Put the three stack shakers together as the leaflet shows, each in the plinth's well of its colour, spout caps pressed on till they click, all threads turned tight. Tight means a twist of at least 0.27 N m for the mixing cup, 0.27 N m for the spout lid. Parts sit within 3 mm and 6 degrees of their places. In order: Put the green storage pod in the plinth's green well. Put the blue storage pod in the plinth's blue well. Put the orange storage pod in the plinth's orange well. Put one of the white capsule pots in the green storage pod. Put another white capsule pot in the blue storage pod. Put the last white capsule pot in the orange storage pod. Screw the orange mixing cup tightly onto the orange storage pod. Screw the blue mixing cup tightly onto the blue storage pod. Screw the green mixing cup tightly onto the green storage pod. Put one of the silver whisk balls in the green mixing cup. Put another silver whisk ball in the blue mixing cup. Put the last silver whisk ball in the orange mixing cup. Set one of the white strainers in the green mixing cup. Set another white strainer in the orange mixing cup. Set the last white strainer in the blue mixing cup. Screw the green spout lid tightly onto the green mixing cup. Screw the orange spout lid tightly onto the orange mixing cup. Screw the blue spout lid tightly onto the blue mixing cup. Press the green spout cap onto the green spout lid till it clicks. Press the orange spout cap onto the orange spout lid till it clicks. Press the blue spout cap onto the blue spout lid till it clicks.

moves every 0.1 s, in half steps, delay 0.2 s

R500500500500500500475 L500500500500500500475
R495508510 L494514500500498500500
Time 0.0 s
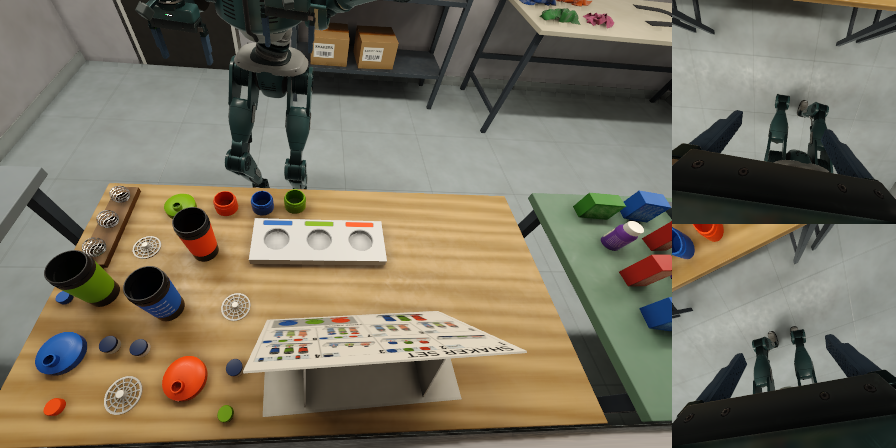C555 R407613460500600500401500511110e340574492 L474608476499600500401499511110e547564490

R487518525 L486536496500496500500
R482524534501498502500 L475562492500494500500
R482524534 L465582490500494500500
R487516525 L462592490500492500500e466520463
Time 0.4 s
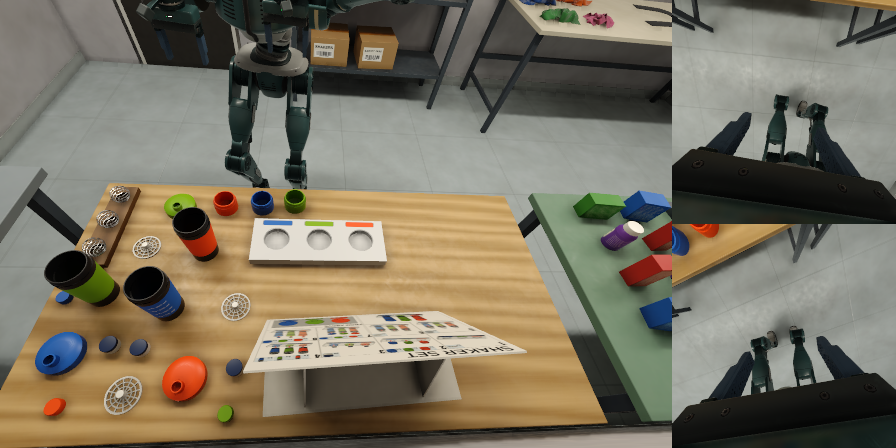C555 R405615464500600500401500511085e338575493 L472613476500600500400500509085e547565488

R494508511 L462592490500492500500e463520463
L464588489500492500500e460524463
R500500500 L464586489500492500500
L469576492498492501500
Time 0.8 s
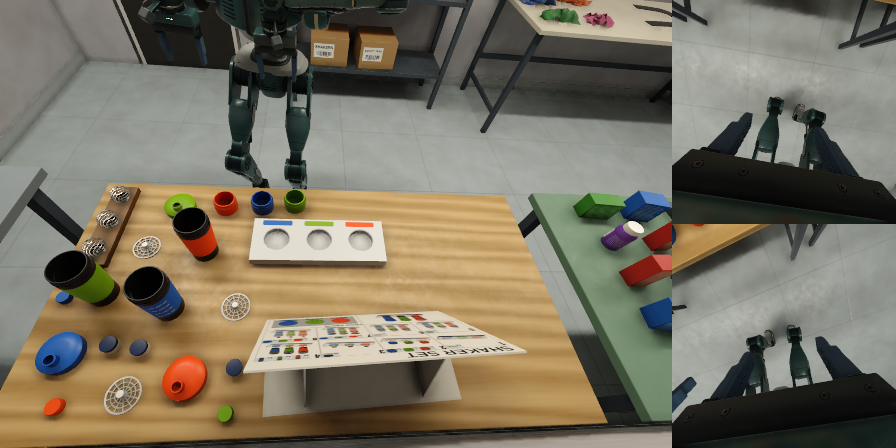C555 R402618468500600500401500511085e335576495 L464632473500600500400500503085e540570481

L476558494498494501500
L486536496500496500500
hold
hold
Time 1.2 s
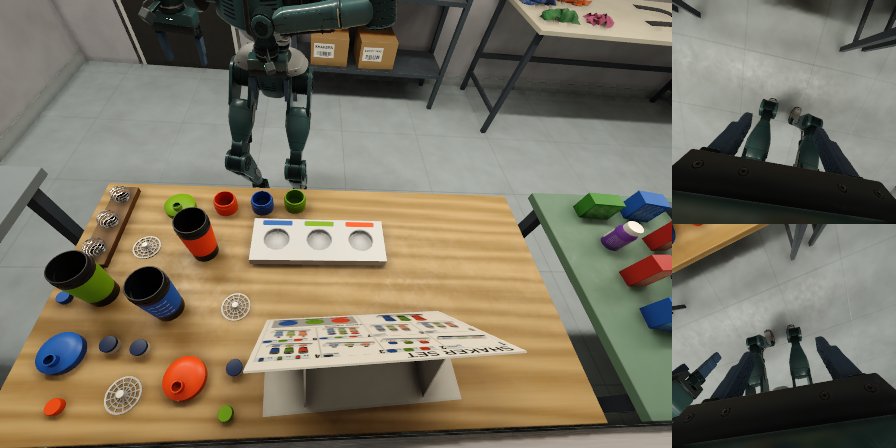C555 R402618468500600500401500511085e335576495 L458647471500600500400500498085e531576473

hold
L500500500
hold
B502499502
B509496509
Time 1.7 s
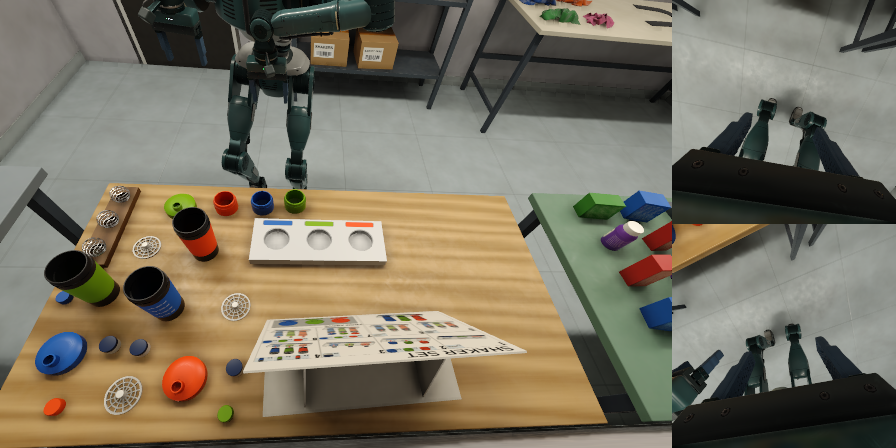C555 R402618468500600500401500511085e335576495 L458647471500600500400500498085e531577473

B518492518
B527488526
B535484534
B542482542
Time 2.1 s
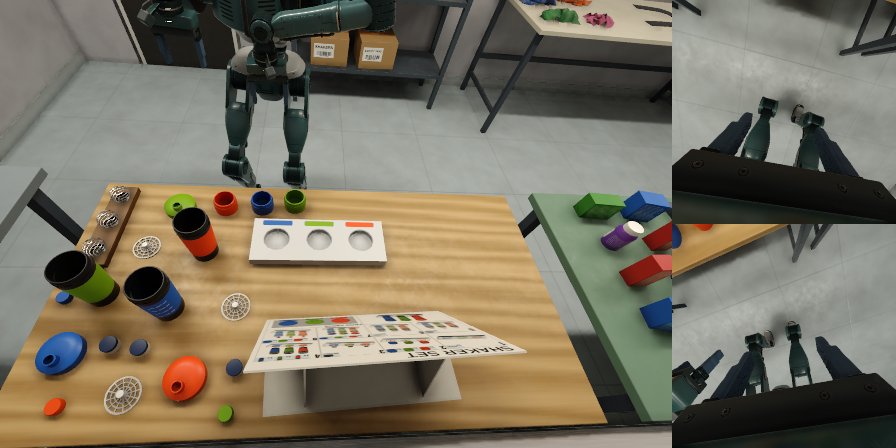C555 R403618462500600500400500507085e334576489 L459647467500600500400500494085e531577472

B548479549
B554477554
B559475559
B563475562
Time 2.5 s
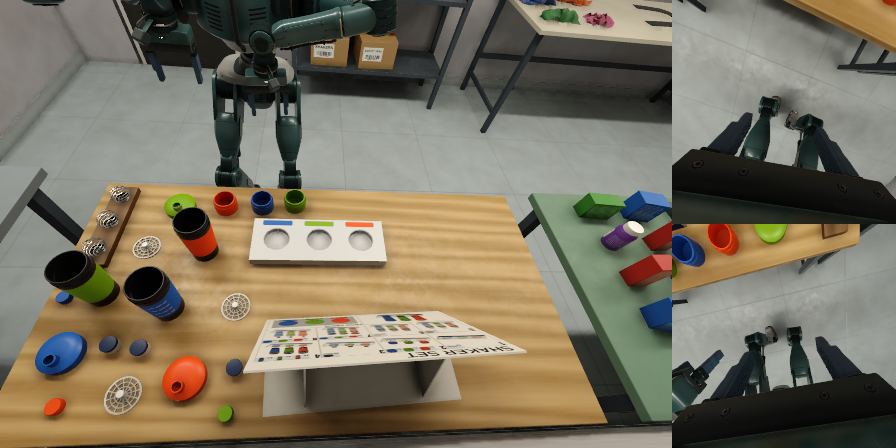C555 R407618436500600500400500492085e335576451 L461647450500600500402500479085e532577465

B565474564
B565474564
B564474564
B562474562
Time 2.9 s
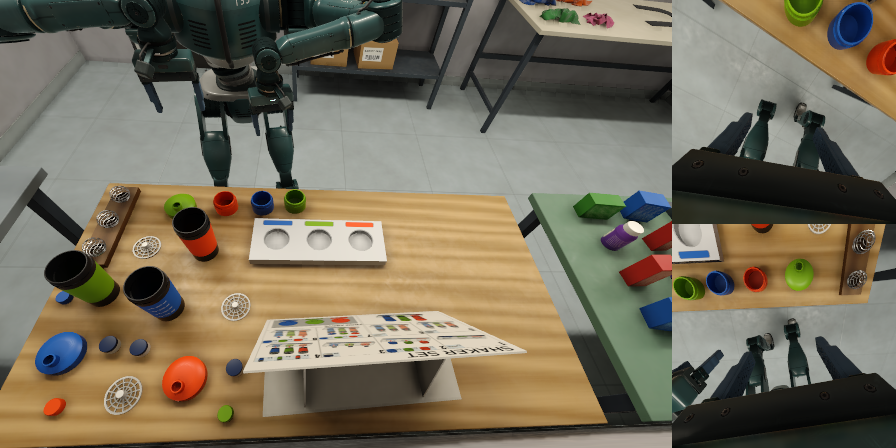C555 R416618409500600500403500476085e341576417 L467647432500600500407500464085e535577459

R501500502 B559475559
B555477554
B550479549
B543482543
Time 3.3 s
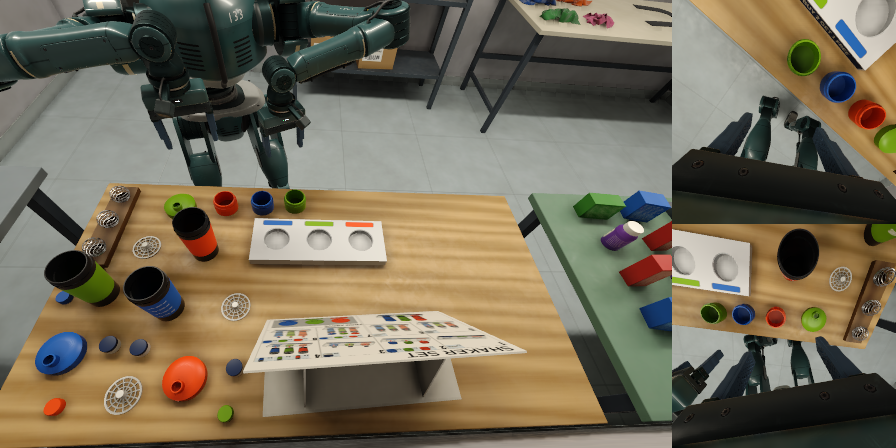C555 R430618382500600500409500459085e356576376 L476648413500600500415500447085e538577452

B535485536
B527488528
B519491519
B510495510
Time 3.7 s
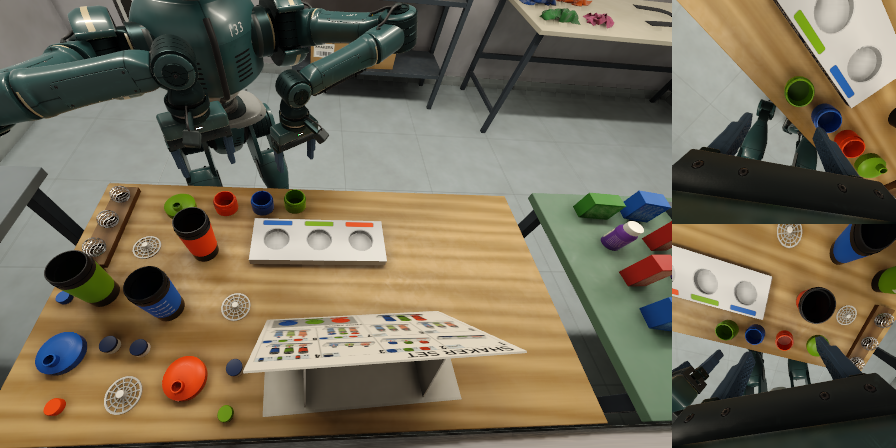C555 R443618365500600500415500448085e371576348 L485648402500600500422500437085e542577448

hold
hold
hold
hold
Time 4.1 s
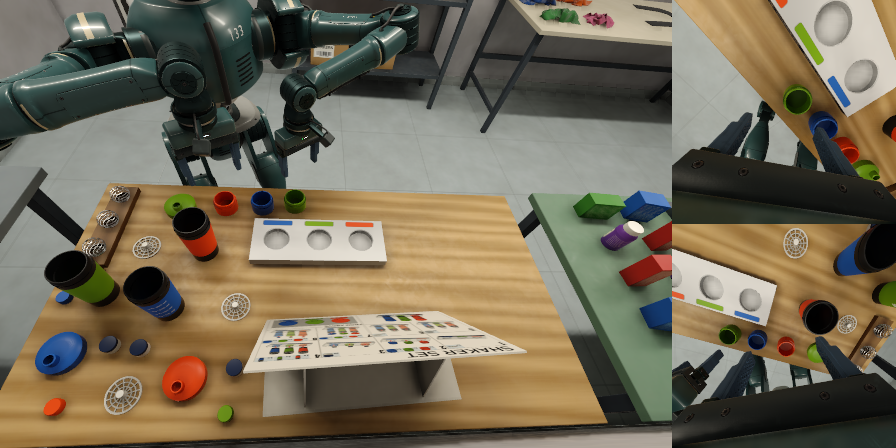C555 R446618362500600500416500446085e376576340 L487647399500600500424500435085e543577446

hold
hold
L496516495500498500500
L492532488
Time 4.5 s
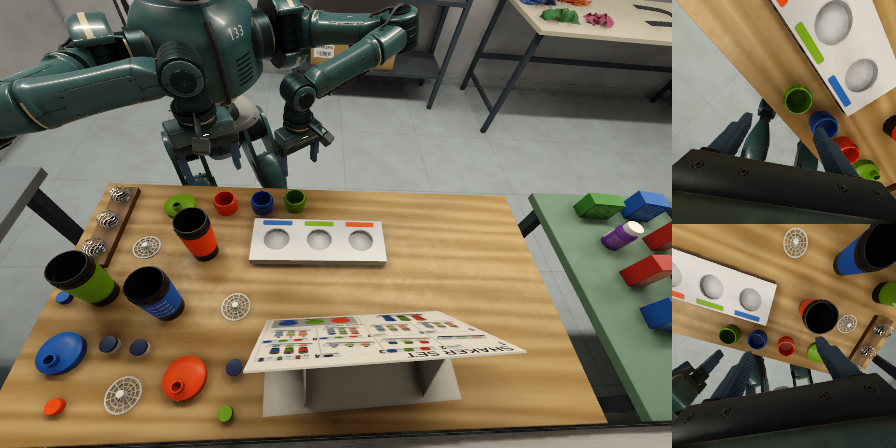C555 R446618362500600500416500446085e375576341 L487647399500600500424500435085e543577446

L487546482500496500500
L486550481500496500500
L488544484498496501500
L491534487498496501500
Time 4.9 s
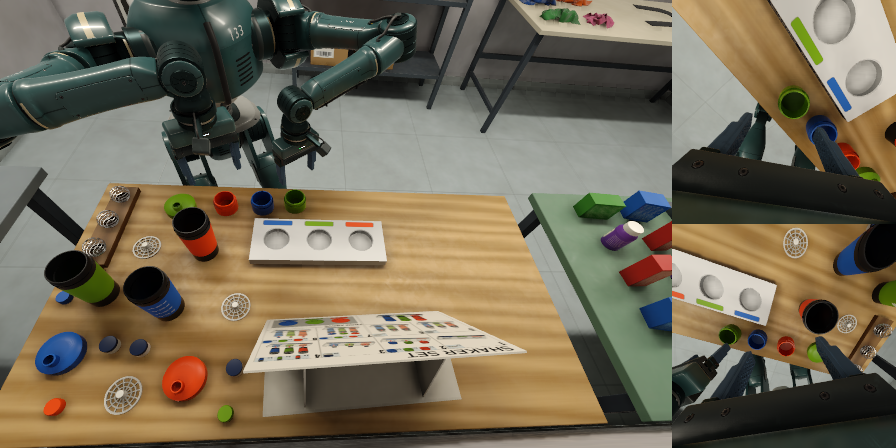C555 R446618362500600500416500446085e375576340 L485656396500600501425501434085e541581441

L495518494
hold
L500500500
hold
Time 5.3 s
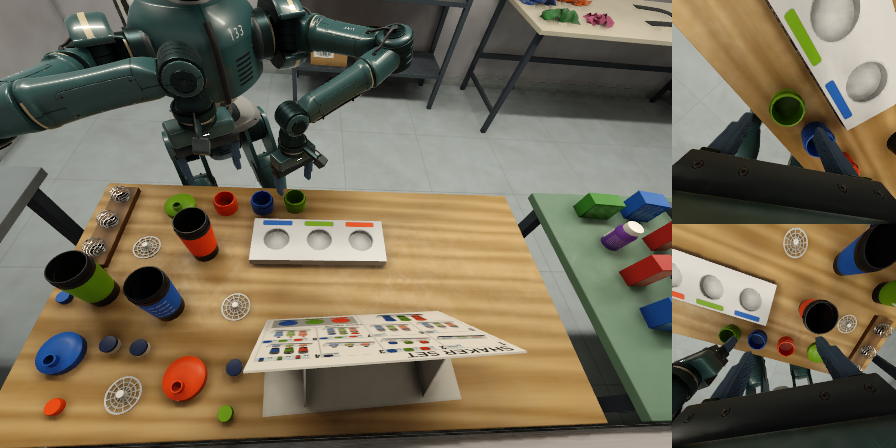C555 R446618362500600500416500446085e375576340 L483661394500600500426500432085e540584438

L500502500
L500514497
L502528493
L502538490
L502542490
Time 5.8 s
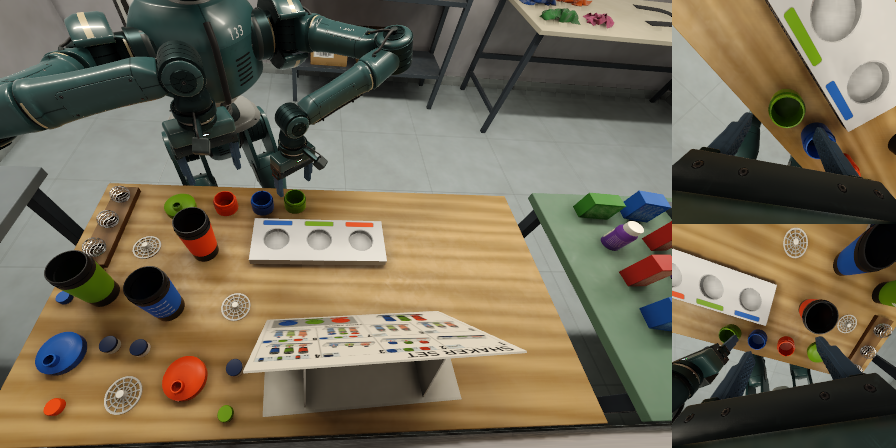C555 R446618362500600500416500446085e375576340 L484664394500600500426500432085e540586438

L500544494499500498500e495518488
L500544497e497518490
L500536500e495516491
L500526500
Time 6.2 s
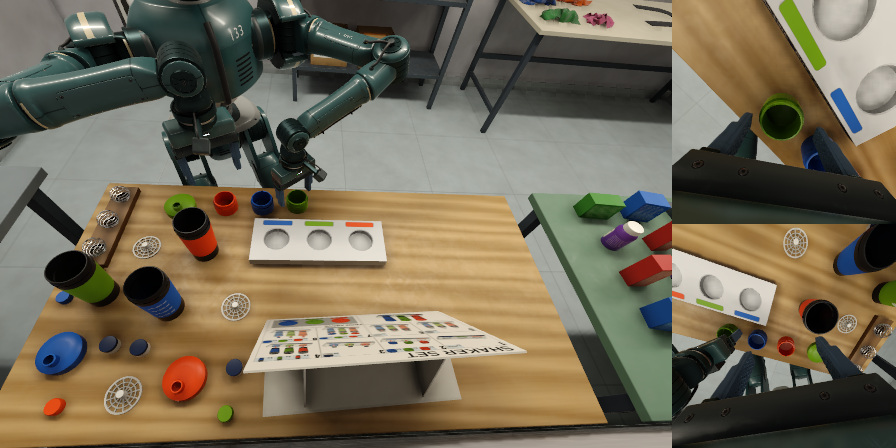C555 R446618362500600500416500446085e375576340 L484673392501600500426500432085e539590435

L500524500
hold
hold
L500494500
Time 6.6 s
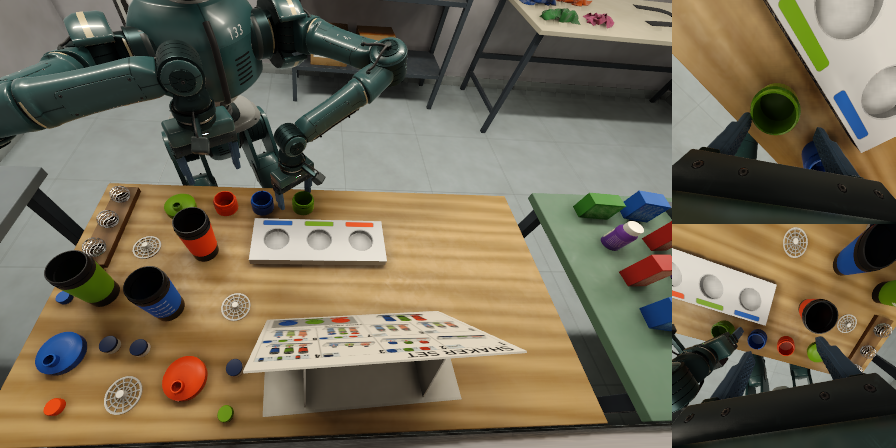C555 R445618362500600500416500446085e375576340 L484674392503600501427503432086e538590434

L503470500
L515464495497500508500
L526476496
L529490496497502505500
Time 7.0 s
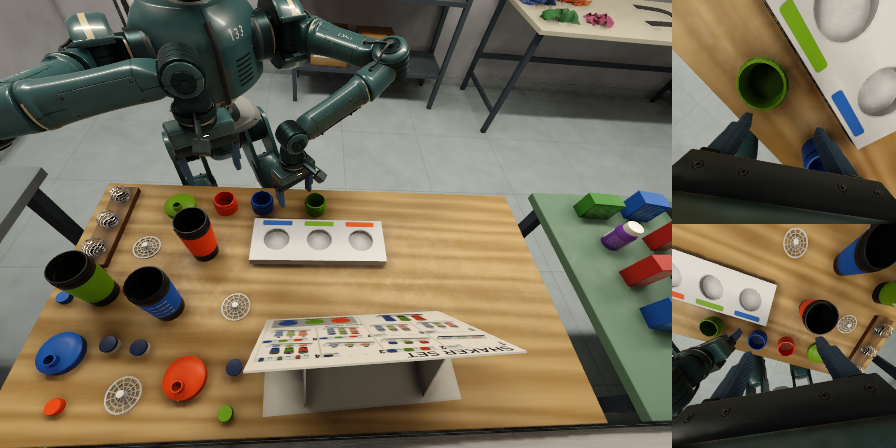C555 R446618362500600500416500446085e375577340 L485670392501600500426501432085e539589435

L523494496497502505500
L511496498
hold
hold
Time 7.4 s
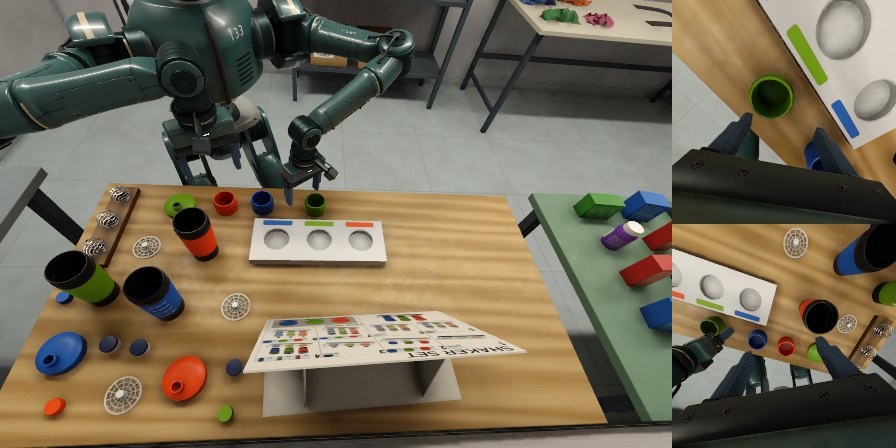C555 R446618362500600500416500446085e375576340 L490668392497600498426497433085e542588441

L515500495502500499500
L532500494502500496500
L543506492502500496500
L543514492502500496500
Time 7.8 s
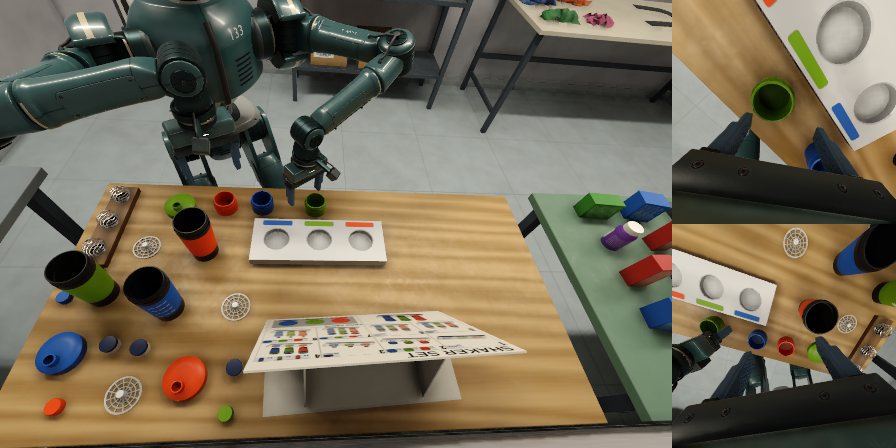C555 R446618362500600500416500446085e375576340 L493668391499600499426498433085e543588442

L527528495
L510538499
L500536500
L500524500
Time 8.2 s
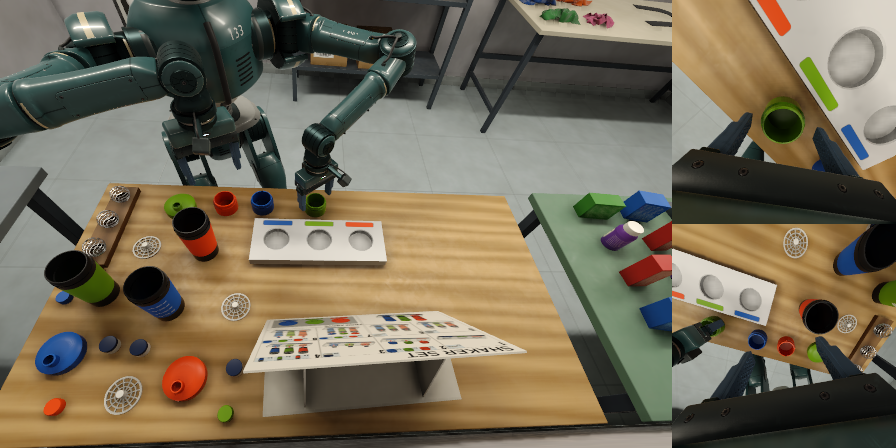C555 R446618362500600500416500446085e375576340 L499672390500600500426500433085e544589444

L498512501
L500504500
hold
hold
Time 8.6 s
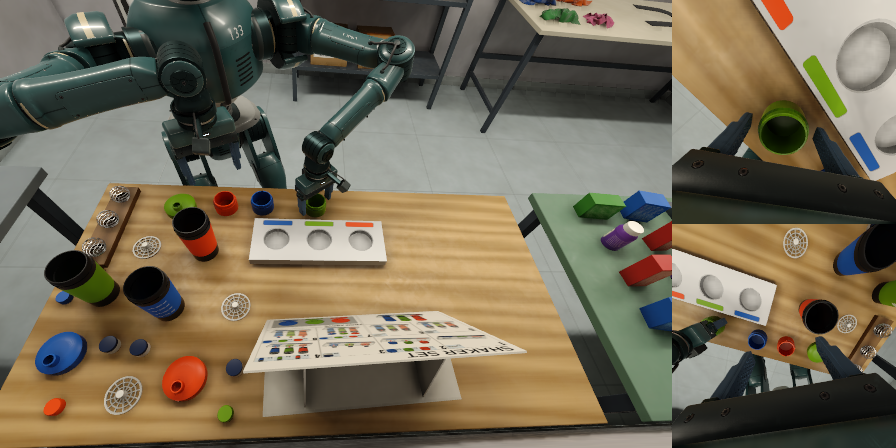C555 R446618362500600500416500446085e375576340 L499676390500600500426500433085e544592443

L500500500500500500472
hold
hold
hold
hold
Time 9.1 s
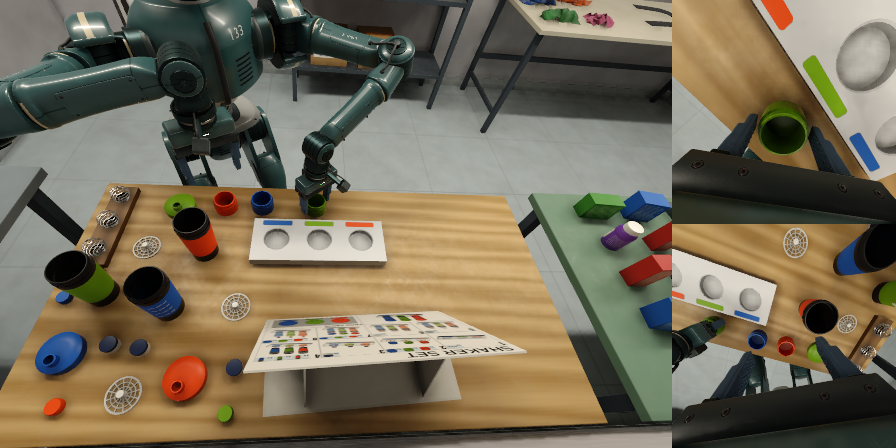C555 R446618362500600500416500446085e375576340 L499676390500600500426500433068e544592443

hold
L500492500
L500480500500500500490
L501466486
L504454459e488472484
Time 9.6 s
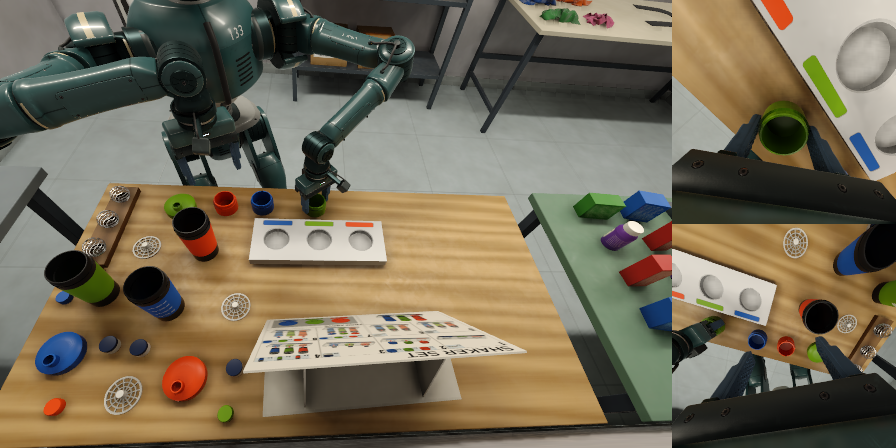C555 R446618362500600500416500446085e375576340 L499676390500600500426500433063e544592443

L508452433
L510458417
L509474413
L509496416
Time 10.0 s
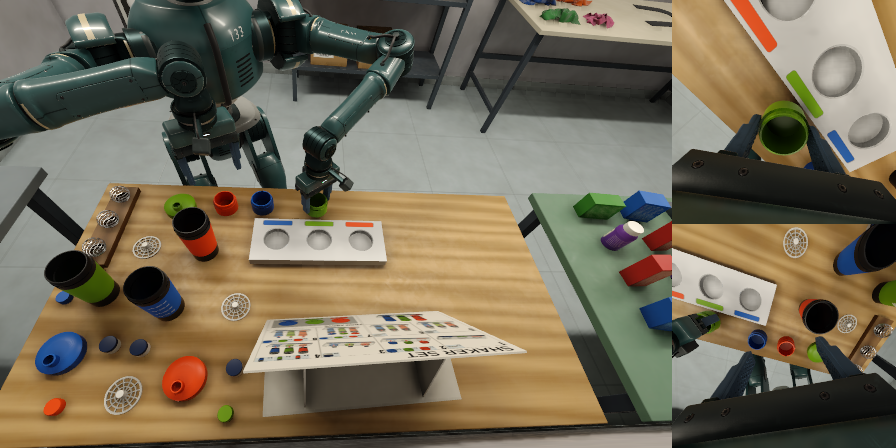C555 R446618362500600500416500446085e376577341 L501666380500600500426500433063e540587437

L508512424
L507520441
L504518462
hold
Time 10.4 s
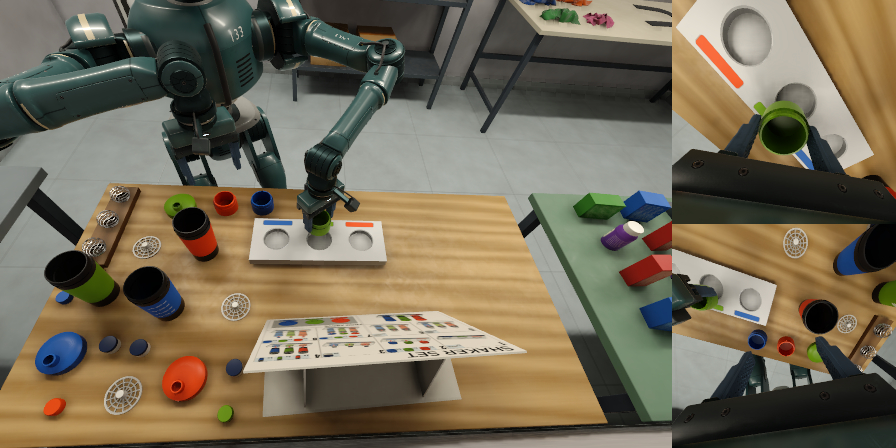C555 R446618362500600500416500446085e376577341 L503666363500600501426501433063e533591427

hold
hold
hold
L500510500
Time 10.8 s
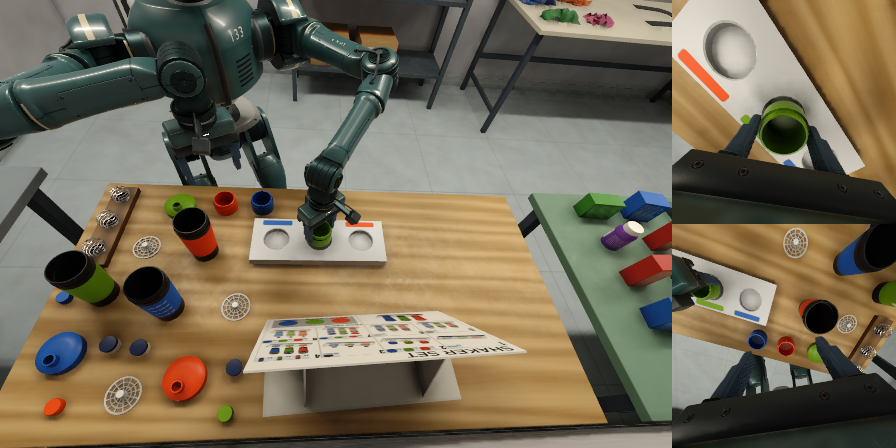C555 R446618362500600500416500446085e376577341 L503667360500600500426500433063e532592426

L500520500
L500526500
L500528500
L500524500
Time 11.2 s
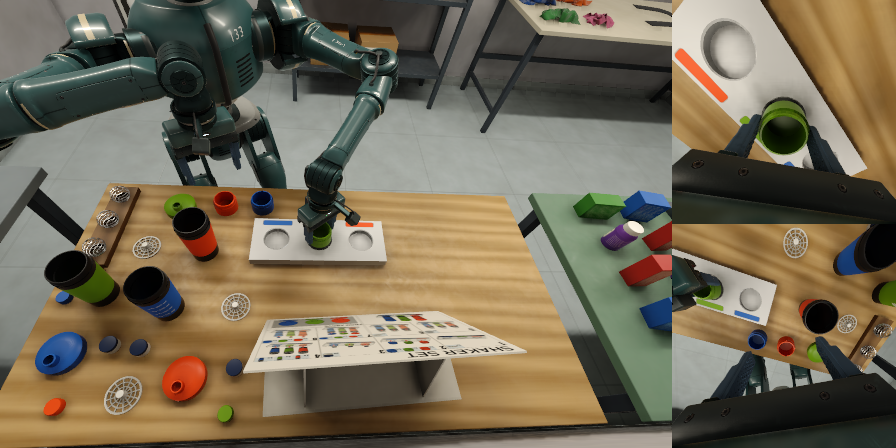C555 R446618362500600500416500446085e376577341 L503669360500600500426500433063e532593426

L500516500
L500508500
hold
hold
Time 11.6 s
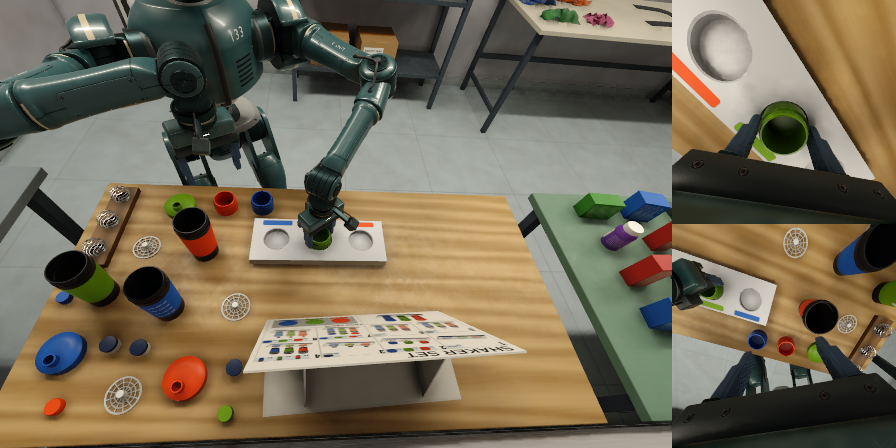C555 R446618362500600500416500446085e376577341 L503674360500600500426500433063e532595425

L500502500500500500523
hold
hold
hold
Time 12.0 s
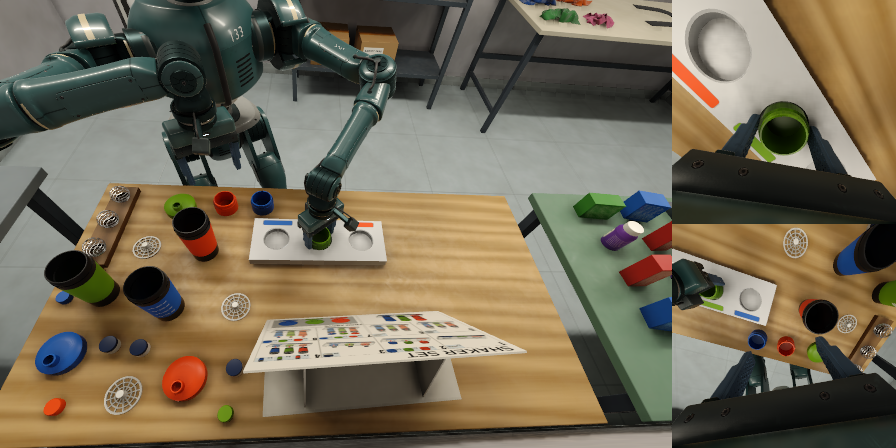C555 R446618362500600500416500446085e376577341 L503675360500600500426500433075e532596425

hold
hold
R504512507 L500484500
R511532519 L500456500
R517554532 L506442516e517460523
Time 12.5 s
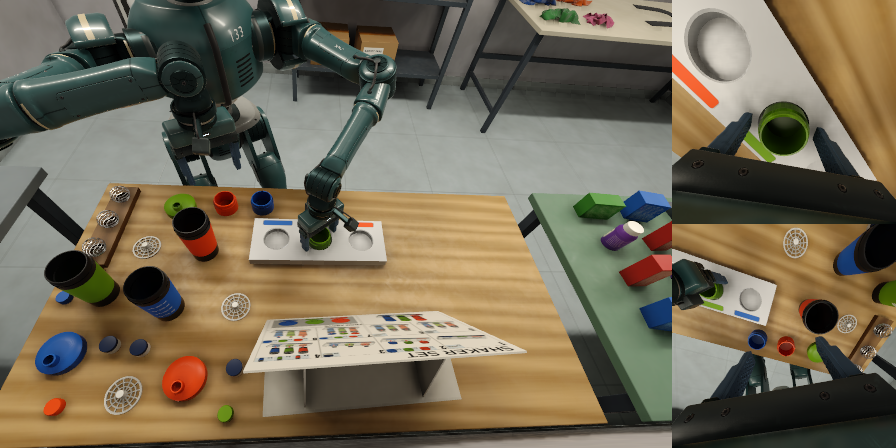C555 R446618362500600500416500446085e376577340 L503675360500600500426500433086e532595425

R524572543 L513450549
R526582549 L521470577
R529586552 L524490593
R529586552 L524506595
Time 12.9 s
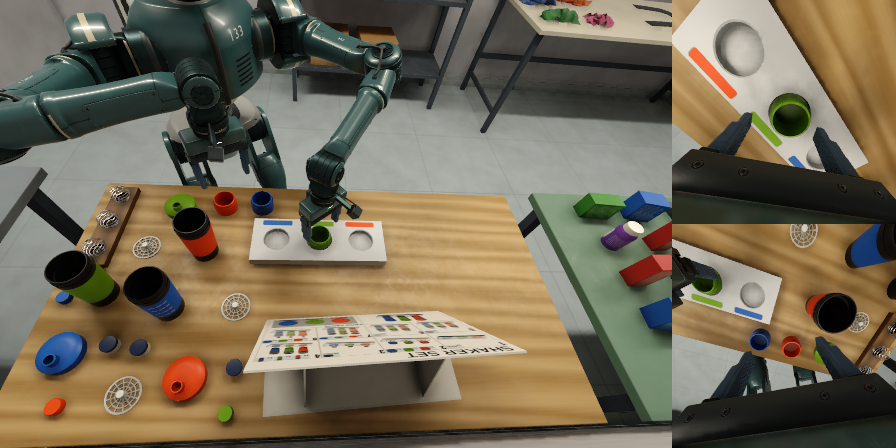C555 R450631369499600500416499446085e383582339 L505664367501600500426500433086e538588434

R527586550e552534502 L524520595
R526584549 L525528590
R525580547 L523534585
R522568541 L519534574
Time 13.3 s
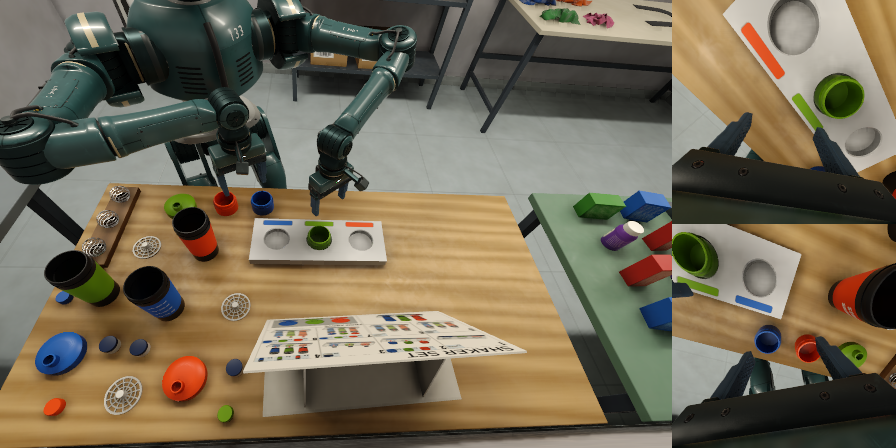C555 R455647379499600500416499446085e392588340 L509665384500600499426500433086e545587446

R517554532 L513528558
R511536522500500497500 L509518538
hold
R501502502 L500502503
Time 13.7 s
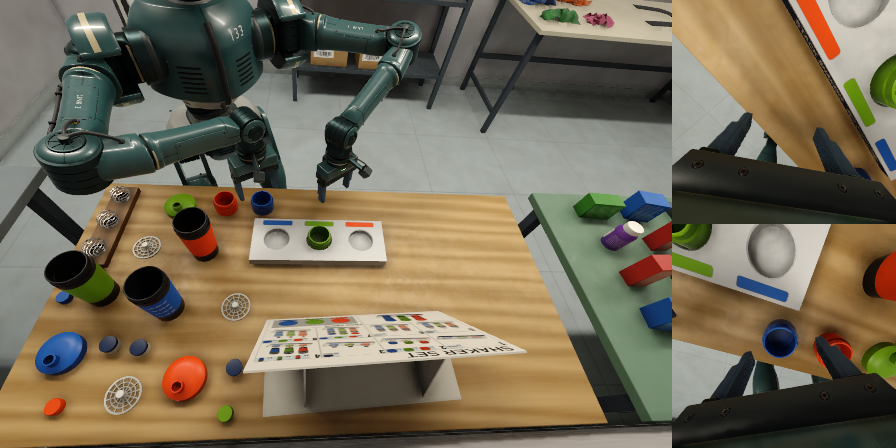C555 R460663388499600500416499446085e403597342 L513672401500600500426500433086e550590461

hold
hold
R500516500500502500500
R500534500
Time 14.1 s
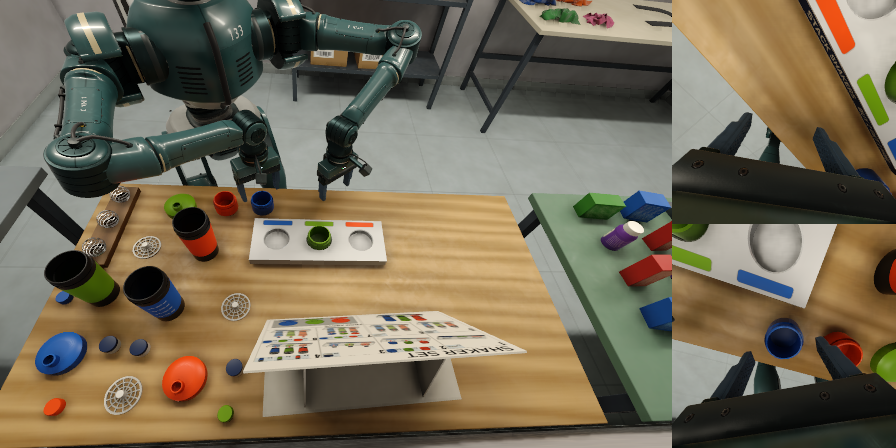C555 R460664389500600500416500446085e403598342 L513673402500600500426500433086e550591461

R498544501
R498542501
R500534500
R500524500
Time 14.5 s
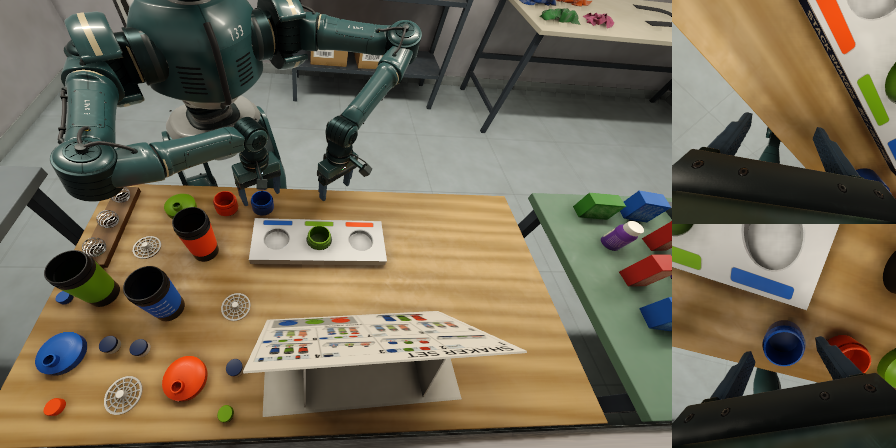C555 R460670389500600500415500447085e403601343 L513673402500600500426500433086e550591461

R500512500
hold
hold
R500500500
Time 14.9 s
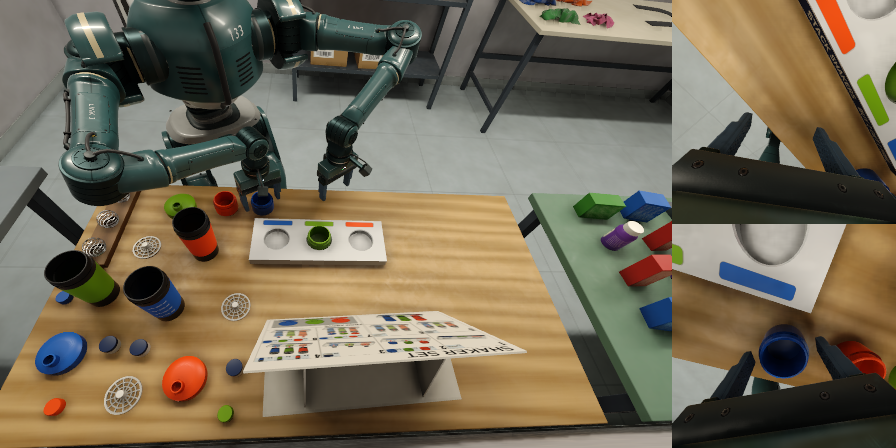C555 R460675389500600500415500447085e404604343 L513673402500600500426500433086e550591461

R500500500500500500472
hold
hold
hold
hold
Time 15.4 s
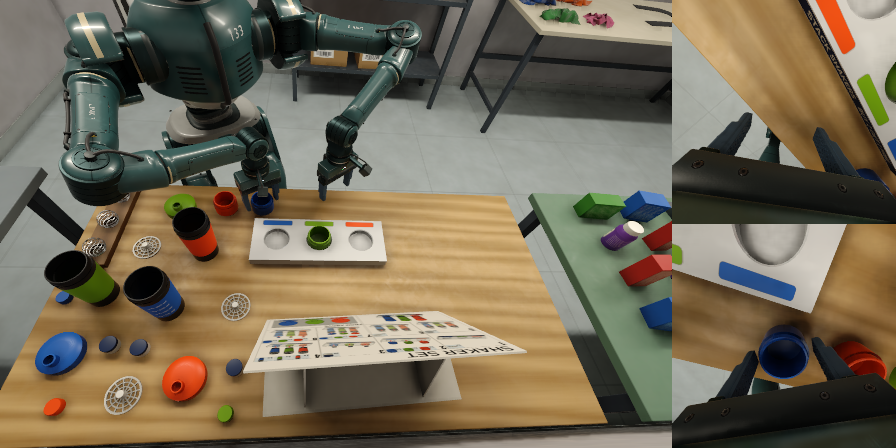C555 R460676389500600500415500447066e404604343 L513673402500600500426500433086e550591461

hold
R500498500500500500491
R500488500
R503472495
R513458473
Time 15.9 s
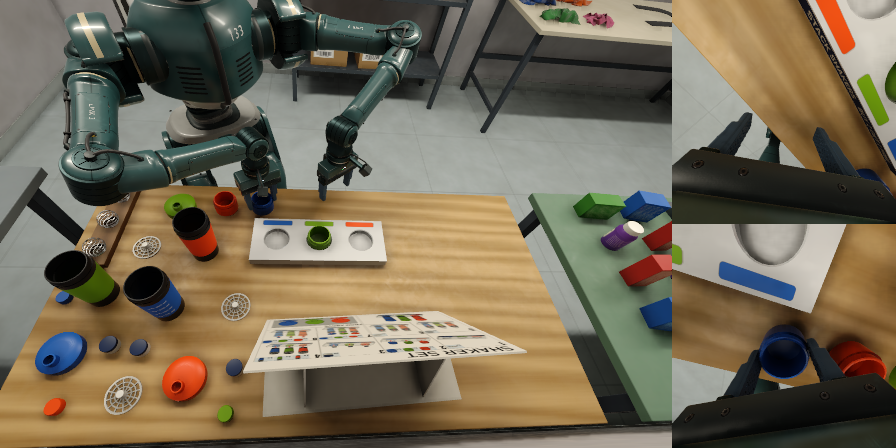C555 R460675389500600500415500447062e403603343 L513673402500600500426500433086e550591461

R525450444
R533456422
R536466413
R538486412498502501500
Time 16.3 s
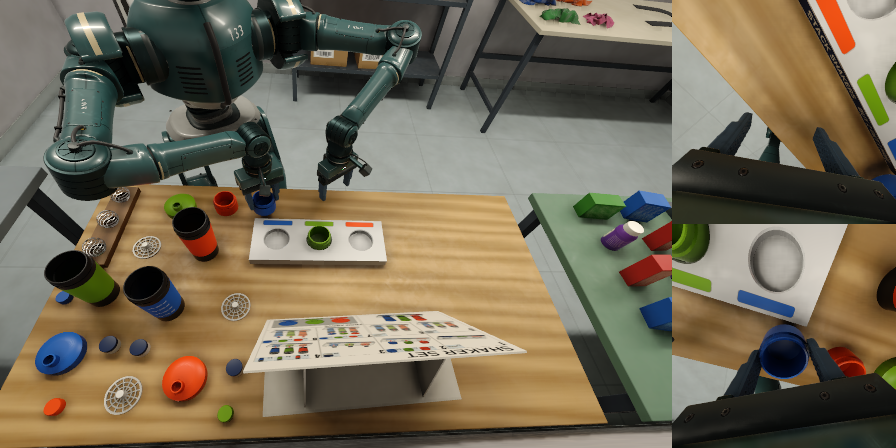C555 R464666381500600500415500447062e402599342 L513673402500600500426500433086e550591461

R536504416
R529516433
R522520452
R510514475
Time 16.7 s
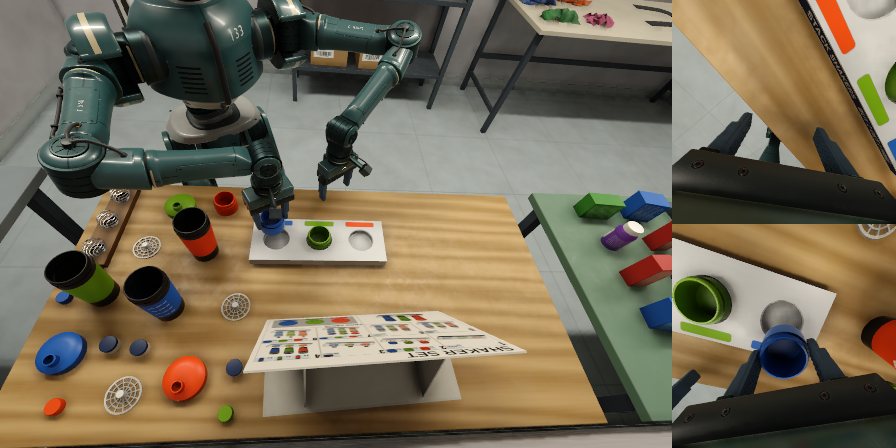C555 R472664363499600500415499448062e401597342 L513673402500600500426500433086e550591461

R503506492
hold
hold
hold
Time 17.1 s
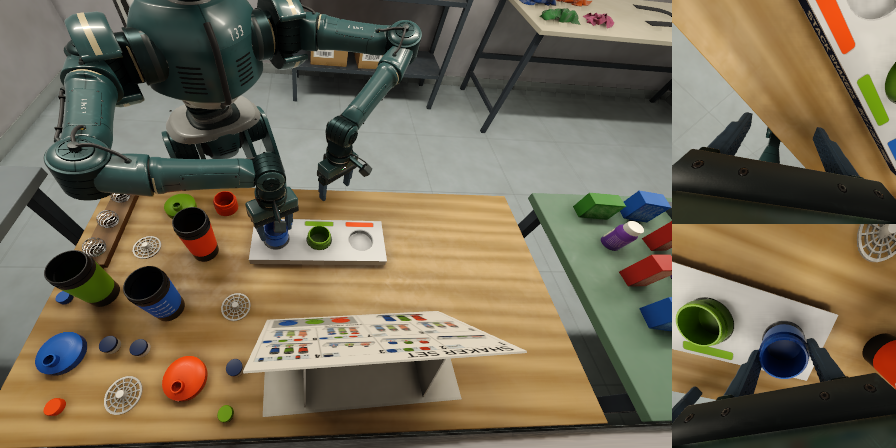C555 R474666358500600499415499447062e402599342 L513673402500600500426500433086e550591461

hold
R500500503
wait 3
R500508500
R502518499
R502526499
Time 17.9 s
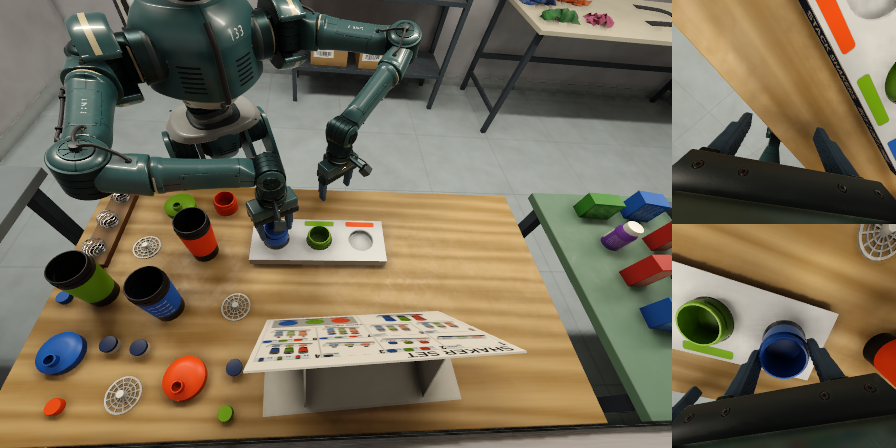C555 R474667358500600499415499447062e402599342 L513673402500600500426500433086e550591461

R500528500
R500524500
R500516500
R500508500
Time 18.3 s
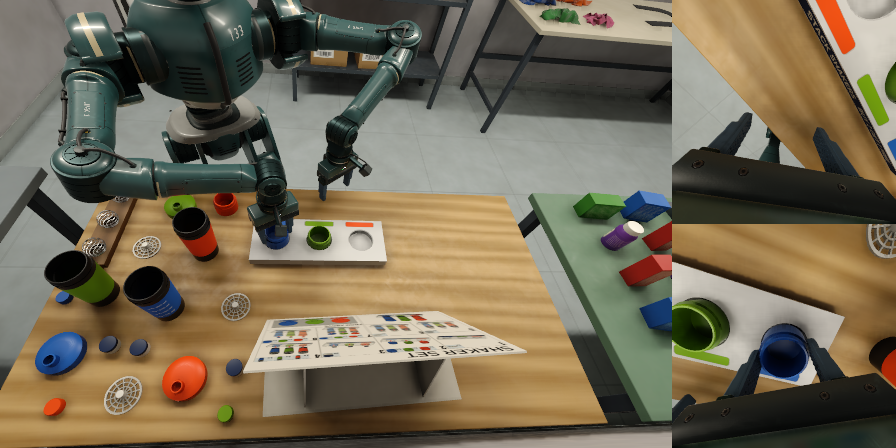C555 R474671358500600499415499447062e403602342 L513673402500600500426500433086e550591461

hold
hold
R500502500500500500517
hold
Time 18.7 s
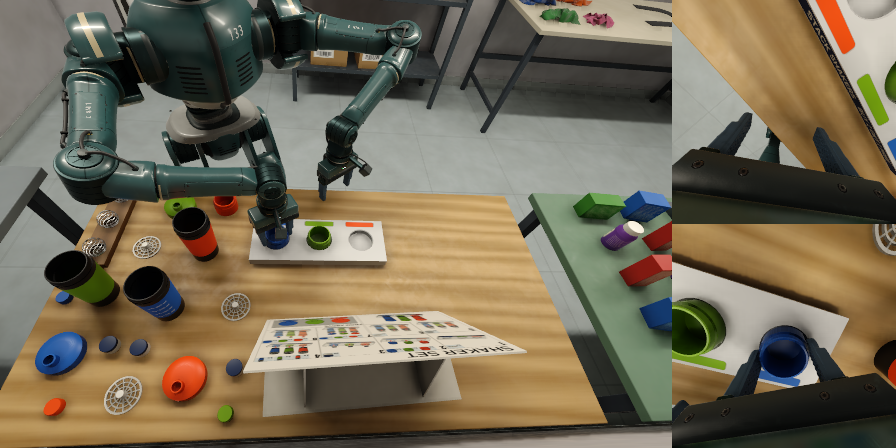C555 R474673358500600499415500447062e403603343 L513673402501600500426500433086e550591461

hold
hold
hold
R500500500
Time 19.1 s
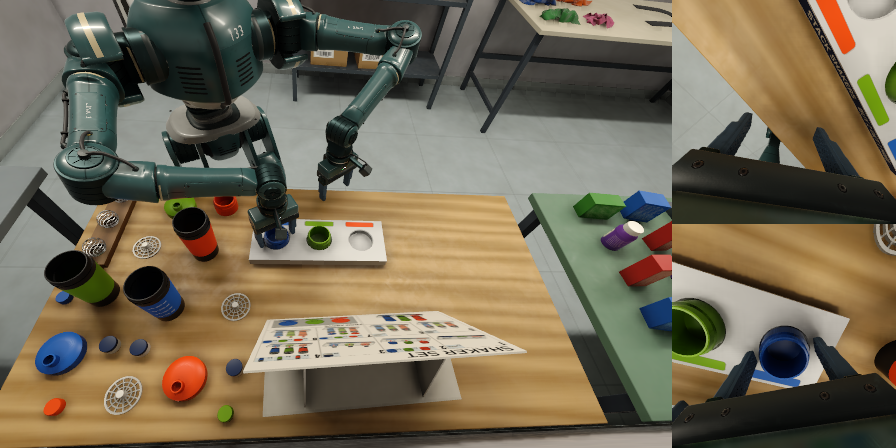C555 R474674358500600499415500447079e403603343 L513673402500600500426500433086e550591461

R500484500 L487496498
R500456500 L464488494e492486472
R493430492500506500500 L436478490
R480420480500516500500 L412472486
R466422463500526500500 L399468484
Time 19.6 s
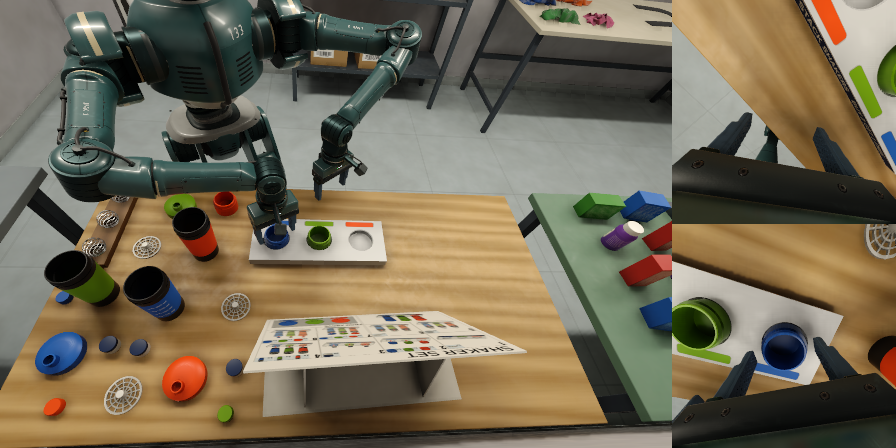C555 R474667358500600499415499448079e402601342 L508671401500600500426500433086e549590459

R451430447500534500500 L396468481
R440442436500536500500 L396470481
R433454428500536500500 L395474482e448484418
R430462425501538502500e428478496 L393478484e441484419
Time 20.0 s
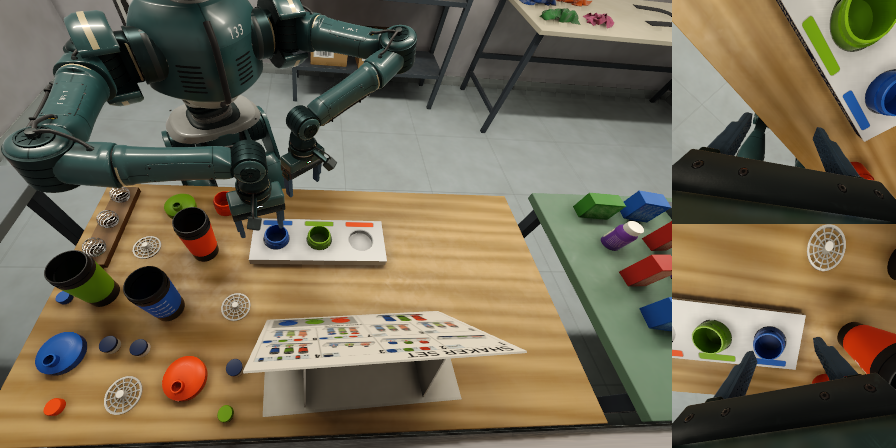C555 R466652349500600499406500466079e394592340 L487664397501600500426500433086e543587444

R429466424501538502500e431480499 L392484482e435492421
R429468424500538500500e433484502 L392492482e425502422
R428472425500536500500 L392502482e418508426
R428472422500536500500 L396510484e417512434
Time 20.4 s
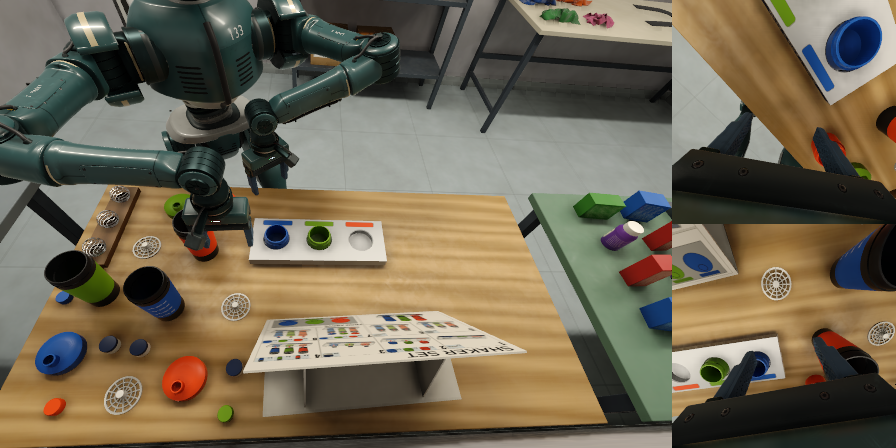C555 R451643333500600500400500493079e378588338 L464660393500600500426500433086e531584426

R428470422498538501500 L401516483e420514444
R428472422498538501500 L413518485
R428474422500536500500 L433520489
R428482422500536500500 L458514494
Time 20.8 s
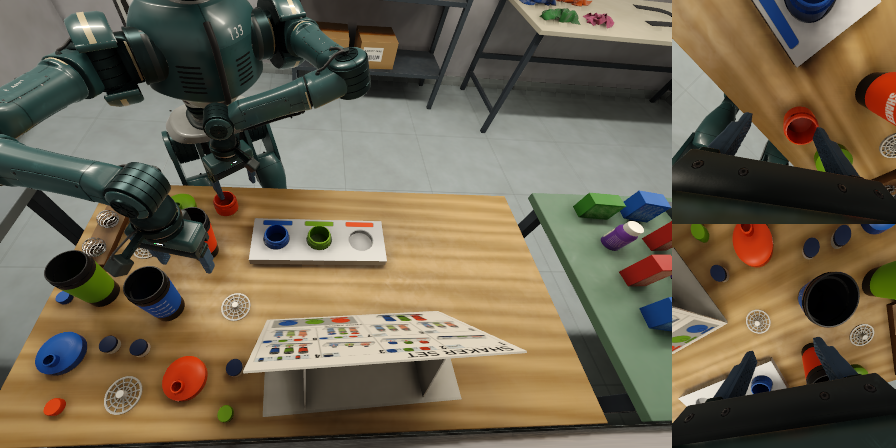C555 R436637317500600500402500521079e366586340 L442663388500600500426500433086e513586411

R428496422500538500500 L482506497
R432520427498538501500
R437546433498536501500
R450570445498536501500
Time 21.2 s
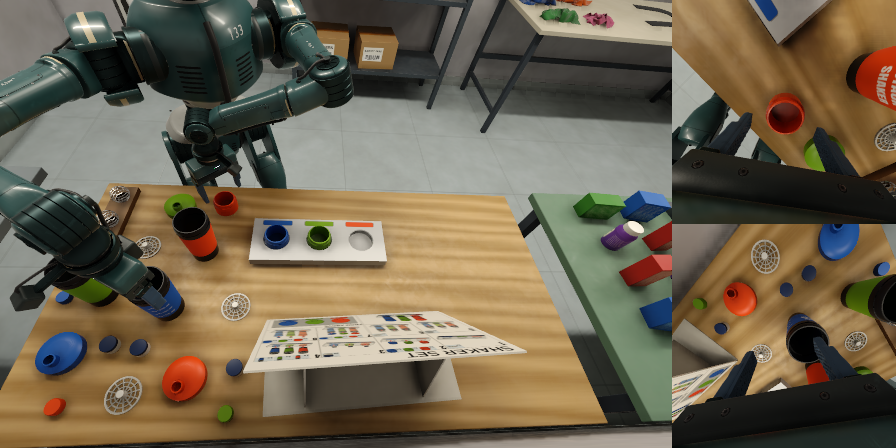C555 R420635300501600500412501547079e359586341 L435665387500600500426500433086e504589406

R465590462500538500500
R480600477500538500500
R491600489497536500500
R497588497497534500500e507526496
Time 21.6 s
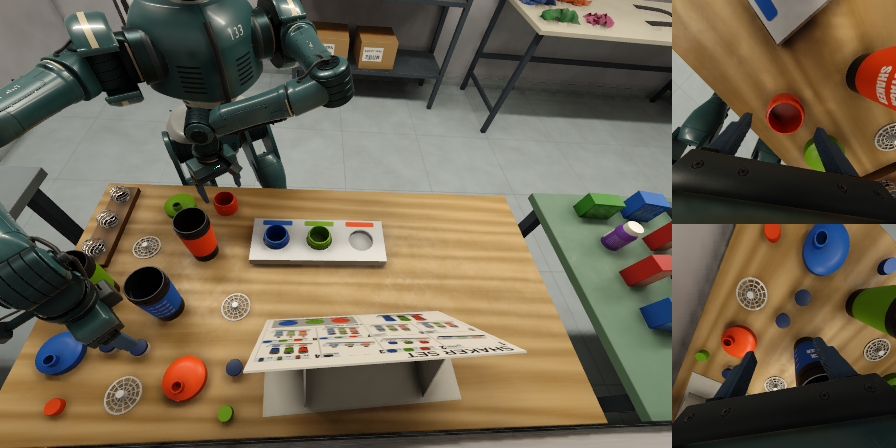C555 R411653289500600501430500572079e357594341 L435665387500600500426500433086e504589406

R500570500500530500500
R501544502500520500500
R501522502500510500500
L500500500
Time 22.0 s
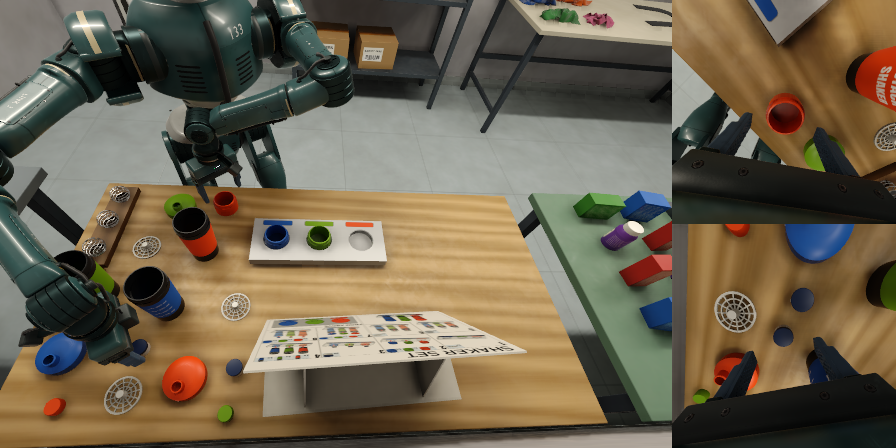C555 R410669289500600500447500585079e358599341 L435665387500600500426500433086e504589406

hold
hold
L500518497
L499534496
L497542497
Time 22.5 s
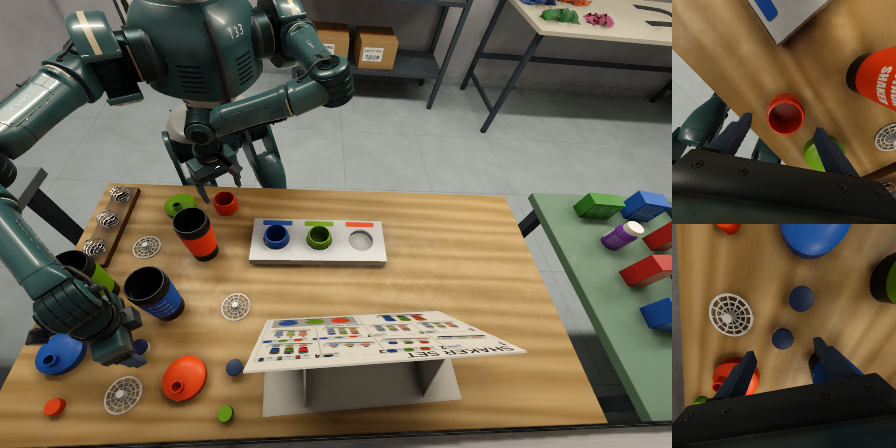C555 R410669289500600500448500586079e359599340 L435665387500600500426500433086e504589406

L499542498
L500536500
L500524500
L500512500
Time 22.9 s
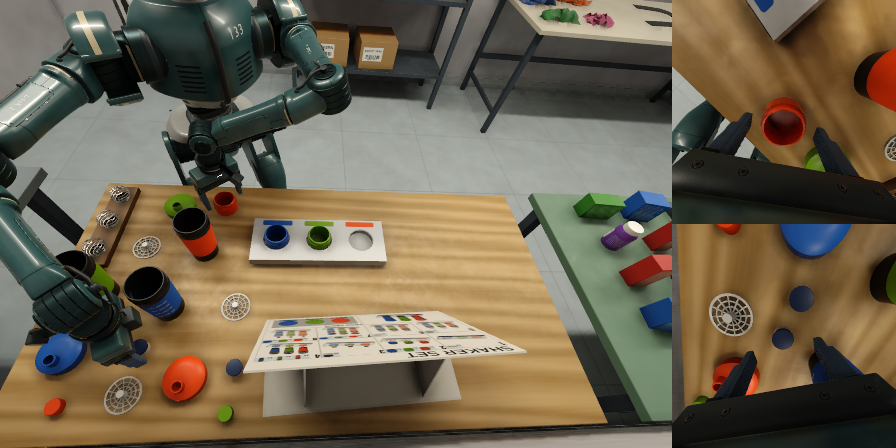C555 R410669289500600500448500586079e358599340 L435673387500600500426500433086e503593405

hold
hold
hold
L500500500498500501472
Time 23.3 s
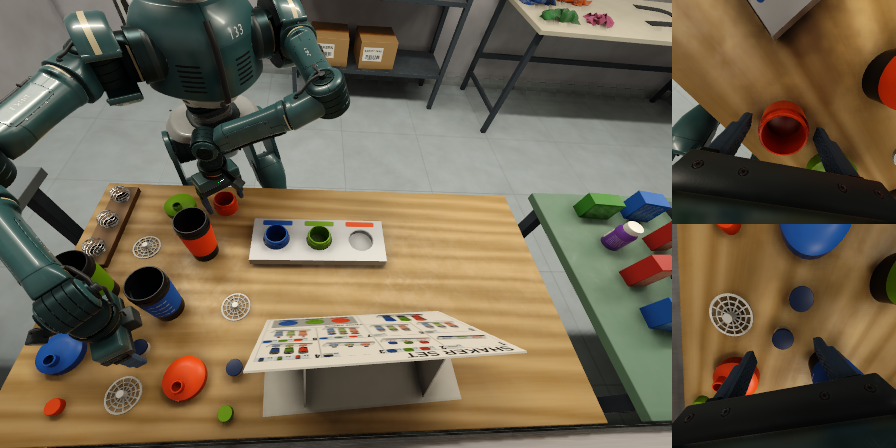C555 R410669289500600500448500586079e358599341 L435676387500600500426500433086e502595405

hold
hold
hold
hold
hold
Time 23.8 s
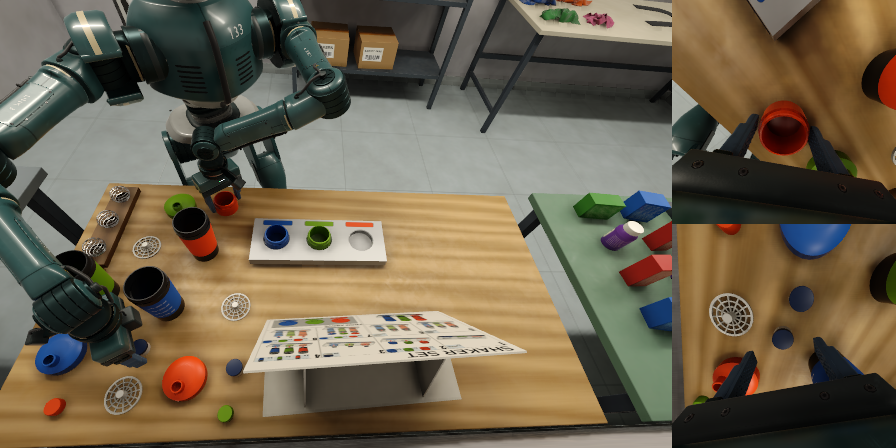C555 R410669289500600500448500586079e358599340 L435676387500600499426499433064e503595405

L500492500
L500480500500500500490
L517464501
L545448503502496499500
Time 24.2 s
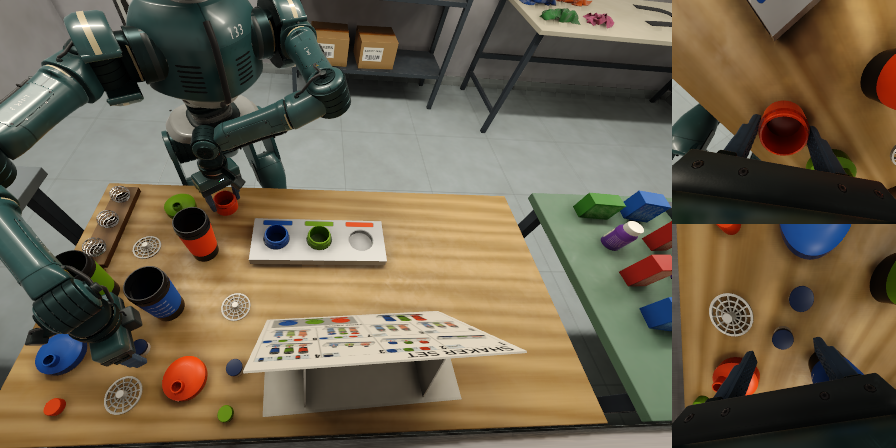C555 R410669289500600500448500586079e358599340 L435675387499600499426499433063e503595405

L576446503500492500500
L599460505500492500500
L610474505502490499500
L613482506502490499500
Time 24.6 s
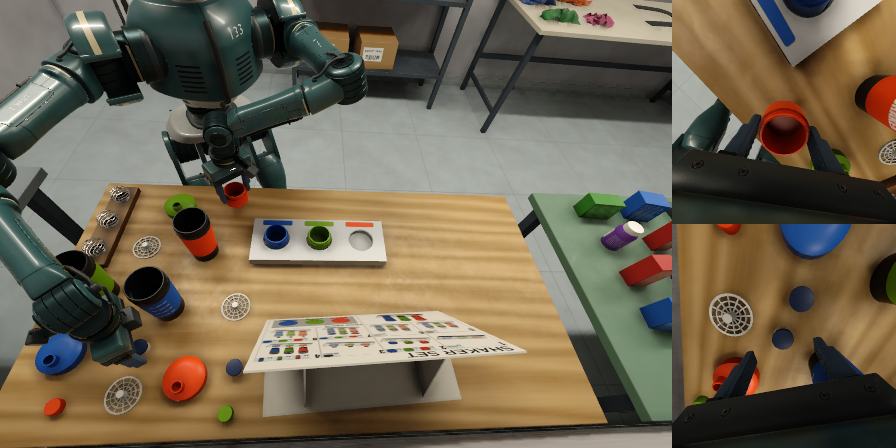C555 R410669289500600500448500585079e358599340 L446665387499600499428499430063e512589410

L613486503502490499500
L615486496500490500500
L615486486500490500500
L612488477500490500500
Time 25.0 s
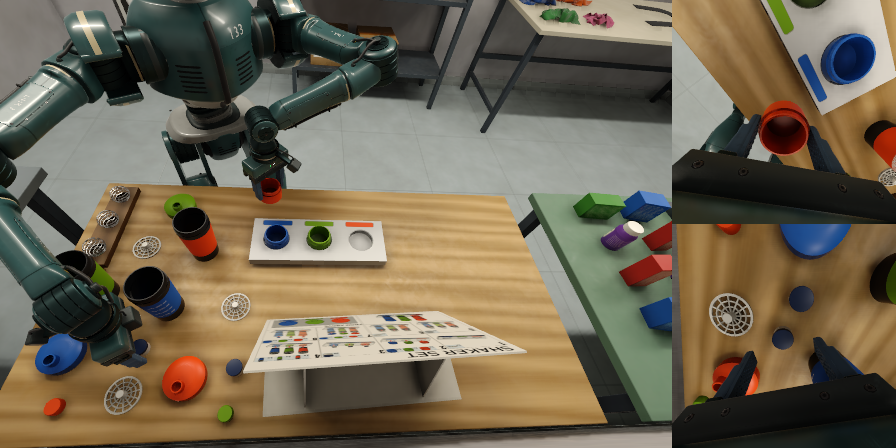C555 R410669289500600500448500586079e358599341 L470661389500600499434499425063e530585424

L609488470502490499500e532490552
L606486461502490499500
L602484449499490498500
L598486442499490498500
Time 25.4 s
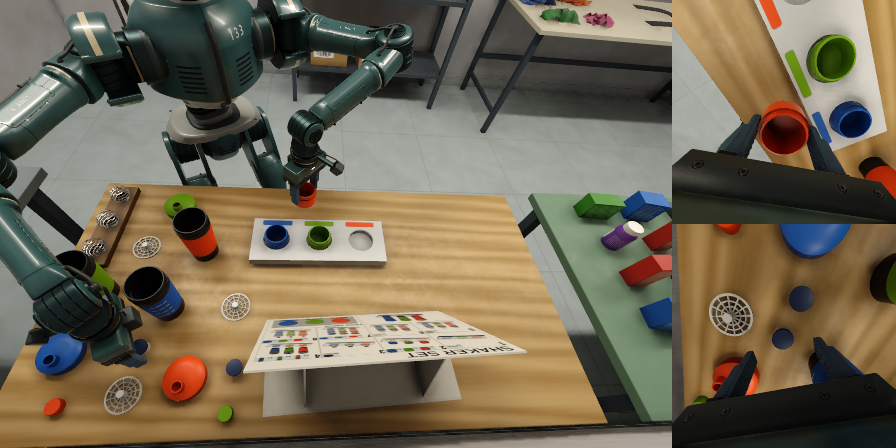C555 R410669289500600500448500585079e358599341 L494659384499600500439499421063e540584439

L597492438499490498500
L594498435500490500500
L588512437500490500500
L579532442499490498500
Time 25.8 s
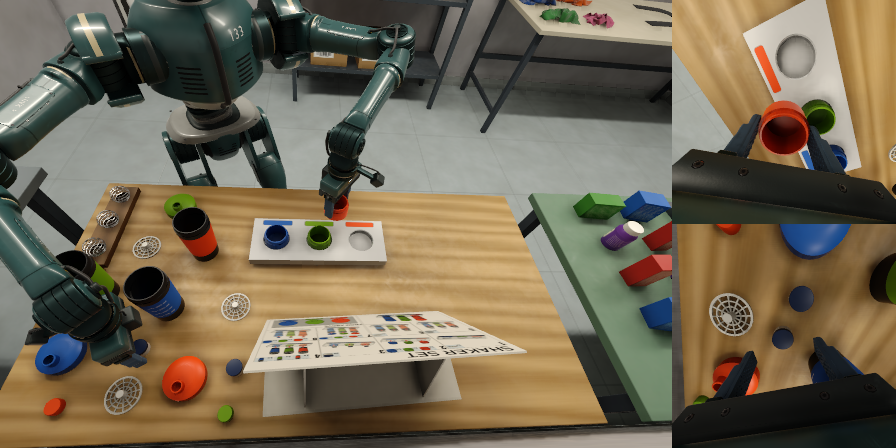C555 R410669289500600500448500586079e358600341 L516656372500600500445499416063e542585441

L560546456499490498500
L533554474499492498500
L512544487
L503522495499498498500
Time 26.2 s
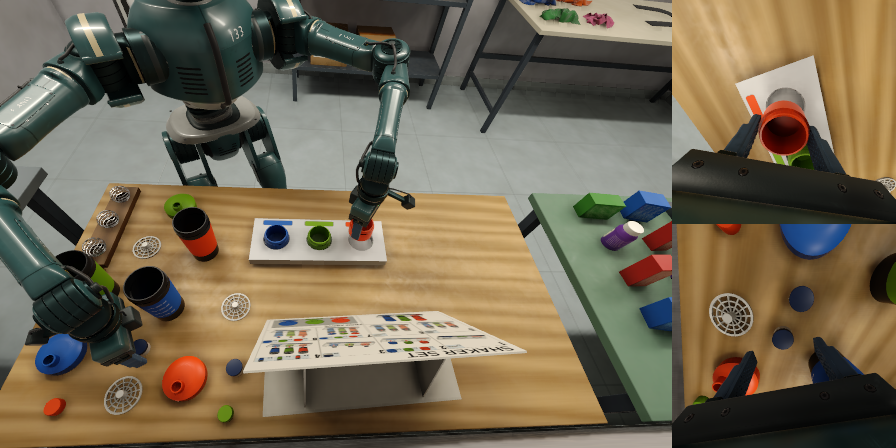C555 R410669289500600500448500586079e358600341 L531663362499600500452500413063e539591436

hold
hold
hold
L498510501e499498498
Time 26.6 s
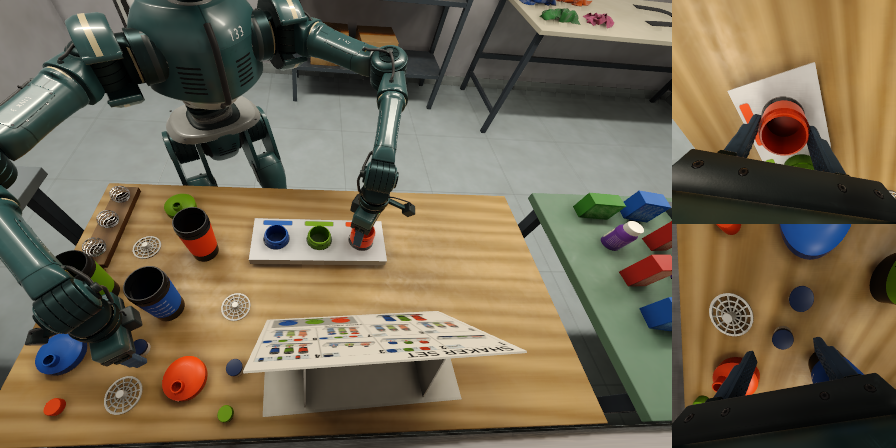C555 R410669289500600500448500585079e358600341 L532668361500600499453500412063e538594434

L498520501
L498526501
L498528501
L500524500
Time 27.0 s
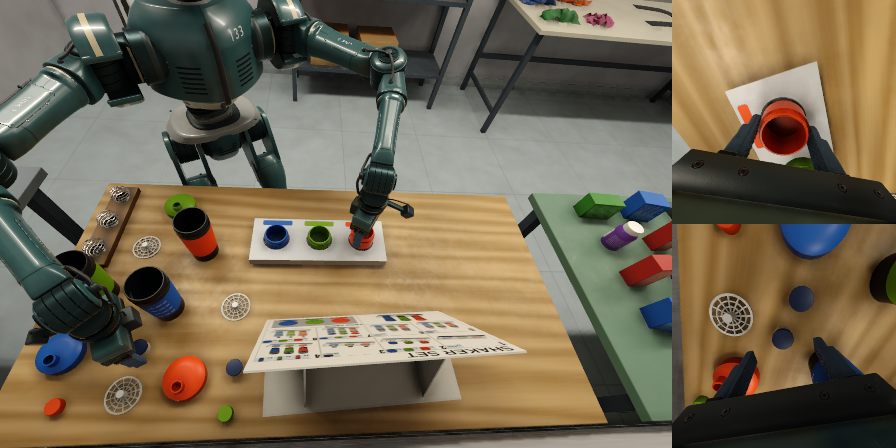C555 R410669289500600500448500586079e358600341 L532671361500600499453500412063e538595433

L500516500
L500508500
hold
hold
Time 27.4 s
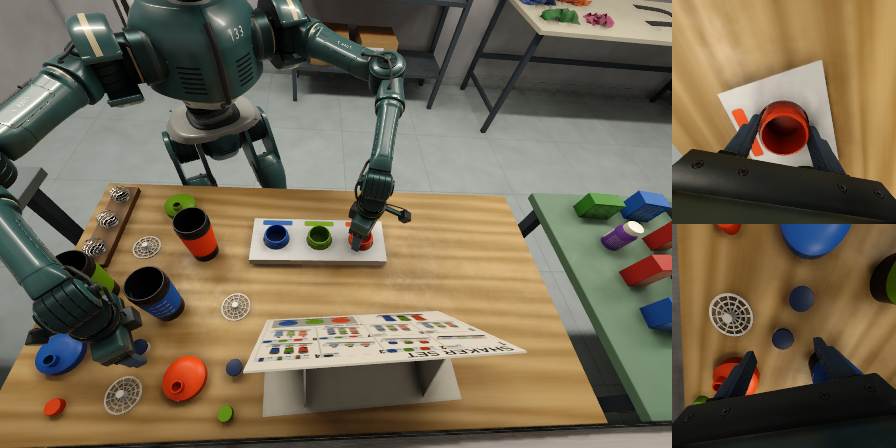C555 R410669289500600500448500585079e358600341 L532675361500600499453500412063e538597433

L500502500500500500516
hold
hold
hold
hold
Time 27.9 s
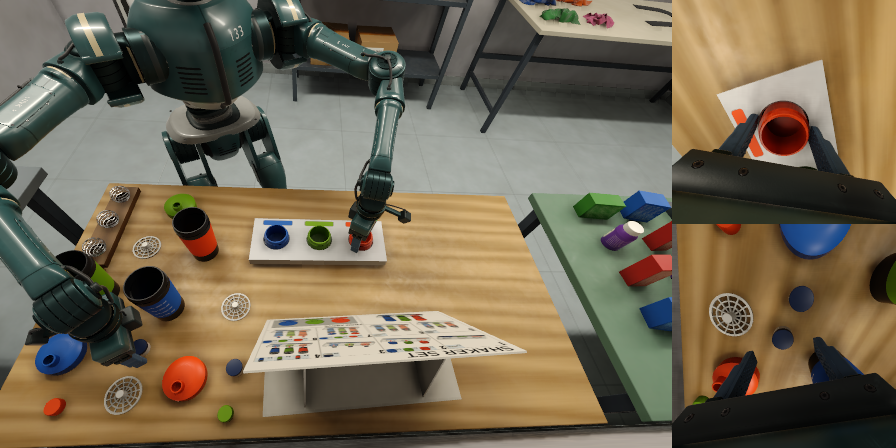C555 R410669289500600500448500585079e358600341 L532675362500600499453500412075e538597433

hold
L500484500
L500456500
L510436512
L529434536500498500500
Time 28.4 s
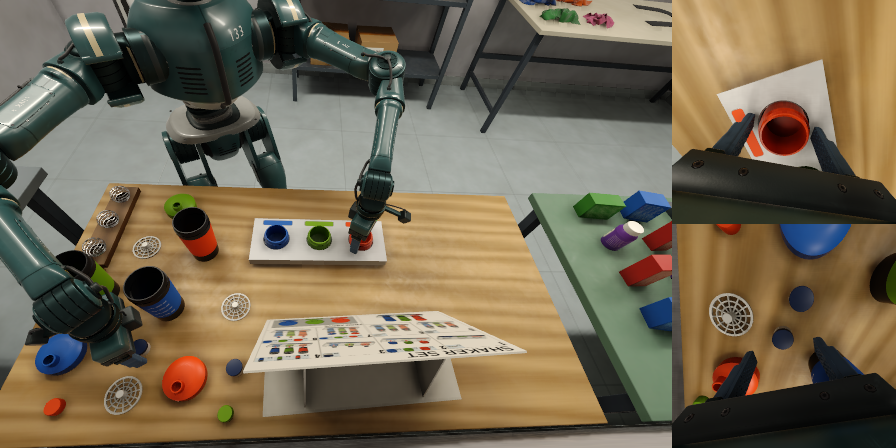C555 R410669289500600500448500585079e358600341 L532674362500600499453500412079e538596433

L545444559
L555458576501496502500
L562472584e536478588
L566480589502498499500
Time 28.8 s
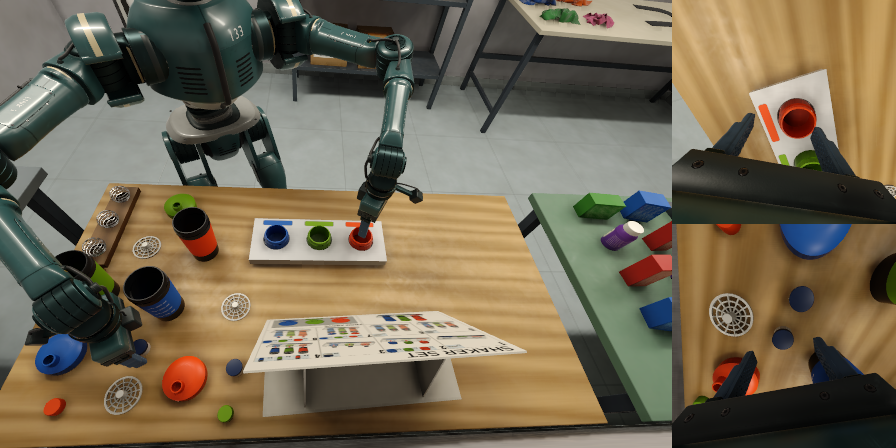C555 R410669289500600500448500585079e358600341 L537661368500600499454499411079e543590442

L566482589502496499500
L566484589
L566484589
L566486589503496500500
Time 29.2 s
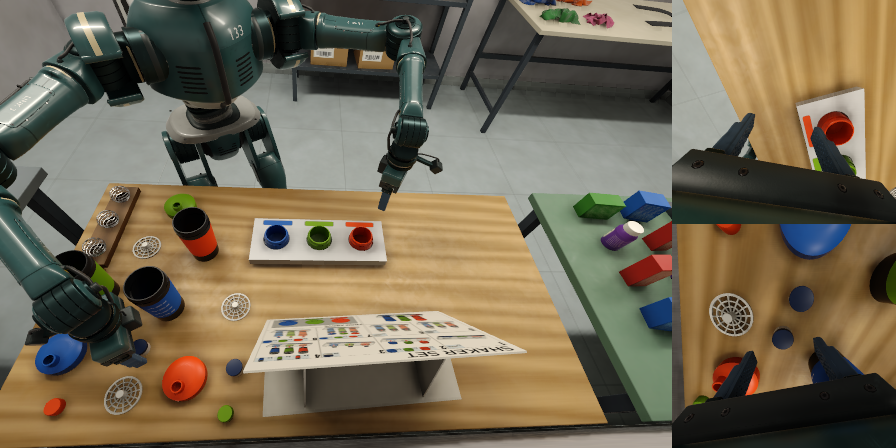C555 R410669289500600500448500586079e358599341 L550656387501600499456500410079e549586461

L566486589
L566486589502496499500
L564486587
L562486584501496502500
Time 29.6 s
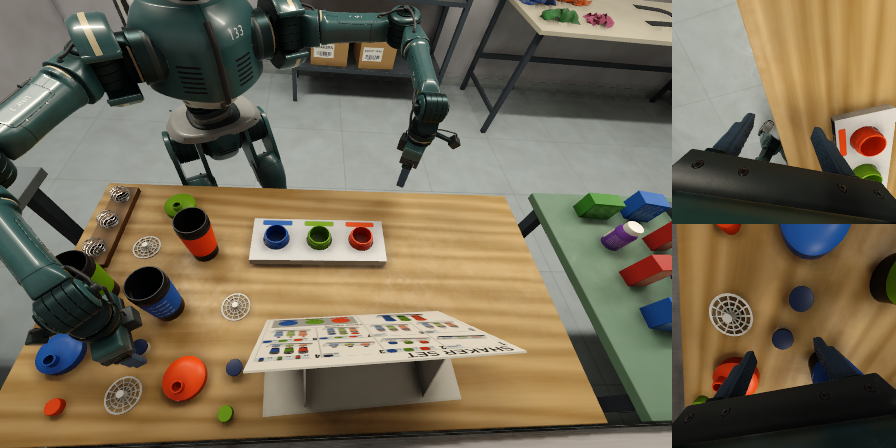C555 R410669289500600500448500586079e358599341 L564653407500600500458501409079e551588480

L554488572e492502549
L543490556502498499500
L527494537502498499500
L513498518
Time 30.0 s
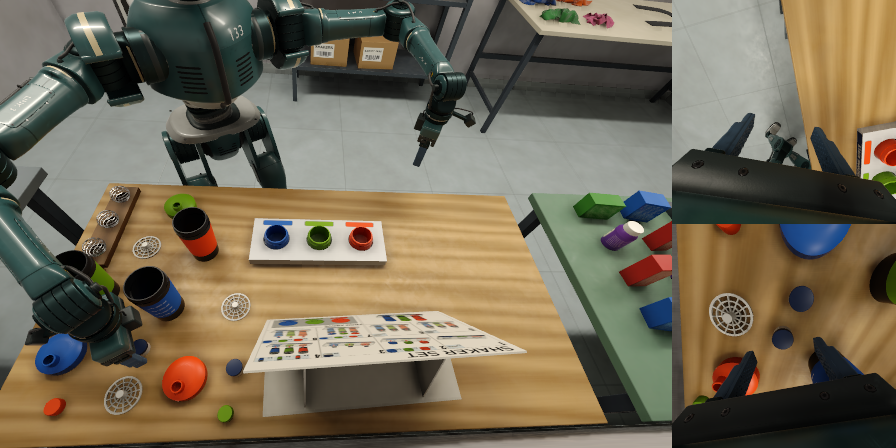C555 R410669289500600500448500585079e358599341 L576650424500600501460500408079e550589494

hold
hold
hold
R495514497499500498477
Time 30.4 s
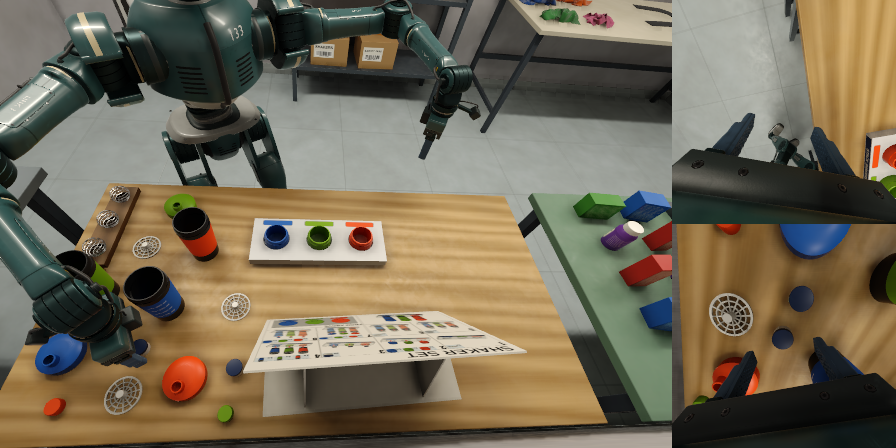C555 R410669289500600500448500586079e358599341 L580649429500600501461501408079e549590497

R489530494
R490536495
R499530498
R500516500
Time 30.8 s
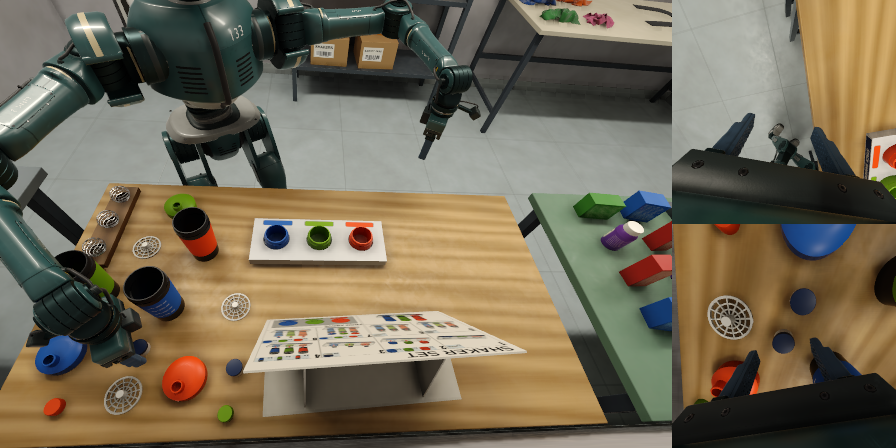C555 R409672288501600500448501586066e358601341 L580649429500600501461501408079e549590497

R500506500
R500500500
hold
R500500500498500501469
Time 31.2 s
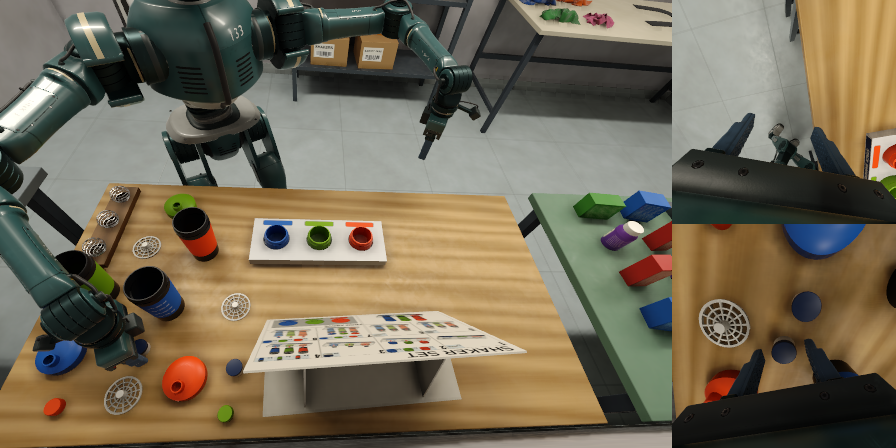C555 R409676288501600500448501586056e359602341 L580649429500600501461501408079e549590497

hold
hold
hold
hold
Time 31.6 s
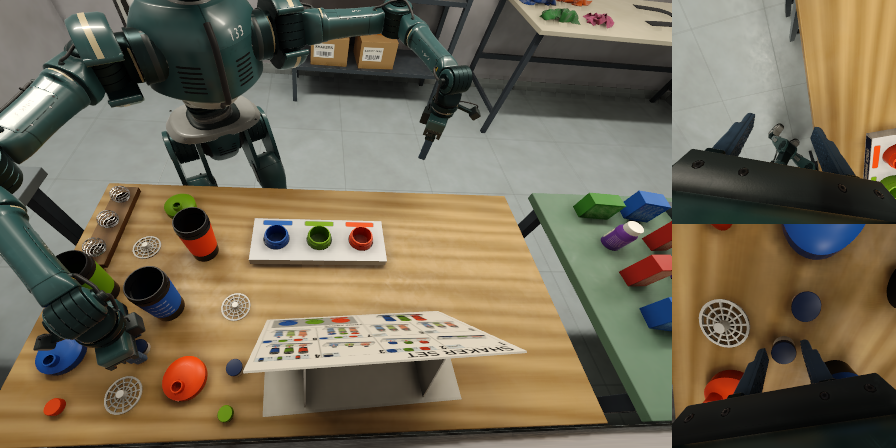C555 R409676288500600499448501585041e359602341 L580649429500600501461501408079e549590497

hold
R500496500
R500486500
R500470500500500500490
R506440500500492500500
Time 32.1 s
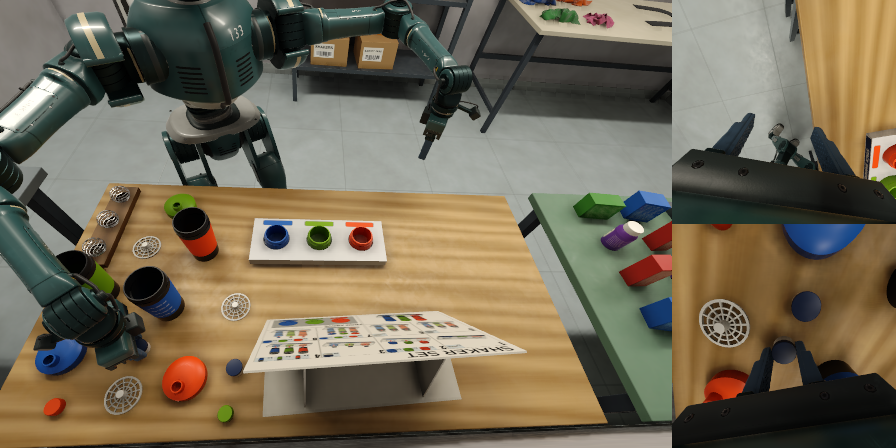C555 R409676288500600499448501585032e358602341 L580649429500600501461501408079e549590497

R514416501503482500500
R531404502501476502500
R549410505500472500500
R573424508500470500500e549466489
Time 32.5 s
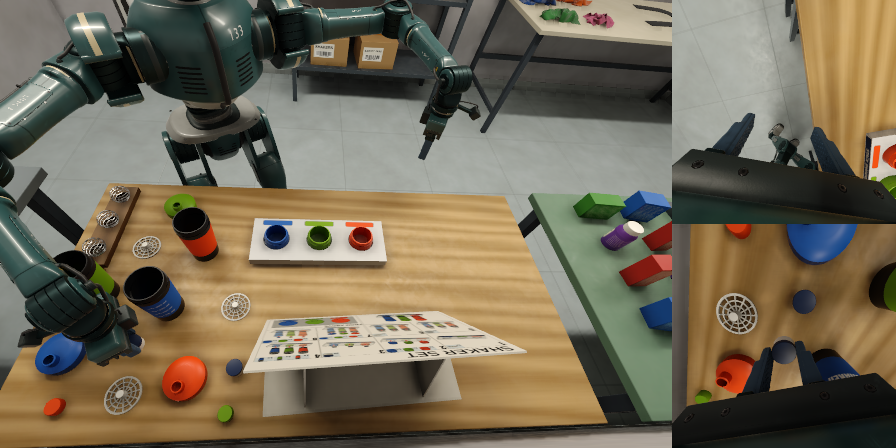C555 R410664288501600499443501582032e358598341 L580649429500600501461501408079e549590497

R587444509501470502500e567472489
R601464510501470502500e583480492
R607484511500470500500
R610494511499470498500
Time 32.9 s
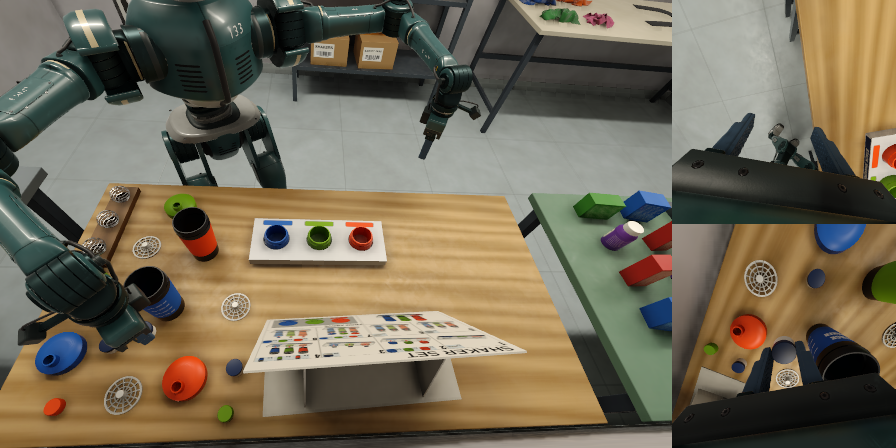C555 R427647290500600500425500566032e372590338 L580649429500600501461501408079e549589497

R610502514499470498500
R608506521498470501500
R607506526498470501500
R602508539499470498500
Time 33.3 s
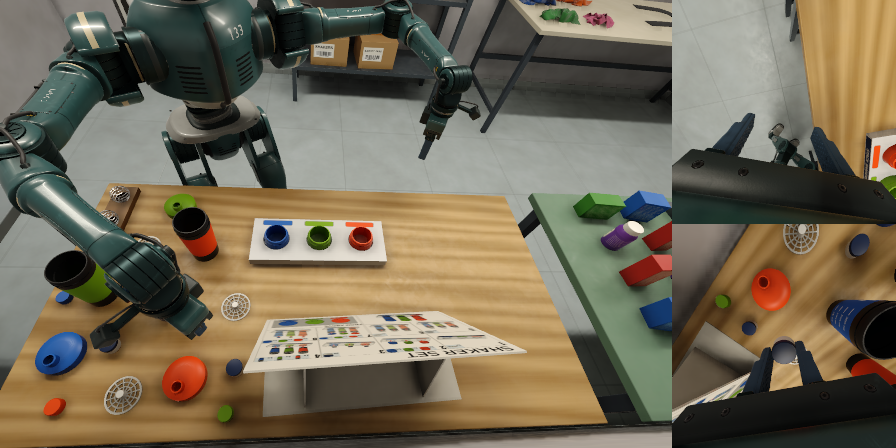C555 R447646293500600500414500550032e388591339 L580649429500600501461501408079e549589497

R597508551499470498500
R589506561500470500500
R583506571500470500500
R572508581500470500500
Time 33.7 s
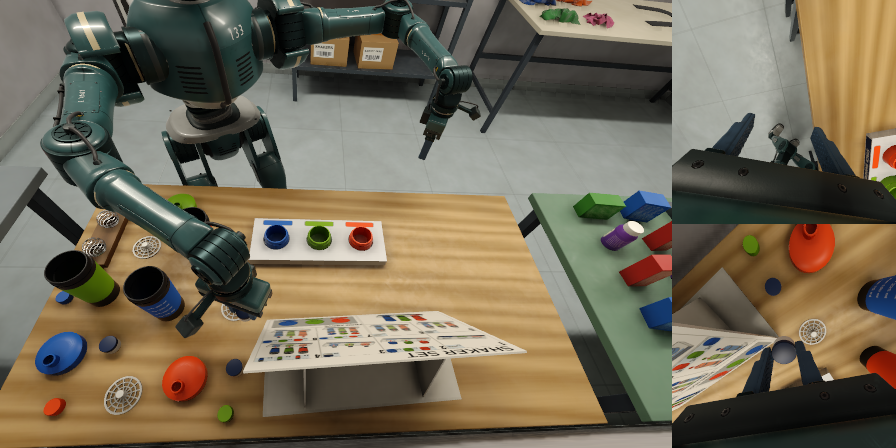C555 R469648301500600499405500530032e407592344 L580649429500600501461501408079e549589497

R563508588500470500500
R555508595502470499500
R548508599502470499500
R544508600500470500500
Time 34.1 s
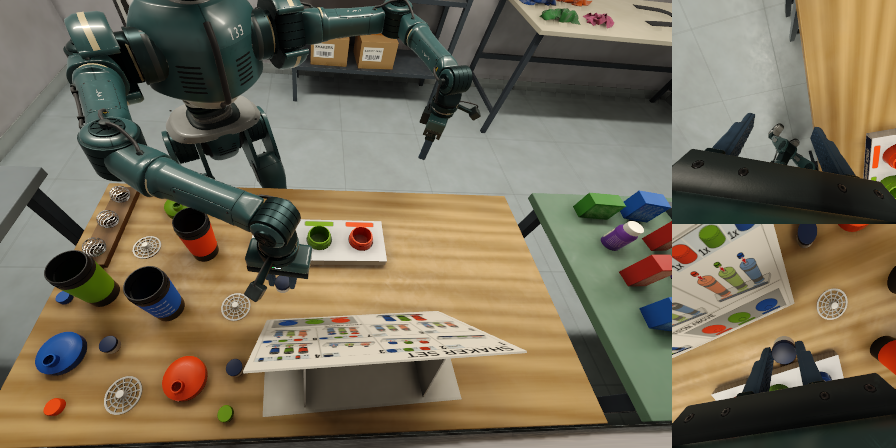C555 R486649321500600499400500505032e417593349 L580649429500600501461501408079e549589497

R543510602500470500500
R542514601500470500500
R540522598500470500500
R536536585501474502500
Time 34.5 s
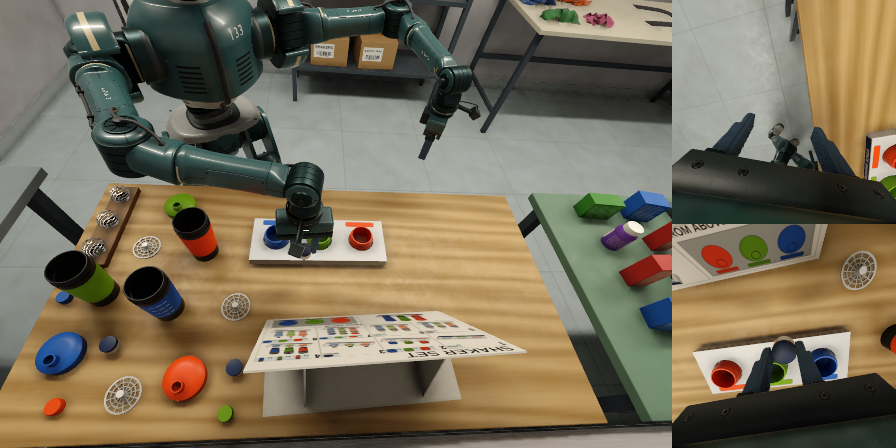C555 R494651340500600499401500485032e420593351 L580649429500600501461501408079e549589497

R529546567503478500500
R516538537502488499500
R503526513
R500526500
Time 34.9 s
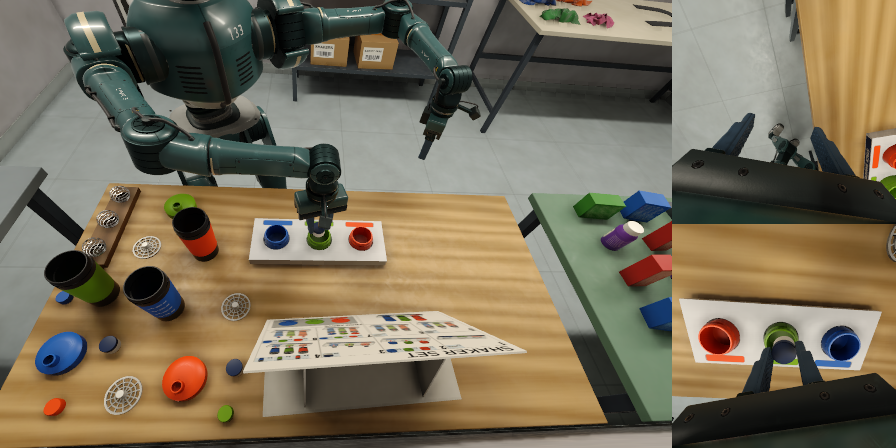C555 R502658358500600500406500467032e427597356 L580649429500600501461501408079e549589497

R500534500500500500500
R500530500
R500520500
R500510500
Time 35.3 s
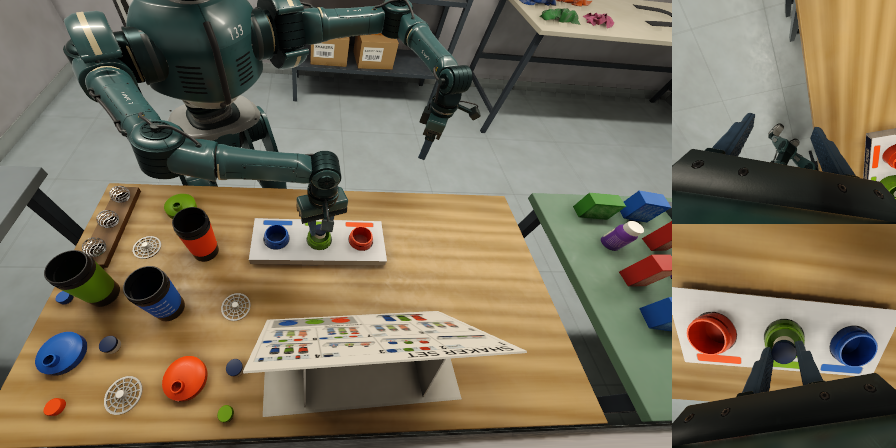C555 R502665359500600500406500465032e428600357 L580649429500600501461501408079e549589497

R500504500
hold
hold
R500500500500500500516
hold
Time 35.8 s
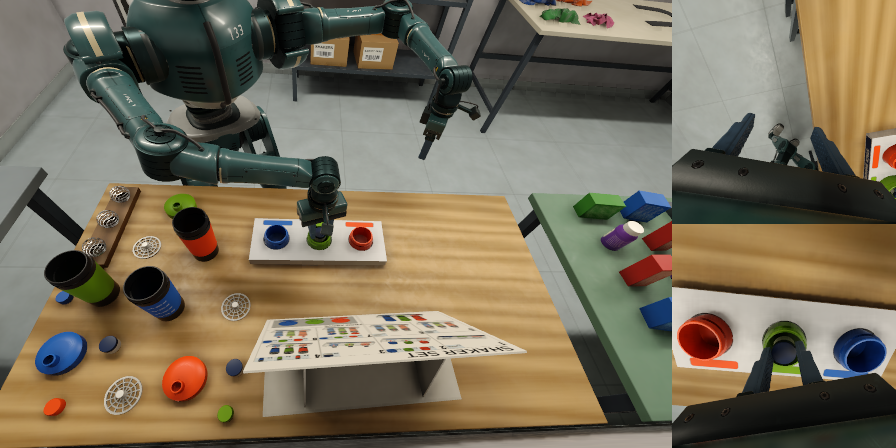C555 R502667359500600499406500465032e428602357 L580649429500600501461501408079e549589497

hold
hold
hold
hold
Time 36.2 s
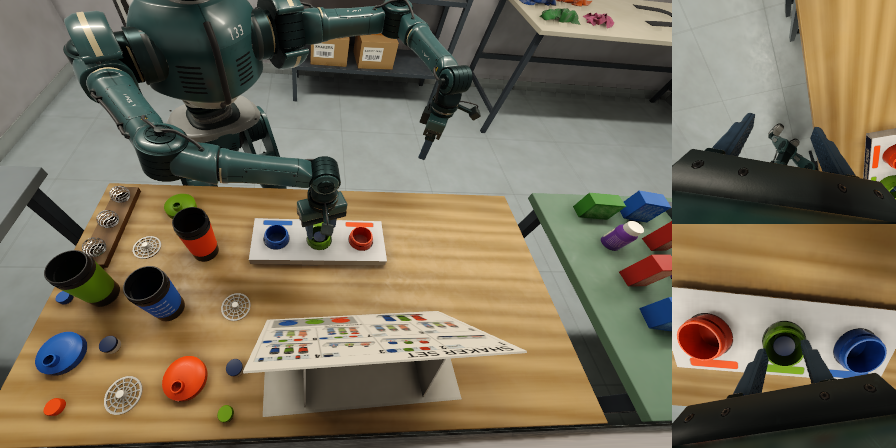C555 R502668359500600499406500465048e428602357 L580649429500600501461501408079e549589497

hold
hold
R500486500500500500508
R499468498
R491440492500508500500
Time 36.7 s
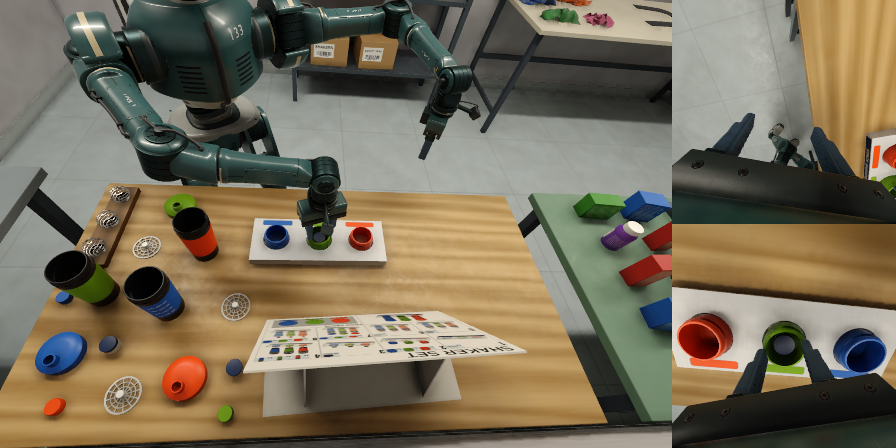C555 R502667359500600499406500465049e428602357 L580649429500600501461501408079e549589497

R477418486500518500500
R455416473500526500500
R435428458500530500500e436450460
R419446449501532502500e421462457
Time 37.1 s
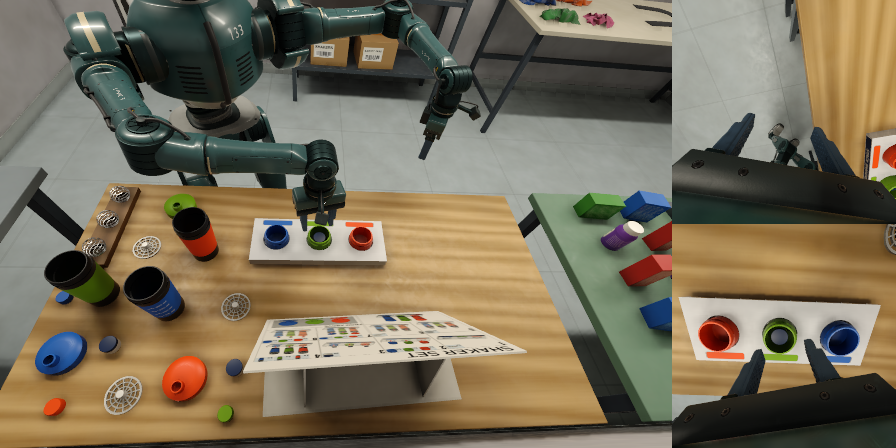C555 R499653357501600499404501473056e425595355 L580649429500600501461501408079e549589497

R409462444501532502500
R405476442501532502500
R404484440501532502500
R404490440501532502500
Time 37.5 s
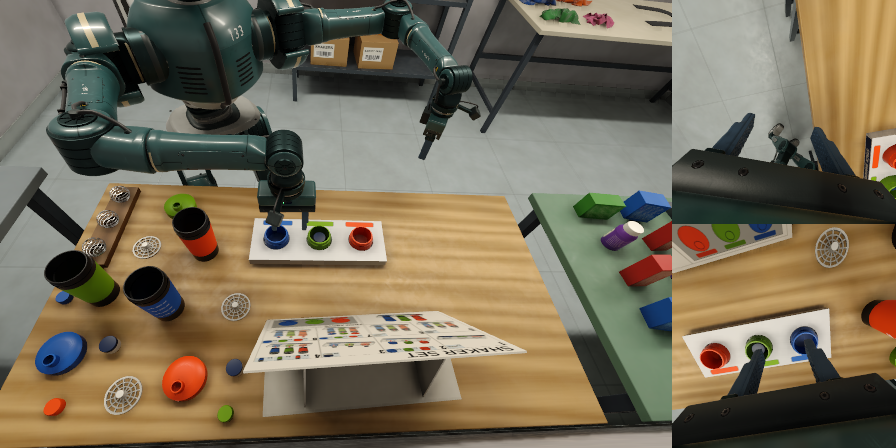C555 R482643346501600499400501496056e409587345 L580649429500600501461501408079e549590497

R404494440500532500500
R405494439500532500500
R405492439501532502500
R402492439501532502500
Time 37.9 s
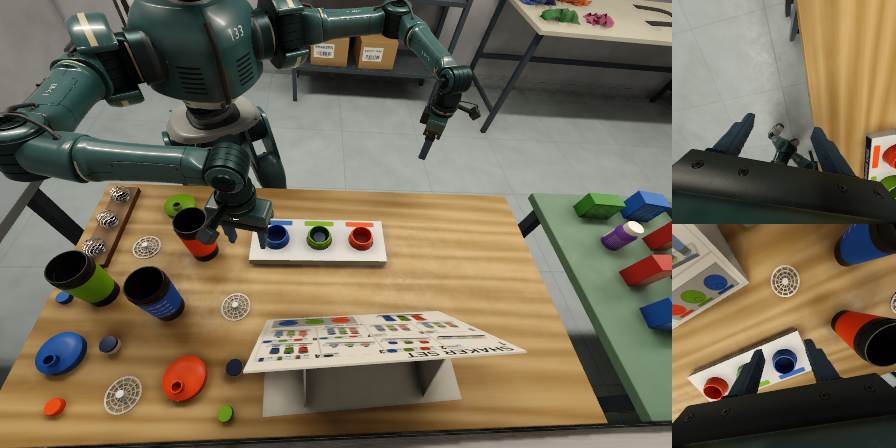C555 R459640331501600499403501523056e384586339 L580649429500600501461501408079e549590497

R402492439500532500500e417494505
R404492440500530500500
R404492440500530503500
R404494440500532503500
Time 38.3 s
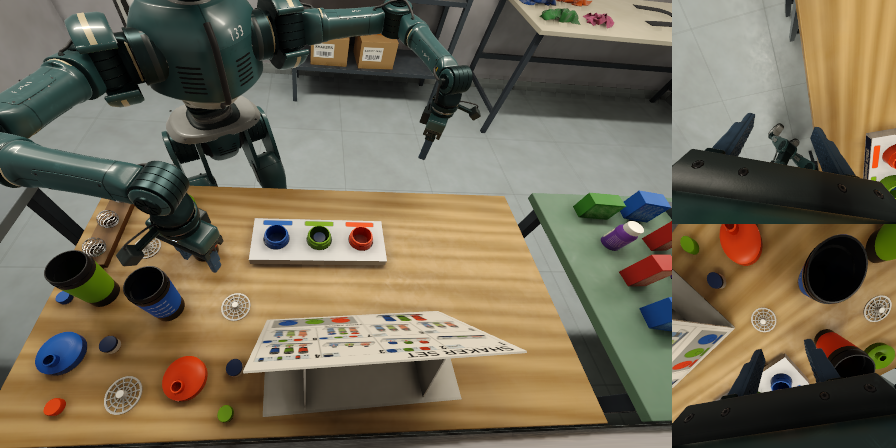C555 R441639320501600500409501542056e370586339 L580649429500600501461501408079e549590497

R405494439500532500500
R404498440500532500500
R404506440500532500500
R408522442498532501500
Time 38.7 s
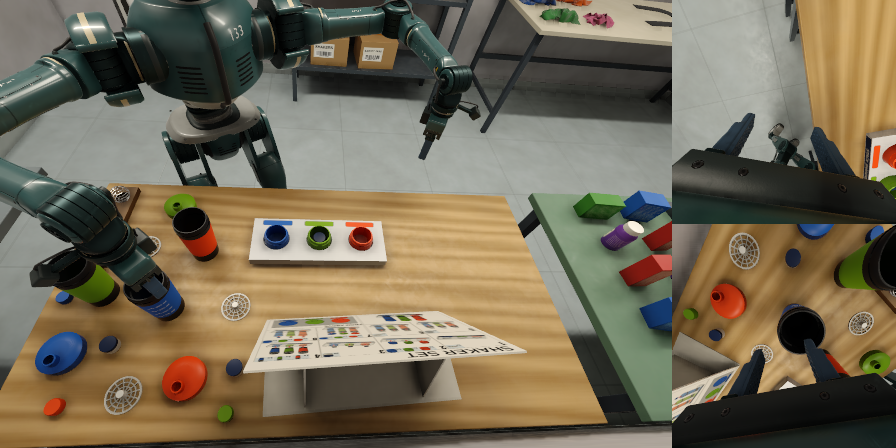C555 R421638307501600500421500562056e356587342 L580649429500600501461501408079e549590497

R413538445498532501500e466510513
R425562453500532500500
R439580463500532500500
R458594476500530503500
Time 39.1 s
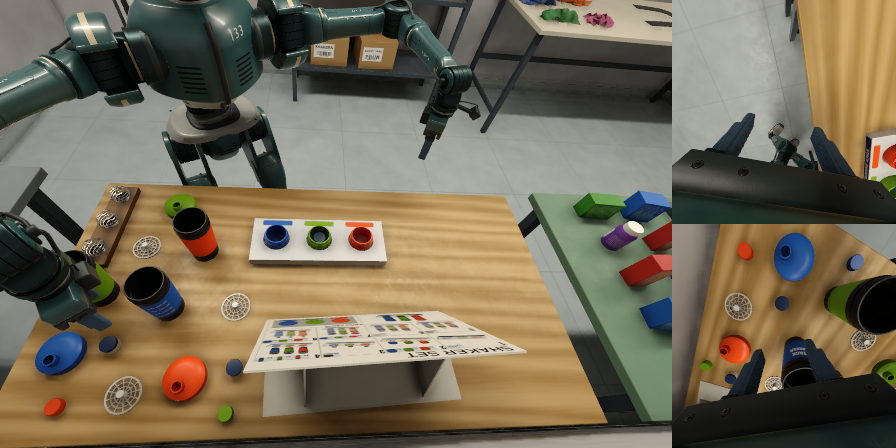C555 R400645294501600500441500581056e346590345 L580649429500600501461501408079e549589497

R476594484498530501500
R489582494500528500500
R495562497500522500500
R499534498499512498500
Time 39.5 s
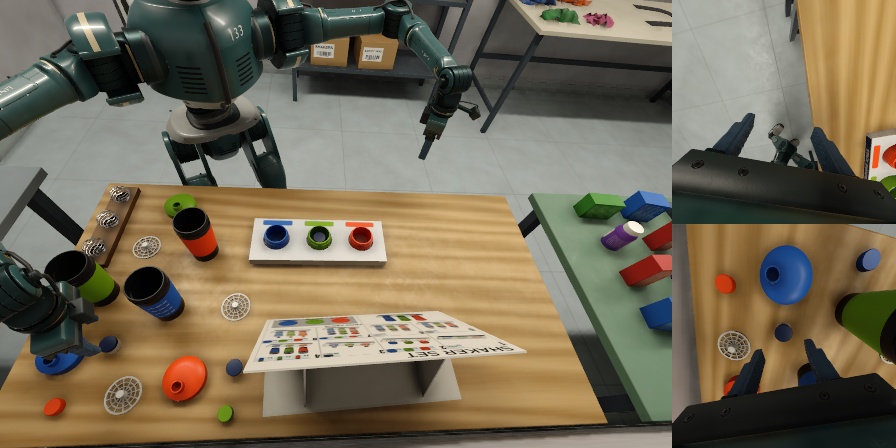C555 R394663290500600500458500591056e345595345 L580649429500600501461501408079e549590497

hold
hold
hold
hold
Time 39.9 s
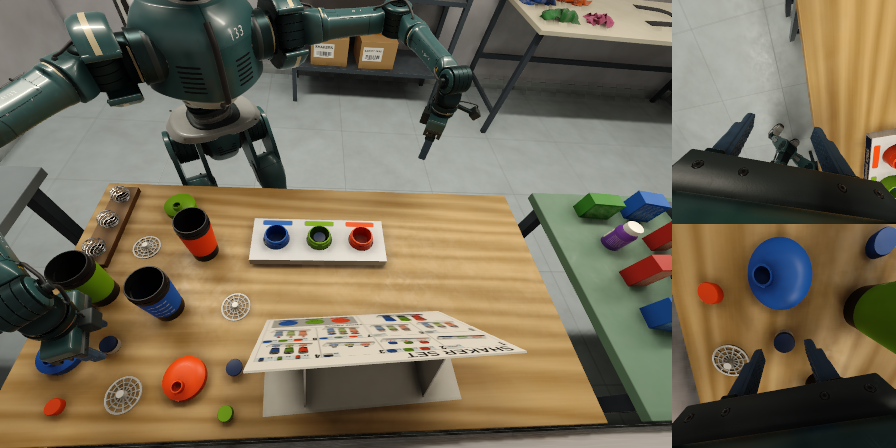C555 R393669289501600500465500594056e346598345 L580649429500600501461501408079e549589497

hold
R498516501
R498534501500502503500
R498538501
R500530500
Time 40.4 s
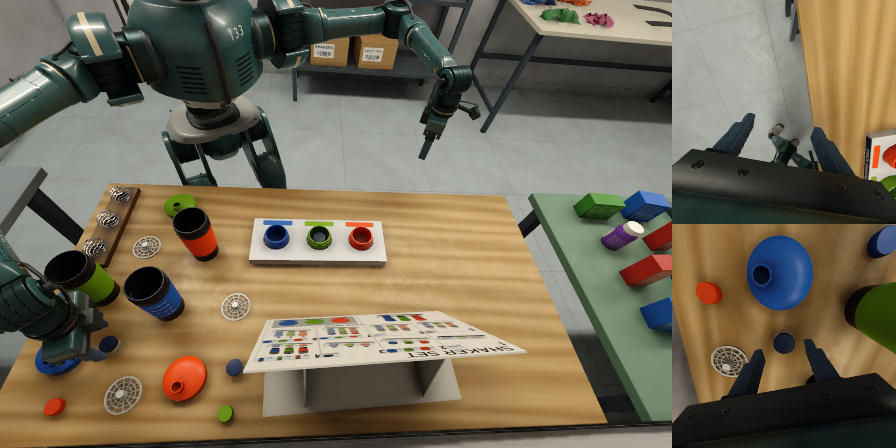C555 R393672289500600500466500594056e346599345 L580649429500600501461501408079e549590497

R500516500
hold
hold
hold
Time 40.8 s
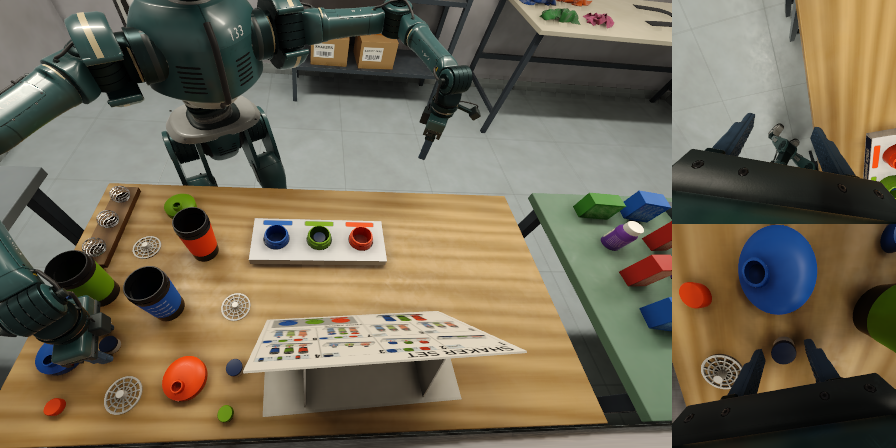C555 R393676289499600500466500594056e347601344 L580649429500600501461501408079e549589497

R500500500500500500470
hold
hold
hold
hold
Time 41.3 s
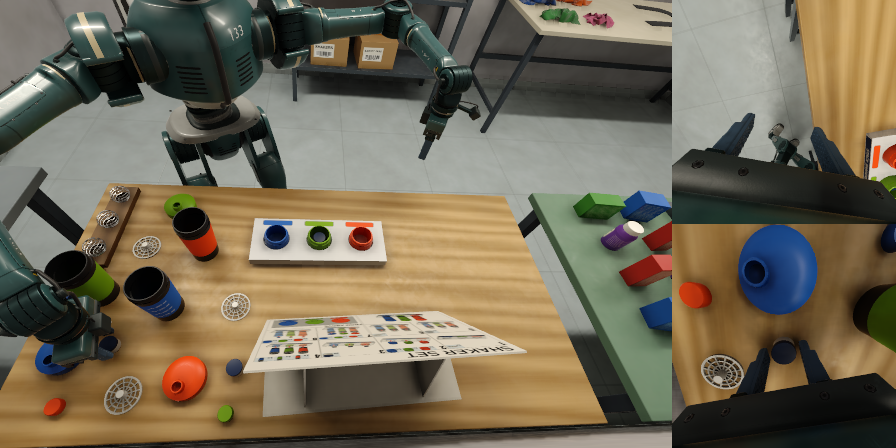C555 R393676289499600500466500594037e347601344 L580649429500600501461501408079e549589497

hold
R503494500
R503480500500500500490
R500454500500494500500
R497426500500484500500
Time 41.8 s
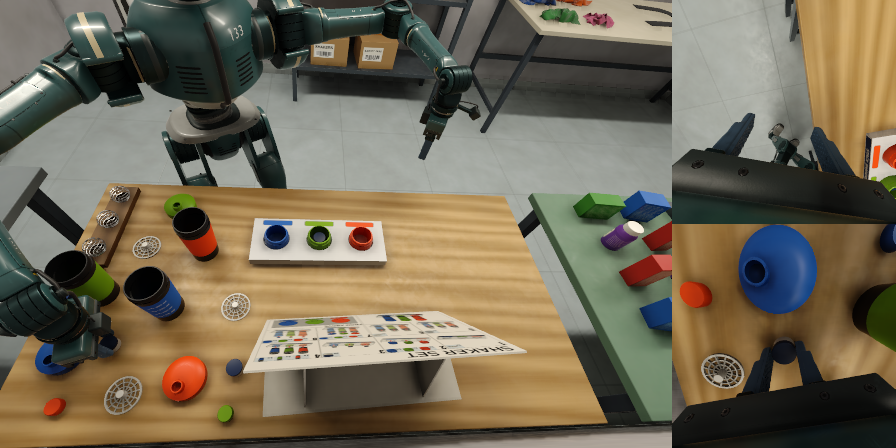C555 R393675289499600500466500594032e347601344 L580649429500600501461501408079e549590497

R501406502500474500500e488462505 Le500502500
R504396502502466499500
R511394506502462499500
R519396516500462500500
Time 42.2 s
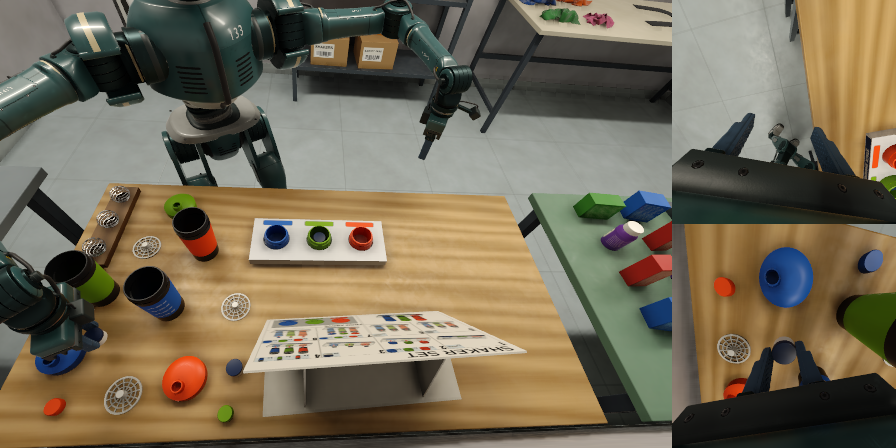C555 R394656290500600500450500587032e344594346 L580649429500600501461501408079e549590497

R533406529500462500500
R551420543501462502500
R567442553501462502500
R576466561500464500500
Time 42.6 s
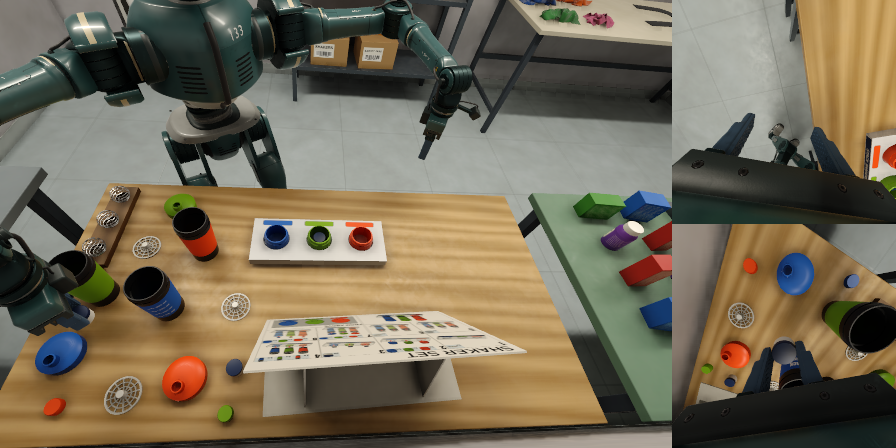C555 R399638294500600499430501572032e344589346 L580649429500600501461501408079e549590497

R582486567502464499500e526486491
R583502569502462499500
R583512569502462499500
R583518569502462499500
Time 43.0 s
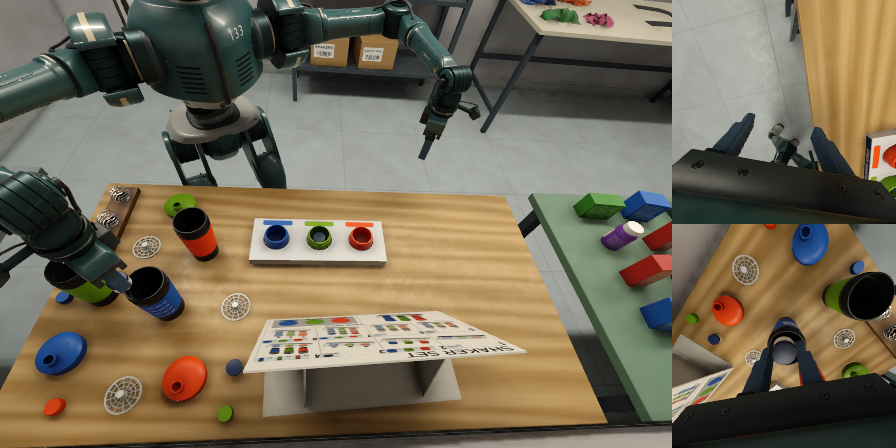C555 R415632308500600499413500550032e349585344 L580649429500600501461501408079e549590497

R583518569500462500500
R583518569500462500500
R583516569502462499500e562498486
R581518570502464499500e567494489
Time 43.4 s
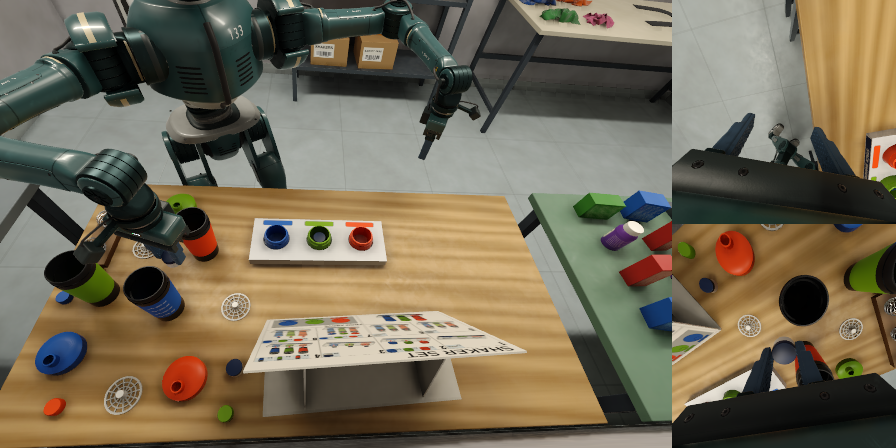C555 R432635323500600499403500523032e358585341 L580649429500600501461501408079e549590497

R581518570500464500500
R583520569500462500500
R582524567502462499500
R580528566502462499500
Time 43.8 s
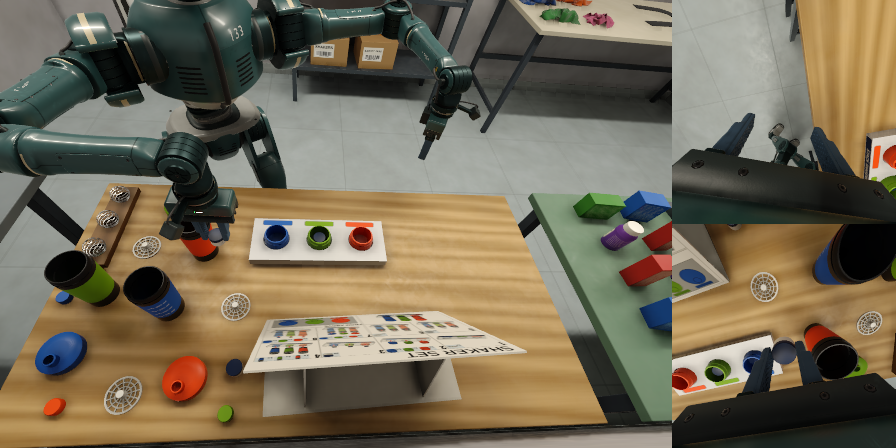C555 R450639338500600500400500496032e373585339 L580649429500600501461501408079e549590497

R576538564500462500500
R573550561500462500500
R559564550500466500500
R541574536500470497500
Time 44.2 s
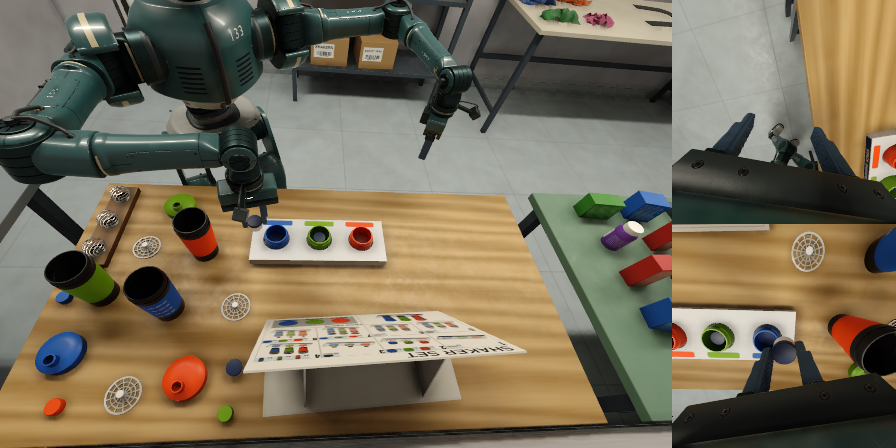C555 R466646352499600500405499468032e391588340 L580649429500600501461501408079e549590497

R523568520500478497500
R509544508
R503528500
R499530498e500508500
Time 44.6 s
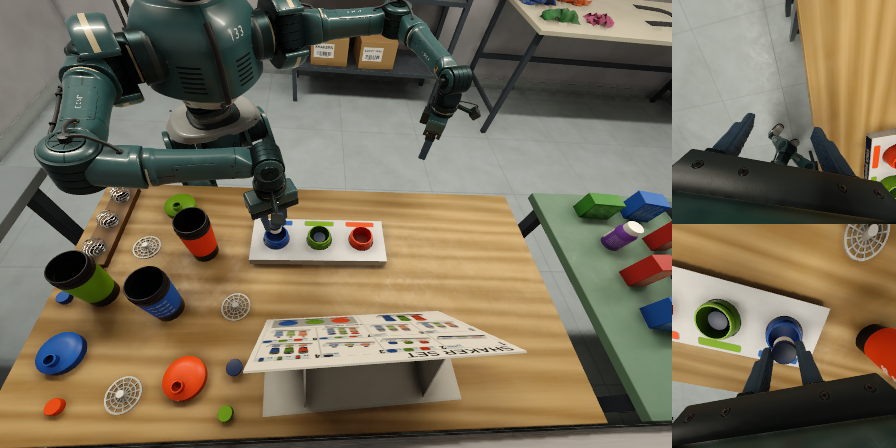C555 R474661359500600500413500450032e402596342 L580649429500600501461501408079e549590497

R500532500
R500524500
R500514500
hold
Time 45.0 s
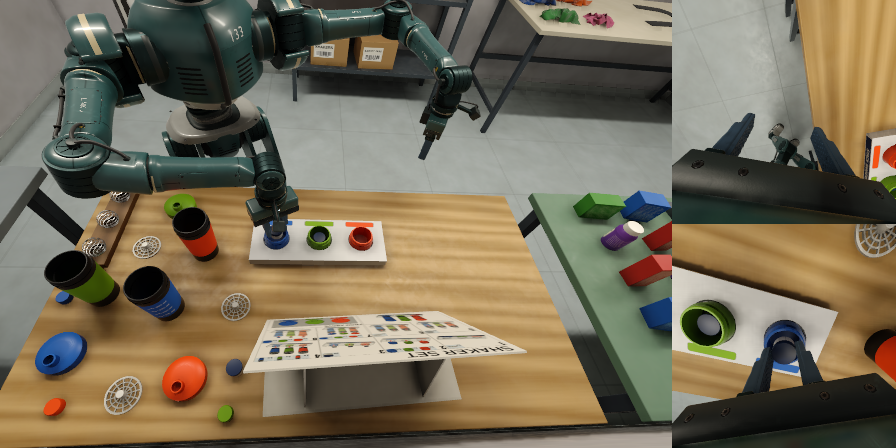C555 R474666359500600500413500451031e402598342 L580649429500600501461501408079e549590497

hold
R498500501
hold
R500500500500500500516
hold
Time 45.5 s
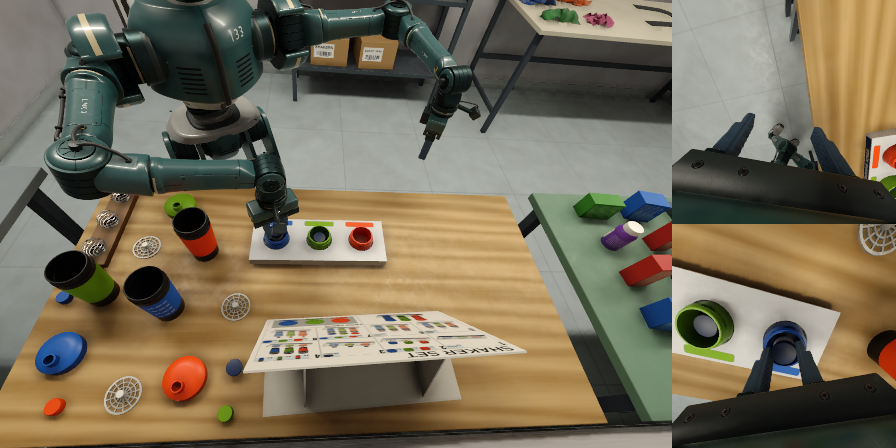C555 R474667359500600500413500451032e402599342 L580649429500600501461501408079e549590497

hold
hold
hold
hold
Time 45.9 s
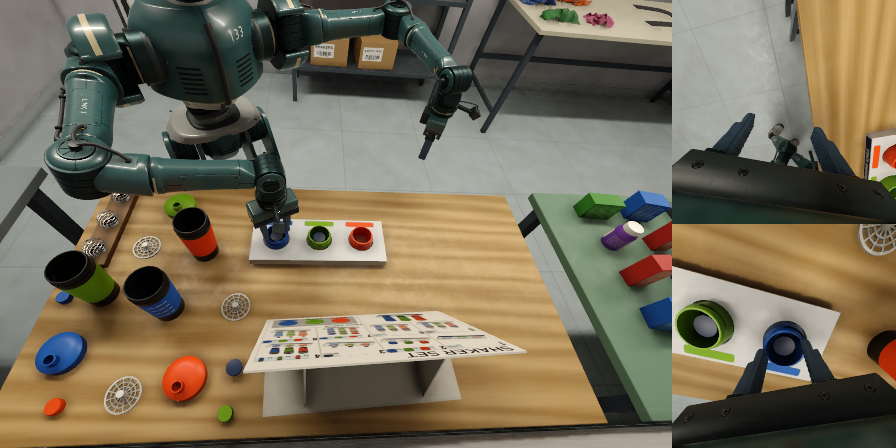C555 R474667358500600500413500451048e402599342 L580649429500600501461501408079e549590497

hold
R500488500500500500508
R496472495
R482460473496498498500
R464458446492496497500
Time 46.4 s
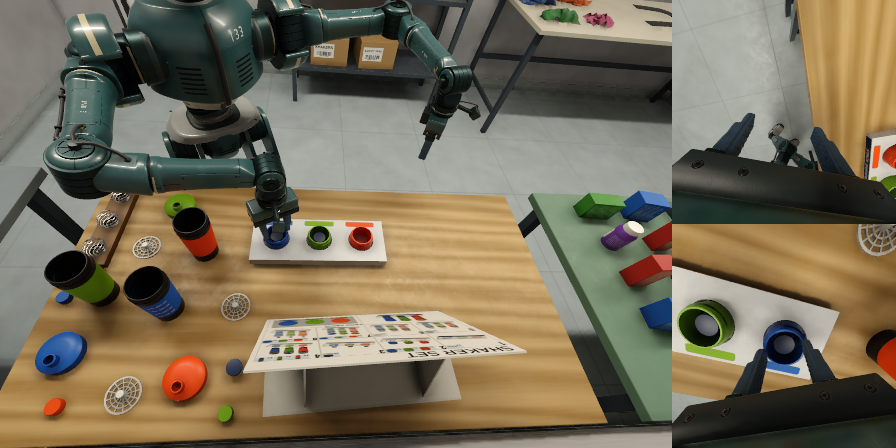C555 R474666359500600500413500451054e402598342 L580649429500600501461501408079e549590497

R449474422490494495500
R441494411489494494500
R442510405489494494500
R449514401488494492500
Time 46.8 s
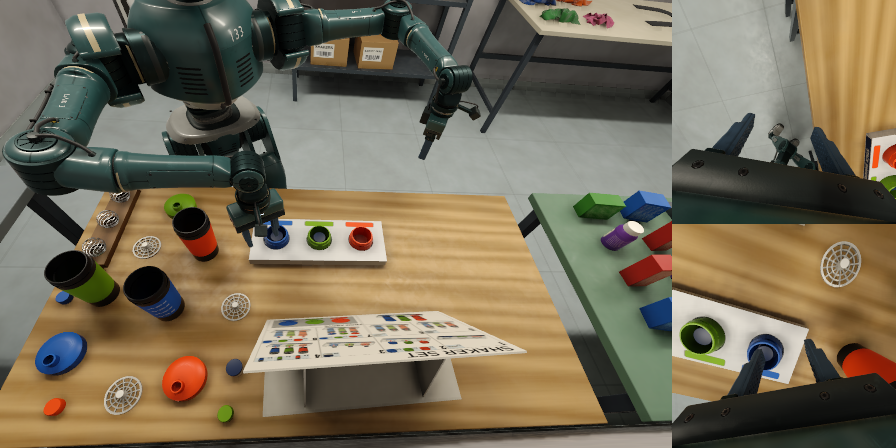C555 R464659343504600494415500447056e388594339 L580649429500600501461501408079e549590497

R461516396486494493500
R471516393486494493500
R484518390489494494500
R494516386488494492500
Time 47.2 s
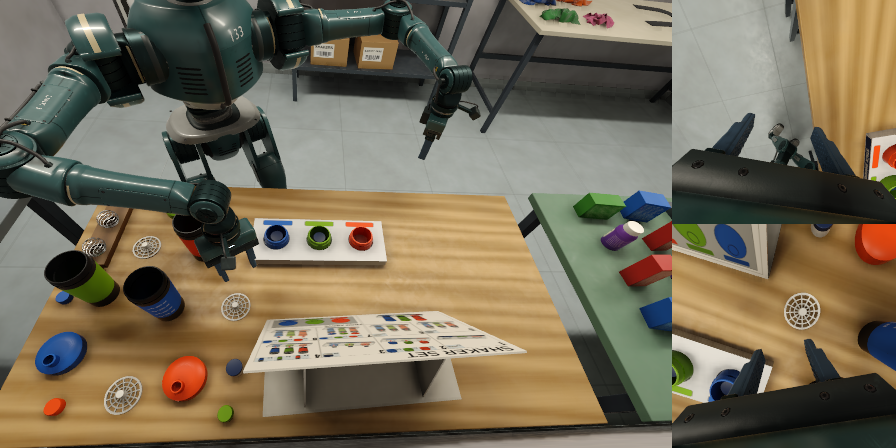C555 R456662324510599486417500444056e379595338 L580649429500600501461501408079e549590497

R506516387488494492500e516512500
R513514389488494492500e530512501
R519514394488494492500
R520514401487494490500
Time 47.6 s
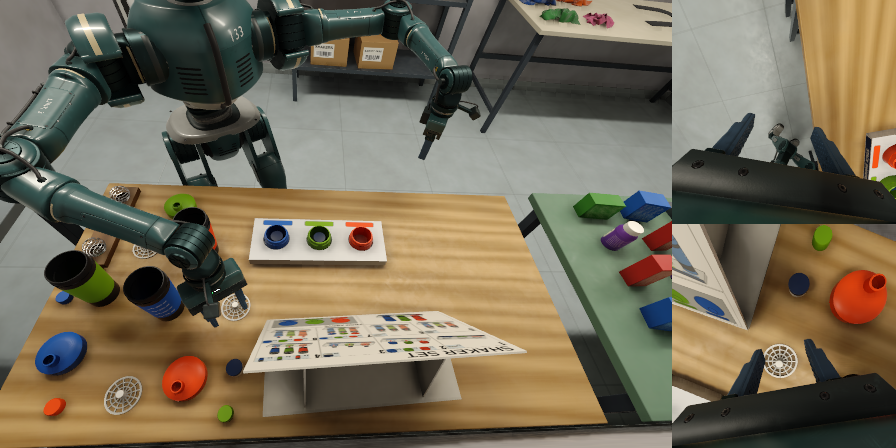C555 R456665300516596479420500440056e378598338 L580649429500600501461501408079e549590497

R520512419488496492500
R517506440491496492500
R512502468
hold
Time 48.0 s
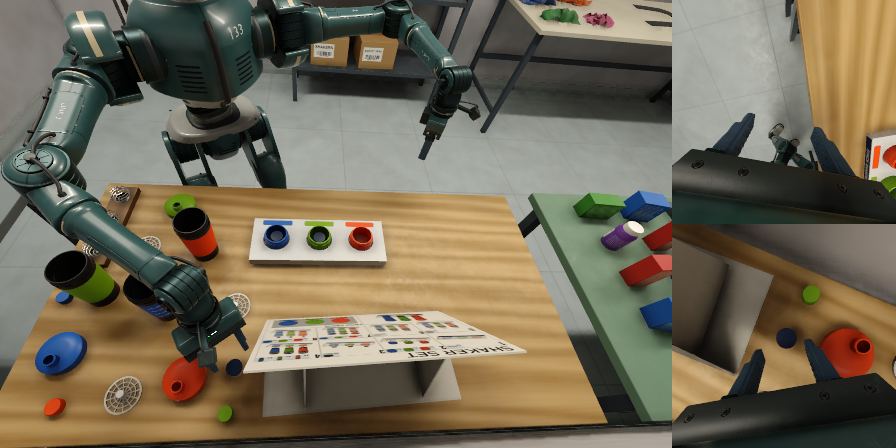C555 R459668281522594472422499437056e386602339 L580649429500600501461501408079e549589497

hold
hold
hold
hold
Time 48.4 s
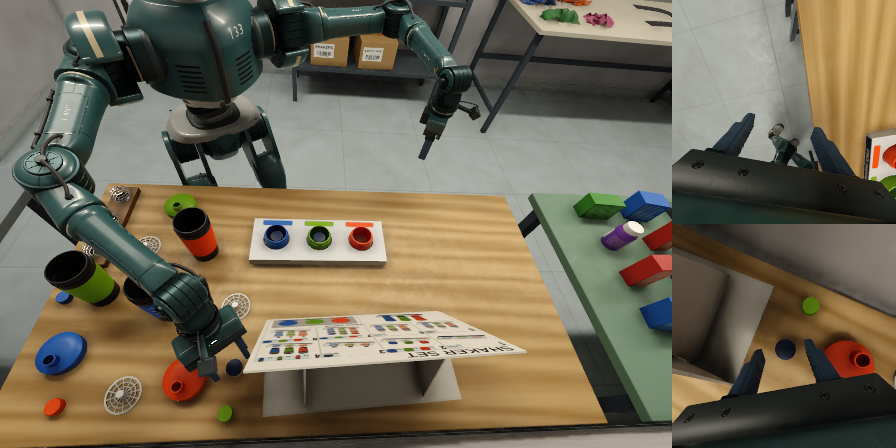C555 R460668279523593471423500437056e389604339 L580649429500600501461501408079e549589497

R503516497
R503532497
R503540500
R502534499
R500522500
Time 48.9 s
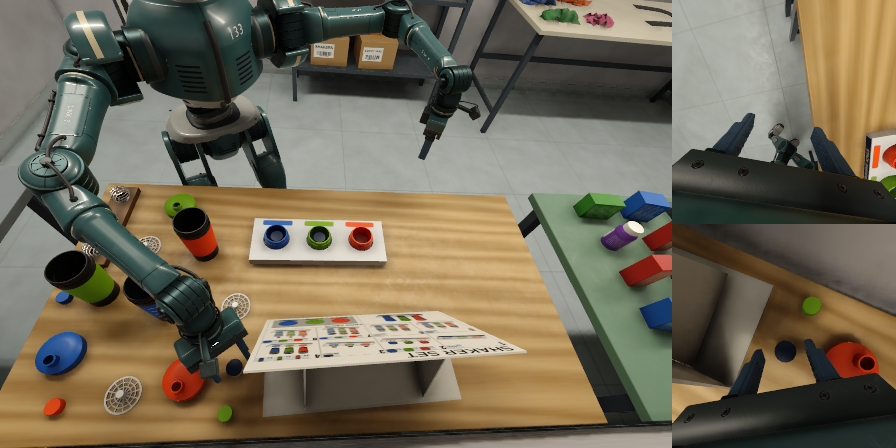C555 R461672278524593471423500437056e391605340 L580649429500600501461501408079e549589497

hold
R500500500
hold
R500500500499500498470
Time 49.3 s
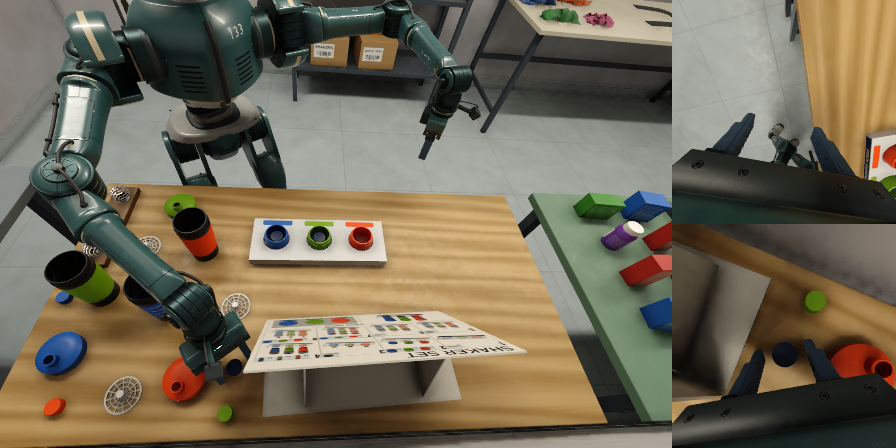C555 R461676278523593471423500437056e392608340 L580649429500600501461501408079e549589497

hold
R500500500
hold
hold
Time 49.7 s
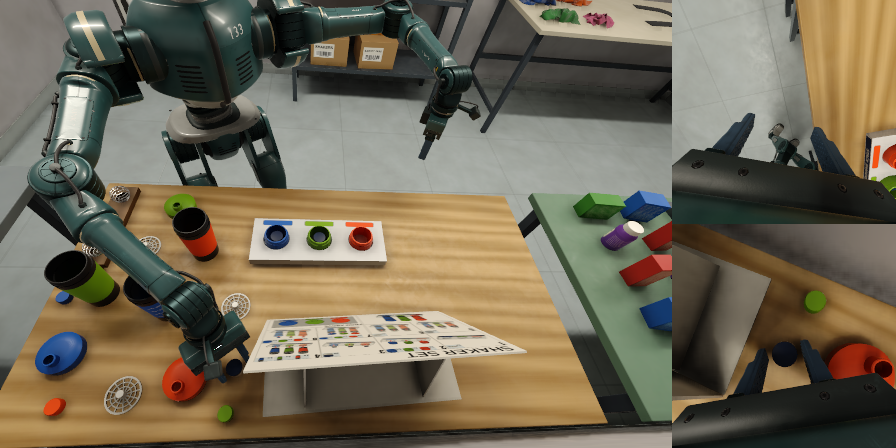C555 R461676278524592470423500437037e391608340 L580649429500600501461501408079e549589497

hold
R500498500
R500486500
R498470501500500500490
R496448514500498500500
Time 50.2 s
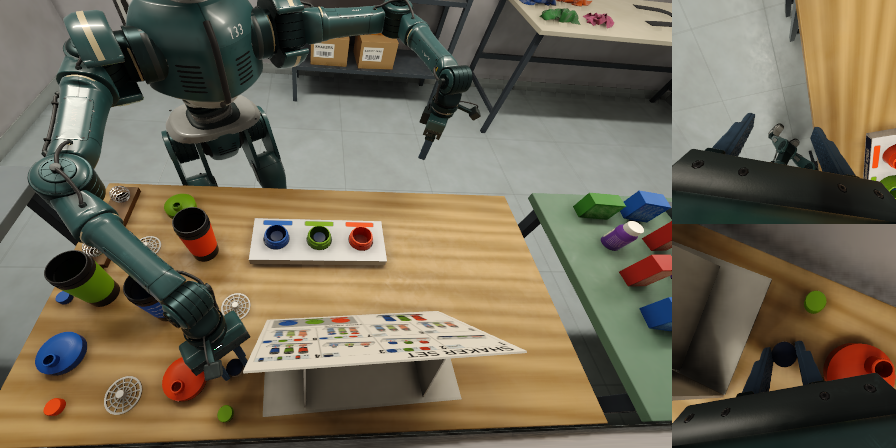C555 R461676278524592471423500437032e391608340 L580649429500600501461501408079e549589497

R493434532501496502500
R487444559500494500500
R484466582500494500500
R486488597501494502500
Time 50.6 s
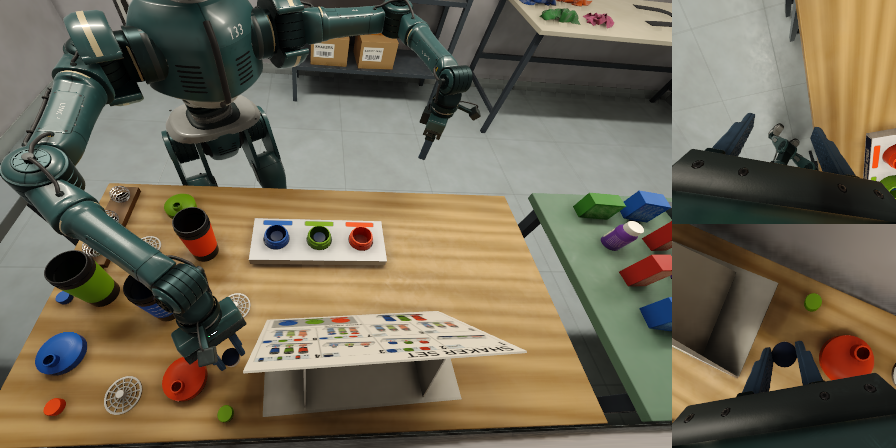C555 R460664283525592471424500435031e386602339 L580649429500600501461501408079e549589497

R497500600503492500500
R515508598503492500500
R533510593501492502500e510494499
R552508588500492500500e533494498
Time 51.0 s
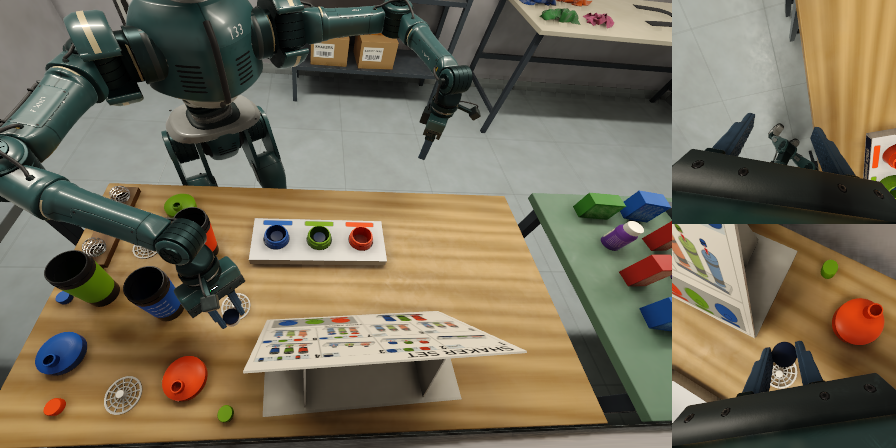C555 R459662305526592472428500431031e373598338 L580649429500600501461501408079e549589497

R561506580500492500500
R565506573500492500500
R563506564500492500500
R554504551502494499500
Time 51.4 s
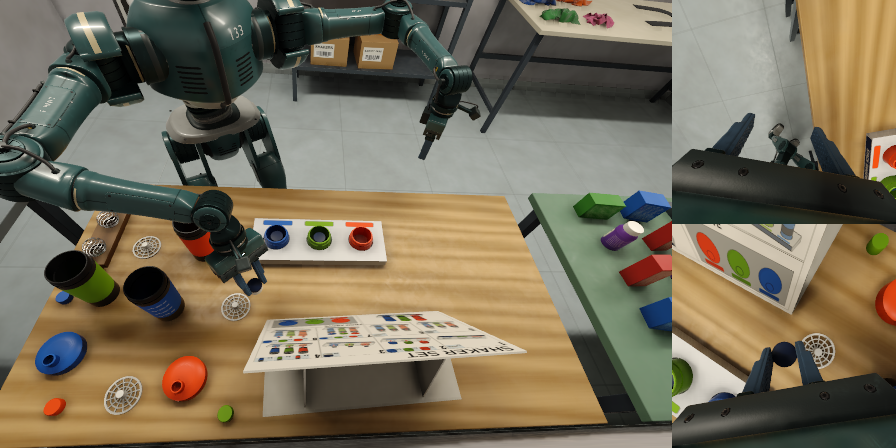C555 R469664321527592473431499427031e379597338 L580649429500600501461501408079e549590497

R543502537502496499500
R524502519
R508502506500498500500
hold
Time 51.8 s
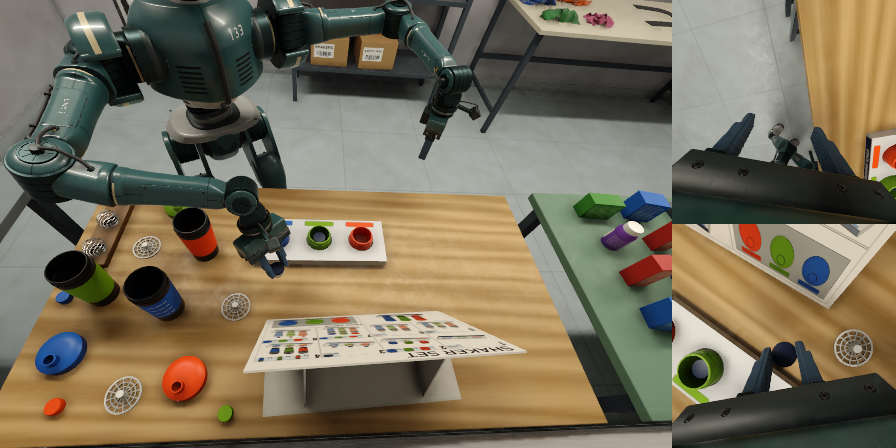C555 R479664331529592475434500425031e390598339 L580649429500600501461501408079e549590497

hold
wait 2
B500502498
B501506494
B502510490
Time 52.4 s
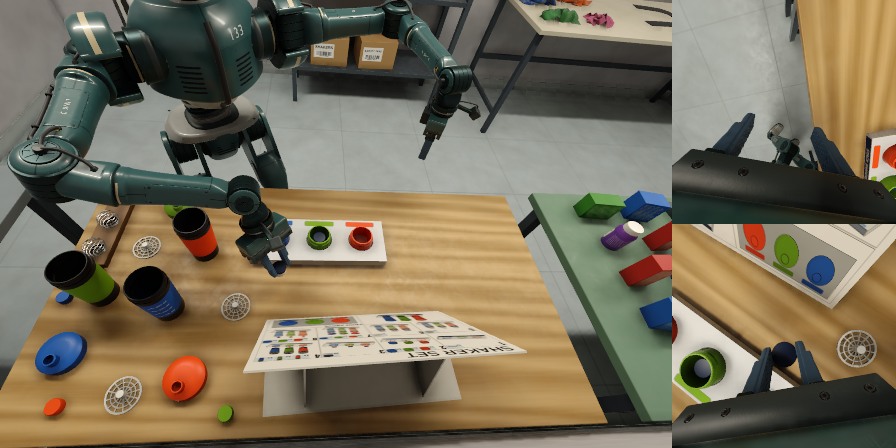C555 R480665331529592475435500424031e391599339 L580649429500600501461501408079e549590497

B504514486
B505518483
B506522479
B506525475
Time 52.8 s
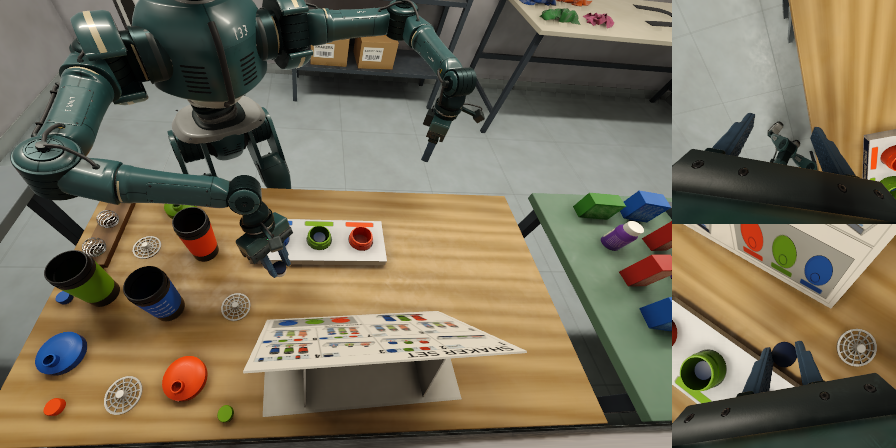C555 R480665331528592474433500426031e391599341 L583649426500600501458501409079e554590495

B507528472
B508531470
B509533468
B510535466
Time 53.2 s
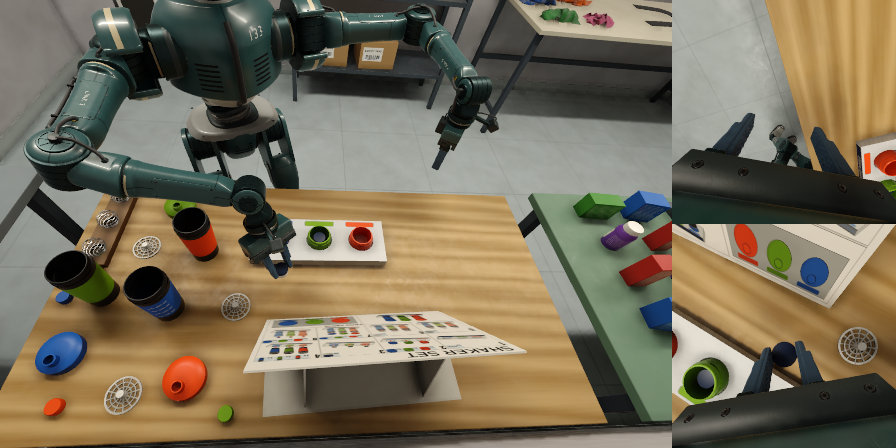C555 R481665330526592472428500431031e393599347 L590649418501600501452501412079e566590488

B511536464
B511538462
B511538461
B510539462
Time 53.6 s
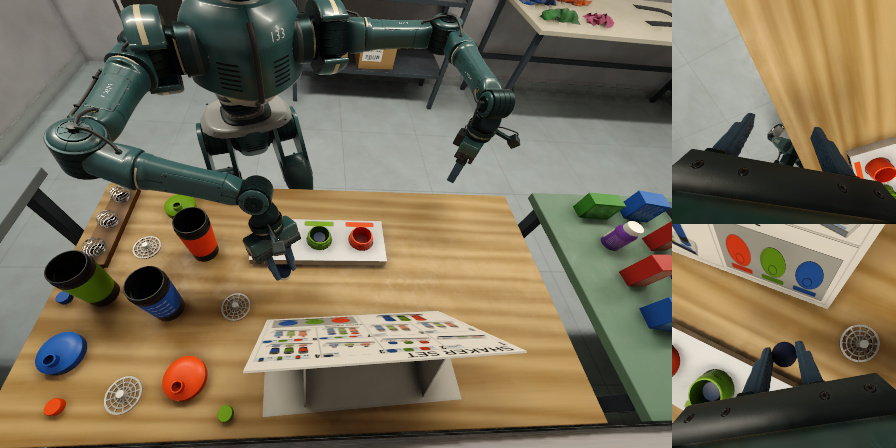C555 R483665328523592469420500440031e398599356 L601649403501600501442501418079e588590474

B510539462
B511538462
B511537463
B510535465
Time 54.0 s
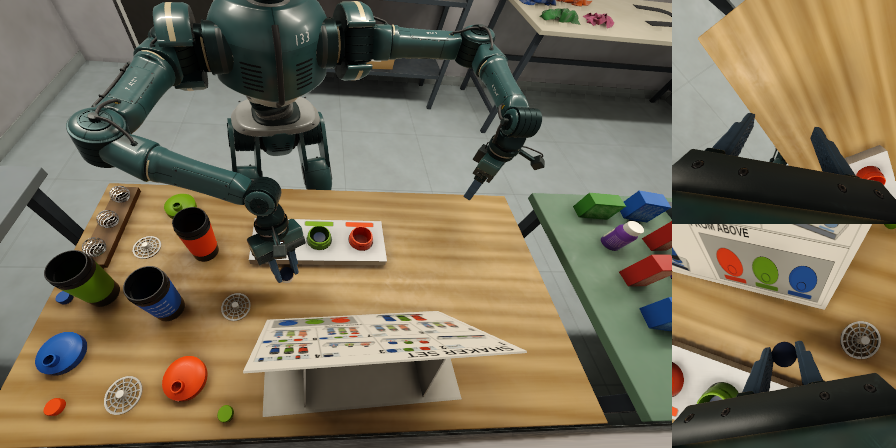C555 R484665327520592467415500448031e402599362 L610649390501600501434501424079e601590463

B509533467
B508531469
B508529472
B507526475
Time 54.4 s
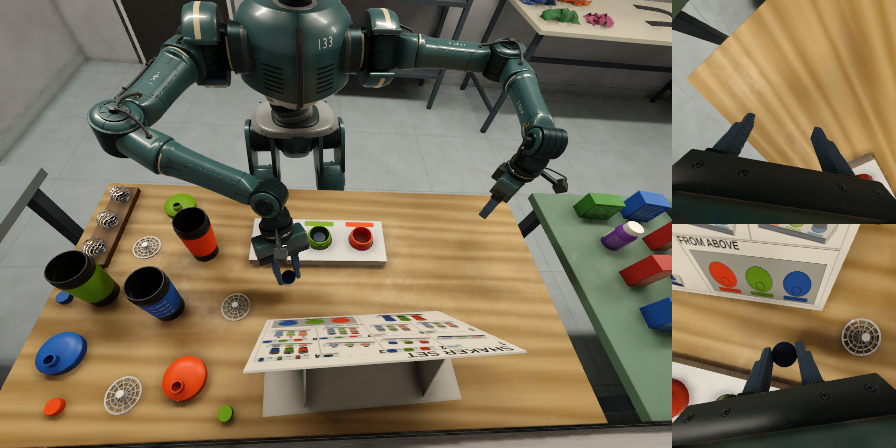C555 R485665325516592465410500457031e407599368 L617649374501600501427501432079e616590448

B506522478
B505518482
B504515485
B502511489
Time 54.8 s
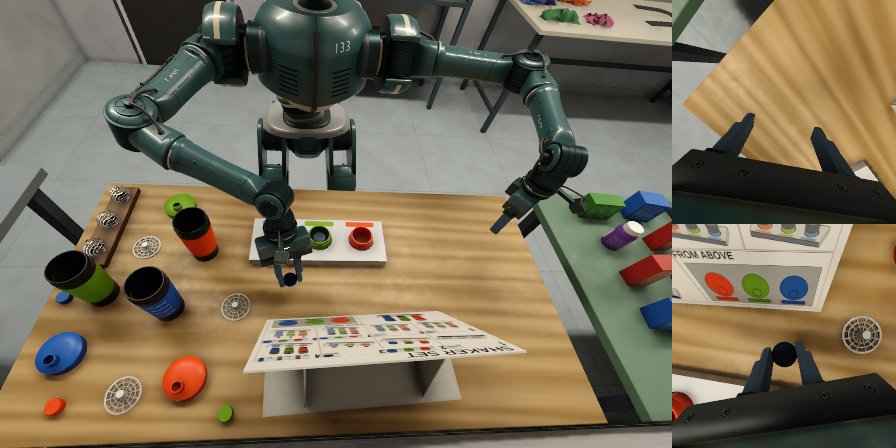C555 R486665323513592464407500465031e412599373 L621649362501600501422501438079e626590437

B501507493
hold
hold
hold
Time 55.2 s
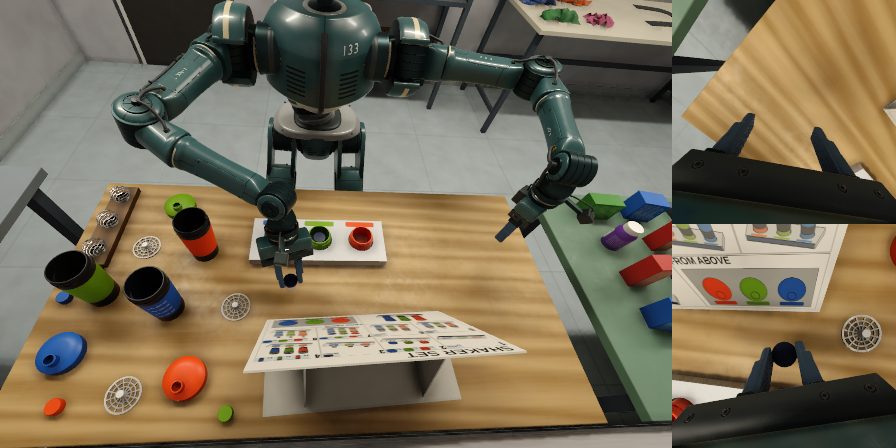C555 R486665323512592464405500468031e414599375 L622649357501600501420501440079e630590431

R519488516500498500500
R539478530500494500500
R559470547500492500500
R571468555500492500500
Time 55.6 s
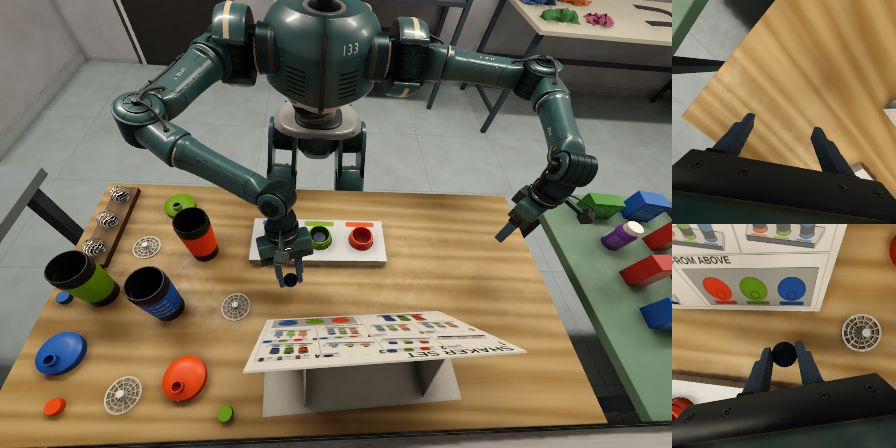C555 R487664324512592464405500467031e414598375 L622649357501600501420501440079e630590431

R578470560500492500500
R580478563500492500500
R580486566500490500500
R580494566502490499500
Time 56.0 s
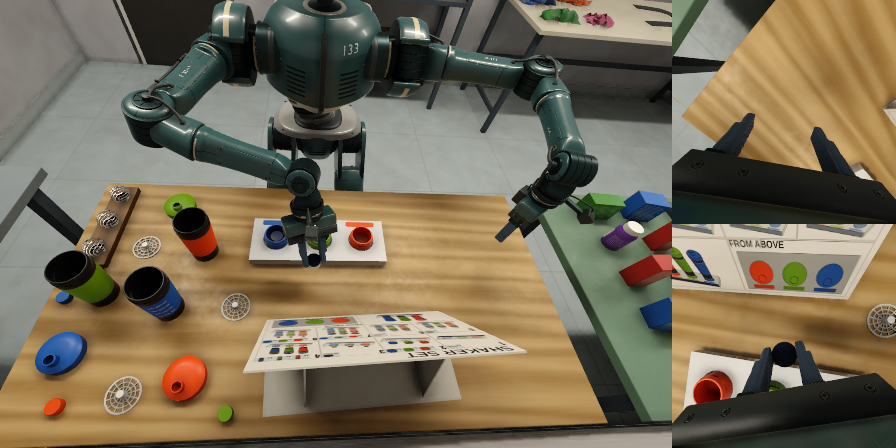C555 R501658335514592465408500462031e422595372 L622649357501600501420501440079e630590431

R580504563503492500500
R580510563500492500500
R575516559500492500500
R564520553500492500500
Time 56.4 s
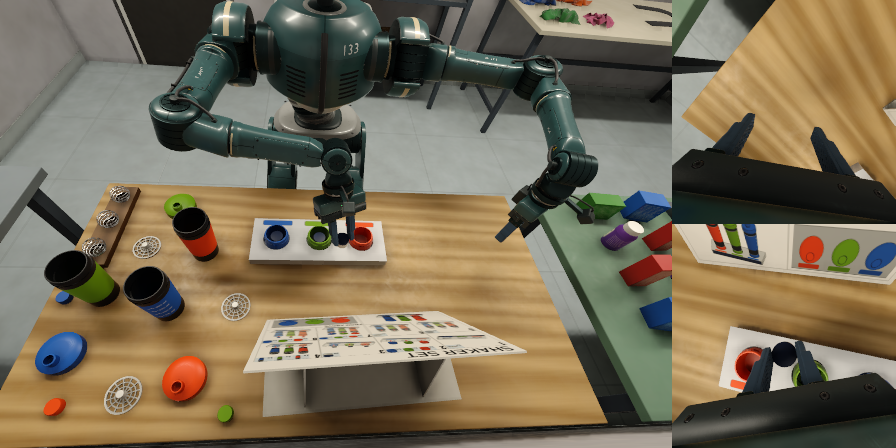C555 R518656349516593466410500456031e435595370 L622649357501600501420501440079e630590431

R537522531
R515522511
R500524500
R500528500
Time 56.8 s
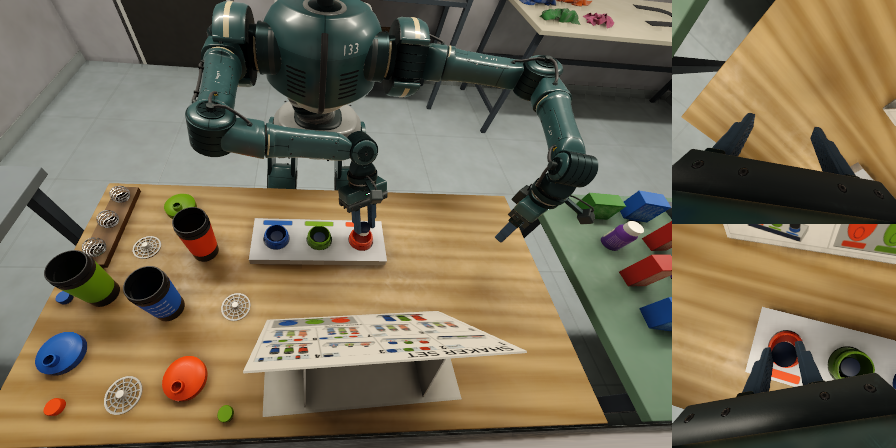C555 R531660360518593467412499452031e448597370 L622649357501600501420501440079e630590431

R500526500
R500518500
R500508500
hold
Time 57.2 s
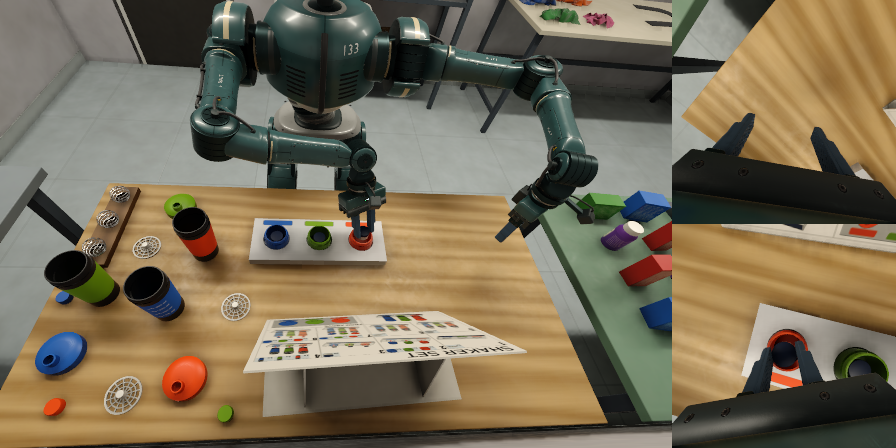C555 R531666360518593467412500452031e449600371 L622649357501600501420501440079e630590431

hold
hold
R500500500500500500516
hold
hold
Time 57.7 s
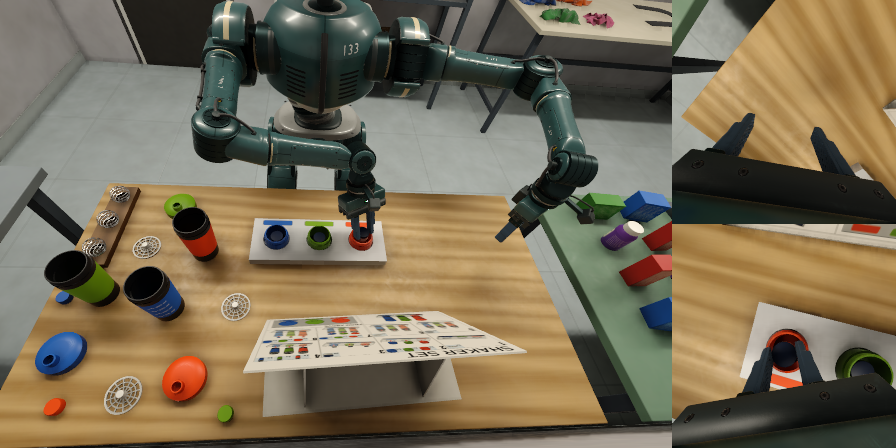C555 R531667360518593467412500452031e449601371 L622649357501600501420501440079e630590431

hold
hold
hold
hold
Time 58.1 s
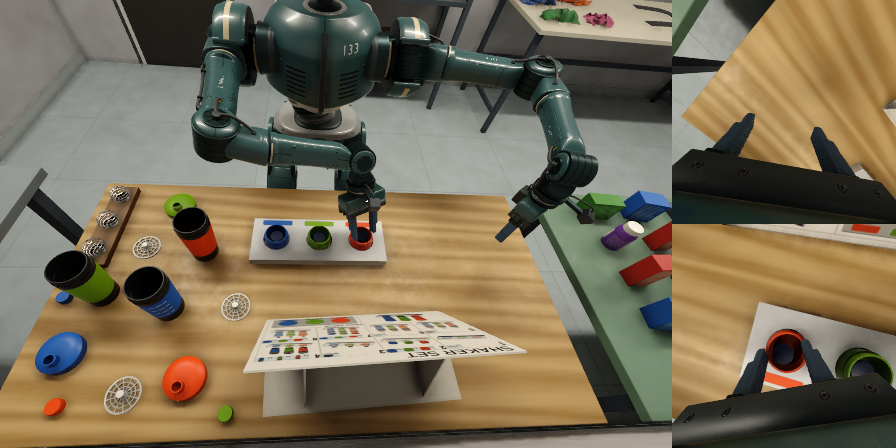C555 R531667360518593467412500452047e449601371 L622649357501600501420501440079e630590431

hold
hold
hold
R499500498
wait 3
R500492500508500503500
R498484501518500508500
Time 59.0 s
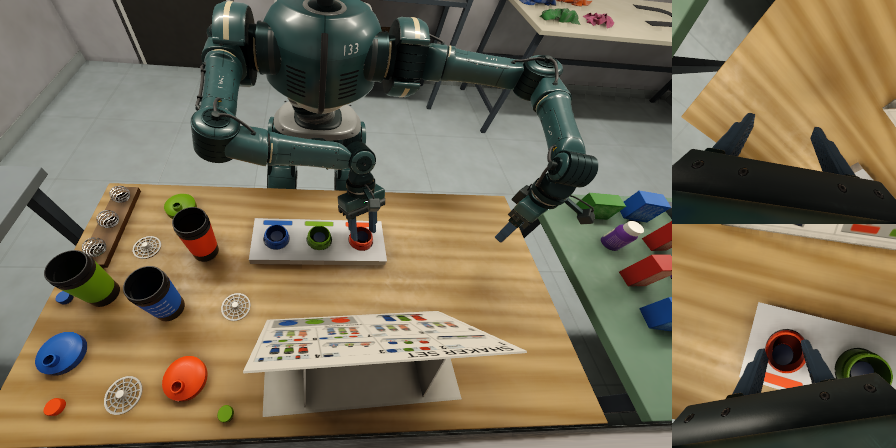C555 R531667360518593467412500452047e449601371 L622649357501600501420501440079e630590431

R498478501522500513500
R498478501525500513500
R497492500526500515500
R497512500526500515500
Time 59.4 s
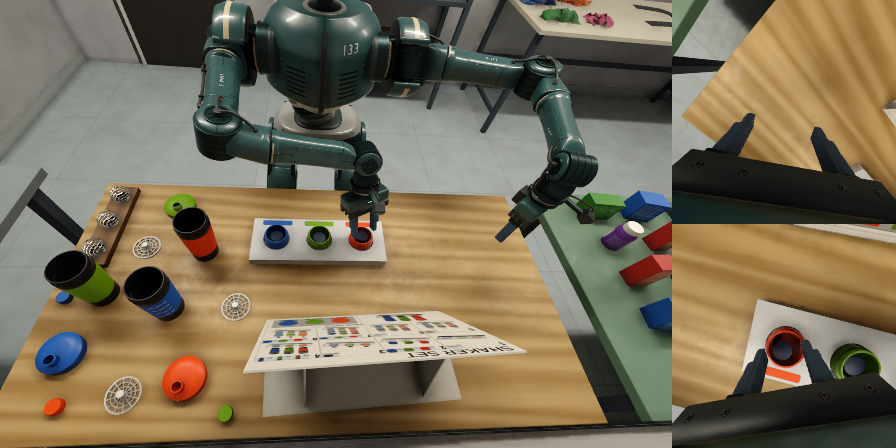C555 R531663360511597479412500452047e450599371 L622649357501600501420501440079e630590431

R498522501525500513500
R500518503519500510500
R500510503511500506500
R500504503504500502500
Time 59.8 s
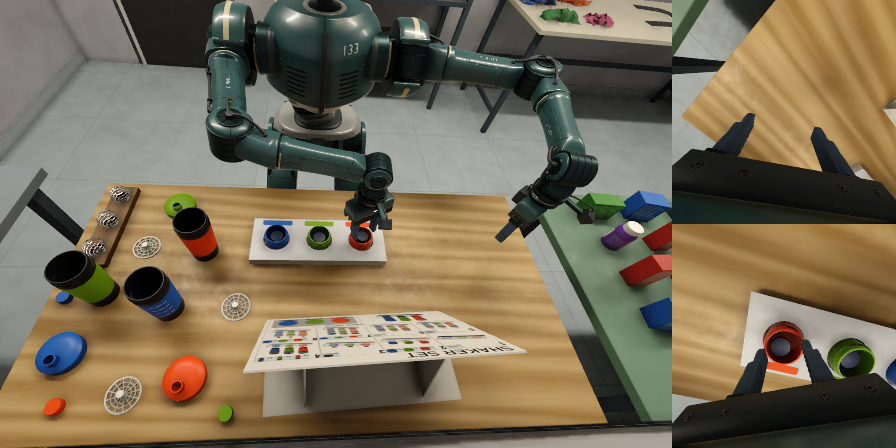C555 R531665360502600497412500452047e456601372 L622649357501600501420501440079e630590431

hold
R499500498
R499500498500500500460
R499500498500500500460
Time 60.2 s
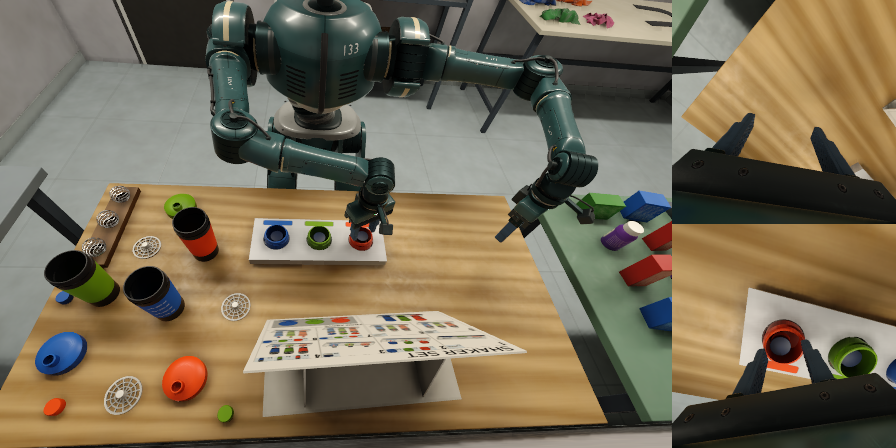C555 R530666361500600500413500451047e457602372 L622649357501600501420501440079e630590431

R500500500500500500460
R500500500500500500461
hold
hold
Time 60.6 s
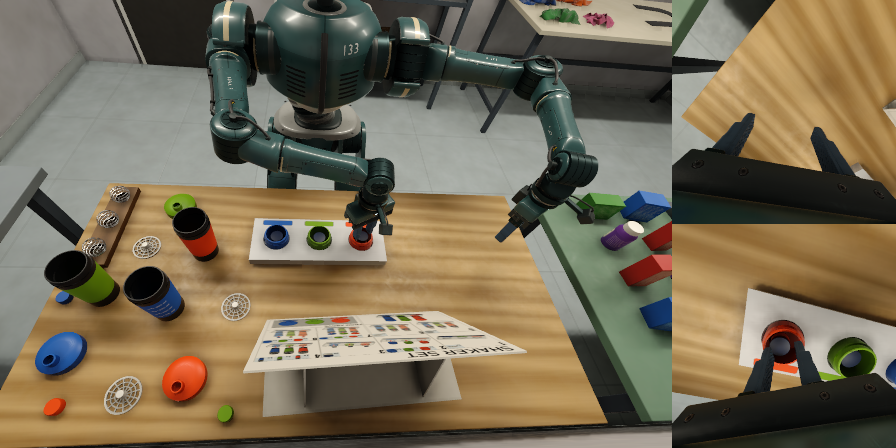C555 R530666360500600500413500451025e457602372 L622649357501600501420501440079e630590431

hold
hold
R501500502
R505500506
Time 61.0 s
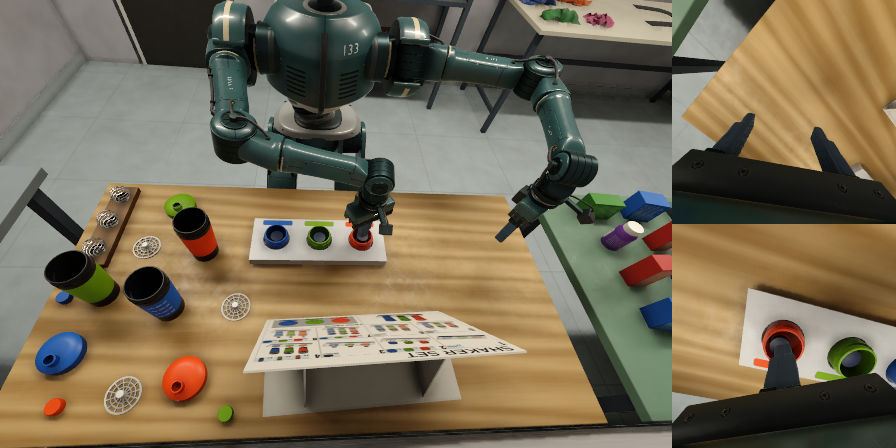C555 R530666360500600500413500451000e457602372 L622649357501600501420501440079e630590431

R506502510
R505518509
R501534504
R500530500
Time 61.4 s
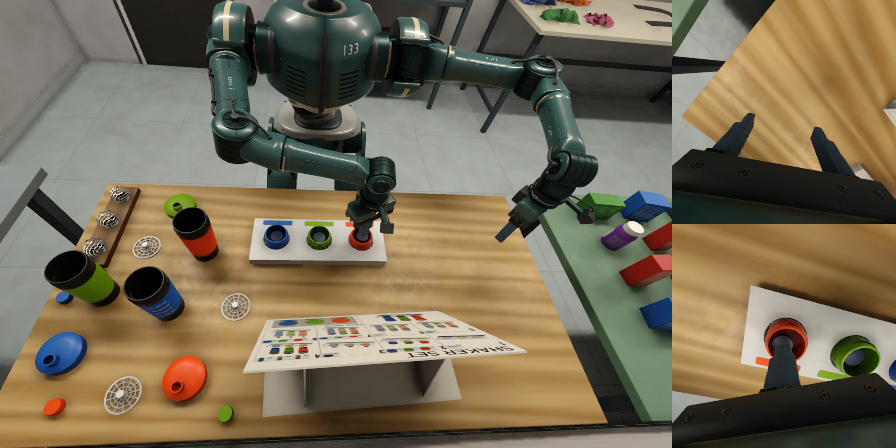C555 R531667362500600500413500451000e458602372 L622649357501600501420501440079e630590431

R500516500
R500506497
R498502494
R495502491
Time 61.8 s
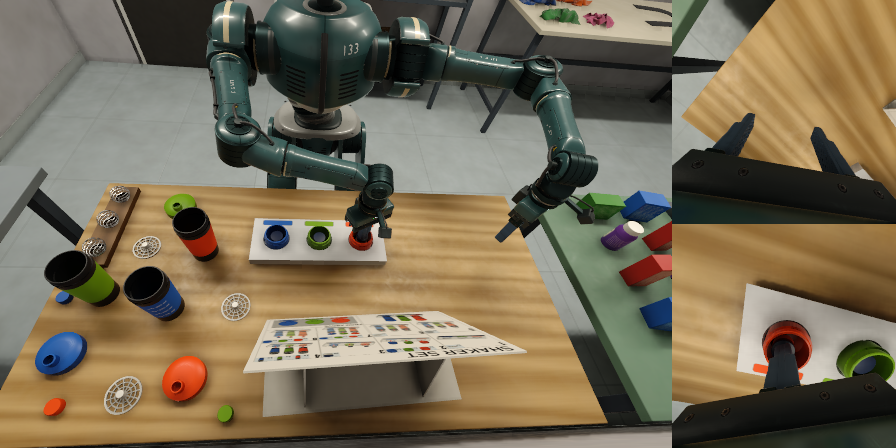C555 R531672362500600500413500451000e458605373 L622649357501600501420501440079e630590431

R492502491
R495500494
R497494497
R499476498
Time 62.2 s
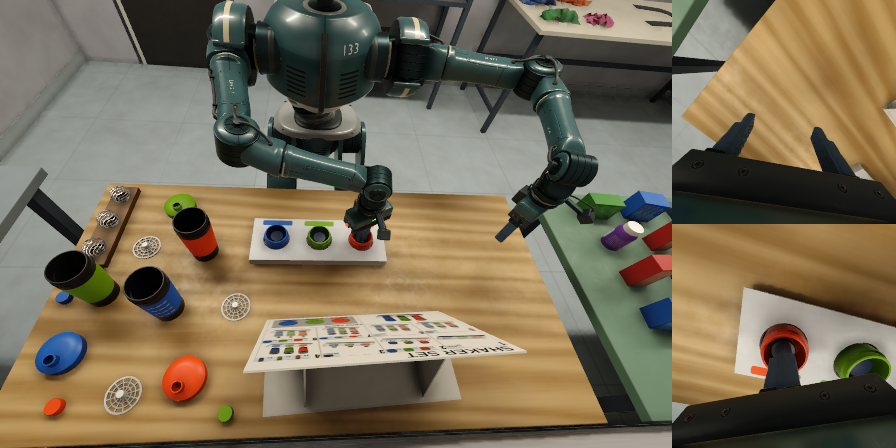C555 R530672360500600500413500451000e458605372 L622649357501600501420501440079e630590431

R500462500
R500472500
R500490500
hold
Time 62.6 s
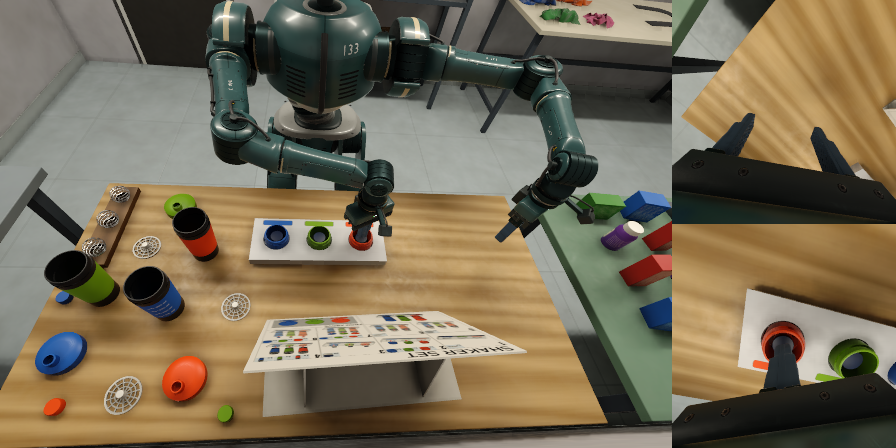C555 R530666360500600500413500451000e457602372 L622649357501600501420501440079e630590431

hold
R500486500500500500540
R494472500500500500540
R463464497500500500540
R428462493500500500540
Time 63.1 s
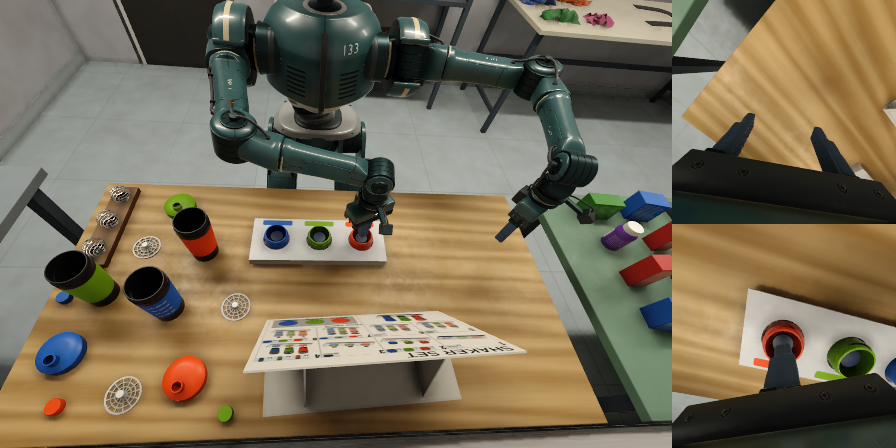C555 R530665360500600500413500451000e457601372 L622649357501600501420501440079e630590431

R407458490500502500540
R403456491500502500540
R401454493500500500540
R398454492501500502540
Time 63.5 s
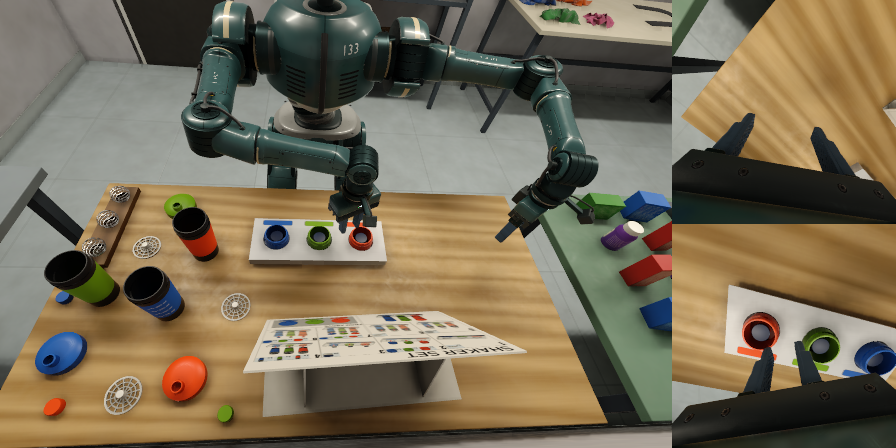C555 R518657359500600500412500452034e444596370 L622649357501600501420501440079e630590431

R400454491501500502540
R400454491501500502538
R399456490
R397460491
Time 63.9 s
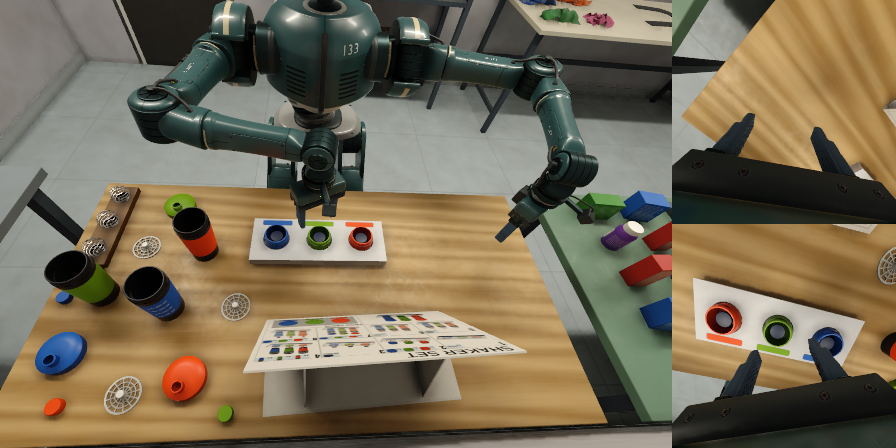C555 R497647357500600500412500452070e423591372 L622649357501600501420501440079e630590431

R397466491
R396474492
R394480491
R392488491
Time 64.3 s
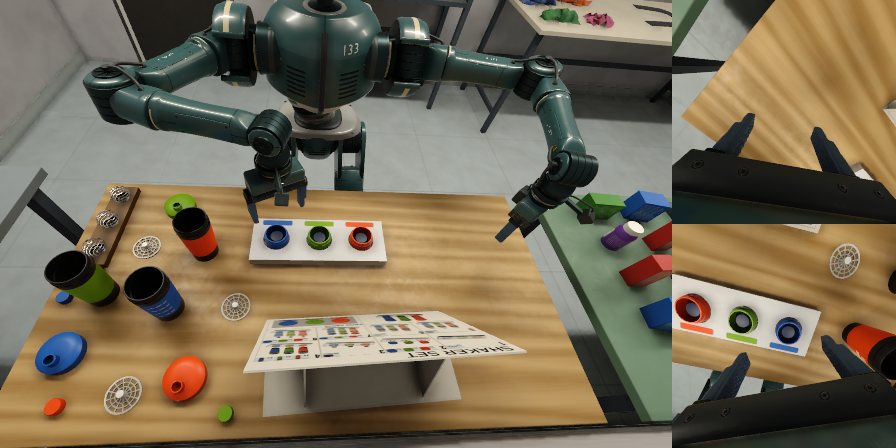C555 R475638355500600500412500452099e404588380 L622649357501600501420501440079e630590431

R392496491e430500560
R392504491e439500561
R394510491
R403516491
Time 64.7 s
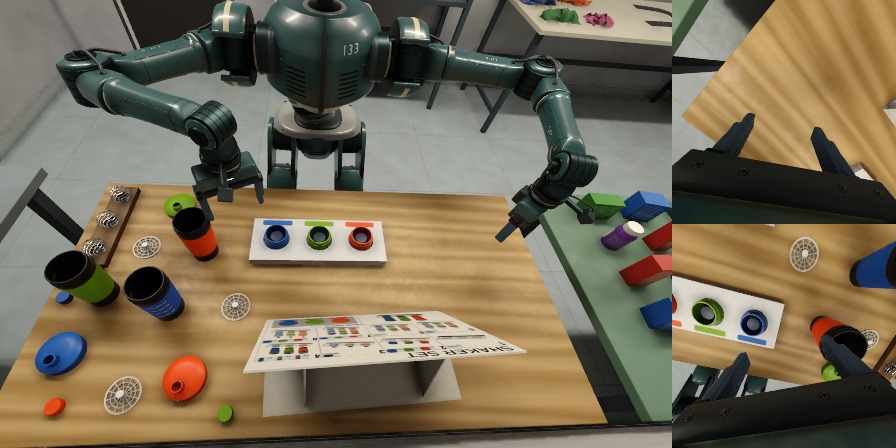C555 R452635353500600500412500452099e388588391 L622649357501600501420501440079e630590431

R421518494
R442516494
R469508498
R490502498
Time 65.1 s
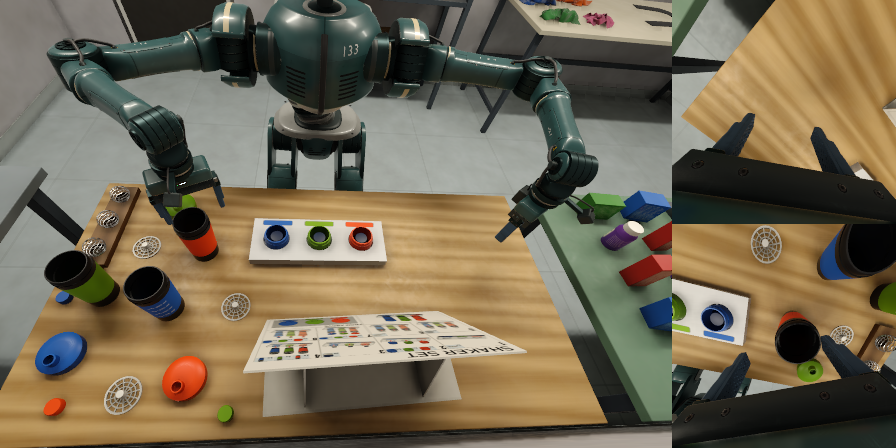C555 R432638351500600500412500452099e378591402 L622649357501600501420501440079e630590431

hold
hold
R498516501
R498536501
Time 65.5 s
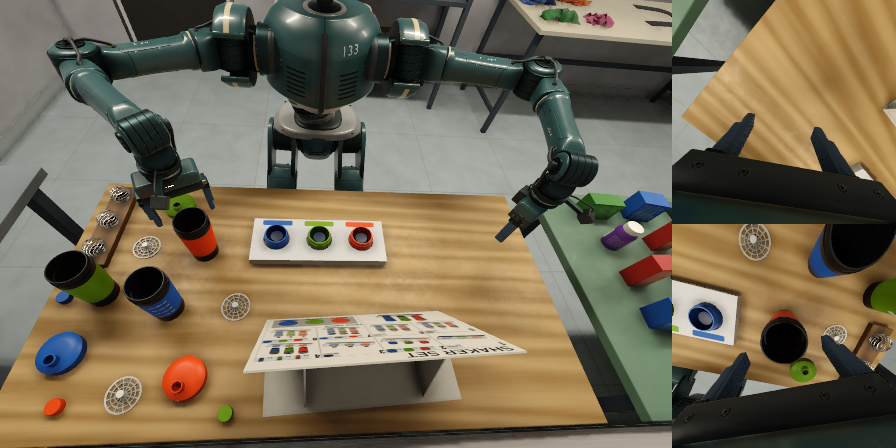C555 R428639350500600500412500452099e377591404 L622649357501600501420501440079e630590431

R498552501
R501558502
R500550500497500500500
R500536500
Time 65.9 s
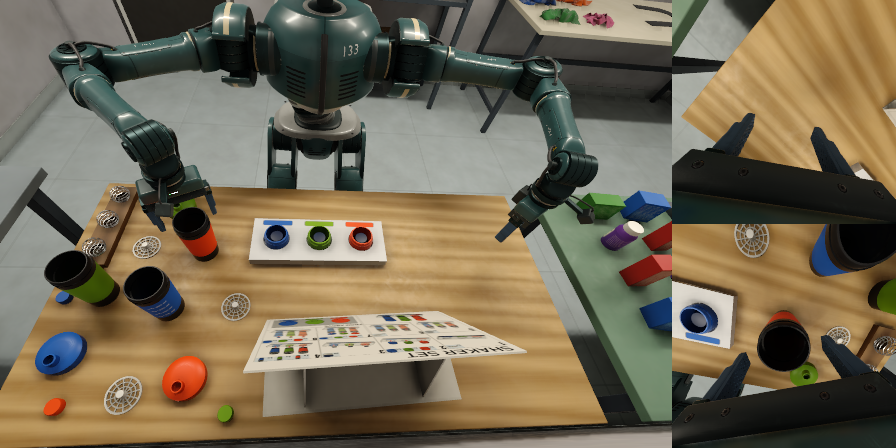C555 R427647350500600500412500452099e376595405 L622649357501600501420501440079e630590431

R500518500
hold
hold
hold
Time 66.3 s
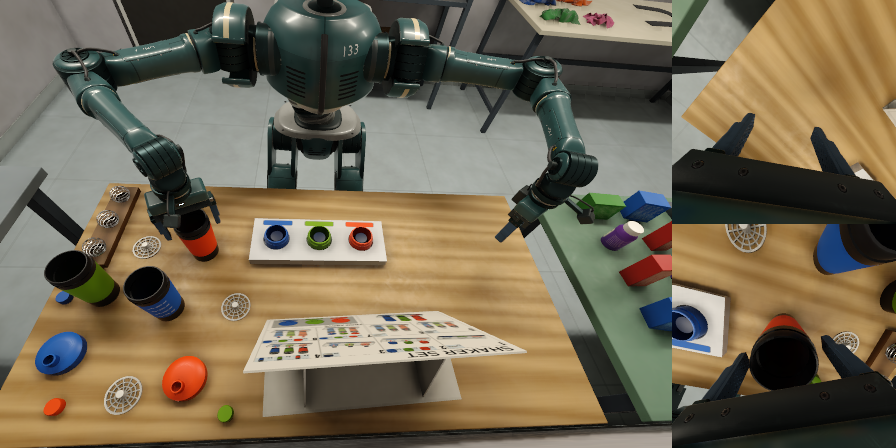C555 R427654350500600499412499452099e376596405 L622649357501600501420501440079e630590431

R500500500500500500460
R500500500500500500460
R500500500500500500460
hold
hold
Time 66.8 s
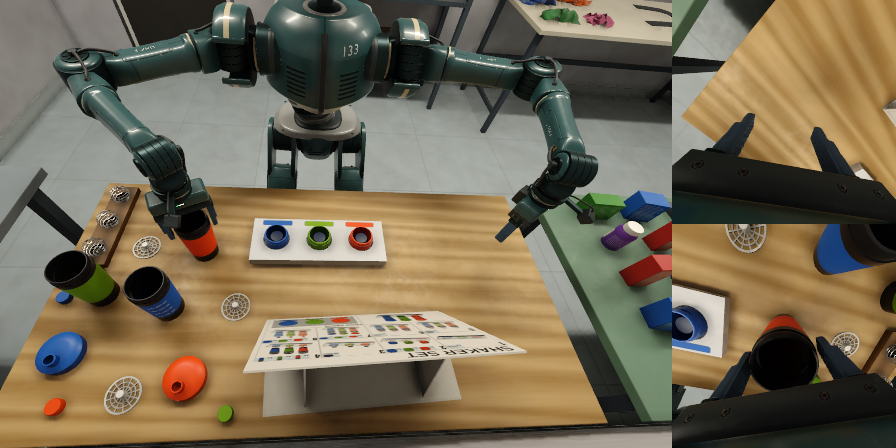C555 R427654350500600499412499452082e376596405 L622649357501600501420501440079e630590431

hold
R500494500
R500480500
R520464501500498500500
R555452505500492500500e521480469
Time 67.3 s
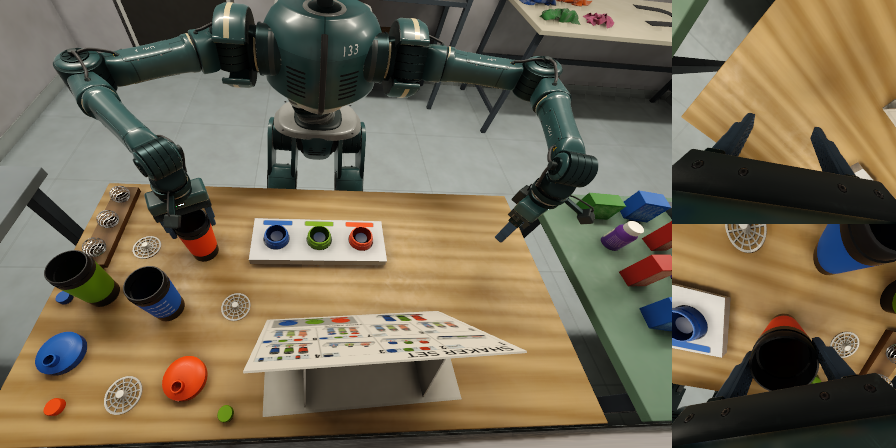C555 R427653350500600499412499452077e376596405 L622649357501600501420501440079e630590431

R583446508500486500500e535472454 Le500494500
R593444507502482499500
R594442508503480500500
R597438509500480500500
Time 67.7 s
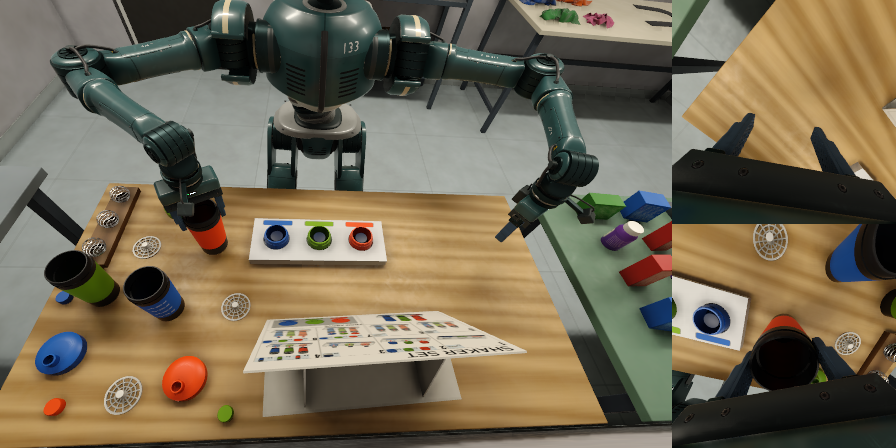C555 R437644351500600498415499447077e380592400 L622649357501600501420501440079e630589431

R600446509500480500500
R603452509502480499500
R606460509502480499500e578470449
R608472509500480500500e581474454
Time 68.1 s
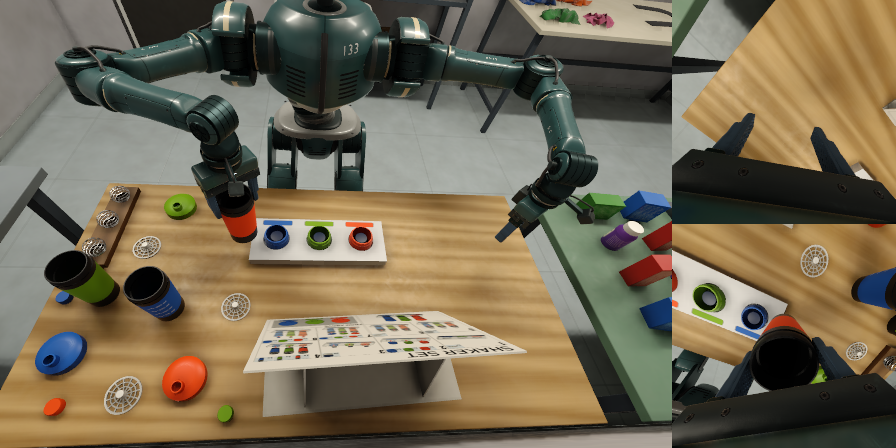C555 R458632354500600499424499435077e392587388 L622649357501600501420501440079e630589431

R611482510499480498500e590480457
R611492510499480498500
R611504510500480500500
R611516510500480500500
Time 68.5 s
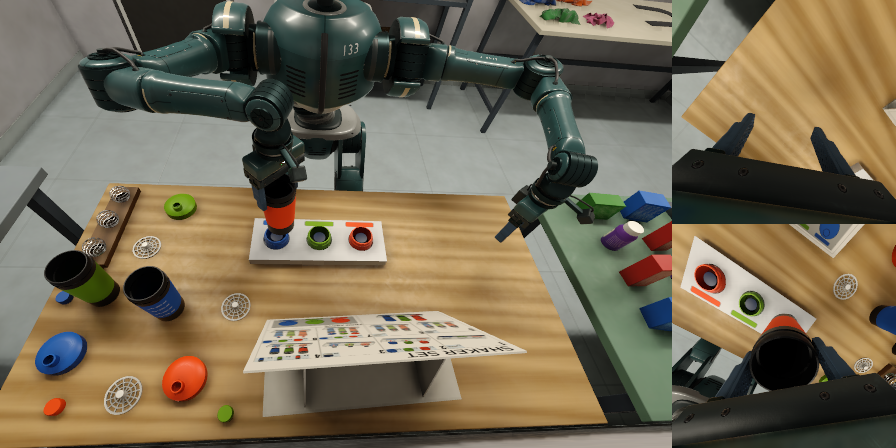C555 R481626356500600500434500425077e410581378 L622649357501600501420501440079e630589431

R610526508499480498500
R607532508499480498500
R603536509500480497500
R599538507500480500500
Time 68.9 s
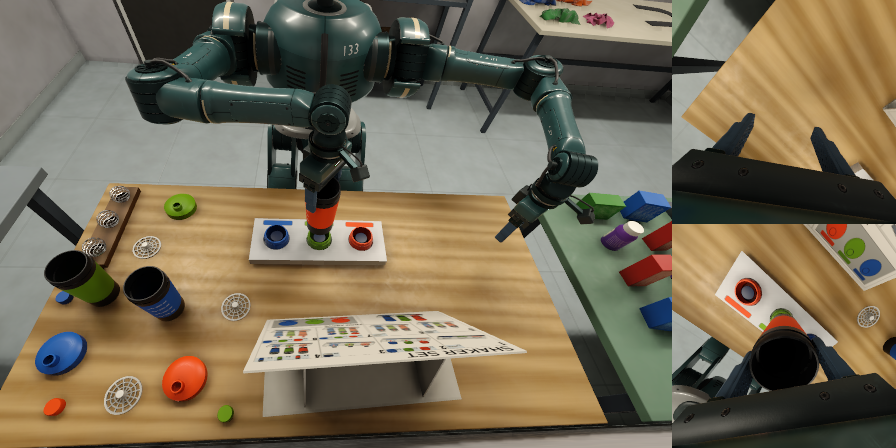C555 R505628358500600500446500416077e432582372 L622649357501600501420501440079e630589431

R586534508500482500500
R569526507499484498500
R542518503499488498500
R518508500
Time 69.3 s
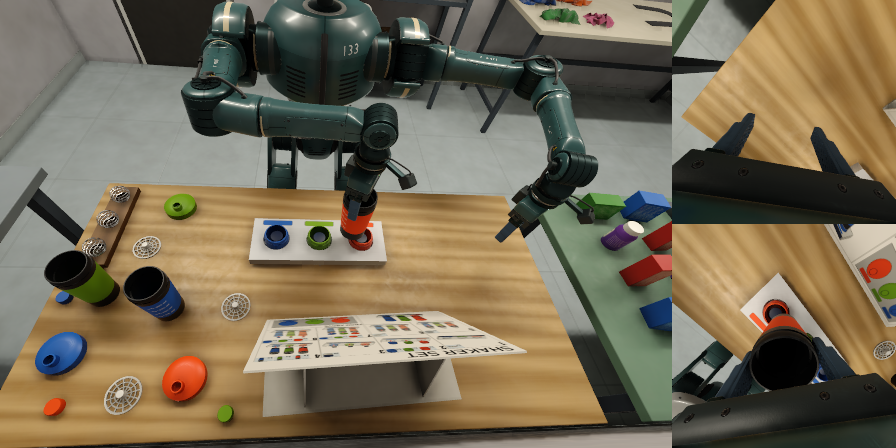C555 R526636360499600500459500409077e452586371 L622649357501600501420501440079e630589431

hold
hold
hold
R500510497
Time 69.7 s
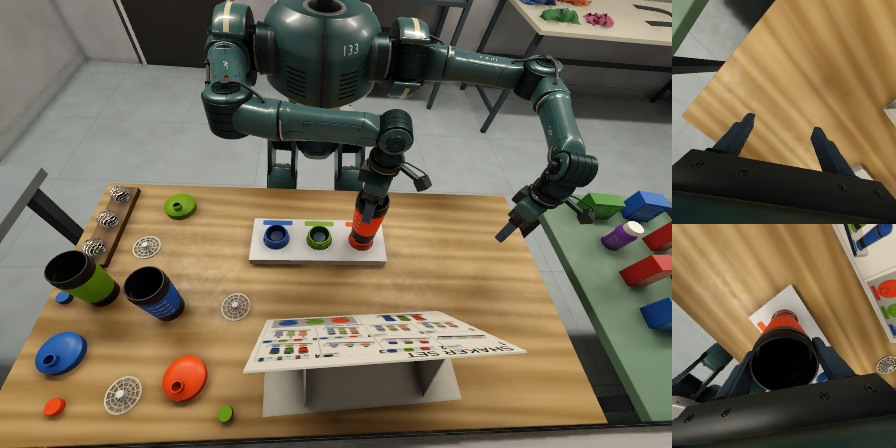C555 R531638361500600500464500407077e458587372 L622649357501600501420501440079e630589431

R499522496
R499528498
R500526500500506497500
R500516500499534498500
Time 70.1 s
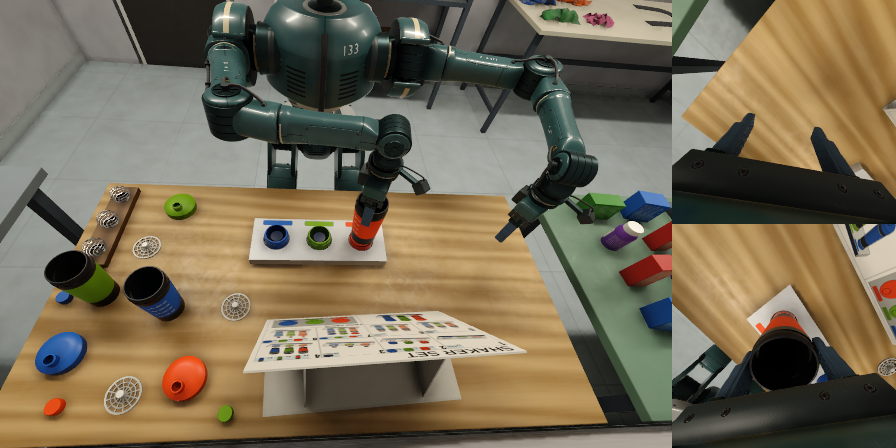C555 R531641360500600500463500407077e458588372 L622649357501600501420501440079e630589431

R500512500500566500500
R502512499503590500500
R500512500502604499500e500494500
R500512500502610499500
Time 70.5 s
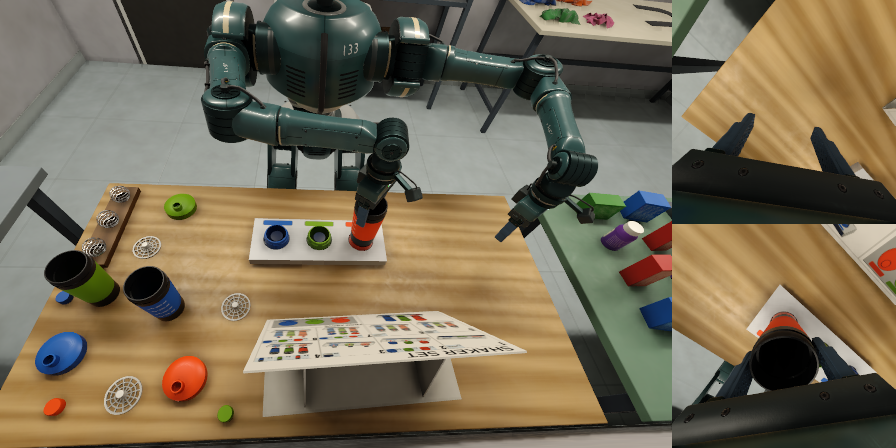C555 R531643360500600499429500429077e457589372 L622649357501600501420501440079e630589431

R500512500502610499500
R503512500502610499500
R503512500500610497500
R503512500500610497500
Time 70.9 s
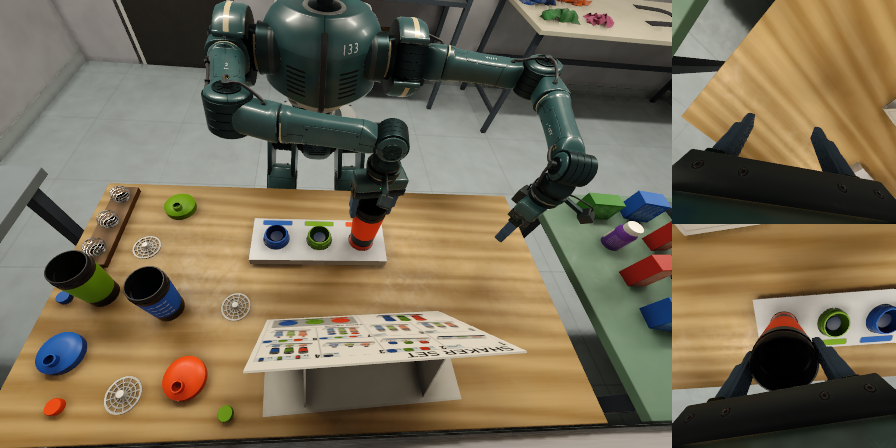C555 R531643360499600499400499501077e458587372 L622649357501600501420501440079e630589431

R502512499500610497500
R502512499500612497500
R502512499499612498500
R503512497499610498500
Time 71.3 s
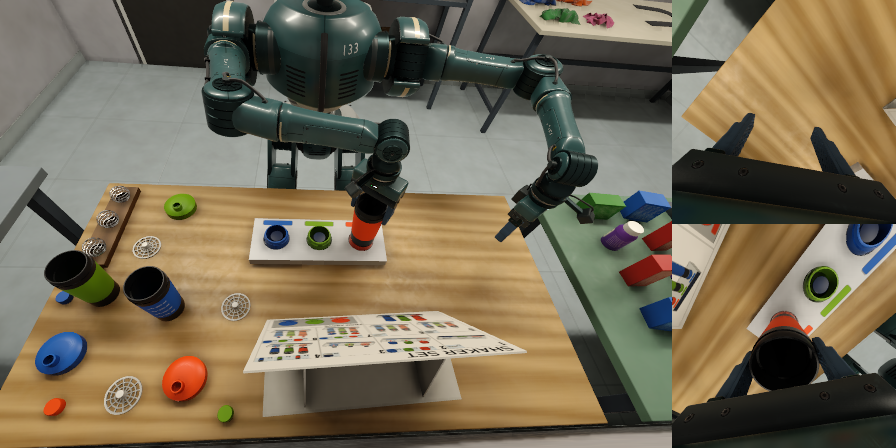C555 R531643361499600500424499565077e458586372 L622649357501600501420501440079e630589431

R503512497497610500500
R502512499497610500500
R500512497497610500500
R500512497497612500500
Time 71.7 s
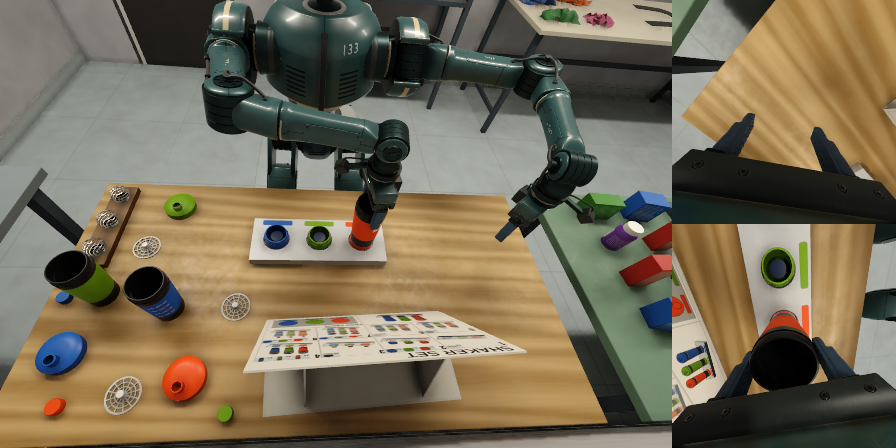C555 R531643361500600500494500600077e458585373 L622649357501600501420501440079e630589431

R500512497498612501500
R500512497500610500500
R500512497500610500500e503486503
R499512498500612500500
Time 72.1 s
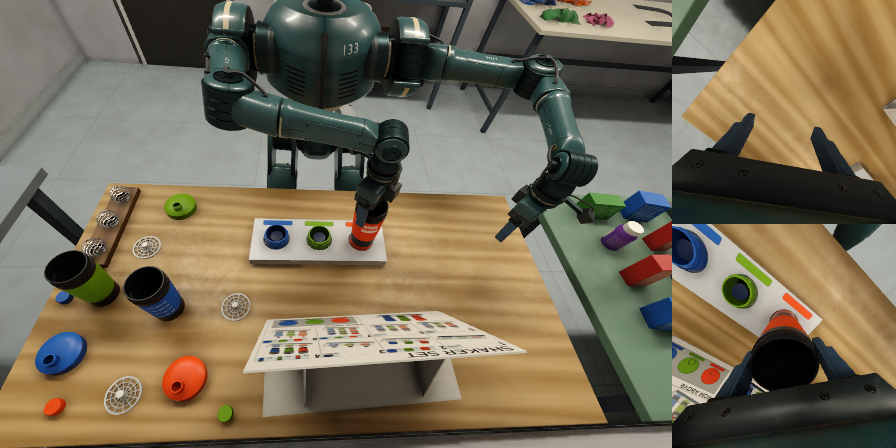C555 R531643361500600500574500567077e458583373 L622649357501600501420501440079e630589431

R499512498500612500500
R499512498501610502500
R500512497501610502500
R500512500500610500500
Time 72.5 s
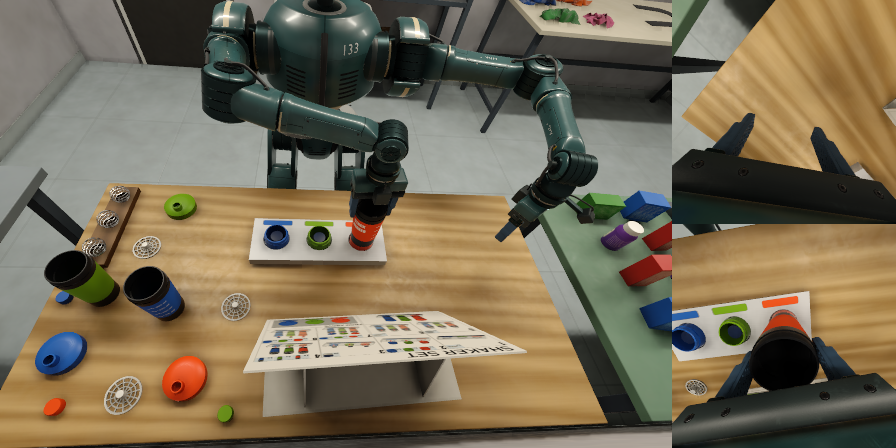C555 R531643360500600500600500493077e458579374 L622649357501600501420501440079e630589431

R500512500500610500500
R500512497500612500500
R500512497500610500500
R500512497499598498500
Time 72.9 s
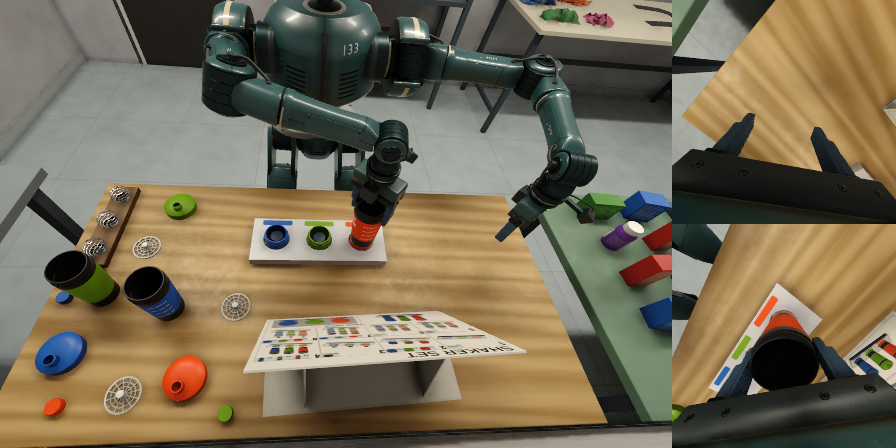C555 R531643361500600500564500423076e459576375 L622649357501600501420501440079e630589431

R499512498499580498500
R497510497500548500500
hold
hold
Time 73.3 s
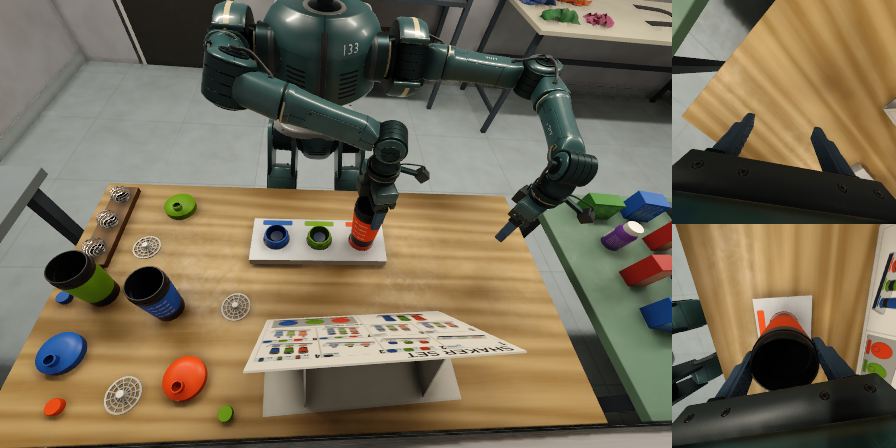C555 R531643361501600500516500401077e459574375 L622649357501600501420501440079e630589431

hold
R497510497498502501515
hold
R499508498500500500500
hold
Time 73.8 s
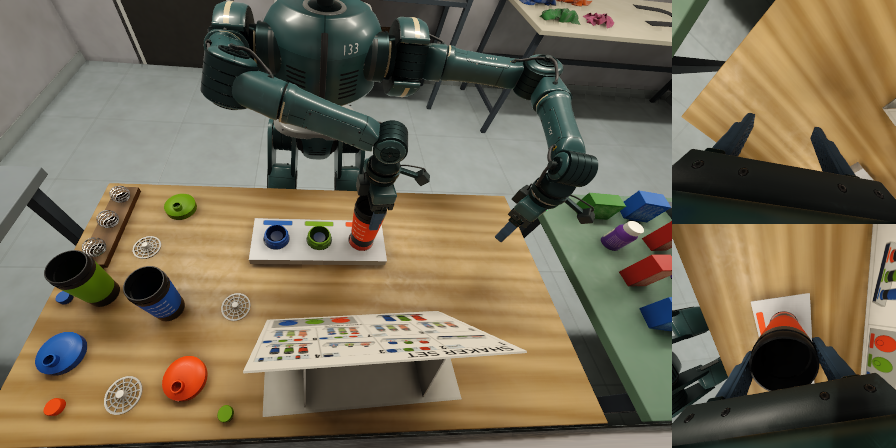C555 R531644360500600500512500401083e459574375 L622649357501600501420501440079e630589431

R501500502500484500500
R502502499500454500500
R502506499500428500500
R500508500499412498500
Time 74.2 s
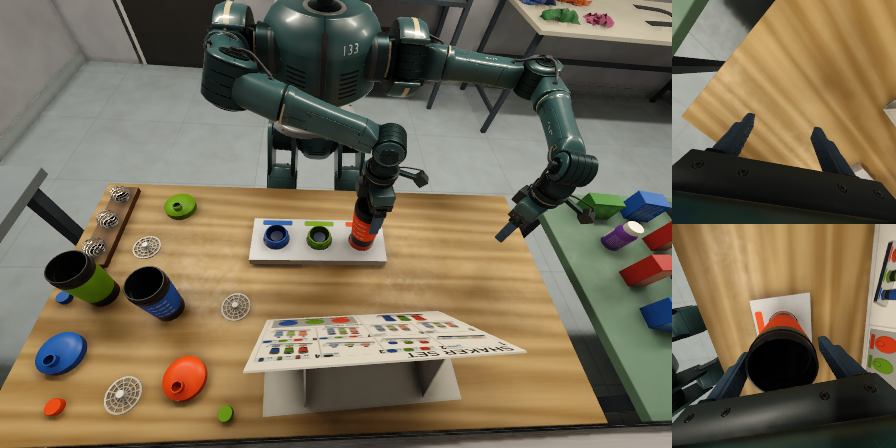C555 R531645360501600500516500401092e459574375 L622649357501600501420501440079e630589431

R500512500499404498500
R500514500499400498500
R501516502500400500500
R501514502500400500500
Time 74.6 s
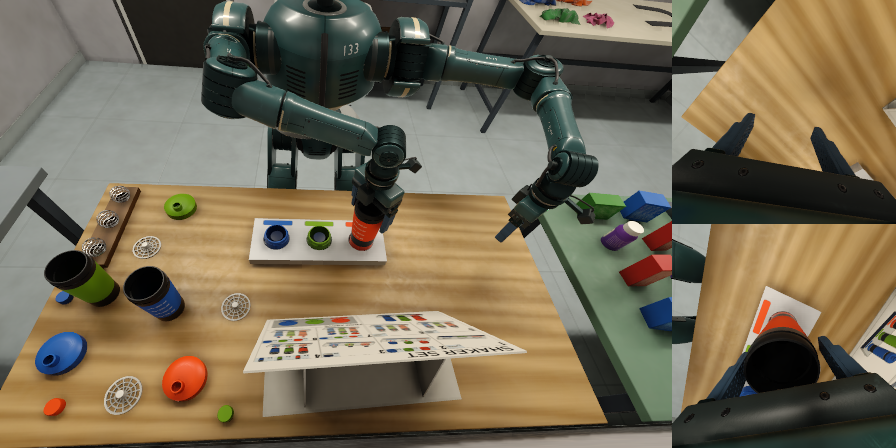C555 R531647360501600500576499435092e458579374 L622649357501600501420501440079e630589431

R500516500499400498500
R500516500499400498500
R500516500499400498500
R501514502500400500500
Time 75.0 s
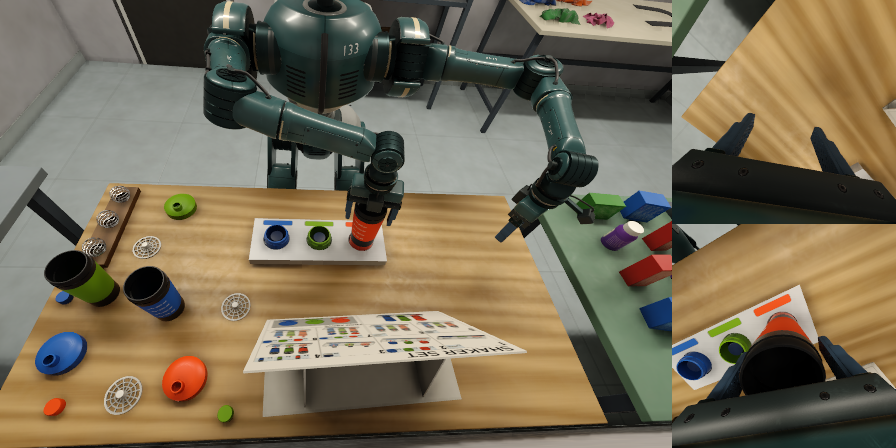C555 R531650360501600500600499494092e458583373 L622649357501600501420501440079e630589431

R500514500500400500500
R500512500499400498500
R500510500499408498500
R500508500499418498500
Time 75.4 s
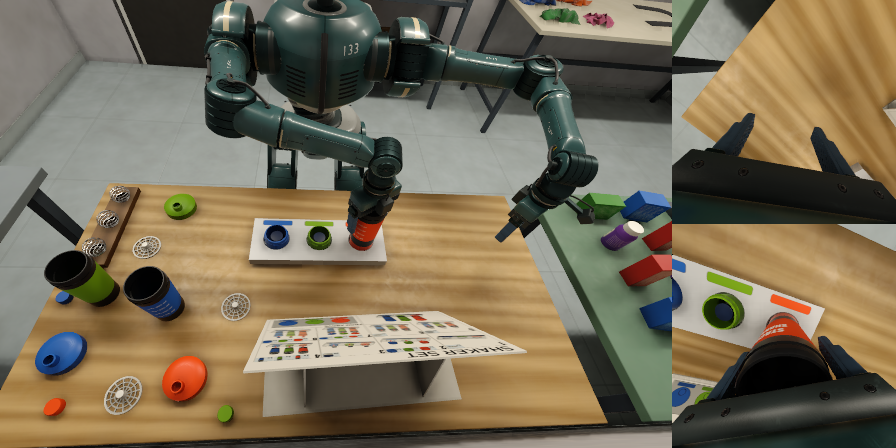C555 R531653360501600501572498569092e458588372 L622649357501600501420501440079e630589431

R500504500500442500500
R500502500500474500500
R500500500500494500500
hold
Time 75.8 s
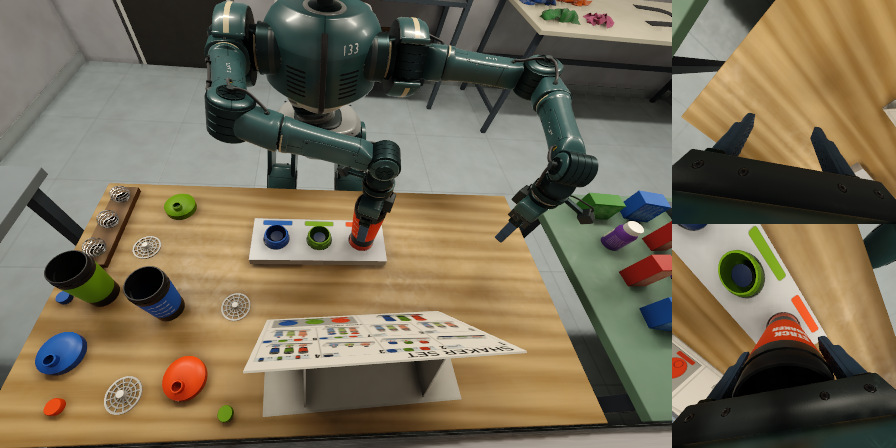C555 R531654360502600501531499595092e458589372 L622649357501600501420501440079e630589431

hold
R500500500500500500463
hold
hold
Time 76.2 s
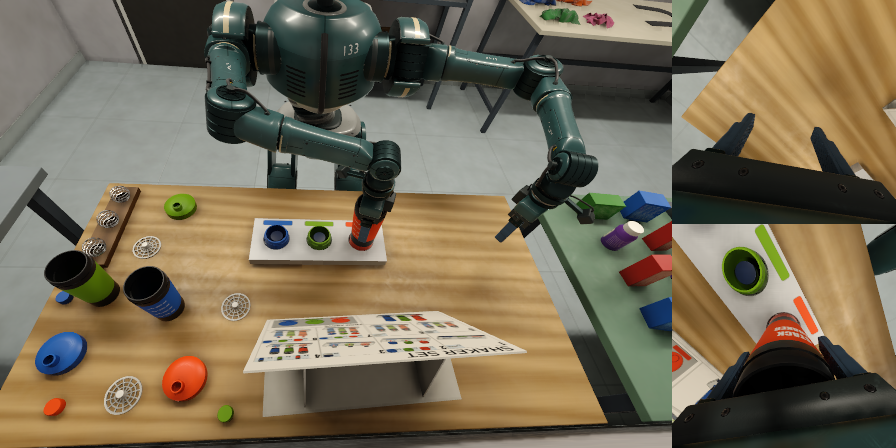C555 R531654360501600501528499596091e458589372 L622649357501600501420501440079e630589431

hold
hold
hold
R500506500500508500500
R500514500500524500500
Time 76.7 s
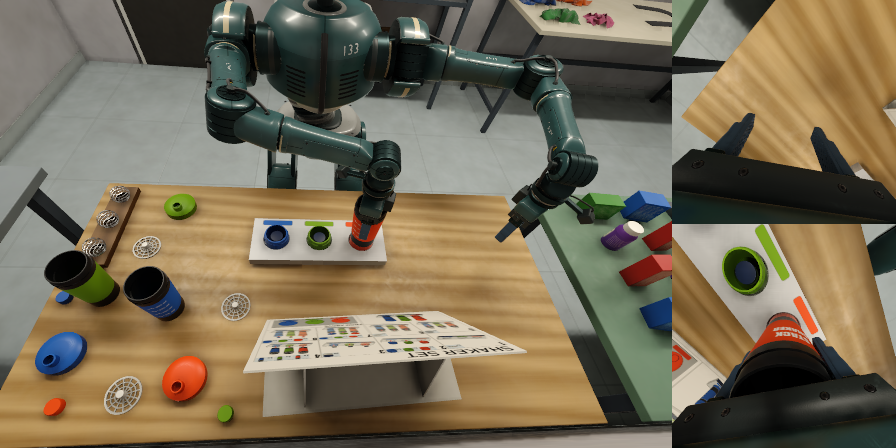C555 R531654360502600501528499596077e458589372 L622649357501600501420501440079e630589431

R500524500500534500500
R500536500503538500500
R497540500503548500500
R496536498503564503500
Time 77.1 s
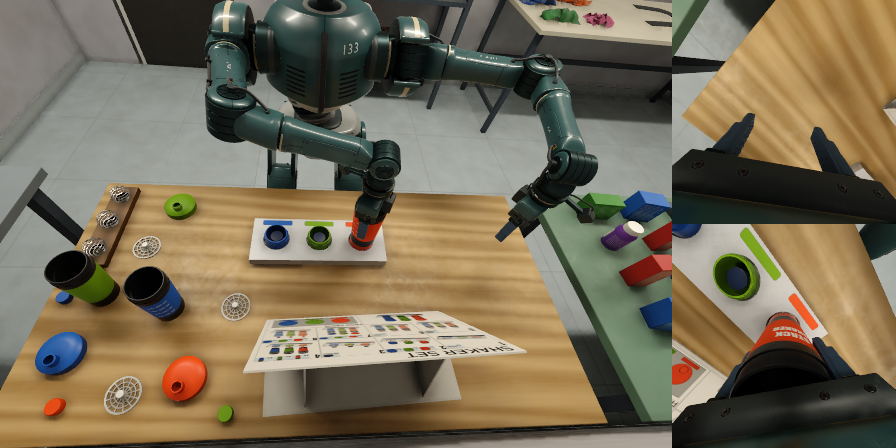C555 R532655361502600501547498588077e458590372 L622649357501600501420501440079e630589431

R497534500504580502500
R498534501504596502500
R498534501503604500500e503504500
R498534501504606499500e500502500
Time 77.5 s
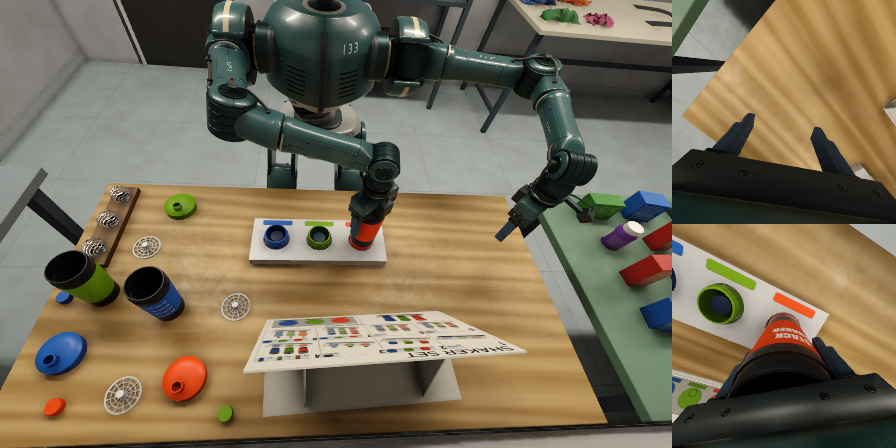C555 R531656360501600500587499549077e458589372 L622649358501600501420501440079e630589431

R500532500504606499500
R500532500504606499500
R500532500504606499500
R500532500503606500500
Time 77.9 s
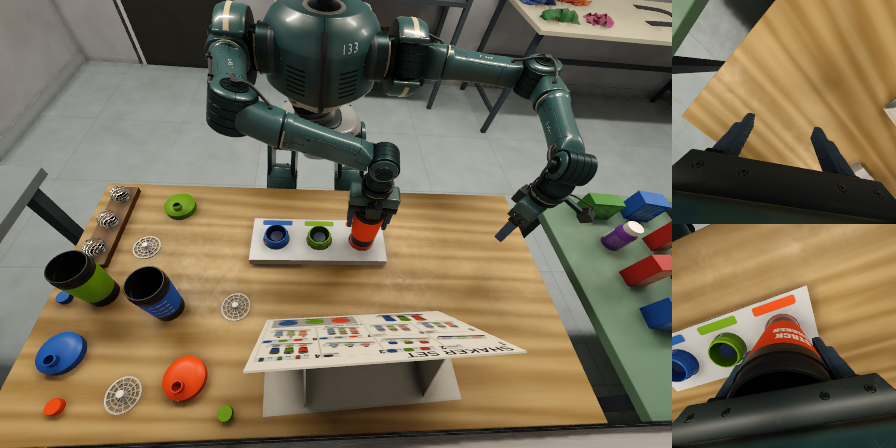C555 R531656360501600500597499475077e459586373 L622649358501600501420501440079e630589431

R500532500503606500500
R500532500503608500500
R500532500503602500500
R502532499502592499500
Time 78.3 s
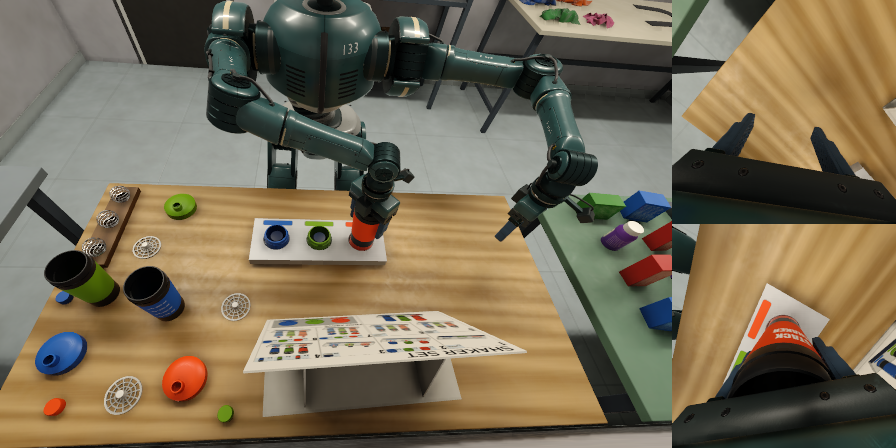C555 R531656360501600500561500421077e459585373 L622649358501600501420501440079e630589431

R500532497502566499500
R500532497502534499500
hold
hold
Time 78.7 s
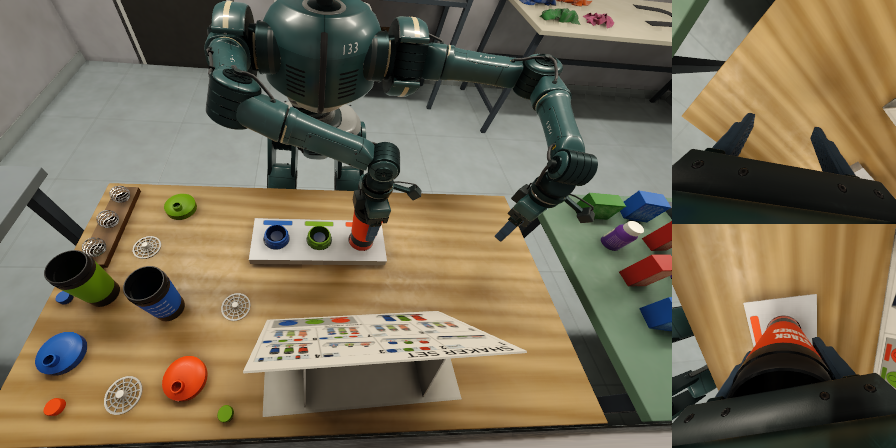C555 R531656361501600500513500401077e460583373 L622648358501600501420501440079e630589431

R500516500502506499523
R500504500
R500500500
R500496500
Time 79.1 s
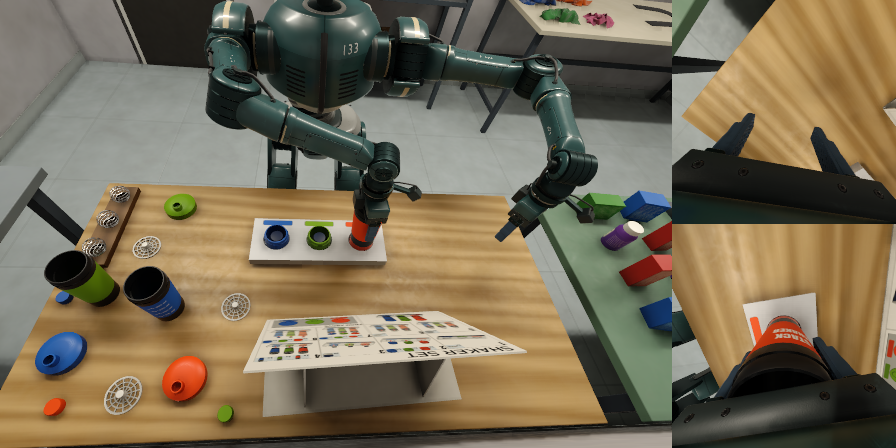C555 R531656361501600500510500401083e460583373 L622649357501600501420501440079e630589431

R500472500
R500444500
R500430500
R501430502
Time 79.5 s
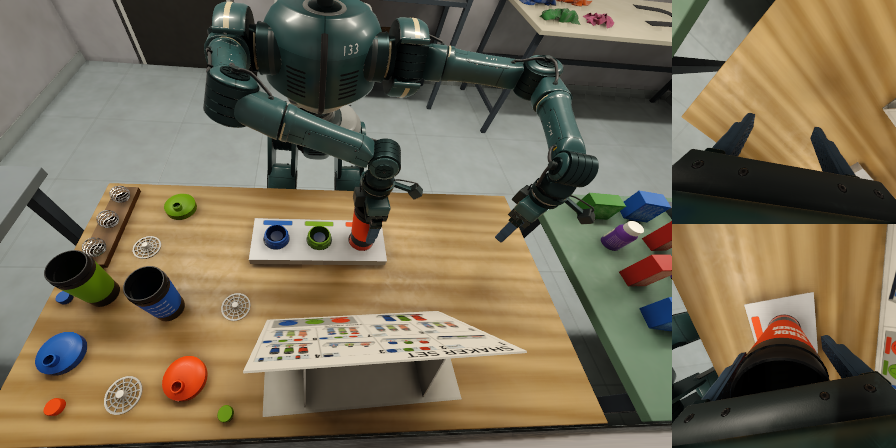C555 R531652361502600501509501400100e459581373 L622649357501600501420501440079e630589431

R501430502
R495432497500498500500
R464450486500482500500
R431468472501462502500
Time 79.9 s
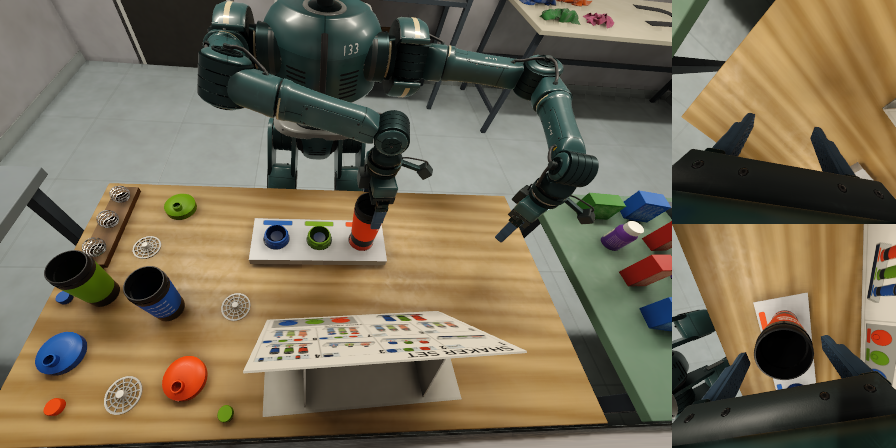C555 R531635361502600501510500400100e457572375 L622649357501600501420501440079e630589431

R412478462501446502500
R405480460500438500500
R404484462500434500500
R404488462500434500500
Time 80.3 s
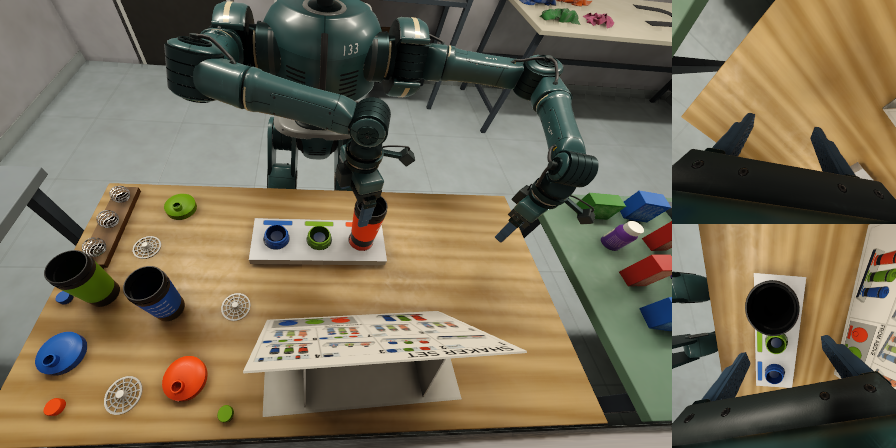C555 R517629355501600501538501408100e447571374 L622649357501600501420501440079e630589431

R404492462501434502500
R402496460500434503500
R404500459498434501500
R404504459500434500500
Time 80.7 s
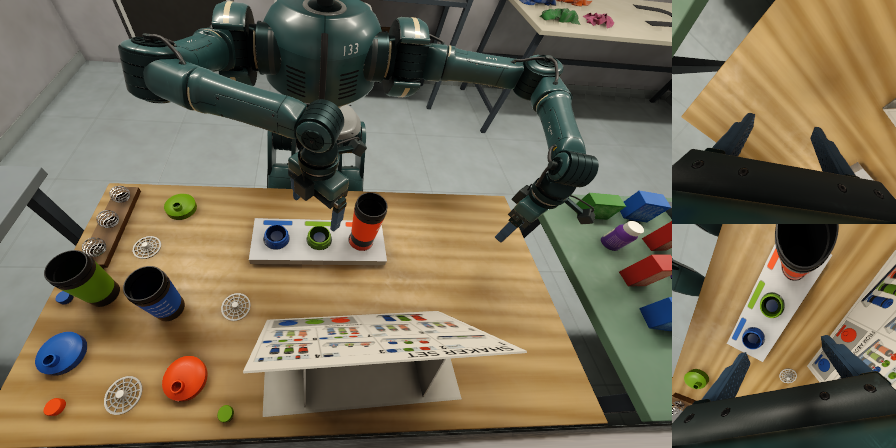C555 R496627346501600502577501436100e429573374 L622649357501600501420501440079e630589431

R404508459500434500500
R402512460500434500500
R404516462500432500500
R405518460500432500500
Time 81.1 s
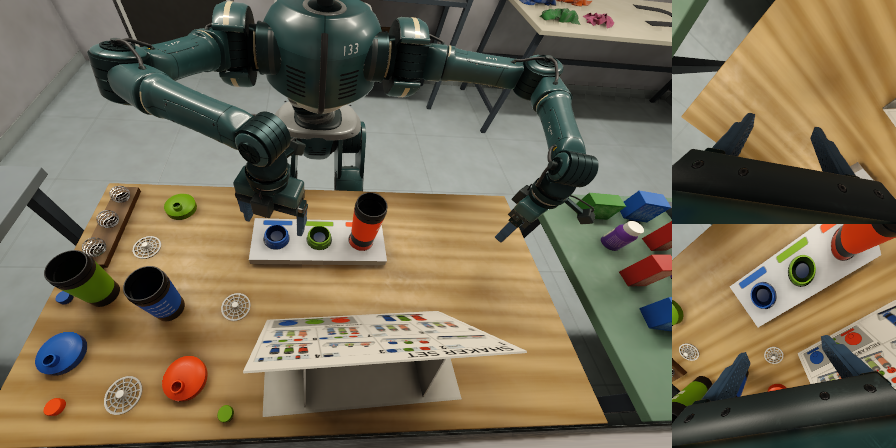C555 R473628336500600501599500486100e412578378 L622649357501600501420501440079e630589431

R405520460498434501500
R404518459498434501500
R405518460500434500500
R405520460500434500500e473510515
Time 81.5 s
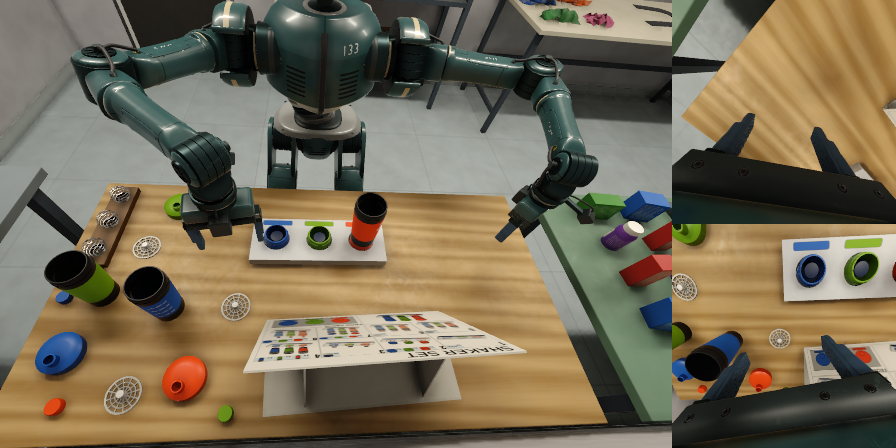C555 R453632327500600500594500534100e402582382 L622649357501600501420501440079e630589431

R405520460498432501500
R405518460498432501500
R408518463500434500500
R415518465500434500500
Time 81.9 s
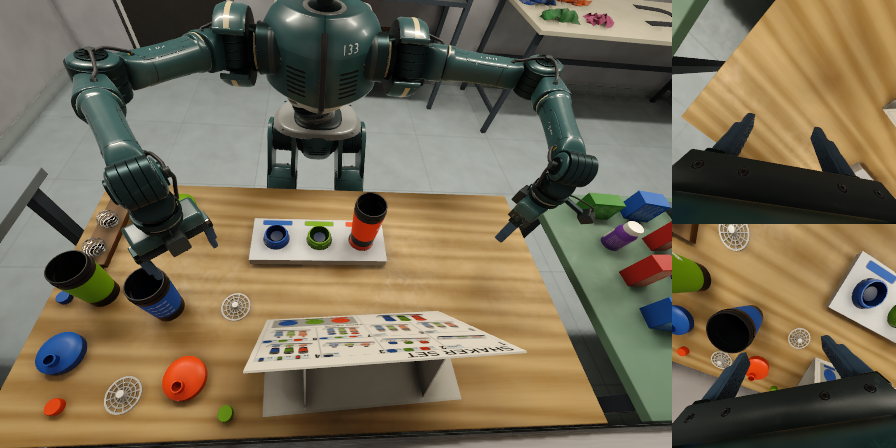C555 R435635320499600500571500570100e398584384 L622649357501600501420501440079e630589431

R430514471500440500500
R449510478498452501500
R474504488498472501500
R492502497
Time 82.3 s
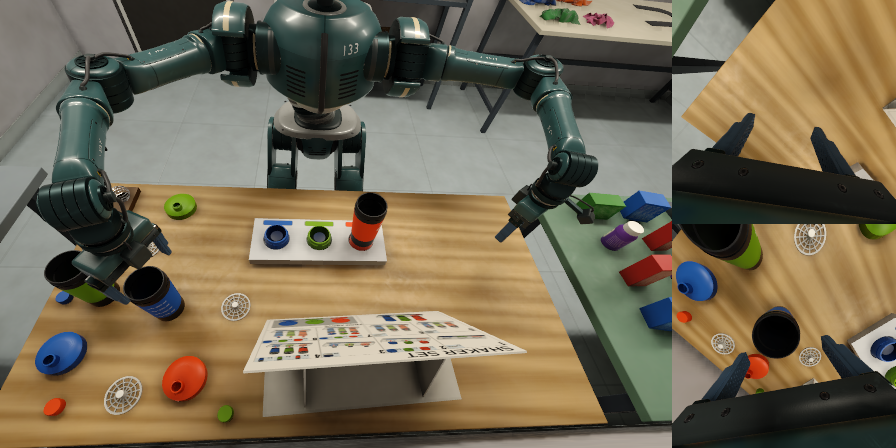C555 R418639313500600500534500594100e397587384 L622649357501600501420501440079e630589431

R500500500500498500500
hold
R500500500
R500504500
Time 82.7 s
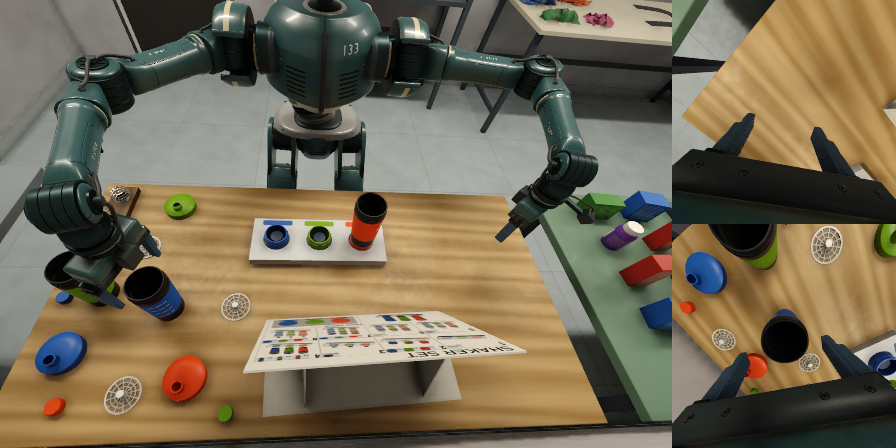C555 R416639312500600499526501597100e397588384 L622649357501600501420501440079e630589431

R500516500502498499500
R498534501502496499500
R500550500
R500558500499498498500
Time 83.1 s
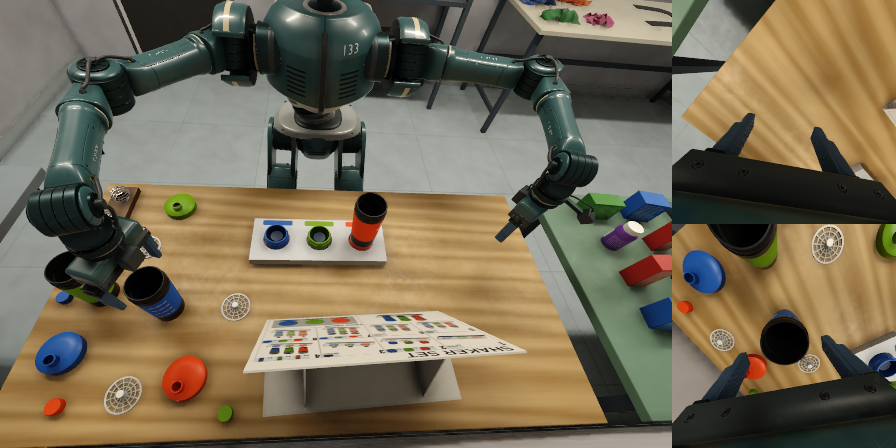C555 R416642312500600500525500597100e397588384 L622649357501600501420501440079e630589431

R501550502
R498536501500500500500
R500518500
hold
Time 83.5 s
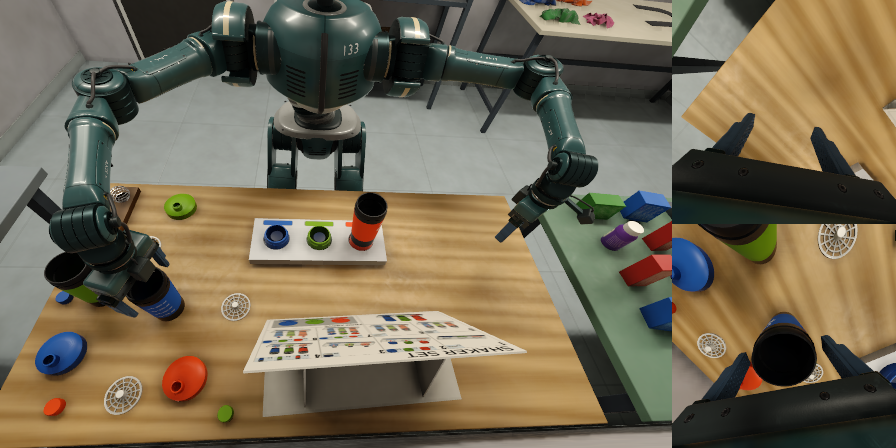C555 R416652312501600500524500597100e396593384 L622649357501600501420501440079e630589431

hold
R500500500
R500500500500500500460
R500500500500500500460
R500500500500500500461
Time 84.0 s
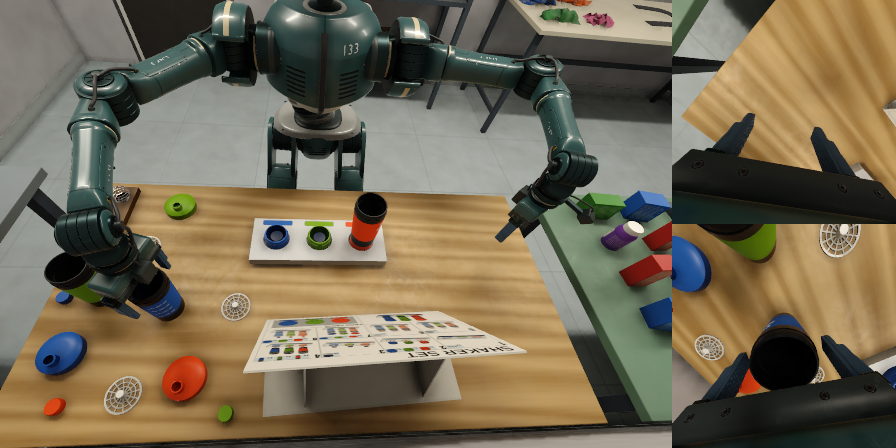C555 R416654312500600500524500597099e396594384 L622649357501600501420501440079e630589431

hold
hold
hold
R500498500
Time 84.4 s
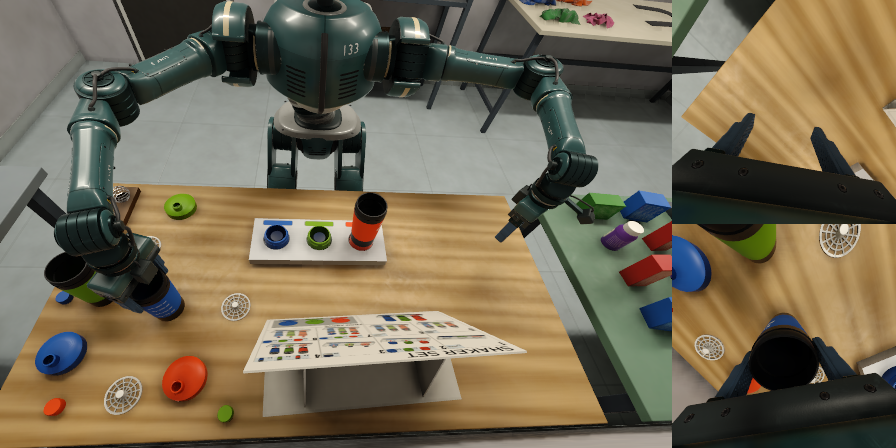C555 R416654312500600500524500597077e396594384 L622649357501600501420501440079e630589431

R500486500
R503472503500496500500
R527466522500482500500
R551464541500464500500
R567462553500450500500
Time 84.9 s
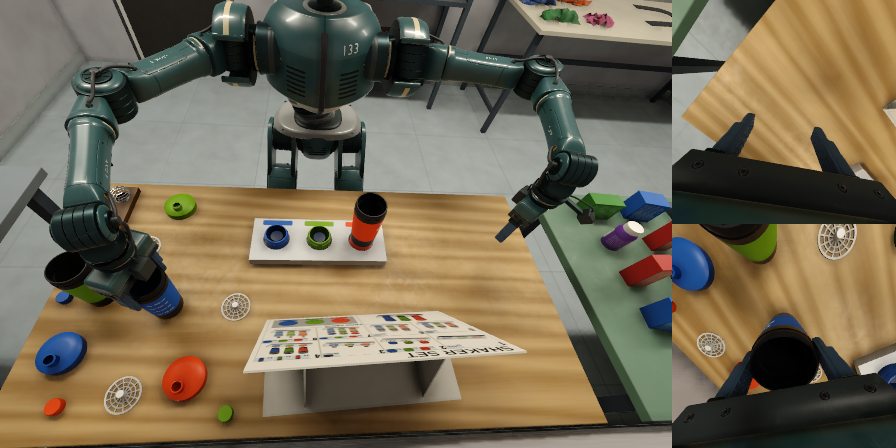C555 R417650313500600500521500598077e396593384 L622649357501600501420501440079e630589431

R571460558502440499500
R574460558502436499500e491476511
R574462558502436499500
R575466559500436500500
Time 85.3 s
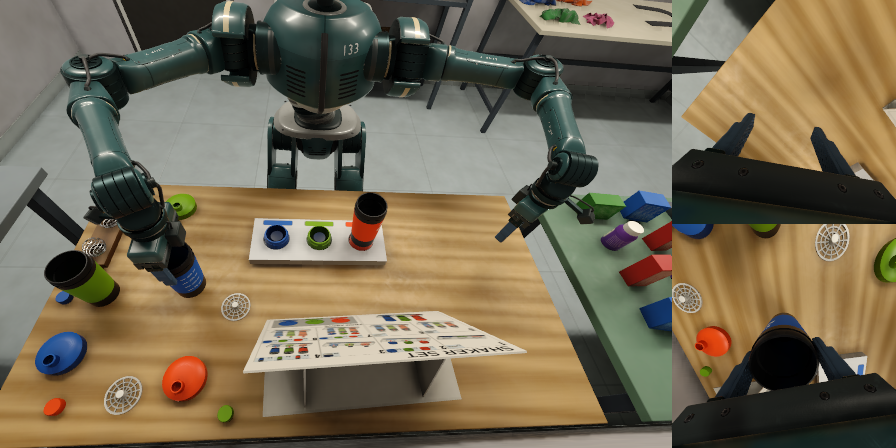C555 R432641325500600499477501597077e391588388 L622649357501600501420501440079e630589431

R575472559500436500500
R576478561503436500500
R578484562503436500500
R578492562500438500500
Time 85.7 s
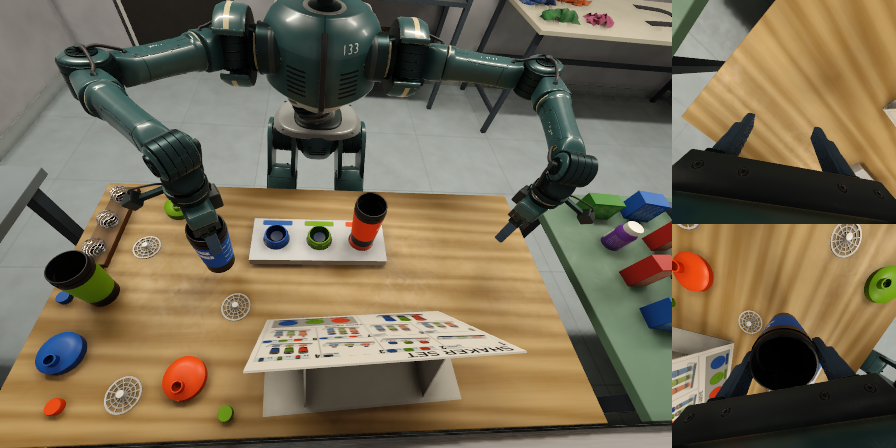C555 R446636337500600499440501580077e392586388 L622649357501600501420501440079e630589431

R576498561500438500500
R575508559502436499500e530494480
R568516555502438499500
R555518545502446499500
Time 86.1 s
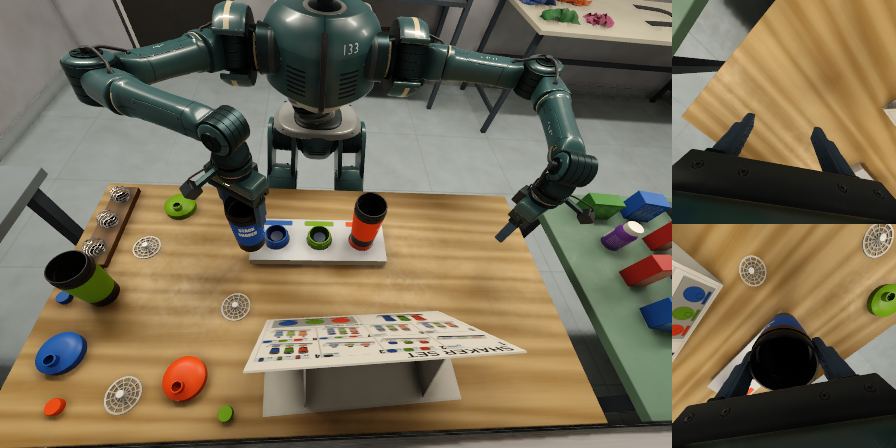C555 R462634350500600499410500544077e396585385 L622649357501600501420501440079e630589431

R540518534500456500500
R523510517500474500500
hold
hold
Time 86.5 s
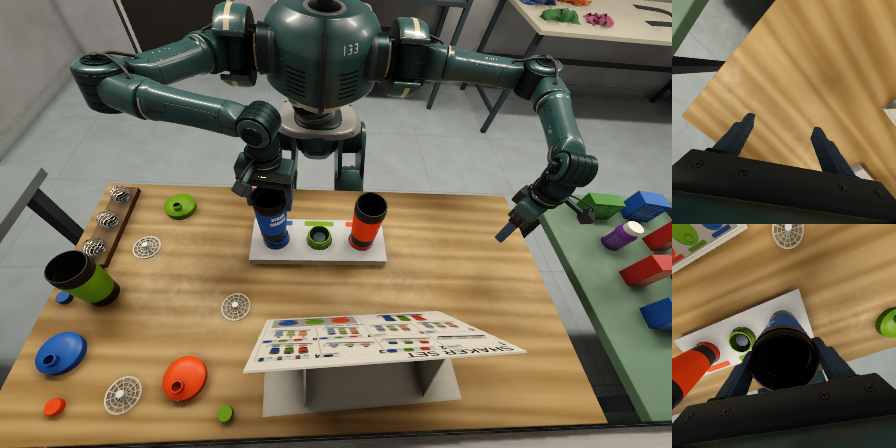C555 R473638359500600499400500509077e401585382 L622649357501600501420501440079e630589431

R499500498500500500500
hold
R500502500
R500510503
R500522503
R498528501
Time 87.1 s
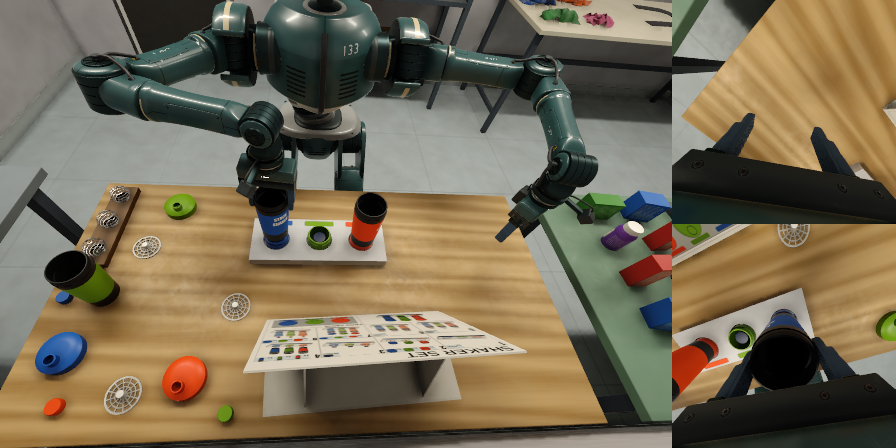C555 R473638359500600500400500507077e402585381 L622649357501600501420501440079e630589431

R500526500500506500500
R500516500500534500500
R500512500500566500500
R500512500500592500500
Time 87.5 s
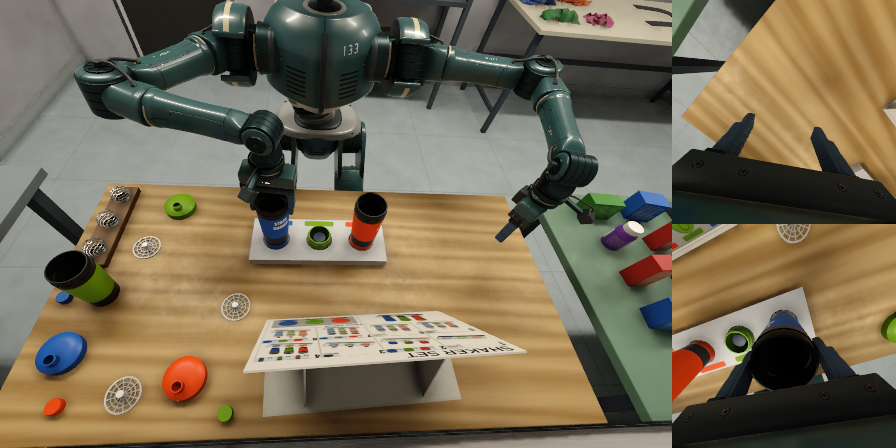C555 R473643359500600499400500509077e402588381 L622649357501600501420501440079e630589431

R500512500500606500500e500498500
R500512500499612498500e498494501
R500512500499612498500e498496501
R500512500499612498500e498498501
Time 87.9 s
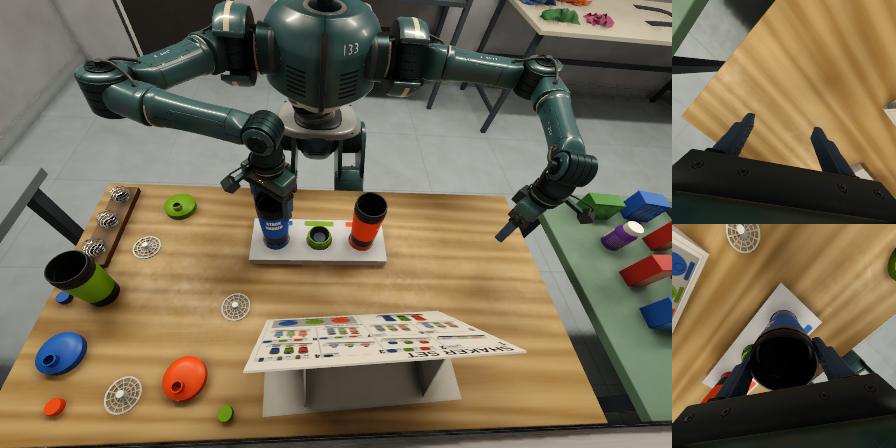C555 R473643359500600499423500564077e402587381 L622649357501600501420501440079e630589431

R500512500500612500500e500500500
R500512500500612500500e500498500
R500512500499612498500e498498501
R498512501499612498500e497496503
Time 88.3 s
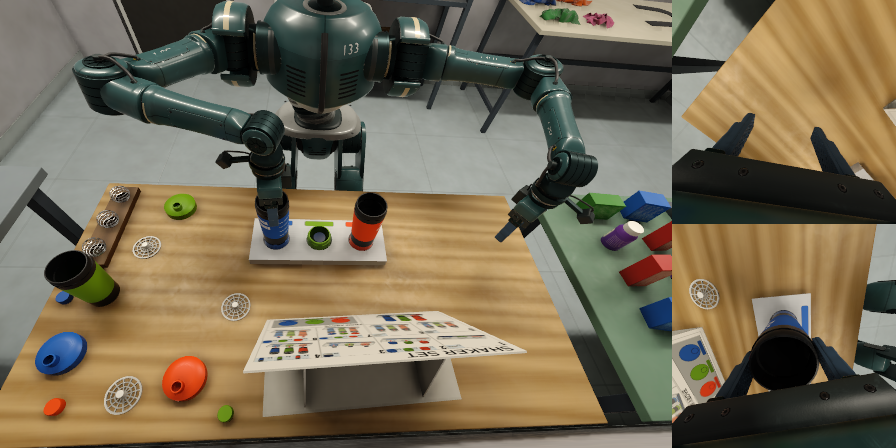C555 R473643359500600500503500600077e402585381 L622649357501600501420501440079e630589431

R497512500500614500500
R498512501501614502500
R498512501501612502500
R498512501501612502500
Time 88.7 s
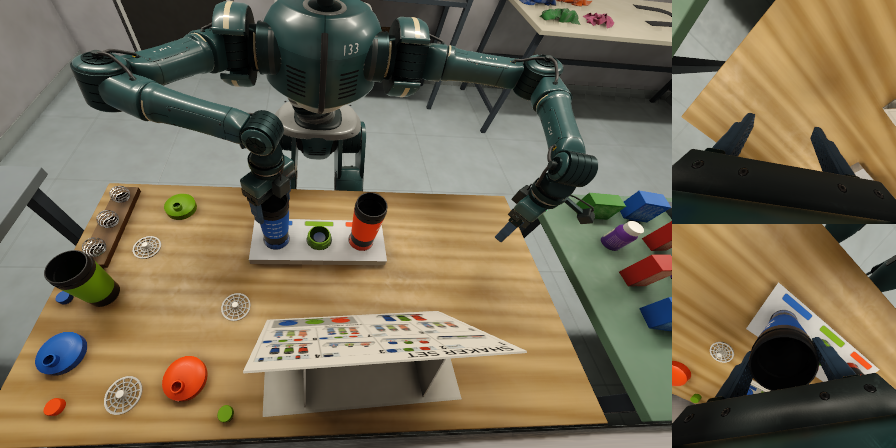C555 R473643359501600499568500574077e402584381 L622649357501600501420501440079e630589431

R498512501500612500500
R498512501500612500500e503492500
R498512501501612502500e503488500
R498512501503612500500
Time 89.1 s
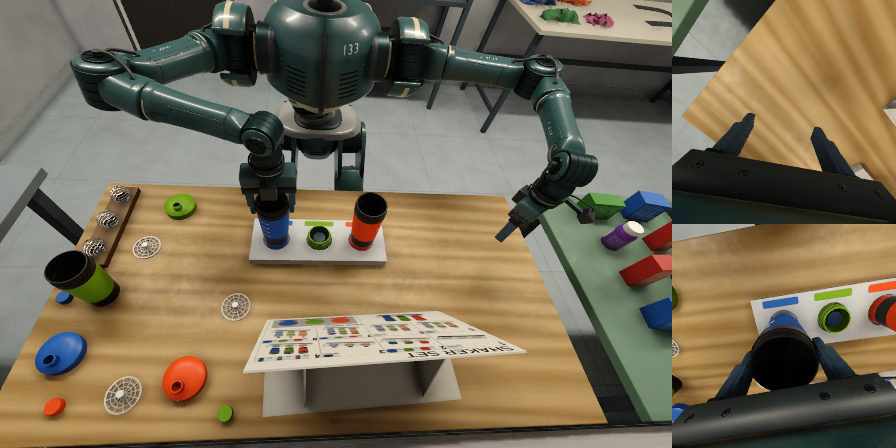C555 R473643359500600499600500501077e402584381 L622649357501600501420501440079e630589431

R498512501502614499500
R498512501500614500500
R501512502500610500500
R500510500502598499500
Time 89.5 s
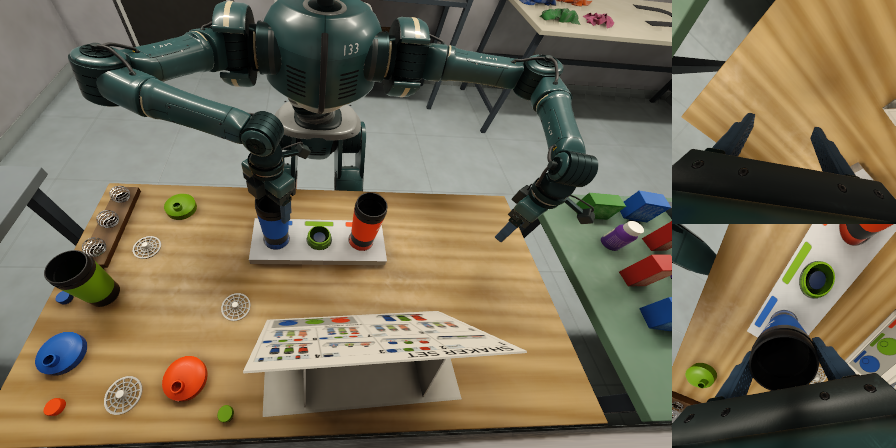C555 R473643359500600499569499428077e402581382 L622649357501600501420501440079e630589431

R500510500502582499500e503494500
R498510501500550500500
hold
hold
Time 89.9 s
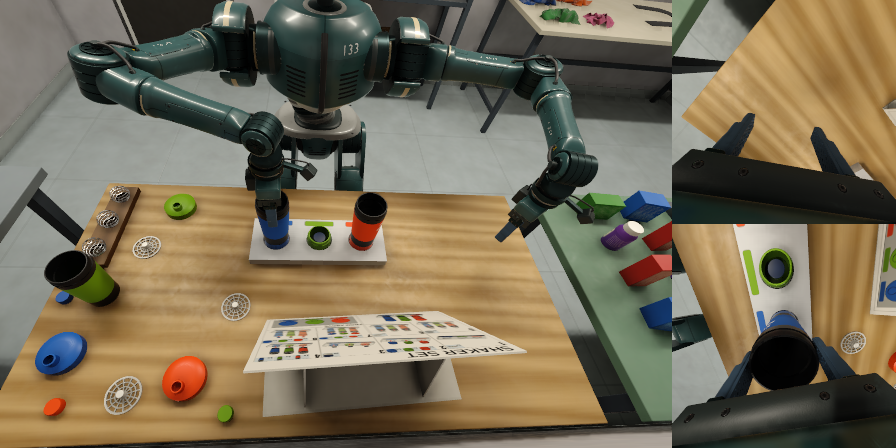C555 R473643359500600500506499400077e403580382 L622649357501600501420501440079e630589431

hold
R500510500500502500515
hold
R500506500500500500500
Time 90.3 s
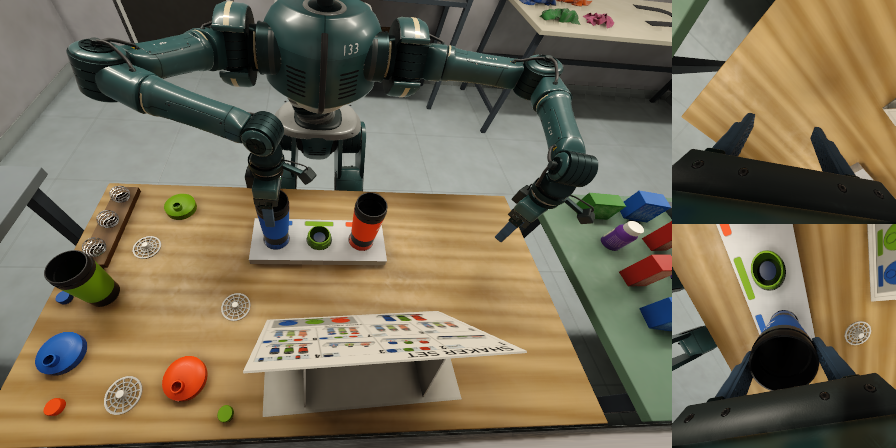C555 R473643359500600499498499400077e403580382 L622649357501600501420501440079e630589431

hold
R500500500500482500500
R500502500500448500500
R500504500501418502500
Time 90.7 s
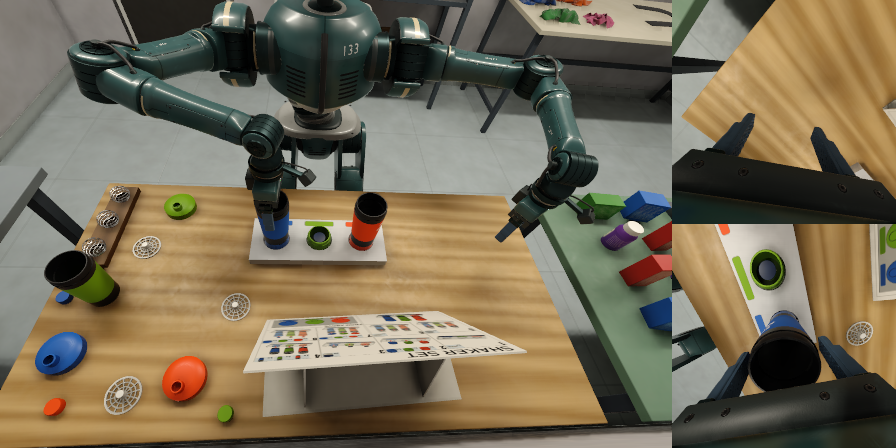C555 R473645359500600499499499400092e403580382 L622649357501600501420501440079e630589431

R500506500501400502500
R500508500500392500500
R499512498500390500500e497508500
R499512498500390500500e497506500
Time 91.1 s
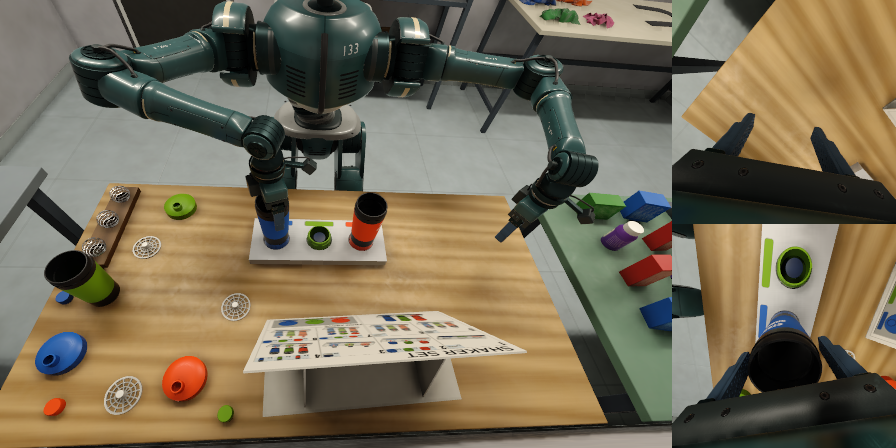C555 R473645359500600500549500413092e403582381 L622649357501600501420501440079e630589431

R500512500500388500500e497506500
R500512500500388500500
R500512500498388501500
R500510500500388500500
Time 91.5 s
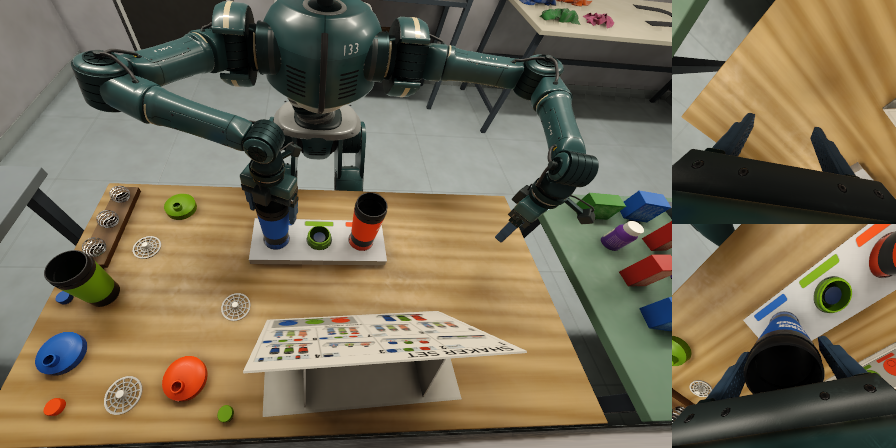C555 R473648359500600499599500485092e402584381 L622649357501600501420501440079e630589431

R500512500500388500500
R500512500500390500500
R501512502500390500500
R501512502500388500500e500502500
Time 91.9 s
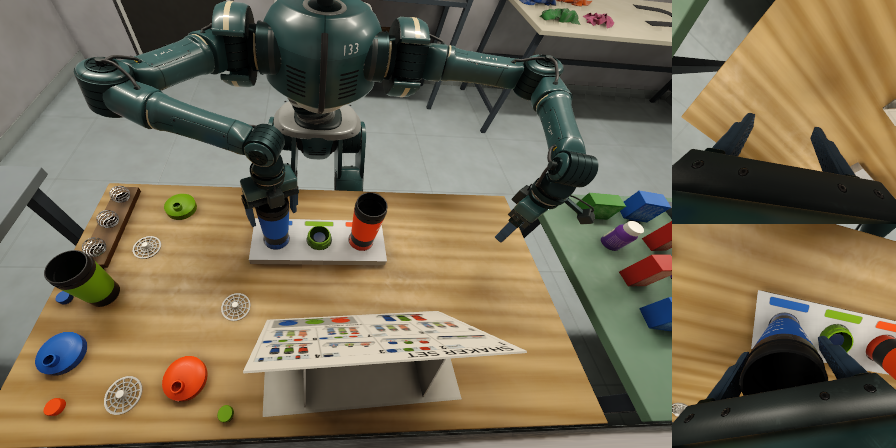C555 R473650359500600499584501554092e402587381 L622649357501600501420501440079e630589431

R500512500498388501500
R500510500498388501500
R500510500500388500500
R500508500501396502500
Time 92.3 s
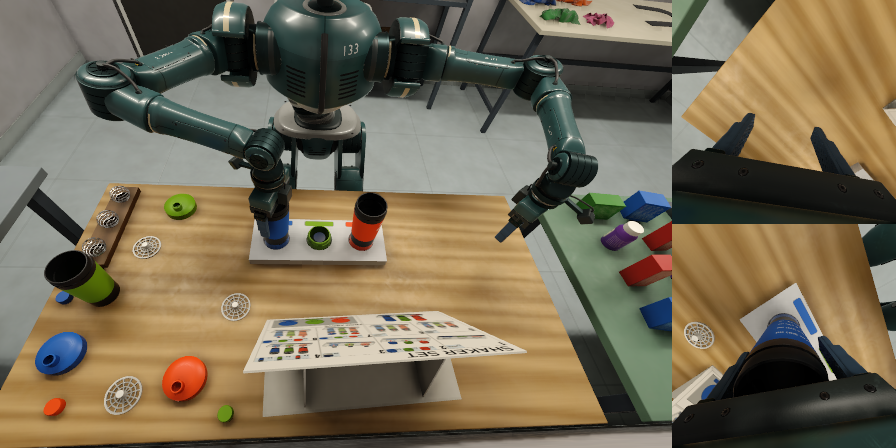C555 R473653359500600498518502598092e402588381 L622649357501600501420501440079e630589431

R502504499500410500500
R502504499500436500500
R500502500500470500500
hold
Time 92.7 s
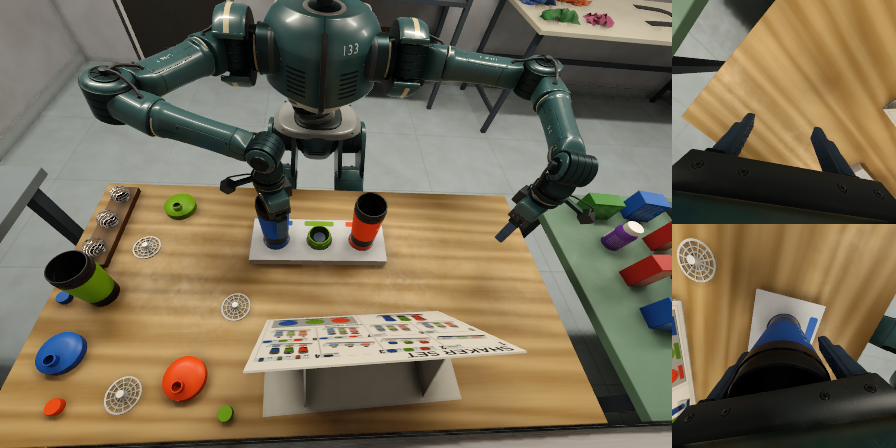C555 R473654359500600499446501584092e402590381 L622649357501600501420501440079e630589431

hold
R500500500500500500500
hold
hold
R500500500500500500463
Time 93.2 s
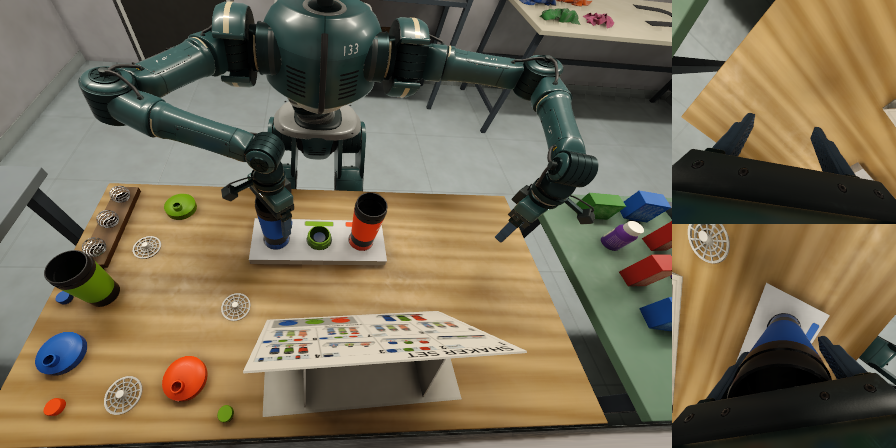C555 R473655359501600499435501576092e402591381 L622649357501600501420501440079e630589431

hold
hold
hold
hold
hold
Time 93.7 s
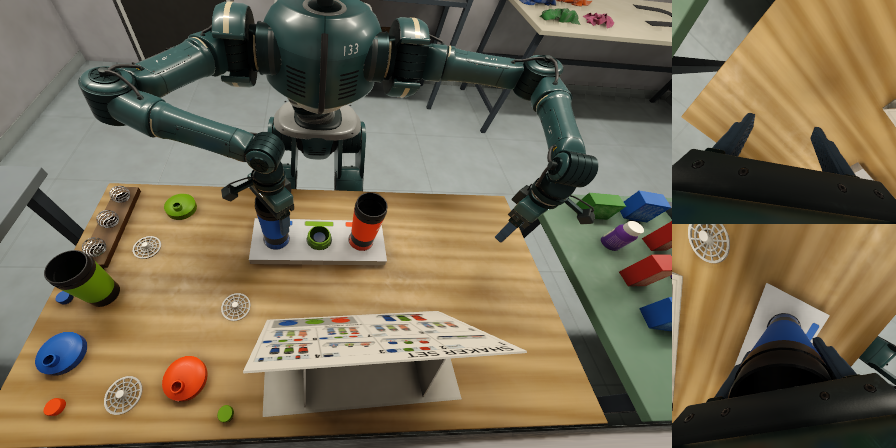C555 R473655359501600499435501576077e402591381 L622649357501600501420501440079e630589431

R500506500500508500500
R500514500500524500500
R498524501500534500500e502504499
R498536501502538499500
R498540501502548499500
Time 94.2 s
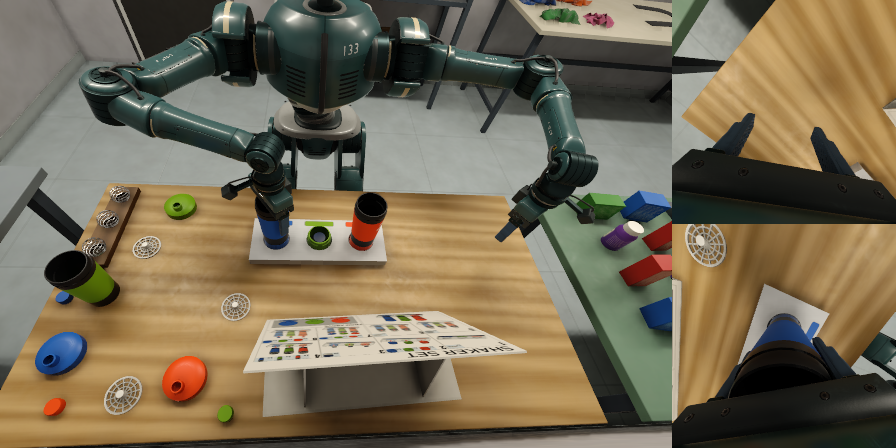C555 R474655359500600498444501582077e402590380 L622649357501600501420501440079e630589431

R497536503503564500500
R497534503503580500500
R497534503503594500500
R495534504502602499500e500510500
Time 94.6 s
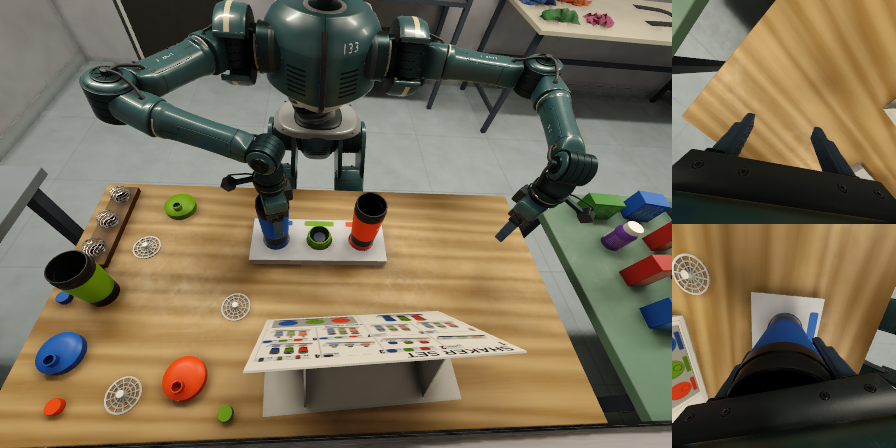C555 R474656359501600498480502598077e402591380 L622649358501600501420501440079e630589431

R495534504503606497500
R497534503503606497500
R498534504504606499500
R497534505503604500500
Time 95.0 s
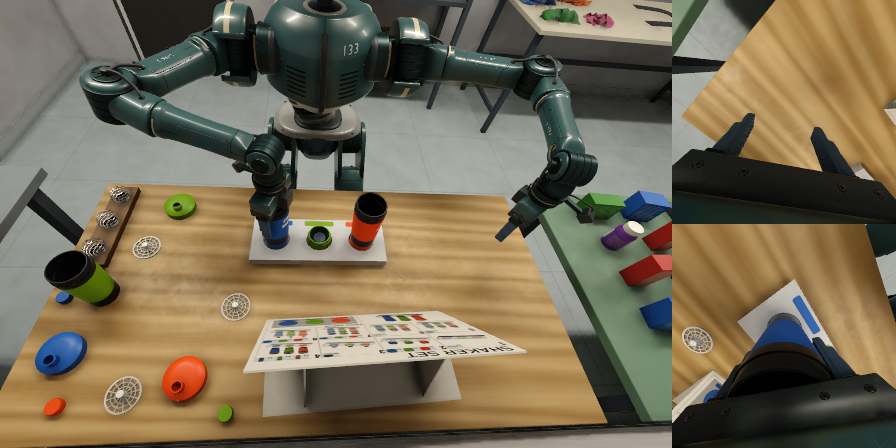C555 R474656359501600498542502591077e402591380 L622649358501600501420501440079e630590431

R497534505503604497500
R498534504503606497500e496512501
R500534506503606497500
R501534504502606499500
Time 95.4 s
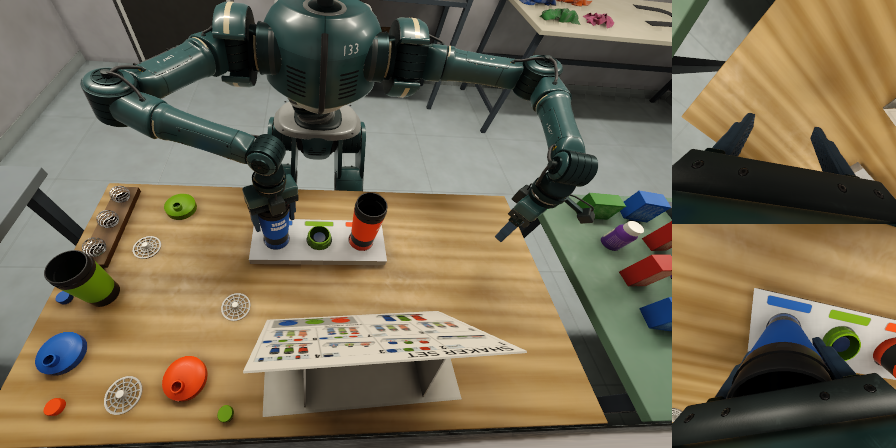C555 R473656359501600498596500528077e402591380 L622649357501600501420501440079e630590431

R500534503502606496500
R500534503502606496500
R500534503500604497500e496514501
R500534503500604497500e500512500
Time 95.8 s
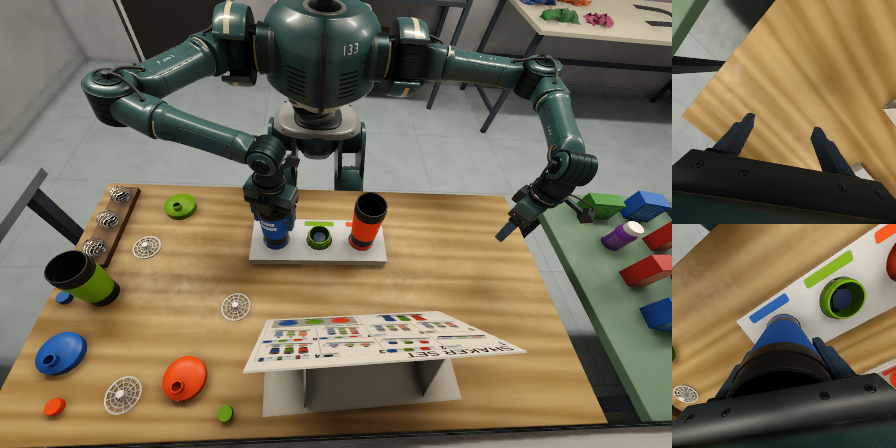C555 R473656359500600498592499462077e402592380 L622649357501600501420501440079e630590431

R500534503500608497500e500514500
R501534502500602497500
R501534502500590497500
R501534502500566497500
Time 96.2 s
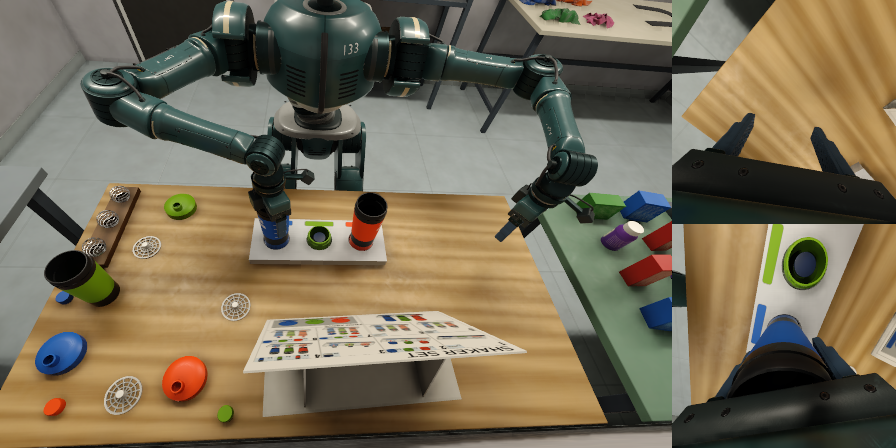C555 R473656359500600499542499409077e402592380 L622649358501600501420501440079e630590431

R500534500500536500500
R500534500500514500500
hold
hold
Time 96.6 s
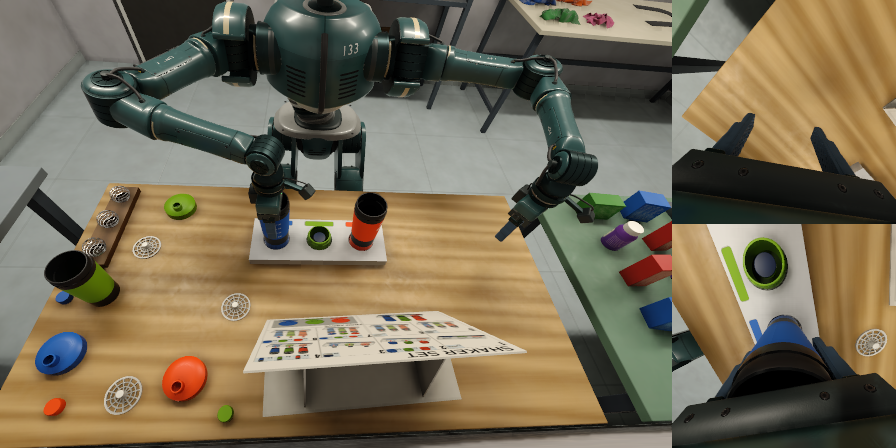C555 R473656359500600499499499400077e402592380 L622649358501600501420501440079e630590431

R500518500500504500523
R500504500
R500500500
R500496500
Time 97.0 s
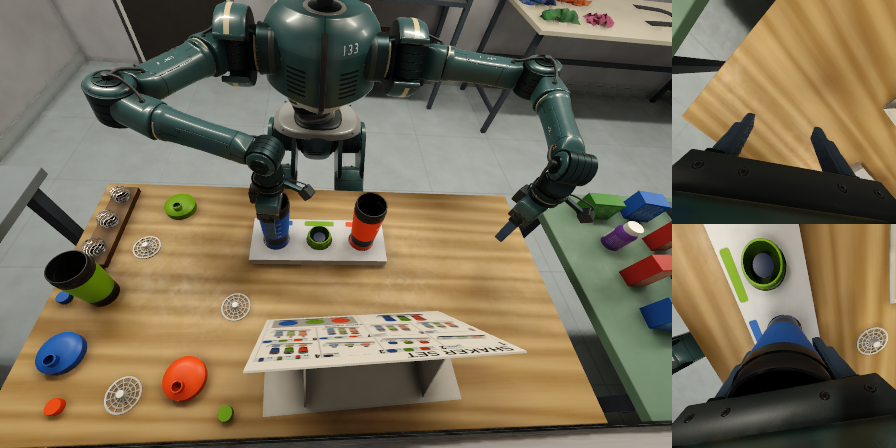C555 R473656359500600499498499400081e402592380 L622649357501600501420501440079e630590431

R500472500
R500444500
R500430500
R500430500
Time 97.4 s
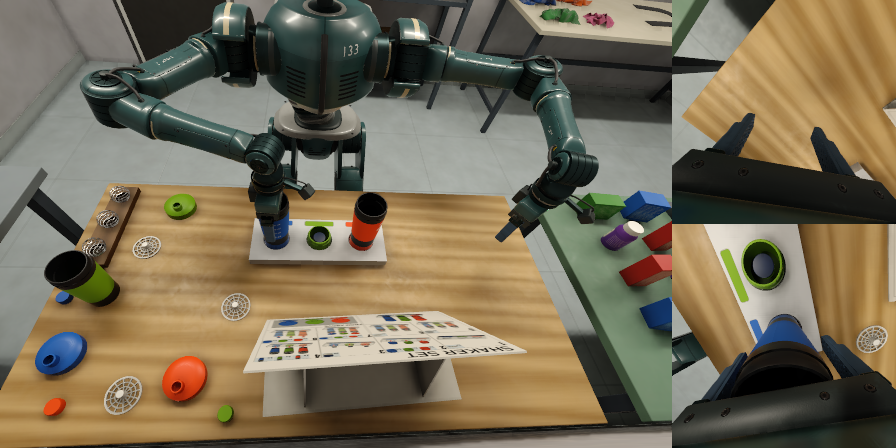C555 R473654359500600499497499400100e402591381 L622649357501600501420501440079e630590431

R500430500e500460506
R495432497500498500500
R463452484500480500500
R430472471500460500500
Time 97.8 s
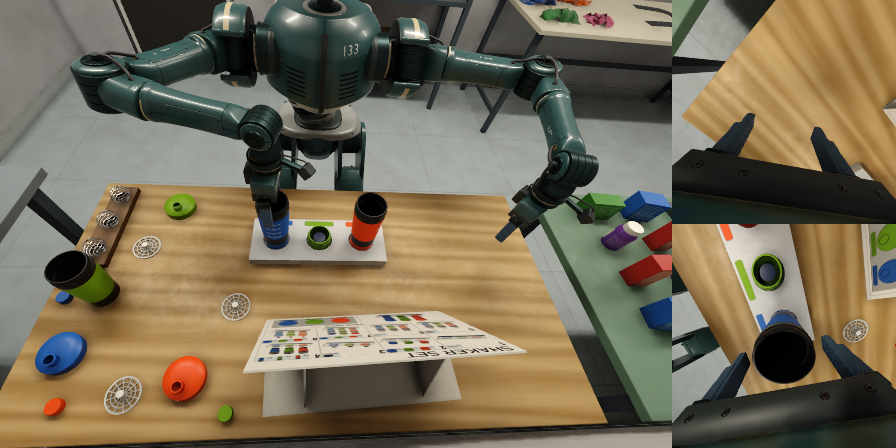C555 R473638359501600499497499400100e401584382 L622649357501600501420501440079e630589431

R408482463500444500500
R404484462501434502500
R402484460501430502500
R402486460500430500500
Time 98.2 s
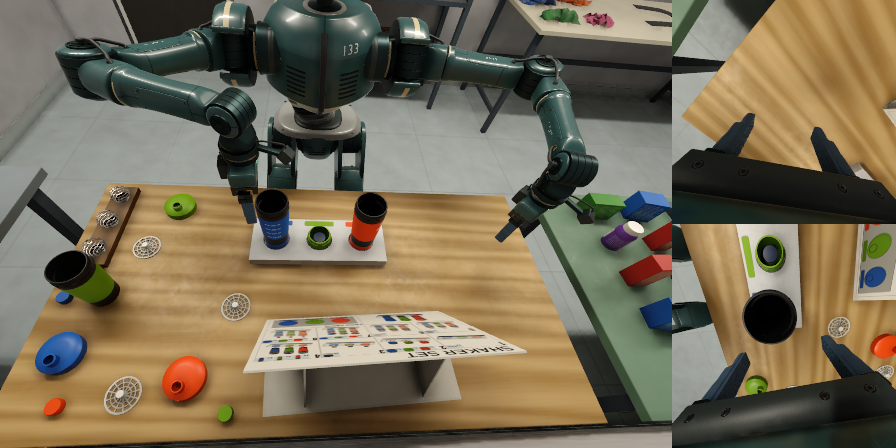C555 R461630354501600499522498402100e393582388 L622649357501600501420501440079e630589431

R399490460498430501500
R399494460498428501500
R401498459498428501500
R399504460501430502500
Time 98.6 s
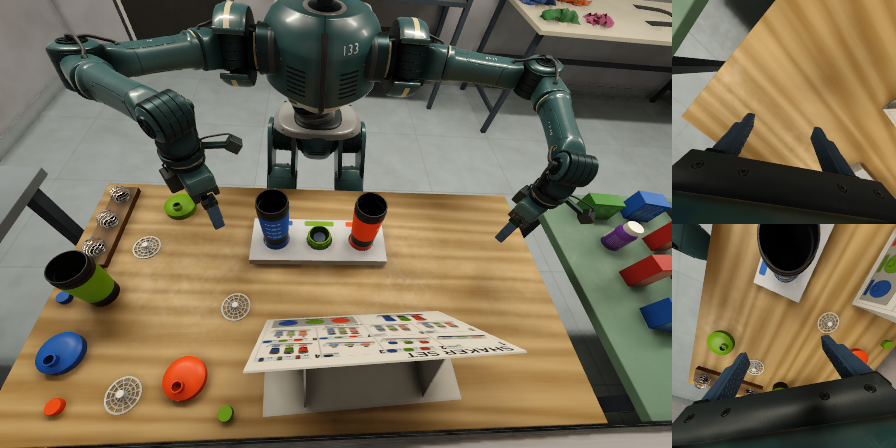C555 R440627345501600500567499426100e385585395 L622649357501600501420501440079e630589431

R399510460500430503500e486504517
R402514460498428501500e489500515
R402518460498428501500e494504508
R402522460500428500500
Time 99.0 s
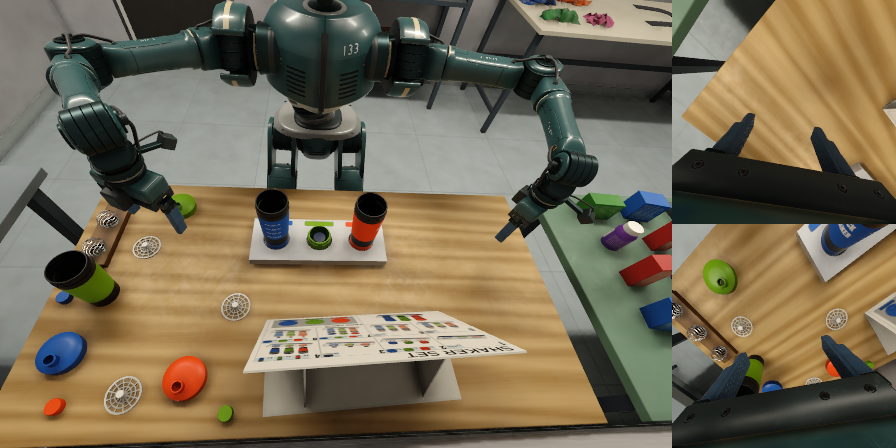C555 R416628336501600500597499475100e380587400 L622649357501600501420501440079e630589431

R405528460500428500500
R405528460498430501500
R409530462498430501500
R416528464498430501500
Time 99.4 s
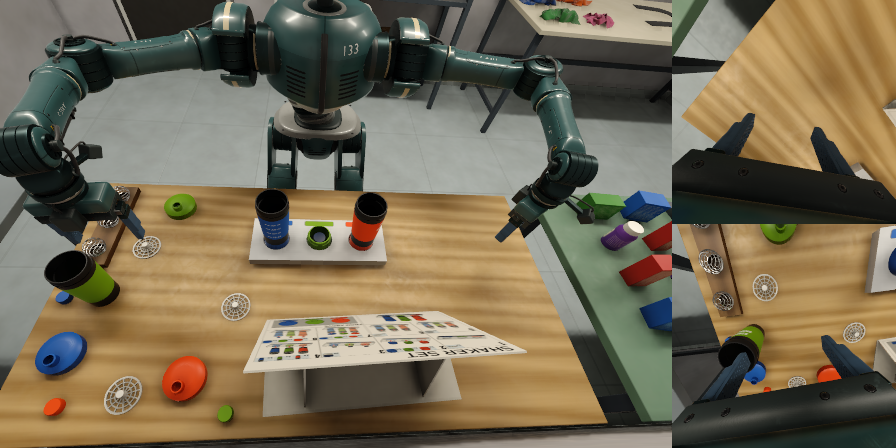C555 R398632328501600501598499520100e380588400 L622649357501600501420501440079e630590431

R433524471500436500500
R449518478498448501500
R473510487498470501500
hold
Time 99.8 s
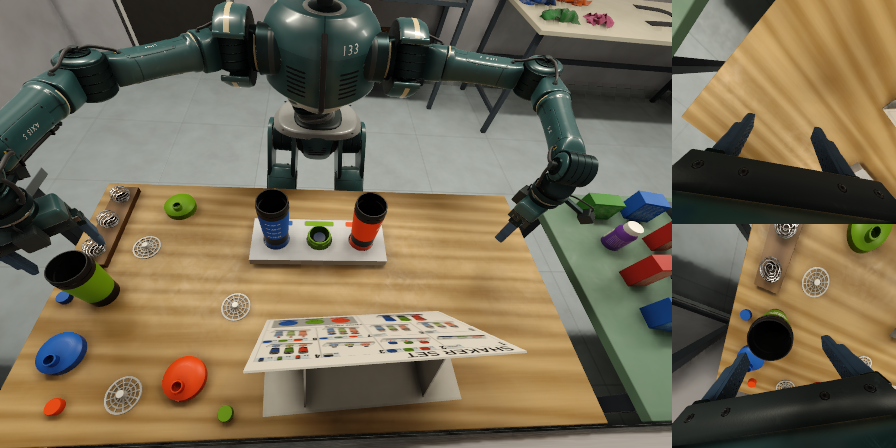C555 R379639320501600501574498568100e385591394 L622649357501600501420501440079e630590431

hold
hold
R500516500498496501500
R500534500498494501500
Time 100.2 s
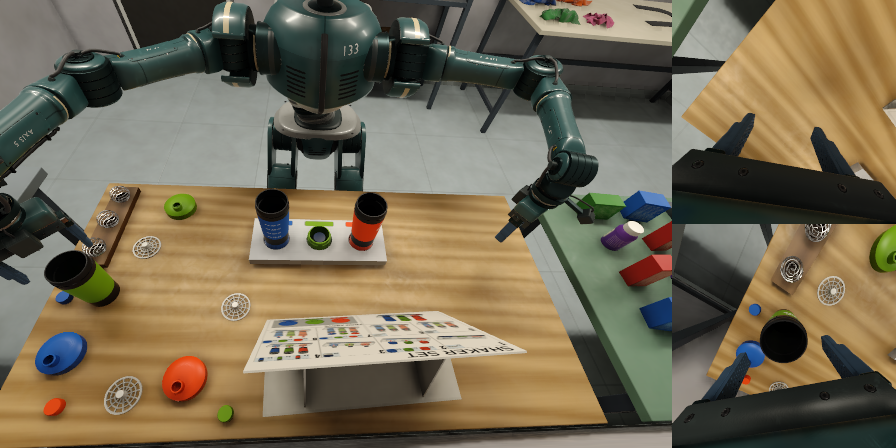C555 R377639319501600500568499574100e386591393 L622649357501600501420501440079e630590431

R499552498
R502558499
R502552499
R500536500
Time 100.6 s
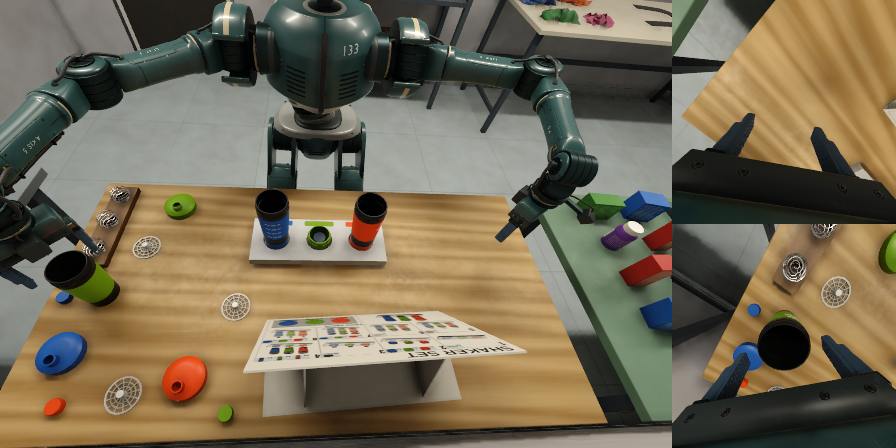C555 R377646319500600500566500575100e385593394 L622649357501600501420501440079e630590431

R500518500
R500506500
hold
hold
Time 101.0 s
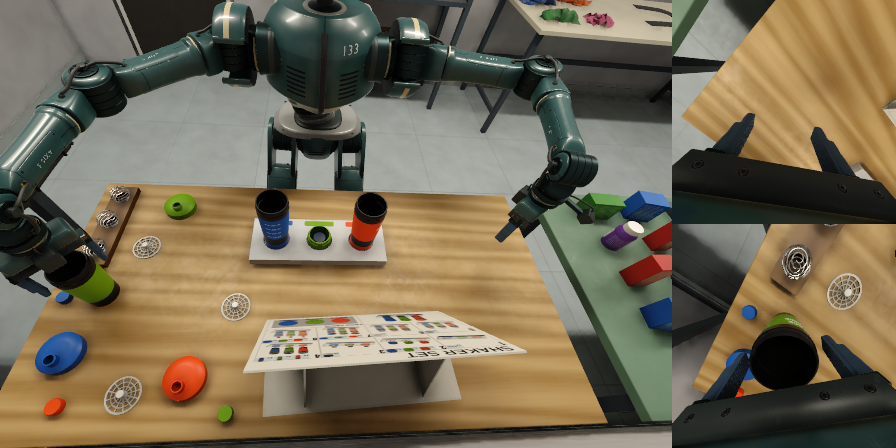C555 R377654319500600500566500575100e385597393 L622649357501600501420501440079e630590431

R500500500500500500460
R500500500500500500460
R500500500500500500460
hold
hold
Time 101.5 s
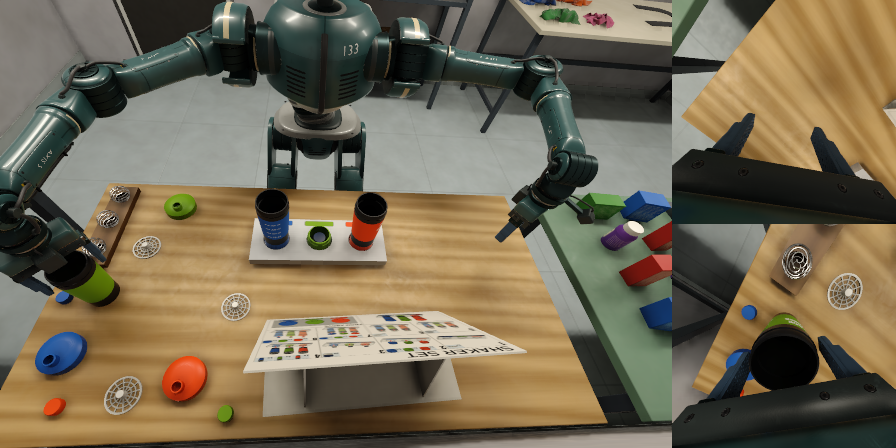C555 R377654319500600500566500575087e385597394 L622649357501600501420501440079e630590431

hold
R500492500
R500480500
R514460498500492500500
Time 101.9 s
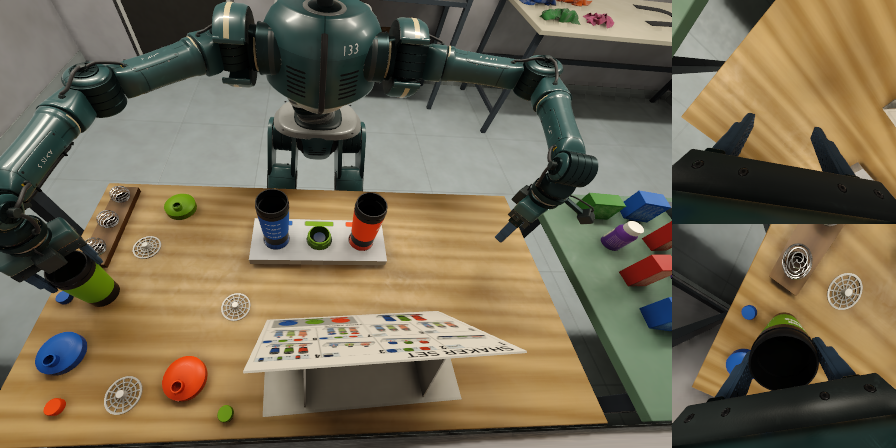C555 R377654319500600500566500575077e385597394 L622649357501600501420501440079e630590431

R540440492500478500500
R568432487500462500500
R589438484500454500500
R601450482500450500500
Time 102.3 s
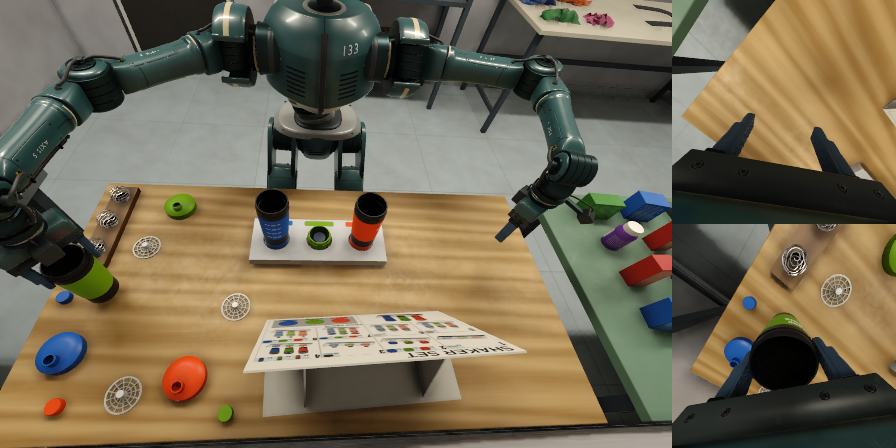C555 R382644318500600500557500582077e385594393 L622649357501600501420501440079e630590431

R605456481502448499500
R606460480502448499500
R606460480500448500500
R606462482500448500500e549474465
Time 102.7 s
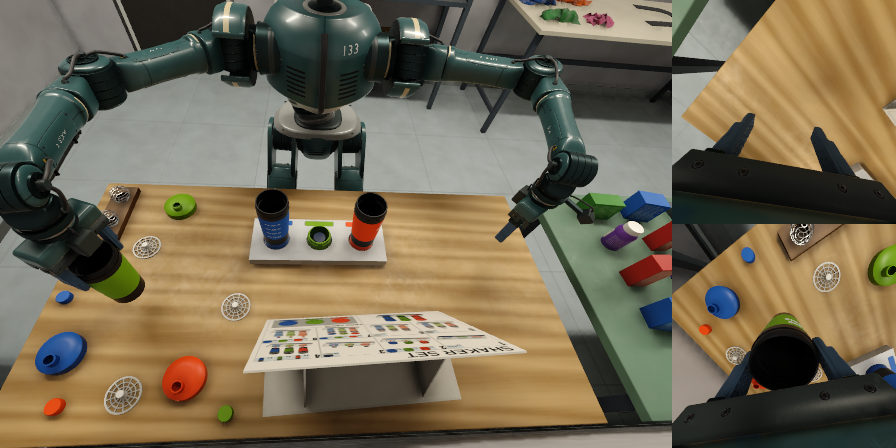C555 R403634315500600500523500597077e391589389 L622649357501600501420501440079e630590431

R606462485500448500500
R607462490500450500500
R608462497500450500500
R606458506500448497500
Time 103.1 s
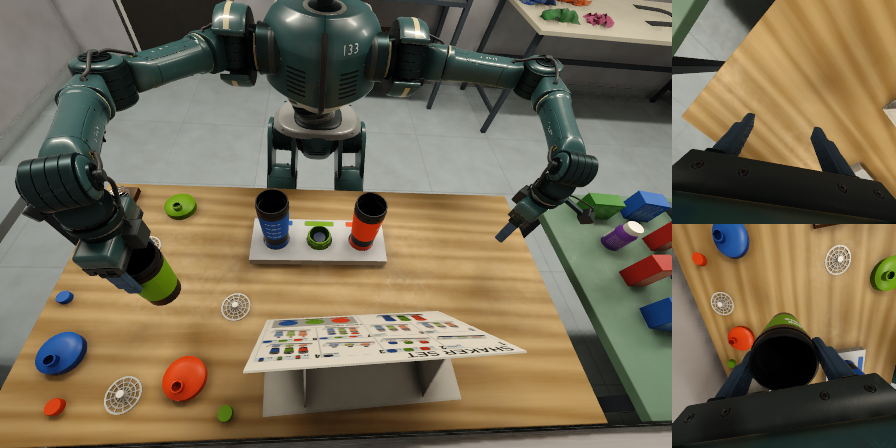C555 R426625311500600500485500599077e401584382 L622649357501600501420501440079e630589431

R604458519500448497500
R600458530500448500500
R598458540500448500500
R594460551500448500500
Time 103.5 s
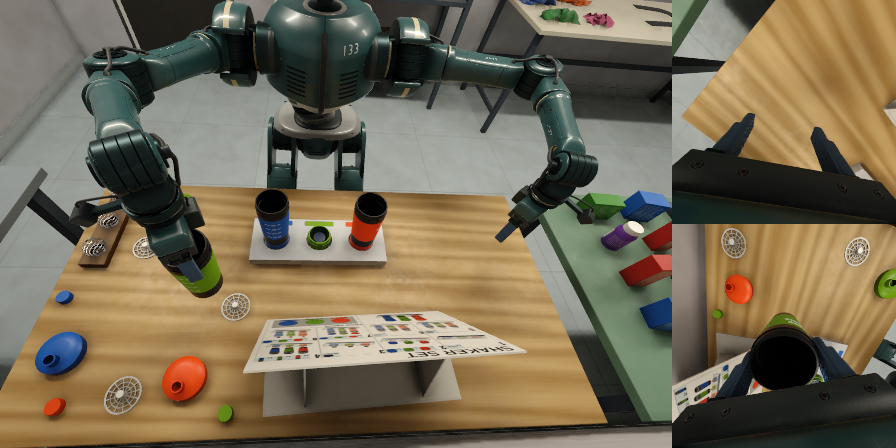C555 R448617314500600500449501586077e411580377 L622649357501600501420501440079e630589431

R586460560500450500500e520466501
R583460569502450499500e518458506
R578462572502448499500e518454508
R577464577502448499500e518460508
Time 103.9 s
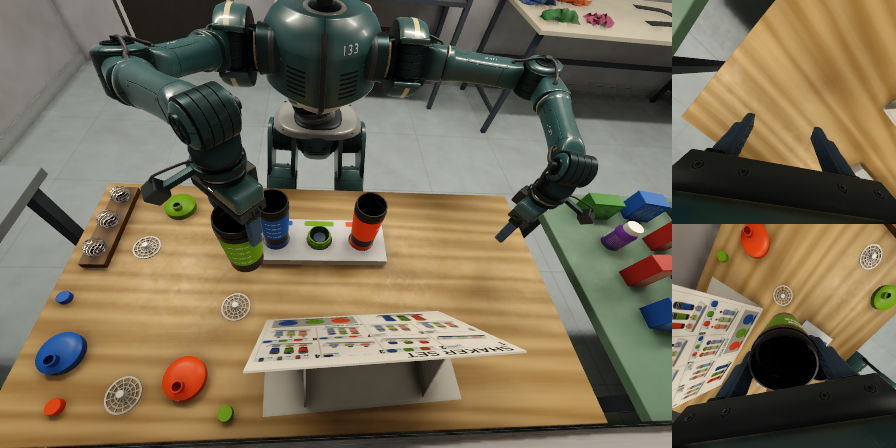C555 R470607328500600499418501557077e417573377 L622649357501600501420501440079e630589431

R575466578500448500500e527466503
R578476578500448500500
R579492580501450502500
R574518574503450500500
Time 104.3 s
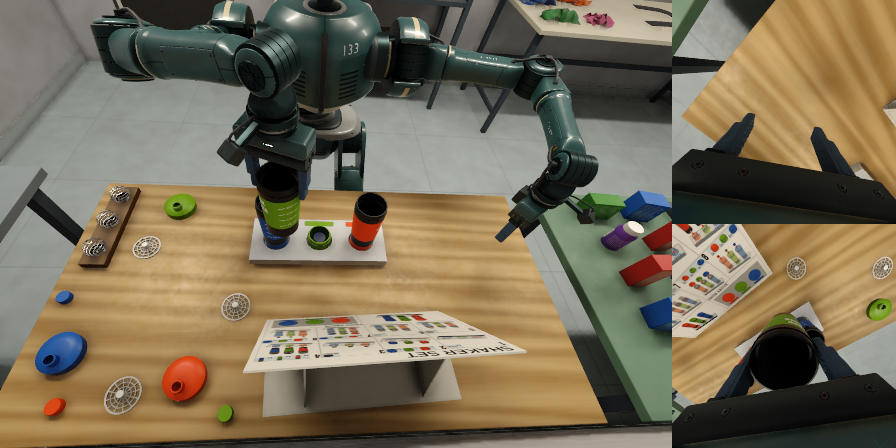C555 R484601342500600499403500526077e421567378 L622649357501600501420501440079e630589431

R563550564502448499500
R547580549502448499500
R529600531502448499500
R516608515502448499500
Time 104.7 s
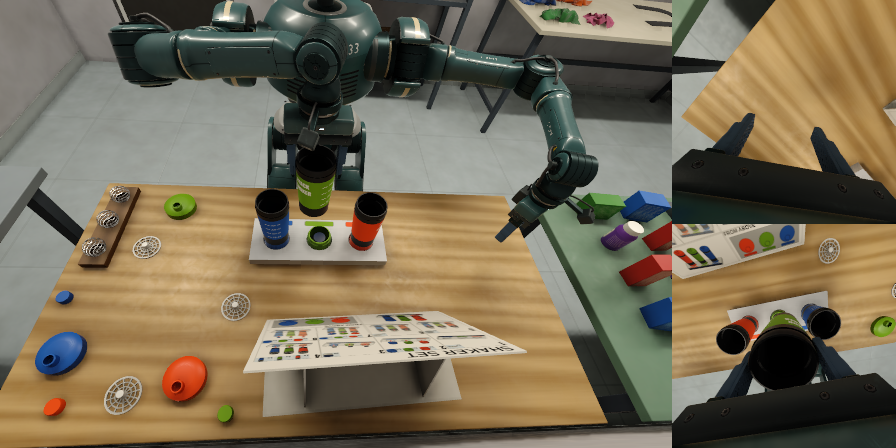C555 R499607357500600499401500488077e428567377 L622649357501600501420501440079e630589431

R505606506500450500500e497552487
R501592502500452500500
R500574500500458500500
R500548500500470500500
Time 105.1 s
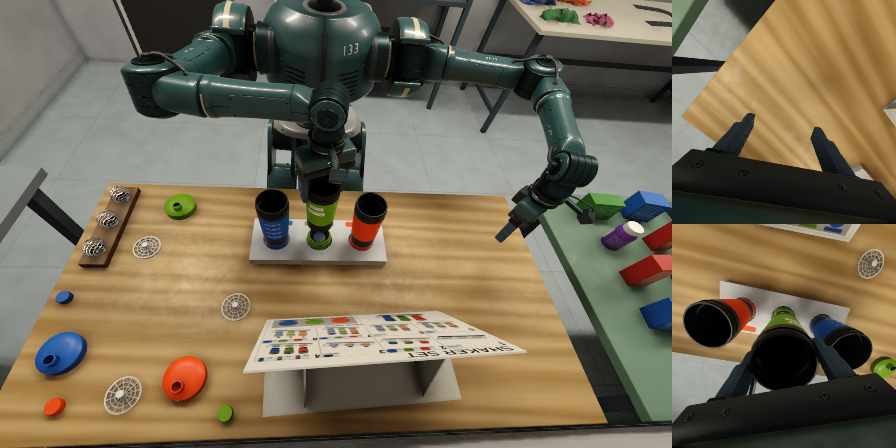C555 R502630360500600500412500452077e428579373 L622649357501600501420501440079e630589431

R500520500
hold
hold
R500508500499500498500
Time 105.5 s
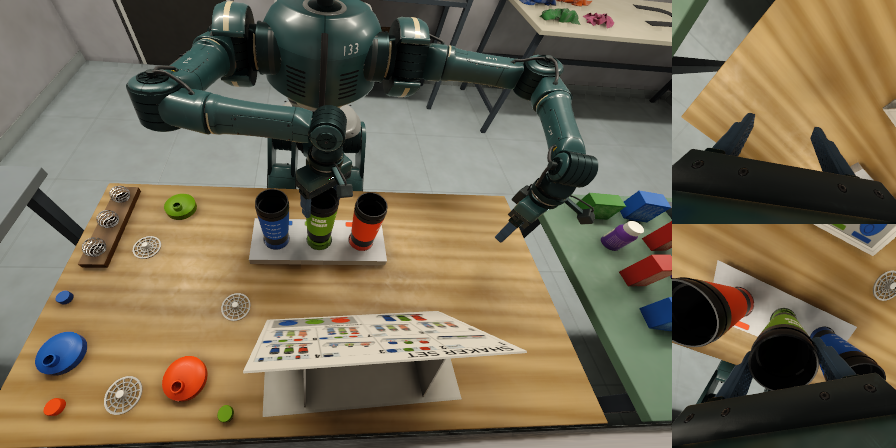C555 R502638360500600500422500437077e428585372 L622649357501600501420501440079e630589431

R501520502
R501528502
R500526500500506500500
R500516500500532500500
R498510501500564500500
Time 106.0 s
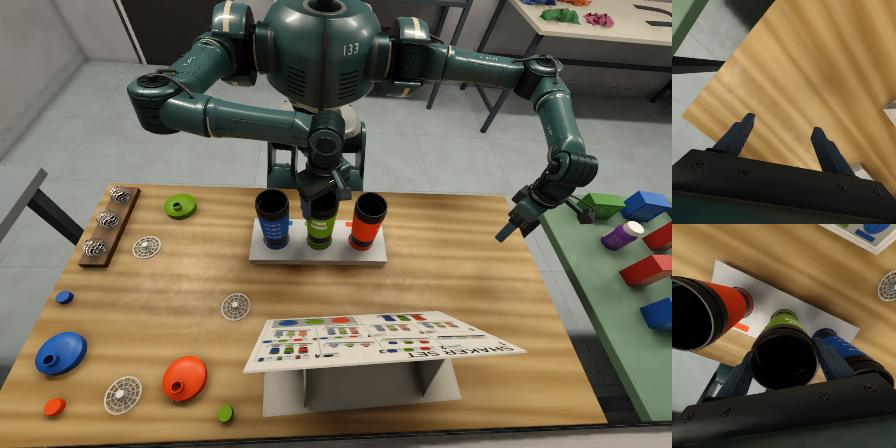C555 R502642360500600499422500437077e428587372 L622649357501600501420501440079e630589431

R498510501500588500500
R498510501502602499500
R498510501502608499500e503494500
R498510501503608500500e506490500
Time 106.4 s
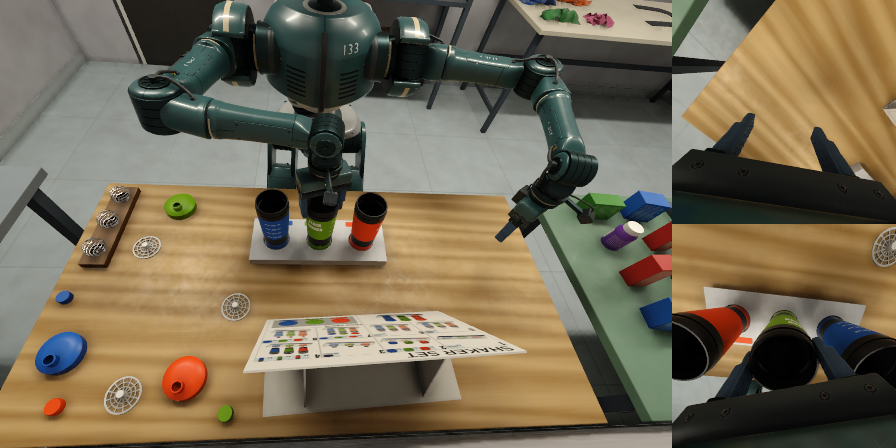C555 R502643360501600499404500472077e428587372 L622649357501600501420501440079e630589431

R498510501503608500500
R498510501500608500500
R498510501500608500500
R498510501502608499500
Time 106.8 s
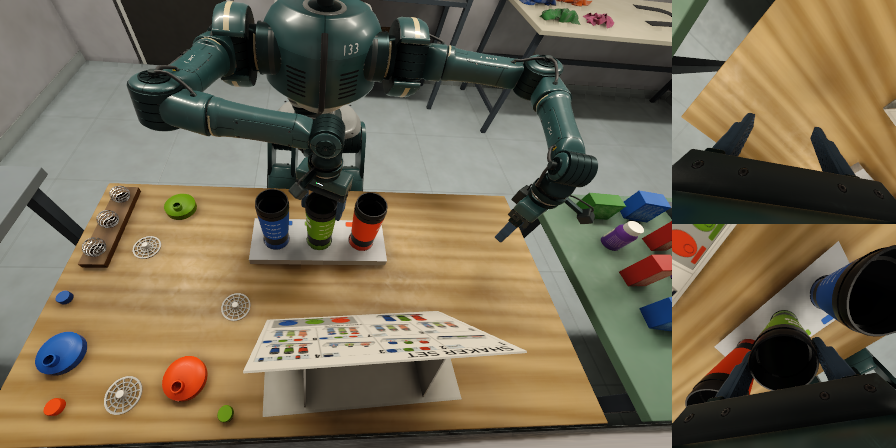C555 R502643360500600499417501556077e428584372 L622649357501600501420501440079e630589431

R498510501502608499500
R498510501501608502500
R498510501501608502500
R497510503502610499500e501488502
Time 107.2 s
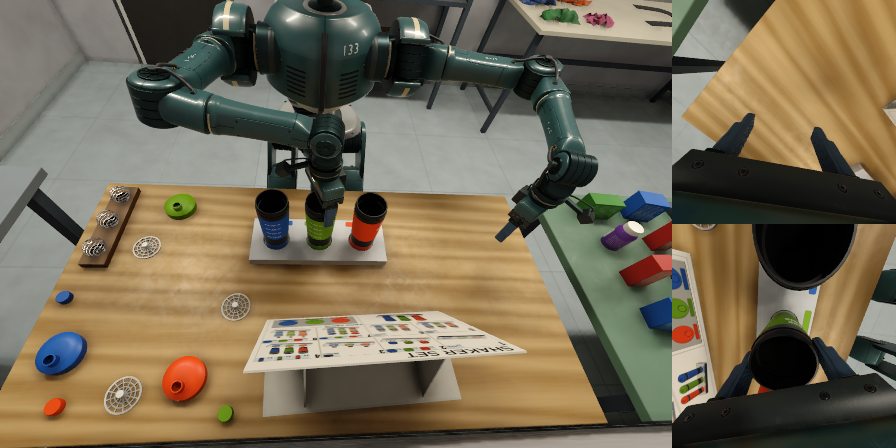C555 R502643360501600499481501598077e428583372 L622649357501600501420501440079e630589431

R497510503502610499500
R497510503501608502500
R500510503501608502500
R500510503503608500500
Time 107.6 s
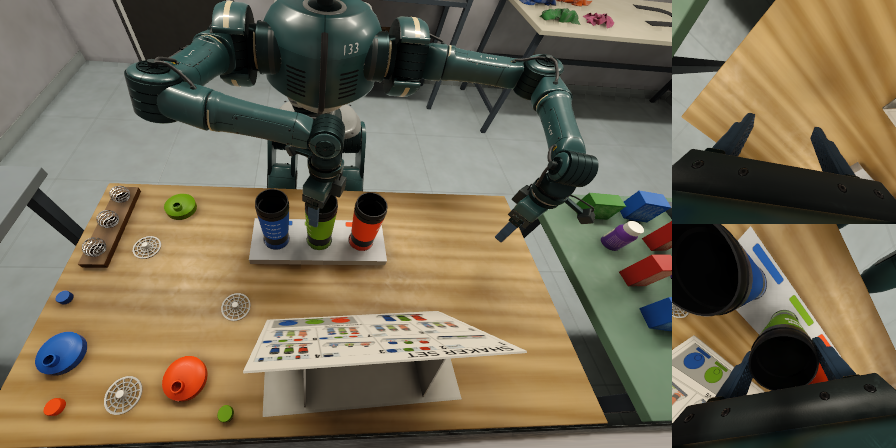C555 R502643360501600499557501582077e429580372 L622649357501600501420501440079e630589431

R498510501502608499500
R500510503502608499500
R500510503502608499500e503486503
R500510503502608499500
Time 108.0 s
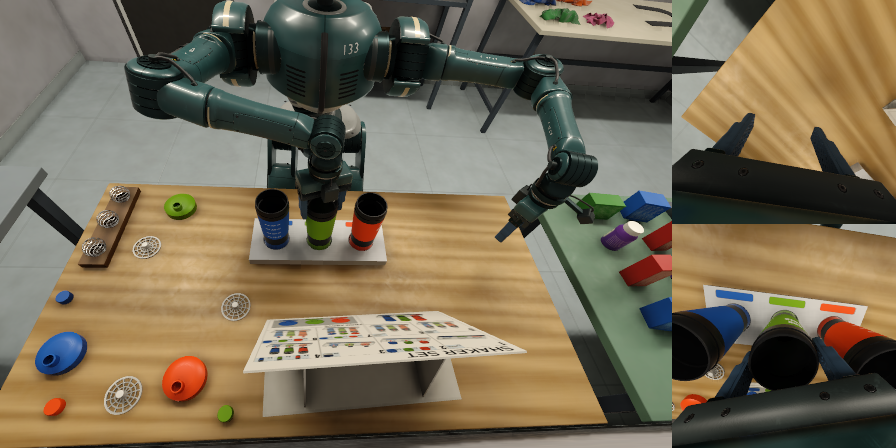C555 R502643360500600499598500519077e429578373 L622649357501600501420501440079e630589431

R500510503502608499500
R500510503500608500500
R500510503500608500500
R501510502500606500500
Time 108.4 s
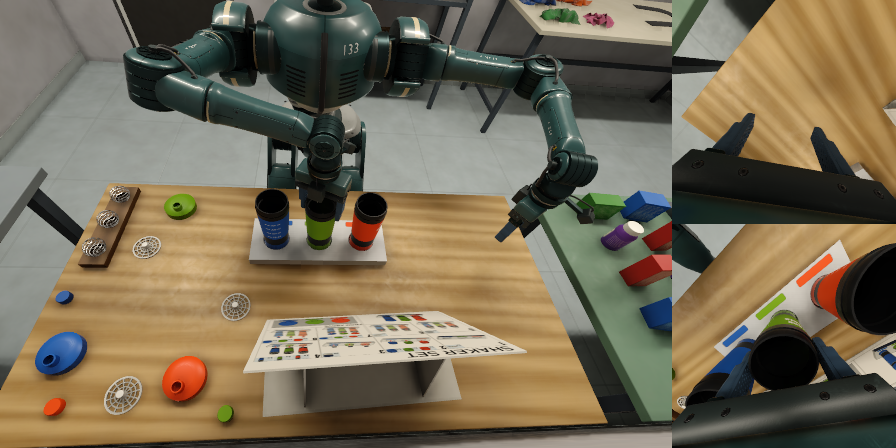C555 R502643360501600499588499452077e429576373 L622649357501600501420501440079e630589431

R500510500502596499500
R500510500502578499500
R498510501500546500500
R500510503500518500500
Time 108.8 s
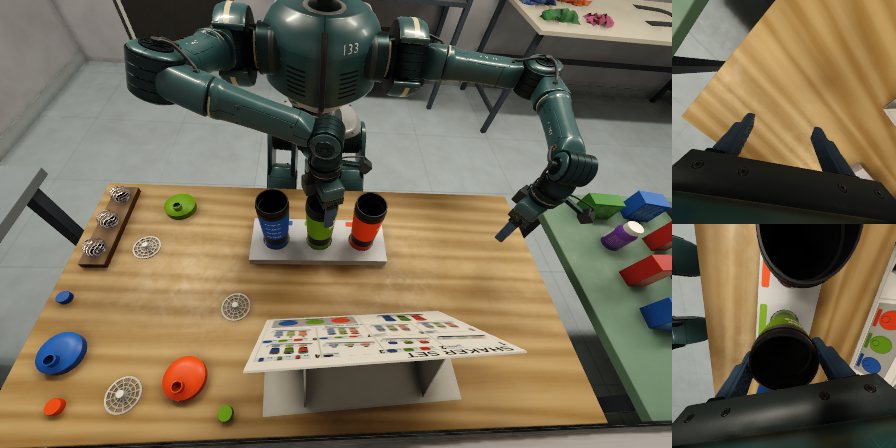C555 R502643360500600499532499405077e430573374 L622649357501600501420501440079e630589431

hold
hold
R500510500501500502515
hold
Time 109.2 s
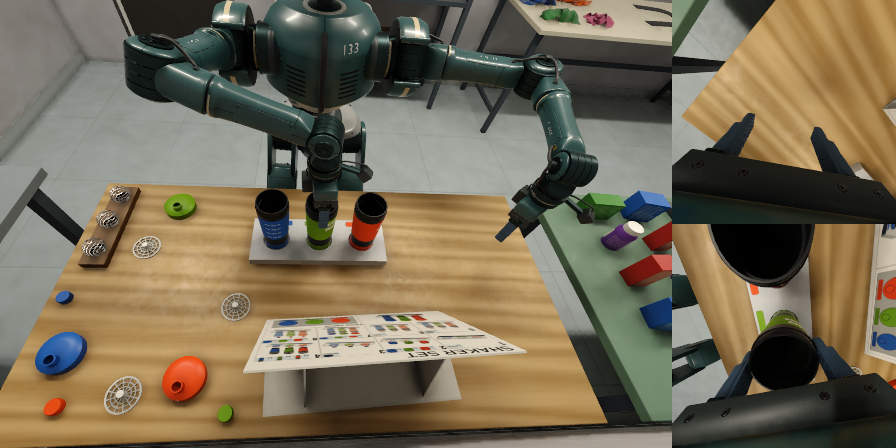C555 R502643360501600499512499401077e430572374 L622649357501600501420501440079e630589431

R500504500
hold
R500498500499496498500
R500500500499468498500
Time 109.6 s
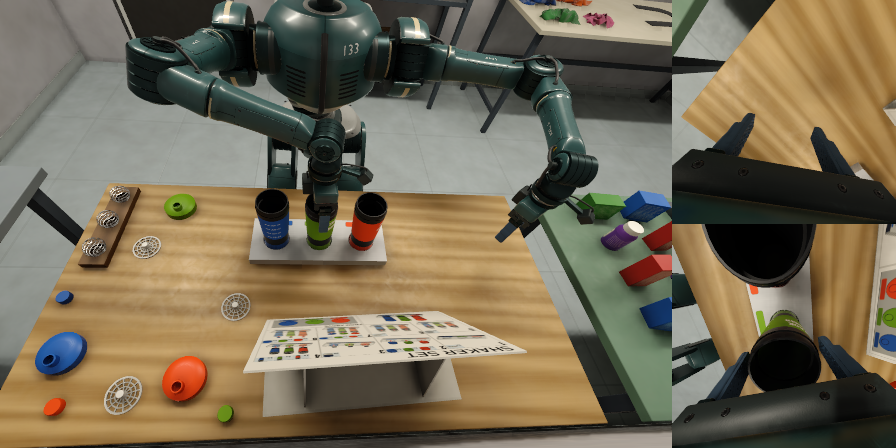C555 R502645360500600500512500401092e431573374 L622649357501600501420501440079e630589431

R500502500500436500500
R500508500500414500500
R500510500500402500500
R500510500498396501500e500512497
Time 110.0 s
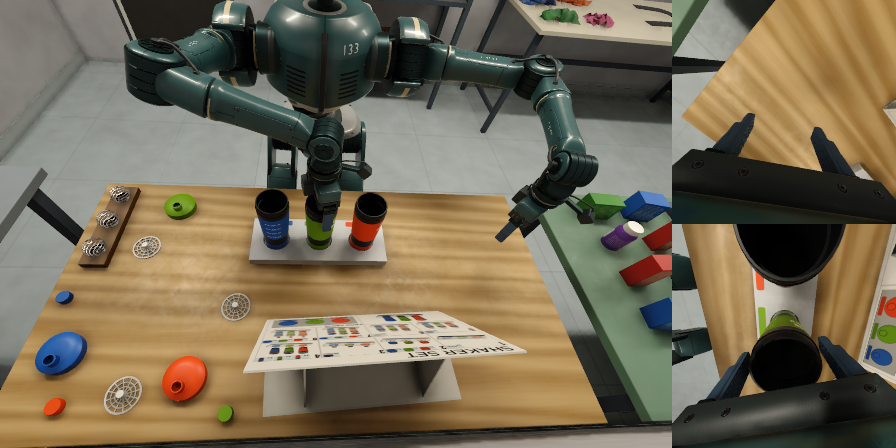C555 R502645360501600500534499406092e430574374 L622649357501600501420501440079e630589431

R500512500498394501500
R500512500500394500500
R500514500500394500500
R500514500500394500500
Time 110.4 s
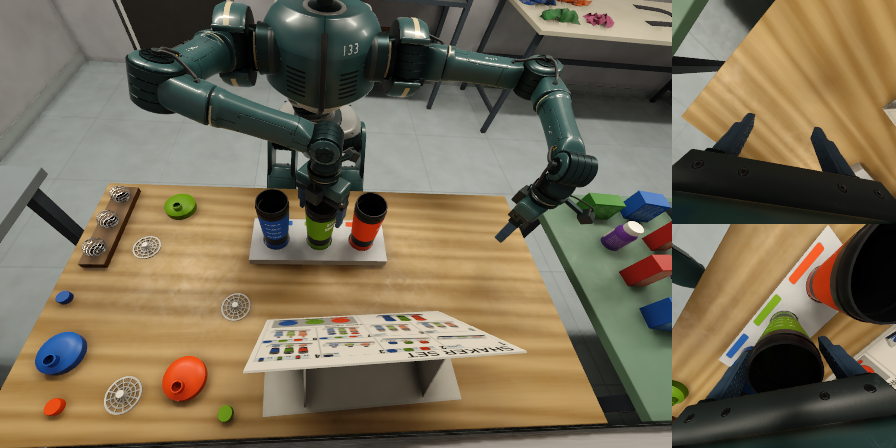C555 R502647360500600499593499463092e429579373 L622649357501600501420501440079e630589431

R501514502500396500500
R500512500498396501500
R500512500498394501500
R500512500500394500500e499510498
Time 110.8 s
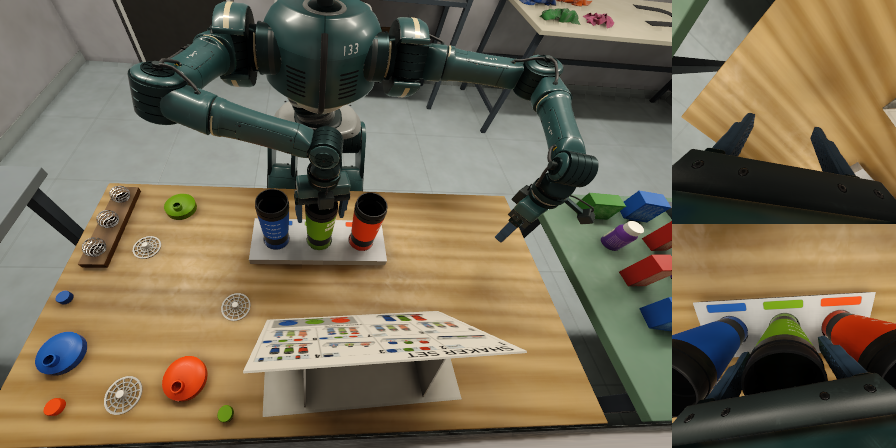C555 R502650360501600499596500529092e429582372 L622649357501600501420501440079e630589431

R502514499500396500500e499510498
R500512500500396500500e499512498
R501510502500396500500e499514498
R500506500500406500500e494510500
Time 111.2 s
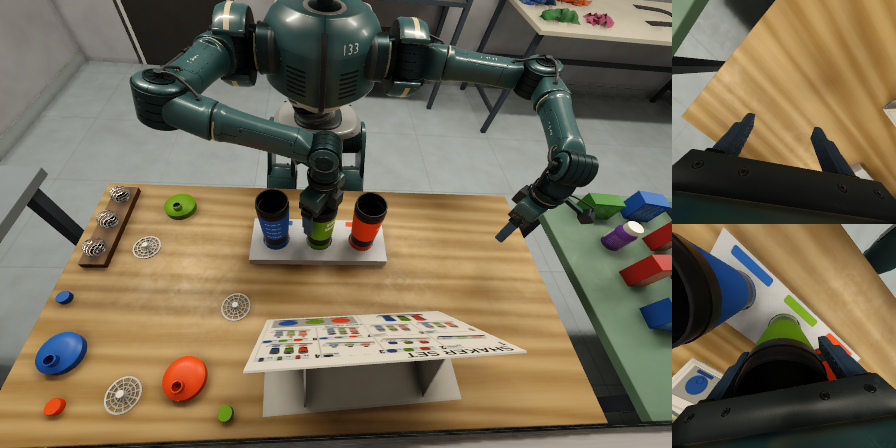C555 R502653360501600499539501592092e429585372 L622649357501600501420501440079e630589431

R500506500500424500500
R500504500500456500500
hold
hold
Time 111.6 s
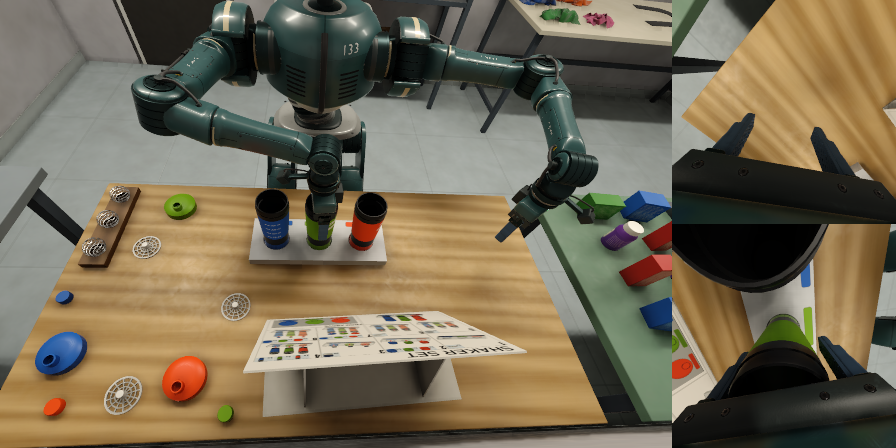C555 R502654360501600499482501598092e429587371 L622649357501600501420501440079e630589431

hold
R500500500500500500463
hold
hold
hold
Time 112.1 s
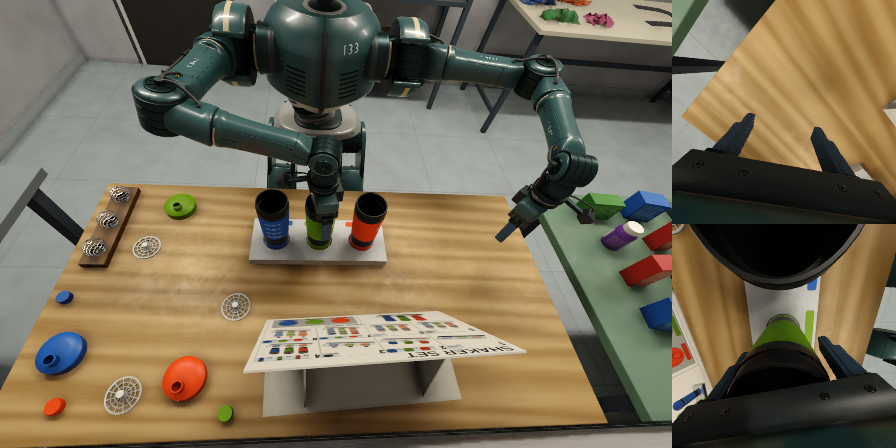C555 R502654360501600499476501597092e429587371 L622649357501600501420501440079e630589431

hold
hold
R500504500500508500500
R500514500500524500500
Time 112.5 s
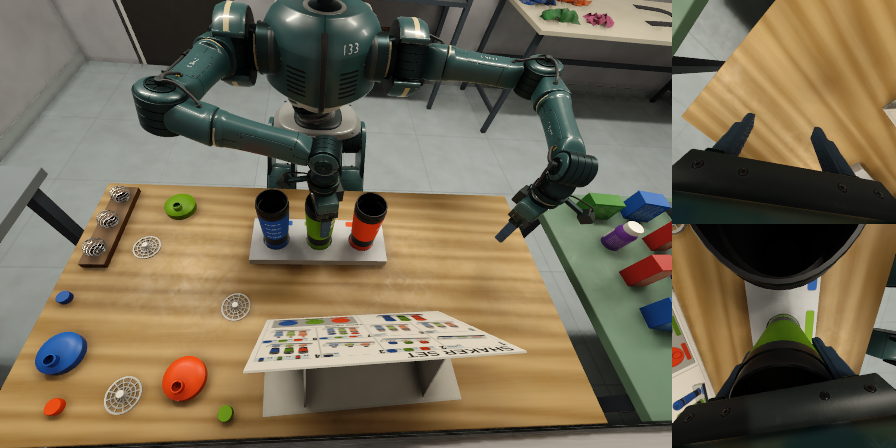C555 R502654360501600499476501597076e429587371 L622649357501600501420501440079e630589431

R500524500500534500500
R498534501500538500500
R498538504500548500500
R498534504503566500500
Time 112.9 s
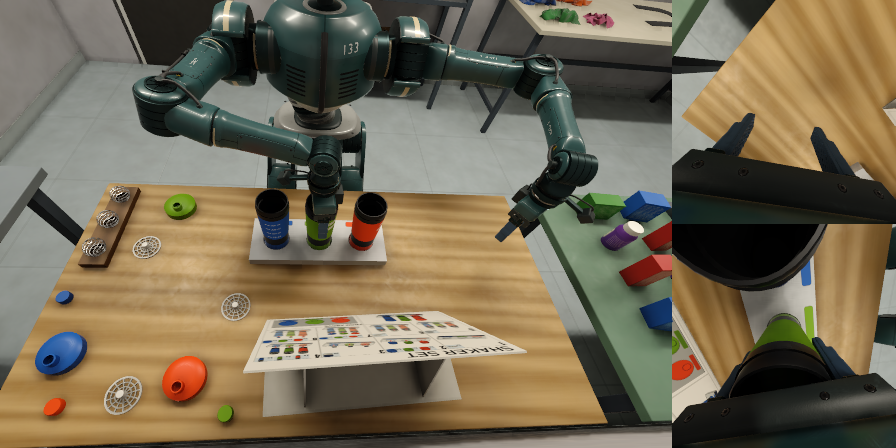C555 R502655360501600499493501600076e429587371 L622649357501600501420501440079e630589431

R497532503503584500500
R497532503503598500500e504506499
R498532504503606500500
R498532504502610499500
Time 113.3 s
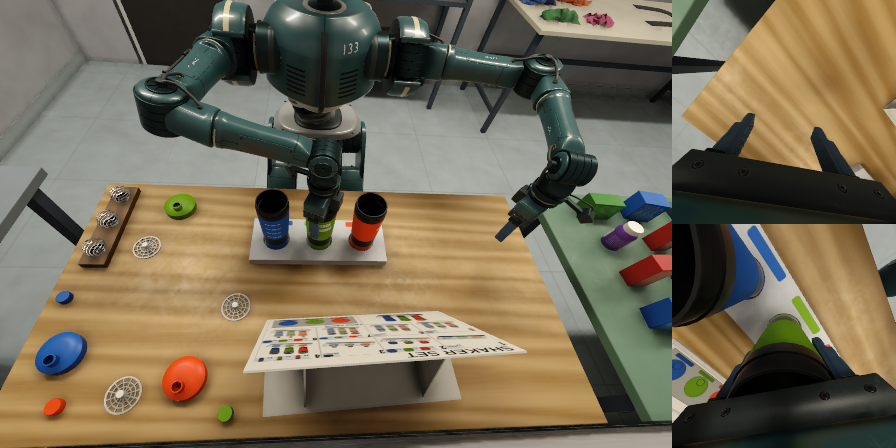C555 R502656360501600499543501590076e429588371 L622649357501600501420501440079e630589431

R498532504502612499500
R498532504503612497500
R500532506503610497500
R500532506502610499500e504506499
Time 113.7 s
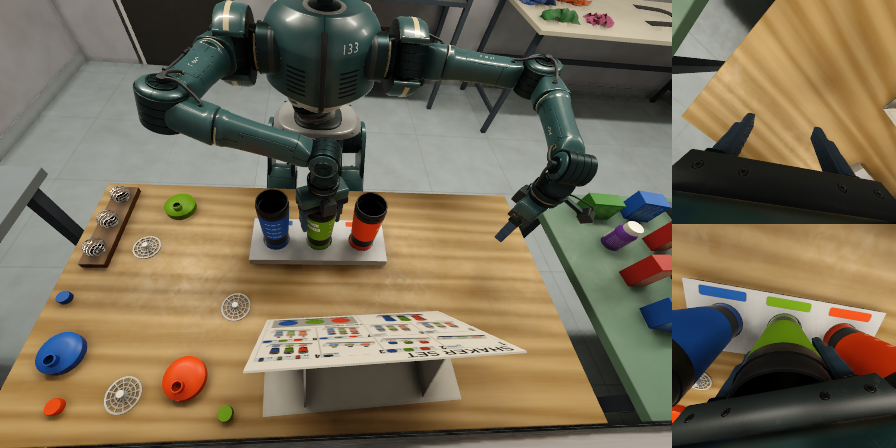C555 R502656360501600498595500532076e429586371 L622649357501600501420501440079e630589431

R501532504502610499500e504504499
R500532503503610497500e502506499
R500532503502612499500
R500532503502612499500
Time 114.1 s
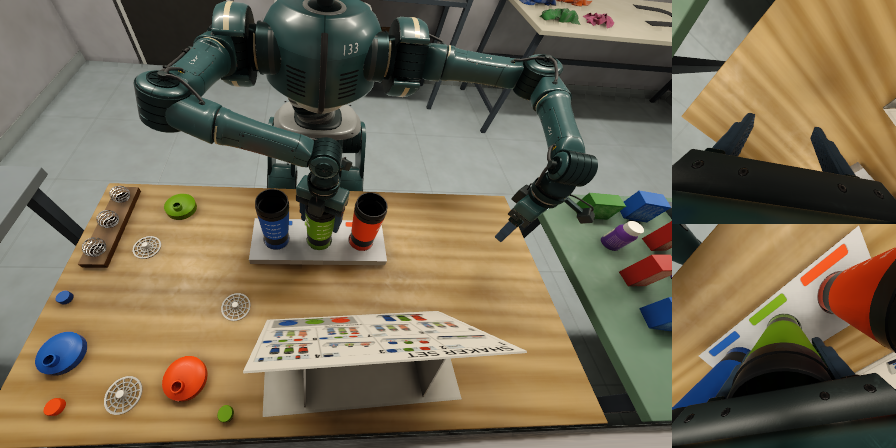C555 R502656360500600499589499454076e430585371 L622649357501600501420501440079e630589431

R500532503502606499500
R498532501500594497500
R498532501500570500500
R498532501500536500500
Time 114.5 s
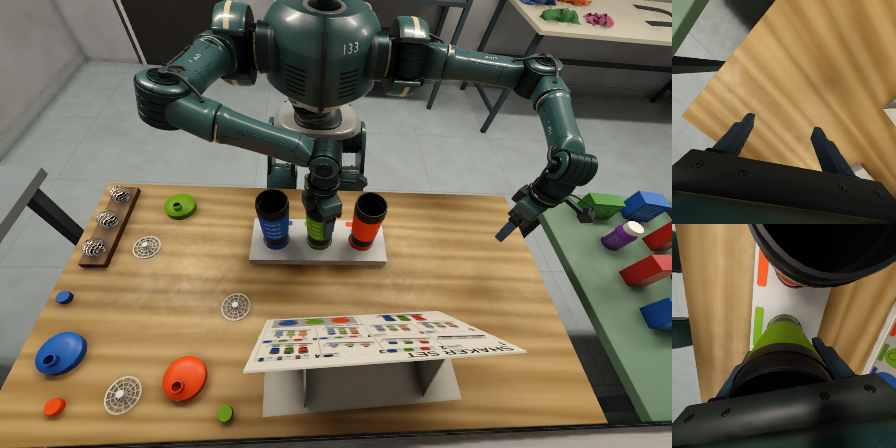C555 R502656360501600499534499406076e430584372 L622649358501600501420501440079e630589431

hold
hold
R498516501500506500517
R500504500500504500500
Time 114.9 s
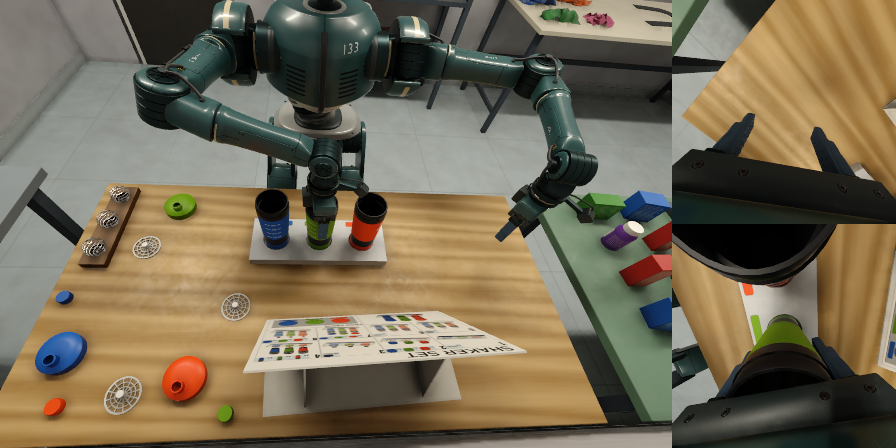C555 R502656360501600499513499401076e430584372 L622649358501600501420501440079e630589431

R500500500
R501496502
R500470500
R500444500
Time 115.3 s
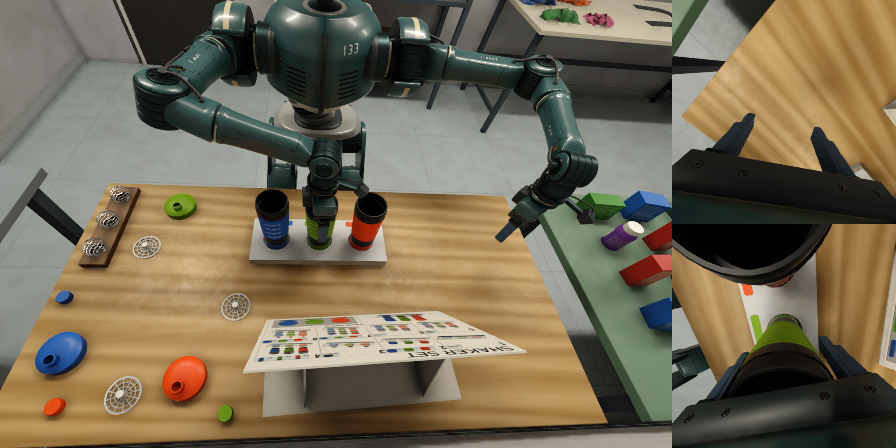C555 R502656360501600499511499401093e430584372 L622649357501600501420501440079e630589431

R500430500
R500430500
R500430500
R494432500
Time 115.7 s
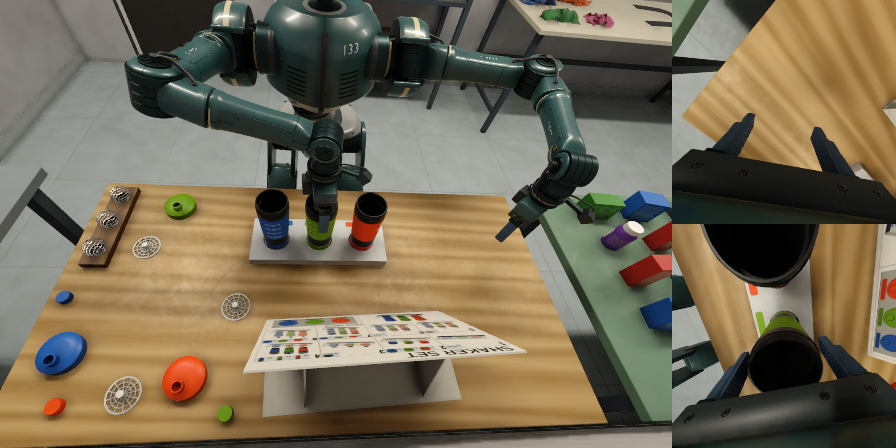C555 R502644360501600499511499401093e429579373 L622649357501600501420501440079e630589431

R461448494500490500500
R421468491501480502500
R400480491501472502500
R394484491500468500500
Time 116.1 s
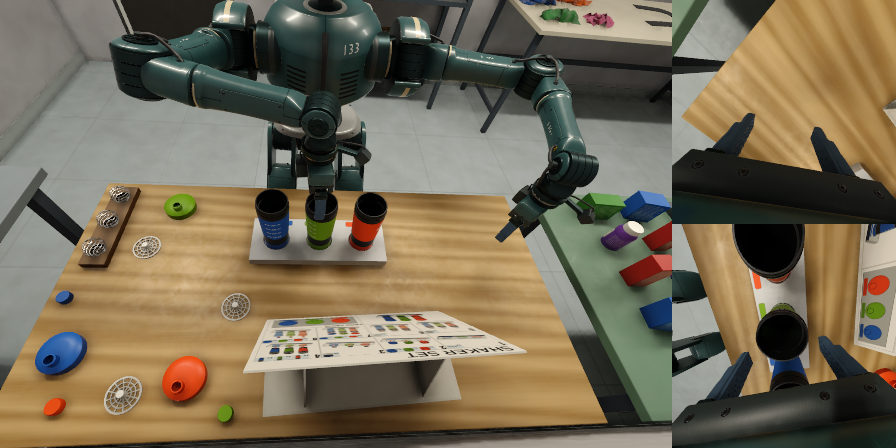C555 R497631360501600499516499401093e425572375 L622649357501600501420501440079e630589431

R392488491500466500500
R390492489501466502500
R390498489501466502500e420512551
R390504489501466502500
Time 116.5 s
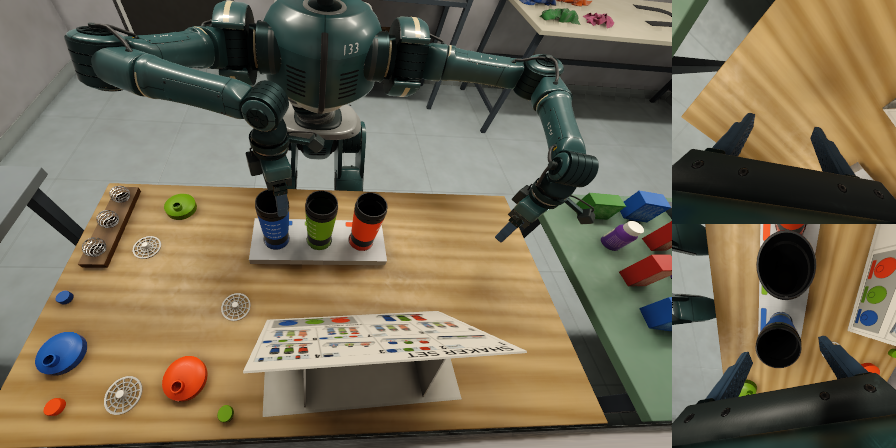C555 R474628357501600499539499408093e405574382 L622649357501600501420501440079e630589431

R390510489501466502500
R392518491500466500500
R392524491498466501500
R394530491500466503500
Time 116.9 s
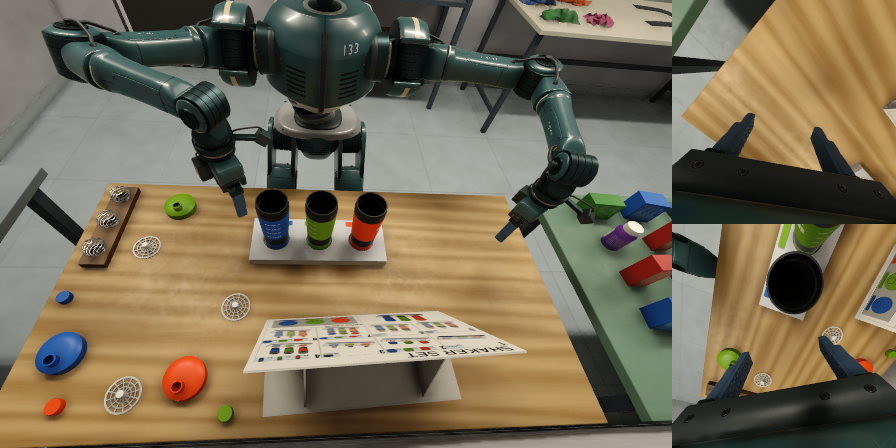C555 R450629355501600500560499420093e389578393 L622649357501600501420501440079e630589431

R396534489501466502500
R397538488500466500500
R396540489498466501500
R397540491498466501500e474518546
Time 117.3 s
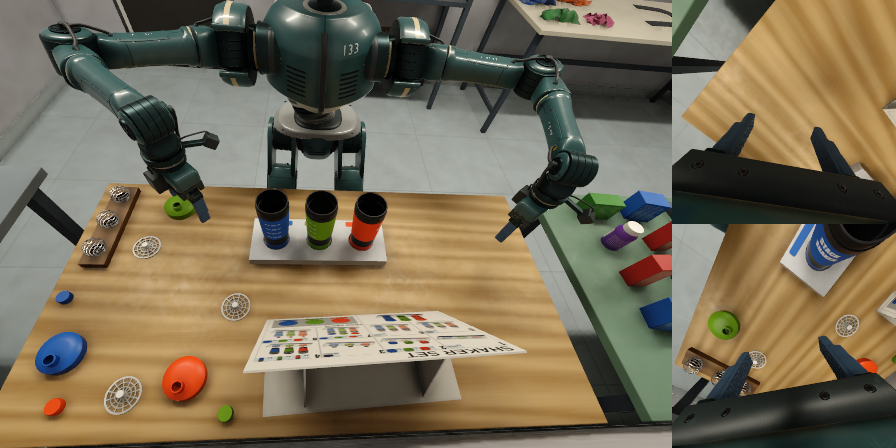C555 R425637352501600500580499440093e375586408 L622649357501600501420501440079e630589431

R397540491501466502500e478512542
R399538490500464500500
R399538490500464500500
R397540491498466501500
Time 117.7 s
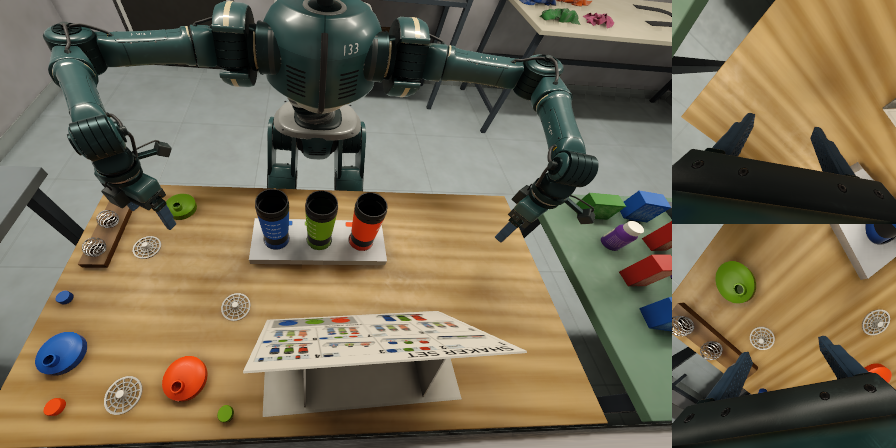C555 R403645350501600500593499462093e370590417 L622649357501600501420501440079e630589431

R397540491498466501500
R399540490500466503500
R401538490501466502500
R410536490500466500500
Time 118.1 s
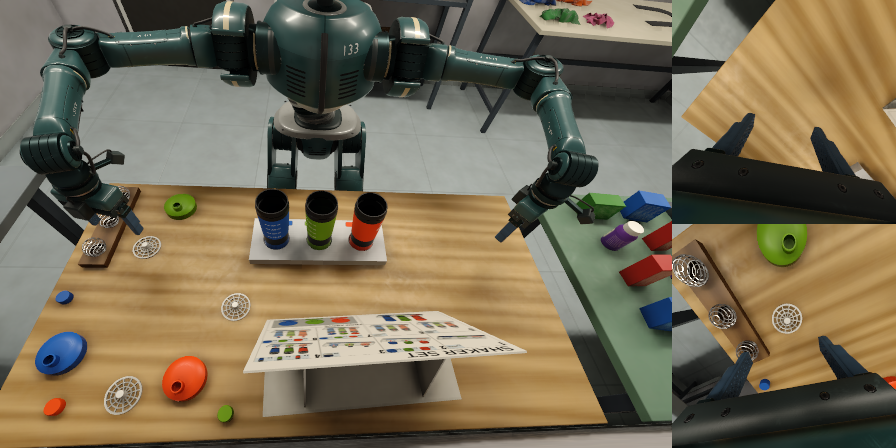C555 R384653348501600500599499483093e368593420 L622649357501600501420501440079e630589431

R425530493498468501500
R444522493498474501500
R470510496
R490502498500496500500
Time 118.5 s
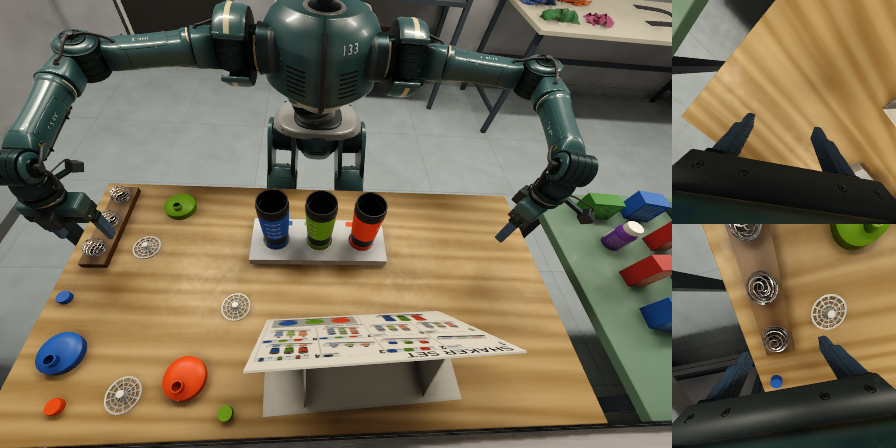C555 R366660346500600500600500507093e368595420 L622649357501600501420501440079e630589431

hold
hold
hold
hold
R501518502500496500477
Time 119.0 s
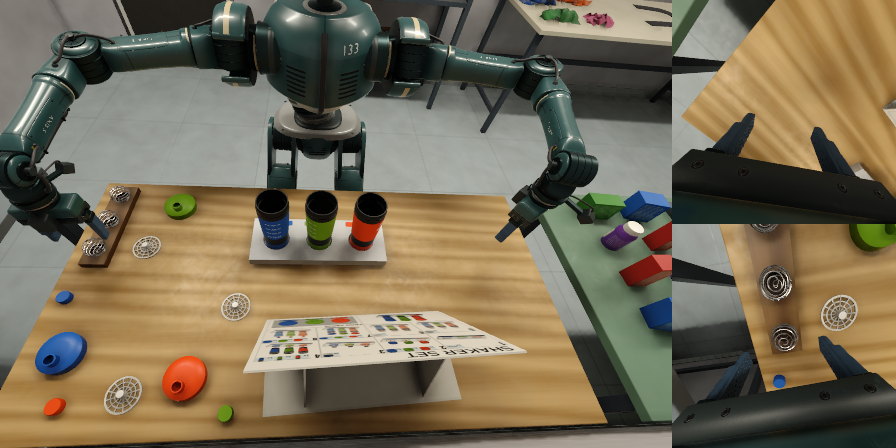C555 R364661345500600500599500510093e369595419 L622649357501600501420501440079e630589431

R503536500500494500500
R503548500
R500550500e502502493
R500542500
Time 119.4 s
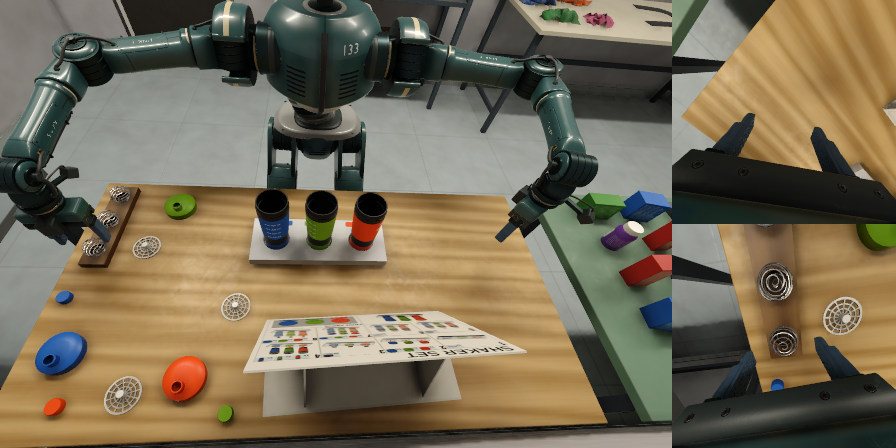C555 R364667345500600500599500513073e369597418 L622649357501600501420501440079e630589431

R499530498
R500518500
hold
hold
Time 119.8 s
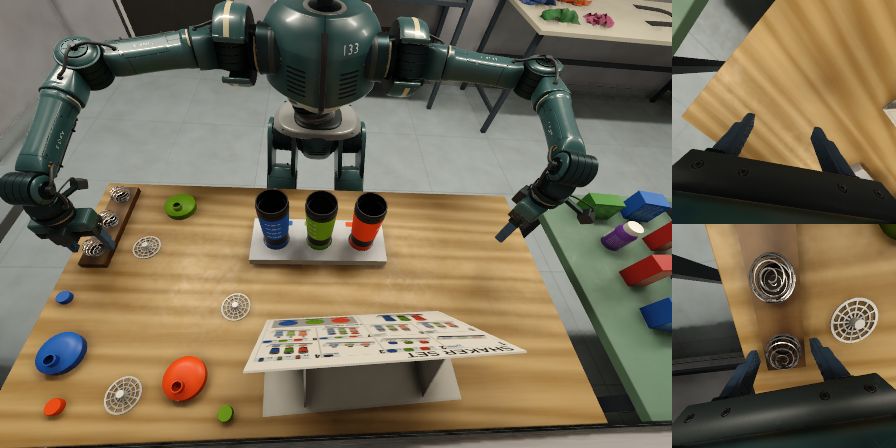C555 R364674345500600500599500513070e370597417 L622649357501600501420501440079e630589431

hold
R500498500498500501471
hold
hold
hold
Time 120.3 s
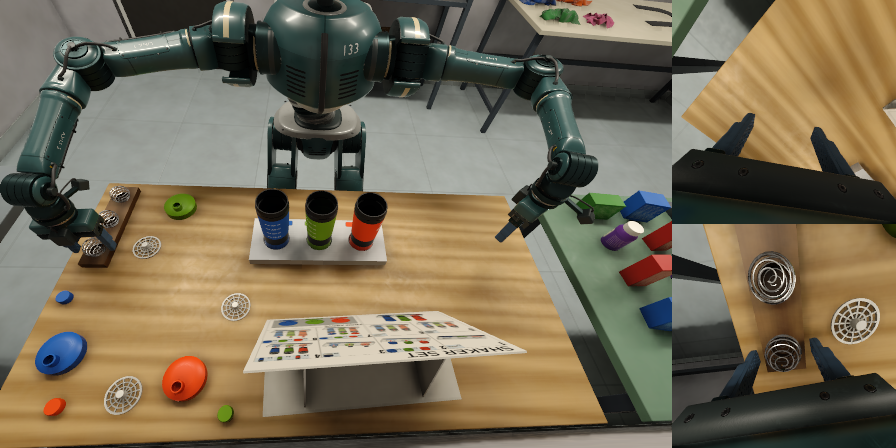C555 R364674345500600500599500513067e370597417 L622649357501600501420501440079e630589431

hold
hold
R500498500
R500488500500500500491
R506474500500496500500
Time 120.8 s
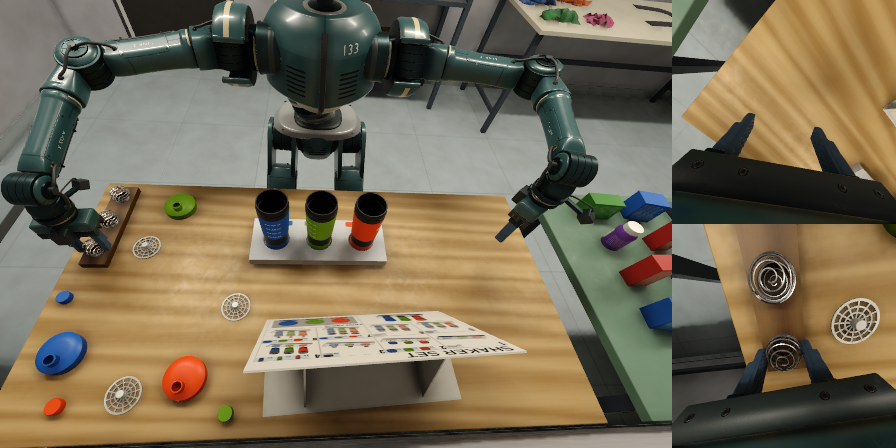C555 R364674345500600499599500513047e369597417 L622649357501600501420501440079e630589431

R535460504500480500500
R569452507502462499500
R589448508502446499500
R594446508500436500500
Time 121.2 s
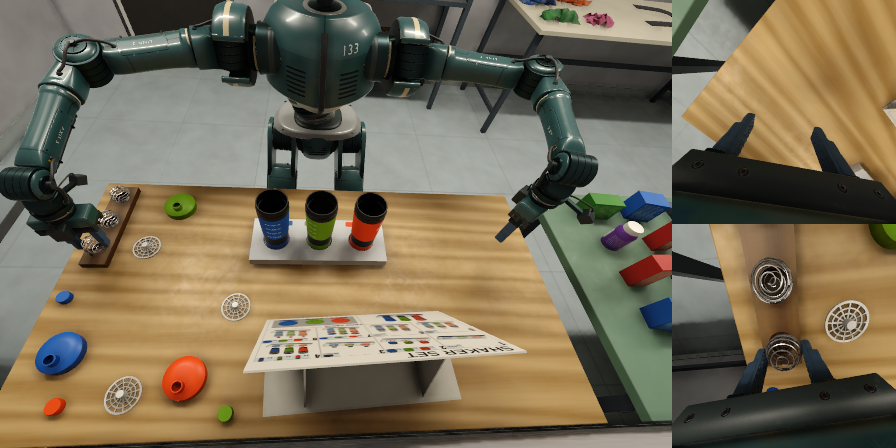C555 R367669346500600499598500519046e369596419 L622649357501600501420501440079e630589431

R597446509500432500500
R597446509502432499500
R597446509502432499500
R597446509502432499500
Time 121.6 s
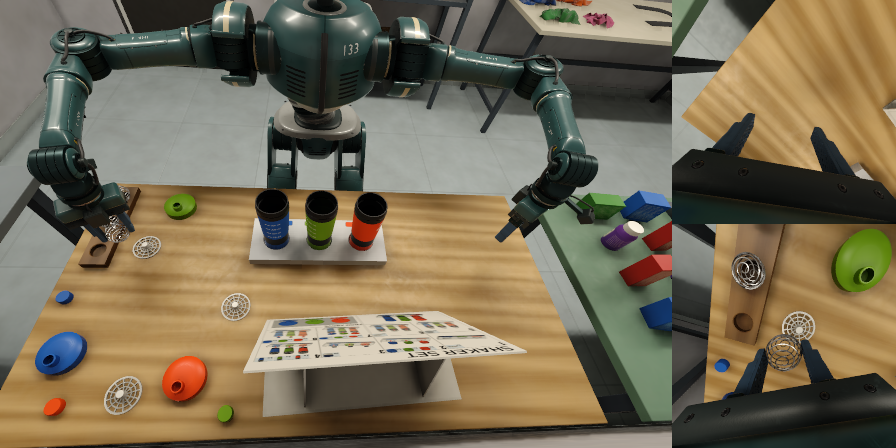C555 R386657348499600499581501559046e368594420 L622649357501600501420501440079e630589431

R597444509502432499500e515474469
R597446509502432499500
R596446507500432500500
R597446509500432500500
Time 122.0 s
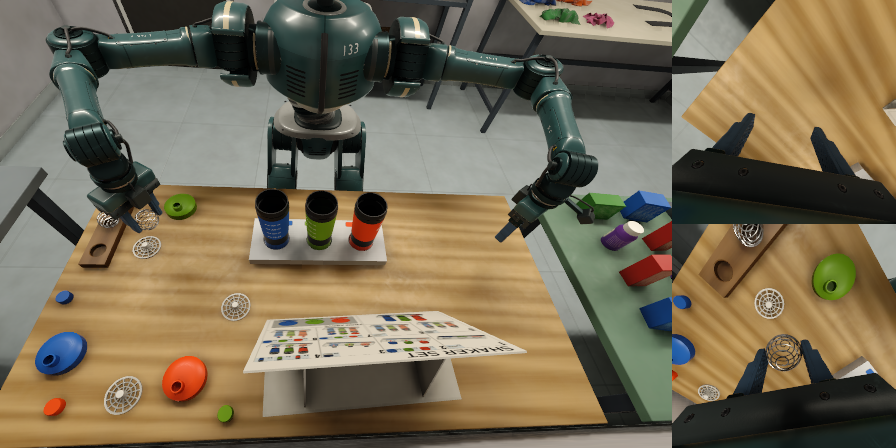C555 R407646350500600499542501591046e370590415 L622649357501600501420501440079e630589431

R597446509502432499500
R597446509502432499500
R599450510500432500500
R600456509500432500500
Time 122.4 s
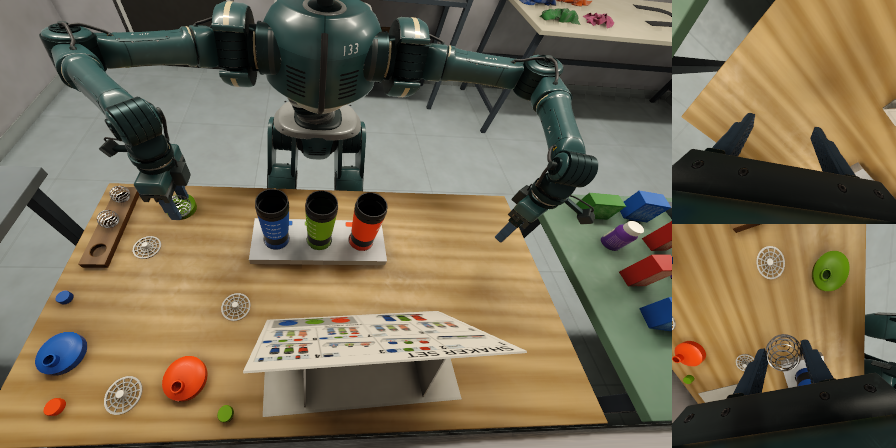C555 R428634352500600499492501600046e376585406 L622649357501600501420501440079e630589431

R603462509502432499500e555470445
R606468509502432499500e564466445
R608476509500432500500
R611484510499432498500
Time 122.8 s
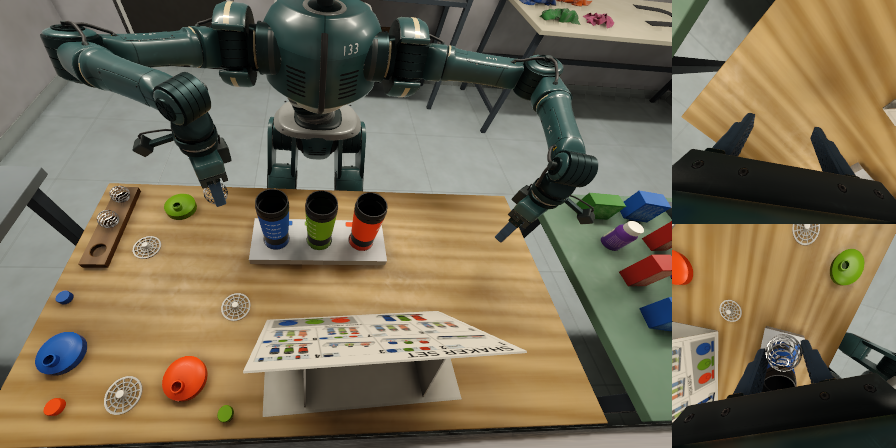C555 R452623355500600500439500579046e390577392 L622649357501600501420501440079e630589431

R611494510500434497500
R610502511502434499500
R608510509500432500500
R608516509499432498500
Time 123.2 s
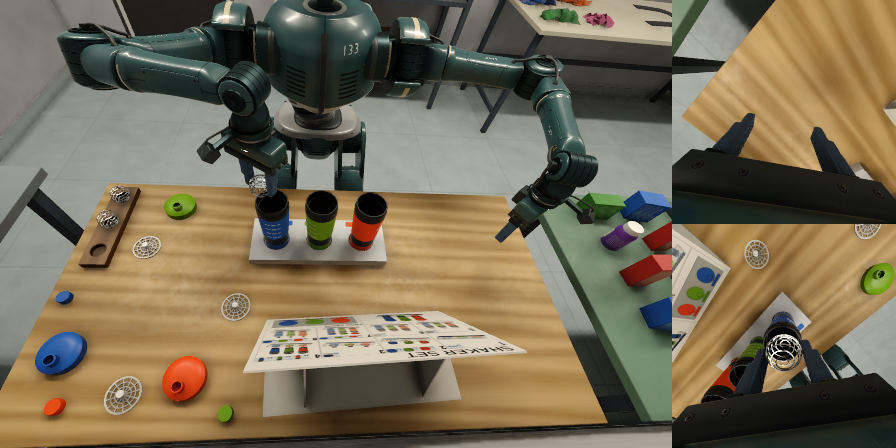C555 R472620357500600500411500546046e403575383 L622649357501600501420501440079e630589431

R601520510499440498500e587504470
R589522508500452500500e578504477
R554520504500472500500
R518522503
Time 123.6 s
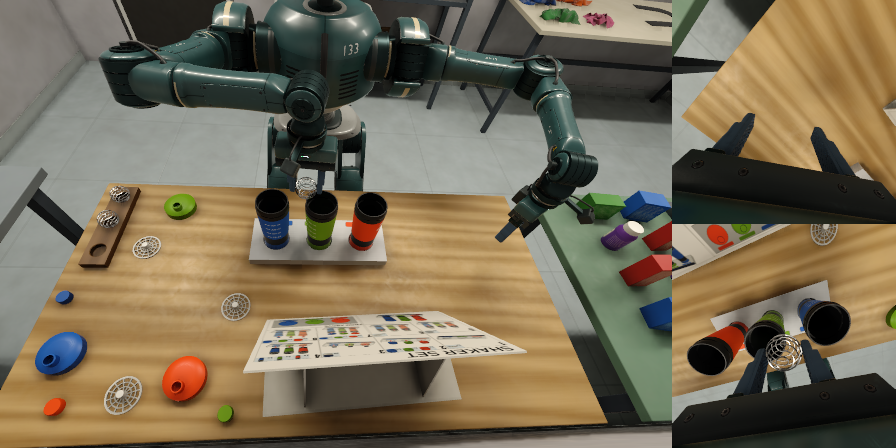C555 R495623359500600500400500499046e422576375 L622649357501600501420501440079e630589431

R500530500
R497538500
R500536500
R500526500
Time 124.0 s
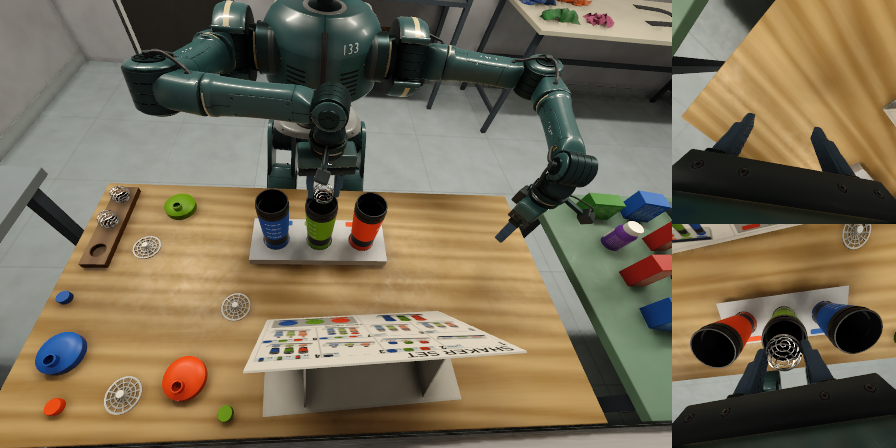C555 R502630360500600500401500487046e429580373 L622649357501600501420501440079e630589431

hold
hold
R500500500
hold
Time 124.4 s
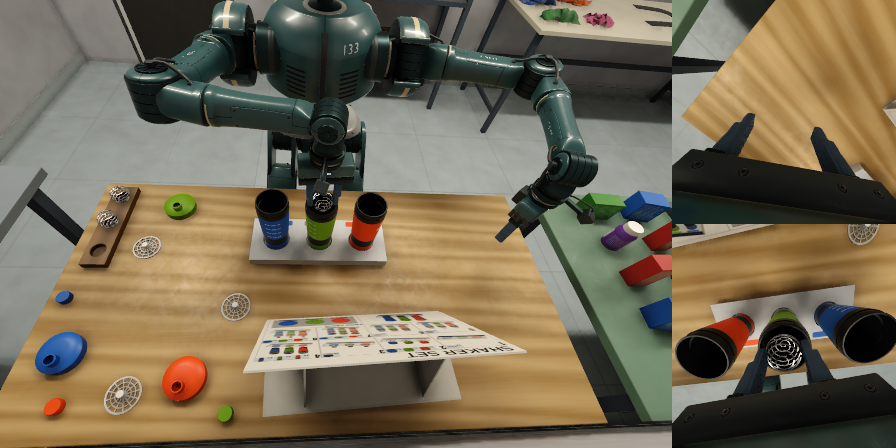C555 R502634360500600500401500487046e429581372 L622649357501600501420501440079e630589431

R500500500500500500524
hold
hold
hold
hold
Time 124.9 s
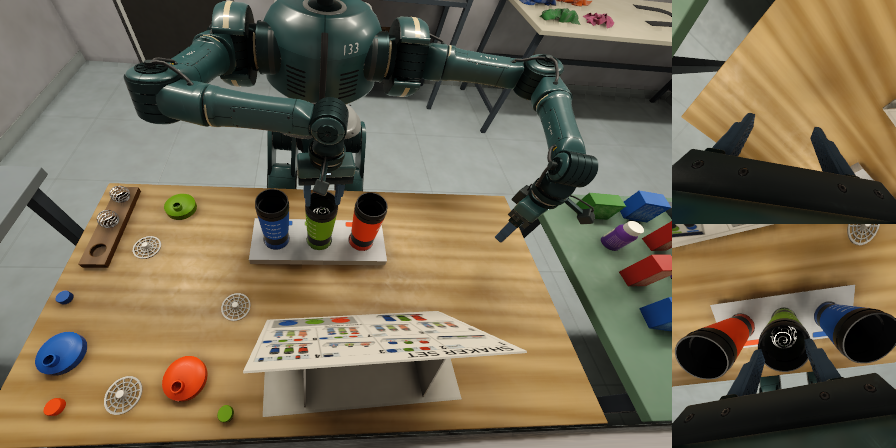C555 R502634360500600500401500487061e428581372 L622649357501600501420501440079e630589431

hold
R500498500
R500486500
R495472497
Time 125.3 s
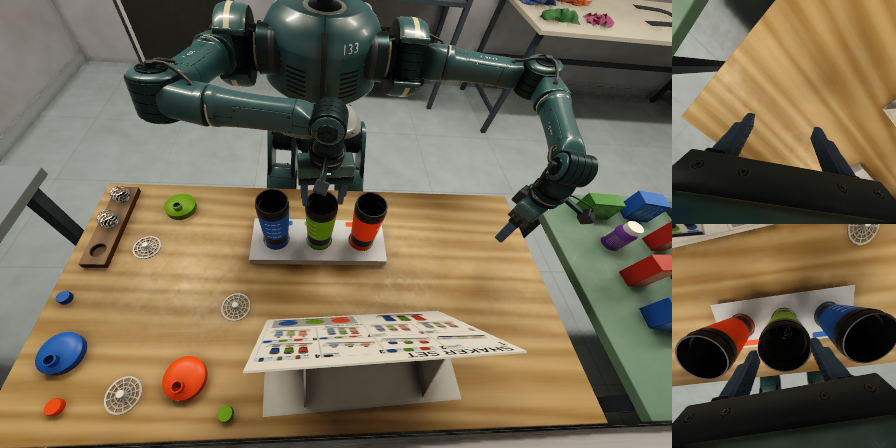C555 R502634360500600500401500487070e428581372 L622649357501600501420501440079e630589431

R471462485500496500500
R444456469500494500500
R425460456500492500500
R417472453500490500500
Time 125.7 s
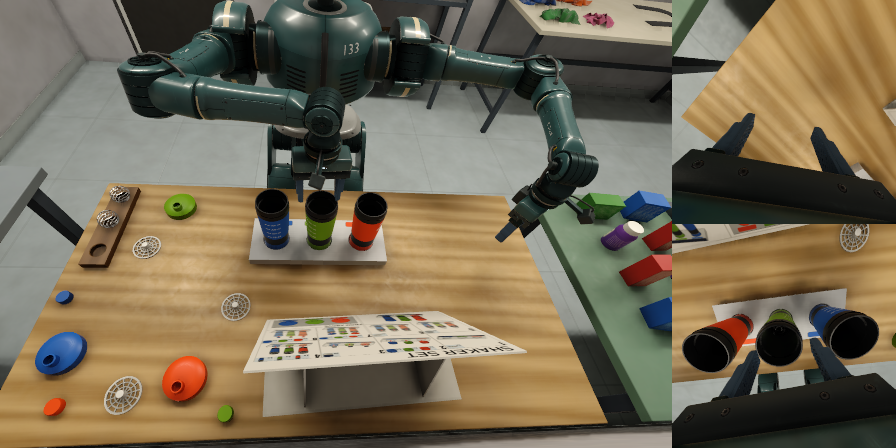C555 R496627357500600500401500485070e424579374 L622649357501600501420501440079e630589431

R414492452500488500500
R414514452500488500500
R420538456500490500500
R428556459498490501500
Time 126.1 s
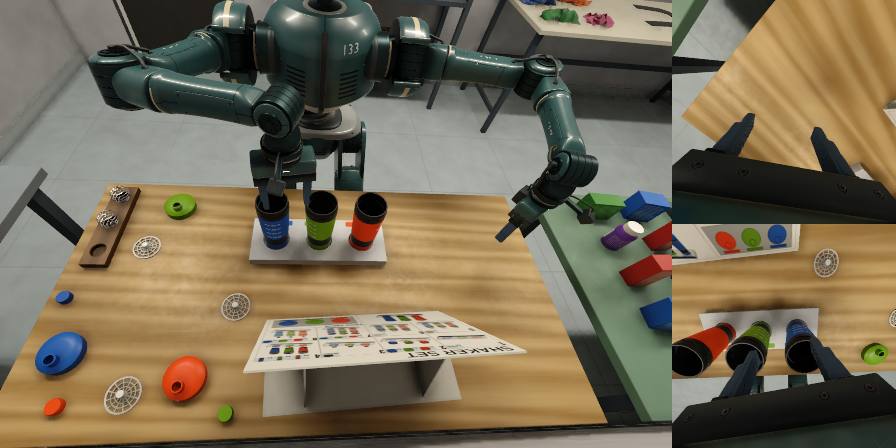C555 R479624347501600500403501477070e411580378 L622649357501600501420501440079e630589431

R437572464498490501500e466528513
R444580469500490500500
R451582474500490500500
R458578476500490500500
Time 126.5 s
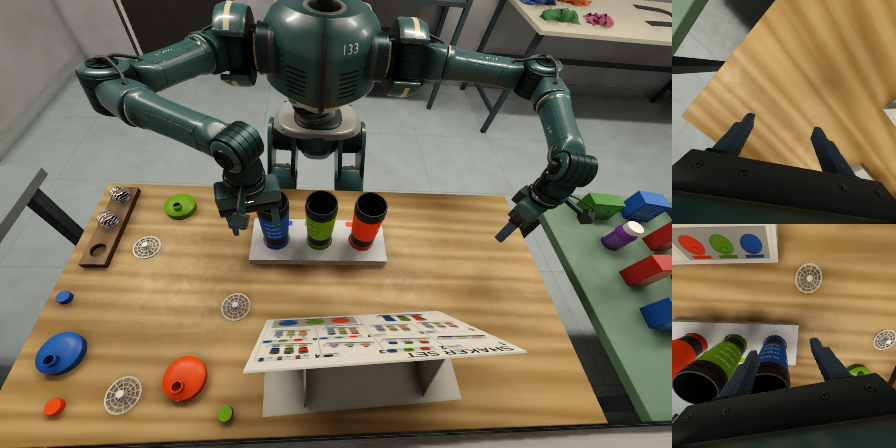C555 R466637339501600500404500471070e404585380 L622649357501600501420501440079e630589431

R467564481498490501500
R475548487498492501500
R486526493
R495508497500498500500
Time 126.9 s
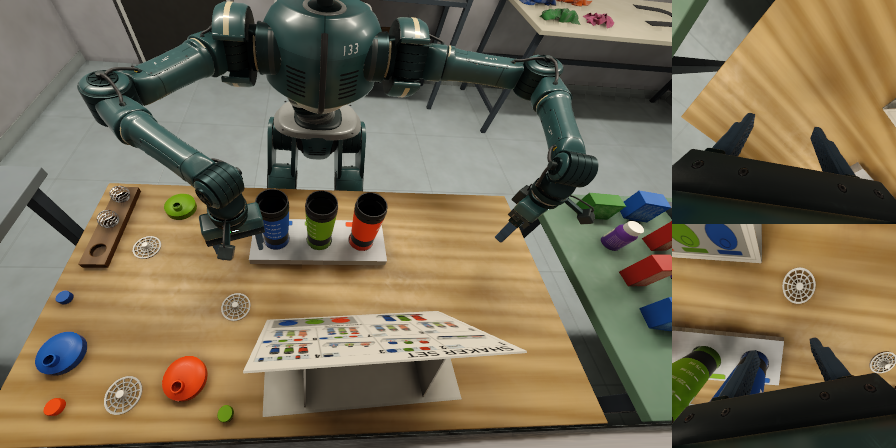C555 R458652334500600500407500463070e400593382 L622649357501600501420501440079e630589431

hold
hold
R501500502
hold
B500500496
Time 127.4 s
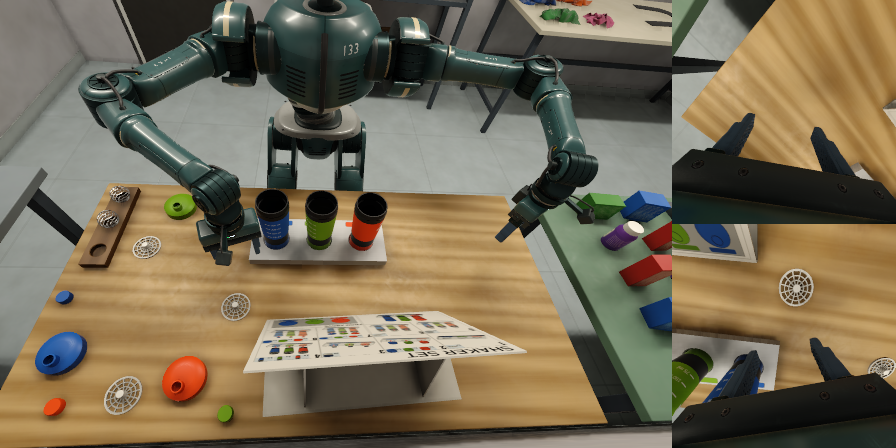C555 R457654334500600500407500462070e399594382 L622649357501600501420501440079e630589431

B502497486
B503494472
B505490457
B506487445
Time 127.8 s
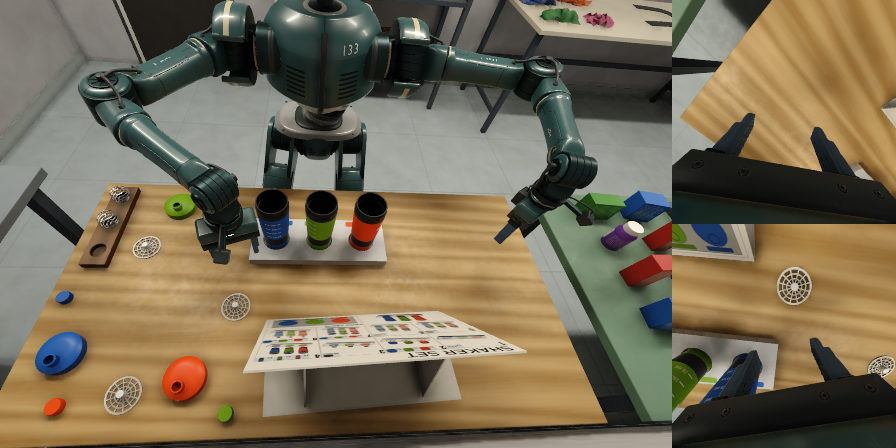C555 R455654334500600500407500464070e398594383 L620649355501600501419501442079e629589429

B507484436
B507483429
B507483426
B507483426
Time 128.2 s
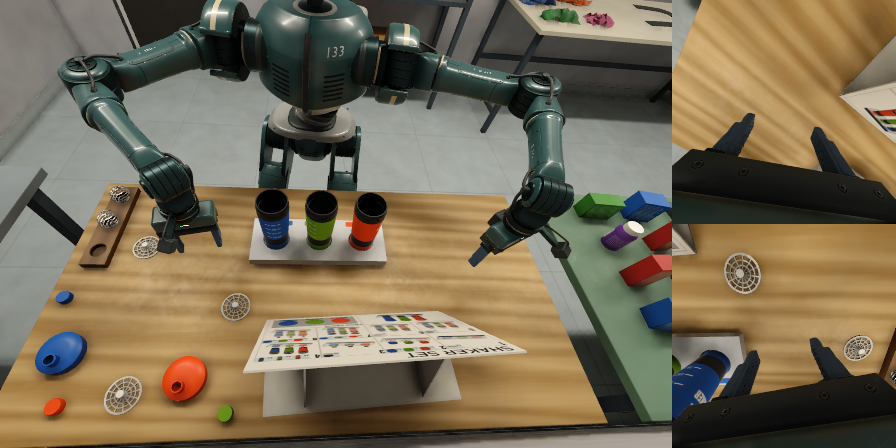C555 R430654340500600500402500478070e382594397 L597649335501600501411501455079e617589407

B507484430
B507485436
B506487446
B504490458
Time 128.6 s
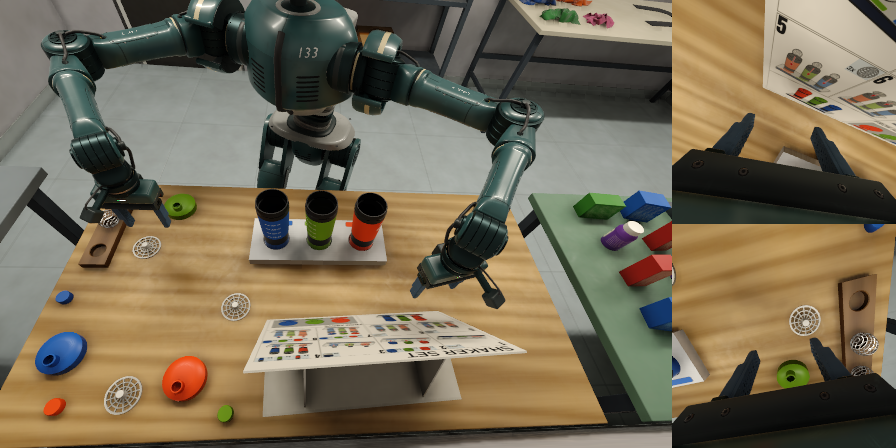C555 R398654354500600499400500500070e363594420 L560649314501600501403501475079e595589379

B503494472
B501497486
hold
hold
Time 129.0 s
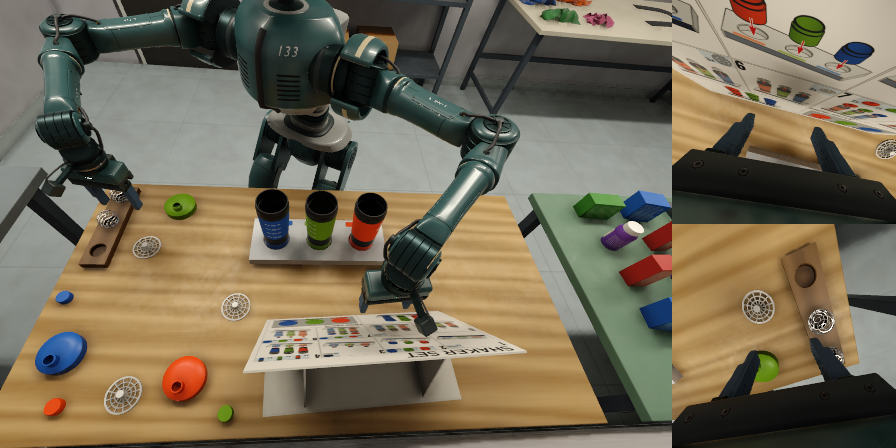C555 R380654367500600499401500513070e354594437 L535649304502600500401502488079e578589364

hold
hold
hold
hold
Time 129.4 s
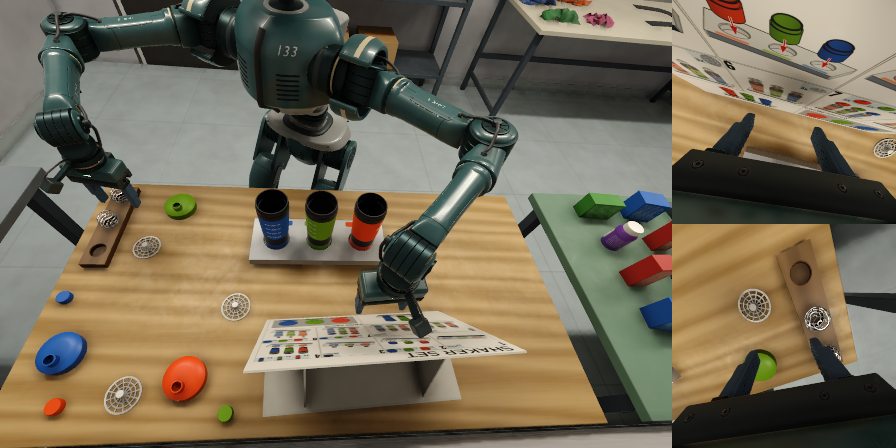C555 R380654367500600500401500513070e354594437 L535649304501600500401501489079e578589365

R482508500500498500500
R459516501500494500500
R440524501500492500500
R433526499500490500500
R442524500500492500500
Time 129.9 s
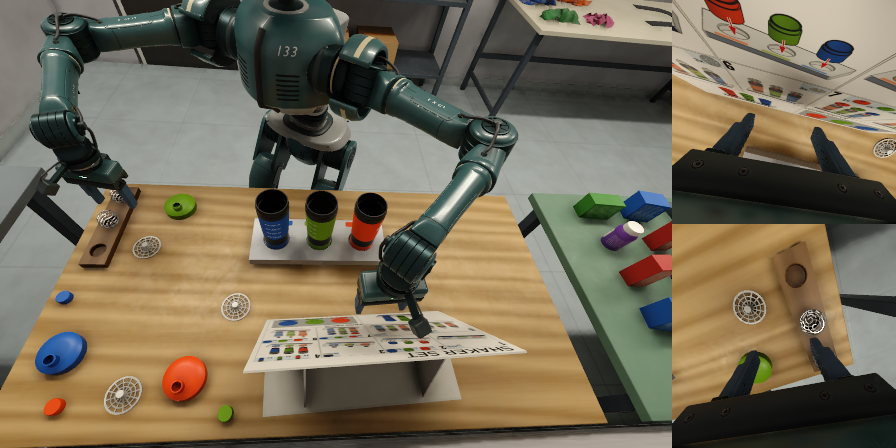C555 R374656367500600500401500511070e353596439 L535649304501600500401501489079e578589365

R457518500500494500500
R476510500
R492504499498498501500
hold
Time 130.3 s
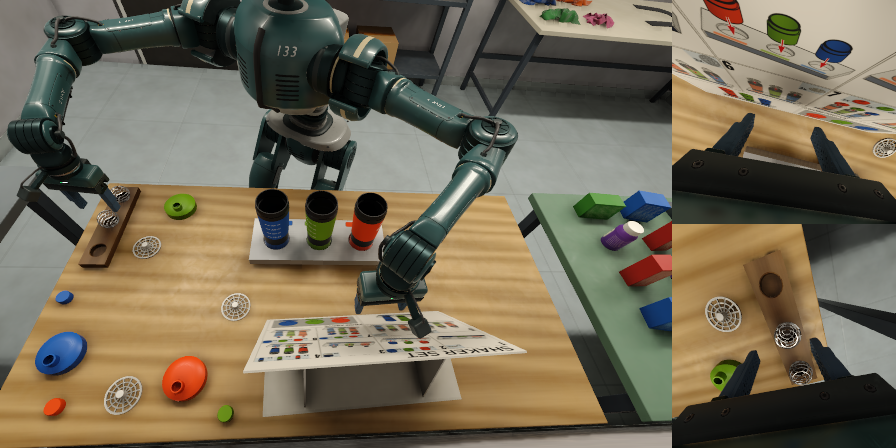C555 R363660367500600500400500505070e353598440 L535649304501600500401501489079e578589365

hold
R502516499
R503534500502500499500
R503548500
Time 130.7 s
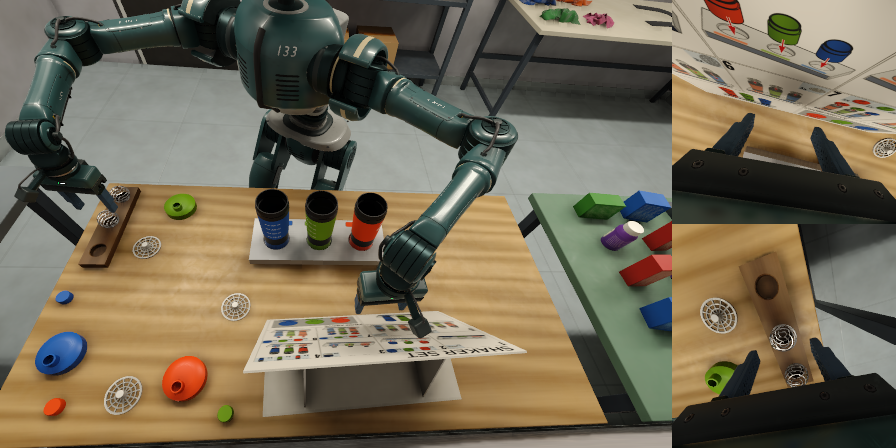C555 R363661367500600499400500505070e353598441 L535649304501600500401501489079e578589365

R500548500
R500542500
R500530500
R500516500
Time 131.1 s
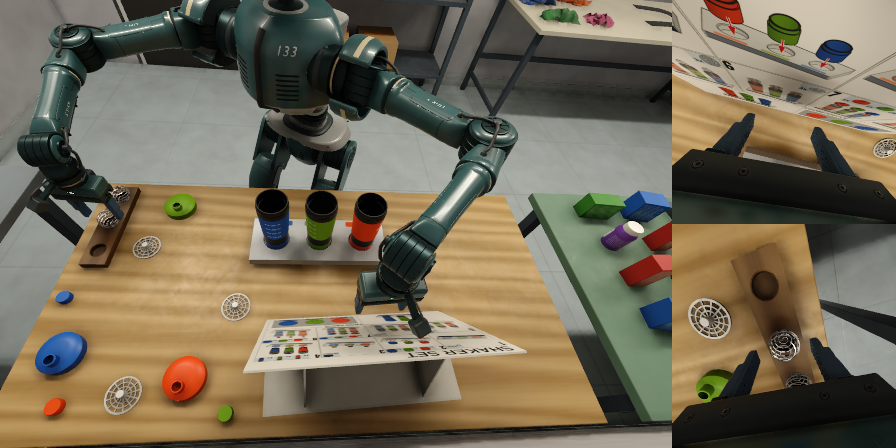C555 R363671367500600500400500505070e353603439 L535649304501600500401501489079e578589365

hold
hold
R502500499500500500471
hold
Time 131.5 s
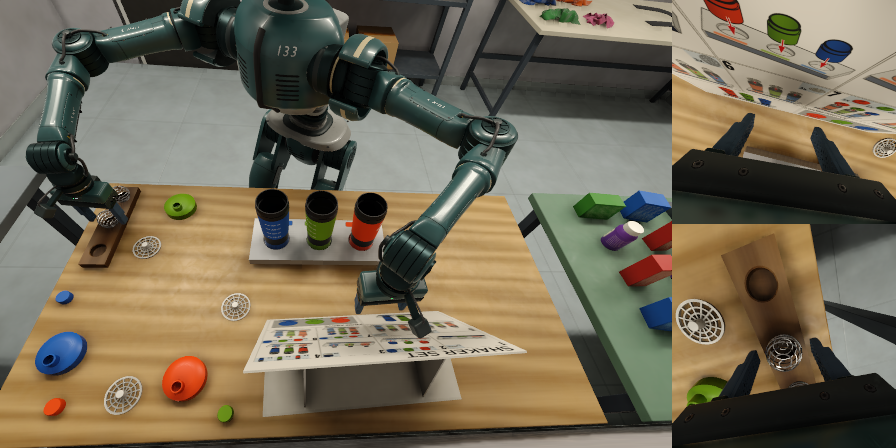C555 R363674367500600500400500505070e354604439 L535649304501600500401501489079e578589365

R500500500
hold
hold
hold
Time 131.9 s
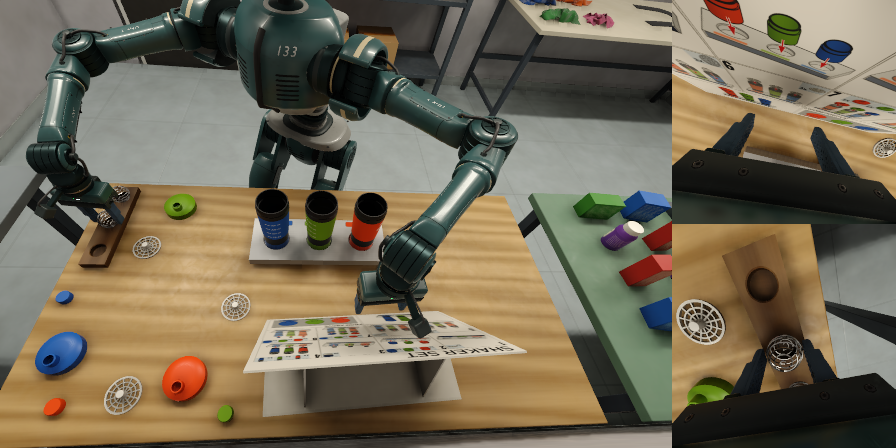C555 R363674367500600500400500505047e354604439 L535649304501600500401501489079e578589365

R500498500
R500486500
R504470499500500500490
R524450498
R549436495500502500500
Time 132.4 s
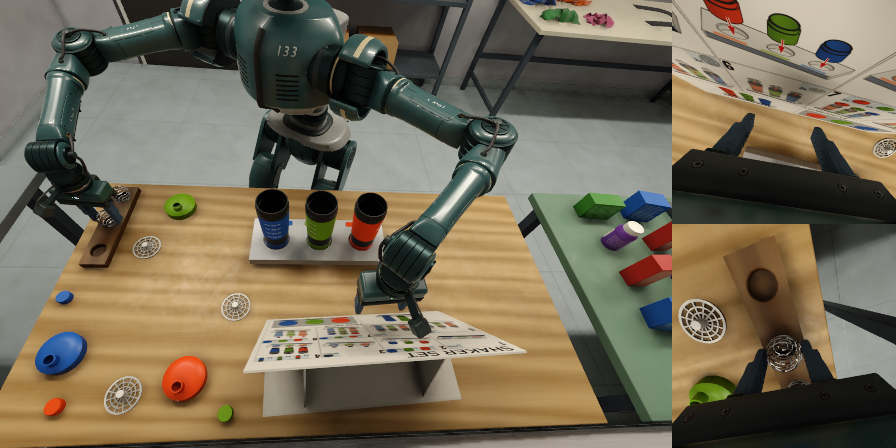C555 R363672367500600500400500505047e353603439 L535649304501600500401501489079e578589365

R571436494501504502500
R587442494501506502500
R596450492e515472469
R598454492499504498500e521472463
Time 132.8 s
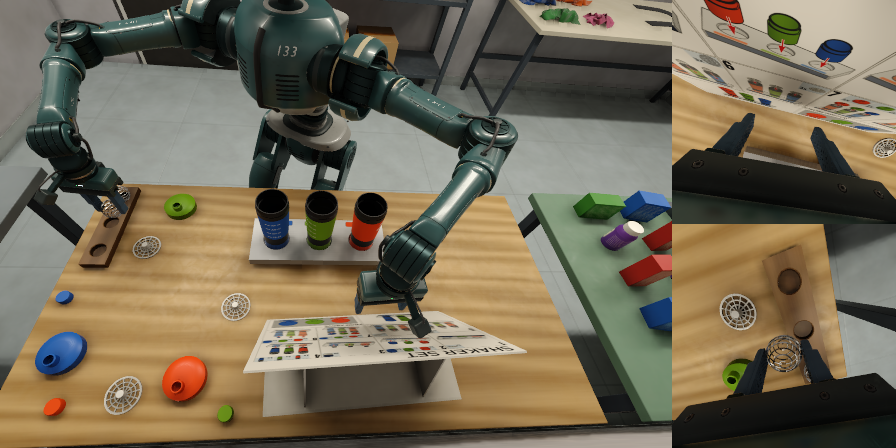C555 R377658366499600500400499508046e355597437 L535649304501600500401501489079e578589365

R598458492500504500500
R598460492502504499500
R600456490502504499500
R600460493500506500500
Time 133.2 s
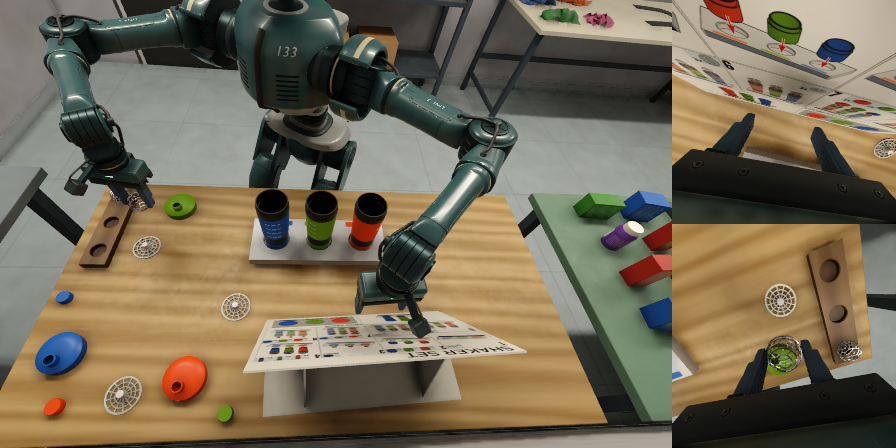C555 R398648364499600500401499510046e360592428 L535649304501600500401501489079e578590365

R601460492
R600460490499504498500
R600460490499506498500
R598458492500506500500
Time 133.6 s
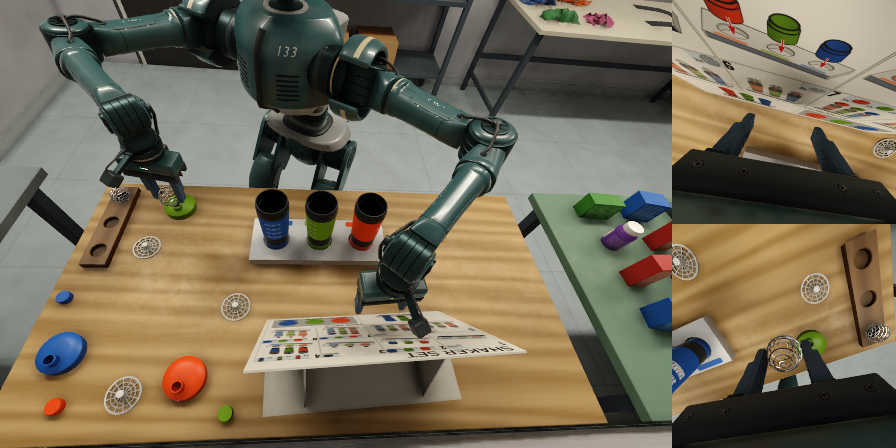C555 R417641363499600500401499513046e367588420 L535649304501600500401501489079e578590365

R598458492
R600460490500504500500
R601462492
R601462492499504498500
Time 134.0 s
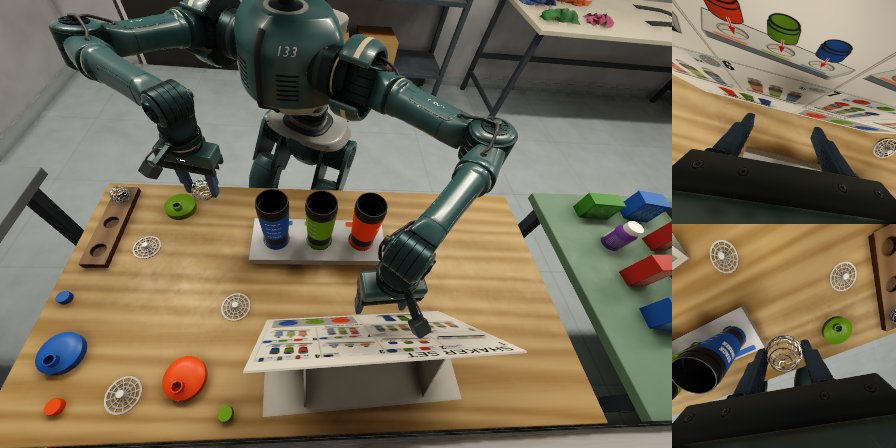C555 R438632361499600500401499517046e380583410 L535649304501600500401501489079e578590365

R601466492499506498500e582472469
R600472490
R593492491500504500500
R577512494
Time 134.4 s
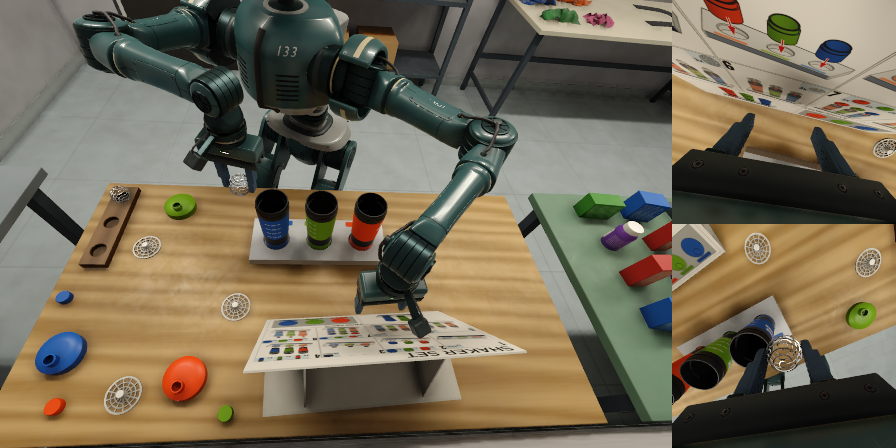C555 R463623360499600500402499521046e401577401 L535649304501600500401501489079e578589365

R546520498
R516522500
R500530500
R499538498
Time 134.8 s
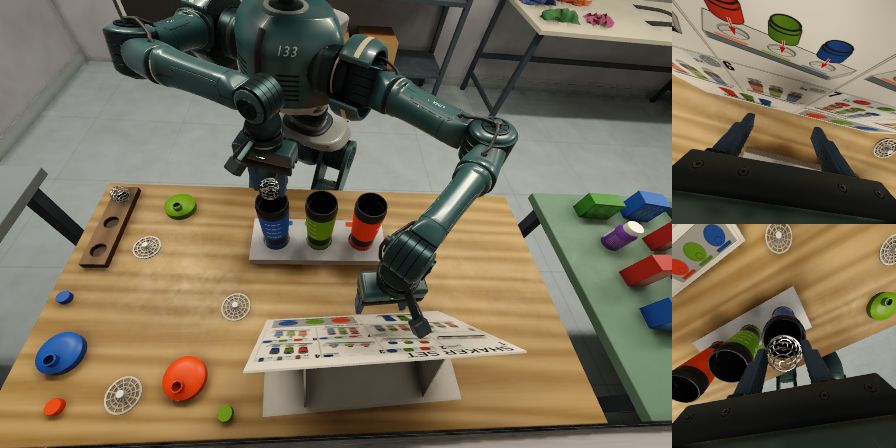C555 R473626359499600500402499522046e411577399 L535649304501600500401501489079e578589365

R500536500
R500526500
hold
R500504500
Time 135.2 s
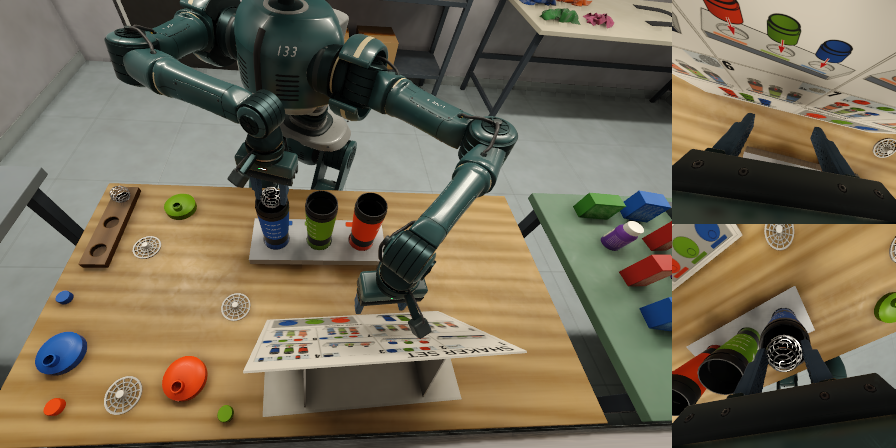C555 R473634359499600500402499522046e410582398 L535649304501600500401501489079e578589365

hold
hold
R500500500500500500524
hold
hold
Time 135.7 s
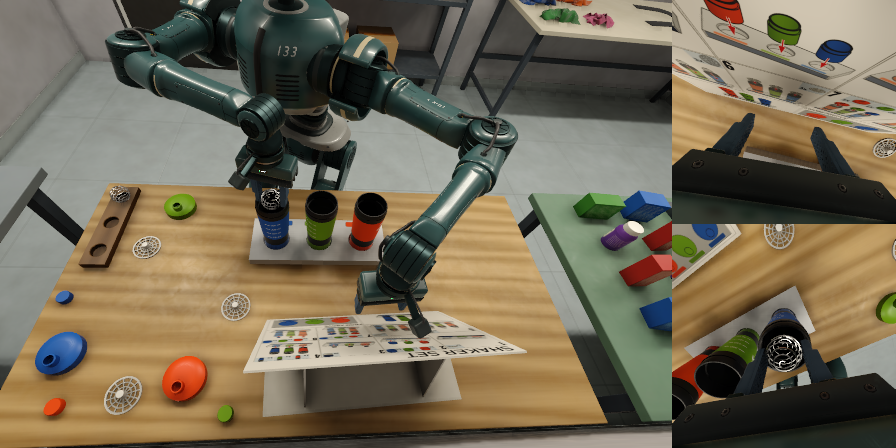C555 R473634359499600500402499522052e410582398 L535649304501600500401501489079e578589365

hold
R500496500
R500486500
R494474502
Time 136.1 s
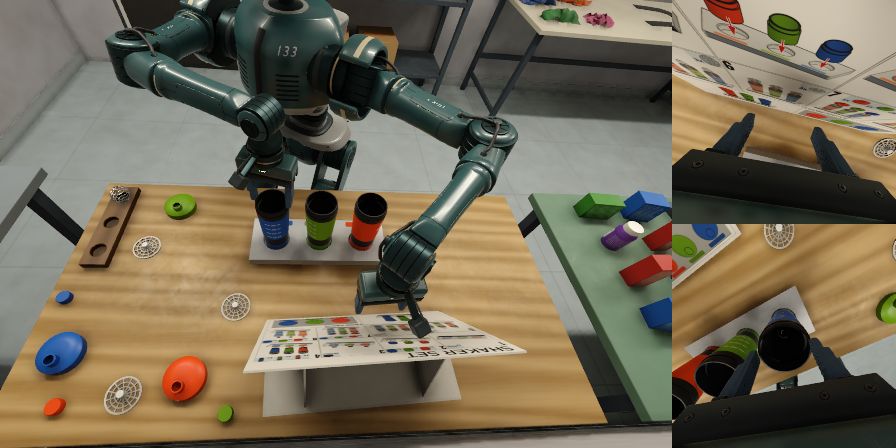C555 R473634359499600500402499522070e410582398 L535649304501600500401501489079e578589365

R461472510
R425474520500498500500
R402478527500496500500
R394484530500496500500
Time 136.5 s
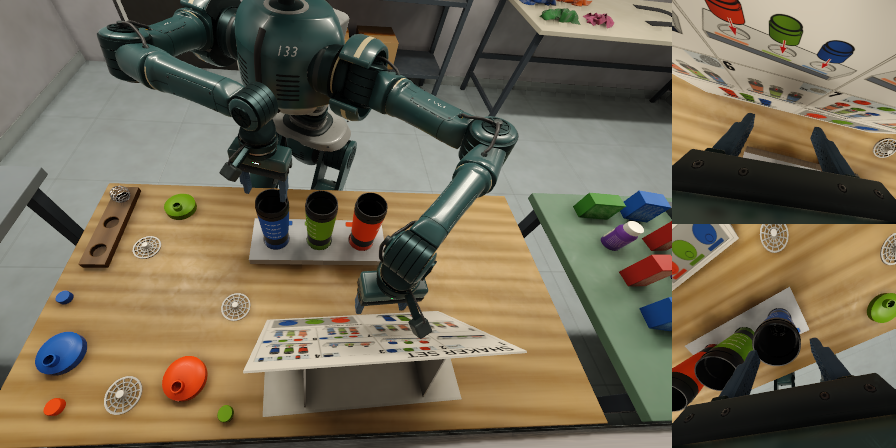C555 R465629361500600500402500521070e402579400 L535649304501600500401501489079e578589365

R391492530500496500500
R391500530502496499500
R393510529503496500500
R394516528501496502500
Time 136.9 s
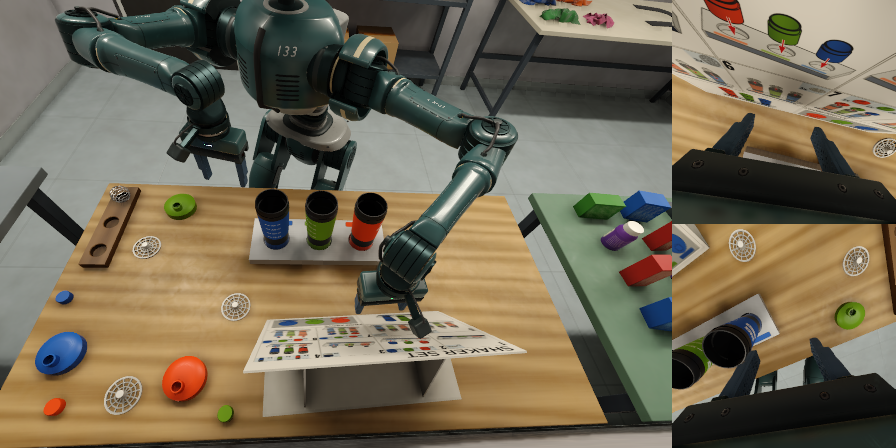C555 R446626366500600499402500519070e386579407 L535649304501600500401501489079e578589365

R396526529501494502500e427516563
R396532529e433520566
R400540528500496500500e438524569
R402544527500496500500
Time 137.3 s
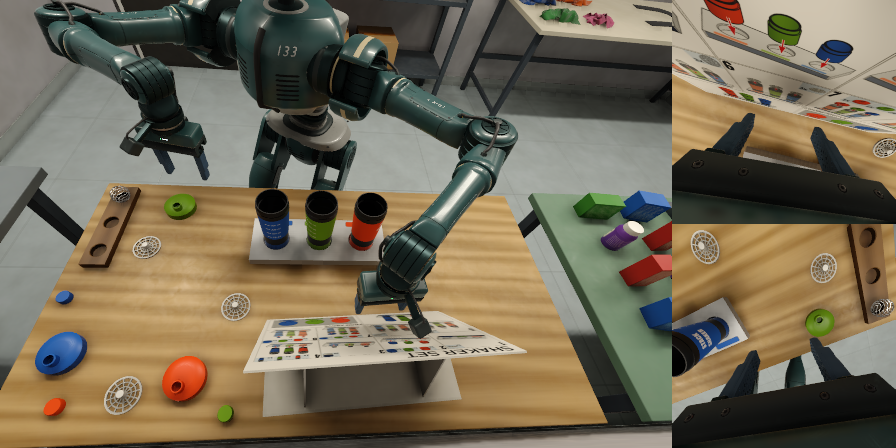C555 R423631372500600500401500515070e369582419 L535649304501600500401501489079e578589365

R403548528500496500500
R403548525500496500500
R404550527501496502500
R404550527501496502500
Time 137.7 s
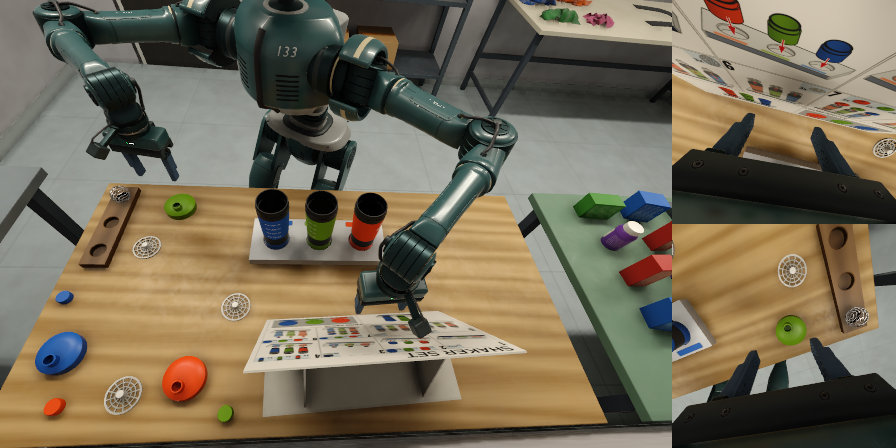C555 R402640378500600499401501512070e356588434 L535649304501600500401501489079e578590365

R403548525500496500500
R403548525500496500500
R409548526500494500500
R415544523e489510546
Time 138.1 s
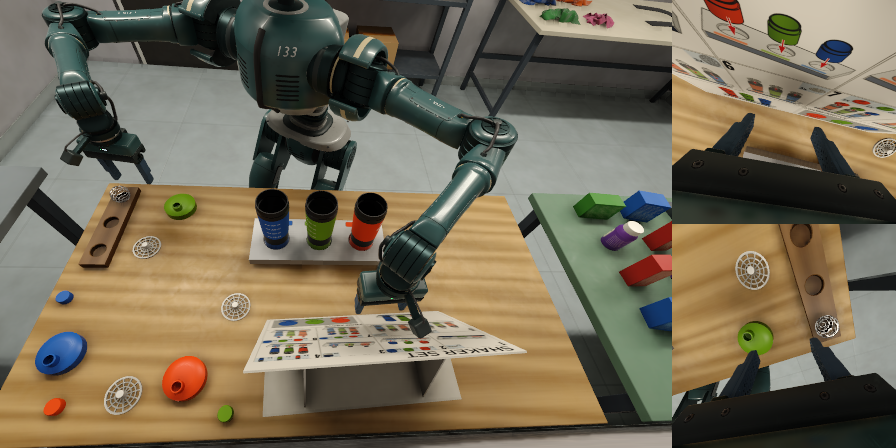C555 R381651383500600499400500509070e349594449 L535649304501600500401501489079e578590365

R429536519498496501500
R446526514
R471514509
hold
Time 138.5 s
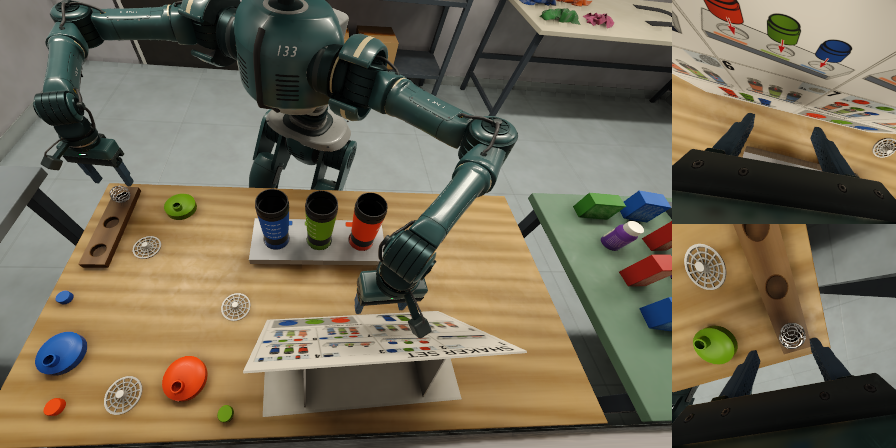C555 R363660388500600499400500506070e346597461 L535649304501600500401501489079e578589365

R500500500
hold
hold
hold
R502516499501498502500
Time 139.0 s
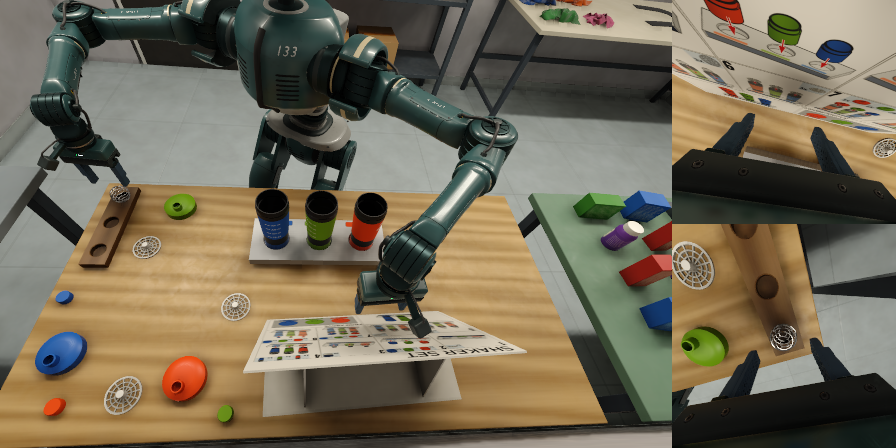C555 R362661388500600499400500506070e346598461 L535649304501600500401501489079e578589365

R502534499
R502548499
R500550500502500499500
R500542500
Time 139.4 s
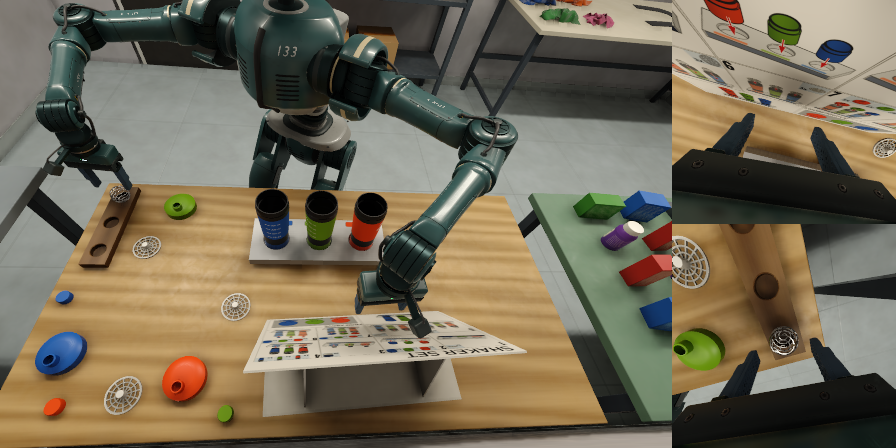C555 R362665388499600500400499505070e346599460 L535649304501600500401501489079e578589365

R500532500
R500516500
hold
hold
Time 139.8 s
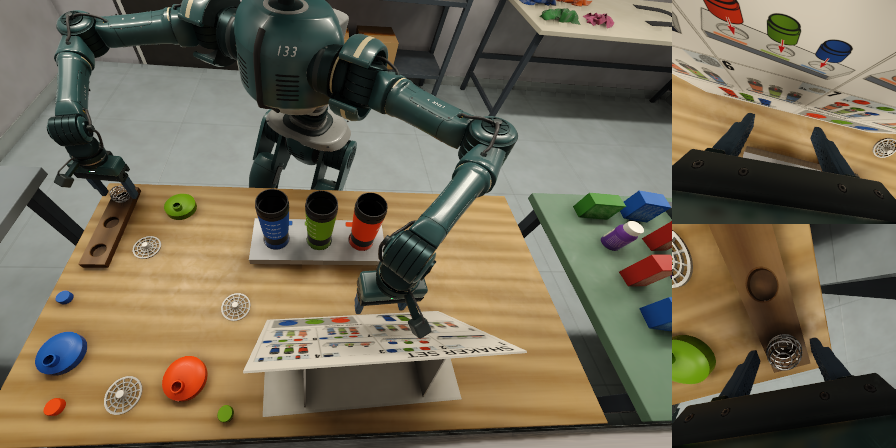C555 R362674388500600500400500505070e347602459 L535649304501600500401501489079e578589365

R500500500500500500471
hold
hold
hold
hold
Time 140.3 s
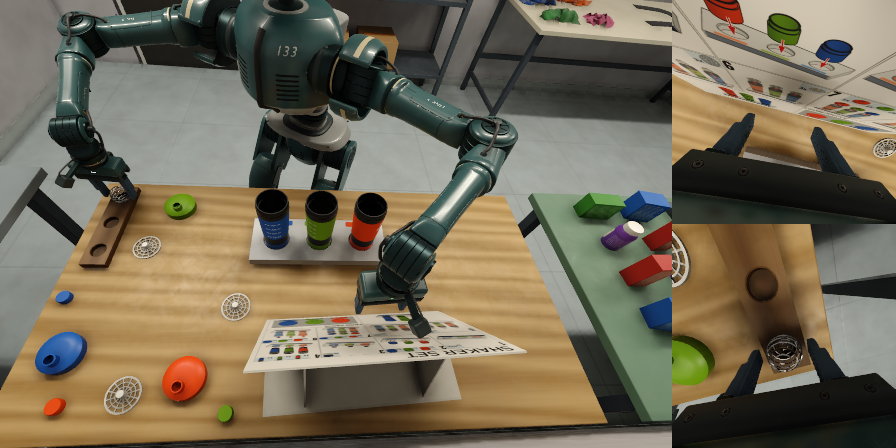C555 R362674388500600500400500505058e347603459 L535649304501600500401501489079e578589365

hold
R500498500
R500486500500500500491
R505470496
R528454489498502501500
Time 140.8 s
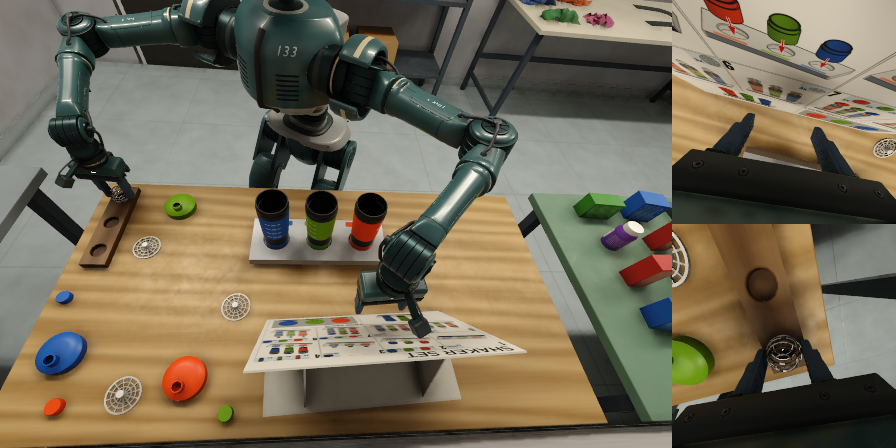C555 R362674388500600500400500505047e347603459 L535649304501600500401501489079e578589365

R555444479
R576446472500504500500
R582454469500506500500e511480451
R570466474500506500500e510480457
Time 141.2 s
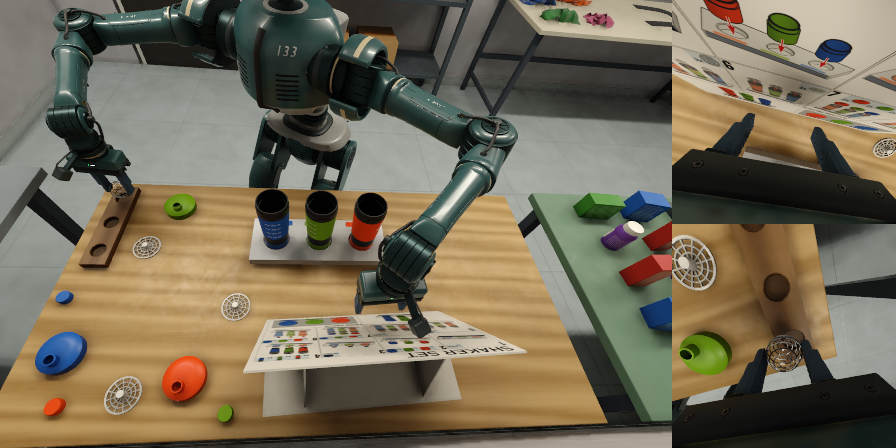C555 R370663385499600499400499506046e348599454 L535649304501600500401501489079e578589365

R552476481500504500500
R529488491
hold
R500500500
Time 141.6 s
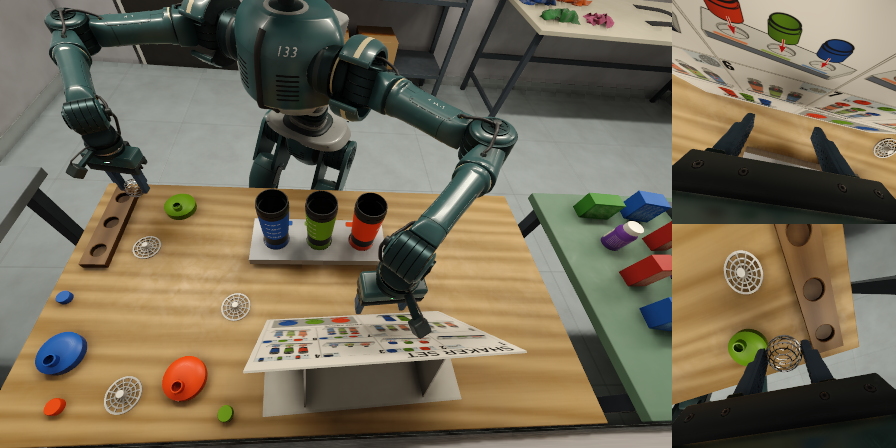C555 R383657380499600499400499510046e350596446 L535649304501600500401501489079e578590365

hold
B500500501
B500500506
B501500516
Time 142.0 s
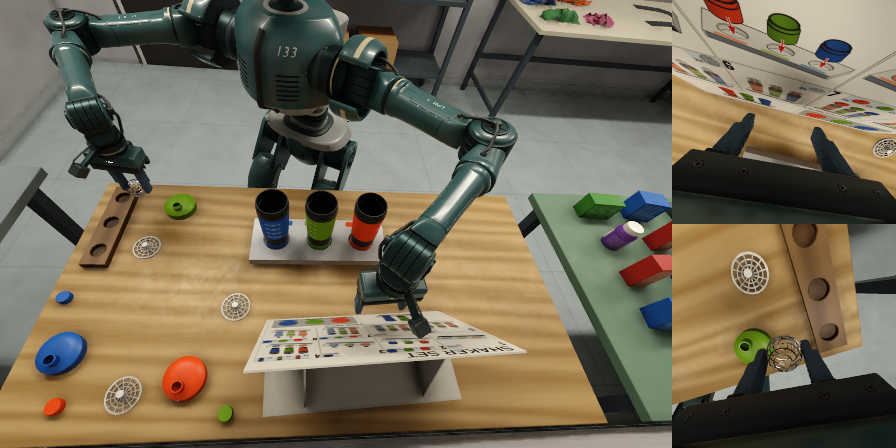C555 R384656380499600499400499510046e350596446 L535649304501600500401501489079e578590365

B502500528
B503501539
B503501549
B503501559
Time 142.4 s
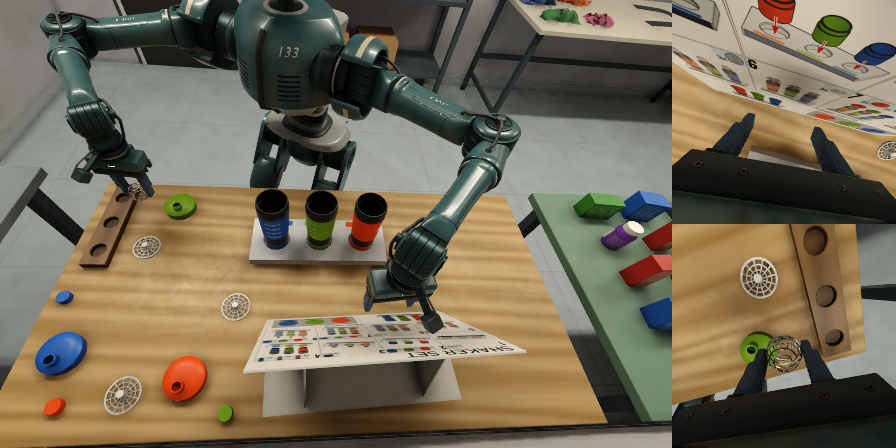C555 R387656376499600499400499505046e350596441 L541649307501600500401501484079e582590369

B504501567
B504501572
B504501576
B505501579
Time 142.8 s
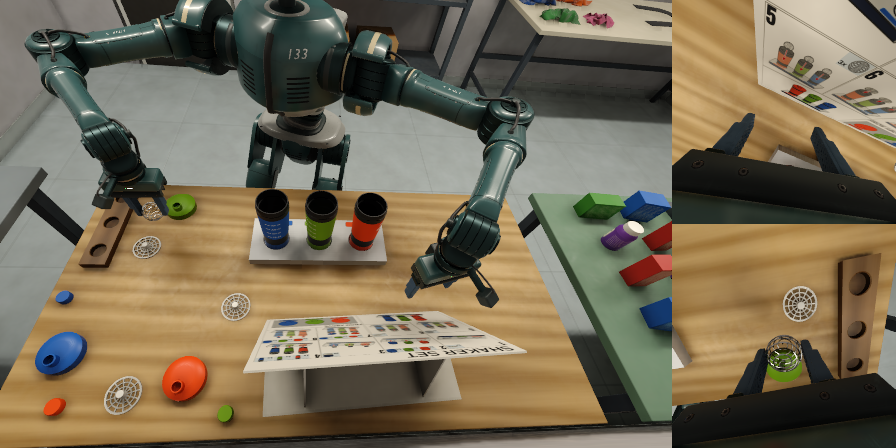C555 R402656360499600499401499489046e355596418 L565649318501600500405501468079e595590386

B505501580
B505500579
B504501576
B504501571
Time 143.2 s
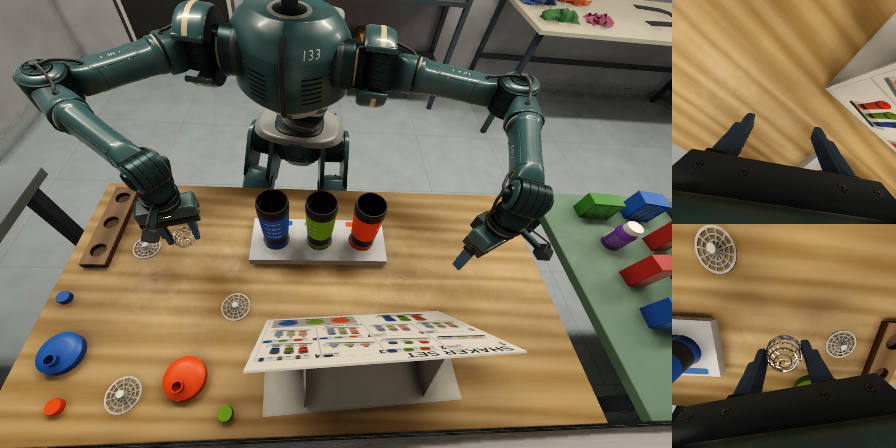C555 R429657341499600499407499463046e371596381 L598649342501600501417501445079e610590419

B504501565
B503500557
B503500548
B502500537
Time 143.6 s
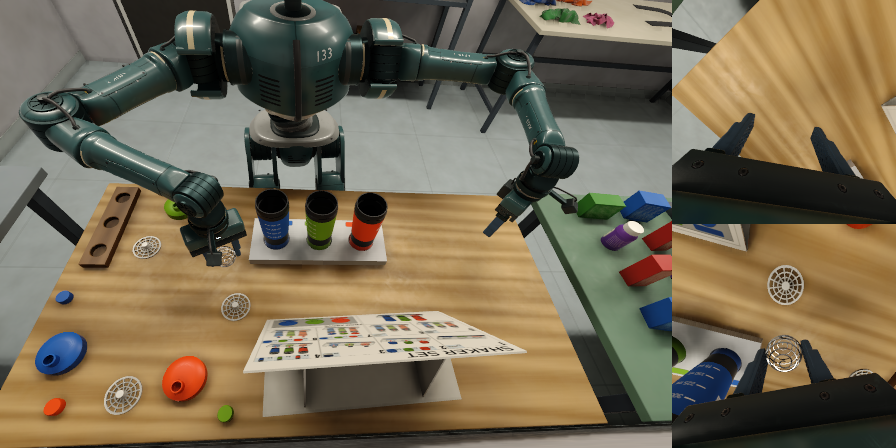C555 R451656332500600499415499447046e384596364 L617649365501600501428501430079e614590439

B502501526
B501501515
hold
hold
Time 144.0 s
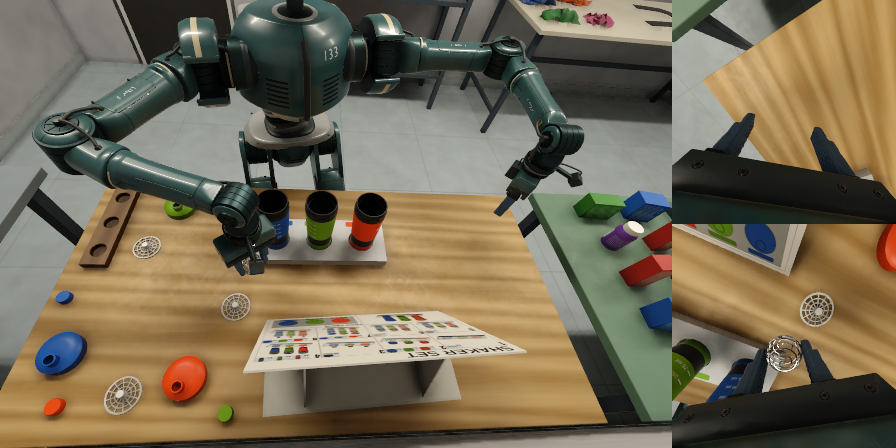C555 R467656329500600499422499437046e396596352 L627649381501600501437501422079e616590455

hold
hold
hold
R515480508500502500500
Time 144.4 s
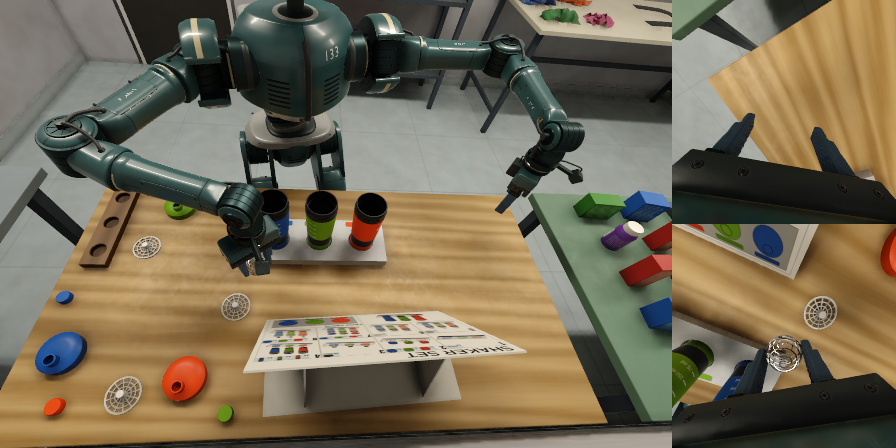C555 R467656329500600499423499437046e396596352 L627649382501600501438501422079e615590455

R533458517
R549436524500504500500
R559426528
R565420529500504500500
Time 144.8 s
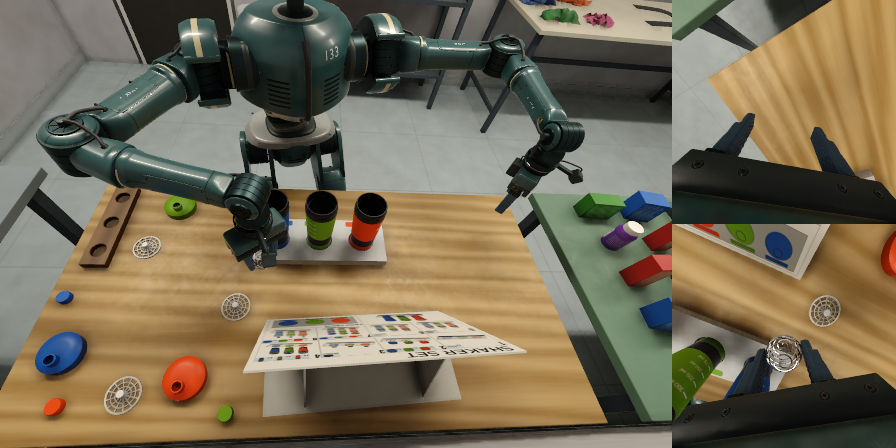C555 R471651331500600499422499437046e398595351 L627649382501600501438501422079e615590455

R567422532500504500500
R571428534500506500500
R577436537
R582448540502504499500e580462495
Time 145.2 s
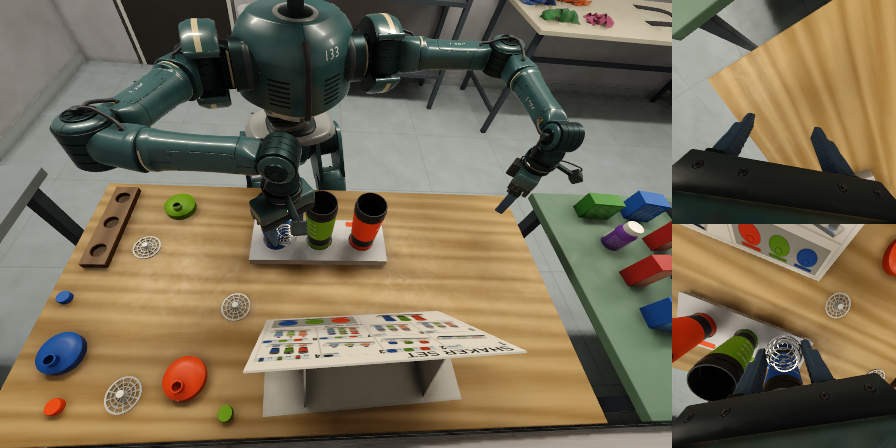C555 R485634338500600499420499440046e410587348 L627649382501600501438501422079e615590455

R586458542502504499500
R590470544500504500500
R594482545500504500500
R596496547500506500500
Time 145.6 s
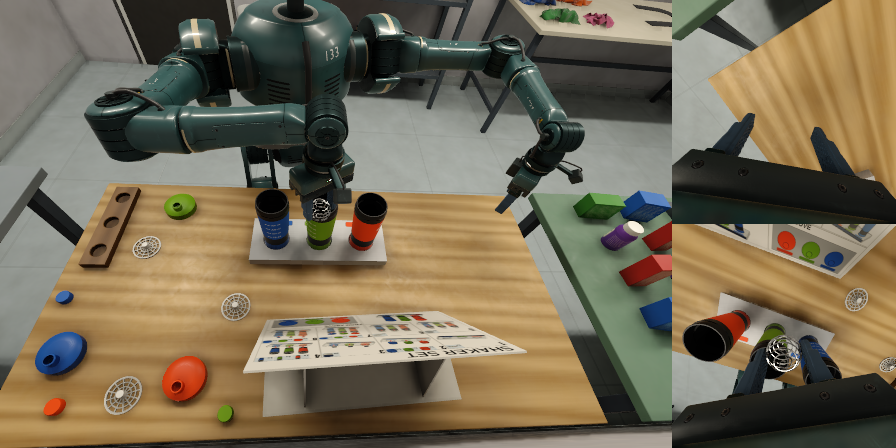C555 R503623347500600500418500443046e426580347 L627649382501600501438501422079e615590455

R594506545
R589514542500504497500
R577520537
R546522523
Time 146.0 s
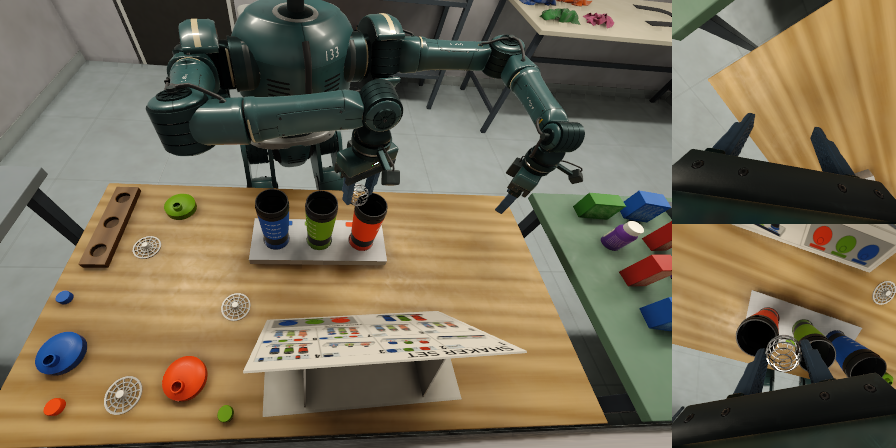C555 R525623358500600500416500446046e452578351 L627649382501600501438501422079e615590455

R515522508
R500530500
R499538498
R500534500
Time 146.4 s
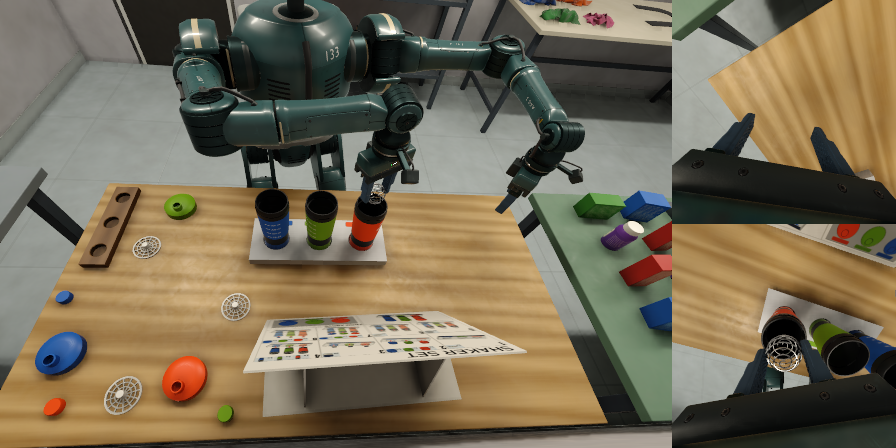C555 R531627361500600500416500446046e457579352 L627649382501600501438501422079e615590455

R500526500
hold
R499504498
hold
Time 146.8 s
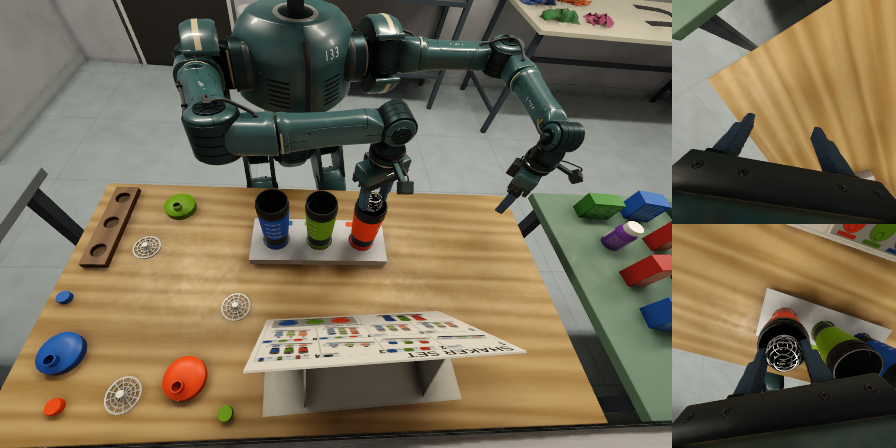C555 R531634361500600500416500446046e457583351 L627649382501600501438501422079e615590455

hold
R500500500500500500517
hold
hold
hold
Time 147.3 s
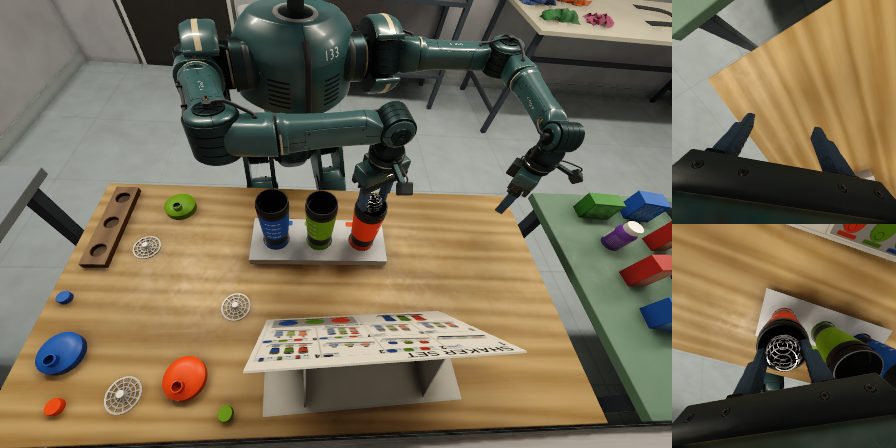C555 R531634361501600500416500446056e457583351 L627649382501600501438501422079e615590455

R500498500
R500486500
R495474497
R467472481
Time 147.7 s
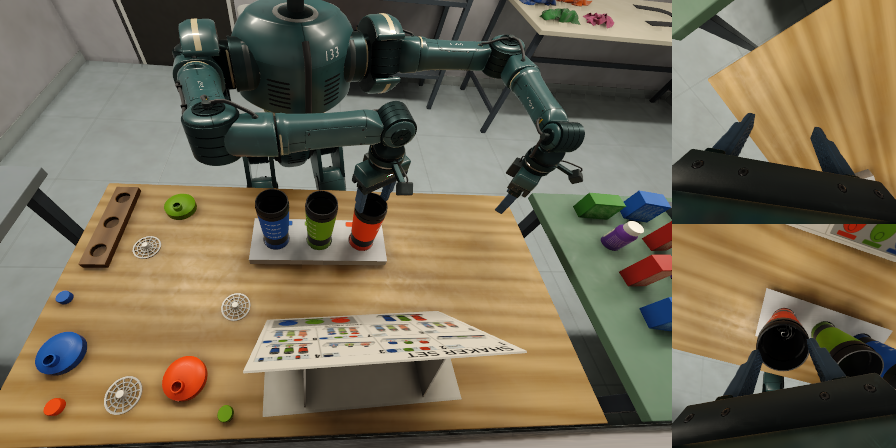C555 R531634361501600500416500446063e457583351 L627649382501600501438501422079e615590455

R435476461
R414480450e415486481
R409482446
R409490444
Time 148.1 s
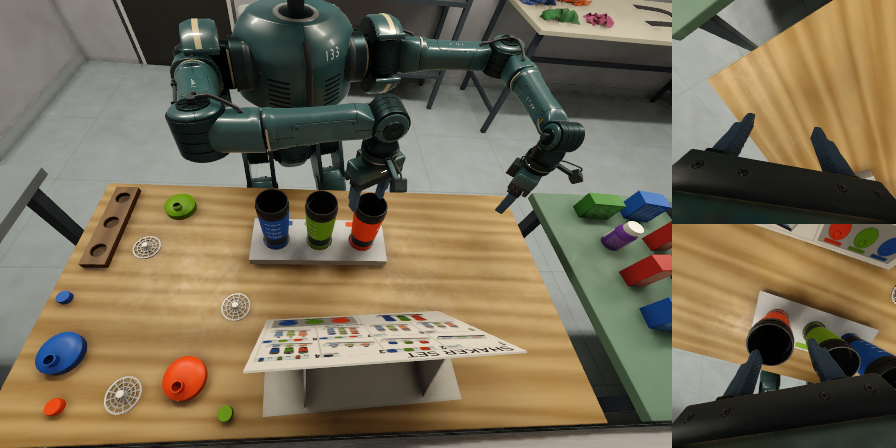C555 R524629357501600500416500446063e450581349 L627649382501600501438501422079e615590455

R409498444
R408510445
R409520446
R412534447
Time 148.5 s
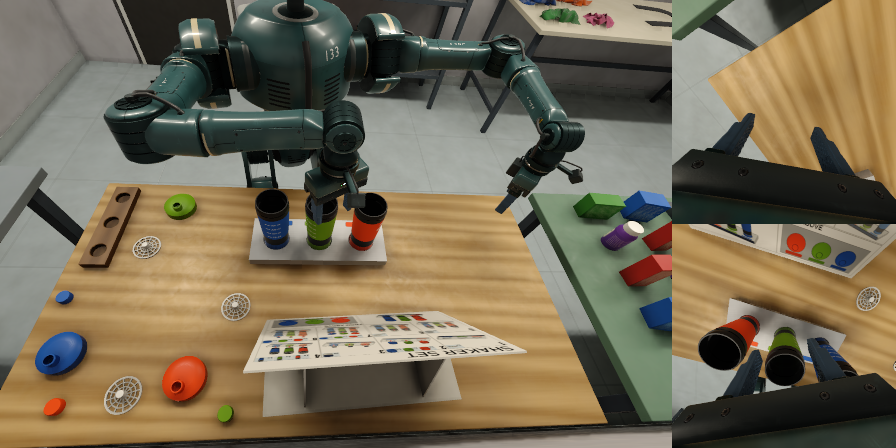C555 R505627345501600500416501446063e430580346 L627649382501600501438501422079e615590455

R416544448
R421556452
R427564455498502501500
R431572459
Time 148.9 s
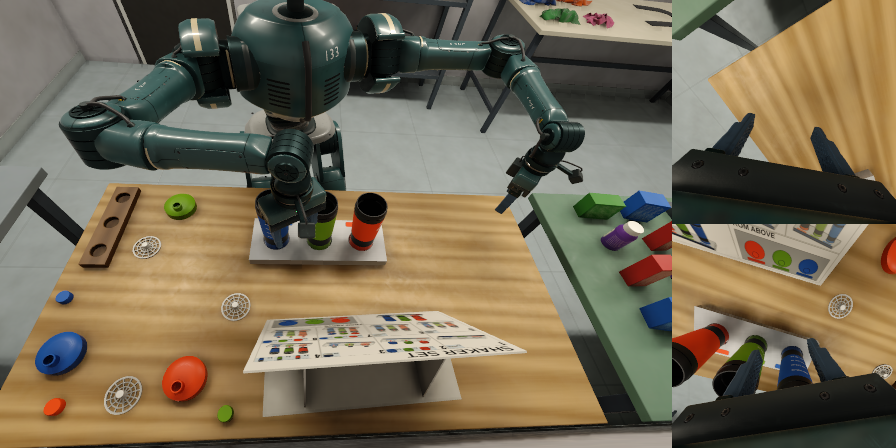C555 R486633333501600500416501446063e413586347 L627649382501600501438501422079e615590455

R435576461e451528516
R435578461
R438578461
R440578464
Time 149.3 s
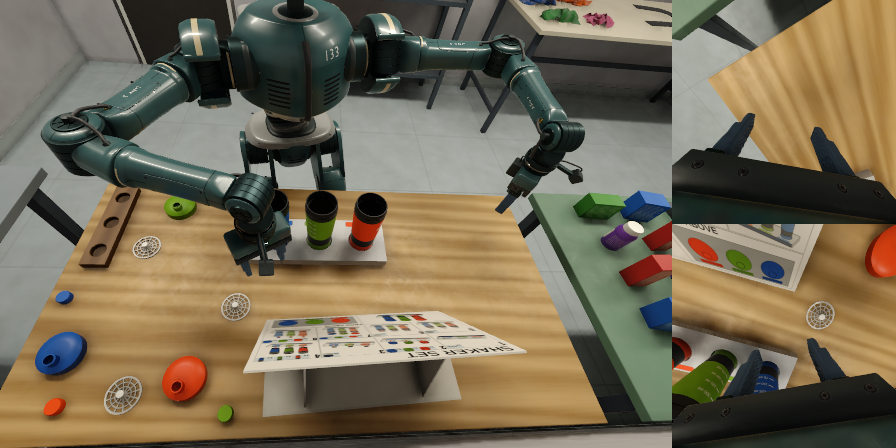C555 R471648324501600499415500447063e401593350 L627649382501600501438501422079e615590455

R444570466
R454558471
R465544478
R481524490
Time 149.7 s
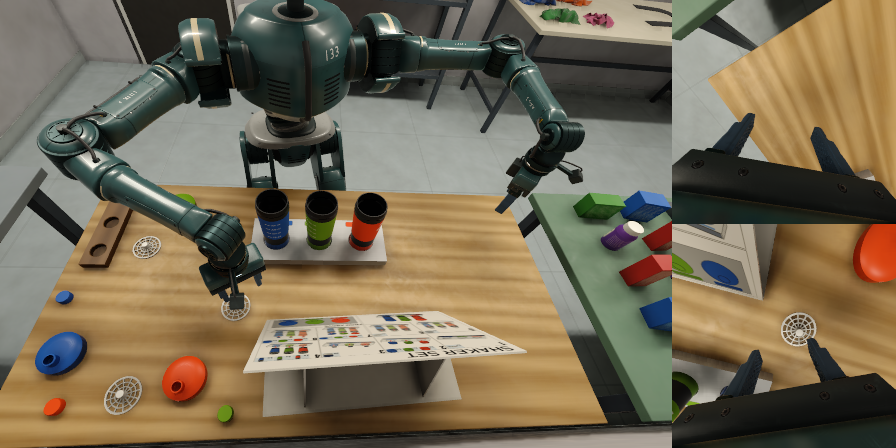C555 R459664316500600500415500447063e394599353 L627649382501600501438501422079e615590455

R495506497
hold
hold
R500500500
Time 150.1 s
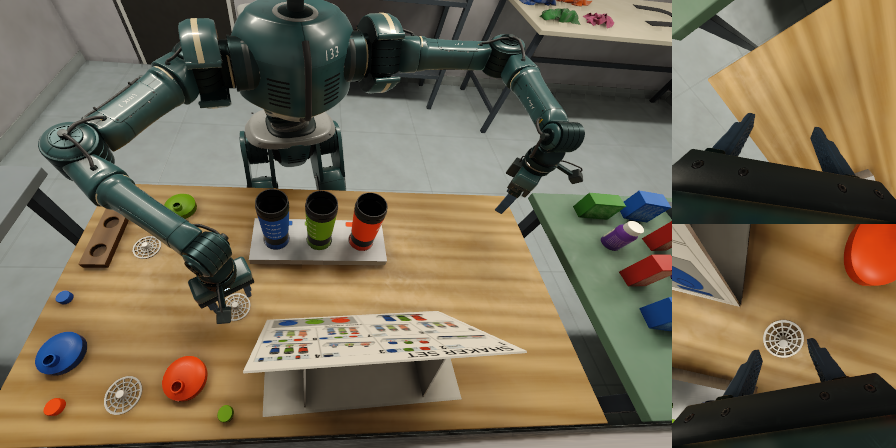C555 R454670313500600499415500447063e393602354 L627649382501600501438501422079e615590455

R500502500500500500473
R501516502500498500500
R501532502
R500540500
R500536500
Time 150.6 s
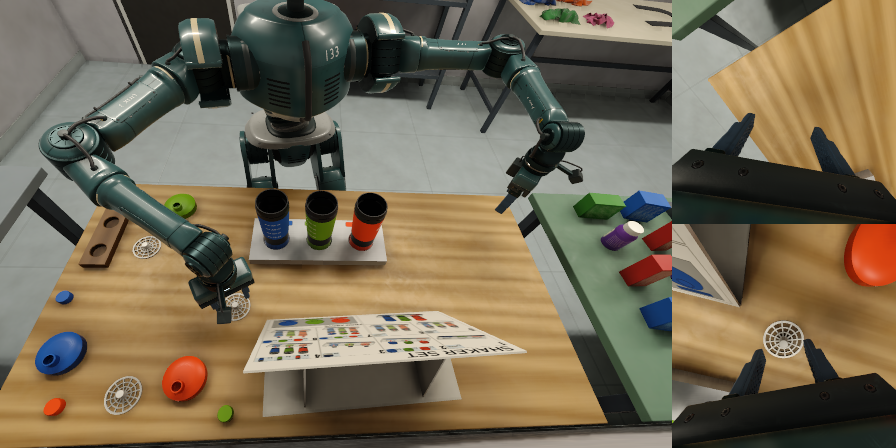C555 R454672313500600499416500446045e393603354 L627649382501600501438501422079e615590455

R500522500
R500508500
hold
hold
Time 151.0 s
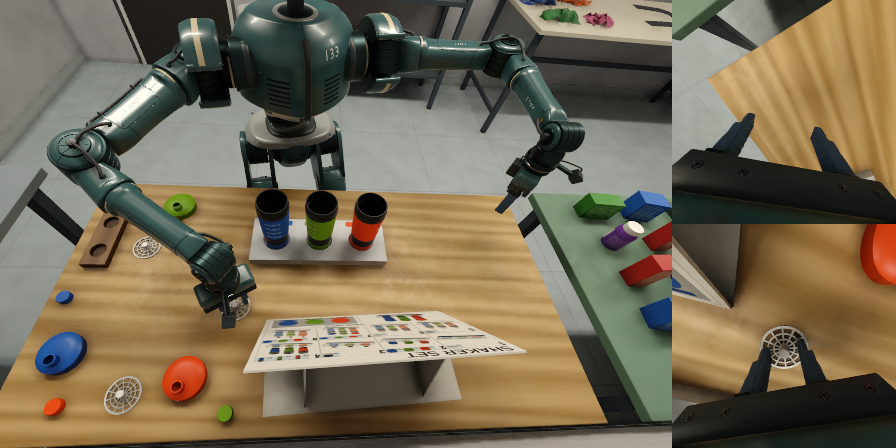C555 R454678313500600499416500446036e394605354 L627649382501600501438501422079e615590455

R500500500501500502472
hold
hold
hold
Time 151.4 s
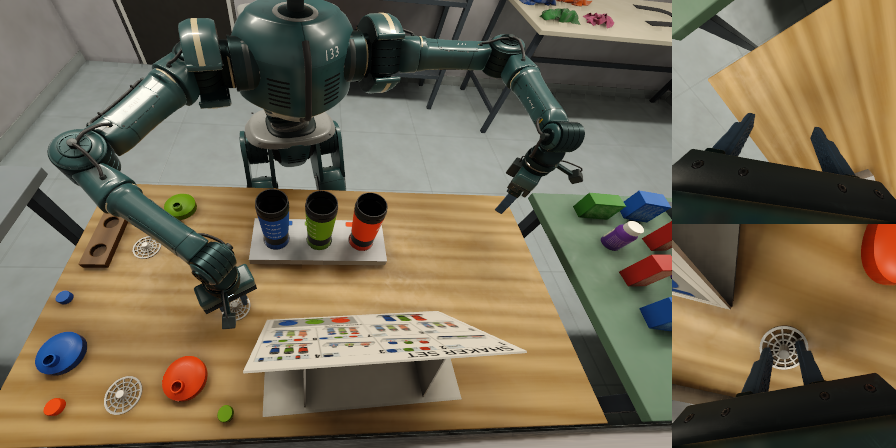C555 R454679313500600500416499446028e394605353 L627649382501600501438501422079e615590455

hold
hold
R500498500
R500486500
R503470503
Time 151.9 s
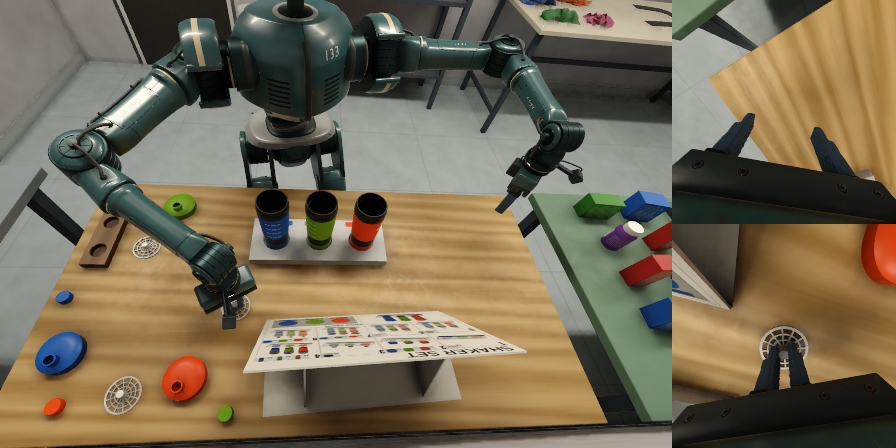C555 R454679313500600500416499446013e394605353 L627649382501600501438501422079e615590455

R517448517
R532430531
R541418539e509460492
R547416542
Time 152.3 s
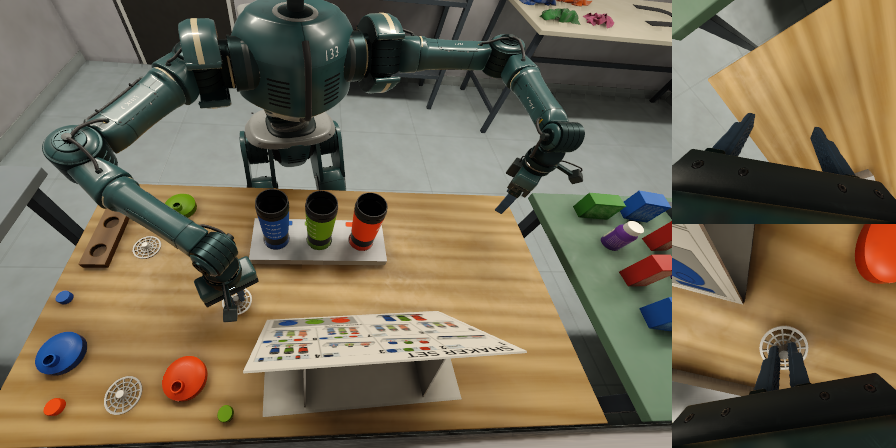C555 R457668316500600499416499446013e394601353 L627649382501600501438501422079e615590455

R546414545
R546414545
R545414543
R547414542
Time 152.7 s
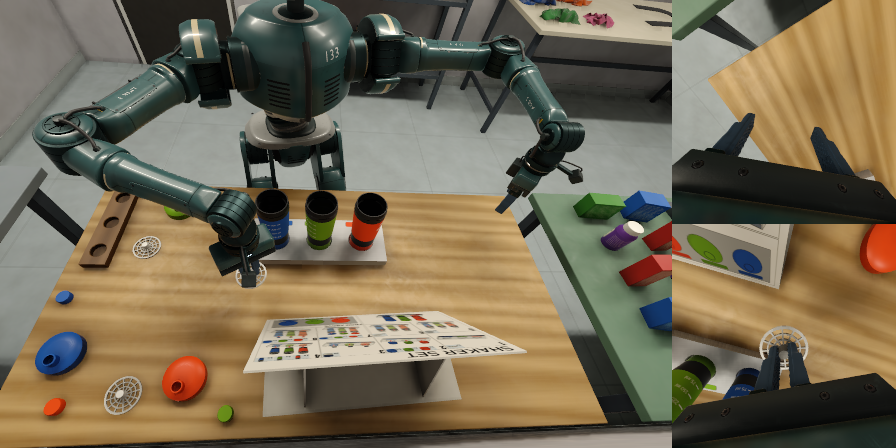C555 R467650326500600499416499446013e397593351 L627649382501600501438501422079e615590455

R548414543
R548418546
R553426552
R561436558502500499490
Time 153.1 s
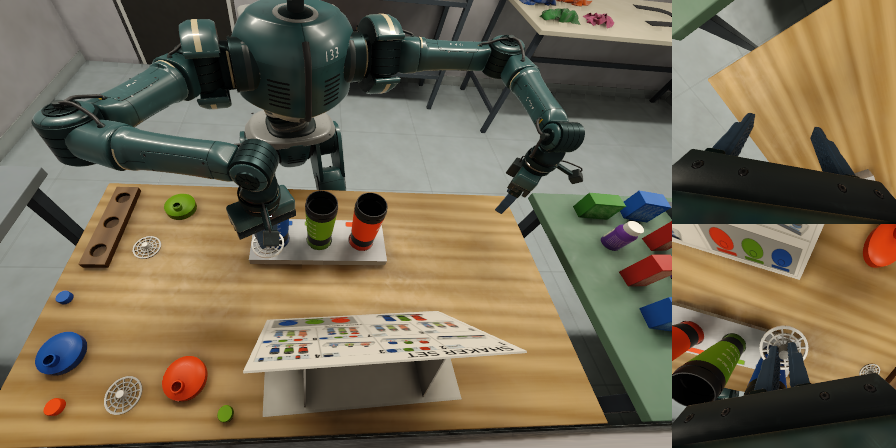C555 R477632335500600499416499446013e404585349 L627649382501600501438501422079e615590455

R569458565e560466490
R572482568e566474491
R570510566e566490491
R564530559e564502492
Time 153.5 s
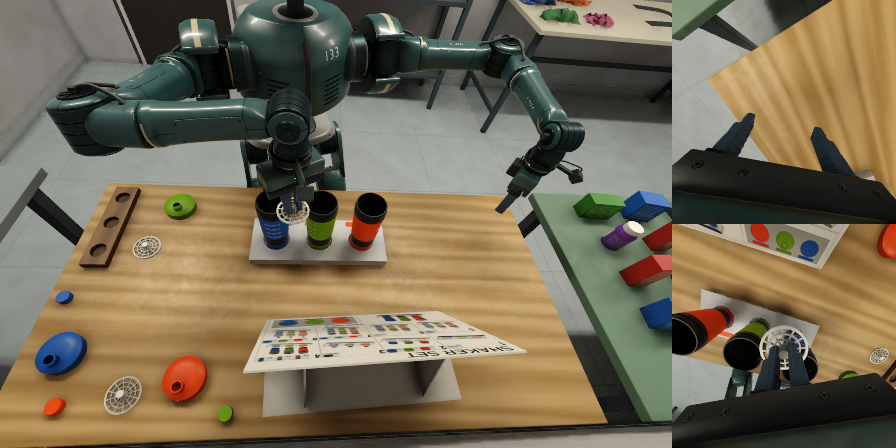C555 R489622347500600500416500446012e413580348 L627649382501600501438501422079e615590455

R549538545
R533534532
R518520518
hold
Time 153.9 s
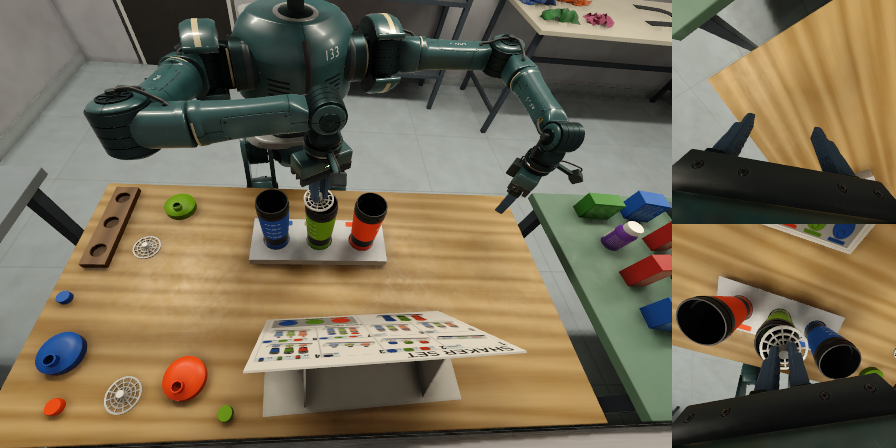C555 R501628358500600500416500446012e426579347 L627649382501600501438501422079e615590455

R500502500
hold
hold
hold
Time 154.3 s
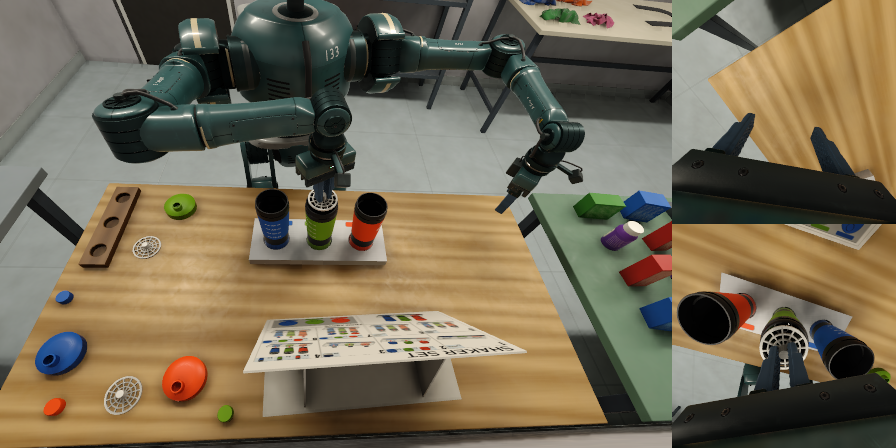C555 R502630360500600500416500446012e429580346 L627649382501600501438501422079e615590455

R502508499
R502518499
R502530499
R500536500
R500532500
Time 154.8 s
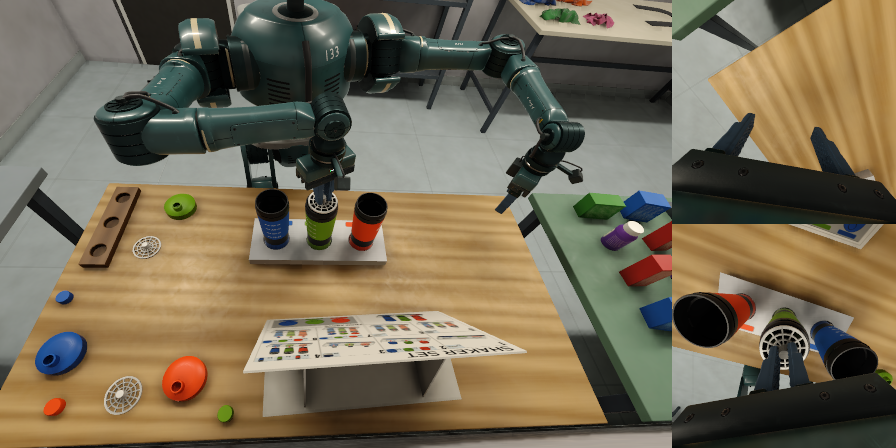C555 R503634360500600500416500446013e429582346 L627649382501600501438501422079e615590455

R500522500
hold
R500504500
hold
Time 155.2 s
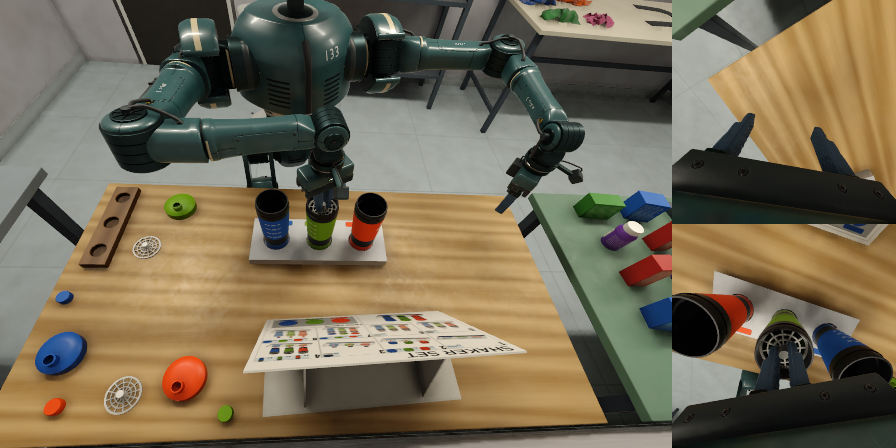C555 R503638360500600500416500446012e429584346 L627649382501600501438501422079e615590455

hold
R500502500500500500513
R502500499
R502498499
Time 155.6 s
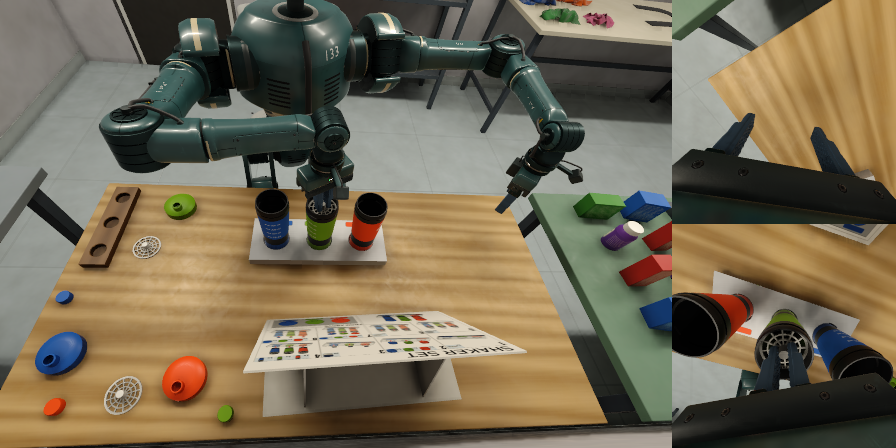C555 R503638360500600500416500446014e429584346 L627649382501600501438501422079e615590455

R500494500
R500476500
R495460497
R471460472497504500500
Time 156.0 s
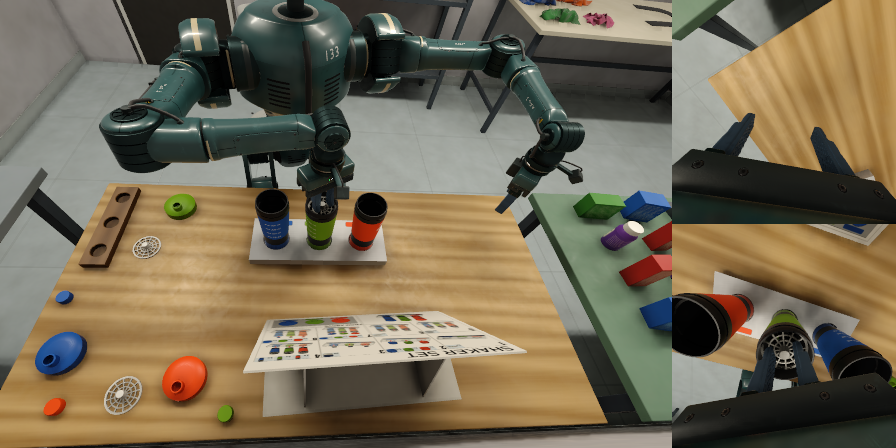C555 R503636360500600500416500446025e429583346 L627649382501600501438501422079e615590455

R446470446496506498500
R430480431495508497500
R423484426493510495500
R423488426493512495500e419498520
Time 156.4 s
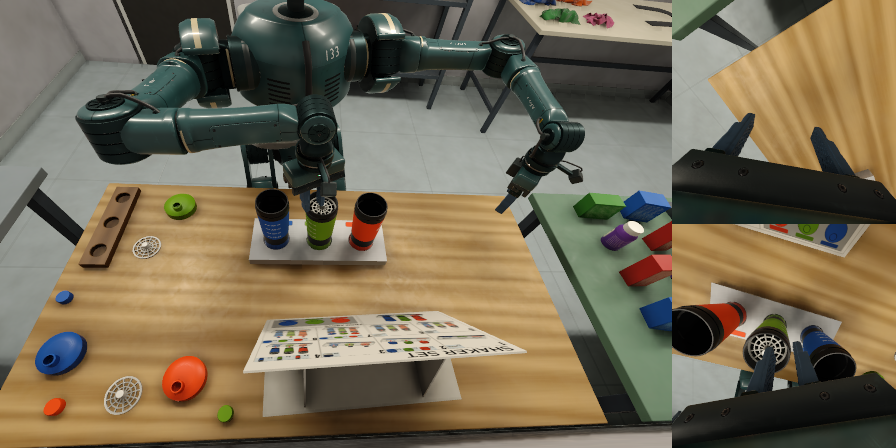C555 R495630352501600498414500449025e422581346 L627649382501600501438501422079e615590455

R422494425493512498500
R422502425493512498500
R422510425493512498500
R423518426493512498500
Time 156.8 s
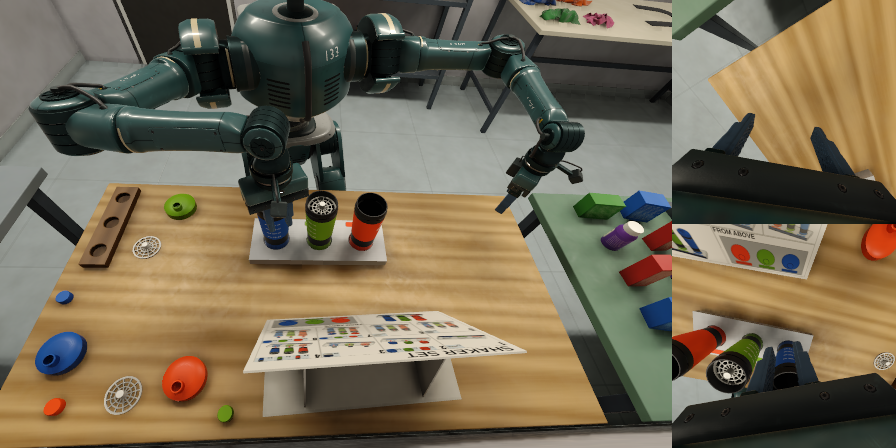C555 R479628336504600493410500456025e405582350 L627649382501600501438501422079e615590455

R425524428493512498500
R427532428492512497500
R427538428490510498500
R429544429492510499500
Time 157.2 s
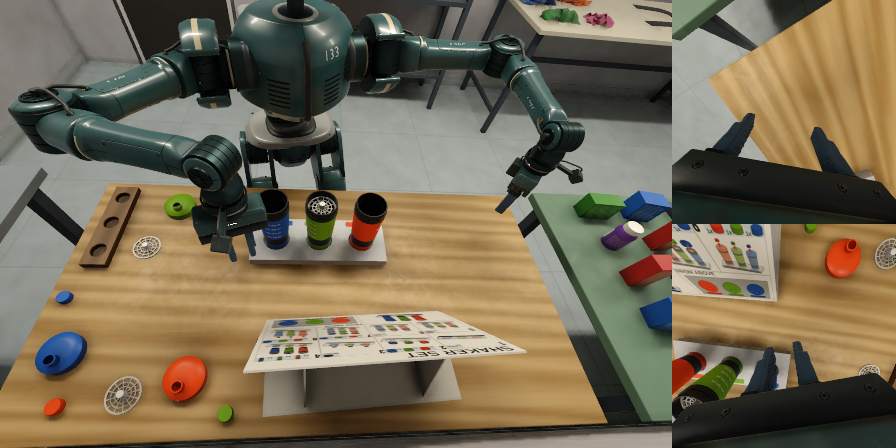C555 R461633318505599487406501465025e390587356 L627649382501600501438501422079e615590455

R428546432493512498500
R428548432493512498500e473516518
R428548432490512498500e479510515
R431548432492512499500e488518508
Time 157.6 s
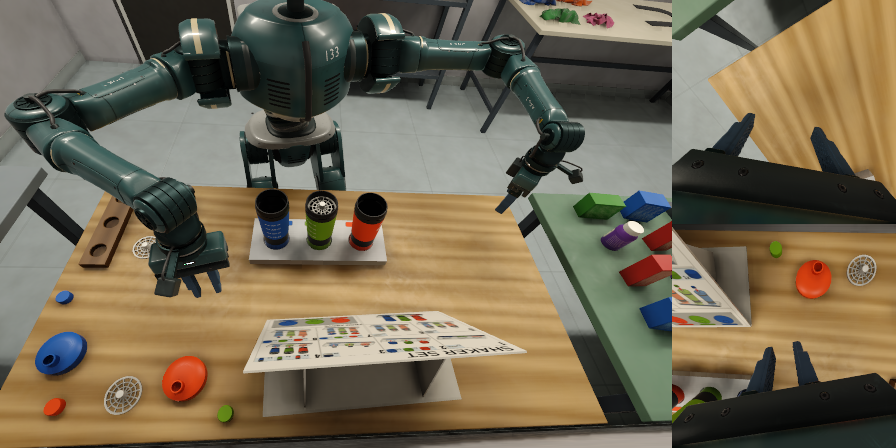C555 R445643303506598482404501473025e384592359 L627649382501600501438501422079e615590455

R431548432492512499500e493524504
R431548432492512499500e497518503
R428550432492512499500
R431548432492510499500
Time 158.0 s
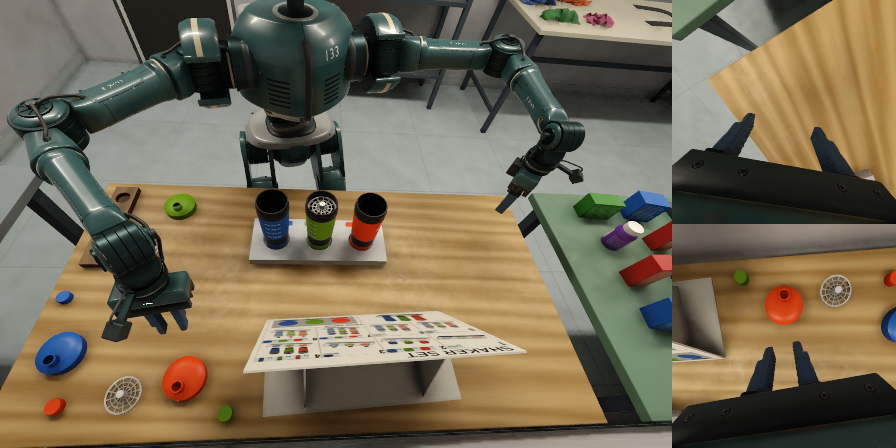C555 R433652290505597476402500480025e382595360 L627649382501600501438501422079e615589455

R433548434490510498500
R434546436490512498500
R439542439492512499500
R451534450493510501500
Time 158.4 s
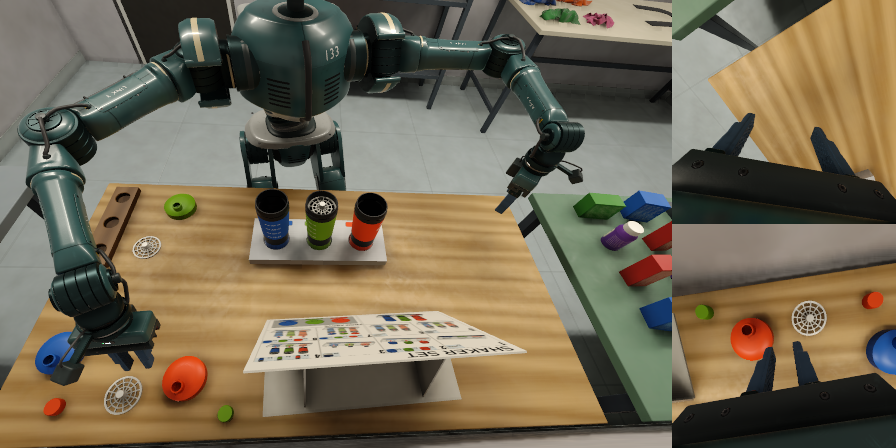C555 R417662276504595470401500488025e383599359 L627649382501600501438501422079e615590455

R465526462493508501500
R482514479
hold
hold
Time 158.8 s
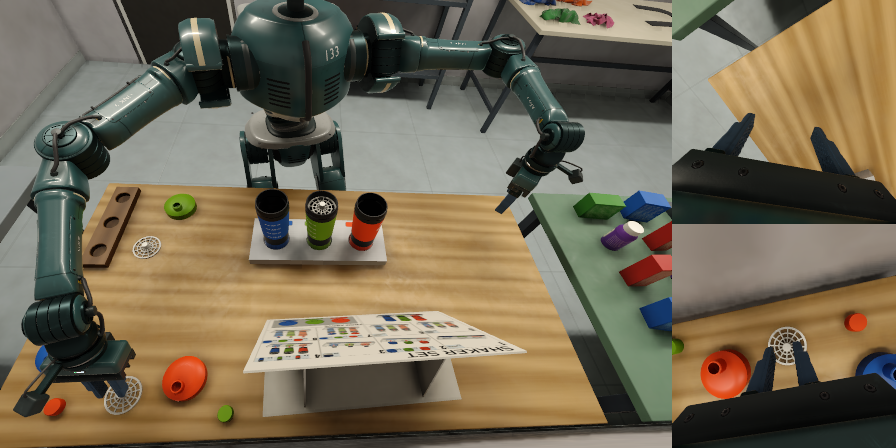C555 R407669266501594466400500495025e389604356 L627649382501600501438501422079e615590455

hold
R500500500500502500511
hold
hold
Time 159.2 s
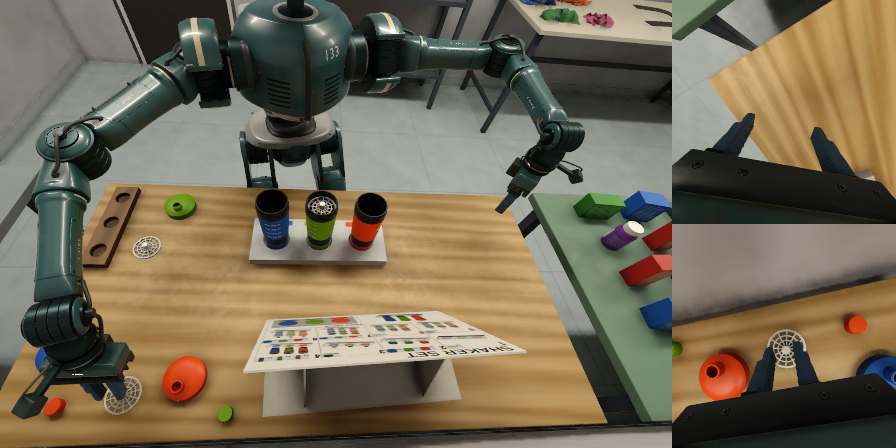C555 R407669266501594466400500496029e389604356 L627649382501600501438501422079e615590455

hold
R500502500
R500516500499500498500
R500532500
R500542500
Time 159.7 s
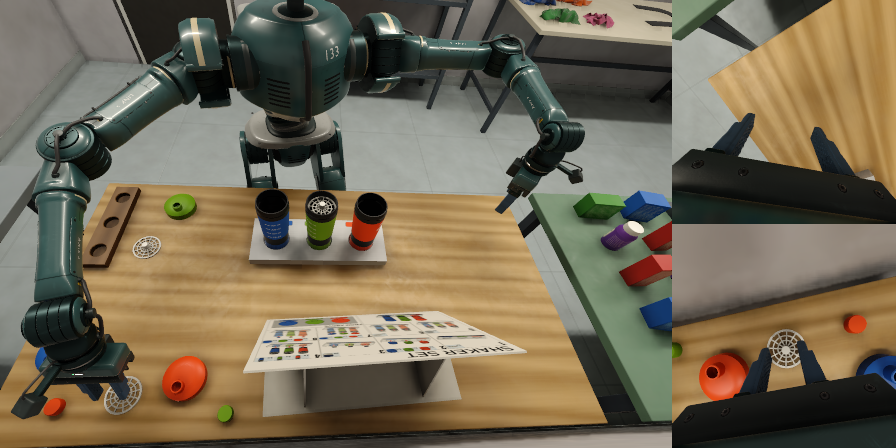C555 R408669266501594466400500496036e389604356 L627649382501600501438501422079e615590455

R502538499
R500524500
hold
hold
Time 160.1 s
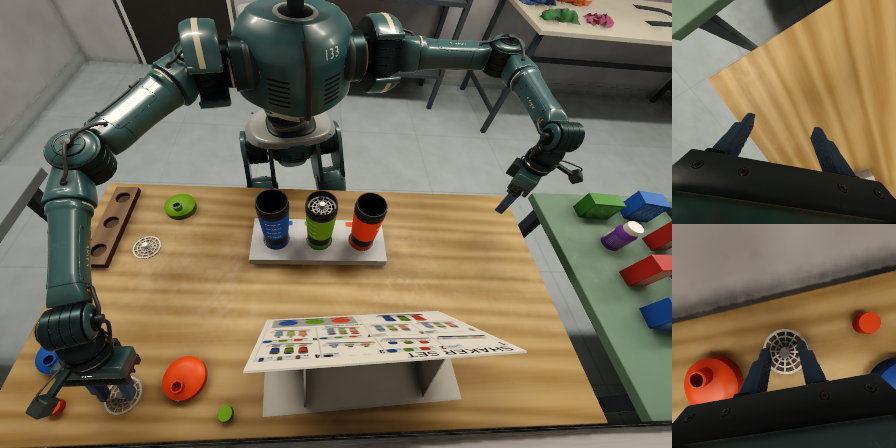C555 R407677266502594465400500496036e390607356 L627649382501600501438501422079e615590455

hold
hold
R500500500500500500472
hold
hold
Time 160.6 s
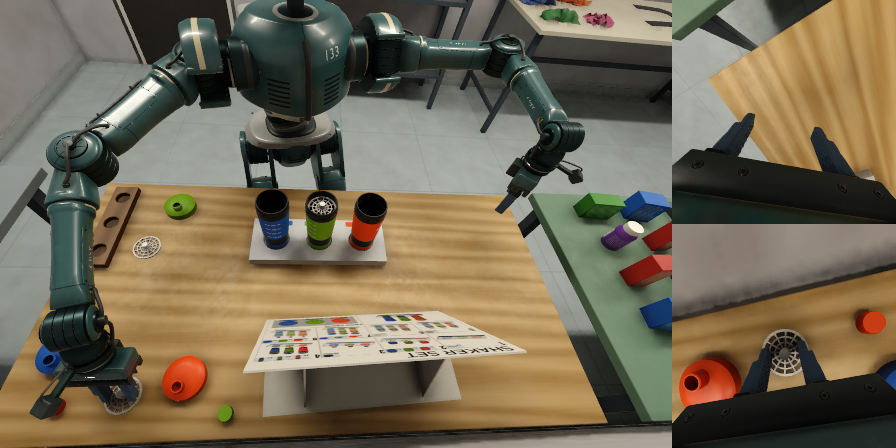C555 R407678266502594465400500496033e391608356 L627649382501600501438501422079e615590455

hold
hold
hold
R500498500
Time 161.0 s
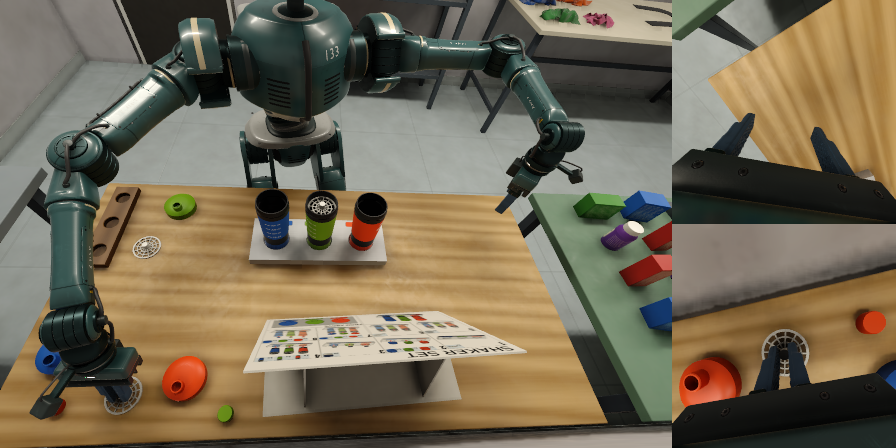C555 R408678266502594465400500496013e391608356 L627649382501600501438501422079e615590455

R500486500
R501470502500500500490
R515444511500498500500
R531424521500494500500
R551422538502492499500
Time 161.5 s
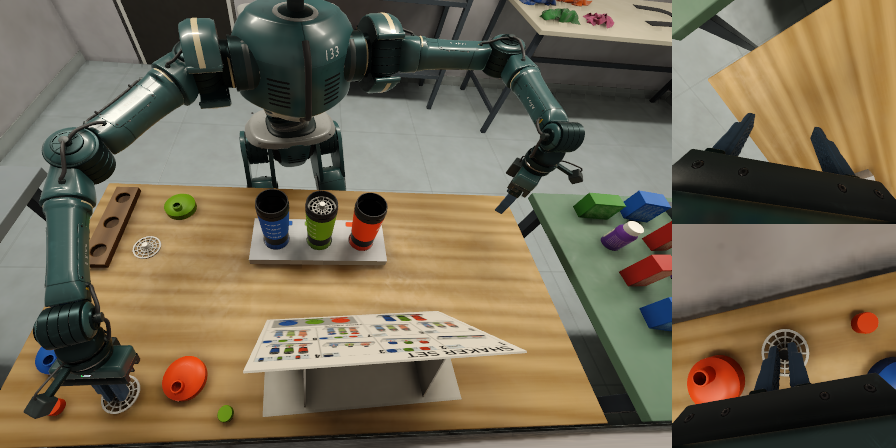C555 R409671267502594465400500496012e388605357 L627649382501600501438501422079e615590455

R567434550502492499500
R579448558500490500500e478470514
R585456562500490500500
R586462563502490499500
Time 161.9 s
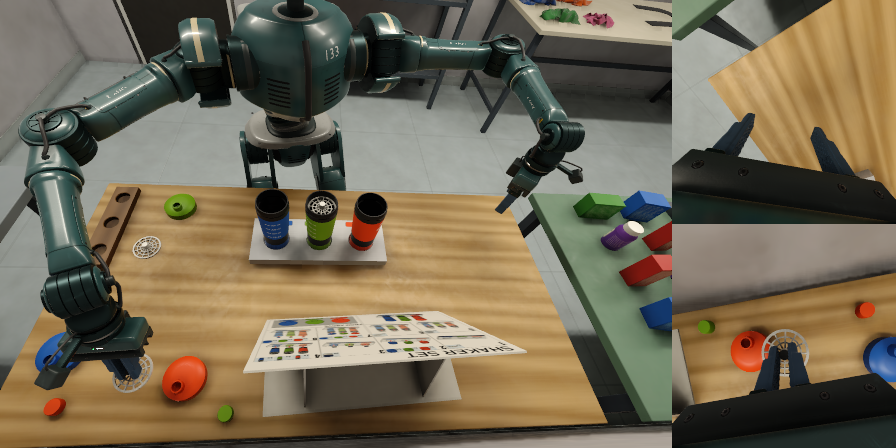C555 R420658275504594465400500490012e383600359 L627649382501600501438501422079e616590455

R587466565502490499500
R587470565503490500500
R589470566503490500500
R589472566502490499500
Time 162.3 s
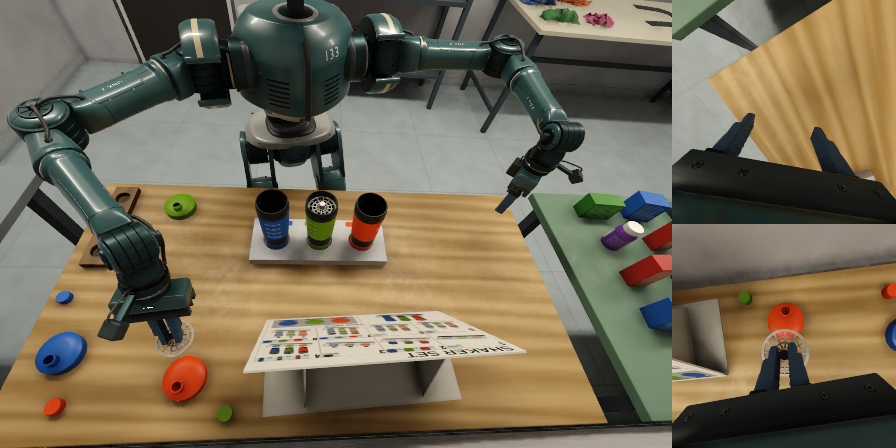C555 R437650289506593465401500483012e381595361 L627649382501600501438501422079e615590455

R587472565500490500500
R589470563500490500500
R589470563500490500500e540476476
R587470565502490499500
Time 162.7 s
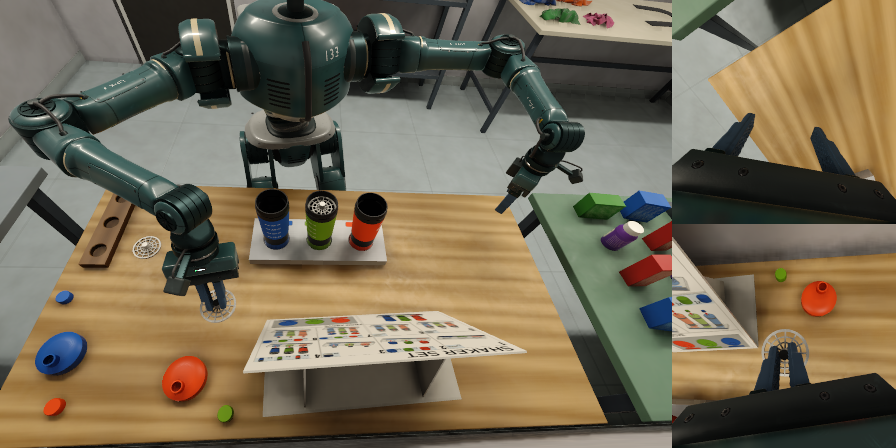C555 R456644303508594466403500476012e385593358 L627649382501600501438501422079e615590455

R587470565502490499500
R589470566500490500500
R587470565500490500500
R587468565500490500500
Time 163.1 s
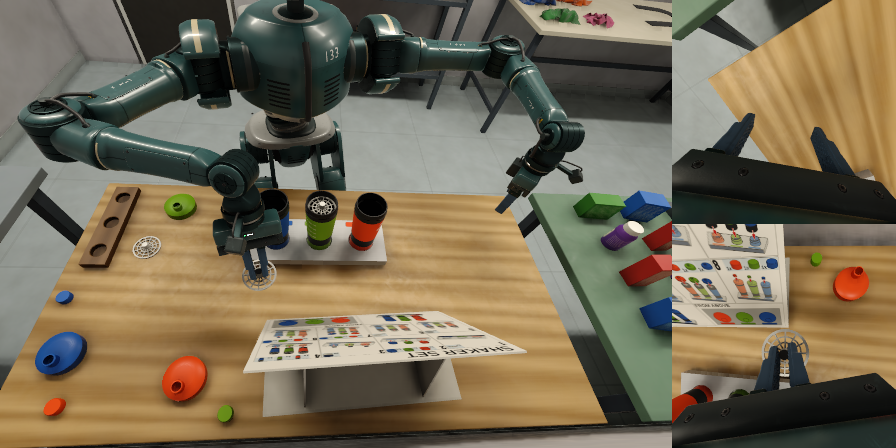C555 R475637317511594467405500469012e394589353 L627649382501600501438501422079e615590455

R587470565503490500500
R587470565500490500500
R587470565500490500500
R587470565500490500500
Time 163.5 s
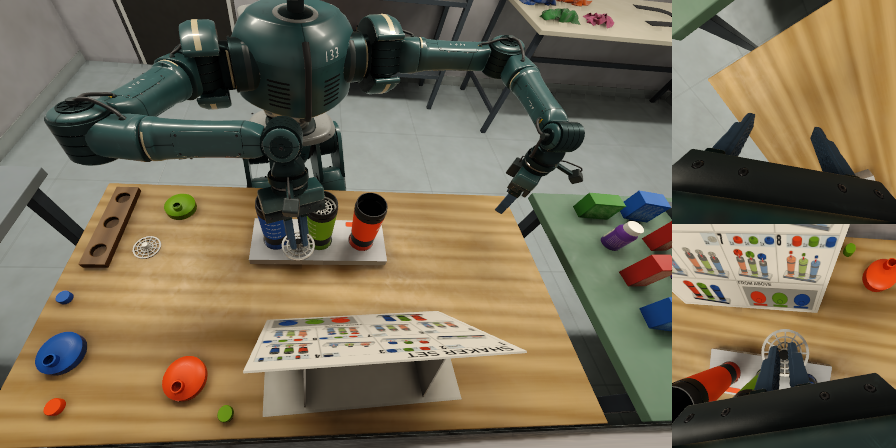C555 R493631331513594468407500462012e409584348 L627649382501600501438501422079e615590455

R589470563502490499500
R589476566502490499500
R589482566500490500500
R586496563500490500500e588482514
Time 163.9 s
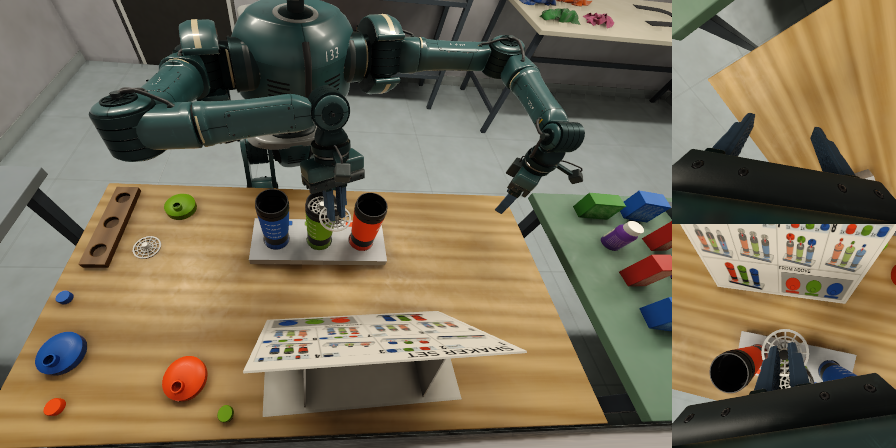C555 R512624345515594469410500456012e428579347 L627649382501600501438501422079e615590455

R578510557499490498500
R554528541499490498500
R531540524502492499500
R512528508
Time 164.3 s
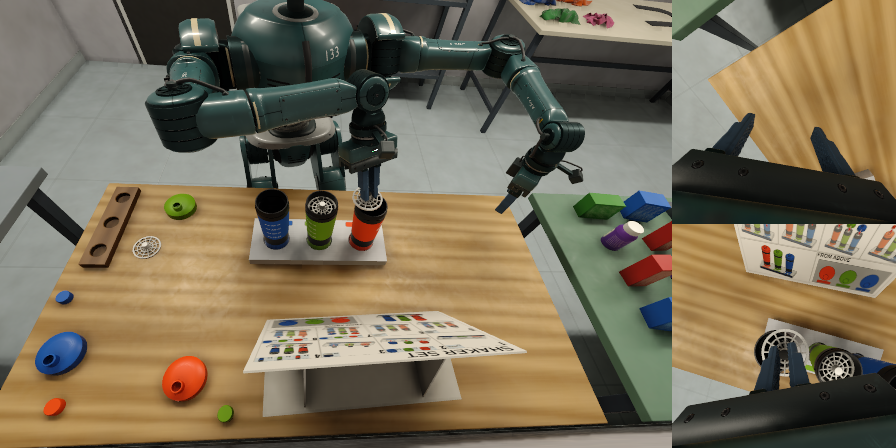C555 R530626359518594470414500449012e450577350 L627649382501600501438501422079e615590455

R504510502
hold
hold
R500510500
R502522499
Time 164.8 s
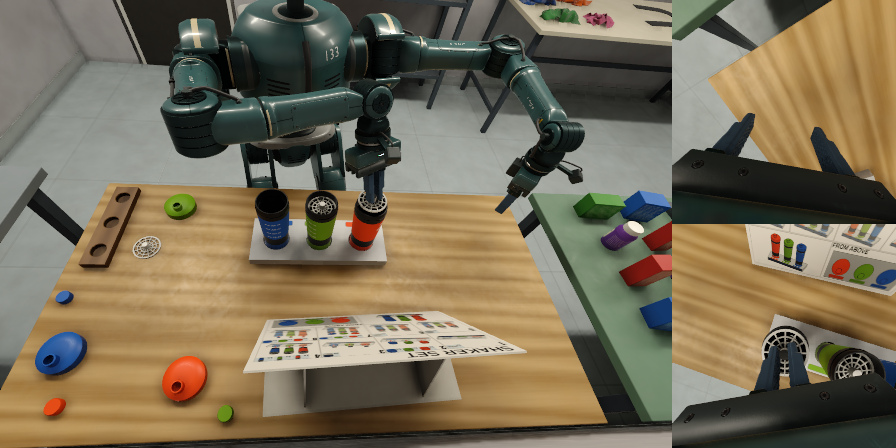C555 R532629360519594471415500447012e451579350 L627649382501600501438501422079e615590455

R502532499
R500534500
R498530501
R501522502
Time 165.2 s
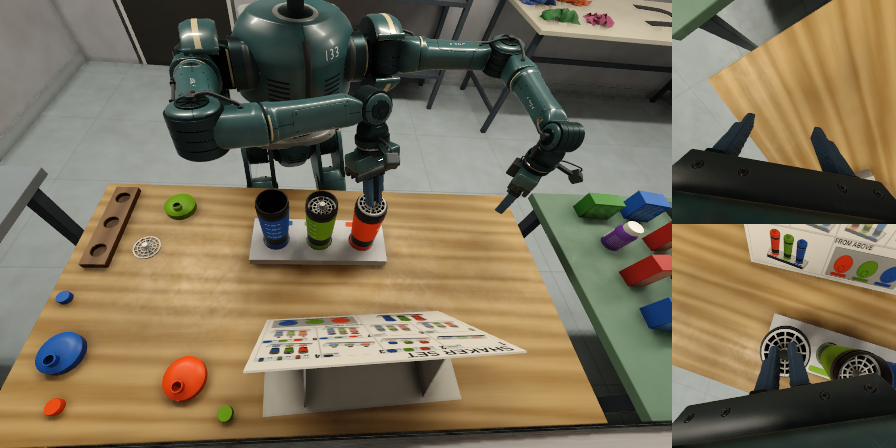C555 R532634360518594471415500447012e452582350 L627649382501600501438501422079e615590455

R500512500
hold
hold
hold
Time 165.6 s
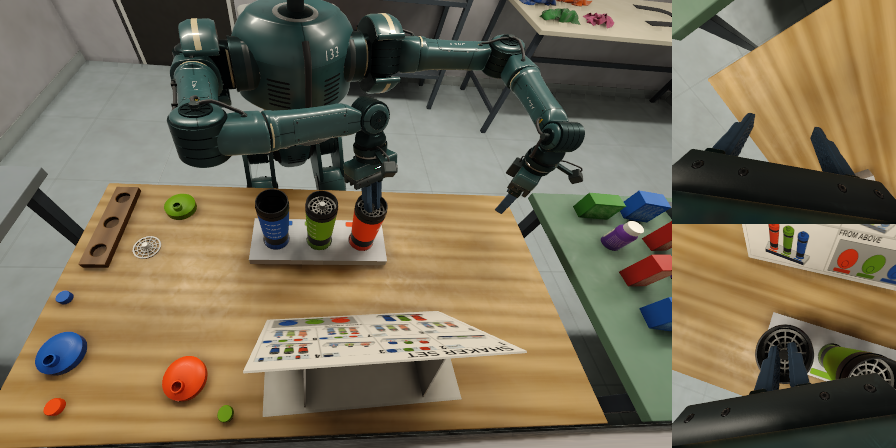C555 R532638360519594471415500447012e452583349 L627649382501600501438501422079e615590455

R500502500500500500513
hold
hold
hold
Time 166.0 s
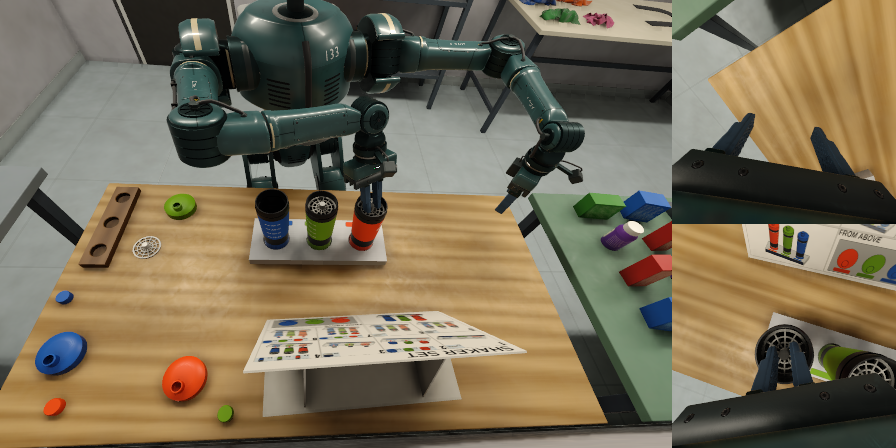C555 R532638360519594470415500447022e452583349 L627649382501600501438501422079e615590455

R500488500
R500466500
R480458489501502502500
R444466469504504502500
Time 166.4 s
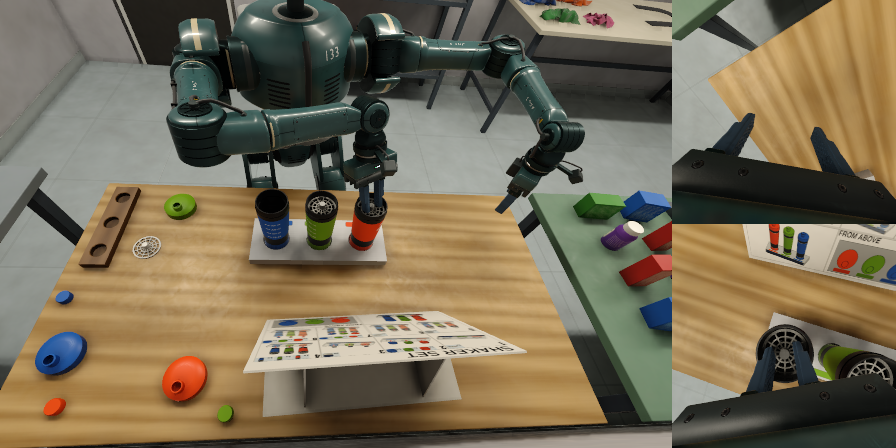C555 R532636360519594471415501447025e452583349 L627649382501600501438501422079e615590455

R414476452507506505500
R403480446508508506500
R401484446510510505500
R399492444510510505500
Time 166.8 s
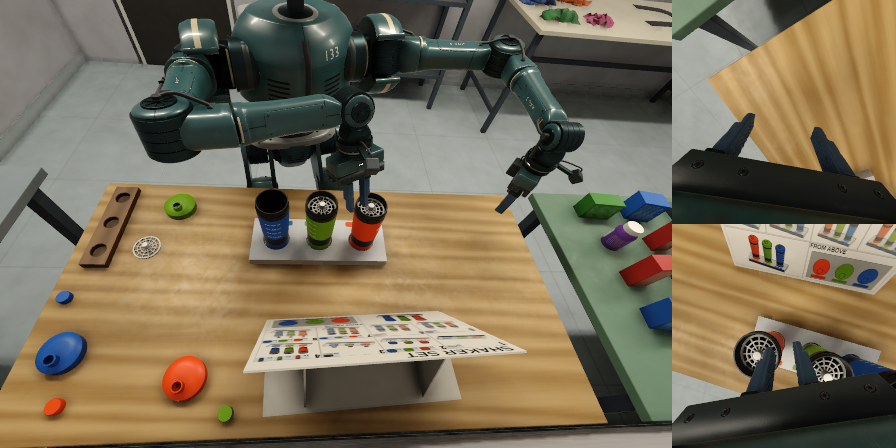C555 R516629351515595474413500451025e436580347 L627649382501600501438501422079e615590455

R399502444510510505500
R401512446508510506500
R402524447508512506500
R405538448510512505500
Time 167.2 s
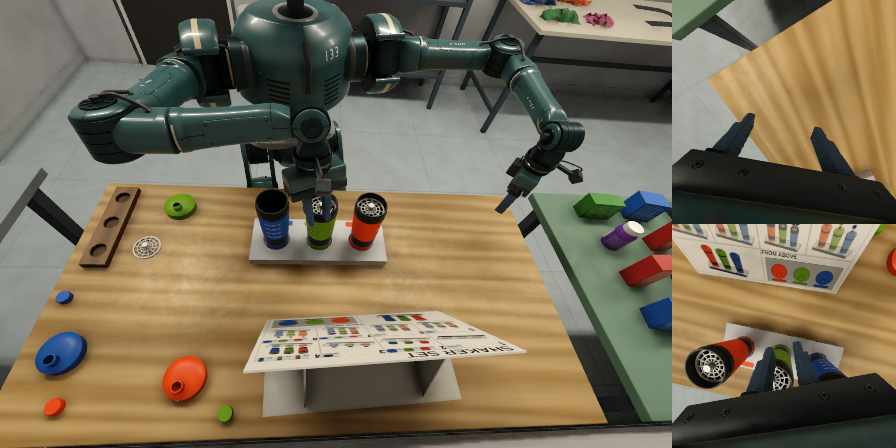C555 R495629339510597479410501457025e415582347 L627649382501600501438501422079e615590455

R409550449510510505500
R414558452508510503500
R420566456508510503500
R422574459510510505500
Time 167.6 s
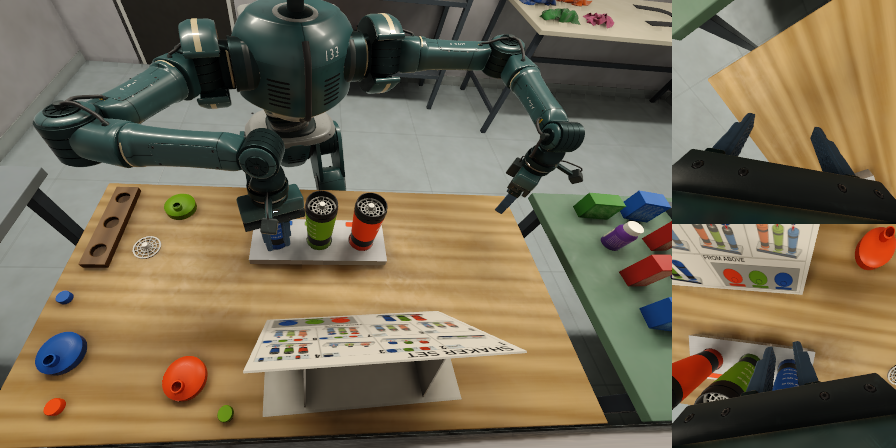C555 R478637330506599485407500464025e403587350 L627649382501600501438501422079e615590455

R425580462510510505500e459526520
R428580462508510503500
R430578462510510502500
R432576464510510502500
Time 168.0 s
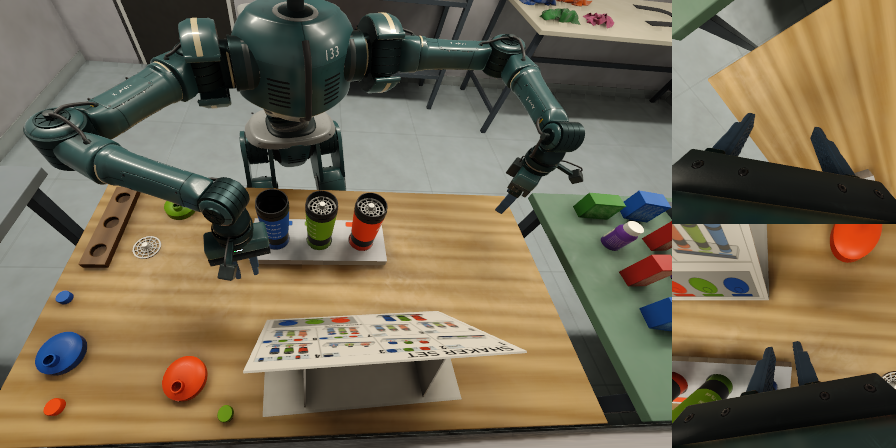C555 R462653321503600491404500471025e392594354 L627649382501600501438501422079e615589455

R440566467508510503500
R452552475507510502500
R471532485504506502500
R486514493
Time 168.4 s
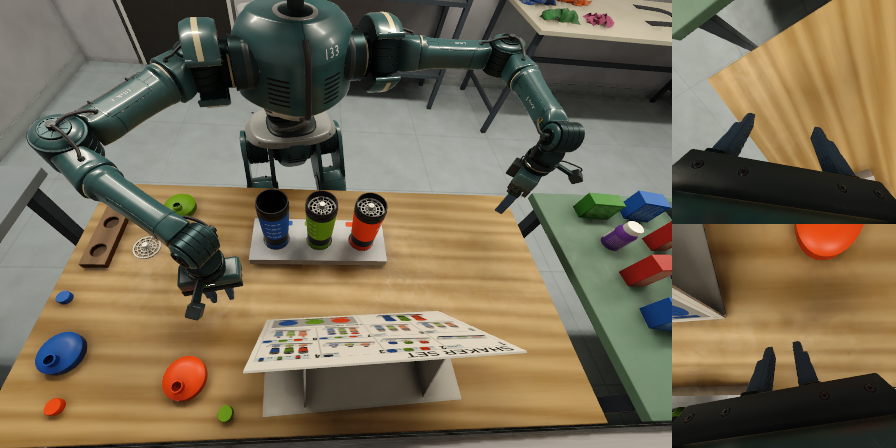C555 R448668313500600498403500478025e388600356 L627649382501600501438501422079e616589455

hold
hold
B499499499
B492495489
B479489473
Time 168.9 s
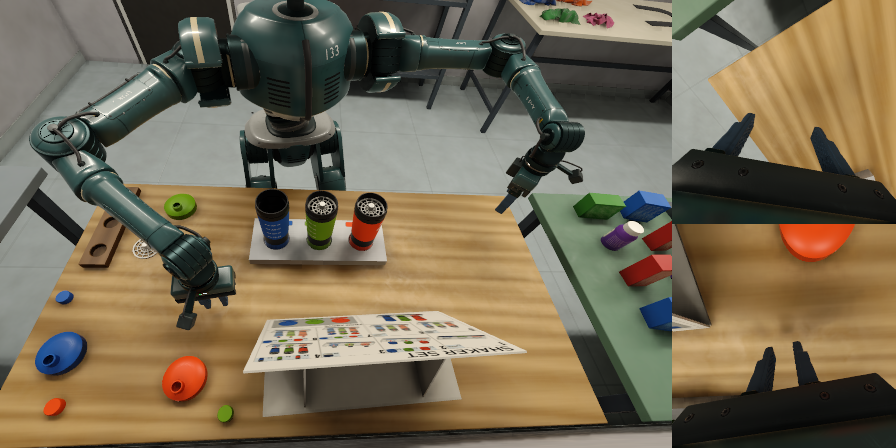C555 R445671312500600500402500480025e388602357 L627649382501600501438501422079e616589455

B465482455
B455477443
B452475439
B454476442
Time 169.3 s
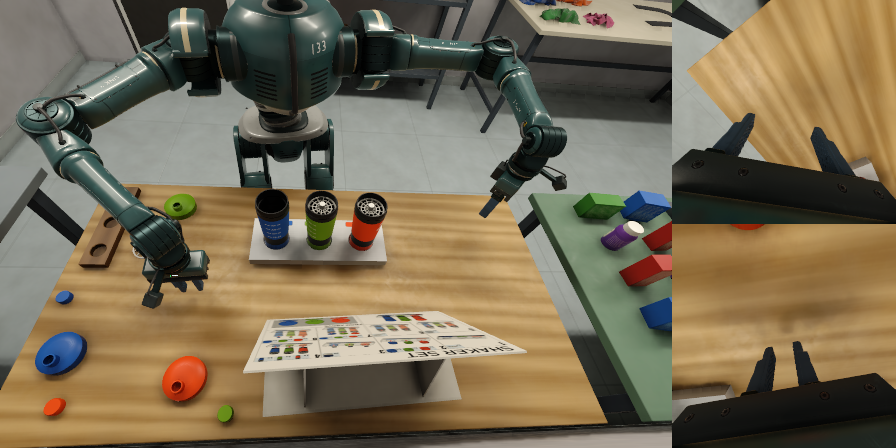C555 R419671327500600500400499491025e367602379 L608649375501600501429501430079e605589450

B463480452
B476487468
hold
hold
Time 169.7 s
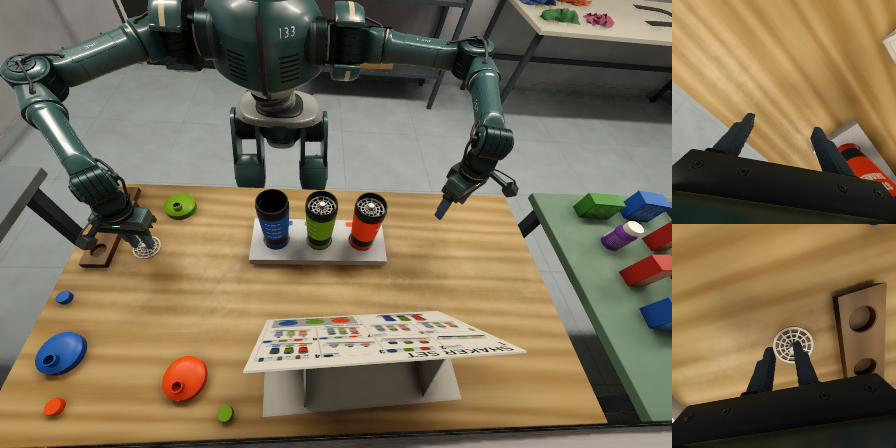C555 R389671351500600499400500506025e345602409 L583648372501600501420502440079e591589445

hold
hold
hold
R500500500
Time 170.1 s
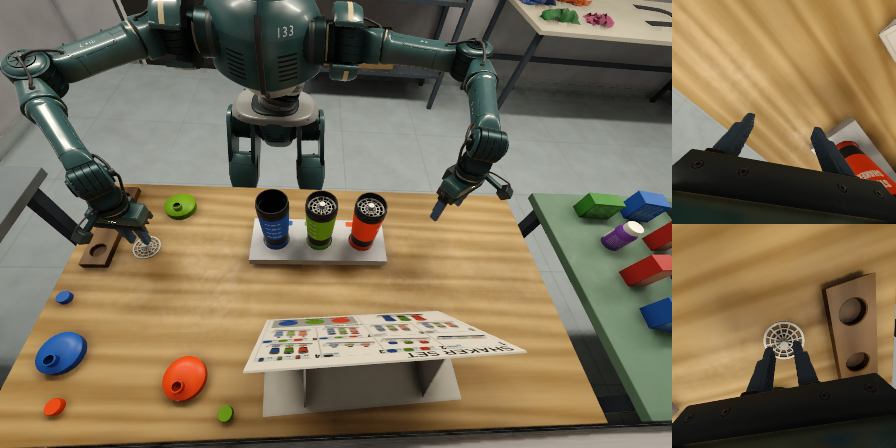C555 R390671350500600500400500506025e345602409 L583649371501600501420501441079e591589445

hold
hold
R500500500500500500510
hold
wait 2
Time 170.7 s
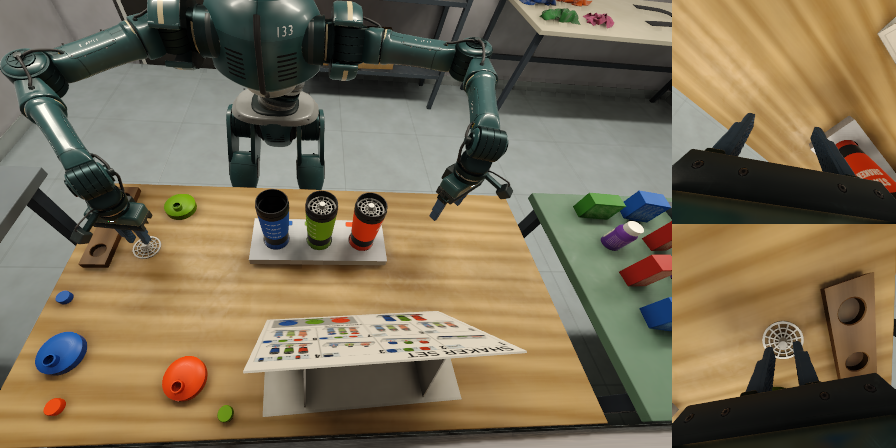C555 R389671350500600500400500506031e345602409 L583649371501600501420501441079e591589445

hold
R501508502
R501522502
R501532502
R501536502
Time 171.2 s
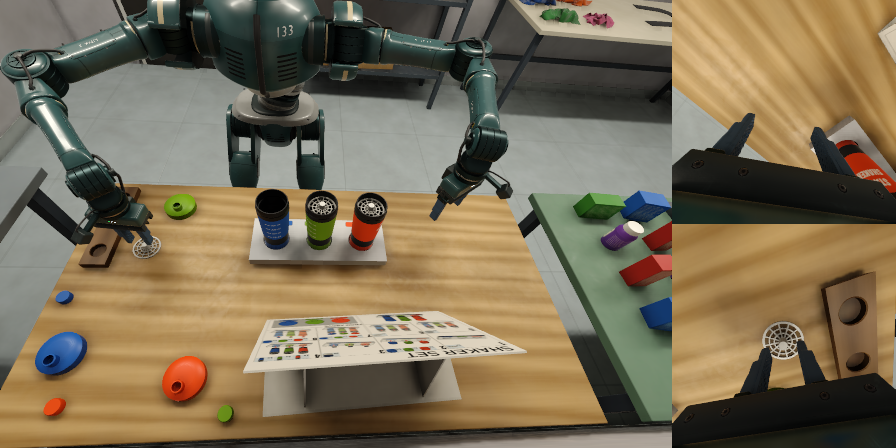C555 R390672351500600500400500506035e345602409 L583649371501600501420501441079e591589445

R501528502
R500514500
hold
hold
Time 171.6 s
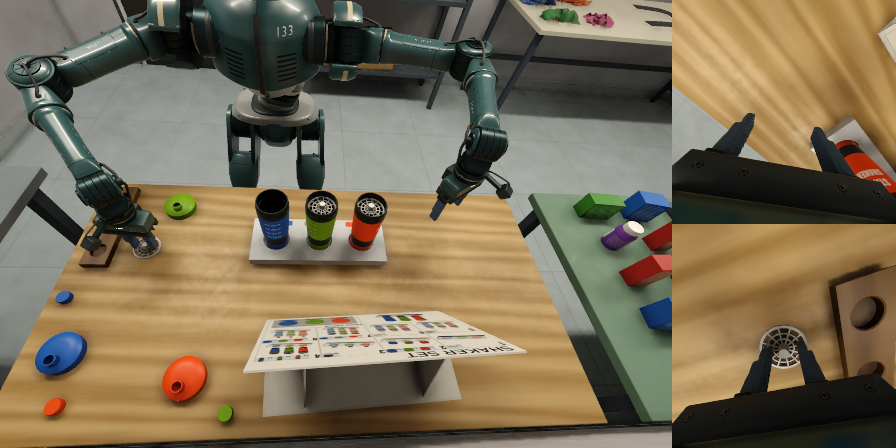C555 R390679351500600500400500506035e346605408 L583649371501600501420501441079e591589445

R500500500499500498473
hold
R500500500500500500500
hold
hold
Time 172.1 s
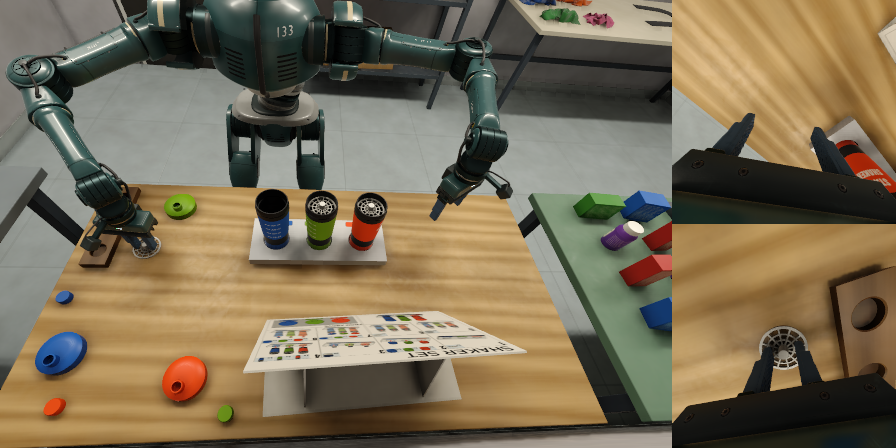C555 R390679351500600499400500506021e346605409 L583649371501600501420501441079e591589445

hold
hold
R500492500
R500478500500500500490
R518458503
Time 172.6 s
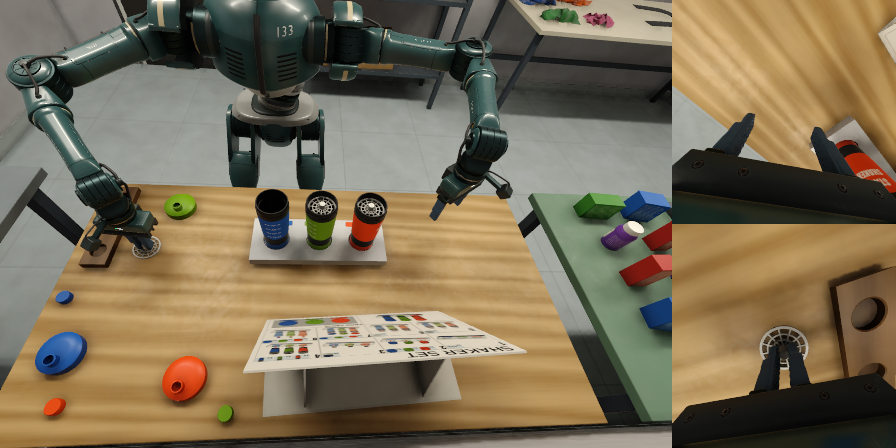C555 R390679351500600499400500506013e346605409 L583649371501600501420501441079e591589445

R549442505
R573430505
R582424506
R583422508
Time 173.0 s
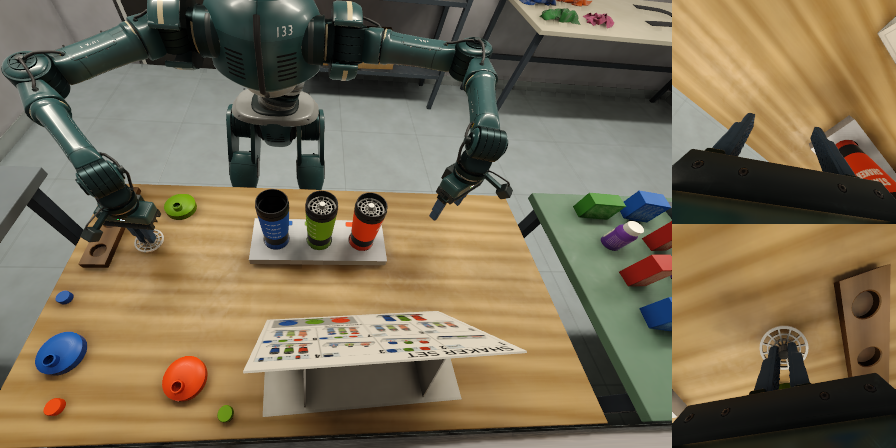C555 R396669351500600499400500506013e347602408 L583649371501600501420501441079e591589445

R583422508
R583422508
R585422506e552460463
R585424506
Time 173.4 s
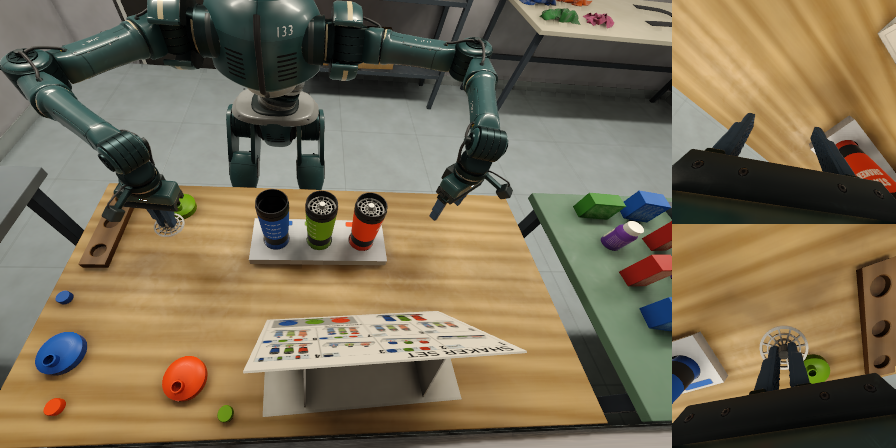C555 R414652353500600499400500506013e354596401 L583649371501600501420501441079e591589445

R587428506
R592434508
R596442507
R603454509
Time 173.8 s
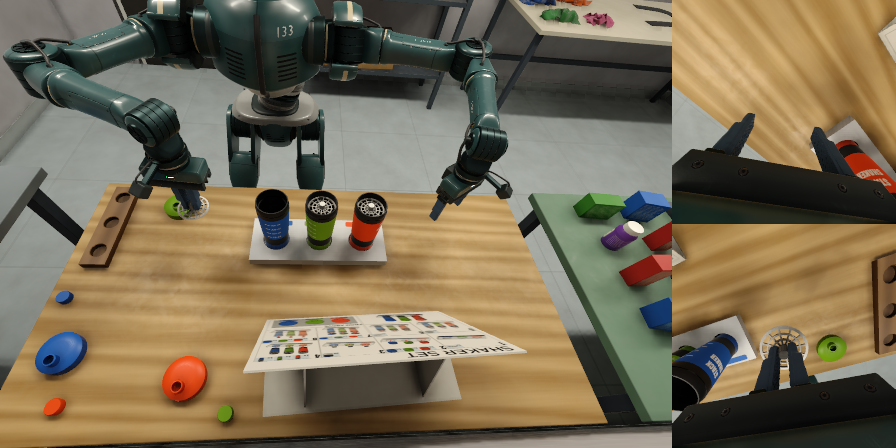C555 R432636355500600499400500506013e366588393 L583649371501600501420501441079e591589445

R608470509
R610486508
R604500508
R590510507499500498500
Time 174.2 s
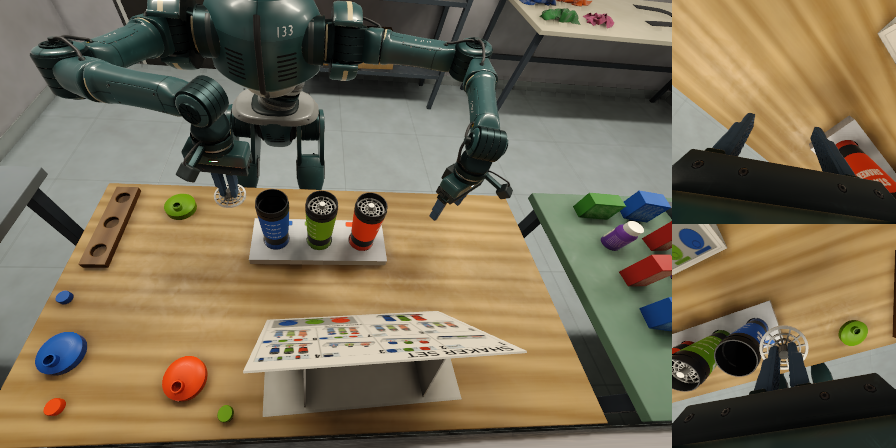C555 R458627358500600500400500506013e389583386 L583649371501600501420501441079e591589445

R571516505
R542514503
R517506501
hold
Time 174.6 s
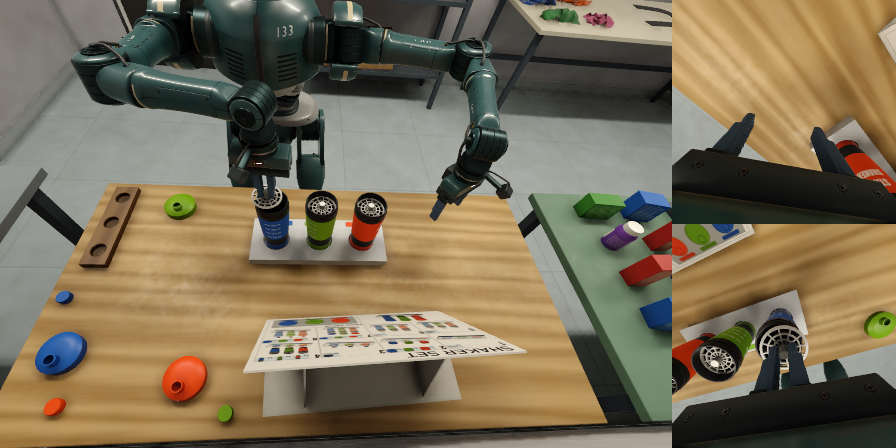C555 R472630359500600500400500505013e402583385 L583649371501600501420501441079e591589445

hold
R500502500
R500510503
R500520503
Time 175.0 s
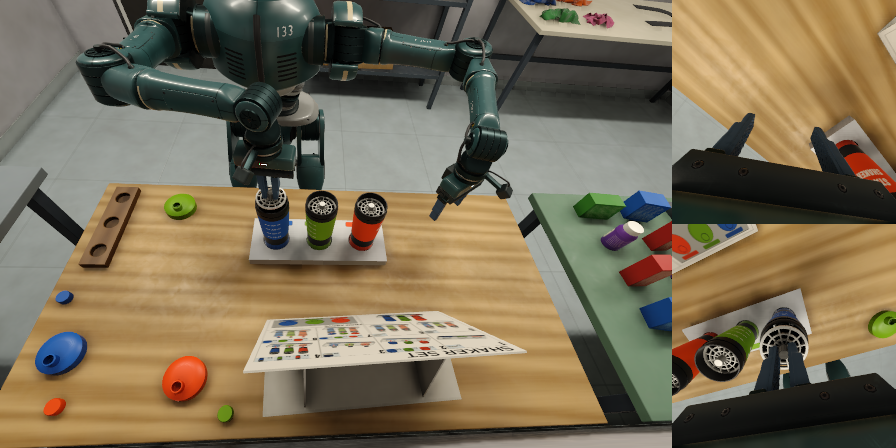C555 R473630359501600499400501506013e403583385 L583649371501600501420501441079e591589445

R498530501
R500536500
R500532500
R500522500
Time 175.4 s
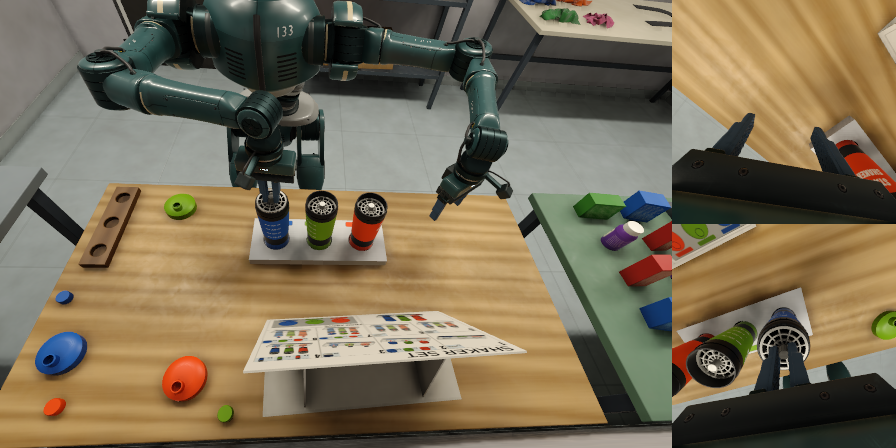C555 R473636359501600499400501506013e403586385 L583649371501600501420501441079e591589445

R500510500
R500504500
hold
hold
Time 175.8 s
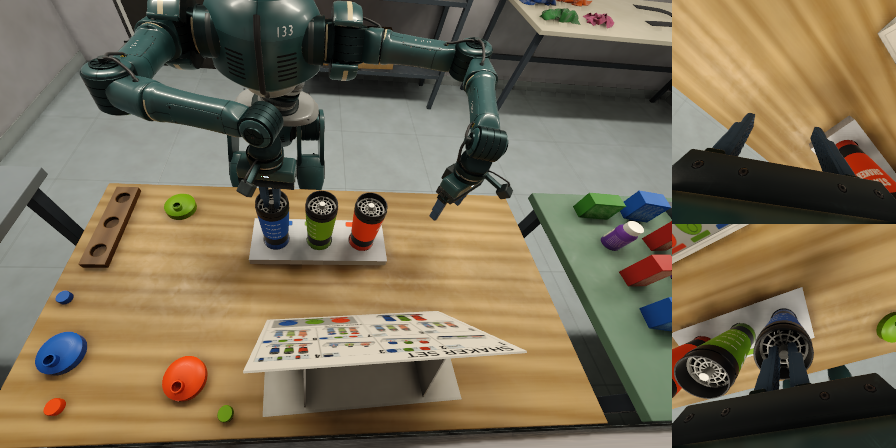C555 R473639359500600499400501506013e403588384 L583649371501600501420501441079e591589445

R500502500500500500513
hold
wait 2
R500488500
R500466500
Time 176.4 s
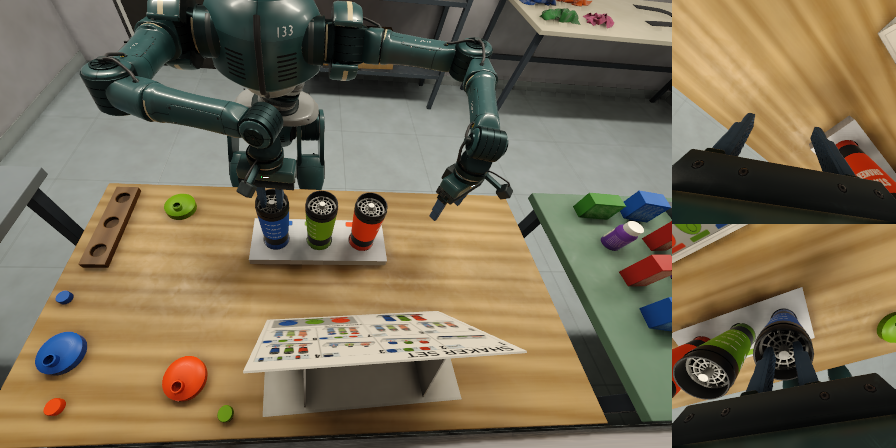C555 R473639359500600499400500506026e403588384 L583649371501600501420501441079e591589445

R490448503500496500500
R472438511500488500500e476464505
R448454519500480500500e446474507
R426490527500476500500e423496508
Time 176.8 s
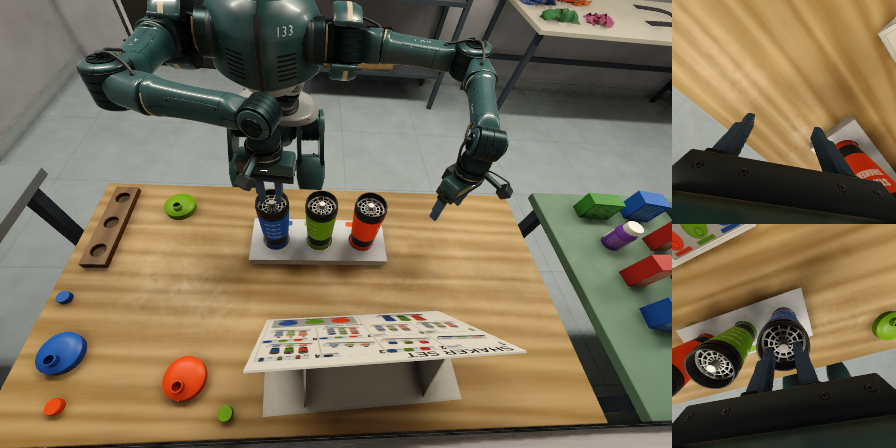C555 R472631360501600499400501503026e400583385 L583649371501600501420501441079e591589445

R413524530500472500500e410516512
R411540532501472502500e405522518
R414548532501472502500
R418552531501472502500
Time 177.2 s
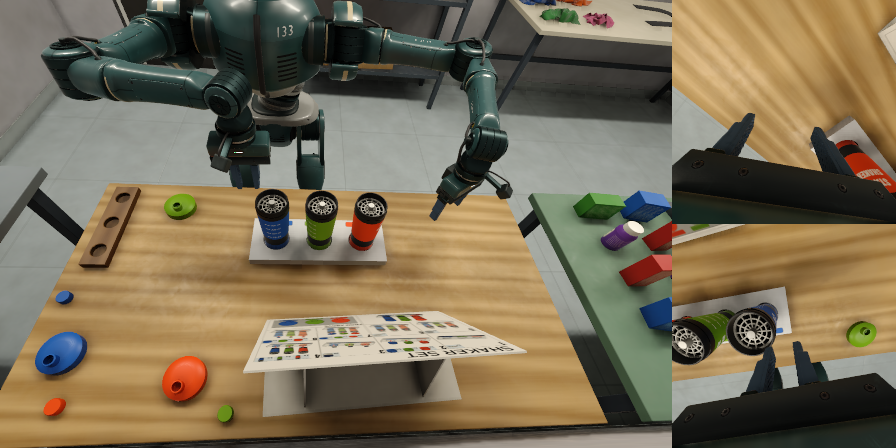C555 R458629365501600499401501487026e387583387 L583649371501600501420501441079e591589445

R420554529501472502500
R419554528500472500500
R418554531500472500500
R418554531501472502500
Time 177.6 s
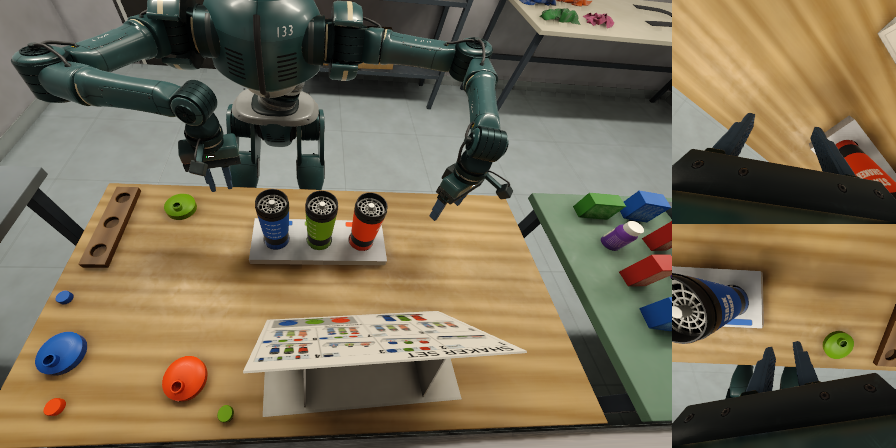C555 R440640371500600499406500467026e369589392 L583649371501600501420501441079e591589445

R420554529501472502500
R420554529501472502500
R421552528500472500500
R423550527500472500500
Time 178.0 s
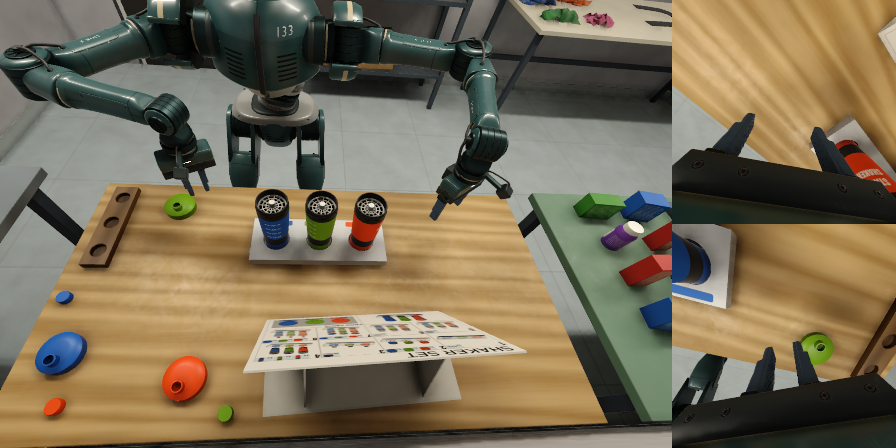C555 R421653377500600499416500446026e349597405 L583649371501600501420501441079e591589445

R433544523500476500500
R447536522501478502500
R466524513501484502500
R485510505
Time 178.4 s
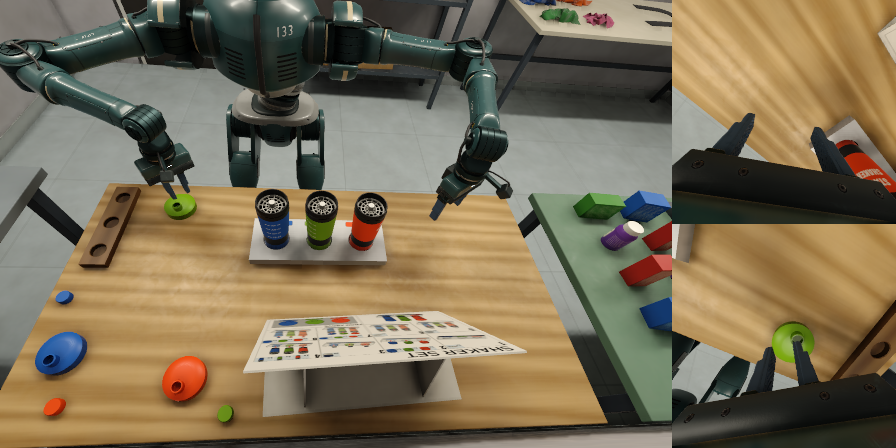C555 R405663383501600499428500431026e338600418 L583649371501600501420501441079e591589445

hold
hold
R500500500500500500540
R500500500500500500540
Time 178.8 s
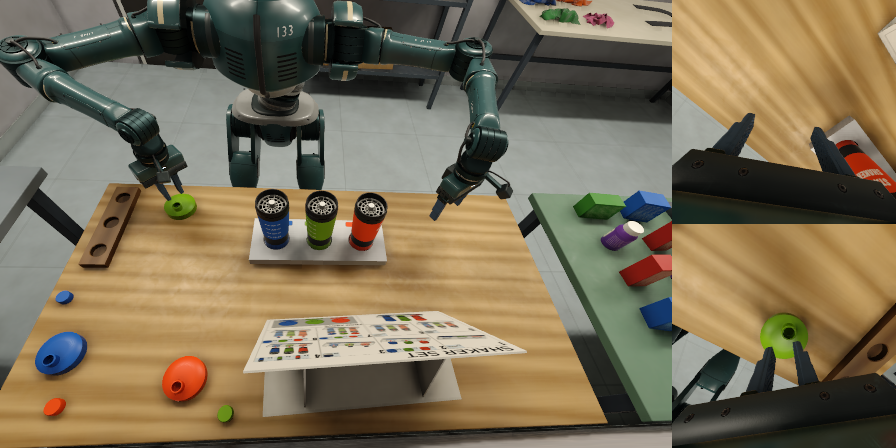C555 R402665384500600499431500427026e337600419 L583649371501600501420501441079e591589445

R500500500500500500540
R500500500500500500540
R500500500500500500540
R500500500500500500540
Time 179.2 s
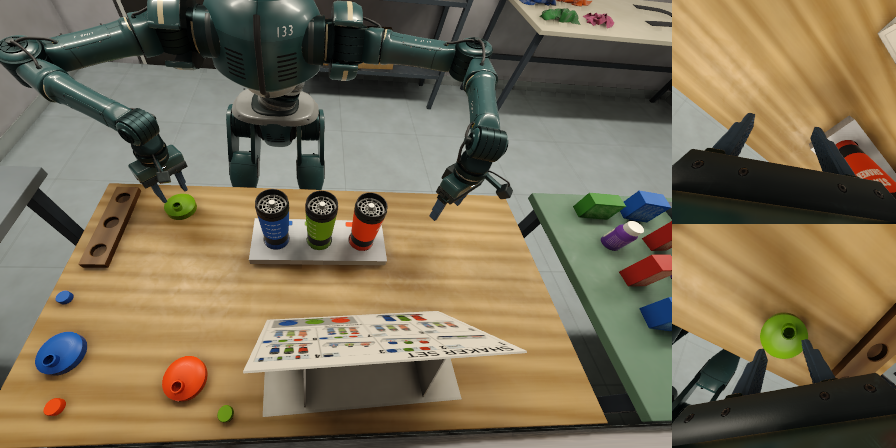C555 R402665384500600499431500427053e337600419 L583649371501600501420501441079e591589445

R500500500500500500537
hold
hold
hold
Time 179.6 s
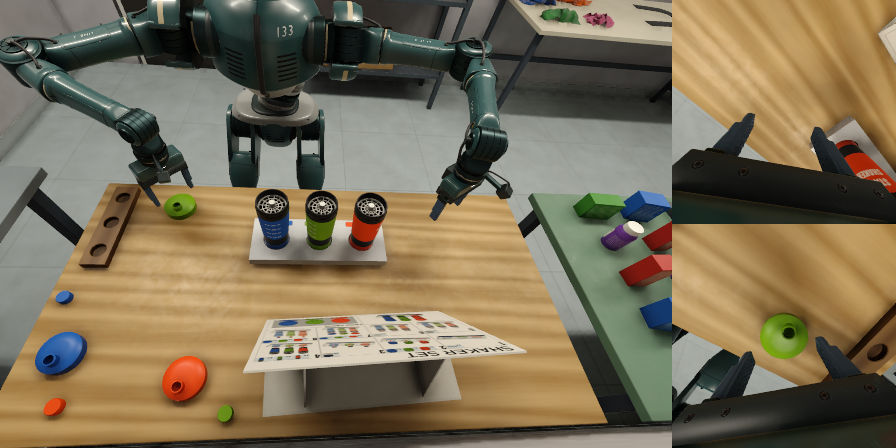C555 R402665384500600499431499427089e337600419 L583649371501600501420501441079e591589445

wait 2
R500502500
R500514500
R500530500
R499548498e503508495
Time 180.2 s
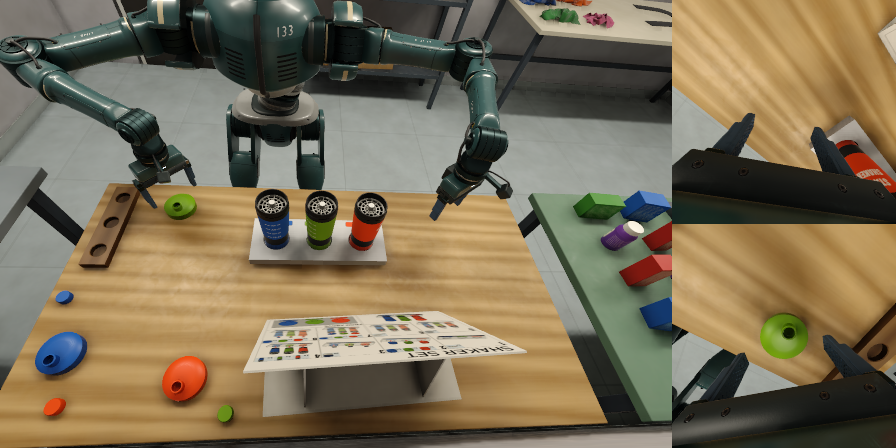C555 R402665384500600499431499427104e337600419 L583649371501600501420501441079e591589445

R500556500
R500548500
R500536500
R500520500
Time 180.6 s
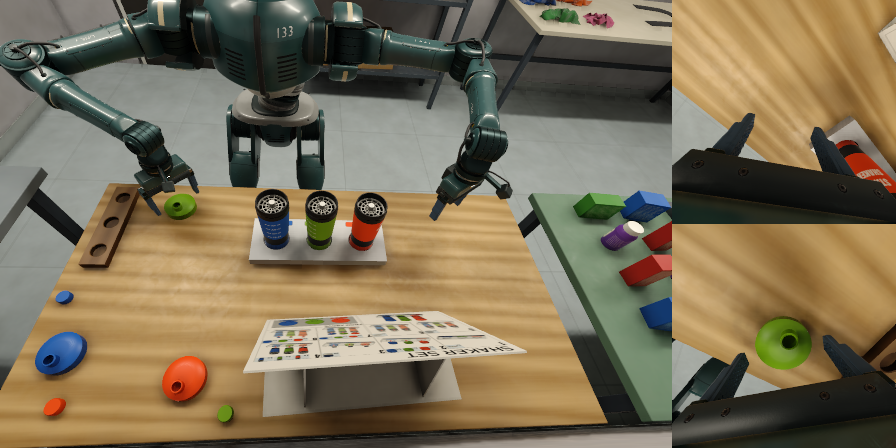C555 R402676384500600499431500427104e338604418 L583649371501600501420501441079e591590445

R500506500
hold
hold
R500500500500500500460
R500500500500500500460
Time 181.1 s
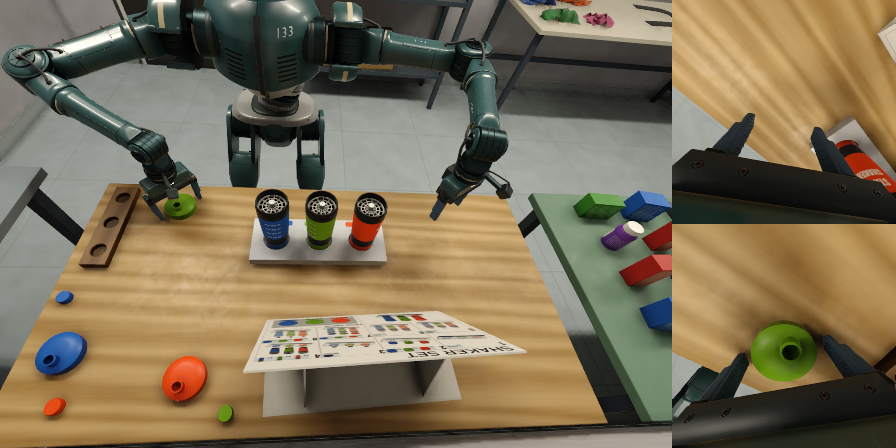C555 R402679384500600499431499427104e338605418 L583649371501600501420501441079e591590445

R500500500500500500460
R500500500500500500466
hold
hold
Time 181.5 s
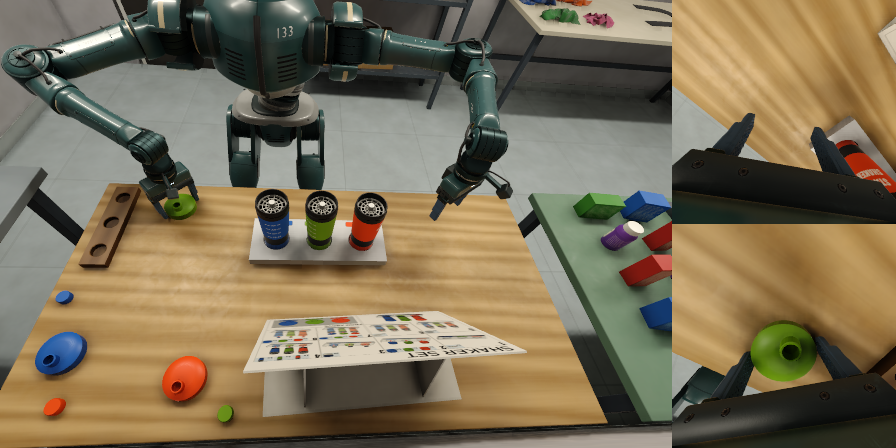C555 R402679384500600499431499427081e338605418 L583649371501600501420501441079e591590445

R500492500
R500480500
R509456498500510500500
R522428492500528500500
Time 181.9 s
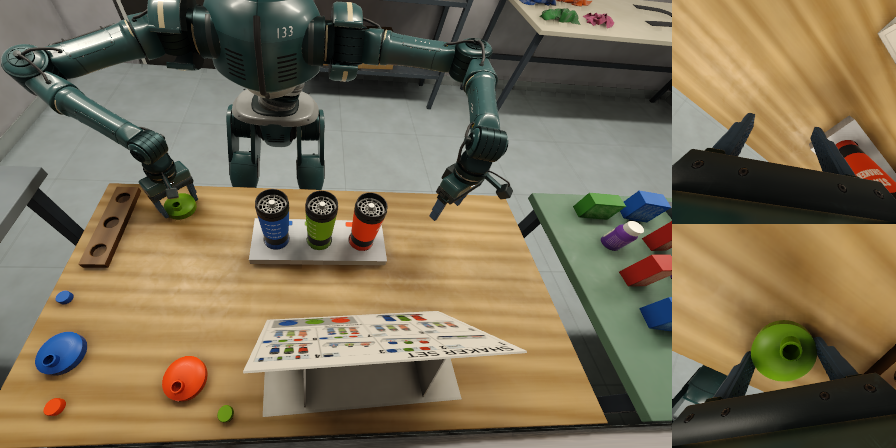C555 R402678384500600499431499427080e338604418 L583649371501600501420501441079e591590445

R538408486500544500500
R549402484501556502500
R558404482501562502500
R563406478500566500500
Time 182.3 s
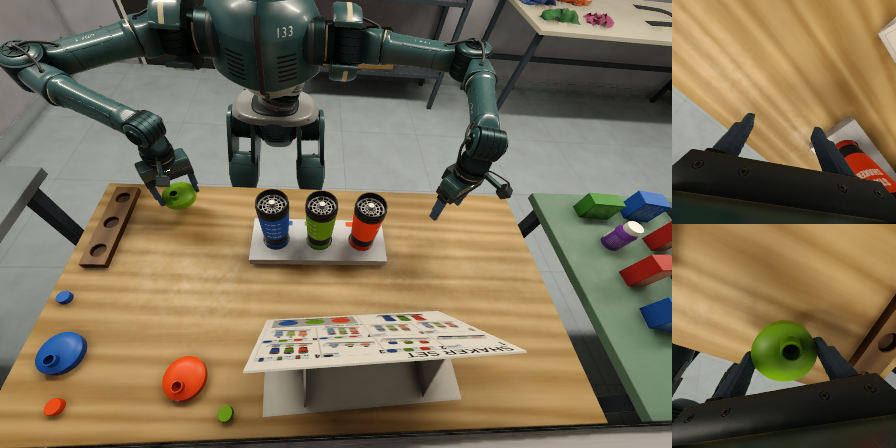C555 R409660382500600499413499450080e342599413 L583649371501600501420501441079e591590445

R564408479500566500500e551456448
R564408479500564500500e558448450
R565410478500564500500
R561414479500566500500
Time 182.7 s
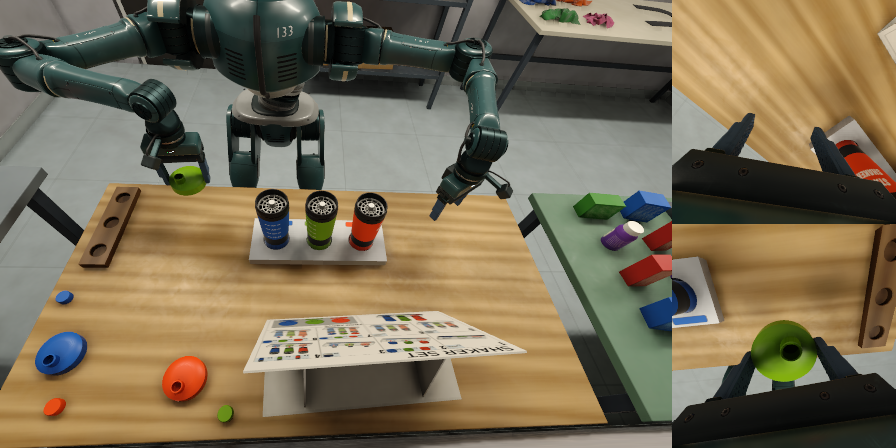C555 R421642378499600500401499490080e350593404 L583649371501600501420501441079e591589445

R554426483499562498500
R544440486499552498500
R528462489500536500500
R512484495500518500500
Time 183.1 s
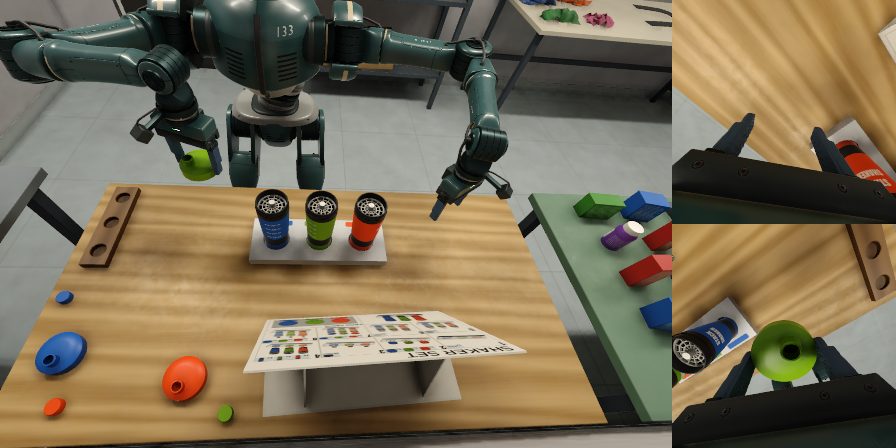C555 R435623374500600500408500539080e364581395 L583649371501600501420501441079e591589445

hold
hold
R500500500
B501500504
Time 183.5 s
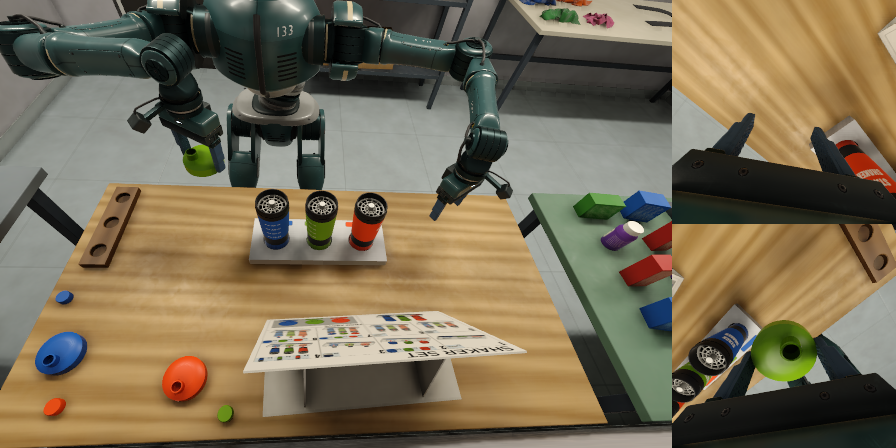C555 R436621373500600500411500546080e366580395 L583649371501600501420501441079e591589445

B504499513
B507498528
B511498542
B514497555
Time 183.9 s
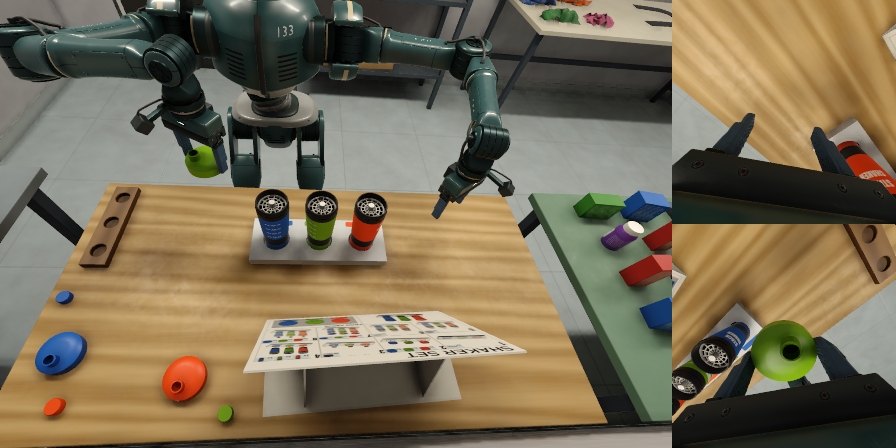C555 R439621372500600500410500544080e367580393 L585649373501600501421501439079e591589446

B516497564
B518496571
B519496574
B519496574
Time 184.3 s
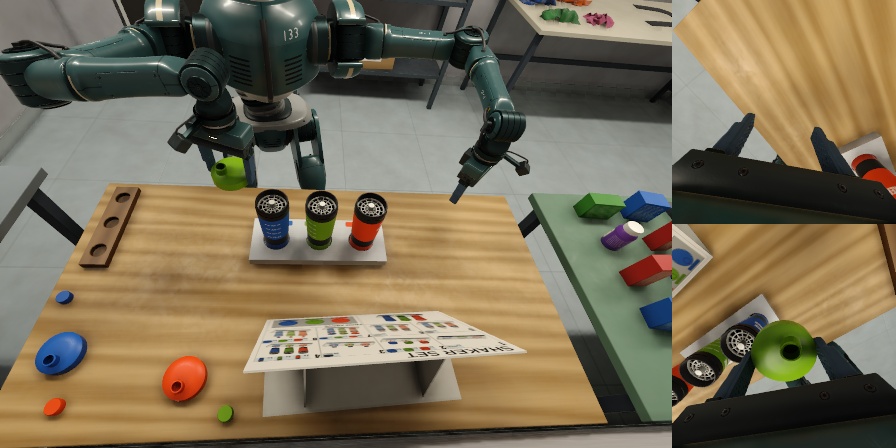C555 R458621363500600500403500525080e385580368 L602649393501600501435501424079e594589466

B517497571
B516497564
B514497555
B511497543
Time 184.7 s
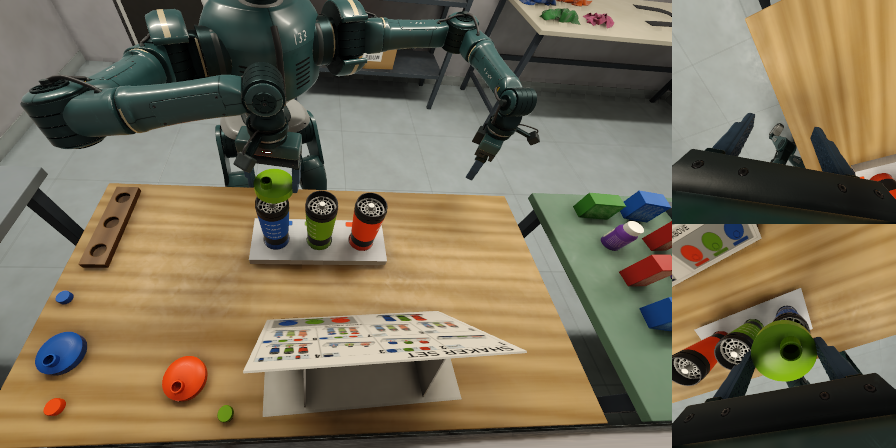C555 R479621358500600500400500507080e403580352 L614649414500600501450501413079e592589483

B507498529
B503499514
hold
hold
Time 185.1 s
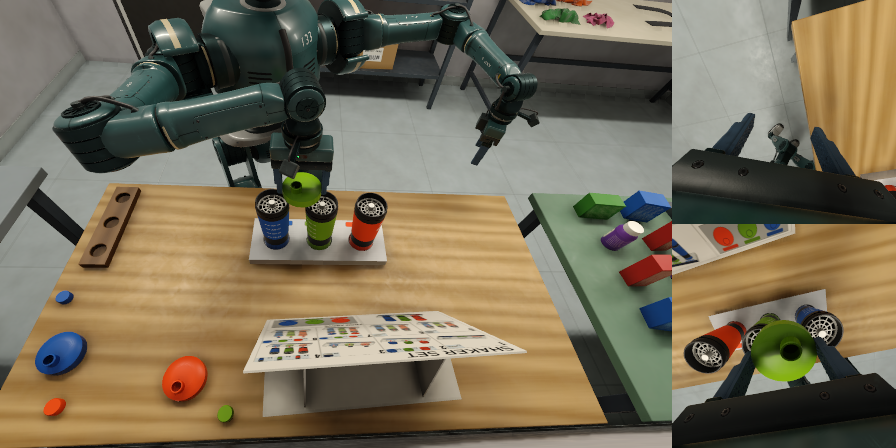C555 R491621357500600500400500495080e419580340 L620649428500600501460501408079e590589495

hold
hold
R513510502500508500500
R526522506500518500500
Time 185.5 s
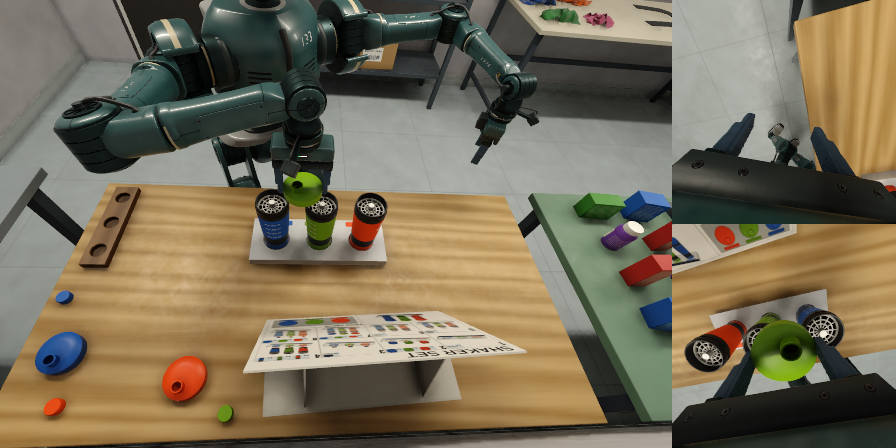C555 R491621357500600500400500495080e420580340 L620649428500600501460501408079e589589496

R538532510500524500500
R543534510499526498500
R538528510499524498500
R528522508500520500500
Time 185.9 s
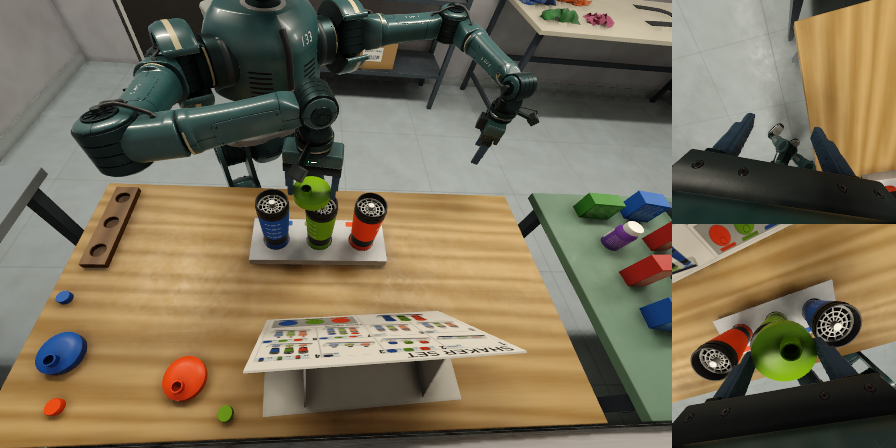C555 R497626358500600500400500508080e424581340 L620649428500600501460501408079e589589496

R515512505502512499500
hold
hold
hold
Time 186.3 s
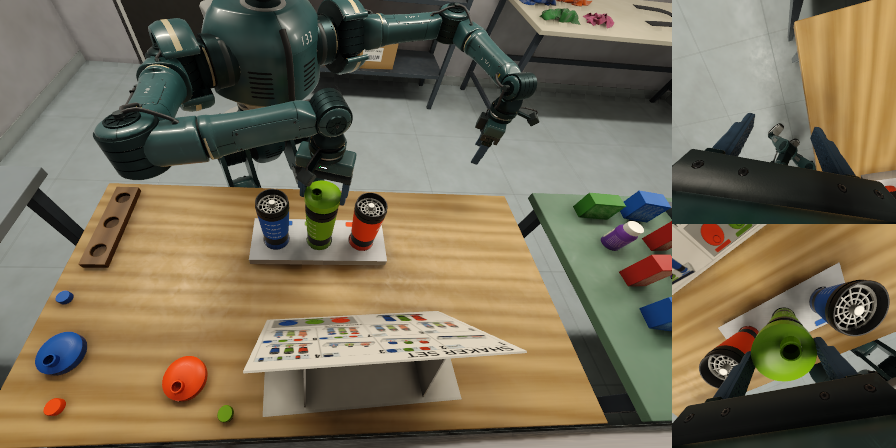C555 R502630360500600500402500521080e430583341 L620649428500600501460501408079e589589496

R502500499
R500506500
R498516501498500501500
R498526501
R501534502
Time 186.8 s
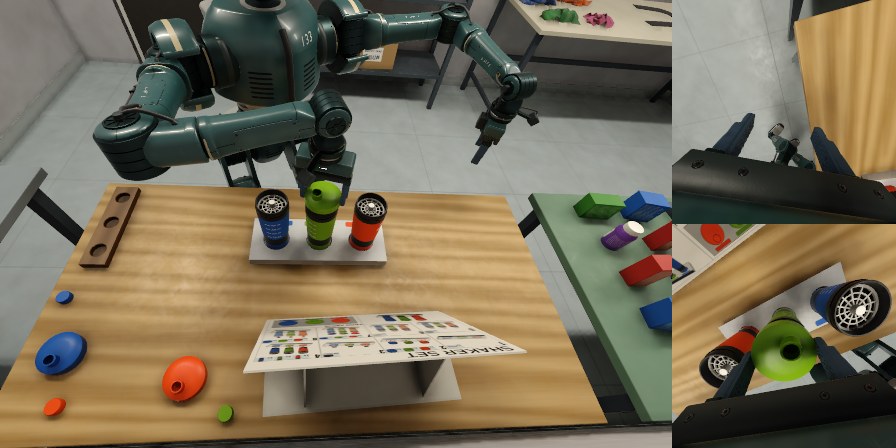C555 R502631360500600500402501520080e430583340 L620649428500600501460501408079e589589496

R500530500500516500500
R500514500500548500500
R500512500500576500500
R500512500500594500500
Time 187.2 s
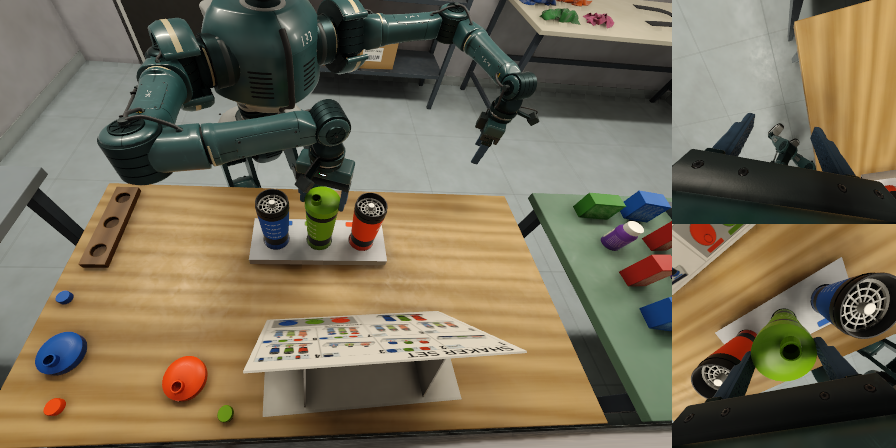C555 R502636360500600499406500535080e431585340 L620649428500600501460501408079e589589496

R500512500500602500500e498490501
R499512498500604500500
R499512498500604500500
R499512498500604500500
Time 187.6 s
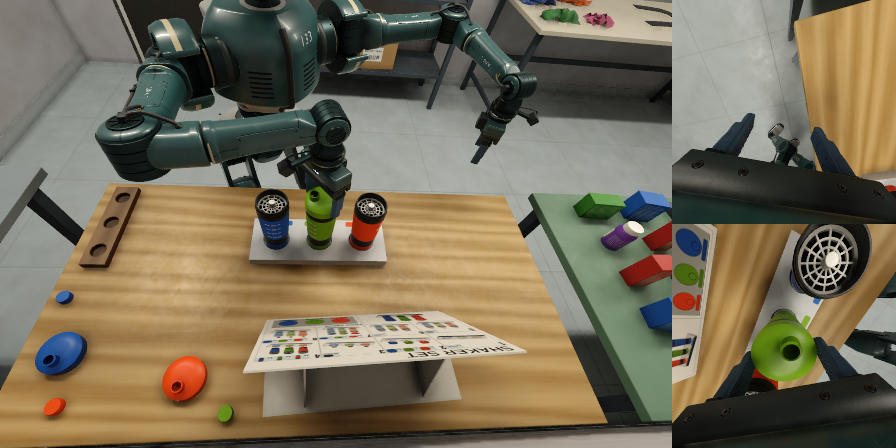C555 R502636360500600500452500588080e431583340 L620649428500600501460501408079e589589496

R500512500500606500500
R500512500500606500500
R500512500500604500500
R499512498500604500500e498490501
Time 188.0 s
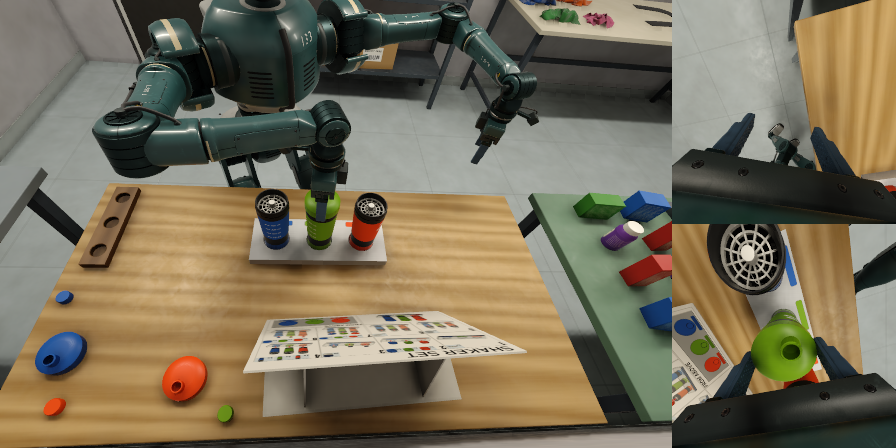C555 R502636360500600500516500599080e430582341 L620649428500600501460501408079e589589496

R499512498500606500500
R499512498500606500500
R499512498500604500500
R499512498500604500500
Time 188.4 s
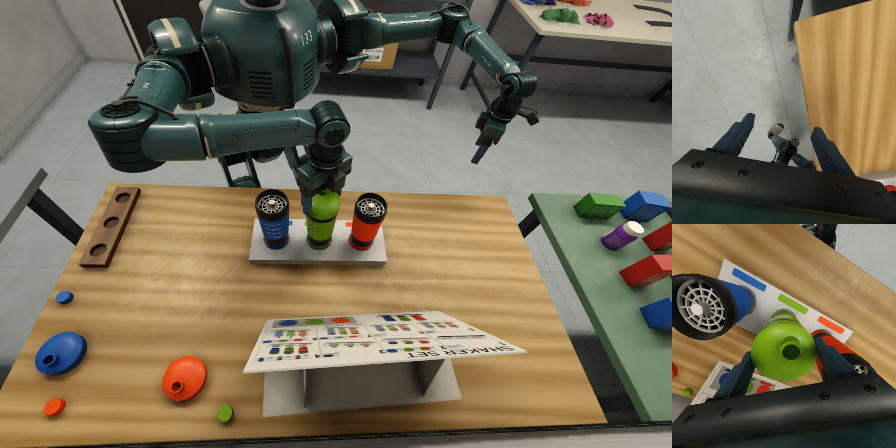C555 R502636360501600500585499553080e430579341 L620649428500600501460501408079e589589496

R499512498500606500500
R500512500500606500500e501486504
R500512500500604500500
R499512498500604500500
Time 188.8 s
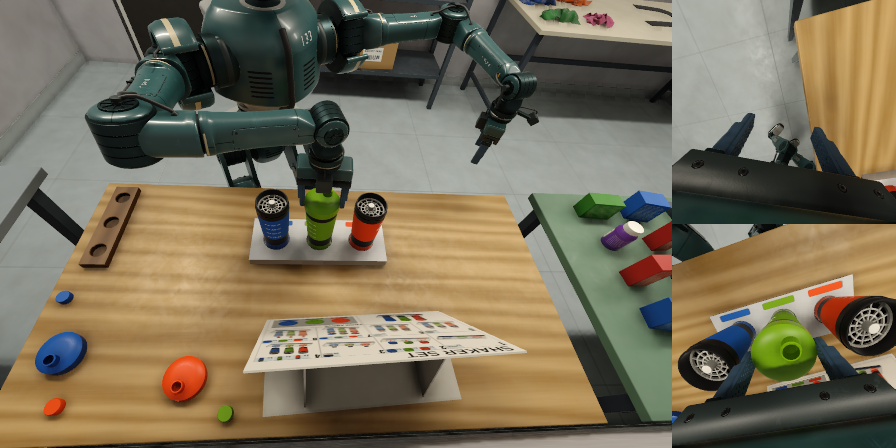C555 R502636360501600500598499480080e430577342 L620649428500600501460501408079e589589496

R499512498500598500500
R499512498500586500500
R499512498500562500500
R499512498500530500500
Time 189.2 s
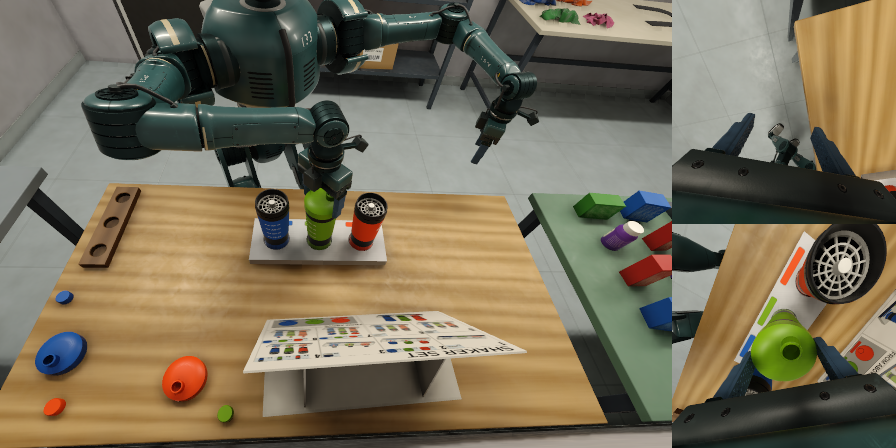C555 R502636360501600500562499422080e430574342 L620649428500600501460501408079e589589496

R499512498500510500500
hold
hold
R499512498500500500516
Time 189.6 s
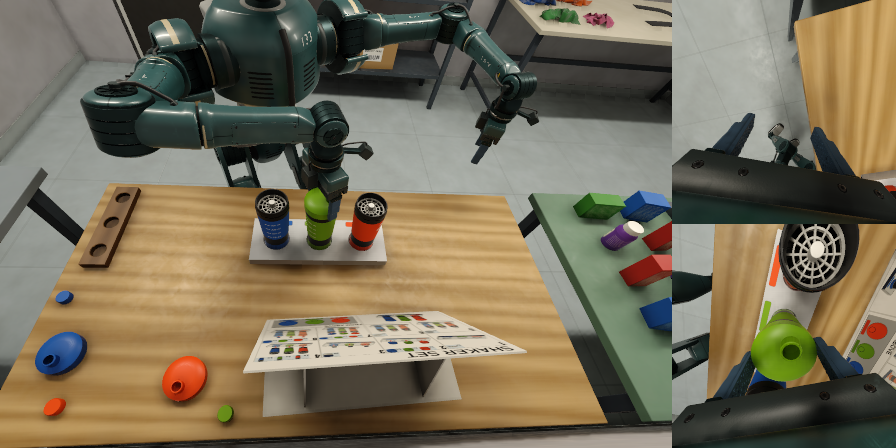C555 R502636360501600500551499414080e430574342 L620649428500600501460501408079e589589496

hold
hold
hold
R501498502
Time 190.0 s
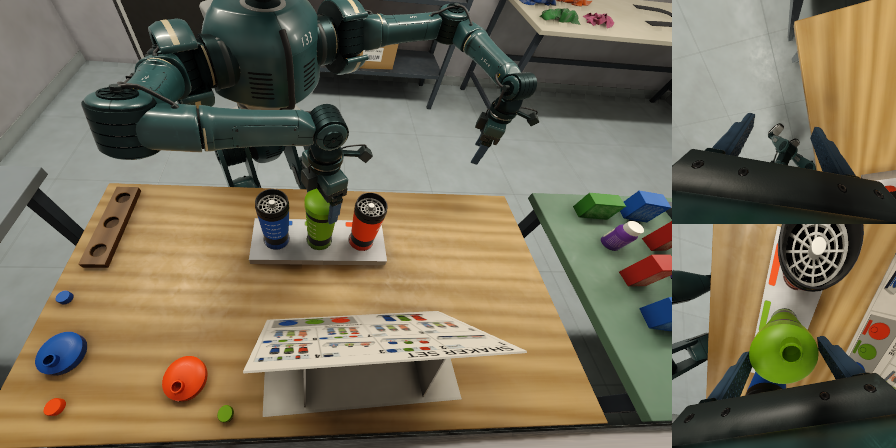C555 R502638360501600500551499414096e430575342 L620649428500600501460501408079e589589496

hold
R500500500500482500500
R500500500500450500500
R500502500500420500500
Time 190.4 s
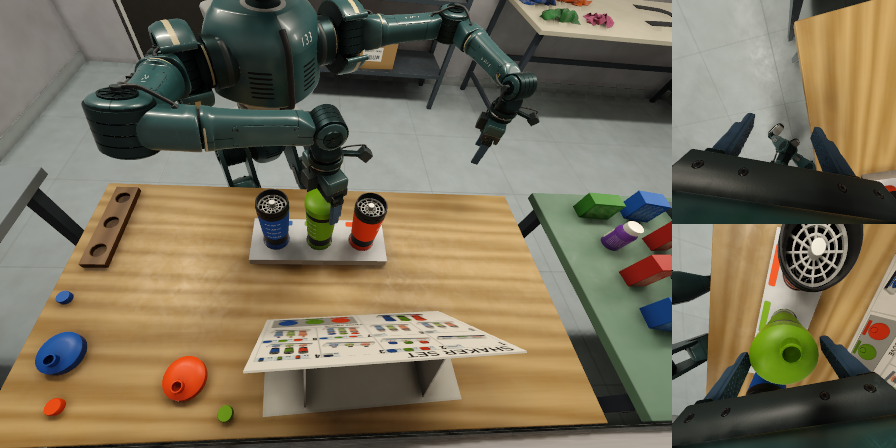C555 R502638360501600500552499415096e430574342 L620649428500600501460501408079e589589496

R500506500498402501500
R500508500498392501500
R500508500500390500500e500512497
R500510500500390500500e500510497
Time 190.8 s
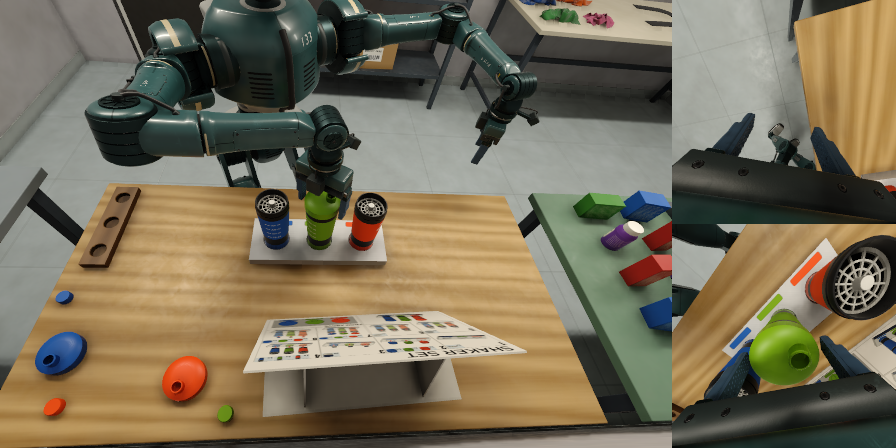C555 R502639360501600499592499460096e430577342 L620649428500600501460501408079e589589496

R500510500500390500500
R500510500500388500500
R500510500499390498500
R500510500499390498500
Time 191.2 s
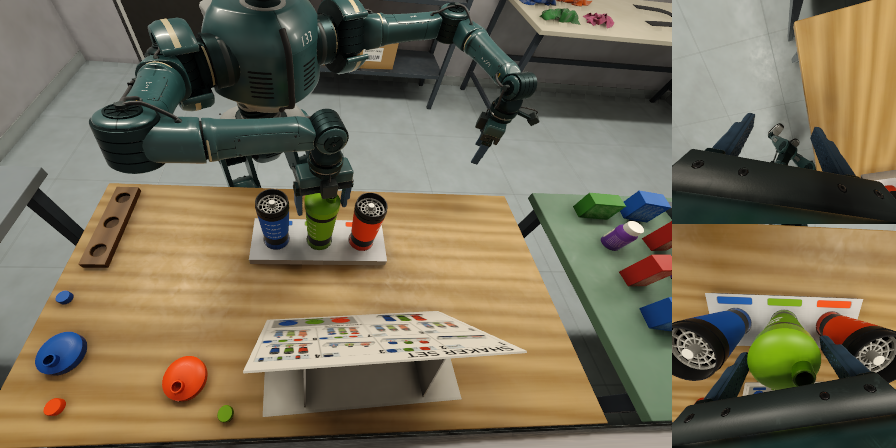C555 R502640360501600500592499539096e430580341 L620649428500600501460501408079e589589496

R500510500500390500500
R500510500498390501500
R500510500498390501500e499508498
R500510500500388500500e503506500
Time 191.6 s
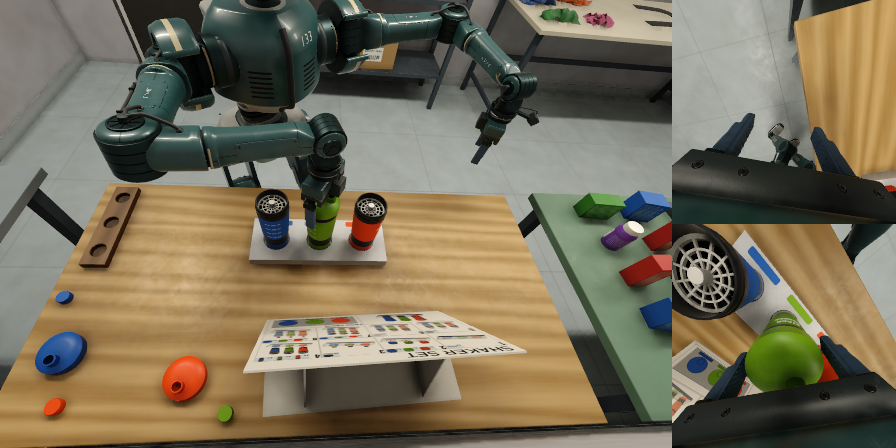C555 R502642360501600500535500594096e430584340 L620649428500600501460501408079e589589496

R500508500500388500500
R500508500500390500500
R500510500500390500500
R500510500500390500500
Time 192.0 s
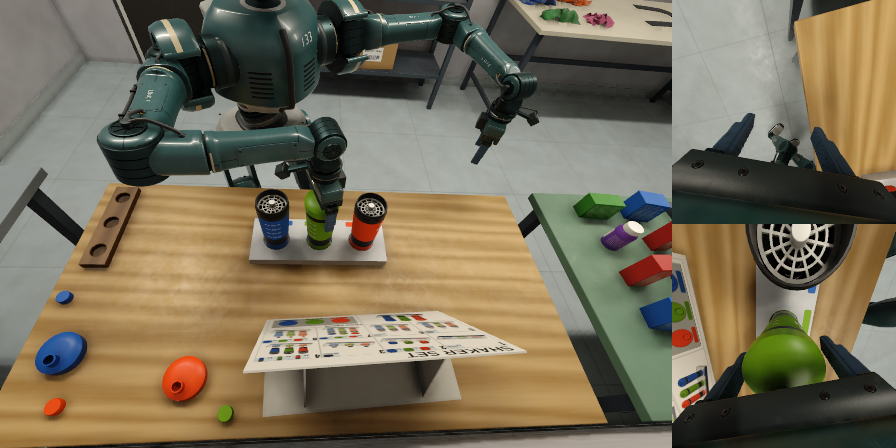C555 R502645360501600500447501585096e430586340 L620649428500600501460501408079e589589496

R500510500500390500500
R500508500499390498500
R500508500499390498500e500502500
R501506502500396500500
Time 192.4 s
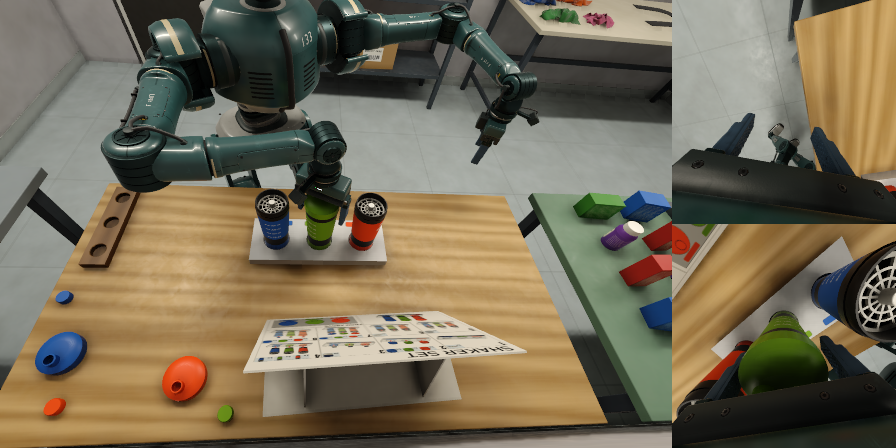C555 R502646360501600500405501530096e430589340 L620649428500600501460501408079e589589496

R501504502500410500500
R500504500500436500500
R499502498498470501500
hold
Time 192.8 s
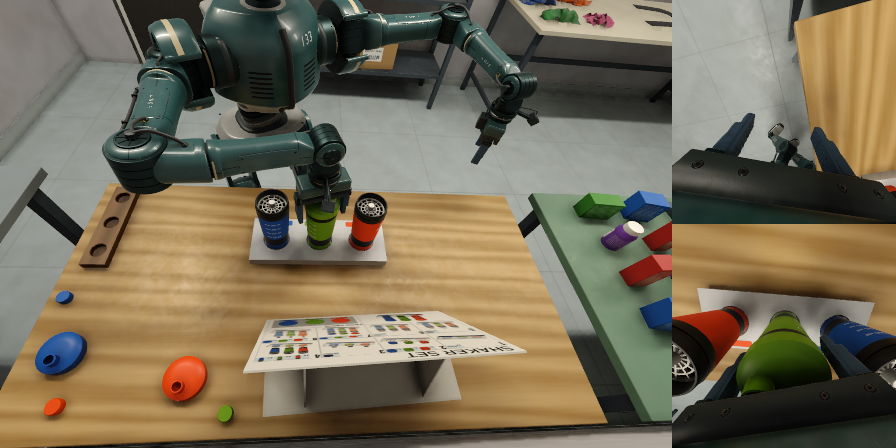C555 R502648360501600500408501461096e430590340 L620649428500600501460501408079e589589496

R500500500500500500500
hold
hold
R501500502500500500464
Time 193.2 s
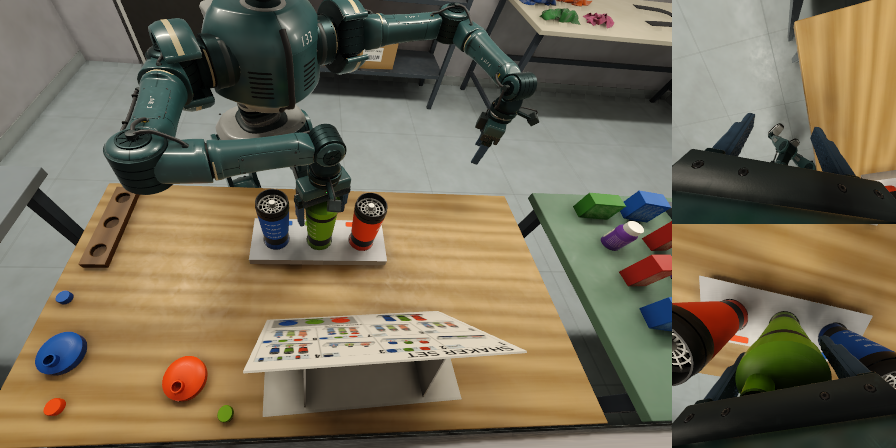C555 R502648360501600500411501454096e430590340 L620649428500600501460501408079e589589496

hold
R500500500
hold
hold
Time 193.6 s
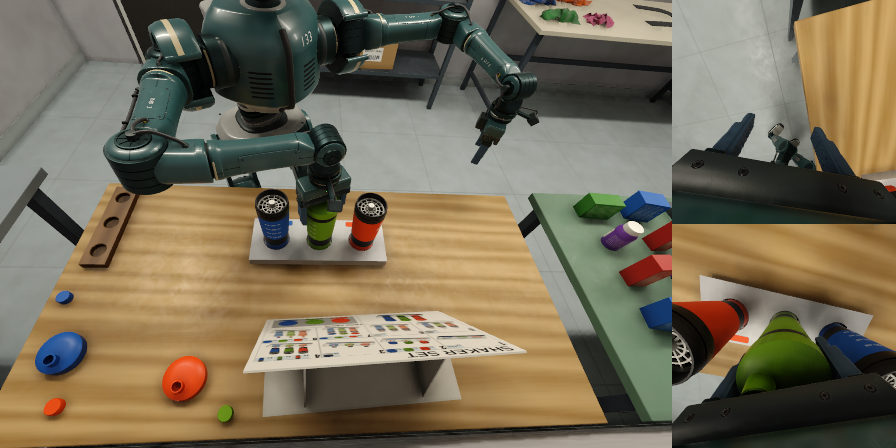C555 R502648360501600500411501454081e430590340 L620649428500600501460501408079e589589496

hold
R500504500500508500500
R500514500500524500500
R500524500500534500500
R500534500500538500500
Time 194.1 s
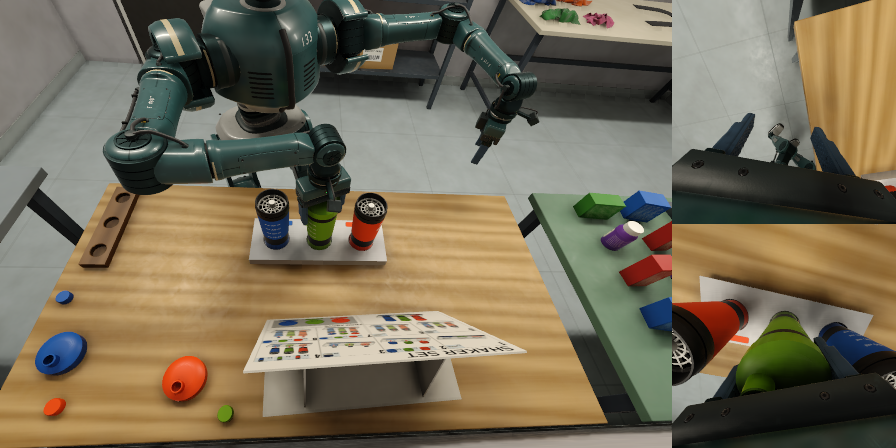C555 R502648360501600500409501458080e430590340 L620649428500600501460501408079e589589496

R497540500501548502500
R497536500503562500500
R497534500504580502500
R497532500504594502500
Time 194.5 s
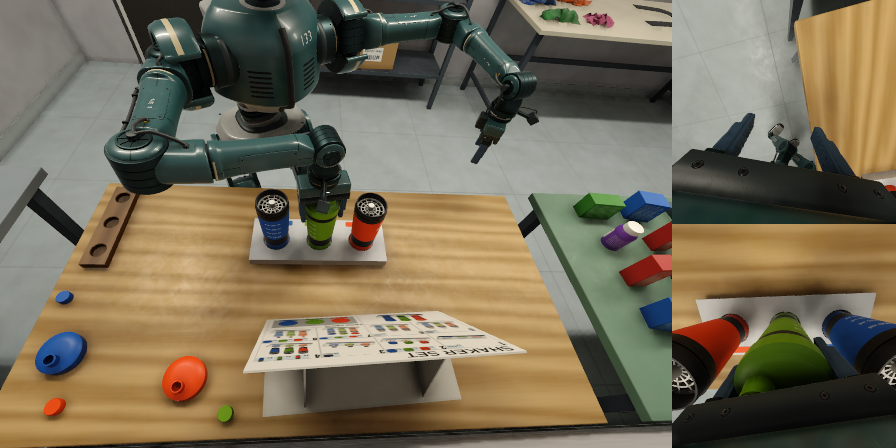C555 R503649360502600499401502489080e430591339 L620649429500600501460501408079e589589496

R497532503503602500500e500506500
R497532503503606500500
R498532501503606500500
R498532501506604500500
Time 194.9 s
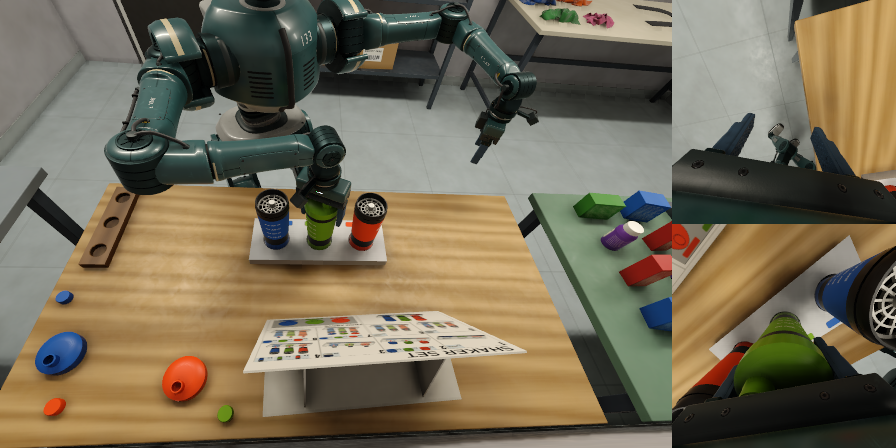C555 R503649360502600498416502554080e430590340 L620649429500600501460501408079e589589496

R498532501504604499500
R498532501504606499500
R498532501504606499500
R498532501504606499500
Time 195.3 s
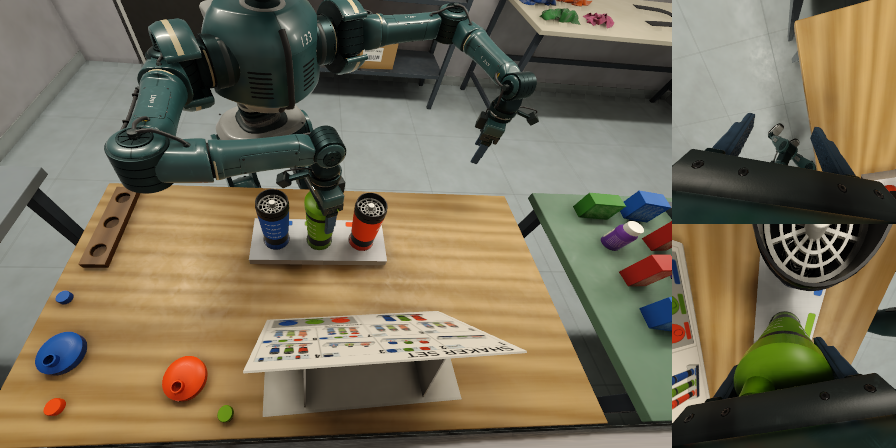C555 R502649360501600498477502597080e431590340 L620649429500600501460501408079e589589496

R500532503503604497500e496508498
R500532503503604497500
R500532503503606497500
R500532503503606497500
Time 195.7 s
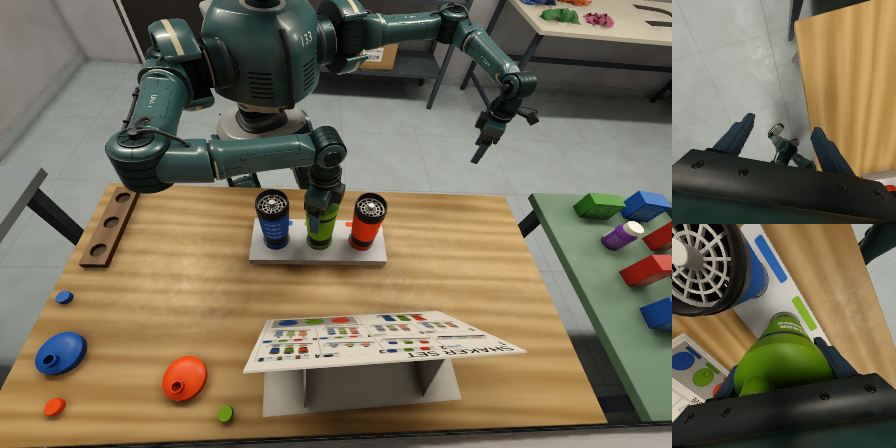C555 R502649360500600498550501586080e431589340 L620648429500600501460501408079e589589496

R501532502503604497500
R501532502503604497500
R500532500502606496500e497508500
R500532500500606497500
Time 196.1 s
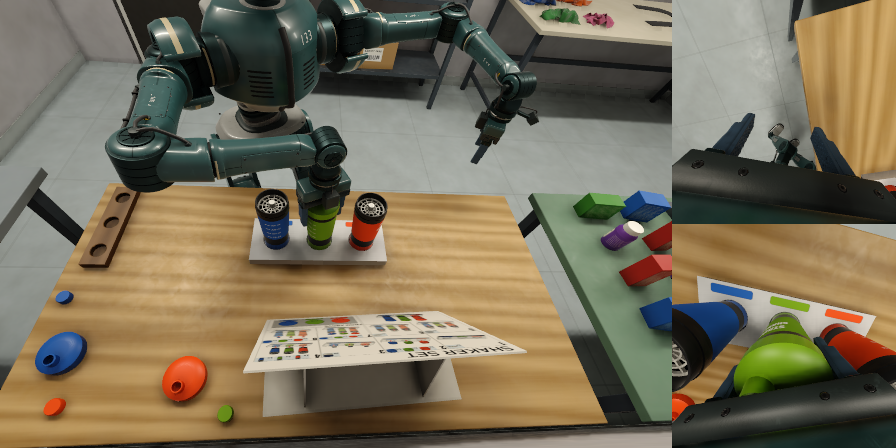C555 R502649360499600499593501537080e431589340 L620649429500600501460501408079e589589496

R500532500500606497500
R500532500500608497500
R502532499500602497500
R502532499500590497500
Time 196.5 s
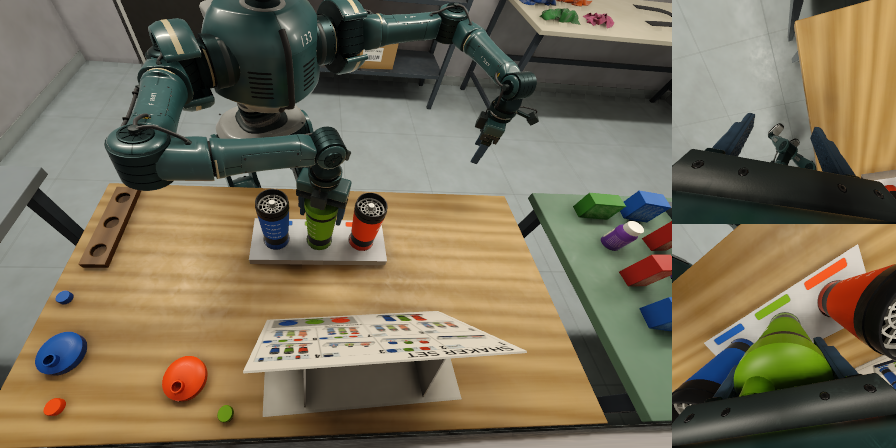C555 R502649360499600500593501464080e431589340 L620649429500600501460501408079e589589496

R502532499499566498500
R502532499499534498500
hold
hold
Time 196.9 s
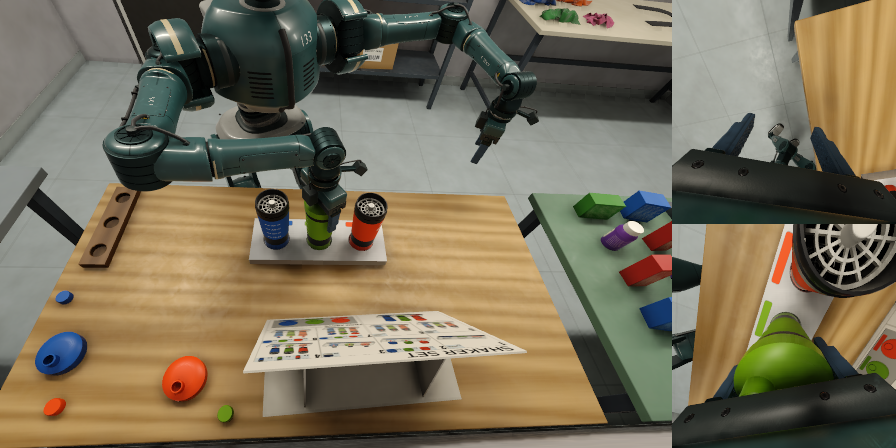C555 R502650360500600501556500417080e431589340 L620649429500600501460501408079e589589496

hold
hold
hold
R500516500497504500524
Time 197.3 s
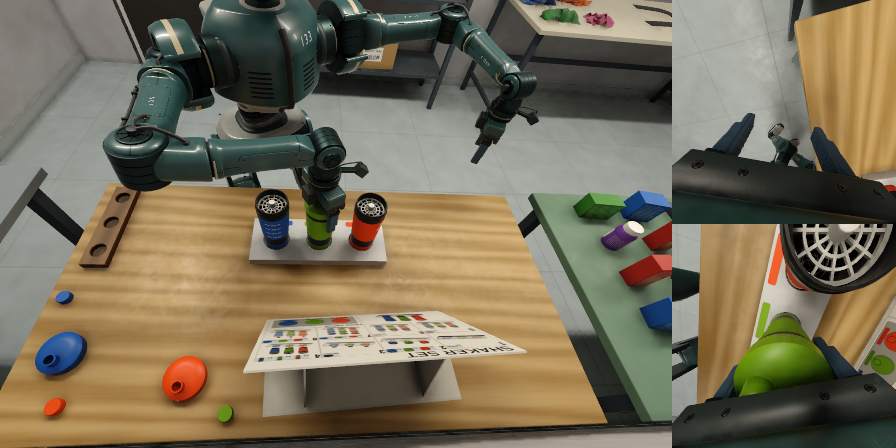C555 R502650360500600501553500415080e431589340 L620649429500600501460501408079e589589496

R500504500
R500500500
R500496500
R500472500
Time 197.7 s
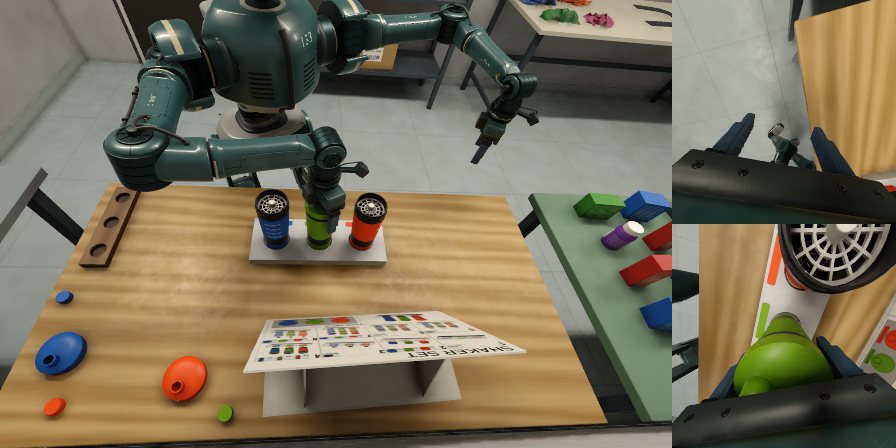C555 R502649360500600500552500414092e431588340 L620649428500600501460501408079e589589496

R500444500
R500430500
R500428500
R500430500
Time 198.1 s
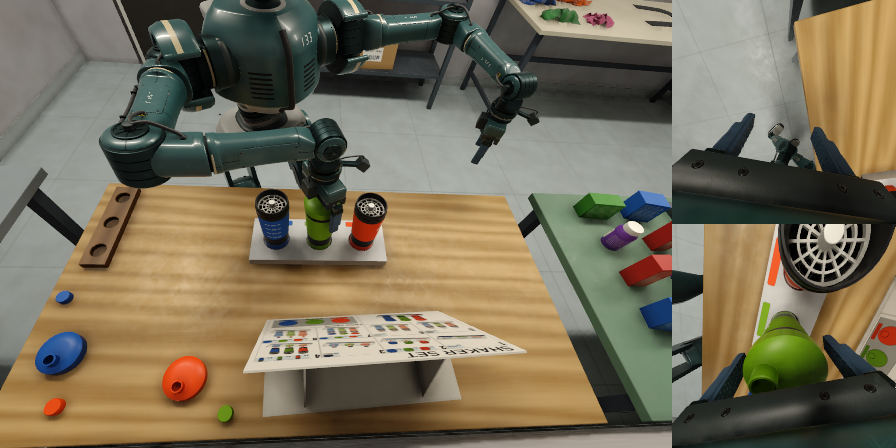C555 R502643360501600500551499414104e430586340 L620649428500600501460501408079e589589496

R498432494
R475450468
R453468440
R438482422e428498496
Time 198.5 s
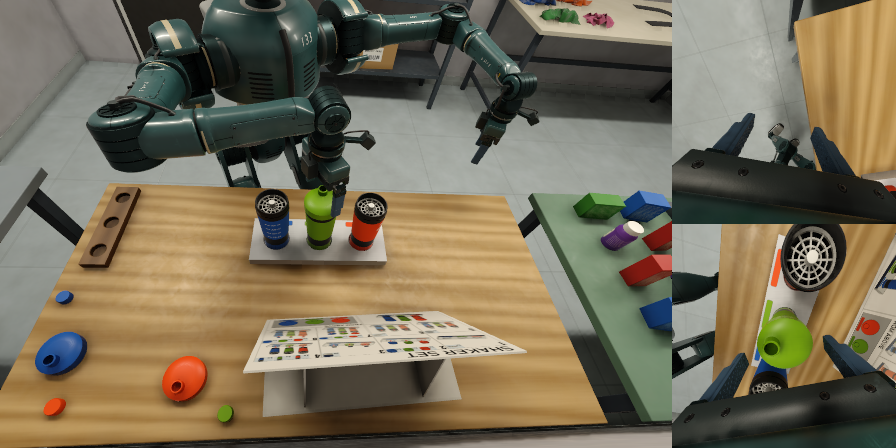C555 R502628360501600499551499414104e430579341 L620649428500600501460501408079e589589496

R434490417e428502499
R433498416e432508501
R433506416
R434516414
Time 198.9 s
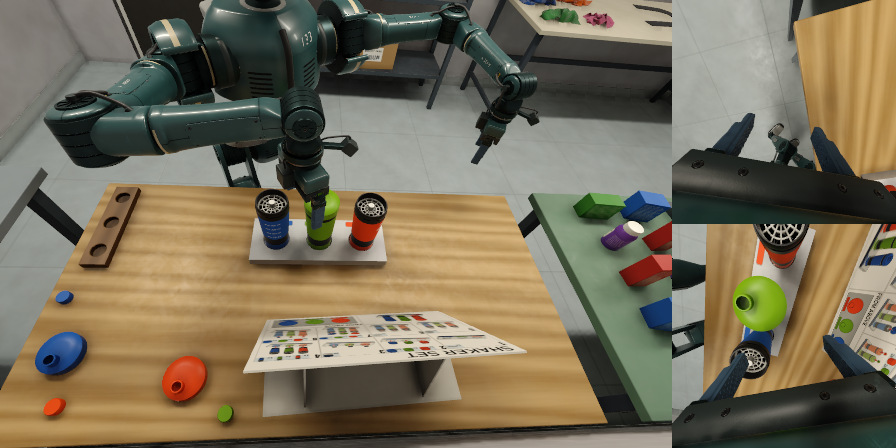C555 R490623345501600500551499414104e416578340 L620649428500600501460501408079e589589496

R434526417
R435536419
R438542422
R440550425
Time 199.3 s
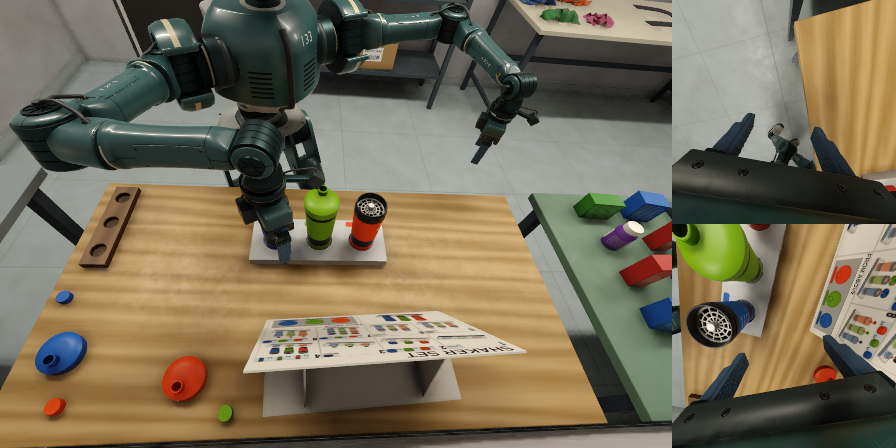C555 R476626327501600500551499414104e403582341 L620649428500600501460501408079e589589496

R443554425
R443558428
R443558428
R443558428
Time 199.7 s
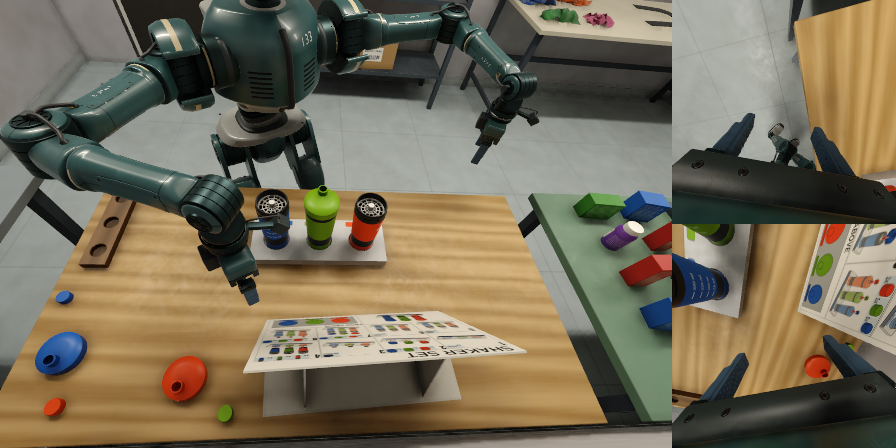C555 R464636310501600500551500414104e396587342 L620649428500600501460501408079e589589496

R443558428
R443560428
R446560428497500500500e507518496
R447556429e516514494
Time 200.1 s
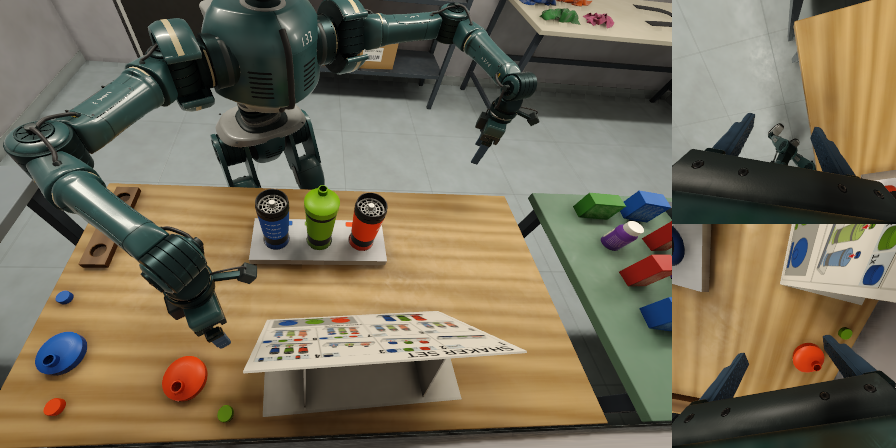C555 R450650293501600500551500414104e394594342 L620649428500600501460501408079e589589496

R450550435e525518492
R460542447
R472532461
R486516478
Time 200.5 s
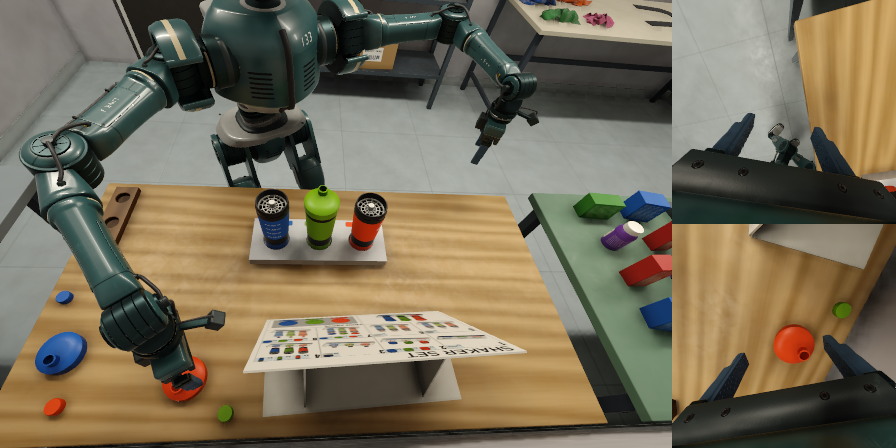C555 R440660280501600500551499414104e397597341 L620649428500600501460501408079e589589496

hold
R502500499
hold
hold
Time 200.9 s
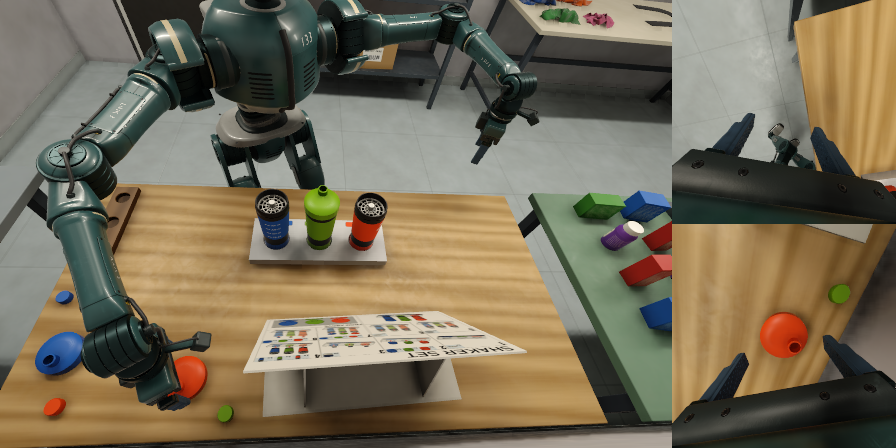C555 R436665274501600499551499414104e400599340 L620649428500600501460501408079e589589496

R501518502500496500500
R501536502502494499500
R500552500
R500556500
R500550500
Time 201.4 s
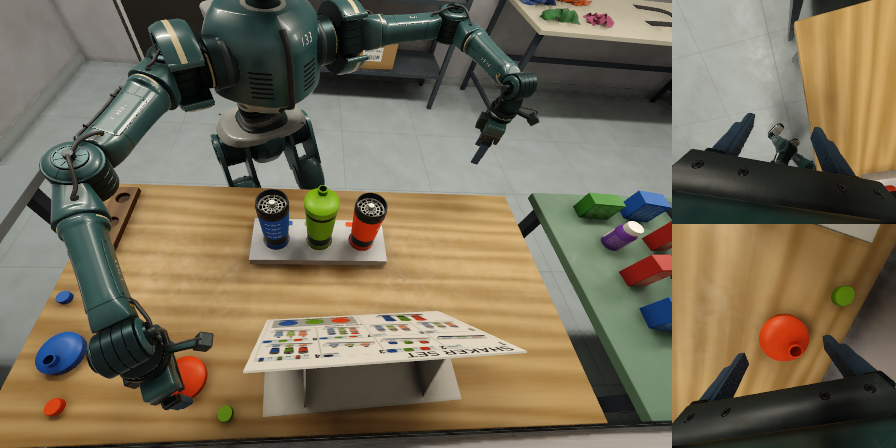C555 R436668275501600499553499415104e401601340 L620649428500600501460501408079e589589496

R500536500
R500518500
hold
hold
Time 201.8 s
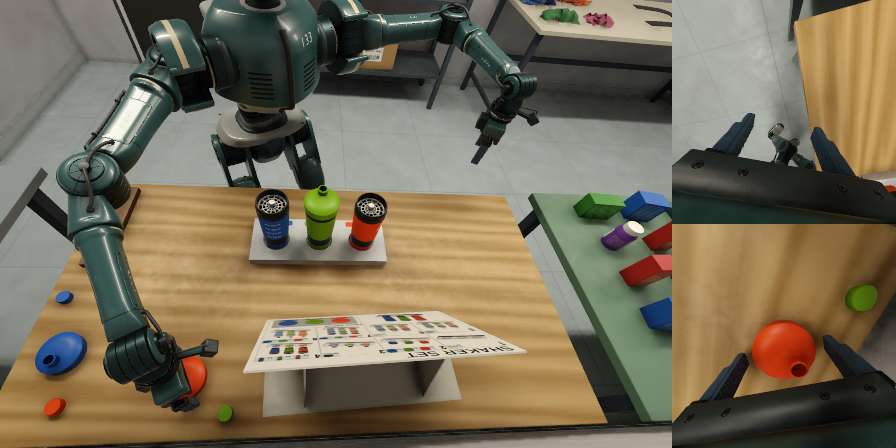C555 R436679274501600500553499415104e404606340 L620649428500600501460501408079e589589496

R500500500501500502460
R500500500501500502460
R502500499500500500460
R500500500500500500467
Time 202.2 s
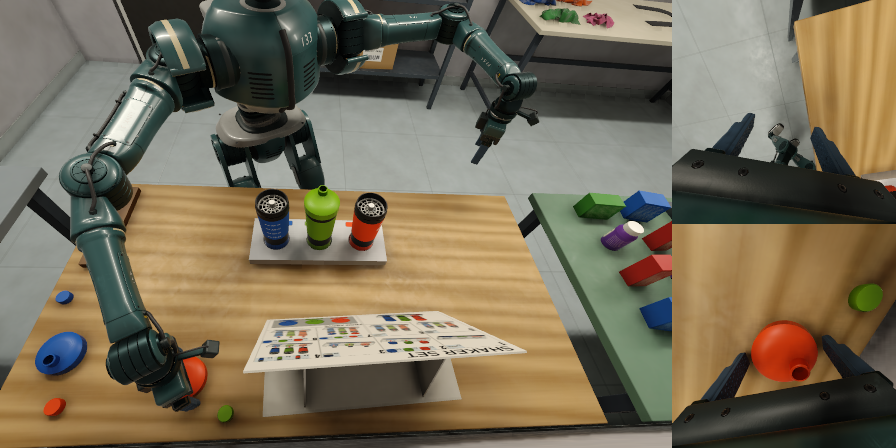C555 R436679275501600500553500415093e405606340 L620649428500600501460501408079e589589496

hold
R500500500
R500498500
R500486500
R500470500500496500500
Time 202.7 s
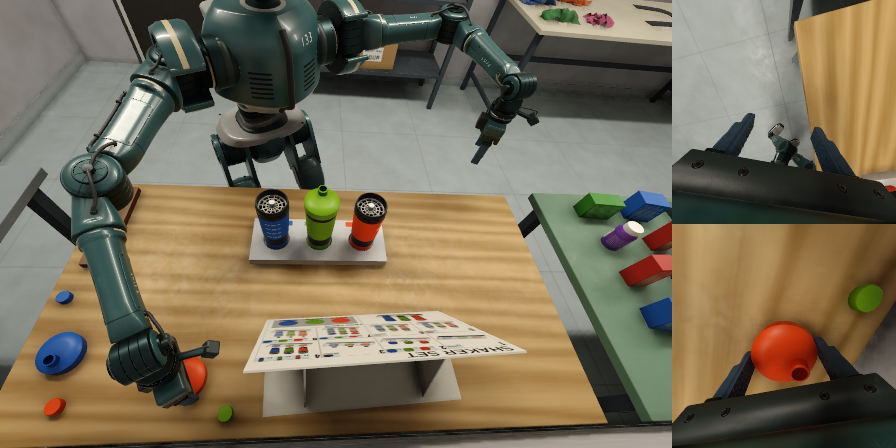C555 R436679274501600500553500415081e405606340 L620649428500600501460501408079e589589496

R501454502500480500500
R503444503500460500500
R505436506500444500500
R509434508500434500500
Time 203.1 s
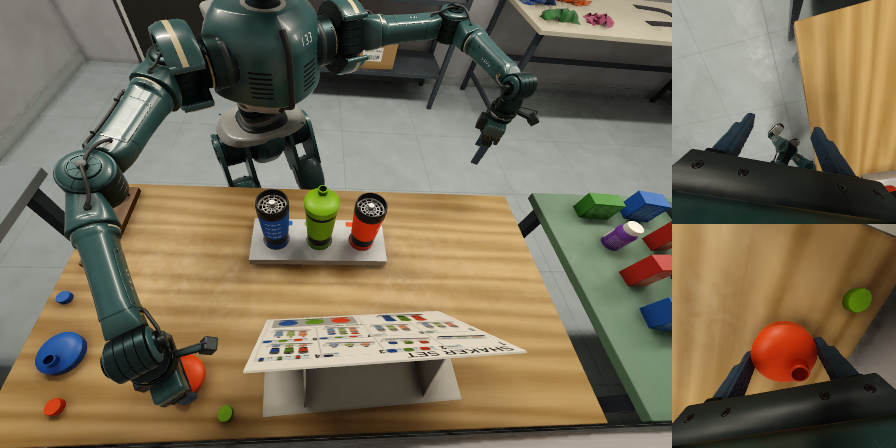C555 R436672275501600500562500421081e402602340 L620649428500600501460501408079e589589496

R513434512500430500500
R519436516500430500500
R524440522500430500500
R528444526500430500500
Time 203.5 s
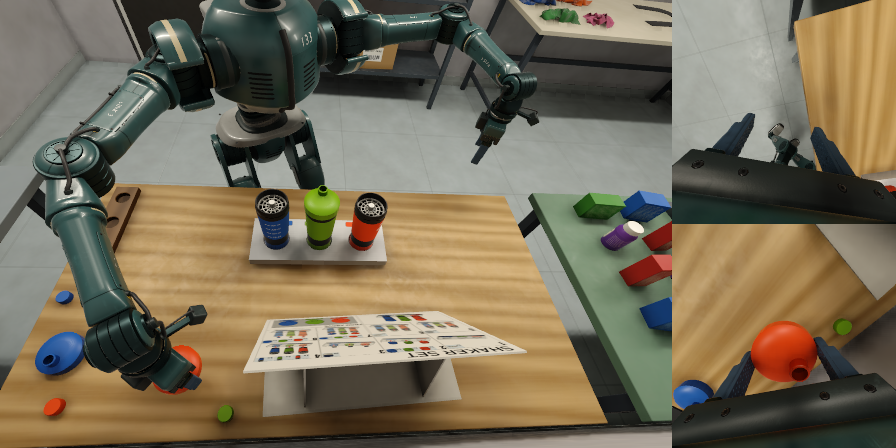C555 R439658277501600500591499459081e399596341 L620649428500600501460501408079e589589496

R533448529500430500500
R539454533500430500500
R543460537500430500500
R544466539501430502500
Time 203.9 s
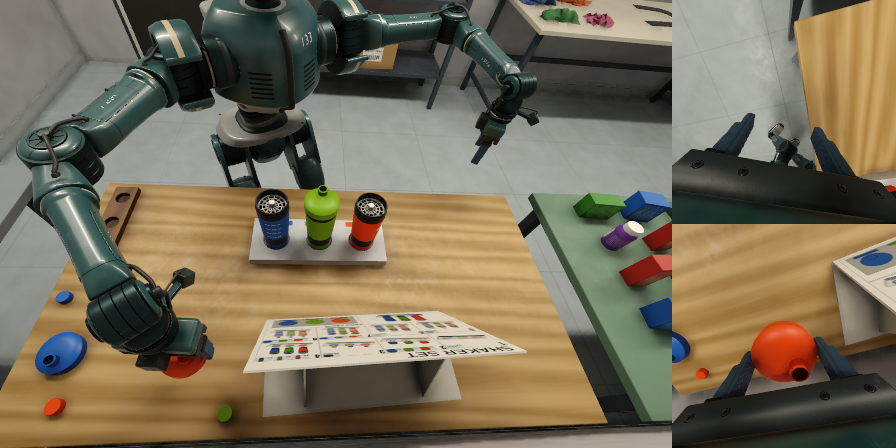C555 R445646283501600499599499510081e397592341 L620649428500600501460501408079e589589496

R545472540500430500500
R548476543500430500500e509484498
R549480545500430500500
R551482543500430500500
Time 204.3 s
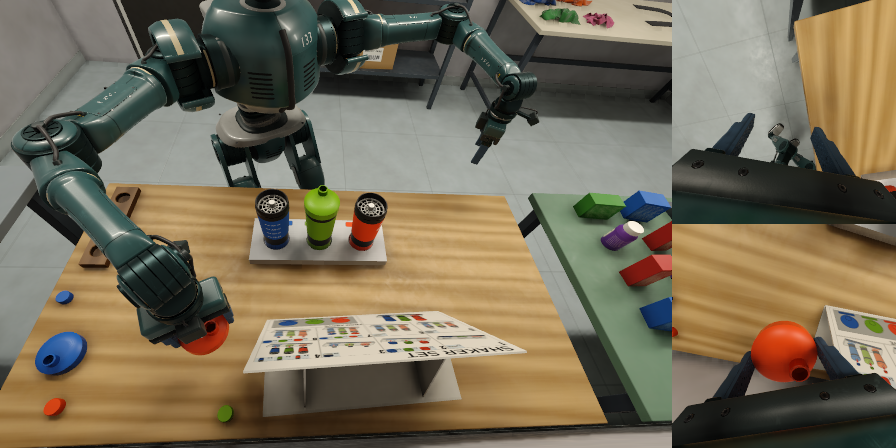C555 R454640291500600499581500558081e398589341 L620649428500600501460501408079e589589496

R551486543503430500500
R552486545503430500500
R552486545500430500500
R549486545500430500500
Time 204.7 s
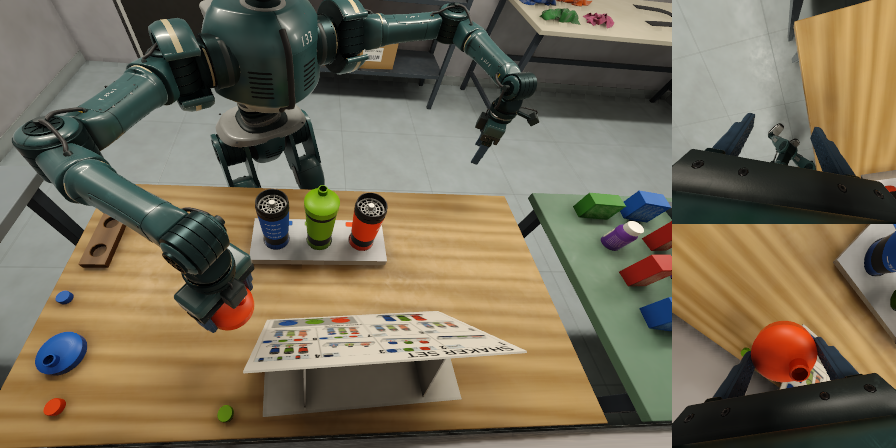C555 R463636300500600499547500588081e401588340 L620649428500600501460501408079e589589496

R549486545500430500500
R552486545500430500500
R552486545500430500500
R552486545502430499500e533486498
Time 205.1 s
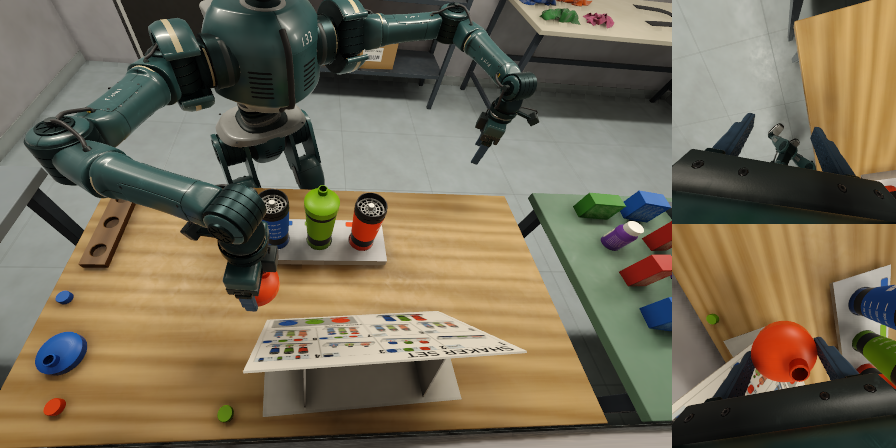C555 R475633311500600499490501600081e408587339 L620649428500600501460501408079e589589496

R551486543502430499500
R551486543500430500500
R550486546500430500500
R550486546500430500500
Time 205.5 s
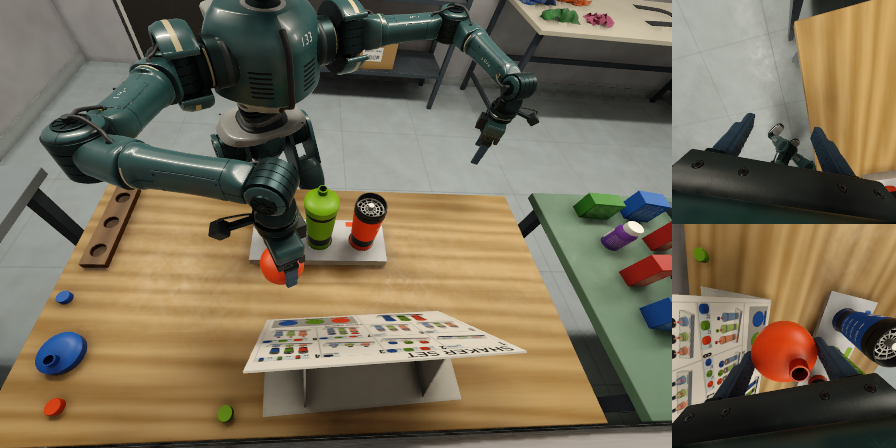C555 R485630319501600500447501585081e413585339 L620649428500600501460501408079e589589496

R552486545500430500500
R551486543500430500500
R551486543500430500500
R552486545500430500500
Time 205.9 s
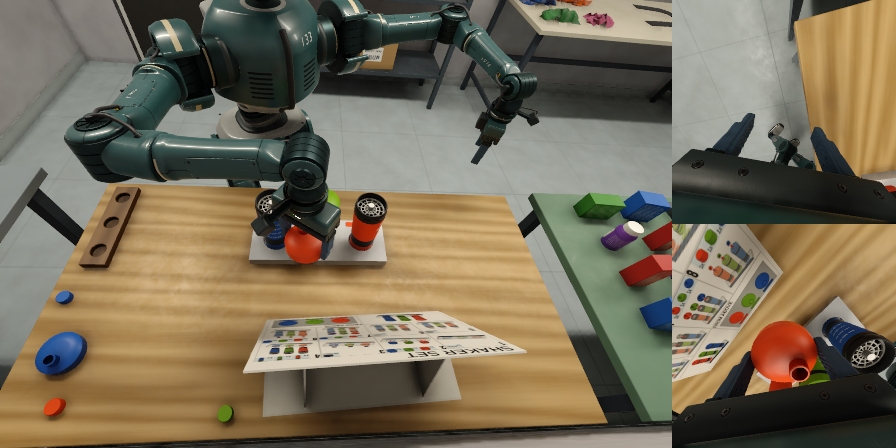C555 R496627329501600500412501547081e422584339 L620649428500600501460501408079e589589496

R552486545500430500500
R549488545500430500500
R549488545500430500500
R552490545500430500500
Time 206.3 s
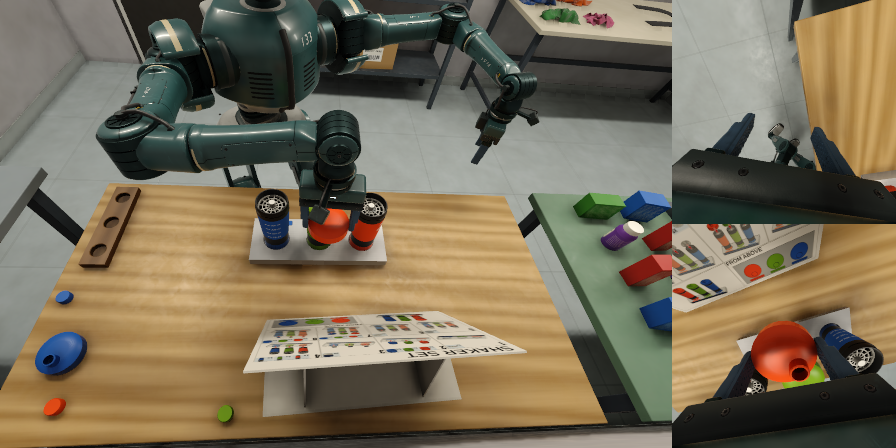C555 R508624340501600500400501491081e435582342 L620649428500600501460501408079e589589496

R552492545500430500500
R552496545500430500500
R550502546500430500500
R549508545500430500500
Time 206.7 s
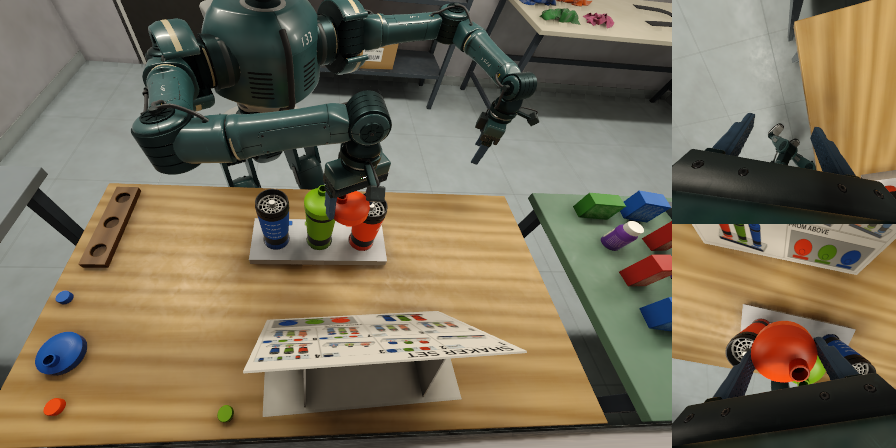C555 R517622348500600500415500448081e444582344 L620649428500600501460501408079e589589496

R545520540500430500500
R537530534502432499500
R524536522502438499500
R512532511499450498500
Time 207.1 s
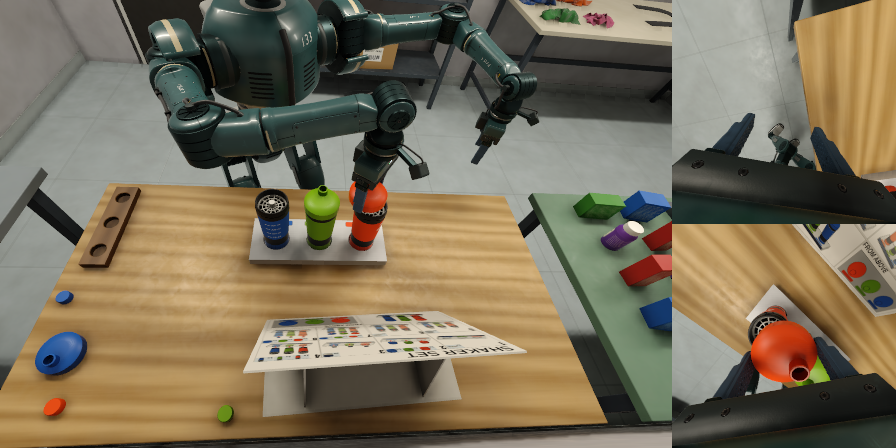C555 R529625359500600500457500410081e456584350 L620649428500600501460501408079e589589496

R504520505500470500500
hold
hold
hold
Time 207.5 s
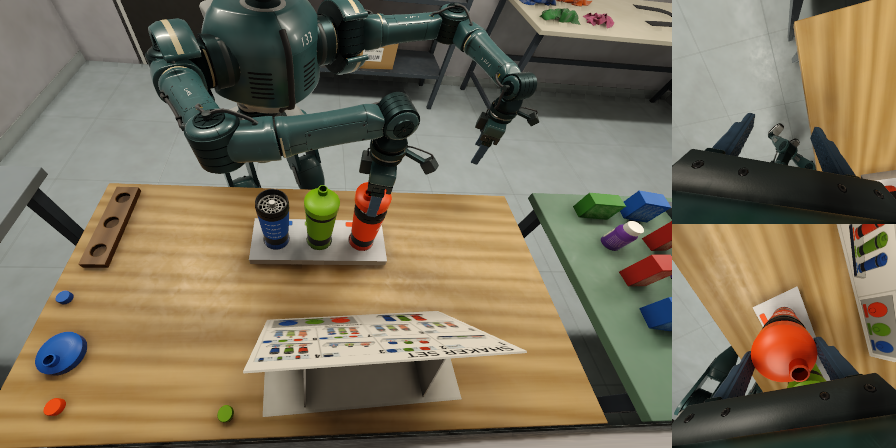C555 R531630361500600501487501401081e458586350 L620649428500600501460501408079e589589496

R502510499499500498500
R503520497497500500500
R502530499
R500532500500506500500
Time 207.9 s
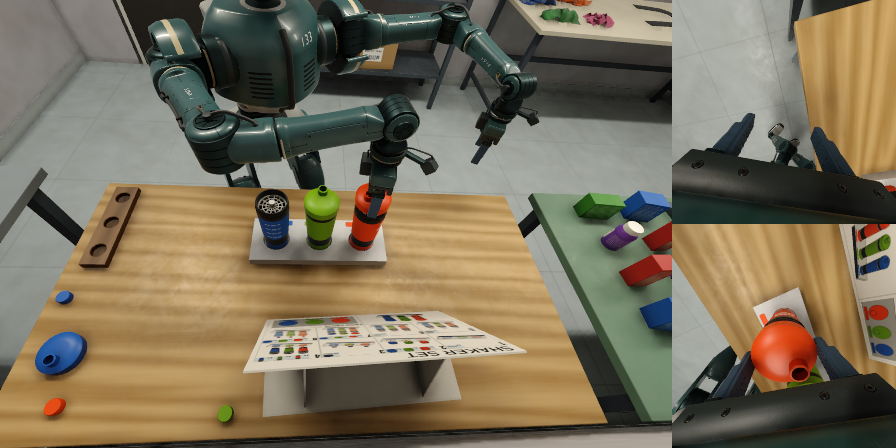C555 R531632361501600500487500401081e458587350 L620649428500600501460501408079e589589496

R500524500500532500500
R499510498500564500500
R500510500500590500500
R499510498500604500500e500492500
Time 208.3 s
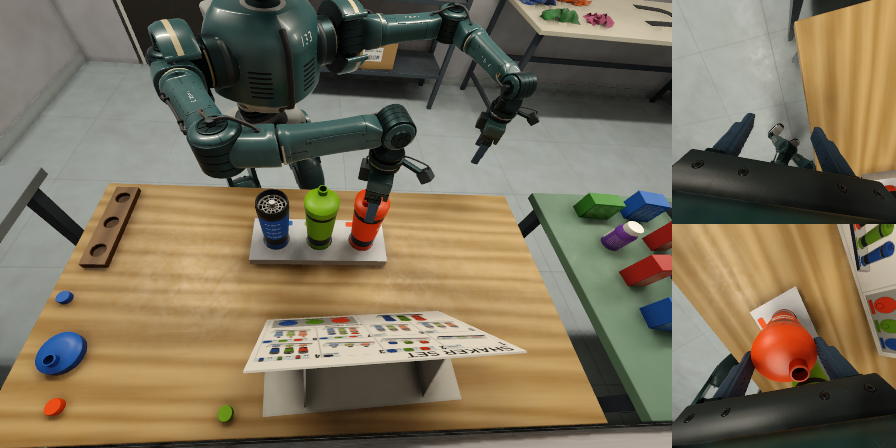C555 R531636361501600500471500404081e458589350 L620649428500600501460501408079e589589496

R500510500500608500500e497494500
R500510500500610500500
R500510500500610500500
R500510500500610500500
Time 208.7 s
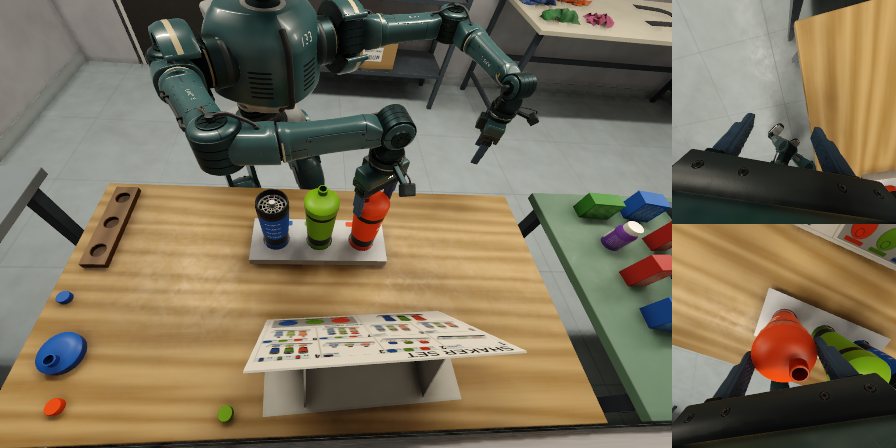C555 R531636361500600499414500449081e458588350 L620649428500600501460501408079e589589496

R500510500502610499500
R500510500502610499500
R500510500502610499500
R500510500500610500500
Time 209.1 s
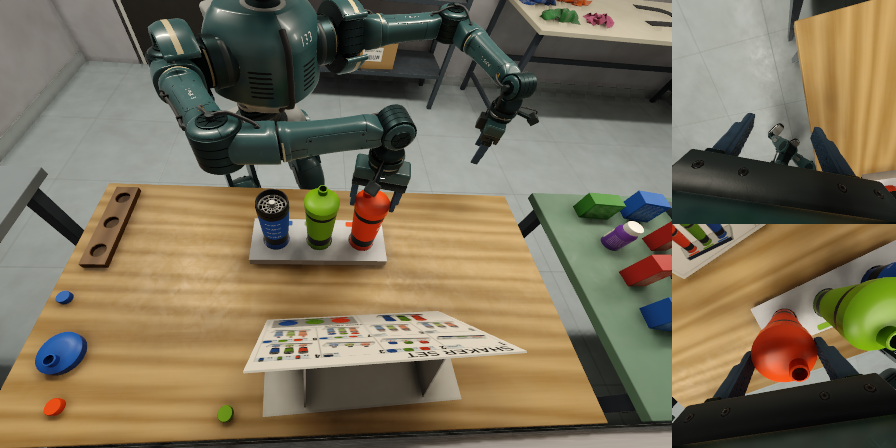C555 R531636361500600500406500535081e458587350 L620649428500600501460501408079e589589496

R502510499500608500500
R502510499502608499500
R502510499502610499500
R500510500500610500500
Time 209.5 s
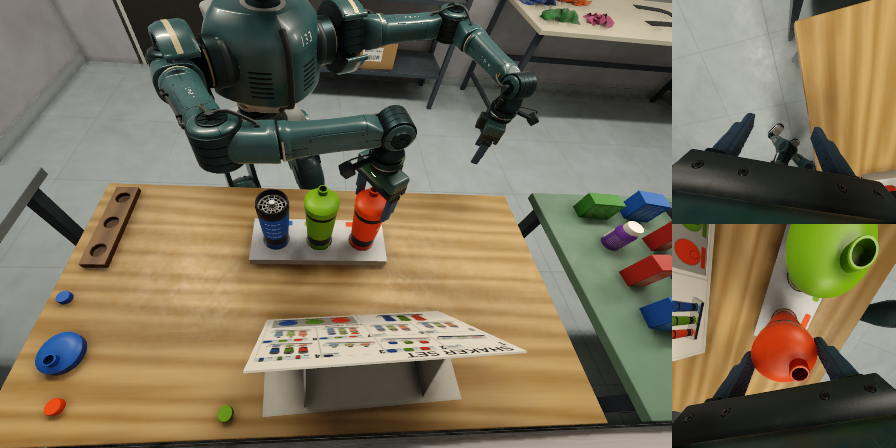C555 R531636361500600500458500591081e457586350 L620649428500600501460501408079e589589496

R500510500500610500500
R500510500500610500500
R502510499500610500500
R502510499500610500500
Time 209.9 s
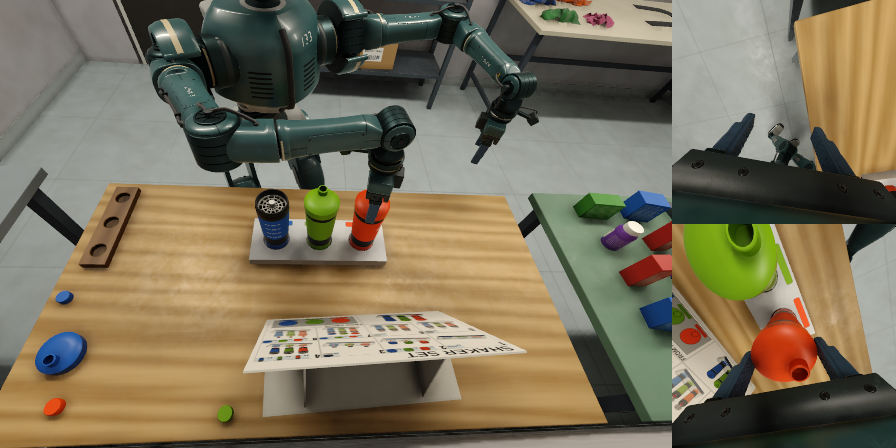C555 R531636361501600500536499593081e457586350 L620649428500600501460501408079e589589496

R502510499500610500500
R500510500500610500500
R500510500500610500500
R500510497502610499500
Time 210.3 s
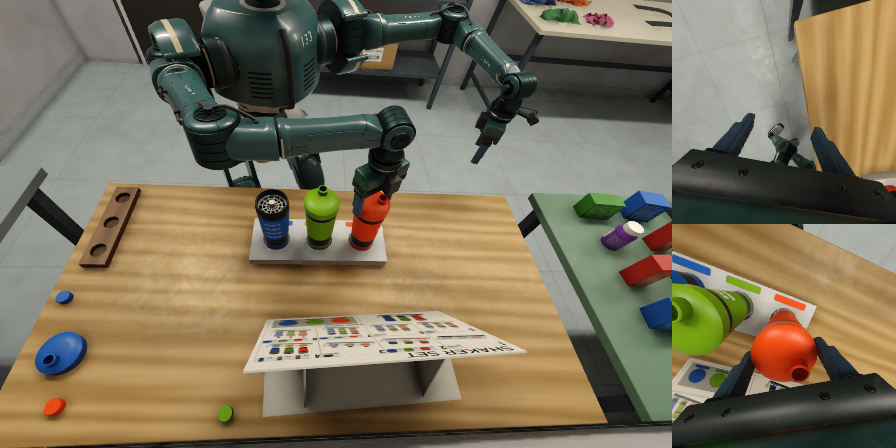C555 R531636361501600500592499540081e457584350 L620649428500600501460501408079e589589496

R500510497502610499500e497490500
R502510499500610500500
R502510499500608500500
R500508497502606499500
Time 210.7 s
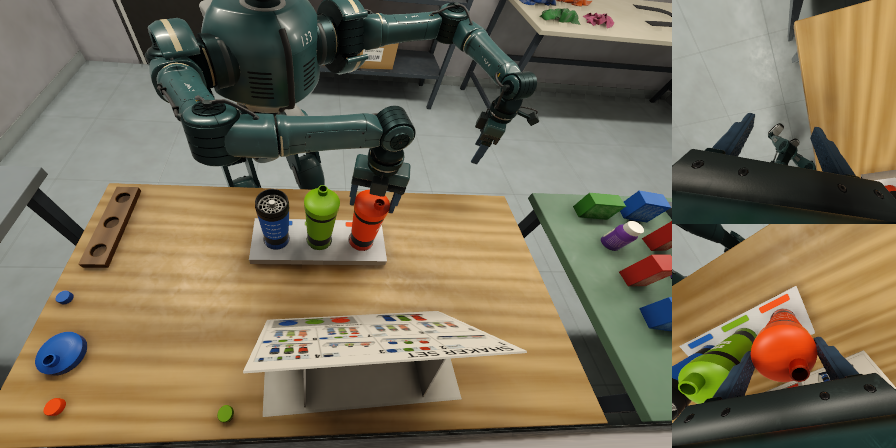C555 R531637361501600500593499462081e457582351 L620649428500600501460501408079e589589496

R500508497502596499500
R499508498499580498500
R500508500499548498500
R500508497500520500500
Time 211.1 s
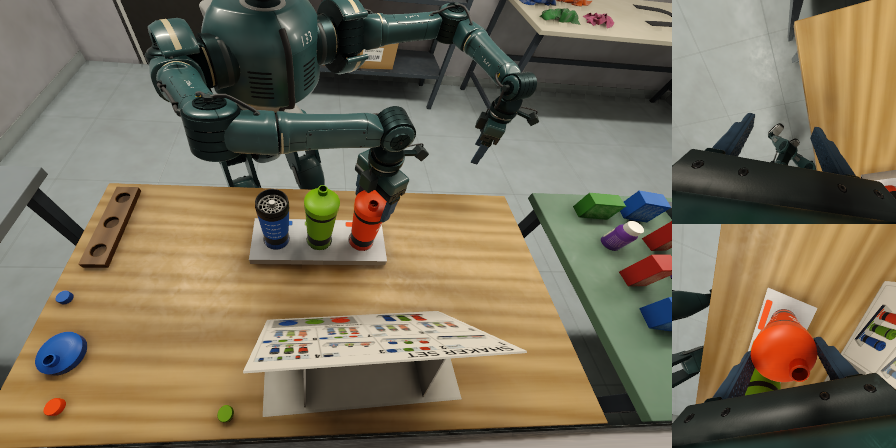C555 R531637361501600500553500416081e457581351 L620649428500600501460501408079e589589496

hold
hold
R499508498499500498515
hold
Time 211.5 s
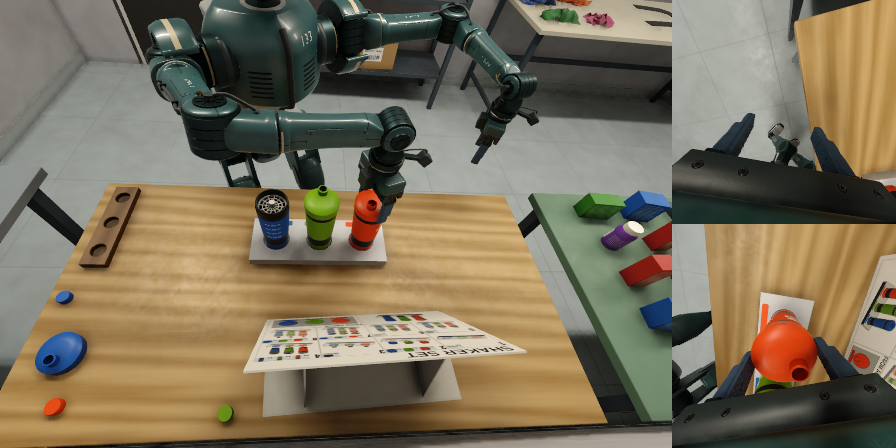C555 R531637361501600500541500409081e457580351 L620649428500600501460501408079e589589496

R502508499500500500500
hold
R500500500500494500500
R500500500500468500500
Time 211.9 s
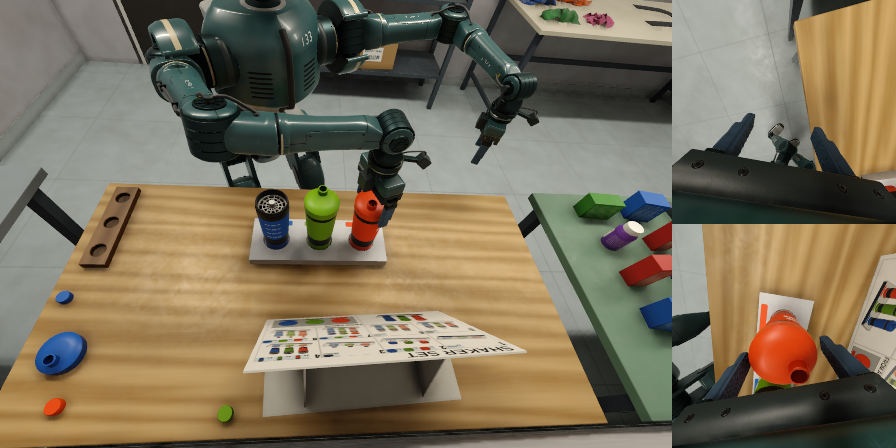C555 R532638361501600500541500409096e457581351 L620649428500600501460501408079e589589496

R500504500500438500500
R500508500500416500500
R500510500500402500500
R500512500500398500500
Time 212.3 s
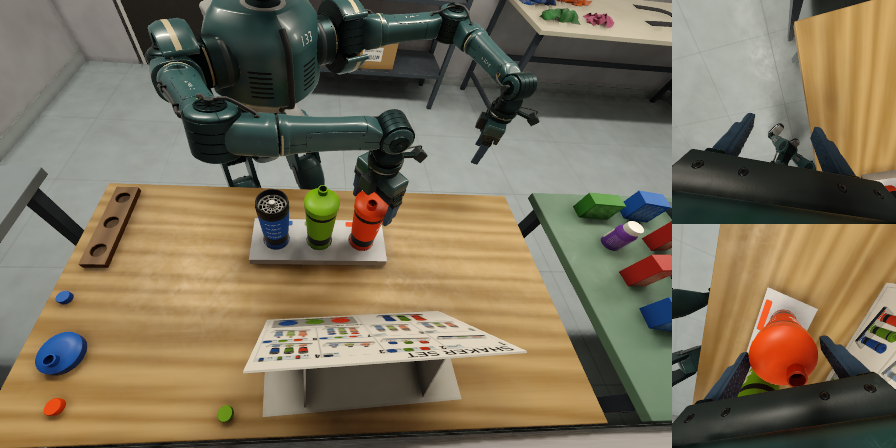C555 R531638361501600500567499425096e457582351 L620649428500600501460501408079e589589496

R500514500499396498500
R500516500499396498500
R500516500500396500500
R501516502500396500500
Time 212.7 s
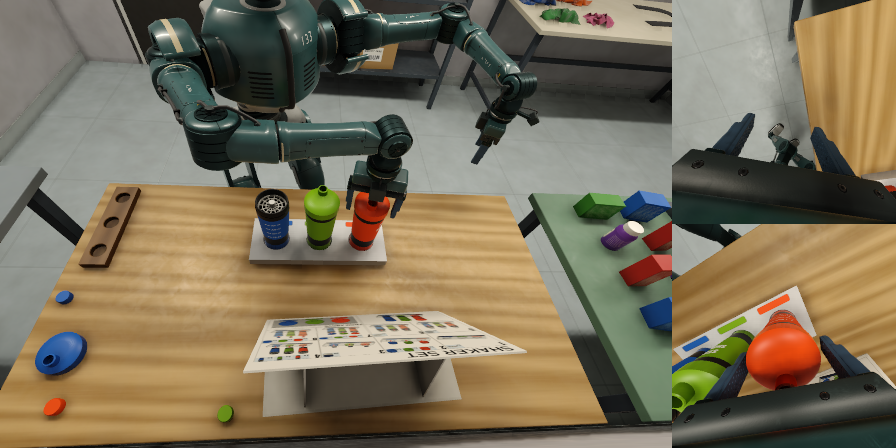C555 R531641361501600500600499491096e457585350 L620649428500600501460501408079e589589496

R500516503500396500500
R498516501500396500500
R500516500500396500500
R500514500499396498500
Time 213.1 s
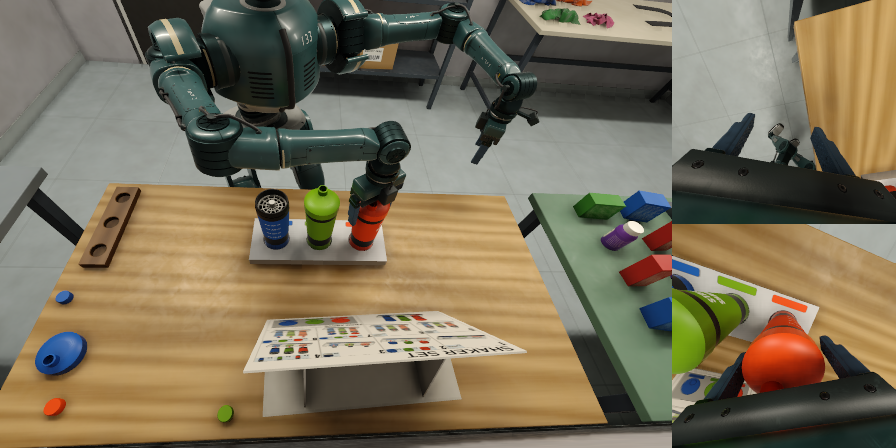C555 R531644361501600501578499562096e457588350 L620649428500600501460501408079e589589496

R500512500499398498500
R500508500500408500500
R500506500500426500500
R500504500500456500500
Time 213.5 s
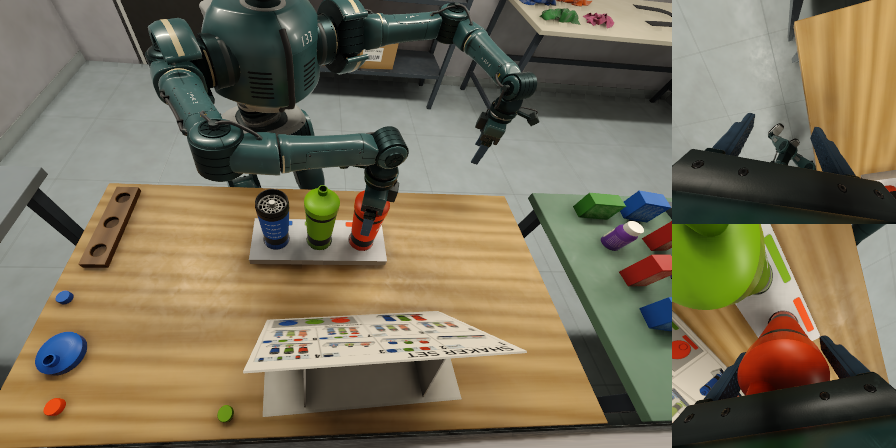C555 R531647361501600501515499599096e457590349 L620649428500600501460501408079e589589496

hold
hold
hold
R500500500500500500464
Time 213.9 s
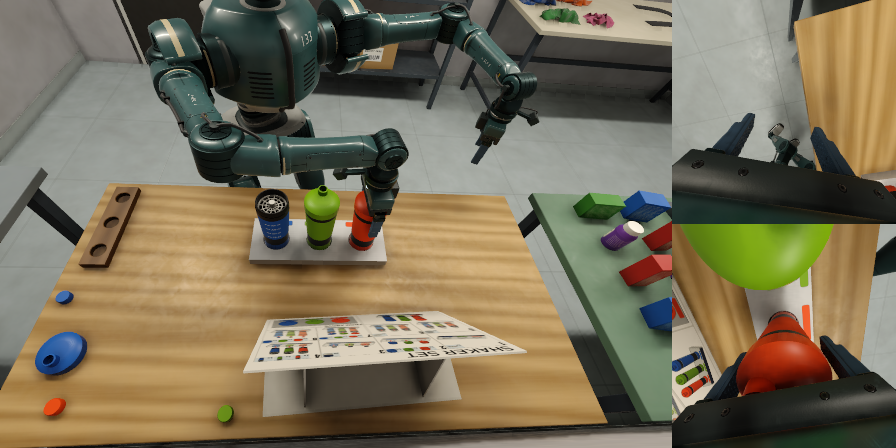C555 R531648361501600501488499599096e457591349 L620649428500600501460501408079e589589496

hold
hold
hold
hold
hold
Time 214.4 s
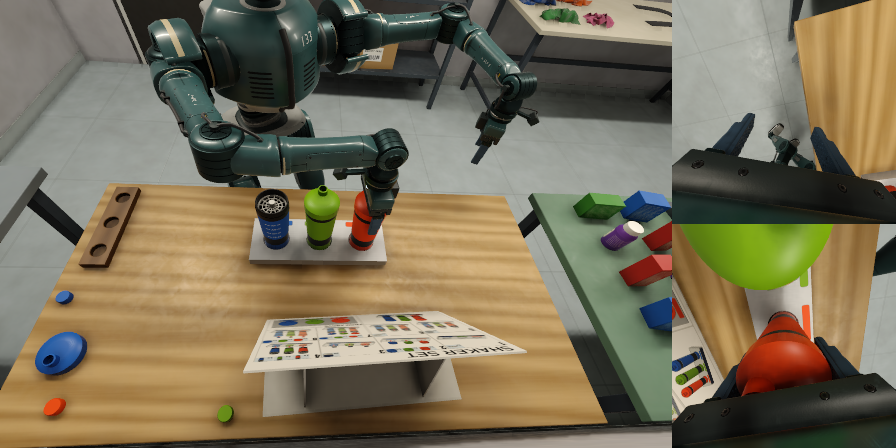C555 R531648361501600501487499599081e457591349 L620649428500600501460501408079e589589496

R500504500500508500500
R500512500500524500500
R500522500500534500500
R500534500500538500500
R500540500501548502500
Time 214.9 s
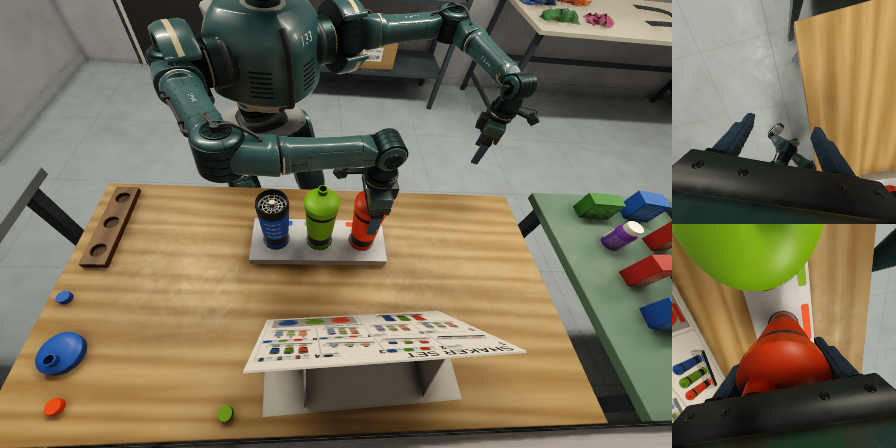C555 R531648361501600501498499600081e457591349 L620649428500600501460501408079e589589496

R497540500503566503500
R497534500503584503500
R497532500503598503500
R498532501503606503500
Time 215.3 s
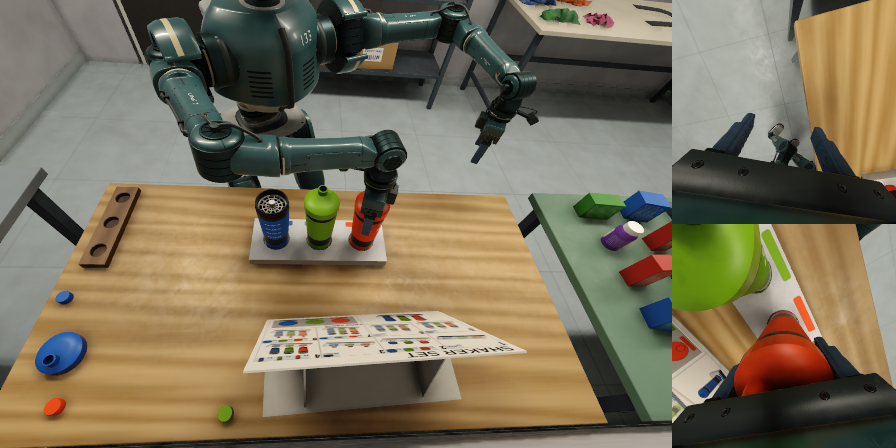C555 R532649361502600500531500595082e457592349 L619649429501600501460501408079e589589496

R498532501504610502500
R498532501504610502500
R498532501504610502500
R498532501504610502500e500506500
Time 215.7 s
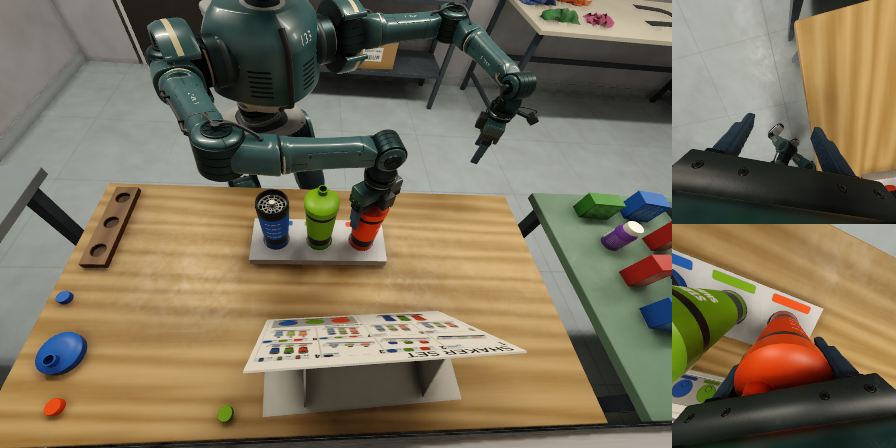C555 R532649361501600499587499549081e457591350 L619649429501600501460501408079e589589496

R498532501503612500500
R500532500503612500500
R500532500503612500500
R500532500503606500500
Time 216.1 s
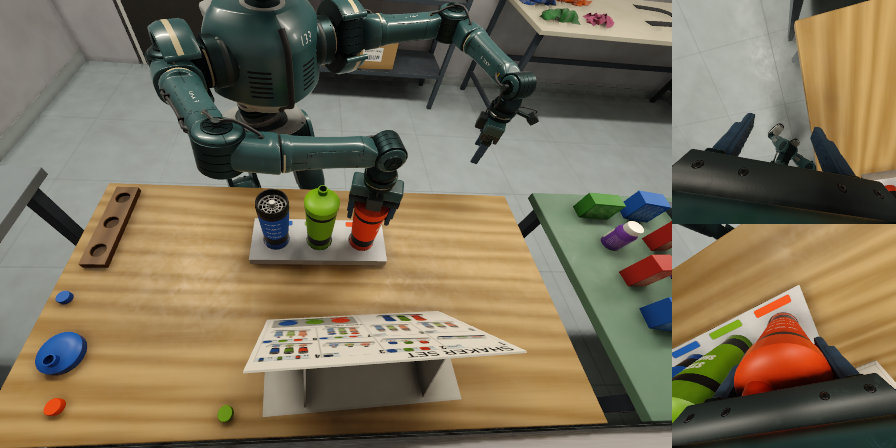C555 R531649361501600500596499472081e458590350 L619649429500600501460501408079e589589496

R499532498501594502500
R499532498501568502500
R499532498501534502500
hold
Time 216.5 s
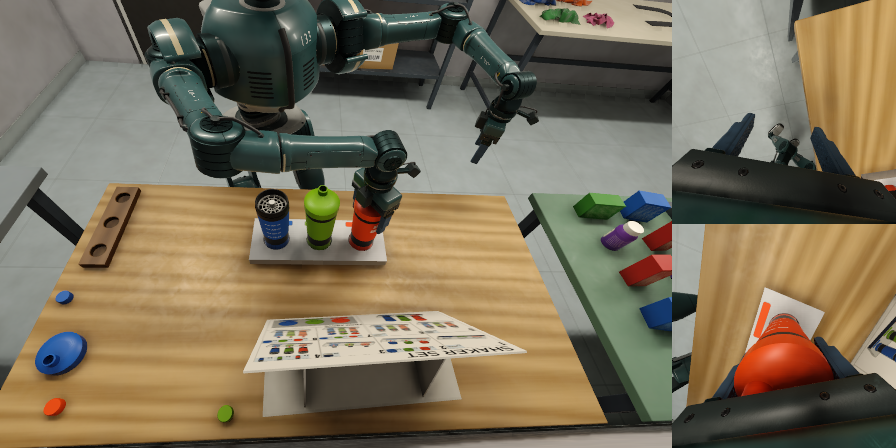C555 R532649361501600500548500412081e458589350 L619649429501600501460501408079e589589496

hold
R499532498501506502500
hold
R499530498501504502523
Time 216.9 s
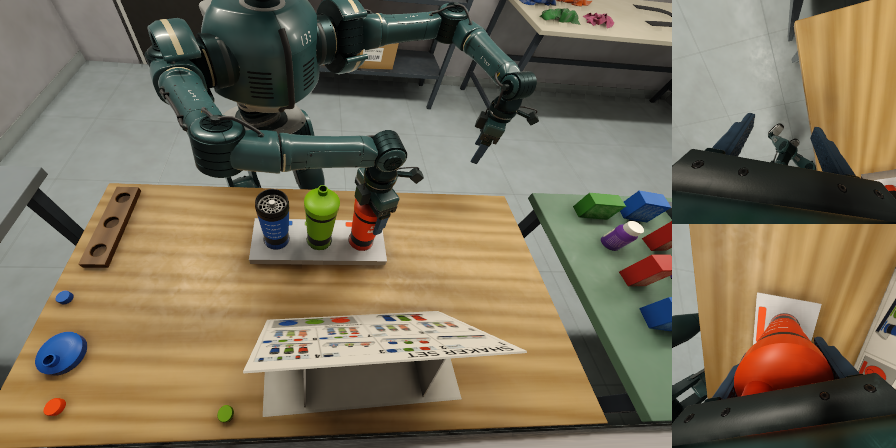C555 R532649361501600500541500409081e458589350 L619649429501600501460501408079e589589496

R500516500
R498502501
R500498500
R500494500
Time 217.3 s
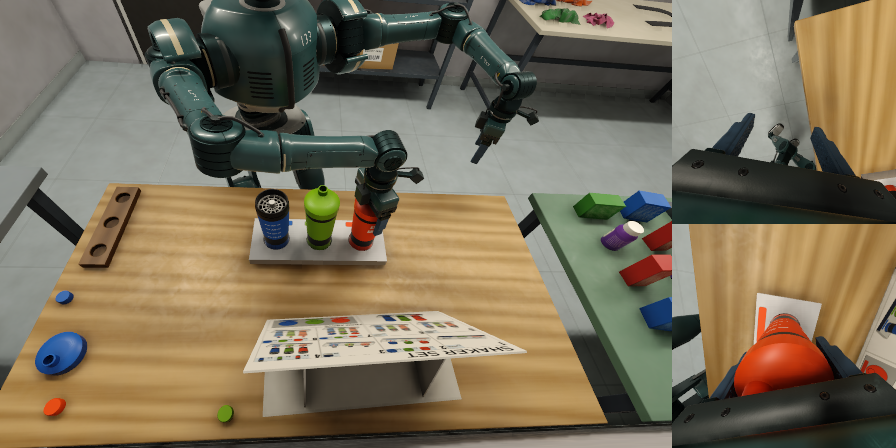C555 R532649361501600501540500409090e458589350 L620649429500600501460501408079e589589496

R500470500
R500444500
R500430500
R500430500
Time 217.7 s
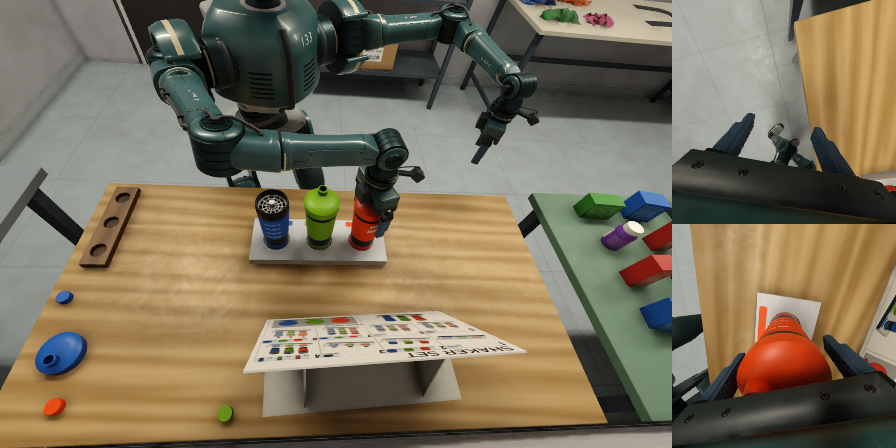C555 R532645361500600501540501408104e457586350 L620649428500600501460501408079e589589496

R500430500
R493434498
R462450483500498500500
R427470465500496500500
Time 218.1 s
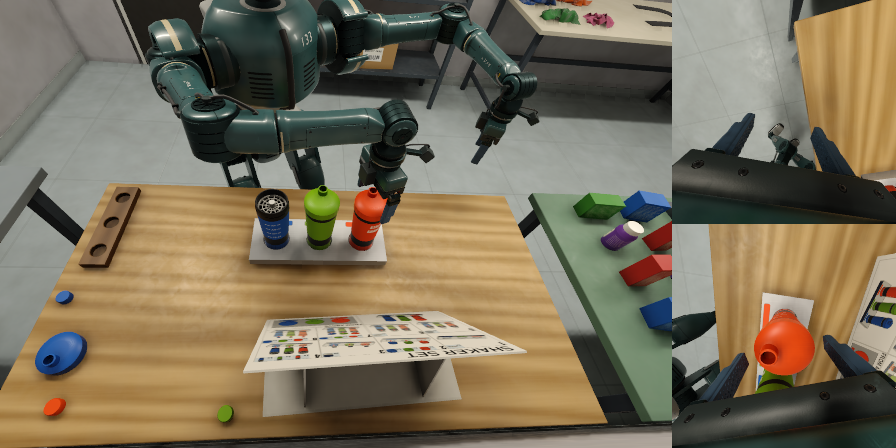C555 R531632361501600501540501408104e457580351 L620649428500600501460501408079e589589496

R406480455500496500500
R400482454500494500500
R398484456500494500500
R397488454501494502500
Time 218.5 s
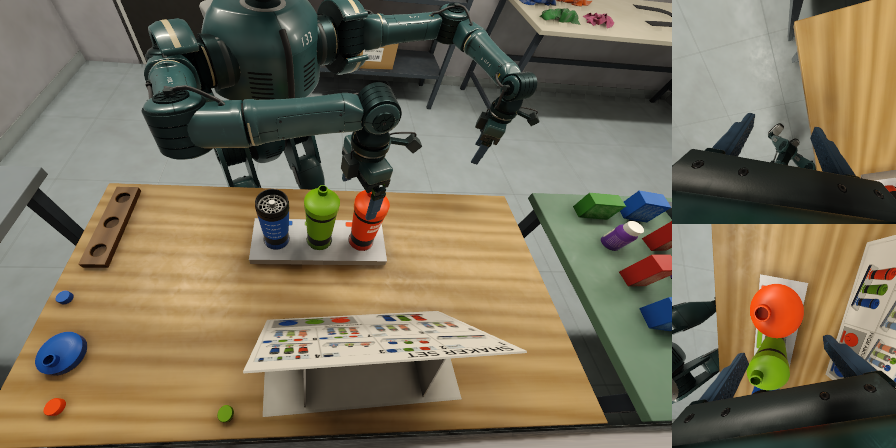C555 R518623355501600501542500409104e444576346 L620649428500600501460501408079e589589496

R396492453501494502500
R397496454501494502500
R397502454500494503500
R397510454498494501500
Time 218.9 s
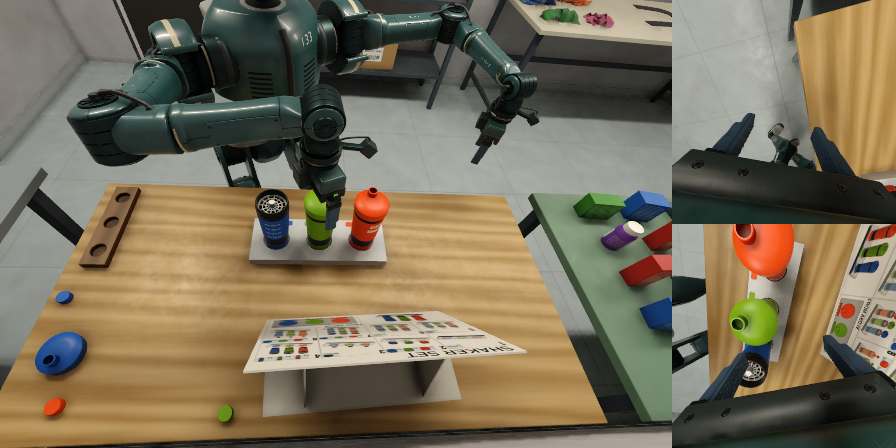C555 R497621345501600501546500411104e422577341 L620649428500600501460501408079e589589496

R397518454500494500500
R399522453501494502500
R400528454501494502500
R401532456498494501500e419520528
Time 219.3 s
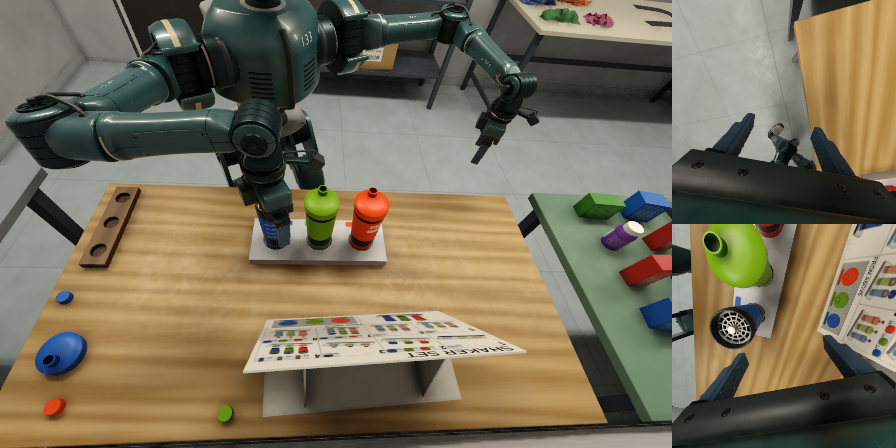C555 R475622335501600500550500413104e401581341 L620649428500600501460501408079e589589496

R403536454498494501500e424522531
R404540456500494500500e429522534
R404542456501494502500
R404542456498494501500
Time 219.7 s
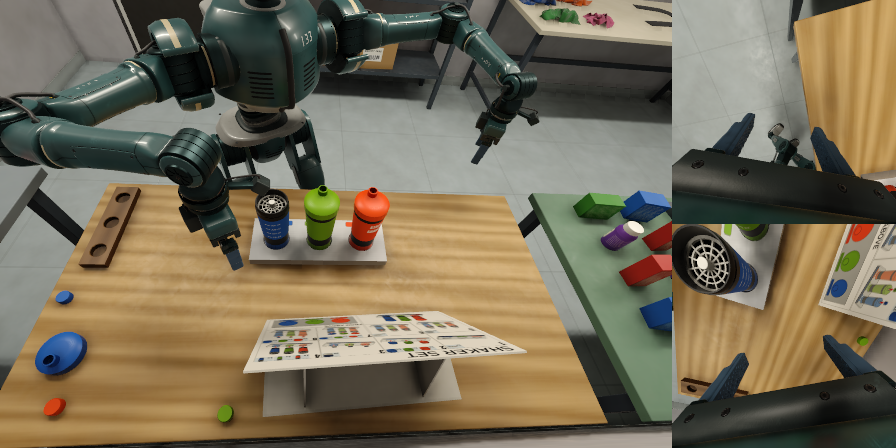C555 R451630324501600500554500416104e379587349 L620649428500600501460501408079e589589496

R404542456498494501500
R404540456500496500500
R404540456500494500500
R404542456500494500500
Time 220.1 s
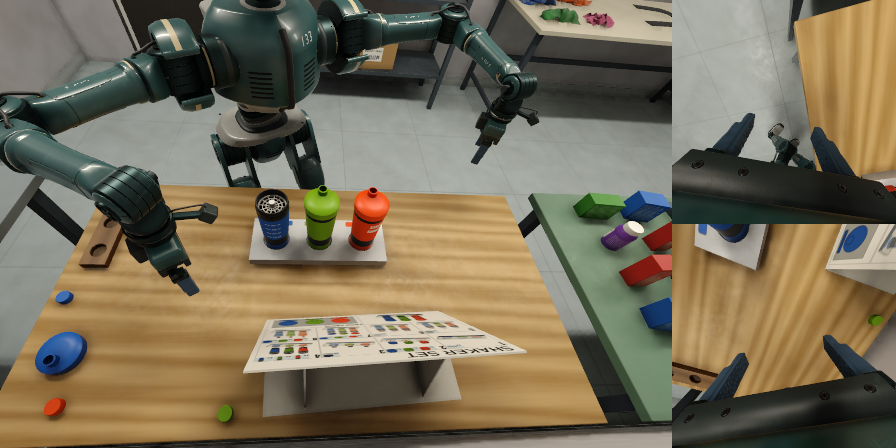C555 R431639314501600500558500418104e368592356 L620649428500600501460501408079e589589496

R404542456498494501500
R404540456498494501500
R402540457498494501500
R404542456500494500500
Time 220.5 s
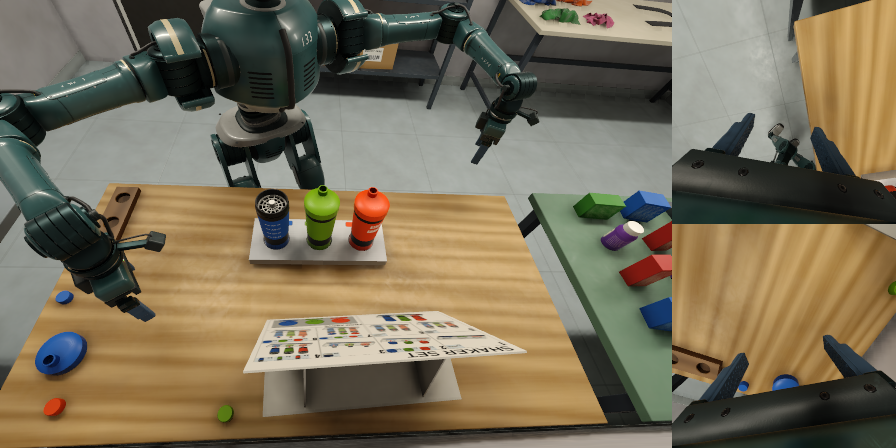C555 R410648304501600500561500421104e362595362 L620649428500600501460501408079e589589496

R404542456500494500500
R404540456498494501500
R408538458498494501500
R415536460498494501500
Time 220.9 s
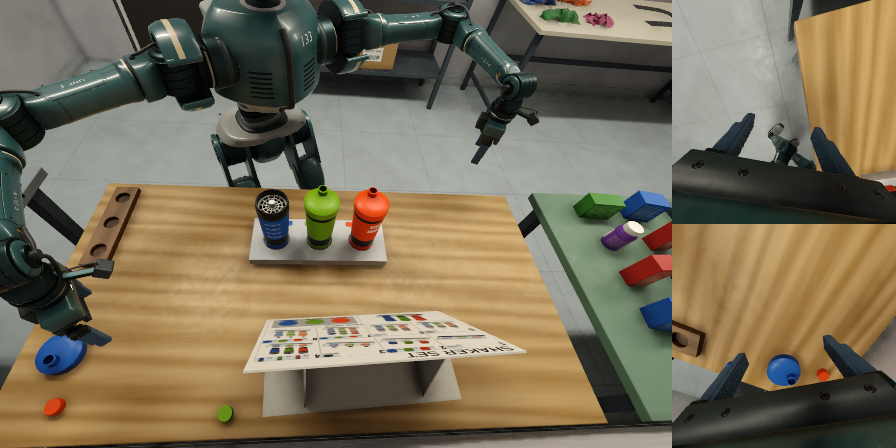C555 R392656296501600501564500423104e361596363 L620649428500600501460501408079e589589496

R432530467e516502481
R449522475498496501500e514498483
R474510485
hold
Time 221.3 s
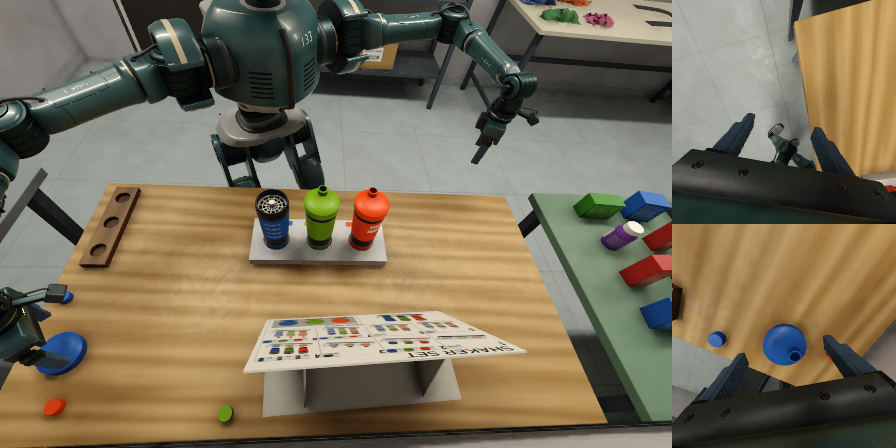C555 R374663288500600501567500426104e363597361 L620649428500600501460501408079e589589496

hold
hold
R499520498500498500500
R500538497500494497500
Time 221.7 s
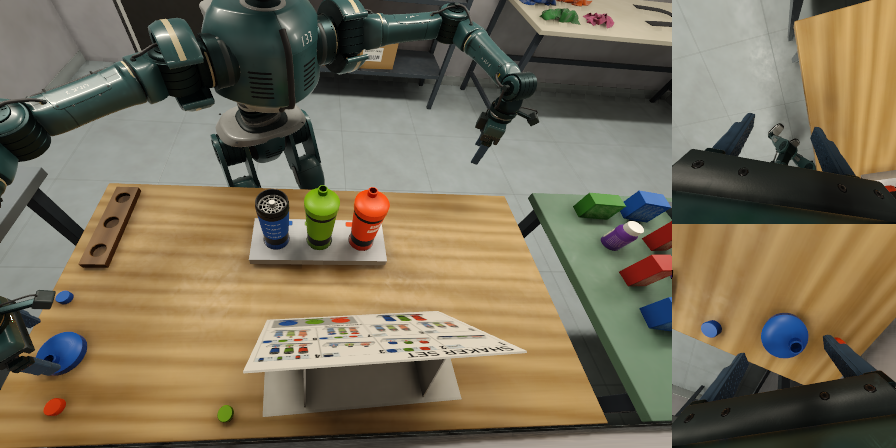C555 R371665286500600500568500427104e364597359 L620649428500600501460501408079e589589496

R500554497
R500556500
R500550500
R500536500
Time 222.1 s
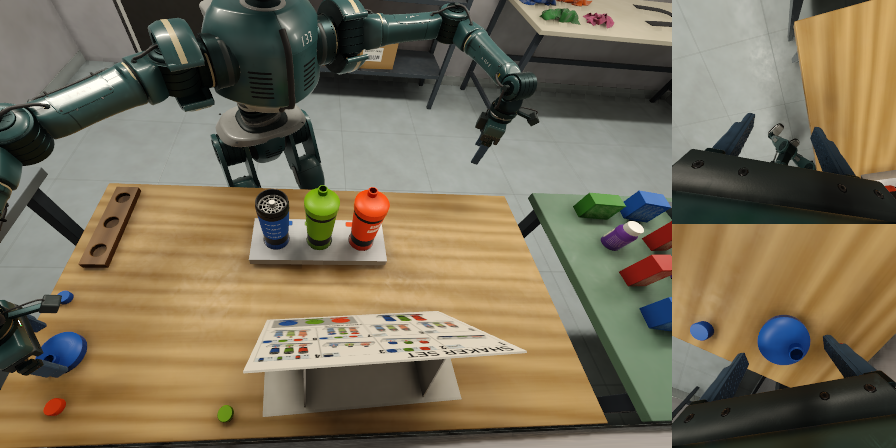C555 R371671285501600500570499429104e366598358 L620649428500600501460501408079e589589496

R500518500
hold
R500500500
hold
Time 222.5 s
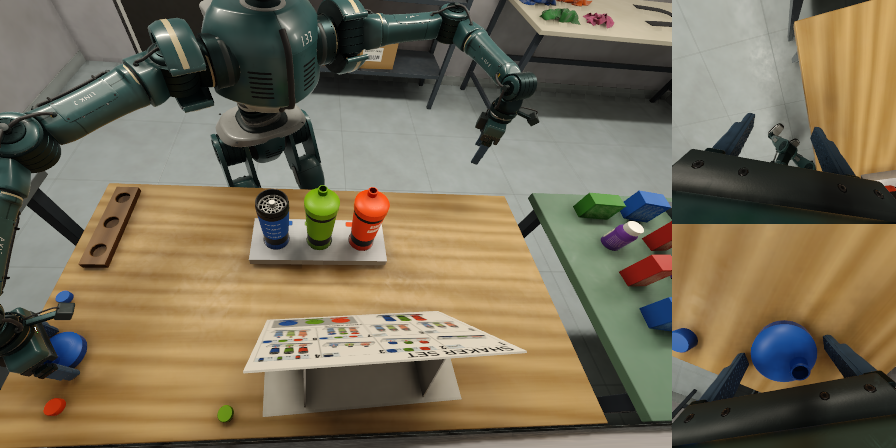C555 R371679285501600500570499429104e368601356 L620649428500600501460501408079e589589496

R500500500500500500460
R500500500500500500460
R500500500500500500461
hold
hold
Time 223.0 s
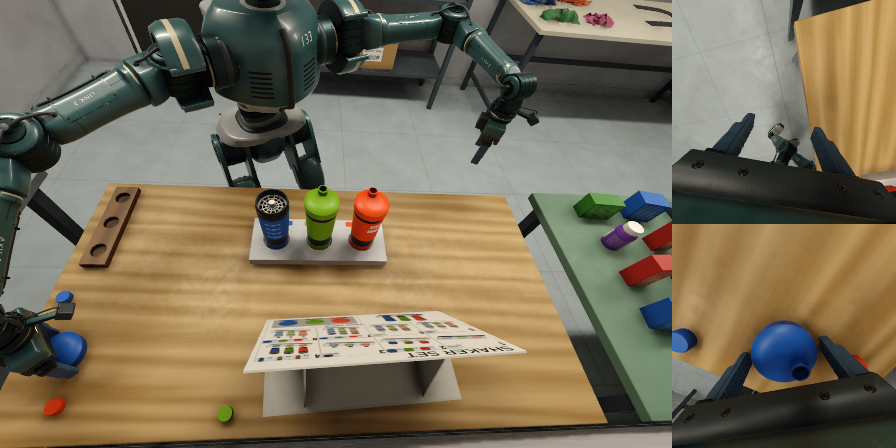C555 R371679285501600500570499429090e368601356 L620649428500600501460501408079e589589496

hold
R500498500
R500486500
R503474500500496500500
R518468511500480500500
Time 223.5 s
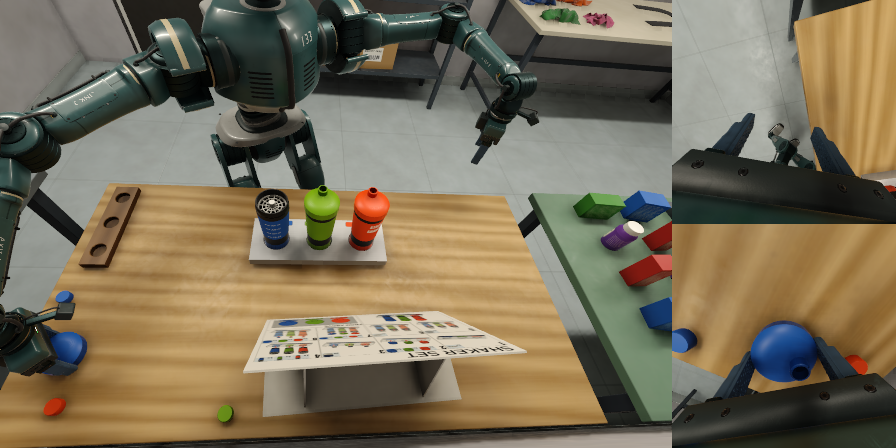C555 R371679285501600500570499429080e368601356 L620649428500600501460501408079e589589496

R532468522500460500500
R542466530500444500500
R543466532500436500500
R546466532500432500500
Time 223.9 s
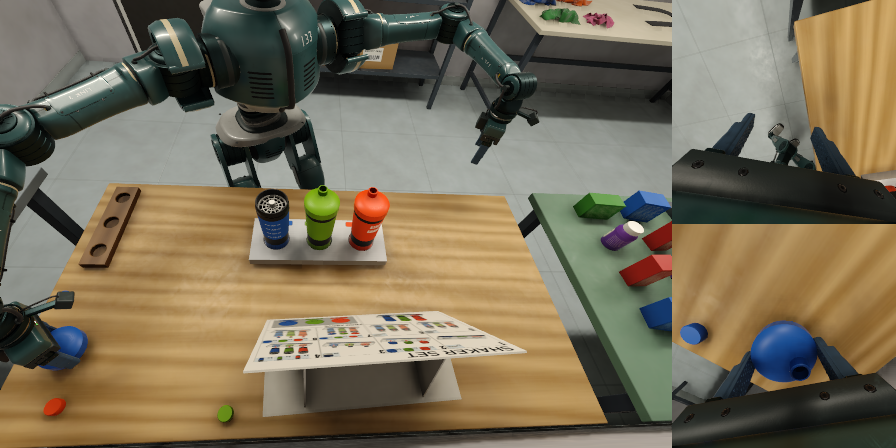C555 R374673288501600500580499440080e364599359 L620649428500600501460501408079e589589496

R546466532500430500500
R545466530500430500500
R543466532500430500500
R544466533502430499500
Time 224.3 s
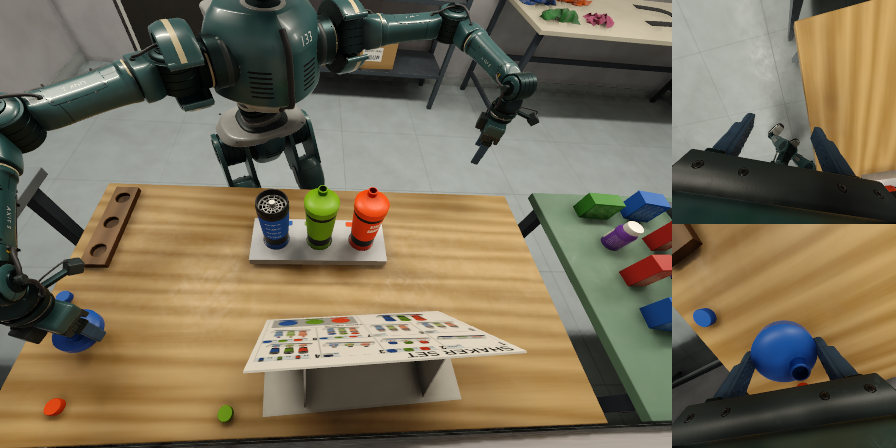C555 R384666295500600499599499485080e359597364 L620649428500600501460501408079e589589496

R543466532503430500500
R545466530500432500500
R547466530500432500500
R546466532500430500500
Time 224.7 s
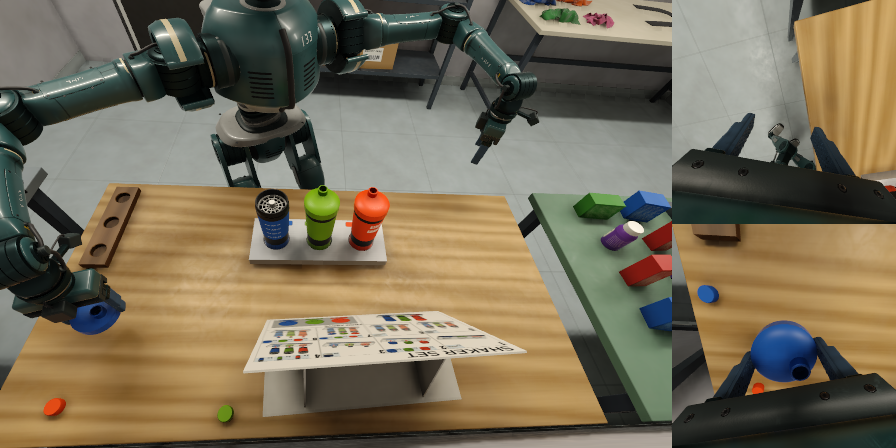C555 R393659301500600500593500536080e357596367 L620649428500600501460501408079e589589496

R545466530502430499500
R545466530502430499500
R545466530501430502500
R546466532500432500500
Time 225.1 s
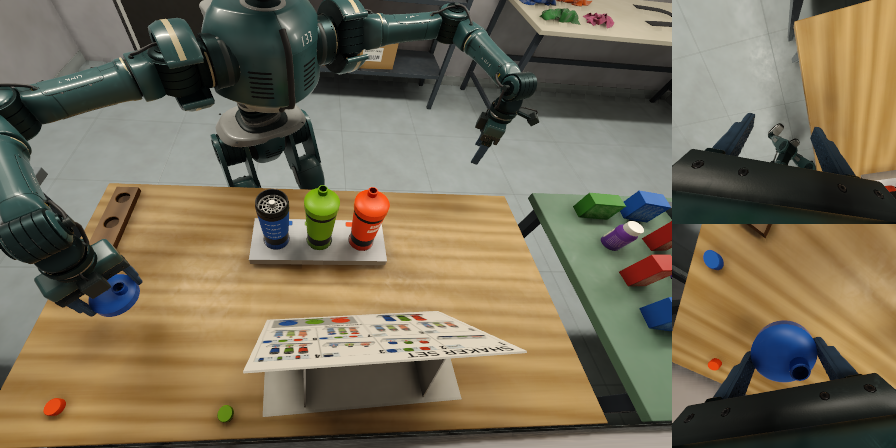C555 R402651308500600499563500578080e357595368 L620649428500600501460501408079e589589496

R546466532500432500500
R545466530500430500500
R545466530501430502500
R546466532503430500500e512488487 Le499500498
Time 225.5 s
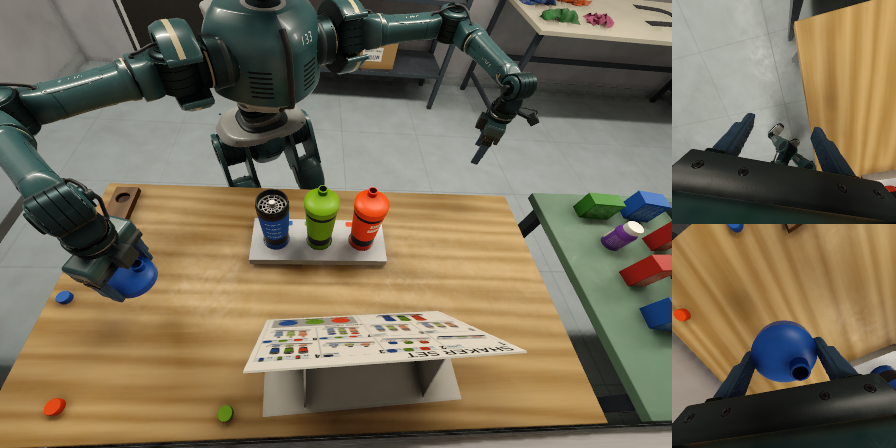C555 R412644315500600499517501599080e357595367 L620649428500600501460501408079e589589496

R546468532502430499500
R546468532500432500500
R547472533500432500500
R549472532500430500500
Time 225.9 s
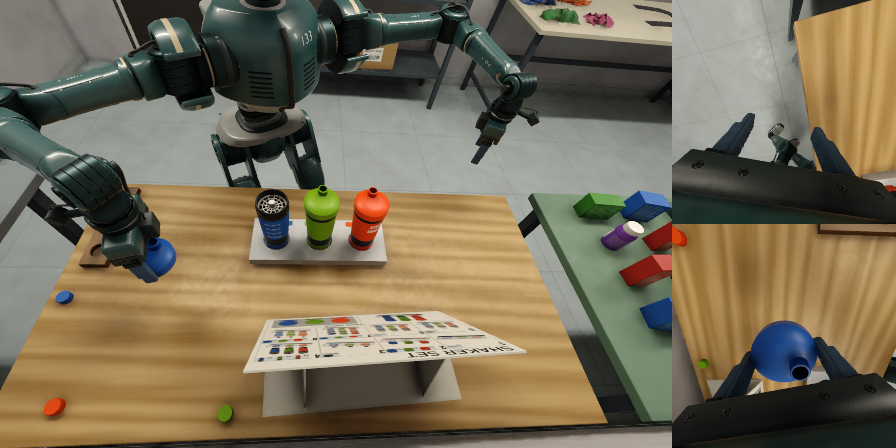C555 R423636323500600499459501591080e361593363 L620649428500600501460501408079e589589496

R547474533502430499500
R548478535502430499500
R551482535500430500500e527486477
R551484535500432500500e533484474
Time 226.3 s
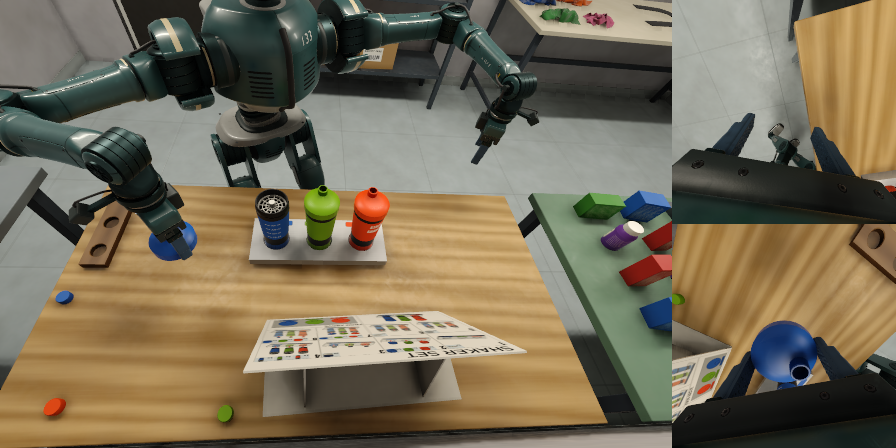C555 R433630330501600499419501559080e366591358 L620649428500600501460501408079e589589496

R553486537500432500500e536482474
R553490537500430500500
R553494537500430500500
R553496537500430500500
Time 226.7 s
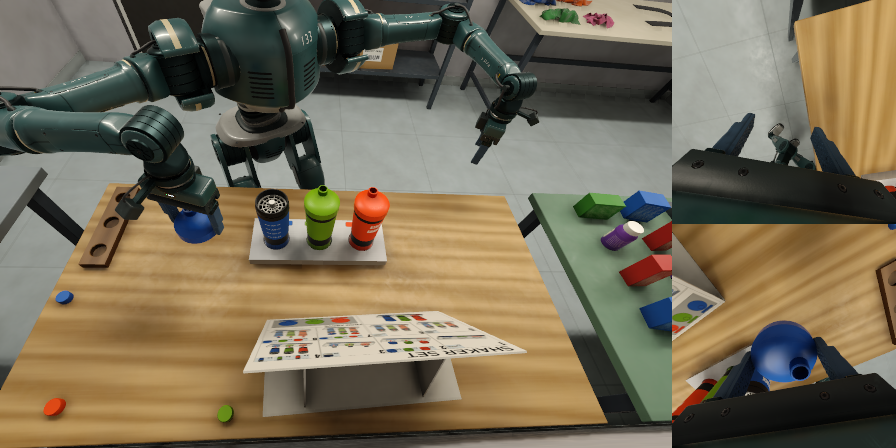C555 R442627337501600499402501518080e371589354 L620649428500600501460501408079e589589496

R553498537501430502500
R553502537501432502500
R553506537502432499500
R553508537502430499500
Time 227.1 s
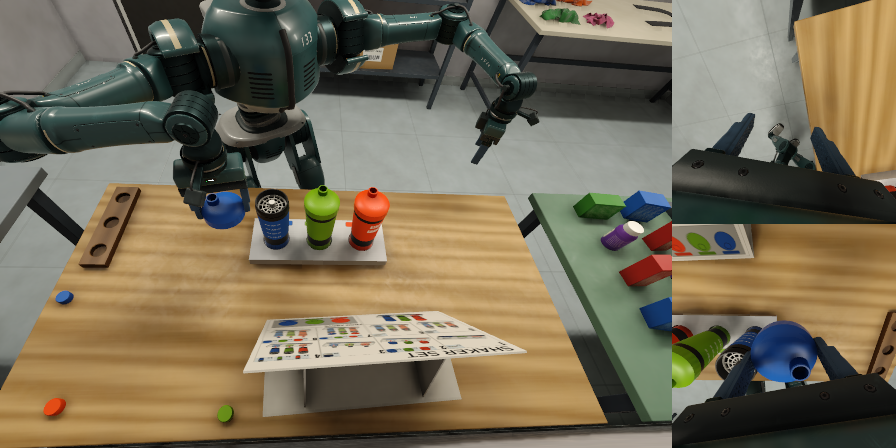C555 R454626345500600499406500467080e380587348 L620649428500600501460501408079e589589496

R553510537500430500500e553492478
R551512535500430500500
R546512532500432500500
R536512527502440499500
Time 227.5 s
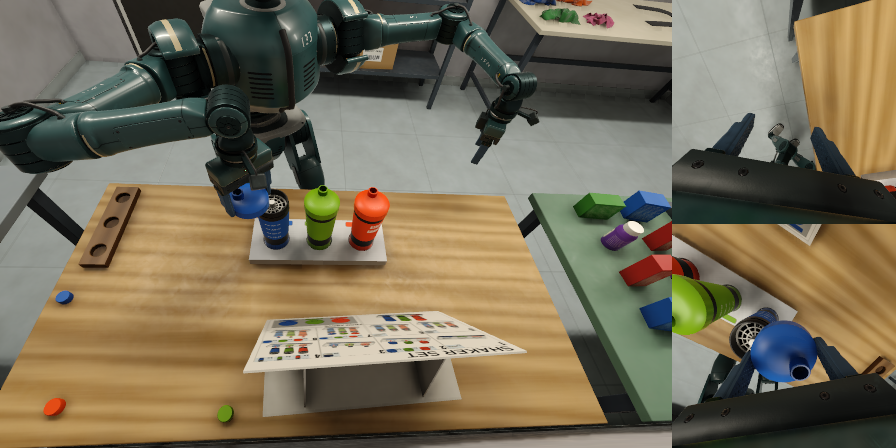C555 R465628353500600500434500424080e392586343 L620649428500600501460501408079e589589496

R528510521502452499500
R515506511500472500500
hold
R500500500499498498500
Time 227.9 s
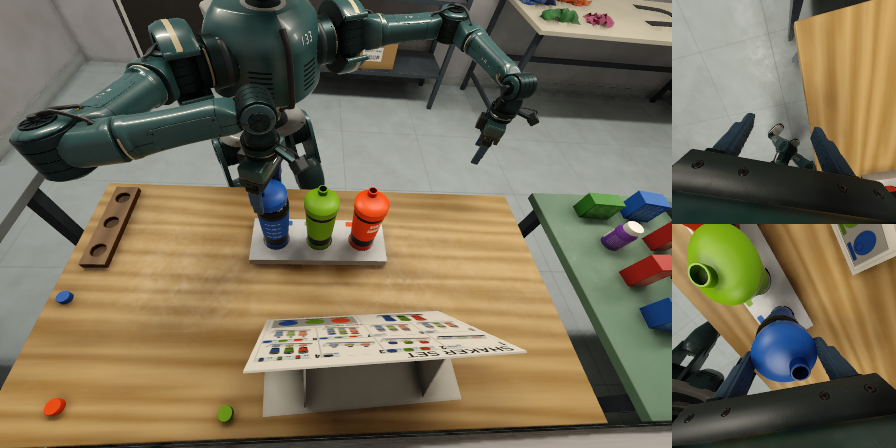C555 R473631359500600500476500403080e402587340 L620649428500600501460501408079e589589496

hold
R500498500500500500500
R500500500
R500510500
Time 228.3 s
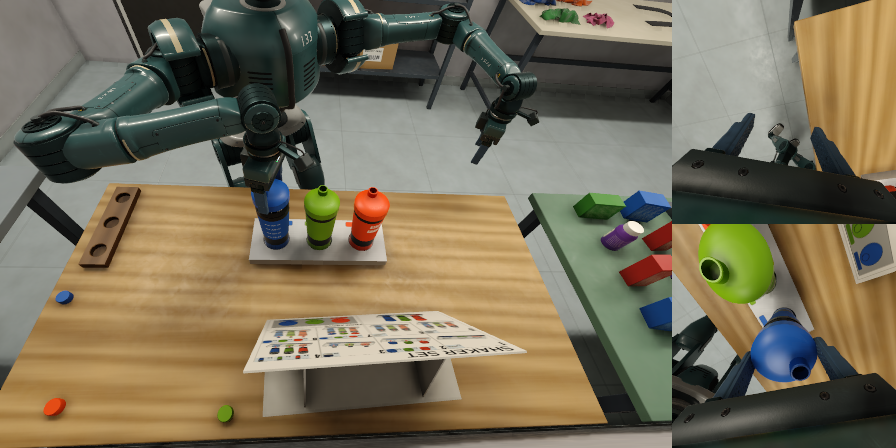C555 R474631359501600499478500402080e402587340 L620649428500600501460501408079e589589496

R498522501
R498530501
R500532500500506500500
R500522500500534500500
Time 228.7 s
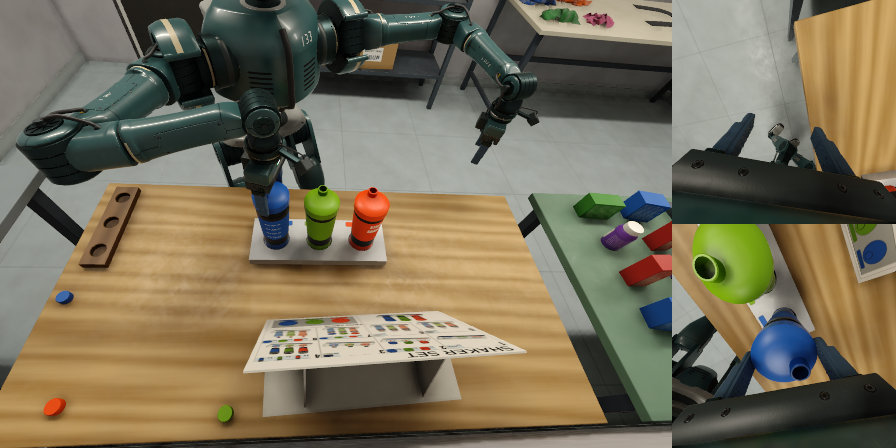C555 R473634359500600499478500402080e402589340 L620649428500600501460501408079e589589496

R500510500500568500500e498494501
R500510500502594499500e497490503
R500510500502606499500
R498510501502612499500
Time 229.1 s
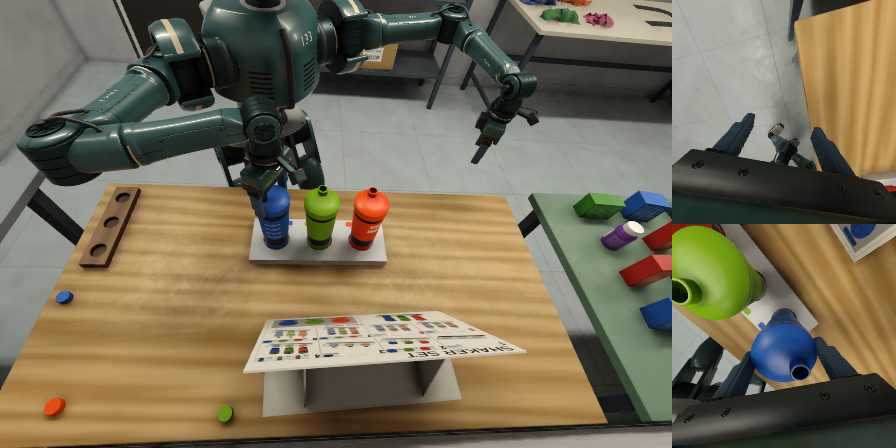C555 R474636359501600499440500420080e401588340 L620649428500600501460501408079e589590496

R500510500502614499500
R500510500502614499500
R500510500502614499500e496494501
R500510500502614499500e496494501
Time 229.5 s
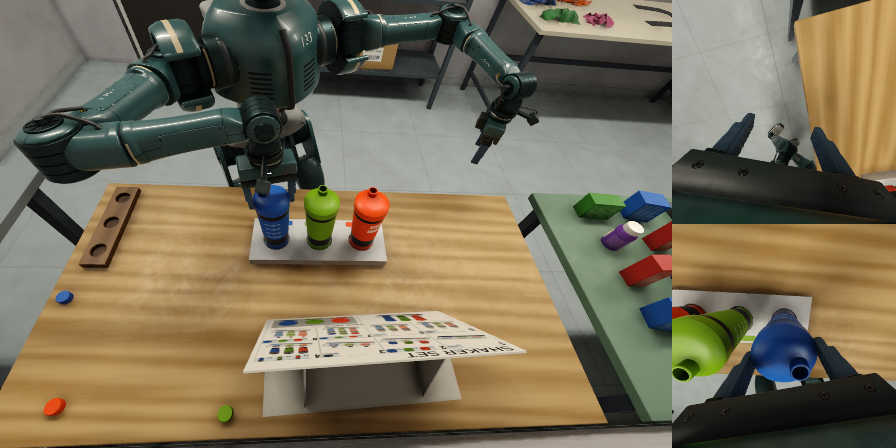C555 R474636359500600499402500479080e401587340 L620649428500600501460501408079e589590496

R500510500502614499500e496496501
R500510500500612497500e496498501
R500510500500612497500e496500501
R502510499500614497500e496496501
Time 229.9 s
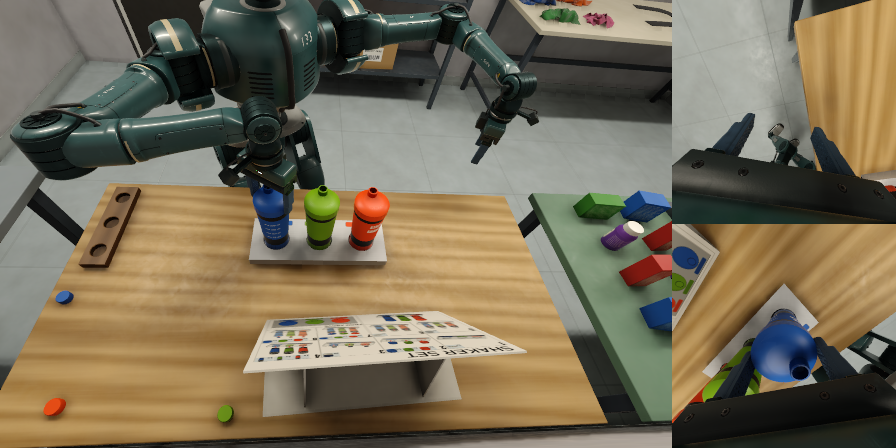C555 R473636359500600499424501565080e401585341 L620649428500600501460501408079e589589496

R502510499500614497500e496498501
R502510499499614498500e498494501
R499510498499614498500
R499510498499614498500
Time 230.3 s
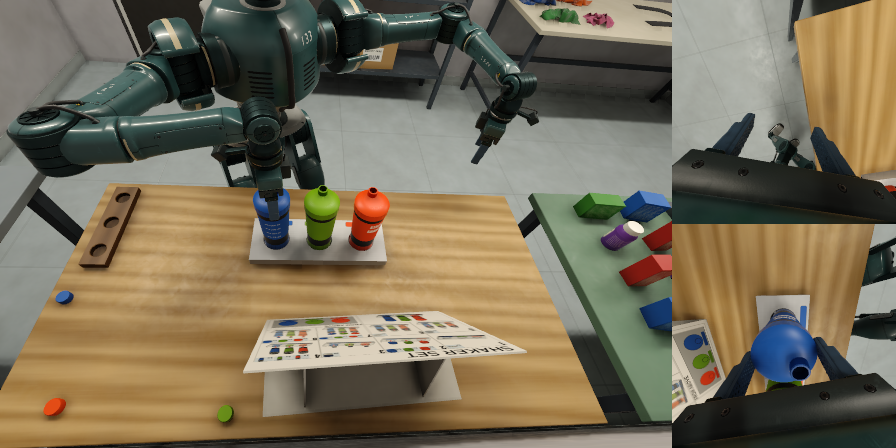C555 R474637359501600500486500599080e401584341 L620649428500600501460501408079e589589496

R500510497500614500500
R500510497500614500500
R499510498498614501500e500492500
R499510498498614501500e501486502
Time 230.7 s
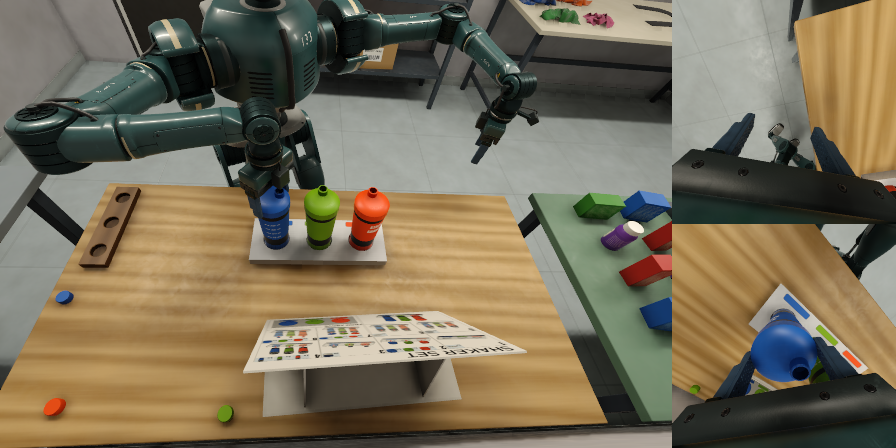C555 R474637359501600500571500570080e401583341 L620649428500600501460501408079e589589496

R499510498500614500500
R499510498500614500500
R499508498500614500500
R499508498500614500500
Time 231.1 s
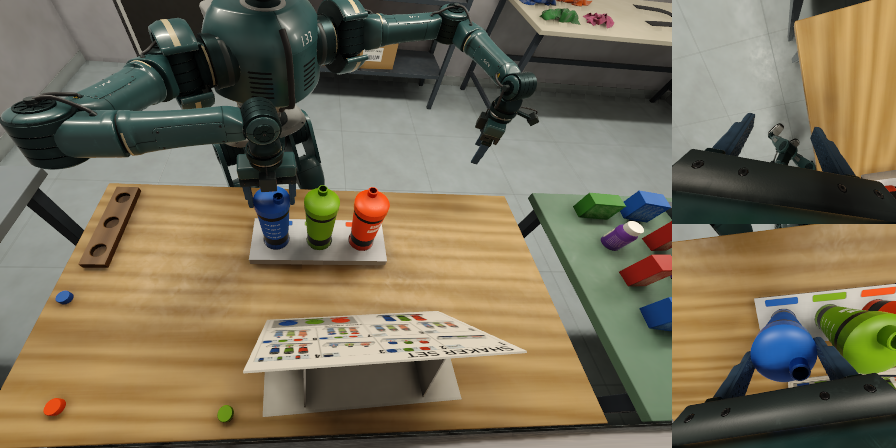C555 R474637359501600499600499506080e401581341 L620649428500600501460501408079e589589496

R500508500500610500500e501490502
R500508500501600502500e501488502
R499508498500582500500
R499508498500550500500
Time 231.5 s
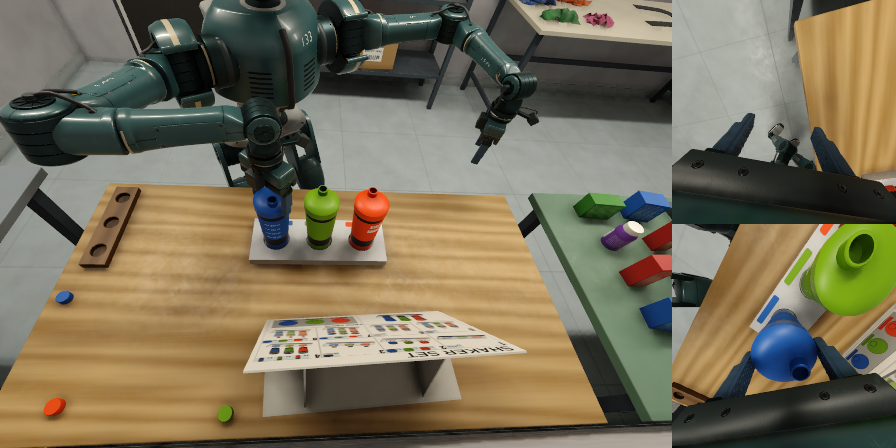C555 R474637359500600499568499427080e401579342 L620649428500600501460501408079e589589496

hold
hold
hold
R500508500500502500516
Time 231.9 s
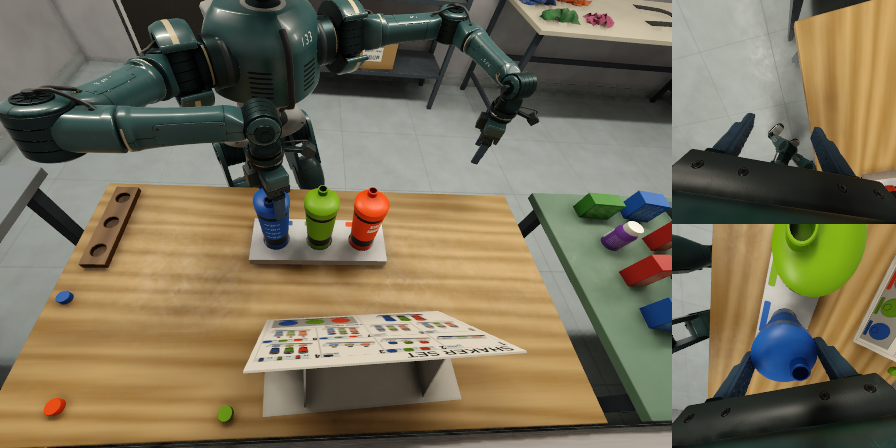C555 R474637359500600499551499414080e401579342 L620649428500600501460501408079e589589496

hold
R500506500500500500500
hold
R500500500500482500500
R500502500500450500500
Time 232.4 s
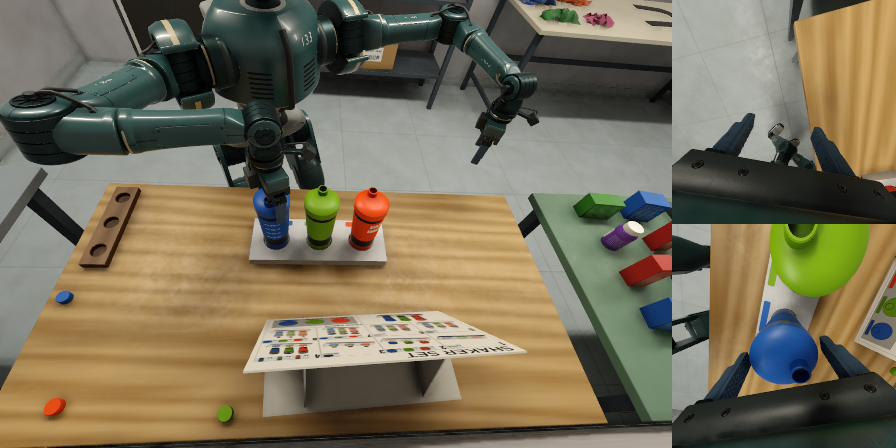C555 R474638359500600499550499413096e401579342 L620649428500600501460501408079e589589496

R499506498500420500500
R500508500500400500500
R500512500501392502500e500508497
R500514500500388500500e502506499
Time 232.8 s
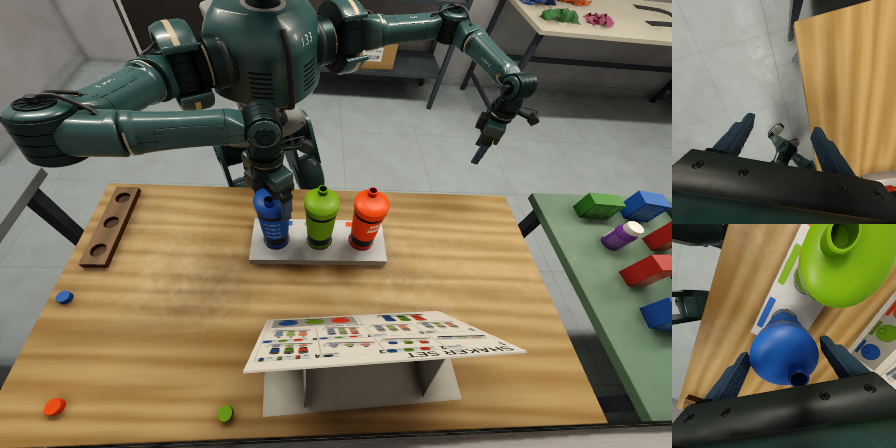C555 R474639359500600499575499434096e401580342 L620649428500600501460501408079e589589496

R500514500500388500500
R498516501500390500500
R500516500500390500500
R500516500500388500500
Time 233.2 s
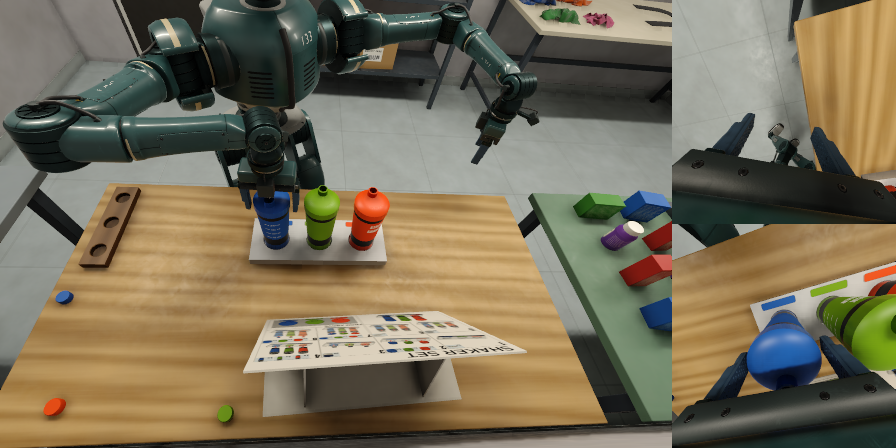C555 R474641359500600499600500509096e401583341 L620649428500600501460501408079e589589496

R500514500498388501500e502506499
R500514500498390501500e502506499
R500514500500390500500e500506500
R500514500501390502500
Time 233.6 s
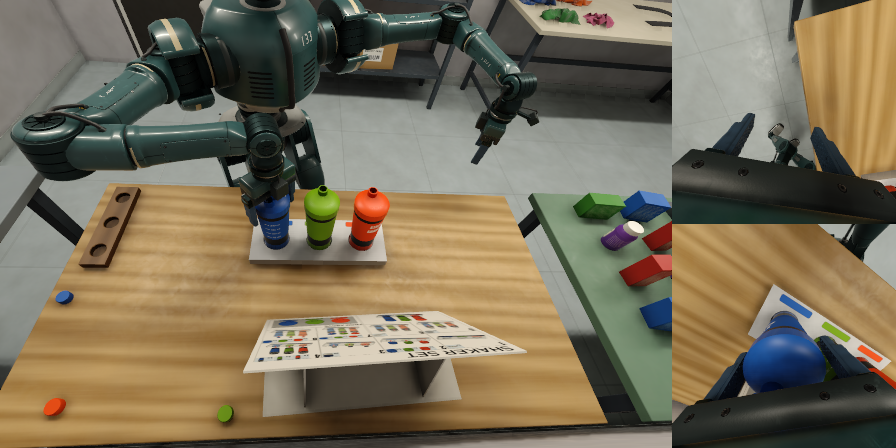C555 R473645359500600499562501579096e401586341 L620649428500600501460501408079e589589496

R500512500500396500500
R500508500500408500500
R500504500500436500500
R500500500500470500500
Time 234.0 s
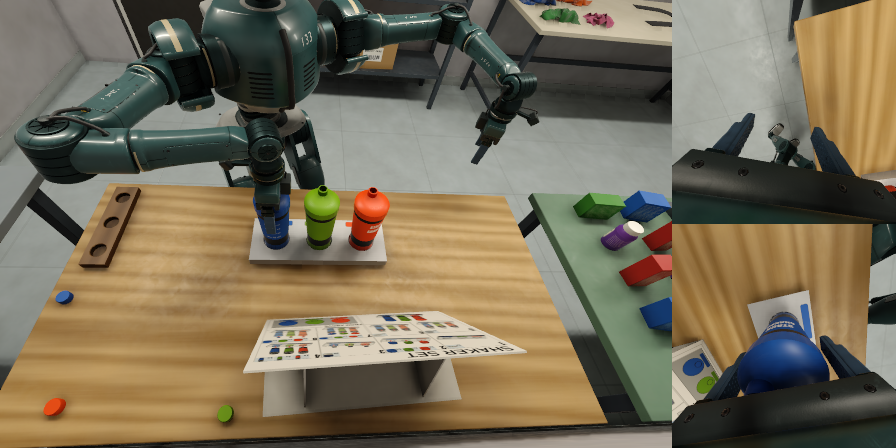C555 R474647359500600499487501599096e401588340 L620649428500600501460501408079e589589496

R500500500
hold
hold
R500500500500500500464
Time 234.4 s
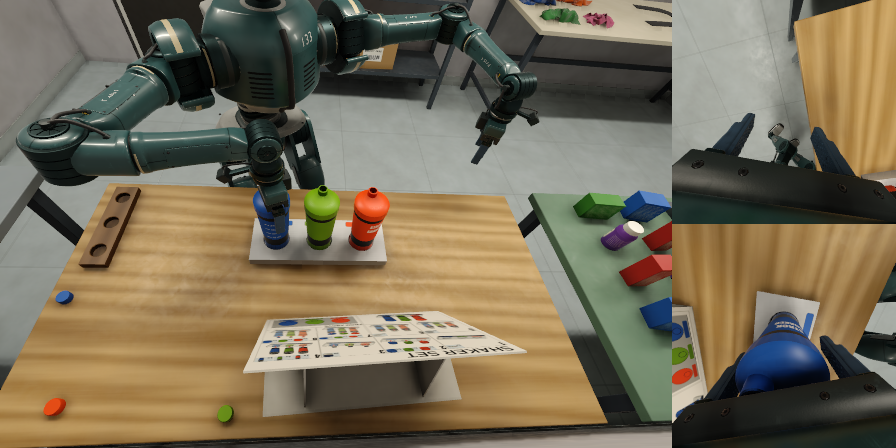C555 R474648359501600499459501591096e401588340 L620649428500600501460501408079e589589496

hold
hold
hold
hold
hold
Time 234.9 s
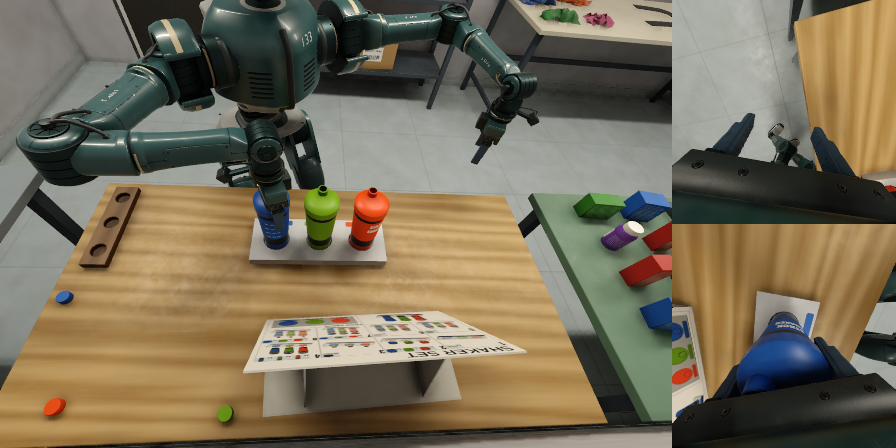C555 R474648359501600499459501591081e401588340 L620649428500600501460501408079e589589496

R500506500500510500500
R500514500500524500500
R500524500500534500500
R500536500500538500500
R497540500500546500500e499510498
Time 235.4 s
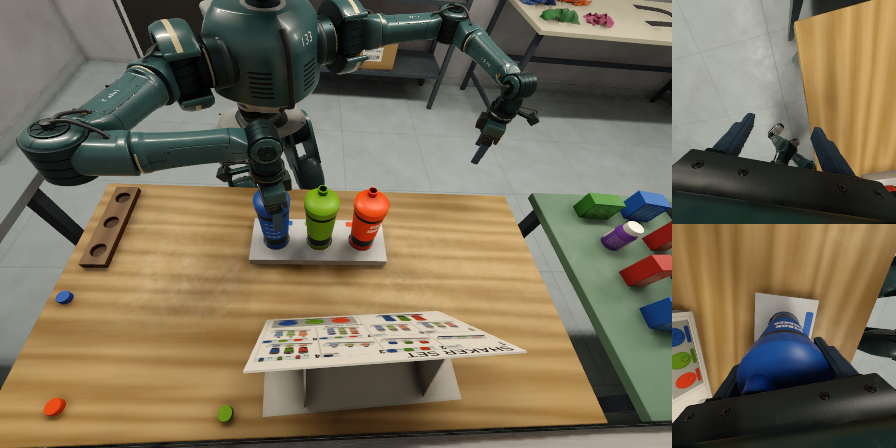C555 R474648359500600499466501594081e401589340 L620649428500600501460501408079e589589496

R497534500503562500500
R497532500503578500500
R498532501501592502500
R497532503502600499500
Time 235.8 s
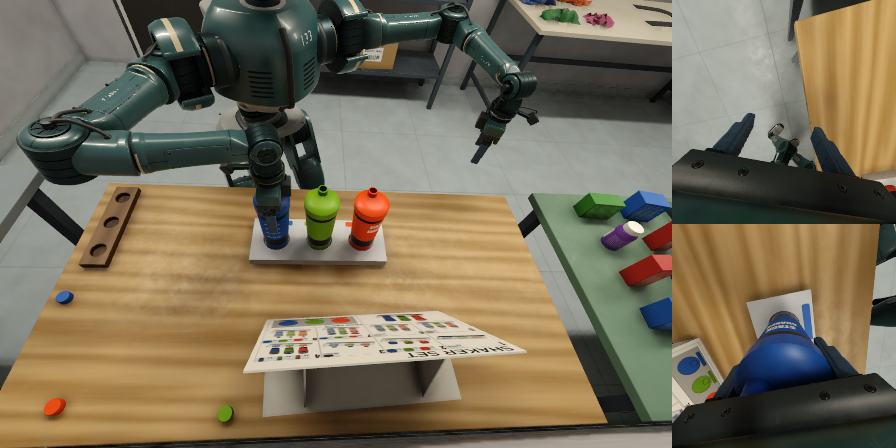C555 R474649359501600499507501600080e401589340 L620649429500600501460501408079e589589496

R497532503502602499500e500508500
R498532501502602499500
R498532501502602499500
R498532501503602497500
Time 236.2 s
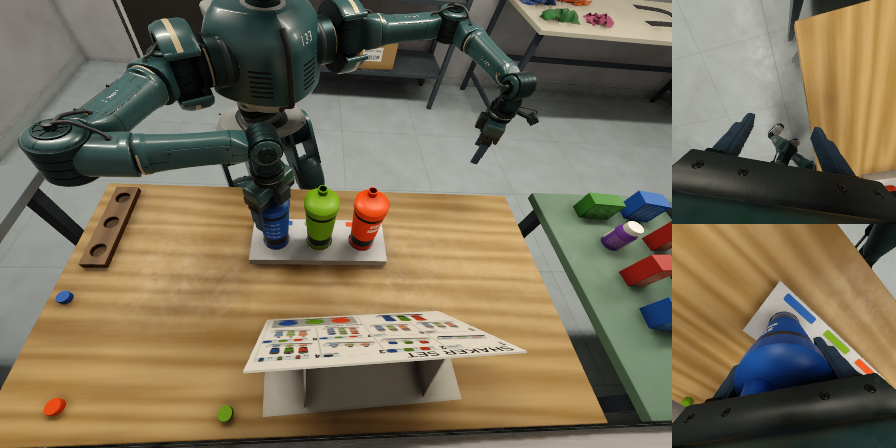C555 R474649359501600498564501577080e402589340 L620649429500600501460501408079e589589496

R498532501503602497500
R500532500500604497500e496510498
R501532502500604497500e496508498
R500532500500604497500e500510500
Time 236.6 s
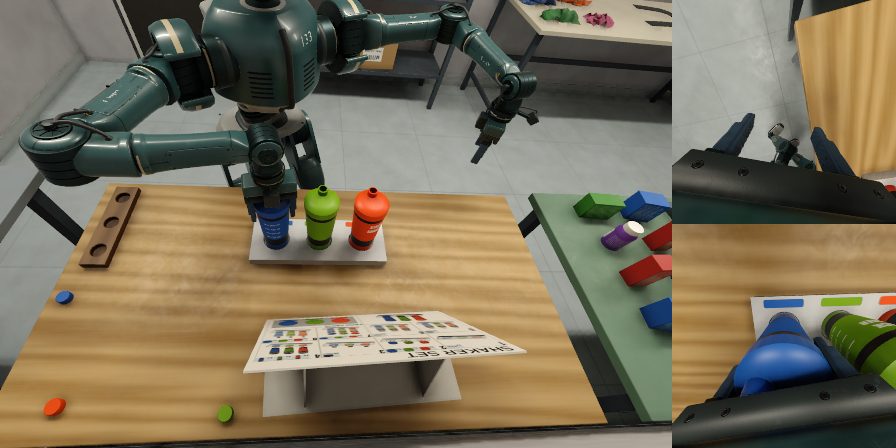C555 R474650359500600499599500514080e402589340 L620649429500600501460501408079e589590496

R500532500500604497500
R500532500499598496500
R502532499499588496500
R502532499499566498500
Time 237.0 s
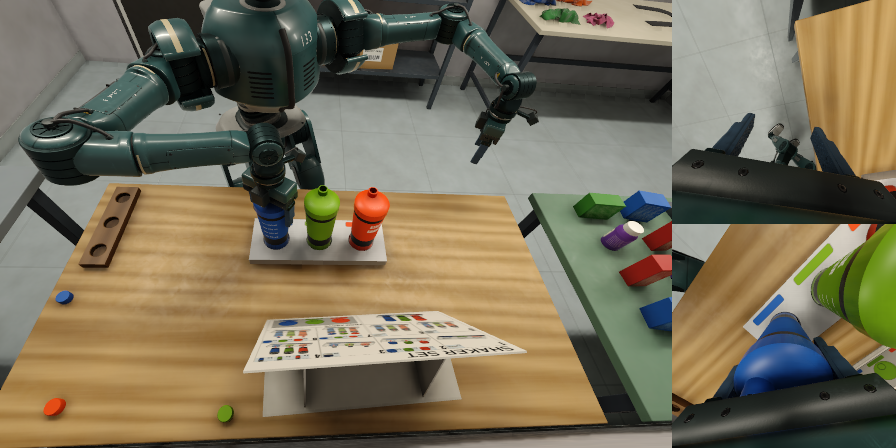C555 R473650359499600499583500444080e402589340 L620649429500600501460501408079e589590496

R502532499499534498500
hold
hold
hold
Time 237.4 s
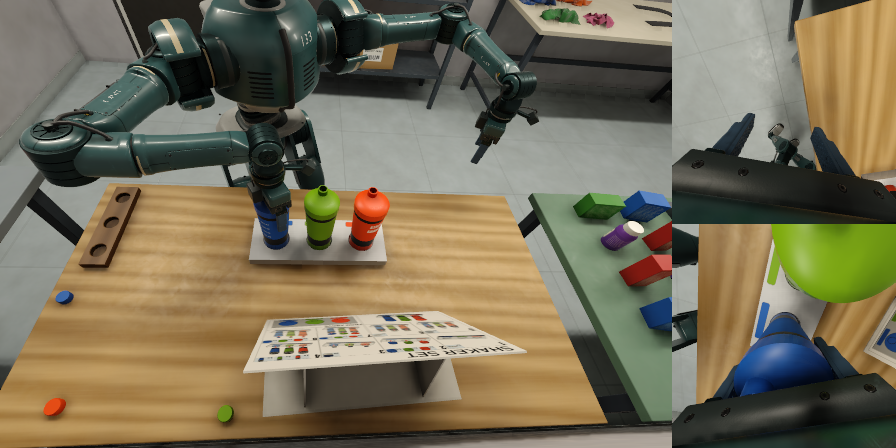C555 R474650359500600500552500415080e402589340 L620649429500600501460501408079e589590496

R500516497499504498517
R500504497499504498500
R500500500
R500496500
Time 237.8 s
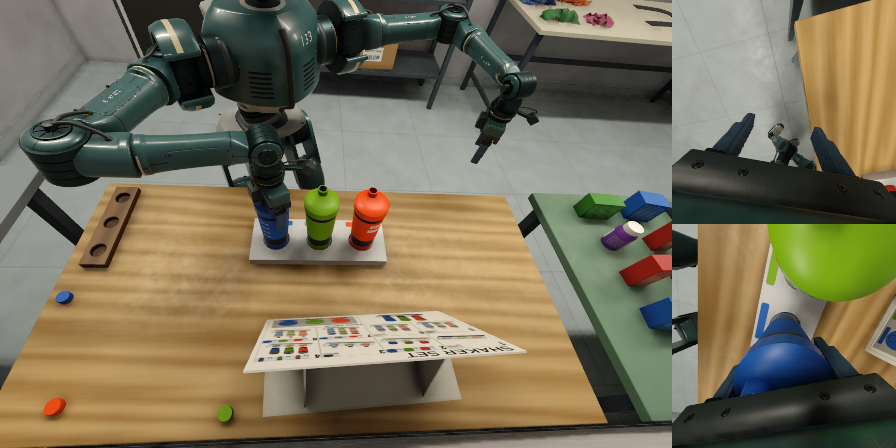C555 R474650359500600500551500414085e401589340 L620649429500600501460501408079e589590496

R500472500
R500444500e498468504
R500430500
R500430500
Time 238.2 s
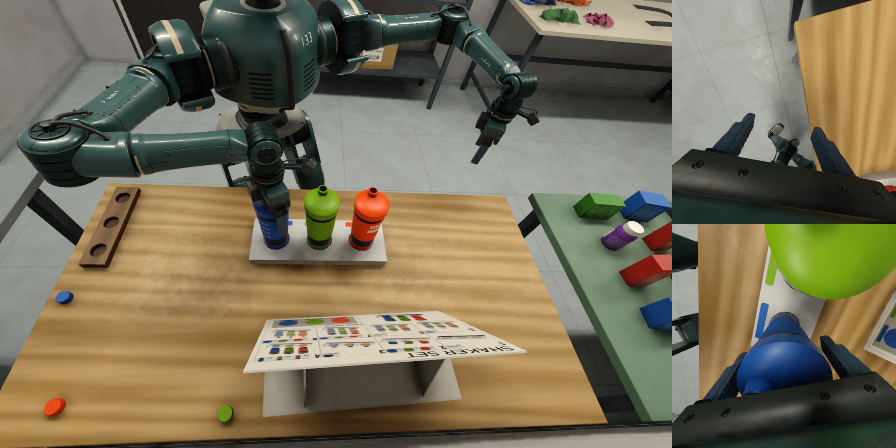C555 R474645359501600499550499413097e401586341 L620649428500600501460501408079e589590496

R500430500
R497432497500496500500
R480446489500480500500
R459466477502462499500
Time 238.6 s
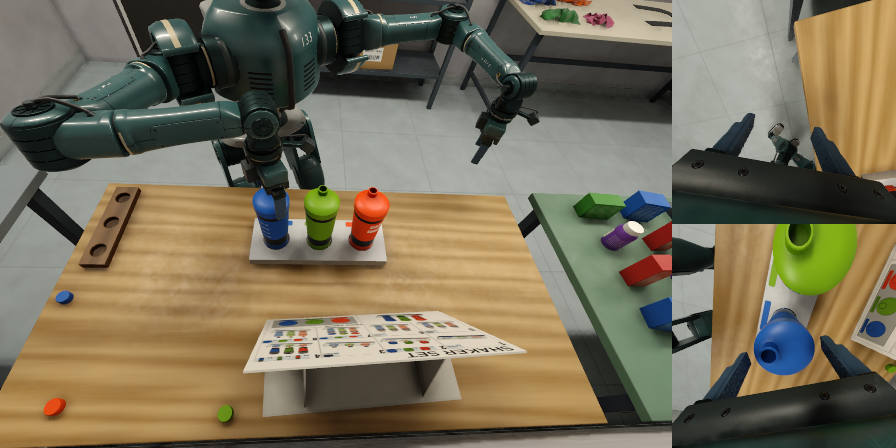C555 R473632359501600499550499413097e400581342 L620649428500600501460501408079e589589496

R443490467503446497500
R433506462505438496500
R431518459505434496500
R431522459504432499500
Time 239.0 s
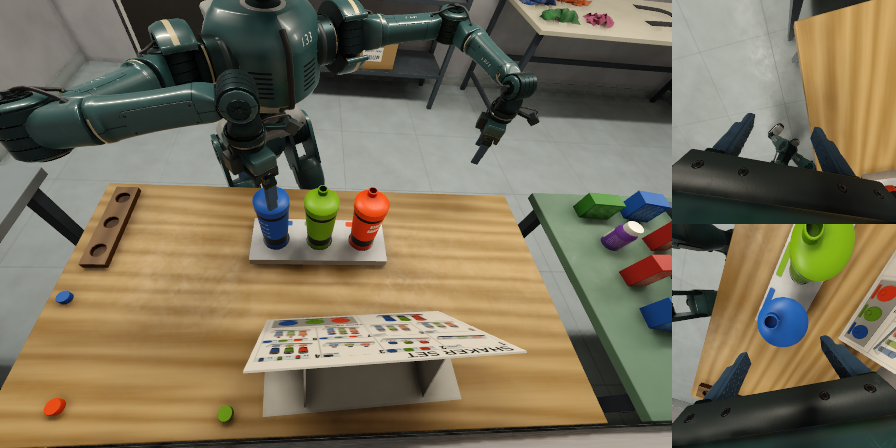C555 R464624354503600501574498433097e387583345 L620649428500600501460501408079e589589496

R432524461504430499500
R433524462504430499500e447516533
R430524462504432499500
R430526462506432500500
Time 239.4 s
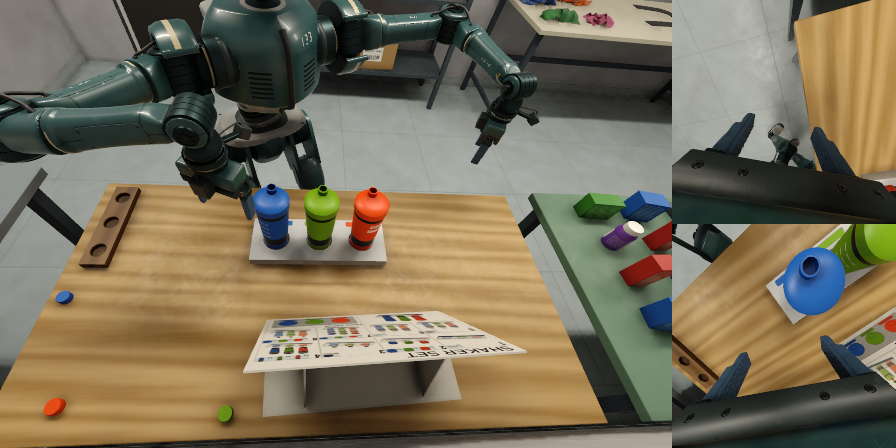C555 R450629345503600506597499477097e374589352 L620649428500600501460501408079e589589496

R430526462504432502500
R434526460504432502500
R434526457505432503500
R437530454505432503500
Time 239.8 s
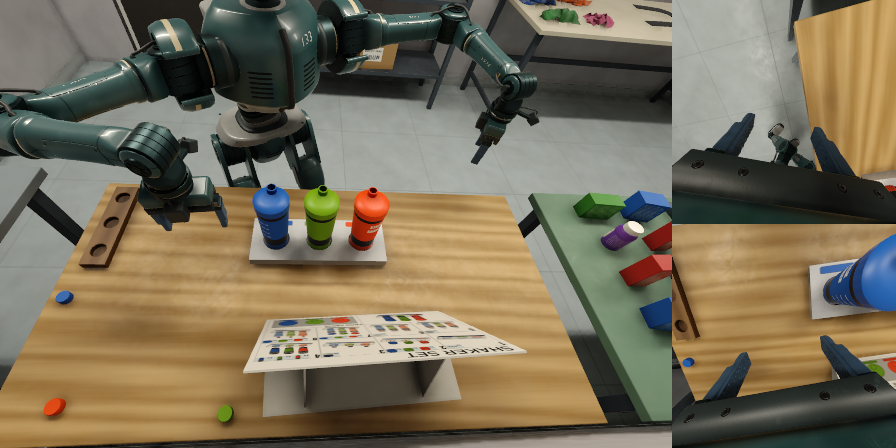C555 R437633338499600510598499520097e367591357 L620649428500600501460501408079e589589496

R441532450504432505500
R449532444503432503500
R461534436503430503500
R474536430501430504500
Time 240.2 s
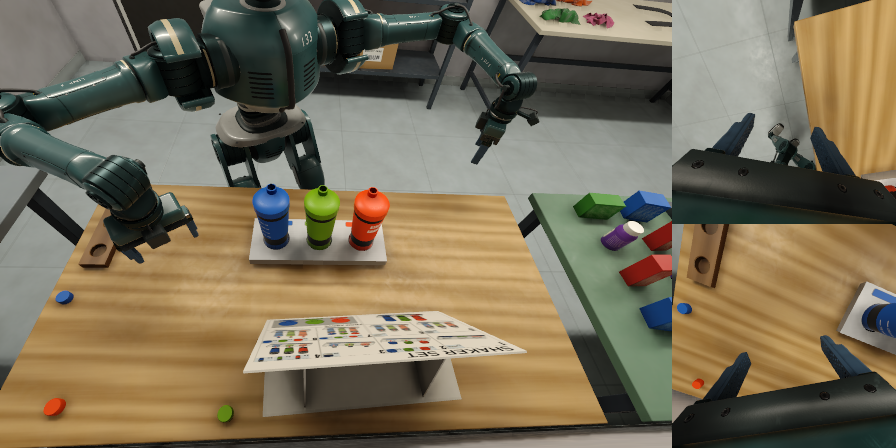C555 R423639328492599511577499564097e364593360 L620649428500600501460501408079e589589496

R490538427502432506500e532500473
R505536427501432507500e542500466
R521534426500430506500e548502464
R532530427498430504500e552504463
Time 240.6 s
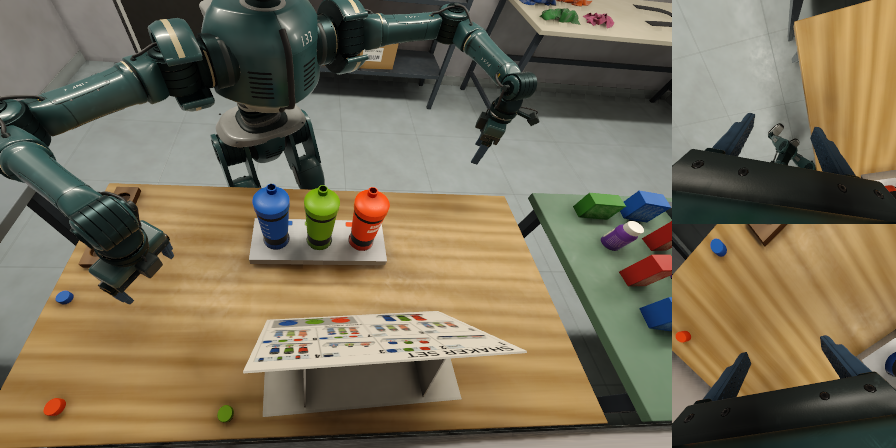C555 R417648312483598507531499595097e370594354 L620649428500600501460501408079e589589496

R542526429498432504500e554502464
R549528434497432505500
R553528436497432505500
R556526436495432504500
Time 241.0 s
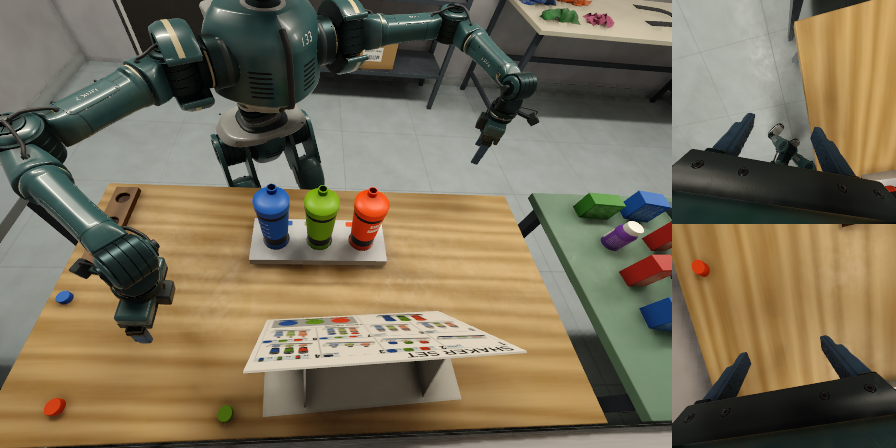C555 R423654298479598498487499599097e379595349 L620649428500600501460501408079e589589496

R556524436495430504500
R556524436495430504500
R559524436494432502500
R560524435494432502500
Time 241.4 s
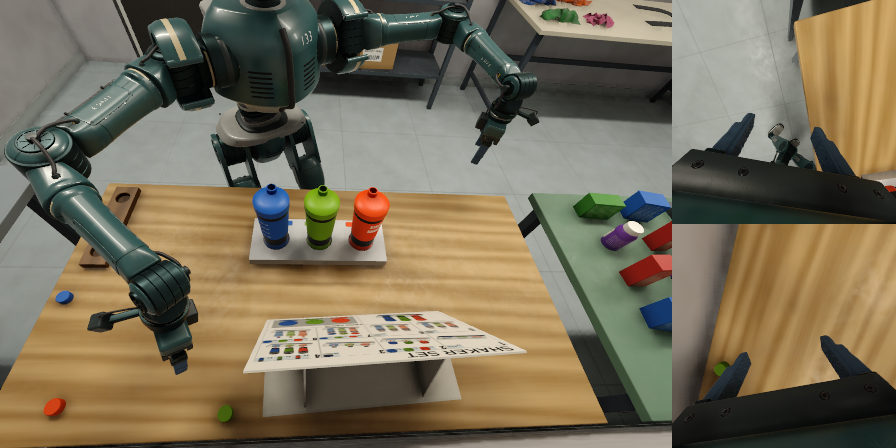C555 R435660283479596484436500577097e394597342 L620649428500600501460501408079e589589496

R560524438494430502500
R560526438494430500500
R558524439494432500500
R557520443494434500500
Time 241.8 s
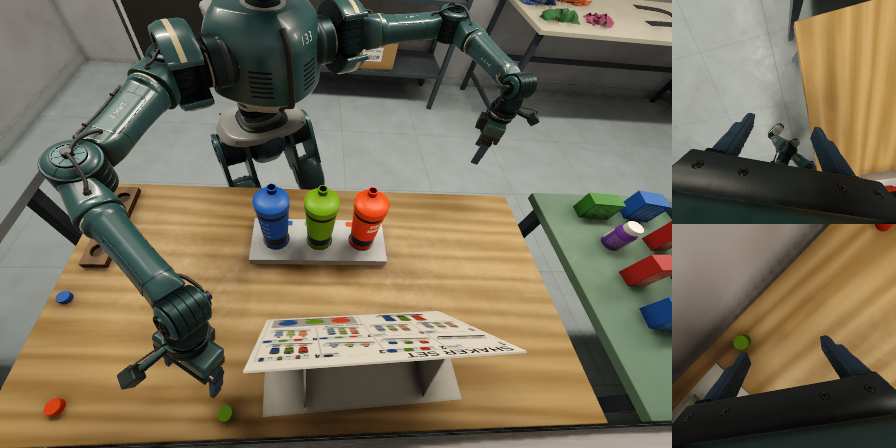C555 R447665270488595472407499537097e405601340 L620649428500600501460501408079e589589496

R549516455493440498500
R538514467493450498500
R521506482496470498500
R510502494
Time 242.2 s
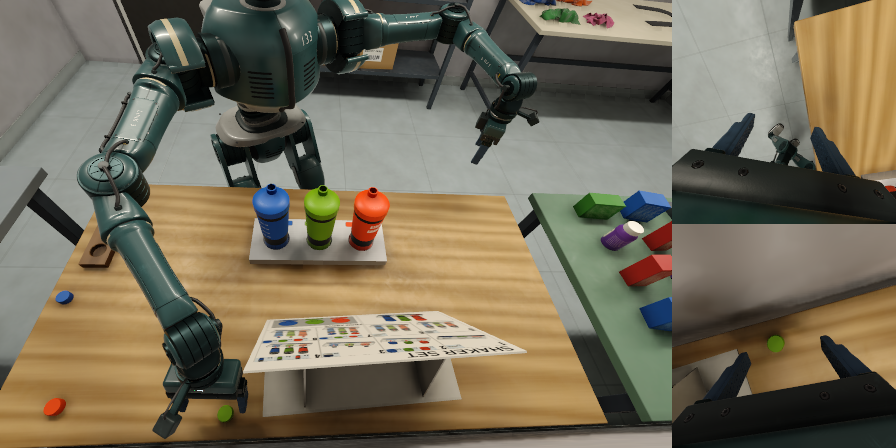C555 R456669260501594467400500497097e414604339 L620649428500600501460501408079e589589496

hold
hold
R501514502500496500460
R501530502500494500460
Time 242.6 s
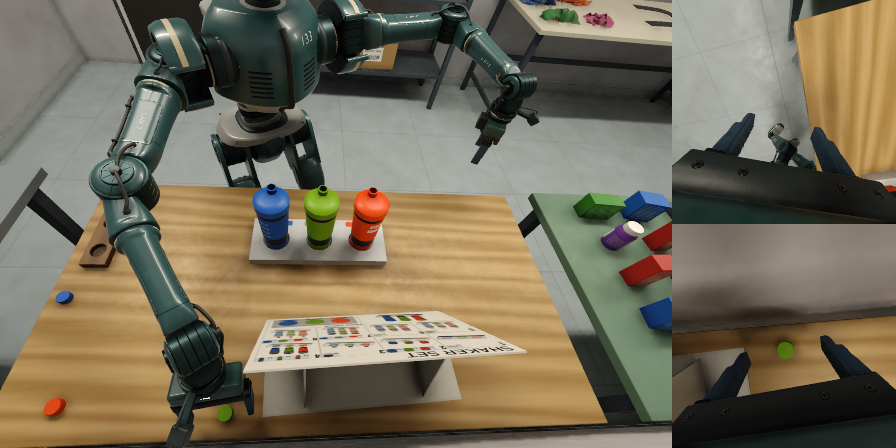C555 R459670258506594466401500483097e417606339 L620649428500600501460501408079e589589496

R501540502500496500460
R502536499500498500466
R500522500
hold
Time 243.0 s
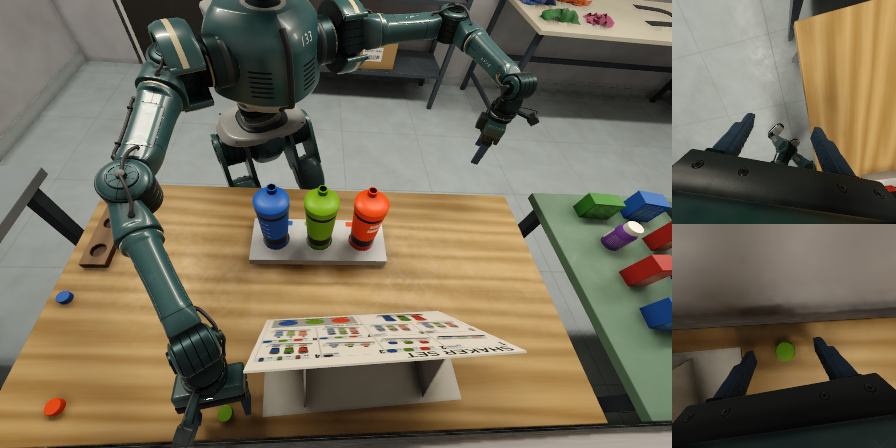C555 R459675258507594466402500481075e418608339 L620649428500600501460501408079e589589496

hold
hold
R500500500500500500463
hold
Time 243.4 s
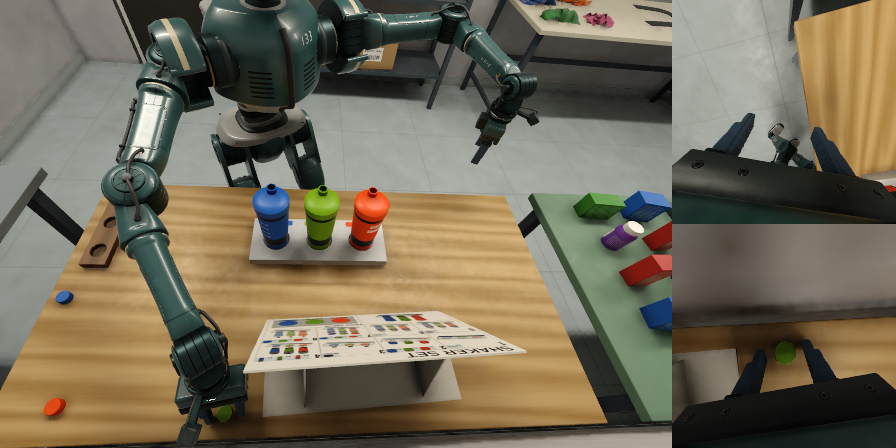C555 R459678258507594466402500480050e419610340 L620649428500600501460501408079e589589496

hold
hold
hold
hold
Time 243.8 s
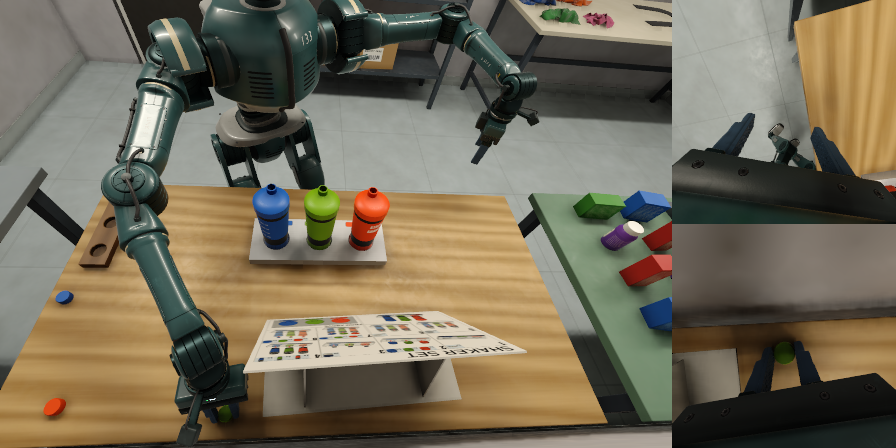C555 R459678258507594466402500480029e419610340 L620649428500600501460501408079e589589496

R500498500
R500486500
R500470500
R500440500500498500500
R500414500500494500500
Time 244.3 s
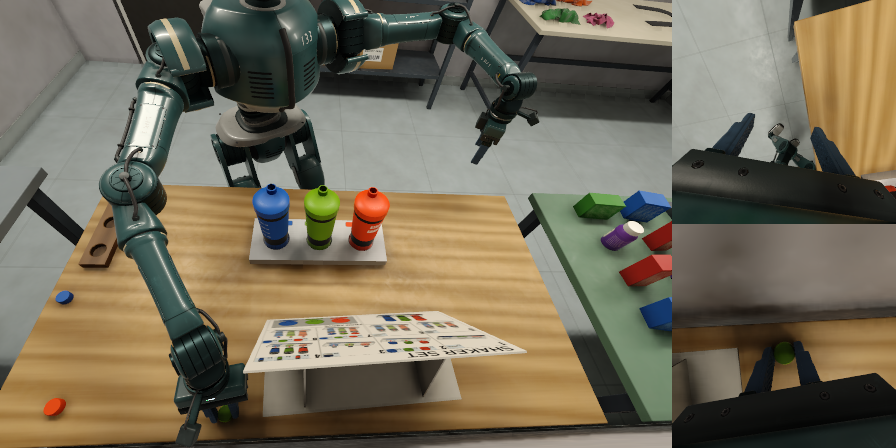C555 R460676258507594466402500480028e418609340 L620649428500600501460501408079e589589496

R501398502500492500500
R501394504500490500500
R502394511500490500500
R503396521500490500500
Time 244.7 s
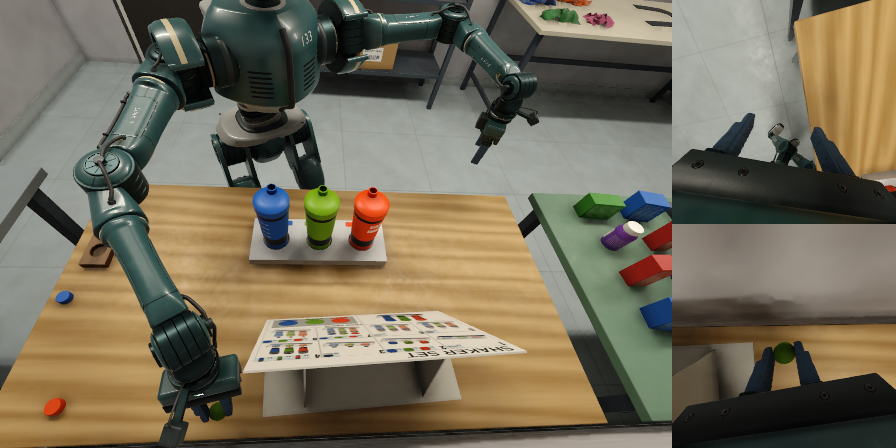C555 R460658258509594466403500476028e414601339 L620649428500600501460501408079e589589496

R504402539500490500500
R506410556502490499500
R506426574502490499500e444464514
R509444590501488502500
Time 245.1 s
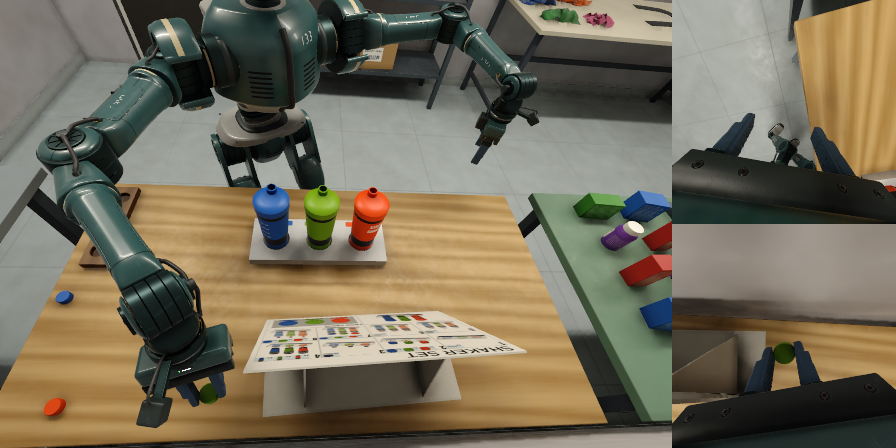C555 R460636265511593466405500469028e406592339 L620649428500600501460501408079e589589496

R511466601501488502500
R512480606503490500500
R515490606502490499500
R519496608502490499500
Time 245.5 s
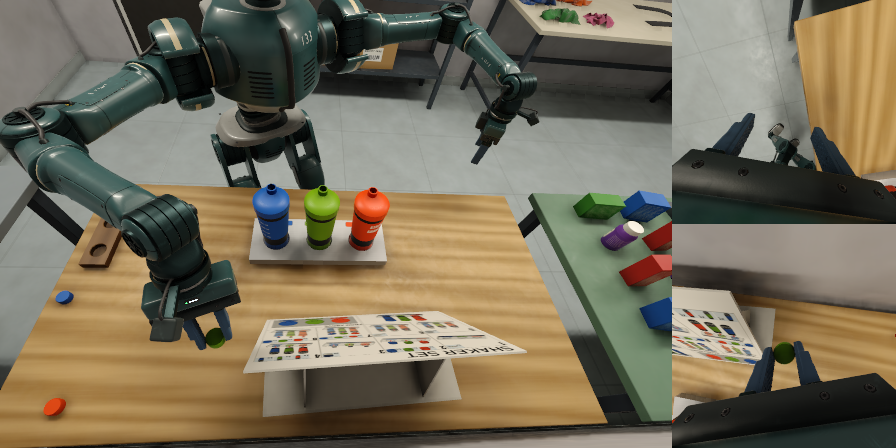C555 R462625284514593467408500461028e394586342 L620649428500600501460501408079e589589496

R526498607503490500500
R532498607503490500500
R539498604503488500500
R545498601502488499500e517484496
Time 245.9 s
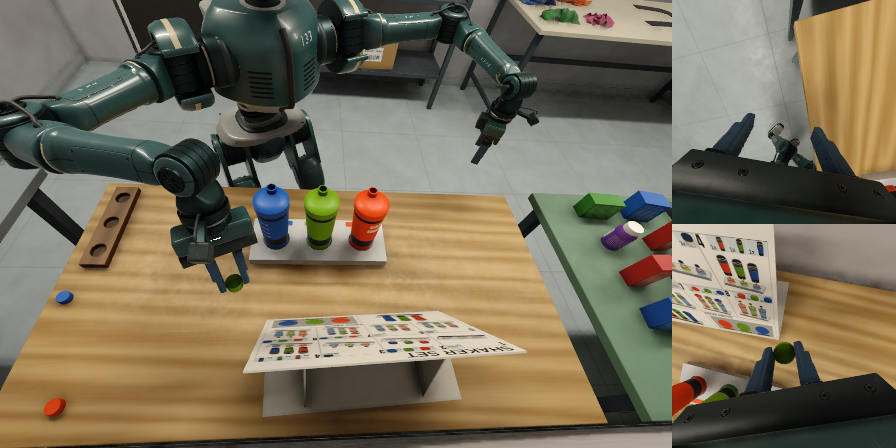C555 R466624306516593468411500454028e387586345 L620649428500600501460501408079e589589496

R551498599500490500500
R557498596501490502500
R561498592503490500500
R564498590502490499500
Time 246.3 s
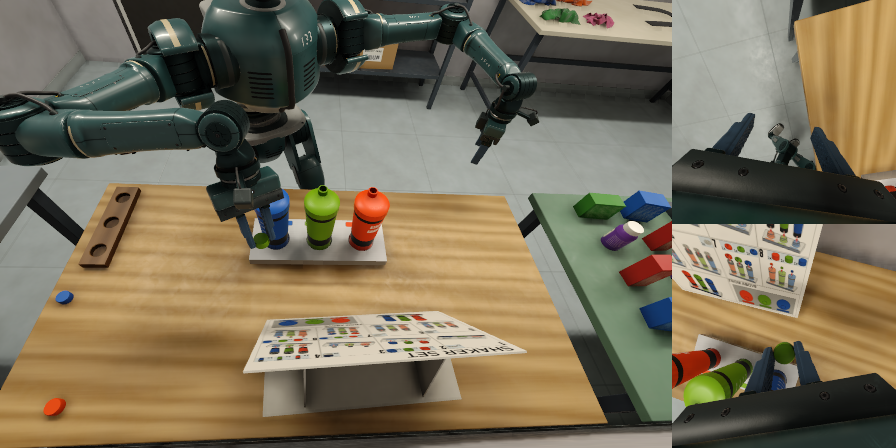C555 R475623328519593469415500448028e390583344 L620649428500600501460501408079e589589496

R567496587500488500500
R569496586500488500500
R568496582502490499500e585478495
R562496576502490499500e581474502
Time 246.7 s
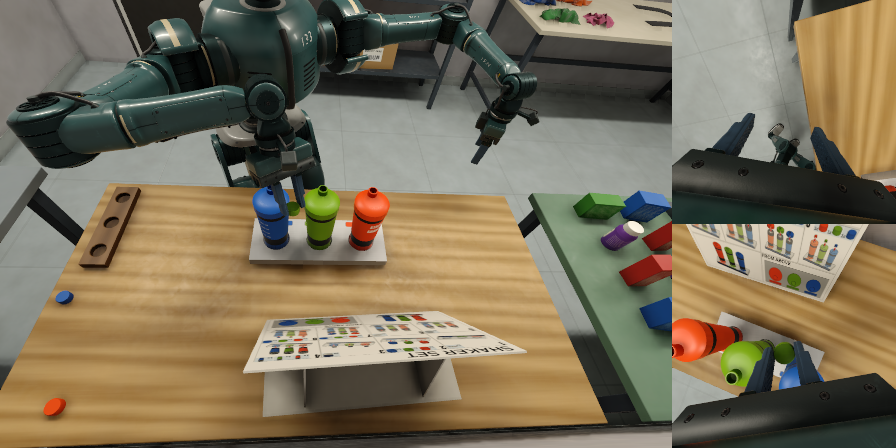C555 R489622347521594471419500441028e404580341 L620649428500600501460501408079e589589496

R551496562500490500500
R539498545500492500500
R521500524
R507500508502498499500
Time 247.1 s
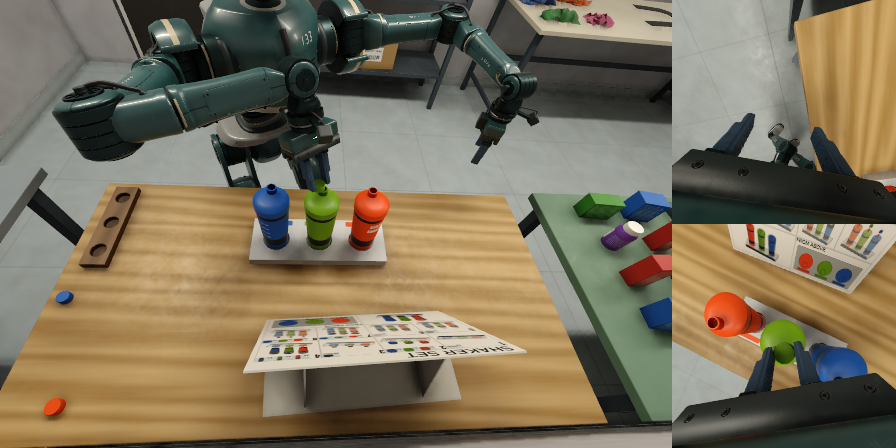C555 R502622363523594473424500435028e424574341 L620649428500600501460501408079e589589496

hold
hold
R500514503
R498526504
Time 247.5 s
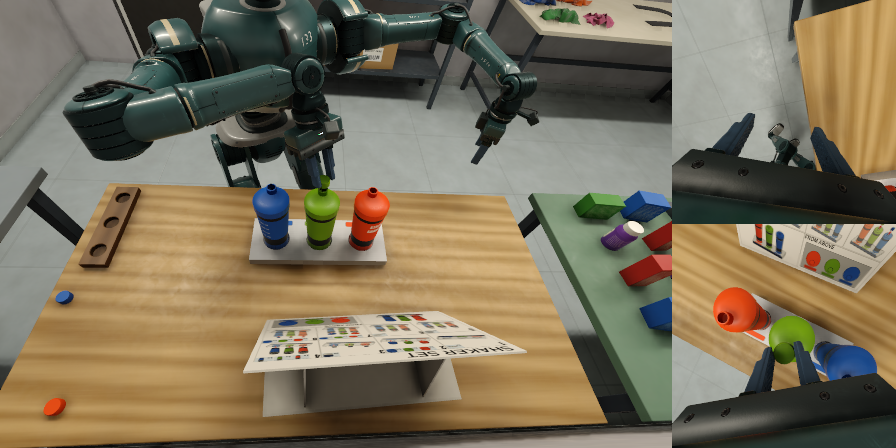C555 R503622364523594474425500434028e425575342 L620649428500600501460501408079e589589496

R498526501
R500516497
R503508497
R502506499
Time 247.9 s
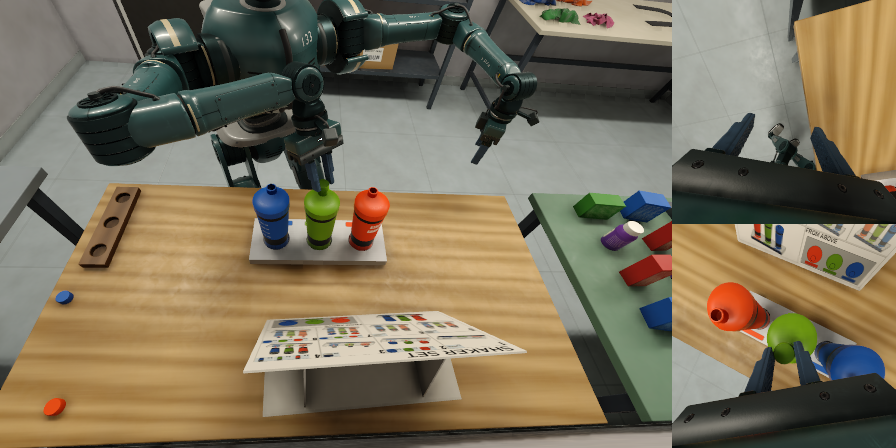C555 R503626364523594474425500434028e425577341 L620649428500600501460501408079e589589496

hold
hold
hold
R500506500
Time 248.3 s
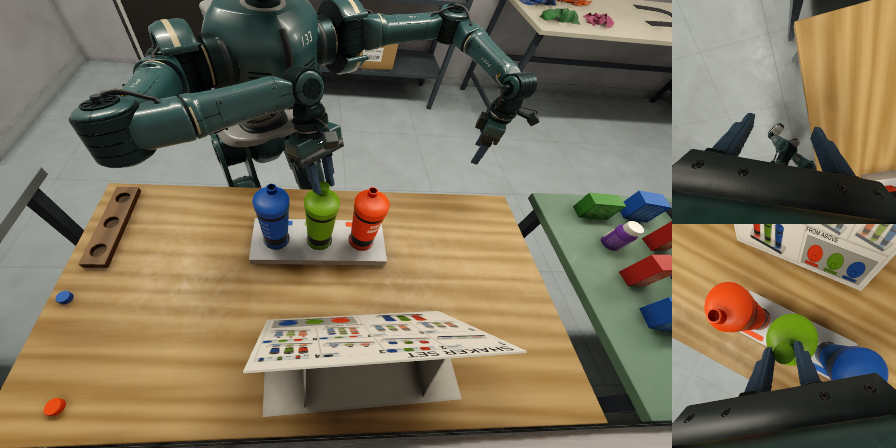C555 R503627364523594474425500434028e425577341 L620649428500600501460501408079e589589496

R500510500
R500514500
R502514499
R502518499
R500522497
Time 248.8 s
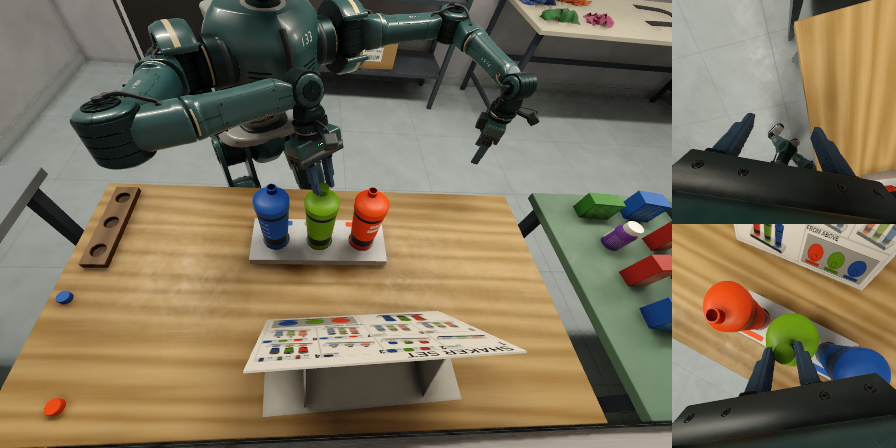C555 R503628364524593473425501434028e426578341 L620649428500600501460501408079e589589496

R500522497
R499520498
R499510498
R497500500
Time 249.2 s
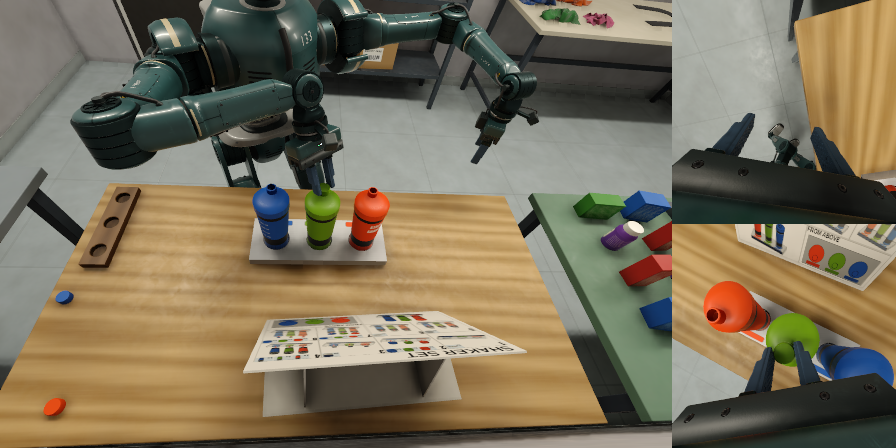C555 R503628364525593473425501434028e426578341 L620649429500600501460501408079e589589496

R497494500
R499492498
R500492500
hold
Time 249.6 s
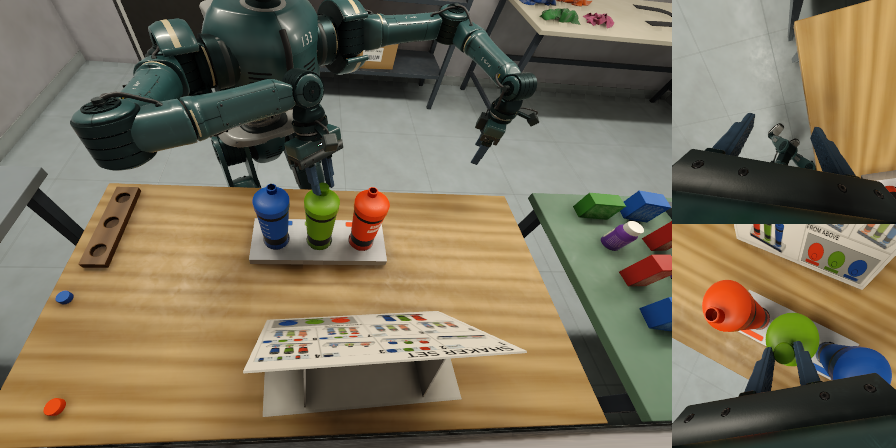C555 R503628364524594474425501434028e425578341 L620649428500600501460501408079e589589496

hold
R500498500
hold
R500504500
R502508499
hold
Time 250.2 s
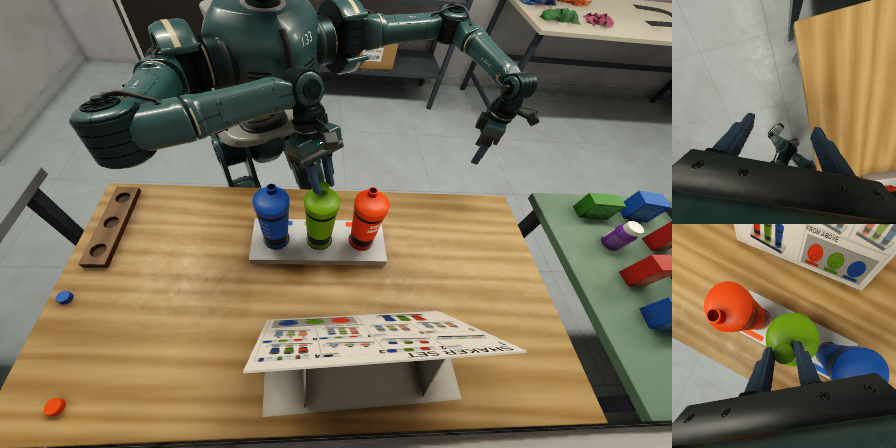C555 R503627364523594474425500434028e425578341 L620649428500600501460501408079e589589496

hold
hold
R500500500500500500522
hold
hold
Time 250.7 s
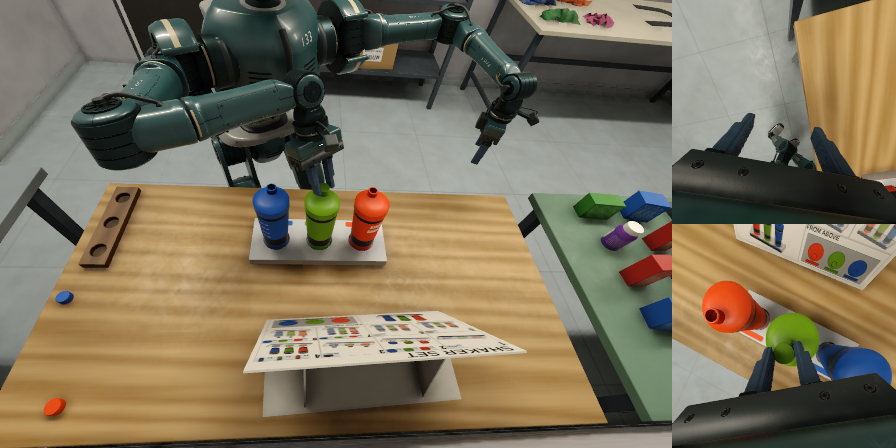C555 R503628364523594474425500434028e426578341 L620649428500600501460501408079e589589496

hold
hold
hold
R500492500
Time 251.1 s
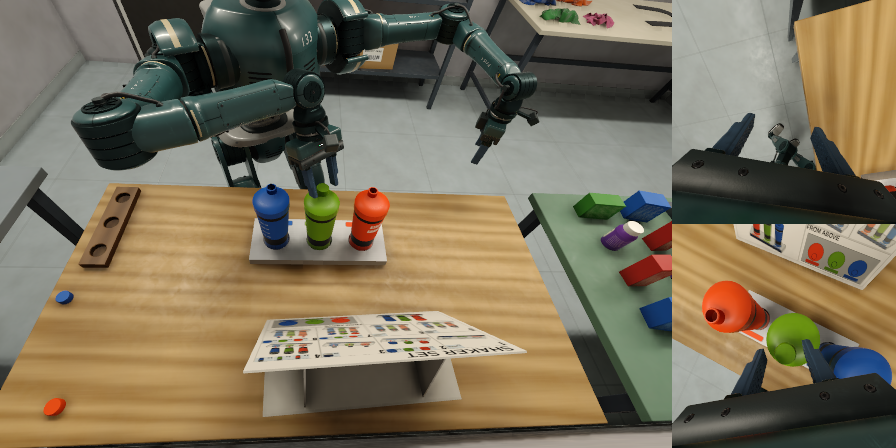C555 R503628364523594474425500434050e426578341 L620649428500600501460501408079e589589496

R500474500
R483466486500502500500
R452470462500508500500
R427478439500514500500
R416480430500516500500
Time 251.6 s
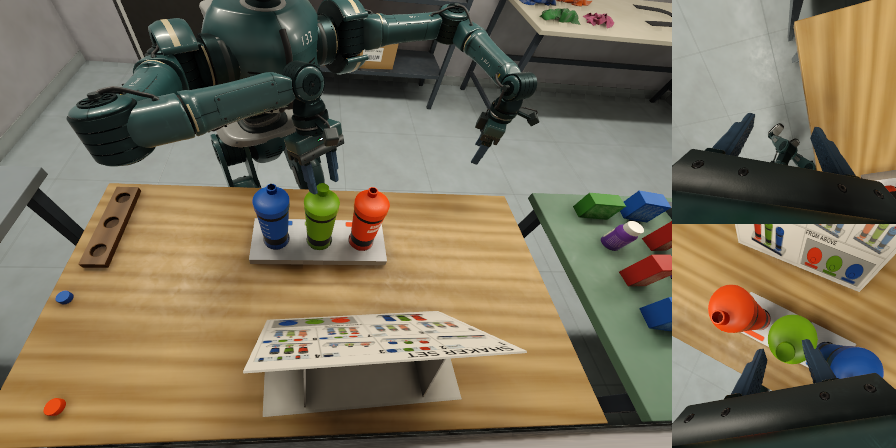C555 R501623362523594473424500435050e420576341 L620649428500600501460501408079e589589496

R413482430498518501500
R413488430498518501500e402508518
R412494428500518500500
R410500427501518502500
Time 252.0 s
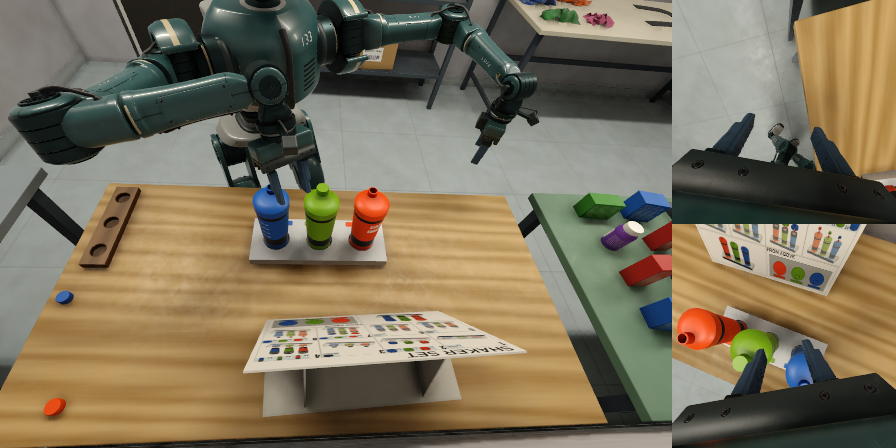C555 R485620349520594471417500444050e404578341 L620649428500600501460501408079e589589496

R412508428500518503500
R415516428498518501500
R416524430500518500500
R414530431500520500500
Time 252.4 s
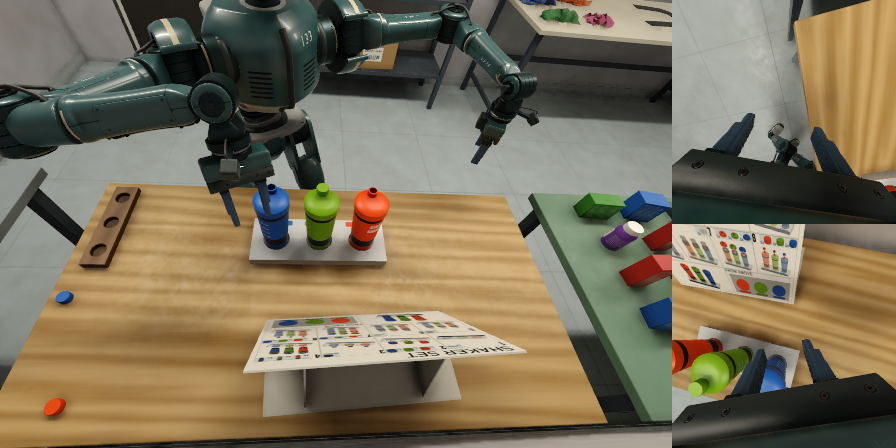C555 R464620332515594469410500456050e380584349 L620649428500600501460501408079e589589496

R416536433498520501500
R418542433498518501500
R420546434500518500500
R421550436500518500500
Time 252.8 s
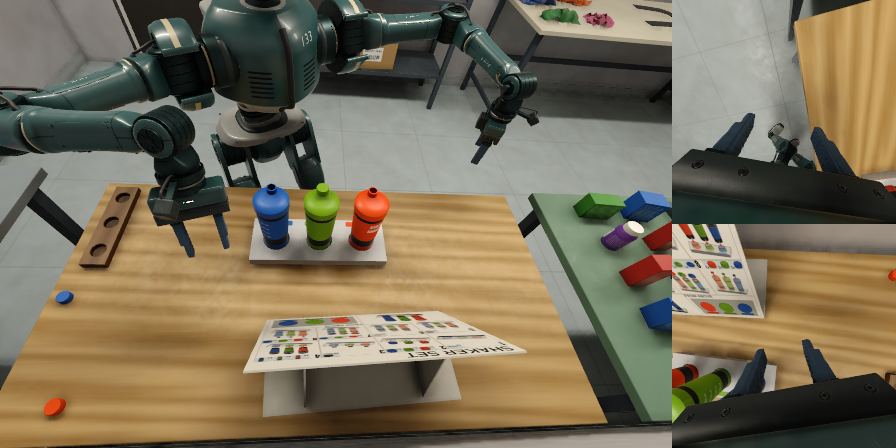C555 R446627317511594467405500469050e369590356 L620649428500600501460501408079e589589496

R421550436498518501500
R421550436498518501500
R421550436500518500500
R421550436500518500500
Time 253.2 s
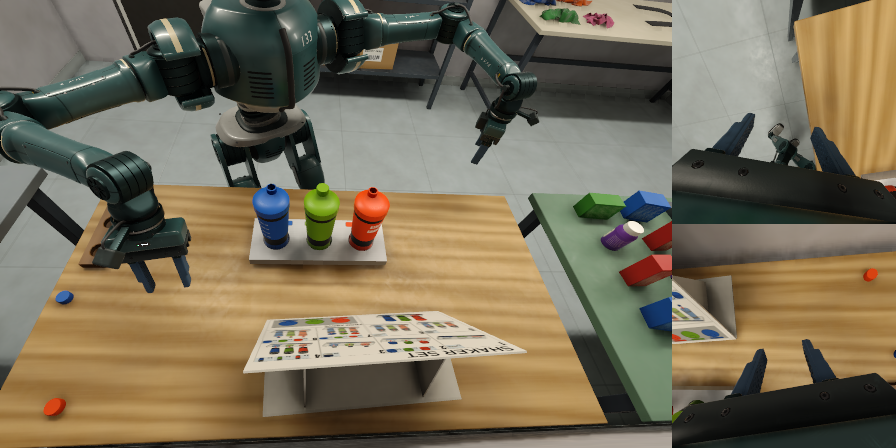C555 R432636304507594466402500480050e363593360 L620649428500600501460501408079e589589496

R421550436500518500500
R422550438498518501500
R422550438498518501500
R422550438499518498500e509500489 Le499500498
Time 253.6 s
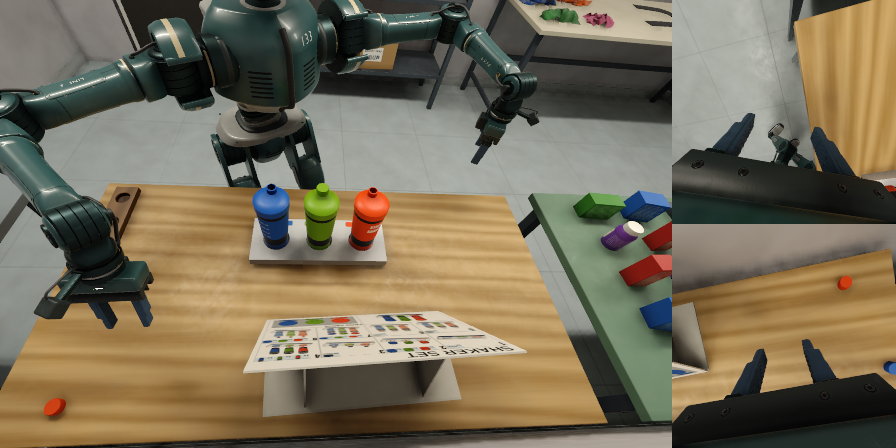C555 R415647290502594466400500494050e361595362 L620649428500600501460501408079e589589496

R422550438499518498500
R423548435498518501500
R425550438498518501500
R429546439500518500500
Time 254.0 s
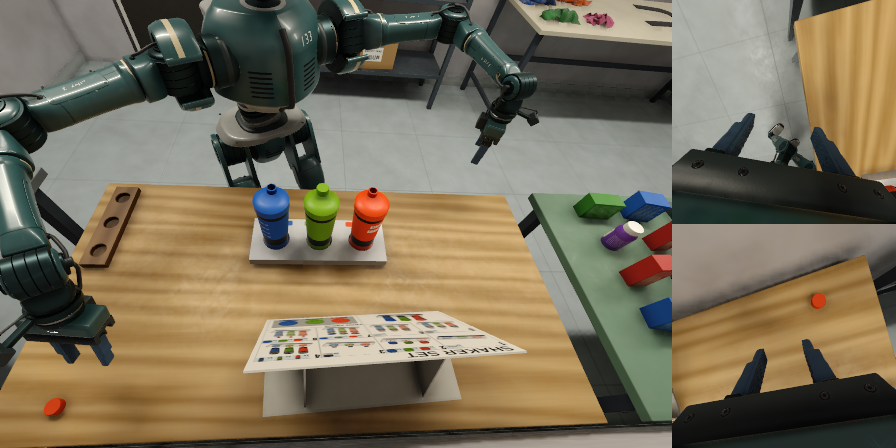C555 R396659275497594466400500508050e365596359 L620649428500600501460501408079e589589496

R437540449500518500500
R451532458497514500500
R469520474497510500500
R488508486
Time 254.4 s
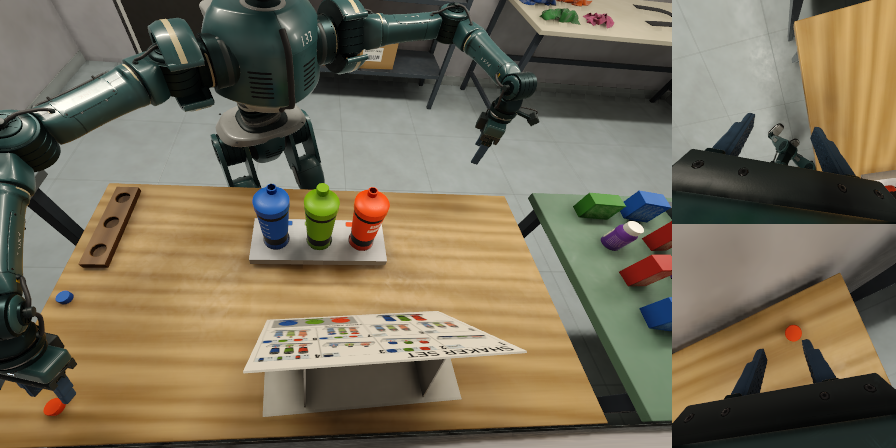C555 R383668264493594467402500520050e371599354 L620649428500600501460501408079e589589496

hold
hold
hold
R501518502
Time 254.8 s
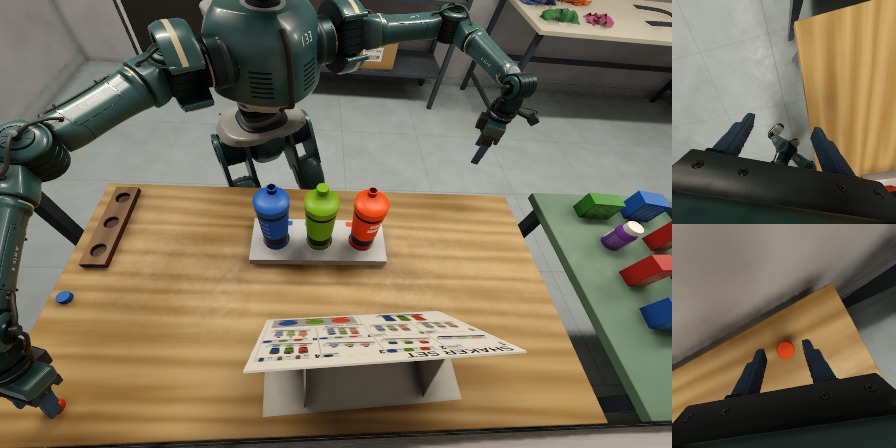C555 R378670261492594466403500524050e375601351 L620649428500600501460501408079e589589496

R501534502502500499500
R502540499
R502534499
R500522500
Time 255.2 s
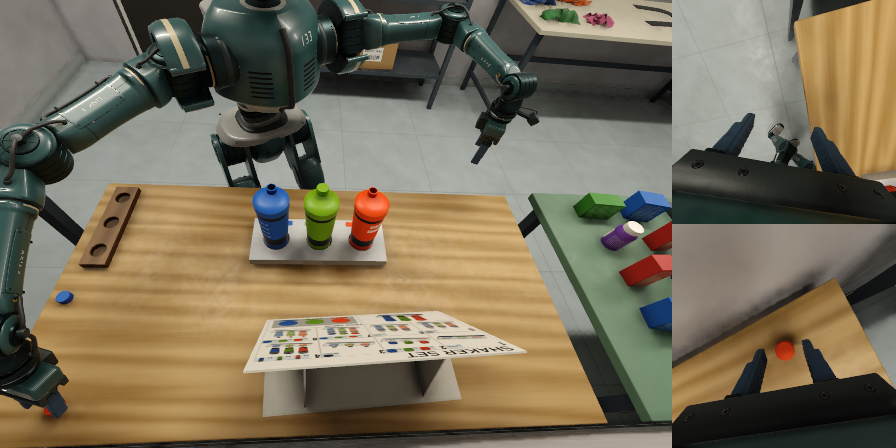C555 R379676261492594467403501524050e376603351 L620649428500600501460501408079e589589496

hold
hold
hold
R500500500500500500463
hold
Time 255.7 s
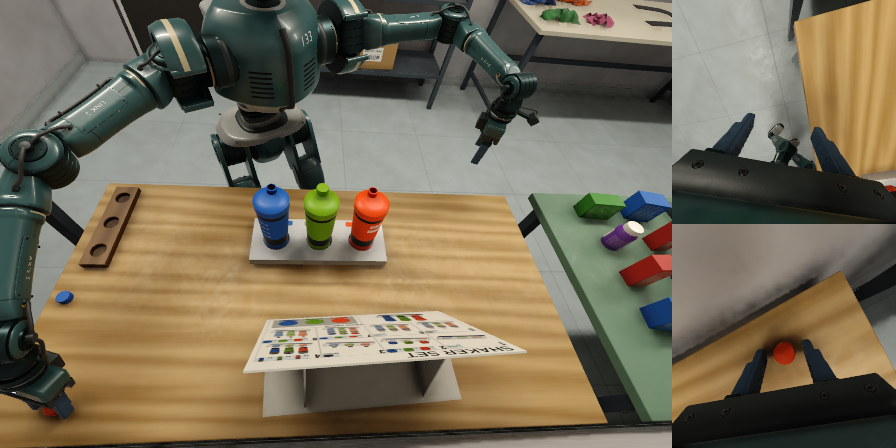C555 R379679261492594466403501524050e377604350 L620649428500600501460501408079e589589496

hold
hold
hold
hold
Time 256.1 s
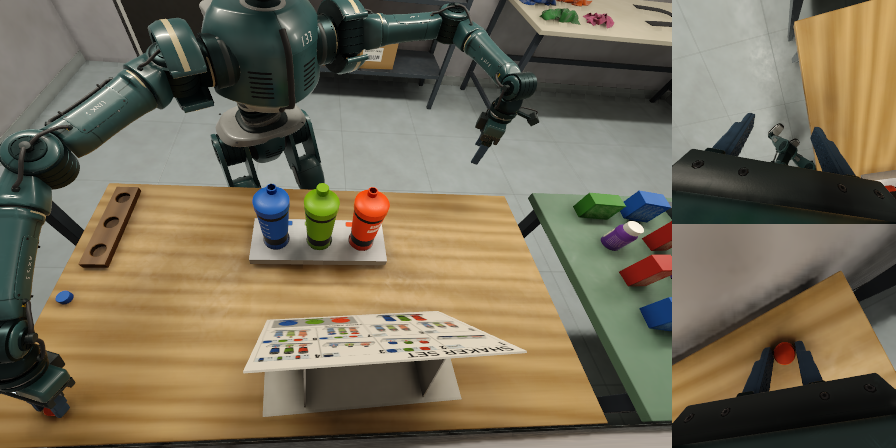C555 R379679261492594466403501524029e377604350 L620649428500600501460501408079e589589496

R500492500
R500480500
R518466511500498500500
R549458532500494500500
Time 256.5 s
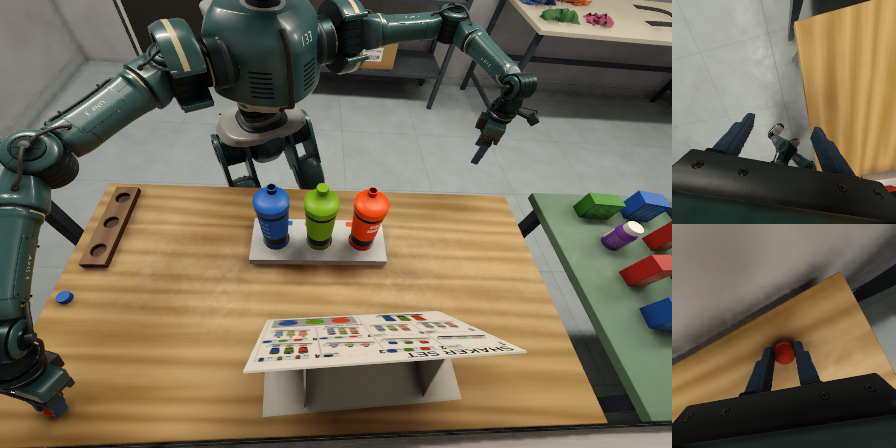C555 R379677261492594466403501524028e377604350 L620649428500600501460501408079e589589496

R572454546500490500500
R581452554501488502500
R585450556501486502500
R586450557502486499500
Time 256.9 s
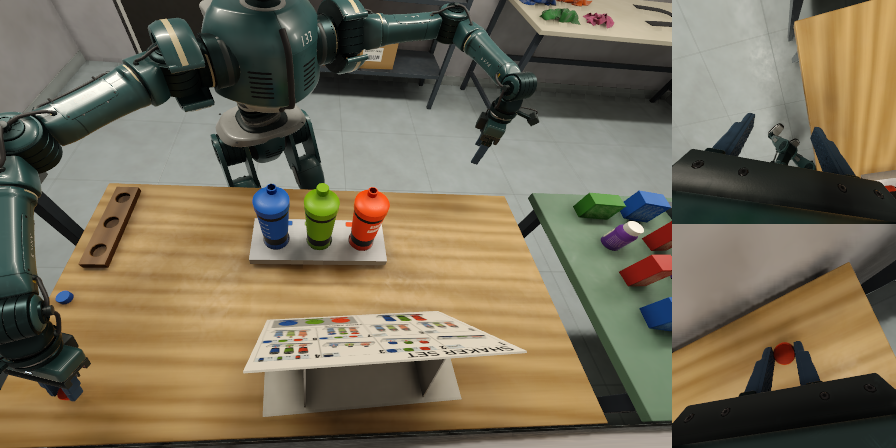C555 R389668268494594466402500519028e370599354 L620649428500600501460501408079e589589496

R586450557502486499500
R585452556502486499500e494484505 Le498500501
R585452556500486500500
R586450557500486500500
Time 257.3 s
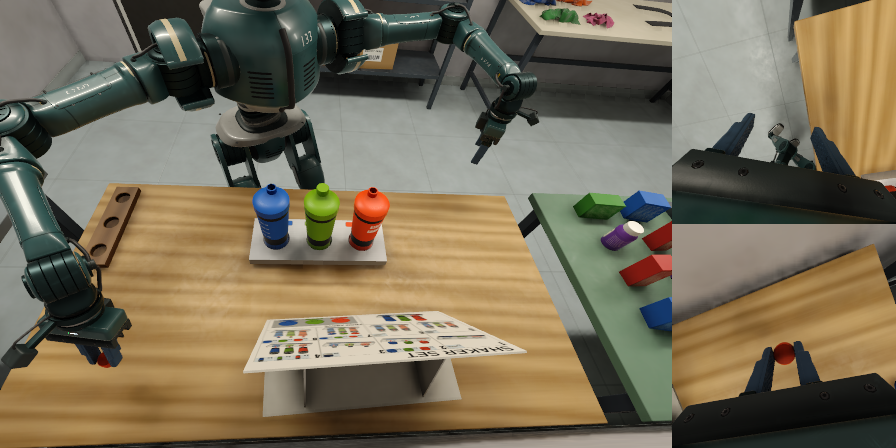C555 R410657282497594465400500508028e365596359 L620649428500600501460501408079e589589496

R586450557503486500500
R587450555503486500500
R587450555500484500500
R586452557500484500500
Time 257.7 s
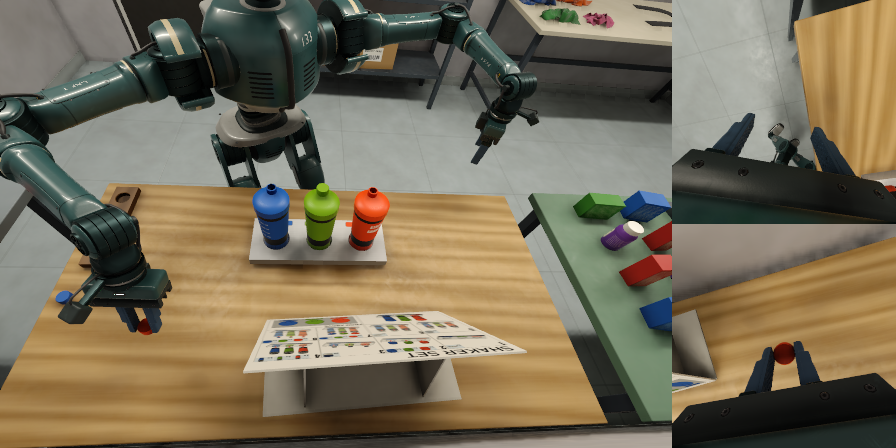C555 R425647292500594465400500499028e366594358 L620649428500600501460501408079e589589496

R586450557502486499500e536478474
R585450556502486499500
R585450556500486500500
R586452557500486500500
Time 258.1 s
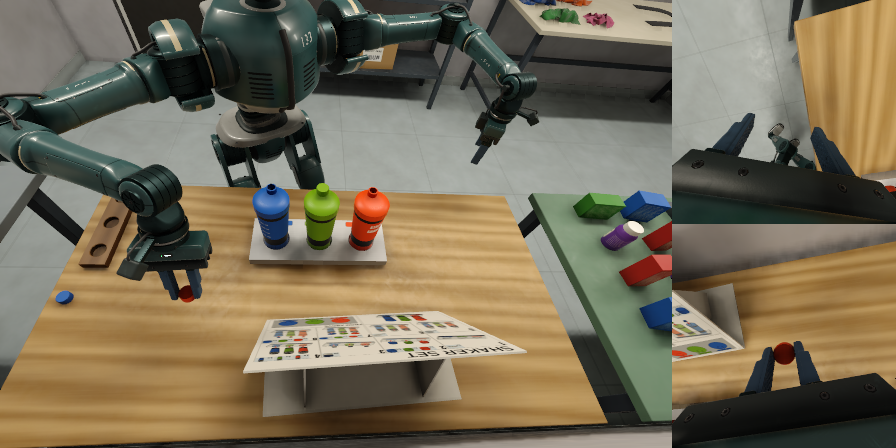C555 R444637305504594465401500488028e372591353 L620649428500600501460501408079e589589496

R588452556500486500500
R588452556502484499500
R586458557503484500500
R588462559500486500500e575462477
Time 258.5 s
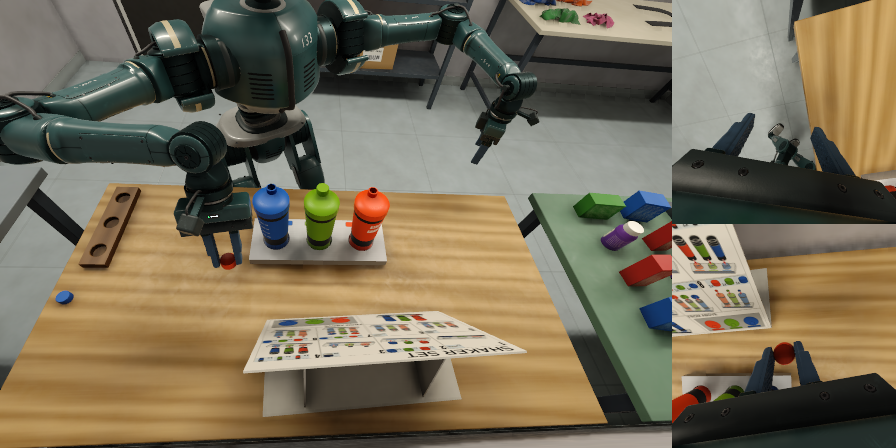C555 R464625319508594466403500476028e386584346 L620649428500600501460501408079e589590496

R591468559500486500500
R592474561500486500500
R593482562500486500500
R595488564500484500500
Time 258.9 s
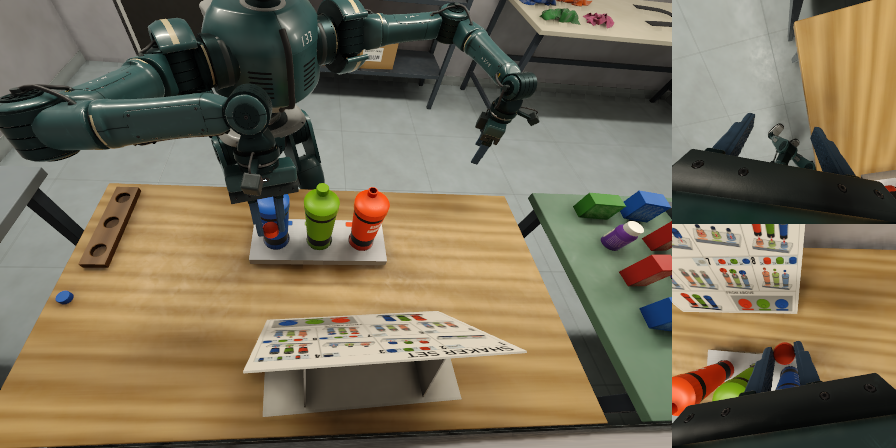C555 R481618330511594467406500467028e399578343 L620649428500600501460501408079e589589496

R596496562502484499500
R595504561502486499500
R593510562499486498500
R593514562499486498500e594492517
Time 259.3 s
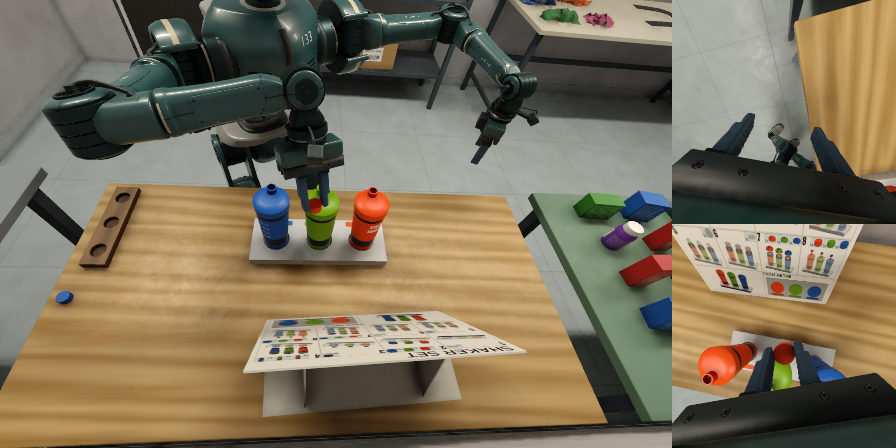C555 R503616345514594469410499456028e424574342 L620649428500600501460501408079e589589496

R592516561500486500500e591494522
R589518558502486499500
R577516553500486497500
R561514540499488498500
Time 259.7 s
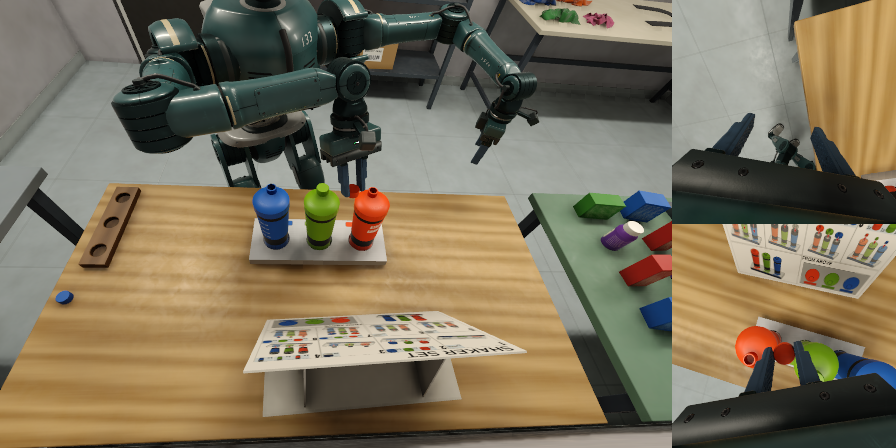C555 R523620359517594471415499447028e444573346 L620649428500600501460501408079e589589496

R539508527500490500500
R518504511
hold
hold
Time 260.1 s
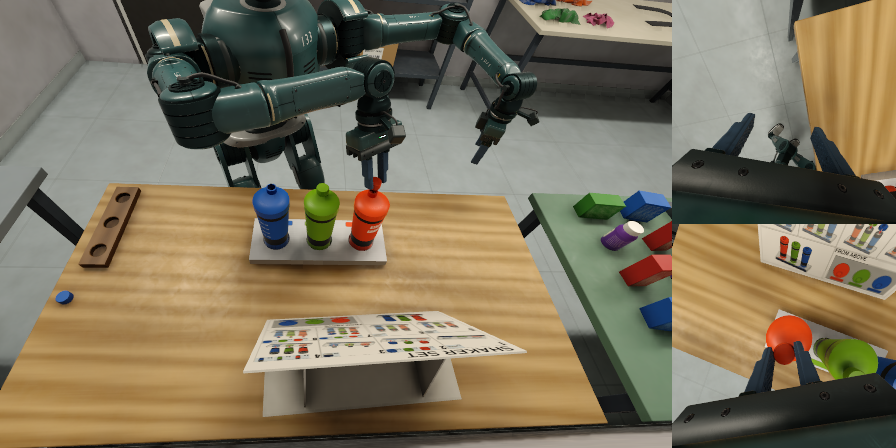C555 R532622365519594472419499442028e452574350 L620649428500600501460501408079e589589496

hold
R498514504
R497526505
R500524500
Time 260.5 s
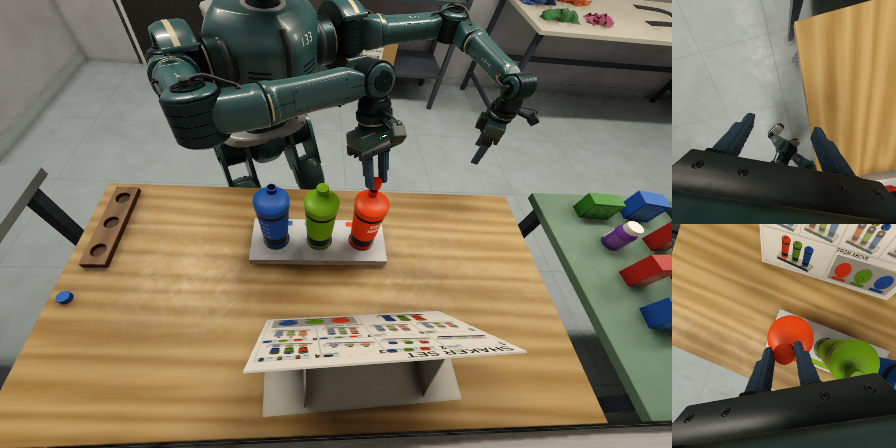C555 R532623365520594472419500442028e453575350 L620649428500600501460501408079e589589496

R502516496
R502510496
R500506500
hold
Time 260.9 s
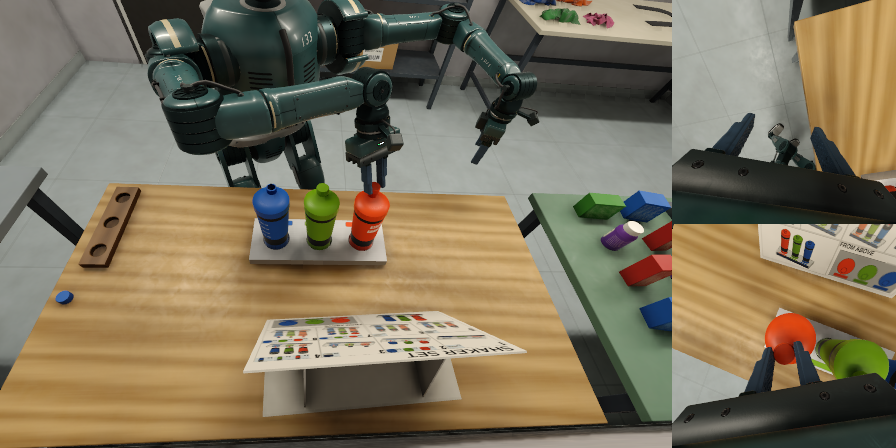C555 R532627365520594472419500442028e453576350 L620649428500600501460501408079e589589496

R500502500
hold
hold
R500504500
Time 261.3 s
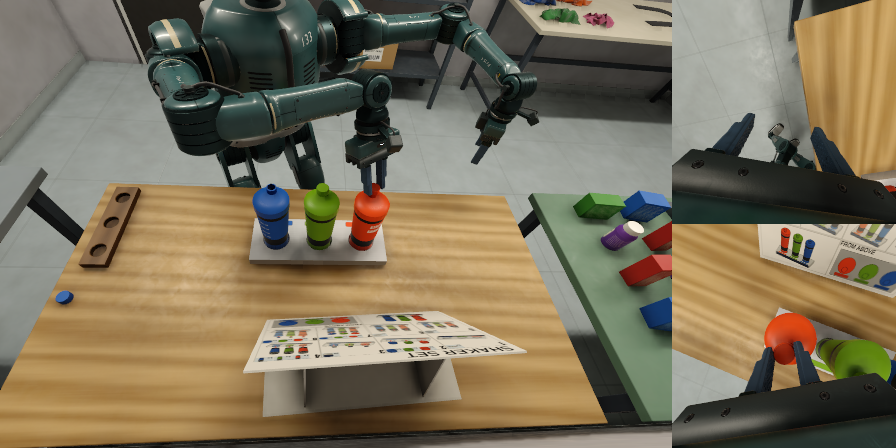C555 R532627365520594472419500442028e453577349 L620649428500600501460501408079e589589496

R500510500
R500514500
R502514499
R500518497500500500500
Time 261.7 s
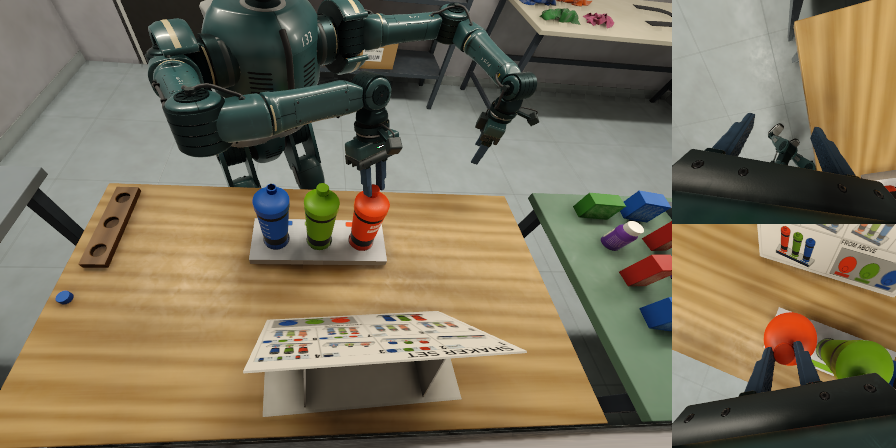C555 R532628365520594472419500442028e453577349 L620649428500600501460501408079e589589496

R500522497
hold
hold
R499510498
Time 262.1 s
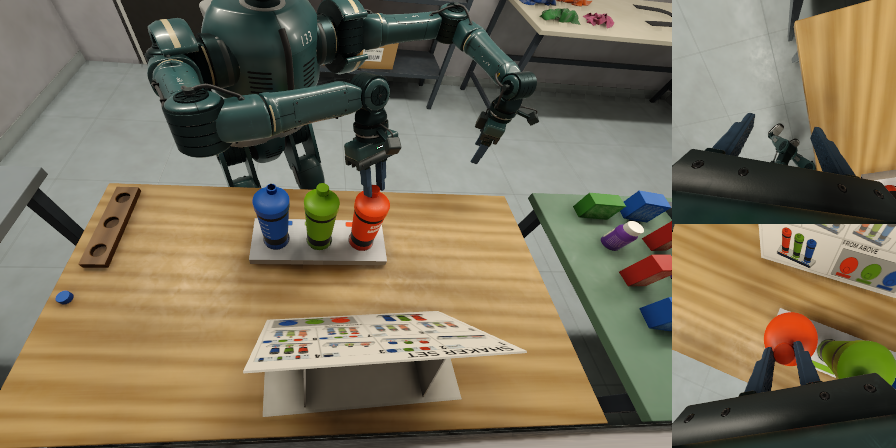C555 R532629365521593471419500441028e453578349 L620649428500600501460501408079e589589496

R497500500
R497496500
R499492498
R500490500
hold
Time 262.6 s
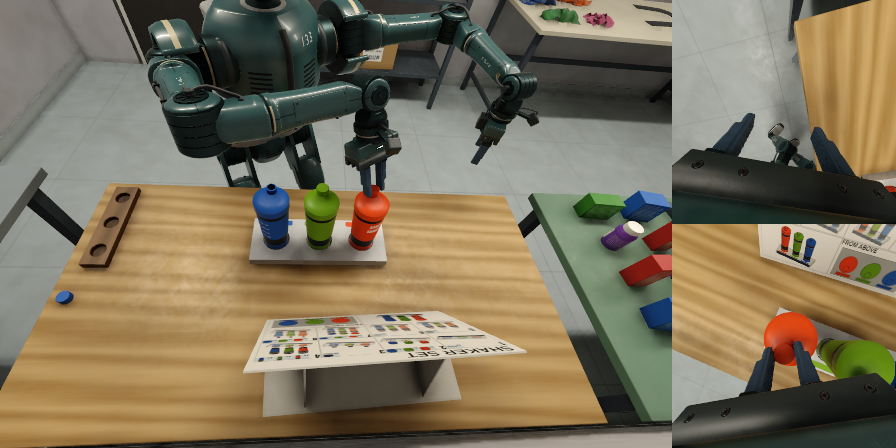C555 R532628365520594472419500442028e453578349 L620649428500600501460501408079e589589496

hold
hold
hold
R500504500
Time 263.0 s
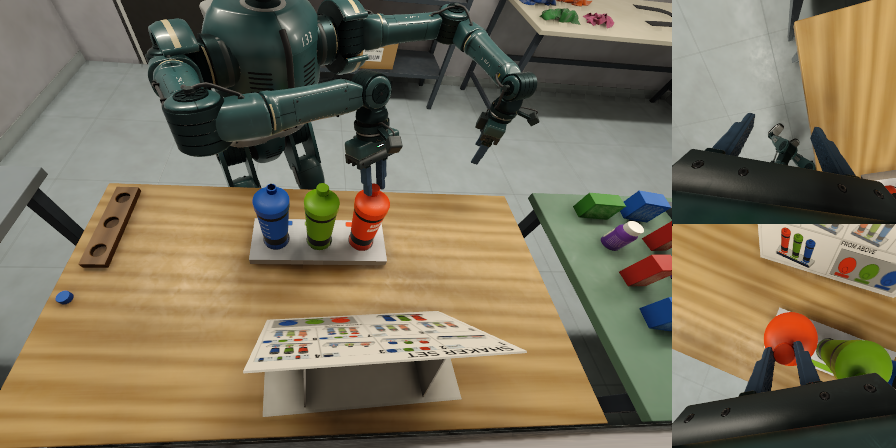C555 R532627365520594472419500442028e453577349 L620649428500600501460501408079e589589496

R499508498
R499508498
hold
hold
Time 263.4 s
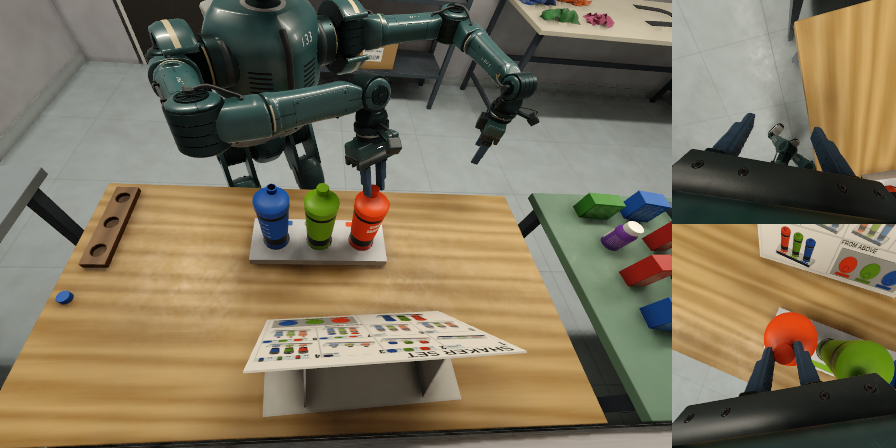C555 R532629365520594472419500442028e453578349 L620649428500600501460501408079e589589496

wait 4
R500502500500500500522
hold
hold
hold
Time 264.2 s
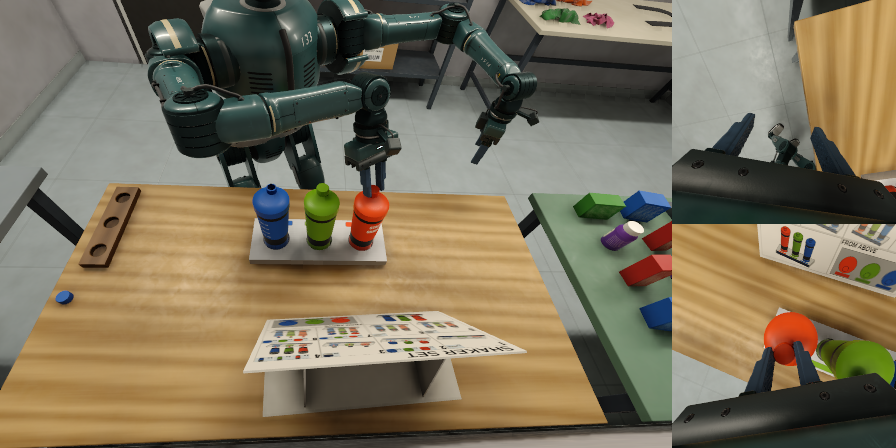C555 R532629365520594472419500442029e453578349 L620649428500600501460501408079e589589496

hold
hold
R500492500
R500474500
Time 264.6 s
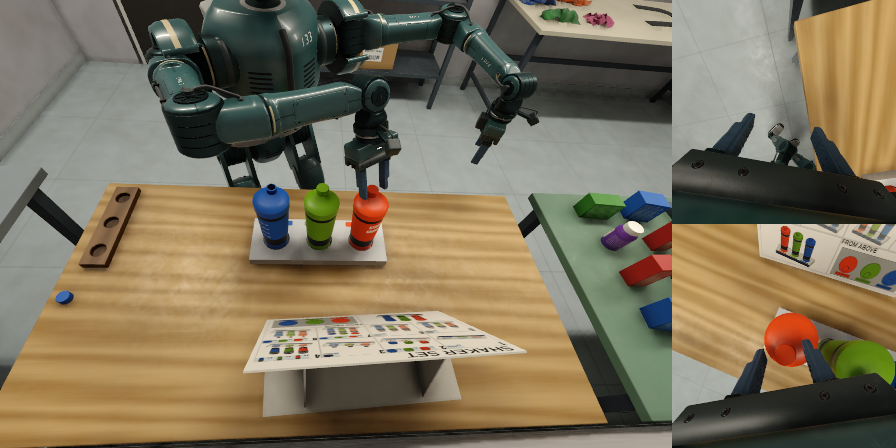C555 R532629365520594472419500442050e453578349 L620649428500600501460501408079e589589496

R484466485501502502500
R453468458503504503500
R430478437505506503500
R420482426505508503500
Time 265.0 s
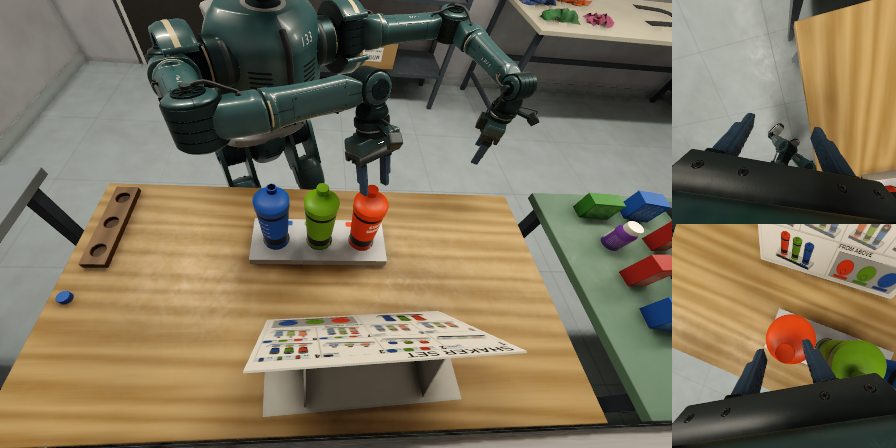C555 R530624364520594472419500442050e451576349 L620649428500600501460501408079e589589496

R418490423507508505500
R416498424507508505500
R416510424507508505500
R418520426507508505500
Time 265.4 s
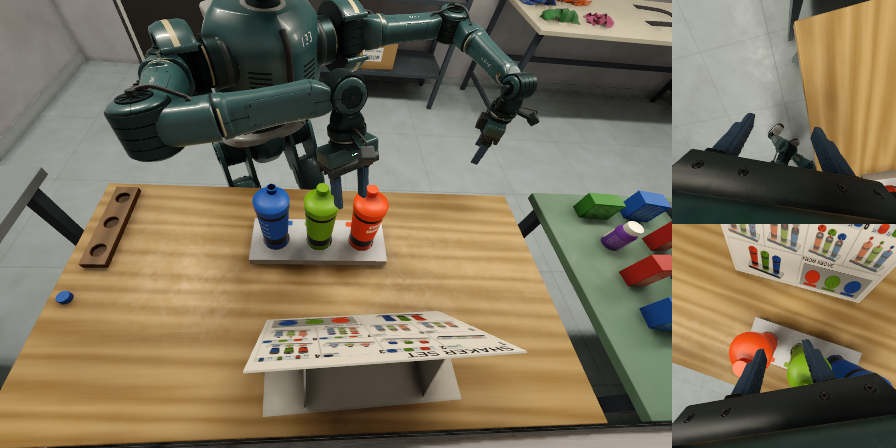C555 R515621349516595475416500446050e434576343 L620649428500600501460501408079e589589496

R420530426508508506500
R422540428507510505500
R424548431507510505500
R427554434508508503500e444524503
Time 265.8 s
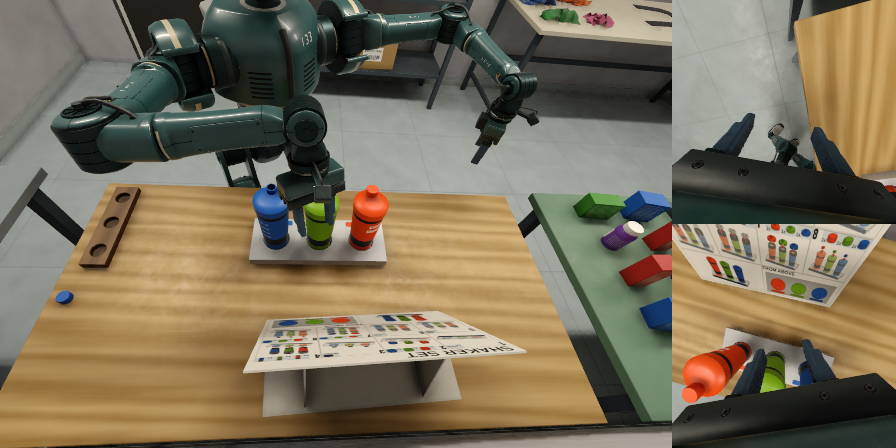C555 R497624333512597479413500451050e417581340 L620649428500600501460501408079e589589496

R428558435508508503500
R430560437505508503500
R431564438507508505500
R431562435508508503500
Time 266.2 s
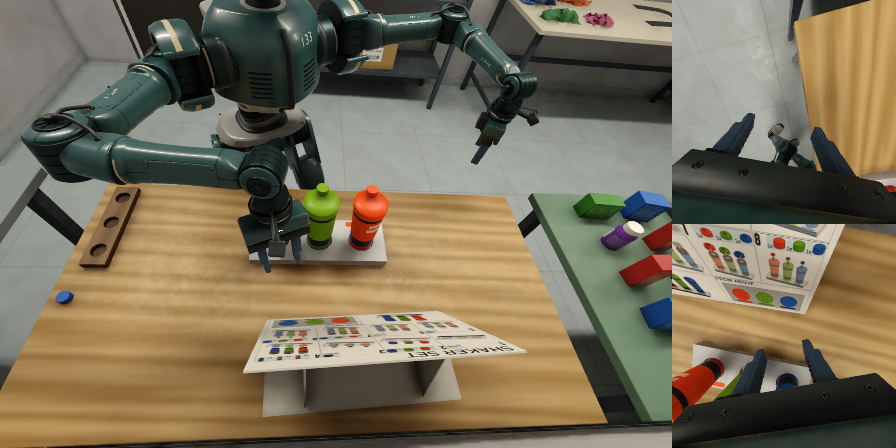C555 R480637316507599485410500457050e402588340 L620649428500600501460501408079e589589496

R431562435508510503500
R430562437505510503500
R431562438505508503500
R431562438507508502500
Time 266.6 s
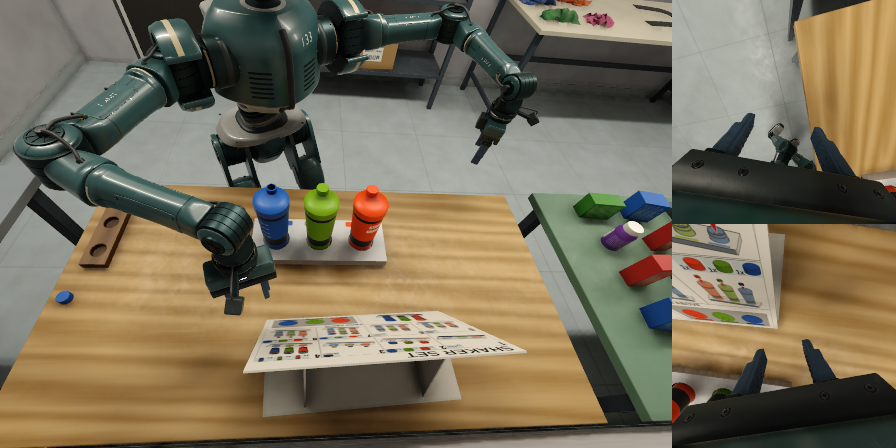C555 R467649304504599490407500463050e397593341 L620649428500600501460501408079e589589496

R434560438507508502500
R435558440507508502500
R444550448507508502500
R455540460505508503500
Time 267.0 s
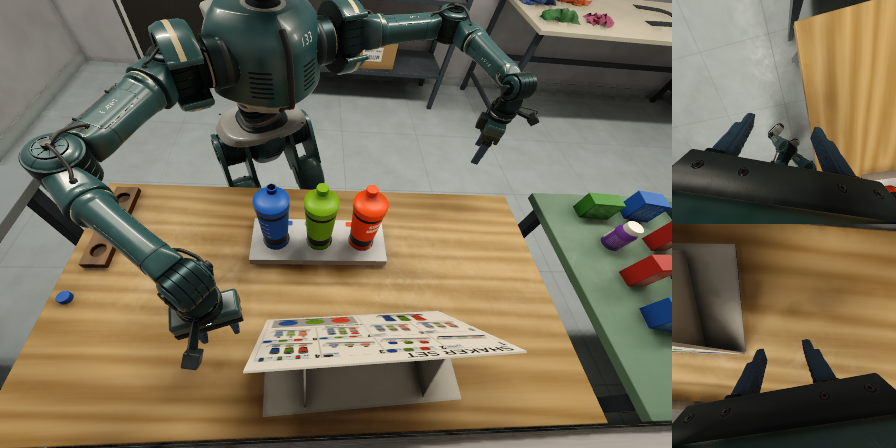C555 R451664289502600496405501469050e396600342 L620649428500600501460501408079e589589496

R471526475
R488512489501502502500
hold
hold
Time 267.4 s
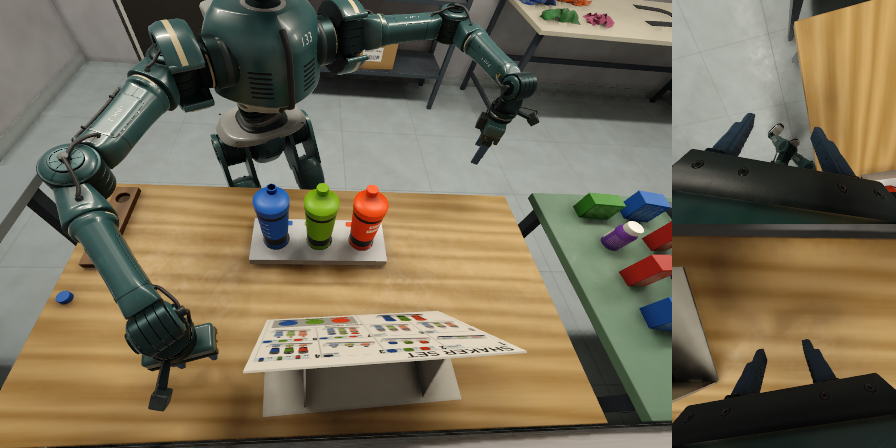C555 R443671282500600500404500473050e398602341 L620649428500600501460501408079e589589496

hold
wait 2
R500498500
hold
hold
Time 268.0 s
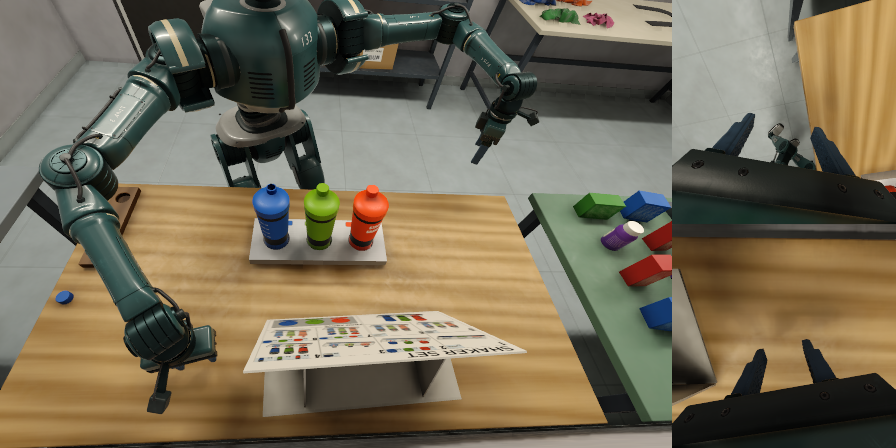C555 R442671281500600500404500473050e399603341 L620649428500600501460501408079e589589496

hold
B500500496
B499500486
B499500472
R499500498 B499501457
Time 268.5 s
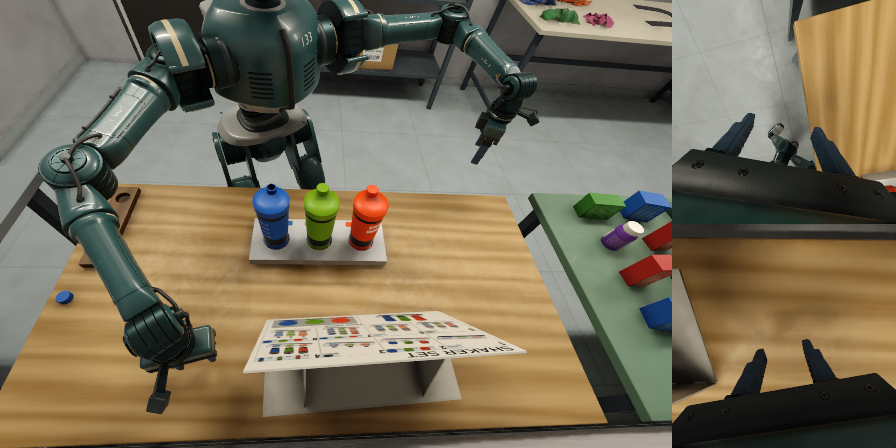C555 R441671282500600500403500474050e397603342 L620649427500600501459501409079e590589494

B499501445
B498501435
B498500429
B498501426
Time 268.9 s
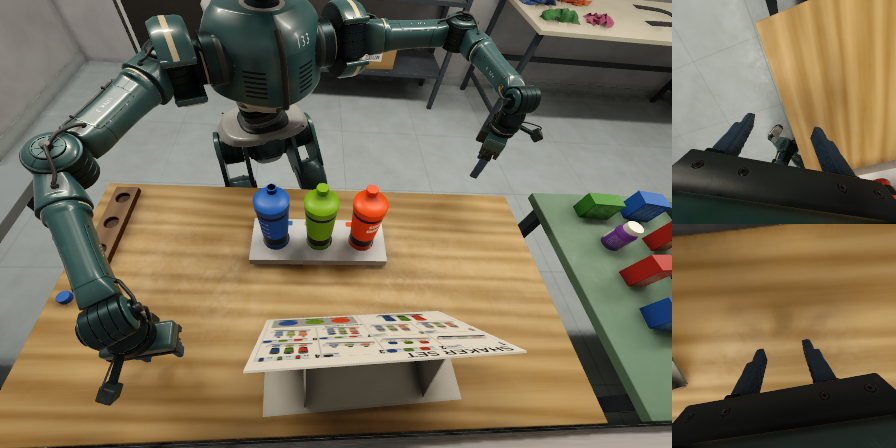C555 R417671286500600500401500487050e380603353 L614649406500600501448501415079e594589474

B498501427
B498501430
B498500437
B499500446
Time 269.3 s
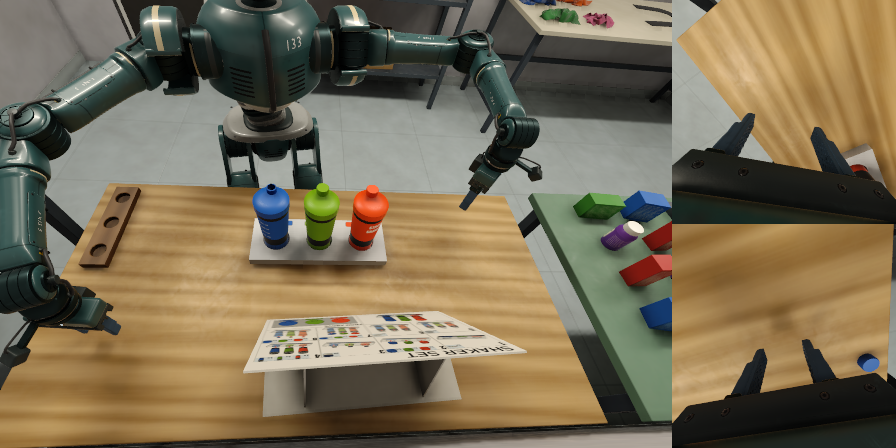C555 R381671300500600500400500509050e360603374 L599649375501600501430501428079e594589446

B499500459
B499501473
B499501488
hold
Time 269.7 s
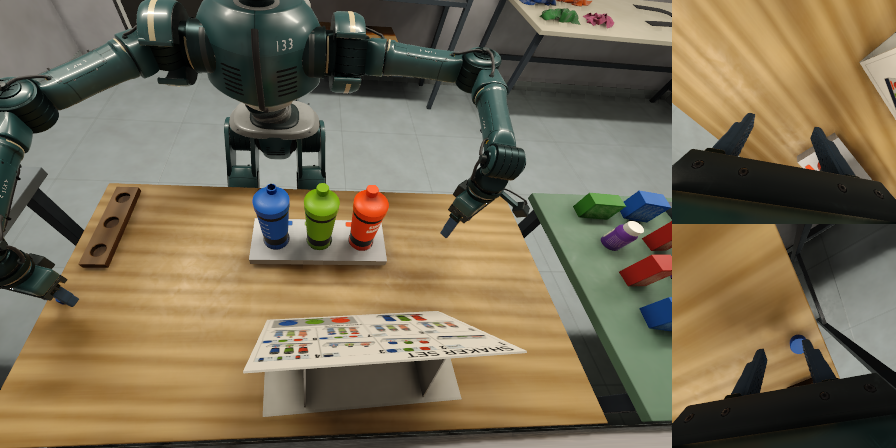C555 R359671314500600500403500524050e350603388 L585649356501600501421502439079e592589429

hold
hold
hold
R498516501
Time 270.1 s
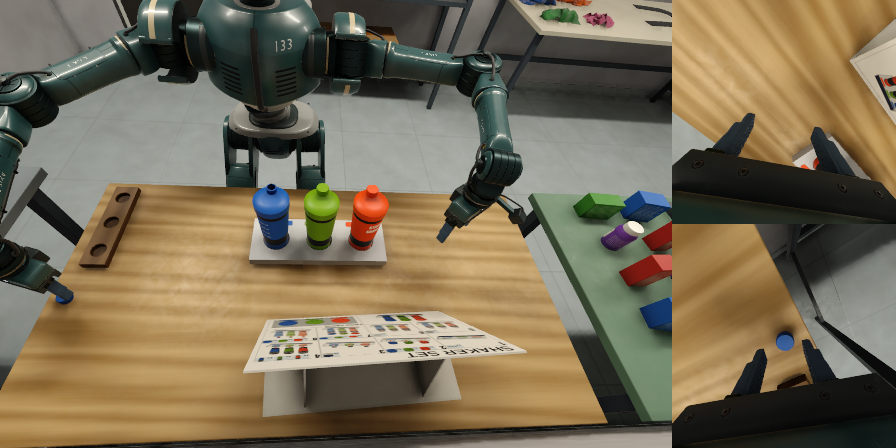C555 R358671315500600500403500525050e349603388 L585649355501600501420501440079e592589429

R496532501
R497540500
R499534498
R501520502
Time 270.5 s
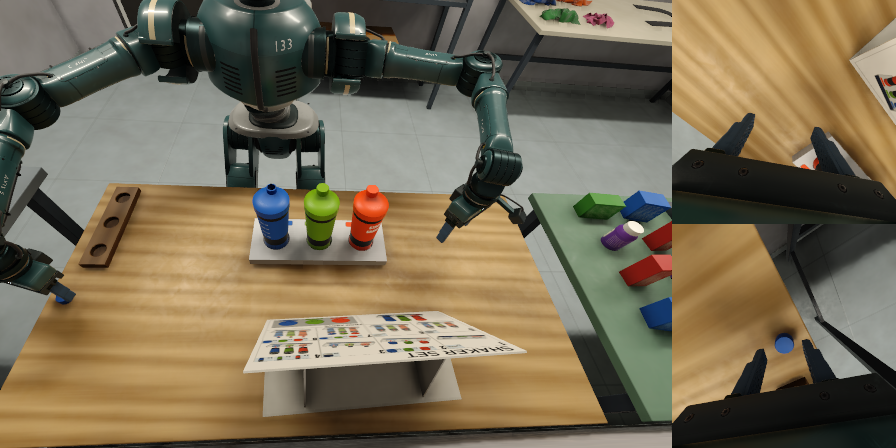C555 R357674315500600500403500525050e350604388 L584649355501600501420501440079e592589429

R500506500
hold
hold
R500500500500500500463
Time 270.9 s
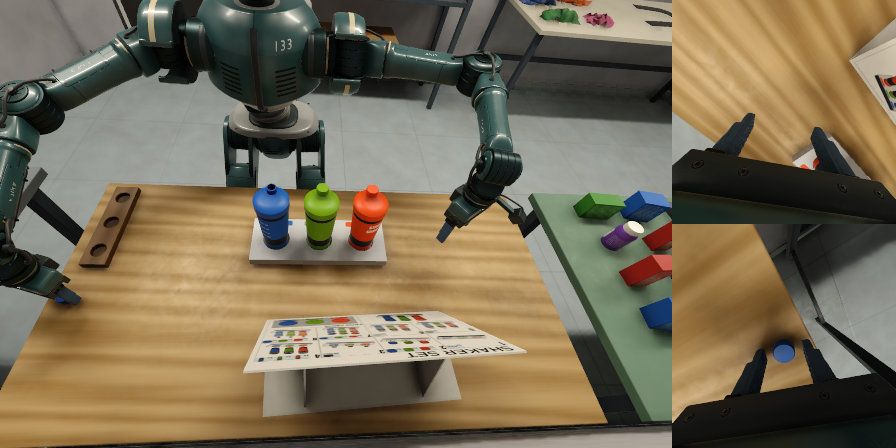C555 R357679315500600500403500525050e351606388 L584649355501600501420501440079e592589429

hold
hold
hold
hold
hold
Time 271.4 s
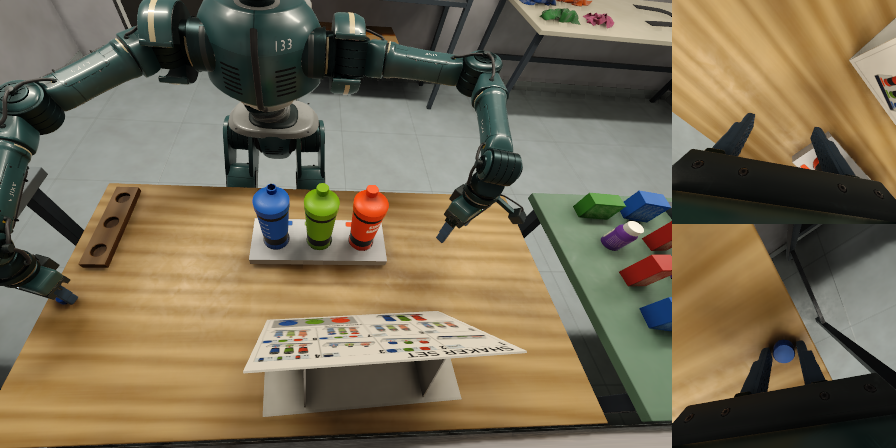C555 R357679315500600500403500525030e351606388 L584649355501600501420501440079e592589429

R500498500
R500486500
R504472502
R530456514499498498500
R561446524500494500500
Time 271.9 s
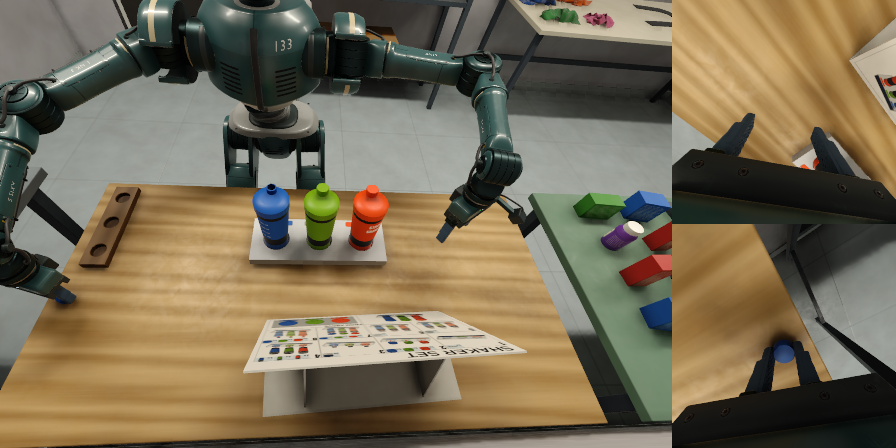C555 R357678315500600500403500525027e351606388 L584649355501600501420501440079e592589429

R576440530500490500500
R583438532500488500500
R584436533502490499500
R583436534502490499500
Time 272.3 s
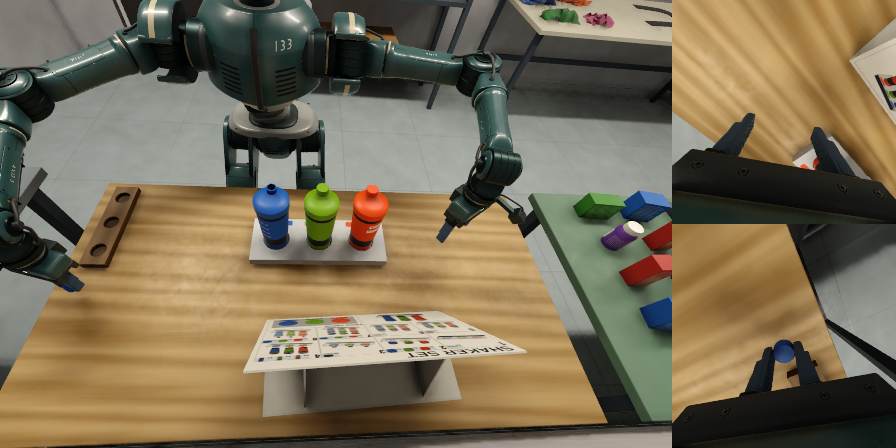C555 R367667320500600499402500521027e347601391 L584649355501600501420501440079e592589429

R583438534502488499500
R583438532500488500500
R583436532500488500500e517470483
R584436533502488499500
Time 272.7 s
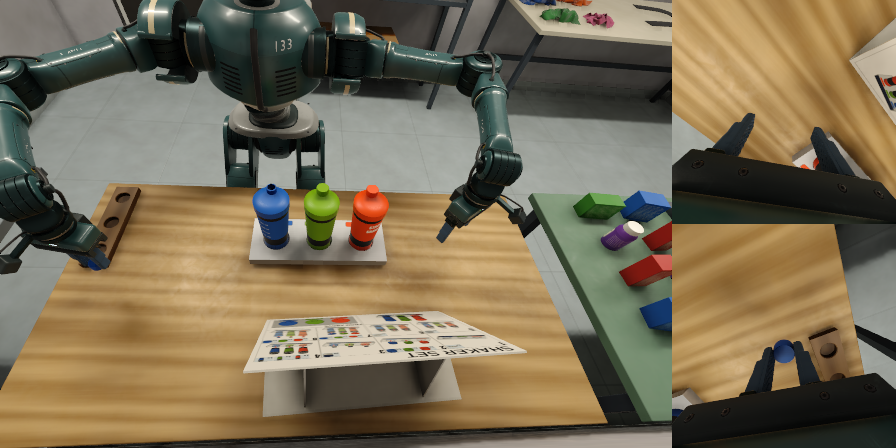C555 R387652328500600499401500512027e347595391 L584649355501600501420501440079e592589429

R583436534502490499500
R583438534502490499500
R584438533500488500500
R584440533500488500500
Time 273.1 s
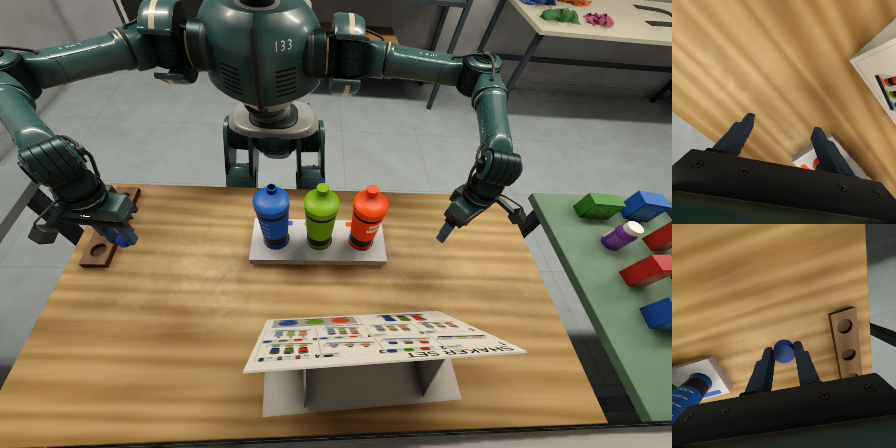C555 R402640334500600499400500504027e350590388 L584649355501600501420501440079e592589429

R587442533500488500500
R588448535502490499500
R592456537502490499500e558466469
R594466538500488500500
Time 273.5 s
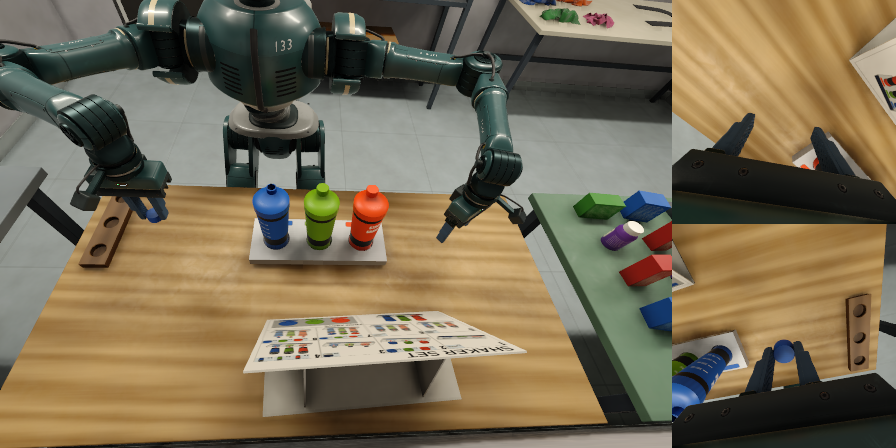C555 R423626343500600499400500495027e361583380 L584649355501600501420501440079e592589429

R596474538500488500500
R599484539500490500500
R602494539500490500500
R601502540502488499500
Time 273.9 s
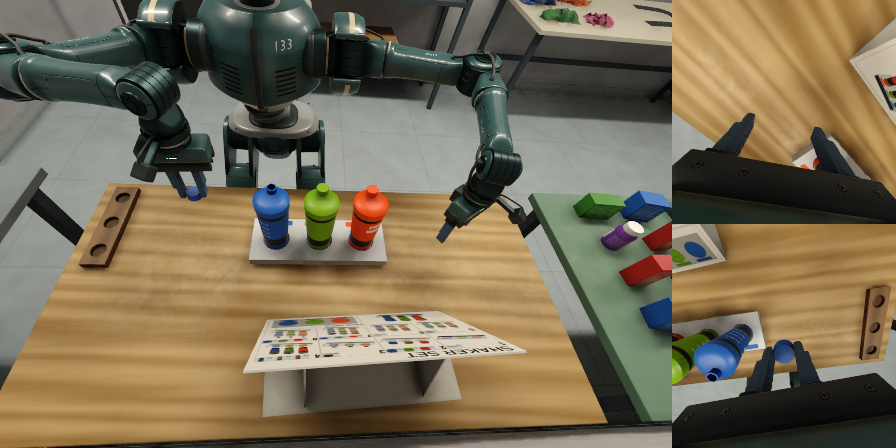C555 R440619350500600499401500487027e371578376 L584649355501600501420501440079e592589429

R596510538502488499500
R589516536499490498500e575496486
R573518530499490498500e562496492
R554514522499492498500
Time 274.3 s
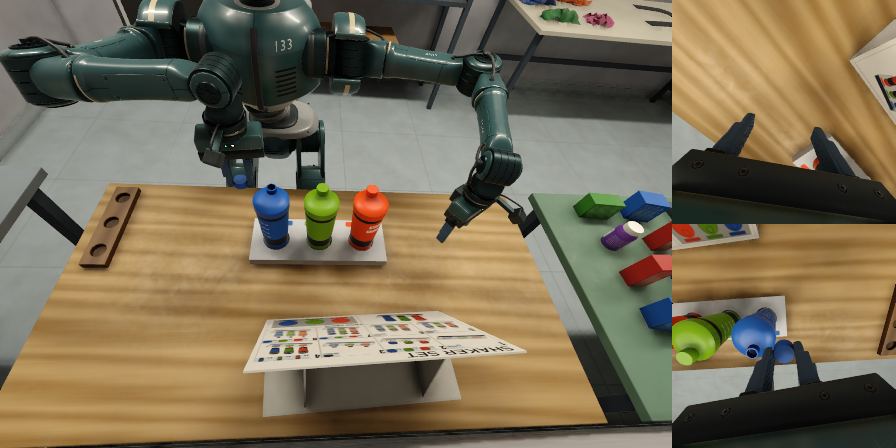C555 R464620360500600500402500479027e393576370 L584649355501600501420501440079e592589429

R529510512502494499500
hold
hold
R499498498
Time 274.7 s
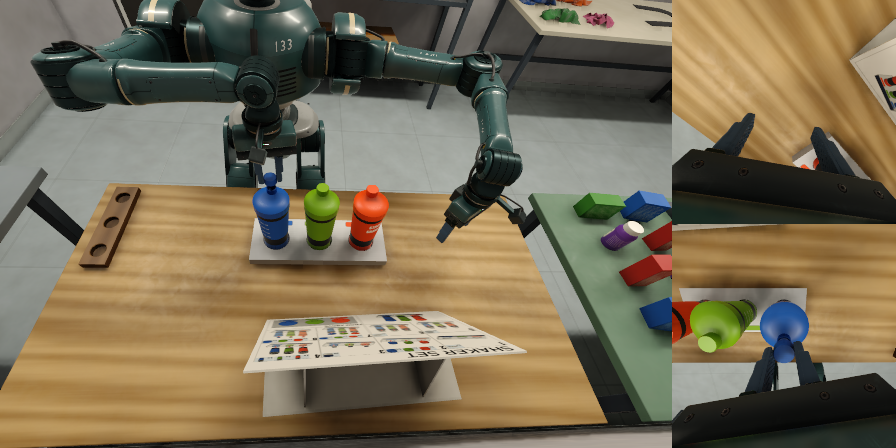C555 R473622364500600499404500474027e399576369 L584649355501600501420501440079e592589429

R500502500
R500514500
R499526498
R499530498
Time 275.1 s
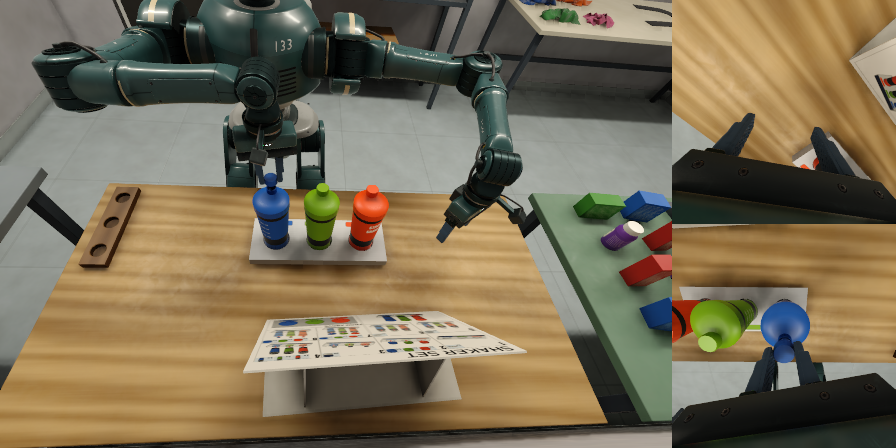C555 R473623364501600500404500473027e399576369 L584649355501600501420501440079e592589429

R500528500
R498522501
R500516500
R500518500
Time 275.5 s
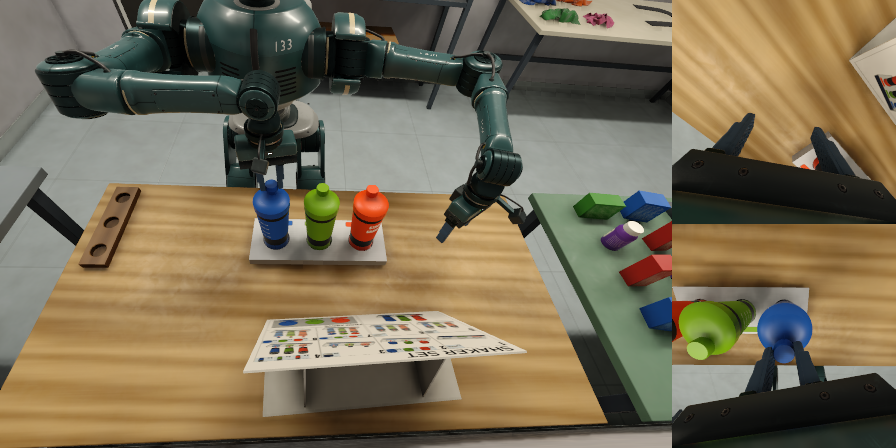C555 R473629364500600500404500473027e399580369 L584649355501600501420501440079e592589429

R499520498
R499520498
hold
R500510497
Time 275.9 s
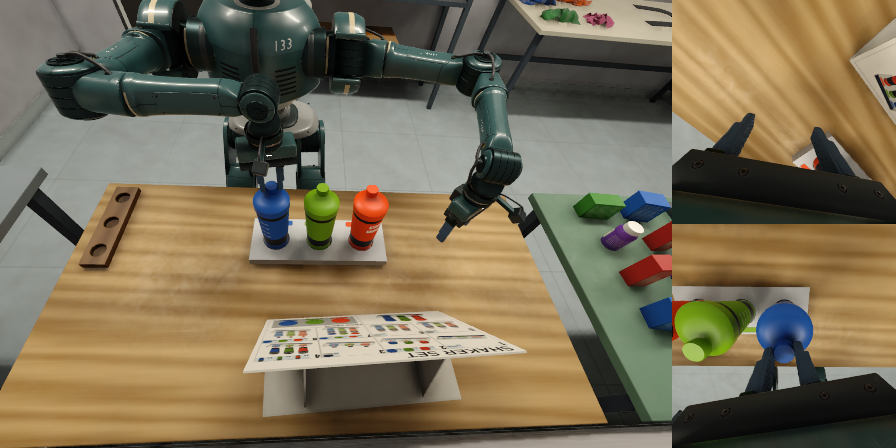C555 R473629364501600499404500473027e399580369 L584649355501600501420501440079e592589429

R500500497
R502494499
R500490500
R500490500
hold
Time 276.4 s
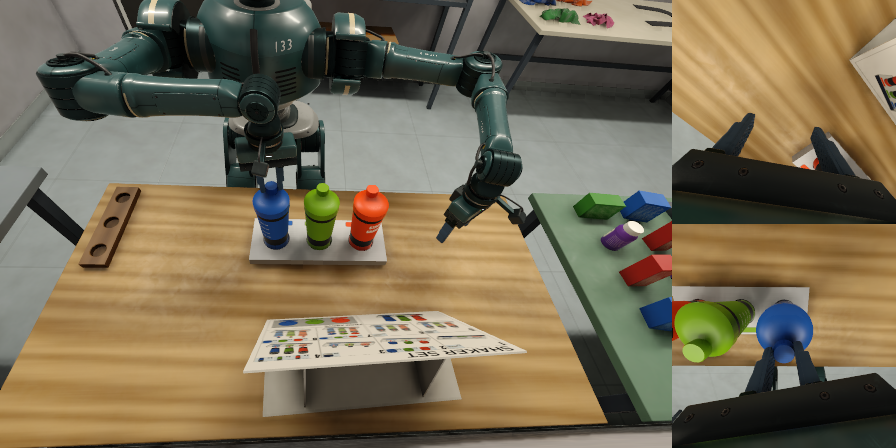C555 R473629364500600500404500473027e399580369 L584649355501600501420501440079e592589429

hold
hold
R500504500
R500510500
hold
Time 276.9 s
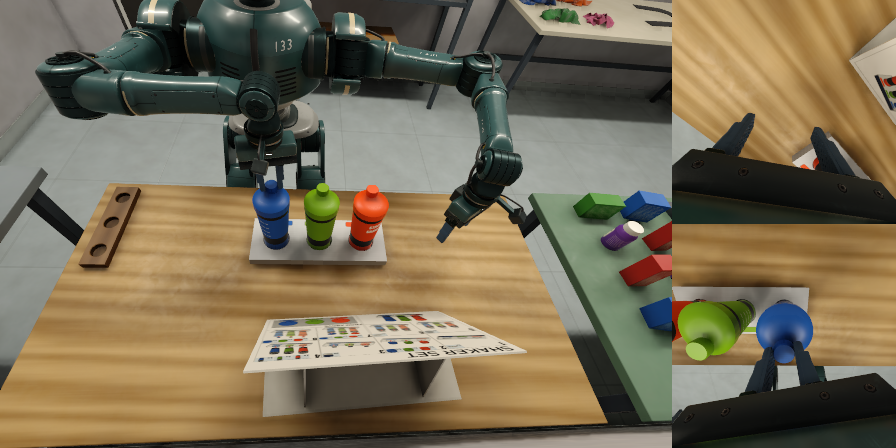C555 R473628364501600500404500473027e399579369 L584649355501600501420501440079e592589429

R502502499
hold
hold
R500502500499500498532
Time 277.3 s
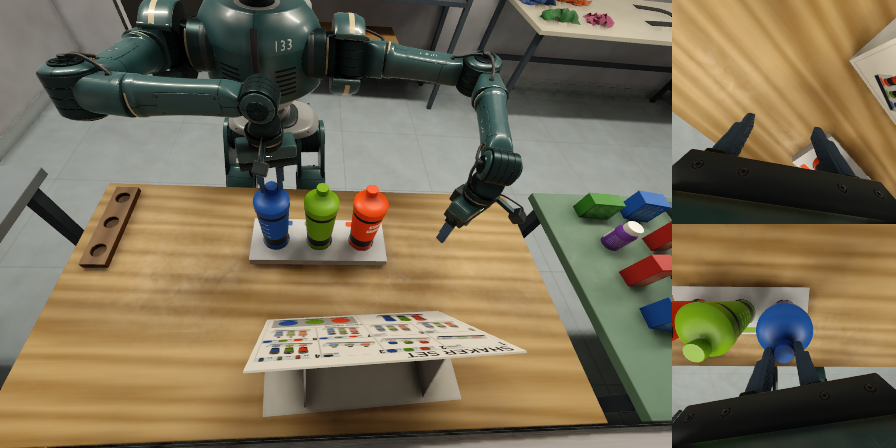C555 R473629364500600500404500473027e399580369 L584649355501600501420501440079e592589429

hold
hold
hold
hold
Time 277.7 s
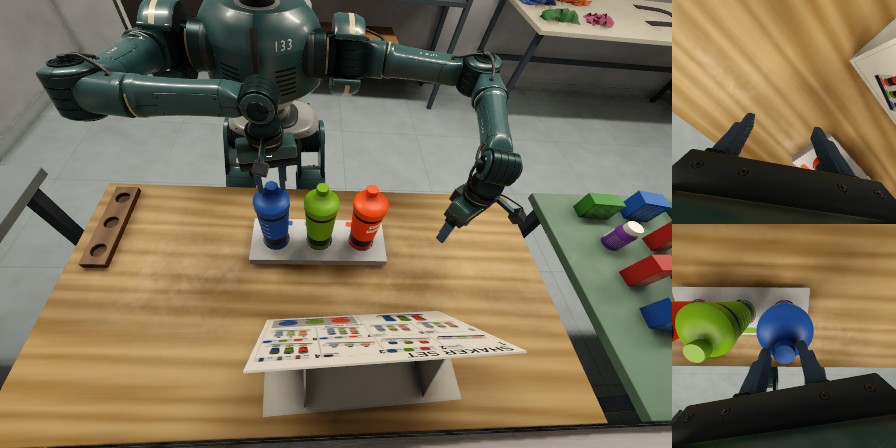C555 R473629364501600499404501473046e399580368 L584649355501600501420501440079e592589429

hold
R500498500
R500484500
R496468501
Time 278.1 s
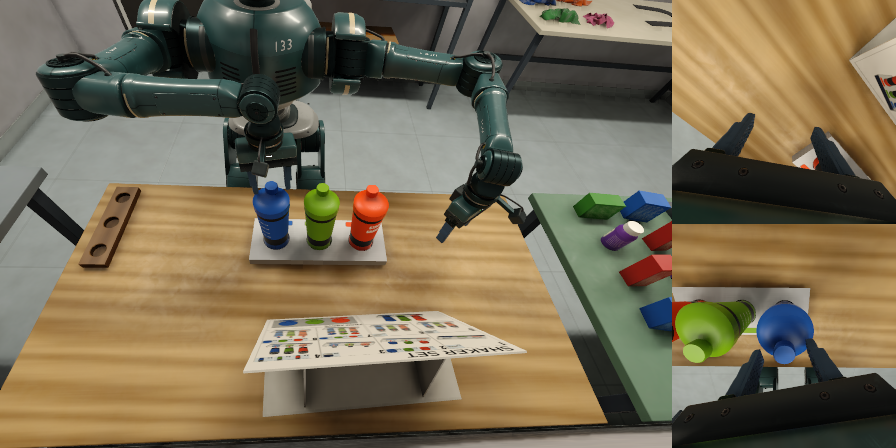C555 R473629364501600499404501473059e399580368 L584649355501600501420501440079e592589429

R477456507
R455454512
R435462516
R425470520
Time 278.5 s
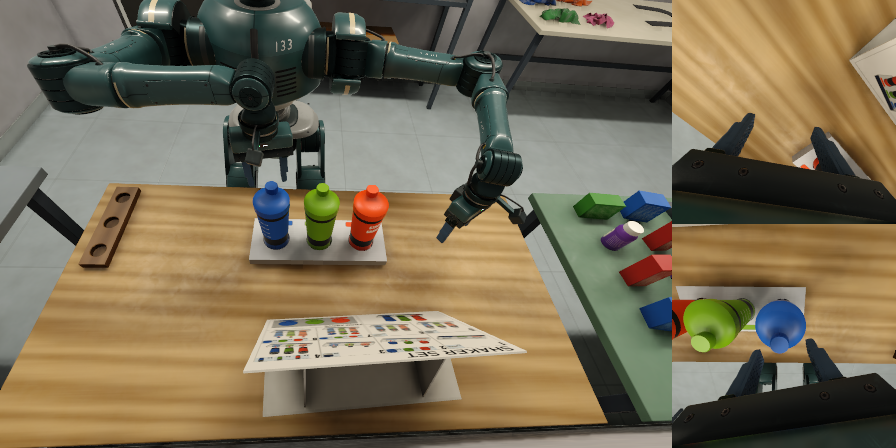C555 R470622364501600499404501473059e397577369 L585649355501600501420501440079e592589429

R422478520
R426482519e433490523
R439486515500500503500
R455490512
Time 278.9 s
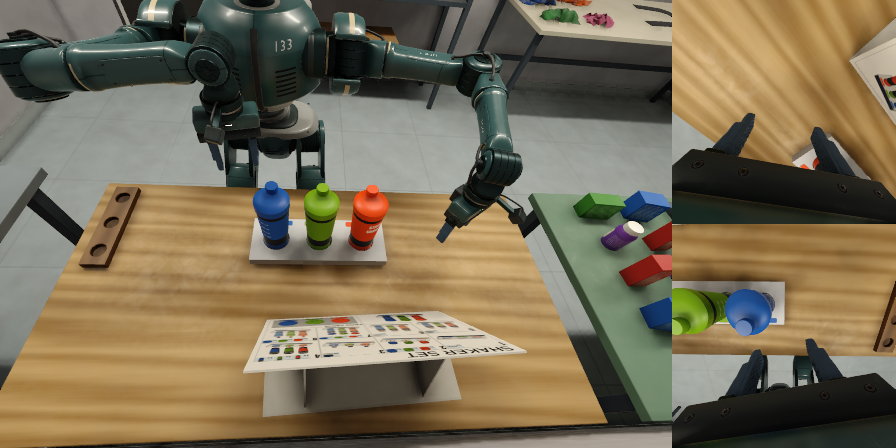C555 R455616368501600499404501473059e382575372 L584649355501600501420501440079e592589429

R477496507501500502500
R491498502
hold
hold
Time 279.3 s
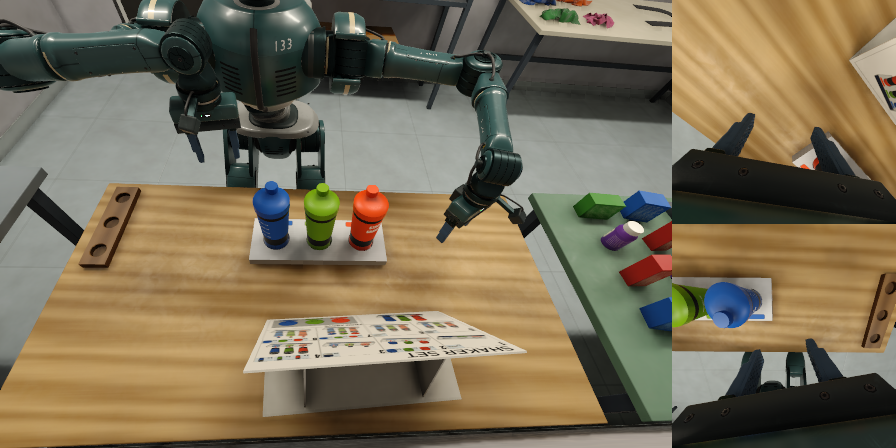C555 R447614370501600499404500473059e373574376 L584649355501600501420501440079e592589429

hold
hold
R502500499
hold
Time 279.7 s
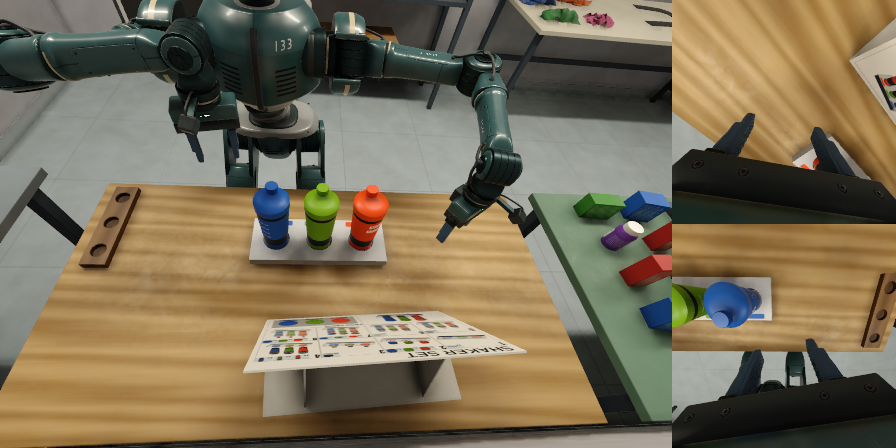C555 R446614370500600499404500473059e373574376 L584649355501600501420501440079e592589429

hold
hold
hold
hold
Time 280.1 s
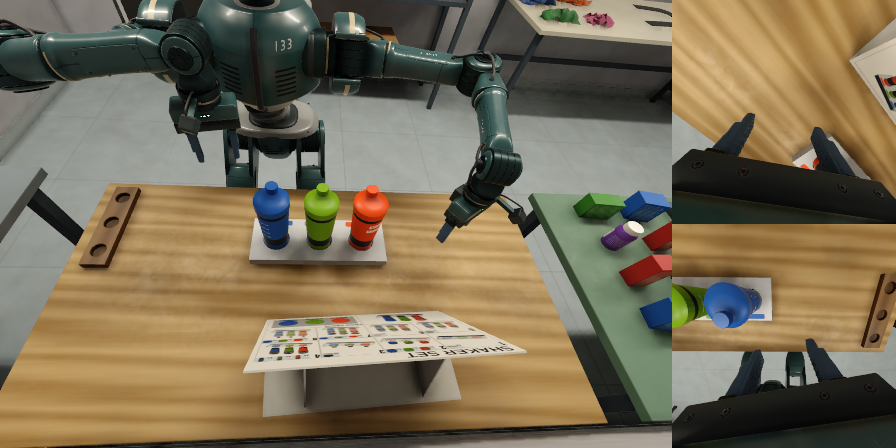C555 R447614370500600499404500473059e373574376 L584649355501600501420501440079e592589429

done
